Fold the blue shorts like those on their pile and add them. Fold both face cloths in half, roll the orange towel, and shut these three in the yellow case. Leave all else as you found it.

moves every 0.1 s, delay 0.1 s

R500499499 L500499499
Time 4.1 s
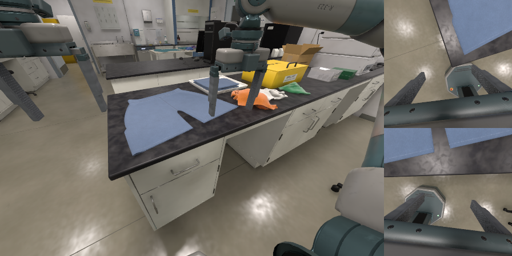C536 R530547343500600500595500530128e611494321 L424536321500600500596500530128e367483259 E482537

R500497499 L500498499
R500493499e499495501 L500494499e500495502
R500487499e499488501 L500488499e500489501
R500481499e499481501 L500480498e500481501
R500475498e499477501 L500474498e500477501
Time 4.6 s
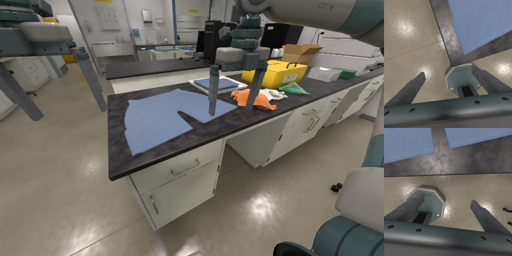C536 R530546343500600500595500530128e611493321 L424535321500600500595500530128e367482259 E482537

R500469498e498474501 L500469499e501474502
R500467499e498472501 L500467499e501473502
R500469499e498472501 L500469499e501473502
R500472499e498473501 L500472499e500474501
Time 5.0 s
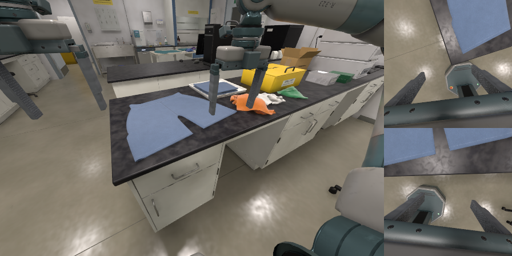C536 R530545343500600500595500530128e611492321 L424534321500600500595500530128e368481259 E482537

R500473499e499474501 L500473499e500474501
R500472499e499474501 L500473499e500474501
R500472499e498474502 L500472499e500474502
R500473498e499474502 L500473499e500474502
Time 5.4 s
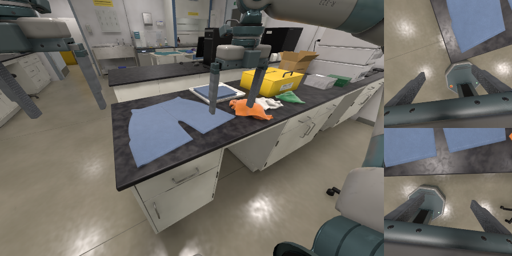C536 R530545343500600500595500530128e611492321 L424534321500600500595500530128e368481259 E482537

R499473498e499474502 L500473499e500474502
R499473499e499473501 L500473499e500474501
R500473499e498474501 L500473498e500475501
R500473499e499475501 L500473498e500475501
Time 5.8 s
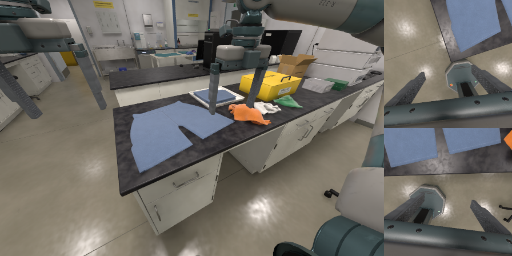C536 R530545343500600500595500530128e611492321 L424534321500600500595500530128e368481259 E482537

R500474499e499475501 L500474498e500476502
R500474499e499475501 L500474499e500475502
R500474499e499475501 L500474499e500476502
R500474498e499475502 L500475499e500476502
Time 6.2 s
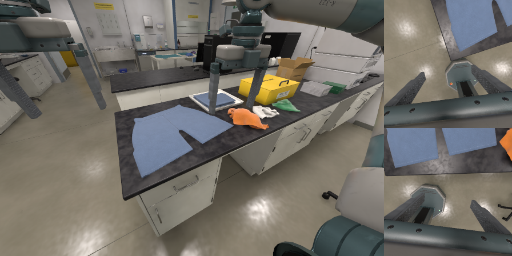C536 R530545343500600500595500530128e611493321 L424534321500600500595500530128e368482259 E482537

R500474498e499475502 L500474499e500475502
R500477498e499475502 L500477498e499475502
R500481499e500478502 L499481498e498478502
R500488499e499485502 L499488498e499486502
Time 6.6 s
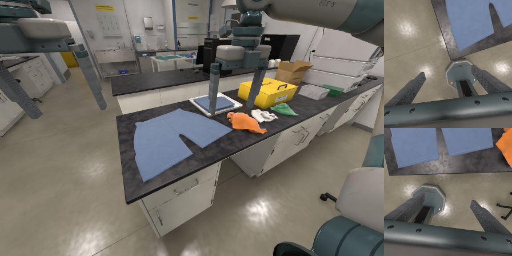C536 R530546343500600500595500530128e611493321 L424535321500600500596500530128e367482259 E482537

hold
hold
hold
B502499498
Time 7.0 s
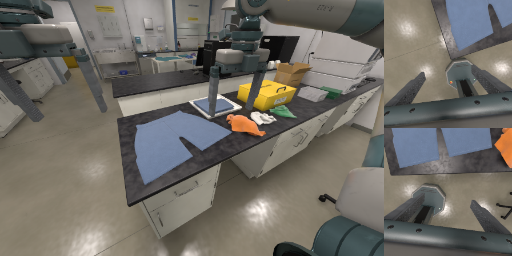C536 R530547343500600500595500530128e611494321 L423536321500600500595500530128e367483259 E482537

B510497492
B523493483
L501500503 B535488474
B544484467
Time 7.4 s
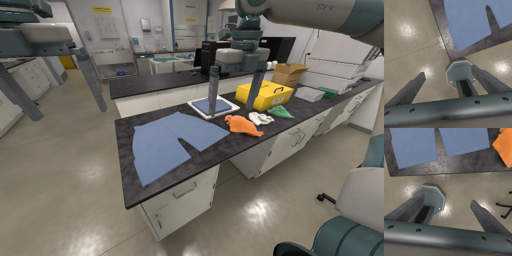C535 R530546344500600501595500530128e612494325 L423535322500600501595500530128e368483265 E482537

B550483463
B552482461
B549483462
B543484466
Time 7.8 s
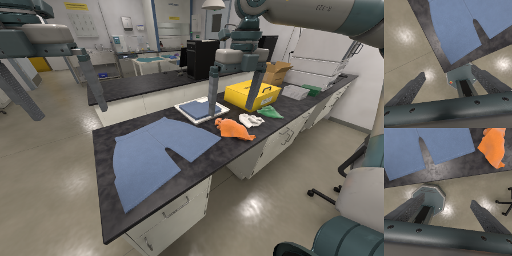C536 R530547343500600500595500530128e611494320 L424536321500600499596500530128e368483258 E482537

B535488472
B524492481
B511496491
hold
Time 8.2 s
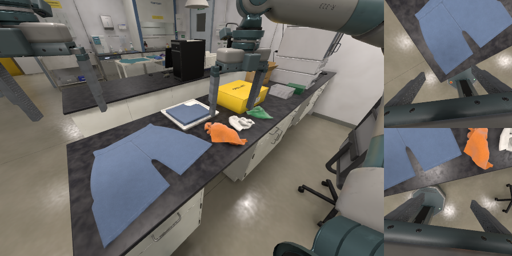C536 R530547342500600499595501530128e611494319 L424536321500600499596500530128e367482257 E482537

hold
hold
hold
hold
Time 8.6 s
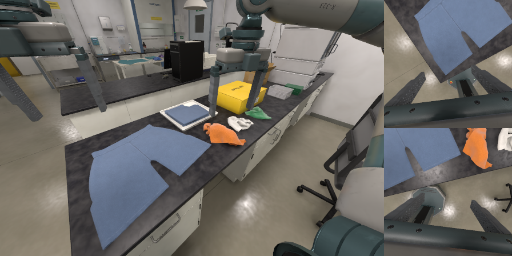C536 R530546343500600500595500530128e611494322 L424535321500600500596500530128e367483260 E482537

hold
hold
hold
hold
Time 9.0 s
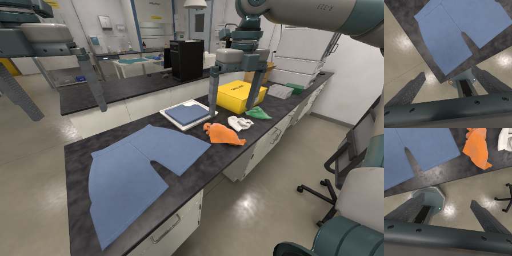C536 R530547343500600500595500530128e611494321 L424536321500600500596500530128e367483259 E482537

hold
hold
E501501
E516507
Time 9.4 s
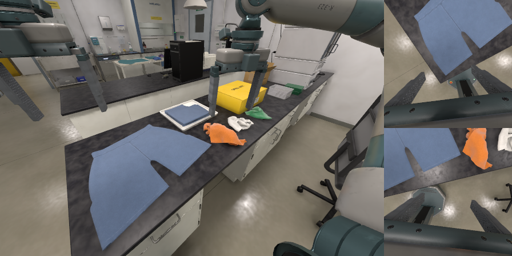C536 R530547343500600500595500530128e611494321 L424536321500600500595500530128e367483259 E482537

E541519
E564529
E571533
E555525
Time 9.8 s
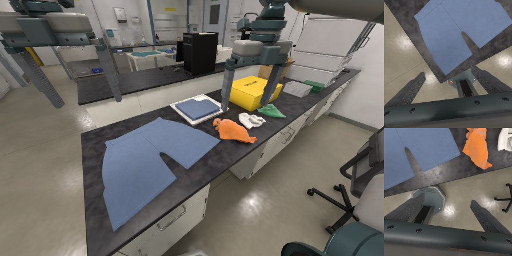C541 R552545335500600500599500510128e627492298 L444534336500600500600500510128e376481286 E494542

hold
hold
hold
hold
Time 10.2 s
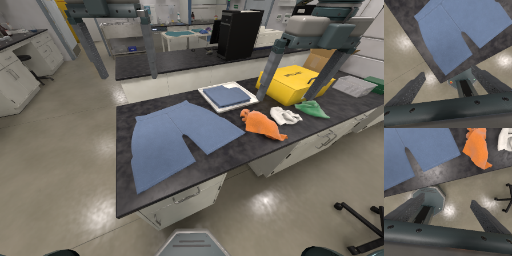C544 R564544329500600500600500499128e634491284 L456533342500600500600500499128e383480300 E500545

hold
hold
R481502495500498500494 L493504508502498500494
R463505491500495500487 L487509519504496501487
R447509488500493500500e468483524 L481514528506494501500
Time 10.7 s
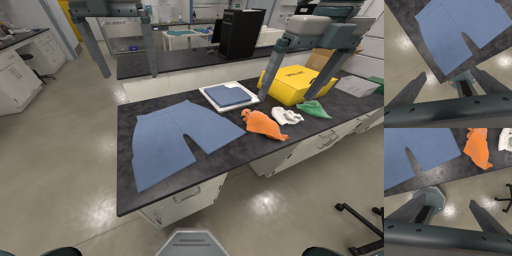C544 R559545329500600500600500501115e631490286 L454534344499600502600500501115e382481300 E500545

R441511488500493500493e463481525 L478517531506493501493
R439513488500493500500e459481526 L478519532507493501500
R438515486500492501492e456483528 L479519532507493502492
R438516486500492501500 L480521533507492502500
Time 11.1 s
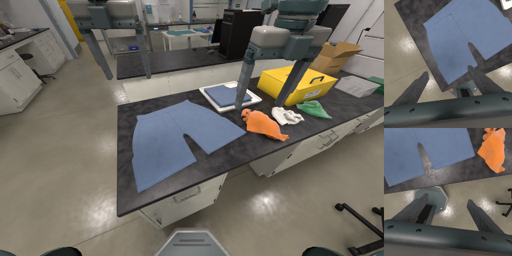C544 R539549325501600500600499510100e618483294 L447540355498600509600501509100e380485301 E500545

R437518485500492501493 L480522533507492502493
R437519486500492501500e446490530 L479525534508492502500e495512506
R436521486500492501493e443491528 L478525534508493502493e496512506
R436522486500492501500e440493526 L478527534508493502500e496513507
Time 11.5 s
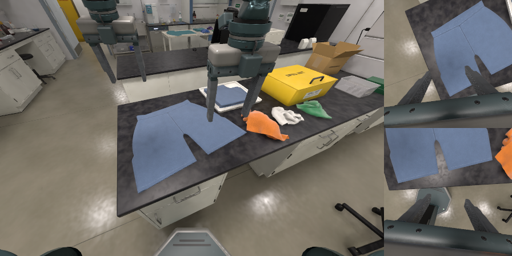C544 R518556321501600500598499519086e600478304 L440549367494599516598503518086e378489303 E500545

R437523485500492501493e439497526 L479527533507493502493e497515509
R438524486500492501500e437501525 L480529533507492502500
R439525487500492501493e437504523 L480530533507492502493
R440527487500492501500e437507521 L481531532508493502500
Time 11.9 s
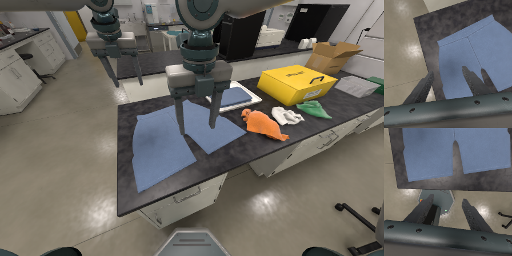C544 R497564316501600500596499528072e578477313 L433559379491597523596503527072e377494306 E500545

R441527487500493501494e438510518 L481532531507493502494
R444528487501493501500e440512516 L481532530507494502500
R447529488501493501495e442514513 L482533529506494501495
R450530489501493502500e445516511 L484533528506494501500
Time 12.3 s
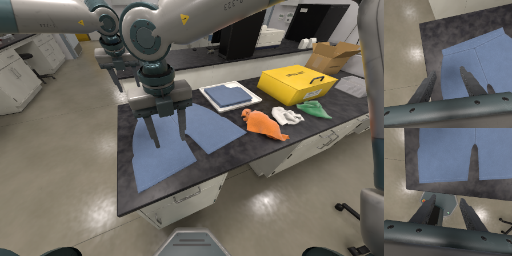C544 R475575312501600500593499537061e557480318 L426572392487595530593502536061e376499310 E500545

R452530490500494501495e447518509 L485534526506494501495
R455531490500495501500 L486534525506495502500
R459531490500495501497 L487534523505495502497
R463532491501496501500 L487535521505496501500
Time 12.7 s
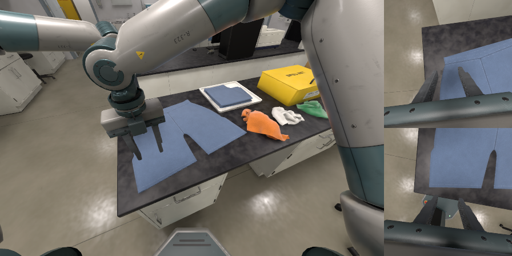C544 R461585310501600500591499542053e539486321 L422583399483593534591501541053e377506314 E500545

R467531492501496501500 L488535519504496501500
R471532493500497501500e465521503 L491535516504497501500
R476532494500497501497 L492535514503498501497
R482532495 L494535511
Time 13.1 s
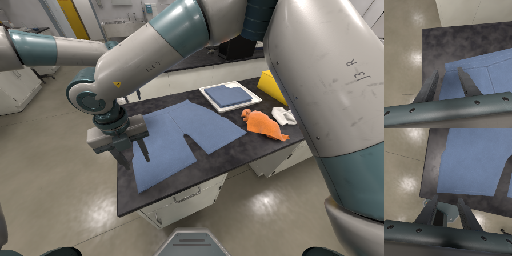C544 R450596308501600500589499546050e526493321 L418595406481591536589501545050e378513318 E500545

R486532495 L495535509502499500500
R491535496 L497537506
R493538497 L498539504e505522511
R496543497 L499542503e506522511
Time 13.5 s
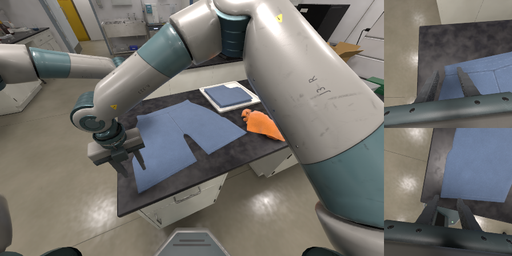C544 R446608307501600500588499547050e519501323 L416608409481591537589500546050e378520321 E500545

R497544497e485532508 L499544503
R499541496e491538513 L499541502e502529509
R500534497e497540515 L499534501e499532507
R500522498e500530511 L500521500e497525505
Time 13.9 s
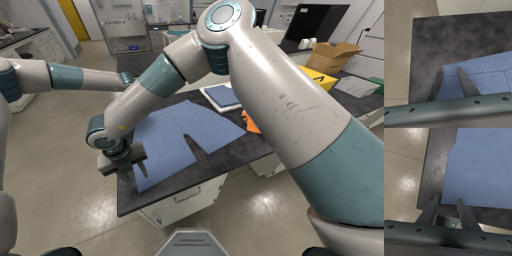C544 R445622306500600500588500547050e515512326 L416623410481591538589500546050e379528323 E500545

hold
hold
L501498498
hold
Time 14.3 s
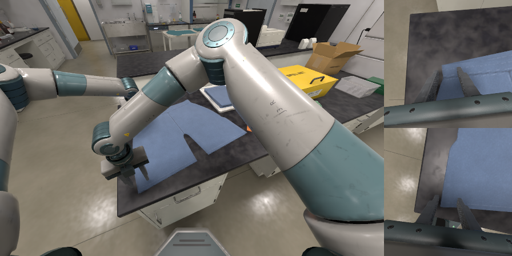C544 R445625306500600500588500547050e515515327 L415625410481591538589500546050e378531324 E500545

R501499499500499500500
hold
L501498498
hold
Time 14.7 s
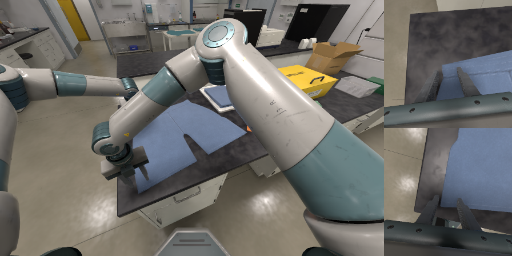C544 R445625306500600500588500548050e515515327 L415626410481591538589500546050e378531323 E500545

L502497498
hold
hold
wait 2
R501502499e501508503 L501501499
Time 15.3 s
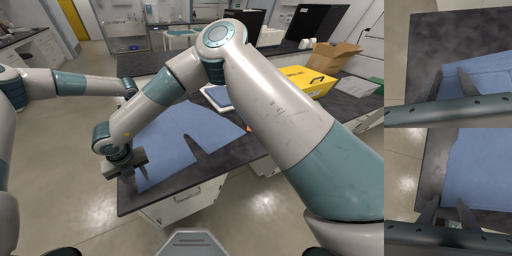C544 R445625306500600500588500548050e515515327 L416625410481591538589500546050e378531323 E500545

R501505499e502513505 L501504499
R501508499e503518507 L501507499
R501509499e502520507 L501508499
R500510499e502517506 L501509499
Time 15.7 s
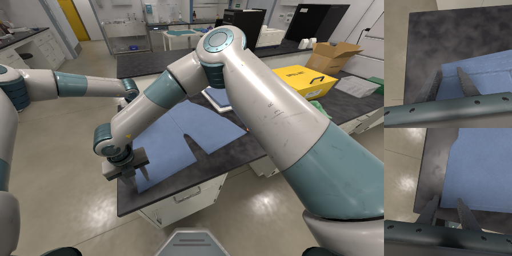C544 R445628306500600500588500548050e515520329 L416628410481591538589500546050e379532324 E500545

R501510499e500515504 L500509499
R501510499e501514504 L500509499
R501510499e502517505 L500508499
R501509499e503519506 L501507499
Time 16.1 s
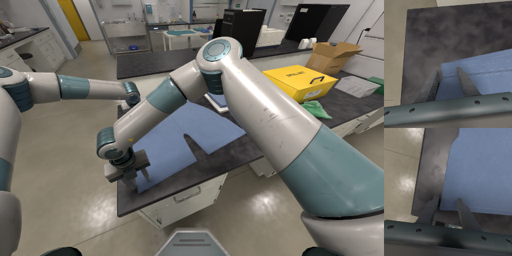C544 R445632306500600500588500548050e516524330 L415631410481591538589500546050e379534324 E500545

R501507499e502519505 L501505499
Re503513504 L501504498
hold
hold
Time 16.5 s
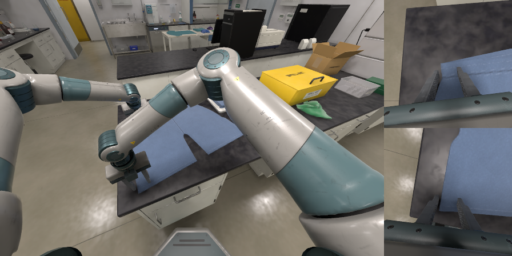C544 R445633306501600500588499548050e516528332 L415632410481590539589499546050e379535325 E500545

R502502500500500501494 L502503499499500501494
R503502500500500501488 L503502500499500501488
R504502501 L503501500
R504502501499500500492 L503501500499500500492
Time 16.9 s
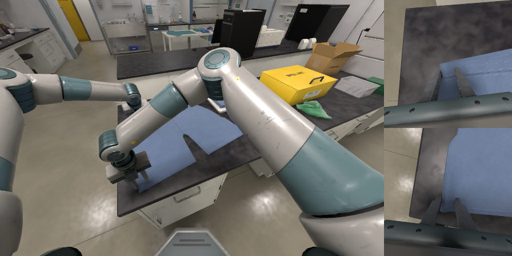C544 R445633306500600501588499548038e516528332 L416631411481590538589500546038e379535325 E500545

R505502501 L504501500
R504502501499500500495 L504501500499500500495
R505502501 L504501501
R505502501500500501494 L504501501500500501494
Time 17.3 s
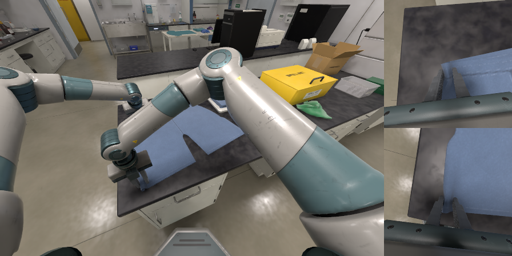C544 R446633307501600500588499548019e518528332 L417631411481591538589499546019e380535326 E500545

R506502501 L505501501
R505502501500500500495 L505501501500500500495
R505502501 L505501501
R505502501500500500495 L504501501499500500496
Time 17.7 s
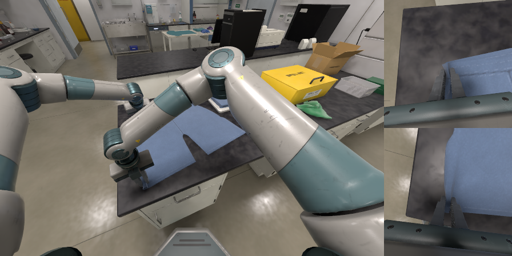C544 R447633308500600500588500548015e519528333 L418631412481591538589500546014e381535327 E500545

R505502501 L504501501
R505502501 L504501501500500500496
R505502501 L504501501
R504502501
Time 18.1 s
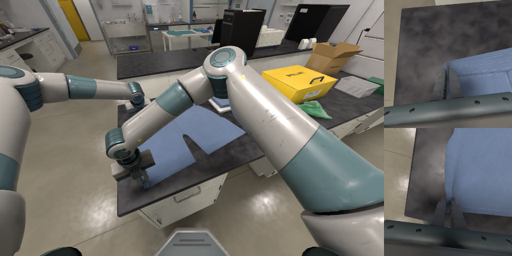C544 R449633308500600501588500547010e520528333 L420631412481591538589500546008e382535327 E500545

R503502500499500500496
L501501500
R501501499500500500497 L501501500500500500497
R502501499
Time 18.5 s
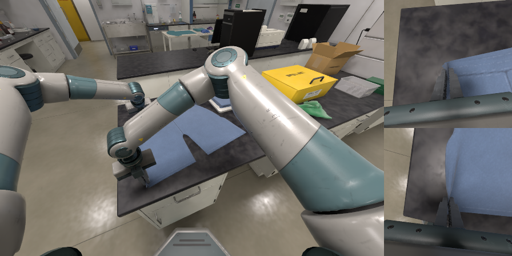C544 R449633308500600500588500547004e521528334 L420631412481591538589500546005e383535327 E500545

R502501499500500500500 L501501500
hold
L501500500
L501500500500500500490
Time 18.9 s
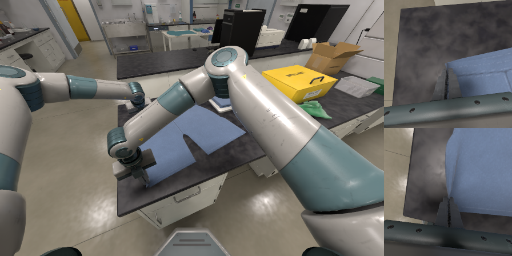C544 R449633308500600500588500547004e521528334 L420631412481591538589500546005e383535327 E500545

hold
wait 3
R503491500 L502496500
R504482501 L502491500
R506471503 L504485501500499500500
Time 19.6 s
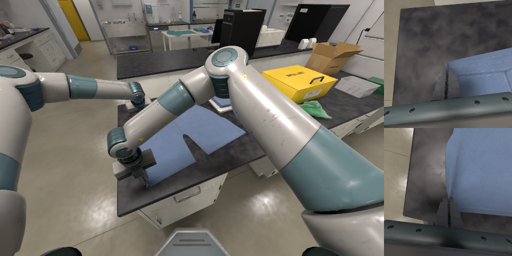C544 R450630309500600500588500547004e522526333 L421631412481591537589500546005e383535327 E500545

R507465504 L504481501
R509461505 L505480501
R510460506 L506480502
R511461507 L506480502500499501500
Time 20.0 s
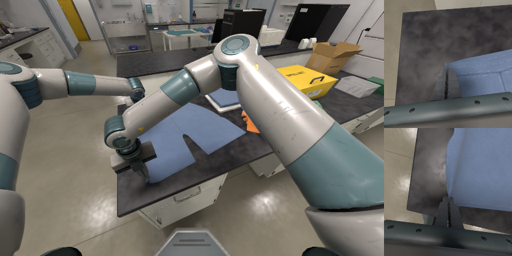C544 R452618310500600500588500547004e527519333 L422625413481591537589500546005e384532327 E500545

R512461507e520478499 L506481502
R515461508e524478499 L507482502
R517460509499499501500e528480500 L508482503500499501500
R520461511499499502500e534483501 L508481504
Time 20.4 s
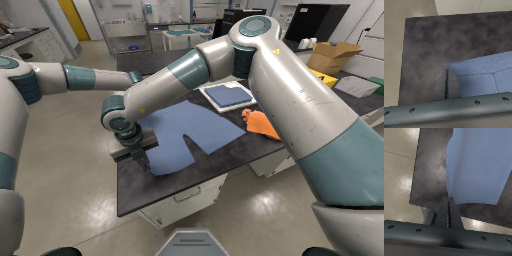C544 R456607313500600500588500547004e535511333 L423619414480591537588501547005e386529327 E500545

R522462512498499503500e537485501 L509482504500498502500
R524465513 L509483504499499502500
R524467513498499503500 L509485504499499502500
R525470514 L509485504499499502500
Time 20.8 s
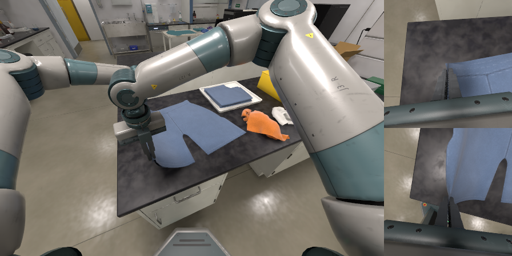C544 R464593318496600498587504548004e548505332 L426613416477591535587503548005e389526329 E500545

R525472514498499503500 L509487504
R527474515498499503500 L509487505500499502500
R528475515498499504500 L509488505500499502500
R528478516498499504500 L509489504499499502500
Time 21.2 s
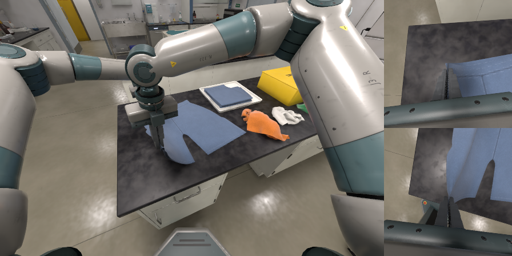C544 R471585323493600496587508549004e562504332 L429610417476591535587505549005e393524331 E500545

R527480515498499503500 L509490504
R524484513498499502500e531502498 L507491503500499501500
R519488510499499502500 L506493503500499501500
R512492505
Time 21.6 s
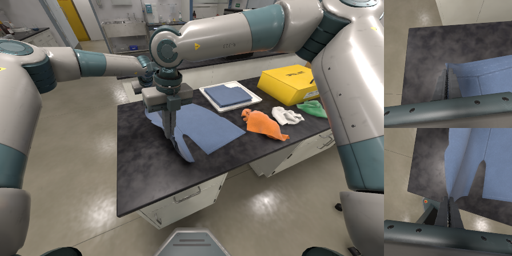C544 R480578328489599493586513550004e573504331 L431606419474590534586506550005e397523332 E500545

R506496502500500501500
hold
hold
hold
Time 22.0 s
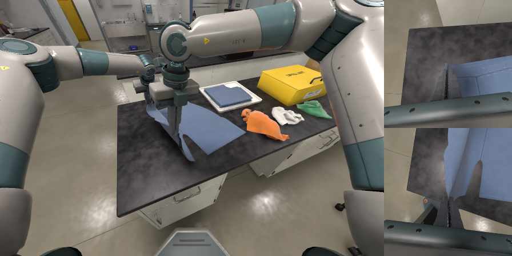C544 R482577329488599493586514550004e575505331 L432606419473590533586507550005e398523332 E500545

hold
hold
R502498498
R502498497
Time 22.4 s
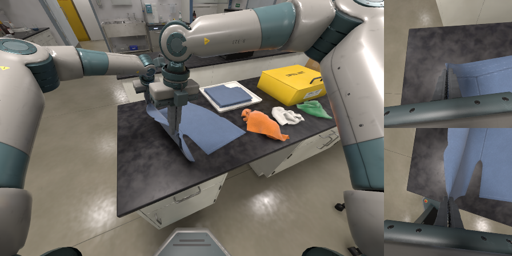C544 R482577329488599493586514550004e575505331 L432606419473590533586507550005e398523332 E500545

hold
hold
hold
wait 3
B501498500
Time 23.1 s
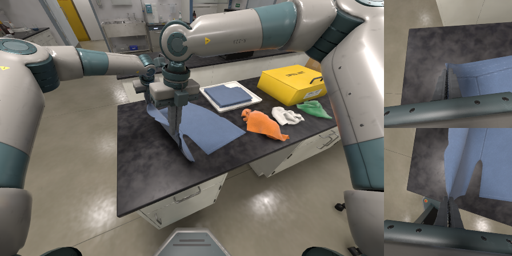C544 R482577329488599493586514550004e575504331 L432606419473590533586507550005e398523332 E500545

B505490500
B512478500
B519464501
L506499501 B525454501
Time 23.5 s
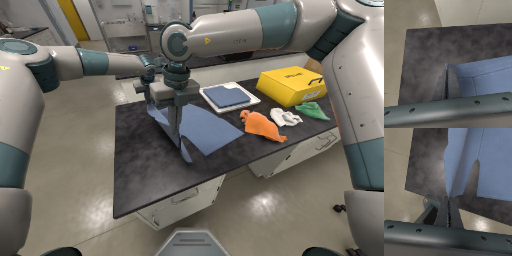C544 R483577329489599494586513550004e577505332 L433606420474591534586506550005e400523333 E500545

B528446500
B530444500
B529445500
B526451501
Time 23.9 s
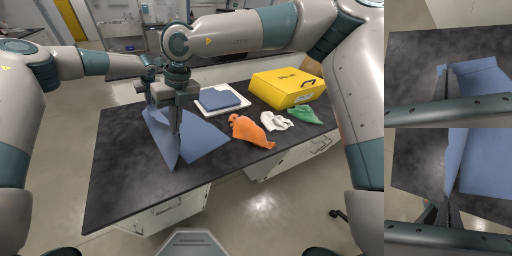C544 R482577329488599493586514550004e574505331 L432606419473590533586507550005e397523332 E500545

B522459500
B516471500
B509484500
hold
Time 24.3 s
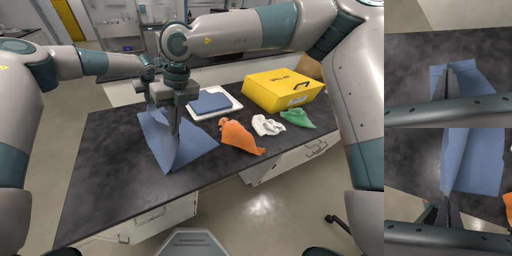C544 R482577328487599493585514550004e573504330 L431606419473590533586508550005e396523331 E500545

hold
hold
hold
hold
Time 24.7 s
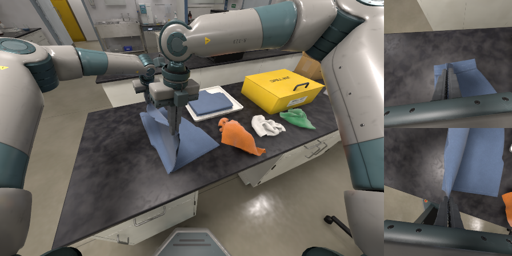C544 R482577329488599494586513550004e575504331 L432606419474590533586507550005e398523332 E500545

hold
hold
hold
hold
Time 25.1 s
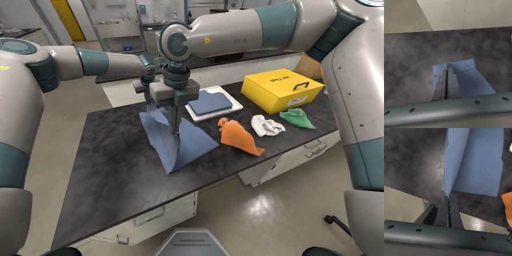C544 R482577329488599493586514550004e575504331 L432606419473590533586507550005e398523332 E500545

hold
hold
hold
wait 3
R508502504499500501500 L502500501500500502500
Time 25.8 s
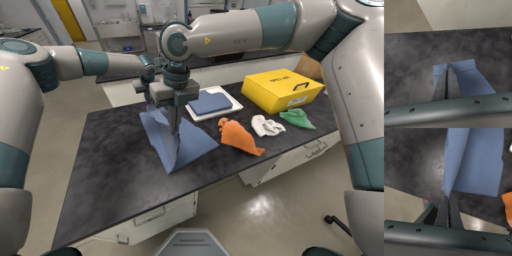C544 R482577329488599493586514550004e575504331 L432606419473590533586507550005e398523332 E500545

R515505510499499503500 L504503503499499503500
R523509515498499504500 L506506505498499505500
R527511518497499505500 L508507506498499505500
R529514519496499505500 L507508507498499506500
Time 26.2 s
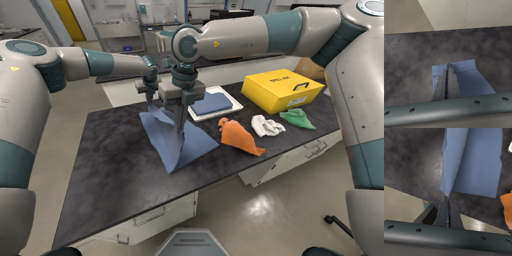C544 R488580333484598491585518550004e583510331 L433608421469590531585511551005e403525335 E500545

R529516519496499506500 L507508507498499506500
R529518519497498506500e537529497 L507510507498499506500
R529519519497499506500e536528495 L507510507498499506500
R528520518496499506500e532528495 L507510506498499506500
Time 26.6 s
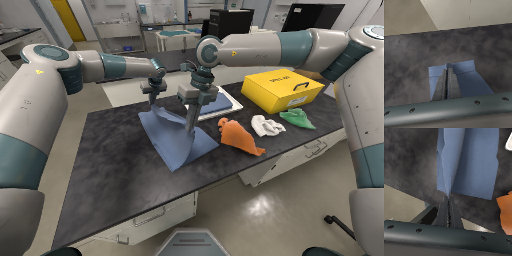C544 R499587341477596486582527551004e596519330 L436612424462588528584519551005e411528338 E500545

R526522517496499506500 L506511505498499506500
R524524516496499506500 L506511505498499505500
R523528515496499507500 L506512505499499505500
R522531514496499507500 L506512505499499505500
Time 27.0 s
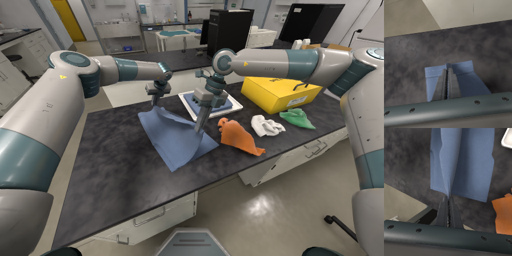C544 R506594346471594481579535550004e605530328 L438616426458587525582525552004e420533340 E500545

R522533514496499507500 L506513504499499505500
R521534512496500507500 L507513504498499505500
R519535511496500507500e516531493 L506513503498499504500
R516534510496500506500e513531494 L505512503499499504500
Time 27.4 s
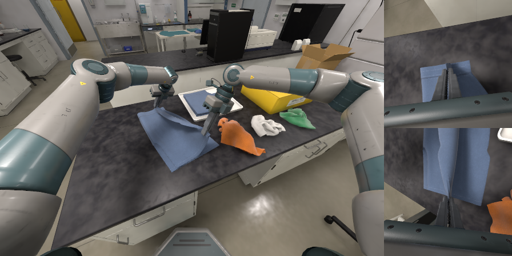C544 R514608351462589476575545548004e613542325 L440621428452585522579531552004e429538342 E500545

R514533509496499506500e509529495 L503512502499499504500
R511532507496499506500e506530496 L502511502499499504500
R511533506496499505500e505527496 L502511501498499503500
R510533506497499505500 L502510501499499503500
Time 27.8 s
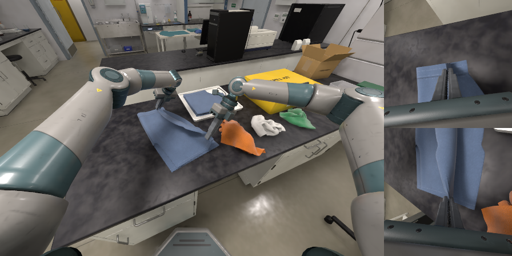C544 R519619354456585471571553547004e616551323 L442625429449583520578535553004e436544343 E500545

R509531505497499504500 L502510501499499502500
R506526503498499504500 L501509500499499502500
R504521502498500503500 L500506499499499502500
R502513501499500502500 L499504498
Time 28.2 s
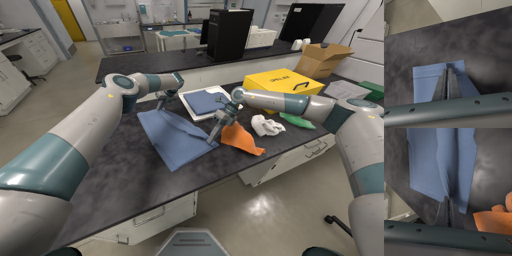C544 R521628356452582468568557546004e617559322 L442628429446582518576537553004e441549343 E500545

hold
hold
hold
hold
hold
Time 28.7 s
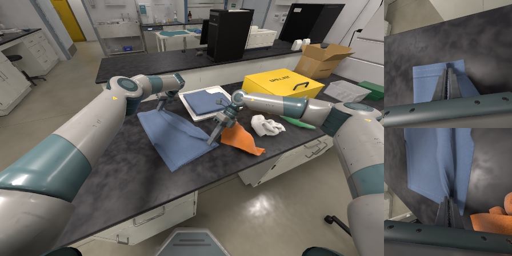C544 R521629356452582468568557546004e617560322 L442628429446582518576538553004e443550343 E500545

R498499499
hold
hold
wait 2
R499498500503500496510 L499500499502500497510
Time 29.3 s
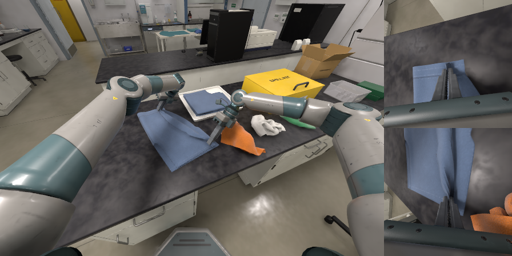C544 R521629356452582468568557546005e616560322 L442628429446582518576538553004e443550343 E500545

R500497500505500492515 L500499500503501495514
R500496501507500489500 L500497500505501493500
R501497500508500489504 L502496500505501493504
R503497501508500490500 L503496500506500494500
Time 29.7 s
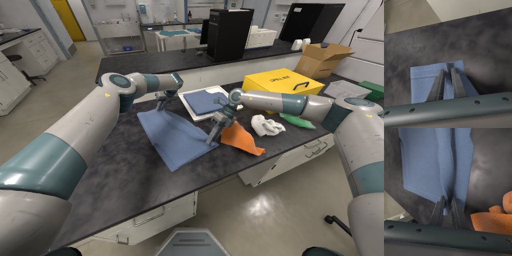C544 R521628356462589475574545550023e615555324 L443628430452585523578530555022e436546343 E500545

R505498502507500491500 L505497501505500494500
R506498503506500492500 L506498502505500495500
R507499504505500492500 L507499503505500496500
R508499504505500493500 L508499505505500497500
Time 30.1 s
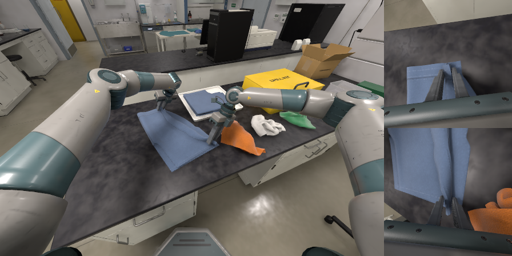C544 R524628358471594481578534553023e614551325 L445628431456586528580522556022e431543342 E500545

R510500505504500493500e494489504 L511499506505501498500
R512500506504500493500 L512499507505501498500
R513500507504500494500 L513499507505501498503
R512500507504500494500 L512499506504500498500
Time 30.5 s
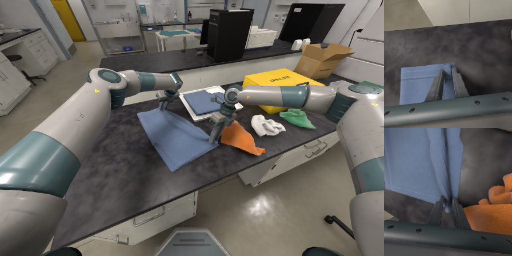C544 R528628360478597486580526554023e613547325 L449628434459585533581517557025e433544342 E500545

R511498506504500495508 L512498505504501497507
R509491506504500495500 L512492502503501497500
R507483506504501495510 L511484500502502496509
R505472507503501495500 L509473498502503496500
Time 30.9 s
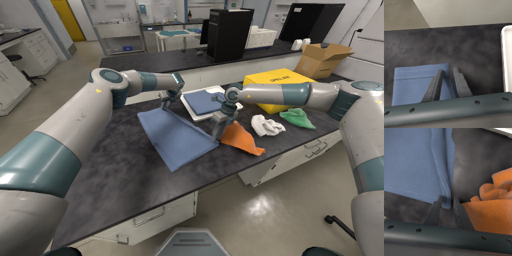C544 R531626362483598490581520555041e613544325 L453626435462585536582513556040e433542342 E500545

R503465508503501494506 L507466496501503495506
R499461509503501495500 L504463493501503495500
R496461509503502495505 L502462489500502495506
R492461509503502495500 L498463485500501495500
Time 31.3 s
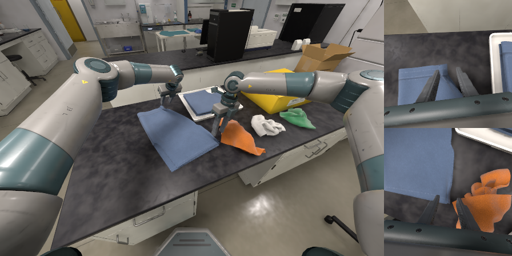C544 R531613366490599494584512554052e611536326 L455613433468587539584507553052e427533341 E500545

R488461510503502495505e478474508 L496461480500501495505
R484459512504501494500e473471509 L492460476499501495500
R480458512504501494504e468471510 L489458472498501494503
R476457512503501495500e465473510 L486457467497501494500
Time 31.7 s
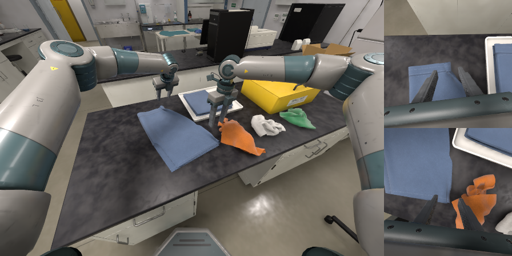C544 R526599370496600498585504553061e603527328 L453600425474589538585502552060e416523338 E500545

R474459512503502495500 L485458466497501495500
R481470509 L489469474498501496500
R489484504
hold
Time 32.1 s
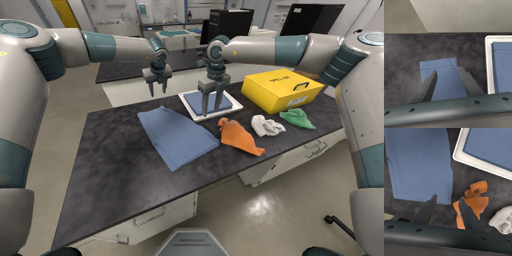C544 R520590373500600500586500551061e595520331 L450590418479590537586499551060e405515333 E500545

hold
hold
hold
hold
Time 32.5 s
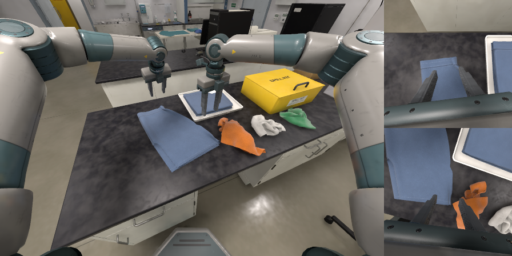C544 R520590373500600500586500551061e594519331 L449590418479591537586500551060e405515332 E500545

L499498498
R501499498 L499498498
hold
hold
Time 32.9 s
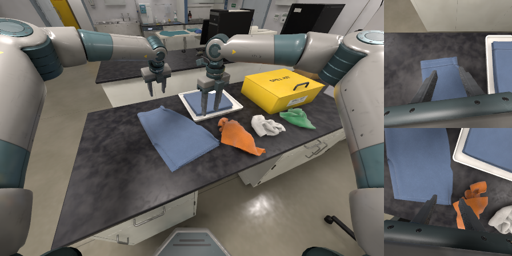C544 R520590373500600500586500551061e594519331 L449590417479591536586500551060e404515332 E500545

hold
R498499502500505500500 L499499491499494498500e502498500
R495499505499511500500 L498499485499489496500
R493500508498516500500 L497500479499484494500
R492501509498518500500 L496500478499482493500
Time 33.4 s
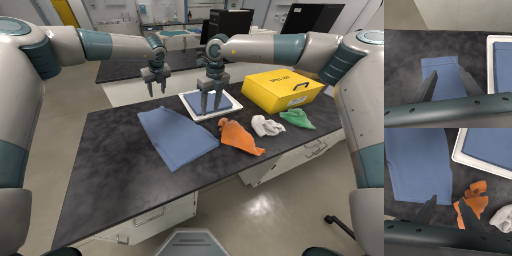C544 R519590374500600499589501545061e592519331 L449590415478591534582498558060e403513331 E500545

R491501510498519501500 L496501477498481492500
R491502510499520501500 L496501476498480492500
R491502510499521501500 L497502475497480492500
R491503510499522500500 L498503475497479491500
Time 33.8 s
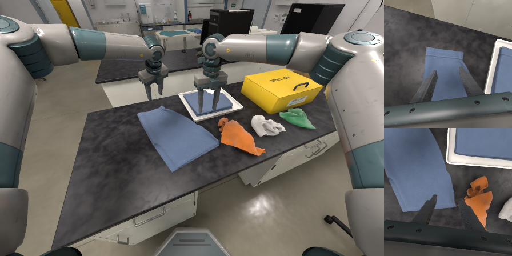C544 R516591378499600497597502523061e588520333 L447591407480594528566492575060e399513330 E500545

R492503510498522500500 L498503475497479491500
R491503510498522500500 L498504475498478491500
R491504510498522501500e484503505 L497504475498478491500
R491504510498523501500 L498504475498478491500
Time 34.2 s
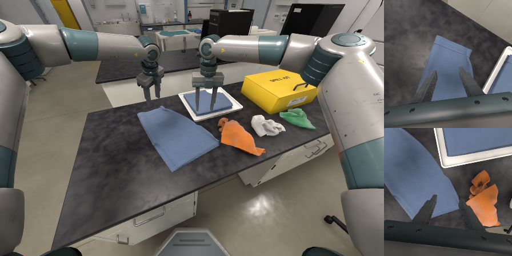C544 R513593382497600495600503494061e583521335 L446593398484597520541488590060e394513328 E500545

R491505510498523501500 L498505475497478491500e486501493
R491505510499523501500 L498505475497478491500e487502494
R491506510499522501500 L498506476497478491500
R491507509499521500500 L498506476498479491500
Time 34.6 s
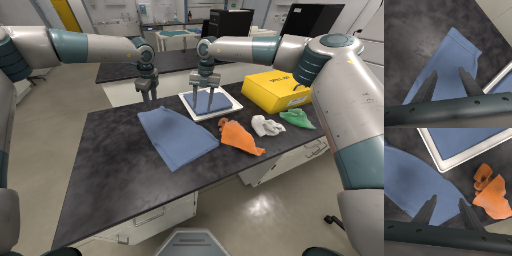C544 R510595386495600494594503467061e579522336 L445595390490599513515488598060e389513325 E500545

R491507509498521500500 L499506476498479491500
R491507508498520500500 L498507476498480492500
R491507508498520501500 L499507477498481492500
R492508508499519501500 L499508478498482493500
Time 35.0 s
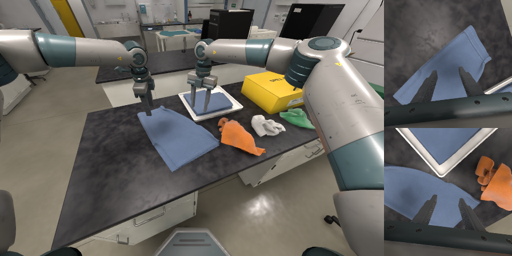C544 R507597389493599493585502448061e575524337 L445597383497599510492490599060e382515322 E500545

R492508508499518501500 L499508479498483493500
R492509508499516501500 L500509480498484493500
R492509507499515500500 L499509481498485494500
R493510506499514500500 L500510481498486494500
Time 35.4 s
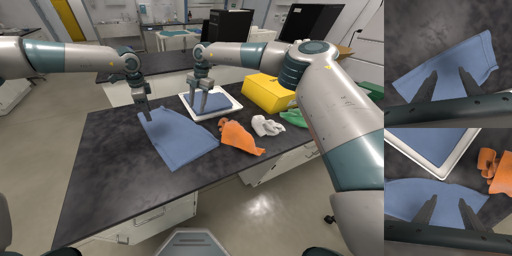C544 R504601393490599492571501429061e571527338 L444600376504600508470494595060e376517318 E500545

R493510505499513500500 L500510482498487495500
R494510504499512501500 L500510483499489495503e489505493
R494510504500510501500 L501510485499490496500
R495510504500509501500 L501510486499492496500
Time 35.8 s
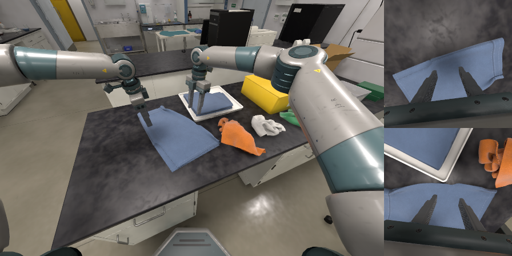C544 R501604395489599492561500421061e568529339 L444604371508599507458497590063e371519315 E500545

R494511502500507500500 L501510488499493497500
R495512502500506500500 L501511489499494498500
R494512501500504500500 L501512491500496498500
R496512500500503500500 L501512492500497499500
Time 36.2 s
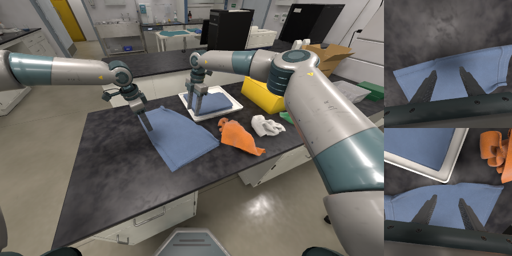C544 R499609396489599493553500415061e566532340 L444608367511599507449500586063e369521314 E500545

R496514499500502500500 L501515494
R497518498 L503517496
R497523498e492513502 L504523496
R497527498 L505527497
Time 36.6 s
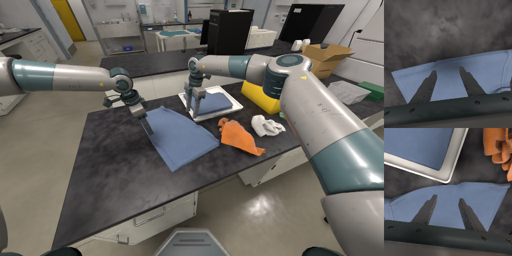C544 R498614396489599493552500414061e565535340 L444614366512599507448500586063e369524315 E500545

R497529498 L505529497
R497529497 L504529498
R499525498 L503524498
R500519498 L502520499e506510507
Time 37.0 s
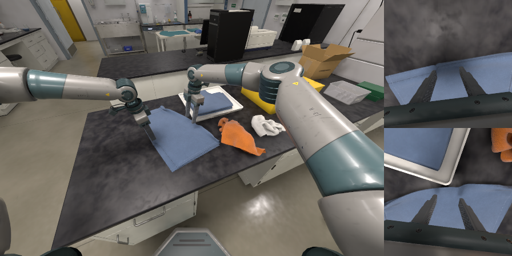C544 R496625396489599493552500415061e563540341 L445625365512599507448500586063e370530317 E500545

R501515499 L502515498
R501512499 L502513499
R501511499 L501511499
R501510499 L500509499
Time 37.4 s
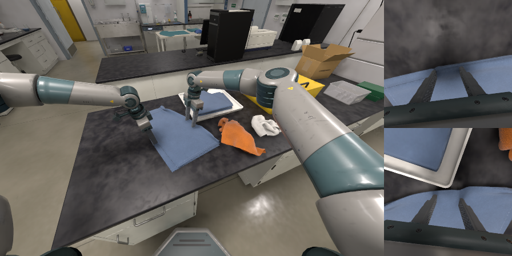C544 R496630396489599493552500414061e562543341 L446630365512599507448500586063e371532318 E500545

R500508499 L500507499500500500497
R501505498 L501505499
L501503499
hold
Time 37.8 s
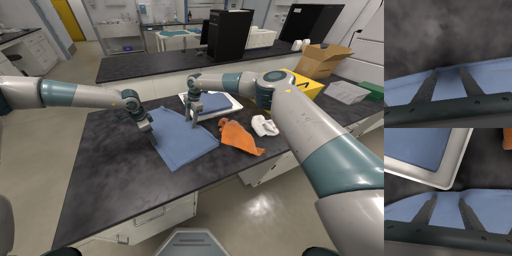C544 R496632396489599493552500414061e562545341 L446632365512599507448500586060e371533319 E500545

hold
R500502499
L500501499500500500503
hold
hold
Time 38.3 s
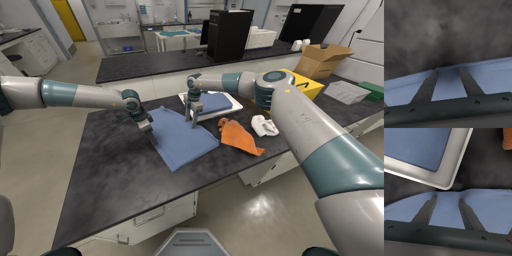C544 R496632396489599493552500414061e562545342 L446632365512599507448500586063e371533319 E500545

L500502499500500500497
R501502499500500501492 L501502499500500500490
hold
R501502499 L501501498
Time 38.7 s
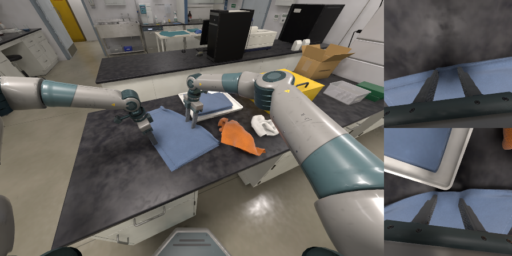C544 R496632396489599493552500414053e562545342 L446632365512599508449500586053e370533319 E500545

hold
R501502499501500500493 L500501498499500500492
hold
L500501499
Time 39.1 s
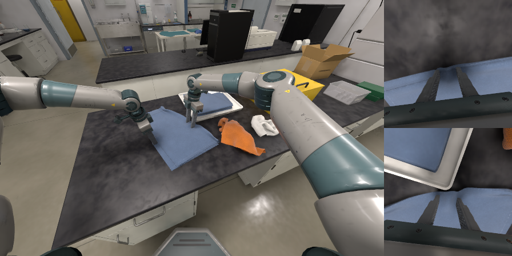C544 R496632396489599493552500414046e562545342 L446632365512599507449500586045e370533319 E500545

hold
R501502499500500501493 L501501499500500501494
hold
L501501499
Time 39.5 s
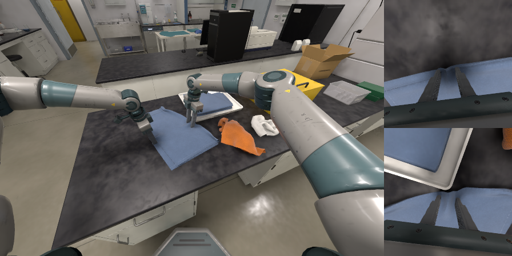C544 R496632396489599493552500414039e562545342 L446632365512599507449500586040e371533319 E500545

hold
R500502499500500500493 L500501499500500500493
hold
hold
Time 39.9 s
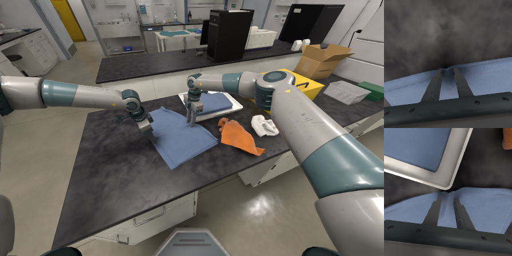C544 R496632396489599493552500414033e562545342 L446632365512599507449500586033e371533319 E500545

hold
R501502499501500501495 L501501499500499500494
hold
R501502499500500501493 L501501499500500500494
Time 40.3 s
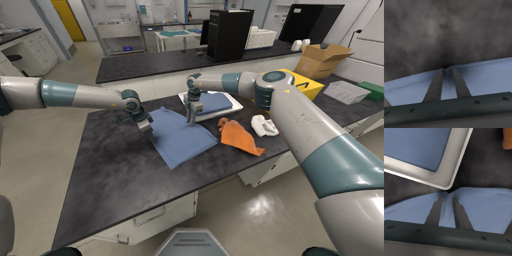C544 R496632396489599493552500414028e562545342 L446632365512599508448500586027e371533319 E500545

R501502499500500500500
hold
hold
hold
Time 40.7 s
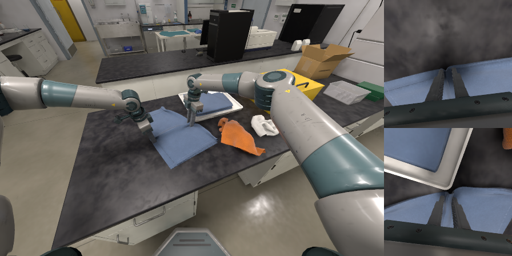C544 R496632396489599493552500414022e562545342 L446632365512599508448500586022e371533319 E500545

R501502499500500501495 L501501499499500500495
hold
R501502499500500500494 L501501499500500500493
hold
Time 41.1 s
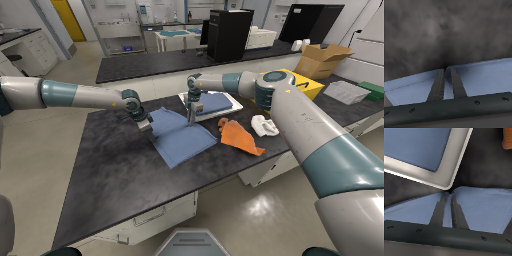C544 R496632396488599493552500414013e562545342 L446632365512599507448500586013e371533319 E500545

R501502499500500500494
R501502499500500500494
L500501499499500500496
hold
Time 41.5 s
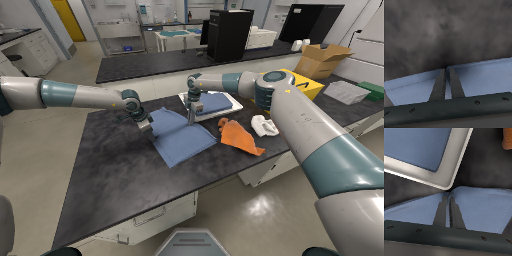C544 R496632396489599493552500414009e562545342 L446632365512599508448500586009e370533319 E500545

hold
hold
R501502499500500500497 L500502498500500501497
hold
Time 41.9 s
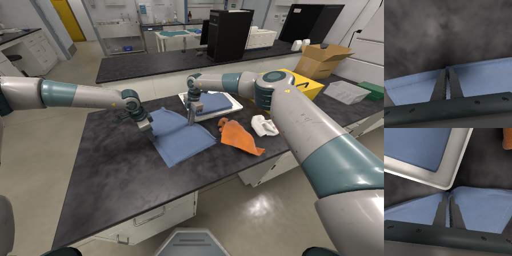C544 R496632396489599493552500414008e562545342 L446632365512599507448500586006e370533319 E500545

L500501499
R501501499
L500500499
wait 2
R501490499 L500489498
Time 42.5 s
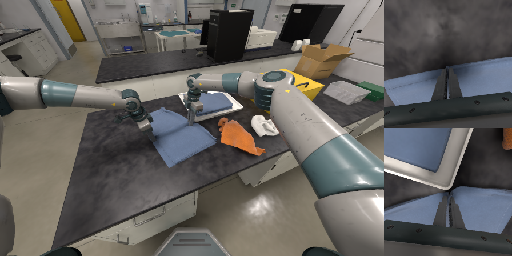C544 R496632396489599493552500414008e562545342 L446632365512599507448500586006e371533319 E500545

R501479499 L500478498
R501465499 L500465499500500500490e500482496
R501458498 L500458498
R502453498 L501453498
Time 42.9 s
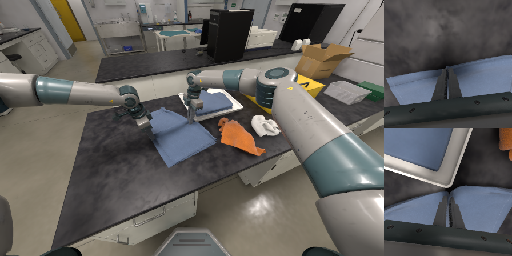C544 R496623396489599493552500414008e563539341 L446622365512599507448500586005e370528316 E500545

R502451499 L501451498
R501449499 L501450499
R501449499 L500450499e502477494
R501449499501500501500 L500449499500500501500e503476494
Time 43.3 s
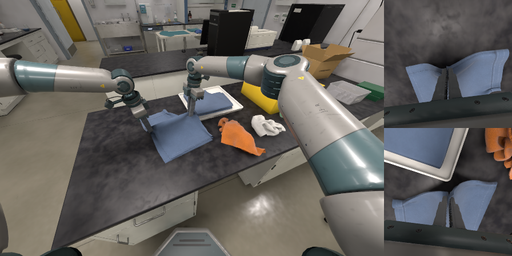C544 R496606396489599493552500414008e564530340 L446606365512599507448500586004e368520313 E500545

R501448498 L500448499e505474494
R502446498502501501500e498471494 L501446499501500502500
R502444498502501501500e498470492 L500445499502501502500
R502444498503502502500 L500444500503502503500
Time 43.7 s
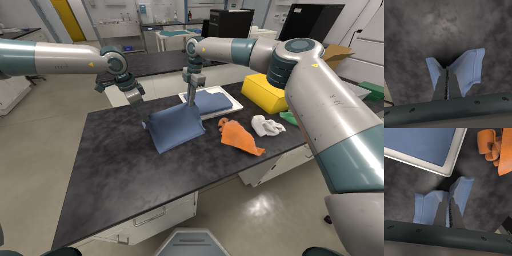C544 R496591395488599494551502414008e564520337 L446591365511599508448499586004e369511310 E500545

R503446497503502502500 L499445500503502503500
R503449497504502502500 L500449501504502503500
R504453497505502502500 L501454501504502503500
R506458496506504503500 L502459503506504503500
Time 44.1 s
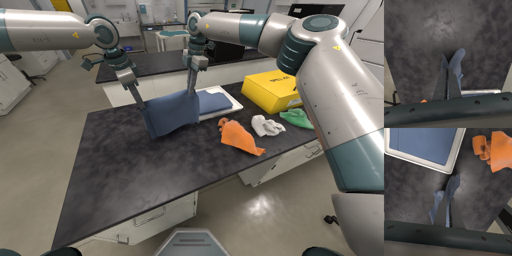C544 R496573395485599499549506413008e567510334 L445572366509599512451494587004e370504307 E500545

R509462494507506503500 L504462505507506504500
R514465493509509504500 L508464510509509504500e511482499
R520466492511511504500 L512466514511511505500
R525468490512514505500 L515468518513514505500
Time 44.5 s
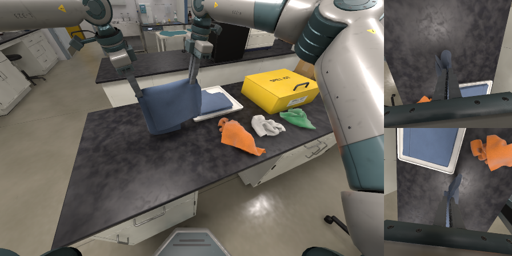C544 R499560394482598509542516411008e576502329 L447560368507598520458485589004e373497306 E500545

R528469489513516505500e544474475 L517470520514516505500
R528472489513516505500 L517472521514517504500
R527475490513516505500 L517476521513516504500
R524481491512514504500 L515481519512514504500
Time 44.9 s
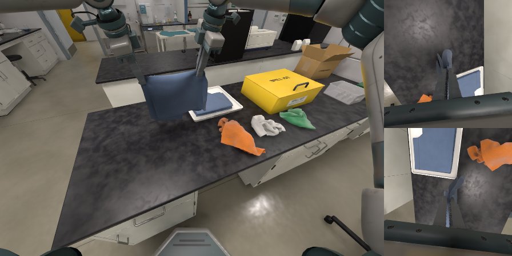C544 R508550390480594527525532408007e591493320 L452550375507594534476469592004e376494306 E500545

R521486492510512503500 L513486516511512503500
R514492494506507502500 L508491510
L504495504504504501500
R502498498
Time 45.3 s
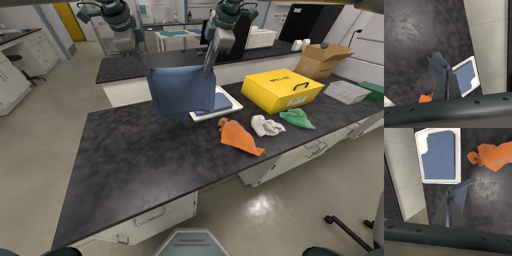C544 R514546388481590540512543410007e598490315 L456546381509590543489458590004e378494307 E500545

hold
hold
hold
hold
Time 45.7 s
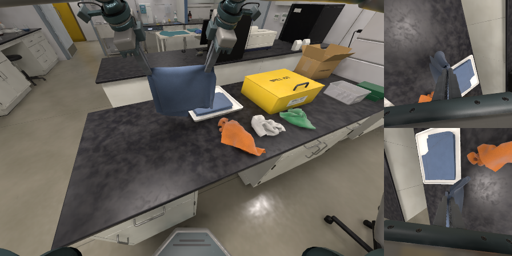C544 R514546388481590540512542410007e598490315 L456546381509590543489458590004e378494307 E500545

hold
hold
hold
hold
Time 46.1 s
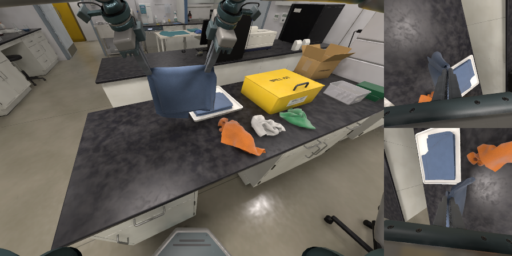C544 R514546388481590540512542410007e598490315 L456546381509590543489458590004e378494307 E500545

hold
hold
hold
hold
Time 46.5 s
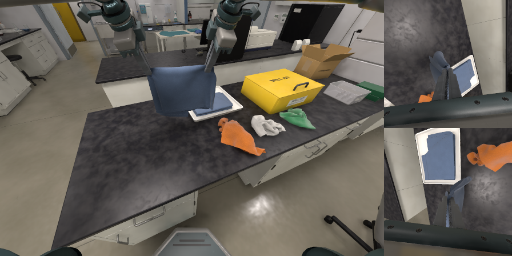C544 R514546388481590540512542410007e598490315 L456546381509590543489458590004e378494307 E500545

hold
hold
hold
hold
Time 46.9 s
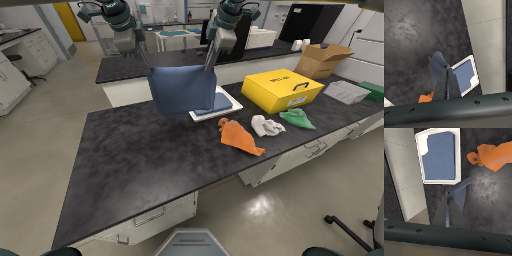C544 R514546388481590540512542410007e598490315 L456546381509590543489458590004e378494307 E500545

hold
hold
hold
hold
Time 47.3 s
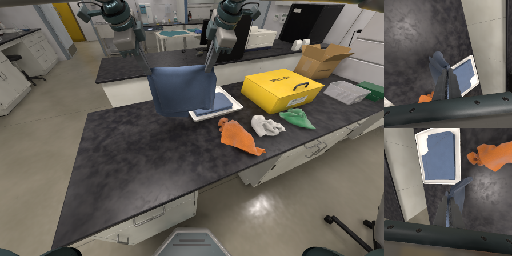C544 R514546388481590540512542410007e598490315 L456546381509590543489458590004e378494307 E500545

hold
hold
hold
hold
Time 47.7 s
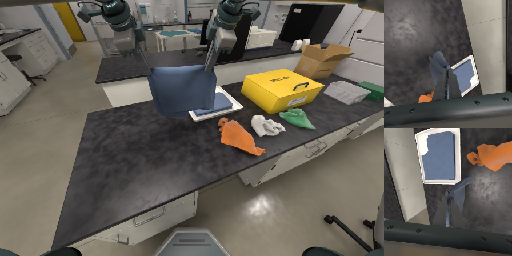C544 R514546388481590540512542410007e598490315 L456546381509590543489458590004e378494307 E500545

hold
hold
hold
hold
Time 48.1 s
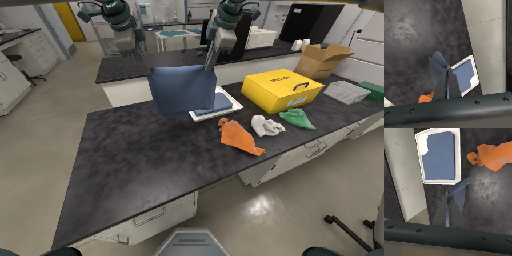C544 R514546388481590540512542410007e598490315 L456546381509590543489458590004e378494307 E500545

hold
hold
hold
hold
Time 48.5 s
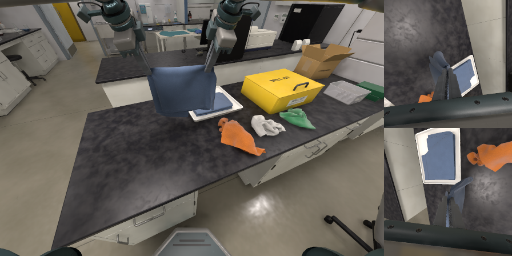C544 R514546388481590540512542410007e598490315 L456546381509590543489458590004e378494307 E500545

hold
hold
hold
hold
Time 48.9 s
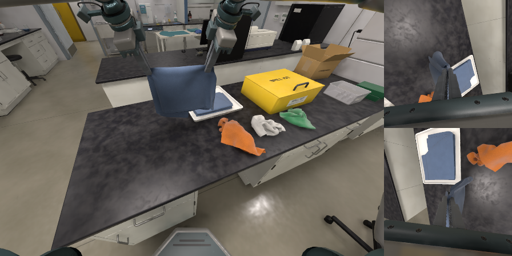C544 R514546388481590540512542410007e598490315 L456546381509590543489458590004e378494307 E500545

hold
B501497501
B503490505
B505481510
B508472514
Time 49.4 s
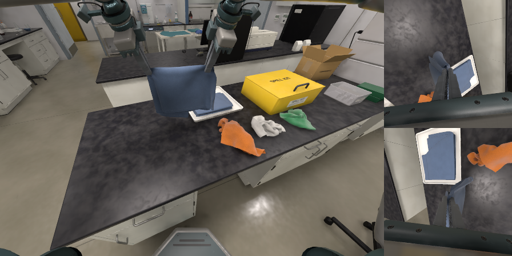C544 R515546388481590540512542410007e599490314 L456546381509590543489458590004e378494308 E500545

B510463518
B513455522
B515447526
B517442529
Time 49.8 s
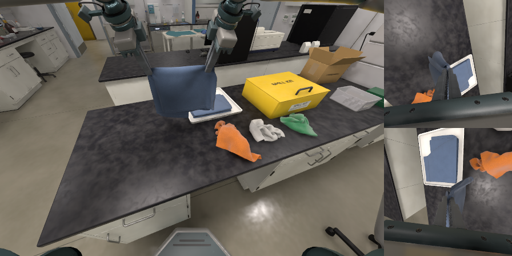C544 R515546388481590540512542410007e599490315 L456546381509590543489458590004e379494308 E500545

B519437532
B520433533
B521430535
B521429535
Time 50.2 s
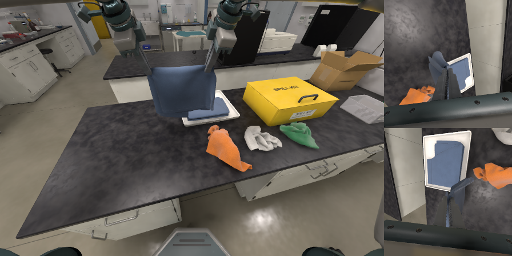C544 R514546388481590540512542410007e599490315 L456546381509590543489458590004e378494308 E500545

B521429536
B521430535
B520433534
B519437531
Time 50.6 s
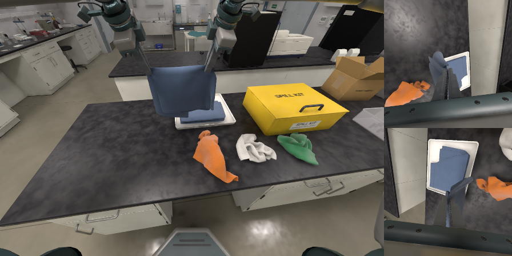C544 R514546388481590540511542410007e596490313 L456546381509590543489458590004e375494308 E500545

B517441529
B516447527
B513454524
B511462519
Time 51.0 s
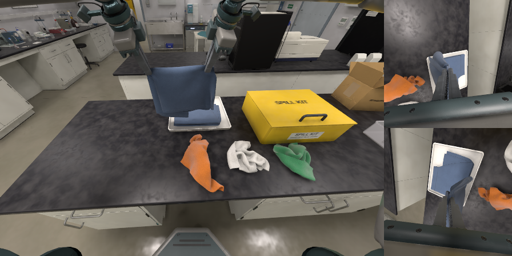C544 R514546388481590540511542410007e598490315 L456546381509590543489458590004e377494307 E500545

B508470514
B506479510
B503488506
hold
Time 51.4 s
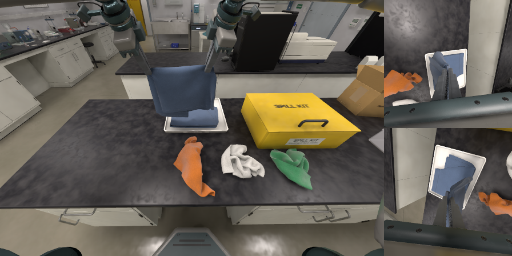C544 R514546388481590540511542410007e598490315 L456546381509590543489458590004e377494307 E500545

hold
hold
hold
hold
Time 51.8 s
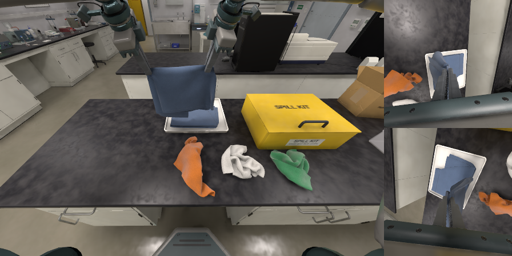C544 R514546388481590540512542410007e599490315 L456546381509590543489458590004e378494307 E500545

hold
hold
hold
hold
hold
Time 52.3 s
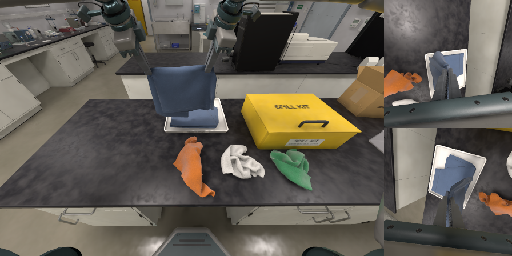C544 R514546388481590540511542410007e598490315 L456546381509590543489458590004e378494307 E500545

R505499506501501500500 L504499508501501500500
R509499514503502500500 L508499518503502500500
R512500523504503500500 L511500528504502500500
R514501527505503501500 L513501533505502501500
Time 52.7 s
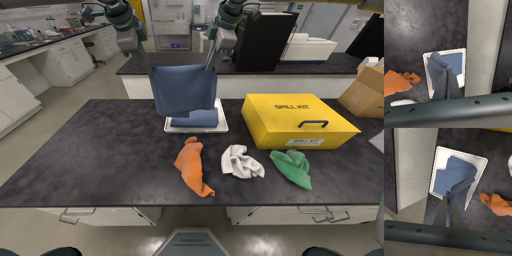C544 R516546392482589542510544411007e599491316 L458546386510589545491456589004e380495310 E500545

R514501529505503501500 L513501536506503501500
R514500531506503501500 L513501537506503501500
R514501532506503500500 L512500539507503500500e519507517
R513501534507503500500 L512501541507503500500
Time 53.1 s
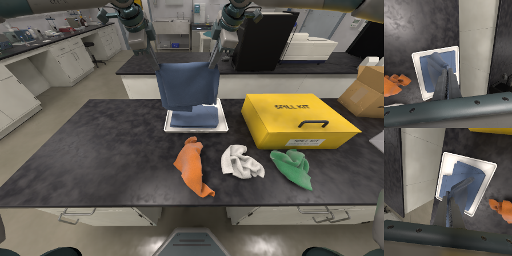C544 R521547403483586548506549413007e599494317 L463547399511587549494451587004e386497316 E500545

R513502535507503500500 L511502542507503500500
R513502536507503500500e493509509 L511503542507503501500
R513503536507503500500 L511503542508502501500
R511502536507503500500 L510502542508502501500
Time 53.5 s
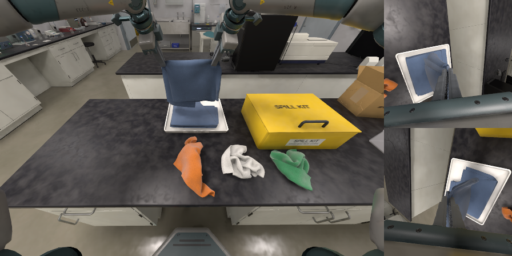C544 R526549417484582555503556417007e597497320 L467549415512582555498445583004e393500321 E500545

R510502535507503500500 L509502540508502500500
R509503534507502500500 L508502539507502500500
R507504535507502500500 L506504539507501500500
R506504536507502500500 L505504539508501500500
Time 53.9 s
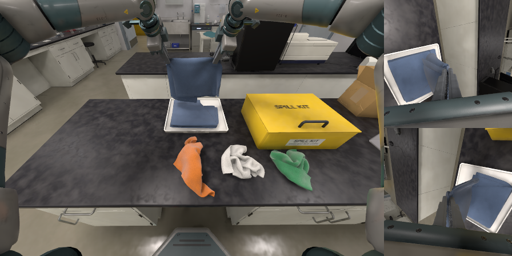C544 R529550429486578561501562421007e595501323 L470550429514578561500439579004e400504326 E500545

R504506538508501501500 L504506540508501500500
R503507539508501501500 L502507541509501500500e522515515
R501509539508500500500 L500508541508500500500e523517515
R500508539508501500500 L499508540508500500500
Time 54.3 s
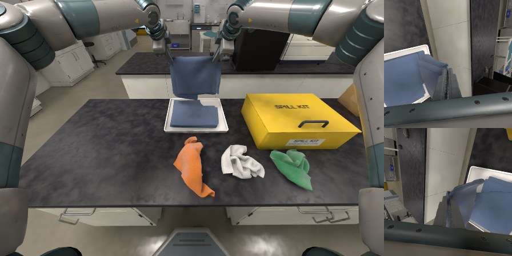C544 R530553443486573567500568426007e590507327 L471553443514573567500433574004e407509331 E500545

R499509536508500500500 L498508537508500500500
R499508533507500500500 L497508534508500500500
R498507527506500500500 L498507528507499501500
R498505522505500500500 L497505522506499501500
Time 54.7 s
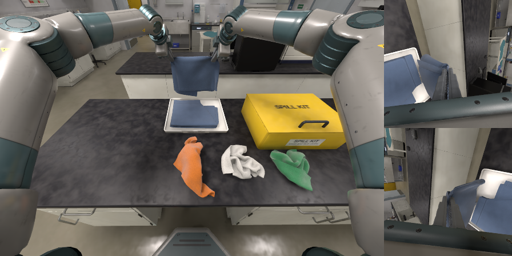C544 R529557455486568572500572431007e584513332 L471557455514568572500427569004e412515334 E500545

R499502513 L498502513
hold
L499498500
hold
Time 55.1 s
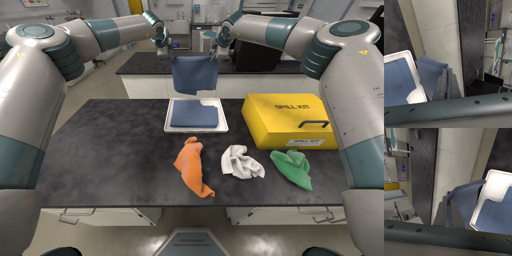C544 R529558457486567573500574432007e581516333 L471557457514566573500426567004e415517335 E500545

hold
hold
hold
hold
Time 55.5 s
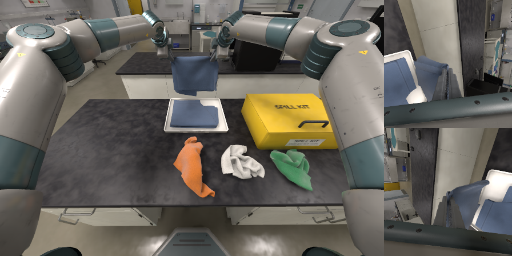C544 R529558457486567573500574433007e581516333 L471557458514566573500426567004e415517336 E500545

hold
hold
hold
hold
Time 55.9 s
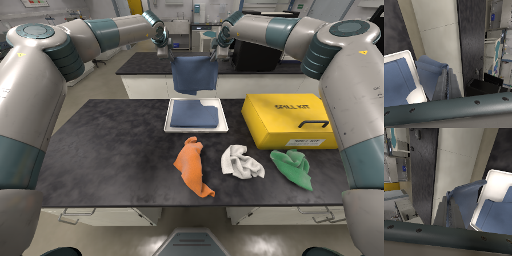C544 R529558457486567573500574433007e581516333 L471557457514566573500426567004e415517336 E500545

hold
hold
hold
hold
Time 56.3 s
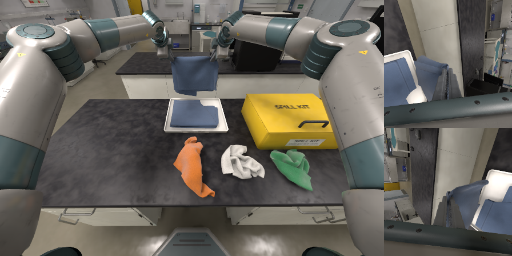C544 R529558457486567573500574433007e581516333 L471557457514566573500426567004e415517336 E500545

hold
hold
hold
hold
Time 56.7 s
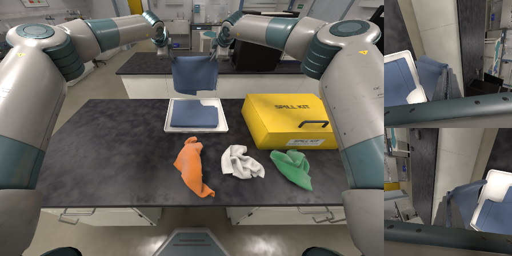C544 R529558457486567573500574433007e581516333 L471557457514566573500426567004e415517336 E500545

hold
hold
hold
hold
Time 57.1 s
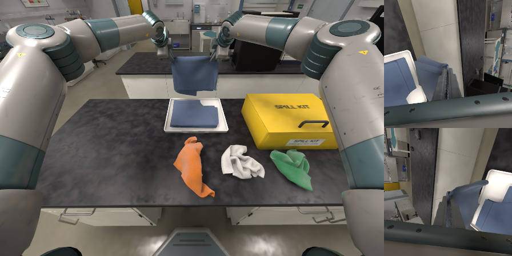C544 R529558457486567573500574433007e581516333 L471557457514566573500426567004e415517336 E500545

hold
hold
hold
hold
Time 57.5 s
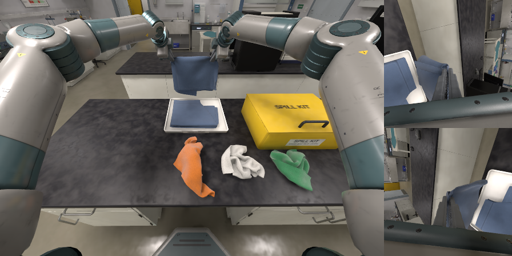C544 R529558457486567573500574433007e581516333 L471557457514566573500426567004e415517336 E500545

hold
hold
hold
hold
hold
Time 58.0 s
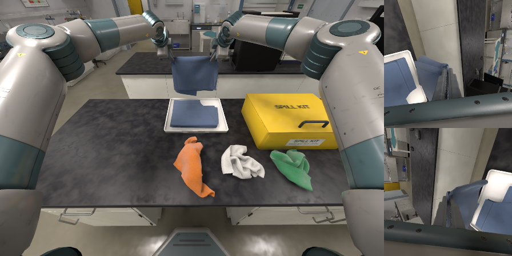C544 R529558457486567573500574433007e581516333 L471557457514566573500426567004e415517336 E500545

hold
hold
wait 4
R501503493 L501504493500500500500
R502509488 L502509488
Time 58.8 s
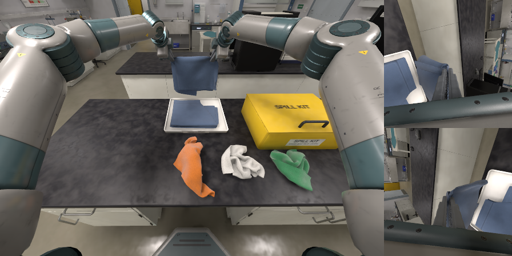C544 R529558457486567573500574433007e581515333 L471557457514566573500426567004e414517335 E500545

R503514482499501500500 L502515482499500500500
R503517478e514499496 L502517479
R502518475e515497495 L502518476498500500500
R502519473499500500500 L501518474
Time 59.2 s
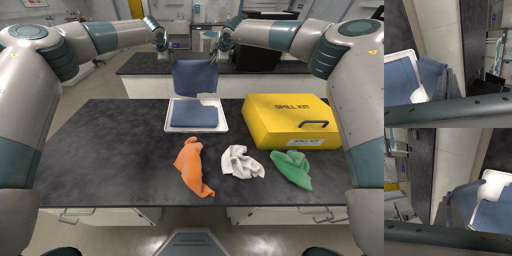C544 R530564451487567573499573432007e588514331 L471564451514567573500427568004e409517334 E500545

R501519470 L501519471498501500500
R502519469498500500500 L501519470
R501519469 L501520470
R501521471 L500521471499500500500
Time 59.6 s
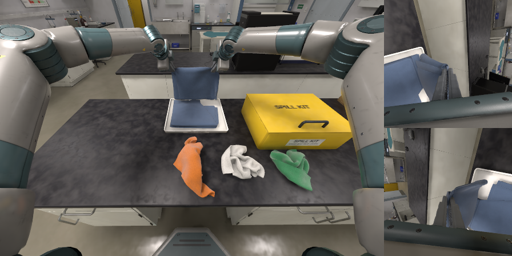C544 R530571441487568572499572431007e595513328 L472570442515568572501428569004e402517332 E500545

R500522472 L500523472
R500523473499500500500 L499523473499500500500e489505497
R500524473 L500524473499500500500
R501524473 L500523474
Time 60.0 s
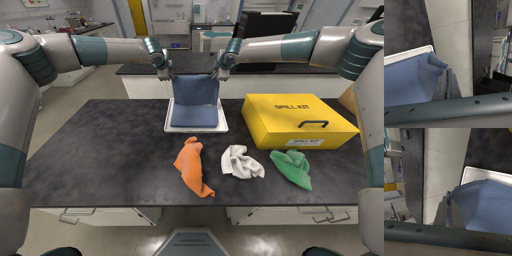C544 R530578433487569571499572430007e600514326 L472578433515569571501428570004e397518330 E500545

R501524473499500500500e508507499 L500525474
R500524474e507507499 L500525474
R500524475 L500525474499500500500
R500525475 L499524475
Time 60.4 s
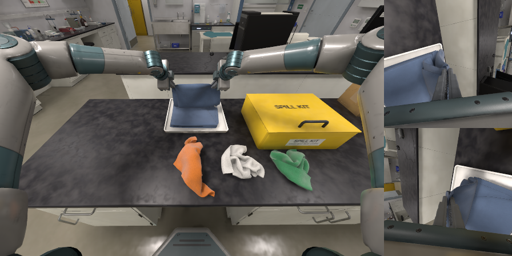C544 R530586425487569571499571430007e603516325 L472586426515569571501429570004e393522330 E500545

R500524475 L500524475
R500524475 L500524476
R500524475 L500523476
R500523475 L499523476e495512500
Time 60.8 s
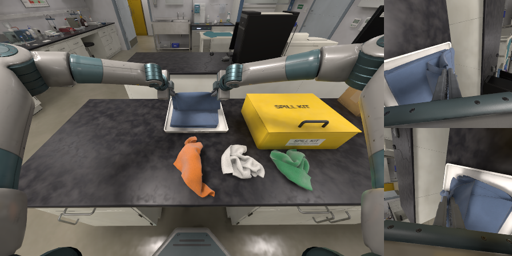C544 R530596416486569571499571430007e607521325 L472596417515570570500429571004e389526329 E500545

R500524474 L499524474e495512500
R500524474 L499525474
R500525473e502514502 L499525474
R500525473e501513502 L499525474
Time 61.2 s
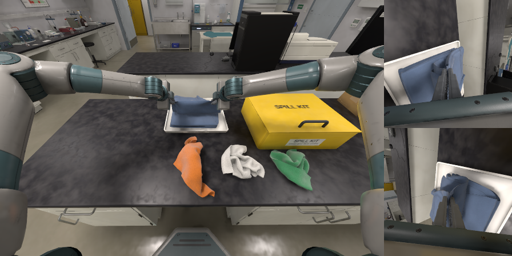C544 R530603409486570571499571430007e610526325 L471603410515570570500429571004e387530329 E500545

R500524474e501515502 L500524475
R500522476499501500500e502517502 L500523476
R500521478 L500521478
R500518480 L499518480
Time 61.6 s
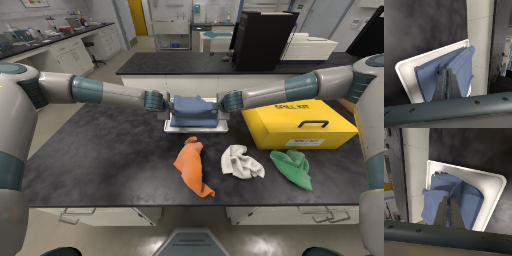C544 R530612401487570570499571429007e611531325 L471612401515570570500429571004e385536329 E500545

R500516482 L499515483
R500512486 L499512486500501500500
R499507491
R500503495 L500503495
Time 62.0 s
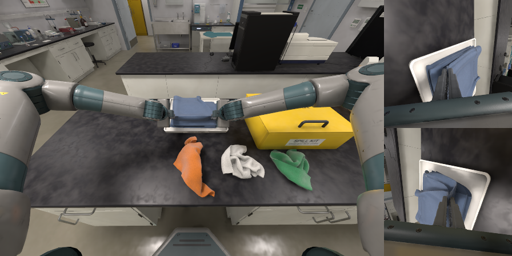C544 R530618395487570570499570429007e612535325 L471618396516570570501429571004e384540328 E500545

L500500498
hold
hold
R500499499501500500503 L500499499500500501510
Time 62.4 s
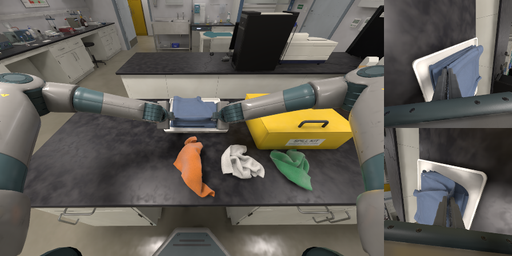C544 R530618395487570570499570429008e612535325 L471618396516570570501429571006e384540328 E500545

L500499499500500501506
R500499499500500500508 L500498499500500500503
R500498499
R500497498500500500504 L500497498500500500505
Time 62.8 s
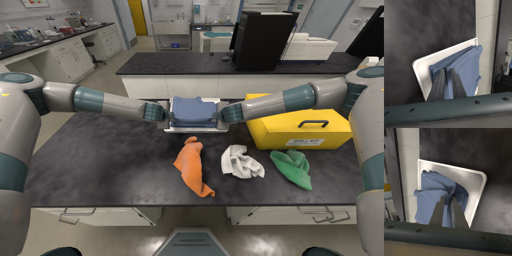C544 R530618395487570570499571429018e612535325 L471618396515570570501429571017e384540328 E500545

R500496498 L500497497
R500495497 L499495497
R501493495 L499493495
R501491492 L498491493
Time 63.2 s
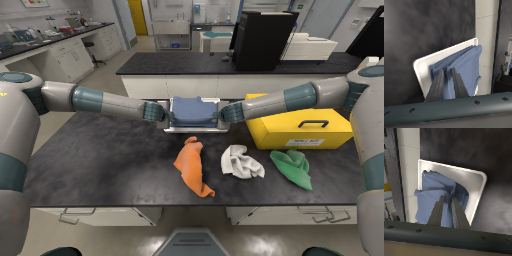C544 R530616394487570570499571429022e613535325 L471616395515570570502429571022e383539328 E500545

R502487488 L498487488
R502483484500500500504e504487496 L497484484500500500504e495489495
R503480481 L496480481e493485494
R504477478500500499503 L496478478500499500503
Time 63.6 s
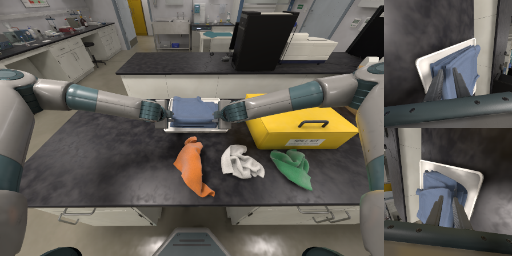C544 R531611389487570570499571429029e615531323 L469611390515570570502429571029e381536327 E500545

R505476475 L496475474
R506473472498501499505 L495473470500499501505
R507470468497502499500 L494469464499499501500e492476490
R507466464496502498506 L494467458498499502506
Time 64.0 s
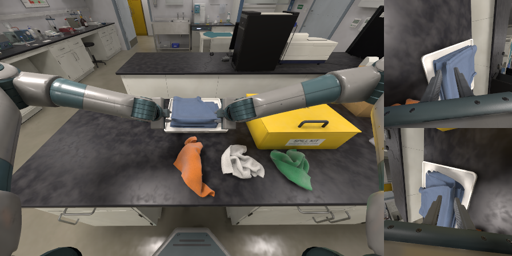C544 R532603381488571570499570429034e618525319 L468603381514570570501429571034e378530324 E500545

R508464461494502498500e506464484 L494463454497498502500
R510462460493503497505 L494462452497498503505
R511462462493503497500 L494462454497497503500
R511463464493503497505 L495463456497497503505e503464490
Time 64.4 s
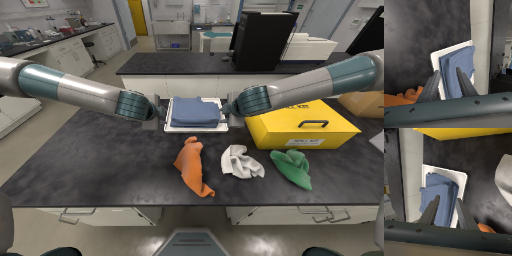C544 R536589366492576564498564424050e620512314 L465589364511573568501432573050e377519320 E500545

R513464468493503497500 L497464460497497503500
R514464472493502497505 L499464464497498503505
R516465474492502496500e508471475 L502465467497498504500
R516465476492502496505e507472475 L505465470497497504505
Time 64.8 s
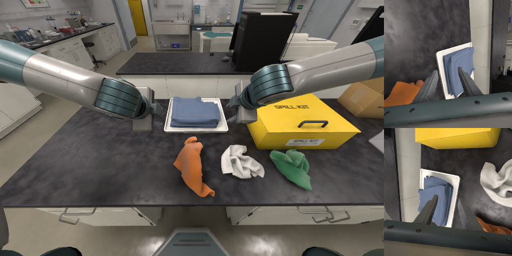C544 R541578357497582558499558418060e623502306 L465577352506575566502434575060e379507316 E500545

R517465478491503496500e507475476 L507465472497497504500
R517466480491503497500e508480477 L507466474498497503500
R513477486 L506476481499498502500
R506487492
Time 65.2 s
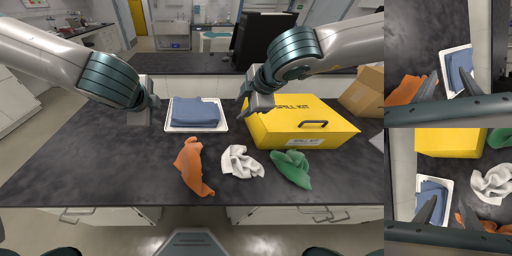C544 R545568351500586551498551414060e626495297 L467568345502576565502435576060e384495313 E500545

R501496497499500499500
hold
hold
hold
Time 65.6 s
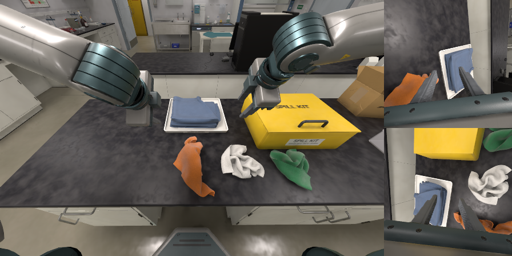C544 R546567351501587550498550413060e626494297 L467567344501577564502436577060e385494313 E500545

hold
E493501
E474504
E444508
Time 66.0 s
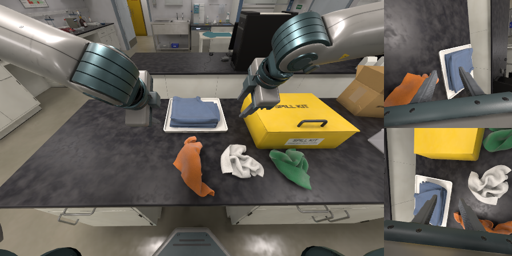C545 R540567353499587550503550413060e622494303 L462567343498577564498436576060e381493308 E497545

E409512
E378516
E355519
E343521
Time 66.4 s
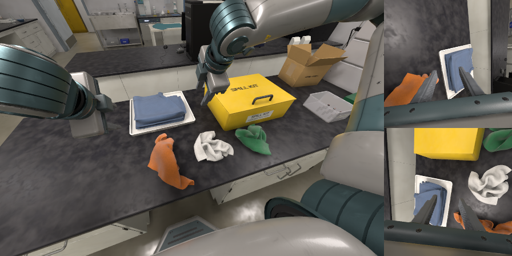C548 R488566361479587545537550422060e584493348 L420566320473577558468436569060e361492257 E474548

E341521
E351520
E371517
E401513
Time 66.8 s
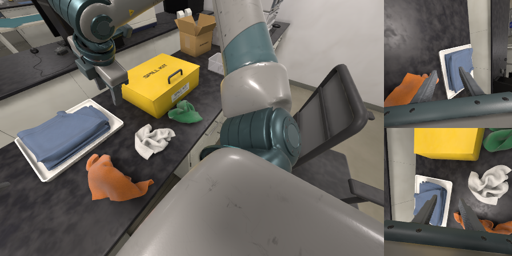C552 R413565333456587524576550458060e498491379 L383565260444577531433436537060e373491173 E438553

L501499499 E437509
hold
hold
hold
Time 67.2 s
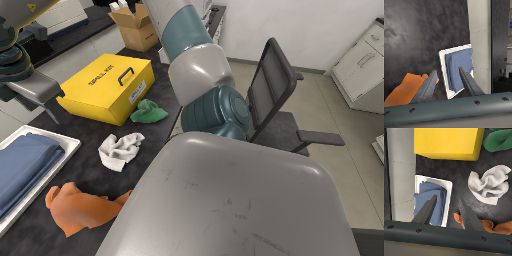C554 R394564313452587514583550476060e467491376 L380564235438577518427436521060e389491148 E425555

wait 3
E501499
E512499
E535497
E567496
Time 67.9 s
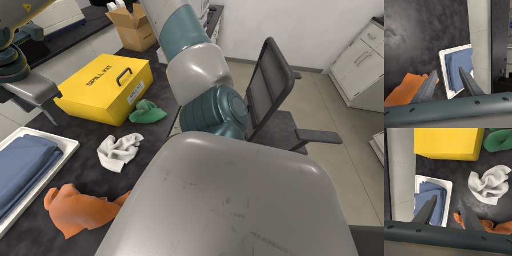C554 R396564315452587515583550474060e470491377 L380564237439577519427436523060e387491150 E426555

E600493
E629491
E649490
E659490
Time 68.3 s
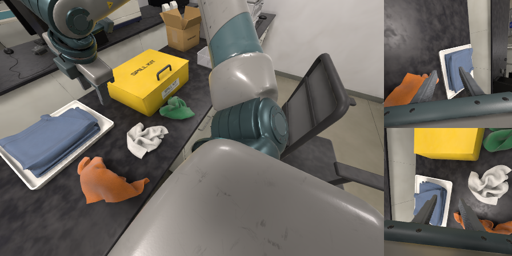C552 R435565348462587533566550444060e528491375 L391565283451577542442436550060e363491200 E449553

E657490
E644490
E621492
E589494
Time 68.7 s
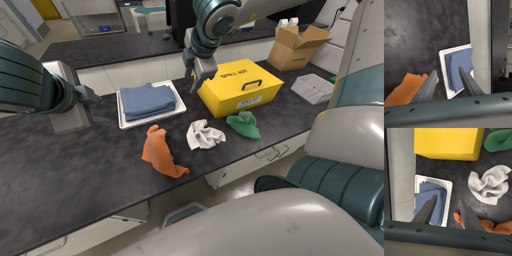C550 R515565361489587549519550416060e606492328 L440565335486577563483436575060e369492285 E486551

E553497
hold
hold
hold
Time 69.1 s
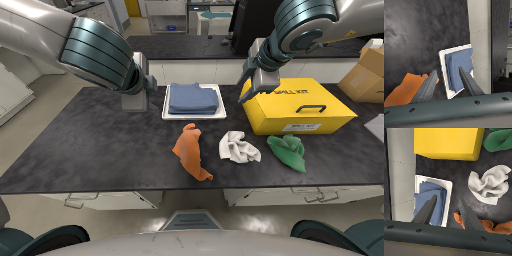C549 R545566353501587550499550413060e626492299 L466565346501577564501436577060e385492314 E500550

hold
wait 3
R500495499e500496501 L500495499e500495500
R500488499e500489501 L500487499e500488500
R500478499e500480501 L500478499e500479499
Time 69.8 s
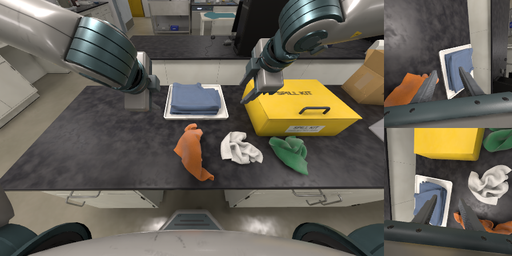C549 R546566352501587550498550413060e626492298 L467565346501577564502436577060e385491314 E500550

R500470498e500475500 L499471498e499475499
R499467499e500473500 L499468498e498473499
R499468499e500473500 L499468499e498473499
R499471499e499474501 L500471499e499475500
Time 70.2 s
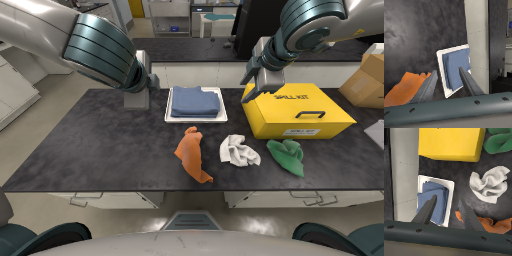C549 R546564352501587550498550413060e626492298 L467564346501577564502436577060e385491314 E500550

R500474499e500475501 L500473499e500476501
R500474499e500475501 L500474499e500476501
R500474499e500475501 L500473499e500476501
R500474499e500476502 L500474499e500476501
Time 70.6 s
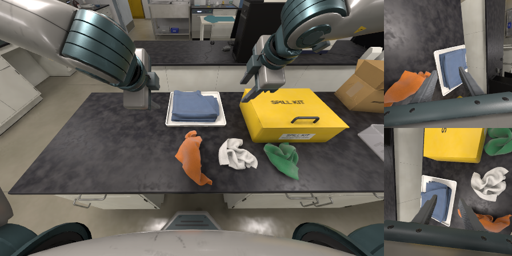C549 R546564352501587550498550413060e626491298 L467564346501577564502436577060e385490314 E500550

R500476499e500476502 L500475499e500477502
R499480499e499478504 L499481499e501479504
L499488499e501487504
Le500495503
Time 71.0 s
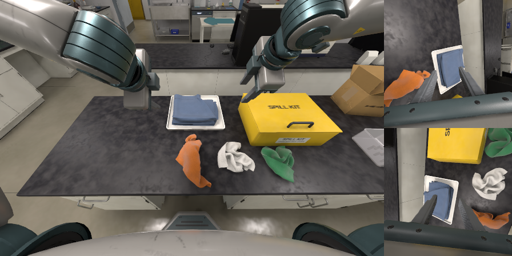C549 R546565353501587550498550413060e626491298 L467565346501576564502436576060e385491314 E500550

hold
hold
R500498498
L500499498
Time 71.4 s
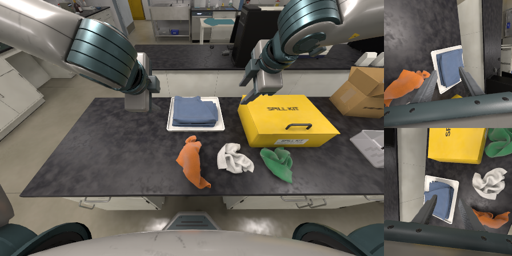C549 R546566352501587550498550413060e626492298 L467566346501577564502436577060e385492314 E500550

L500499498
B500495500
B499486500
B499474500
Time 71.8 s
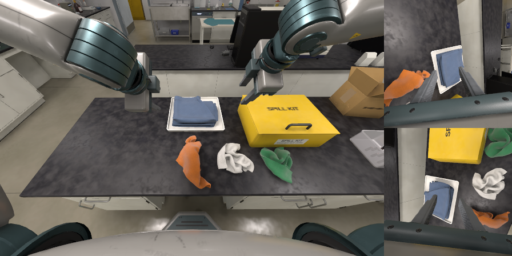C549 R546566352502587550498550413060e627492298 L467566346502577564501436577060e387492314 E500550

B499463499
B498452498
B498444498
B497437499
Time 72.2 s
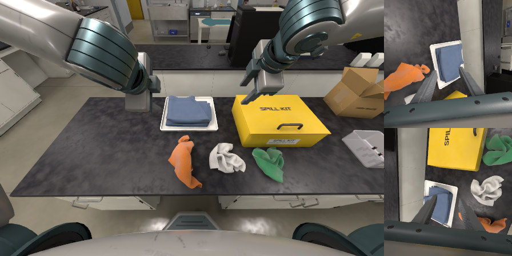C549 R547566352501587550498550413060e630493298 L468566346502577564502436577060e390491315 E500550

B498433499
B497430499
B497429498
B497429498
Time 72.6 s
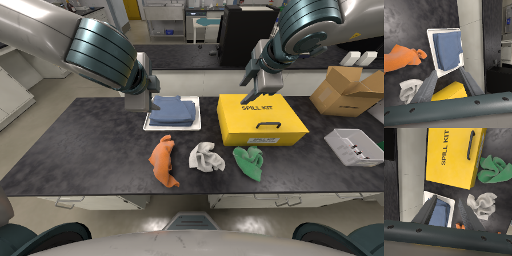C549 R546566352501587550498550413060e626492298 L467566346501577564502436577060e386492314 E500550

B498432498
B498438499
B498445499
B498453499
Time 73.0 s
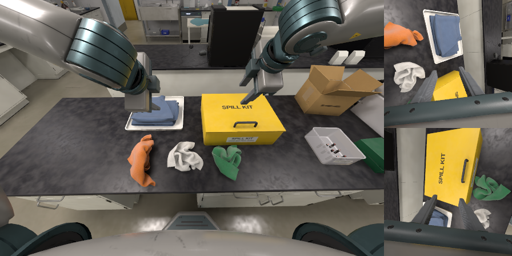C549 R546566352501587550498550413060e627492298 L467566346501577564502436577060e387492314 E500550

B498462499
B499473499
B500484500
hold
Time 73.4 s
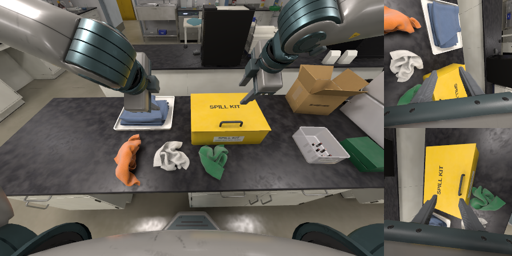C549 R545566352501587550498550413060e625492299 L466566346501576564502436576060e384492315 E500550

hold
hold
hold
hold
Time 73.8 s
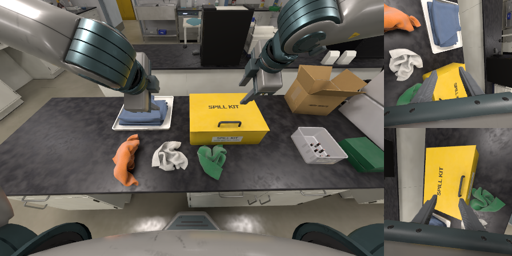C549 R546566352501587550498550413060e627492298 L467566346501577564501436577060e386492314 E500550

hold
R501499499
hold
hold
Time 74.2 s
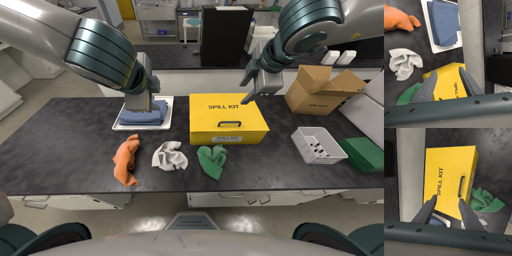C549 R546566352501587550498550413060e626492298 L467566346501577564502436577060e385492315 E500550

hold
hold
hold
R504514495502498502494
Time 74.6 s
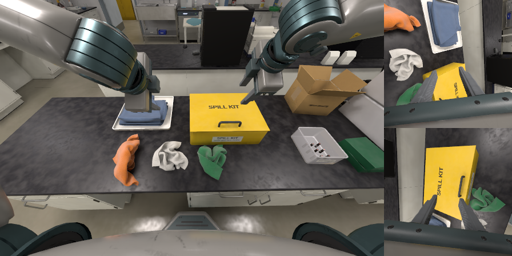C549 R546566352501587550498550413060e626492298 L467566346501577564502436577060e385492315 E500550

R508529492503496504487
R512545490505494506500
R513549491505494507495e533546493
R510540493504495506500
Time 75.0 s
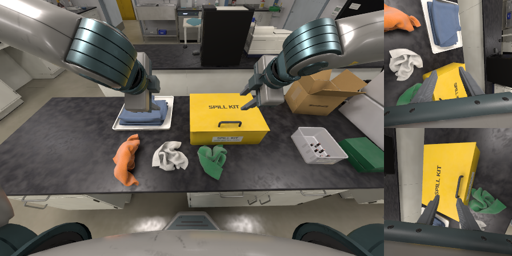C549 R549578350494584554500554416042e635504297 L467566346501577564502436577060e385492315 E500550

R505523496
hold
hold
hold
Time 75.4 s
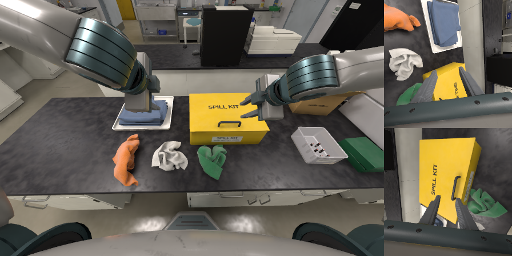C549 R550584350490583555500556417042e638510296 L467566346501577564502436577060e385492315 E500550

hold
hold
hold
hold
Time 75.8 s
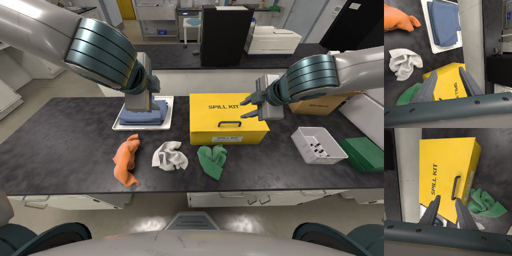C549 R550584350490583555500556417042e638510296 L467566346501577564502436577060e385492315 E500550

R498507502500500500494
R498516505500500501500
R498527508499499501500
R498532510
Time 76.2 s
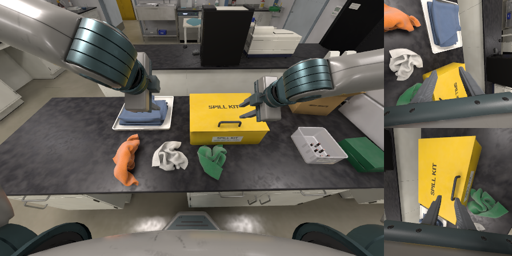C549 R550590352489583555500555416036e638513298 L467566346501577564502436577060e385492315 E500550

R498535512499499501500e497522514
R497535512500499501500e497522514
R497534511500499502500e496522512
R497532510e498522511
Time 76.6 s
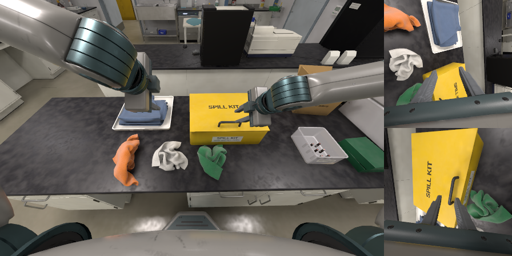C549 R549603356487583554500554416036e637520302 L467566346501577564502436577060e385492314 E500550

R498527509e499518509
R498522507500499501500
R499513504
hold
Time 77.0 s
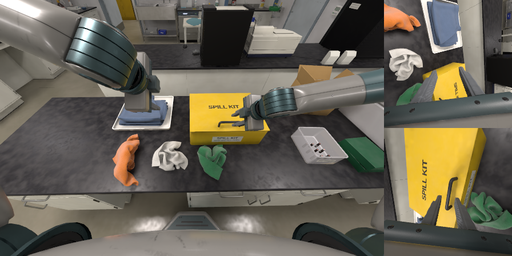C549 R549610358486583553501554416036e637526305 L467566346501577564502436577060e385492314 E500550

hold
hold
R499502501
R498505503
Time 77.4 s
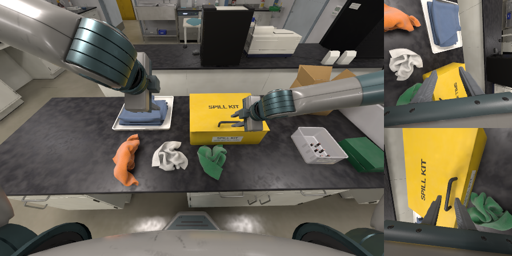C549 R549610359486583554501554416036e637526305 L467566346501577564502436576060e385492315 E500550

R498508505
R498509505500500500497
R497510506
R497511506
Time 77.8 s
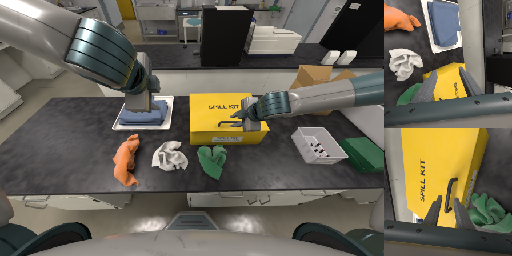C549 R548614361486583553501554416033e636528306 L467566346501577564502436577060e385492314 E500550

R497510506
R498510506
R498508505
R498506504
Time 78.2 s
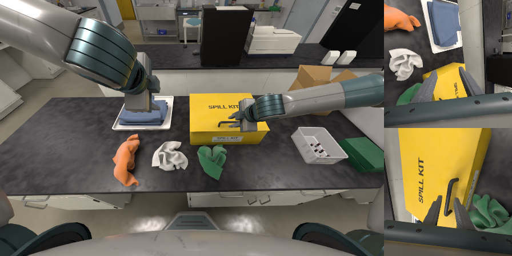C549 R548617363485583553501554416033e635531308 L467566346501577564502436577060e385492314 E500550

hold
R499501500
hold
hold
R500499499500500500497
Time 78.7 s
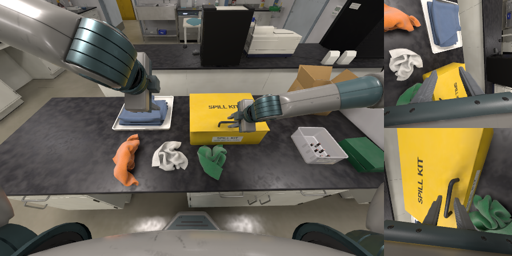C549 R548618364485583554501554416033e634532309 L467566346501577564502436577060e385492314 E500550

hold
R500499499500500500497
hold
R499499499500500500497
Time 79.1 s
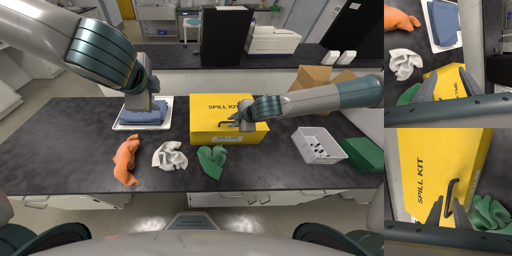C549 R548618364485583553501554416027e634532309 L467566346501577564502436577060e385492314 E500550

hold
R499499499500500500497
hold
R500499499500500500497
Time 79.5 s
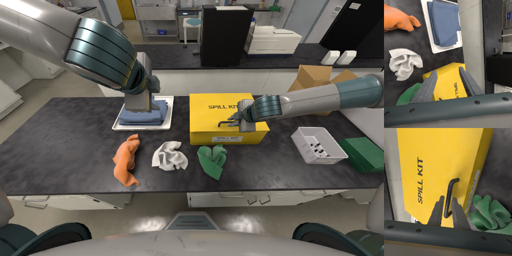C549 R547618364485583553501554416021e634532309 L467566346501577564502436577060e385492314 E500550

hold
R500499499501500500497
hold
R499499498500500500497
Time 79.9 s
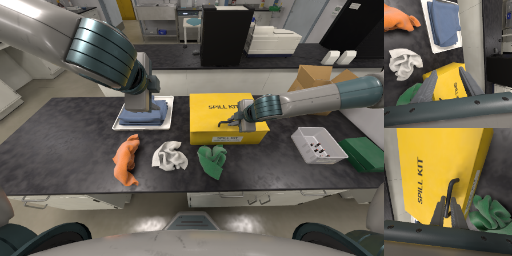C549 R548618364485583554501554416015e634532309 L467566346501577564502436577060e385492314 E500550

hold
R499499499500500500497
hold
hold
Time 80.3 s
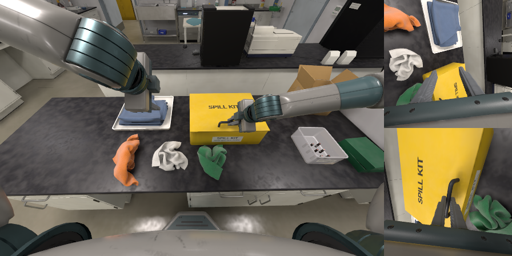C549 R548618364485583554500554416012e634532309 L467566346501577564502436577060e385492314 E500550

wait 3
R499495499e498493501
R499490500e498490500
R499485501
R499483501
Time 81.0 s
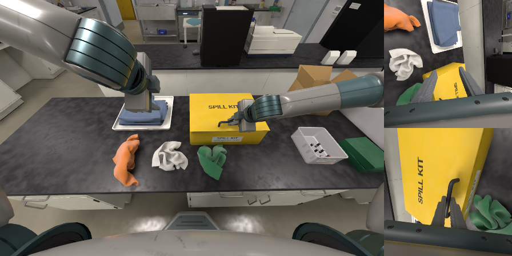C549 R548616364485583553501554416012e634529308 L467566346501577564502436577060e385492314 E500550

R499483502
R499483502
R499483502
R499483503
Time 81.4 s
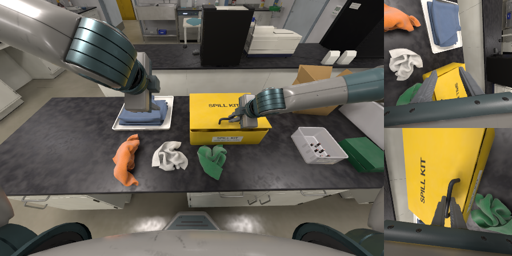C549 R547612365485583553501554416012e634526307 L467566346501577564502436577060e385491314 E500550

R499485502
R499487502
hold
R499495500
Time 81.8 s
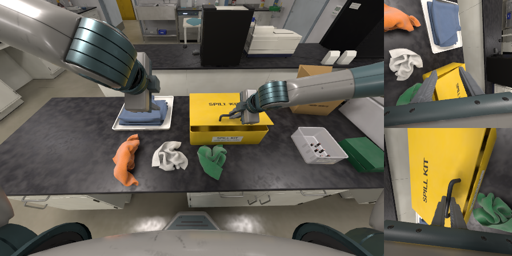C549 R547607366485583553501554416012e634524307 L467566346501577564502436577060e385492314 E500550

hold
hold
R499490502500500500500 L503498503500501499497
R499481505e496487499 L507496508500502498500
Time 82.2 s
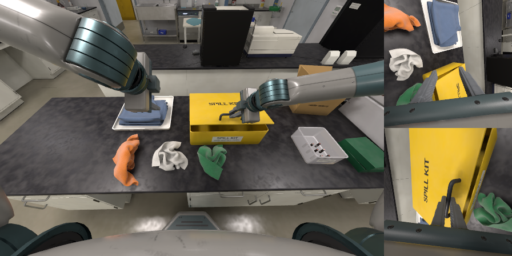C549 R547606367485584553501554416012e634523307 L468565346502577564502436577057e385492314 E500550

R499472509499500500500e496480497 L511493513501502497496
R499467512e495478497 L514492516501503496500
R499465514499500500500 L516491518501503495500
R499464516 L517491520501504495500
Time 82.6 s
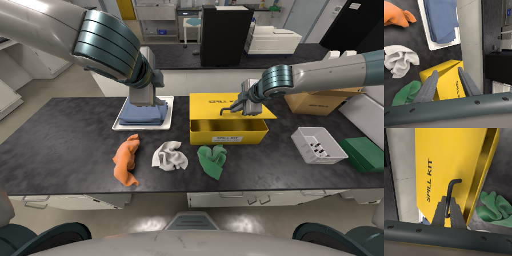C549 R548597370485585551501552415012e633516305 L472564351507576565501435576055e385493316 E500550

R499464519499500500500 L518491521501504495500
R499464521 L519490522502504495500
R499464523499501500500 L521489524502504494500
R499465525e488482503 L521489524502504494500
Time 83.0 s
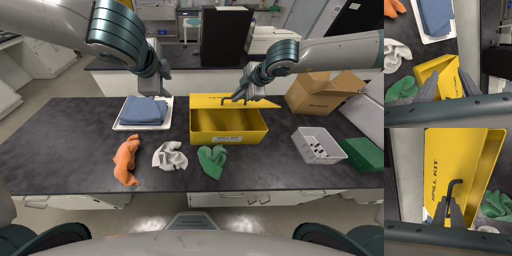C549 R547585377485586550501550414012e631511305 L479561359514575565501434575055e386496318 E500550

R499466527499500500500 L522489525501505494500
R499467529 L522488526501505494500e503507506
R499469530499500499500 L522488526501505494500
R499471531 L522489526502505494500
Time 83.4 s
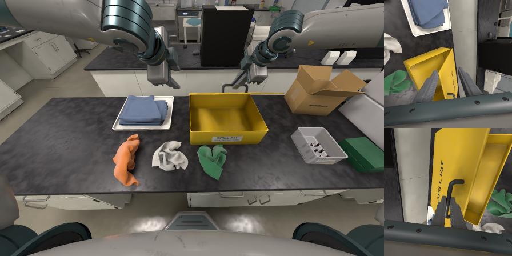C549 R547573387485587547501548412012e627505306 L487556369523573564501434575055e387498320 E500550

R499474530499501499500 L522489525502505494500
R499477530 L521489525502505494500
R499479529500500500500 L521489524502504494500
R499481528500500500500 L520490523501504494500
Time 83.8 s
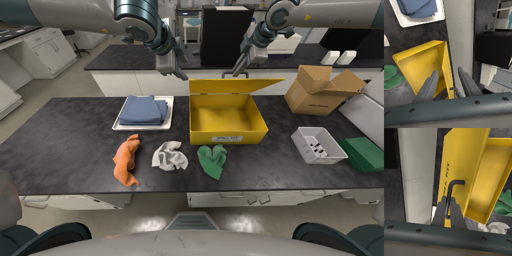C549 R547565397486588546501546411012e622503310 L495553378531570564500433574055e389501323 E500550

R499485525 L518490520501504495500
R500488521500500500500 L514492516501503496500e505506506
R500493513 L509495510501502497500e504502503
Le501501501
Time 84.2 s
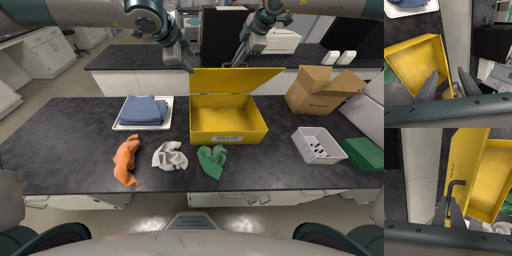C549 R547561403485588545501546411012e618502313 L500551383537568563500432574055e392503325 E500550

hold
hold
L502501504501500500494
L504504510500500500490
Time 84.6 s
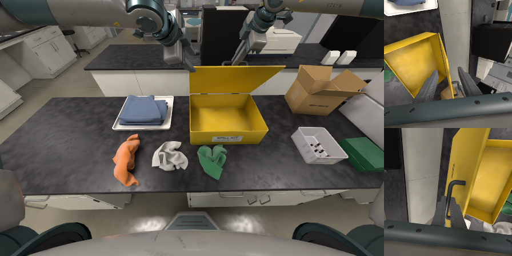C549 R547561404485588545501546411012e618502313 L500551384537568563499432573055e392503325 E500550

L506508516500500500500
L507509518
L508510517
L508510516
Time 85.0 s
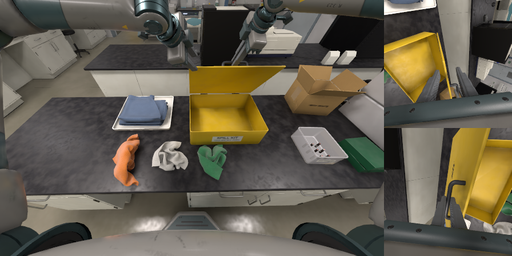C549 R547561404485588545501546411012e618502313 L502554390537568563499432573045e395506328 E500550

L507511515
L507511514
L507511512
L505509509
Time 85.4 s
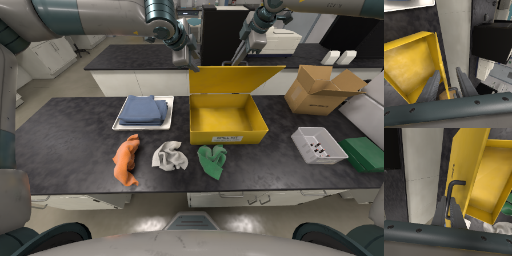C549 R547561404485588545501546411012e618502313 L505558395537568563500432573045e398509330 E500550

L503506505
L501503502
hold
hold
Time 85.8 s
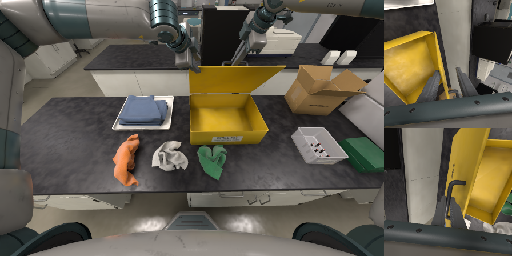C549 R547561404485588545501546411012e618502313 L506560396537568563499432573045e399510331 E500550

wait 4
L500499500
hold
hold
hold
R500500500500500500505
hold
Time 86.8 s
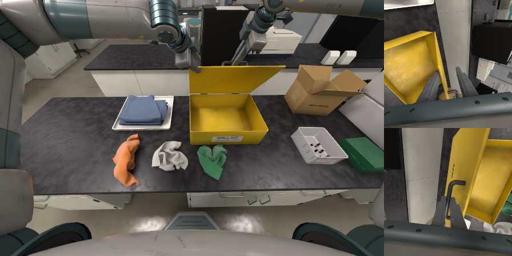C549 R547561404486588545501546411016e618502313 L506560397537568563499432573045e399510331 E500550

hold
R499499498
R499498498500500500510
R499498498
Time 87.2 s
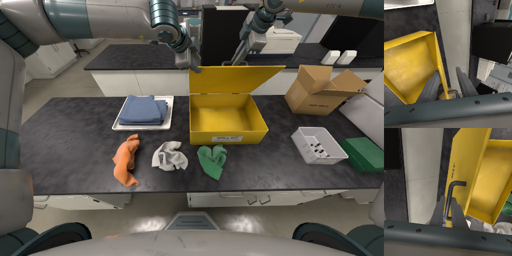C549 R547561404485588545501546411027e617502312 L506560396537568563499432573045e399510331 E500550

R499498498500500500503
R499497497
R500494496
R501488493e499493497
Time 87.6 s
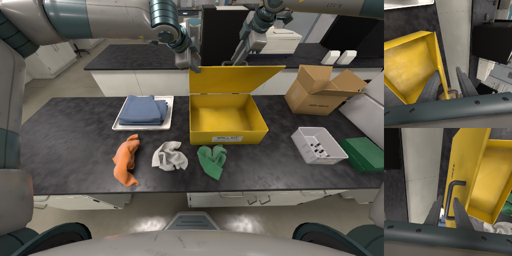C549 R547561403485588545501546411030e618502312 L506560396537568563499432573045e399510331 E500550

R502483490500500500504
R503477487
R504473485
R505468483
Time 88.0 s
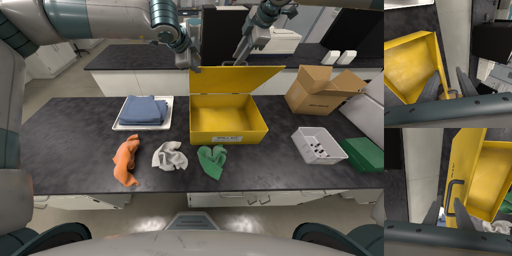C549 R548555400485588545501546411034e619498309 L506560396537568563499432573045e399510331 E500550

R505467482
R503475486
R501486492
hold
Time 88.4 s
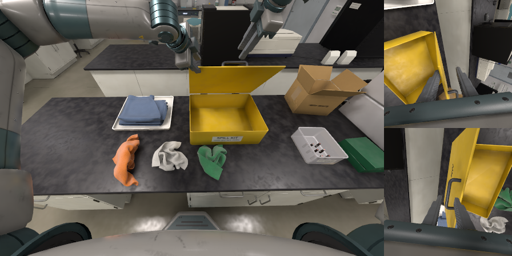C549 R550546395485588545501546411034e620495306 L506560396537568563499432573045e399510331 E500550

hold
hold
hold
hold
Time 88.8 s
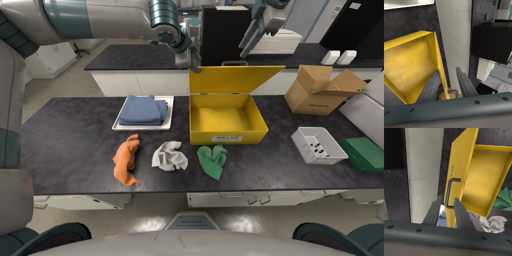C549 R550545395485588545501546411034e620495306 L506560396537568563499432573045e399510331 E500550

R500496493499500500500 L499497501
R501493487497500500503 L499495503
R503491481495500500500 L499493506
R503491478494500499500 L499492508500500500500
R503492476494500499500 L499491510
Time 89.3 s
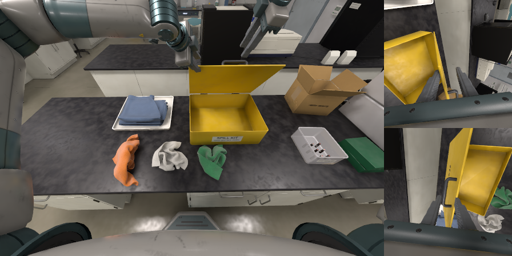C549 R551544391485590542501542409037e621494304 L506559398537568563499432573045e399510331 E500550

R502493474494500500500e502493493 L498490512
R502494473495500500500e503494492 L498490513499500500500
R501494473496500500503 L498490514
R499496474497500500500 L499490514e506497501
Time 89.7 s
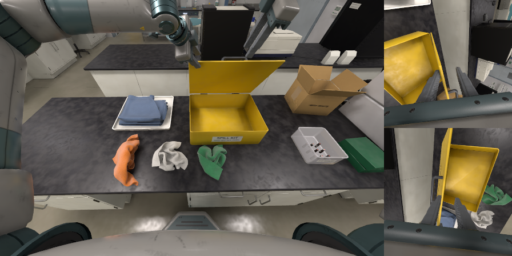C549 R552541383486592536501536407037e623492301 L506556402537569562500433574045e401509331 E500550

R498498475 L499491515
R496502475498500500500 L499491516500500500500
R496505475 L498491518
R495509476 L498491521
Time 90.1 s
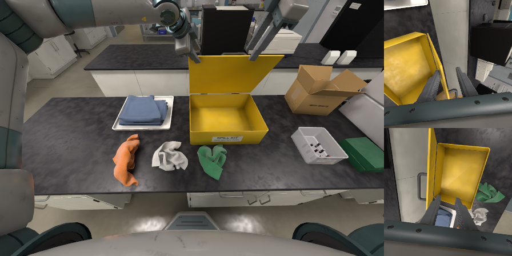C549 R551541375486593534500534406040e626492298 L506553408537569562500434575045e403508332 E500550

R495513476500500500504 L498491522499500500500
R495516476 L499491523
R495517476 L499491523
R496517477 L499493522
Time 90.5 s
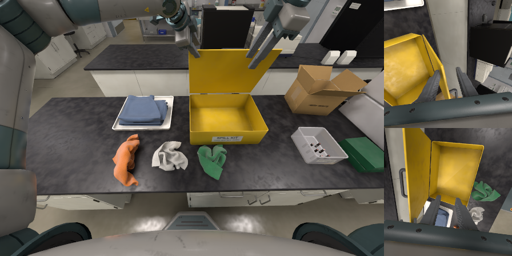C549 R550546367486593534500534406040e629493295 L506550416537570561500435576045e407509333 E500550

R496517479499499500500e504503497 L499494520
R496516480497497499500 L498496518
R495515481495495498500 L499497517
R495515482493492497500 L498498516
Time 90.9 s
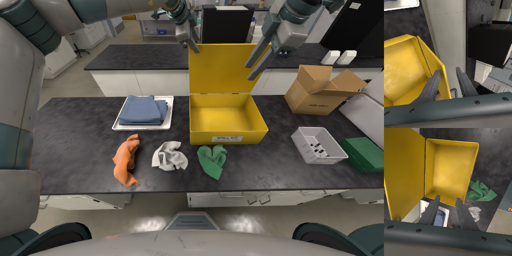C549 R548553360486594532503532405044e630494294 L506548424537570561500435576045e410510335 E500550

R494516483491489496503 L498498515
R494516484489486496500 L498498514
R494516485487484495500 L499498513
R494516485487482495500 L499498513
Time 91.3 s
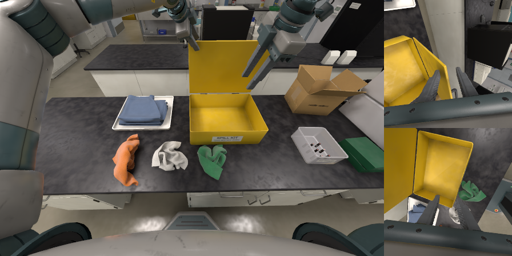C549 R547558355486597520516523404047e628496298 L505548429537570561500435576045e413511336 E500550

R494515485487482495500 L499498513501500500500
R494516485488482495500 L499498512
R494516486490483495500e485505519 L499498512502500500500
R494516486493484496500e487505516 L499498511
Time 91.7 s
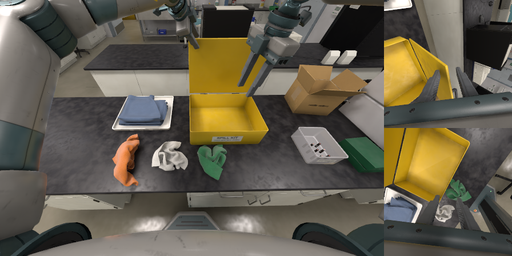C549 R545563350489599503537507407047e624498304 L506548434537570561500434575045e416513337 E500550

R493516485495486497500e491505512 L498499511
R493516485497487499500e495508510 L498499511
R493517485498488500503 L498499512501500500500
R493518485499489500500 L499499513502500500500
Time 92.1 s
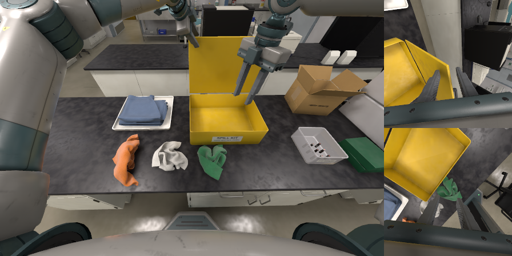C549 R543569346493600495552500415047e622500307 L505548438537569562500433575045e419514338 E500550

R493519485500490500500 L499500513
R493519485500490500500 L499501512
R493519485500490500500 L498501511502500500500
R493518487500491500500 L498501510
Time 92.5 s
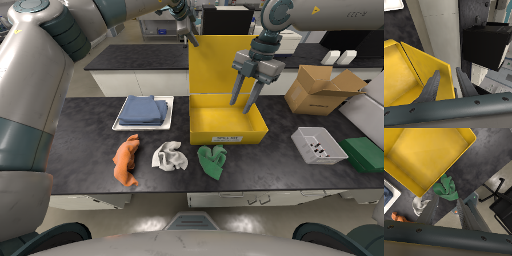C549 R541577341493600494564500423050e622503309 L505549443537568563500432574045e422516339 E500550

R493516488500492500500 L499501509502500500500
R494514490500493500500 L499500508
R495511491500495500500 L499500506
hold
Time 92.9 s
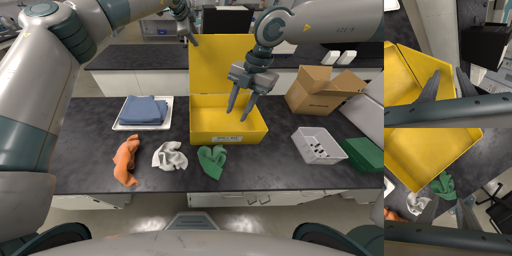C549 R539582338494600494570500428050e621506311 L505549446537568564500431573045e425517340 E500550

hold
R499500498
Re498500501
hold
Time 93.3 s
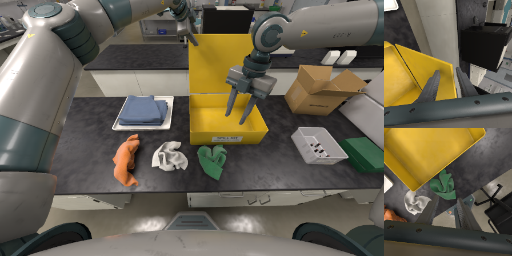C549 R539584337494600493571499429050e621506311 L505549447537567564500431572045e425517340 E500550

R499499499
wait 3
R498499499
L498499497
hold
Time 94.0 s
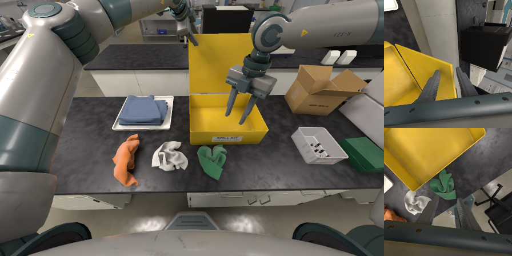C549 R538583337494600493571499429050e621505311 L505549447537567564500431572045e425517340 E500550

R499499499 L498499498
hold
hold
R497502497500503500500 L495485491501500499507
R493505495500506500500 L490472483501500499511
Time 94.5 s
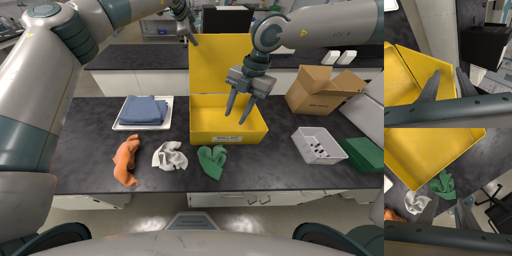C549 R538583337494600493571499429050e621505311 L505549447537567564500431572045e424517340 E500550

R489509493500510500500 L485465474
R485511492501512500497 L483471468499500500500
R483514491500515500500 L481484463498499501500e471483488
R481516491500517501500 L481498459496499501500e469488488
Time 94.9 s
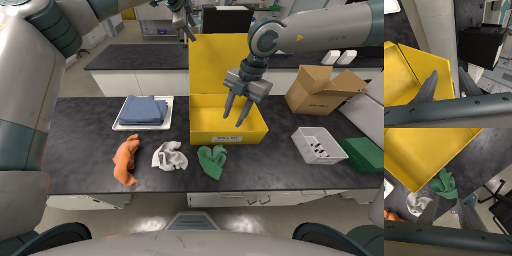C549 R534587335493600495560500420047e618505314 L500538437537567565499431572056e414510336 E500550

R478519491500519501500e484499511 L481511454493499501500e467492488
R475521490500520502500e481500513 L480519449490499501495
R472522489499522502500 L479525444487498501500
R470523489499523502497 L478529441485498502497
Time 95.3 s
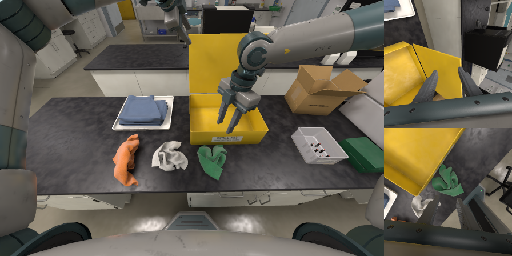C549 R526595332491599496540500408047e612505318 L493544421535573559499437578051e402507331 E500550

R469525489499524502500 L480534441483498502500
R469526489500523502497 L482536442482499502500
R471526489500522503500 L484538445483499502500
R473524490500521503500e472504515 L486539448484500502496
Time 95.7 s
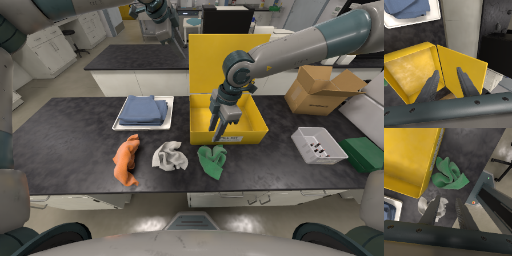C549 R516604329488599498514500401043e603507324 L487555402532583545498453588049e393509328 E500550

R475523491500520502500e473506515 L490540452486501503500
R476521491500519502497e471505514 L492541456486502503500
R476520491500519502500e472510515 L494544459487503503500
R477520492500519502500e472510514 L494547461486504502496
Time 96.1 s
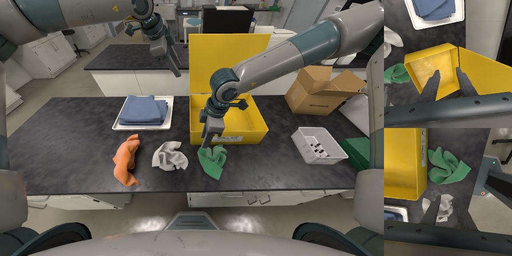C549 R508611326486599501490500400040e594508329 L483569387530590531501467594045e388513327 E500550

R477519492501519501500 L494550461487505502500e493521503
R478519492501519501497 L495553462486505502500
R478519492501519501500 L495555464487505503500
R479519493501518502500 L495557465487505503497
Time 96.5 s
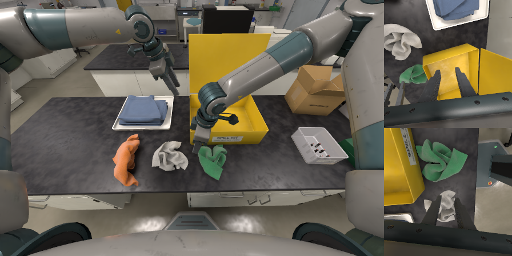C549 R501617324485599505471500404037e583511334 L481585376529594517506480598041e385521328 E500550

R480520493500517502500 L496558468489505502500
R482519494500515501500 L496558471490505502500e499532506
R484520494500513501500 L497557474491504502500e501530506
R485521495501511501497 L498555477493503502500e503529506
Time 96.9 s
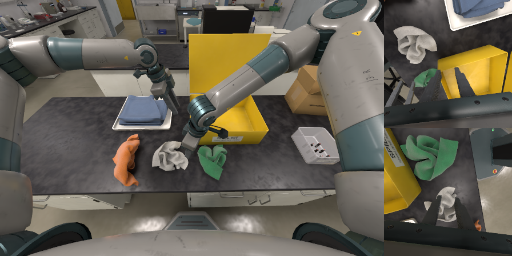C549 R493625322485599508451499413037e574518338 L479607365527596502513495599038e385531329 E500550

R488523496501507501500 L499554481495502501500e502531505
R490524497501504500500 L500552485e502531504
R492527498500502500500 L500552489498501500500e503531504
R493530498 L500552491e504530504
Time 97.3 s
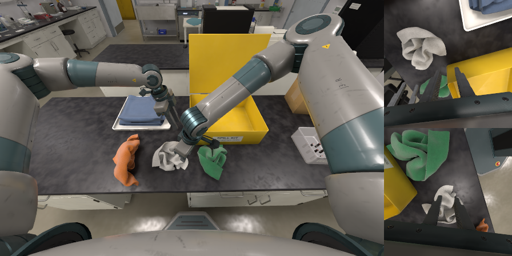C549 R490633322486599509445500416034e568525341 L479624360526597497514500599038e385541331 E500550

R495532498 L500552492
R496533498e491529504 L501550493
R497529499 L501543494
R498524499 L502534496
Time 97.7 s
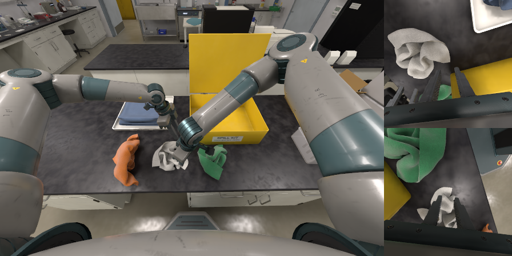C549 R487645321486599509445500417034e564535342 L479643357525597496515501599038e386551331 E500550

R499515499 L501521497
hold
hold
hold
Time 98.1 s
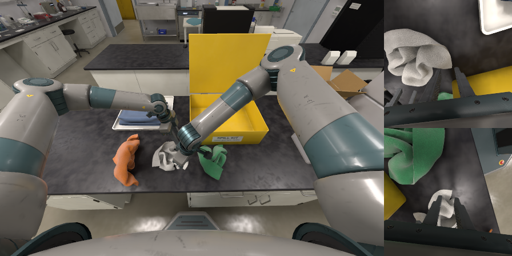C549 R487649322486599509445500417034e563539343 L479649357526597496515500599038e387554332 E500550

L501499499
L501499499
R502500499 L502499500
L503499500
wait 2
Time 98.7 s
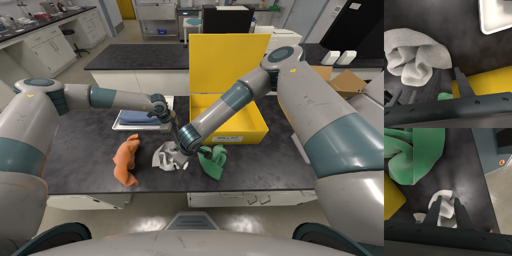C549 R487649322486599509445500417034e564539343 L480649357526597496515500599038e388554332 E500550

R501499499
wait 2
R501502499 L500502499
R502506499 L500506499
R502510499 L500510499
R502512499 L500512499
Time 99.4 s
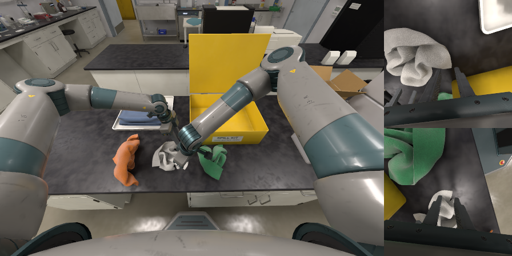C549 R488650322486599509445500417034e564540343 L479650357526597496515500599038e388555332 E500550

R502513499 L500512499
R502513499e499512500 L500513498
R502513499e498510500 L500513498
R501513498 L499512498
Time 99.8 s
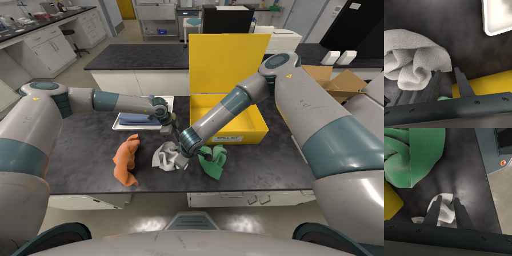C549 R488655322486599509445500417034e564544343 L479655357526597496515501599038e388558332 E500550

R501511499 L499510499
R501508499 L499508499
R501504499
hold
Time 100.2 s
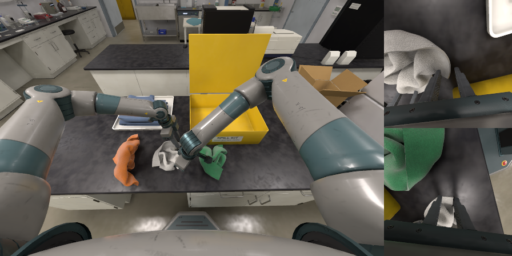C549 R488658322486599509445500417034e564547343 L479658357526597496515501599038e388560332 E500550

hold
R501502499500500500492 L500504499501500500492
hold
R501502499
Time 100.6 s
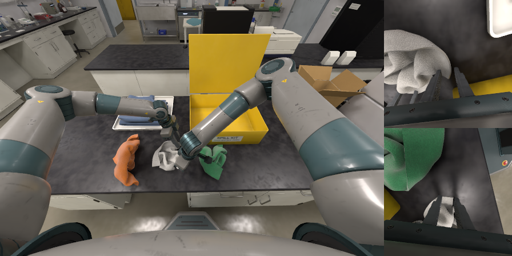C549 R488658322486598510445500417026e563547343 L479658357526597495515501599030e388560332 E500550

hold
R501502499499500500495 L500504499501500500493
hold
R501502498499500500495 L500503500501500500492
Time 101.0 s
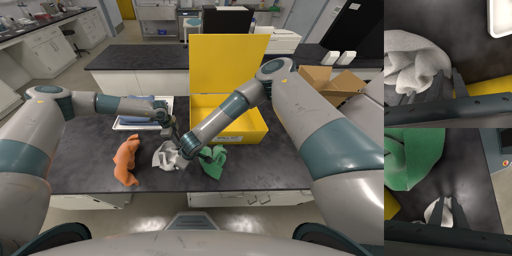C549 R488658322486599510445500417021e563547343 L479658357526597496515501599023e388560332 E500550

hold
R501502498500500501495 L500503500501500501497
hold
R500502498500500500497 L500503499500500500496
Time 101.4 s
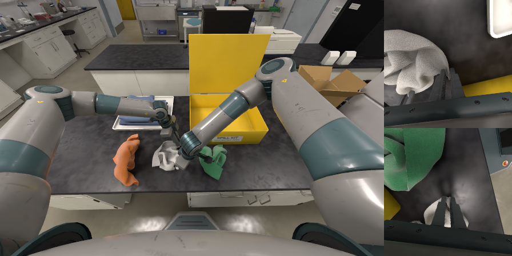C549 R488658322486598510445500417012e564547343 L479658358526597496515500599013e389560332 E500550

R500502498499500500500 L500503499500500500500
R500502498499500500497 L500503499500500500497
hold
hold
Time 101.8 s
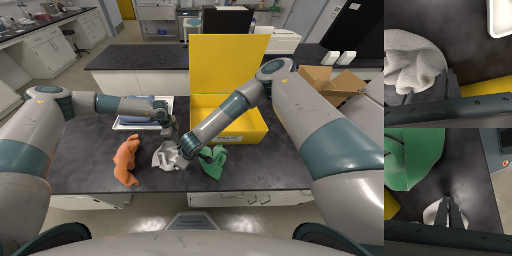C549 R488658322485598510445500417006e564547343 L479658358526597496515501599004e389560332 E500550

hold
R501501499 L500502499
R501501499500500500490
hold
hold
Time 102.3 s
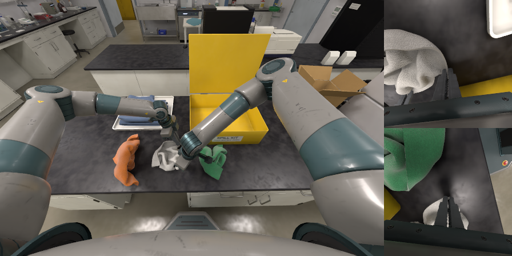C549 R488658322485598510445500417005e564547343 L479658358526597496515500599004e389560332 E500550

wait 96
R501488498499497500500 L498489499501497500500
R501475498499493500500e501473499 L495476498501493500500
R501462497500488500500e502459498 L492463498501489500500
R501457496500486500500e503454497 L490458497500488500500e484473495
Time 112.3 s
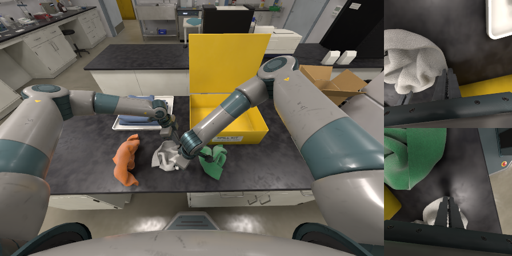C549 R488652321485598508450500413005e564540342 L477652357526597498508500600003e385556330 E500550

R502459495500484500500e505457495 L489459497500487500500
R502463496500484500500e505461494 L489463497499486500500
R502468496500482500500 L488468496499485501500
R502471497500481500500 L487471494499484501500
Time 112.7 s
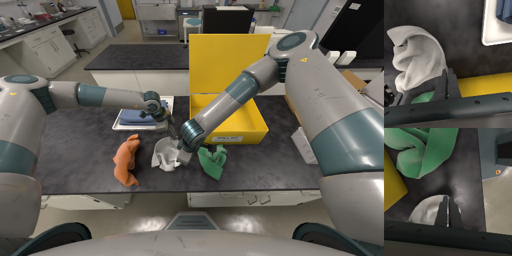C549 R489639320483598506467500405004e566526341 L473639357526597502492500600003e380548328 E500550

R502473497499479500500 L485473492499483501500
R503474496499478500500 L484474489499483501500
R502476495499477500500 L484475488499482502500
R503477495500476500500e506478493 L485476487499482502500
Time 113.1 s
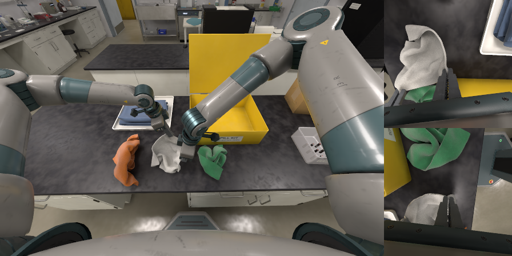C549 R489631320483598501489499401004e569517338 L468631354524597506475501597003e374543324 E500550

R502478495500476500500 L484477486499481502500
R503478496500476500500 L484478485499482501500
R502479496499476500500 L484479484499482502500
R502479497500476500500 L485479484499482502500
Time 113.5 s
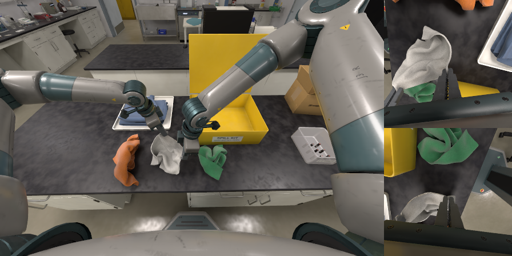C549 R490624318483598497517499401004e571510336 L463624350521597510454501589003e369538319 E500550

R502479497500477500500 L485479484499482502500e491486490
R502479497500478500500 L486479484500482501500e491485489
R502478497500479500500 L487478484500483501500
R501478498501479501500 L489478484500484501500
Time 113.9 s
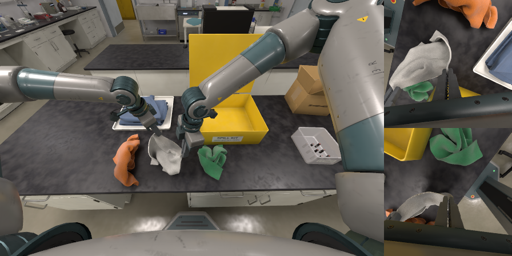C549 R490617318485598492542499409004e573508335 L457617345517598513436500577003e365533315 E500550

R501477499501479501500 L489477484499484502500
R501477500501479501500 L490477484498483502500
R500476500501478501500e505495497 L490476483498483503500
R500476500502477501500 L490475482497482503500
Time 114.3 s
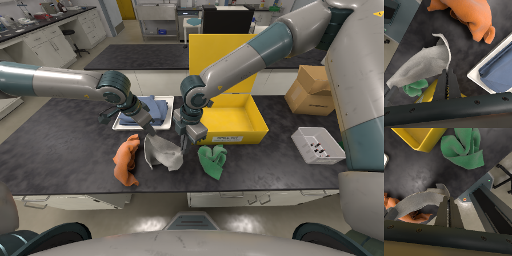C549 R490609318486598489563501422004e576506334 L453609340513598515422500563003e363528312 E500550

R500475500502477501500 L490475481496482504500
R500475500502477501500 L490475480496482504500
R499475501501476501500 L490475480495482504500
R499476501501476501500 L491475480495482504500e503479496
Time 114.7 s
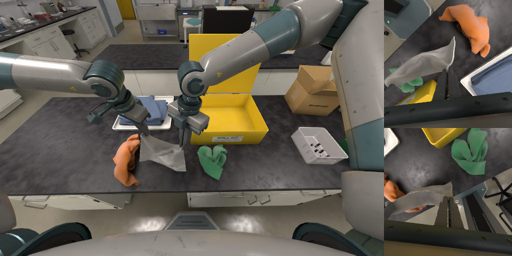C549 R490599319488599488584503445004e577504333 L449600333505599513410499543003e363522311 E500550

R498477501501476501500 L491476481495482504500e503479496
R499478501502478501500 L492477481495483504500e503480496
R499479500502479501500 L492479482495484504500e502483496
R499480500502480501500 L493480483495485503500
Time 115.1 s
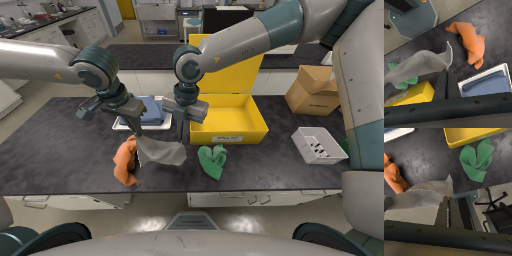C549 R489593319490599486594505467004e577504333 L446593328499600509403497526003e363515309 E500550

R499482501501482501500 L494482484495486503500
R499484501501484501500 L495483485496488503500
R499486501501486501500 L496486487496490503500
R499488500501488501500 L498488489497492502500
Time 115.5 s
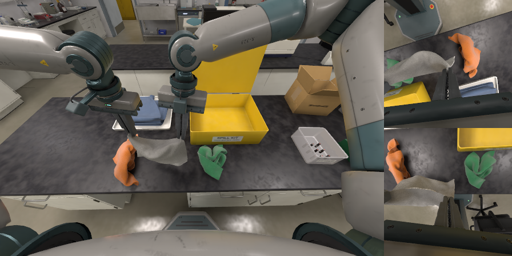C549 R488587320492599486599506487004e577504333 L443587323495600503401495510003e364511307 E500550

R500493500501492500500 L499492493
L500495496499497501500
R501499499
hold
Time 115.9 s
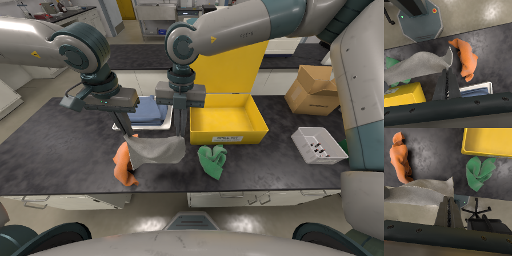C549 R488585320493599486600507496004e576504333 L443585321493600500400493504003e364509307 E500550

hold
hold
hold
hold
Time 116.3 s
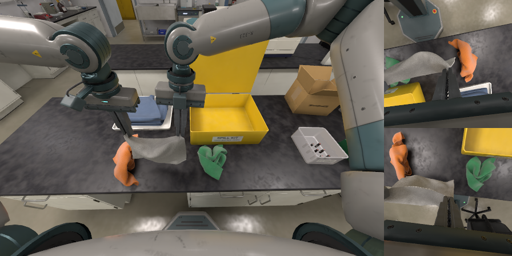C549 R488585320493599486600507495004e576503333 L443585321493600500400493504003e364509307 E500550

hold
hold
hold
hold
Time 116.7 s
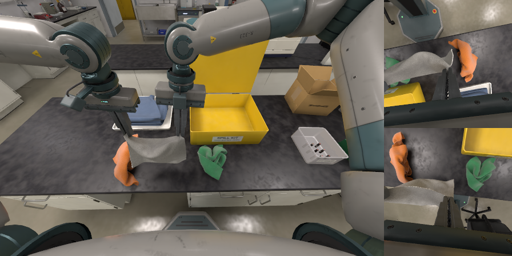C549 R488585320493599486600507495004e576503333 L443585321493600500400493504003e364509307 E500550

hold
hold
hold
hold
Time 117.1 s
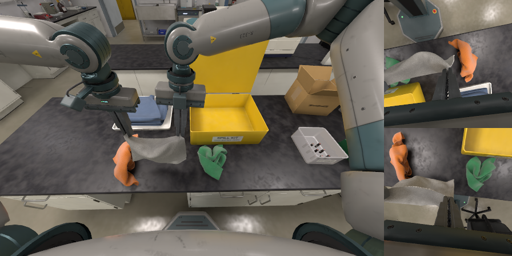C549 R488585320493599486600507495004e576503333 L443585321493600500400493504003e364509307 E500550

hold
hold
hold
hold
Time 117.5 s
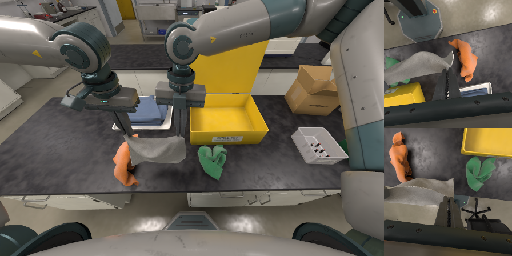C549 R488585320493599486600507495004e576503333 L443585321493600500400493504003e364509307 E500550

hold
hold
hold
hold
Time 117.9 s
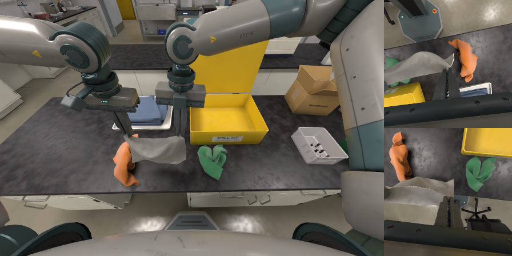C549 R488585320493599486600507495004e576503333 L443585321493600500400493504003e364509307 E500550

hold
hold
hold
hold
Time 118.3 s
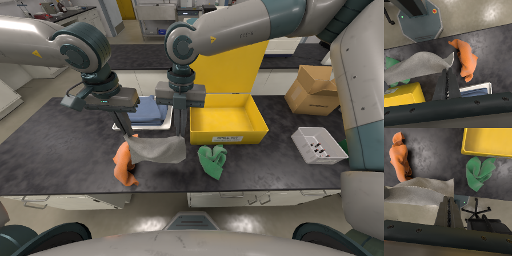C549 R488585320493599486600507495004e576503333 L443585321493600500400493504003e364509307 E500550

hold
hold
hold
hold
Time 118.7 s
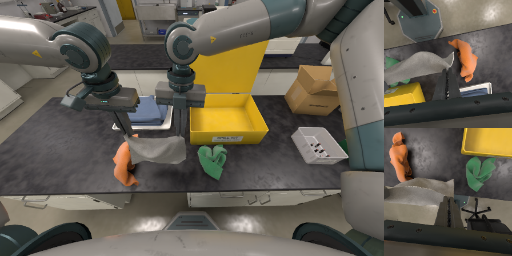C549 R488585320493599486600507495004e576503333 L443585321493600500400493504003e364509307 E500550

hold
hold
hold
R504500488497499500500e502500500 L503500488496499500500
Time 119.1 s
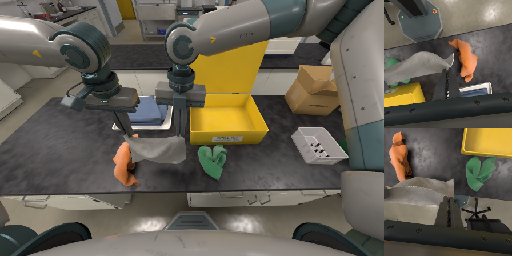C549 R488585320493599486600507495004e576503333 L443585321493600500400493504003e364509307 E500550

R506501476494498500500 L505501476491498500500
R509502465492498500500 L507502465487498500500
R510503461490497500500 L508503461485498500500
R510505459489497499500 L508505460484497499500e504506506
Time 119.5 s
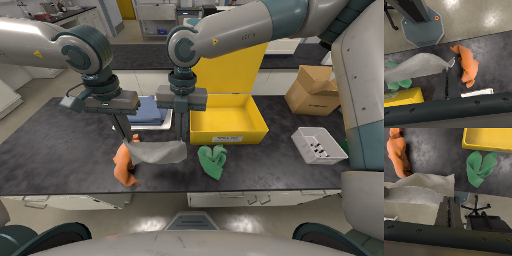C549 R489585313493598480600506496004e578505333 L444586313493599490400494503003e365510308 E500550

R510507459489497499500 L507507460484497499500
R508509461490498499500e501513505 L506509461484497499500
R507509464491498500500 L505510463486498500500
R506511468492499500500 L504511467488499500500
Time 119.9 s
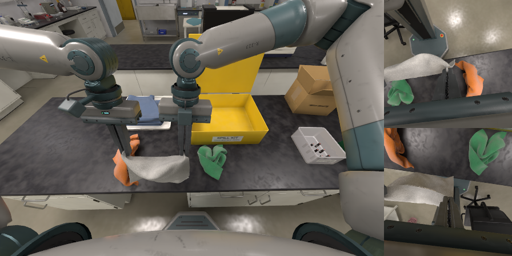C549 R492588299495595468600505498004e578509334 L446588300495596472400495501003e366513310 E500550

R505513472494499500500 L503513472490499500500
R503519476495499500500 L503518476491499500500
R501526479496499500500 L502525479493499500500
R501534481497499500500e490521508 L501533481494499500500
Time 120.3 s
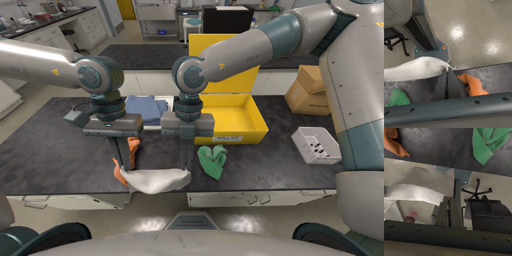C549 R493593290495592461600505499004e576514337 L446593291495592460400494501003e367518314 E500550

R501539482497500500500 L501539483494499500500
R501542484 L501543485495500500500e503531512
R501544487 L501544487496500500500e503531511
R501542492 L501542491e502529509
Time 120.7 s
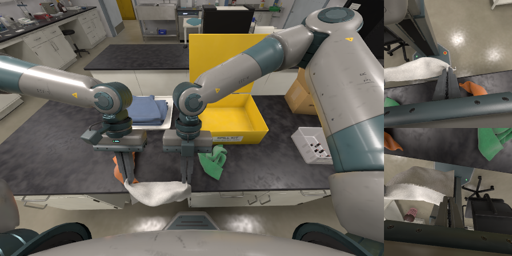C549 R493607285495591458600505499004e572523340 L446607285495589454400494501003e368528317 E500550

R501540496 L501539496e501528507
R501536504 L501536504502500500500e502523506
R501535512503500500500 L501534512504500500500
R501533521505500500500 L501533521506500500500
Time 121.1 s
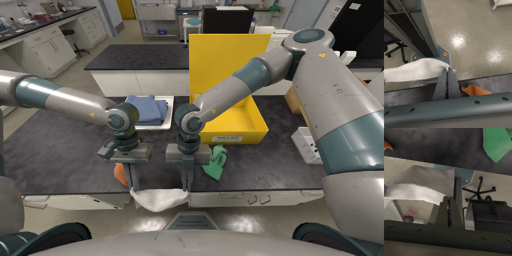C549 R493621284495591458600505499004e570532342 L446621285495588453400494501003e369537320 E500550

R501532526507500500500 L502532527508500500500
R501530531508500500500 L501530531509500500500
R501528532508500500500 L501528532510501500500
R501525533509500500500 L501525533510501500500
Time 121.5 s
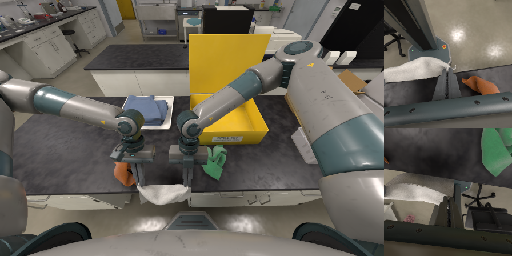C549 R493633295495594466600505499004e570537342 L446633295495592462400495501003e370543321 E500550

R501523533510500500500e500503501 L501523533511501500500
R501521533511500500500e498499501 L501521534512500500500
R501520534513500500500e497498501 L500520534513500500500
R501519536514500500500e497499501 L500518536513500500500
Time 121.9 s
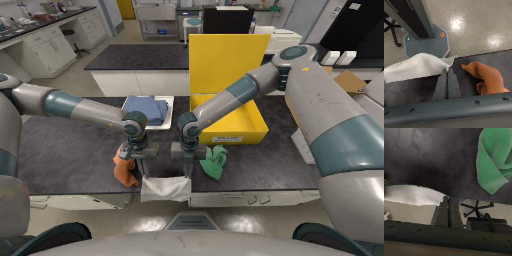C549 R493641305495597475600505499004e569538342 L447641306495596472400495501003e371546322 E500550

R501518537515500500500e497499501 L500517537514501500500
R501516538514501500500e494500500 L501516537514501500500
R501515537514501500500e494501500 L501515537514501500500e504505502
R501512536514501500500e495502500 L501513536514500500500e505504502
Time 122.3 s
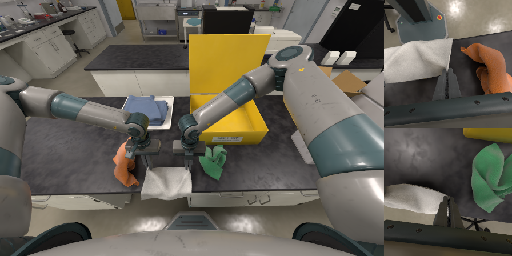C549 R493647320495600493600505499004e568537342 L446647320495599489400495501003e372547323 E500550

R501511536513500501500e497501501 L501510537513500500500e503503504
R501511536513500501500 L501510537513500500500e503506502
R501511538513500501500 L501510537513501500500e505506503
R501510538513500500500 L501510538513501500500
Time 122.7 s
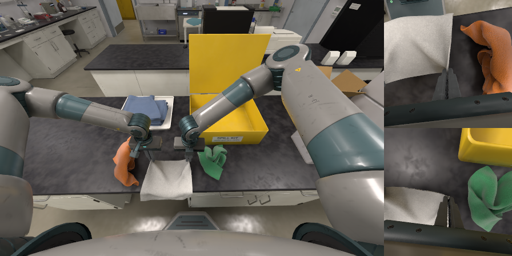C549 R494651331495600506600505499004e566539343 L447651331495600502400495501003e373549323 E500550

R501509538512500500500 L501509537512501500500
R501508535512501500500 L501508535512500500500
R501507532511501500500 L501507532511500500500
R500505526509500500500 L501505527509500500500
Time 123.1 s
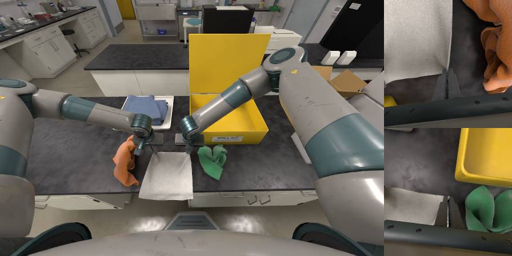C549 R494654344495598520600505499004e566541343 L447654344495599516400495501003e375551324 E500550

R500503521507500500500 L501503522507501500500e502502502
R500501513 L500501513505501500500
R501500506503500500500
hold
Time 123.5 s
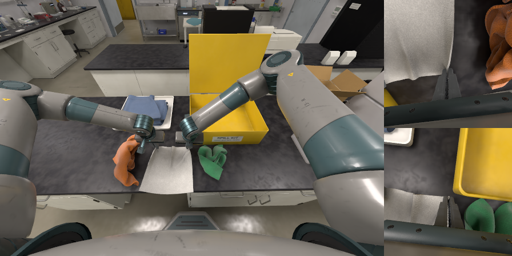C549 R494656351496596527600505499004e565542343 L447656351495597524400495501003e375552324 E500550

hold
hold
R502501499500500499500 L500501499500499499500
R502502499500500498500 L500502499500499498500
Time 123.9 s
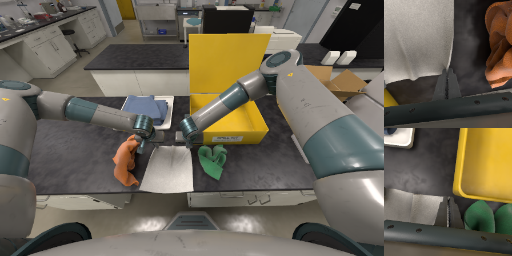C549 R494656351496596528600505499004e565542343 L447656351496597524400495501003e375552324 E500550

R503502499 L499502499500500497500
R504502499500500497510 L498501499500500497505
R505501499500500498504 L497501499
R505500499500500498503 L496500499500500498511
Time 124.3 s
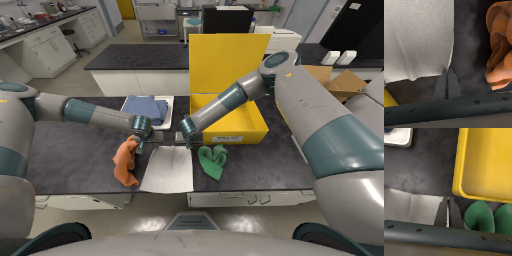C549 R495657351499596527600501499007e563542343 L446657351499597524400498501007e372553322 E500550

R506499499 L496500499
R507500499500500499517 L495499499500500499508
R507500499 L495499499
R508500499 L494499499
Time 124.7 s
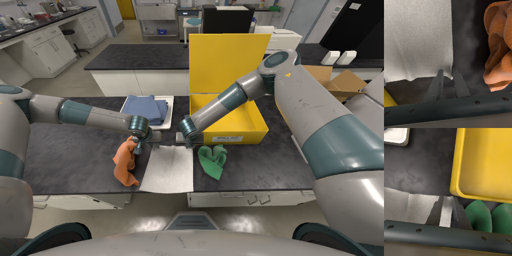C549 R497657351500596527600500499026e564542343 L444657351500597524400500501026e370553320 E500550

R509499499 L493499499
R510499499 L491499499
R511499498 L489499499
R512499498500500500503e506497499 L488499499501500500503
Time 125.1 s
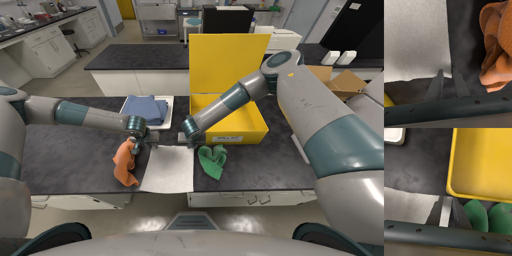C549 R499657351500596527600500499026e567541343 L441657351500597524400500501026e367553318 E500550

R512499497 L490499498e493497494
R511497497500500500503 L493497496500500500503
R509491494 L496490493499500500500
R507483492499500500504 L498483489498500500504
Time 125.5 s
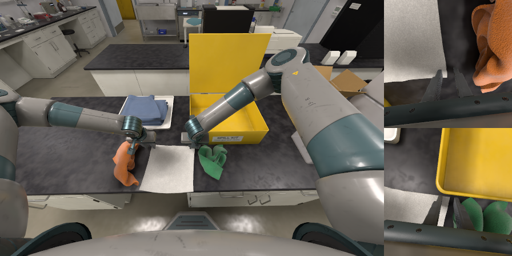C549 R503656350500596527600500499032e569539342 L438657351500597524400500501032e365551316 E500550

R504475488498500500500 L499475487498500500500
R502471485 L499471485498500500500
R500474484497500500500 L499474486497501500500
R500479485497501500500e503489498 L499479487e496485496
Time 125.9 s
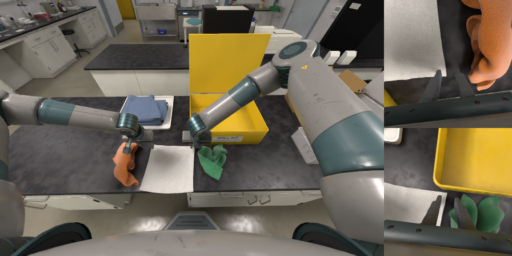C549 R504649346500597526600500499036e571533341 L437649347500598522400500501036e362547313 E500550

R499485487495503500500e501489499 L500484488498504500500
R499488488495506500503e499491499 L500487489498507501503
R498488487494510501500 L500489489498511501500
R497490486494513502500 L500490488498514501500
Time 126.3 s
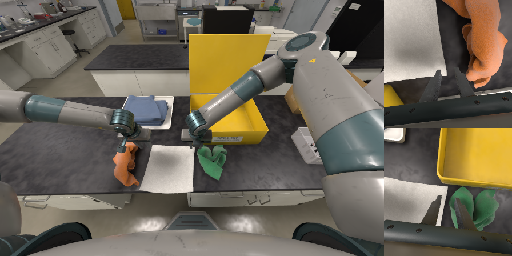C549 R503643342501598520600500493039e571530341 L437643343502598519400500508039e360543312 E500550

R497490486493516502500 L500490489498517501500
R497491487493518503500 L501490489498519501500
R498492487493519502500 L501491490498521500500
R498492487493521503500 L501492490498522500500e496490494
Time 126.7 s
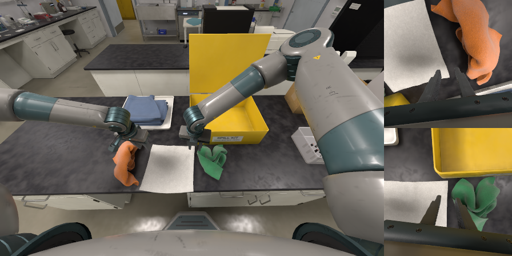C549 R502640338501599513597502476039e573529341 L436640340504598517403499526039e358540309 E500550

R497493487493522503500 L501493490498523500500
R497494488493522503500 L502493490499524501500
R497495488493522502500 L502495490499524501500
R498496489494521502500e505503500 L502495490499523501500
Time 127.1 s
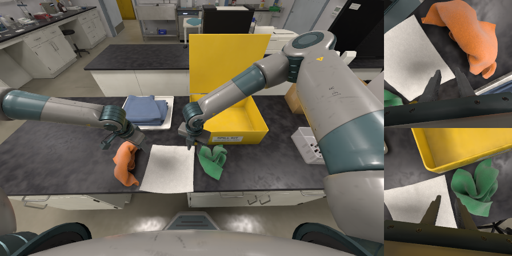C549 R500638334500600504588502452039e575531341 L437639337508599513414500552039e356537307 E500550

R497496489495520502500e505502500 L501496490499522501500
R497497489496519502500e504503500 L501497490499520500503
R497498490496518502500e503504500 L502498490499518500500e497503496
R498499490497517502500 L502499491499517500500e499503498
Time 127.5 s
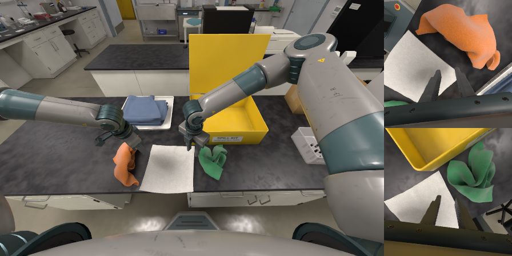C549 R499637331498600498573500432039e576532341 L437638334510599510430500572042e355536305 E500550

R498500491498516502500 L503499491499516501500
R498500491498516502503 L502500491500516501500
R498501492498516501500 L503500490500515500500
R498502492498516502500 L503501490500515500500e498507498
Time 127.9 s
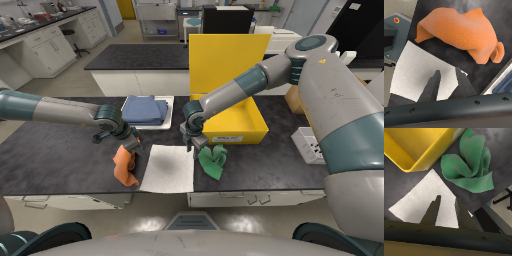C549 R498637328495600496557499418042e577533341 L437638331511599507447500585042e355536305 E500550

R498502492498516502500 L503502490499515500500e497511498
R498503492499517502500 L503503491500516500500
R498503492499517502500 L504503491500516500500
R498504492499517502500 L504504491500516500500
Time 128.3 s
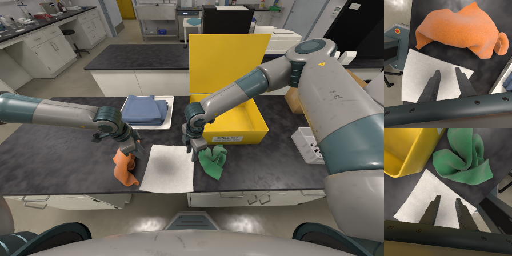C549 R497639326493600495542499409042e578535341 L438639328512599505462500592042e354539304 E500550

R498504493499517503500 L504505491500516500500
R498505493500517503500 L504505491500516500500
R498506494500517503500 L505506491500516500500
R498507494500517502500 L505506491500516500500
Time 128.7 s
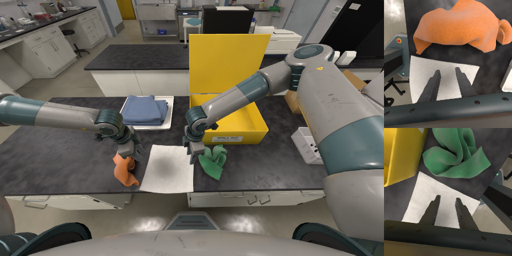C549 R496641323489599497520499402042e579539341 L439641325513599502482500598042e354540305 E500550

R498508494500518502500e499511500 L505507491500516500500
R498508495501517502500 L505507492500514500500e504502506
R499505496501512501500 L504505494500510500500e503500505
Le503499504
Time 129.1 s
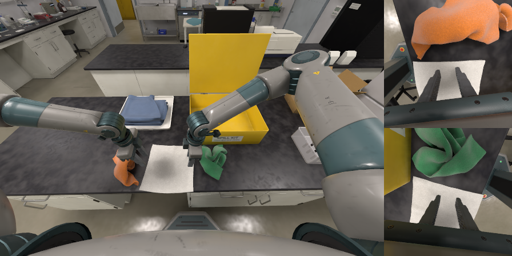C549 R495643322486599500501500400042e579542341 L440643323514599500499500600042e356541307 E500550

hold
hold
R501506499500501501500 L502506500501501500500
R502513499500502501500 L504513502501502500500
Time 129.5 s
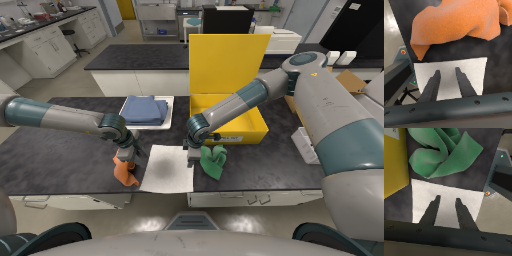C549 R495644322487599500499500400042e579542341 L440644322514599499501500600042e356542307 E500550

R503519498500503500500 L506519503500503500500
R503521498500503500500 L507521504500503500500e511510513
R502521498 L506520503e509510511
R502519498500502500500 L505518502500502500500e506516506
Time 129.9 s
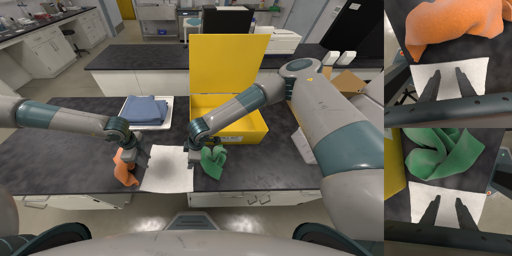C549 R496651321486599500496499400042e579548341 L442651324514599499504500600042e359545311 E500550

R501516499 L503516501e502519502
R501513499 L503514500e499521499
R500512499 L501512499e501515500
R501511499 L501510499
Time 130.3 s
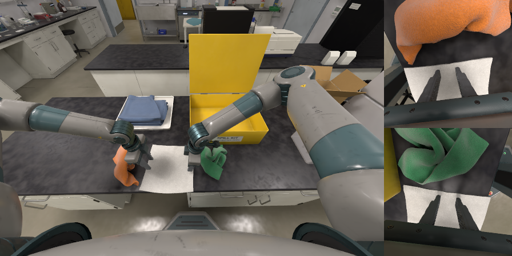C549 R496655322486599500495499400042e579553341 L443656324514599499505501600042e359551311 E500550

R501509499 L501508499
R501506499 L502506499
R500503499 L502503499
hold
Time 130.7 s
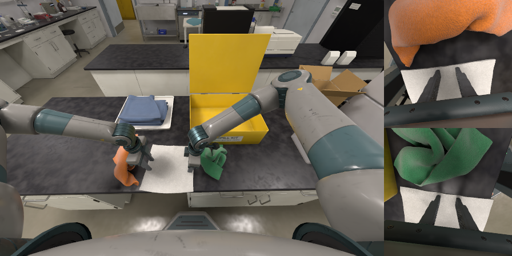C549 R495658322486599500495500400042e578554341 L443658325514599499505500600042e360553311 E500550

L501502499
hold
hold
R501502499500500500490 L501502499500500500490
R501502499500500500490 L501502499500500500490
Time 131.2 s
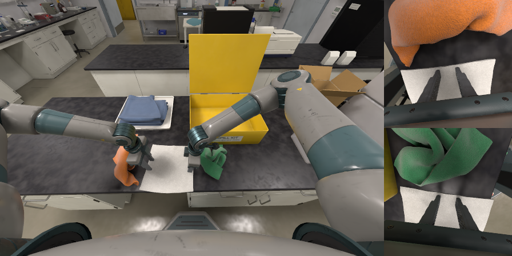C549 R495658322487599501495500400042e578554341 L443658325513599499505500600033e360553312 E500550

R501502499500500501490
L501502498500500499503
R501502499500500500493 L501502498500500499493
R501502499500500500500 L501502498500500500490
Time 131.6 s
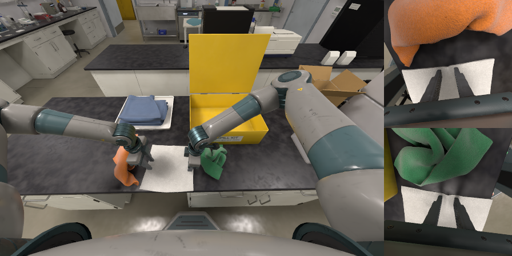C549 R495658322486599501495500400026e578555341 L443658325514599499505500600035e359553311 E500550

L501502499500500500490
L500502499
R501502499500500500492 L500502499500500500492
hold
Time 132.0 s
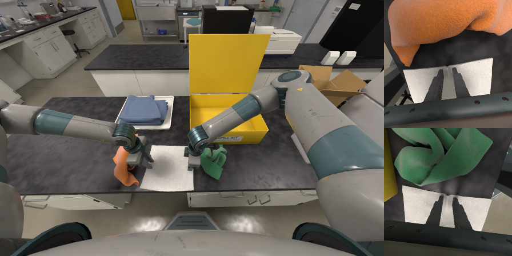C549 R495658322486599501495500400018e578555341 L443658325514599500505500600017e359553311 E500550

hold
hold
R501502499499500500492 L500501499500500500493
hold
hold
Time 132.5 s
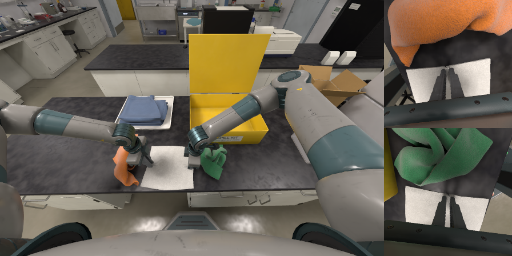C549 R495658322486599501495500400010e578555341 L443658325514599500506500600011e359553311 E500550

hold
R501502499500500500495 L500501499500500500495
R501502499500500500495 L500501499500500500495
hold
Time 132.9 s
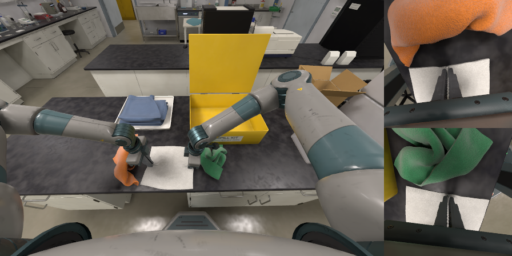C549 R495658322486599500495500400005e578554341 L443658325514599500506500600005e359553311 E500550

hold
hold
R501501499500500500490 L501501499500500501490
hold
hold
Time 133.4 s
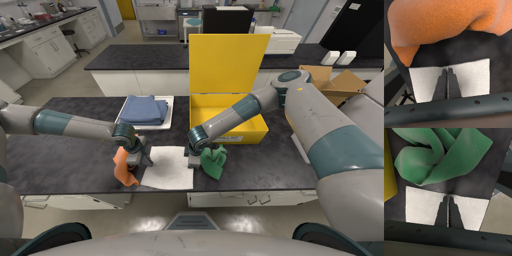C549 R495658322486599501495500400004e578554341 L443658325513599499506500600004e360553311 E500550

hold
hold
R501489499 L500489499
R501477499 L500476499
R500462499e503471501 L501462499e494477495
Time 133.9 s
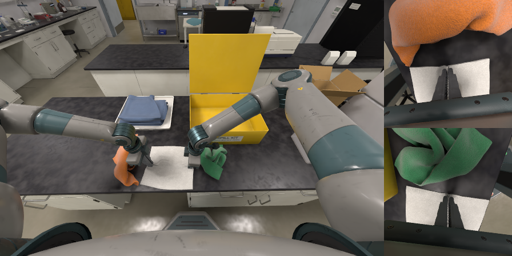C549 R496654322486599501495500400004e579552341 L443654324514599499506500600004e359551310 E500550

R500455498e501477499 L501454498e494471495
R500450499e505459499 L501450498e494470494
R502449498e506458497 L501449499e495470494
R502448500e506453496 L502448500e495471493
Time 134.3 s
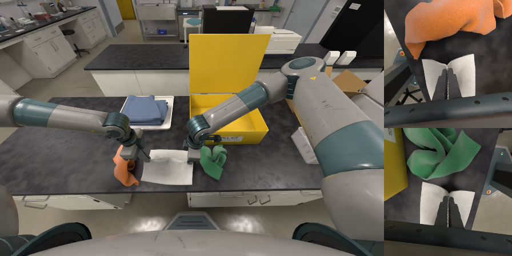C549 R495639322486599501495500400004e580540341 L443639324514599500506499600004e357542308 E500550

R503448501500500500500e509459494 L503448501e497469494
R506447505501500500500e513459491 L506447504500499500500e501469497
R510445509502499500500e519459488 L511445508502499500500e505467500
R516444514503499500500e525460485 L516444513503499500500e510467504
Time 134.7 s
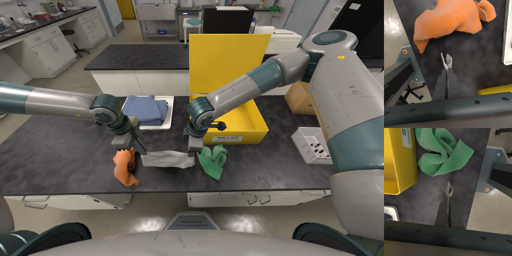C549 R497621323486599502495501400004e584525338 L445622326514599500505499600004e356531306 E500550

R520445518504499500500e529462482 L520444517504499500500e514467507
R523449522504499500500 L523449520504499500500e518469511
R524455523504499500500 L525455522504499500500e522472514
R526465524505499499500 L526465522505499500500e522476515
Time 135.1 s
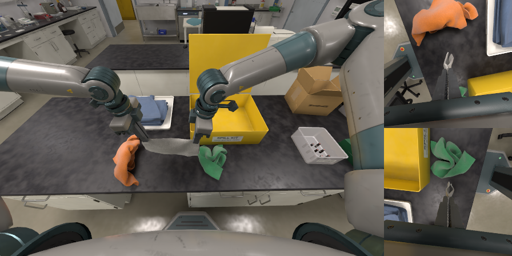C549 R504604330486599506496505400004e594513331 L451604333514599505504495600004e362520309 E500550

R527473525505499499500 L528473523505499500500
R531481525505499499500 L531480523506499500500
R535484526505499500500 L535484524506499500500
R541486527506499500500 L540486525506499499500
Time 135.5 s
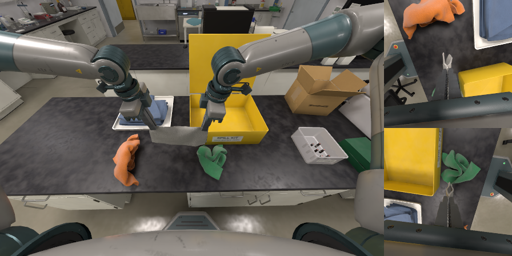C549 R514596339486598511497511401004e605510325 L461596341514598511503489599004e371514315 E500550

R545487529507499500500 L545487526506499499500
R548488530507499500500e542504474 L548488528507499499500e546488527
R549490531507499500500 L550489529507499500500e549487526
R550491533507499499500 L550490531507499500500e550490525
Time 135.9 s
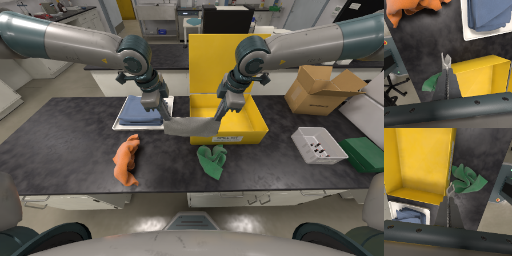C549 R531592350486597519499519402004e620512316 L479592351514597518501482598004e385509324 E500550

R550492534507499499500 L549491532507499500500e550494523
R547492536507499499500 L547493534508499500500e547496521
R544494537507499500500 L544494535508499499500e545499518
R539495538507499500500 L539495536507499499500e541501515
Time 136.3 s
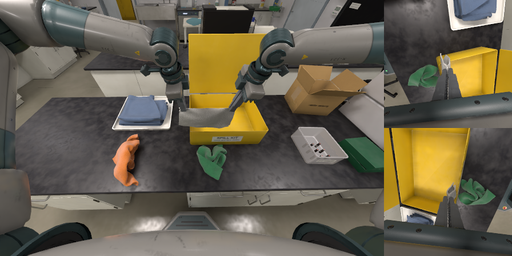C549 R547590363486596526500526403004e631515307 L495590363513596525500474597004e402507331 E500550

R535497540506499500500 L534496538507499499500
R529498542506500499500 L528498541506499500500
R525499545506500499500 L524500544506499500500
R522502549507500499500 L522502549506500500500
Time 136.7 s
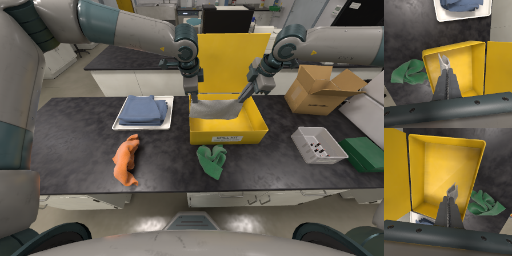C549 R558589378486594531501531405004e634519304 L506589377513594531499469595004e414508335 E500550

R522504553507500500500e495509509 L521505553507500499500
R522506556507500500500 L521507556507500499500
R521508557506500500500 L520508557507500499500
R519510555506500500500 L519510556507500500500
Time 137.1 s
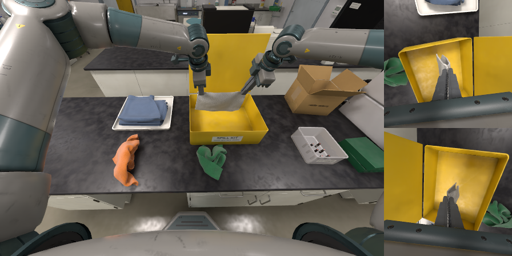C549 R565591394485592536501537407004e632522308 L513592394513592536499464593004e425514339 E500550

R517512553506500500500 L517511554506500500500
R514513549506500500500 L514513550506500500500
R512514544506501500500 L511514544505500500500
R508516536e484513517 L507517536505500500500
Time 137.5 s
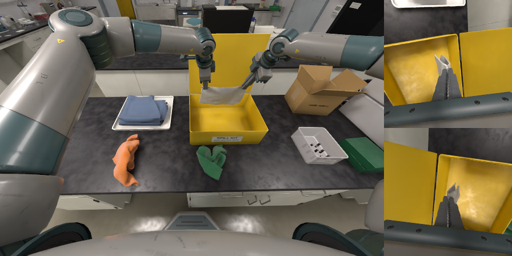C549 R571597413485590541500542409004e628528313 L519597413513590541500459591004e436522341 E500550

R505519530504501499500 L504520530505500499500
R501527524504500499500 L501528525
R500534522 L499535523504500500500e517529504
R499542519503500500500 L499542520503500500500e516532503
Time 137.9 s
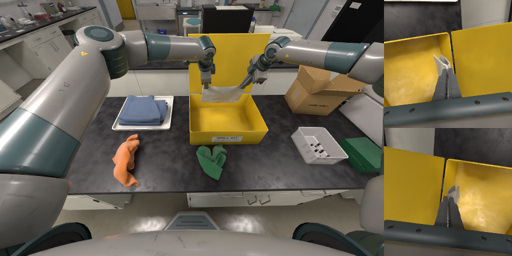C549 R573607422486589544501544410004e624532318 L520607422513589544499455590004e442530343 E500550

R499544517503500500500 L499544518503500500500e516531502
R498541513 L498541513e514531502
R497533509 L497534508502500500500e510527501
R497520504 L497521503
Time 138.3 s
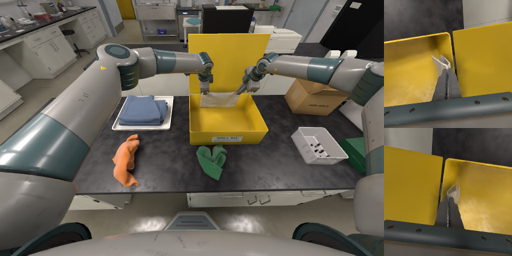C549 R572621427486588545501546411004e620540321 L520621426513588546500454589004e446539343 E500550

hold
hold
R499498498501500500500
hold
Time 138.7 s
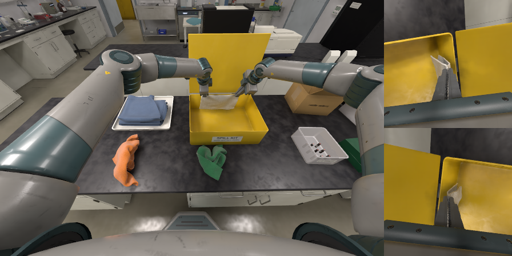C549 R572622427486588546501546411004e619542322 L520622427513588546500453588004e446541344 E500550

R499499499
hold
hold
R498498499 L498498499
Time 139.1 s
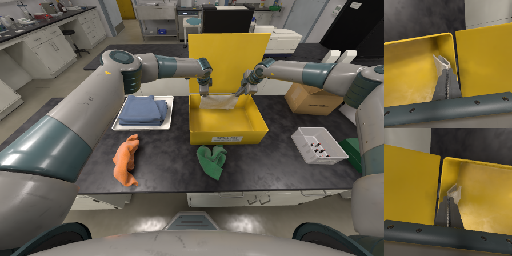C549 R572622427486588546501547412004e619542322 L520622427513588546500454589004e446541343 E500550

R497497499 L496498499
hold
R497498499
hold
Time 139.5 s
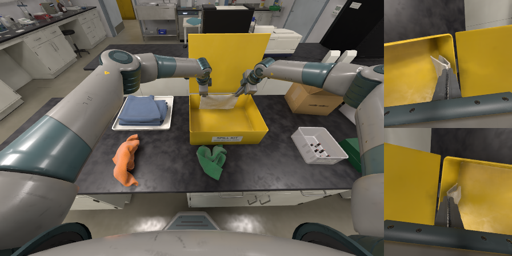C549 R572622427486588546501547412004e619542322 L519622427513588546500454589004e445541344 E500550

hold
hold
hold
hold
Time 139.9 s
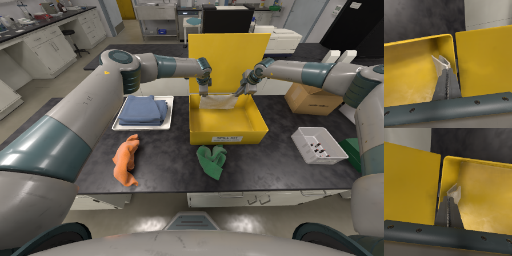C549 R572622427486588546501547412004e619542322 L519622427513588546500454589004e445541344 E500550

hold
hold
hold
hold
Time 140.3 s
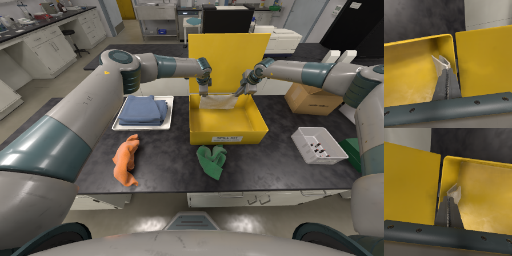C549 R572622427486588546501547412004e619542322 L519622427513588546500454589004e445541344 E500550

hold
R499504497 L499504497
R499510496 L499510496
R499517494 L499517494
R499519493 L499520493
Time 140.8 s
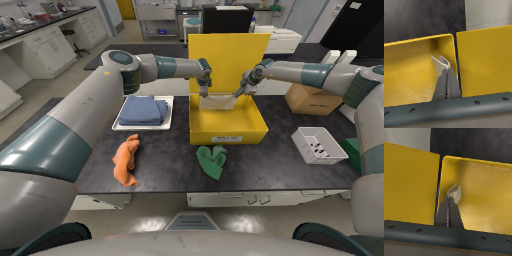C549 R572625427486588546500547411004e619543322 L519625426513588546499454589004e445543344 E500550

R499520491 L499520491501500500500
R499519490 L499520489
R499520487501500500500 L499520487
R499520484502500500500 L499520484501500500500
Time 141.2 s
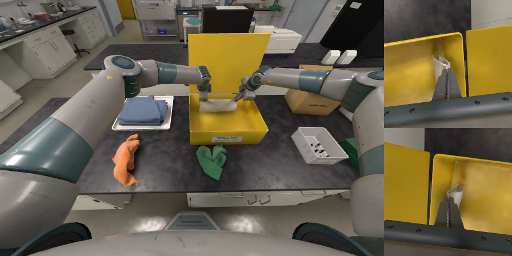C549 R571633424486588546500547412004e620547321 L519633423513588546499453588004e444546344 E500550

R500520481 L499520482502500500500
R500519480502500501500 L499519480
R499518478502500501500e508508494 L499518478502500500500
R499518478 L499518478502500500500
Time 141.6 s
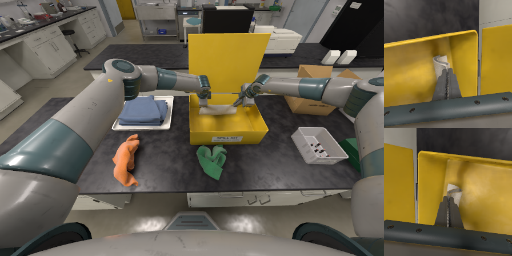C549 R572639419486587548500548412004e624550318 L519639418513587548499452588004e442548344 E500550

R499516479502499500500 L499517478502500500500
R499515479502499500500 L500516479502500500500
R500515479502500500500 L500515479502500500500
R500515478502500500500 L500515478502500500500
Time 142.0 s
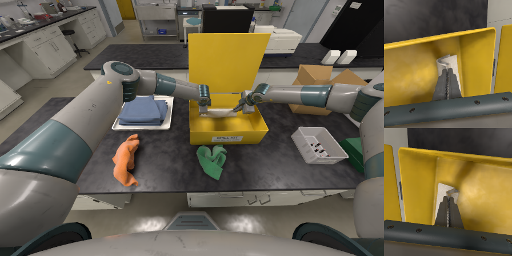C549 R572645411485586550500550414004e628552315 L519646410513586550500450586004e441550344 E500550

R499515478502500500500 L499515478
R499513478502500500500 L499514478502500500500
R499513479 L499513479
R499511481502500500500 L499511481
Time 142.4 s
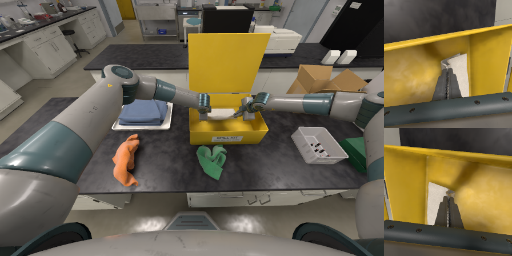C549 R572651404485585551500552414004e631555311 L519651403513585552500448585004e439553344 E500550

R500509483 L499509484501500500500
R499506486 L499507487e500504499
R499503491 L499504491e503504500
Le504500500
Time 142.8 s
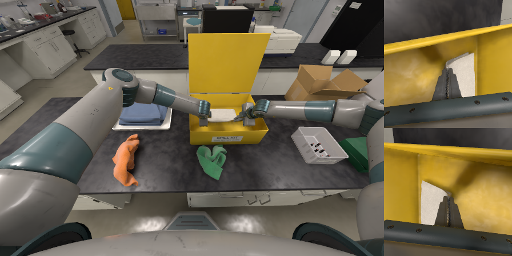C549 R572654399485584552500553415004e634558309 L519654399513584552500447585004e439555344 E500550

hold
hold
hold
hold
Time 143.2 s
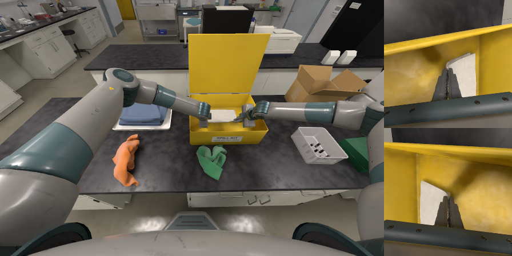C549 R572654399485584552500553415004e634558309 L519654399513584552500448585004e439554344 E500550

L499498499501500499500
R499498499500500500510 L499498499501500499510
R500497499500500500507 L499497499501500500507
R500496498501500500503 L499496498500500500503
R500494497 L499494498
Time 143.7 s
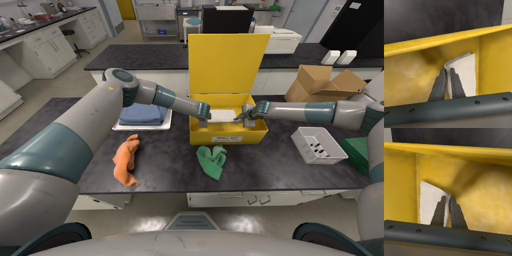C549 R572654399485584552500553415016e634558309 L519654398513584552500447585016e439554344 E500550

R500492495500500500503 L499492496500500500503
R501488493 L498488493
R502483490 L497483489
R502478487e509487492 L496479486
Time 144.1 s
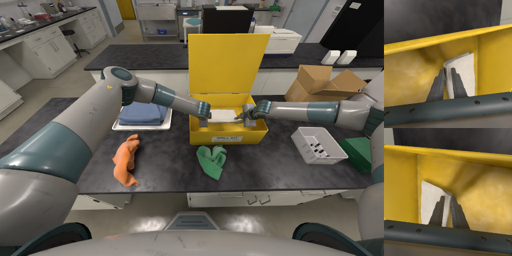C549 R572651397485584552500553415019e636556307 L519651397513584552500447585019e437552344 E500550

R501474486499500500503e507485494 L496475485499500500503
R500471486497500500500e505481496 L497471487497500499500
R498467488495500500500e503477499 L498468489494499499500e495485501
R498464488491501500500e500482501 L500464490491499499500e495473499
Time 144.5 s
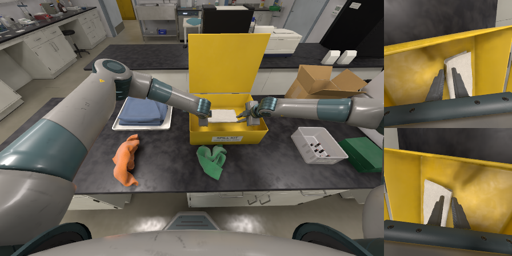C549 R573642393485585550500550414022e639550304 L518642393514585550499449586022e434545344 E500550

R497462487489500500505e498473503 L501463488489500500504e499481500
R497461486488500499500e496471504 L500460488489501500500e498468498
R498461483489498498500e495468504 L500461484489502501503
R497463478490497496500 L499462480490503503500
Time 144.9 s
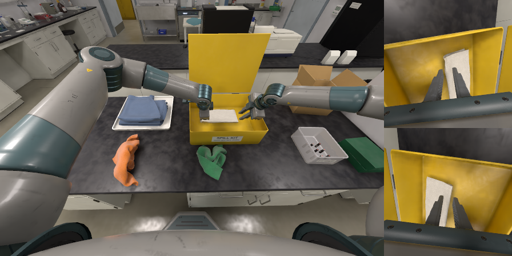C549 R572631389485590540500541409027e638541304 L519631389514590541499459591029e432535344 E500550

R499463473491494494505 L499463473490506505500
R500464467491491492500 L498464467490510507500
R502465462491488491503 L497465462491514508506
R502465457490486490500 L495466457491517510500
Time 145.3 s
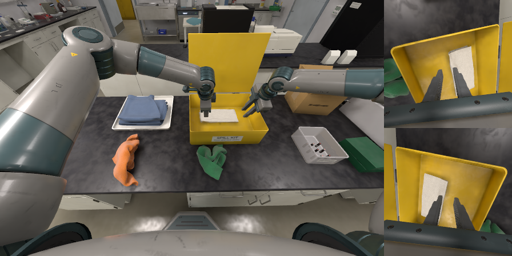C549 R572616379490595528512529405035e639532302 L518616379510596528511471595035e432525342 E500550

R503471463492488491500 L496472462493515509500
R501482476495492494500 L497483475495509506500
hold
hold
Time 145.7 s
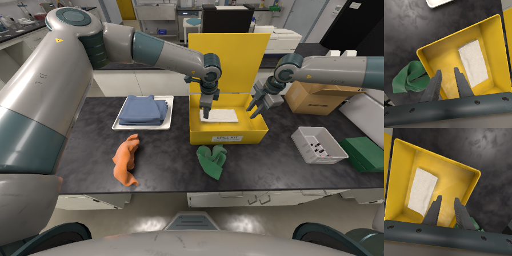C549 R573609370495598521524522405035e640527301 L517609370506598521526479594035e433519342 E500550

hold
R499499499
hold
hold
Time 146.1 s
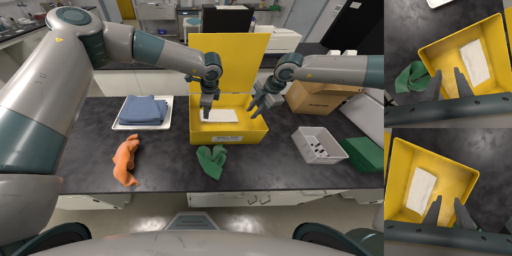C549 R573609369495598520524521405035e640527300 L517609370506598520526479594035e433519341 E500550

R500498498
hold
hold
R499499498
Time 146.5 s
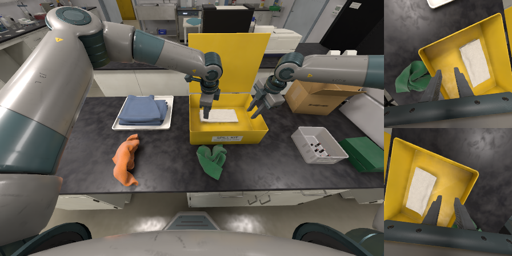C549 R573609369495598520524521405035e640527300 L517609370506598520526479594035e433519341 E500550

hold
hold
R499498494499498499500 L499499493499504502500
R499498490498495499500 L499499487498508504500
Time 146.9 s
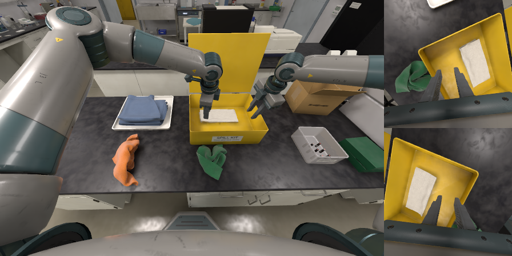C549 R573609368495598520525520405035e640527300 L517609369505598519528480594035e433519341 E500550

R500497486497493499500 L499499480498511506500
R500497484497492499500e502496497 L498499478498512506500
R500497483498491499500 L498500477498513507500
R499497482497490498500 L498501476498515507503
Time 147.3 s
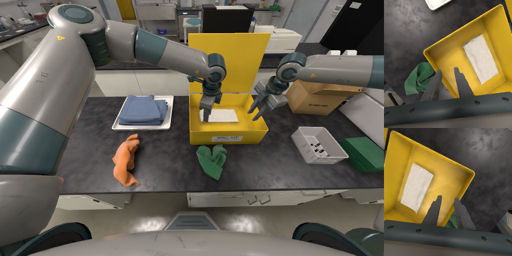C549 R574609364494598516533517407035e641527299 L517610363501599517541484590035e435518341 E500550

R499498481497489498500 L499502476498516507500
R500498481497489498500 L499503476498516507500
R500498481497489499500 L499503477498516507500
R499498481497489499500 L498503477498516507500e513497499
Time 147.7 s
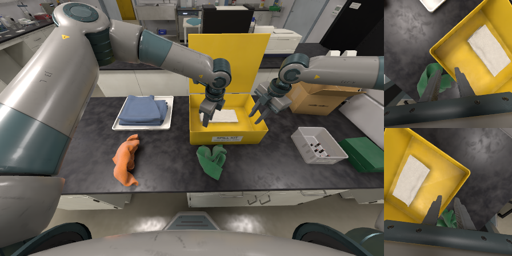C549 R574609358494599513545514412035e643527297 L517611355496599515558490581038e439518341 E500550

R499498481497488499500 L498503478499517507500
R499498482498488498500 L498503480499517506500
R498498483498488499500 L499504482499517505500
R498498483498488499500 L499504485499517505503
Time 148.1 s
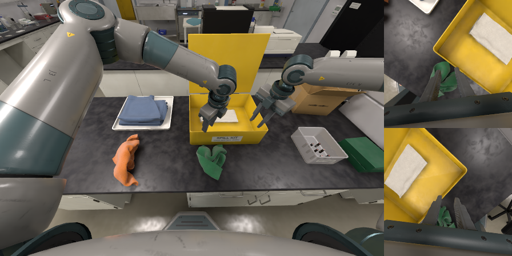C549 R574608352494599509558511419035e644527295 L516612349491598516574496568038e442516340 E500550

R498498484498489499500 L499505487500517505500
R498499485499489499500 L499505490501516504500
R498499486499489499500 L499506493501516503500
R497499488499489500500 L499507495502516502500
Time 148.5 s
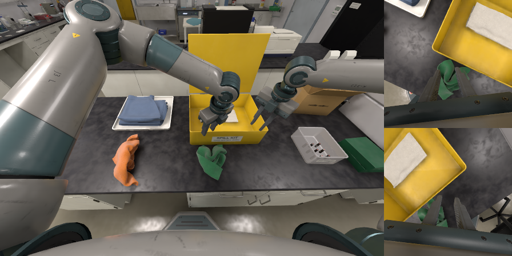C549 R573608347494600507569509428035e645527293 L516615345490598518587500550041e444517340 E500550

R496500488499488500500 L499511497503518502500
R496501489500488500500 L499515498505519502500
R496501490500488500500e500498499 L499520498507521502500
R497501490500488500500e500499499 L499524498508522502500
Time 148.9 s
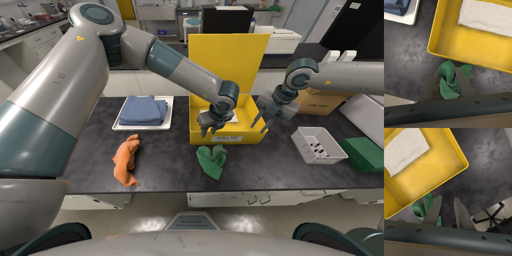C549 R572609344493600505579509439035e646528292 L517620345493596526596500528041e446519341 E500550

R496502491500488500500 L498527498508521502500
R496502491500488500500 L498528498508519501500
R496503491500489500500 L499529498507517501500e507515503
R496502491500490500500 L499529498506514501500e508517503
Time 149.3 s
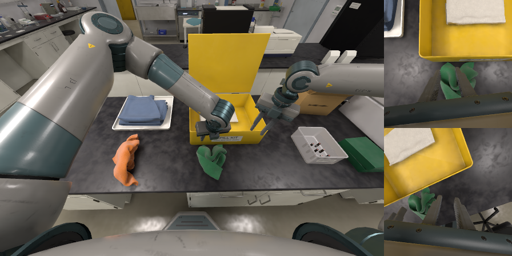C549 R571610341492600504586509449035e646528292 L516629344497594535600500509041e447523342 E500550

R496502491500491500500 L500529499504510500500e507519503
R496502492500491500500 L499528500503506500500
R496503492500492500500 L499529503
R495503492500492500500 L499529506
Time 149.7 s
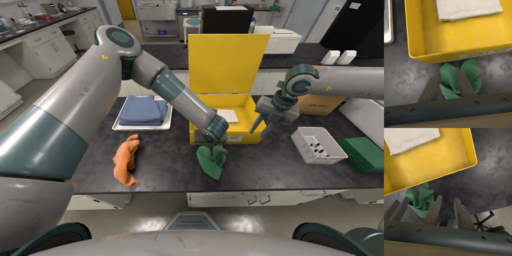C549 R570611339492600503591509459035e646529292 L516639345500592539600500499041e450530343 E500550

R496502493500494500500 L499528508
R496501494500495500500 L499523508
R497500496 L499515505
L499506502
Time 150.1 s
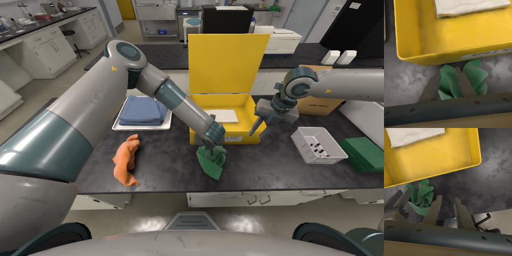C549 R569612337492600503593509465035e646529292 L516648348500592539600500499041e450537343 E500550

hold
R499499498
L499499499
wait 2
R499499500
R499500500
hold
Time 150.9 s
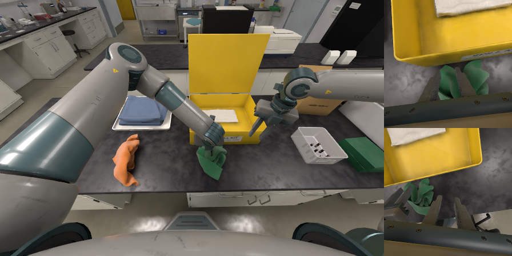C549 R569612337492600503593509465035e646529292 L516649348500592539600500499041e450537343 E500550

hold
hold
L499503500
L499506501
L499510502
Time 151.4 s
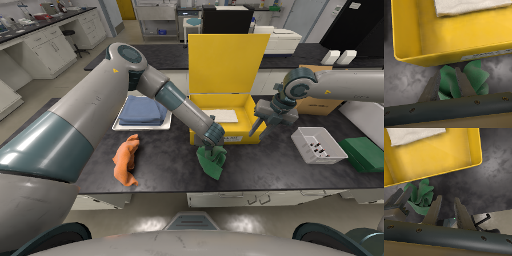C549 R569612337492600503593509465035e646529292 L516649348500592539600500499041e450538343 E500550

L499511503
L499513503
L499513504
L499513503
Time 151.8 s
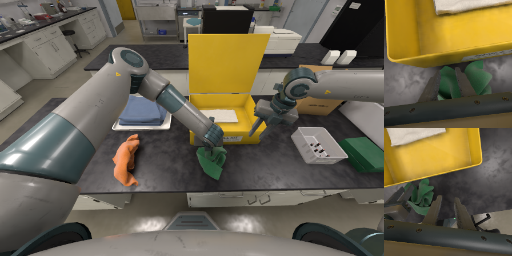C549 R569612337492600503593509465035e646529292 L516654349500592539600500499041e450542344 E500550

L499512503
L499510502
L499508502
L499504501
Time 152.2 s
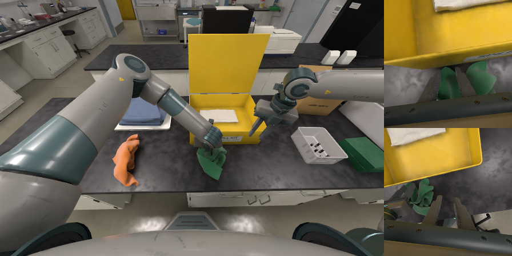C549 R569612337492600503593509465035e646529292 L516658351500592539600500499041e451545344 E500550

hold
hold
hold
L499503500500500500491
hold
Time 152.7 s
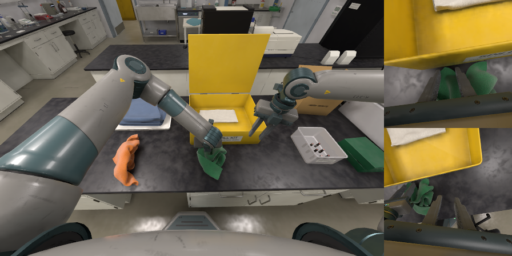C549 R569612337492600503593509465035e646529292 L516658351500592539600500499041e451545344 E500550

hold
L499502500500500499503
L499502500500500499493
L499502500500500499490
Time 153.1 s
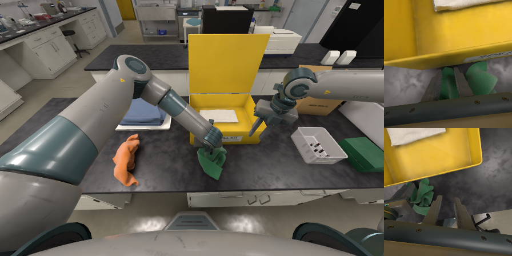C549 R569612337492600503593509465035e646529292 L516658351500592539600500499025e451545344 E500550

L499502499500500500500
L499502499500500500503
L499502499500500500494
L499502499500500500490
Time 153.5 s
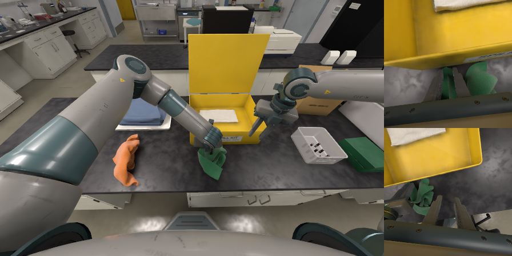C549 R569612337492600503593509465035e646529292 L516658351500592539600500499017e451545344 E500550

hold
L499502499500500500503
L499502499500500499494
hold
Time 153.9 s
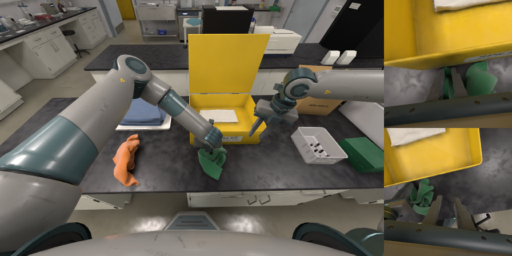C549 R569612337492600503593509465035e646529292 L516658351500592540600500499011e451545344 E500550

hold
hold
L499502499499500500494
L499502499499500500494
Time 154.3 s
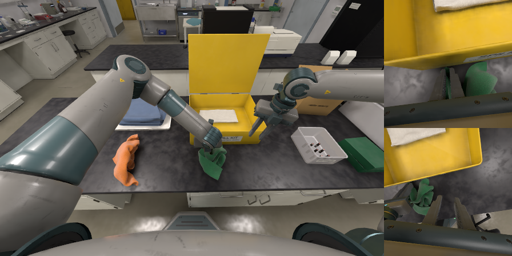C549 R569612337492600503593509465035e646529292 L516658351501592540600500499004e451545344 E500550

hold
hold
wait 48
R496499498 L493494498499498500500
R492500497 L488486496499495500500
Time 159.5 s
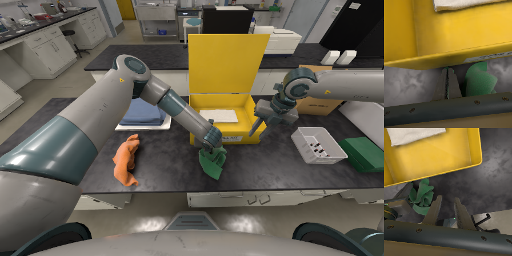C549 R569612337492600503593509465035e646529292 L515657351500592539600500500004e450545344 E500550

R488501496 L480479495498493500500
R486501495 L476477494497491500500e481479501
R484502494501499499500 L470480494496490499500
R482502494502498499500 L467484493495489499500
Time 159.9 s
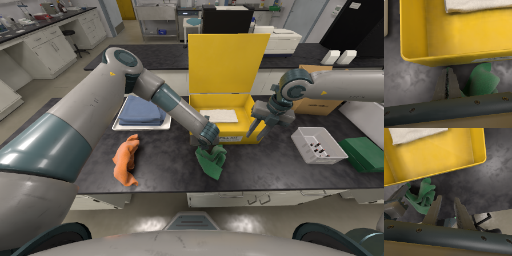C549 R564613336492600503593508465035e644529295 L507650349497594535599500510004e444538344 E500550

R481503494503497498500 L462489491494488499500
R479503495503496497500 L458490492494488499500
R478503495504495497500e480494522 L455492491494487499500
R477503495504495497500 L454494490494487499500
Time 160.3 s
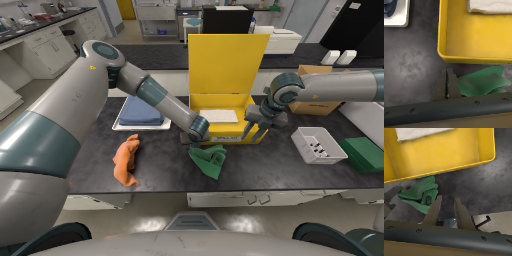C549 R558615334495600507595507470035e639528301 L494647347494596528597499524004e431535344 E500550

R478503495504496497500 L454496490494488499500e460494494
R480503495503497497500 L456497490495489499500
R480503495503497497500 L457498489495490499500
R480503495503497498500 L457499488495491499500
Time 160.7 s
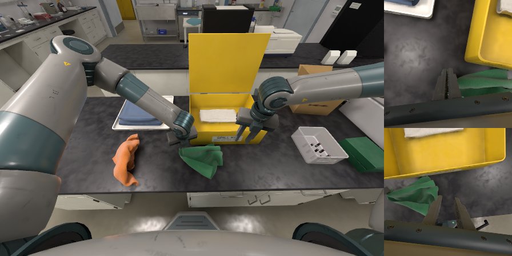C549 R551615333498599511596504474035e633526308 L479645344492597521593500537004e416533342 E500550

R479503496503497498500 L456499488495491498500
R479502496502497498500 L455500487495491498500
R479502496502497498500 L456499487496491498500
R480502496502497498500 L456500487496492498500e448510480
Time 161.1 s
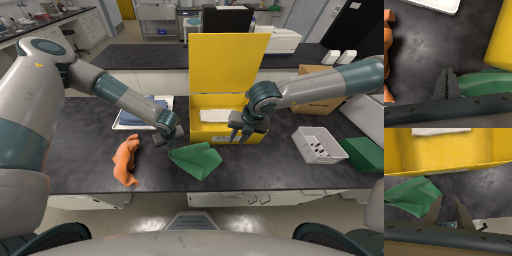C549 R545616332501599513597502477035e626525315 L464645340493599515589500546004e400533337 E500550

R482503496503497498500 L459499488496492498500e448512478
R483502496 L461500488496493498500
R484502496502498498500 L464500488496493498500
R486501497 L468500489497494499500e462507478
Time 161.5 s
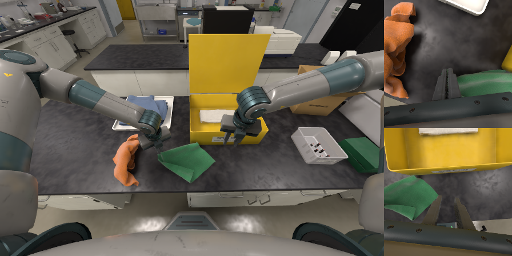C549 R540618331502599516598501480035e619526321 L453646337494599510585500553004e383537330 E500550

R488501498501498499500 L473499491497495499500e465513478
R491501498501499499500 L479499493e473513482
L487499495499498500500
hold
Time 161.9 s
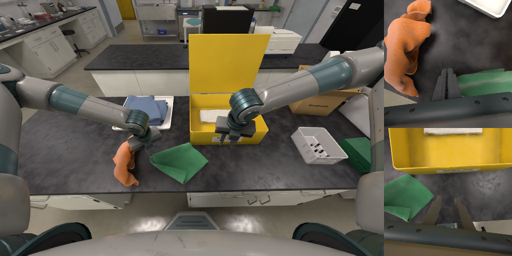C549 R536618331503599517598500481035e614526324 L445646335495600507583500556004e373540323 E500550

R500499499
L501499499500500500500
hold
hold
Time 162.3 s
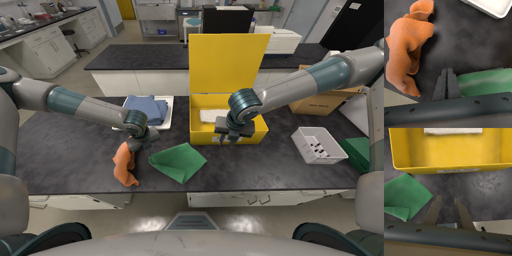C549 R536618331503599517598500481035e614525324 L444646334495600507582500557004e372540323 E500550

hold
hold
R501500499
L501499499
hold
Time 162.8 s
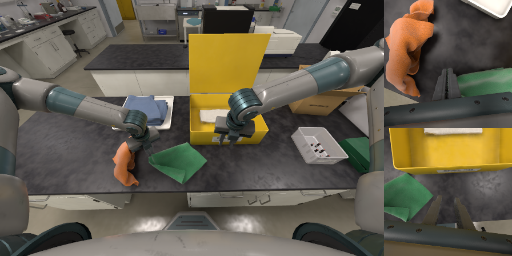C549 R536618331503599517598500481035e614526324 L444646334495600507582500557004e372540323 E500550

hold
hold
R501498498498504501503e503497498 L501492499500499500500
R502497497496508502500 L503484499499497499500
R503496496493512503500 L505476499499496499500
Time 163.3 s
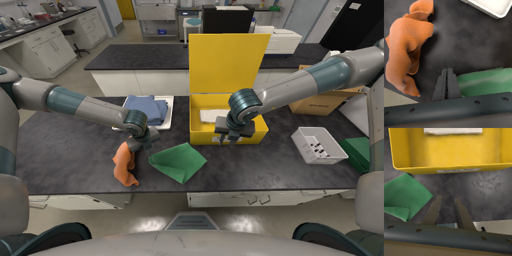C549 R536618331503599516598500479038e615525324 L445645334495600507582500557004e372539323 E500550

R503496495492514503500 L506473498498495499500
R502495495490516504500 L507471497498495499500
R502495495490517505503 L508469497498494498500
R501495495489518505500 L509467497498494498500e499479497
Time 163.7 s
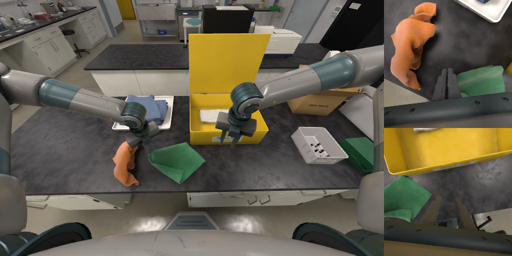C549 R537617329500600504592501460041e618526322 L447635334496600505578500562004e372533322 E500550

R501495494489518505500 L509466497497494498500e500478497
R501495494489518506500 L509466497497494498500e501477497
R501495494489517506500 L509467497497494498500
R501495494489517506500 L510467497498494498500
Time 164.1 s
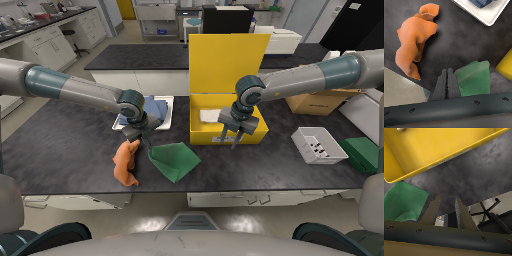C549 R537615328493599491581501442041e623528318 L450624333499600501574500568004e372526320 E500550

R500495494490516507503 L511467497497494498500
R499495494490516508500 L512467497497493497500
R499495494490516509500 L513467497497493497500
R498495494490516510500e520512484 L514467497497493497500
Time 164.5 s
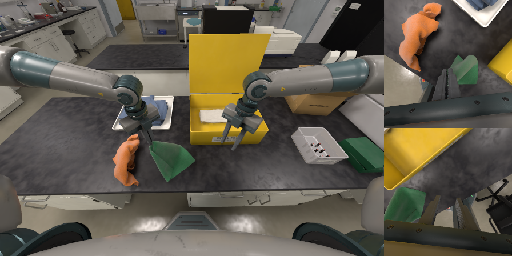C549 R537614326482597482569499427044e629531314 L454612333502600498568500573004e372520319 E500550

R498495494491517511500e523510480 L514467496497493497500
R497495493492517513500 L515467496497493497500
R497495493492517514503 L515467495497493496500e505484497
R497495493492516514500 L515467496497493496500e505483497
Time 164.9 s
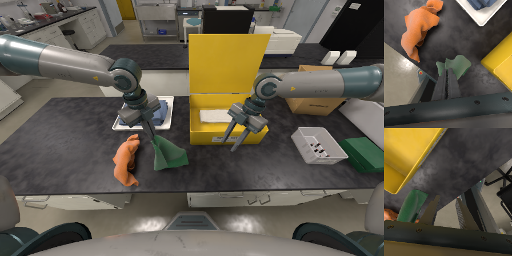C549 R536612324464591478553500415046e637535306 L459601331505600495562500579004e374515318 E500550

R497495494492516514500 L514468496498493496500
R497496494493515514500 L512469497498493496500
R496496494494514514500 L510470497498493496500
R495497494495513514500 L509470497497493496500
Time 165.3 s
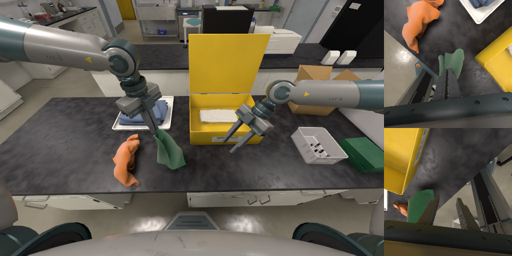C549 R535611323446581478537500407047e645541297 L463591331510599493555500583004e374509316 E500550

R494497494495513514500 L508470496497493496500
R493497494496514515500 L507470496497493496500
R492497495496514516503 L507470495498493496500e498488492
R491497495497514517500 L507470495498493496500e498488492
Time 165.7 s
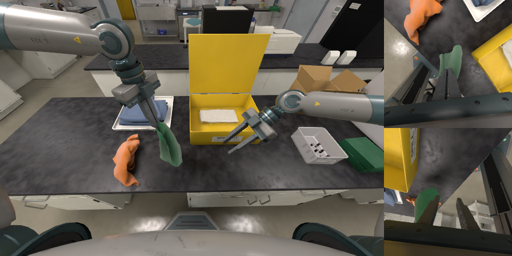C549 R533611321432571483523500403048e651547287 L465582330515598491549500587004e373506314 E500550

R491497496498513517500 L507470495498494496500e497489492
R491498496498513515500 L505473496498494496500e497492493
R491498497499512514500 L504476496498494496500e496494493
R492498497499510512500 L503480497499495496500e497495494
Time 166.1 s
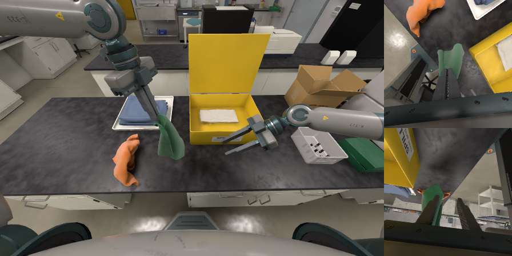C549 R530610320418556493508500400050e655552278 L468572329520597490542500591004e372502311 E500550

R493498497499508510500 L502484497499496497500
L501490498
R498499499500502503500 L500495498
hold
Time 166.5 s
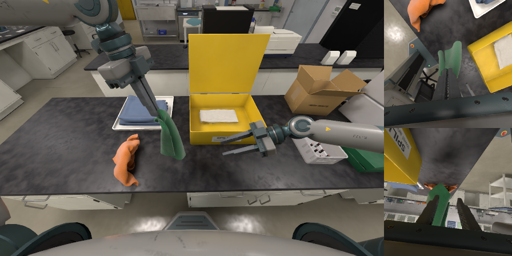C549 R529610320412547500499500400050e656555275 L469567328523597490538500592004e371501310 E500550

R499500499
hold
hold
hold
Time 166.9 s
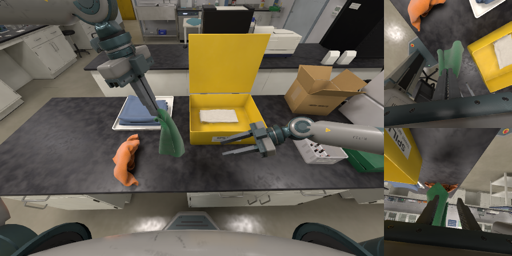C549 R529610320412547501499500400050e656555274 L469567328523597490538500592004e371501310 E500550

hold
R498499499 L498500498
hold
hold
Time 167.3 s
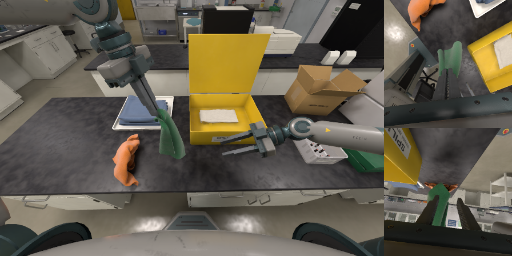C549 R528610320412547500499500400050e656555275 L468567328523597490538500592004e371501310 E500550

hold
hold
hold
hold
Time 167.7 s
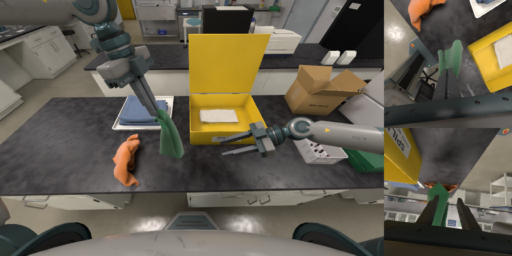C549 R528610320412547500499500400050e656555275 L468567328523597490538500592004e371501310 E500550

hold
hold
hold
hold
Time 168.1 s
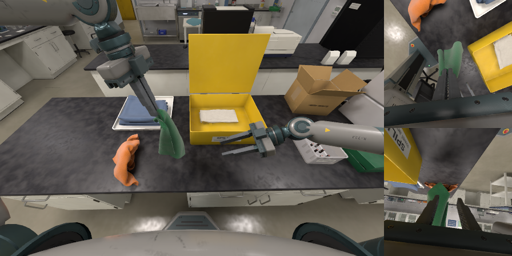C549 R528610320412547500499500400050e656555275 L468567328523597490538500592004e371501310 E500550

hold
hold
hold
hold
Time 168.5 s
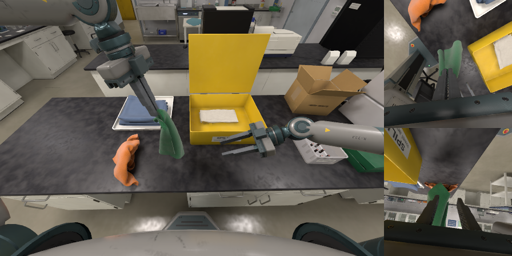C549 R528610320412547500499500400050e656555275 L468567328523597490538500592004e371501310 E500550

hold
hold
hold
hold
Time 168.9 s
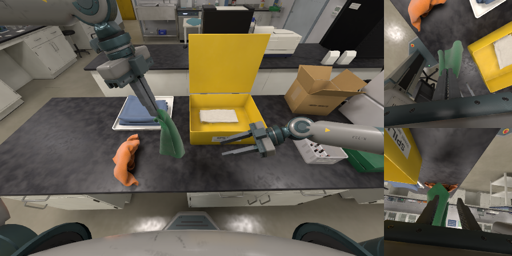C549 R528610320412547500499500400050e656555275 L468567328523597490538500592004e371501310 E500550

hold
hold
hold
hold
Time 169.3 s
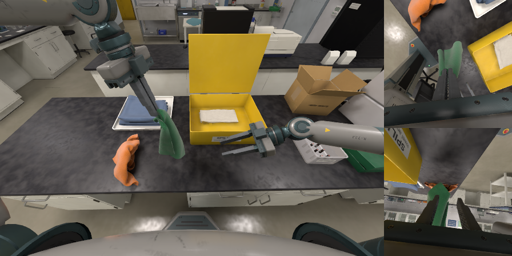C549 R528610320412547500499500400050e656555275 L468567328523597490538500592004e371501310 E500550

hold
hold
hold
hold
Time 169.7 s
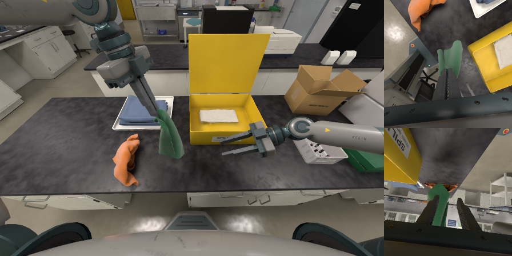C549 R528610320412547500499500400050e656555275 L468567328523597490538500592004e371501310 E500550

hold
hold
hold
hold
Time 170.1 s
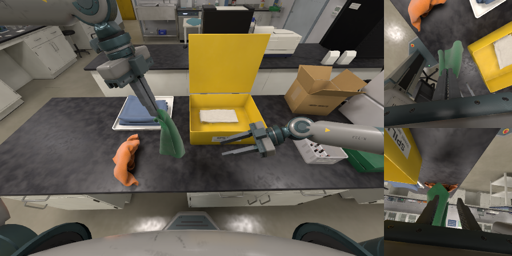C549 R528610320412547500499500400050e656555275 L468567328523597490538500592004e371501310 E500550

hold
hold
hold
hold
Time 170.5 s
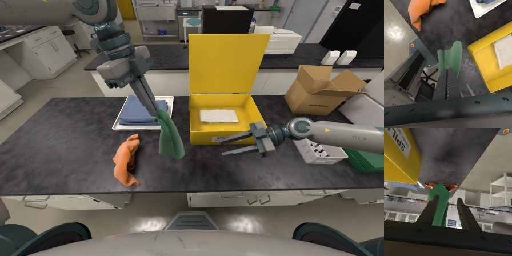C549 R528610320412547500499500400050e656555275 L468567328523597490538500592004e371501310 E500550

hold
hold
hold
hold
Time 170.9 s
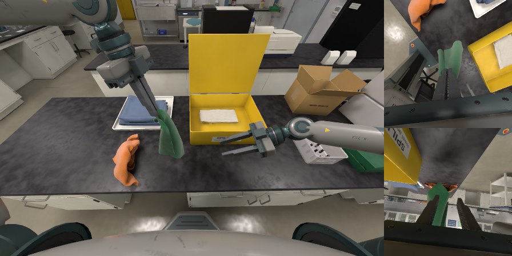C549 R528610320412547500499500400050e656555275 L468567328523597490538500592004e371501310 E500550

hold
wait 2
R489496495500502506496
R479493491501503512491
R469491488501505517500
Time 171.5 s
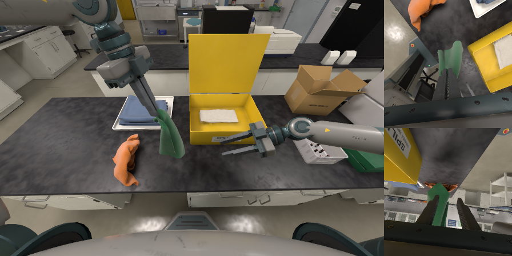C549 R525609319409542502498500400041e656557275 L468567328523597490538500592004e371501310 E500550

R464490487501505519495
R462490488501506519500
R460491488501505518497
R460492489501505515500
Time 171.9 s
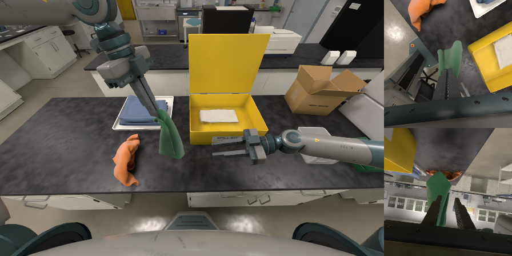C549 R515606316403524507493500400033e653571275 L468567328523597490538500592004e371501310 E500550

R461494491501504512500
R462496493
R463498494500501504500
R463500496
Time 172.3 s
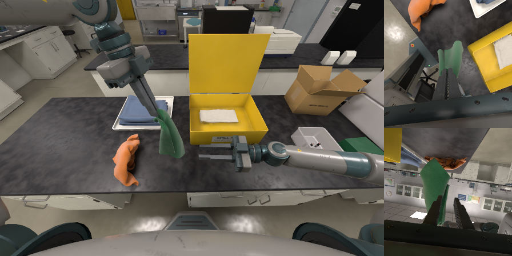C549 R500605313401511511489500401033e647583282 L468567328523597490538500592004e371501310 E500550

R464502497500500501497
R469503498500500500497
R475503498
R484502499
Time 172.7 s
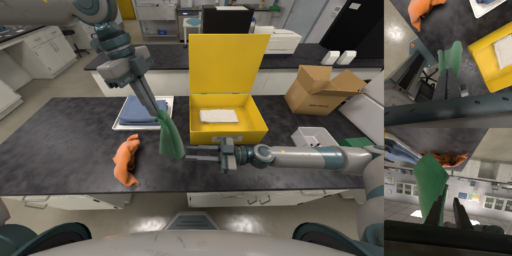C549 R490605313401510511489500401030e639585293 L468568328523597490538500592004e371501310 E500550

hold
hold
hold
hold
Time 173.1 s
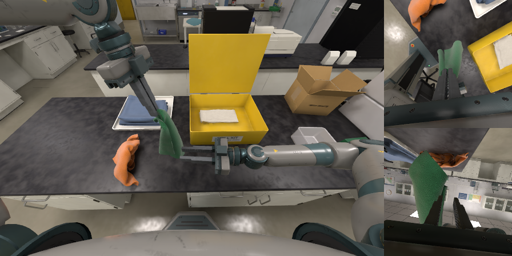C549 R487606313401510511489500401030e637585296 L468567328523597490538500592004e371501310 E500550

L500499499
hold
hold
hold
hold
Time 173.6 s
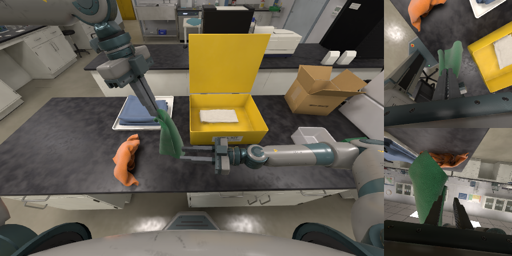C549 R487606313401510511489500401030e637585296 L468567328524597490538500592004e371501310 E500550

R501499499
hold
hold
hold
hold
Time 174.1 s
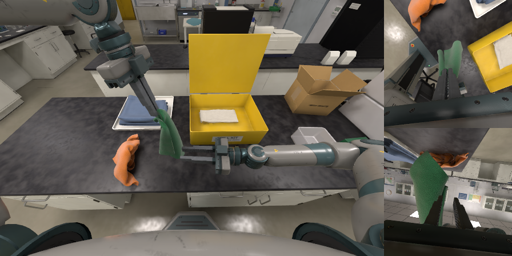C549 R487606313401510511489500401030e637585295 L468567328523597490538500592004e371501310 E500550

hold
hold
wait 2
R497499500
R494500500
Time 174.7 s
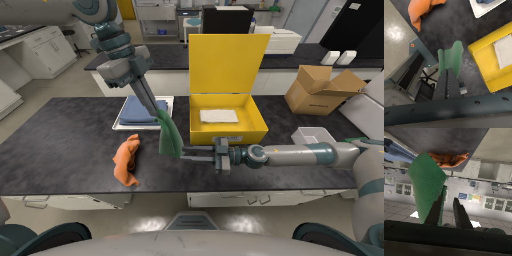C549 R487606313401510511489500401030e637585296 L468567328523597490538500592004e371501310 E500550

R491500501
R489501501
R488500502
R488500502
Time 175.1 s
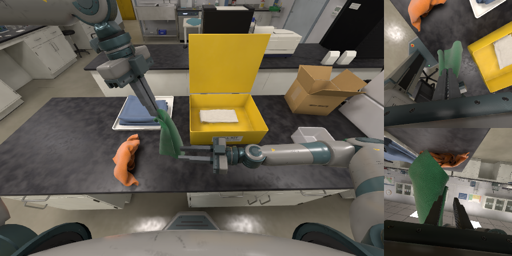C549 R485606314401510511489500401030e634586299 L468567328523597490538500592004e371501310 E500550

R488500503
R487501503
R487501502
R487501502
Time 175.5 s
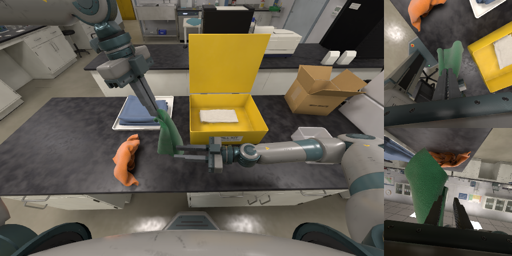C549 R480607315401510511489500401030e630586303 L468567328523597490538500592004e371501310 E500550

R488500500
R488500500
R488500499
R489500499
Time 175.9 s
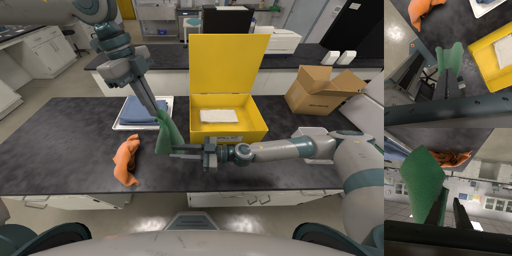C549 R476607316401510511489500401030e626587307 L468567328523597490538500592004e371501310 E500550

R491501498
R493500498
R496500499e496504501
R498499499
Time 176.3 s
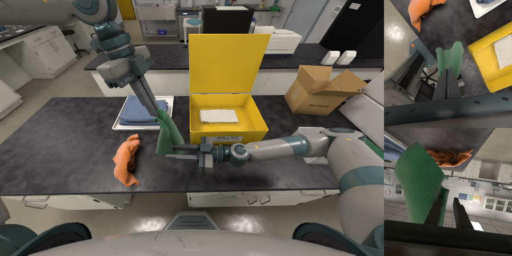C549 R473608315401510511489500401030e623587309 L468567328524597490538500592004e371501310 E500550

hold
hold
hold
hold
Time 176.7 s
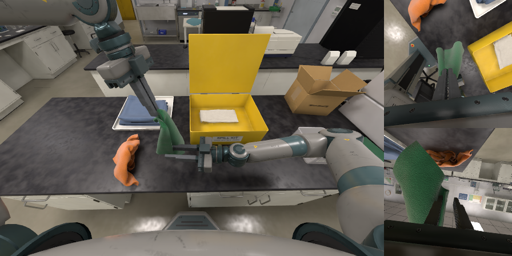C549 R473608315401510511489500401030e623588309 L468567328524597490538500592004e371501310 E500550

hold
hold
R499500500500500500492
R499500501500500500485
R498499502
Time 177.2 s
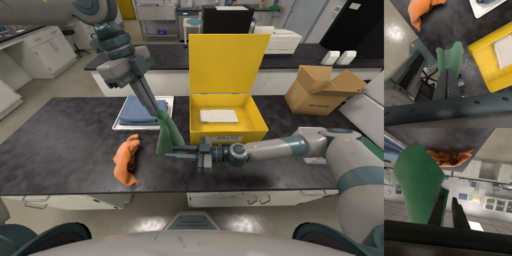C549 R472608316401510511489500401015e623588309 L468567328524597490538500592004e371501310 E500550

R498499502500500500494
R499499502
R499500502500500500495
hold
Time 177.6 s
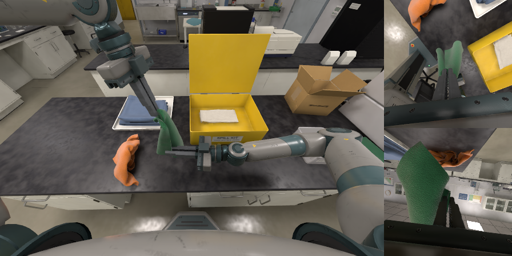C549 R472608317401510511489499401003e622588310 L468567328524597490538500592004e371501310 E500550

R500499501
hold
hold
hold
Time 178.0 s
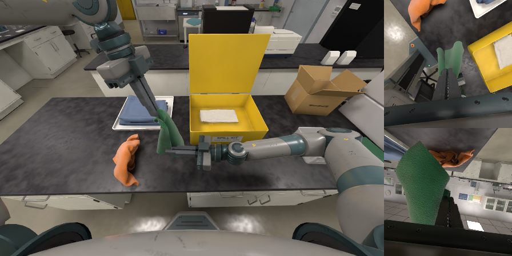C549 R472608317401510511489499401003e622588310 L468567328524597490538500592004e371501310 E500550

hold
L500499499500499500500
R503498502500499496500 L498501499500495500500
R508496506500499492500 L494502500500491501500
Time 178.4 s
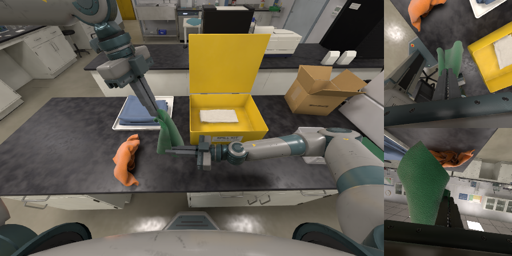C549 R472608317401511511489499401003e622587310 L468568328524597490537500593004e371501309 E500550

R512494510499498487500 L491504501500486501500
R513493512499498484500 L488505502500484502500
R514492514499497482500 L487506502501482502500
R514492514499497481500 L485507502501481503500
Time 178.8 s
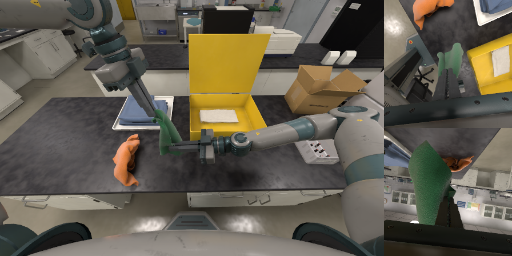C549 R476606321404527509491500400003e622563320 L465569329523597495520501598003e368501307 E500550

R514491514499497481500 L485508503501480503500e492497490
R513491514499498481500 L485508503501480503500e493496490
R512490514499498481500 L484508504501480503500e493497491
R511490514499498481500 L482509505500480503500e493499492
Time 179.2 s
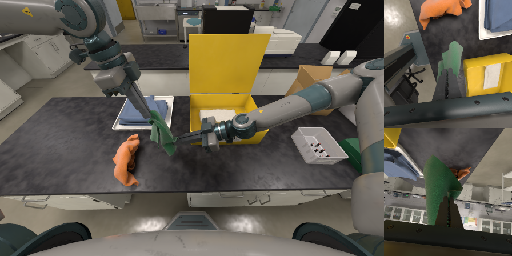C549 R481603327412547505494500400003e615531325 L460573331520598501497500600003e366500303 E500550

R510488513499498480500 L480510506500480504500
R509488514499498480500 L479511507499479505500
R508486513500498480500 L479511507499479505500
R508486513500499480500 L479512507498479506500
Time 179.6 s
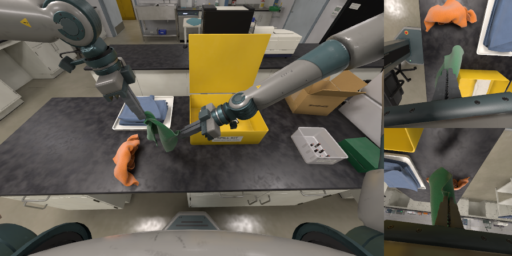C549 R484599332424565503496499400003e600500323 L453577333515599504473500596003e364500301 E500550

R507486512500499480500 L479511508498480506500
R506487512500499480500 L481511508498480506500e503498502
R505488511500499481500 L483510508498481506500e503497502
R503488510500499482500 L484509507497482506500e506496504
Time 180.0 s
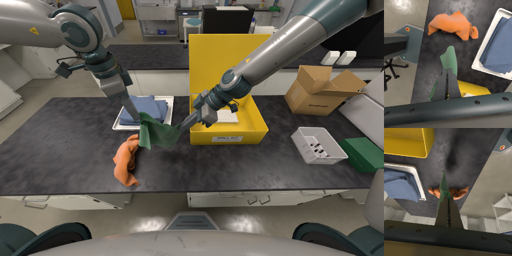C549 R486595336441581501497500400003e578476315 L446581336507600504451500587003e364499301 E500550

R502488509500499482500 L486508507496482506500
R501488509500499482500e440471476 L487508508495482506500
R500489508500499482500e444478478 L488509508495482506500
R500490509500499482500e450485481 L488509508494482507500
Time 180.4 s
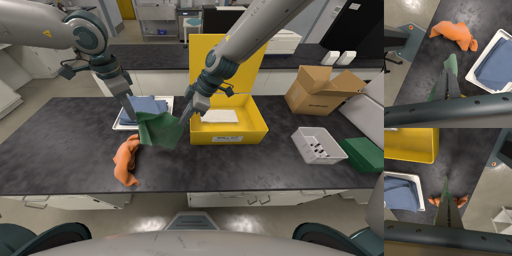C549 R487591340462592500498500400003e558464306 L440585340499600498431501573003e367498303 E500550

R499490508500499483500e453490484 L490508508494484507500
R498491507501499484500e458494486 L491506507494485506500
R498492505501499487500e464497489 L493505506495487505500
R498494503501499490500e471500492 L495503504496490504500
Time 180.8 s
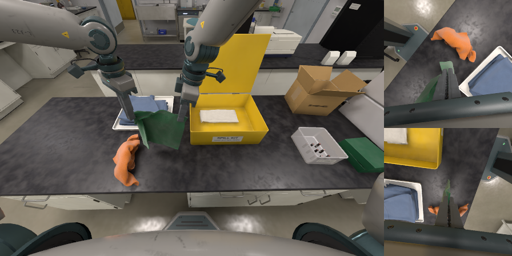C549 R486588342477597500499500400003e543461300 L437587342494599491421501561003e371498306 E500550

R499495501500500494500 L497502502498494503500
hold
hold
hold
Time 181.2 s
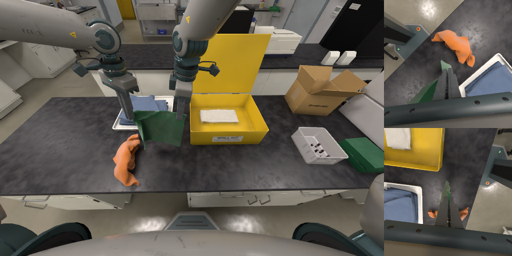C549 R485587343483599500499500400003e539460298 L436587343492599489418500557003e372498308 E500550

hold
R501500499 L501499499500500500500
hold
R502501499
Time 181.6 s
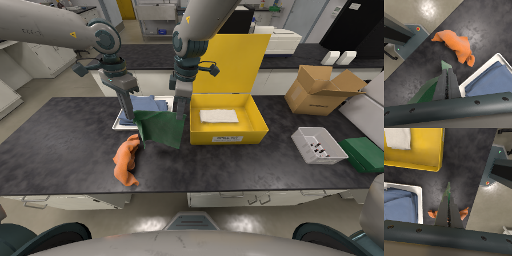C549 R485587343483598500499500400003e539460298 L436587343492599489418500557003e372498308 E500550

hold
hold
hold
hold
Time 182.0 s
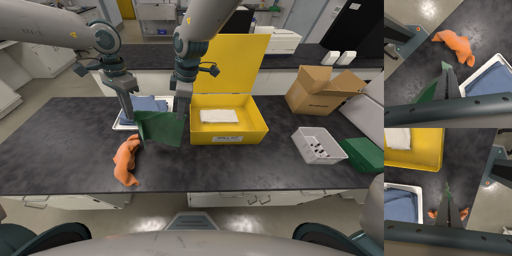C549 R486587343483598500499500400003e539461298 L436587343492599489418500557003e372498308 E500550

hold
hold
hold
hold
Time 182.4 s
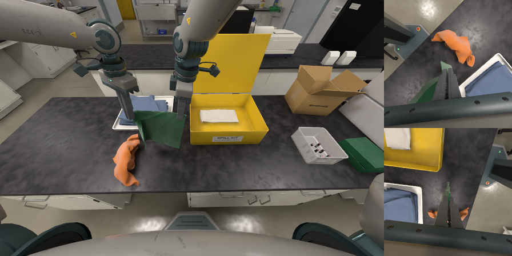C549 R486587343483598500499500400003e539461298 L436587343492599489418500557003e372498308 E500550

hold
hold
hold
hold
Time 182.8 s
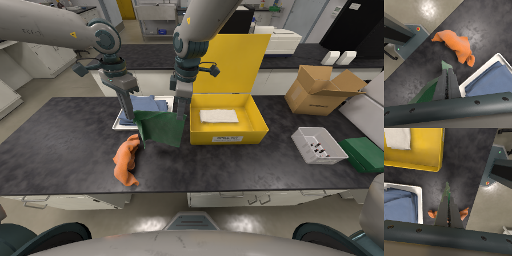C549 R486587343483598500499500400003e539460298 L436587343492599489418500557003e372498308 E500550

hold
hold
hold
hold
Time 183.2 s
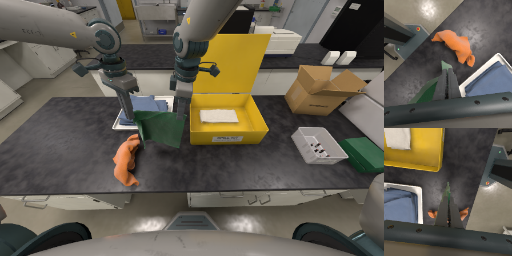C549 R486587343483598500499500400003e539460298 L436587343492599489418500557003e372498308 E500550

hold
hold
hold
hold
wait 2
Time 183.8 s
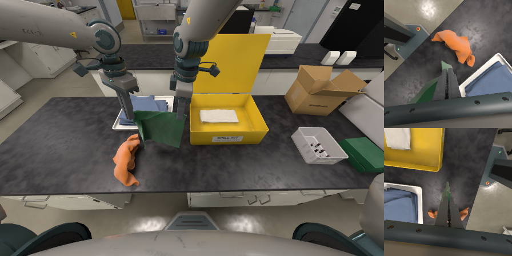C549 R486587343483598500499500400003e539460298 L436587343492599489418500557003e372498308 E500550

hold
R501499504 L501499503501503499500
R502499508 L500499507502507499500
R502499513500499499500e504509513 L500499511502511498500
R502499515e504510514 L500500514503514498500
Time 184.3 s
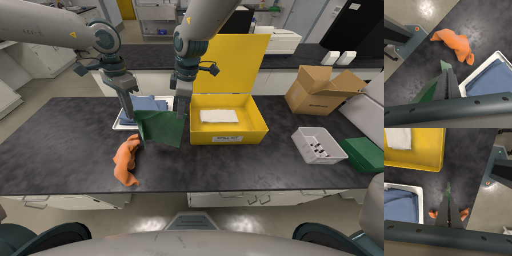C549 R486587346483599500499500400003e539462300 L436587346493599491423500564003e372499308 E500550

R501499517e504511515 L500500515503515497500
R501499518500500499500e503511515 L500501516503516497500
R501499518e505512516 L499500516503516496500
R501499518501500499500e507513518 L499500516504516496500
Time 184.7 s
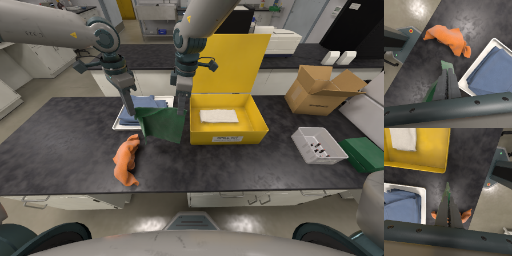C549 R486587352484599499499499400003e541465304 L436588352496600495436501577003e370501308 E500550

R502499517501500499500e508514517 L500500516504516496500
R502499516501500499500e508514516 L501501515503516497500
R503499515500500499500e506514515 L501501515503516497500
R502499514500500499500e505513515 L501501514503515497500
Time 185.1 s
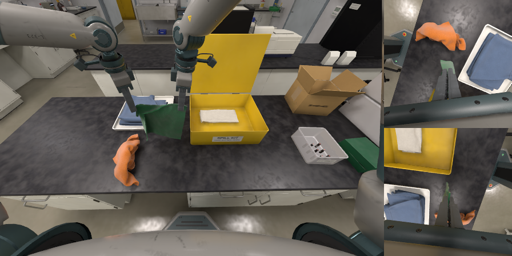C549 R486587358486599500499500400003e544468309 L436588357499600499452500588003e369504309 E500550

R502500514500500499500e504513515 L501501513503515496500
R502500514501500499500e504513514 L500502513502516496500
R503501514501500498500e504514514 L500502514502516495500
R502501514e504515514 L501502514502517495500
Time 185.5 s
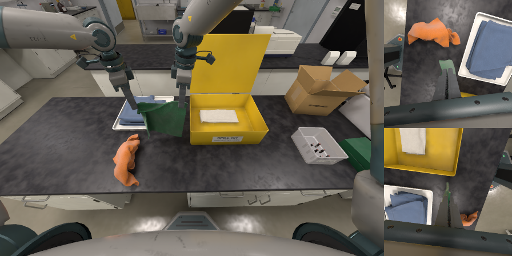C549 R487588363487599500499500400003e546472313 L435590362504600501467500594003e367508309 E500550

R502501513e503515514 L502502513502516495500
R502502512500500499500e503515514 L501503512502516495500
R503501511e503514513 L501503511501514496500
R503502509e503514513 L501503509501513496500
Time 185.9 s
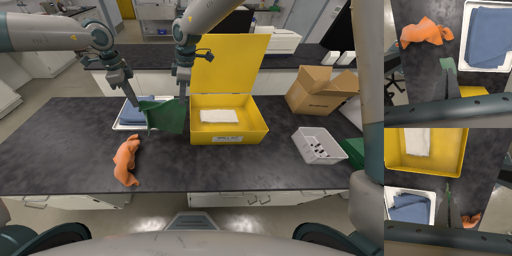C549 R487589368489599500499500400003e547476317 L436591367511599501487500599003e366512309 E500550

R502501507500499499500e504513511 L501502508501511497500
R502501505e504512510 L501501506501509497500
R501500503e503510508 L501500503500506498500
hold
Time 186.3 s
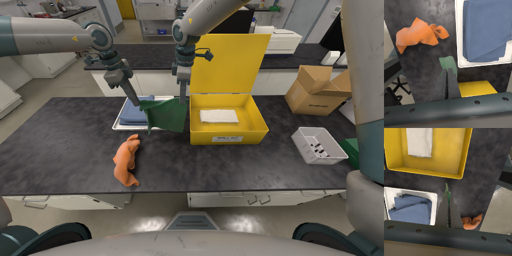C549 R487589370490599500499500400003e549479319 L436592369514599500497500600003e365514310 E500550

hold
hold
hold
hold
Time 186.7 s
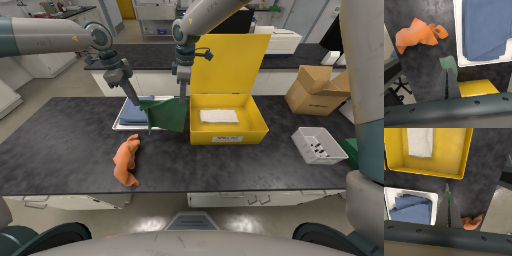C549 R487589370490599500499500400003e549479319 L436592369514599500497500600003e365514310 E500550

L502499499
R502498498 L504498499
hold
hold
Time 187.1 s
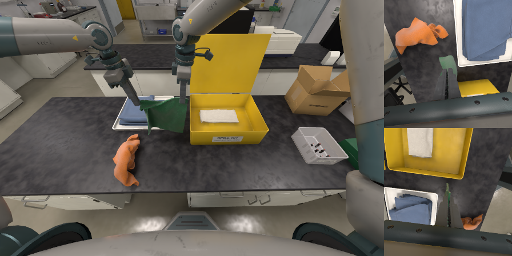C549 R488589370490599500499500400003e549479319 L436592369514599500497500600003e366514310 E500550

hold
hold
hold
hold
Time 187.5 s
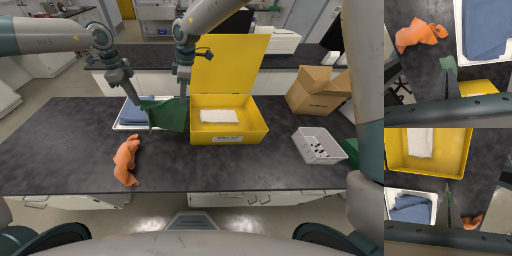C549 R488589370490599500499500400003e549479319 L436591369514599500497500600003e366514310 E500550

hold
R501499499
hold
hold
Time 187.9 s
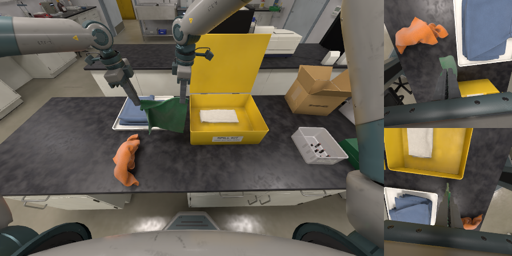C549 R488589370490599500499500400003e549479319 L436591369514599500497500600003e366514310 E500550

hold
R500493495500500497500e496501500 L502500495501500497500
R499485491500500494500e493499498 L504500491501500493500
R497477486500500490500e488497496 L506501487501499489500
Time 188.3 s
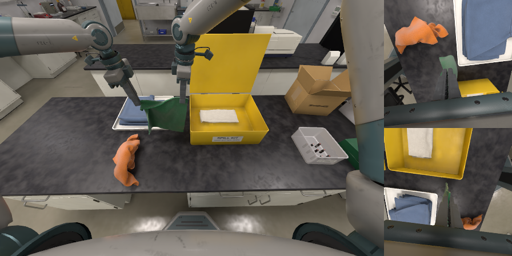C549 R487587369492600500499500400003e548478318 L436592368517599501497500600003e364515309 E500550

R496473483500500488500e485497495 L506500485501499486500
R496471482500500486500e484499497 L508501483501498485500
R496470482500500485500e483501498 L508501483501498484500
R497469482500500485500e482502499 L509501482501498484500
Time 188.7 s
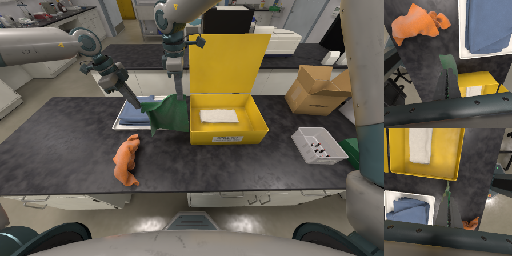C549 R486578364507600500499500400003e544476317 L439592364533594502495499600003e356521302 E500550

R497469482500500486500e480503498 L509501483501498484500
R497471483500500486500e480505499 L508501484501499484500
R497473484500500487500e481506500 L507500485501499485500
R498477486500500489500e483506501 L506501487500499488500
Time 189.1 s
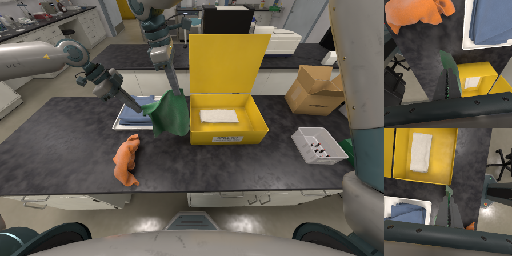C549 R484567358525597500499500400003e538477316 L441593358551586504493500600003e349528295 E500550

R498482489500500492500e485505500 L505500489500499491500
R500489492500500495500e490505501 L504500493500499494500
R501494496e494504501 L503499496
hold
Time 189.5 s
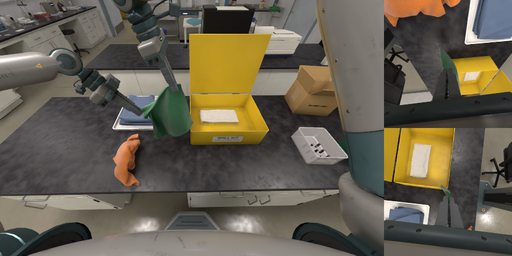C549 R483563356531595500499500400003e535477315 L442593356557582505492500600003e346531291 E500550

hold
hold
hold
hold
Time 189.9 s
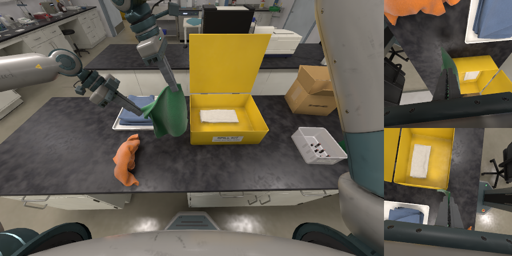C549 R483563356531595499499500400003e535477315 L442593356557582505492500600003e346531291 E500550

hold
hold
hold
hold
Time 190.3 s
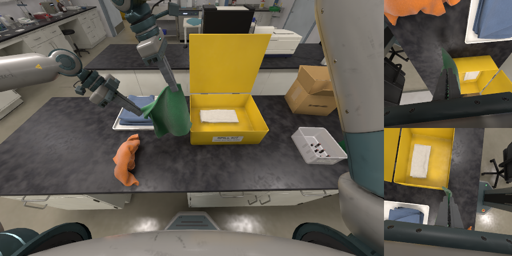C549 R483563356531595500499500400003e535477315 L442593356557582505492500600003e346531291 E500550

hold
hold
hold
hold
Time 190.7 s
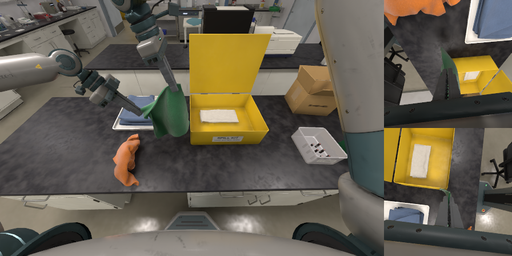C549 R483563356531595500499500400003e535477315 L442594356557582504492500600003e346531291 E500550

hold
hold
hold
hold
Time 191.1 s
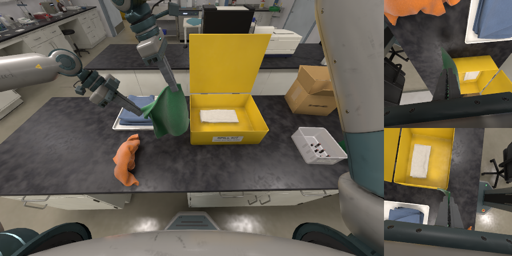C549 R483563356531595500499500400003e535477315 L442593356557582504492500600003e346531291 E500550

hold
hold
hold
hold
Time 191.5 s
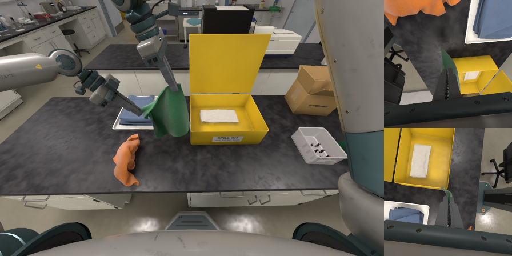C549 R483563356531595500499500400003e535477315 L442593356557582504492500600003e346531291 E500550

hold
hold
hold
hold
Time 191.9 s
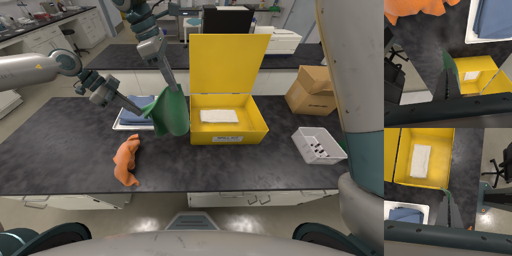C549 R483563356531595500499500400003e535477315 L442593356557582504492500600003e346531291 E500550

hold
hold
hold
hold
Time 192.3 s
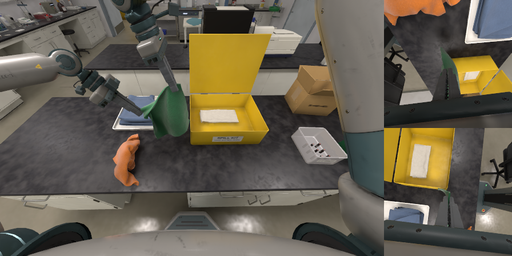C549 R483563356531595500499500400003e535477315 L442593356557582504492500600003e346531291 E500550

hold
hold
hold
hold
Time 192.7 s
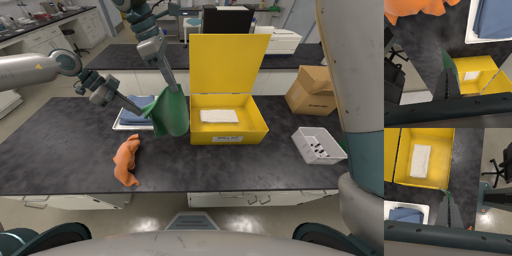C549 R483563356531595500499500400003e535477315 L442593356557582504492500600003e346531291 E500550

hold
hold
hold
hold
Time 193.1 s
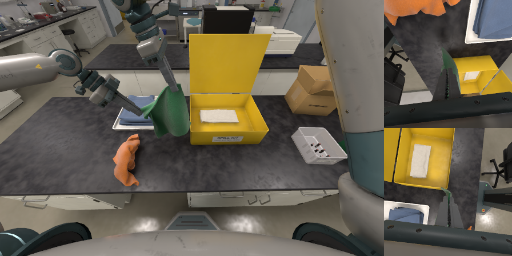C549 R483563356531595500499500400003e535477315 L442593356557582504492500600003e346531291 E500550

hold
hold
hold
hold
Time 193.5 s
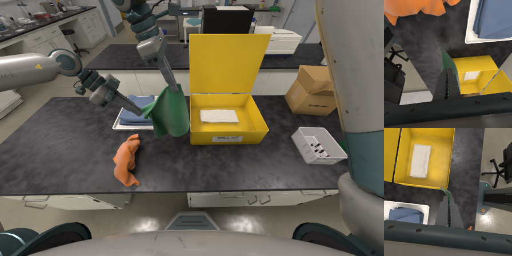C549 R483563356531595500499500400003e535477315 L442593356557582504492500600003e346531291 E500550

R502506502500500503500 L498499501500499503500
R502513505500500506500 L495499504499497507500
R503520509500500509500 L492499508498495510500
R503524511500499512500 L492499511498494512500
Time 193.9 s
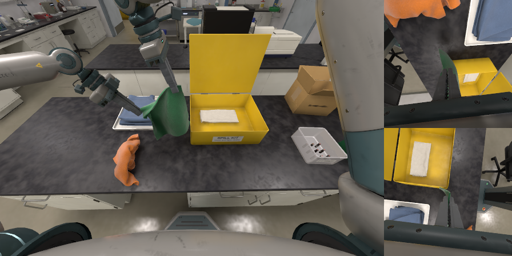C549 R484567357526597499499500400003e538479318 L441594357552585505489501599003e347529292 E500550

R503526512500499513500 L490500511498493513500
R503527512500500514500 L489500511498493514500
R502526511500500513500 L488499510498493514500
R502525510500500512500e523516514 L489499510498494513500
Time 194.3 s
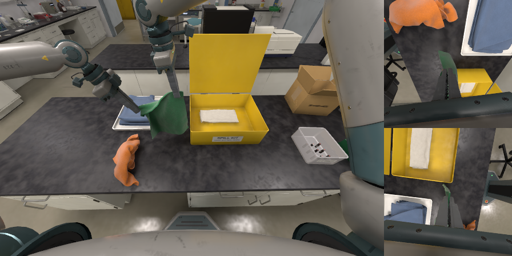C549 R484578362509600499499500400003e548483323 L436594362536593507480501598003e351524297 E500550

R501521509500500510500 L491499509498494511500
R501517507501500508500 L493499507499495508500
R501510504501500505500 L496499504499497505500
L499499500500499503500e505495505
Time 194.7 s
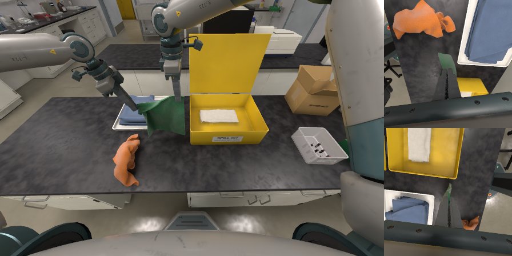C549 R484583365501600500499500400003e553487325 L434594364527596507475500597003e354520300 E500550

L500499499e503497503
Le502497502
hold
hold
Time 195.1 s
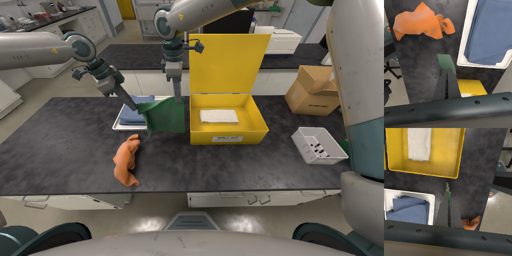C549 R484584365501600500499500400003e554487326 L433594364527596507475500597003e355519300 E500550

hold
hold
hold
hold
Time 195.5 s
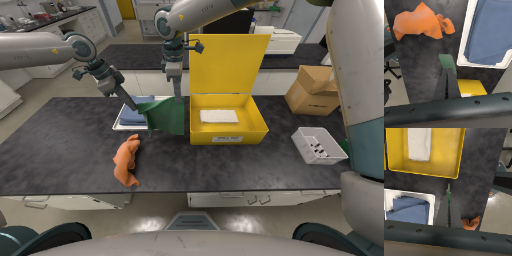C549 R484584365501600500499500400003e554487326 L433594364527596507475500597003e355519300 E500550

hold
hold
hold
hold
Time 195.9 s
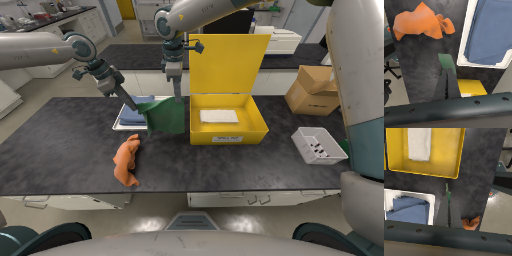C549 R484584365501600500499500400003e554487326 L433594364527596507475500597003e355519300 E500550

hold
hold
hold
hold
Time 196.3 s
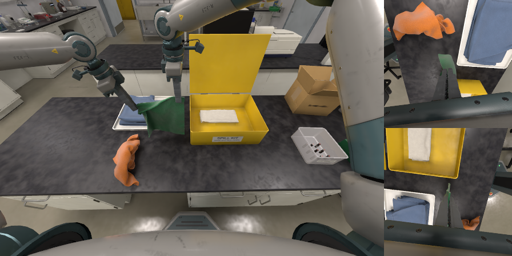C549 R484584365501600500499500400003e554487326 L433594364527596507475500597003e355519300 E500550

hold
hold
hold
hold
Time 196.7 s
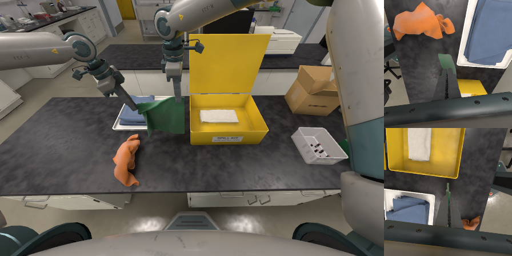C549 R484584365501600500499500400003e554487326 L433594364527596507475500597003e355519300 E500550

hold
hold
hold
hold
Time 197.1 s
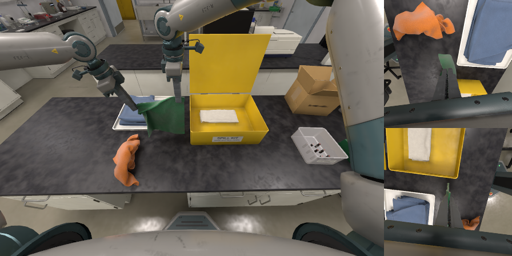C549 R484584365501600500499500400003e554487326 L433594364527596507475500597003e355519300 E500550

Re499501504 L501500498e501497503
R501500499e499498505 Le501495503
Re498495507 Le501492504
Re497494507 Le501491505
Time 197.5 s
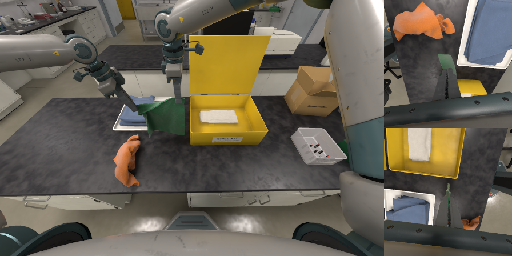C549 R484587365501600500499500400003e554489326 L433598364527596507475500597003e355521301 E500550

Re497492507 Le501489505
Re496491508 Le501487505
Re496489508 Le502486506
Re496489508 L502499499e502485506
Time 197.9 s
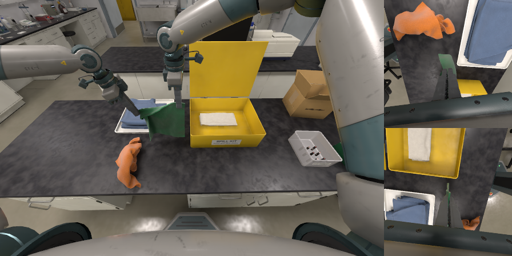C549 R484594365501600500499500400003e553492328 L433605364526596507475500597003e355523302 E500550

Re496489508 Le502486506
R502499499500500501500e495490508 Le502486506
Re495490508 Le502487506
R501499498e495491508 Le502486506
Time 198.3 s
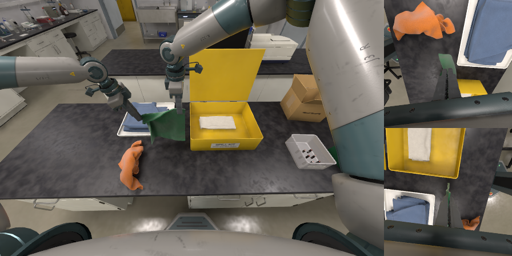C549 R484604365500600500499500400003e552497331 L434615364526596507475500597003e355528303 E500550

Re495492507 L501498499e502488506
Re495493506 Le502489505
Re496496505 Le502492504
R501498498e497497505 Le502493504
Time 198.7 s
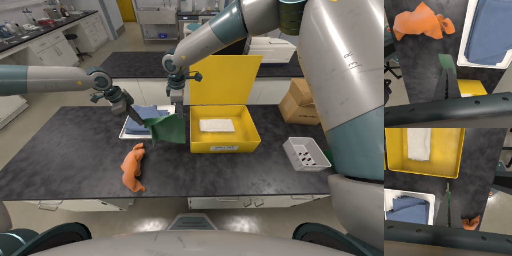C549 R484611365500600500499500400003e551500332 L434621364527596507475500597003e356530305 E500550

Re498499504 L501498498
hold
hold
hold
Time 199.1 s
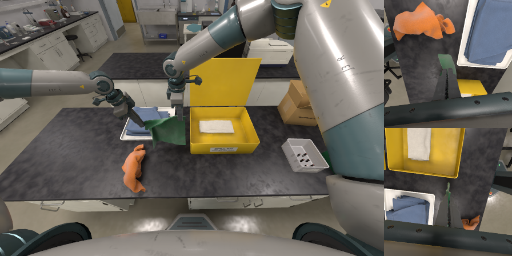C549 R484612365500600500499500400003e550501333 L434623364527596507475500597003e356531305 E500550

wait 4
R498498497501499495500 L501506497501499497500
R494498494503499490500 L501514494502498494500
R491498490504499487500e459500494 L500522490502496492500
R490498487505500487500e464505496 L499525488503496492500
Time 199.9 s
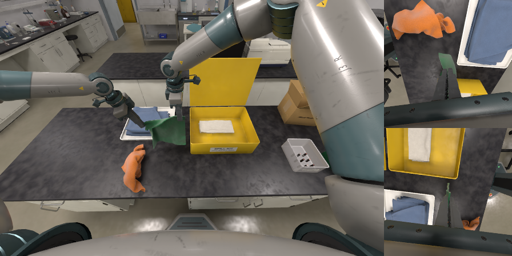C549 R482612364506600501499501400003e542500331 L433626363530595508474500597003e352534302 E500550

R493499486504500490500e479508499 L500523487502496495500
R499502485e491509502 L504521486501496497500
R506507484502500499500e505509505 L508517485500496500500
R512513483502500502500 L510516482499495502500
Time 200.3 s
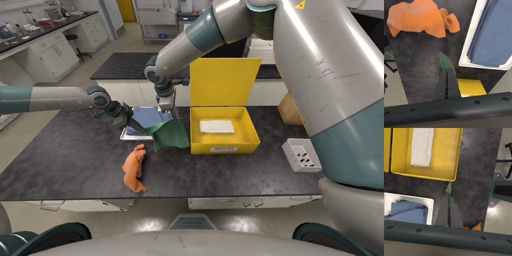C549 R481613359517598505500506400003e539501331 L434635359535593511469500595003e351539300 E500550

R516519481503500504500 L512513481498495505500
R518524480503499505500 L514513479498495506500
R519527479504499505500 L515512478498495506500
R520529478504499505500e517508506 L516513477498495506500
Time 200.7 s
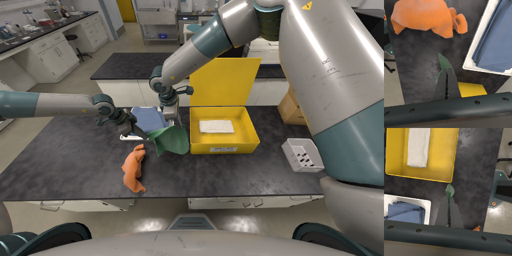C549 R485619354513599509499509400003e543501332 L437639353530595511464500593003e353540303 E500550

R519528478504499505500e519514509 L515512478497495506500e516500520
R518527478504499505500e524522512 L514513479497495506500
R517525479504500505500e522525512 L513513480497495506500
R515525479504500504500e518524511 L512514480498495505500
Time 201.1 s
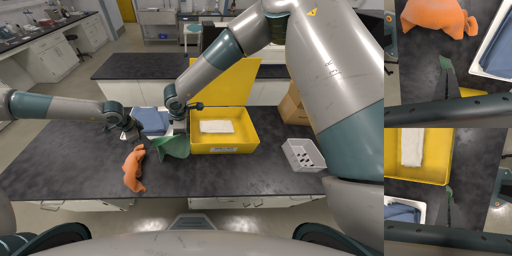C549 R492630346507599514500514401003e550507335 L442644345522597510458500591003e358540309 E500550

R513524479504500504500e518526511 L511514480498495505500
R512524479503499503500e517531511 L510514479498495504500
R513524479504499503500e516531510 L510514479498495504500
R513524480504499503500 L511514480498495504500
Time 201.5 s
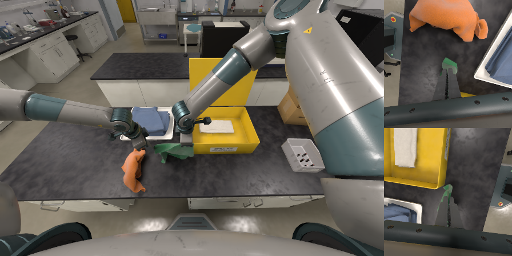C549 R496639339503598518500518402003e556516339 L446650339516598509452500588003e362543314 E500550

R513524479504499504500e515533508 L511514480497495504500
R512524478503499504500e519540508 L510514480497495504500
R511524478503500504500e517542507 L509515479497495504500
R510524478504500503500e512541506 L509515479498495505500
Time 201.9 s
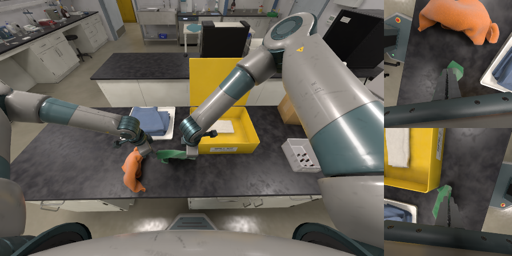C549 R499647333499598521500521402003e562528341 L448654333512599507448500585003e367548318 E500550

R509524478504499503500e514543505 L508515478497496505500
R508524477504499503500e515549503 L508515477497495505500
R508524476504499503500 L507516476497495504500
R508524475505500503500e513554499 L507517476497495505500
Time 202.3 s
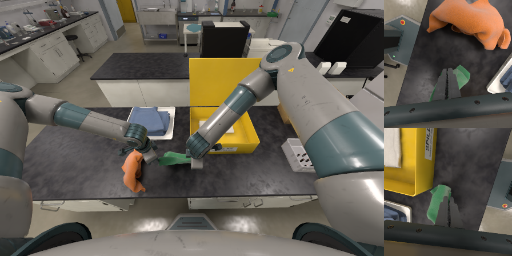C549 R502656325495596526500526403003e566543343 L451660325505600504442500582003e373553322 E500550

R507523475505499503500e514556496 L506518475496495505500
R506524474505499502500e516563493 L506518475496496505500
R506524474505499502500e515562490 L506519474496496505500
R506524474506500502500e508557489 L506519474496496505500
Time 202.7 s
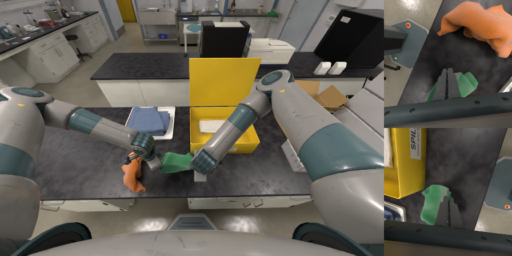C549 R504664318492595530500530405003e570564341 L452666318500600500439500579003e379560326 E500550

R505522475506500502500 L505518474496495505500
R504521475505500501500 L504518474496496505500
R503520476505499501500 L503517475496496505500
R503519477504500501500 L503517476496497505500
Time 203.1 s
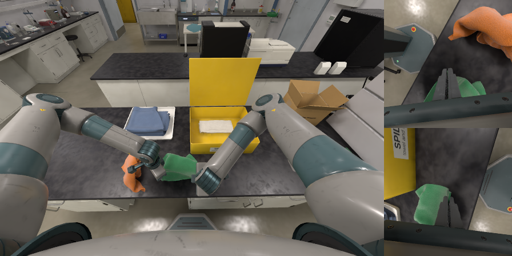C549 R505671309491593536499536407003e569579337 L454673309494600495435500576003e385568328 E500550

R503519477504500501500 L503518475496497505500e516519505
R503518477504500500500 L503518475496497504500e516519503
R502517477504500500500 L502518475496497504500
R502515478504500500500 L501516476496497504500
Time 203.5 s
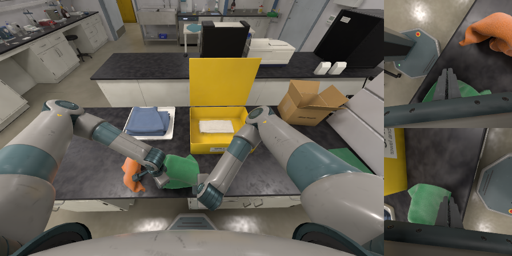C549 R506678302490591540499540408003e565591333 L454679301489599490432500573003e390575329 E500550

R501513481504500500500 L501514479497498503500
R501509485 L501510483498498502500
R501505491e493508496 L501506490
R500502495 L501503495499499501500
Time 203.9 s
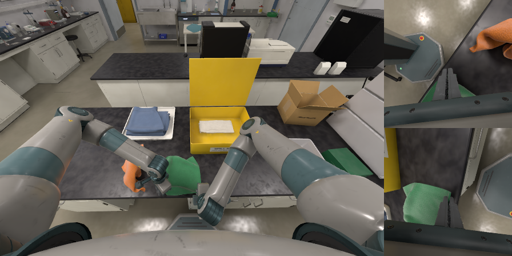C549 R506683296490590543499544410003e562598330 L454684294486598486430500571003e393581329 E500550

hold
hold
hold
R501499499
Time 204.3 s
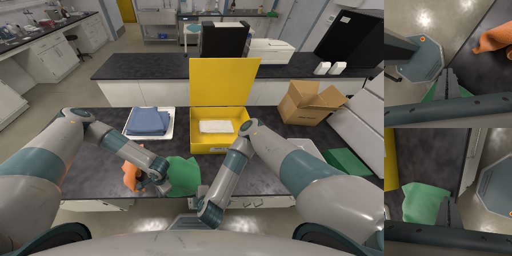C549 R506683295490590543499543410003e562598330 L455685294485598485430500571003e393581329 E500550

hold
L500499499
L499499499
hold
R501499499501500500500
hold
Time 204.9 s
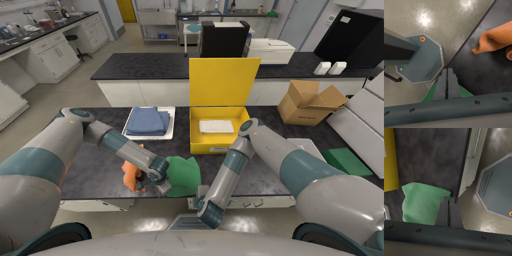C549 R506683295490589544499544410003e562598330 L454685294485598485430500571003e393581329 E500550

hold
hold
R500500499500500500510 L501500499500500500509
R500499499500500500507
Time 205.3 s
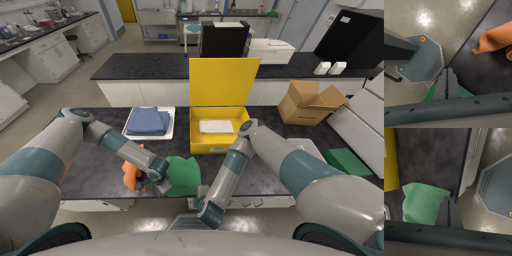C549 R506683295490589544500544410006e561598330 L454685294485598485430500571006e393581329 E500550

L501499499
R501499499
R501499499500500500507 L500499499501500500508
L500499499
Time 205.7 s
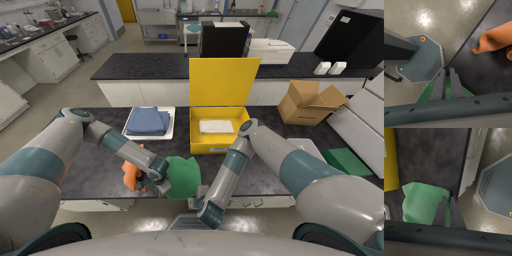C549 R506683295490589544500544410017e561598330 L454685294486598486430500571020e393581329 E500550

R501497497500500500504 L499497499501501500504
R501494496 L499494500
R501487493498500500504 L499487501501503499503
R502480491496501499500 L499479501503506497500e485493495
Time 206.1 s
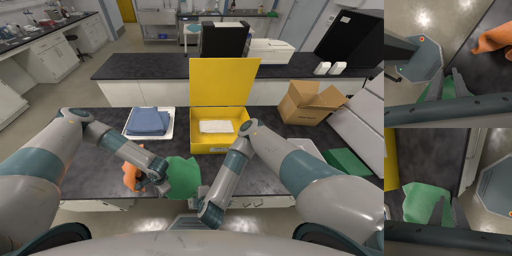C549 R506680294490590542500543410025e561598330 L454682294486598487431500573027e392580329 E500550

R502475490495501499500 L498473502503509496500e482491493
R502476491494500498500 L496473503504511496500e482488494
R501479495494499498503 L496477505503512497503e489482500
R502483501494497497500 L496481507502514498500
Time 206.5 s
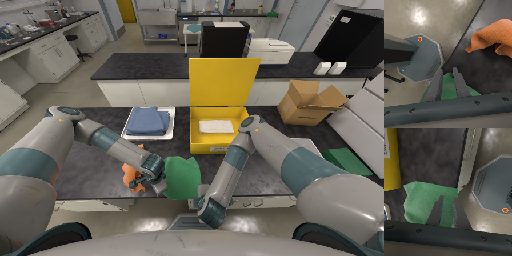C549 R507673292492593537500537407028e562593332 L453675296489599492440500580030e387576327 E500550

R501485505493495496500 L496484509501515498500
R501487508492493495500 L496485511501517499500
R500488511492490494503 L495486512501519499500
R501489513491488493500 L495487514501520499500e492487498
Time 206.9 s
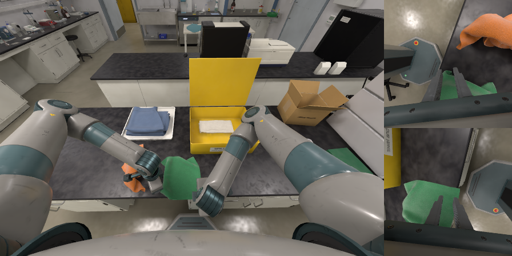C549 R507669294494596528509529405031e563583336 L451670299490599495456500590030e385569328 E500550

R501489516491486493500 L495488515500522499504e488488496
R501489518491485493500 L495489516500522499500e490486497
R500489519491484493500 L495489517500523499500
R500490520492483493500 L495490518500524499500
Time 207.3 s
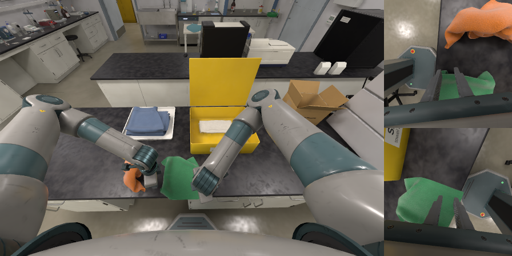C549 R507665301500599516530516406031e565567341 L449665306491600498484500599034e382564327 E500550

R500491521492483493503e497455507 L495490518500524499500e492481498
R500492521493482493500e495458505 L495491519500524499500e494483498
R500492521494483494500e495462503 L496492518500523499500e492486497
R500493520495483495500 L496492518501523500500e491493495
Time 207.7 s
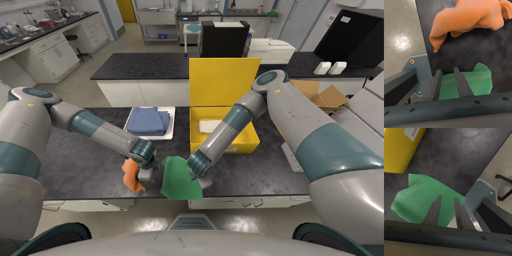C549 R507662309505600508550505413034e564553343 L447663313492600501513500599034e379558327 E500550

R500494520496484496500 L497493517501522500503e491497494
R500494519497485497500 L498493516500520500500e494492497
R500494518498485498500 L498494516500519500500
R500495516499486499500e504488500 L498494515500519500500
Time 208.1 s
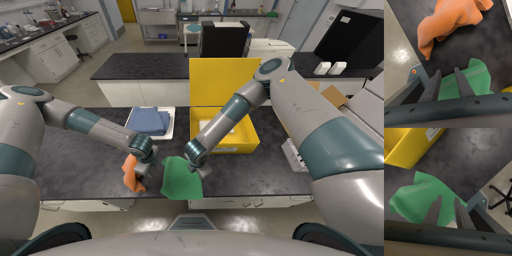C549 R507661315507600506563500422034e563544343 L446661318492600503534500594037e377555325 E500550

R500495516500485499500e505494500 L499495514501519500500e500491500
R499496516501486499500 L499495514501519501500e495499497
R499496516502485499500 L499496514501518501500e494502496
R498495516502485499500e501493500 L499496514501519501500
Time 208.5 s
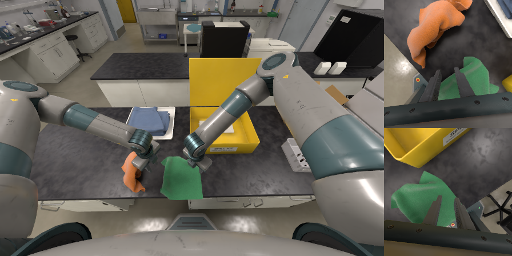C549 R506659320507599507576499435034e563542343 L446659323493600505554500584037e375553325 E500550

R498495516503485499500e506499500 L499495515502519501500
R499496516503485498500e506503500 L500495515502520501500
R499497515504484498503e503503500 L500496514502519501500
R498496516504483498500e498495500 L500496514502520501500e501494500
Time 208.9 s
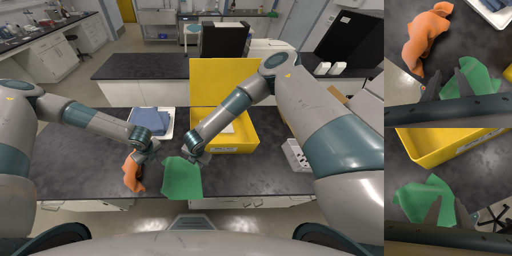C549 R505658327507599512588500452037e564542343 L445658329494599509574499567037e376550325 E500550

R498496516505483498500e495492500 L500496514502520501500e497501497
R498497516505483498500e494490500 L499497514502520502500e496503497
R497497516505483499500e499494500 L500497514502520502500
R497498516506483499500e504504500 L501497514502520502500
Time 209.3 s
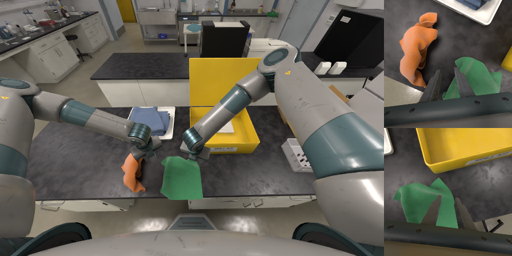C549 R504657333506598519596500471037e563539343 L445658334494599512588499548037e375550324 E500550

R498498516506483499500e508507500 L502498514502520502500
R498499516507483499500e505505500 L502498514503520502500e500497500
R498498513506486499500e501500500 L502498511502517501500e498501498
R498499507504491499500
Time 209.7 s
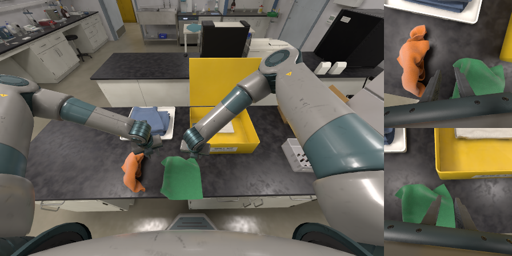C549 R503657338503596527599500489037e564540342 L445657339496599516596500527037e374549324 E500550

L500499502501504500500
hold
hold
R502499499
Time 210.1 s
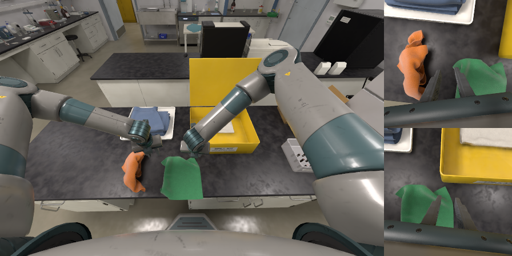C549 R503657339503596528600499491037e564540343 L445657339496599517597500525037e374549324 E500550

hold
hold
R501499499 L502499498
hold
hold
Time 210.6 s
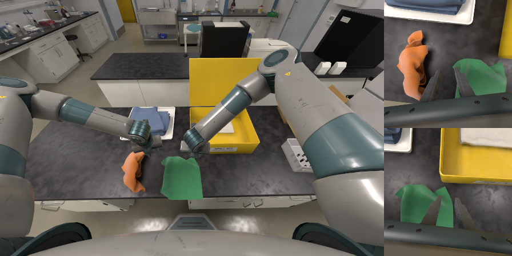C549 R503657339503596528600499491037e564540343 L445657339496599517597500525037e374549324 E500550

hold
R500506501501496501500e509514500 L503506500499497500500
R499513503503492501500 L505513501499493500500
R498522504505487501500e518539499 L508522502498489499500
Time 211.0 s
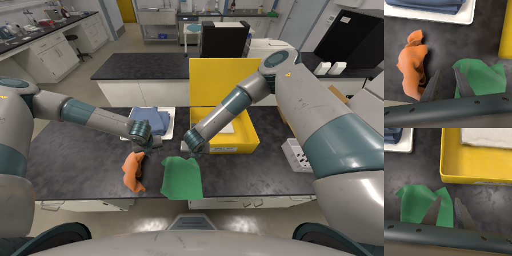C549 R503660340501596529600500496037e565544343 L446660340495599515595500530037e376551325 E500550

R497526506507484501500e517545497 L510526503498487499500
R497529506507483501500e517545496 L510529503497486499500
R496528507508482501500e515539495 L511529503498485499497
R496528507508483501500e516537494 L510528502498486499500
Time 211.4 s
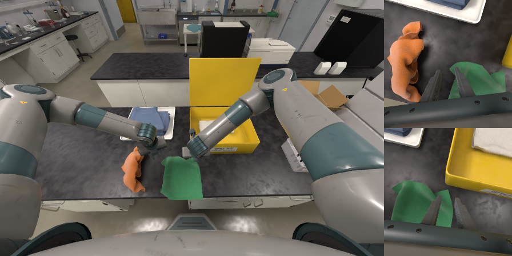C549 R501670342494593536599500516037e570557341 L449670341494599511589500546034e380558327 E500550

R496526506507484502500e519540491 L509526502498486499500
R497523505506486501500e519535491 L508522502498489499500
R498518504505488501500e515527492 L507518501499491499500
R499510502 L505511500500494499500
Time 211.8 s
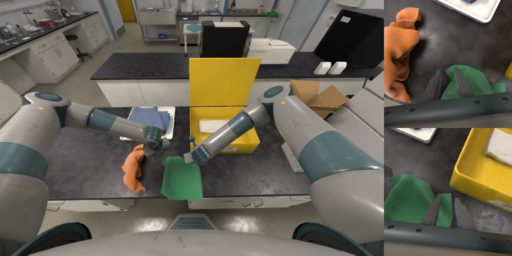C549 R500677344487591540595500531037e575569339 L452677342494599508583500556034e384565328 E500550

hold
hold
hold
R501500499
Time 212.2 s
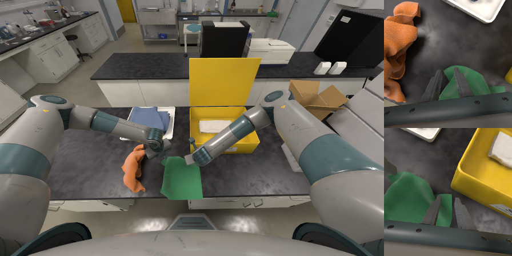C549 R500678344486590541594500534037e576571338 L452678342494599509581500558034e384567328 E500550

L501500499
R500503501e504506498 L500503499
R499507502e505512496 L500507499
R499511503e506518494 L500511499
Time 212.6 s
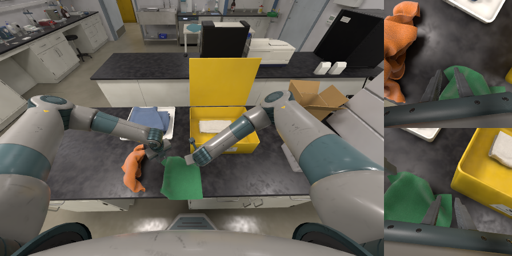C549 R500679345486590541594500534037e577573338 L452680342494599509581500558034e384568328 E500550

R499513504e506518494 L500514499
R499514504 L500515499
R499513504 L500515498
R499512503 L500512498
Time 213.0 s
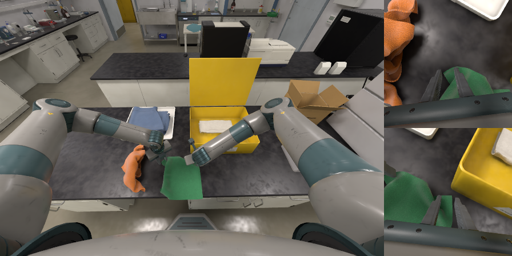C549 R499684346486590541594500533037e578578336 L452685342494599508581500558034e385571328 E500550

R499510502 L500510498
hold
R500503500 L500503499
L500501499
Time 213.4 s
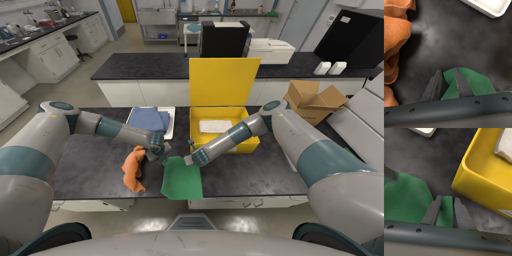C549 R499686347486590541594500534037e578580336 L452687342494599509581500558034e386573328 E500550

hold
hold
R500502499500500500491 L501501499499500500490
R500502499500500500483 L501501500499500500490
R500502499 L501500500500500501493
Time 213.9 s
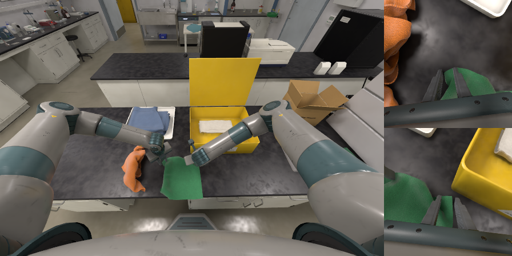C549 R498686348485590541594500534020e578580336 L452687342495599508581499558024e386573328 E500550

R500501499500500499490 L501500500500500501490
R499501498500500499490 L501500500500500501493
R499501498500500500494 L502500500500500500493
R499501498500500500494 L502500500500500500495
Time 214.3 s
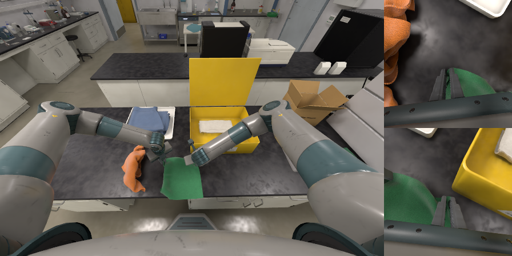C549 R498686347485590541594500534006e577580336 L452687342494599508581500558005e386573328 E500550

R500503498
hold
hold
R501502498500500500490
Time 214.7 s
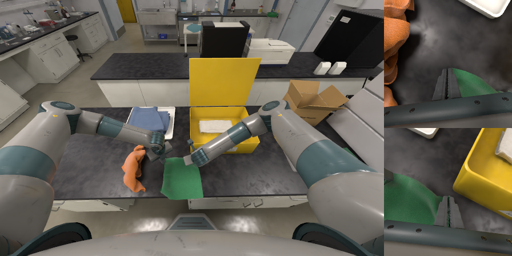C549 R498686347485590542594500534005e577580336 L453687343494599508581500558003e387573328 E500550

hold
R501503498
R501501498499501499500 L501498499500501500500
R502493495497503499500 L500491498499505500500
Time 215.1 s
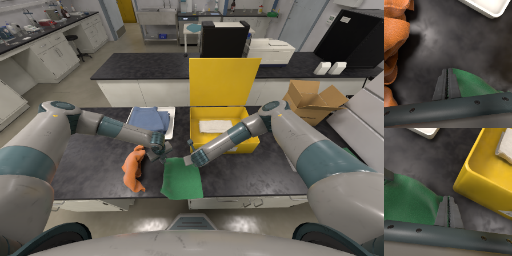C549 R497686347485589542594500534004e577580336 L453687343494599508581500558003e387573328 E500550

R502484493494506498500 L499481496499510499500
R502472490492508497500 L497471494498515499500
R501464487491510497500 L496464491497517498500
R501460484491510497500 L496461489496518498500e488467499
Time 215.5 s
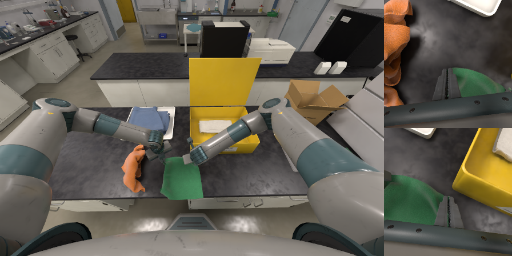C549 R498680345489592537596500528004e576574337 L452681341496600507588500548003e383566327 E500550

R502460483490510498500 L497460488496518498500e489465499
R502460482489509499500 L498459487495517498500
R502460481488509500500 L499459485494516498500
R502459479487509500500 L499458483493516497500
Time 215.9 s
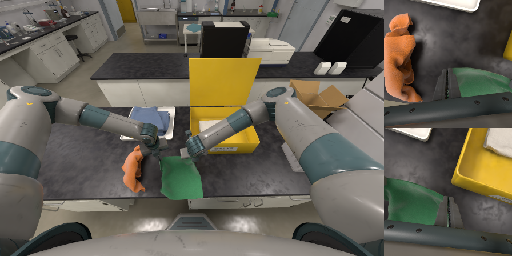C549 R498666339495596527599501517004e576564340 L451667338500600503596499529003e379554326 E500550

R502459476487509501500 L499458480492516497500
R502458474486509501500 L499457477491516496500
R502459473486508501500 L500457476491515497500e489471492
R501460472486507501500 L501458475491513497500e492472493
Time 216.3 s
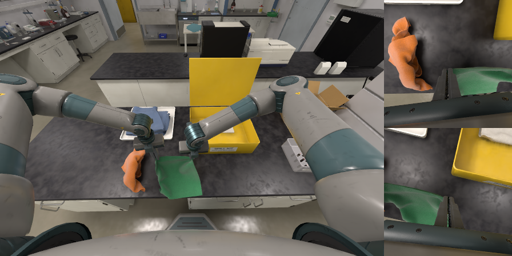C549 R498651330496599510600504505004e579556340 L450651330504600492600497509003e373544323 E500550

R501461472487505501500 L501460475491510497500
R501463472487503501500 L500462474490506498500
R501463473488501501500e507480499 L500462474490504499500
R501463472488501500500e506480500 L500463473491502500500
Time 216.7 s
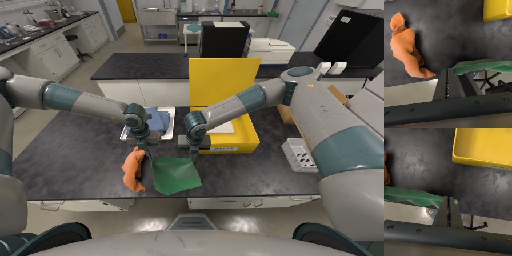C549 R498638321495600496600505500004e582549340 L450638322505598482600494500003e370536320 E500550

R501463471489500500500 L501463471491501500500
R501464469489500500500 L501464470491500500500
R501465470489500500500 L501465469490500500500
R501468471490500500500 L501468471491501500500e498485495
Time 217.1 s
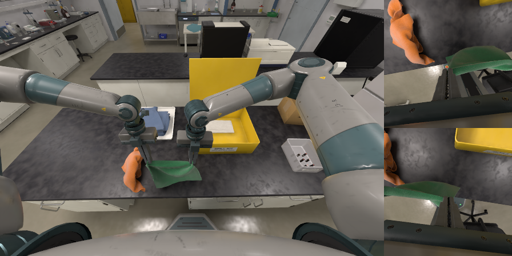C549 R498627313494599485600506500004e583543340 L450627314505596473600494499003e368530318 E500550

R501471473491500500500 L501471473492501501500
R501476477493499500500 L502476477493501501500
R501481482494500500500 L502481481494500500500
R501488488 L501488488496500500500
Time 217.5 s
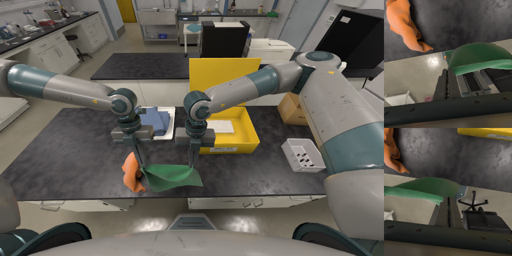C549 R498618305495597475600506500004e583540340 L450618305505593465600495499003e368526316 E500550

R501494494498500500500
hold
L501499498
hold
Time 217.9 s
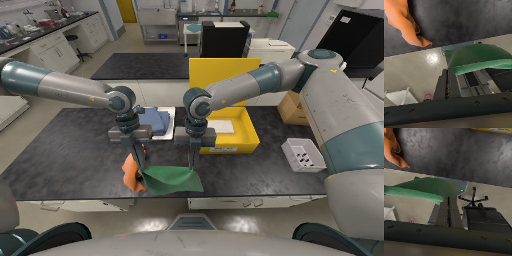C549 R498616303495596473600505500004e584539340 L449616303505593462600495499003e367526316 E500550

hold
hold
R500500498
hold
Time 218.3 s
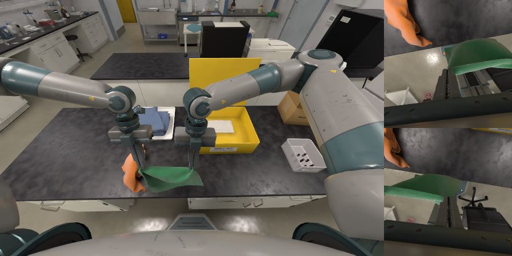C549 R498616303495596473600505500004e583539340 L449616303505592462600495499003e367526316 E500550

hold
hold
hold
hold
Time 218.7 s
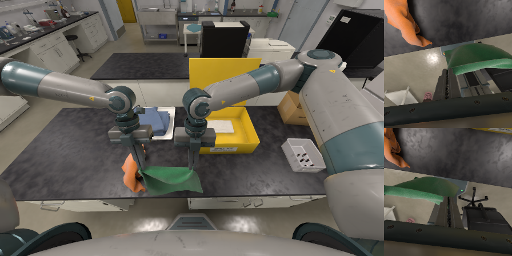C549 R498616302495596473600505500004e583539340 L449616303505592462600495499003e367526316 E500550

hold
hold
hold
hold
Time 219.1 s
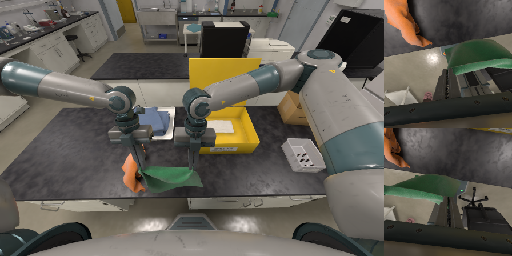C549 R498616302495596473600505500004e583539340 L449616303505592462600495499003e367526316 E500550

hold
hold
hold
hold
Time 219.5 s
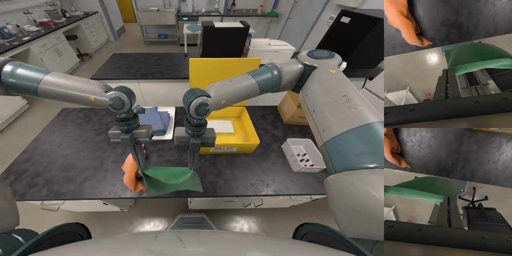C549 R498616303495596473600505500004e583539340 L449616303505592462600495499003e367526316 E500550

hold
hold
hold
hold
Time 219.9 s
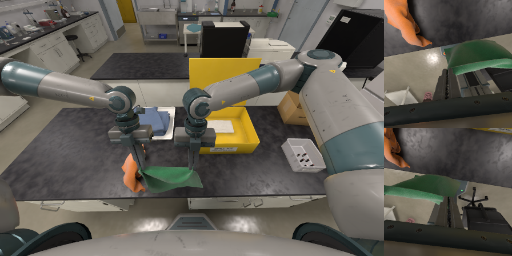C549 R498616303495596473600505500004e583539340 L449616303505592462600495499003e367526316 E500550

hold
hold
hold
hold
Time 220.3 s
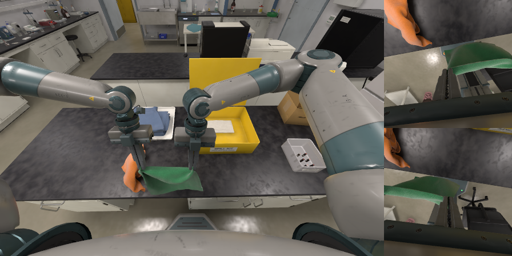C549 R498616303495596473600505500004e583539340 L449616303505592462600495499003e367526316 E500550

hold
hold
hold
hold
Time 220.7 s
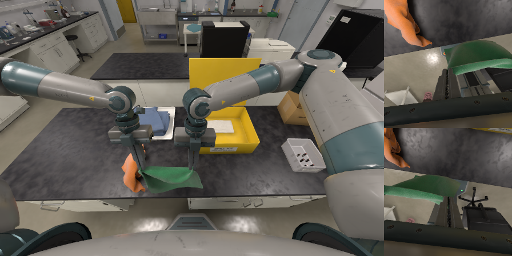C549 R498616303495596473600505500004e583539340 L449616303505592462600495499003e367526316 E500550

hold
hold
hold
hold
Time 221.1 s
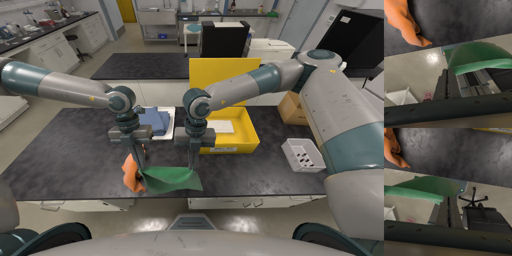C549 R498616303495596473600505500004e583539340 L449616303505592462600495499003e367526316 E500550

hold
hold
hold
hold
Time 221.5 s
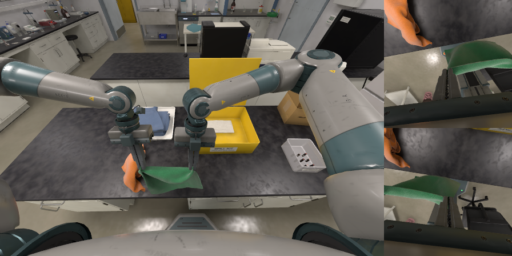C549 R498616303495596473600505500004e583539340 L449616303505592462600495499003e367526316 E500550

hold
hold
hold
hold
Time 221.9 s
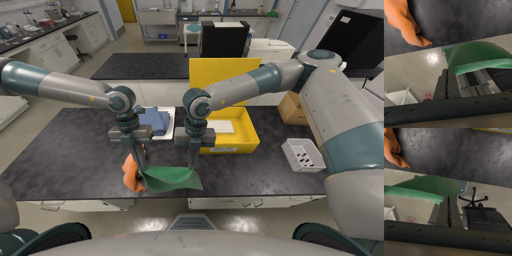C549 R498616303495596473600505500004e583539340 L449616303505592462600495499003e367526316 E500550

hold
hold
hold
hold
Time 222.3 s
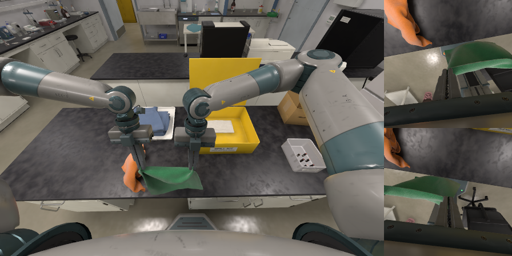C549 R498616303495596473600505500004e583539340 L449616303505592462600495499003e367526316 E500550

R501503489499501500500e497501500 L501503490
R501507480498501500500 L501507480499500500500
R501513471497500500500 L501513471
R501516469496500500500 L500516469498500500500e500511503
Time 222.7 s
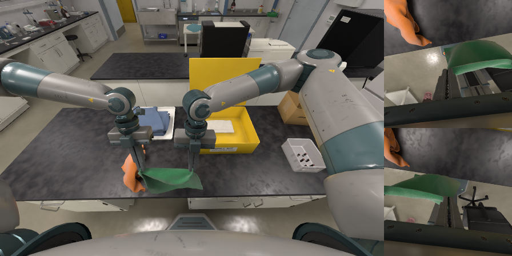C549 R498617299495596472600505499004e582540340 L449617299505592462600495499003e367527316 E500550

R501520469495500500500 L500520470498500500500
R502523473495500500500 L501522473497500500500
R502526478496500500500 L501526478497500500500
R501529483496500501500 L501529482497501500500
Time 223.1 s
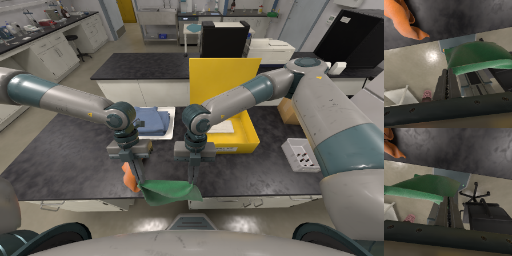C549 R498624289495594466600505500004e579549341 L449624290505591459600495500003e368533318 E500550

R501533485496500501500 L501533486497501500500e505526508
R501538487496500500500 L501537487497500500500e506527508
R501541489497500500500 L501540489497500500500
R501542491497500500500e499533495 L501542490497500500500
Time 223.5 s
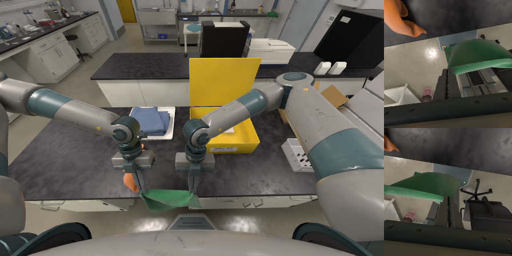C549 R498638284495592461600505500004e578560340 L449638285505589455600495499003e369542320 E500550

R501540493e501529495 L501540493497500500500
R501537496e501525495 L501537496e503534501
R501534503501501501500e502521495 L501534504501500500500e499534496
R501531511503501501500 L500531511503500500500e499529496
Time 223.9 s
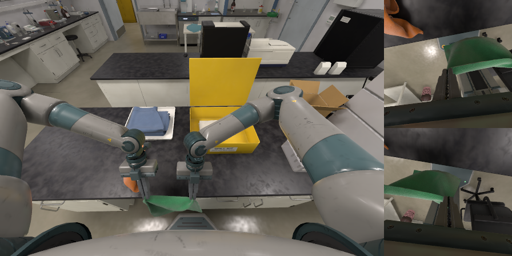C549 R498650283495591459600505500004e578569338 L449650283504588452600495499003e371554321 E500550

R501529522505501500500 L500529521506500500500
R501527529508501500500 L500527529508500500500
R501525534509501500500 L501525534509500500500
R501524536510501500500 L501524536510499500500
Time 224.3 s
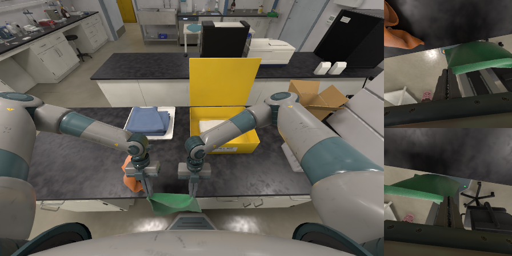C549 R498660290495593465600505499004e579573337 L449660291505591458600495499003e371560321 E500550

R502522535511501500500 L501522535511499500500
R501521535512501500500 L500521534511499500500
R501519534513501500500 L500519534512500500500
R501518535514501500500 L500518535513500500500e505503503
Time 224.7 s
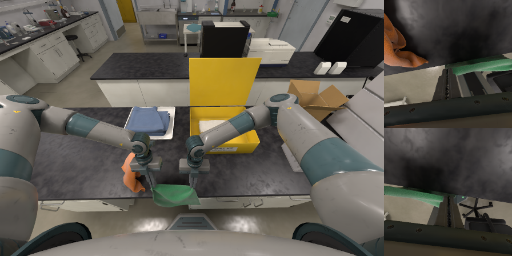C549 R498668303495597477600505499004e579574337 L449668303505595469600494499003e372562321 E500550

R501517536515501500500 L501517536514499500500
R501516536516501500500 L501516536514499500500
R501515536516501501500 L500515536514499500500
R501513536515501501500 L500513536514499500500
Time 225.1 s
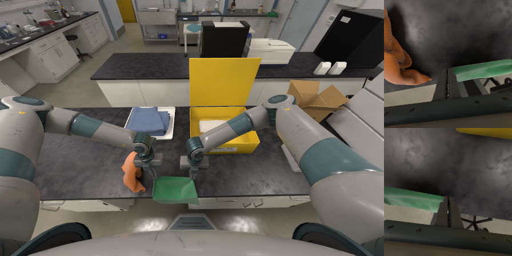C549 R499674315495600493600505499004e578575337 L449674316505599484600494499003e373564321 E500550

R501512535514501500500 L500512536513499500500
R501511535513501500500 L501510536512499501500
R501511536513501500500e494503500 L501510536512500501500
R501510537513501500500 L500510537512500500500
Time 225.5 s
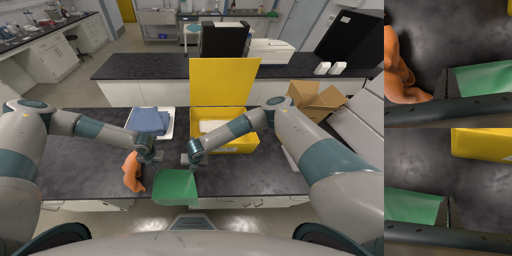C549 R499679328495599509600505499004e577576337 L449679328505600498600495499003e375567322 E500550

R501509537513501500500 L500509537511500500500e506505503
R501508536512501500500 L500508536511499500500e506505503
R501508534512501500500 L501507534510499500500e507505504
R501507531511501500500 L501507531509499500500
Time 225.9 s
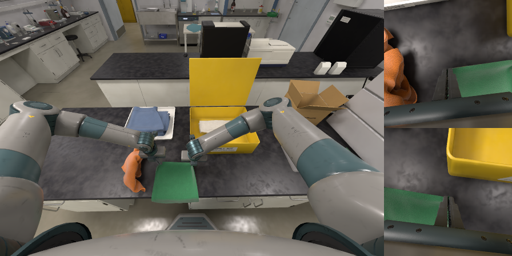C549 R499683342495597525600505499004e576578336 L450683342506599512600494499003e376568322 E500550

R501505526509501500500 L500505526508500500500
R500503521507500500500 L500503520506500500500
R501501513 L500501512504500500500
hold
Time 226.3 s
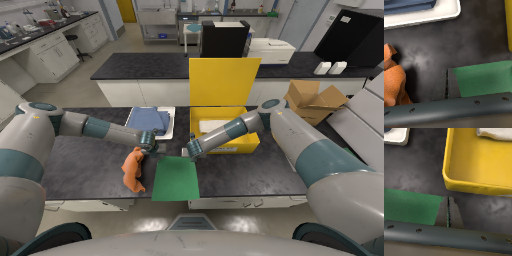C549 R499684349496594533600505499004e575579336 L449684350506598519600494499003e377570323 E500550

R501499500 L501499501
hold
hold
R501501499500500499500 L501500499501500502500
R501502499500500498500 L500502499501500503500
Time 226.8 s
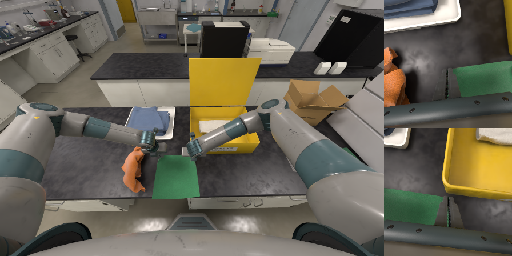C549 R499684350496594534600505500004e575579336 L449684351505598520600495499003e377570323 E500550

R501503499501501497500
R502502499501500497510 L499502499500500503505
R503501499500500498504
R504500499500500498507 L498500499500500502514
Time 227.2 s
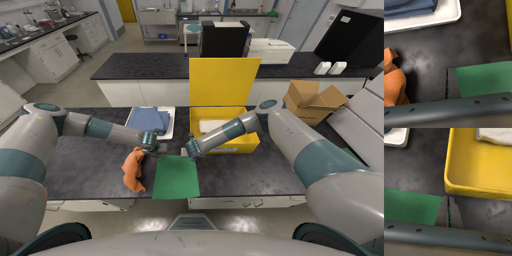C549 R499685350498594535600502500014e573579336 L449685351503598521600498499006e379571324 E500550

R505499499 L497499499
R506500499500500499513 L496499499500500501509
R507499499 L495499499500500501500
R507499499500500499500 L494499499
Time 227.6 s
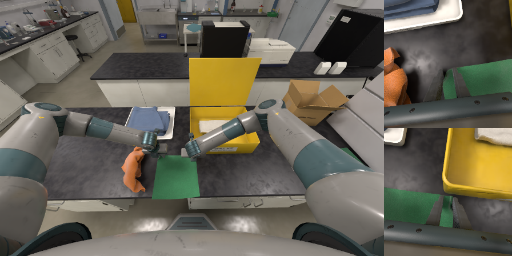C549 R501685350500594534600500500026e573579336 L448685351501598520600499499026e379571323 E500550

R509499499 L492499499500500501500
R510499499 L491499499
R512499498 L489499499
R512499498500500500503 L488498499500500500503
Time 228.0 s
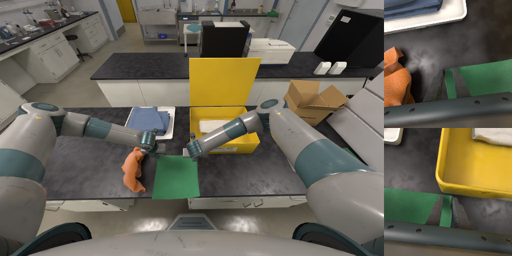C549 R503685350501594534600500500026e576578336 L445685351500598520600500499026e377570322 E500550

R512499497 L490498498
R510497497500500500504 L492497496500500500503
R508491495499500500500 L496490493
R505482492498500500503 L498482490499500500503
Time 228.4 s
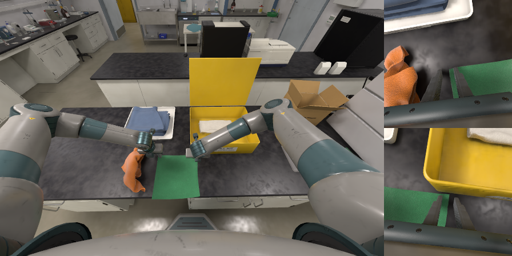C549 R507685349501594534600500500032e579578336 L442685350501598520600500499032e374569321 E500550

R503474488496500500500 L499474487498500500500
R502471485495500500500 L500471485497500500500e493480499
R501475485494501500500 L500474485497499500500e495481500
R500480486495502500503 L500480486497498500503
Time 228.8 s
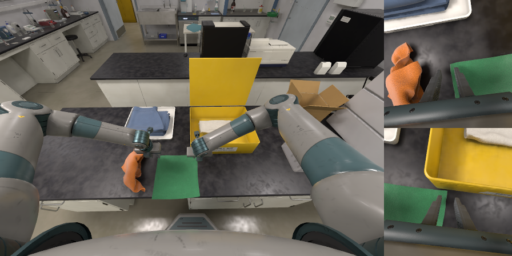C549 R508676345500596529600500499035e581571337 L441676346501598518600499499035e371563320 E500550

R499486487495504501500 L500486488497496500500
R498489488495506501500 L500489489497493500500
R498490489494510501500 L501490490496490500500
R499491489494513501500 L502491490496486499500
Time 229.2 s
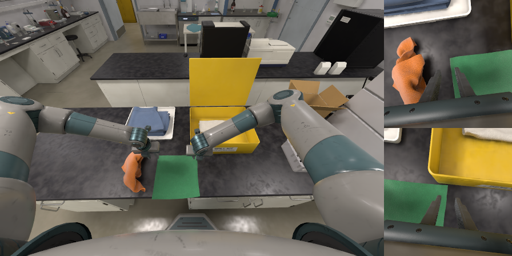C549 R507672342501597524600500494038e582569337 L441672343500599515600499505038e370561319 E500550

R499491489494516501500 L502491490496483499500
R499492488495517502503 L502492489496481499503
R499493488495519502500 L502492489496479499500
R500494489495521502500e502503499 L502493490496477498500
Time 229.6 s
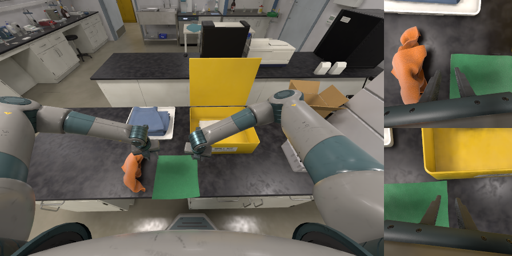C549 R507670338503598517597501476041e582570337 L441670339499599510597499524041e369561318 E500550

R500494490494522502500 L502494490496476498500
R499495490494522502500 L502495491496476498500
R499496489495522502500 L502496490496477499500
R499496489495522502500 L503496491496478499500e499503499
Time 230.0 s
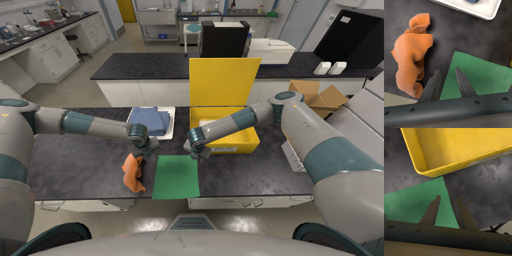C549 R506668335504600509586501449041e582572337 L441668336499600504584499554041e368563317 E500550

R500497489496521502500 L503497491497479499500e499502499
R499497490496519503500 L504497491497480498500e498502498
R500499490496517502500 L503498490497482498500
R499499490497516502503 L503499490498483498503
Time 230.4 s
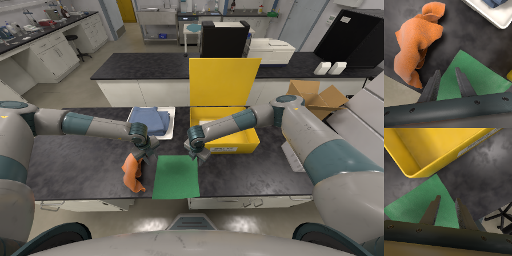C549 R505667331503600503572500430041e584575335 L442667333500600500569500572041e367563316 E500550

R499500491497516502500 L503500490498484498500
R498500491498516503500 L503501491498484498500
R498501491498516503500 L504501491498484498500
R498502491498516503500 L504501491498485498500
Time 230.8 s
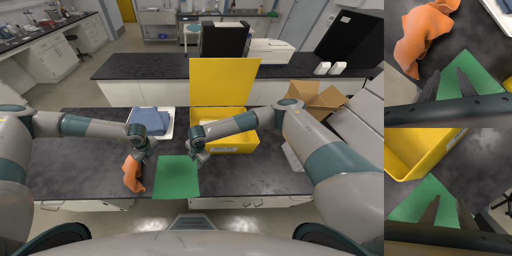C549 R505667329501600500559499419044e586578334 L443667331502600498556500583044e365566314 E500550

R499503492498516503500 L505502490499485498500
R498503492498517504500 L504502491499485497500
R497503492498517504500 L505503491499484497500
R497504492499517504500 L504504491499484497500
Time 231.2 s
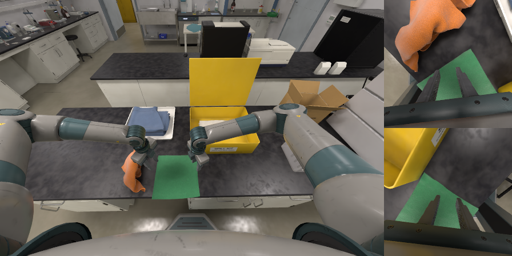C549 R504668326497600498542499409044e589582332 L444668328506600497540500592044e364568312 E500550

R497505491499517504500 L505505491499484497500
R497505492499517504500 L505505491500484497500e496506494
R497505492500517504500 L505506491500484497500e496506494
R497507493500518504503 L505506491500484497503e496508493
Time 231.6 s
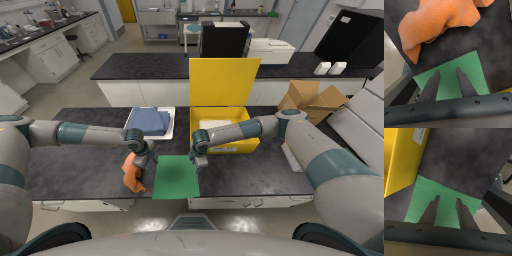C549 R502670324492600497523499403044e591587329 L445670325510600498522500598044e362571309 E500550

R497508493500518504500 L505507491500484497500
R497508493500517504500 L505507491500485497500
R498505495500512503500 L504505494500490498500
hold
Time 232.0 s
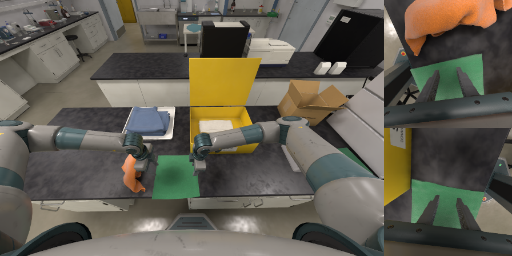C549 R501673322487599499503500400047e594592325 L447673323513599499503500600047e360575306 E500550

hold
hold
R501499499
hold
hold
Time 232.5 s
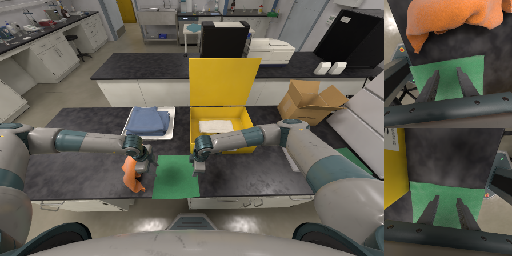C549 R501673322486599500499500400047e594593325 L447673322514599500501500600047e360575306 E500550

R502505501500499500500 L502505499500499500500
R502511503500498500500e499500500 L503510500500498500500
R503517504 L504516500
R503518505500498500500 L503518501501498500500
R503518504500498500500 L503518500501498500500
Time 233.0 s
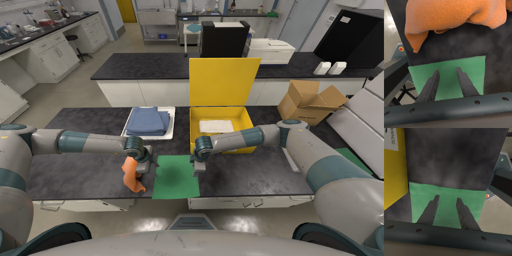C549 R502678323486599499501500400047e594594324 L448678323514599500499500600047e362578307 E500550

R502516503 L502517499
R501515501 L503514499
R501513499 L502513499
R501512499 L501512499
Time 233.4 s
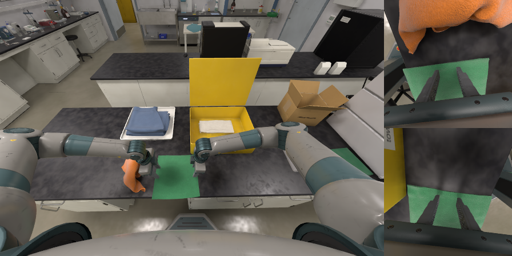C549 R502683324486599499503500400047e593596323 L448683323514599500498500600047e363582306 E500550

R500511499 L501510499
R500509499 L501508499
R500506499 L501506500
R500503499501500500497 L501504500500499500497
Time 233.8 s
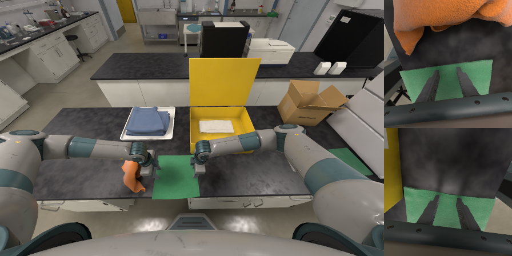C549 R502687324486599499503500400047e593598322 L448687323514599500498500600047e364584306 E500550

L501502499500499500508
hold
L500501499
hold
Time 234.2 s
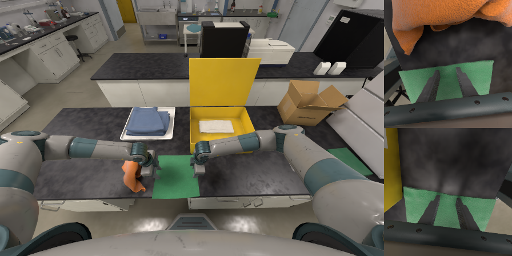C549 R502687325487599500503500400044e593598323 L448687323514599501497500600045e364584306 E500550

hold
hold
R501502499500500500493 L500501499500500500492
hold
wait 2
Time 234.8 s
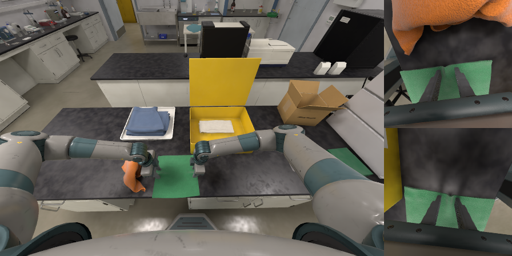C549 R502687325487599500503500400038e593598323 L449687323514599501497500600037e364584306 E500550

R501502499500500500493 L500501499500500500493
hold
hold
hold
R501502499500500501493 L500501499500500500494
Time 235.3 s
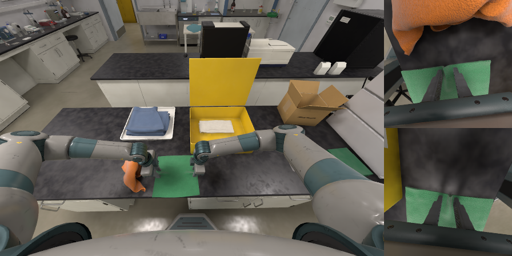C549 R502687325487599500503500400031e593598323 L448687323514599501497500600030e364584306 E500550

hold
hold
hold
R501502499500500500493 L500501499500500500492
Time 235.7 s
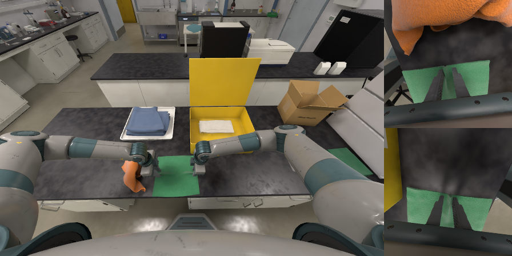C549 R502687325486599500503500400017e593598323 L448687323514599501497500600017e364584306 E500550

hold
R501502499500500500493 L500501499500500500493
hold
R501502499500500500494 L500501499500500500495
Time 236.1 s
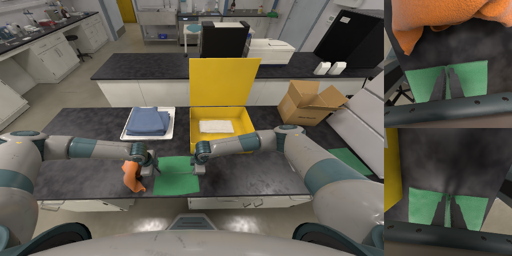C549 R502687325486599500503500400007e593598323 L449687323515599501497500600006e364584306 E500550

R501502499500500499494 L500501499500500500495
hold
hold
hold
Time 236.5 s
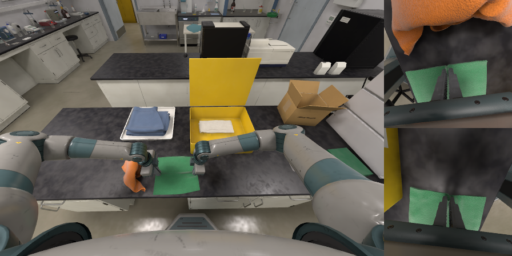C549 R502687325487599500503500400007e592598323 L449687323515599501497500600006e364584306 E500550

L500502498500500501490
hold
hold
L500502497499500500500
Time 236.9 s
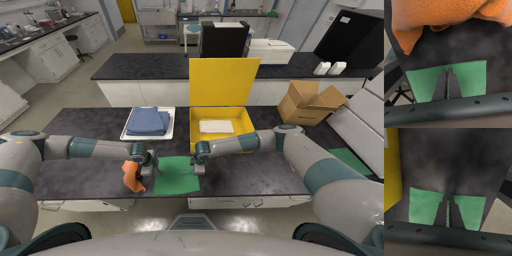C549 R502687325487599500503500400007e592598323 L448687324514599501497499600005e364584306 E500550

hold
L500502498
hold
hold
hold
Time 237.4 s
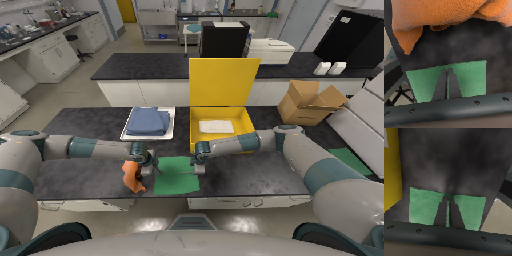C549 R502687325487599500503500400007e592598323 L449687323514599501497500600005e364584306 E500550

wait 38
R501489499 L500490498
R501476499 L500477498e497486504
R501462499 L500463498e494478504
R501454499 L500454498e493474504
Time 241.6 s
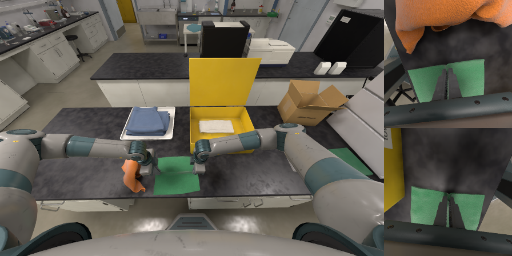C549 R502679324487599500503500400007e594595324 L448679323514599501497500600004e363580306 E500550

R501450498 L501449498e492473503
R501448499 L501448499e492472503
R501448499 L502448500e494472504
R502447501 L503447502e496472505
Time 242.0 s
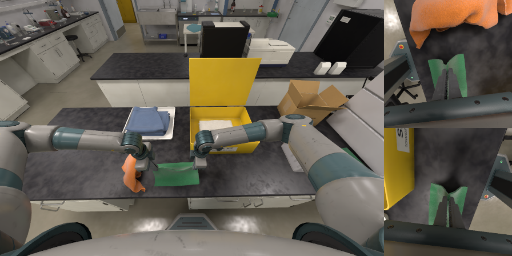C549 R502663324486599500503501400007e595586328 L449663323515599501497500600004e360571307 E500550

R506446505501500500500 L506446505501500501500e500471509
R510443510 L510443510502500500500e504468512
R515443515503500500500 L515443514503501500500e507469515
R519444519504500500500 L519443518504501500500e512470518
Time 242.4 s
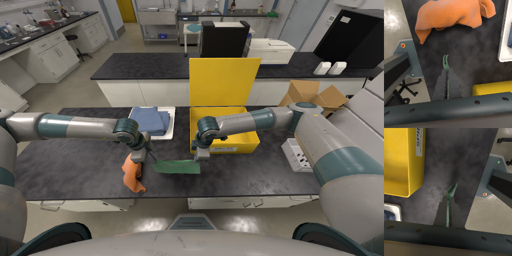C549 R504645327486599502503502400007e598574331 L451644326515599503497498600004e360560310 E500550

R522449522505500500500 L521449521504500501500e516473521
R523455523504500500500 L523455523505500501500e521476523
R525465524504500500500 L525466524505500501500e522482523
R526474524505500500500 L527474525505500500500e525485523
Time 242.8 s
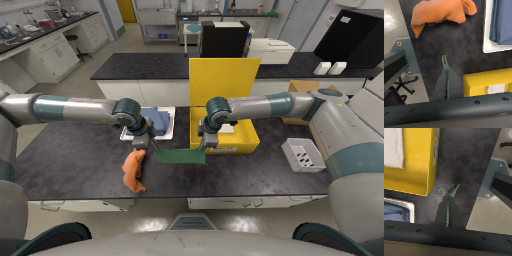C549 R512629335486599507503508400007e606562330 L458629334514599508497493600004e366551317 E500550

R531481525505500500500 L531481526506500500500e530489525
R536485526506500500500 L536484528506500500500
R541486529506501500500 L541485529507501500500
R545487530507501500500e539488475 L545486531507501500500
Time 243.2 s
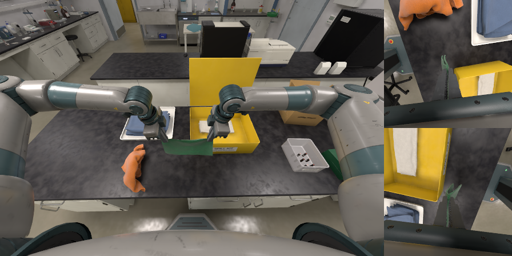C549 R525622345486598514502515401007e617557324 L472622344514598514498486599004e377548326 E500550

R548488532507501500500e538488473 L548488533508501500500
R549489533507501500500 L549489535508501500500
R549491535507501500500 L548491536508501500500
R547492536507501500500 L547492538508501500500
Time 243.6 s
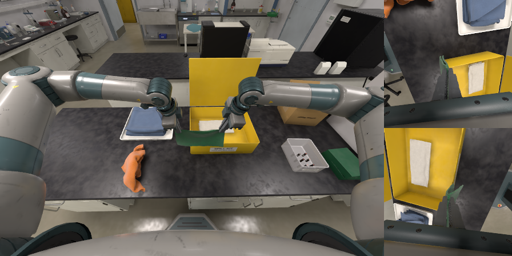C549 R541619357486597522501522403006e629553314 L488619356513597522499478598004e392546335 E500550

R543494538507500500500 L543493539508500500500
R539495539507500499500 L539494540508500499500
R533496541507500499500 L532496542508500499500
R528498543507501500500 L527499544507501499500e530500509
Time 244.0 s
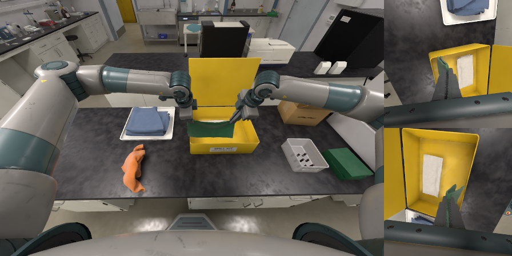C549 R553618369486595528502529404006e636553307 L500618369513595529499471596004e406546340 E500550

R524500547507501500500e502501498 L523501548507501500500
R522503551507501500500e497503503 L522503552507500500500
R522505555507500499500e493505507 L521506555508500500500
R521508556507500500500e490507510 L521508557508500499500
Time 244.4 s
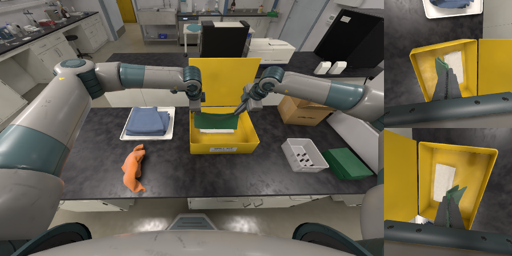C549 R562619386486593535501535406006e636554307 L509619386513593535499465594004e417546343 E500550

R520510556507500500500 L519511557508500499500
R518512554507500500500 L517512555507500499500
R515512551506500500500 L514513551507500500500
R513514546506500500500 L512514547506500500500
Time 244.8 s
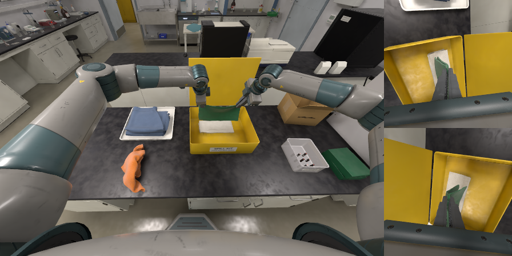C549 R570624407486590541501542409006e632556311 L517623407514590542499458591004e428550344 E500550

R509515539505500500500 L508516540506500500500
R506519533504500499500 L505519534
R502526528504500499500 L502527528504500500500
R500533525 L500534525504500500500
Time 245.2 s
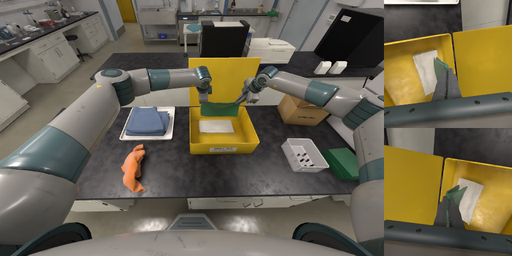C549 R572629418486588545501545411006e626560315 L519629417514588545499455589004e437555344 E500550

R499541521503501500500 L498541523
R499543519 L497544520503500500500
R497540514502500500500 L496541515503500500500
R497533510502500500500 L496534510
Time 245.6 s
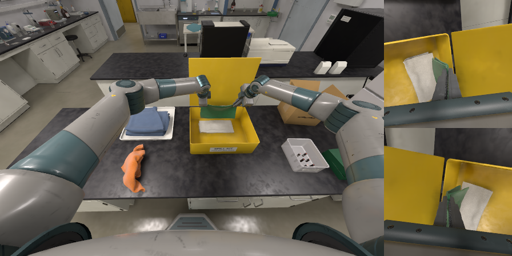C549 R572646425486587547501547412006e620568318 L519645425513587547500452588004e444565342 E500550

R497520504 L496522505
R498509501
hold
hold
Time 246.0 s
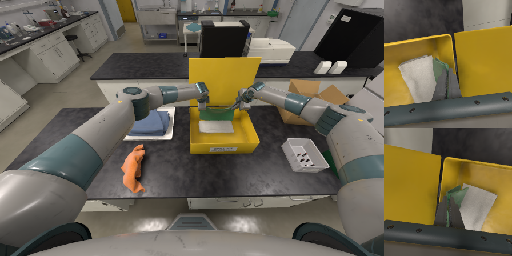C549 R572650427486587548501548412006e618571319 L519649426514587548499452587004e446569341 E500550

hold
hold
hold
R497498498 L497499498
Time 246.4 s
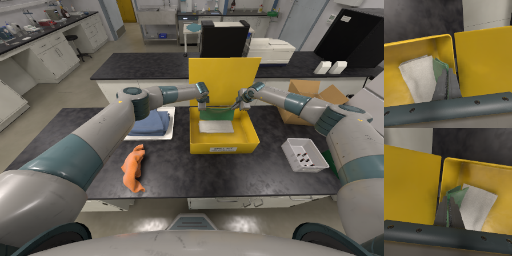C549 R572650427486587548501548412006e618571319 L519649426514587548499452588004e446569341 E500550

R496497499 L496498498
hold
hold
hold
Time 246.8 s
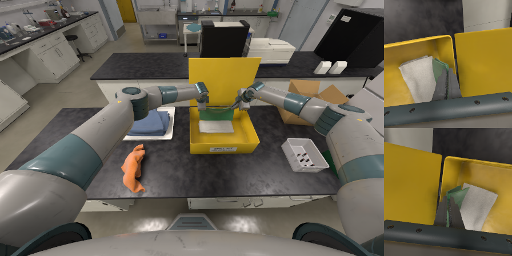C549 R572649427486587548501548412006e618571319 L518649426514587548499452588004e445568341 E500550

hold
hold
R499505497 L499505498
R499511496 L499512496
R499518494 L499519494
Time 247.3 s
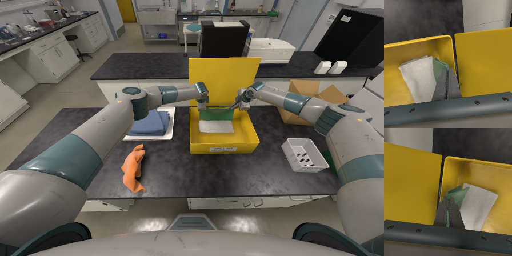C549 R572650427486587548501548412006e618572319 L518650426514587548499452588004e445569341 E500550

R499521493 L499521492
R499522490e496510500 L499521491
R499521488 L499520489
R499520485501500500500 L499521485
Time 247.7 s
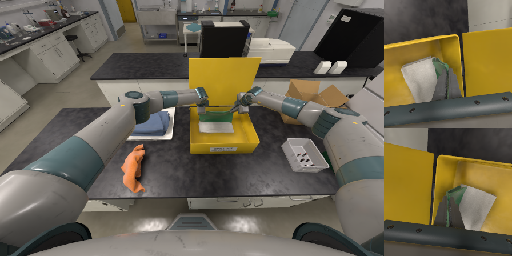C549 R572658425486587548501548412006e618575318 L518658424513587548499452587004e445574340 E500550

R500521481 L499521481501500500500
R500521478501500500500 L499521478502500500500
R500520477 L500520477
R500520476501500500500 L500520477
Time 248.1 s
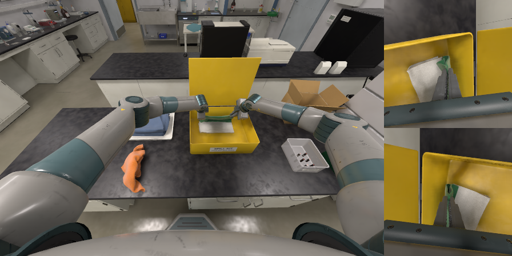C549 R572665419486586548501549413006e621579314 L518665418513586549499451587004e443578339 E500550

R500518477 L500518478501500500500
R500517477501500500500 L499517477
R499516478502500500500 L500517477502500500500
R499516477 L499516477
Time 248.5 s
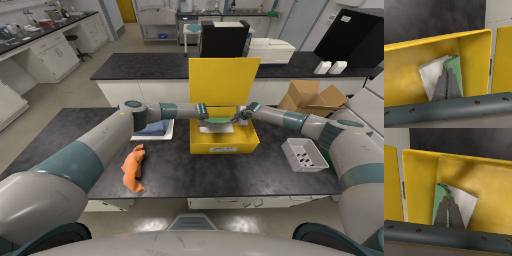C549 R572673411486586550501550414006e624582310 L519673410513586550499450586004e440582338 E500550

R499516477502500500500 L499516477502500500500
R499514478 L499514478502500499500
R500513479502500500500 L499513479
R499510482 L500510483502500500500
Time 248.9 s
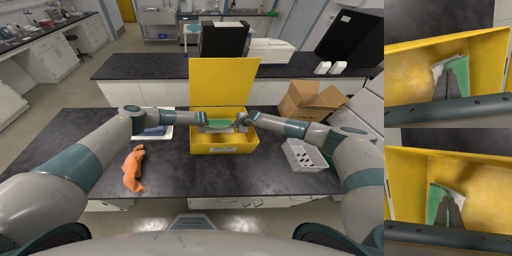C549 R572678404486585551501552415006e627586305 L519678403514585552499448585004e438586336 E500550

R499508485 L499508486
L500504491
L499501495
R499499498
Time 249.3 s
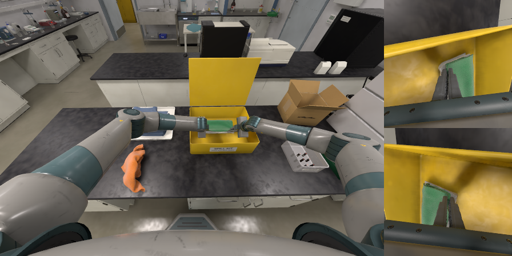C549 R572680400486584552501553415006e628588303 L519680400514584552499447585004e437588336 E500550

hold
hold
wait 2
R499498496499500500500 L499499497499500500500
R499498494497500500500 L499499494497500499500
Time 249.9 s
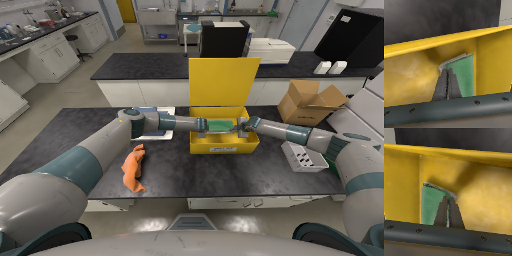C549 R572681400486584552501553415006e628588303 L519681399514584552500448585004e437588335 E500550

R499498492495500500500 L499498492496500499500
R499498490494500500500 L499498490495500499500
R499498489493500499500 L499498489494500500500
R499498488493500499500 L500498489493500500500
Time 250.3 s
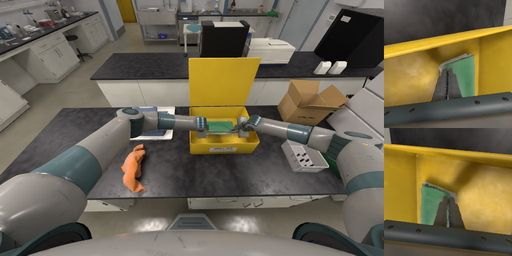C549 R572680397486587547500547412006e629586304 L519681397514587547499453588004e436587336 E500550

R499498489493500499500 L500498489493500500500
R499498490493500500500e497492507 L500498490493500500500
R500498492494500500500e497492507 L499498491494500500500
R500498493495500500500 L499498492495500500500
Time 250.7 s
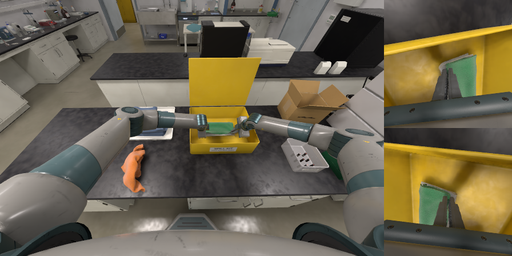C549 R572680394486591539501539408006e628583305 L519680393514591539499460592004e436586336 E500550

L499499494496500500500
hold
R499499498
hold
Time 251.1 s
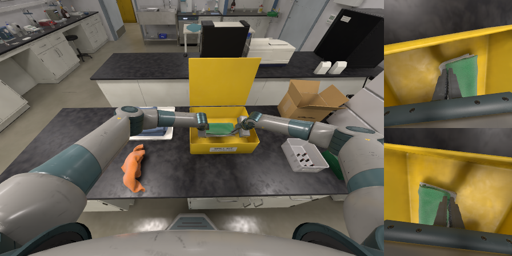C549 R572680393486592537501538407006e628582306 L519680393514592537499463593004e436586337 E500550

hold
R499491500 L498491501
R499482501499500500500 L498482502
R499473504 L498473504499500500500e499482507
R499470505498499500500 L499470505498500500500
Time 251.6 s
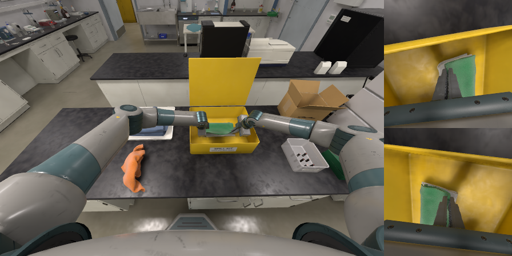C549 R572676394486592537501537407006e629580306 L519676393514592537499463593004e435583338 E500550

R499468508497499500500 L499469507497500500500
R499469509497500500500 L500469509496500500500
R498469512496500500500 L499470511496500500500
R498471514496500499500 L499471514495500500500
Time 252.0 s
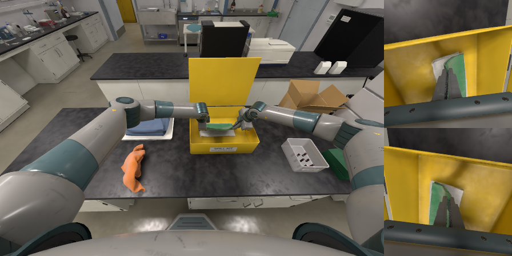C549 R572664398486593533501533406006e629575309 L519664397514593533499467594004e435576340 E500550

R498471518495500499500 L499472516495500500500
R499473519494500499500 L499472519494500500500
R499475521493500500500 L498475520494500500500
R499477521494500500500 L498477522494500499500
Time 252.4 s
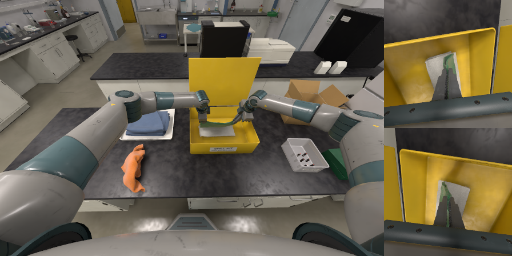C549 R572656405486595526501526404006e624571314 L519656404514595526499473596004e439570341 E500550

R498479521494500500500 L498480522494500499500
R498481522495500499500 L498482522495500500500
R498483522495500499500 L499484522496500500500
R499485522496501499500 L499485522496500500500
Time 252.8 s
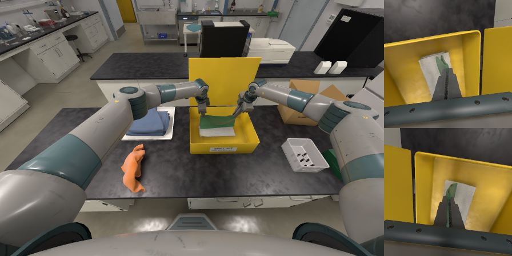C549 R572650412486597521501521402006e617568321 L519651411514597521499479598004e446567341 E500550

R499488519497501499500 L499488520
R499491516498500500500 L498490515497499500500
R498494510499500500500 L498494508
R499496504
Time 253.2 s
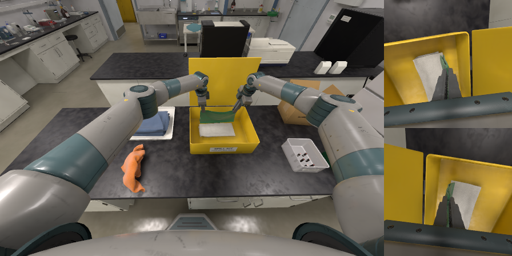C549 R572647418486597517501517402006e609566326 L519647418514598517499483599004e455566340 E500550

hold
hold
hold
hold
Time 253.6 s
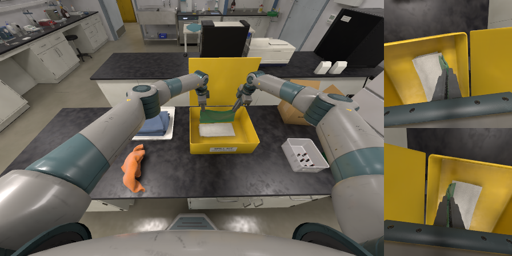C549 R572647418486597517501518402006e609566326 L519647418514597517499483598004e456566340 E500550

hold
hold
L498498496
hold
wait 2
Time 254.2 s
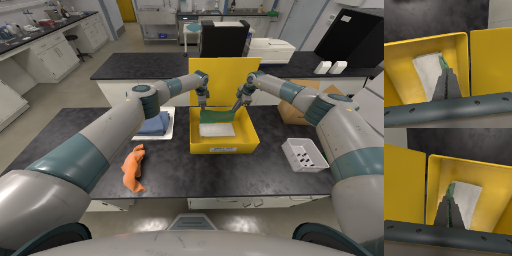C549 R572647418486598517501518402006e609566326 L519647418514597518499482598004e455566340 E500550

hold
hold
hold
hold
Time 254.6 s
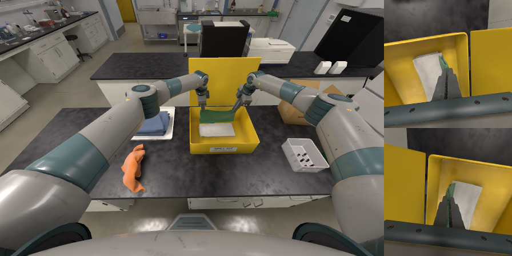C549 R572647418486598517501518402006e609566326 L519647418514597517499483598004e455566340 E500550

L499499498
R499501501502500500500 L498502500502500500500
R500505503505500500500 L498505502505500500500
R500509505508500500500 L497508504508500500500
R500510505509500500500 L497509504509500500500
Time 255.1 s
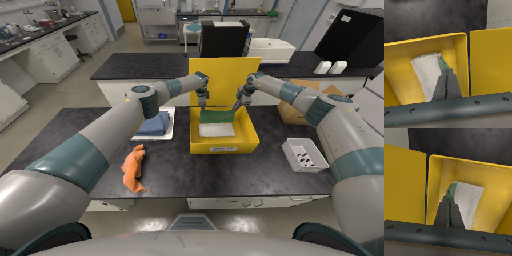C549 R572650420486596523501523403006e610567325 L518650419514596523499477597004e453567340 E500550

R499509504510500500500 L497509503509500500500
R499509502509500500500 L498509501509500500500
R500508499509500500500 L498508498509500500500
R499507496509500500500 L498508495509500500500
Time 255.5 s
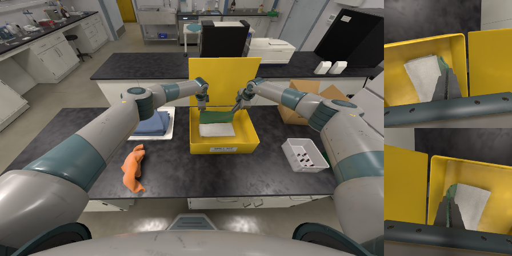C549 R572653421486593533501533406006e614570322 L518653420514593533499467594004e448569341 E500550

R499506492508500500500 L499507492508500500500
R499505489507500500500 L499506489507500500500
R499503487506500500500 L499504487506500500500
R499503486505500500500e511501491 L499502485
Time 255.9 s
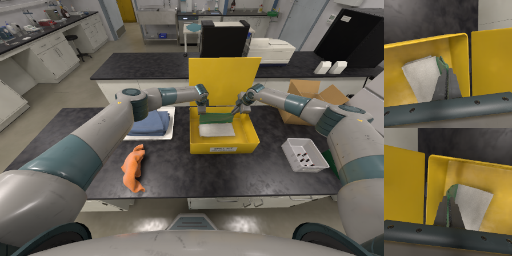C549 R572655418486591540501540408006e620572318 L518655417514591540499460592004e443570341 E500550

R499502484 L499501484503500500500
R499501484502500501500 L499501484503500500500
R499500485 L499501485
R499500487501500500500 L499500487
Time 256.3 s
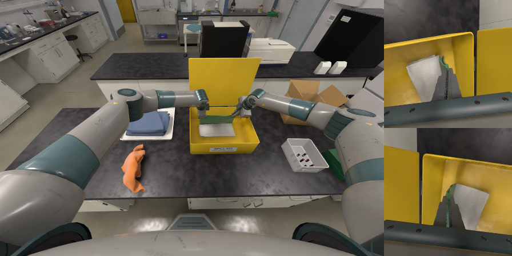C549 R572656413486589543500543410006e624572314 L518656412514589543499457590004e439570341 E500550

R499499491
L499499495
hold
L498499499501500500500
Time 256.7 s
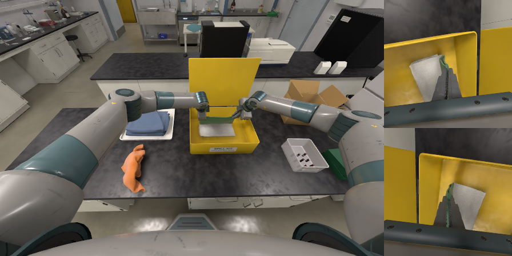C549 R572657411486589543501544410006e626572313 L518657411514589543499457590004e438570341 E500550

hold
hold
hold
hold
R499501492503500500500 L499501491503500500500
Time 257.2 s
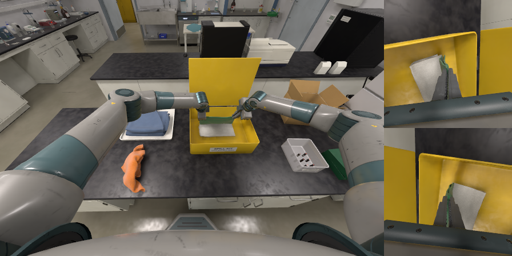C549 R572657411486589543501544410006e626572313 L518657411514589543499456590004e438570341 E500550

R500504484505500500500 L500504484505500500500
R500507476506500500500 L500507476506500500500
R499508474505500500500 L500508474506500500500
R499511475504500500500 L499511475
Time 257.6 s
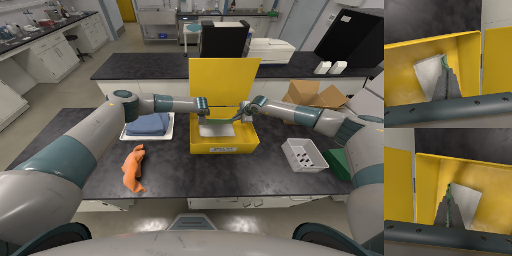C549 R572659404486586549501549413006e630574308 L518659404514586549499451587004e434572341 E500550

R499513477 L499514477
R499516479 L498517480
R499518481 L499518481
R499519482499500500500 L499519483500500500500
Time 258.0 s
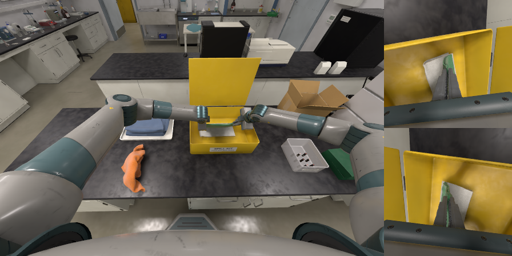C549 R572664398486586550501550414006e633577303 L518664398514586550499450587004e433576340 E500550

R499519484498500500500 L499519485499500500500e503510497
R499519486496499500500 L499519487497500500500
R499519489494499499500 L499519489495500500500
R499518491493500499500 L499518491494500500500
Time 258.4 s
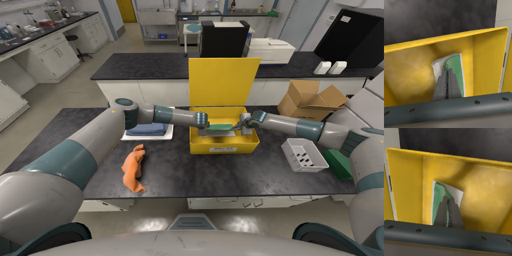C549 R572671394486587546501547412006e633580302 L518671393514587547499453588004e433579339 E500550

R499516493493500500500 L499516493494500500500
R499515494494500500500 L500515494494500499500
R499514495494500500500 L500513494494500499500
R499512495494500499500 L500511495494500500500
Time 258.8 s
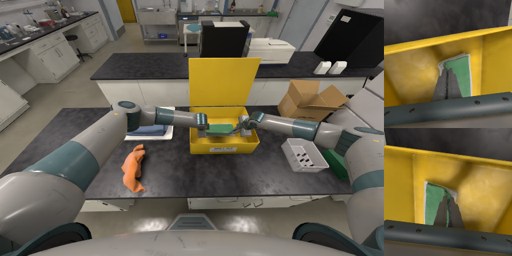C549 R572678392486591539501539408006e631581304 L518678391514591539499460592004e435582338 E500550

R500509497495500499500e491500509 L499508497495500500500
Re494499506 L499505498
hold
L499500498499500500500
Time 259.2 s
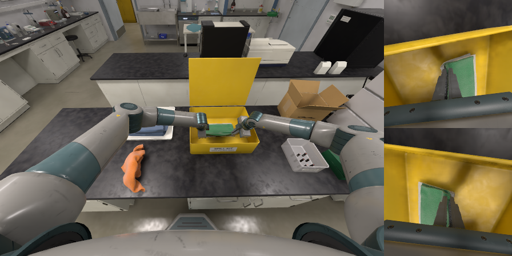C549 R572680392486592536501536407006e629581306 L519680391514592536499464593004e436583338 E500550

hold
L498499499
hold
hold
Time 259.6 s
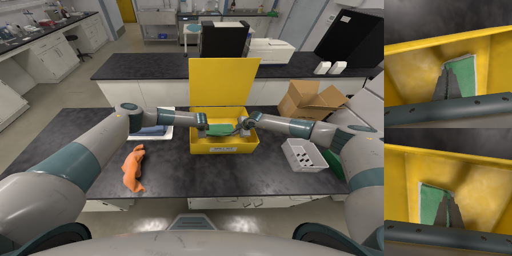C549 R572680392486592535501536407006e629581306 L518680391514592536499464593004e436583338 E500550

hold
L499500500
hold
L499500500
hold
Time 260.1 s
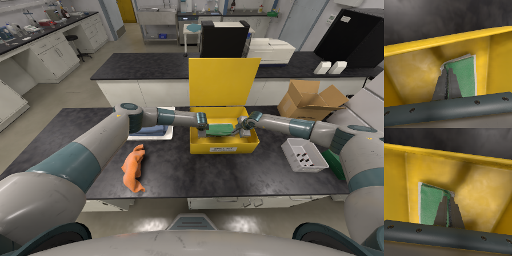C549 R572680392486592535501536407006e629581306 L518680391514592536499464593004e436583338 E500550

hold
R499498498500500500504 L498499498500500500510
R500497498500500500511 L498497498500500500513
R499495498 L499495498
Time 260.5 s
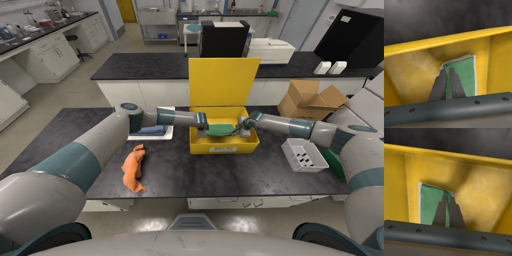C549 R573679391486592535501536407017e629581306 L518680391514592536499464593017e436583338 E500550

R499493498 L499492498
R500490496 L498490496
R502486494 L497486495
R502481492 L497481492
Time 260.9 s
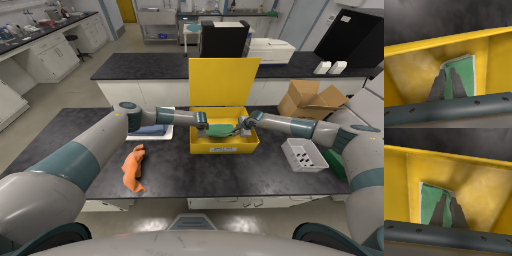C549 R573676390486592535501536407017e630580305 L518676390514592536499464593017e435581338 E500550

R502476491500500500505 L497477491500500500505
R501473491499500500500 L497474490499500500500
R500471491498500500500 L497471491498500500507
R499469491496500500500 L499469491496500500500
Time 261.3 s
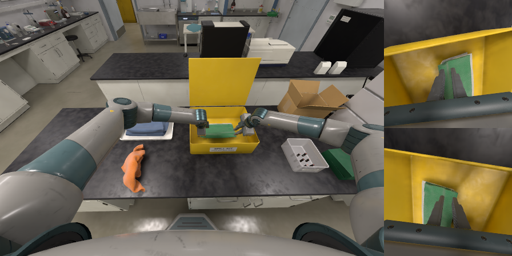C549 R574669388486593535501535406022e634576303 L517669388514593535499465594017e431576340 E500550

R498467491494500500505 L500467491494500500510
R498466491492500500500e500479508 L500466491492500500500
R497466489492500500500 L499466490492500500500
R498467487492500500500 L498467487492500500500
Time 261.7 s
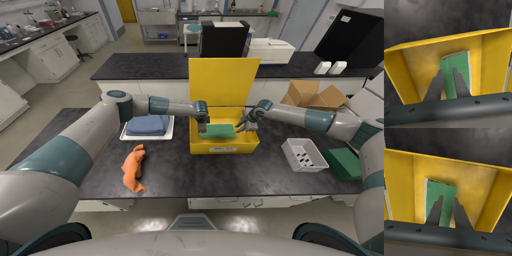C549 R573658385486595528501528404027e636569304 L517658385514595528499472596027e430569341 E500550

R498468484493500499505 L497469484493500500505
R499470479494500499500 L496470479494500499500
R499471473494500500500 L495472474495500500500e491483502
R501472467494500500500 L494473468495500500500e490481502
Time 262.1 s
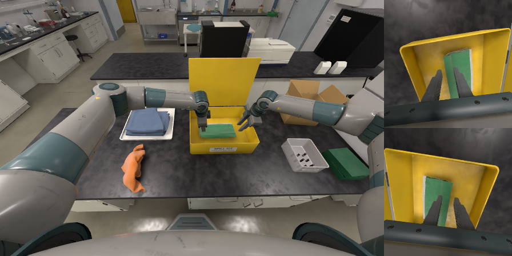C549 R573648379486597521501521402032e638563303 L516648379514597521499479598032e426563342 E500550

R503473462495500500504 L493473464495500500504e488483501
R503474457495500500500 L492474458495500500500
R504476457496500500500 L492476458495500500500
R502483468 L493483469
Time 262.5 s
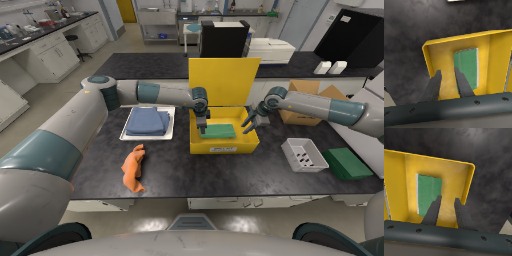C549 R574638364486598515501515401036e644559296 L514638365514598515499485599036e421558343 E500550

R500491483498500500500
L498498495
L499500499
hold
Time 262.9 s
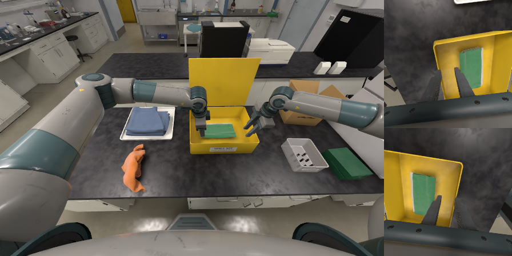C549 R575637362486598514501514401036e645558295 L513637363514598514499486599036e420557343 E500550

hold
hold
L499498497
R499498498 L500498497
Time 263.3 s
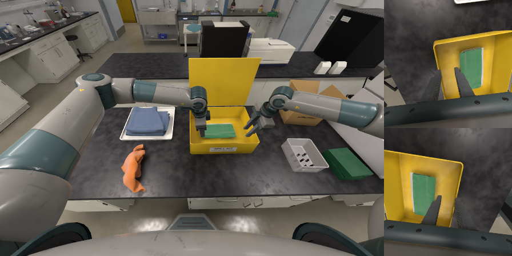C549 R575637362486598514501514401036e645558295 L513637362514598514499486599036e420556343 E500550

hold
hold
L499499499
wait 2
B500502500
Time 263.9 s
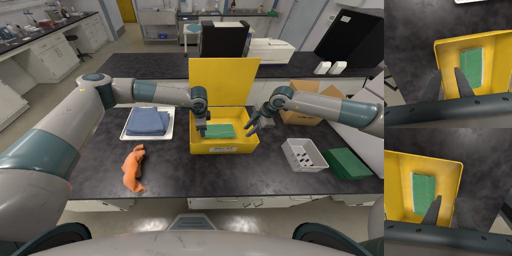C549 R575637362486598514501514401036e645558294 L513637362514598514499486599036e420556343 E500550

B499508500
B498518500
B496528500
B495538500
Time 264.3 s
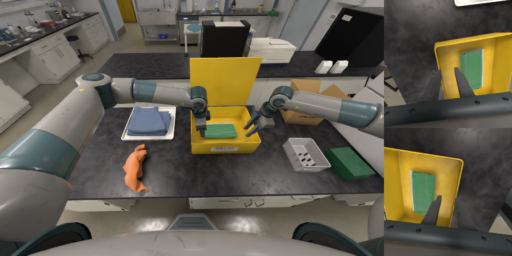C549 R573637361485598514501514401036e643558294 L512637362513598514499486599036e418556342 E500550

B494546500
B493554500
B492560499
B492565499
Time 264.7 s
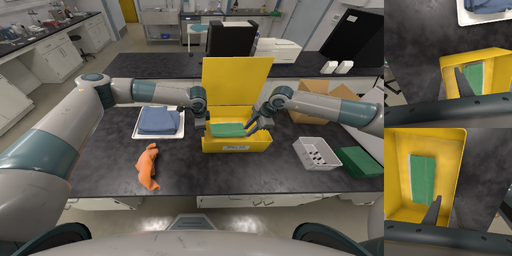C549 R574637361486598514501514401036e648558295 L513637362514598514499486599036e423556343 E500550

B492569500
B491571500
B490573500
B490573500
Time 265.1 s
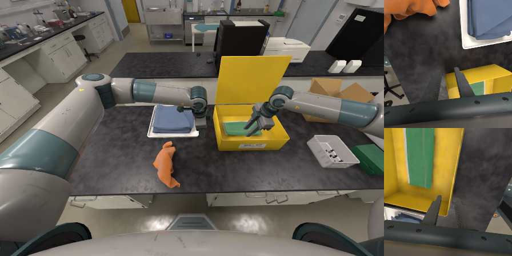C549 R574637361486598514501514401036e645558294 L513637362514598514499486599036e420556342 E500550

R500499498 B491572500
B492568499
B492564499
B492558500
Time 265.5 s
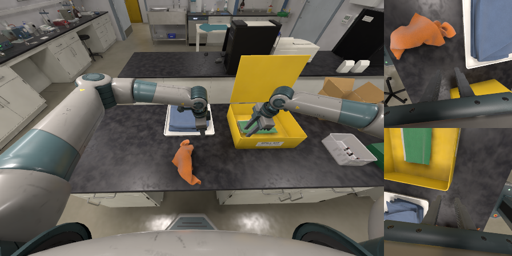C549 R575637361486598514501514401036e649558295 L514637362514598514499486599036e424556343 E500550

B493551500
B495543500
B496535500
B497526500
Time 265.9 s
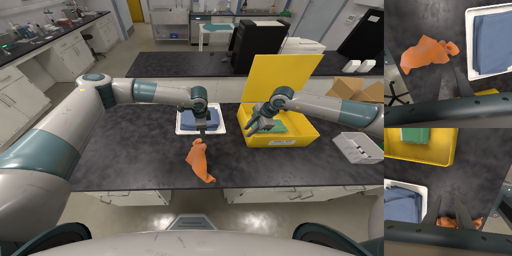C549 R575637362486598514501514401036e646558295 L514637362514598514499486599036e422556343 E500550

B497516500
hold
hold
hold
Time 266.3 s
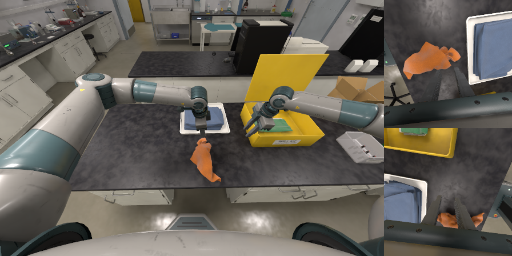C549 R575637362486598514501514401036e645558294 L514637362514598514499486599036e421556343 E500550

hold
hold
hold
hold
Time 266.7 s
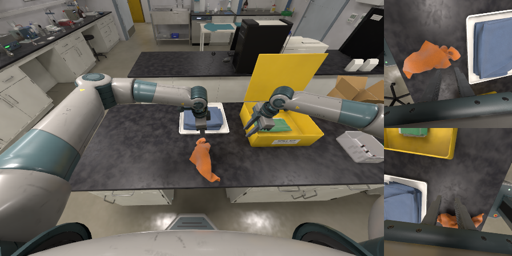C549 R575637361486598514501514401036e645558294 L513637362514598514499486599036e420556343 E500550

hold
hold
hold
hold
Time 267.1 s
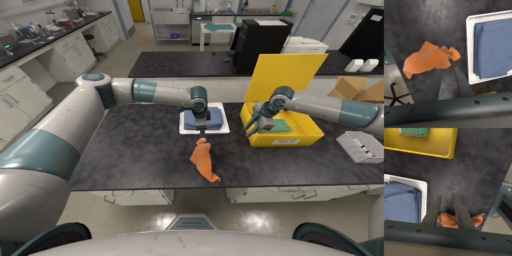C549 R575637361486598514501514401036e645558294 L513637362514598514499486599036e420556343 E500550

hold
R498499498 L498499499500501500500
R496499495501496499500 L497500497501505501500
R494500491501491498500 L495501496501510502500
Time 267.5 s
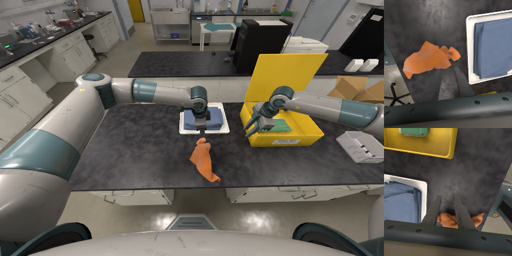C549 R574637361486598514503514401036e645558294 L513637362514598514502486599036e420556343 E500550

R491501487501487497500 L493502495501514503500
R489502485501485496500 L492502495501517503500
R488503484502484496500 L492503495502518504500
R487504483502482496500 L491503494502519504500
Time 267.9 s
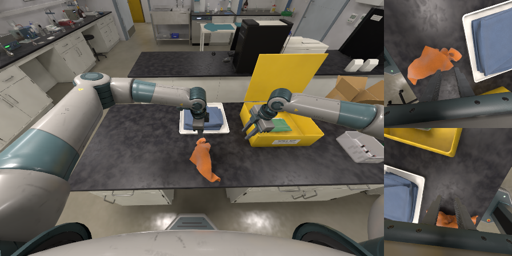C549 R571638357488598513518515403036e645558295 L511638361513598513519485597036e419556343 E500550

R487504482502481497500 L492504494502520504500
R487505482501481497500 L491504493501521504500
R487505482501481496500 L491505494501522504500
R486506482502481496500 L491505494501522504497
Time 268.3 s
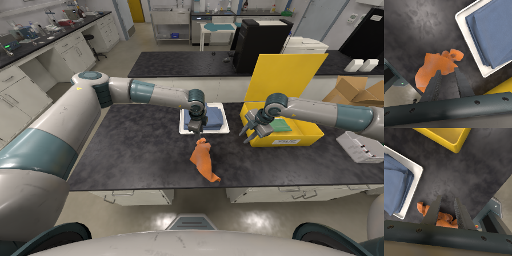C549 R567640351489599512540516410036e644559296 L508640359511599512543484589036e418555342 E500550

R486506481502480496500 L491506494501522503500
R486506480502480496500 L491507493501522503500
R486506480501479496500 L491507492501522503500
R485507480501479496500e494501509 L491507493502522504500
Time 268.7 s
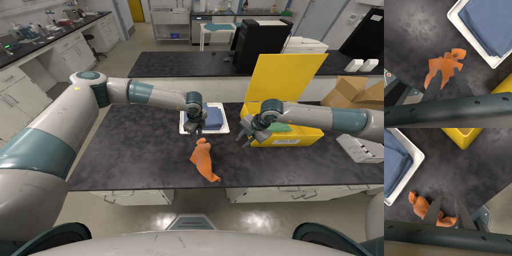C549 R562642344491599512564515425036e643560297 L505643357510599511568486572033e417555342 E500550

R485507481501479497500 L491507493502522504500
R485508481501479497500 L492508493501522503500
R486507482501480497500 L492508493501521503500
R486508481501480497500 L493508493501520503500e499498500
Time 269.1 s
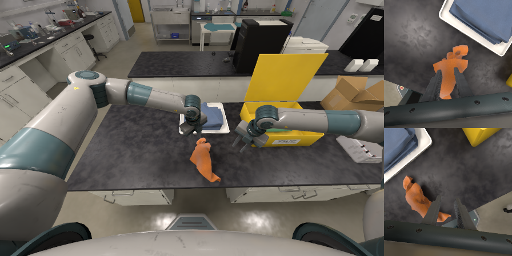C549 R558645338492599511581513443036e641561300 L503645355509599510584487552033e416554342 E500550

R486508482501480497500 L493508493501520503500
R487508483501481497500 L494509494501520502500
R487509483501481498500 L495509494501519502500
R487508484501482498500 L495509494501518501500
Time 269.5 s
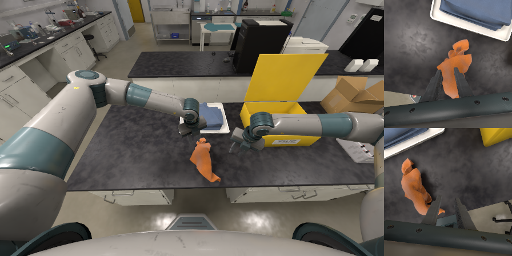C549 R554648334492599511591511460036e638563303 L501648353508599509594489534033e415554342 E500550

R487509485500481498500 L496509494501518501500
R487510485500481498500 L496510494501518501500
R486512485500480498500 L496512493500520501500
R486513484500479498500 L496513493500521502500
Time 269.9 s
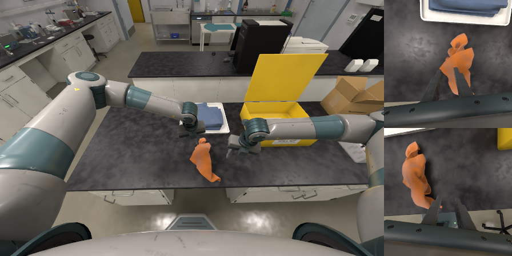C549 R550652329492599509598509482036e635565306 L500652352509599508599490512033e415555342 E500550

R487514484499478498500e488504512 L497514494499521501500
R486515484499477498500 L497514494499522501500
R487515485499477498500 L497516494499522501500
R486516485499477498500 L496516494499523502500
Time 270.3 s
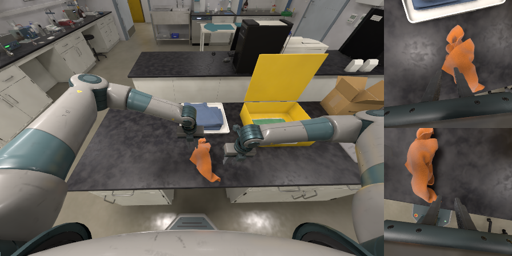C549 R545658323493600506599507512036e631568310 L499658350509600505598492483033e415557342 E500550

R487516485498477498500 L497517494499522501500
R487516486498478499500 L497516494499522501500
R488516486498478499500 L497517494498521501500
R488516487499479499500 L498515495498521501500
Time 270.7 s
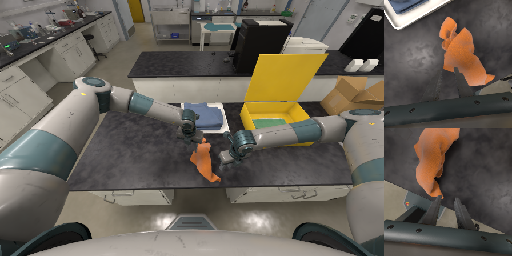C549 R541663319493600502594506534036e626570313 L499663348508600501592493461033e416560341 E500550

R489515488499480498500 L498515495498519501500
R489514489499481498500 L498514495499518501500e509505501
R490513490498483499500 L497513495499516501500
R491512490498485499500 L498512496499515501500
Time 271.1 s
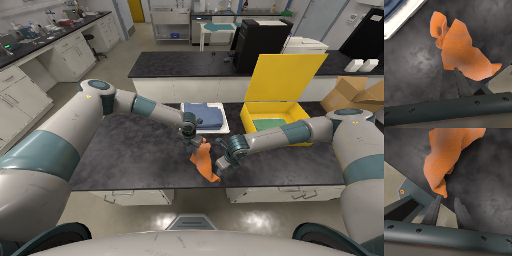C549 R538669316495600499583505555036e621573317 L498669347507600497581493442033e419562342 E500550

R493510491498487499500 L498510497499512501500
R494508493499489499500 L499509497499510501500
R496505496 L499505497
R497502498500496500500
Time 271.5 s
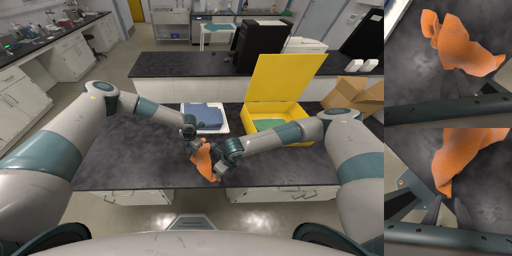C549 R536672314496600497575505566036e617575319 L498672346505600495573493432033e421563342 E500550

R499500498500499500500 L499499499500501500500
hold
hold
hold
hold
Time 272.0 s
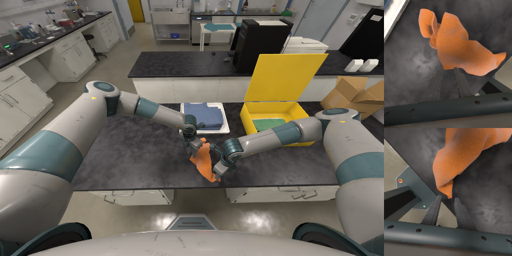C549 R536672314496600496575505566036e617575319 L498672346505600495573493432033e421563342 E500550

hold
R499499500
R499500500 L500500500
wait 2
R500499499
L499499499
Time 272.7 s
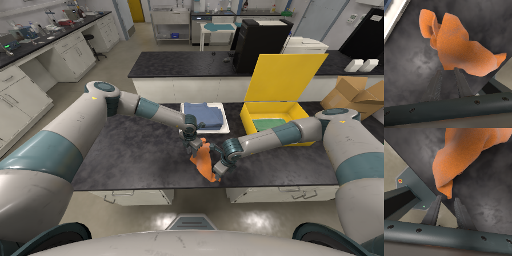C549 R536672314496600496575505566036e617575319 L498672346505600495573493432033e421564342 E500550

hold
R499503500 L499503499
R498509500e496503502 L499510499
R497516501e494507502 L500517499
R497520501 L500522499
R497521501 L500523499
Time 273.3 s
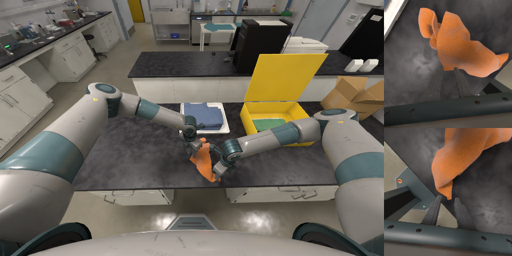C549 R535677314496600496575505566036e616577320 L498677347505600495573493432033e422567341 E500550

R498521501 L500522499
R498518501 L500518500
R499515500 L499515499
R499512499 L499511500
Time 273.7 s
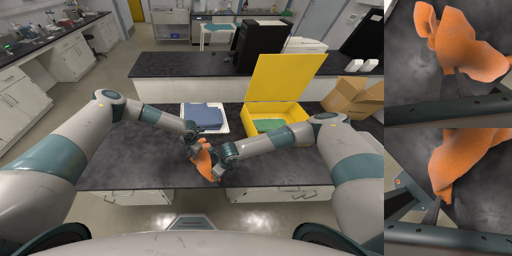C549 R535684315496600496575506566036e614581319 L498684347505600495573493431033e423572340 E500550

R499510499 L499510499
R499509499 L499507499
R499507499 L499505499
R500504499 L500503499
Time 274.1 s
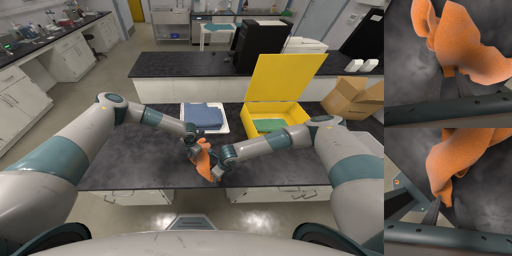C549 R534687315496600496575505566036e613583319 L498687347505600495573493432033e424574340 E500550

R500502499
hold
hold
R500501499500500500494 L499500499500500500493
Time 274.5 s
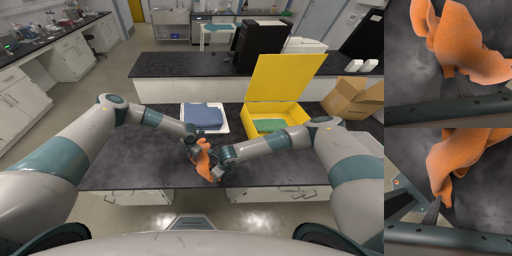C549 R535687315496600496575506566036e614583319 L498688347505600495573493432033e424574340 E500550

hold
R500501499 L499500499
hold
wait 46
R500501499500500499491 L499500499500500500495
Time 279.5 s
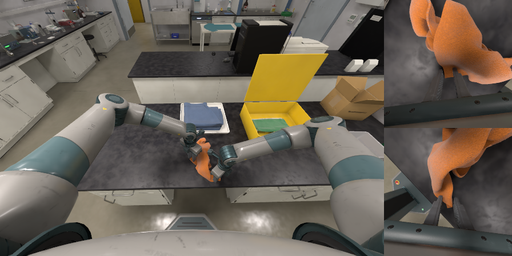C549 R534687315495600496574506566030e614583319 L498687347505600495573493432027e424574340 E500550

hold
hold
R500502499500500499503
R500501499500500499495 L500500499500500500493
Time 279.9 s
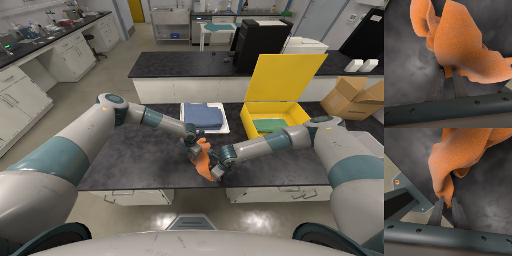C549 R534687315496600496574506567025e613583319 L498687347505600495573493432022e424574340 E500550

R500501498500500500490
R500501498500500500494 L500500498
R500502499500500500503
hold
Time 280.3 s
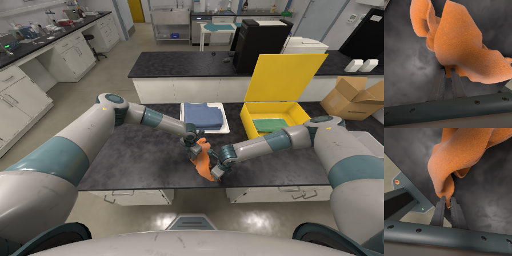C549 R534687315495600496574506567018e614583319 L499687347505600495573493432016e424574340 E500550

hold
R500499499 L499499499
hold
hold
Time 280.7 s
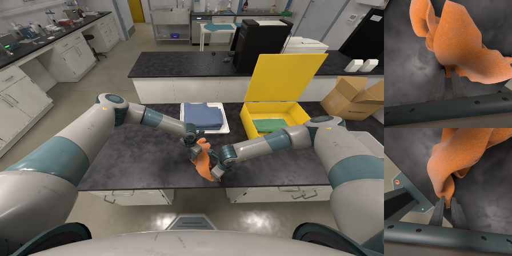C549 R534687315495600496574506567018e614583319 L498687347505600495573493432016e424574340 E500550

L500500499500500500503
hold
L500498499501500501500
L500494498503500503500
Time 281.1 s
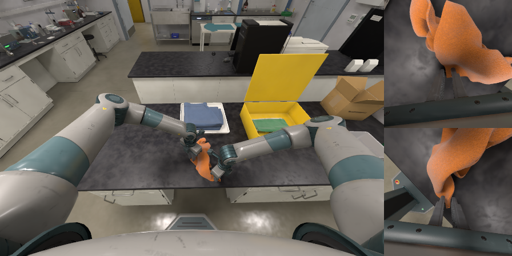C549 R534687315495600496574506567018e614583319 L499687347505600495573493432019e424574340 E500550

L501492498504500504509
L502492497504500504500
L503495496502500502515
R499500499 L504498495501500501500
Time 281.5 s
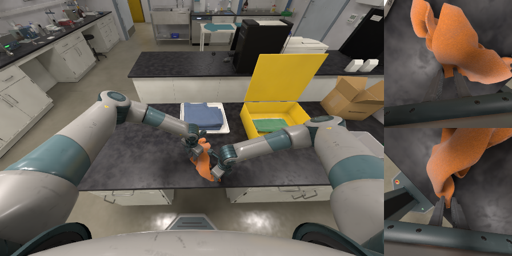C549 R534687315495600496574506567018e613583319 L499685346501600499573499431043e427572341 E500550

L505501494500500500504
L505502495
L503503496
L501503498
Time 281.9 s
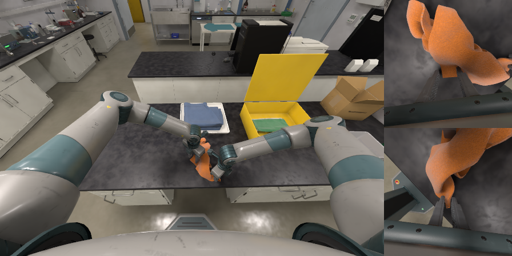C549 R534687315496600496574506567018e613583319 L501686345501600499573499431047e429573341 E500550

L500504498
L499506499
L499506499
hold
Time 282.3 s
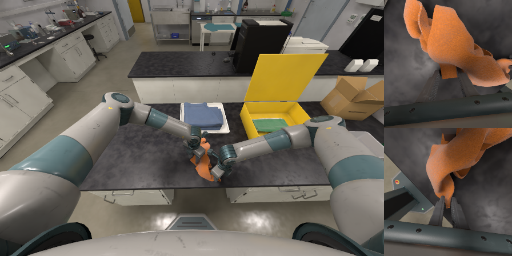C549 R534687315496600496574506567018e613583319 L501687345501600499573499431047e429574340 E500550

hold
hold
L500502498501500500491
R499500499500500500496 L501501497501500501483
L502501496
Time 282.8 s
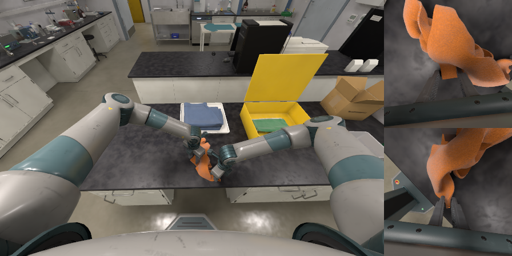C549 R534687315496600496574506567015e613583319 L501687345501600499573498431033e429574341 E500550

R499500499500500500497 L502501496500500501490
R499500498 L503501496500500500500
L503501496500500500490
R499500498 L503501495501500500490
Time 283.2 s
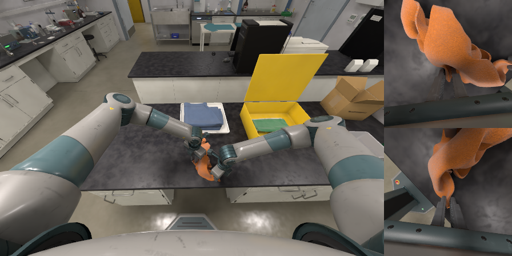C549 R534687315495600496574506567012e613583319 L503687343501600499573499431009e430574341 E500550

R499500498500500500494 L503501495501500500495
R498500498500500500494 L503501495500500500495
R499500498 L503501495
hold
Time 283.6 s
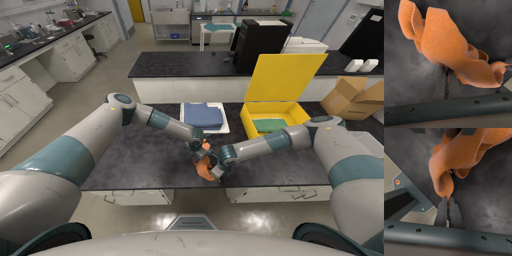C549 R534687315495600496574506567006e613583319 L504687342501600499573499431005e431575341 E500550

hold
R499500499500500500490
hold
hold
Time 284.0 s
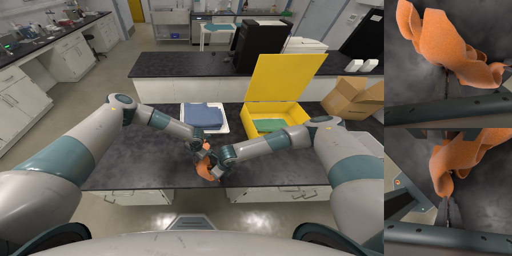C549 R534686315495600496574506567005e613583319 L504687342501600499573499432005e432575340 E500550

R500490499500502499500 L499491498500498500500
R500478499501505499500 L499479498500496500500
R502466501501508499500 L497466499500492499500
R504459504501511500500 L494458500500490498500
R509454511502513501500 L486452500500486497500
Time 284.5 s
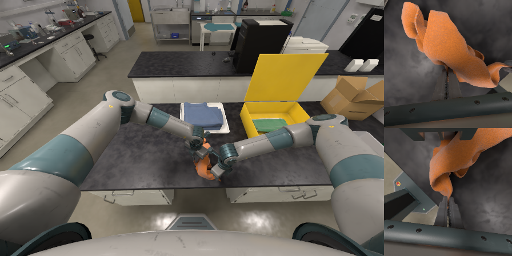C549 R534679315496600497578505562005e616579319 L504680341501600499577498436005e428569341 E500550

R512451516502516502500 L480447501501483496500
R514449520503517502500 L476445501501482496500
R512449521503517502500 L476446501502482496500
R508449520503516501500 L478448499502483497500e467465496
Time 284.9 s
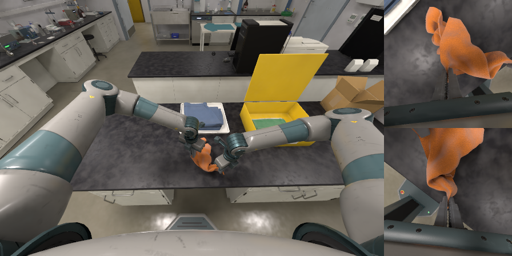C549 R539660321493600502589506545005e624568316 L497660343507600502588495453005e415558341 E500550

R505449518503516501500 L480448497503484498500
R502449517504516502500e508468499 L481448496503484498500
R502449516504515502500e508470498 L481449494503485498500
R501451515504514502500e505470499 L483452493503486498500
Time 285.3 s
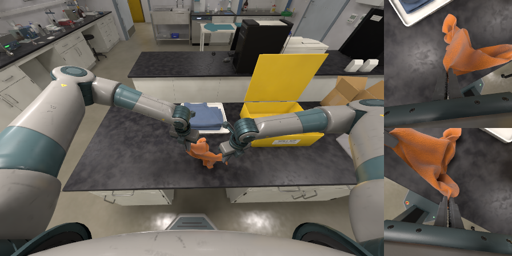C549 R541645327492599507595506530005e628558314 L491645342508599507595494469005e405546339 E500550

R500455514503513501500 L485455493503487499500
R500462511503511501500 L487463493503489499500
R501470508502509501500 L490471494502491500500
R501481505 L493482496
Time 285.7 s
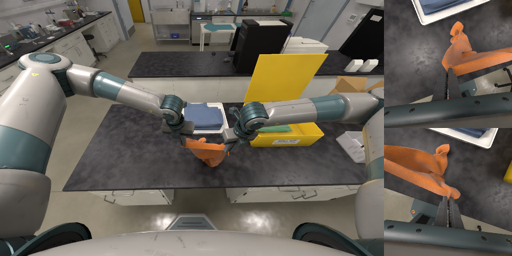C549 R541631332491599512598507517005e630550314 L486630340510599512598492483005e399538337 E500550

R502491502
L496498499
hold
hold
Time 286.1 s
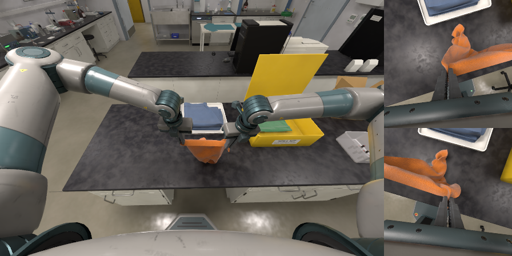C549 R540627333490599513599508514005e630549314 L486627340510599512599492485005e398536337 E500550

hold
hold
hold
hold
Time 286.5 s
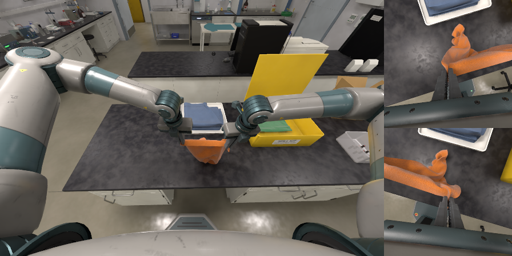C549 R540627333490599513599508514005e630549314 L486627340510599512599492485005e398536337 E500550

hold
hold
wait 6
R500491506500504498500 L496491502500497501500
R497480513500507498500 L495480504500494502500
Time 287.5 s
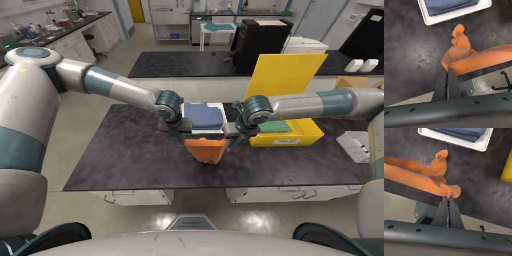C549 R540627333490599513599508514005e630549314 L486627340510599512599492486005e398536337 E500550

R494469520500509498500 L493469508500491502500
R493463522500510498500 L493463509500491502500
R493460522500509498500 L493460510500492502500
R492457520501508498500 L493458509500493502500e499469493
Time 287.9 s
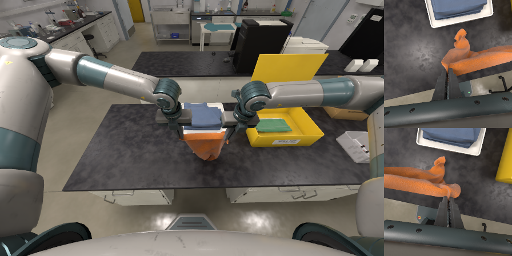C549 R538615341493599513600507504005e626542317 L484615343508599513600493496005e397529335 E500550

R493456516e486471508 L493456508501496502500e498469492
R493455513 L494455508
R494452511502501499500 L494452508502499501500
R494450510503501499500 L493450508502499501500
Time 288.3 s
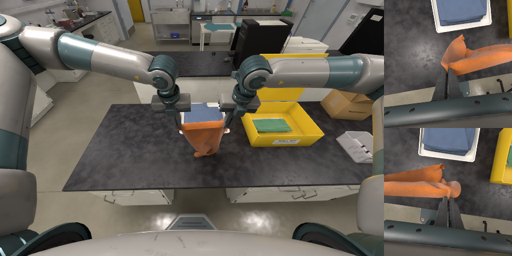C549 R535598346494599515600506500005e623532319 L483598346506599515600494499005e395518332 E500550

R494447510503501499500 L493447508503499501500
R494447509503501499500e490469500 L493447508503500501500e495470487
R494447508504501499500e490468499 L493447508504500501500
R495448507504501499500 L493448507504500501500
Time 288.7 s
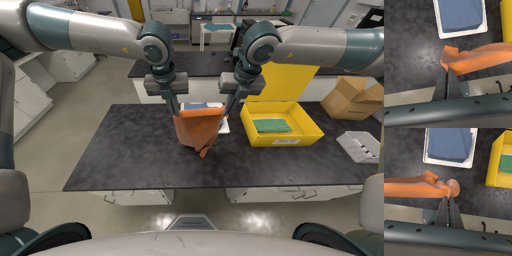C549 R534583349494598518600506499005e620522319 L481582349506598518600494499005e393508327 E500550

R495451506504500499500 L494452506504499501500
R496456505504500499500 L494456505504499500500
R497463504 L495463505503499500500
R498470503503501500500 L495469504503500500500
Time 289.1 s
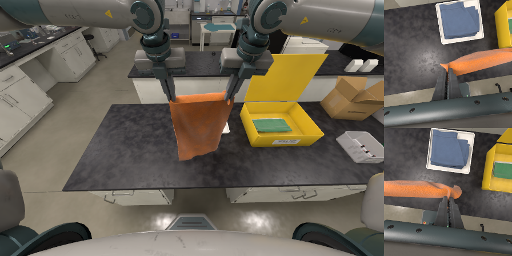C549 R532566351495597523600505500005e617513318 L479566352506597523600494499005e391501323 E500550

R499480501 L497480502
hold
hold
hold
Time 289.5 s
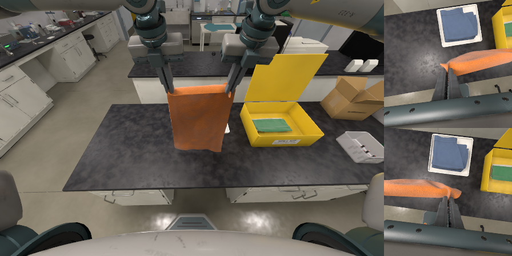C549 R532562352494597524600506500005e617511318 L479562352506597524600494499005e391499322 E500550

hold
hold
hold
hold
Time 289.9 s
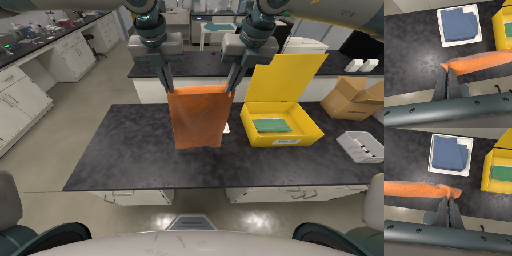C549 R532562352494597524600506500005e617511317 L479562352506597524600494499005e391499322 E500550

hold
hold
hold
hold
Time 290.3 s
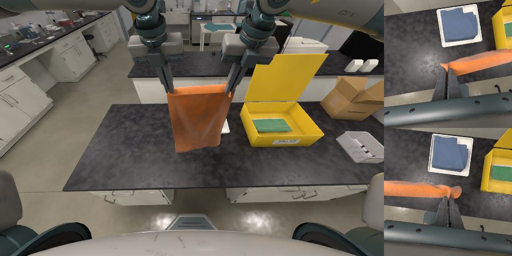C549 R532562352494597524600506500005e617511317 L479562352506597524600494499005e391499322 E500550

hold
hold
hold
hold
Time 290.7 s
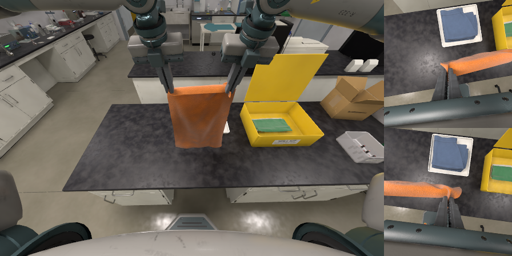C549 R532562352494597524600506500005e617511317 L479562352506597524600494499005e391499322 E500550

hold
hold
hold
hold
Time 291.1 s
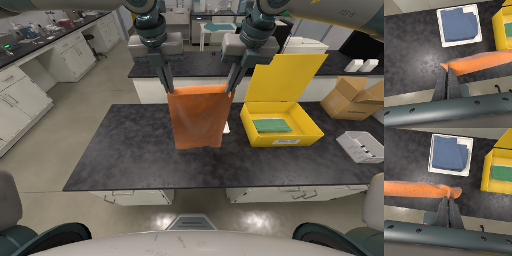C549 R532562352494597524600506500005e617511317 L479562352506597524600494499005e391499322 E500550

hold
hold
hold
hold
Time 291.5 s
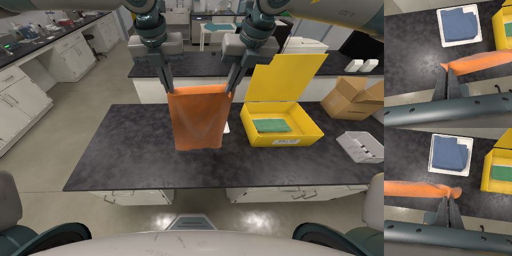C549 R532562352494597524600506500005e617511317 L479562352506597524600494499005e391499322 E500550

hold
hold
hold
hold
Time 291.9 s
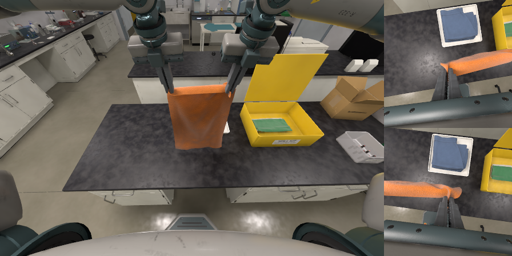C549 R532562352494597524600506500005e617511317 L479562352506597524600494499005e391499322 E500550

hold
hold
hold
hold
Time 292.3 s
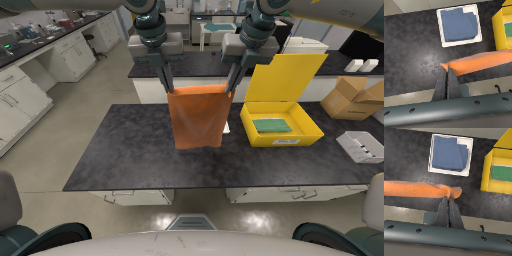C549 R532562352494597524600506500005e617511317 L479562352506597524600494499005e391499322 E500550

hold
hold
hold
hold
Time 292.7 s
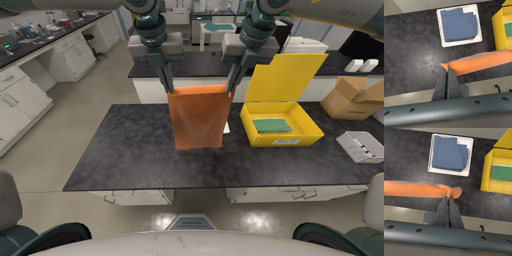C549 R532562352494597524600506500005e617511317 L479562352506597524600494499005e391499322 E500550

hold
hold
B500502500
B500510500
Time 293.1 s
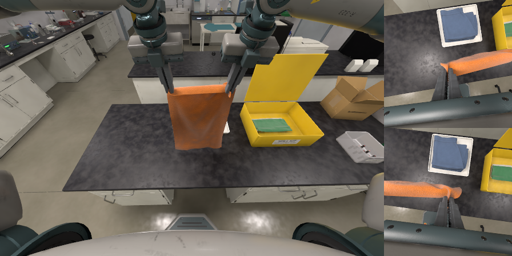C549 R532562352494597524600506500005e617511317 L479562352506597524600494499005e390499322 E500550

B500522500
B500534501
B500545501
B499555502
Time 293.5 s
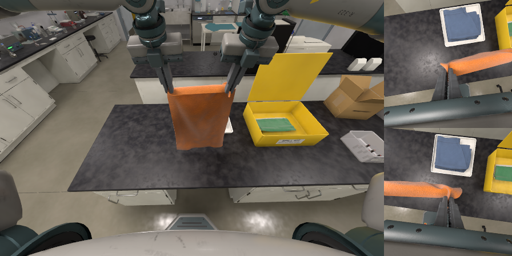C549 R531562352494597524600506500005e617511318 L478562352506597524600494499005e391499321 E500550

B499563501
B500567501
B500569501
R503500500 B499569502
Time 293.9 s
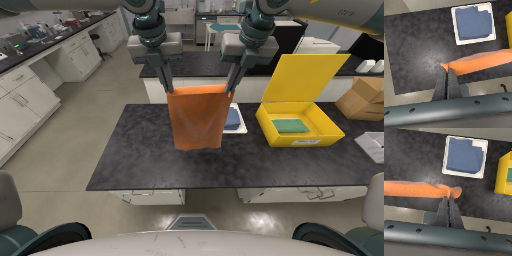C549 R532562352494597524600506500005e621511317 L479562352506597524600494499005e394499322 E500550

B499567502
B500562501
B500555501
B500546501
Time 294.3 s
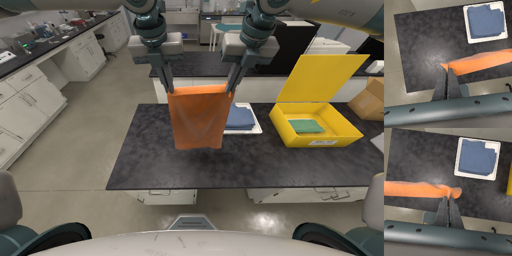C549 R532562352495597524600505500005e621511317 L479562352507597524600494499005e395499322 E500550

B500535501
B500523501
B500510500
hold
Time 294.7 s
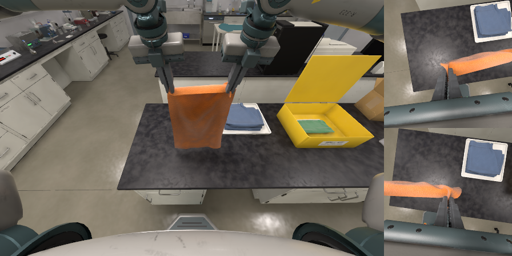C549 R532562352495597524600505500005e619511317 L479562352507597524600494499005e393499322 E500550

hold
hold
hold
hold
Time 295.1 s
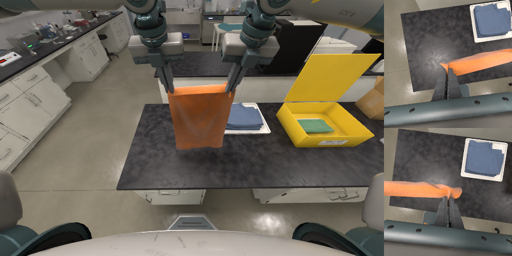C549 R532562352494597524600506500005e616511317 L478562352506597524600494499005e390499322 E500550

hold
hold
hold
hold
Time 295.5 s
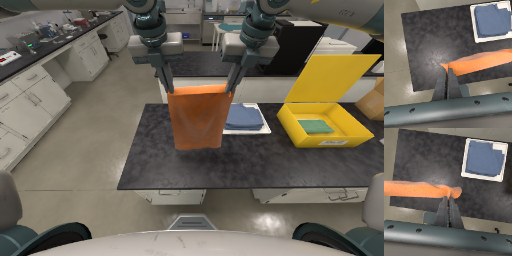C549 R532562352494597524600506500005e617511317 L479562352506597524600494499005e391499322 E500550

R501499499500500500500 L501499499500500500500
hold
hold
R499499499e498504501 Le501504500
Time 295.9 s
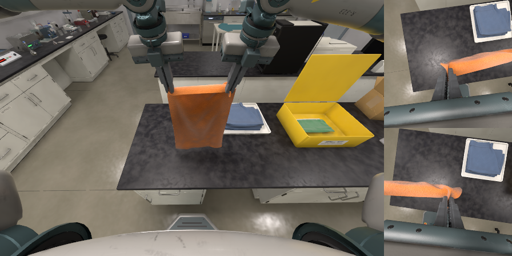C549 R532562352494597524600506500005e617511317 L479562352507597524600494499005e390499322 E500550

Re498505500 L499499498e502506499
Re497507500 Le502508498
Re497508499 Le502509498
Re497509499 Le503510498
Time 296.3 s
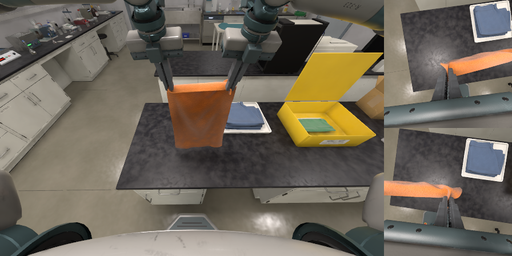C549 R531558352494597524600506500005e616509317 L479558352507597524600494499005e391497321 E500550

Re496510499 Le503512497
Re496511498 Le503513497
Re495512498 Le503514496
Re495513498 Le504515496
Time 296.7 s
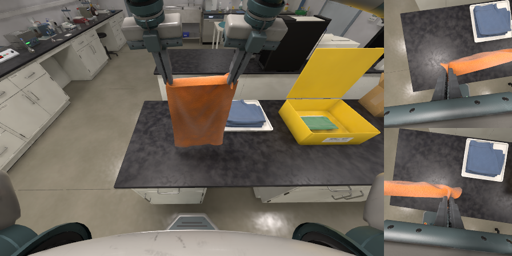C549 R531551352494597524600506500005e615504316 L479550352507597524600494499005e391493319 E500550

Re495514498 Le504515496
Re495514498 Le505515496
Re494514498 Le505515496
Re494514498 Le505516496
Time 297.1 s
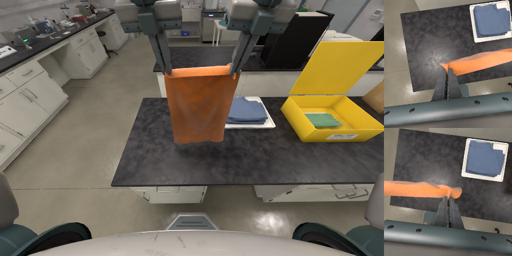C549 R531542352494597524600506500005e614500315 L479542352507597524600494499005e392489318 E500550

Re493514498 L499499499e505516496
Re493514498 Le506516496
Re493514497 Le506516496
Re493514497 Le507516496
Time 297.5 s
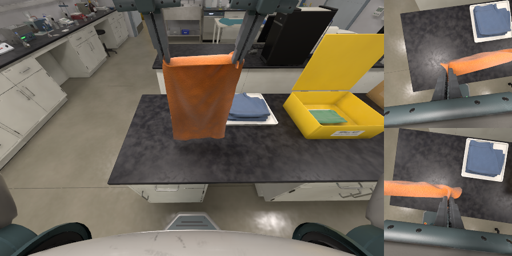C549 R531534352494597524600506500005e612497314 L479534352507597524600494499005e394487316 E500550

Re493515497 Le507516496
Re492515498 Le507516496
Re492514497 Le507516496
Re492514497 Le507516496
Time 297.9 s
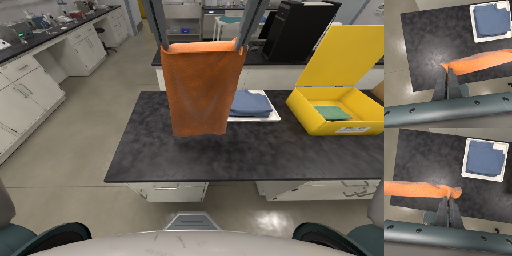C549 R531525352494597523600506500005e610493313 L479525352507597524600494499005e396483314 E500550

Re493512498 L499500499e507513497
Re494510499 Le506511498
Re496508500 Le504508499
R500500499
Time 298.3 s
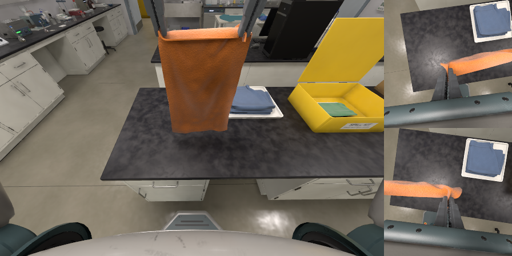C549 R531518352494597524600506500005e608489312 L479518353507597524600494499005e397480312 E500550

Re498504500 L499500498e503505500
hold
hold
hold
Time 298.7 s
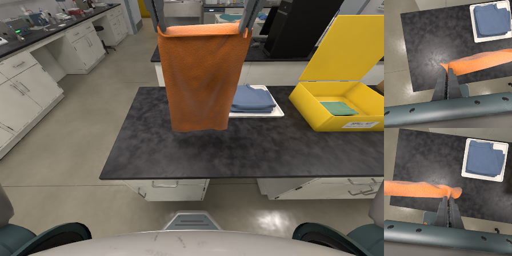C549 R531517352494597524600506500005e607489311 L479517352507597524600494499005e398479312 E500550

hold
hold
hold
R500501498 L499501499
R497509497499501499500e500499499 L496509498499500501500
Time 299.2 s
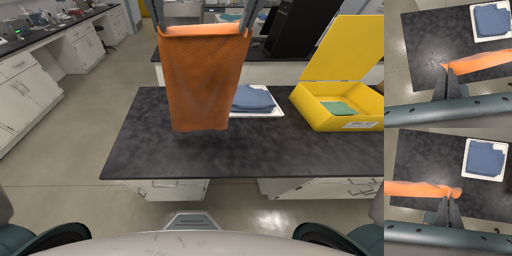C549 R531518352494597524600506500005e607489311 L479517352506597524600494499005e398479312 E500550

R494518497497501499500e499498499 L492519497497500501500
R491527497496501499500e498501502 L488527497496500501500
R488531497496501499500 L486531497495500501500
R487531498497502500500 L485532498496500501500
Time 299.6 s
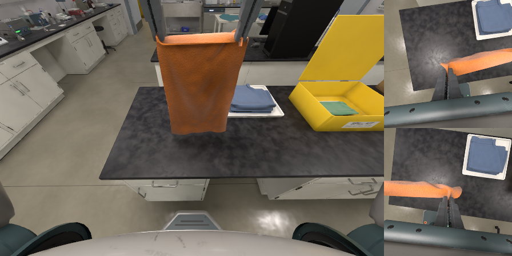C549 R529525351495598520600505499005e607489312 L476525352506598520600494498005e394484314 E500550

R488529499497502500500 L486530500497500501500
R489525505 L487525505
R491521511 L488520512
R492518521 L490517521
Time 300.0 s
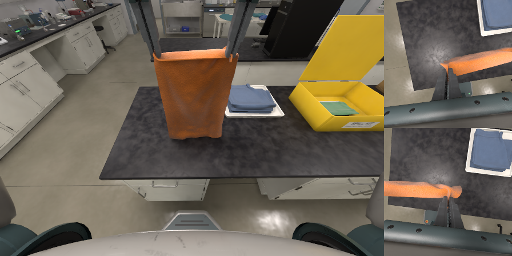C549 R525534353495598517600506498005e605493316 L472534354506598518600495498005e390489316 E500550

R494516530 L492517529
R497519536e488513514 L495519535e506514513
R499522539 L497522539e508515514
R501526541 L499525542e511517516
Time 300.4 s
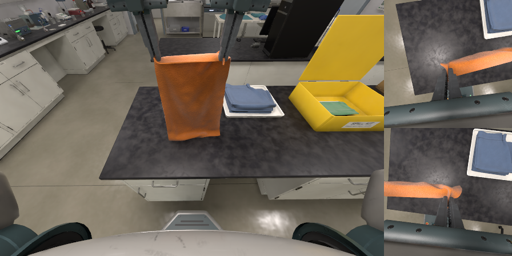C549 R523542366495598517600506498005e602497320 L470542367506598517600495498005e391494319 E500550

R502528542 L499528543e512520518
R502531543 L500530543e513521519
R502532543 L500532543e514522519
R502535541502501499500 L499535541e514523518
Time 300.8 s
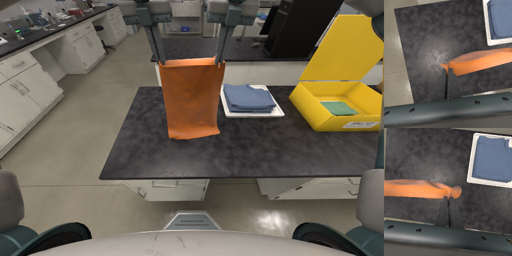C549 R523551379495598517600506498005e598504325 L470551379505598517600495498005e395501325 E500550

R502536540 L499536540
R501538538503501499500 L499538538503499500500
R501539538503500499500 L499539537
R501540537503501499500e488531515 L499540537504499501500
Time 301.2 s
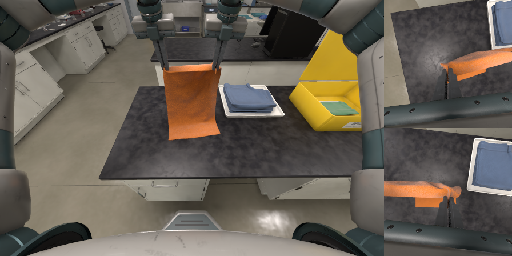C549 R523563392495598518600505498005e594511330 L470563393506598518600494499005e398509330 E500550

R502540537504501500500 L499540537
R502541536 L500541537504500501500
R502542536504501500500 L499541537
R502542536 L499541537504500500500
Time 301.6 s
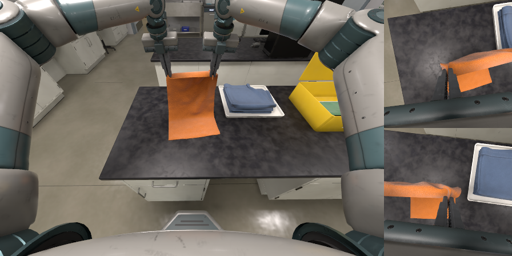C549 R524578405495598521600506498005e591521334 L471578405505598521600495498005e403518335 E500550

R502542536504501499500 L499541536
R501541535 L499541535504499501500
R501540534504501499500 L499541534504499501500
R502539532504501499500 L499539532505499501500
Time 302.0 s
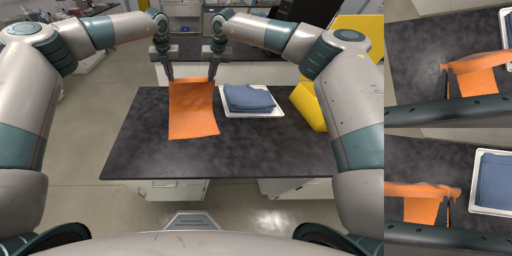C549 R524592417495597524600505498005e585530338 L471592418505597524600495498005e409527339 E500550

R502538530505501500500 L499538530
R502538529505501500500 L499537529505499500500
R502538529506501500500 L499538529505499500500
R502537528506501499500 L499537528506499500500
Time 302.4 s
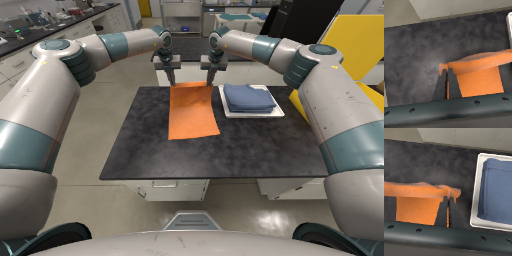C549 R524607428495596529600506498005e579539340 L471607429506596528600494499005e415536341 E500550

R501534525506501499500 L498534526506500501500
R502529521505501499500 L498529521505500501500
R502522516504501499500 L498522516505500501500
R502513510 L499513509
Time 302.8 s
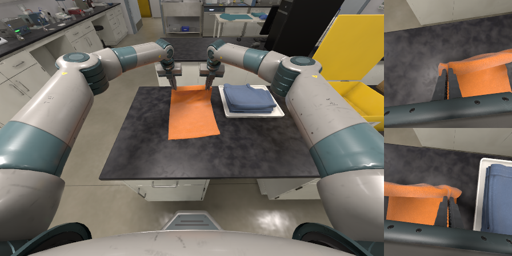C549 R524616435496594533600505498005e574546341 L471616436506594533600495498005e420543342 E500550

hold
hold
R502499498501501500500
hold
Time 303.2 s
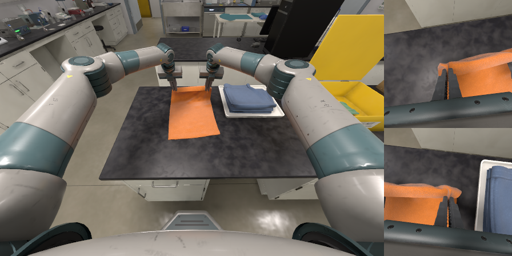C549 R524617436496594534600505498005e573547341 L471618437506594534600495498005e420544343 E500550

hold
hold
R499503505502498499500 L496503501502497501500
R496508511504496499500 L493507502504494501500
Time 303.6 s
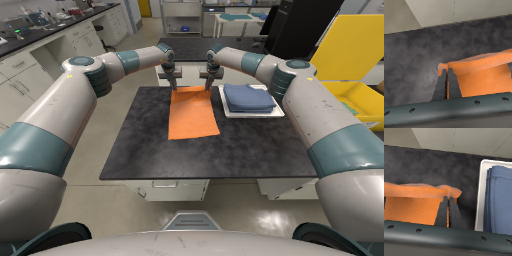C549 R524618437495594535600505500005e573547341 L471618437505594535600495499005e420544343 E500550

R492513516506494499500 L491512504506492502500
R491515518508494499500 L490514505507491502500
R492515517510494499500 L491516505509492502500
R493515515511495499500 L491515505510494502500
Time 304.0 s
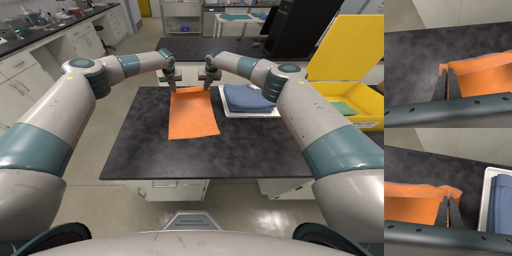C549 R521623443493591541600504506005e570551342 L469623439500591542600496507005e419546342 E500550

R495514513512497500500 L492515505511496502500
R495514511512499501500 L492514506512498502500e496508500
R496514509514501501500 L493514507513498502500
R497513508515501501500 L494513508514499502500
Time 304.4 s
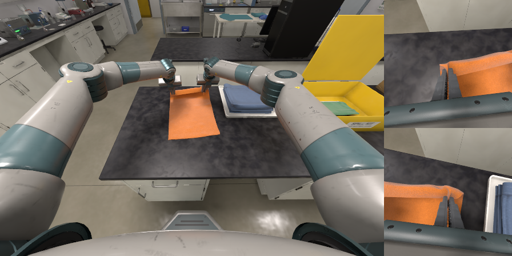C549 R519629447492585553599504509005e571556341 L466629442497584553599497510005e415549342 E500550

R498512506515501501500 L495513507515499502500
R499512505514500502500 L496512506515499502500
R500511504514501502500 L497511505514499501500
R500511504513501501500 L498511504513499501500
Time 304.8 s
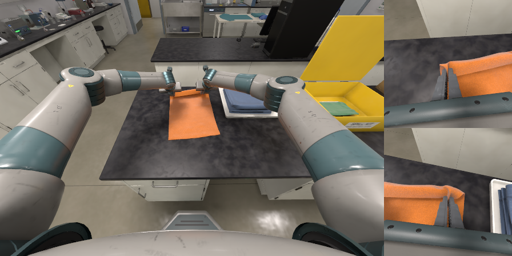C549 R518633450491575566599504509005e575560340 L465633444496574567599497510005e413553341 E500550

R501510503513501501500 L498510503512499502500
R501510503512500501500 L498510502511499502500
R501508502510500501500 L498508502510499502500
R501506501508500501500 L499506502508499501500
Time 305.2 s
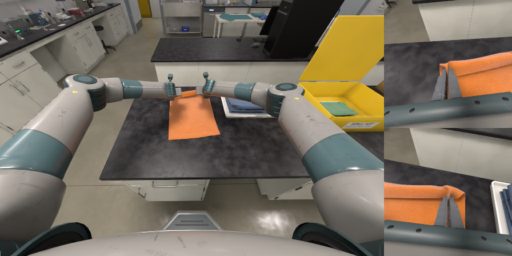C549 R518637451490565575599504510005e578566339 L465637446495565576599497510005e412558340 E500550

R501503500
R502502499503501500500 L499501499503500500500
L499499499
R502500499 L499499499
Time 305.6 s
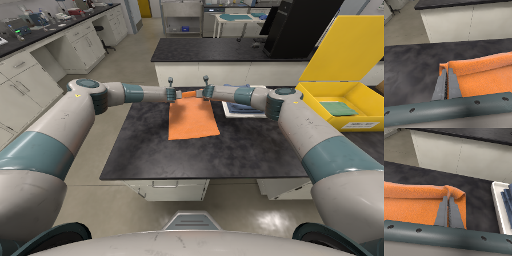C549 R518638451490561578599504509005e578568338 L465638446495562579599496509005e412560340 E500550

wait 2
R502501498 L499500498
R502503497 L499501497
R502504496 L499501496
R502504496500500500510 L499501496500499501510
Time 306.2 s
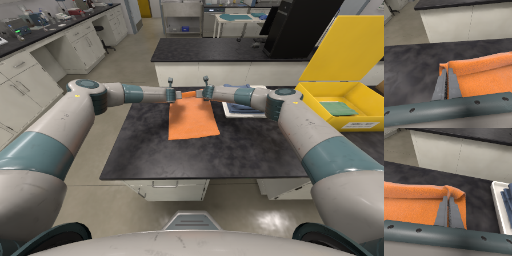C549 R518638451490561579599504509005e579569338 L465638446495561579599496509005e411561340 E500550

R502502496500500500504 L499500497500499501504
R501500496 L500499497
L501498497500500500508
R501497496500500500510 L500497496500500500510
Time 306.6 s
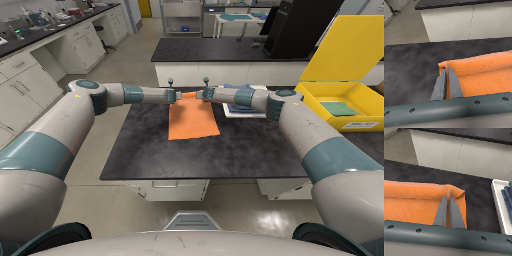C549 R518639450490561579599504509007e580569338 L465639445494561579599497510016e411561340 E500550

R500495494 L501496494
R500493491499500500500 L501494492
R501490489 L501491489499500500500
R501488487499500500504 L501488487499500500504
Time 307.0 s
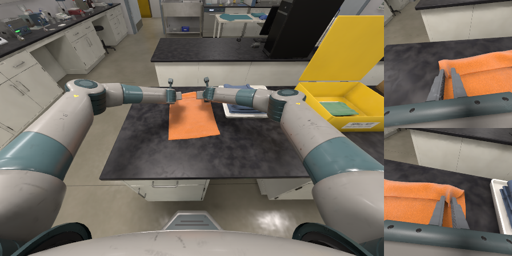C549 R518638448490562578599504509018e582568337 L465638443494562579599497510018e410560340 E500550

R502486489499500500500 L502486489499500499500
R501485492499500500504 L502486492499500499504
R500484495498500500500 L502485495
R500484497498500500505 L502484497498500500504
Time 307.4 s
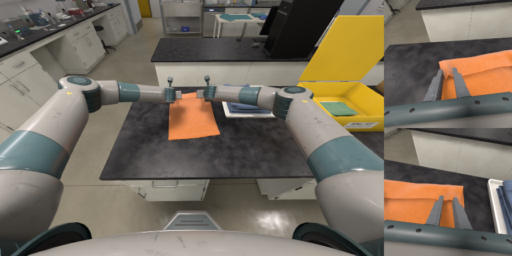C549 R519634445490562578599504509026e585565337 L466634440495563578599496510026e407556340 E500550

R500481499 L503482498
R500481498 L502481499
R500486498 L502486498
hold
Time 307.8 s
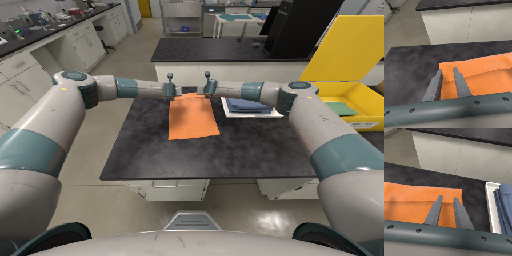C549 R519628445490564577599504509031e586561338 L466628440495564577599497510030e407552340 E500550

R500497499
hold
hold
R502499486496500499504 L502499486496500500505
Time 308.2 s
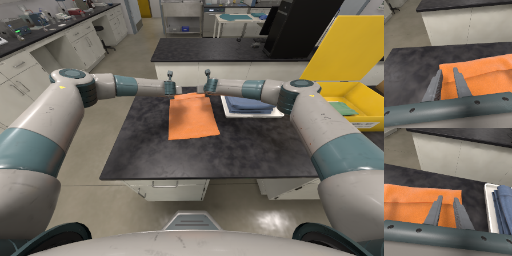C549 R519627445490564576599504509031e586560338 L466627440494564577599497510030e407552340 E500550

R503499472492500498509 L504499472492500500510
R505498459488500498500 L507498459488500499500
R506498451486500498505 L508499451486500499505
R507499447485500498500 L509499447485501499500
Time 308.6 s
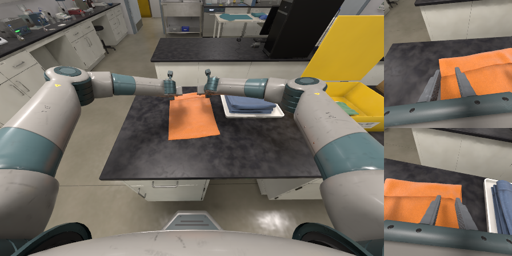C549 R519627436491570571600503509045e591556337 L468627431495571571599497510045e404548339 E500550

R507500444484499497504e510490499 L508500445484501499503e494483498
R507500444483499497500e514481496 L508499444483501499500
R507500443483499497500 L508499444483500499503
R508501444483500497500 L508501444483500499500
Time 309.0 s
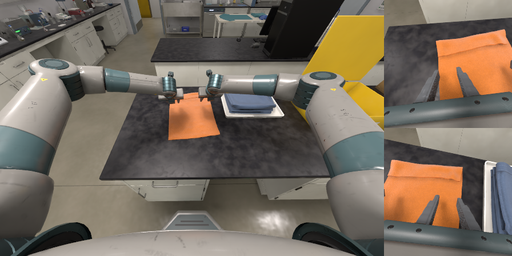C549 R522627416493583555600502509049e597550335 L471627410496584555600498510051e401542338 E500550

R507503443482500497505 L508502444482500499503
R507506443481500497500 L508506444481500499500
R506509442481500497500 L508509443481500499500
R506512443481500497500 L508512443481500499500
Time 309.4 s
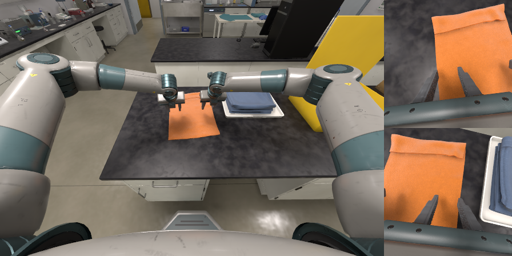C549 R524628399496592539600501509054e600546334 L473628394497592539599499510054e399540337 E500550

R506513445482500497503 L507513445482500499500
R506514450484500498500 L506515450484500499500
R505516454485500498500 L505516455486500499503
R504518461488500498500 L505518461488500499500
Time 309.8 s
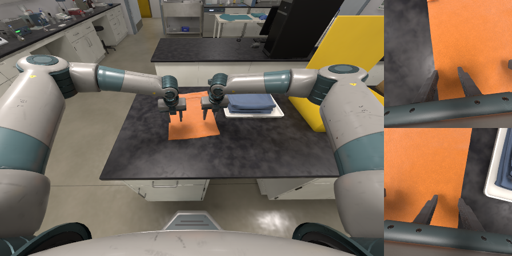C549 R526633381498598521600500509057e602547333 L475633376498598520600500510054e399543337 E500550

R503520466489500499500e498509501 L504519467490500499500e503512502
R502519474492500499500 L503519474492500499500
R502516481494500499500 L502517480494500500500
R501512487496500499500 L501513488495500500500
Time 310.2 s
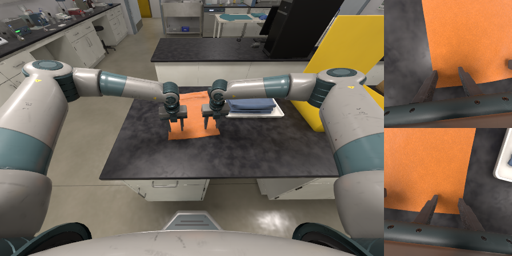C549 R527639371500600509600500509057e602549333 L476639366499600509599500510057e399545337 E500550

R501509491497500500500 L501510492
R501506492 L500506492
R501503489 L501502489
R502502482 L502501482500500500497
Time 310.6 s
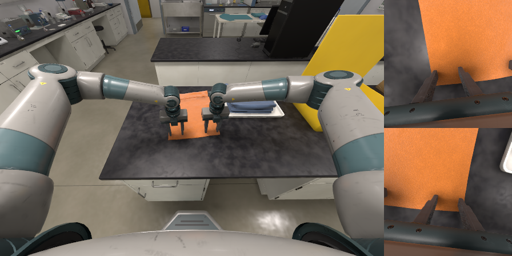C549 R527642368500600506600500509057e603551332 L476642363499600506599501510057e399547337 E500550

R503502475 L502501476499500500500
R504502467499500500500 L503501467
R505502461498500500500 L504501461498500500500
R505502454497500499500 L505501454498500500500
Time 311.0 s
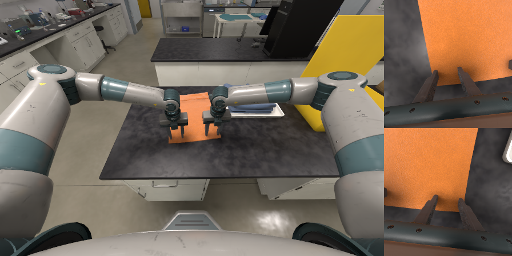C549 R528642360500600506600500509057e606551331 L477642355499600505599501510054e398548337 E500550

R505502450497500499500 L505501450497500500500e500504500
R506502447497500499500 L505501448497500500503e502504501
R506501448497500500500 L505501448497500500500e505503502
R506502451497500500500 L505501452497500500497
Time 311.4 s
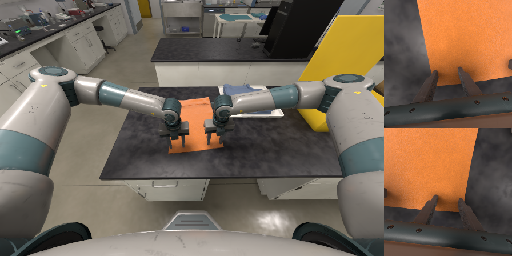C549 R529643344500600503600499509057e610552329 L479643339499600503599500510057e399549338 E500550

R506501456497500500500 L504500456
R504502462 L503501462
R503501467e503503498 L503501467
R502501473e502502499 L502501473
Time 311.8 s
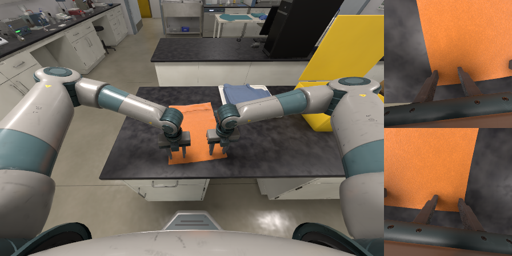C549 R530642330500600501600500509057e612553327 L480642325499600501599501510054e401550338 E500550

R502501479 L501501479
R502501486 L500500487499500500503
hold
hold
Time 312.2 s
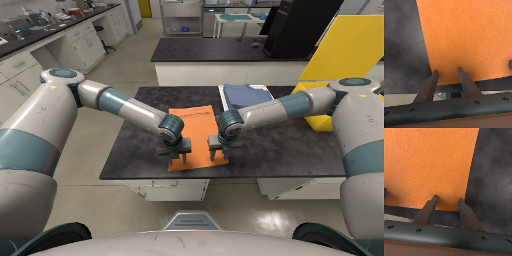C549 R531642324500600501600500509057e613553327 L480642319499600501599501510057e402551339 E500550

L500501498500500500497
hold
hold
hold
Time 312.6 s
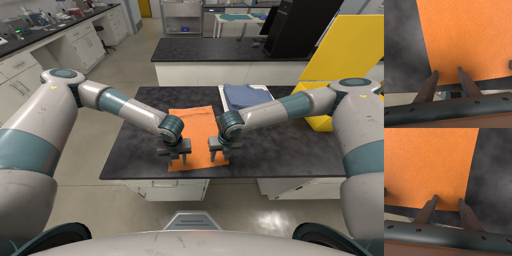C549 R531642324500600501600500509057e613553327 L480642319499600501599501510054e402551339 E500550

hold
R501495500500501500497 L499494499500499499500
R502489501500503501500 L498488500500498499500
R502483503500505501500 L497482502500495498500
R501481505500507502500 L496481504500493498500
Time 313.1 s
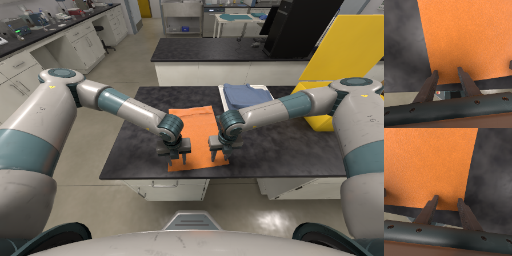C549 R532640324500600500600500507054e614551326 L480640319500600500599500512054e401549338 E500550

R501481510500509502500 L495481510500491498500
R500482516499511502497 L494483515500489499497
R500483525499514501500 L493483523500486499500
R500483532500517501500 L492483529500483499500e484486493
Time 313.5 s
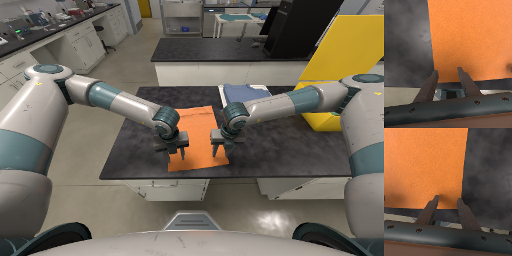C549 R532634328497600500600503496051e616548325 L479634323502600500597498523054e396545336 E500550

R500484538500519501500 L491484535500480499500
R499485541500521501496 L490485540500479498500
R499486545500522501500e495491503 L490486543500478498496
R498486548500523501500e490491506 L490486546500477499494
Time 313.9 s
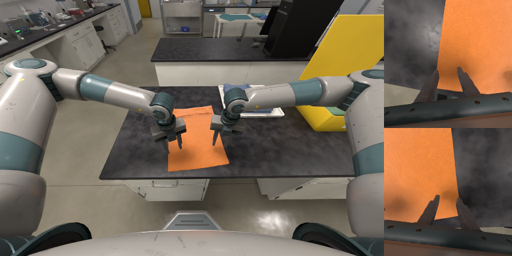C549 R532629341496600500596504474047e616545325 L476629335504600500590497544047e390542334 E500550

R498487550500524501500e489492507 L491488547500476499500e498495498
R498489550500524501496 L492489548500476499500e499494499
R498493548500523501500 L493492547500477499500e500500500
R497494546500522501500 L494493545500479499496e502500501
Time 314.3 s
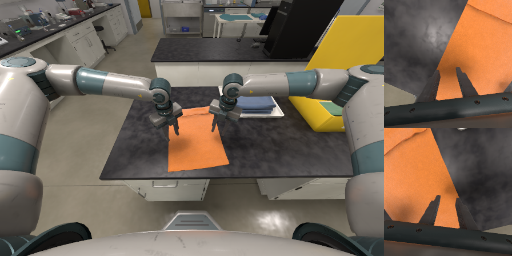C549 R532625360495600500583504445043e612543328 L473625353505600501571496570045e389540333 E500550

R496495544500520501500 L496495543500480499500
R495497542500519501497 L498498541500481499500
R494500542499520501500 L499500541500480498500
R492502542499520501500 L500501542500480498497
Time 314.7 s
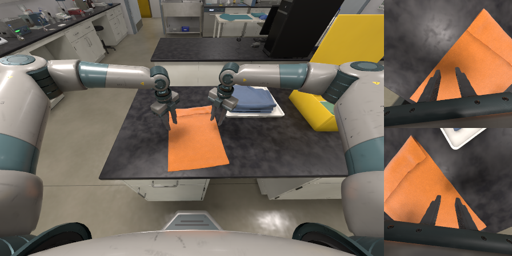C549 R531623373494600500570504429040e606544331 L472623366505600501555496583041e391540334 E500550

R491503543499521501500 L500502544500479498500
R490503544499521501496 L500503545499478498500
R489503545499522502500 L501504545499478498500
R488504544499522502500e462507514 L501504545499478498496
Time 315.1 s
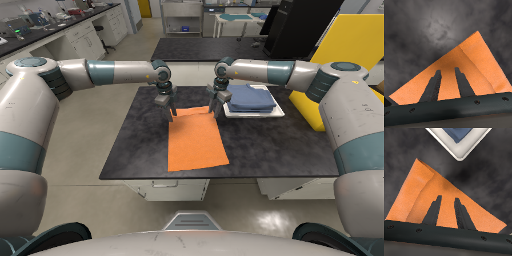C549 R527625390492600499547503412036e596546335 L472625383508600501529497596038e397543336 E500550

R488504542499521502500e459507514 L502504543499479498500
R489505539498520502500 L502505541499480498500
R489505536498519502500 L502505537499482498500
R490506533499517501497 L502505533499483498500
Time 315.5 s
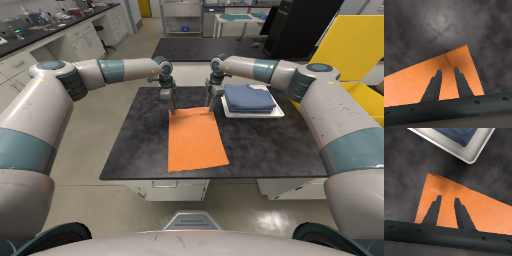C549 R523628405489599498525500403036e583550339 L473628398510599500506499600034e405547339 E500550

R491505527500514501500 L502504528499486498500
R493503522500511501500 L502503523500489499500
R496501513500507500500 L501502513500493499500
hold
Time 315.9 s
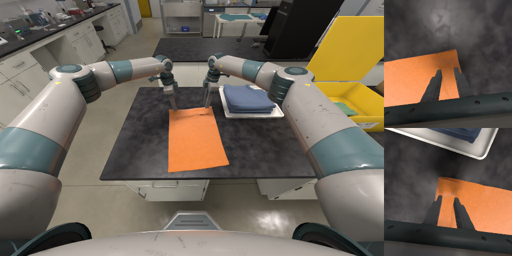C549 R521630412488599498511499401033e573552341 L474630406512599500492501600034e412549341 E500550

hold
R500499498501500500500 L500499499
hold
hold
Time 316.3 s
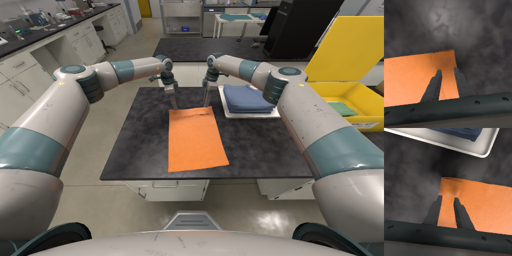C549 R521630413488599498509499400033e572552341 L474630407512599500490501600034e412549341 E500550

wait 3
L501499498
hold
hold
R500504502 L500503501
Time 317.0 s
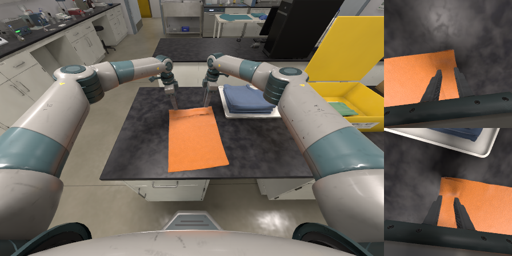C549 R521630413488599498510499400033e572552341 L474630407512599500490501600034e412549341 E500550

R499509506 L500508505
R498514508 L500513508
R497515508 L500515509
R498515506 L500515507
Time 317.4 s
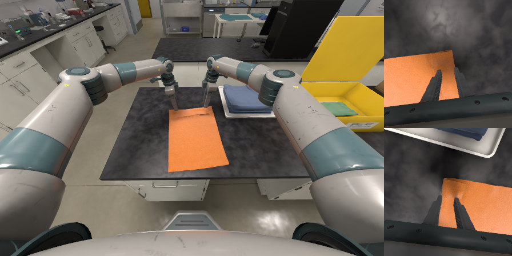C549 R520634416488599498510499400033e567555342 L474634409512599500490501600034e415552342 E500550

R499513504 L500514504
R500513501 L501513501
R500512499 L501512500
R500511498 L500511499
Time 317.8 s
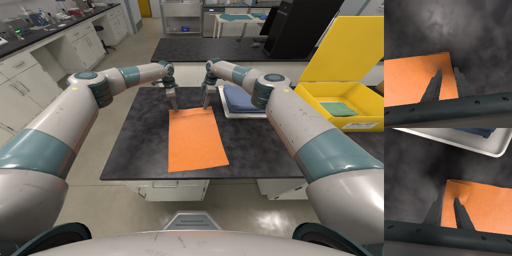C549 R520639418488599498509499400033e563558342 L474639411512599500490501600034e417555342 E500550

R500510498 L500510499
R500508498 L499508498
R501506498 L500506498
hold
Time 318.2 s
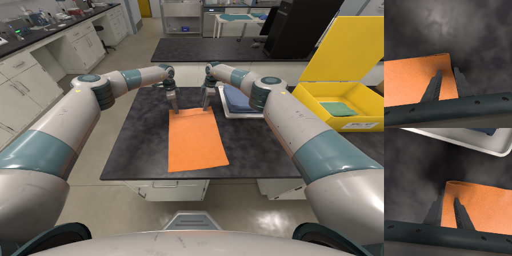C549 R520642418488599498510499400033e562560342 L474642411512599500490501600034e418557342 E500550

L500501499501500500497
hold
hold
hold
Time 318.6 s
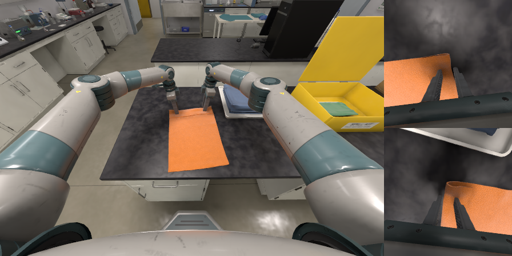C549 R520643418488599498510499400033e561560342 L474643411512599501490501600031e417558342 E500550

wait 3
R501501497502500500495 L500500498502500501495
R501501496504500500490 L500500497504500501490
R501501495507500501500 L500499496507500501500
R501501494508500501492 L501499495508500501495
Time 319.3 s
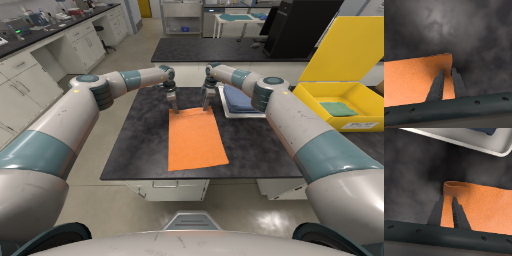C549 R520642417488599503510504401015e567560342 L474643410511599506490496599016e415557341 E500550

R501501494509500501500 L501500495509500501500
R501501494509500501497 L501500495509500501494
R501501494509500501500 L500500495509500501500
R501501494508500502494 L500499495508500501495
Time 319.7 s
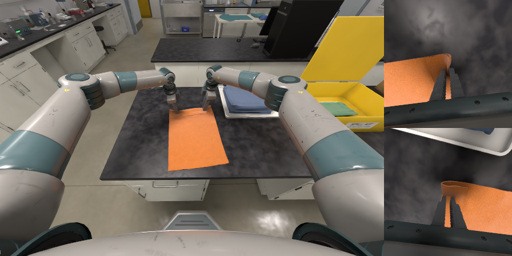C549 R520642416488598513510514401011e578558340 L474642409510598515490486599011e409555340 E500550

R501501494507500502494 L501500495507500500495
R501500494506500501500 L501500495506500500500
R501500495504500501500 L501500496504500500500
hold
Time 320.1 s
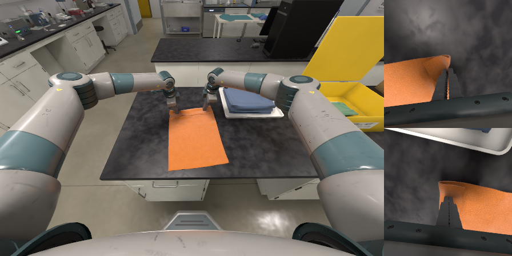C549 R520642415486597520509522403000e584557339 L474642408510597522490478597005e405554339 E500550

L500500497501500500490
L500500498500500500500
R500501498
R500500498500500500507
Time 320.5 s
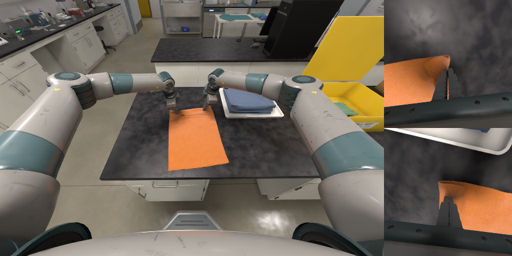C549 R520642415486597521509522403000e585557339 L474642408510597523491478597004e405554339 E500550

R500495499497500499500
R500489499495500499510
R500487501493500499500
R500489502492500499518
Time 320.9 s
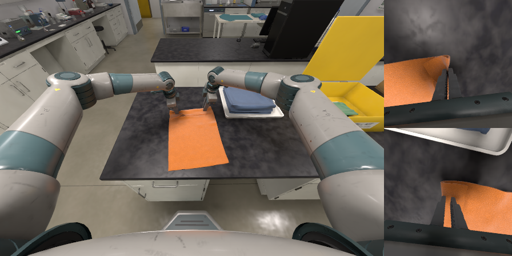C549 R520640415487598516509518402014e582556339 L474642408510597523491478597004e405553339 E500550

R500492504490501499500
R499494505490501499510
R499496505490500499500
R499498503492500499500
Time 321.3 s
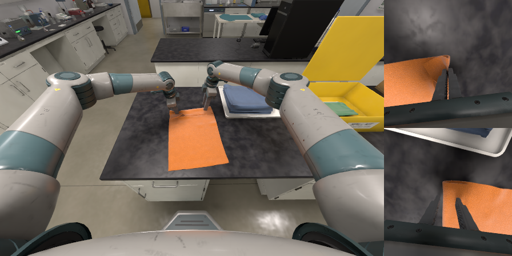C549 R520638417487599505509506401042e572556341 L474642408510597523491478597004e405553339 E500550

R499500501494500499500
R500502499496500499500
R500505499497500499500
R501509499
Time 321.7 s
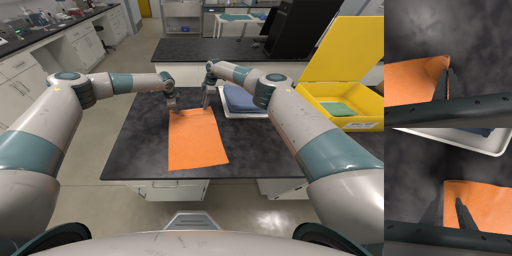C549 R520638418488599498509499400042e563558342 L474642408510597523491478597004e405553339 E500550

R500512499499500500500
R501514498
R501510498
hold
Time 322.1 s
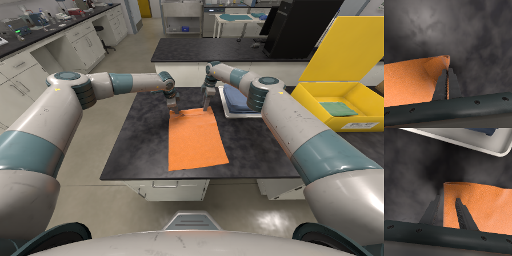C549 R520643418488599497509498400042e560561342 L474642408510597523491478597004e405553339 E500550

R501502498500500499500
hold
hold
hold
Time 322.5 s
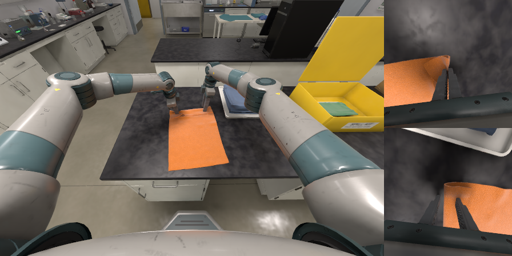C549 R520643418489599496509497400042e558561342 L474642408510597523491478597004e405554339 E500550

hold
R501502496501500500493
R501502495501500500486
R502502494
R502502493502500501492
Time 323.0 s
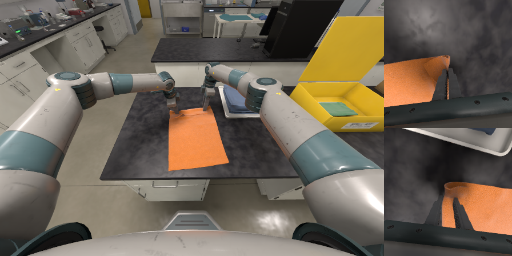C549 R520643418489599497509498400028e560561342 L474642408510597523491478597004e405554339 E500550

R501502493503500501500
R501502493504500501496
R501502493504500501500
R501502494505500501494
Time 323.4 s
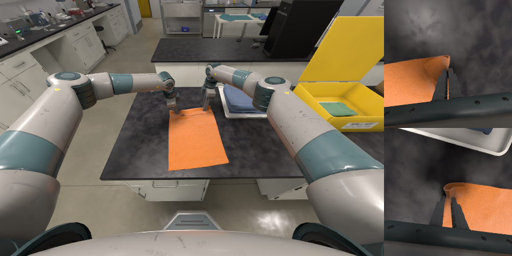C549 R520642416488599501509502400017e568560342 L474642408510597523491478597004e405554339 E500550

R501502494506500501500
R501502495508500501494
R502502494509500501494
R502502495510500501495
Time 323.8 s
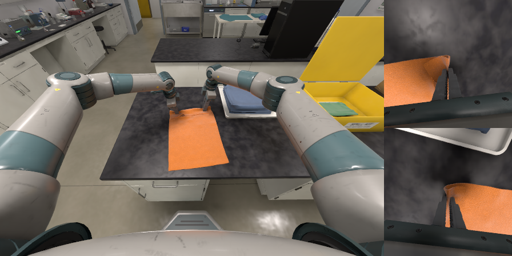C549 R520642415488599508509509401009e577558340 L474642408510597523491478597004e405554339 E500550

R501501495507500501500
R501502497504500501500
hold
hold
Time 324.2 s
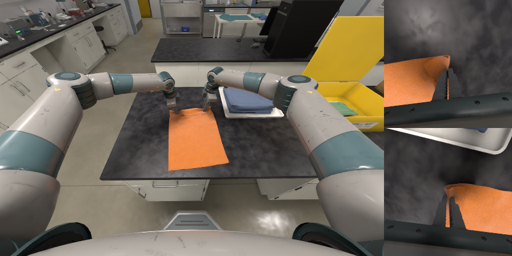C549 R520642414486598515509516402009e582558339 L474642408510597523491478597004e405554339 E500550

R501502498
R501501498501500500500
R502497498505500500500 L500496498503500501500
R502492497509500501500 L499491496506500501500
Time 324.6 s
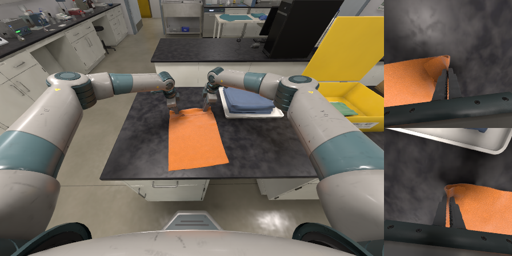C549 R520642414486598516509518402009e583557339 L474642408510597523491478597004e405553339 E500550

R503488497513500501500e526489493 L499487495509500501500
R503485496515500502500e527488493 L498486493511500501500
R503486495517500502500 L499487492513500501500
R503488493517500502500 L498489491515500502500
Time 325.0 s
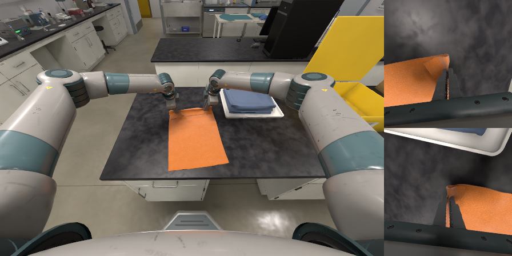C549 R521638413485593534509536407008e593553336 L474638406509593537491464593004e399550337 E500550

R503492490518500502500 L500492489517500502500
R503493489518500502500 L500493488518499502500e490501496
R502495488518500502500 L500496487518499502500
R502497488518500502500 L500497487518499502500
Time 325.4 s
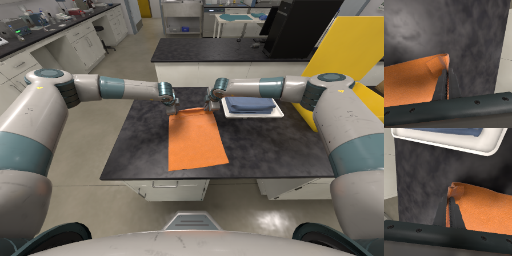C549 R521635410483585550508552415008e602553333 L474635403507585553491448585004e395549336 E500550

R503500488517501502500e518518489 L500499487517500503500
R503502488517501502500 L500502488517500503500
R502503490516501502500 L500504488516500502500
R502505491515500501500 L500505490515499502500
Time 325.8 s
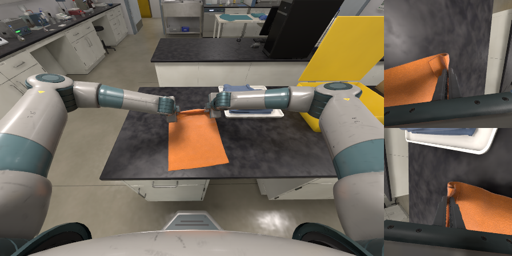C549 R521636406481572567507569428008e608560329 L474636398506572569493431572004e393555335 E500550

R502505493513500501500 L500505492513499501500
R501506494511500501500 L500506494511499502500
R499505496509500501500e506542485 L500506495509500501500e507509502
R501504497507501501500e507555479 L499505496507500501500e511499504
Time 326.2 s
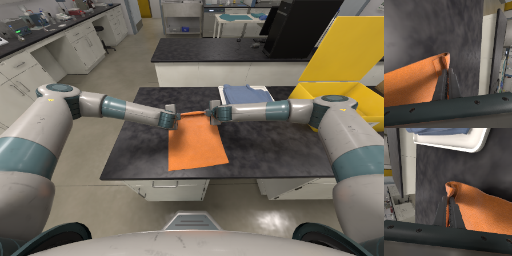C549 R521638404480564575506577436008e611570325 L475638397504564577494423564004e394561334 E500550

R503502498e505549480 L499502498505500501500e508494505
hold
R503499501
hold
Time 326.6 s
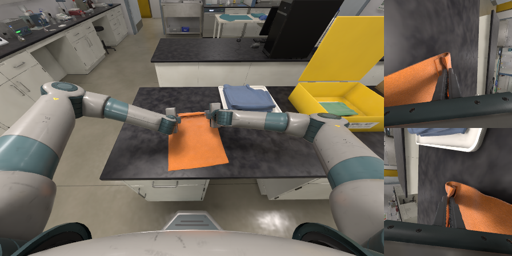C549 R521638404480561577505579439008e612581320 L474639396504560580494421560004e396560335 E500550

hold
R502501497499501499500 L500500497499500500500
R502502494498501499500 L500501495498500500500
R502502493 L500501493
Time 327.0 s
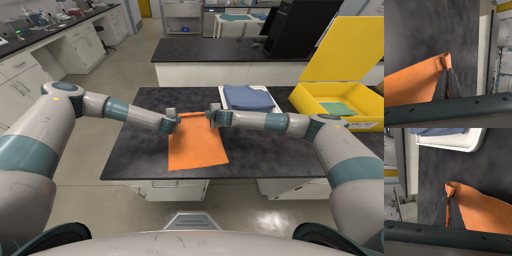C549 R522639403480562576506578438008e612581320 L475639396505561579494421561004e396560335 E500550

R501501493498500499508 L500501494498499500510
R501500495498500499500 L500500495498499500504
R500499496498500500510
R500499498498500500507 L500499497498500500510
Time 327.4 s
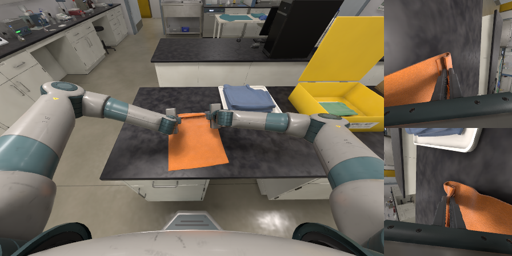C549 R522639402481563575506577436019e613581320 L475639394504563578494423563007e396559335 E500550

R500498497498500500500 L500498497498500500512
R500498494 L501498494
R501498490498500500504 L501499490498500500500
R501498484 L502499485
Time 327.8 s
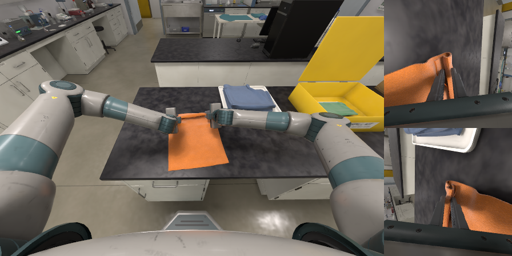C549 R522639399481565573506575435021e613580320 L475639392504564576494424565019e396559335 E500550

R502497480498500500500 L502498481498500499504
R502497480497500499500 L502497482497500499500
R501495485496500499507 L501496486496500499505
R501489493494500499500 L501490493493500499500e498484501
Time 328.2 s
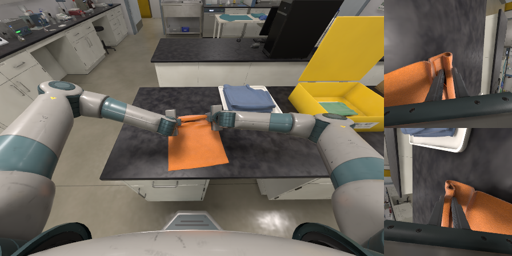C549 R523638394481567571506574433028e615580319 L475638388505566575493426567027e395558335 E500550

R500484498491500499505 L500485498490500499505e499474502
R499477501488500499500 L500477501487500499500
R499475502485500498505 L500475502485500499505
R498477502484500498500e489465516 L500477503485500498500
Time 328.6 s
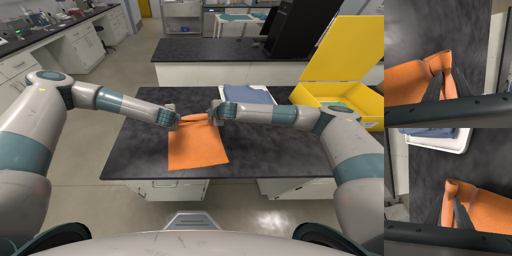C549 R523630394482577561507563422038e614571323 L475630388505577563492437577037e394548335 E500550

R498482503484500498506 L500482504485500498506
R498487505484500498500 L500487505484500498500
R499490508484500498506 L500489507484500498506
R498491511484500498500 L500491509483500498500
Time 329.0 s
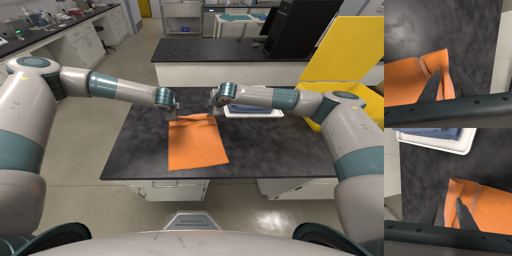C549 R522627396484587547508549413050e610562328 L476627389507586550491451587049e394540335 E500550

R498492512483500498507 L499492511483500498507
R497493514483500498500 L498494514483500498500
R498495514483500498500 L498495514484500498500
R498497510488500499500 L499497510488500498500
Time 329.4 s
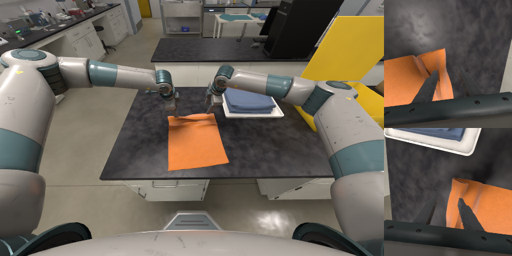C549 R522625401486595526509528404057e601557333 L475625395509595530490471595056e396537336 E500550

hold
hold
hold
hold
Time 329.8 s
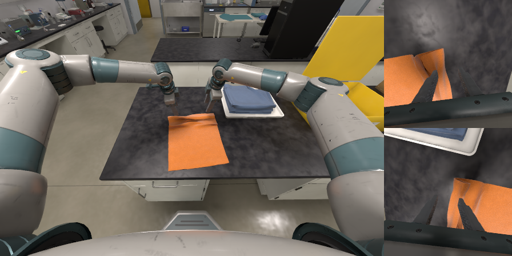C549 R522625402486596523509524403057e598556334 L475625395510596526490475596056e397537336 E500550

R500505495495500499503 L500505496495500500503
R500511491489500499505 L501512493489500499506
R500517487484500498500 L502518491484500498500
R501520487484501498500 L501521491484500498500
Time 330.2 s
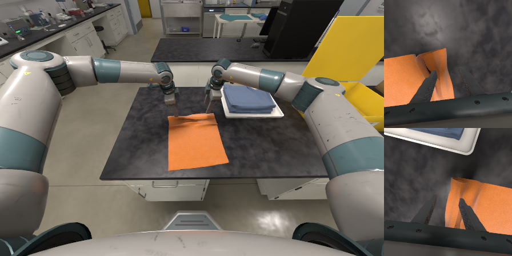C549 R522628400487598513509515402062e595557335 L475628394510598516490485598062e399540337 E500550

R500521489487500498500 L502520492487500499500
R501521492490500499500 L501520493491500499500e514516505
R500521495494500499500 L501519496494500499500
R501521497496500499500 L500520497
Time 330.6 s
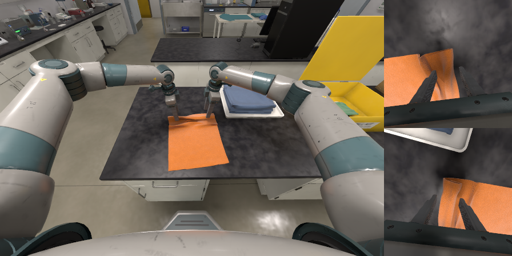C549 R522635397488599500509501400062e590561336 L476636392512599503490498599062e403545339 E500550

R500519498 L500518498498500500500
R500516499499500500500 L500515498499500500500
R501509499 L500509499
hold
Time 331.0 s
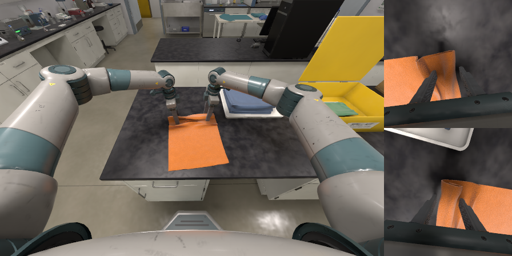C549 R522642397488599498509499400062e588564336 L476642391512599501490500599062e404549339 E500550

hold
hold
R499499501500500500491 L499499501500500500490
R499499504500500500481 L499499504500500500480
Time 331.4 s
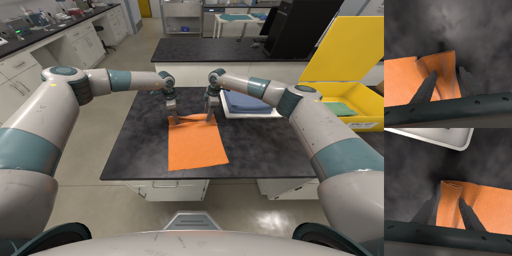C549 R522642397488599498509499400045e588564337 L476642392512599501490500599047e404549339 E500550

R499499506 L499499506
R499499506500500500490 L499499506500500500490
R499499506 L499499506
R499499506500500500490 L500499506500500500490
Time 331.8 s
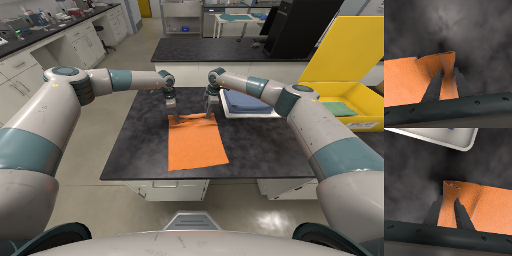C549 R521642400488599497510498400023e585564337 L475642394512599501490501599022e405550339 E500550

R499498506500500500490 L500499506500500500490
R500499505500500500490 L500499505500500500490
R500499504 L499499504500500500490
R500499503501500500490 L499499503501500500494
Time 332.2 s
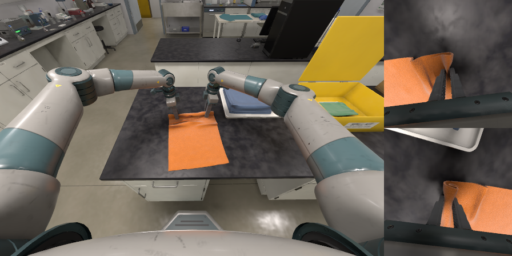C549 R521642402488599497510498400017e583564338 L475642396512599500490501600008e407551340 E500550

R499498503502500500492 L499498503501500500494
R499498503502500500492 L500498503502500500500
R500498502502500500493
R500499501501500500493 L500498501
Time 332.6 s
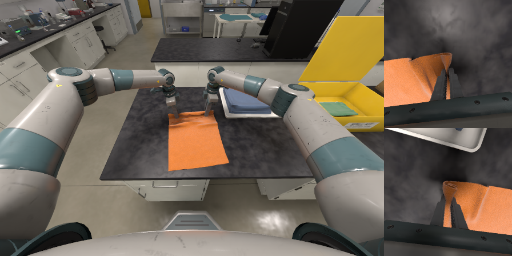C549 R521642403488599499509500400014e583564338 L475641397512599502490499600008e407550340 E500550

R500499499501500500493
R500499499500500500500
hold
hold
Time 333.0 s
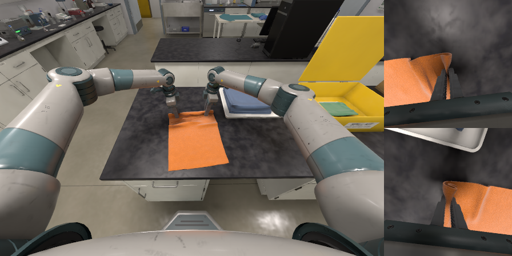C549 R521642403488599499509500400014e583564338 L475641398512599502490499600008e407550340 E500550

hold
R500498503 L500499503501500501500
R500497507501500500500 L499498507
R499496512502500500500 L498498512503500501500
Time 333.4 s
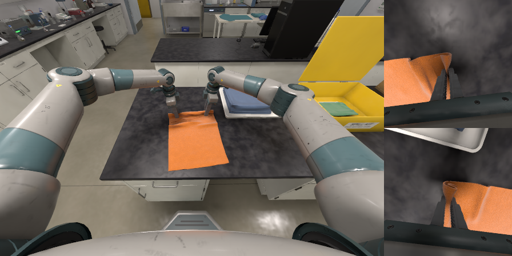C549 R521641404488599499509500400014e582564338 L475641399512599503490499600008e408550340 E500550

R499496514504500500500 L497497514503500500500
R499496515505500500500 L498497514505500500500
R499496514506500500500 L498497514506500500500
R499497514508500501500 L498497514508500501500
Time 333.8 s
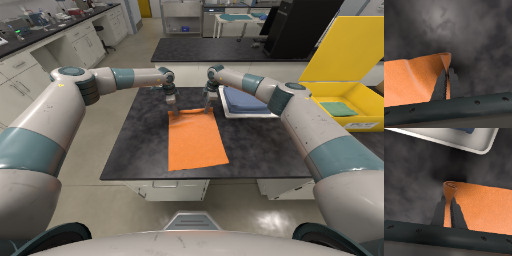C549 R521640410488599505509506401014e580563339 L474641405511599508490493599008e409550340 E500550

R499497514511500501500 L498497513511500501500
R500497512513500502500 L498497511513500502500
R501496508515500502500 L498496508515500502500
R501495503516500502500 L499495504516500502500
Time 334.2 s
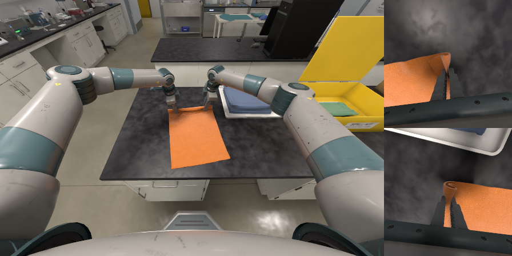C549 R521640414487598518509519402013e585563337 L474640408510597521490480598008e406548339 E500550

R501494499517500502500 L499494500517500502500
R500494497518500502500 L500494496518500502500e488491496
R500494495519500502500 L500494495519500502500
R501495494519500502500 L501494494519500502500
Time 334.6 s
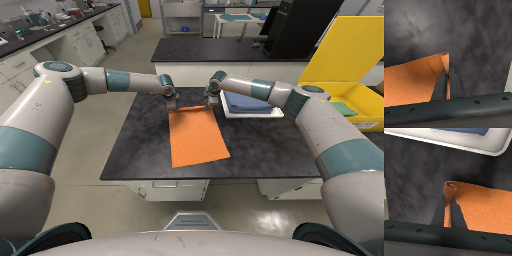C549 R521638414485591538508539408009e595564334 L474638408508591541491460591008e401545338 E500550

R501495494518499502495 L501496494518500502500
R501497493518499502500 L500497493518500502500
R500498493518499502500 L500498493518500502500
R501499492518500502500 L501499492518500502500
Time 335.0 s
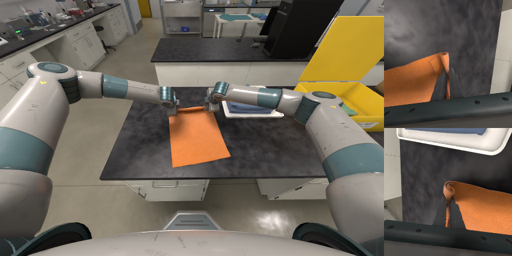C549 R521637412483581556508558419008e604568330 L474637406506580559492441580008e398547337 E500550

R501499492518500502500 L501499492518500502500
R501499492516500502500e512519488 L501499492515500501500
R500499493513500502500 L500499493513500501500
R500498495508500501500 L500499495
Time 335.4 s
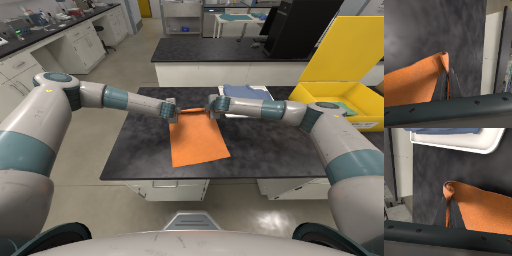C549 R521637410481569570506572431008e608575325 L474637404505568573493427568006e396554336 E500550

hold
hold
L500499499500500500490
hold
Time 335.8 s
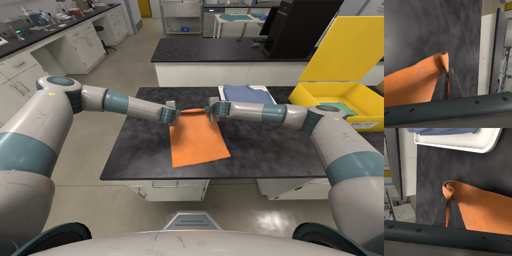C549 R521637409481567572506574433008e609576324 L474638404505566575493425566005e397555336 E500550

hold
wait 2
R499499498502500500500 L500499496502500500500e502499501
R499499497504500501504 L501499493504500500507e503502501
R499499496 L502498492e504504501
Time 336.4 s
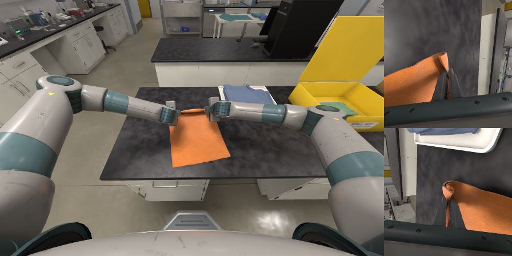C549 R521637409481566573506575434009e609576324 L474637403505565576493424565006e397555336 E500550

R500498497503500500510 L501498494503500501510
R500496499502500500507 L500497498
R500496500 L500496500500500500504
R500496499500500500504 L500495499
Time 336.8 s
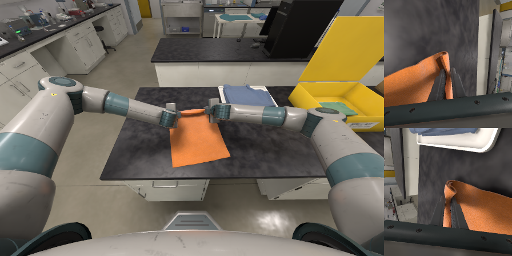C549 R521637409481563575506577436019e610578323 L475637402504563578494423563020e397556336 E500550

R500496496 L500495497
R501496489 L501497490
R501497482 L502497484
R502498479499500500500 L502498480499500500500
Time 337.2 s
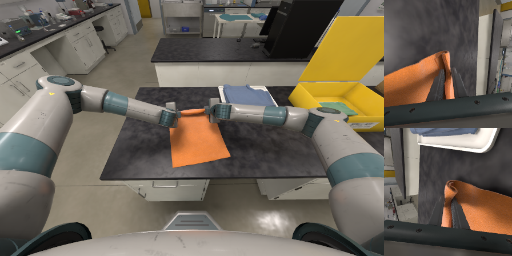C549 R521636405481564575506577436020e611577323 L475636399505563577494423563020e396555336 E500550

R502497480498500500505 L502497480498500500505
R501493485495500500500 L501493485495500500500
R501488490492500499506 L501488489492500499506
R501482494487500498500 L501482493487500499500
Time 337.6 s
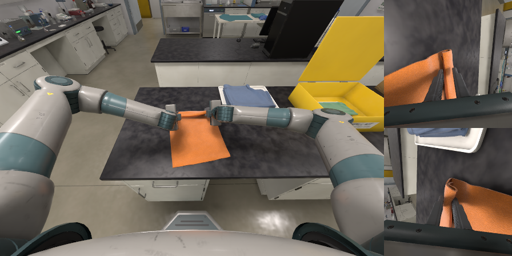C549 R522634401481568570506572431031e613576322 L475634394505568573493427568031e395553336 E500550

R501479496483500498506e497478509 L500479494483500498506e497465500
R500480497481500498500e490462516 L500480496481500498500e498464501
R499484497480500498507e486464516 L500483498481500498507e500468499
R499486501481500497500 L500487500481500498500e503474500
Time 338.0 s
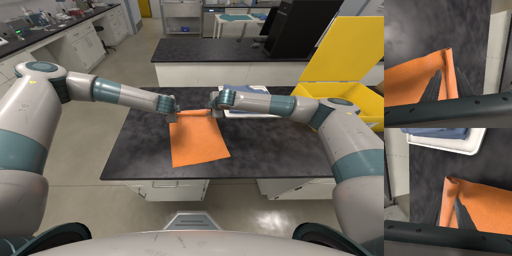C549 R522627400483582554507556417044e610564327 L475628393506582557492443582044e394542336 E500550

R499489503480500498507 L499490503481500498507
R499491507480500498500 L499491506480500498500
R498492509480500498507 L499493509480500498507
R498494511480500497500 L499494512479500497500
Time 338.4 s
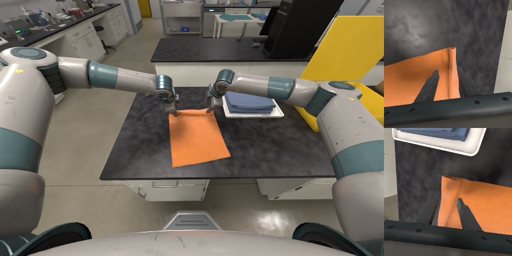C549 R522625402485592536508537408058e603556332 L475625395508592539491461592058e396535336 E500550

R498496512480500498500 L499496512480500497500
R498497508486500499500 L499497509486500498500
L500498503493500499500
hold
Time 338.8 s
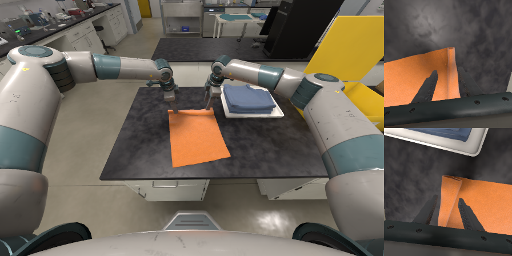C549 R521624405486597518509519402058e594554335 L475624398510597521491480597058e400536337 E500550

L501497498
R501498499
L499500500500499500506
L496503504498498499500
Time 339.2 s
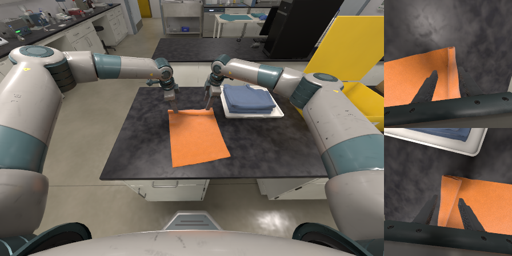C549 R521624405486597518509520402058e594554336 L475624399510597521490479597064e400536337 E500550

L492507507495497499505
L490510510494496499500
L490512510493496499500
L492514508494496499500
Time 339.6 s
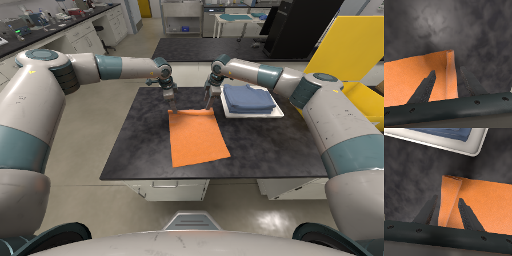C549 R521624405486597518509520402058e594554336 L472628402510598514486487598069e402539338 E500550

L495514505494497499500
L497516502495499499500
L499518501496500500500
L499517500497500500500
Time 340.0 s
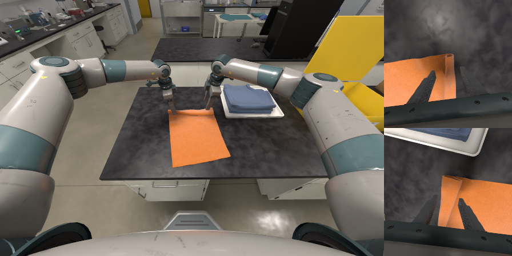C549 R521624405486597518509520402058e594554336 L471634404511599508484493598069e404544339 E500550

L500515499498500500500
L500509497
L501504494499500500500
L502500489
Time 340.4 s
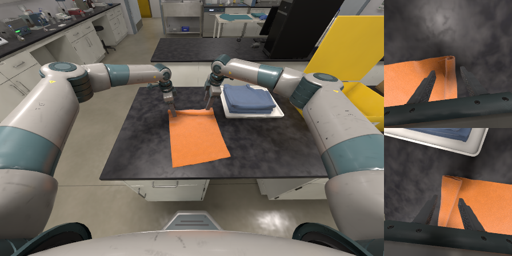C549 R521624405486597518509520402058e594554336 L471637403511599506484495599069e405547339 E500550

L502500484
L503499482
L503500482
L503500483e495496498
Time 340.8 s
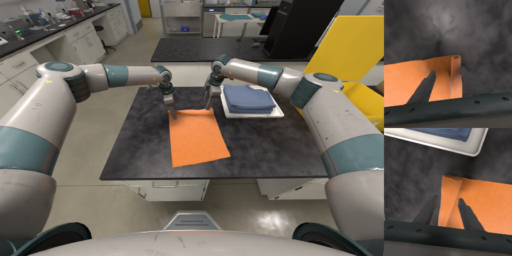C549 R521624405486597518509520402058e594554336 L472637397511599506484495599069e403546339 E500550

L503500483
L503500483
L503501483500500500503
L502501484
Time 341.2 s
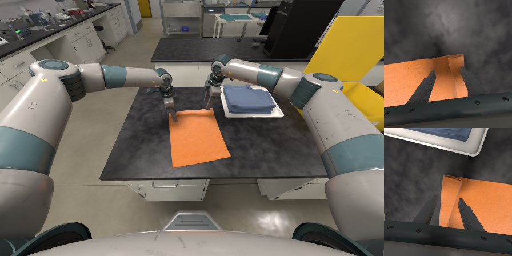C549 R521624405486597518509520402058e594554336 L473638393511599507484495599072e401545338 E500550

L502499485
L501497489
L502495493500500500505
L502489499499500500500
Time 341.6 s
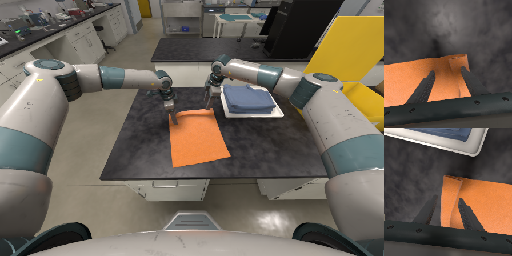C549 R521624405486597518509520402058e594554336 L473638389511599507484495599077e399544337 E500550

L502484505
L502481510498500499500
L502483512498500499503
L501486515498500499500
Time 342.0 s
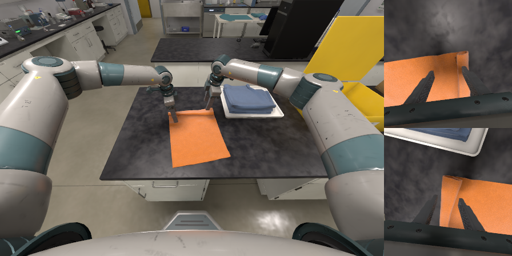C549 R521624405486597518509520402058e594554336 L474632392512599504484498599080e401542338 E500550

L501488516498500500500
L501490516498500500500
L501492513498500500500
L500495508
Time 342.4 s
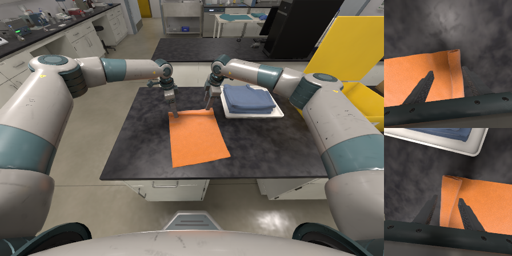C549 R521624405486597518509520402058e594554336 L474629398512599502484500599080e405542339 E500550

hold
hold
hold
hold
hold
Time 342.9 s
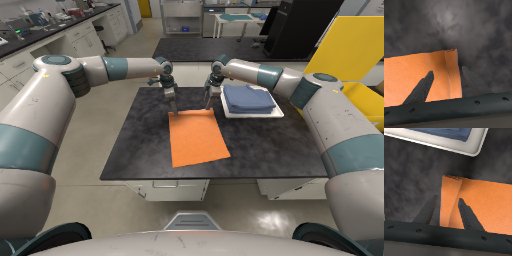C549 R521624405486597518509520402058e594554336 L474629398512599502484500599080e406542339 E500550

L500499500
L499499500
hold
hold
L500499499
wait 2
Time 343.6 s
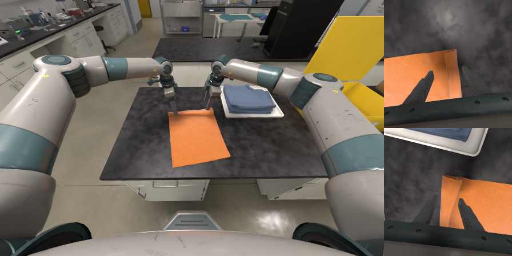C549 R521624405486597518509520402058e594554336 L474629399512599502484500599080e406542339 E500550

R501503500497499499507 L498500502498500500490
R503506501494498499515 L496502505497500499479
R504510502492497498500 L494504508495500499500
R504512502491496499506 L493506509494500499490
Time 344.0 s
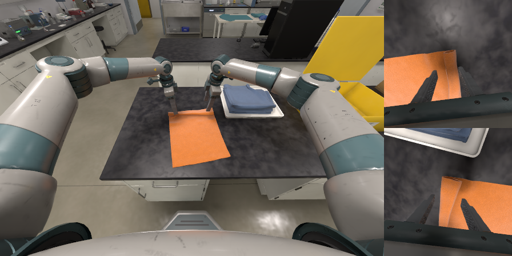C549 R522626406487598512511513402079e591555337 L473630401512599498484504599049e407544340 E500550

R504514501492496499500 L492506509494500499500
R503514501492497499500 L493507507495500499495
R502514500494498499500 L495507505495500499500
R501514500495499499500 L497508502496500499497
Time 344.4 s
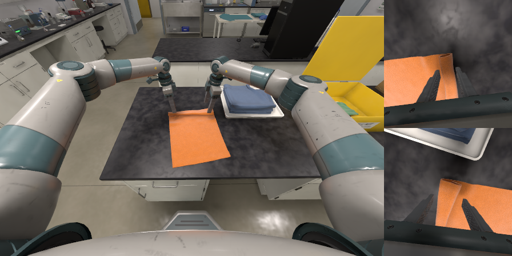C549 R523631407487599503515504401079e585557338 L471632403514599491484511598044e412548341 E500550

R501516499496499499500 L499510501496500499500
R501517499 L500512500497500500500
R500517498498500499500 L500514500497500500500
R501516499498500499500 L500515499497500500500
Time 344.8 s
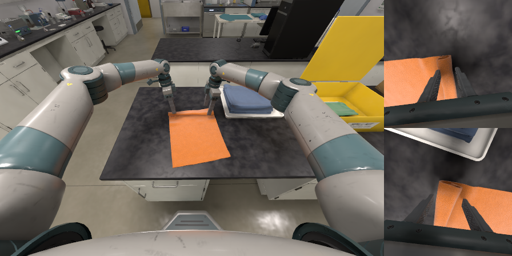C549 R523638407488599498516500401079e581560339 L470637404514598486484516597041e416552342 E500550

R500514499 L500513499
R500512499499500500500 L500511499499500500497
L499507498
L500503498
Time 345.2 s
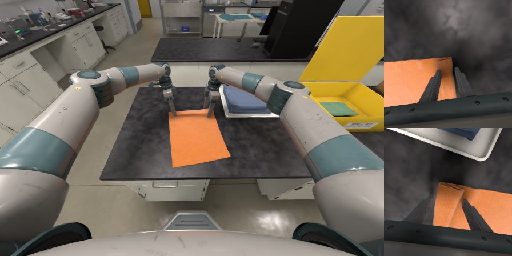C549 R523642407488599497516498401079e579563339 L470641404515598485484518597038e418555342 E500550

L500500498500500500500
R500499498
hold
L500499499
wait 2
R500498501500500500489 L500499499501500500500
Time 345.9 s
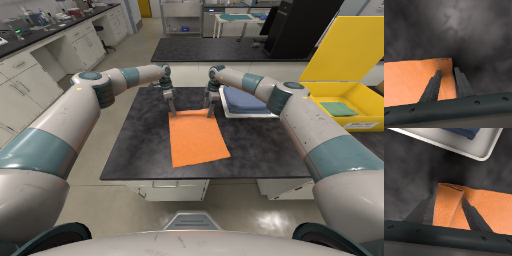C549 R523642407488599497516499401079e579563339 L470641404515598484484518597038e419555342 E500550

R499499504500500500477 L500499500502500500496
R499499506 L499499500503500500500
R498499506500500500490 L499499500503500501495
R499499506 L499499500503500501500
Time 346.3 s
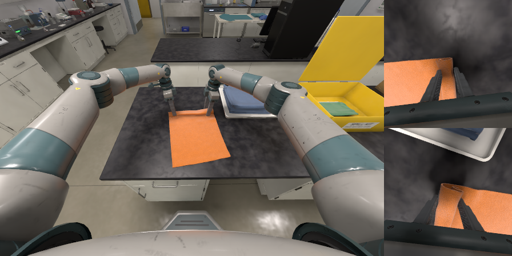C549 R523642409488599496516498401046e577563339 L470641404515598487484516598029e417554342 E500550

R498498505500500500490 L500499500503500501493
R499498506 L500500500503500500500
R499498506501500500490 L499500500503500500495
R499499505 L499500500503500501500
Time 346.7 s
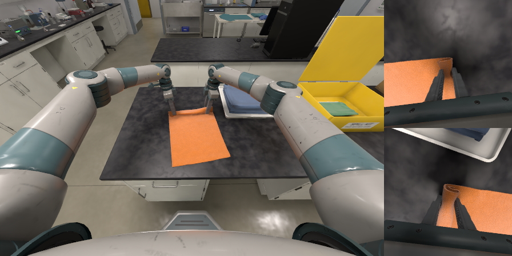C549 R523642411488599496516498401026e573563340 L470641405514599490484512598018e415554342 E500550

R499499504501500500490 L499499500503500501494
R500499504 L500500500503500501500
R500499505500500500490 L500500500503500500493
R500498504500500500490 L500500500503500500493
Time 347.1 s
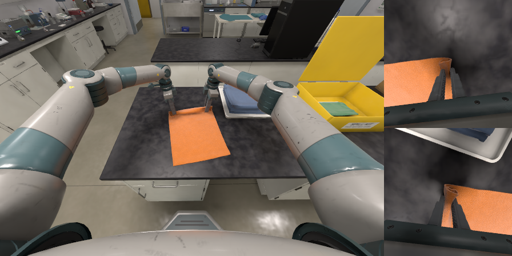C549 R522642414488599497516499401017e570563341 L470640406513599494484508598010e414553342 E500550

R499498504500500499491 L499501500503500501495
R500498502500500499491 L499502500502500501495
R500499500500500499492 L499502500501500501495
hold
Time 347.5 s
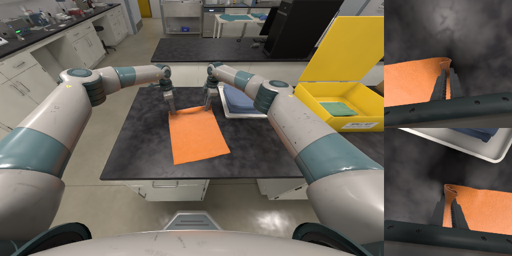C549 R522641415489599496516498401017e568563341 L470640406513599496484506599009e413552341 E500550

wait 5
R501499499
hold
hold
hold
R501498498504500501500 L499501499505500501500
R501497498508500502500 L499500498509500501500
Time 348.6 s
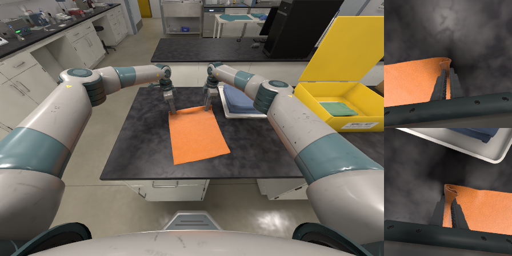C549 R522641415489599497516498401017e568563341 L470640406512599496484506599009e413552341 E500550

R502496497513500502500 L499499498514500502500
R501495497515500503500 L500498497516500503500e481486495
R501495497516500503500 L500499497517500503500
R501495497517500504500 L500498497518500503500
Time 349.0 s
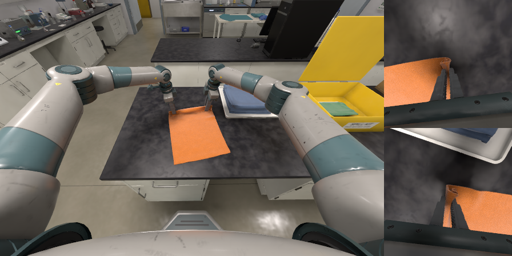C549 R523640414487598514516516403016e584562338 L470639406510599514484487598008e405546340 E500550

R501495497517500504500 L500498497519500503500
R501495496518500504495 L500497497519500504500
R500495496519500504495e531502488 L500497496520500504500
R500495496520500504500 L499497496520500504500
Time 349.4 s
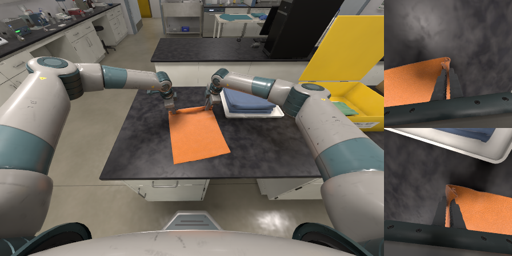C549 R523638414483593534515536408008e597563334 L470638405506593535485466593008e400542338 E500550

R500496496519500504500 L499498496521500504500
R500496496519500504500 L500498496520500503500
R501497496519500503500 L501499496520500503500
R501499495519500503500 L501499495520500503500
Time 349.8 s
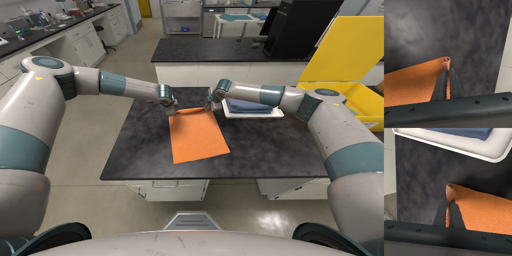C549 R523638412480582553513556418008e605566329 L470638404503583556487445582008e398544337 E500550

R501499495519500503500e512516490 L500500495520500504500e502519501
R501499495518500504500e515527484 L500500495519500504500
R500498495516500503500 L500500496517500503500
R501499495513500503500 L500501496514499502500
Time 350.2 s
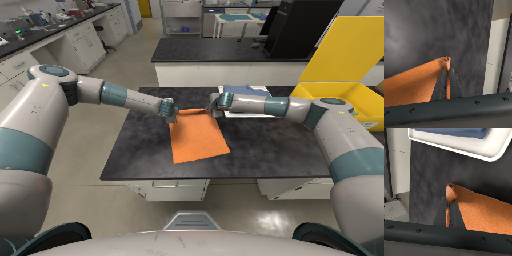C549 R523638411477569568511571431008e611574324 L471638402501569573489428568008e398550337 E500550

L500500497509499502500
R500499499505500501500
hold
hold
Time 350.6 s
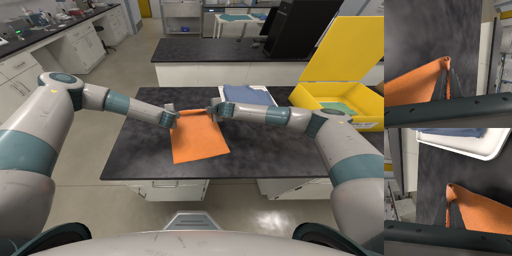C549 R523638411476564573510576436008e612578322 L471639402499563578490423563008e398553337 E500550

hold
R501500495501500500500 L500500496501500500500
R501501491502500500504 L501501493502500500504
R502501491 L501501492
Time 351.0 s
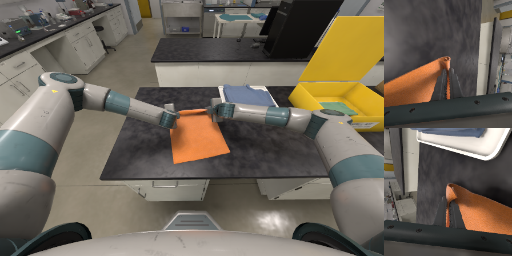C549 R523638410476564573510577437008e613578321 L471639401499563578490423562008e398554337 E500550

R502499494502500500510 L500500495502500500510
R502497498 L499497499
R501495501501500500504 L498495501500500500505
R502495503 L495494501
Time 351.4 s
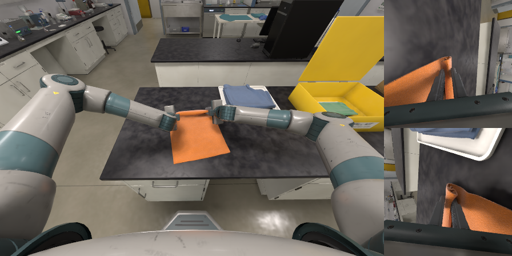C549 R524638408476562574510578438022e614579320 L471638400499561579490421561023e398554337 E500550

R506495504 L492495500
R514497504 L485496498
R522497505 L478497497e483494493
R530498505499500500500 L471498495
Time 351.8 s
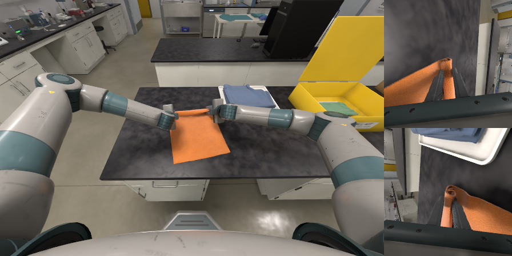C549 R528637410476562575510578438022e616578319 L467637400499562579490422561023e394553335 E500550

R532498504499500500503 L469498495499500500500
R529498503499500500500e516488492 L473498494
R522497502498500500503 L479497495498500500505
R513491501496500499500 L488492496496500499500
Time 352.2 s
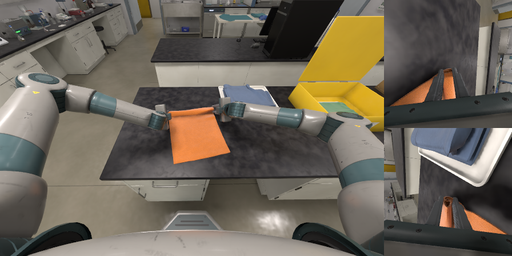C549 R538637412476563574510577437028e623574316 L457637399499563578490422562025e386551332 E500550

R505486499492500499506 L494486497493500499509
R501479499489500498500 L498480498489500498500
R499477497486500497506 L500478497486500498506
R496480496485500497500 L503479498485500497500
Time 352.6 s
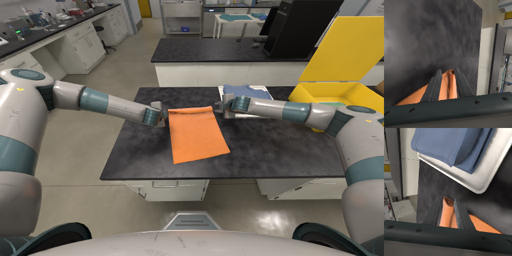C549 R539633412477570568510571431040e622565318 L456633398500569572489428569040e383543330 E500550

R492483495484500497506 L507483499484500497506e507468502
R487487495484500497500 L511487500484500497500e514471505
R483488494483500497507 L517488501483500497507
R477490493483500497500 L522490501483500497500
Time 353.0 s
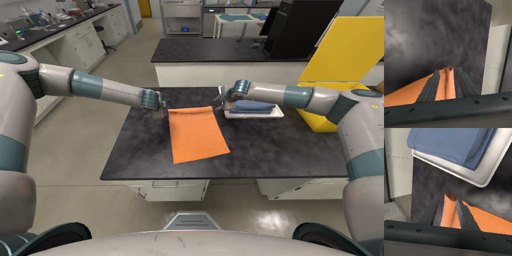C549 R536627410480583552513555417053e616556325 L459627398503583556487445582053e386533331 E500550

R473491492482500497507 L528491501482500497507
R468493491482500496500 L532494501482500497500
R467495491482500496500 L533495501482500497500
R475497492487500497500 L525496501487500498500
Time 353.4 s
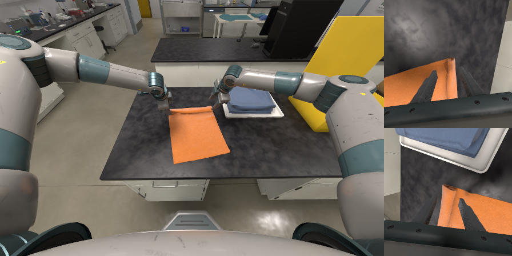C549 R526624408483593533515535408060e603551332 L469625399506593537485464592060e397529335 E500550

R487498495493500499500
hold
hold
L500499498
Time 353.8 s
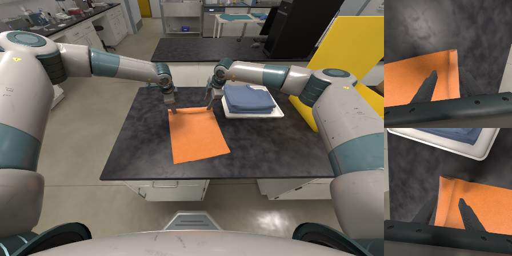C549 R522624407484595527515529406060e599550334 L472624399507595531485470594060e400529336 E500550

hold
hold
R499499500
R499499500 L500500498
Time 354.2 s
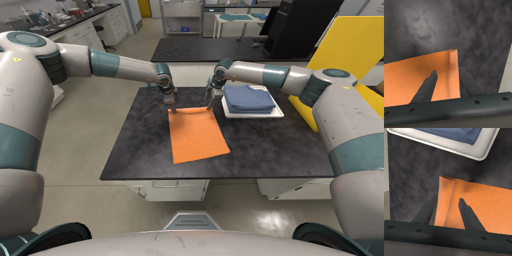C549 R522624407484595527515529406060e599550334 L472624399507595532485470594060e400529336 E500550

hold
hold
hold
hold
R500499498 B500499501
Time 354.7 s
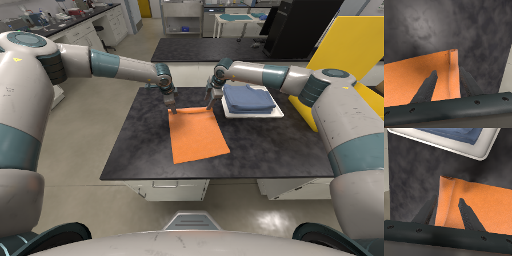C549 R522624407484595527515529406060e598550334 L472625399507595532485470594060e400529336 E500550

R500499497 L500499498 B501498502
R500499496500501500500 L500499497500501500500 B502495504
R501499495 L500499497 B503493505
R501499493500502500500 L500499496500502500500 B504491507
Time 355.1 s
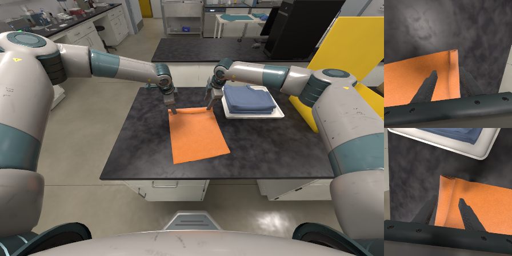C549 R522624407484595527514529405060e599550334 L472625398507595532485470594060e400529336 E500550

R502499492 L501499495 B505490508
R500499491500502500500 L500498495500502500500 B506489509
R500499490500502500500 L500499494500502500500 B506488510
R500499489500503500500e502498499 L500499494500503500500 B506487511
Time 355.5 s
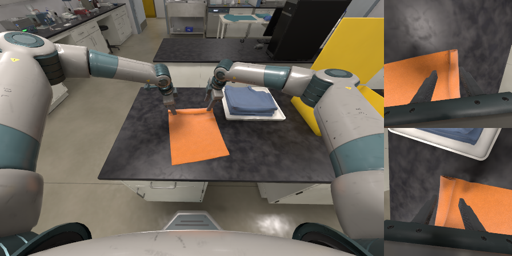C549 R522624404484595528512529405060e600550333 L472625397508595531488470595060e399529336 E500550

R501499488500503500500e501497500 L500499493500503500500 B507485512
R501499488500503500500 L500498493500503500500 B507485512
R501499488500503500500 L500499493500503500500 B507485513
R500499488500503500500 L499499494500503500500 B507485512
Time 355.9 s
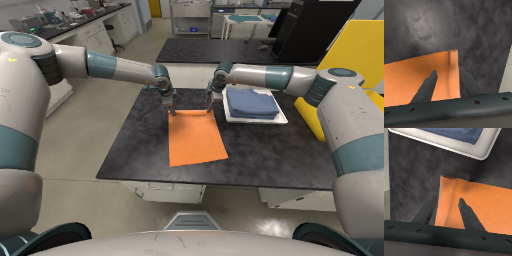C549 R522624400486595528508530405060e601549332 L472625395509595531491470595060e397529335 E500550

R499498487500503500500 L498499493500503499500 B508484512
R500499488 L499499493500503500500 B507485512
R500499489500502500500 L500499493500503500500 B507486512
R500499490500502500500 L500499494 B506487511
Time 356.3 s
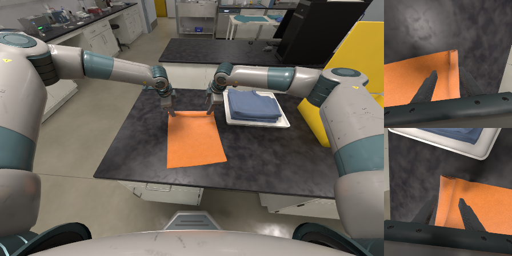C549 R522624397486595529506530405060e603549332 L472625393510595531494470595060e395529334 E500550

R499499490500503500500 L499499494500502500500 B506488509
R500500491 L499499495500502500500 B505490508
R499499492500502500500 L499499495 B504491507
R499499493 L499499496500501500500 B503493506
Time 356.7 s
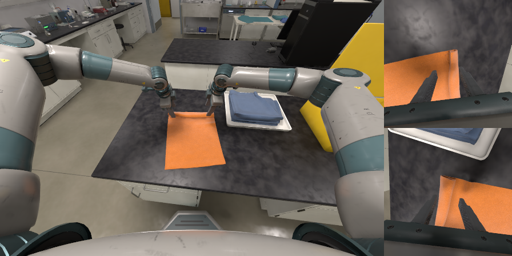C549 R522625393487595529503530405060e604548331 L472625392511595530497470595060e394528334 E500550

R499498495500501500500 L499499496500501500500 B502495505
R500498496 B502497503
hold
hold
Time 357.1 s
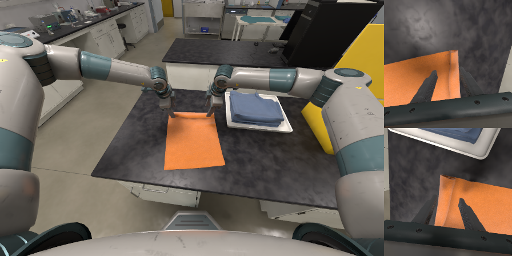C549 R522624393487595529502530405060e604548332 L472625391511595530497470595060e394528334 E500550

hold
hold
R500500503496500500495 L502500504496500500495
R500502509491500500490 L505502511491500500490
R500505514487500499500 L507504517487500499500
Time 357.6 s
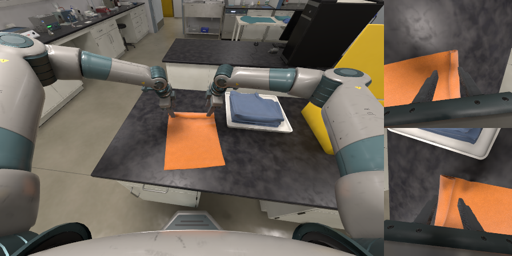C549 R522624394487596525502526403050e603549333 L472625393511596527497474596050e396529335 E500550

R500508515485500499495 L508507519485500499495
R499509514485500499500 L507508518485500499500
R499509513485500500497 L508508516485500499497
R500510511486500500500 L507509512486500499500
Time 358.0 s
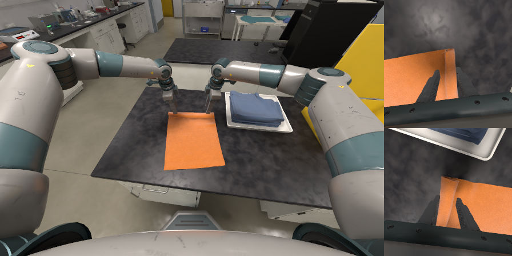C549 R522628400488599505502505400042e593551336 L475628400512599506497494600042e405536339 E500550

R500511509488500500500 L505511510487500499500
R500514506489500499500 L503513507489501499500
R499517504490500499496 L502516505490501500496
R500520502491500499500 L501519502491500500500
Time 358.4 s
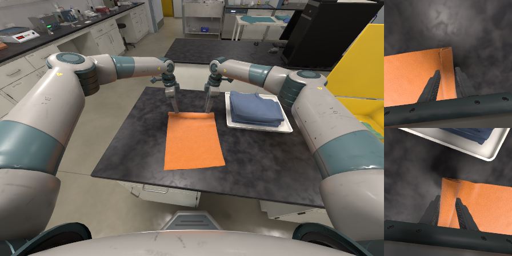C549 R522633402488599493502493400038e582555339 L476632402513599493498507600038e415543342 E500550

R500521502492500499500 L500521502492500500500
R500521501493500499500 L499520501493500500500
R500517501495500500500 L500517501495500500500
R500511499497500500500 L499511500
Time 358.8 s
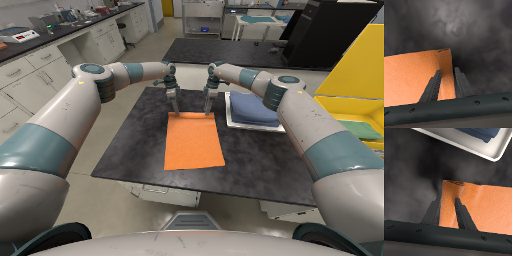C549 R522640403488598483503483402038e572560340 L476640403513598484498517599038e424551343 E500550

hold
L499501498500500500500
L500499498
hold
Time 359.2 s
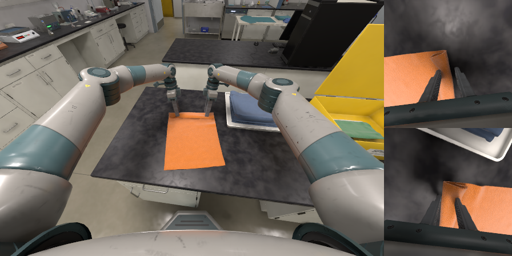C549 R522641403488598482503482402038e571561341 L476641403513598483498517598038e425553343 E500550

hold
hold
hold
R501498498 L501498499
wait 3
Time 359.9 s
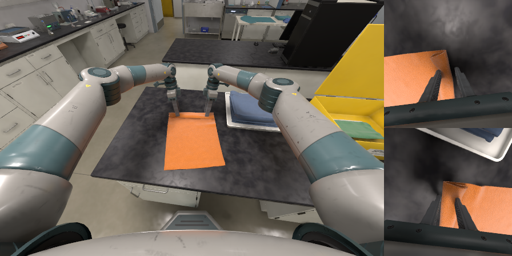C549 R522641403488598482503482402038e571561341 L476641403513598483498517598038e425553343 E500550

R500499498501500500494 L500499497502500500493
R500499497503500500488 L500499497503500500487
R501499496504500500500 L500499496504500500500
R501499496504500500490 L500499497504500500490
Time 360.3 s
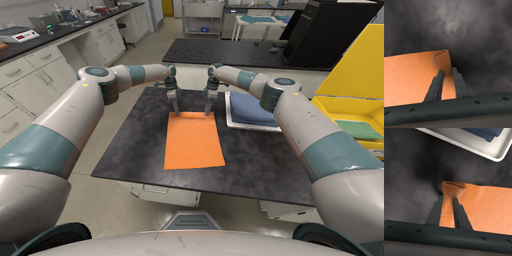C549 R522641403488598485502485401026e574560340 L476641403513598486498515599025e423551343 E500550

R500499496504500500490 L500499497504500500490
R500500497504500500497 L500500497504500500497
R500500497504500500500 L499500497504500500500
R500500497504500501493 L500499496503500500493
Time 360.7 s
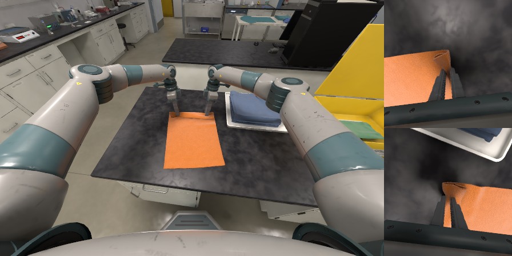C549 R522641402488599489502490401014e578560340 L476641402513599490498510599014e419550343 E500550

R500499497503500501493 L500499497503500500493
R501499497503500500500 L500500497503500500500
R500499497502500500500
hold
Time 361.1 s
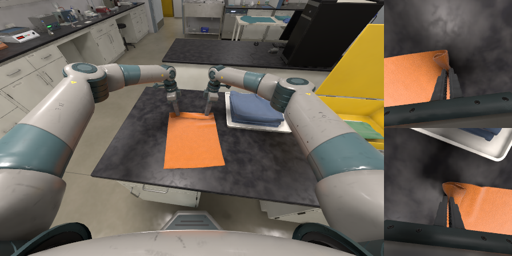C549 R522641402488599493503493400006e581559339 L477640402513599494498507600007e416549342 E500550

L499500498501500500500
hold
hold
hold
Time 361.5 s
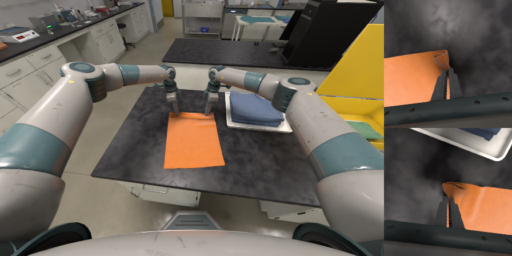C549 R522641402488599493502494400006e582559339 L476640402513599495498506600007e416548342 E500550

hold
R501496499504500500500 L499498498503500501500
R501492498508500500500 L499495497508500501500
R501487496513500500500 L499491496512500501500
R501485494515500500500 L499489494515500501500e479479494
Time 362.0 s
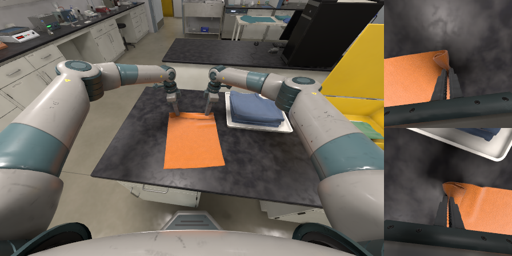C549 R522639401488599503502503400005e587557338 L476639401512599504498496600007e412545341 E500550

R501485493516500500500 L498489493516500501500e481477494
R501487492516500501500 L498490492516500500500
R501489491516500501500 L499491491517500500500
R502491489517500501500 L499493489517500500500
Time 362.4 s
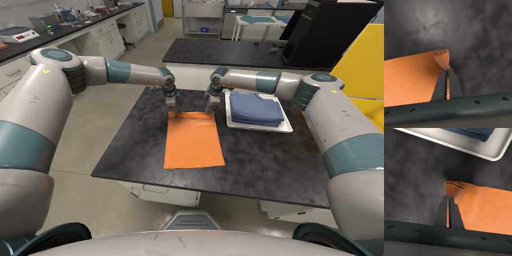C549 R522634399487597522502523403005e598554334 L476636399512597523498477597007e404537339 E500550

R502493486517500500500 L499493486517500501500
R502494483518500501500 L499494484517500501500
R502496482518500501500e520502490 L500496484517500501500
R502498482517500501500e518507490 L499499483517499501500
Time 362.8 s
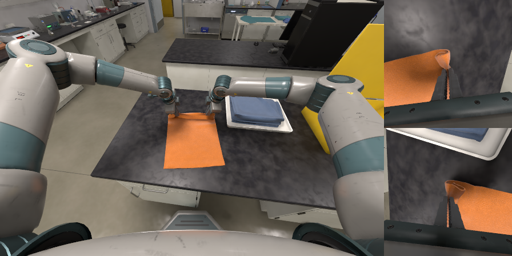C549 R523633394487591540502540409005e606554330 L476634395511591540498460592006e400533337 E500550

R501501482516500500500e515512491 L499501483517499501500
R502504482516500500500e513517491 L499502483517499501500
R502507482515500500500 L499504483515500501490
R502508482514500500500 L500504484514500500500
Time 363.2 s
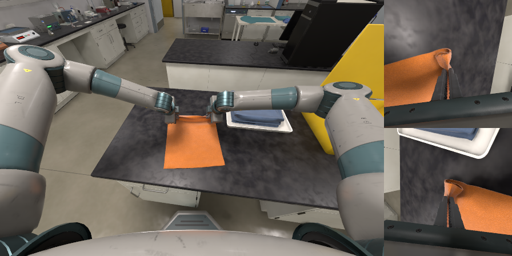C549 R523634388486582556502557418005e611558327 L476635389511582557498443582005e396537336 E500550

R501509483512500500500 L499506484512500501500
R501510485510501500500e503516496 L499507485511499501500e501522501
R501510488508501500500e502520495 L499507487509499501500e503519502
R502508490507501500500e500513497 L499507489507499500500e503516502
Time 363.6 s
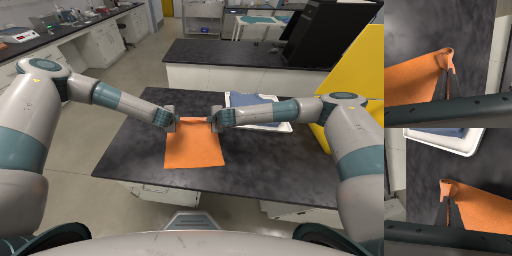C549 R523637383486573567502568426005e613564325 L476638384511573567498433574005e396544336 E500550

R502506493e501515496 L499504493e502511500
hold
hold
R501500499500500499500
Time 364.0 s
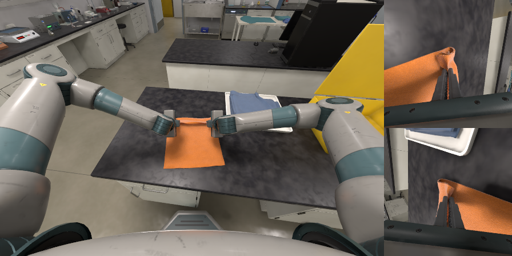C549 R523638382486571569501570428005e614568324 L476638382511572569498431572005e396547336 E500550

hold
R501500499500500499505 L499499500501500501510
R501499500 L499498500501499501505
R500498500500500499507 L499497500501500501513
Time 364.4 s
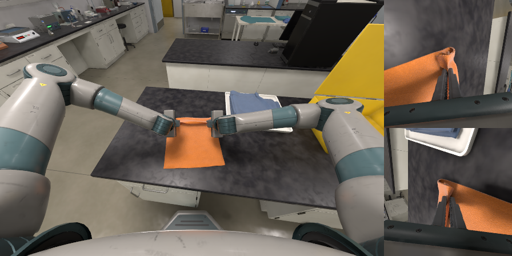C549 R523639382486571569502570428010e614568324 L476638383511571569498431572005e396547336 E500550

R499496500 L500496499
R499494499500500500503 L499494499500500500516
R500492496 L500493496
R501490492499500500503 L500491493
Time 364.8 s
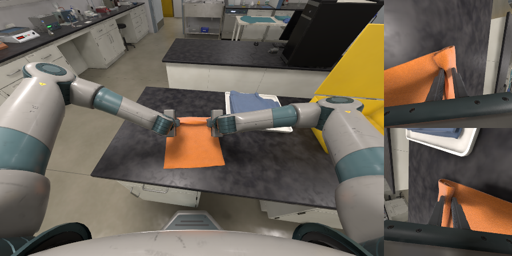C549 R523637382486571569502570428020e614567324 L476637382511571569498431572021e396546336 E500550

R501489487498500500500 L500489488498500500500
R500487485497500500505 L500486485497500500507
R499486488495500500500 L499485488495500500500
R500484494493500499509 L499485493493500500509
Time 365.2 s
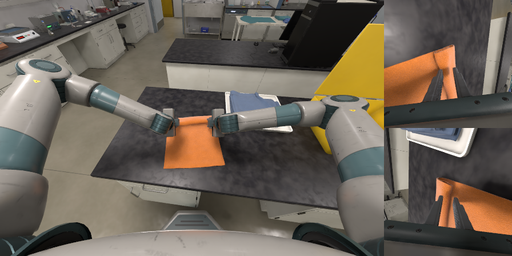C549 R523633378486573566502567426028e615564324 L476633378511573567498433574028e394542336 E500550

R500484501488500499500 L498484500488500500500e498470497
R499483505484500499507 L497483504484500500507e499463496
R498484507480500499500 L497483507480500499500e500460495
R497485508479500499500 L497485507479500499500
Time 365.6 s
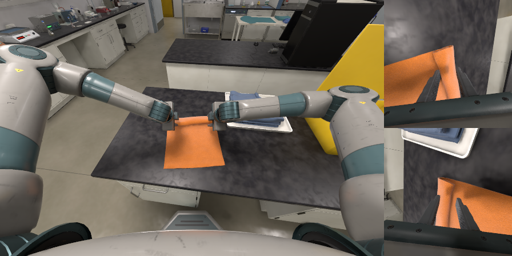C549 R523628379487585551503551414044e614555326 L475628380510585551499449586044e394532334 E500550

R498487509479500500500 L498487509479499499500
R498490509481500500503 L498490509481500499504
R498493509482500500500 L499493509482500499500
R498495510483500499500 L499495509483500499500
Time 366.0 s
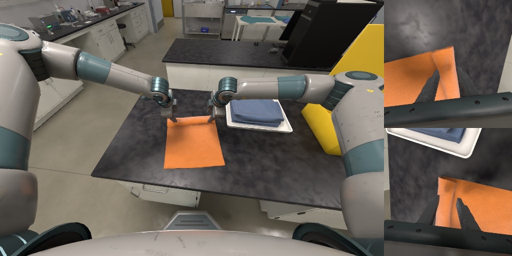C549 R523625382487595530503530405047e609548329 L474625383511595531498469595048e395524334 E500550

R499496511483500499500 L498496510483500499500
R498497511485500499500 L498497510485500499500
R499498507490500500500 L499498507489500499500
R499499503495500500500
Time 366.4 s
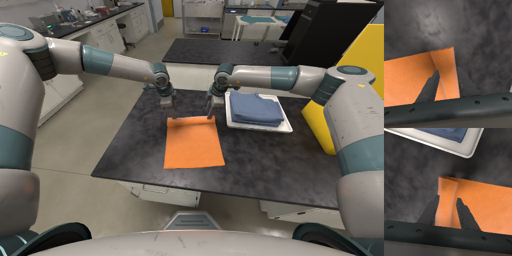C549 R522624386488598515503515401047e603547332 L474624386512598516498485599048e398526335 E500550

L500499499
hold
hold
R498503501498500499517 L500503500499500501517
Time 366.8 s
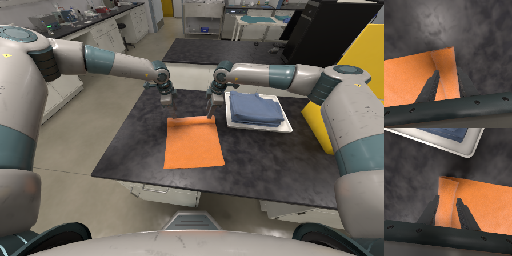C549 R522624386487598513503514401047e603547333 L474624386512598514498486599048e398526335 E500550

R497507504496500498534 L501507502496500501533
R496512505495500498500 L501512502495500502500
R497514506495501498509 L502514502494500502540
R497516505495501498500 L501516501494499502524e516514508
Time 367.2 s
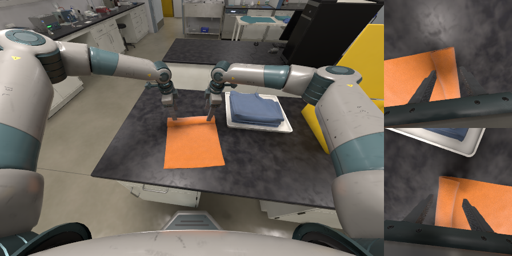C549 R521628388490599507503508400090e598549334 L474628387510599508498492600090e401529337 E500550

R498516503495500498500 L501516501495500501500e514514507
R499519501495500498500 L501519499496500501500
R500521499496500499500e487511504 L500521498496500500500
R500521498 L500522497497500500500
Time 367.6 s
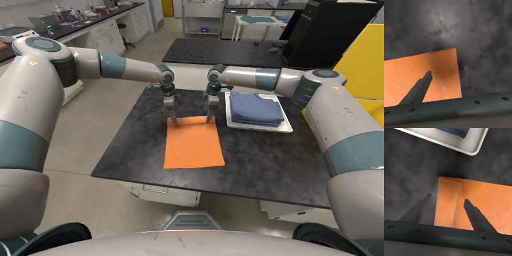C549 R521634389491600502503502400090e593552336 L475634387509600503498497600090e405533339 E500550

R500520496498500500500 L500521496497500500500
R500515494 L501514494
R500508491 L501508492
R500502488 L500502489
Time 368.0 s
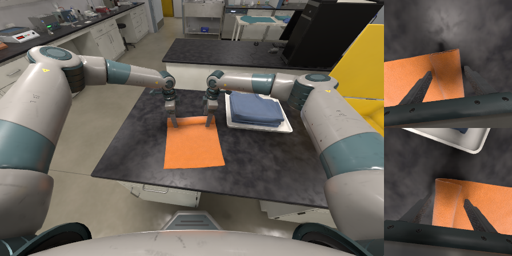C549 R521641387491600500503500400090e592555336 L475640386509600500498500600090e406537339 E500550

R501498485 L500499485
R501496484 L500496483
R501494484 L500495483
R501495482 L500495482
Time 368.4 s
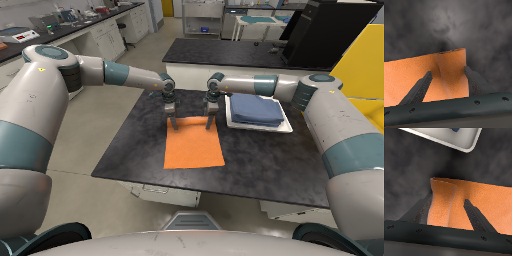C549 R521640383491600500503501400090e595554335 L475640381509600501498500600090e404536339 E500550

R501496480 L501496480
R500497477 L501497478
R500497476 L501497476
R501498476 L501498476
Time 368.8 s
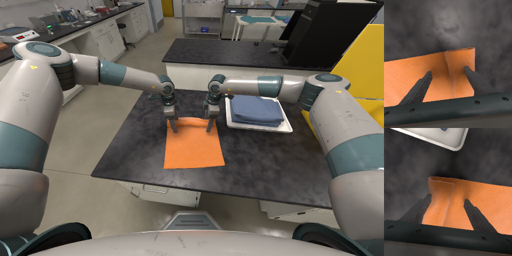C549 R521639375491600500502501400090e599554334 L475639373509600501498500600090e402534338 E500550

R501499476 L501498475e497494498
R501499475 L501499475
R501499475 L500499475
R501499475 L500499475
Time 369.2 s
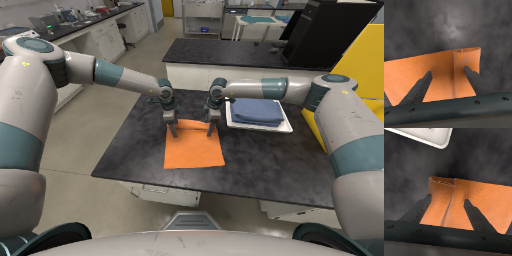C549 R521638367491600500502501400090e602553332 L475638365509600501498500600090e400531337 E500550

R501499475 L501499475
R501500475 L501500475
R501500475e506500497 L501500475
R500501476e504500498 L501500476
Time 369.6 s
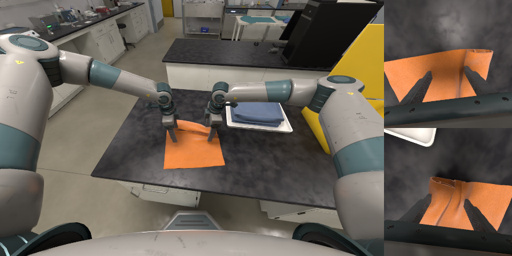C549 R522639360491600500502501400090e605554331 L475639358509600501498500600090e398530336 E500550

R500501476e504500498 L501501477
R501502477e504500498 L500502478
R501502478e503503498 L500502478
R501501480e503503498 L501501480
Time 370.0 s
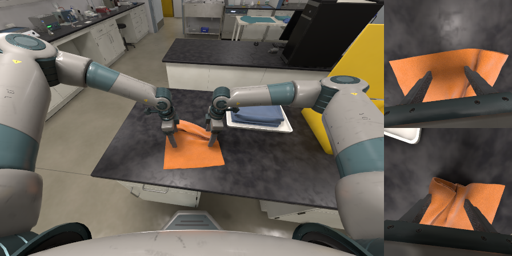C549 R522639352492600500502501400090e607553330 L476639351509600500498500600090e397529335 E500550

R500500482e504503498 L501500482
R501495486 L501495486
R500489489 L500489489
R500480495 L500480495
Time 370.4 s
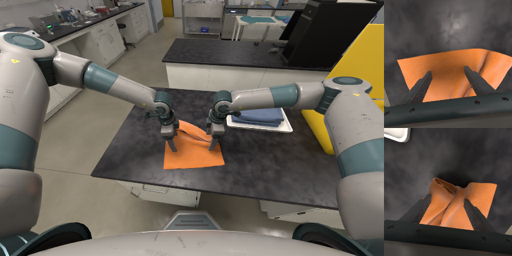C549 R522638347491600500503501400090e608553329 L476638346509600501498500600090e397528335 E500550

R499474499 L500474499e498483496
R499471503 L500471502
R500472503 L500473503
R500481502 L500481502
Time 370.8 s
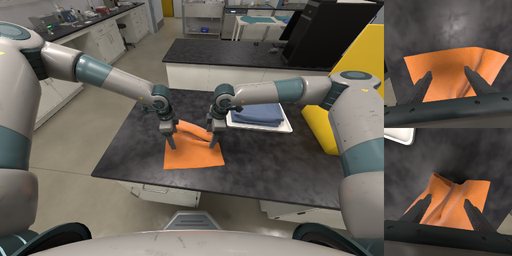C549 R522630348491600500503500400090e609548330 L476630346509600500498500600090e396523334 E500550

L500490501
hold
hold
hold
hold
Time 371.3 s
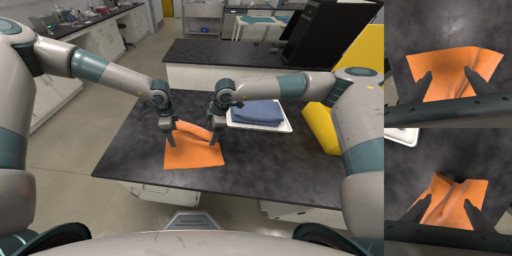C549 R522628348491600500503500400090e609547329 L476627347509600500498500600090e395521333 E500550

R500500502499504500495 L501499508499503500495
R500500506497508501488 L502500519498506500488
R500500511496513501500 L504500531496510501500
R500501514495515501492 L505501537496512501492
R500501515495517501500 L506500541495513501500
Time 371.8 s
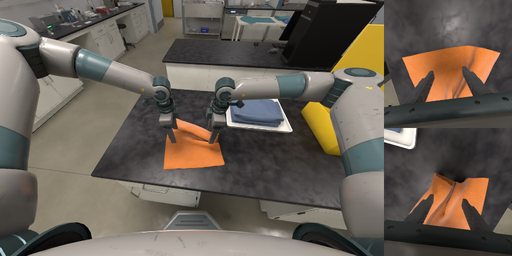C549 R522628351491600498493497400070e609548330 L477628354508600496505503600070e398524335 E500550

R500501515495518501492 L506501542495514501492
R499500515496519501500 L506501543495514501500e529517513
R499500515496519501494 L506501542496514501494
R499500514496518501500 L505500541496513500500
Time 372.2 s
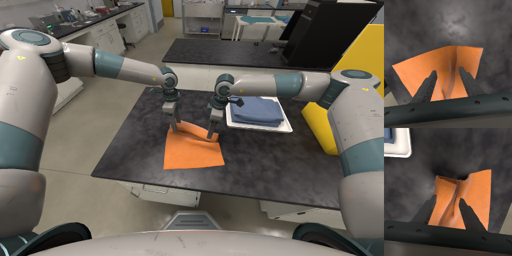C549 R522628356488599494472491405056e608549330 L479628368506599489522510597056e407530339 E500550

R500500513496516501496e496502502 L505500537496512500496
R500500511496513501500e496501502 L504500531497511500500
R500500509497510501500 L503500524498509501500
R500500505498507501500 L502499515
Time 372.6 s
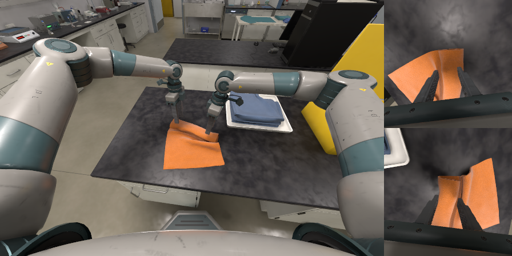C549 R521629361486598491454485413052e607549330 L481628382503598482536516592052e416535342 E500550

hold
hold
L499499499
hold
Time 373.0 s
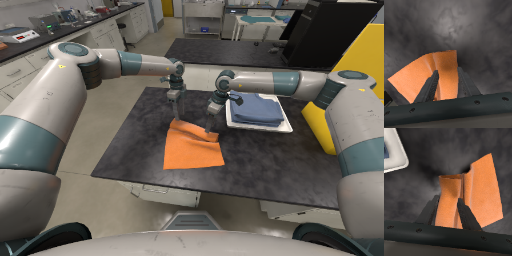C549 R521629362485598490451484414052e607549330 L481628384502598482538516591052e418536342 E500550

hold
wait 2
L499499500
hold
hold
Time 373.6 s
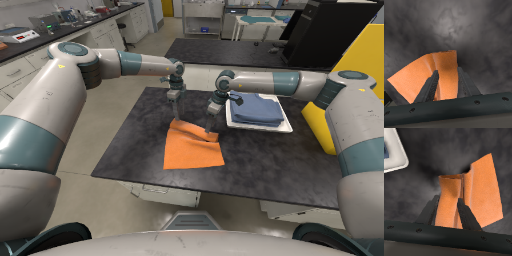C549 R522629362485598490451484414052e607550330 L481628384502598482538516591052e418536342 E500550

hold
R500503501500500500493 L501504502500500500493
R501507502499500500488 L502508505499500500488
R502512503 L503513507
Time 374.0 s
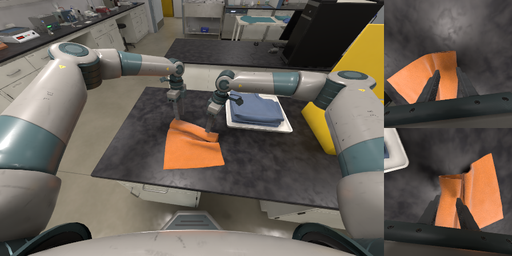C549 R522630363485598490451484414040e607550331 L481630385502598482538516591040e419537343 E500550

R502515503499500501500 L503514507499500501500
R501516502 L502516504
R500516500 L501515501
R500515499 L500515499
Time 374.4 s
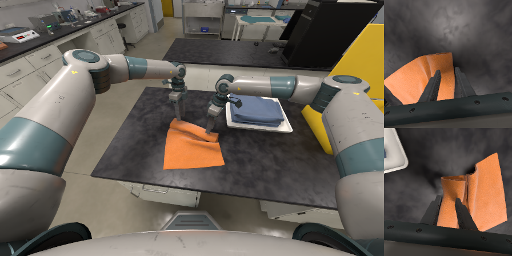C549 R522635363484598489451482415040e606554330 L482635387501598481538517591040e423541343 E500550

R499515499 L499515499
R500513499 L499514499
R500511499 L499512499
R500507499
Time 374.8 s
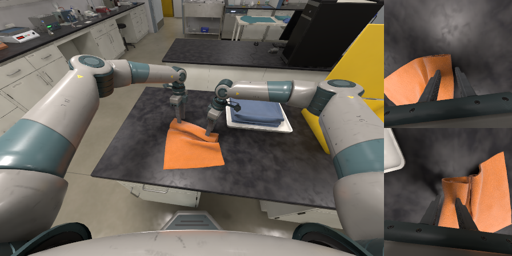C549 R522641363484598489451482415040e606557330 L482641387501598481538517591040e423545343 E500550

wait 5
R499499500
hold
hold
hold
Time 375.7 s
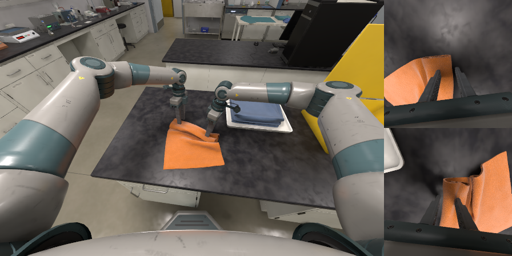C549 R522641364484598489451482415040e606557330 L482641387501598481538517591040e423545343 E500550

R499499498502500499493 L500499498501500499493
R499499498503500498487 L499499497502500498487
R498499497504500498500 L499499497504500498500
R498499497504500498490 L498499497504500498494
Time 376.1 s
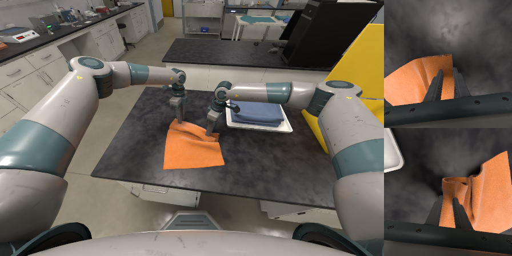C549 R522641363485599492451485414028e606557330 L482641387503598483538515591027e421545343 E500550

R498499496504500498490 L499499497504500499500
R499499496503500498492 L499498497504500498490
R499499497503500498500 L499498497504500498490
R499499497504500498491 L499498497504500498495
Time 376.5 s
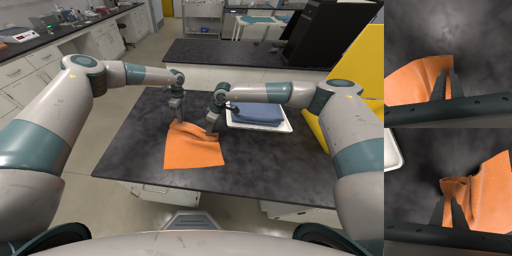C549 R522641363487599496451490414018e605556331 L482641386505599488538510592011e417543342 E500550

R498499497504500497491 L499499496504500498495
R498500497504499498492 L499499496504500499500
R499500497502499498492 L499499497503500499500
R500500498501500499495
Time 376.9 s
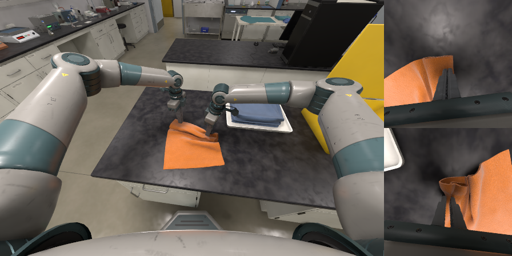C549 R521641362490600500451495413009e605555331 L482641385506600493538504592002e414542342 E500550

R500499498500500500495
R500499499500500500495
hold
L499498499500500500506
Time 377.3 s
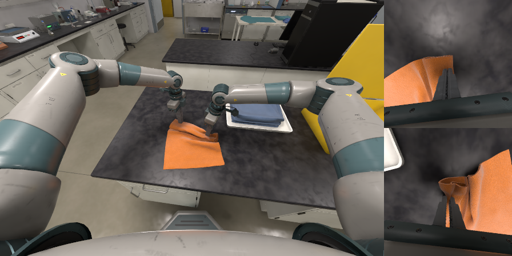C549 R521641362490600500451495413008e605555331 L481641385507600493538504592002e414542342 E500550

L499494499499500500500
L500488499499500501511
L501487499498500501500
L501489499498500501520
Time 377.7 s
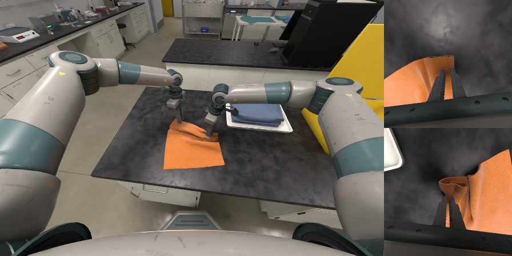C549 R521641362490600500451495413008e605555331 L482638385506599491538506592031e414540342 E500550

L501493499497500501500
L500496499497500501509
hold
L500499498498500501500
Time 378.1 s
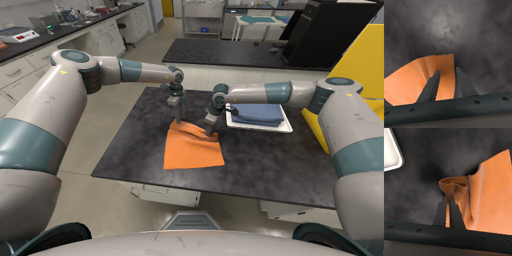C549 R521641362490600500451495413008e605555331 L482637385505599488538509592045e416540342 E500550

L500500499
L500503499
L499506499e505503501
L499510499
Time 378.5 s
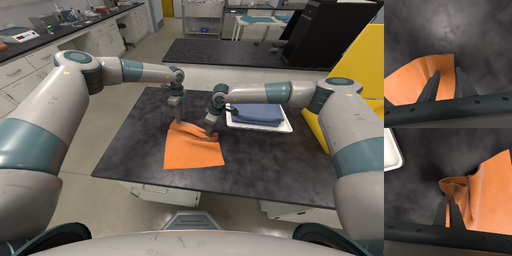C549 R521641362490600500451495413008e605555331 L482638385504599487538511592045e417541342 E500550

L499512499
L500514499
L500510499
L500505499
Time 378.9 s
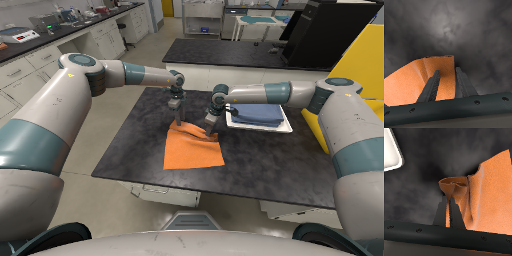C549 R521641362490600500451495413008e605555331 L482643385504599487538511592045e418543343 E500550

hold
hold
L499499498501500500493
L499499497502500499486
L499499497503500499500
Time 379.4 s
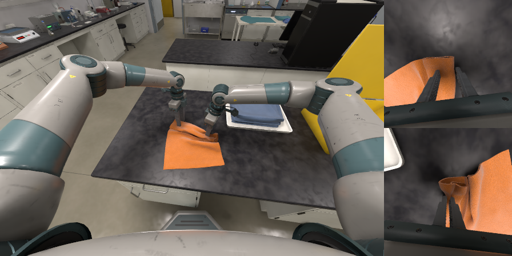C549 R521641362490600500451495413008e605555331 L482643385504599488538510592031e418543343 E500550

L498500496503500499490
L498500496502500499490
R500500499 L498500496502500499496
L498501496502500499500
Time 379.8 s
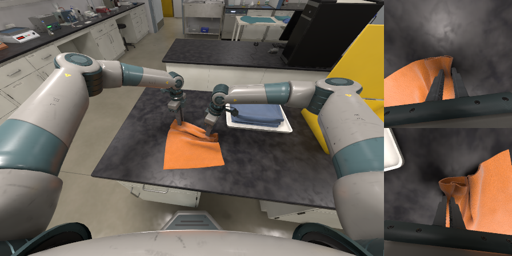C549 R521641362490599500451495413008e605555331 L481642384506599491538507592018e415542342 E500550

L498500496503500499493
L498500496
L498500496503500499494
L498501495502500499494
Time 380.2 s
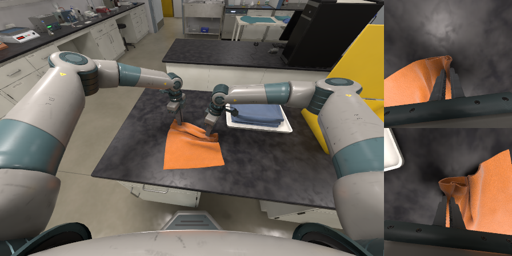C549 R521641362490600500451495413008e605555331 L481642383507600494539503592008e413541342 E500550

L498500496502500499500
hold
hold
hold
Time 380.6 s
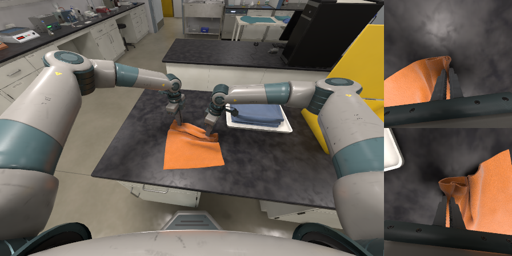C549 R521641362490600500451495413008e605555331 L481642383508600495539501592008e411540341 E500550

R500499504501497500500 L497499499500498500500
R500498510501494500500 L495498500500496500500
R500498516501491499500 L493497502500493500500
R500498520500489499500 L492497504500492500500
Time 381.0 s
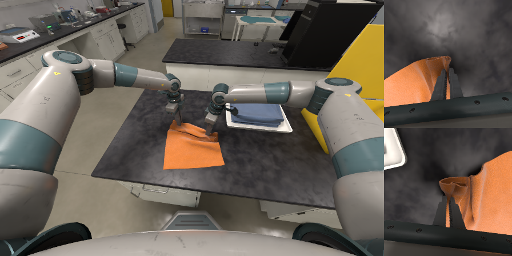C549 R521641365490600500455495411008e604555332 L480642383508600495535502594008e410540341 E500550

R500498523501488499500 L492497505500491500500
R500497525501488500500 L492497506500491500500
R500498526501487500500 L493496506500491500500
R500498526501487500500 L493497506500491500500
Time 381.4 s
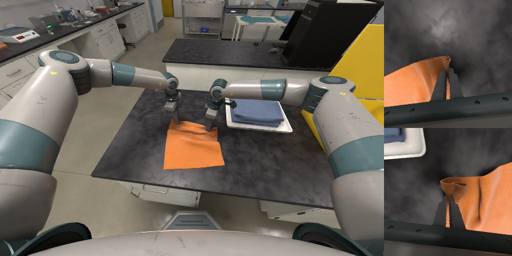C549 R521641373491600499468496405008e600555333 L477641385508600496525502597008e409540340 E500550

R499499528502487500500 L493497508501491500500
R497499529503487500500 L493498509501490500500
R496499530503487499500 L494499512501490500500
R496499530503487499500 L495499513501490500500
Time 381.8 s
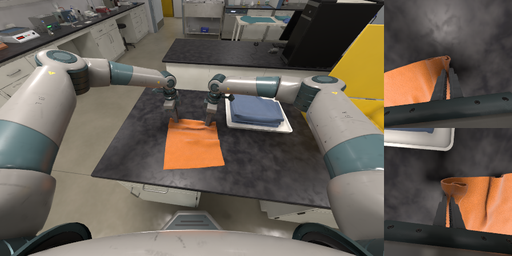C549 R521640384491600499485498401008e595555335 L475641389509600498513501599008e408540340 E500550

R496499529503488499500 L496499514501491500500
R497500528502490500500 L496499514501491500500
R498499526502492500500 L497499516501492500500
R499499525501493500500 L498499517501494500500
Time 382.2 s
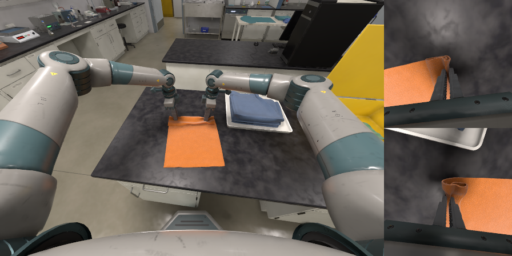C549 R520641393491600499495499400008e588556338 L474641394509600499504501600008e409541340 E500550

R499499524501494500500 L499499518501495500500
R499500522501495500500 L499499518501496501500
R499500518 L499499516500496501500
R500500513501497500500 L500499513500497500500
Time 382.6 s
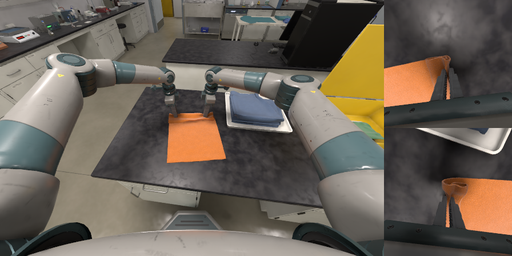C549 R519641402491600499501499400008e582557339 L473641401509600500499500600008e413543341 E500550

L500499508
R501499503
R500499500 L500498500
hold
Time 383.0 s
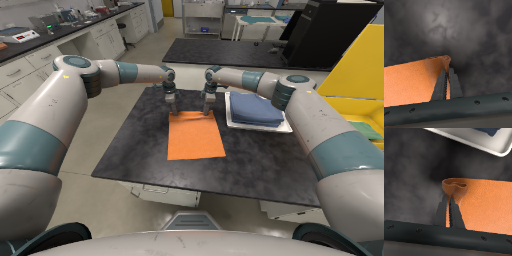C549 R520641403491600499502500400008e580557339 L473641402509600500498500600008e414544342 E500550

hold
hold
R500497498503500500500 L499497498504499501500
R501494497507500500500 L499494497507499501500
R501491495510500500500e519490497 L500491494510499501500e488481496
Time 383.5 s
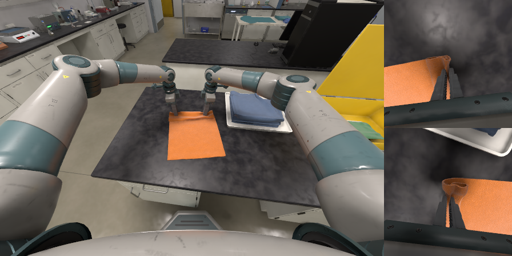C549 R520641403491600501502501400008e582557339 L473641402509600502498498600008e413542341 E500550

R502489493512499500500 L500489492512500500500
R501489491513499500500 L500489491513500500500
R501490491514499501500 L499490490513500500500
R500492489514500501500 L500491488514500500500
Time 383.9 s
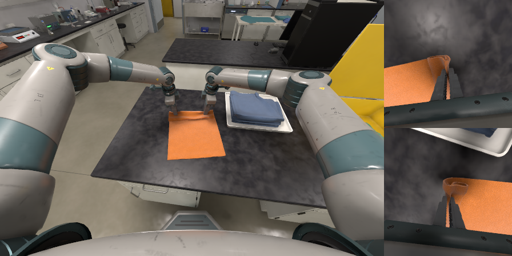C549 R520637401492598517502517402008e591552337 L473637400508598518498482598008e407533339 E500550

R500492488515500501500 L500492486514500501500
R500492486515500501500 L500493484515500501500e489491495
R501493485515500501500 L501494483515500501500e485502495
R500496484515500501500 L501496483515500500500
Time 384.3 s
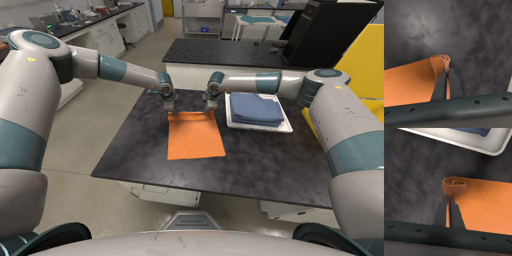C549 R520634397491594532502532405008e599550334 L473635396507594532498468595008e402529337 E500550

R501498484515500500500 L501498483515500500500
R500500483515500500500 L501500483515500500500
R501501483515500500500 L501501482515500500500
R500503483514500501500 L501502482514500500500
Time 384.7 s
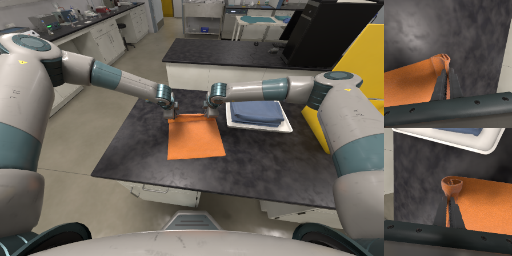C549 R520634392491588547502548412008e604553332 L473634390508587548498452588008e398532336 E500550

R500503485514499501500 L501503483513500501500
R500506486513499500500 L500505484512500501500
R500507487512500500500 L500508485512500501500
R501509488510500500500 L500510488511500500500
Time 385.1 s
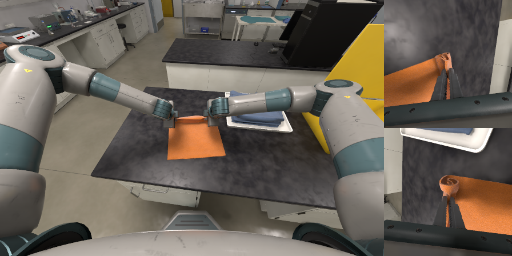C549 R520636387490578562502562422008e607559330 L473636384507578562499438578008e396539336 E500550

R500509491509500501500e501516497 L500510490509500500500e503520503
R500506494e500510498 L500506494
L501502496
hold
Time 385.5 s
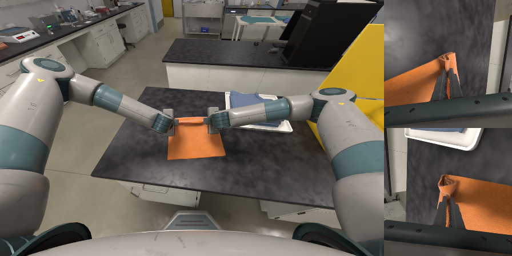C549 R520638385489573567502568427008e607563329 L474639382507573568499432573008e397543337 E500550

hold
hold
R500499499500500500510 L500498499500500500504
R500498499500500500511 L500497499501500500511
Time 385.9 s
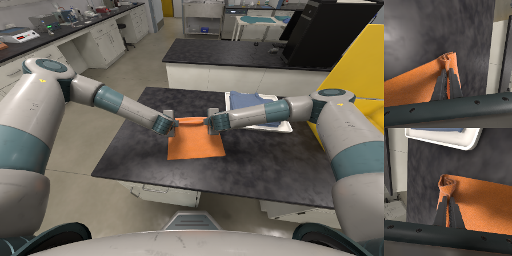C549 R520639385489573567502568427018e607563329 L474639382507573568499432573012e397544337 E500550

R500496499 L500495499
R500493498500500499503 L500493499500499500503
R500491495 L500491496
R500489492 L500489492499500500500
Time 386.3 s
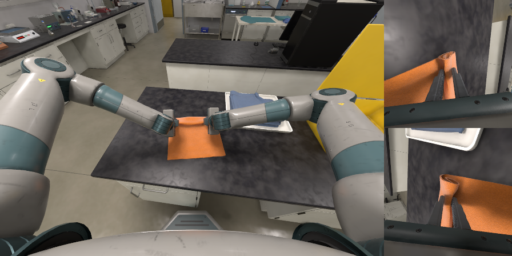C549 R520637384490573567502568426022e607562329 L474637381507573568498432573022e397542337 E500550

R500487488499500500500 L500487487498500500500
R500485486497500500507 L500485485497500500507
R500483489494500500500 L501483489495500500500
R500483496491500500508 L500484495492500500508
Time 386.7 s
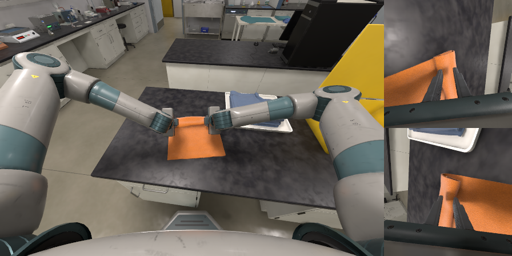C549 R520632380490576564502565424037e608559329 L474632377507576565498435576037e396539336 E500550

R500483504486500499500 L500483504487500500500
R501483509482501499506 L499484509481500499506e501463495
R500484512479500499500 L500484513478500499500
R500487513477500499500 L501486514477500499500
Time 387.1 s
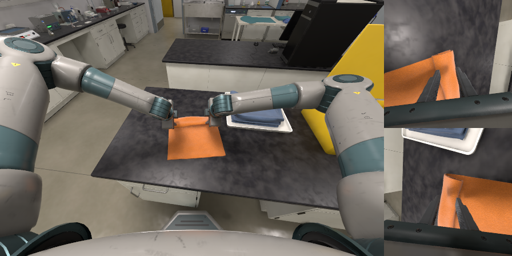C549 R521628383491586550502550414043e607549330 L473628380507586550498450586043e396527335 E500550

R500491513478500500500 L501490513478500499500
R499493513479500500503 L501493512479500498503
R499496512480500500500 L500496512480499498500
R499497511480500499500 L500497511480500499500
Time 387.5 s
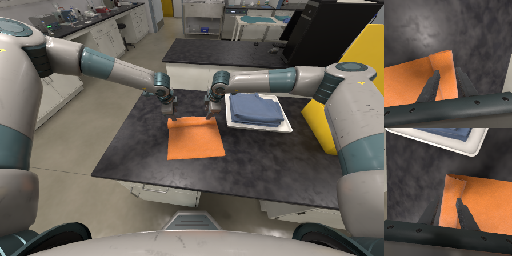C549 R521625388491596526503527404046e602544333 L474625385508596527498473596046e399523335 E500550

R499498511480500499500 L500498511480500499500
R499499511481500499500 L500498510481500499500
R499499507487500500500 L500499507487500499500
hold
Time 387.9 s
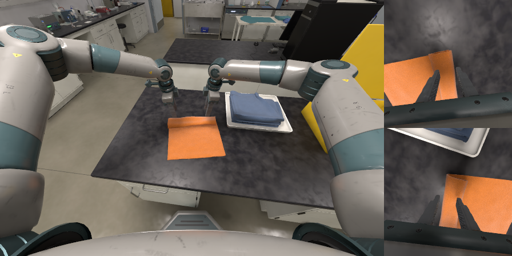C549 R520625391491600504503504400046e593545336 L474625389509599505497495600046e404528337 E500550

hold
hold
hold
R500506501498500500500 L499507502497500500500
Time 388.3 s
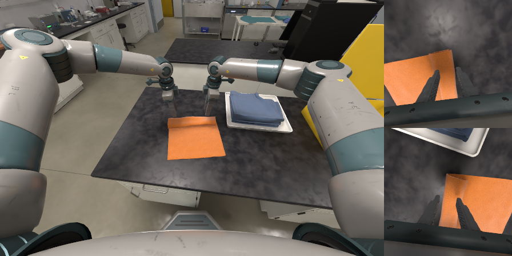C549 R520625392491600503503503400046e592545337 L474625389509600504498496600046e404528338 E500550

R499514502495500500497 L499515505494500500497
R499521502492500499500 L499523507492500500500
R500523502491500499500 L500524507492500500500
R500521500492500499500 L500522505493500500500
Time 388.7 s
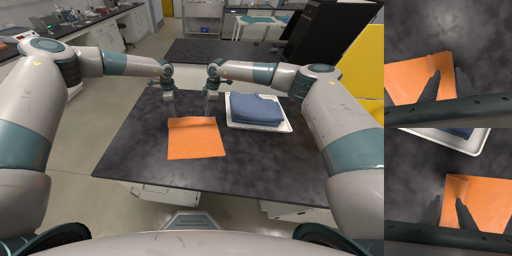C549 R520631392492600495503495400043e588549338 L474631391509600496498504600043e408535339 E500550

R500518499494500500500 L500519502494500499500
R500516498496500500500 L500517500496500500500
R500514499497500500500 L499515499497500500500
R500513499497500500500 L500513499497500500500
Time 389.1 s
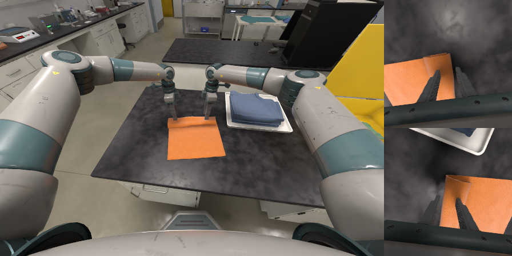C549 R520637392492599489503489401043e584554339 L474638392509599489498511599043e411541341 E500550

R500512499 L500511499
R500509499498500500500 L500509499498500500500
R500507499 L500506499e509506502
Re492501502
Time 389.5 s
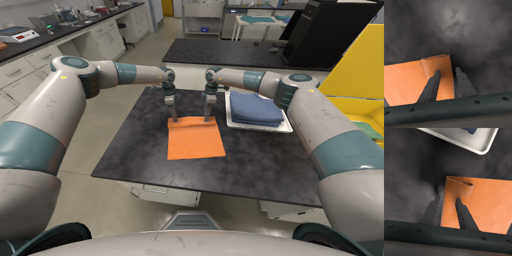C549 R520641393491599486503486401043e581557339 L474641392509599487498514599043e413544341 E500550

L500501499
hold
hold
hold
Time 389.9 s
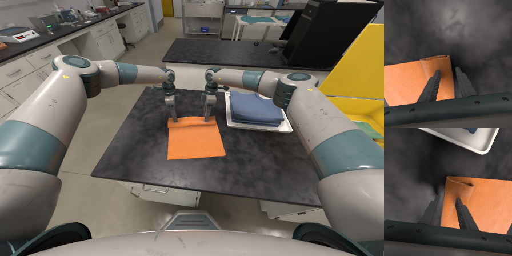C549 R520641393492599486503486401043e581556340 L474641392509599487498514599043e414544342 E500550

R500500498502501500495 L500500498502500500495
R500500496503501500488 L500500496503500500487
R500500496505500500500 L500499496504500500500
R501500496505500500490 L500499496504500500492
R500500496505500500490 L500500496505500500500
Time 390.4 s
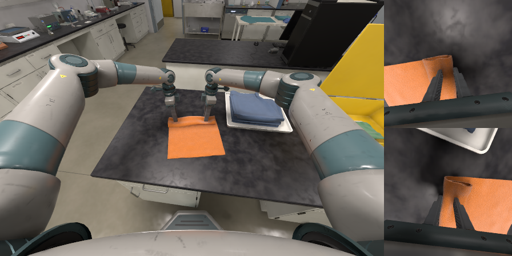C549 R520641392492599489503489401022e584555339 L474641392509599490497511599022e412542341 E500550

R501500496505500500496 L500500496505500500495
R500501496505500500500 L500501495505500500500
R501501496505500500491 L500500495505500500492
R501501495505500500500 L500500495505500500500
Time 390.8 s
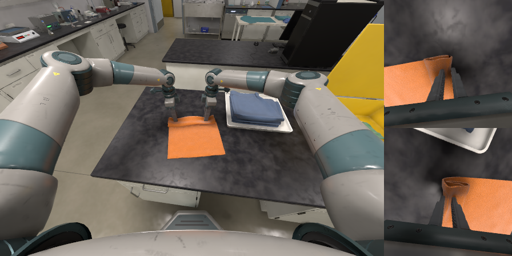C549 R520640391492600495502496400011e587553338 L474641390509600496498504600011e409540340 E500550

R501502495505500501494 L500501496504500500495
R501502495503500500495 L500501496503500500495
L499501496
R501503497
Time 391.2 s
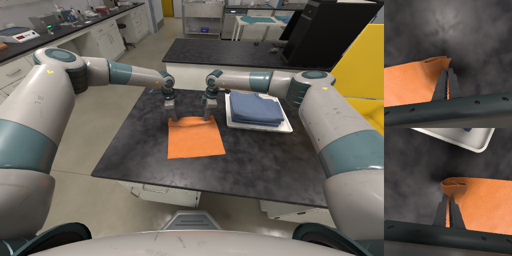C549 R520640390491600500502500400008e590553338 L474641390509600500498500600005e407538340 E500550

hold
L499500498499500501490
hold
hold
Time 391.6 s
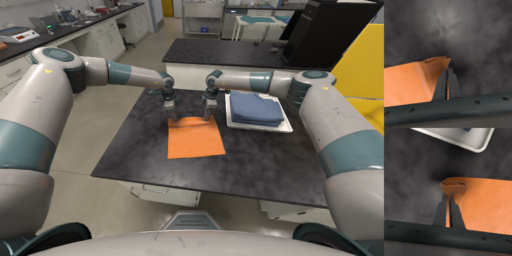C549 R520640390491600500502500400008e590553338 L474641389509600500498500600004e407538340 E500550

hold
R501502504 L499500505
R501501510 L499499511
R501500517500500500500 L499498518
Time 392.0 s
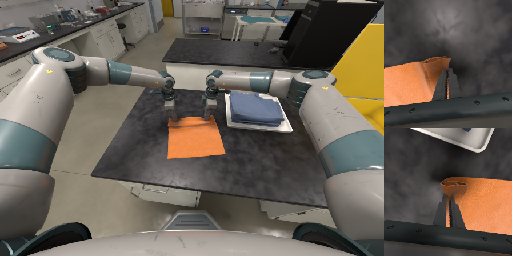C549 R520640391491600500502500400008e589553338 L474641390509600500498500600004e408539340 E500550

R500499522 L499497521
R500499524 L499497523
R500498523 L499496522501500500500
R501498520 L499496519
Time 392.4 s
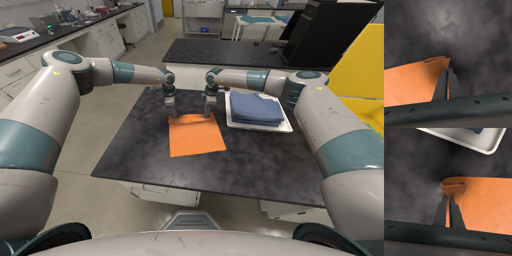C549 R520640398491600499503500400008e584554339 L473640397509600499498501600004e412541341 E500550

R501498515 L499496515
R500499509 L499497509
R500499504
hold
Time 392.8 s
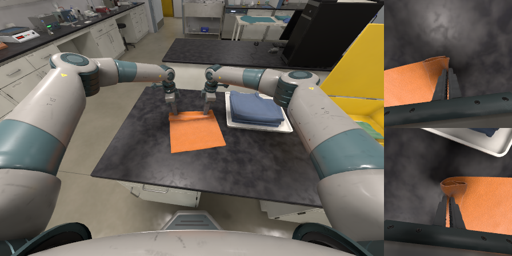C549 R520639403491600499503500400008e580554340 L473639402509600500497500600004e414542342 E500550

hold
hold
R501497499503500500500 L500497498503500501500
R501494497506500500500 L500494497507500501500
R502491495510500500500 L500491494510500501500
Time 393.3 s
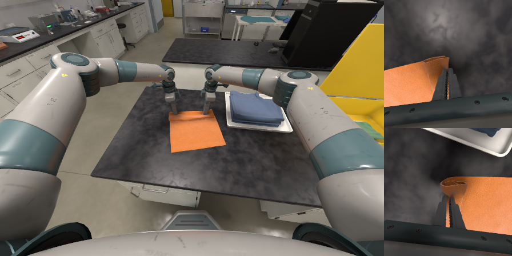C549 R520639403491600502503502400008e582553339 L473639402508600503497497600004e413541341 E500550

R502490493512500500500 L500489492512500500500
R502490492513499500500 L501490490513499500500
R502490492514499501500 L501491490514499501500e490479495
R502491490514499501500 L502492488514499501500e493477495
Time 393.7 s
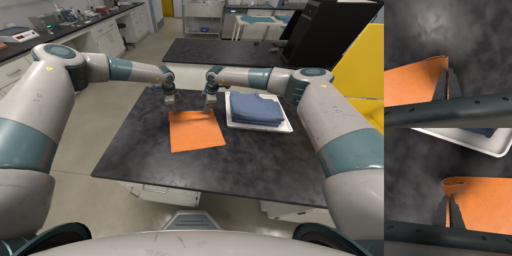C549 R520636401491598517503517402008e591550337 L474636400508598518497483598004e407533339 E500550

R502492488515499501500 L502491486514499501500e493480495
R503493486515499501500 L502492483515499501500e490489495
R503494485515499501500 L502494482515499501500e488501496
R502496485515499501500 L502496482515499501500e489505497
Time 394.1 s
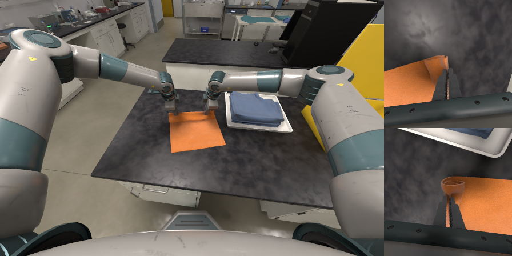C549 R521634398490594532504532405008e599548334 L474634396507594532496468595004e403528337 E500550

R502498485515499501500 L503498482515499501500
R502500485515499501500 L503500482515499501500
R503502484514498501500 L503502481515499501500
R503502484514498501500 L503502482514499501500
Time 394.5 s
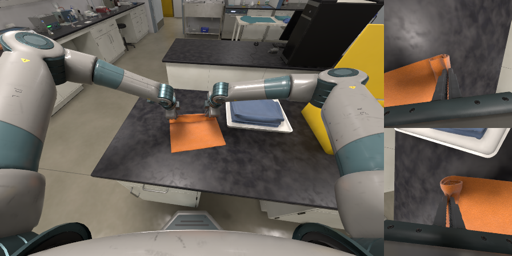C549 R522634392489586549505550414008e606550331 L475634389506586550496450586004e401531337 E500550

R503503485513499501500 L503504482513498501500
R502506486512499501500 L502505484513498501500
R502508488512499501500 L502508485512499501500
R502510489510499500500 L502509487511499501500
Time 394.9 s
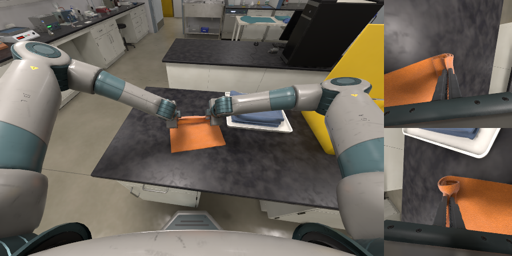C549 R522636388487578561506562422008e610556328 L476636384504578563495438578004e401537338 E500550

R501509491509500500500e504517496 L502509489509499501500
R501505494 L501506493
R500503496503500500500
L499500499501500500500
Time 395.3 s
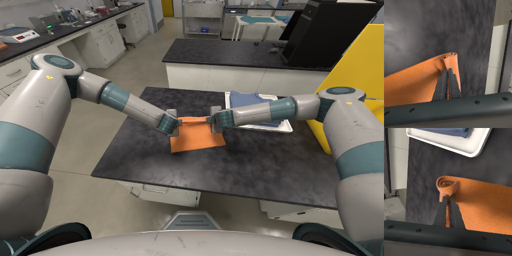C549 R523638386487573567506568427008e611561327 L477638381503573568494432573004e403543339 E500550

hold
R500499499
R500499499500500500504 L499499499500500500510
R500498499 L499499500500500500507
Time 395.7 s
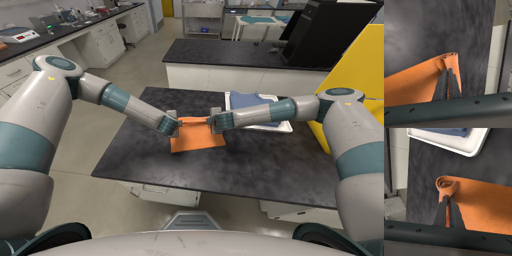C549 R523638386486573567506568427012e611561327 L476638381504573568495432573014e403543339 E500550

R500497499500500500507 L500497500500500500505
R500495500 L500495499
R500493499 L500493498e501494500
R500491496 L500491495e501493500
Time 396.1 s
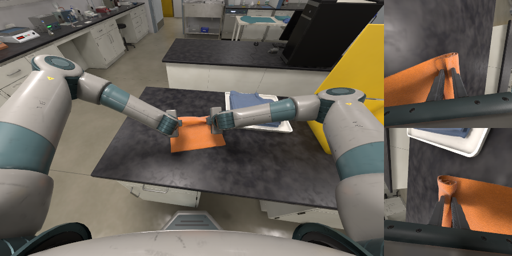C549 R523638386486573567506568427019e611560327 L476637381504573568495432573019e403542339 E500550

R500489491499500500504 L500490492500500500504e501491500
R500487487498500500500 L500487487498500500500
R500485485497500500505 L500486485497500500505
R499484489495500500500 L500483489494500499500
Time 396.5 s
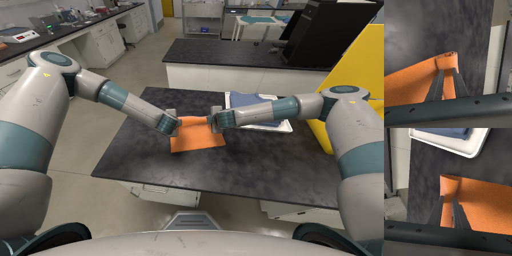C549 R523634383486574566506567426028e612558327 L476634378504574567495433574028e402538338 E500550

R499483496492500499508 L500483496492500499508
R499483503486500498500 L498483504486500499500
R498482508481500498506e489463509 L497483509482500499506
R497483511478500498500e484463510 L497484512478500498500e495477494
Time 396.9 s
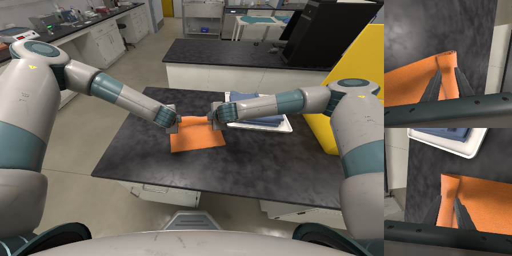C549 R523628382487583555507556417042e611549328 L476628378504583556494444583042e400530337 E500550

R497486512477500498500 L498486513477500498500e501473495
R498490511478500498500 L499490513478500497500
R498494510479500498504 L500493513479500497504
R499496510480500498500 L500496512480499498500
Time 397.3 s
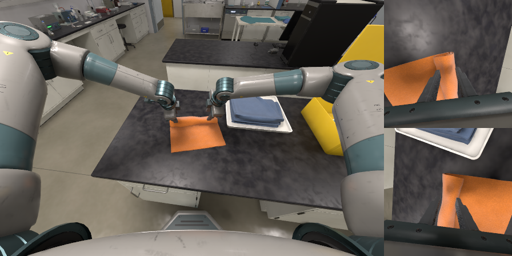C549 R522625387489594532507532406046e605541332 L475625383506594533493467594046e400522335 E500550

R498497510480500499500 L500497512480500498500
R499498511480500499500 L499498511480500498500
R500499510482500499500 L500498510482500498500
R499499506487500499500 L501499506487500498500
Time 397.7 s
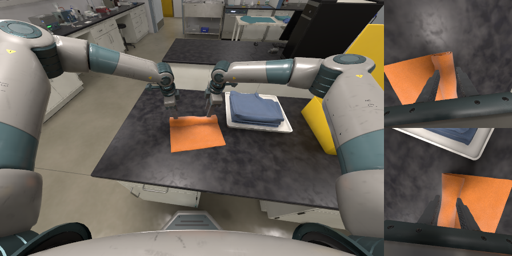C549 R522624391490599508508509401046e596541335 L475624387508599510492491599046e403526337 E500550

hold
hold
hold
hold
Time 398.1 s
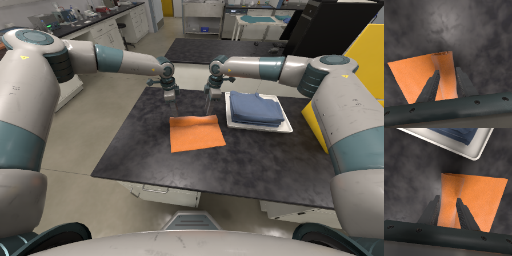C549 R522624391491600502508503400046e593542336 L476624388509600504492497600046e404528337 E500550

R501505503498500500500 L500506502498500500500
R501513506495499499497 L500513506495499500497
R501519508492499499500 L501519508492499499500
R501522508491499499500 L501521507491499499500
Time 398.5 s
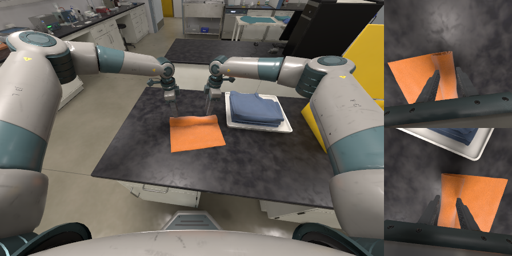C549 R522628393491600497509498400043e589545338 L476628390509600499492502600043e407532339 E500550

R501520506493499499500 L501520505492499499500
R500518503494499499500 L500519502494499500500
R500516500496499499500 L501517500496499500500
R500516499497500499500 L500516499497500500500
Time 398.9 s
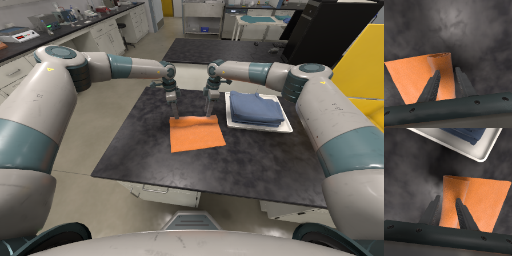C549 R522634395492599490510490401043e583550339 L476634391510599491491510599043e411539341 E500550

R500515498498500500500 L500515498
R500514499498500500500 L500514499498500500500
R501511499498500500500 L500511499498500500500
R501509499 L500509499
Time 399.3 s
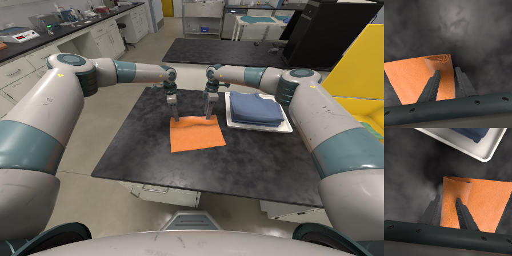C549 R522639395492599486510487401043e580554340 L476639391510599488491513599043e413544341 E500550

hold
hold
hold
R500501498502500500494 L500501499502500500494
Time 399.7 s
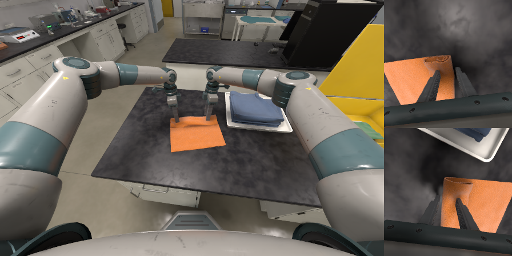C549 R522641395492599485509486401043e580555340 L476641391510599487491514599043e414545342 E500550

R500501497504500500487 L500501497503500500487e498496499
R501501496505500500500 L500501497505500501500
R501501496505500500490 L500501496505500501490
R501502496505500501490 L500501496505500501490
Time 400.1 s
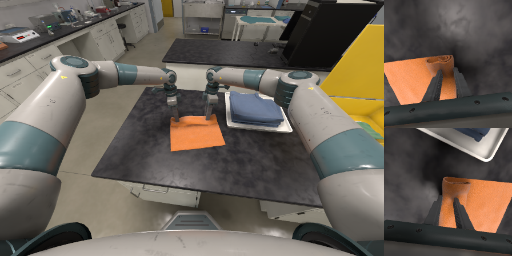C549 R522641394492599489509489401022e583554340 L476641391510599490491511599022e412543342 E500550

R501503496505500501495 L499502496505500500495
R501503495505500501500 L500502496505500500500
R502503495504500500491 L500503495505500501491
R502503495504500500491 L500503495505500501491
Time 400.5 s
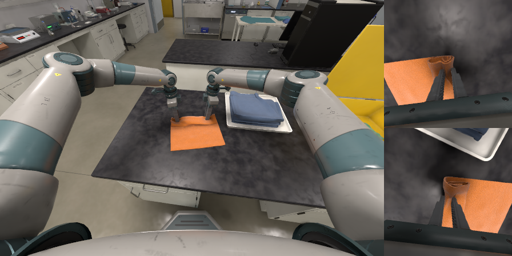C549 R522641394491599495510496401012e587553339 L476641390510599496491505599014e410540341 E500550

R502505495504500500494 L499504495504500501493
R502505496503500500494 L499504496503500501494
R503505496 L499504496501500501495
R503505497 L500504497500500500495
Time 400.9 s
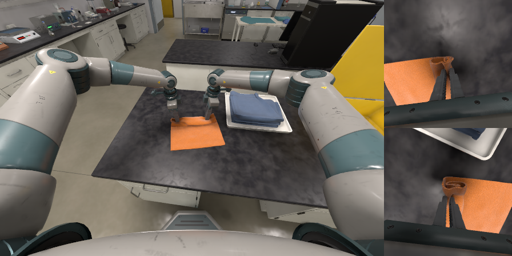C549 R522640393491600499510500400008e590552338 L476640389509600501490500600010e409539341 E500550

L500504498500500500495
hold
hold
L500505498
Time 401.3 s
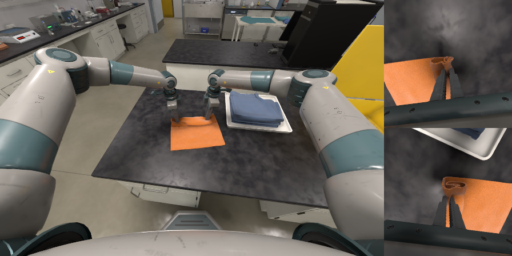C549 R522640393490600499510500400008e590552338 L476640389509600501490500600010e408539341 E500550

hold
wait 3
R502504505 L499503505
R501503512 L498502512
R500502519 L498501520
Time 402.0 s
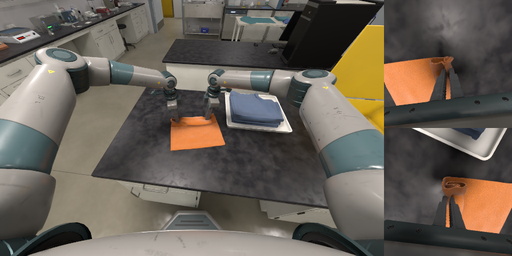C549 R522640394491600499510500400008e589552339 L476640390509600501490500600010e409539341 E500550

R500501524 L497500525
R499500526 L496499527
R499498526 L495498526
R499498522 L496498522
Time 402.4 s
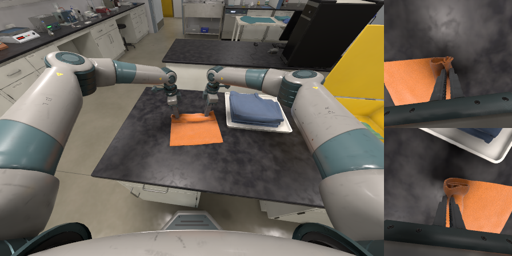C549 R521640403491600498510499400008e582554340 L476639399509600500490501600009e413542342 E500550

R499498517 L496498518
R500499511 L497499511
hold
hold
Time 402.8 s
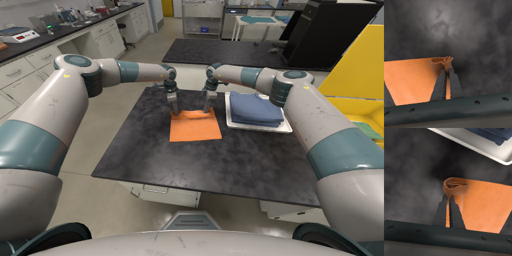C549 R521639407491600498510499400008e577554340 L475639403509600501491500600009e415543342 E500550

hold
R501497498504500499500 L499497499503500501500
R501494496507500500500 L499494497506500501500
R501491493510500500500e524487495 L499491494510500502500
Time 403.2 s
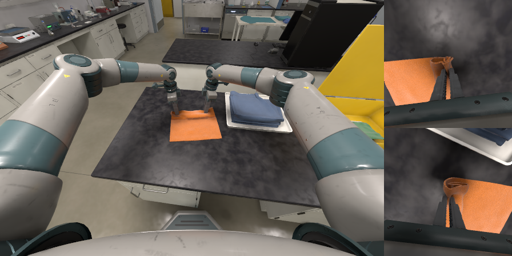C549 R521639407491600502510502400008e579553340 L475639403509600503490498600009e414542342 E500550

R502490491511501501500e527486495 L499490491512501502500e486479495
R502489489512501501500 L500489489513501502500
R501490488513501501500 L500490488513500501500
R502491485514500501500 L500491486513500501500
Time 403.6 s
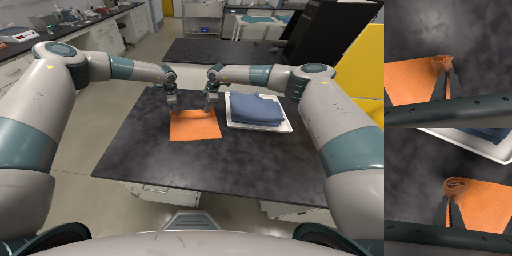C549 R521635404490598515509516402008e589547338 L475635400507598517491484598009e409533340 E500550

R501492483514500502500 L500492485514500502500
R501492481514500502500 L500493482514501502500
R502493480515501502500 L501494480515501502500e491493496
R502496478515501501500 L501496479515501501500e486503496
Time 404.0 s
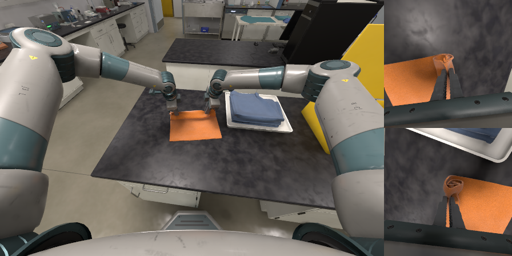C549 R522633398489594532508533406008e599544334 L475633395506594533492467594008e405527338 E500550

R502498478514501501500 L501498479514501501500e489511498
R501500477514501501500 L501500479514501501500e492511499
R501501477513501501500 L501501479514501501500
R501503477513501501500 L501502479514500501500
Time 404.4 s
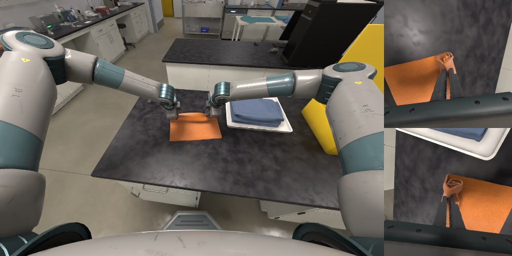C549 R522633390488587549506550413007e605546331 L476633387506586550494450587008e401530337 E500550

R501503479512500501500 L501504480513500502500
R501506481512501501500 L501507482512500501500
R501508482511501501500 L501509483511501501500
R501510484510501500500 L500510485510501501500
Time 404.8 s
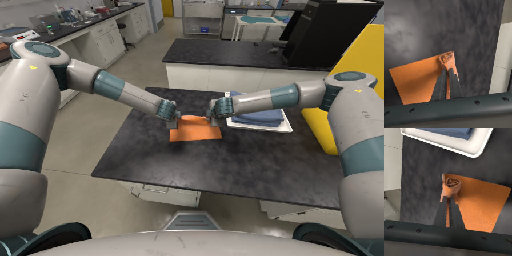C549 R522635384487579560505561421007e609552329 L476636381505579561495439579008e401536338 E500550

R501510487508500500500 L500509488508500501500
R501507492505500500500 L500506492
R501504495
R501502498 L500500498501500500500
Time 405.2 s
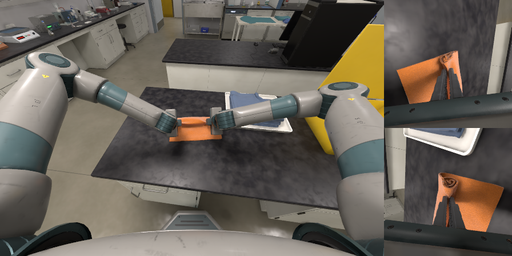C549 R522637382487575565505566425007e610557328 L476638379505576565495435576008e401541338 E500550

hold
hold
R501500499499501499504 L499498499500500500504
R501499499499501499511e497496502 L499497499500500501511e503496500
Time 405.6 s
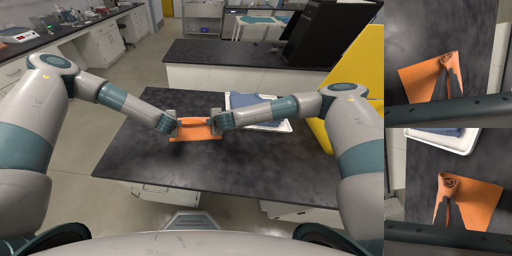C549 R522637381487575565505566425012e610557328 L476638379505575566495435576012e401541338 E500550

R500497499e498496502 L500495499e504493501
R500494499500500500503e499495501 L500494499500500500503
R500492496e501495500 L500492495
R500489492499500500500e501493500 L500489492
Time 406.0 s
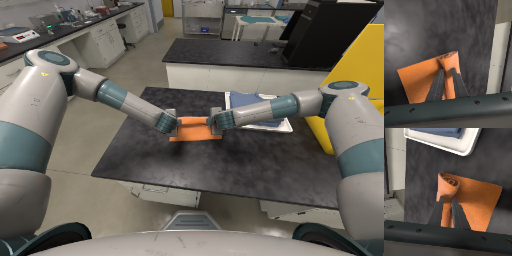C549 R523636381488575565504566425022e610556328 L476636379505575565496435576022e401539338 E500550

R500487487e502490500 L500487487499500500500
R500485485497500500507 L500485486497500500507
R500484490495500499500 L500484489495500500500
R500483497492500499508 L500483497492500500508
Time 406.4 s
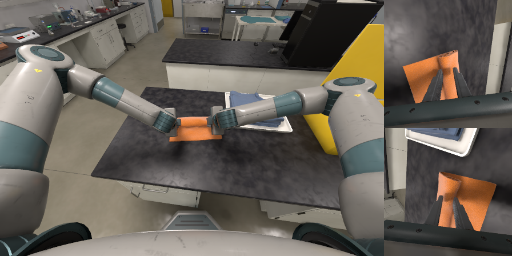C549 R523632377488577562504563423029e611552328 L476632375505577563496437577029e401535338 E500550

R499482506488500499500 L499482506488500499500
R499482512484500499506 L497482512483499499505
R498483516480500498500 L497483516480499499500
R497485517479500498500 L499485518479500498500
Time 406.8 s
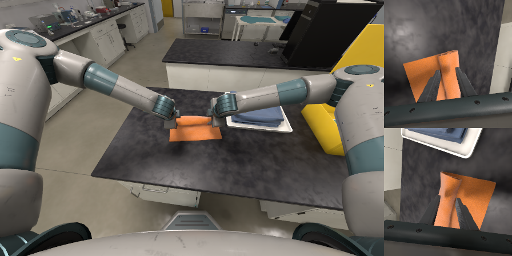C549 R523626381489588546505546412043e609542329 L475625379505588546495454589042e399525335 E500550

R497489517479500499500 L500490517480500498500e505483498
R498493516480500499503 L499494517481500498504e507493501
R499497515481500499500 L499496515481500498500e510501504
R499497515481500499500 L499497515481500498500
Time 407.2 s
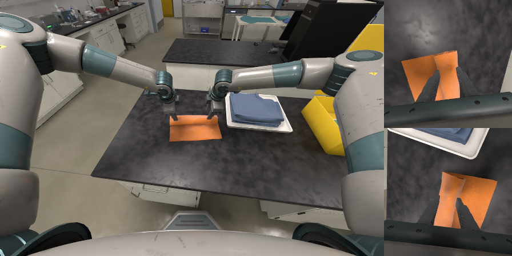C549 R522623387490597523506524403046e602537332 L475623385507597525494476597046e401521335 E500550

R499498515481500499500 L500498515480500498500
R499498514481500499500 L500499514481500498500
R499499509487500499500 L501499509486500499500
hold
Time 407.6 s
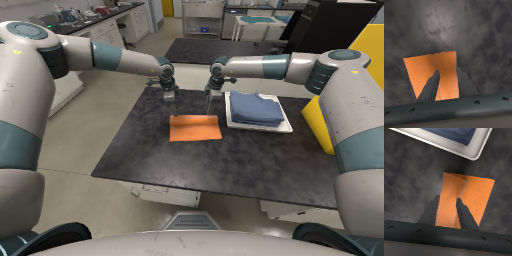C549 R522623391491599504506505400046e593539336 L475623389509599505494495600046e405526337 E500550

L501498499
R500498498500500500500
hold
hold
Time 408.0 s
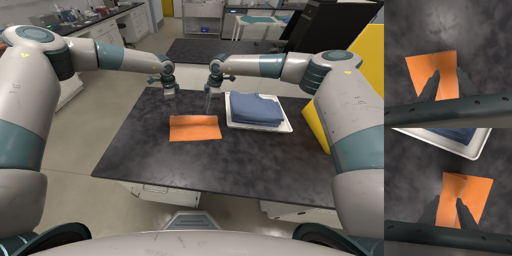C549 R522623392491600503506503400046e592539337 L476623389508600504494497600046e406527338 E500550

hold
hold
R501506501498501500500 L500506504497501500500
R501513505495501500497 L500513509495501499497
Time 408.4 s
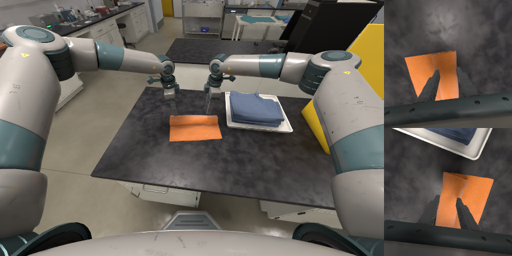C549 R522623392491600502506503400046e592539337 L476623390508600503494497600046e406527338 E500550

R501520508492501499500 L500520514492501499500
R500523509491501499500 L500523515492501499500
R499522506493501499500 L500522511493501500500
R500519502494501500500 L500519505495501500500
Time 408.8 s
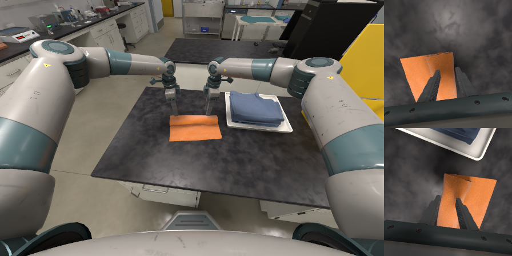C549 R522631395492599492505493400043e585546339 L476631395509599493495507600043e412536341 E500550

R501516500496500500500 L500517500496501500500
R501515498497500500500 L500515499497500500500
R500515499497500499500 L500515499497500500500
R500514499 L500513500
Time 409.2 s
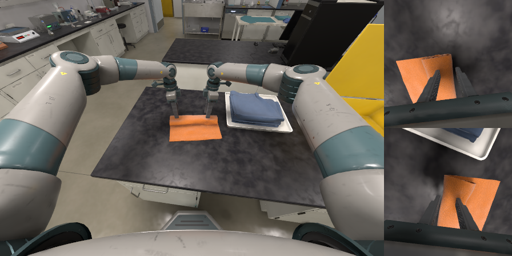C549 R522637395492599487504487401043e582550340 L476637395509599488496512599043e416542342 E500550

R500512499498500500500 L500512499498500500500
R500509499499500500500 L500508499
R500506499 L500504499
hold
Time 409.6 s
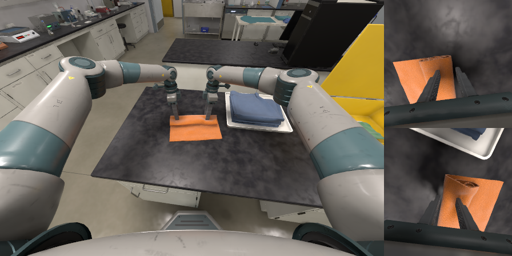C549 R522640395492599485504486401043e579553340 L476640395509599487496514599043e417545342 E500550

hold
hold
R501501498502500500494 L500500498502500500494
R501501497504500500487e504496500 L500500497503500500487
R501500496505500500500 L500500496504500500500
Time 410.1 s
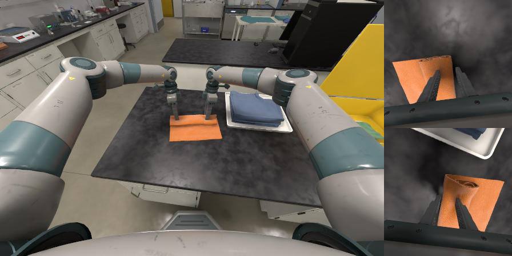C549 R522640395492599486504486401030e580553340 L476640395509599487496513599043e416545342 E500550

R501500496505500500492 L500499495504500500482
R502500496505500500500 L500499496505500500500
R502501496505500500495 L500500496505500500490
R501501496505500500500 L500500496505500500490
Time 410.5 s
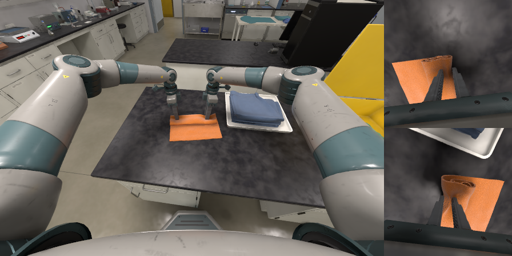C549 R522640394491599492504493400017e584550339 L476640394509599493496507600016e413542342 E500550

R501501496505500500493 L500500496505500501495
R501501496505500500500 L500500496505500501500
R502501495505500500495 L500501496504500501494e499494499
R501502495503500500495 L500501495503500500494
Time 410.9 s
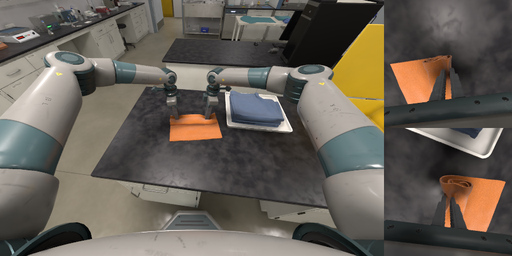C549 R522640394491600498504499400007e587549338 L476640393509600499496501600008e411540341 E500550

R501502495
hold
R501502497500500500500
hold
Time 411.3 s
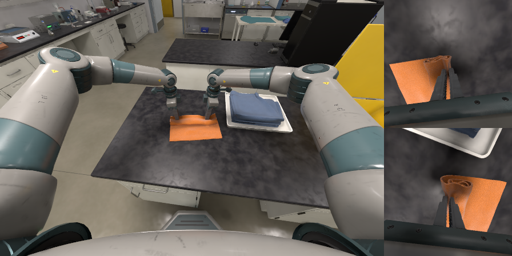C549 R522640393491600500504500400007e589548338 L476640393509600501496499600008e410538341 E500550

hold
hold
R501501504 L499500503
R501500511 L499500510
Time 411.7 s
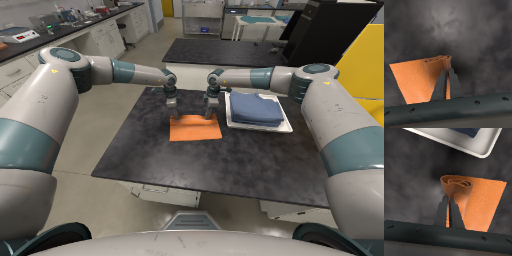C549 R522640394491600500504500400006e589548338 L476640393509600501496500600008e410539341 E500550

R500499518 L498499517
R499499522500500500490 L498499522
R499498524 L498498524
R499497524 L498497523
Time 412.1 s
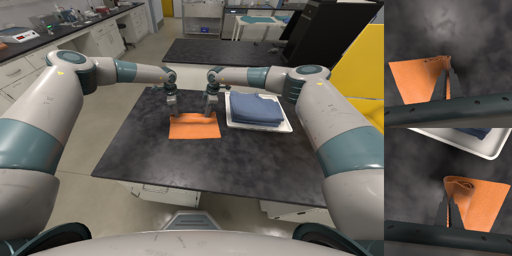C549 R522640400491600499504499400005e583550339 L476640400509600500496500600008e414541342 E500550

R499497521 L498497520
R499497516 L499498516
R500498509 L499498509
L500498504
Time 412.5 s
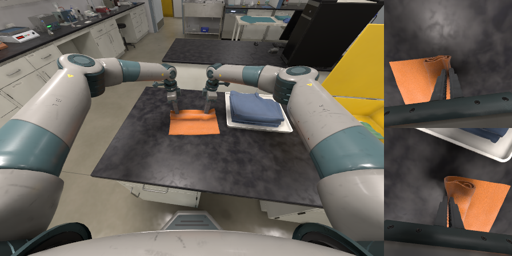C549 R521639406491600499504499400005e578551340 L475639406509600500496500600008e418543342 E500550

hold
hold
hold
R500497498503500500500 L500497498503500500500
R500494496506500500500 L500494496506500501500
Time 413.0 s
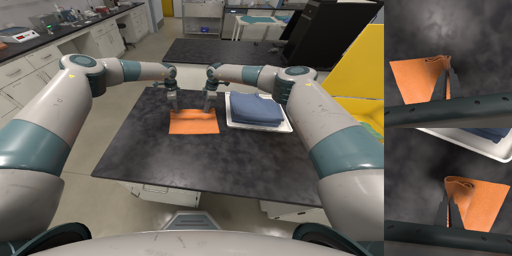C549 R522639406491600499504500400005e578551340 L475639406509600501496500600008e418543342 E500550

R501491493509500500500 L500491492509500501500
R501489490511500500500 L500489489511500501500
R501489488512500501500 L500489487512500500500
R500490486512500501500 L500490486512500500500
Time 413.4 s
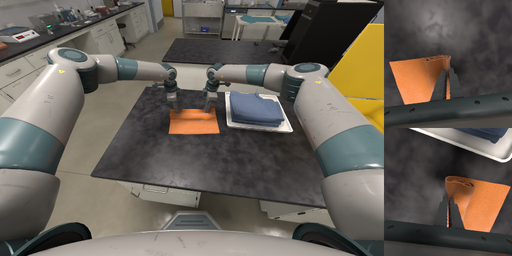C549 R522636404491599510504510401005e587546338 L475636404508599511496489599008e412536341 E500550

R501491484513500501500 L501492484512500500500
R501492482513500501500 L501492482513500501500e490478494
R502493479513500501500 L501493479513500501500
R501494478513500501500 L501493477513500501500e490488495
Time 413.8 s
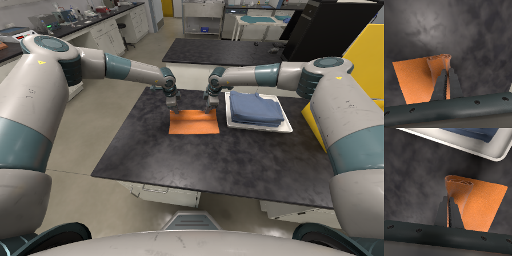C549 R522634399491596525504525403005e596542335 L475634399508596526496474597008e407528338 E500550

R502496477514500501500 L501496475513500501500e485500495
R501499476514500501500 L501499475513500501500e487508497
R501500476514500501500 L502501475514500501500
R501502475513500500500e514507494 L502502475513500500500
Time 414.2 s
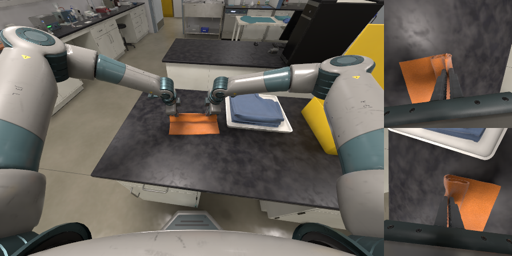C549 R522633392490591540504541409005e603541332 L476633391507591541496460591008e402528337 E500550

R501503476512500500500e510510495 L502503475513500500500e495510500
R501504477512500500500e509513496 L501504476512500500500e497514501
R501506479511500501500 L501505478511500501500e501517503
R501509480511500501500 L502509480510500501500e502522504
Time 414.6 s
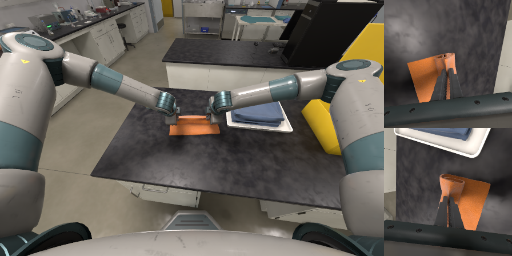C549 R523634383489583554504555416005e607545331 L476634382507583555496445584008e400532337 E500550

R501510483509500500500 L502510483509500501500
R501509486508500500500 L501510486508500500500
R500507491 L500506490
hold
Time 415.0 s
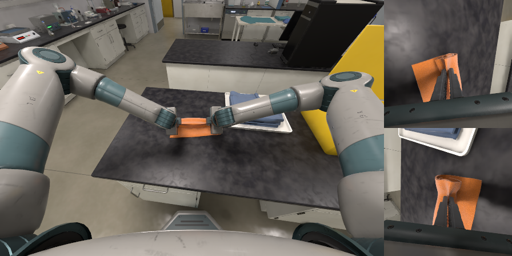C549 R523638379489578562503563422005e608552330 L477638377507578563497437578008e401540338 E500550

hold
hold
hold
R501500498500500500510 L500499499500500500503
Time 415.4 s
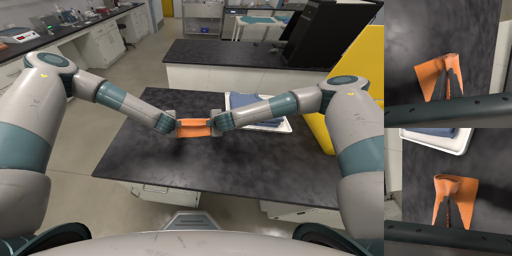C549 R523638379489577563503563423005e608553330 L477638377506577563497437578008e401540338 E500550

R501498498500500500514 L500498499500500500511
R501496499 L500496499
R500493499 L500493499
R500491496499500499500 L500491496
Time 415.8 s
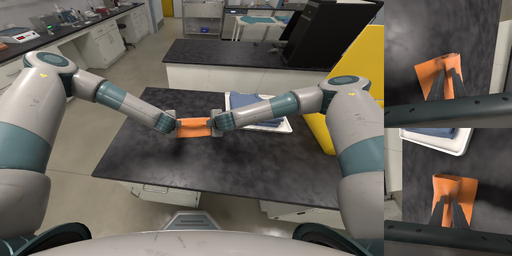C549 R523637378489577563503563423019e608552330 L477637377506578563497437578019e401540338 E500550

R500490492499500499505 L500489492499500500504
R500487488498500500500 L500487487
R500485485497500500504 L500485486497500500505
R499482489495500500500 L500483489495500500500e499481497
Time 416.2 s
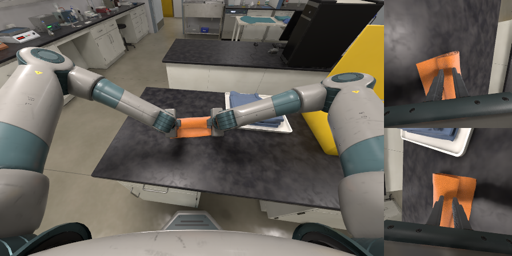C549 R523634375489578561503562421028e609550329 L477634373507578562497438579028e400537337 E500550

R499482496493500499509 L500482497493500500509e498475496
R499481506489500499500 L499481505489500500500
R499480512486500499505e493465502 L498480511486500500505
R498481517483500499500e490465503 L497481515483499499500
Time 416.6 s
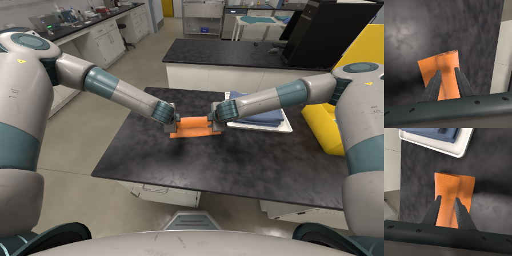C549 R523626377490586550504550414042e609540330 L476626375506586550497450586042e399526336 E500550

R497484517481500499500 L498484516482500499500
R498489517481500499500 L499489516481500498500
R498493516481500499504 L500493516481500498504
R499497515481500499500 L500497515481500499500
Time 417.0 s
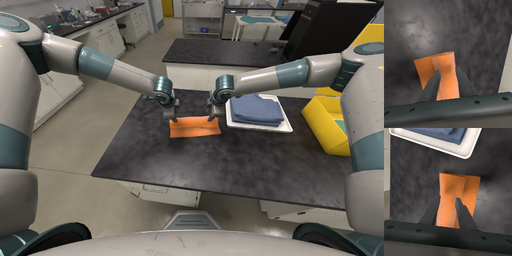C549 R523623382491594532504532405046e604532331 L476623380507594533496467594046e399520334 E500550

R499498515481500499500 L500498515481500499500
R499498514480500499500 L499498514480500499500
R499498513481500500500 L500498513481500498500
R499499508486500500500 L500499508486500499500
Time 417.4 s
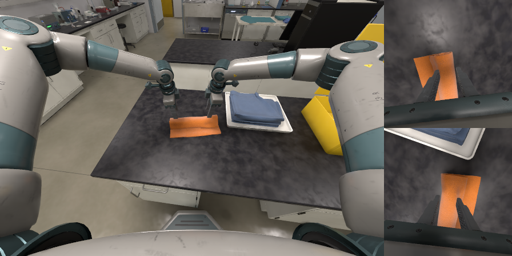C549 R522623388491599506504507400046e596534335 L476622386508599508496493600046e403524336 E500550

Le509509505
hold
L500498498
hold
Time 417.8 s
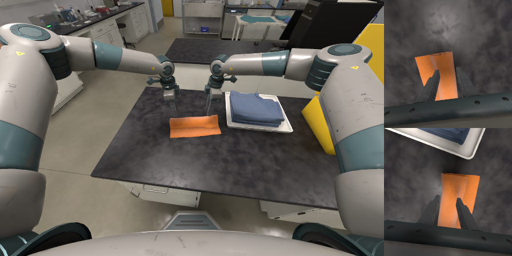C549 R522623388491600502504503400046e594535336 L476623386508600504496497600046e405525337 E500550

R500499500
hold
R500503501499500500500 L500503501499500500500
R500510503496499500500 L500510503496499499500
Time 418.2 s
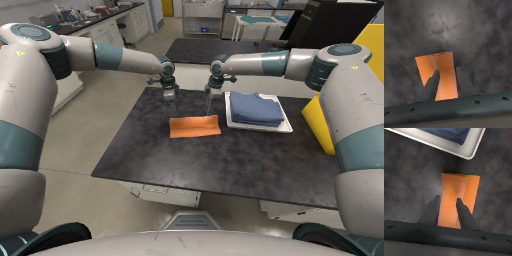C549 R522623389491600502504503400046e594535336 L476623387508600504496497600046e405526337 E500550

R500517505493499499497 L500517505493499499497
R499522508492499499500 L500523507491499499500
R499523507492499499500 L500524507492499500500
R499521504494499500500 L499522505494499500500
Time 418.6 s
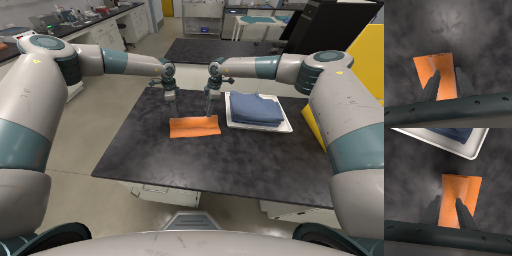C549 R522630391492599493506494400043e588542338 L476630389509599494495506600043e409533340 E500550

R501518501495500500500 L500519501496499500500
R500516499497500500500 L500516499496500499500
R500515498497500499500 L500515498497500500500
R500515499498500499500 L500514499497500500500
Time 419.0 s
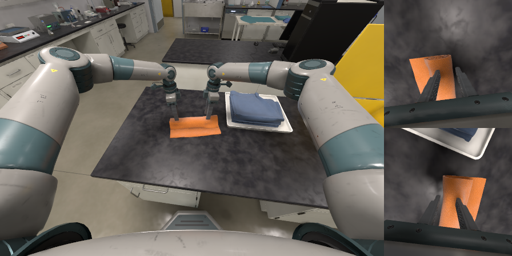C549 R522636392492599488506488401043e584547339 L476636390510599489494512599043e411540341 E500550

R500513499498500500500 L500513499
R500510499 L500510499499500500500
R501506499499500500500 L500507499
L500504499500500500500
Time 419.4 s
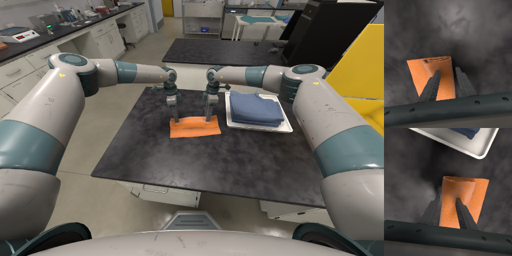C549 R522640392492599486506486401043e582550340 L476640390509599487494514599043e413543342 E500550

R500502499500500500497
R500501499500500500496
hold
R501501500500500500503
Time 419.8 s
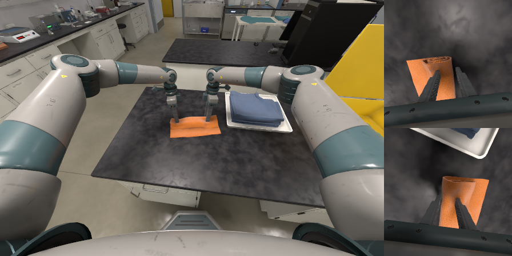C549 R522640392492599485506485401039e582550340 L476640390509599486494514599043e413543342 E500550

hold
hold
hold
R501501498503500500493 L499501498502500500494
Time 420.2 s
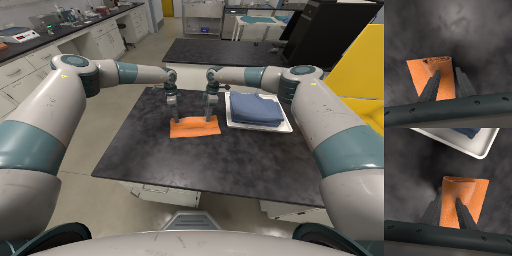C549 R522640392492599485506485401042e582550340 L476640390509599486494514599041e414543342 E500550

R501501497504500500490 L500502497504500500487
R501500496505500500492 L499501497505500500500e496494499
R501501496505500500490 L499502497505500500494
R500501496505500500500 L500502496505500500500
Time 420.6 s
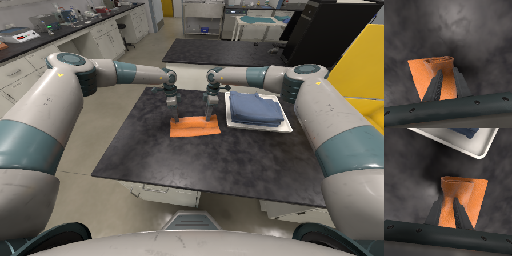C549 R522640391492599490506491401024e585549340 L476640389510599491494510599025e412541342 E500550

R501502496505500500492 L500502496505500501490
R501502496505500500500e507495498 L500502496505500501490
R502503496505500500492 L499503495505500501495
R501503495505500500500 L499503495505500500500
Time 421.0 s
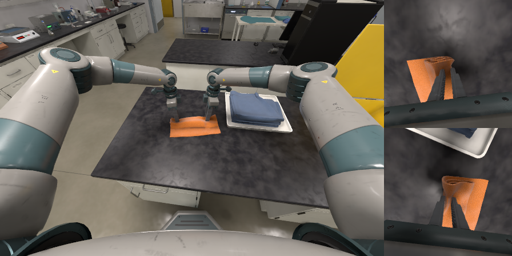C549 R522639390492600495506496400014e588546339 L476640389509600496494504600013e410538341 E500550

R501503495504500500493 L499503495505500500494
R501503495503500500493 L499503495503500500494
R502504495501500500494 L498503495
R502504495500500500494 L498503496500500501500
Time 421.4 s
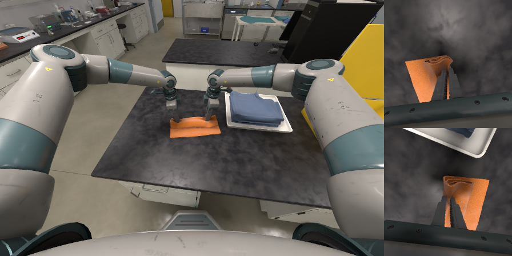C549 R522639390491600500506500400011e590545338 L476639388510600501494500600006e408536340 E500550

R502504496500500500495
hold
hold
hold
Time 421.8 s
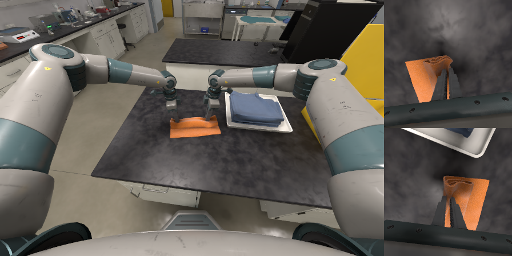C549 R522639389491600500506501400011e591545338 L476639388509600501494500600006e408536340 E500550

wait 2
R501503503 L498503503
R500503509 L498502509
R500502516 L497501515500500501490
R499501520 L497501520
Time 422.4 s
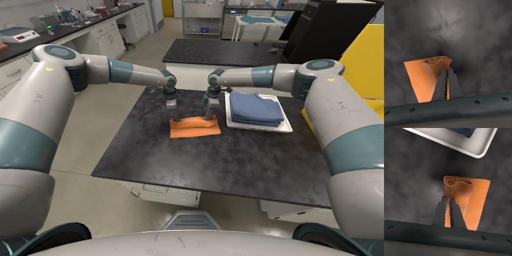C549 R522639392491600499506500400011e588546339 L476639390509600500494500600003e409537341 E500550

R500500523 L496499523
R500499524 L497498524
R500499524 L497497523
R500499522 L498497521
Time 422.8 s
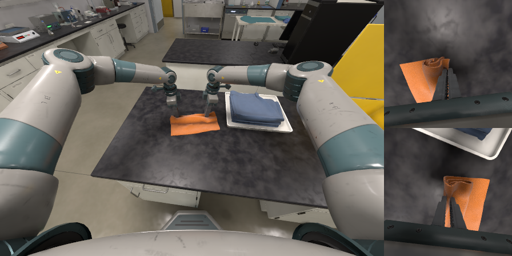C549 R521638401491600499506499400011e583547340 L475639399509600500494500600003e413540341 E500550

R500499519 L498497518
R500499515 L498497514
L499498508
R501500504
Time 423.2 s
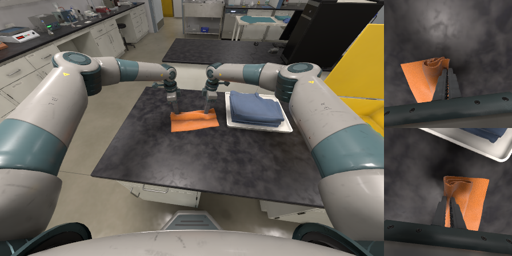C549 R521638405491600499506500400011e578549341 L475638403509600501494500600003e416542342 E500550

L499499500500500500500
hold
hold
hold
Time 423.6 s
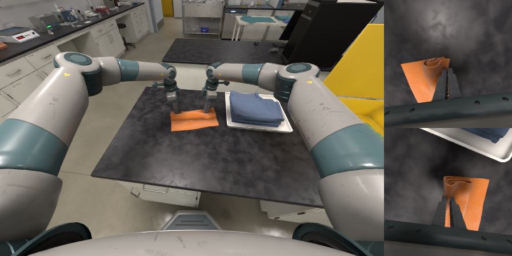C549 R521638406491600499506500400011e578549341 L475638404509600501494500600003e416542342 E500550

R502497498503500500500 L500497497503500501500
R502494496506500500500 L500494496506500501500
R502491494510500500500 L500490493509500501500
R502490492512500500500 L500488491511500501500
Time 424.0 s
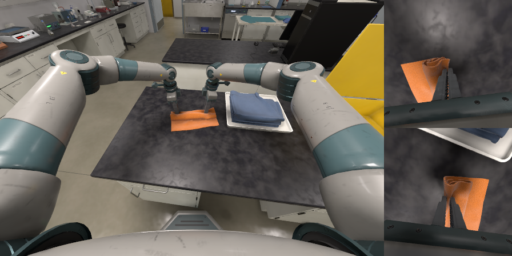C549 R521636404491599506506507400010e582546340 L475637402508599508494493600003e413539341 E500550

R502490490513500501500 L500489489512500501500e487476494
R502490488513500501500 L501489488513500501500e490477495
R502491486513500501500 L501490486514500501500e491475494
R503491484514500501500 L501490483514500501500e491479494
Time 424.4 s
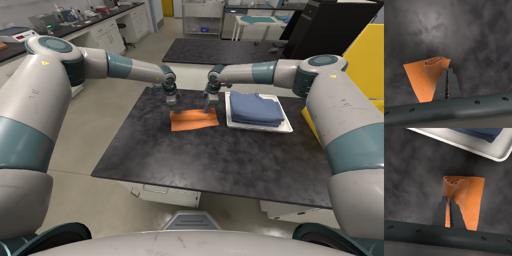C549 R521634401490597522506522403010e591541337 L475633399508597523494477597003e408530339 E500550

R502492482514500501500e521486492 L501492480514500501500e489486494
R502492481515500501500 L501493479514500501500e486497495
R502495480514500501500 L501496479514500501500e488505497
R501497479514500501500 L501498479514500501500
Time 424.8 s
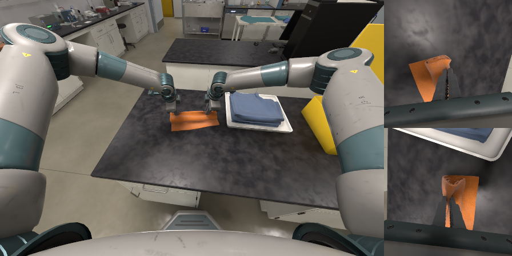C549 R522632396489593536505537407010e598536334 L475631393507593537495463593003e403526337 E500550

R502500479514500501500 L501500478514500501500
R502501478514499501500 L501501478514500502500
R502502479513500501500 L502501478514500502500
R501502480512500501500 L502503479513500501500
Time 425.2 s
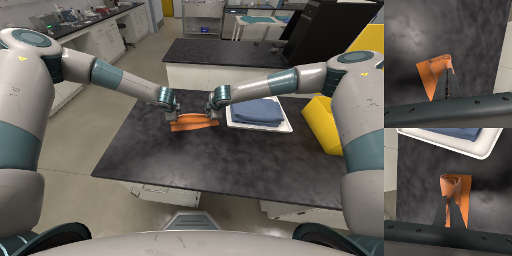C549 R522632389488586550505551414009e604539332 L476632386506586551495449586003e401529337 E500550

R501505482512500500500 L501505481512499501500
R501507483511500500500 L501508482511499501500
R501509485510500500500 L501509485510500501500e508518505
R501509488508500501500 L501509487508500501500e506518504
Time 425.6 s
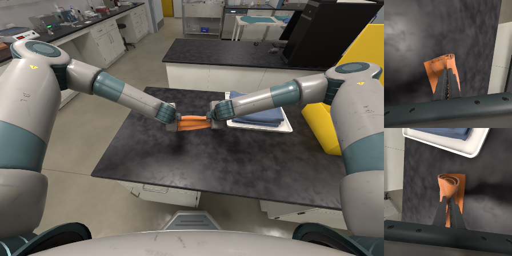C549 R523634383488578561505562422009e607546330 L476634380505578562495438578003e402535338 E500550

R501506492 Le506510503
R500503495503500500500
L499500498501500500500
hold
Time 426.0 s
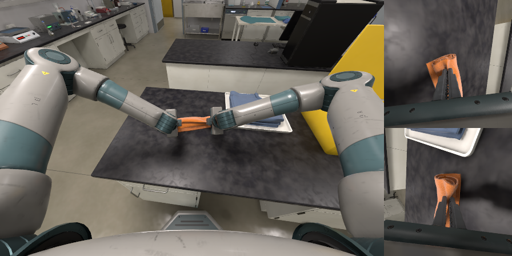C549 R523637381487575565504566425009e608550330 L477637378505575566496435576003e403538339 E500550

L499500499
hold
hold
R500499500500499500510 L500498499500499500510
R500498500 L499497499500498500515
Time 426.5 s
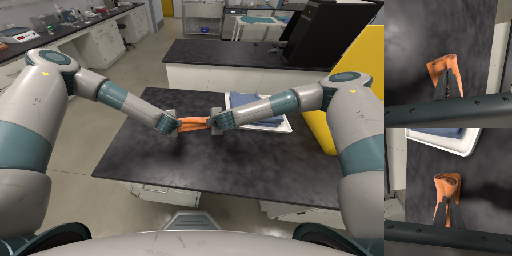C549 R523637381487575565504566425019e608550330 L477637378505575566496435575007e403539339 E500550

R500495500500498500500 L500495499
R500493498 L500494498500499500503
R500491495 L500492495
R500490491499500500504 L500490492
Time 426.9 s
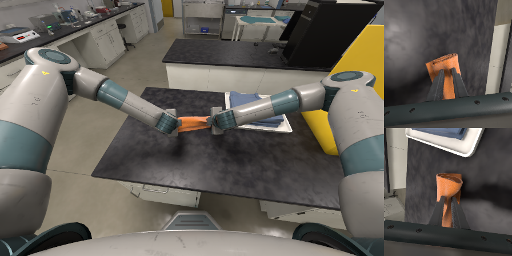C549 R523635381486575565506566425019e609549329 L477635378504575566494435575021e403538339 E500550

R500487487498500500500e501488500 L500487488498500500500
R500485485497500500505 L500485486497500500507
R500483490495500499500 L500483489495500500500
R500483496492500499508 L500483495493500500508
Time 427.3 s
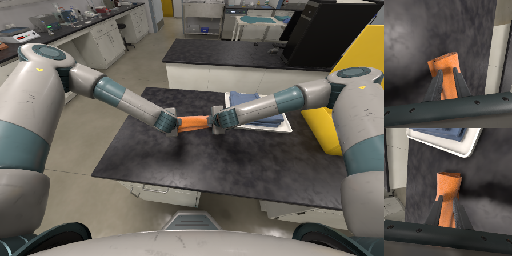C549 R523631377486577562506563423028e609544329 L476630374504577563494437577028e402534338 E500550

R500483506488500498500 L500483503488500499500
R500483511483500498506 L499484509483499499506e497469493
R499484515480500498500 L499485513480499498500e497469492
R498486516479500498500e482470505 L500486514479500498500
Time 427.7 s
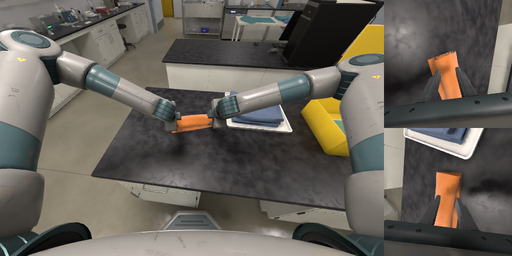C549 R523625380488587548507549413042e607534330 L476625376504587549494451587042e400524336 E500550

R498490515480500499500e481479506 L500490513480500497500
R498494514481500499504 L500493512481500497504
R499497513481500499500 L500497512481500498500
R499498513480500498500 L500497512480500498500
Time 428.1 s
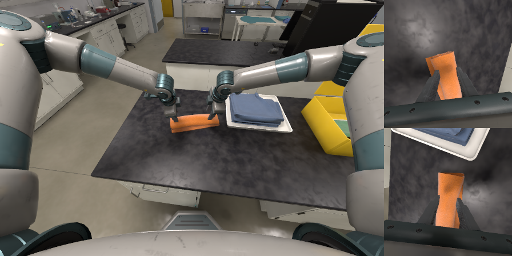C549 R523623385489595529507530405046e601528332 L476623380506595531493470595046e401520335 E500550

R500498514480500498500 L500498512480500498500
R499498513481500498500 L500499510481500498500
R499498508487500499500 L500499506487500498500
hold
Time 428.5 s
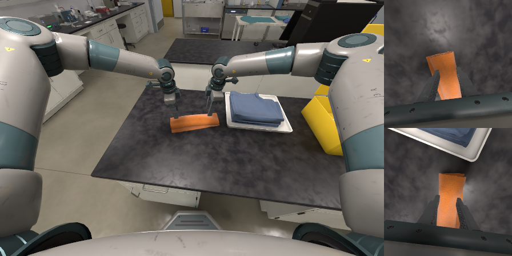C549 R523622390491599506508507401046e592531336 L476622385508599508492493599046e404525337 E500550

hold
L500498498
L500499499
R500500500
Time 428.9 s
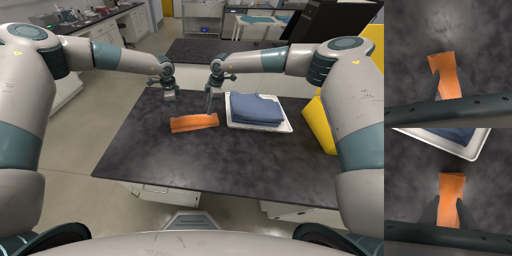C549 R523622390491600503508504400046e592531336 L476622385509600504492496600046e404525337 E500550

hold
L500500500
hold
hold
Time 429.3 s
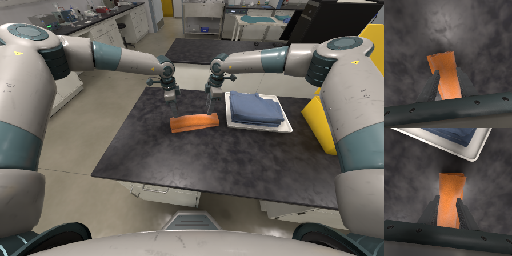C549 R523622390491600503508504400046e592532336 L476622385509600504492496600046e404525337 E500550

hold
L500500499
hold
hold
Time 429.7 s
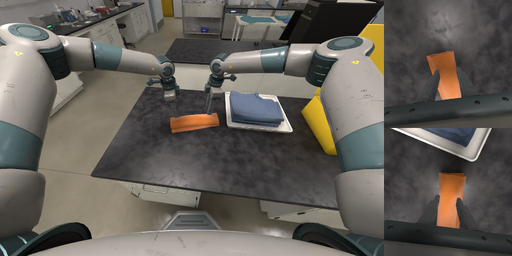C549 R523622391491600503508504400046e592532336 L476622385509600505492496600046e404526337 E500550

R500505503497499500503 L500505503497499500503
R501511507495498500505 L501510506494498500505
R501517510492497499500 L502517510492497499500
R501519511492496499500 L502519510492497499500
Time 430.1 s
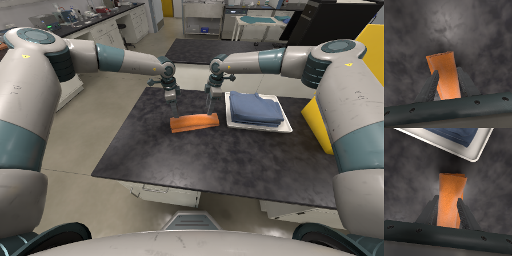C549 R523625393491600498510499400051e589535338 L477625388509600499490502600051e407530339 E500550

R500519509493497499500 L501519508493497499500
R500517505494498499500 L501517504495498499500
R500516502496499499500 L501516501496499499500
R500515500497499499500 L500515500497499500500
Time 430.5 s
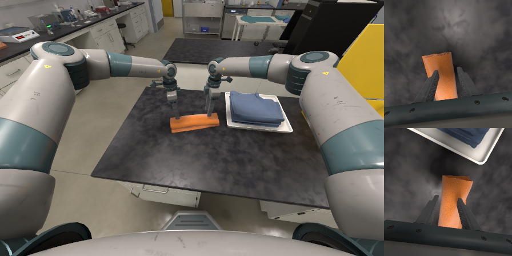C549 R523632395493599489513490401051e582542340 L477633390510599491488510599051e411536340 E500550

R500515499498499500500 L500515499497500500500
R500515499498500500500 L500515499498500500500
R500513498498500500500 L500514498498500500500
R500512498 L500512499
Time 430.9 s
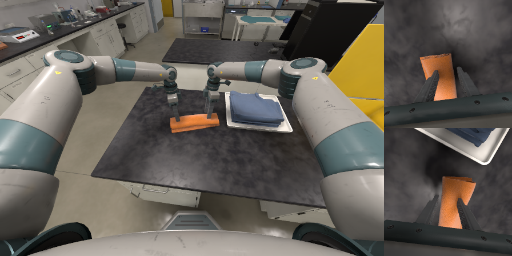C549 R523638395493599486513487402051e579546340 L477638390510599488487513598051e412541341 E500550

R500509499499500499500 L500509499499500500500
R501507499 L500507499
R501505499 L500504499
R501503498500500500500
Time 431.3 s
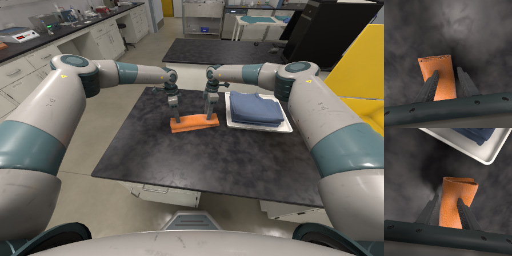C549 R523640395493599485513486402051e578548341 L477640390510599487487514598051e414543342 E500550

hold
hold
R501501498502500500492 L500501498502500500492
R501501497504500500484 L500500497503500500484e500495500
R501500497505500501500 L500500496505500501500e497494499
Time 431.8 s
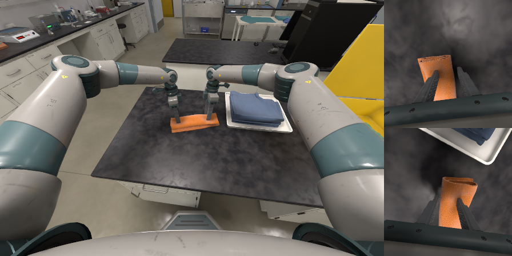C549 R523640395493599485513486402036e579548341 L477640390511599488487513598035e413543342 E500550

R501500496505500501490 L500500497505500501490e498493499
R501501496505500501490 L500501496505500501490
R501501496505500501490 L500500496505500501491
R501501495505500501490 L500500495505500501500
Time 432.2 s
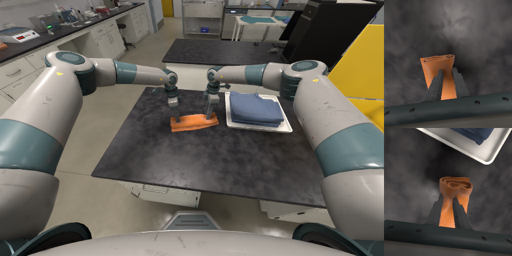C549 R523640395492599492513493401019e583546340 L477640389510599494487507599019e411539341 E500550

R502501495505500500492 L500500495505500501491
R502501495504500500500e506496498 L500501495504500501500
R502502496504500500493e504496499 L500501495504500500493
R502502496503500500493 L500501495503500500493
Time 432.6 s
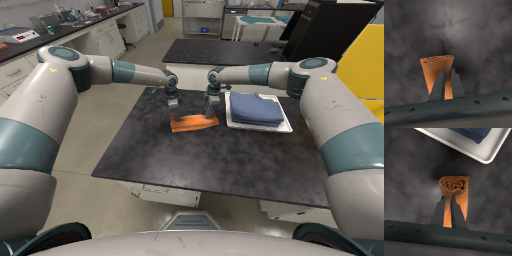C549 R523639394491600497513498401012e586544339 L478639388509600500487501599012e410537341 E500550

R502502496502499500494 L500502496502500500494
R502502497501499500494 L500502497500500501494
R502502498500500500494 L500502497500500501495
L500502498499500500495
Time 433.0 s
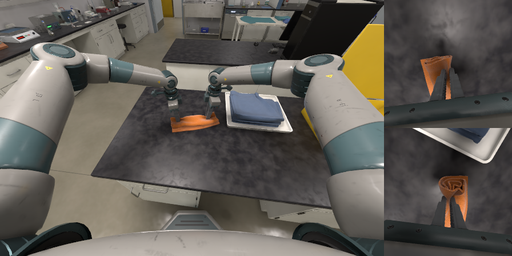C549 R523639393491600499513501401011e588542339 L478639388509600502487500599010e409536341 E500550

L500502498500500500495
hold
L500503498
hold
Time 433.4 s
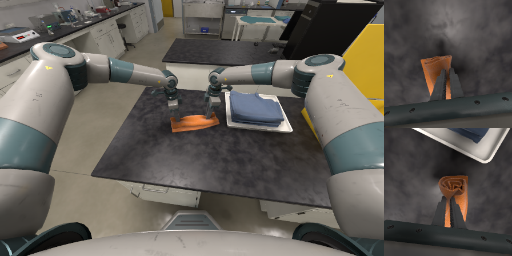C549 R523639393491600499513500401011e588542339 L478639388509600502487499599010e409536340 E500550

R502502499 L500503499
R502502503 L499502503
R501502508500501499500 L498502509499501500500
R500501513 L498501515
R499501517500502499500 L496501520500502500500
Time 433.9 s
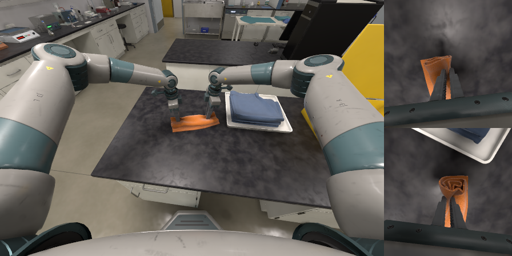C549 R523639395491600499512500401011e586543339 L477639389509600501488500599010e410537341 E500550

R498500519 L496501523501502500500
R498500520500502500500 L495500524501502500500
R498499519501502500500 L496500523501502501500
R499500518 L496500521501502501500
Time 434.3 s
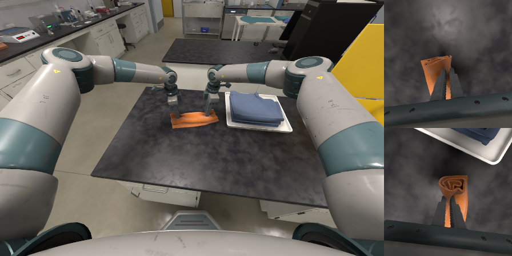C549 R522638402491600498510499400011e581545340 L477638398509600500490500600010e413540342 E500550

R499500515501502499500 L497500518501502501500
R499500512 L497500514
L497500509
R500500503 L498500504500501500500
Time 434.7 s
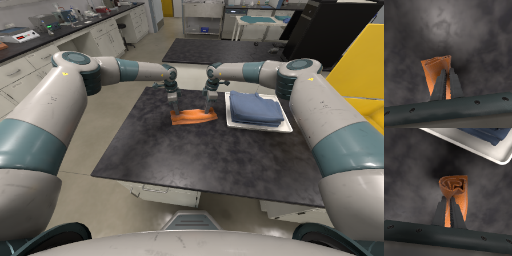C549 R522638406491600499508499400011e577547341 L476638403509600501492500600010e416542342 E500550

hold
hold
hold
R501497499503500500500 L498498498503500501500
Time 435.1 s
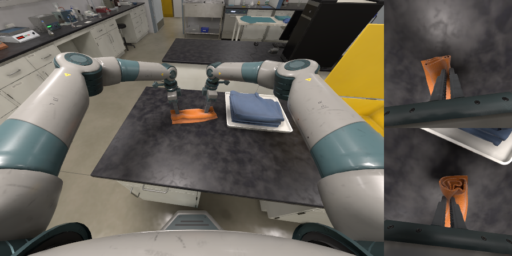C549 R522638406491600499508500400011e577547341 L476638403509600500493500600010e416542342 E500550

R501494497506500500500 L499495496507500501500
R502491494510501501500 L499492494510500501500
R502490491512501501500 L500490491512500501500
R502489489513500501500 L500489489512500501500
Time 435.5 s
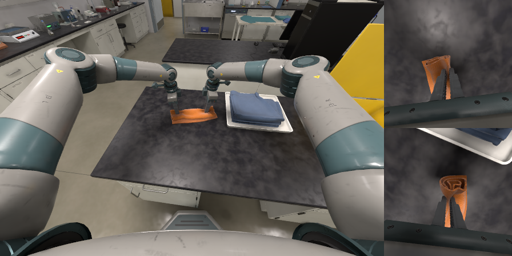C549 R522636405491599508507509401011e583542339 L476636402508599510492491599009e412537341 E500550

R502489488513500501500 L500489488513500501500e490476495
R502490486513500501500 L500490486513500502500e493476495
R501491484514500501500 L500491484514501502500
R502492482515500501500 L501492481514501502500
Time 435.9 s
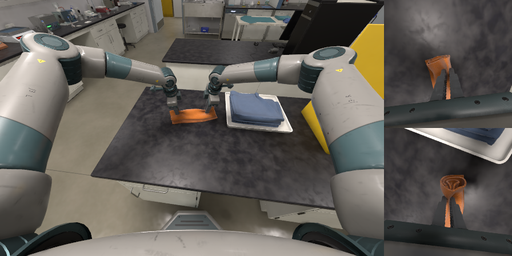C549 R522633401490597523507524403011e592536336 L476633398507597525493476597009e408528339 E500550

R501493480515501501500e518486492 L501493479514501501500e489492495
R502495479515501502500e517490493 L501495479514500501500e486504496
R501497479514501501500 L500498479514500501500
R502499479514500501500 L501500479515500501500
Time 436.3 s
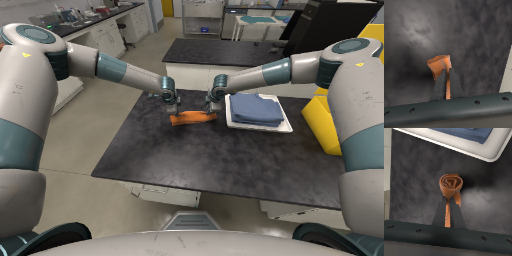C549 R522632394489590541506542410010e598532334 L476632390506590542494458591009e403527337 E500550

R502501478514500501500 L501502478514500501500
R502502478513500501500 L502502478514500501500
R501503480513500501500 L501503479513500501500
R501505482512501501500 L501505481512501501500
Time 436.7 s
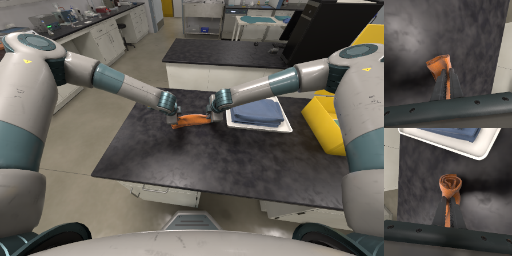C549 R523633387488583554506555417010e603536332 L477633383505583556494444583009e401531337 E500550

R501508483512501501500 L501508482511501501500
R502510485510501501500 L501509485510500501500
R502509488509500500500e502520500 L501510487508500501500e504516504
R501506492 L500507492505500501500
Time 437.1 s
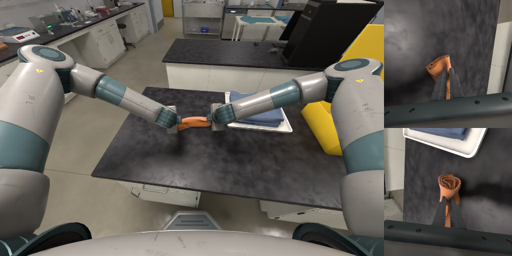C549 R523636382487576564505565424010e606544331 L477636379506576565495435576009e402538338 E500550

L500504495
hold
hold
hold
R501499499500500500510 L499500499500499500510
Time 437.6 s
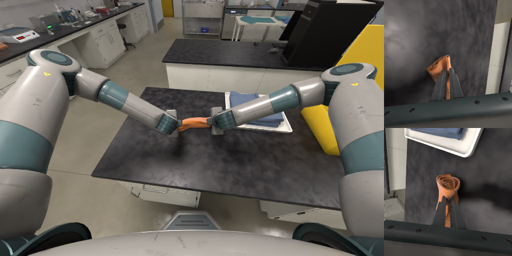C549 R523637382487575565505566425010e606545331 L477637378505575566495434575009e403539339 E500550

R501498499500499500508 L499499499
R500496499 L499497499
R499494499 L499495498499499501503
R499492496500499500503 L499493495
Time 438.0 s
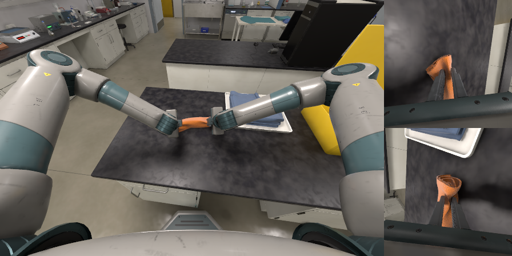C549 R523636382487575564505565425019e606545331 L477636378505575567495434575021e403539339 E500550

R500489492499499500505 L500491491498499501500
R501487487498499500500 L500488487498499500500
R500485485497500499509 L501485485497500500511
R500483489495500499500 L500483488495500499500
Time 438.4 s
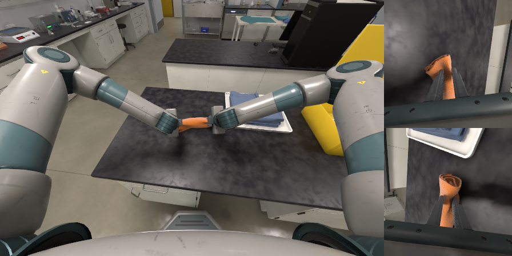C549 R523632378486576563506564423033e608541330 L477632375504576565494436576032e403536338 E500550

R499482495492500499520 L500482495492500499521
R499482503488500498500e493466500 L500482501487500499500e494470493
R499482507484500498513e489461500 L501482505483500499513
R498483509481500498500 L502482507481500499500
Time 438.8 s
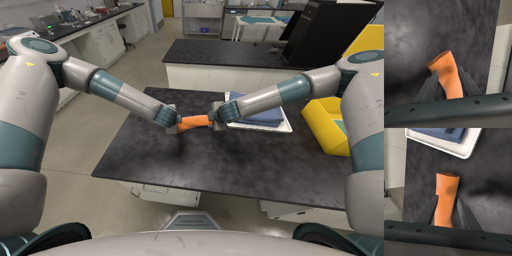C549 R523627378487582555507556418065e606531330 L477627374504582557494444582066e401527337 E500550

R498485510479501498500 L502484507480500498500
R497489510479501498500 L502489507480500498500
R498493510480500499504 L501494508480500497503
R498496509481500499500 L500497508480500498500
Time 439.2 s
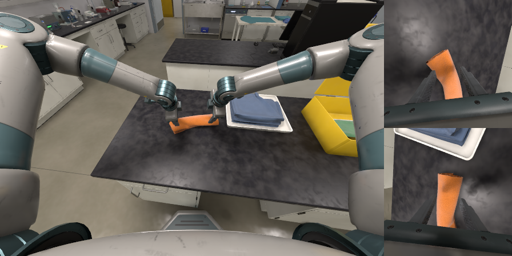C549 R523622382490594532507532406070e601522331 L478622377506594533493467594069e401520335 E500550

R499498509481500499500 L500498507480500498500
R499499509480500498500 L500498507480500498500
R499499508481500498500 L500498506481500498500e510514507
R499499505486500499500 L500499504487500498500
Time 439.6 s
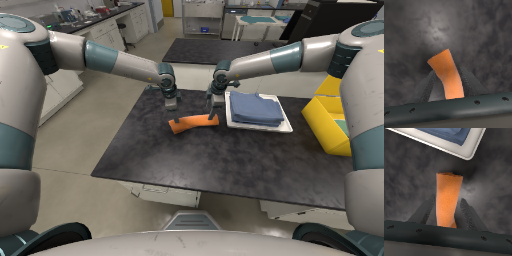C549 R523622385491599512508512401070e594525334 L478622380507599513492488599069e402523336 E500550

hold
R500498499
hold
hold
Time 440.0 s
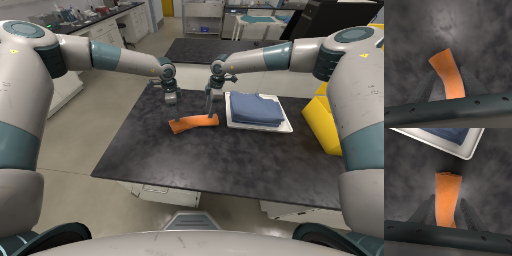C549 R522622386491600502508503400070e592527335 L478622380509600504492497600069e403524336 E500550

hold
hold
hold
R501500499
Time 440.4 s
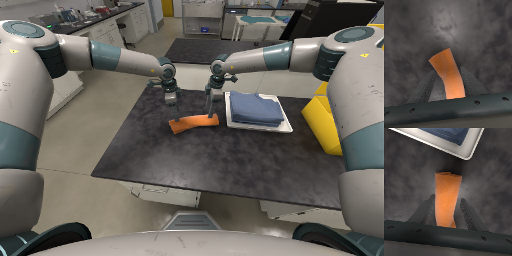C549 R522622386491600503508503400070e592527335 L478622380509600504492496600069e403524336 E500550

hold
hold
hold
R500504500499500500516 L501504498499496500517
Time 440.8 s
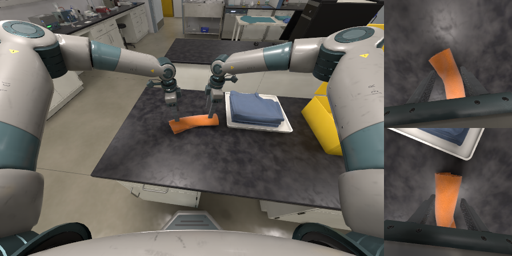C549 R523622386491600503508503400070e593527335 L478622380509600504492496600069e403524337 E500550

R500510501499500500533 L502510497498492500535
R500515501498500500500e491511505 L503515496498489500500
R500518502498500500507 L504518496498488500508
R500518502 L504518496498489500500
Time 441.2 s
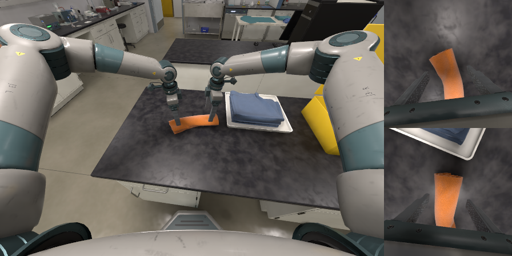C549 R523627387491600500508501400110e591529336 L479627380508600503480499598112e405526337 E500550

R500519500499500500500 L503519496499491499500
R500518499 L502518497499493499500
R500518499 L501518498500495500500
R500518499 L501518498500496500500
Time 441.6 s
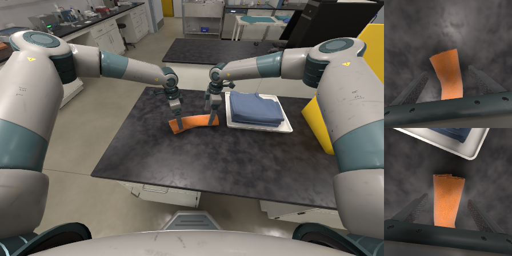C549 R523633387491600499508500400110e590534337 L480633379509600502472500596112e406530339 E500550

R500518499 L501519498500497500500
R501517499 L500518499
R500516499500500500500 L500516499500498500500
R500514499 L500514498
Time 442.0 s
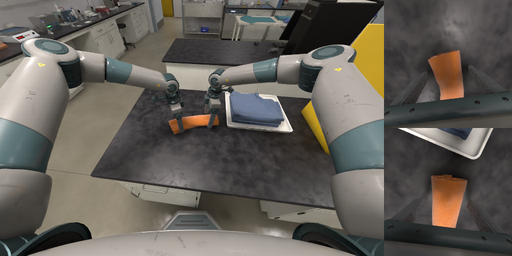C549 R523639387491600499508500400110e589538338 L480639379508600502470500595112e407534339 E500550

R500510499 L500511499
R500506499 L500506499
hold
hold
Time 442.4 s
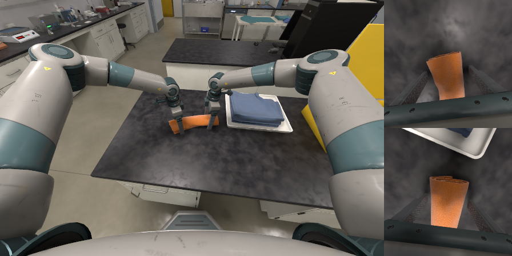C549 R523642387491600499508500400110e588540338 L480642379508600502469500595112e408536340 E500550

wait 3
R500498498 L500499498
L500498498
hold
L500498498
hold
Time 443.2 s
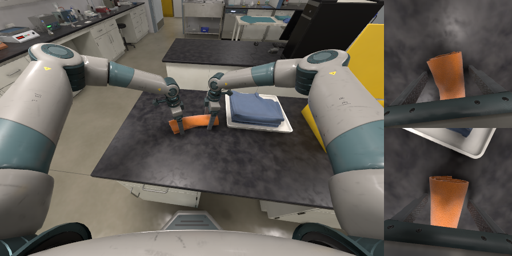C549 R523642387491600499508500400110e589540338 L480642379508600502469500595112e408536340 E500550

hold
hold
R500499499500500500497 L500499499501500500497
hold
R500499499500500500497 L500499499500500500497
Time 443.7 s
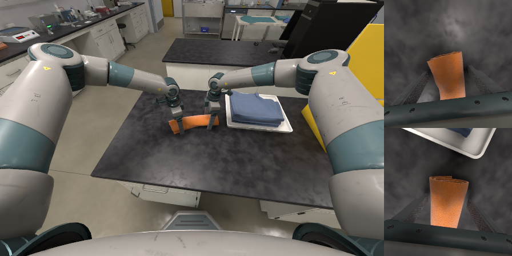C549 R523642387491600499508500400105e589540338 L480642378508600503469500595106e408536340 E500550

R500499499500500500497
R500499499500500500497 L500499499500500500497
R500499499500500500497
R500499498500500500497 L500499499500500500497
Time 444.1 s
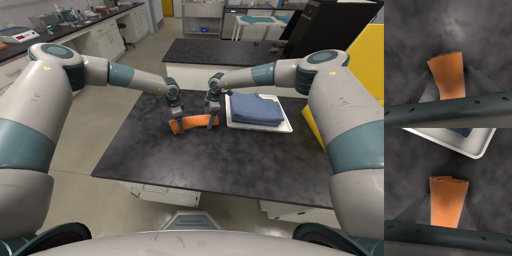C549 R523642387491600499508500400101e588540338 L480642378508600503469500595103e408536340 E500550

hold
R500499498500499500497 L500499499500500500497
R500498499
R500498499500498500497 L500499499500501500497
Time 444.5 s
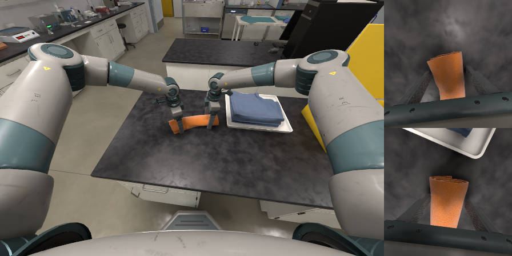C549 R523642387491600499508500400093e589540338 L480642378508600503469500595094e408536340 E500550

L500499499500502500500
R500499499501498500497 L499499499500503500497
R500499499501498500500
R500499499500497500497 L499499499500502500497
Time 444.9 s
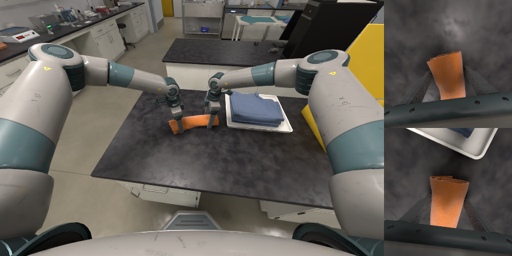C549 R523642387491600499511500401087e589540338 L480642378508600502472500596088e407536340 E500550

L500498499500502500500
R500499499500498500497 L500498499500502500497
R500499499500498500500 L500498499501502500500e503499501
R500499499500498500497 L499499499501502500497
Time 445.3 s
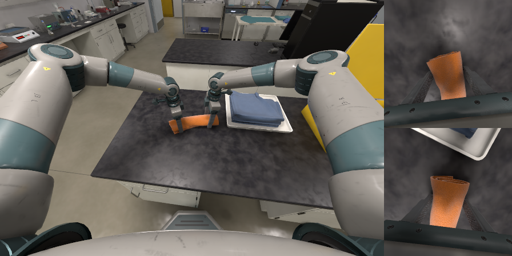C549 R523642387491600499513500401084e589540338 L480642378508600502474500596085e407536340 E500550

R500499499500498500500 L500499499500503500500
R499499499500498500497 L500499499500503500497
R499499499500497500500 L500499499
R500498499500498500497 L499499498500502500497
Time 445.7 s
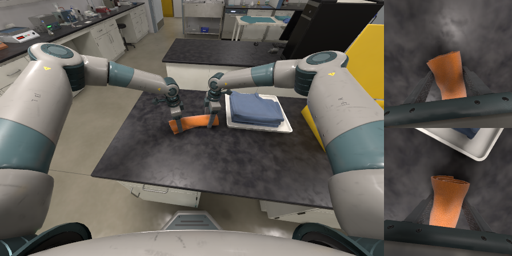C549 R523642387491600498516500401078e588540338 L480642379508600502477500597079e408536340 E500550

R500499499501498500500 L499499498500502500500
R500498499501498500497 L499498499500502500497
R500499499 L500499499
R500499499500499500497 L500499499500500500497
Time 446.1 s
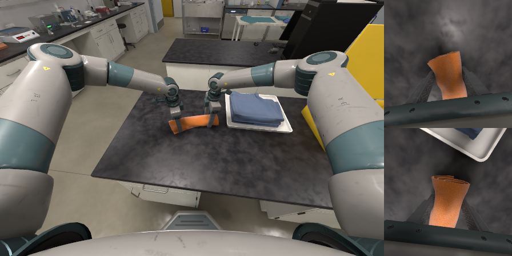C549 R523642387491600499518500402070e588540338 L479642378509600502479500598070e407536340 E500550

hold
R500499499500500500497 L500499499500500500497
hold
R500499499500500500497 L500499499500500500497
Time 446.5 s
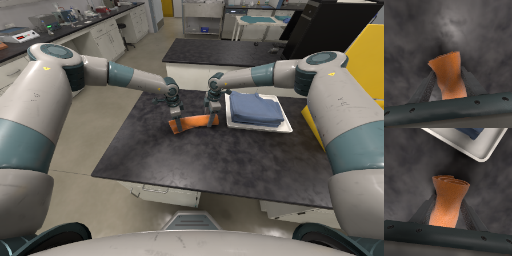C549 R523642387491600498518500402067e588540338 L479642378509600502479500598068e407536340 E500550

hold
R500499499500500500497 L500499499500500500497
hold
R500499499500500500497 L500499499500500500497
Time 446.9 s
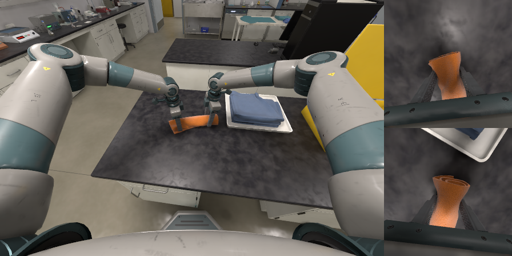C549 R523642387491600498518500402061e588541338 L480642378509600502479500598062e407536340 E500550

hold
R500499498500500500497 L500499499500500500497
hold
R501499499500500500497 L500499499500500500497
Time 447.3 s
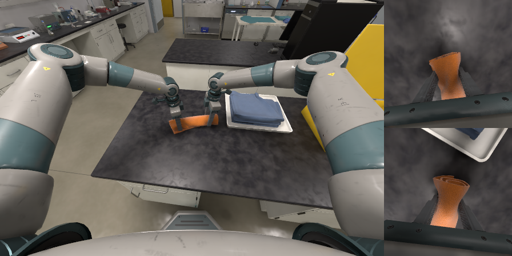C549 R523642387491600498519500402052e588541338 L480642379509600502479500598053e407536340 E500550

R501499499
R501499499500501500497 L500499498501500500497
R500499499
R500499499500500500497 L499499499500500500497
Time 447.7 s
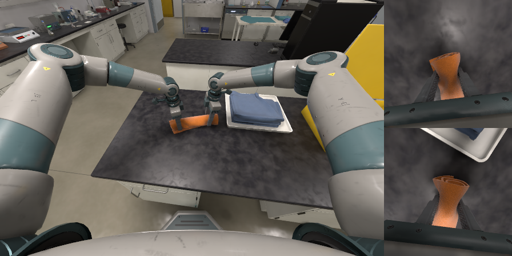C549 R523642387491600498518500402050e589541338 L480642378509600502479500598050e407536340 E500550

L499499499500500500500
R500499499500500500497 L499499499500500500497
hold
R500499499501500499497 L500499499500500500497
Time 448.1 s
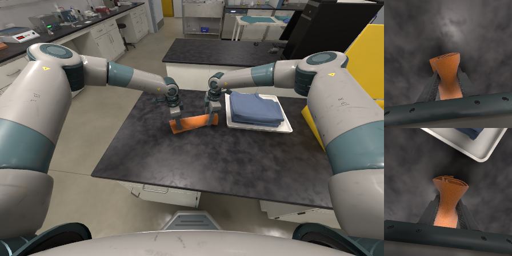C549 R523642387491600498518500402042e589541338 L479642378509600502479500598042e407536340 E500550

hold
R500499499500500500497 L500499499500500500497
R500499499500500500500
R500500499500500500497 L500499499500500500497
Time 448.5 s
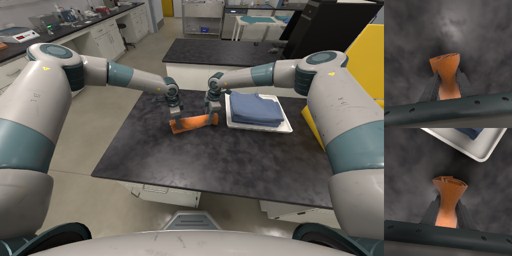C549 R523642387491600498518500402039e588540338 L480642378509600502479500598040e407536340 E500550

hold
R501499499500500500497 L500500499500500500497
hold
R501499499500500500497 L500500499500500500497
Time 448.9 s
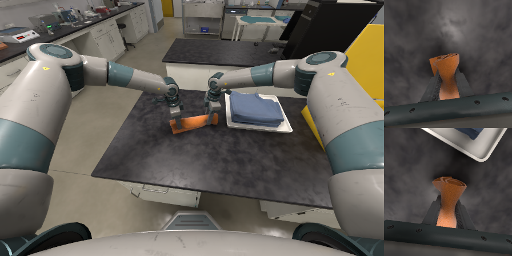C549 R523642387491600498518500402035e588541338 L480642379509600502478500598035e407536340 E500550

hold
R500500499500500500497 L499499499500500500497
hold
R500500499500500500497 L500499499500500500497
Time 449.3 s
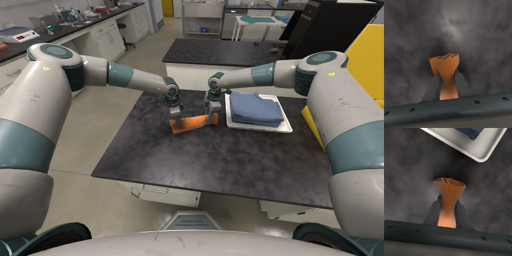C549 R523642387491600498518500402030e588541338 L479642379509600502478500598030e407536340 E500550

hold
R500499499500500500497 L500499499500500501497
hold
L499500499500500500497
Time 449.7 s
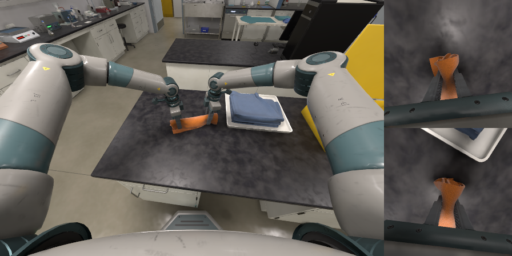C549 R523642387491600498518500402029e588541338 L480642379508600502478500598028e407536340 E500550

hold
hold
hold
R501500499501500499497
hold
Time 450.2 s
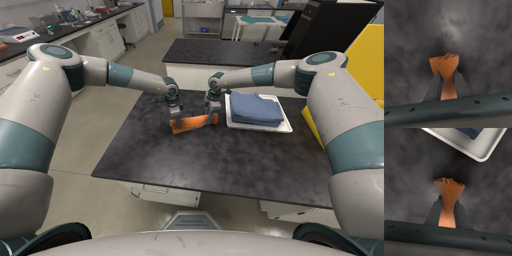C549 R523642387491600498518500402029e588541338 L479642379509600502478500598027e407536340 E500550

hold
R500499499500500500500
hold
hold
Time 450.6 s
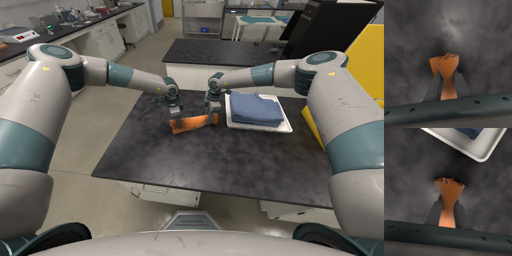C549 R523642387491600498518500402028e588540338 L479642379509600502478500598027e407536340 E500550

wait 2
R502490498 L501489498500501501500
R504479497 L503479498500502501500
R508468496 L507468498500503500500
R511464494500501500497e511477494 L510464498500503500497
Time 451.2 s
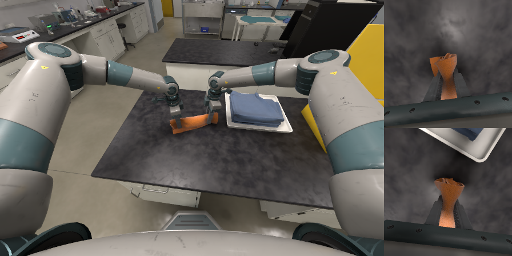C549 R523638387491600498518500402027e590537337 L480638378508600502479500598027e407533339 E500550

R514464494e513478493 L513463497500503500500
R517465492500501500497 L516465497500504500500
R523467491500502500500 L522466496500504500500
R528467489500504500500 L528467496500505500500e523483503
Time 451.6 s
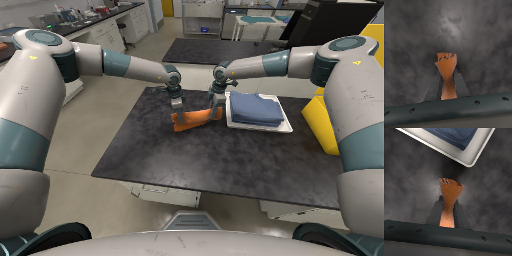C549 R529625385491600499517500401025e597529334 L485625378509600502484500599026e409526339 E500550

R534469487499505500500 L533468494500505500500
R537470486499505500500 L536470494500505500500
R538474486499505500500 L537474493500505500500
R537477486500505500500 L536478493500505500500
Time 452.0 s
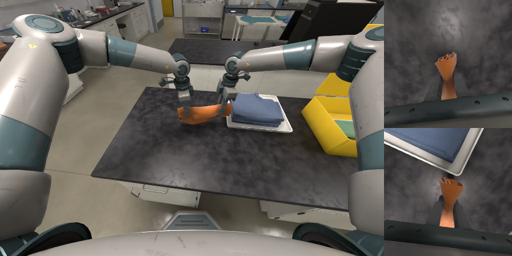C549 R541615380491600499511500401025e608523327 L497615376509600501489500599026e418521340 E500550

R537480486500505499500 L536480493500505500500
R537482486500505499500e528491479 L535482493500504500500
R537484486500504499497e526491479 L537484492500504500500
R538486486500504500500 L537486492500504500500
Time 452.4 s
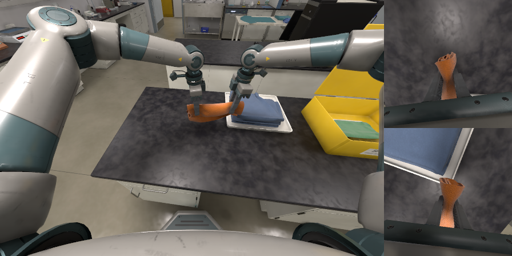C549 R552610376491600500506500400025e619519319 L508609374508600500494500600026e428518340 E500550

R537487487500504500500 L536488493500504500500
R534488488499504500500 L533489493500504499500
R529491489499503499500 L528491494
R522493491 L522494494501503500500
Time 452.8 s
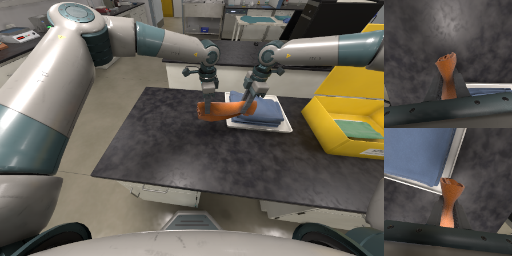C549 R565605372491600500501500400024e627518311 L521605372509600500499500600026e438518341 E500550

R513496494500501499500 L513496496
R506497497
L500498499500500499500
hold
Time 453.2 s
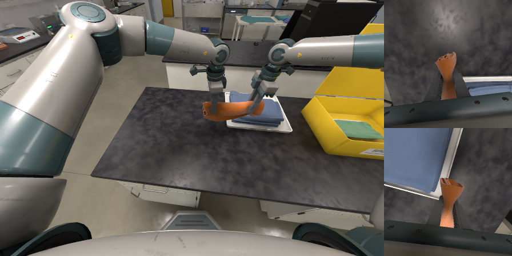C549 R569604371491600500500500400024e630518309 L525604371508600500500500600026e441517341 E500550

hold
hold
hold
hold
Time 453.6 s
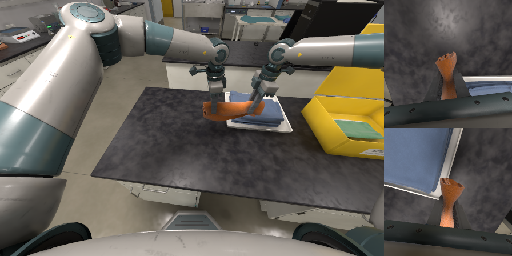C549 R569604371492600500500500400024e630518308 L525604371509600500500500600026e441518341 E500550

hold
hold
hold
R499494499e498495502 L498494499e503496500
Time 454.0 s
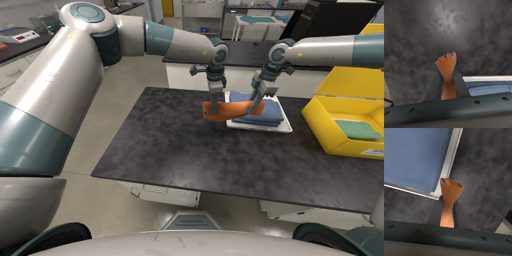C549 R569604371492600500500500400024e630518308 L525604371509600500500500600026e441518341 E500550

R499487499e498487502 L498487498e503488500
R499477499e498479502 L499477498e503479500
R499470498e499474501 L499470498e503475500
R499468498e499473501 L499468499e503474500
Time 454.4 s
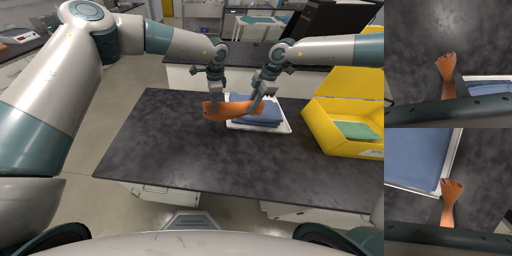C549 R569604371491600500500500400024e630516308 L525604371509600500500500600026e441515340 E500550

R499470499e499475502 L499470499e502476501
R499478499e498478503 L499478499e503480502
R499487499 L498487499
hold
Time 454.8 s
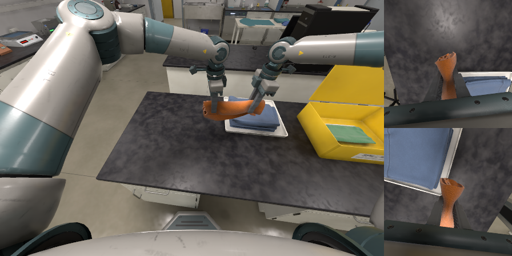C549 R569604371491600500500500400024e630517309 L525604371509600500500500600026e441516340 E500550

hold
hold
hold
hold
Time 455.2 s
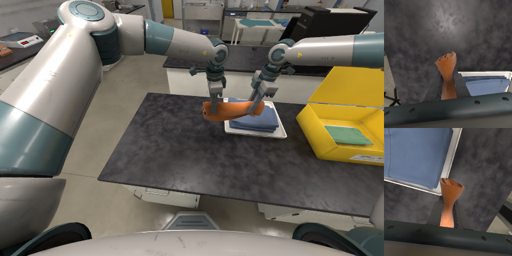C549 R569605371491600500500500400024e630518308 L525604371509600500500500600026e441517340 E500550

hold
hold
L499499499
hold
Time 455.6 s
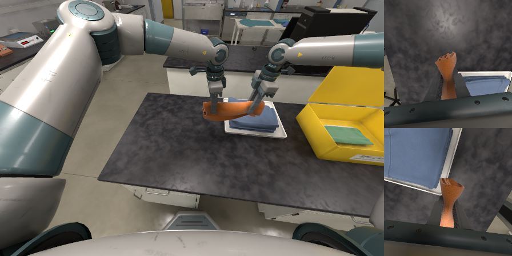C549 R569604371491600500500500400024e630518308 L525604371509600500500500600026e441517340 E500550

hold
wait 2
B500498500
B500494499
B499488499
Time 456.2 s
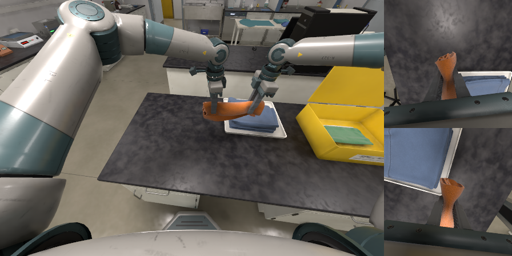C549 R569604371492600500500500400024e631518308 L525604371509600500500500600026e442517340 E500550

B499482498
B498475497
B498468496
B497462496
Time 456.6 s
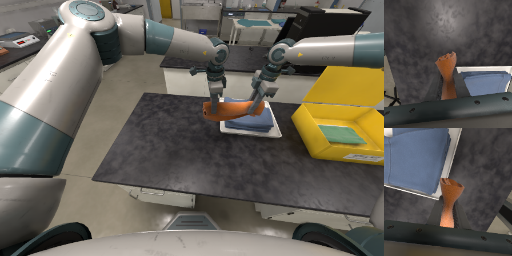C549 R570604371492600500500500400024e631518308 L525604371509600500500500600026e442517340 E500550

R501499499 B497457495
B496452495
B496447494
B496442494
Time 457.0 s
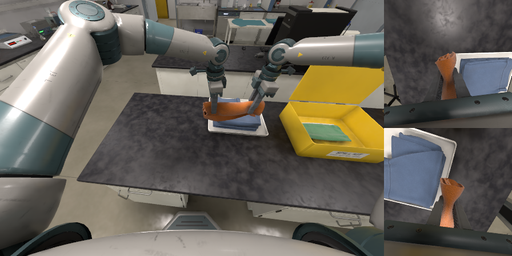C549 R570604371492600500500500400024e631518308 L525604371509600500500500600026e442517340 E500550

B496438493
B495435492
B495433492
B495430492
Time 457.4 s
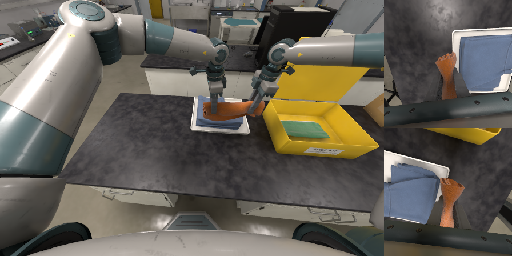C549 R569605371492600500500500400024e630518308 L525604371509600500500500600026e441517340 E500550

B495429492
B495428492
B495428492
B494427492
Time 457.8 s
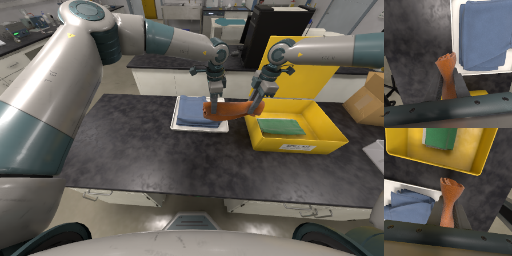C549 R569605371491600500500500400024e626518309 L525604371509600500500500600026e437517340 E500550

B494429491
B495430492
B495433492
B495435493
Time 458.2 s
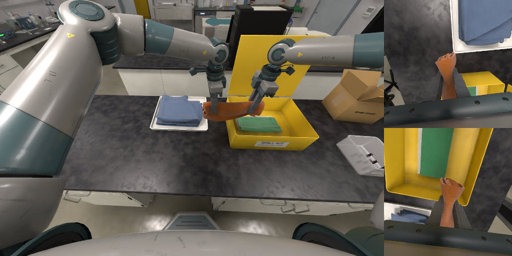C549 R569605371491600500500500400024e626518309 L525604371509600500500500600026e437517340 E500550

B496439493
B496443493
B496447494
B496452495
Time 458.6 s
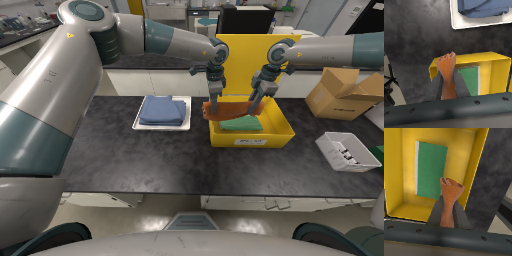C549 R569605371491600500500500400024e627518309 L524604371509600500500500600026e438517340 E500550

B497457495
B498463495
B498468496
B498475497
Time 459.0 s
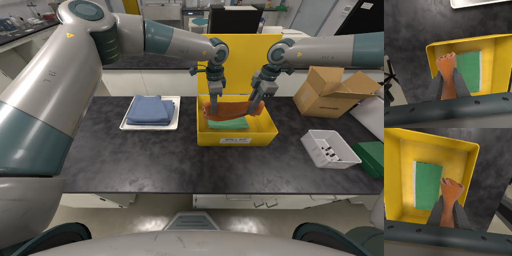C549 R569604371491600500500500400024e629518309 L524604371509600500500500600026e440517340 E500550

B499481498
B500488499
hold
hold
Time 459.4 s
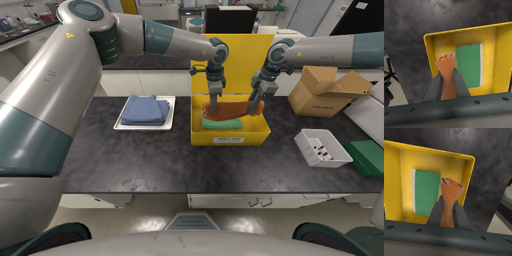C549 R569605371491600500500500400024e629518309 L524604371509600500500500600026e440517340 E500550

hold
hold
hold
hold
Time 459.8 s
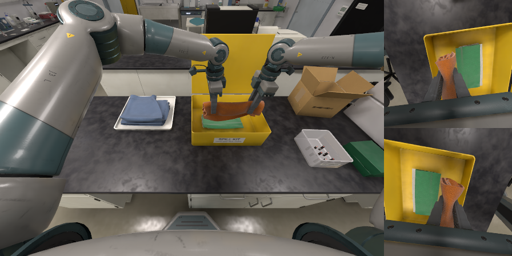C549 R569604371492600500500500400024e630518308 L525604371509600500500500600026e441517340 E500550

hold
hold
hold
R499508496 L499509496
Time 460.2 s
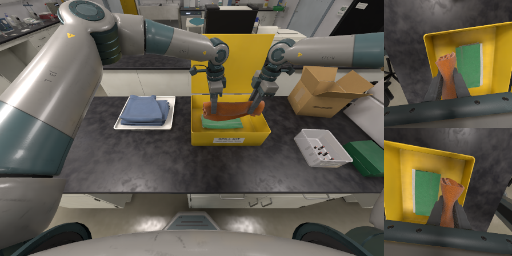C549 R569604371491600500500500400024e630518308 L525604371509600500500500600026e441517340 E500550

R501519493500501500500 L501520493500501500500
R503531489 L502531490499501500500
R503536489499502500500 L502536490499501500500
R502537490 L501538490498501500500
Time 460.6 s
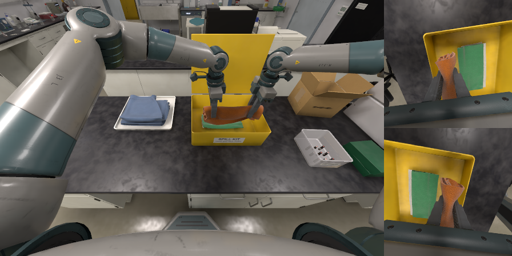C549 R570613368491600499500499400024e631522309 L526613369509600499501501600026e442522341 E500550

R500537490498501500500e499518506 L500538490
R500537491e497516507 L499538491498501500500
R499537492498500500500 L499537492498500500500
R499536493498500500500 L499536493498500500500
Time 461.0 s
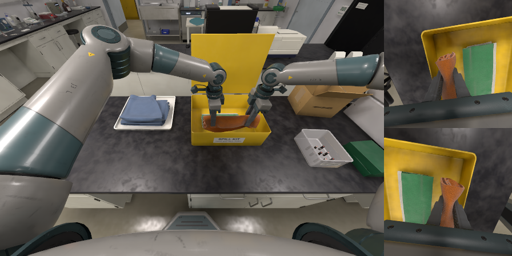C549 R570628365491600497499497400024e631527310 L526628366509600496501503600026e444530343 E500550

R499534494498501500500 L498534494498500500500
R499531496 L498531496
R499527498 L498527498
R499523500500500500500 L499523500
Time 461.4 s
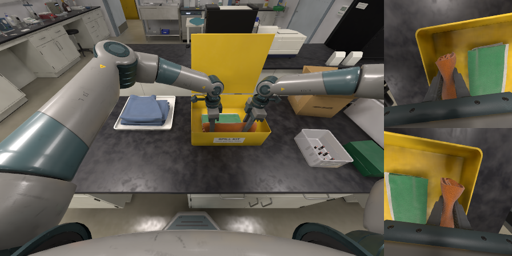C549 R570638364491599495498495400024e630534313 L526638365508600495501505600026e445537344 E500550

R499520501 L499520501e506514500
R499517505e493512508 L499518505
R500515509e490509510 L499515509
R500513513 L499513513
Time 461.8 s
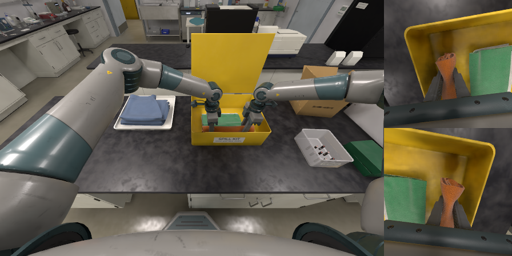C549 R570645366491599495498495400024e628538315 L526645367508600495501505600026e447542344 E500550

R499513514 L499514514
R499512515 L499513515
R500511515 L499511515
R500510511 L499510511
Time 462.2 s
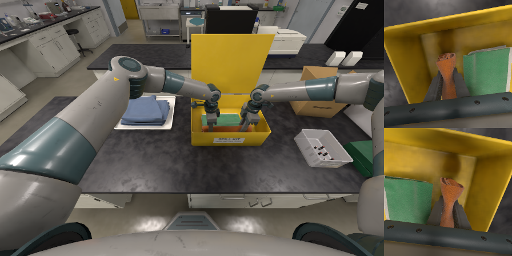C549 R570650371491599495498494400024e625541318 L526650372509599495501505600026e449547343 E500550

R500508507 L499508507500500500500
R499507500500500500500 L499507500
R499506495 L498507495499500500500
R499505491499500500500 L498505491
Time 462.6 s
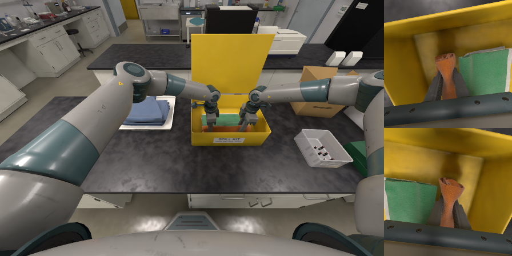C549 R570653373491599494499494400024e623543319 L526653373509599494501506600026e450550343 E500550

R499503491 L498504490499500500500
R499502493
hold
R500499497
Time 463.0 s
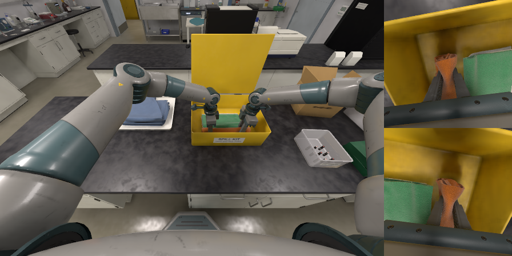C549 R570654371491599494499494400024e624544319 L526654371509599494501506600026e450550343 E500550

R500499498 L499500498
hold
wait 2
R499500498499500500510 L499500498499500500507
R499501498 L499501498
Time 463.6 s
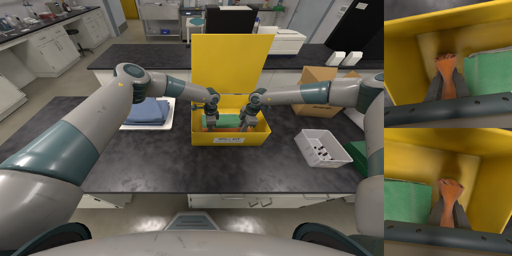C549 R571654370491599493499493400034e624544319 L526654371509599493501507600033e450550343 E500550

R499501498500500500509 L499501497500500500508
R499500498
R499500497500500499508 L499500497500500500508
L499500498500500500500
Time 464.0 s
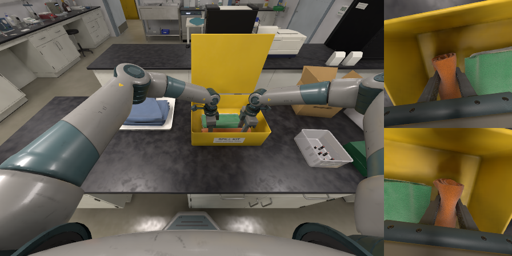C549 R570655370491599493499493400050e624544319 L526654370508599493501507600049e449550343 E500550

R499499498500500500508 L499500497500500500508
R499499498
R499499497500500500507 L499499497500500500507
R499498497 L499498497
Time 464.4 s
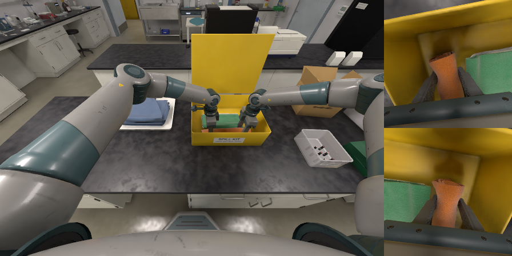C549 R570655369491599493499493400065e624544318 L526655370508599493501507600064e450551343 E500550

R499498497500500500507 L499498497500500500507
R499496498 L499497498
R499495498500500500506 L499495499500500500506
R499489499 L499489499
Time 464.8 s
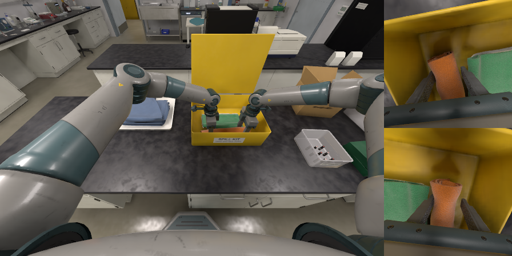C549 R570654369491599493499493400078e625544318 L526654370508599493501507600077e449550343 E500550

R499484499500500500505 L499483499500500500506
R499477499 L499477498
R499472498501500500505 L499473498501500500505
R499465498 L499466498
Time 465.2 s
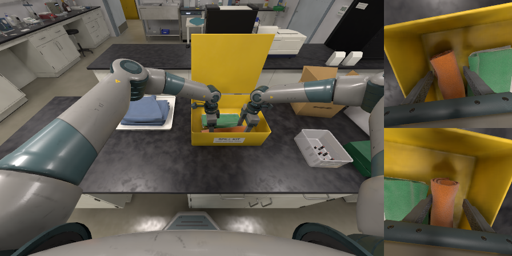C549 R570646369491599494499493400088e626540317 L526646369508599493501507600088e448546344 E500550

R499460499502500499500e503477495 L499460499502500500500
R500456499 L499456499
R499455499502500500500 L499455499502500500500
R499453499503500500500 L499453499503500500500
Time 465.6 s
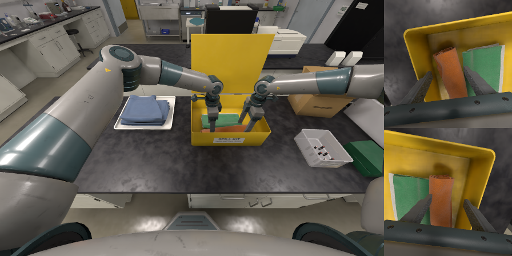C549 R570632369491600496499496400088e628532314 L526632370508600496501504600088e446536343 E500550

R499454499503500500500 L499453498503500500500
R499457499503500500500 L499457498503500500500
R499464499503500500500 L499465498503501500500
R499477498e501488496 L499478500
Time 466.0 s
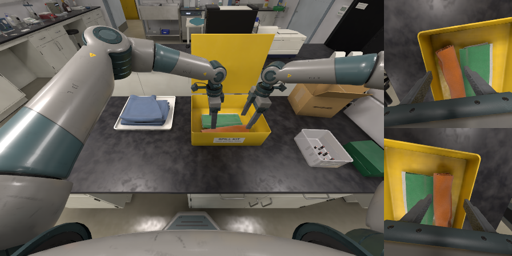C549 R570618369491600500499500400088e631526310 L526618369508600500501500600088e443526342 E500550

R499489499 L499489500501500500500
hold
L499499499
R499499499
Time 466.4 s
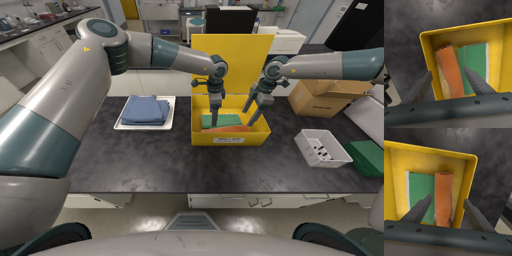C549 R570617369491600500499500400088e631524309 L526617370508600500501500600088e443524342 E500550

hold
hold
hold
R498498499
hold
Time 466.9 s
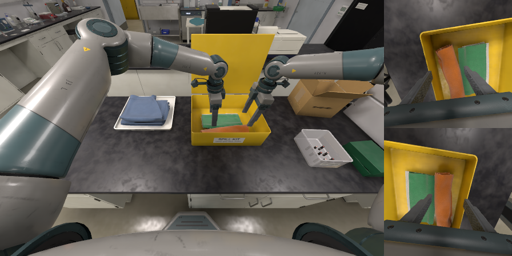C549 R570617369491600500499500400088e631524309 L526617370508600500501500600088e443524342 E500550

hold
R498489499502500500497 L497488501503500499497
R497479500504500500500 L496477504506500498500e492482496
R496468500507500501497 L494464507509500496497e486473494
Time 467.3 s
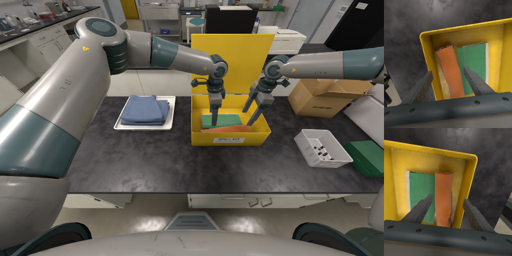C549 R570613369491600503499503400082e632522308 L525613370510599504501496600083e442522341 E500550

R495464501508500501500 L493459508511501496500
R494461502509500501497 L491455510512501496497
R493460503509500500500 L490454513512501496500
R493461504508500500497 L490454515512501495497
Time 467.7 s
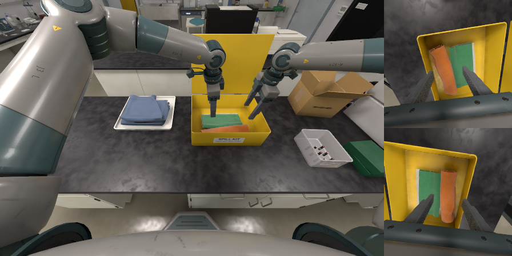C549 R568600371490599513499513401076e634517304 L523598375515597517501482598077e435510339 E500550

R493463504507500500500e501484492 L490455516511501495500
R492465505507500501497e499485494 L489455517511501495497
R491466505507500501500 L488455518511501496500
R490467505507500501497 L486454521512501496497
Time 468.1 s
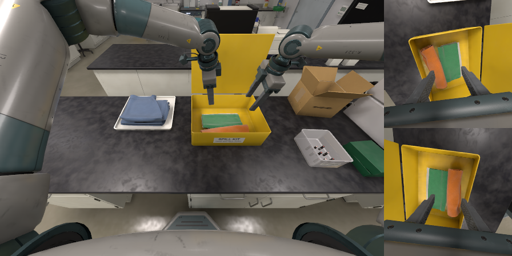C549 R566590372489597520499520402073e635512301 L520585380520594528501471596074e427502335 E500550

R490467506507500500500 L486453523512501496500e481480488
R489468507507500500497 L485453526512502496497
R488468508507499500500 L485454527512502496500
R488469508507500501497 L484456529512502496497
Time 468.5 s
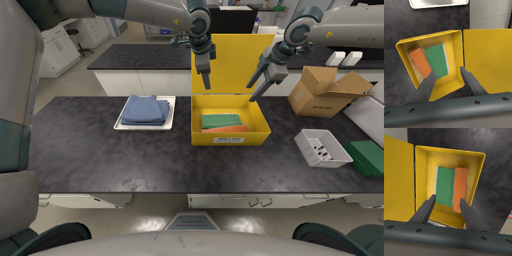C549 R563578375489595529499529404064e634508299 L515567391526587542502456590065e420496331 E500550

R489470508506500501500 L484459529511502496500
R489471508506500501497e493487500 L485462530510502496497
R490472508506500500500 L486466530510502496500
R490473508506500500497 L487470532509502496497
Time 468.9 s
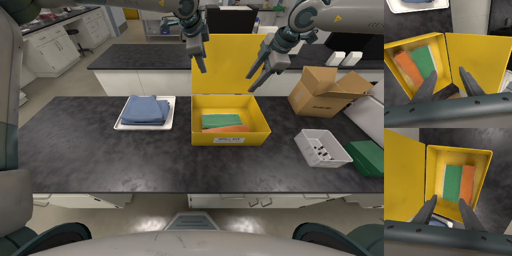C549 R560569378488593535499535406061e632503299 L511556400530581550501447585062e414494328 E500550

R489472508506500500500 L487473534509502497500
R489472509506499501497 L487475538508501497497
R490472509506499501500 L488477540508501498500e501507504
R490473510506499501497 L489478542508501498497e504509506
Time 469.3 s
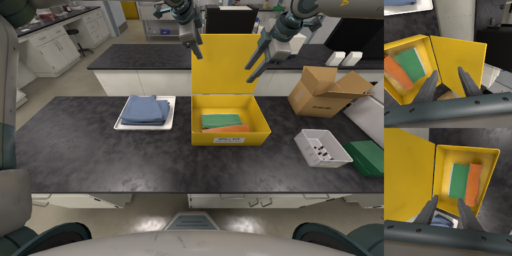C549 R556559382487590542499542409052e630500299 L507547415534574557501439579053e412496329 E500550

R490474509506500500500 L490479542508502498500e506510507
R490476508506500500497 L490481541507502498500
R491478508505500500500 L490483539506501498500
R493481507504500501497 L492486533505501498500
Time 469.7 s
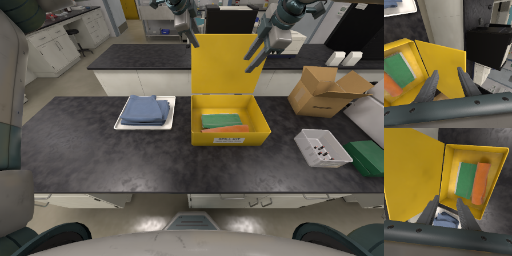C549 R554552385487587547499547412049e628497299 L504541427537570561502433575053e414499331 E500550

R494485505503500501500 L494490526505501498500
R496490502502500501497 L496495516
L498496507
R499498498501500500497
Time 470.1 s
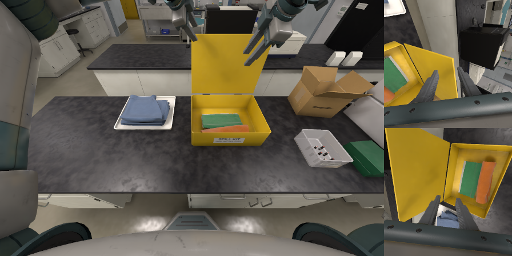C549 R553548386486586549499550413040e627496299 L503539435538567564501431572053e415502332 E500550

R499499498
hold
L499500499
L501503502
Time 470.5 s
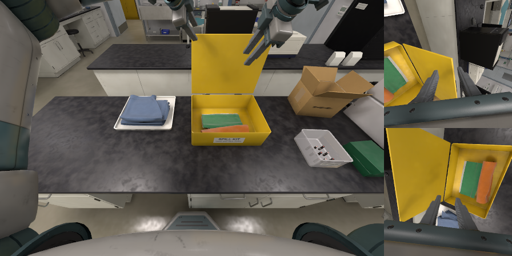C549 R553548386486586550499550414040e628496299 L503539435538567564501430572053e415502333 E500550

L503507506
L506511510
L507513512
L507514513
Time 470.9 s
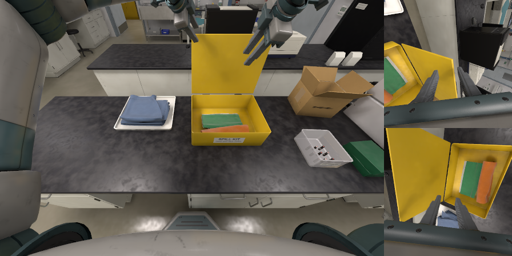C549 R553548386486586550499550414040e628496299 L505542438538567564501431572053e419504334 E500550

L508515513
L507515513
L507513513
L506511510
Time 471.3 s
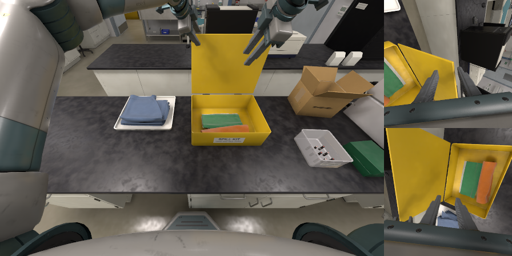C549 R553548386486586550499550414040e627496299 L509548444538567564501431572053e424509337 E500550

L504508508
L502505504
hold
hold
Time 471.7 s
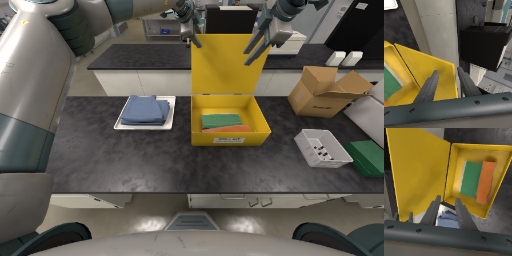C549 R553549386486586550499550414040e627496299 L510550445538567564501431572053e427511338 E500550

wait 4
L498498498
hold
hold
L499498496
L499497493
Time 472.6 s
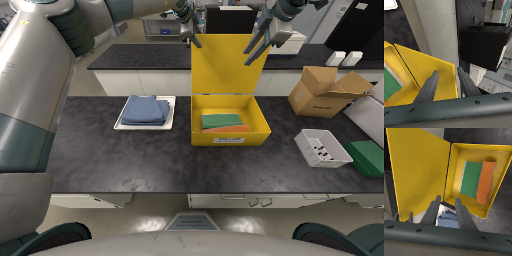C549 R553548386486586550499550414040e627496299 L510550445538567564501430572053e427511338 E500550

L499496489
L498496487
L499496485
L498496484
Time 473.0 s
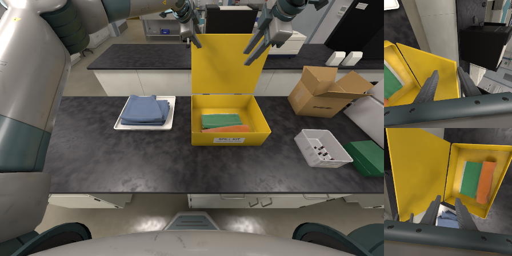C549 R553548386486586550499550414040e627496299 L509549442538566564501430572053e424509337 E500550

L499495482
L499496480
L499497478
L499498477500500500497
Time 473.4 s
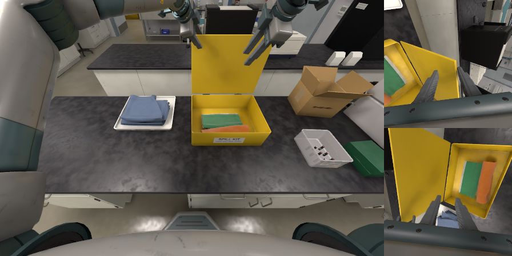C549 R553548386486586550499550414040e628496299 L509548435538566564501430572053e420506335 E500550

L498498475e491489494
L499499474
L499500473499500500500
L499500472
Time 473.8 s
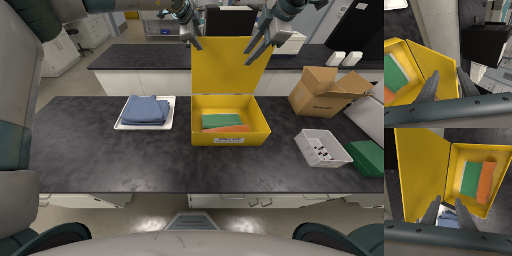C549 R553548386486586550499550414040e627496299 L509548428538566564501430571050e415501332 E500550

L499501471
L499503470
L498505470
L499506469
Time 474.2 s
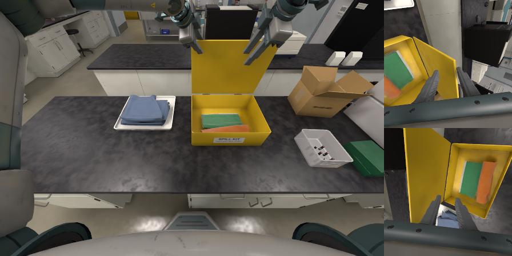C549 R553548386486586550499550414040e628496299 L509549419538567564501430572050e411498330 E500550

L499507469
L499508470e492494495
L499510470
L499511471
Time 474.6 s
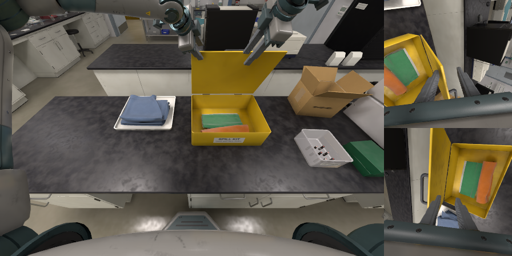C549 R553549387486586550499550414040e628496299 L509552409538567564501430572050e407496328 E500550

L499512471
L499512473500500500497
L499513474
L499513474
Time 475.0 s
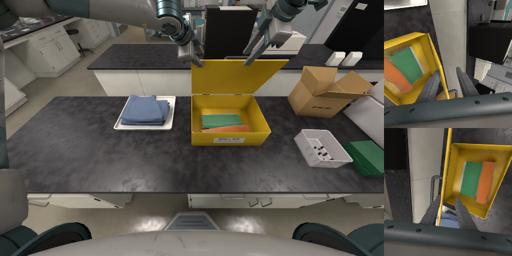C549 R553549387486586550499550413040e628496299 L509557399538566564501430572047e405496327 E500550

L499514475501500500500e497503500
L499514477e497503500
L499512480
L499510484
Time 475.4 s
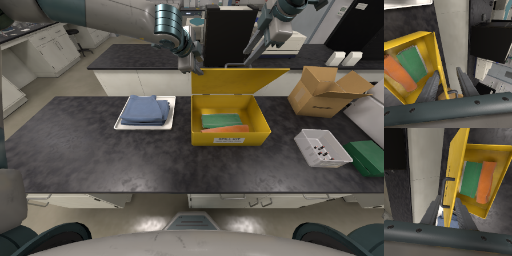C549 R553548387486586550499550414040e628496299 L509561392538566565501429571047e403496326 E500550

L499506490
hold
hold
hold
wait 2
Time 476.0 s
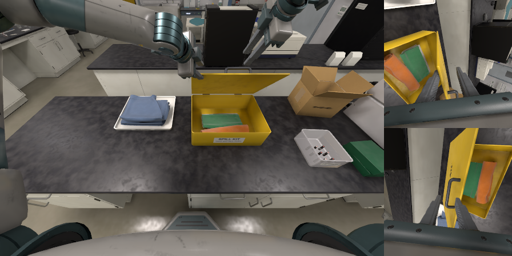C549 R553548387486586550499550414040e627496299 L509563390538566565501430571047e403497327 E500550

L500499499501500500500
hold
L500500499
hold
hold
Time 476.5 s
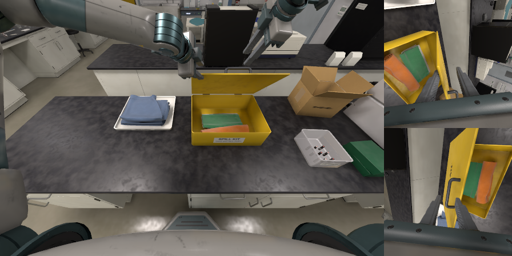C549 R553548387486586550499550414040e628496299 L509563390538566565501429571047e403497327 E500550

L499499499
R499500499
R498504502
R497509505500500500497
R497515508e494504509
R496518510
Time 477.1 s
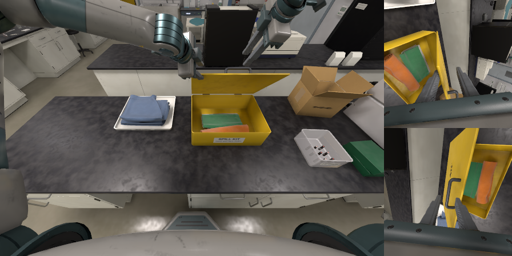C549 R552551388486586550499550413037e627497301 L509563390538566565501429571047e403497327 E500550

R496520511
R495520511
R496520511
R496518510
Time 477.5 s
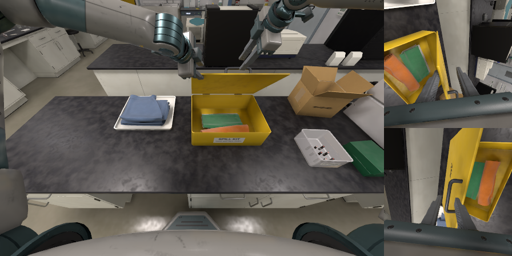C549 R551558393486586550499550413037e625499304 L509563390538566565501429571047e403497327 E500550

R496516508
R496512506
R497507503
R499503501
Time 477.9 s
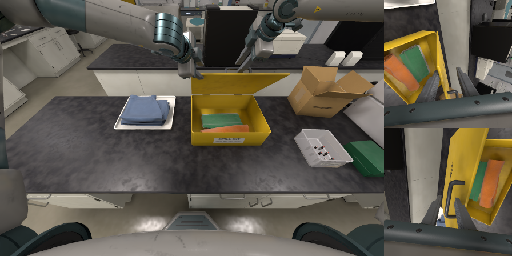C549 R550563395486586550499550413037e624502306 L509563390538566565501429571047e403497327 E500550

hold
R499499499500500500497
hold
R499499499500500499497
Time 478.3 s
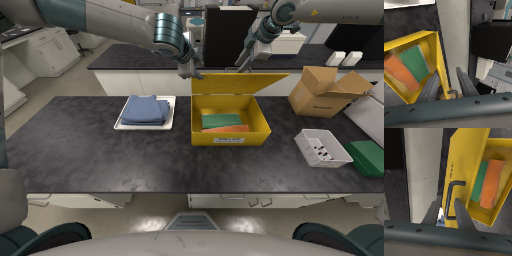C549 R550564396486586550498550413034e624502307 L509563390538566565501429571047e403497327 E500550

hold
R499499499500500500497
hold
R499499498500500500497
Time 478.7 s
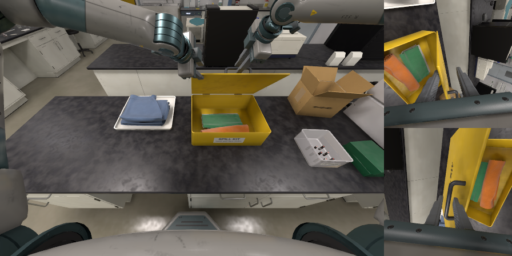C549 R550564396487586550499550413028e624502307 L509563390538566565501429571047e403497327 E500550

hold
R499498498500500500497
hold
R499498499500500500497
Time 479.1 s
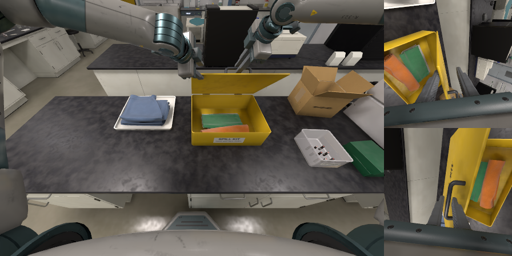C549 R550564395487586549499550413022e624502307 L509563390538566565501429571047e403497327 E500550

hold
R499499499500500500497
hold
R499499499500500500497
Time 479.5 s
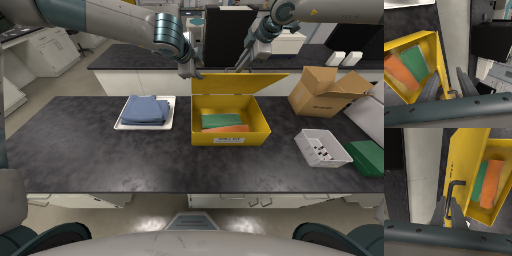C549 R550564396486586549499550413016e624502307 L509563390538566565501429571047e403497327 E500550

hold
R499499499501500500497
hold
hold
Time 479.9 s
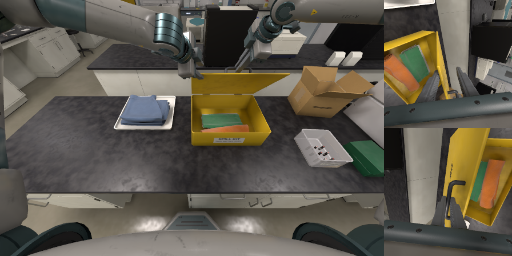C549 R550564396486586550499550413012e624502307 L509563390538565565501429571047e403497327 E500550

R499499499500500500500
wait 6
R499500499
hold
hold
L497492495
L496485491500500500504
L493479486
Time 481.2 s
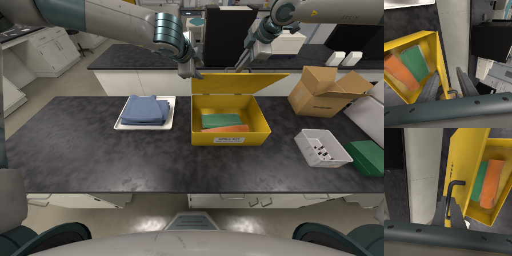C549 R550564396486586550499550413012e624502307 L508562389538565565501429571049e402496326 E500550

R499500499 L491478483500500500506
L489481481e487486487
L486486480500500500507
L482493480
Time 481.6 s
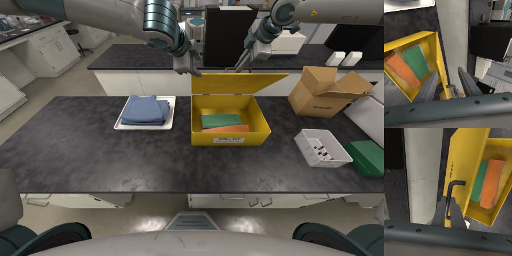C549 R550564396486586550499550413012e624502307 L505555383538565565501429570062e398492322 E500550

L477499478499500501509
L467506477498499501500
L457511476497499501512e463505481
L447516476496498502500
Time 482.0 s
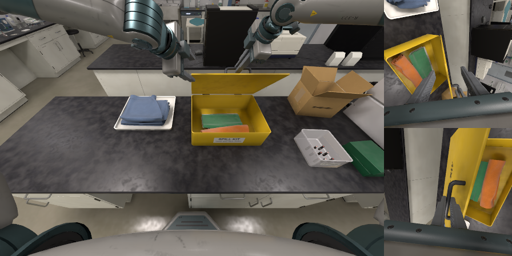C549 R550564396486586550499550413012e624502307 L493557375537567565501430572083e389492317 E500550

L442519475496498502510
L440521476496498503500e451517472
L441521477496498503507e453518471
L447520481496498503500e459517472
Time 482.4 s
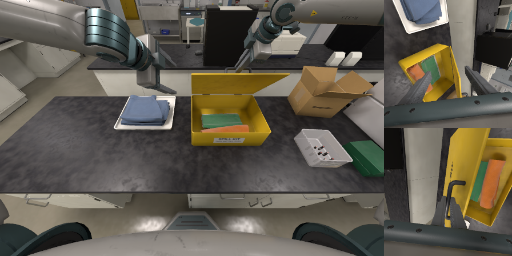C549 R550564396486586550499550413012e624502307 L473564368534571562501433575100e372497307 E500550

L456518484496498502500e466516476
L472512490
hold
hold
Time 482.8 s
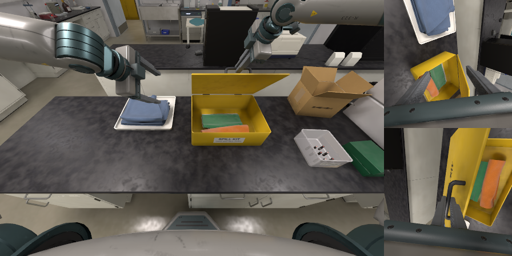C549 R550564396486586550499550413012e625502307 L464568365532572561501435576100e363501301 E500550

L500500499
hold
R500500499
R499503495
R499506490
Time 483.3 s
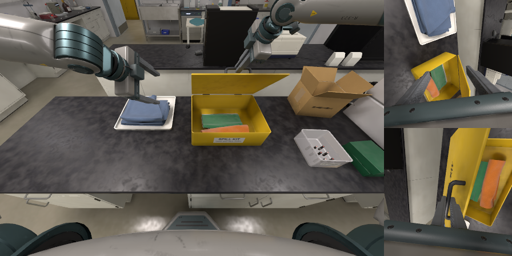C549 R550564396486586550499550413012e625502307 L464568365532573561501436576100e362501301 E500550

R499510484
R499513480
R499517477500500500500e507503495
R499519475
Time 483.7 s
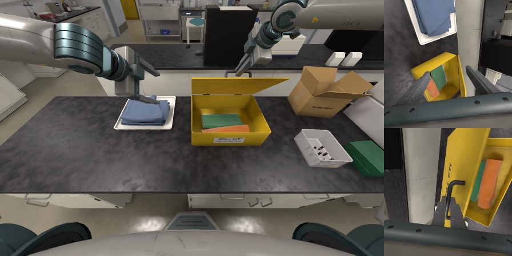C549 R550568391487586550499550414012e627504305 L464568365532573561501436577100e363501301 E500550

R499522473501500500500
R499525472
R499526472501500500500
R499527474501500500500
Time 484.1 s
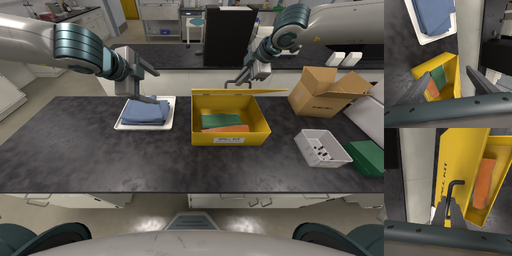C549 R550576382487585551499551414012e631506303 L464568365532573561501436577100e362501301 E500550

R499528475501500500500
R499529476501500501500e507513499
R499529478
R499530479
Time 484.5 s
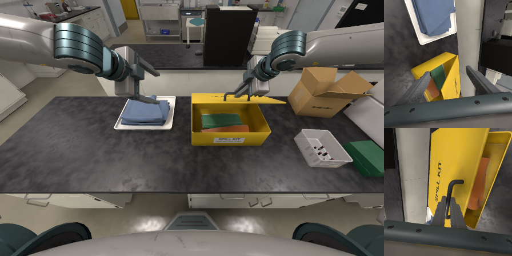C549 R550587373487584553499553415012e633510302 L464568365532573561501436577100e362501301 E500550

R499531480
R499532481
R499532483
R499531485e501517506
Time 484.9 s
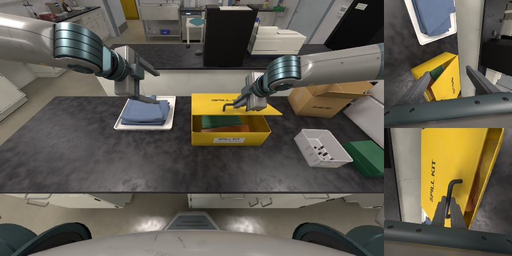C549 R550597368487584553499553415012e635517304 L464568365532573561501436577100e362501301 E500550

R499529487
R500528489
R500526490
R500523492
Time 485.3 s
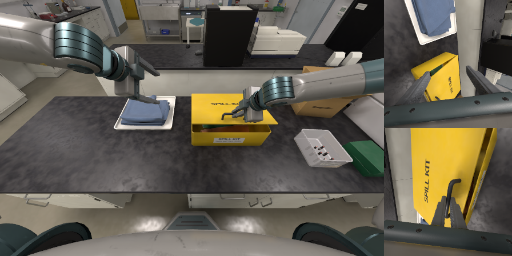C549 R550607364487584553499553415012e635523305 L464568365532573561501436577100e363501301 E500550

R500519493
R500516494
R500515495
R500513495e497507504
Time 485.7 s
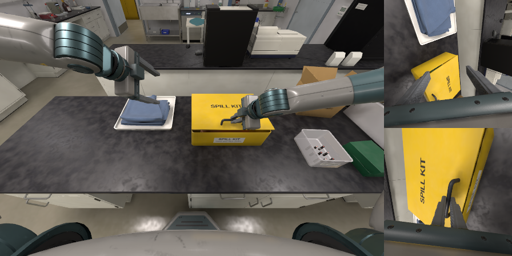C549 R550614362487584553499553415012e636528307 L464568365532573561501436577100e363501300 E500550

R500510496
R500506497500500500500
hold
R500501498
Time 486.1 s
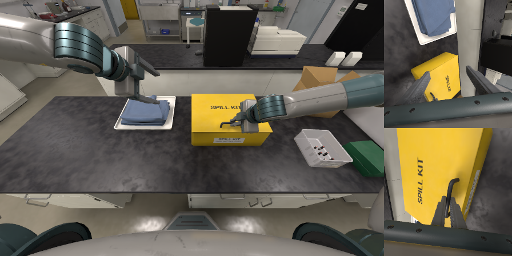C549 R550618362487584553499554416012e635529307 L464568365532573561501436577100e363501300 E500550

hold
hold
R500500498499500500505
hold
hold
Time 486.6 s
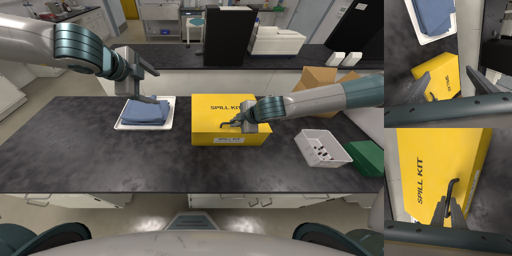C549 R550618362487584552499553415017e635529307 L464568365532573561501436577100e363501301 E500550

hold
R500499499500500500514
hold
R500499499500500500507
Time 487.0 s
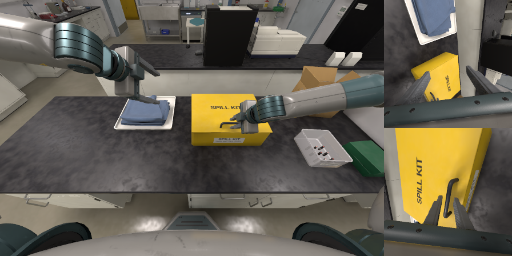C549 R550618362487584552499553415031e635529307 L464568365532573561501436577100e363501301 E500550

hold
R500498499500500500503
R500496496
R500493493
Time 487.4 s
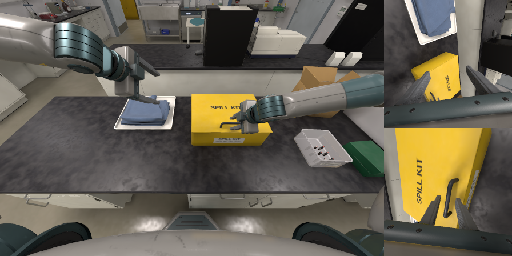C549 R550618362487584552499553415041e635529307 L464568365532573561501436577100e363501301 E500550

R501487490499500500500
R502483488498500500505
R504479490497500500500
R505478492497500500507
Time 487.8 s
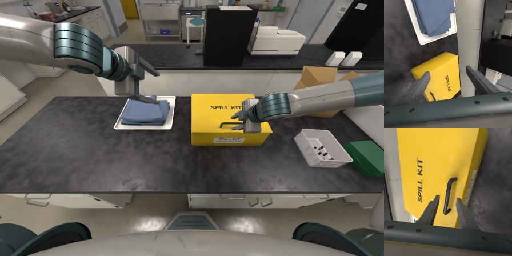C549 R551613358487585551499551414046e637526305 L464568365532573561501436577100e363501301 E500550

R508476496497500500500e506482487
R511474497497500500508e508481484
R515471499497500500500e510481480
R518469499497500500511e513484477
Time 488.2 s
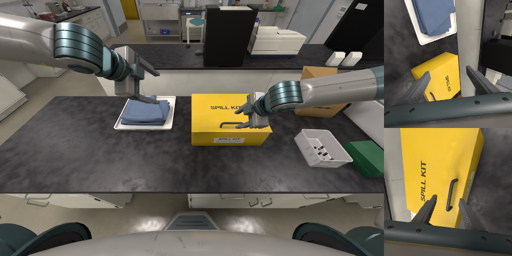C549 R554605357487587548499548412061e640520299 L464568365532573561501436577100e363501301 E500550

R522466500e515486473
R524464501498500500513
R527461503497500500500
R530459504497500500515
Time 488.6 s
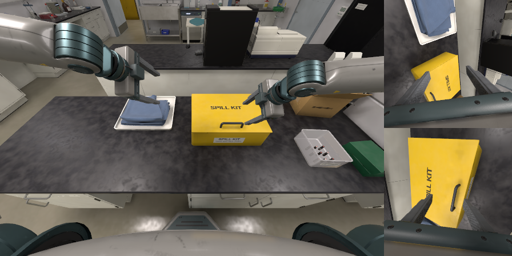C549 R562593358486588545499545411085e645516289 L464568365532573561501436577100e362501301 E500550

R533456506497500499500
R533457507e510492476
R523469505498500500500
R512483502
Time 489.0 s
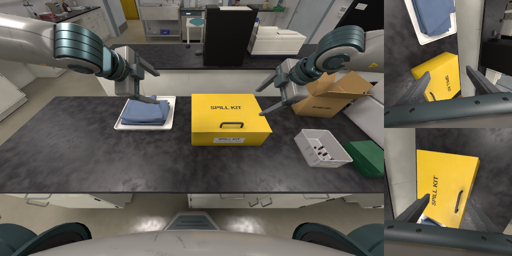C549 R573579360486590542499542409100e649514280 L464568365532573561501436576100e362501301 E500550

hold
hold
hold
hold
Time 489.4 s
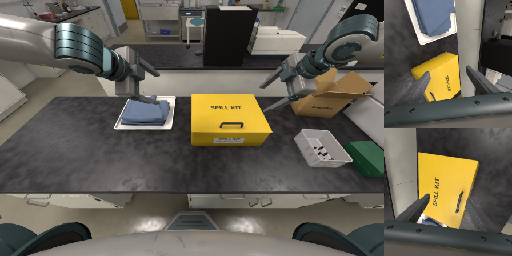C549 R573578360486590542499542409100e649514279 L464568365532573561501436577100e362501301 E500550

hold
hold
hold
hold
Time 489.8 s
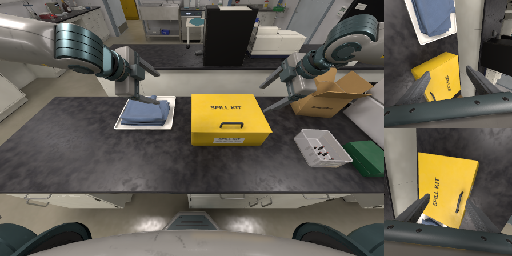C549 R573578360486590542499542409100e649514279 L464568365532573561501436577100e362501301 E500550

hold
hold
hold
hold
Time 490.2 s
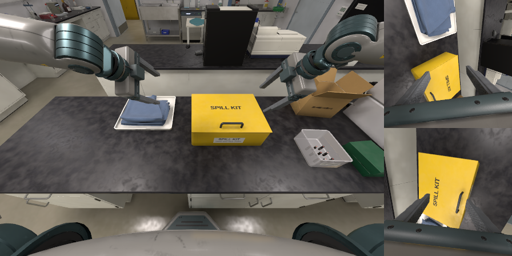C549 R573578360486590542499542409100e649514279 L464568365532573561501436577100e362501301 E500550

done
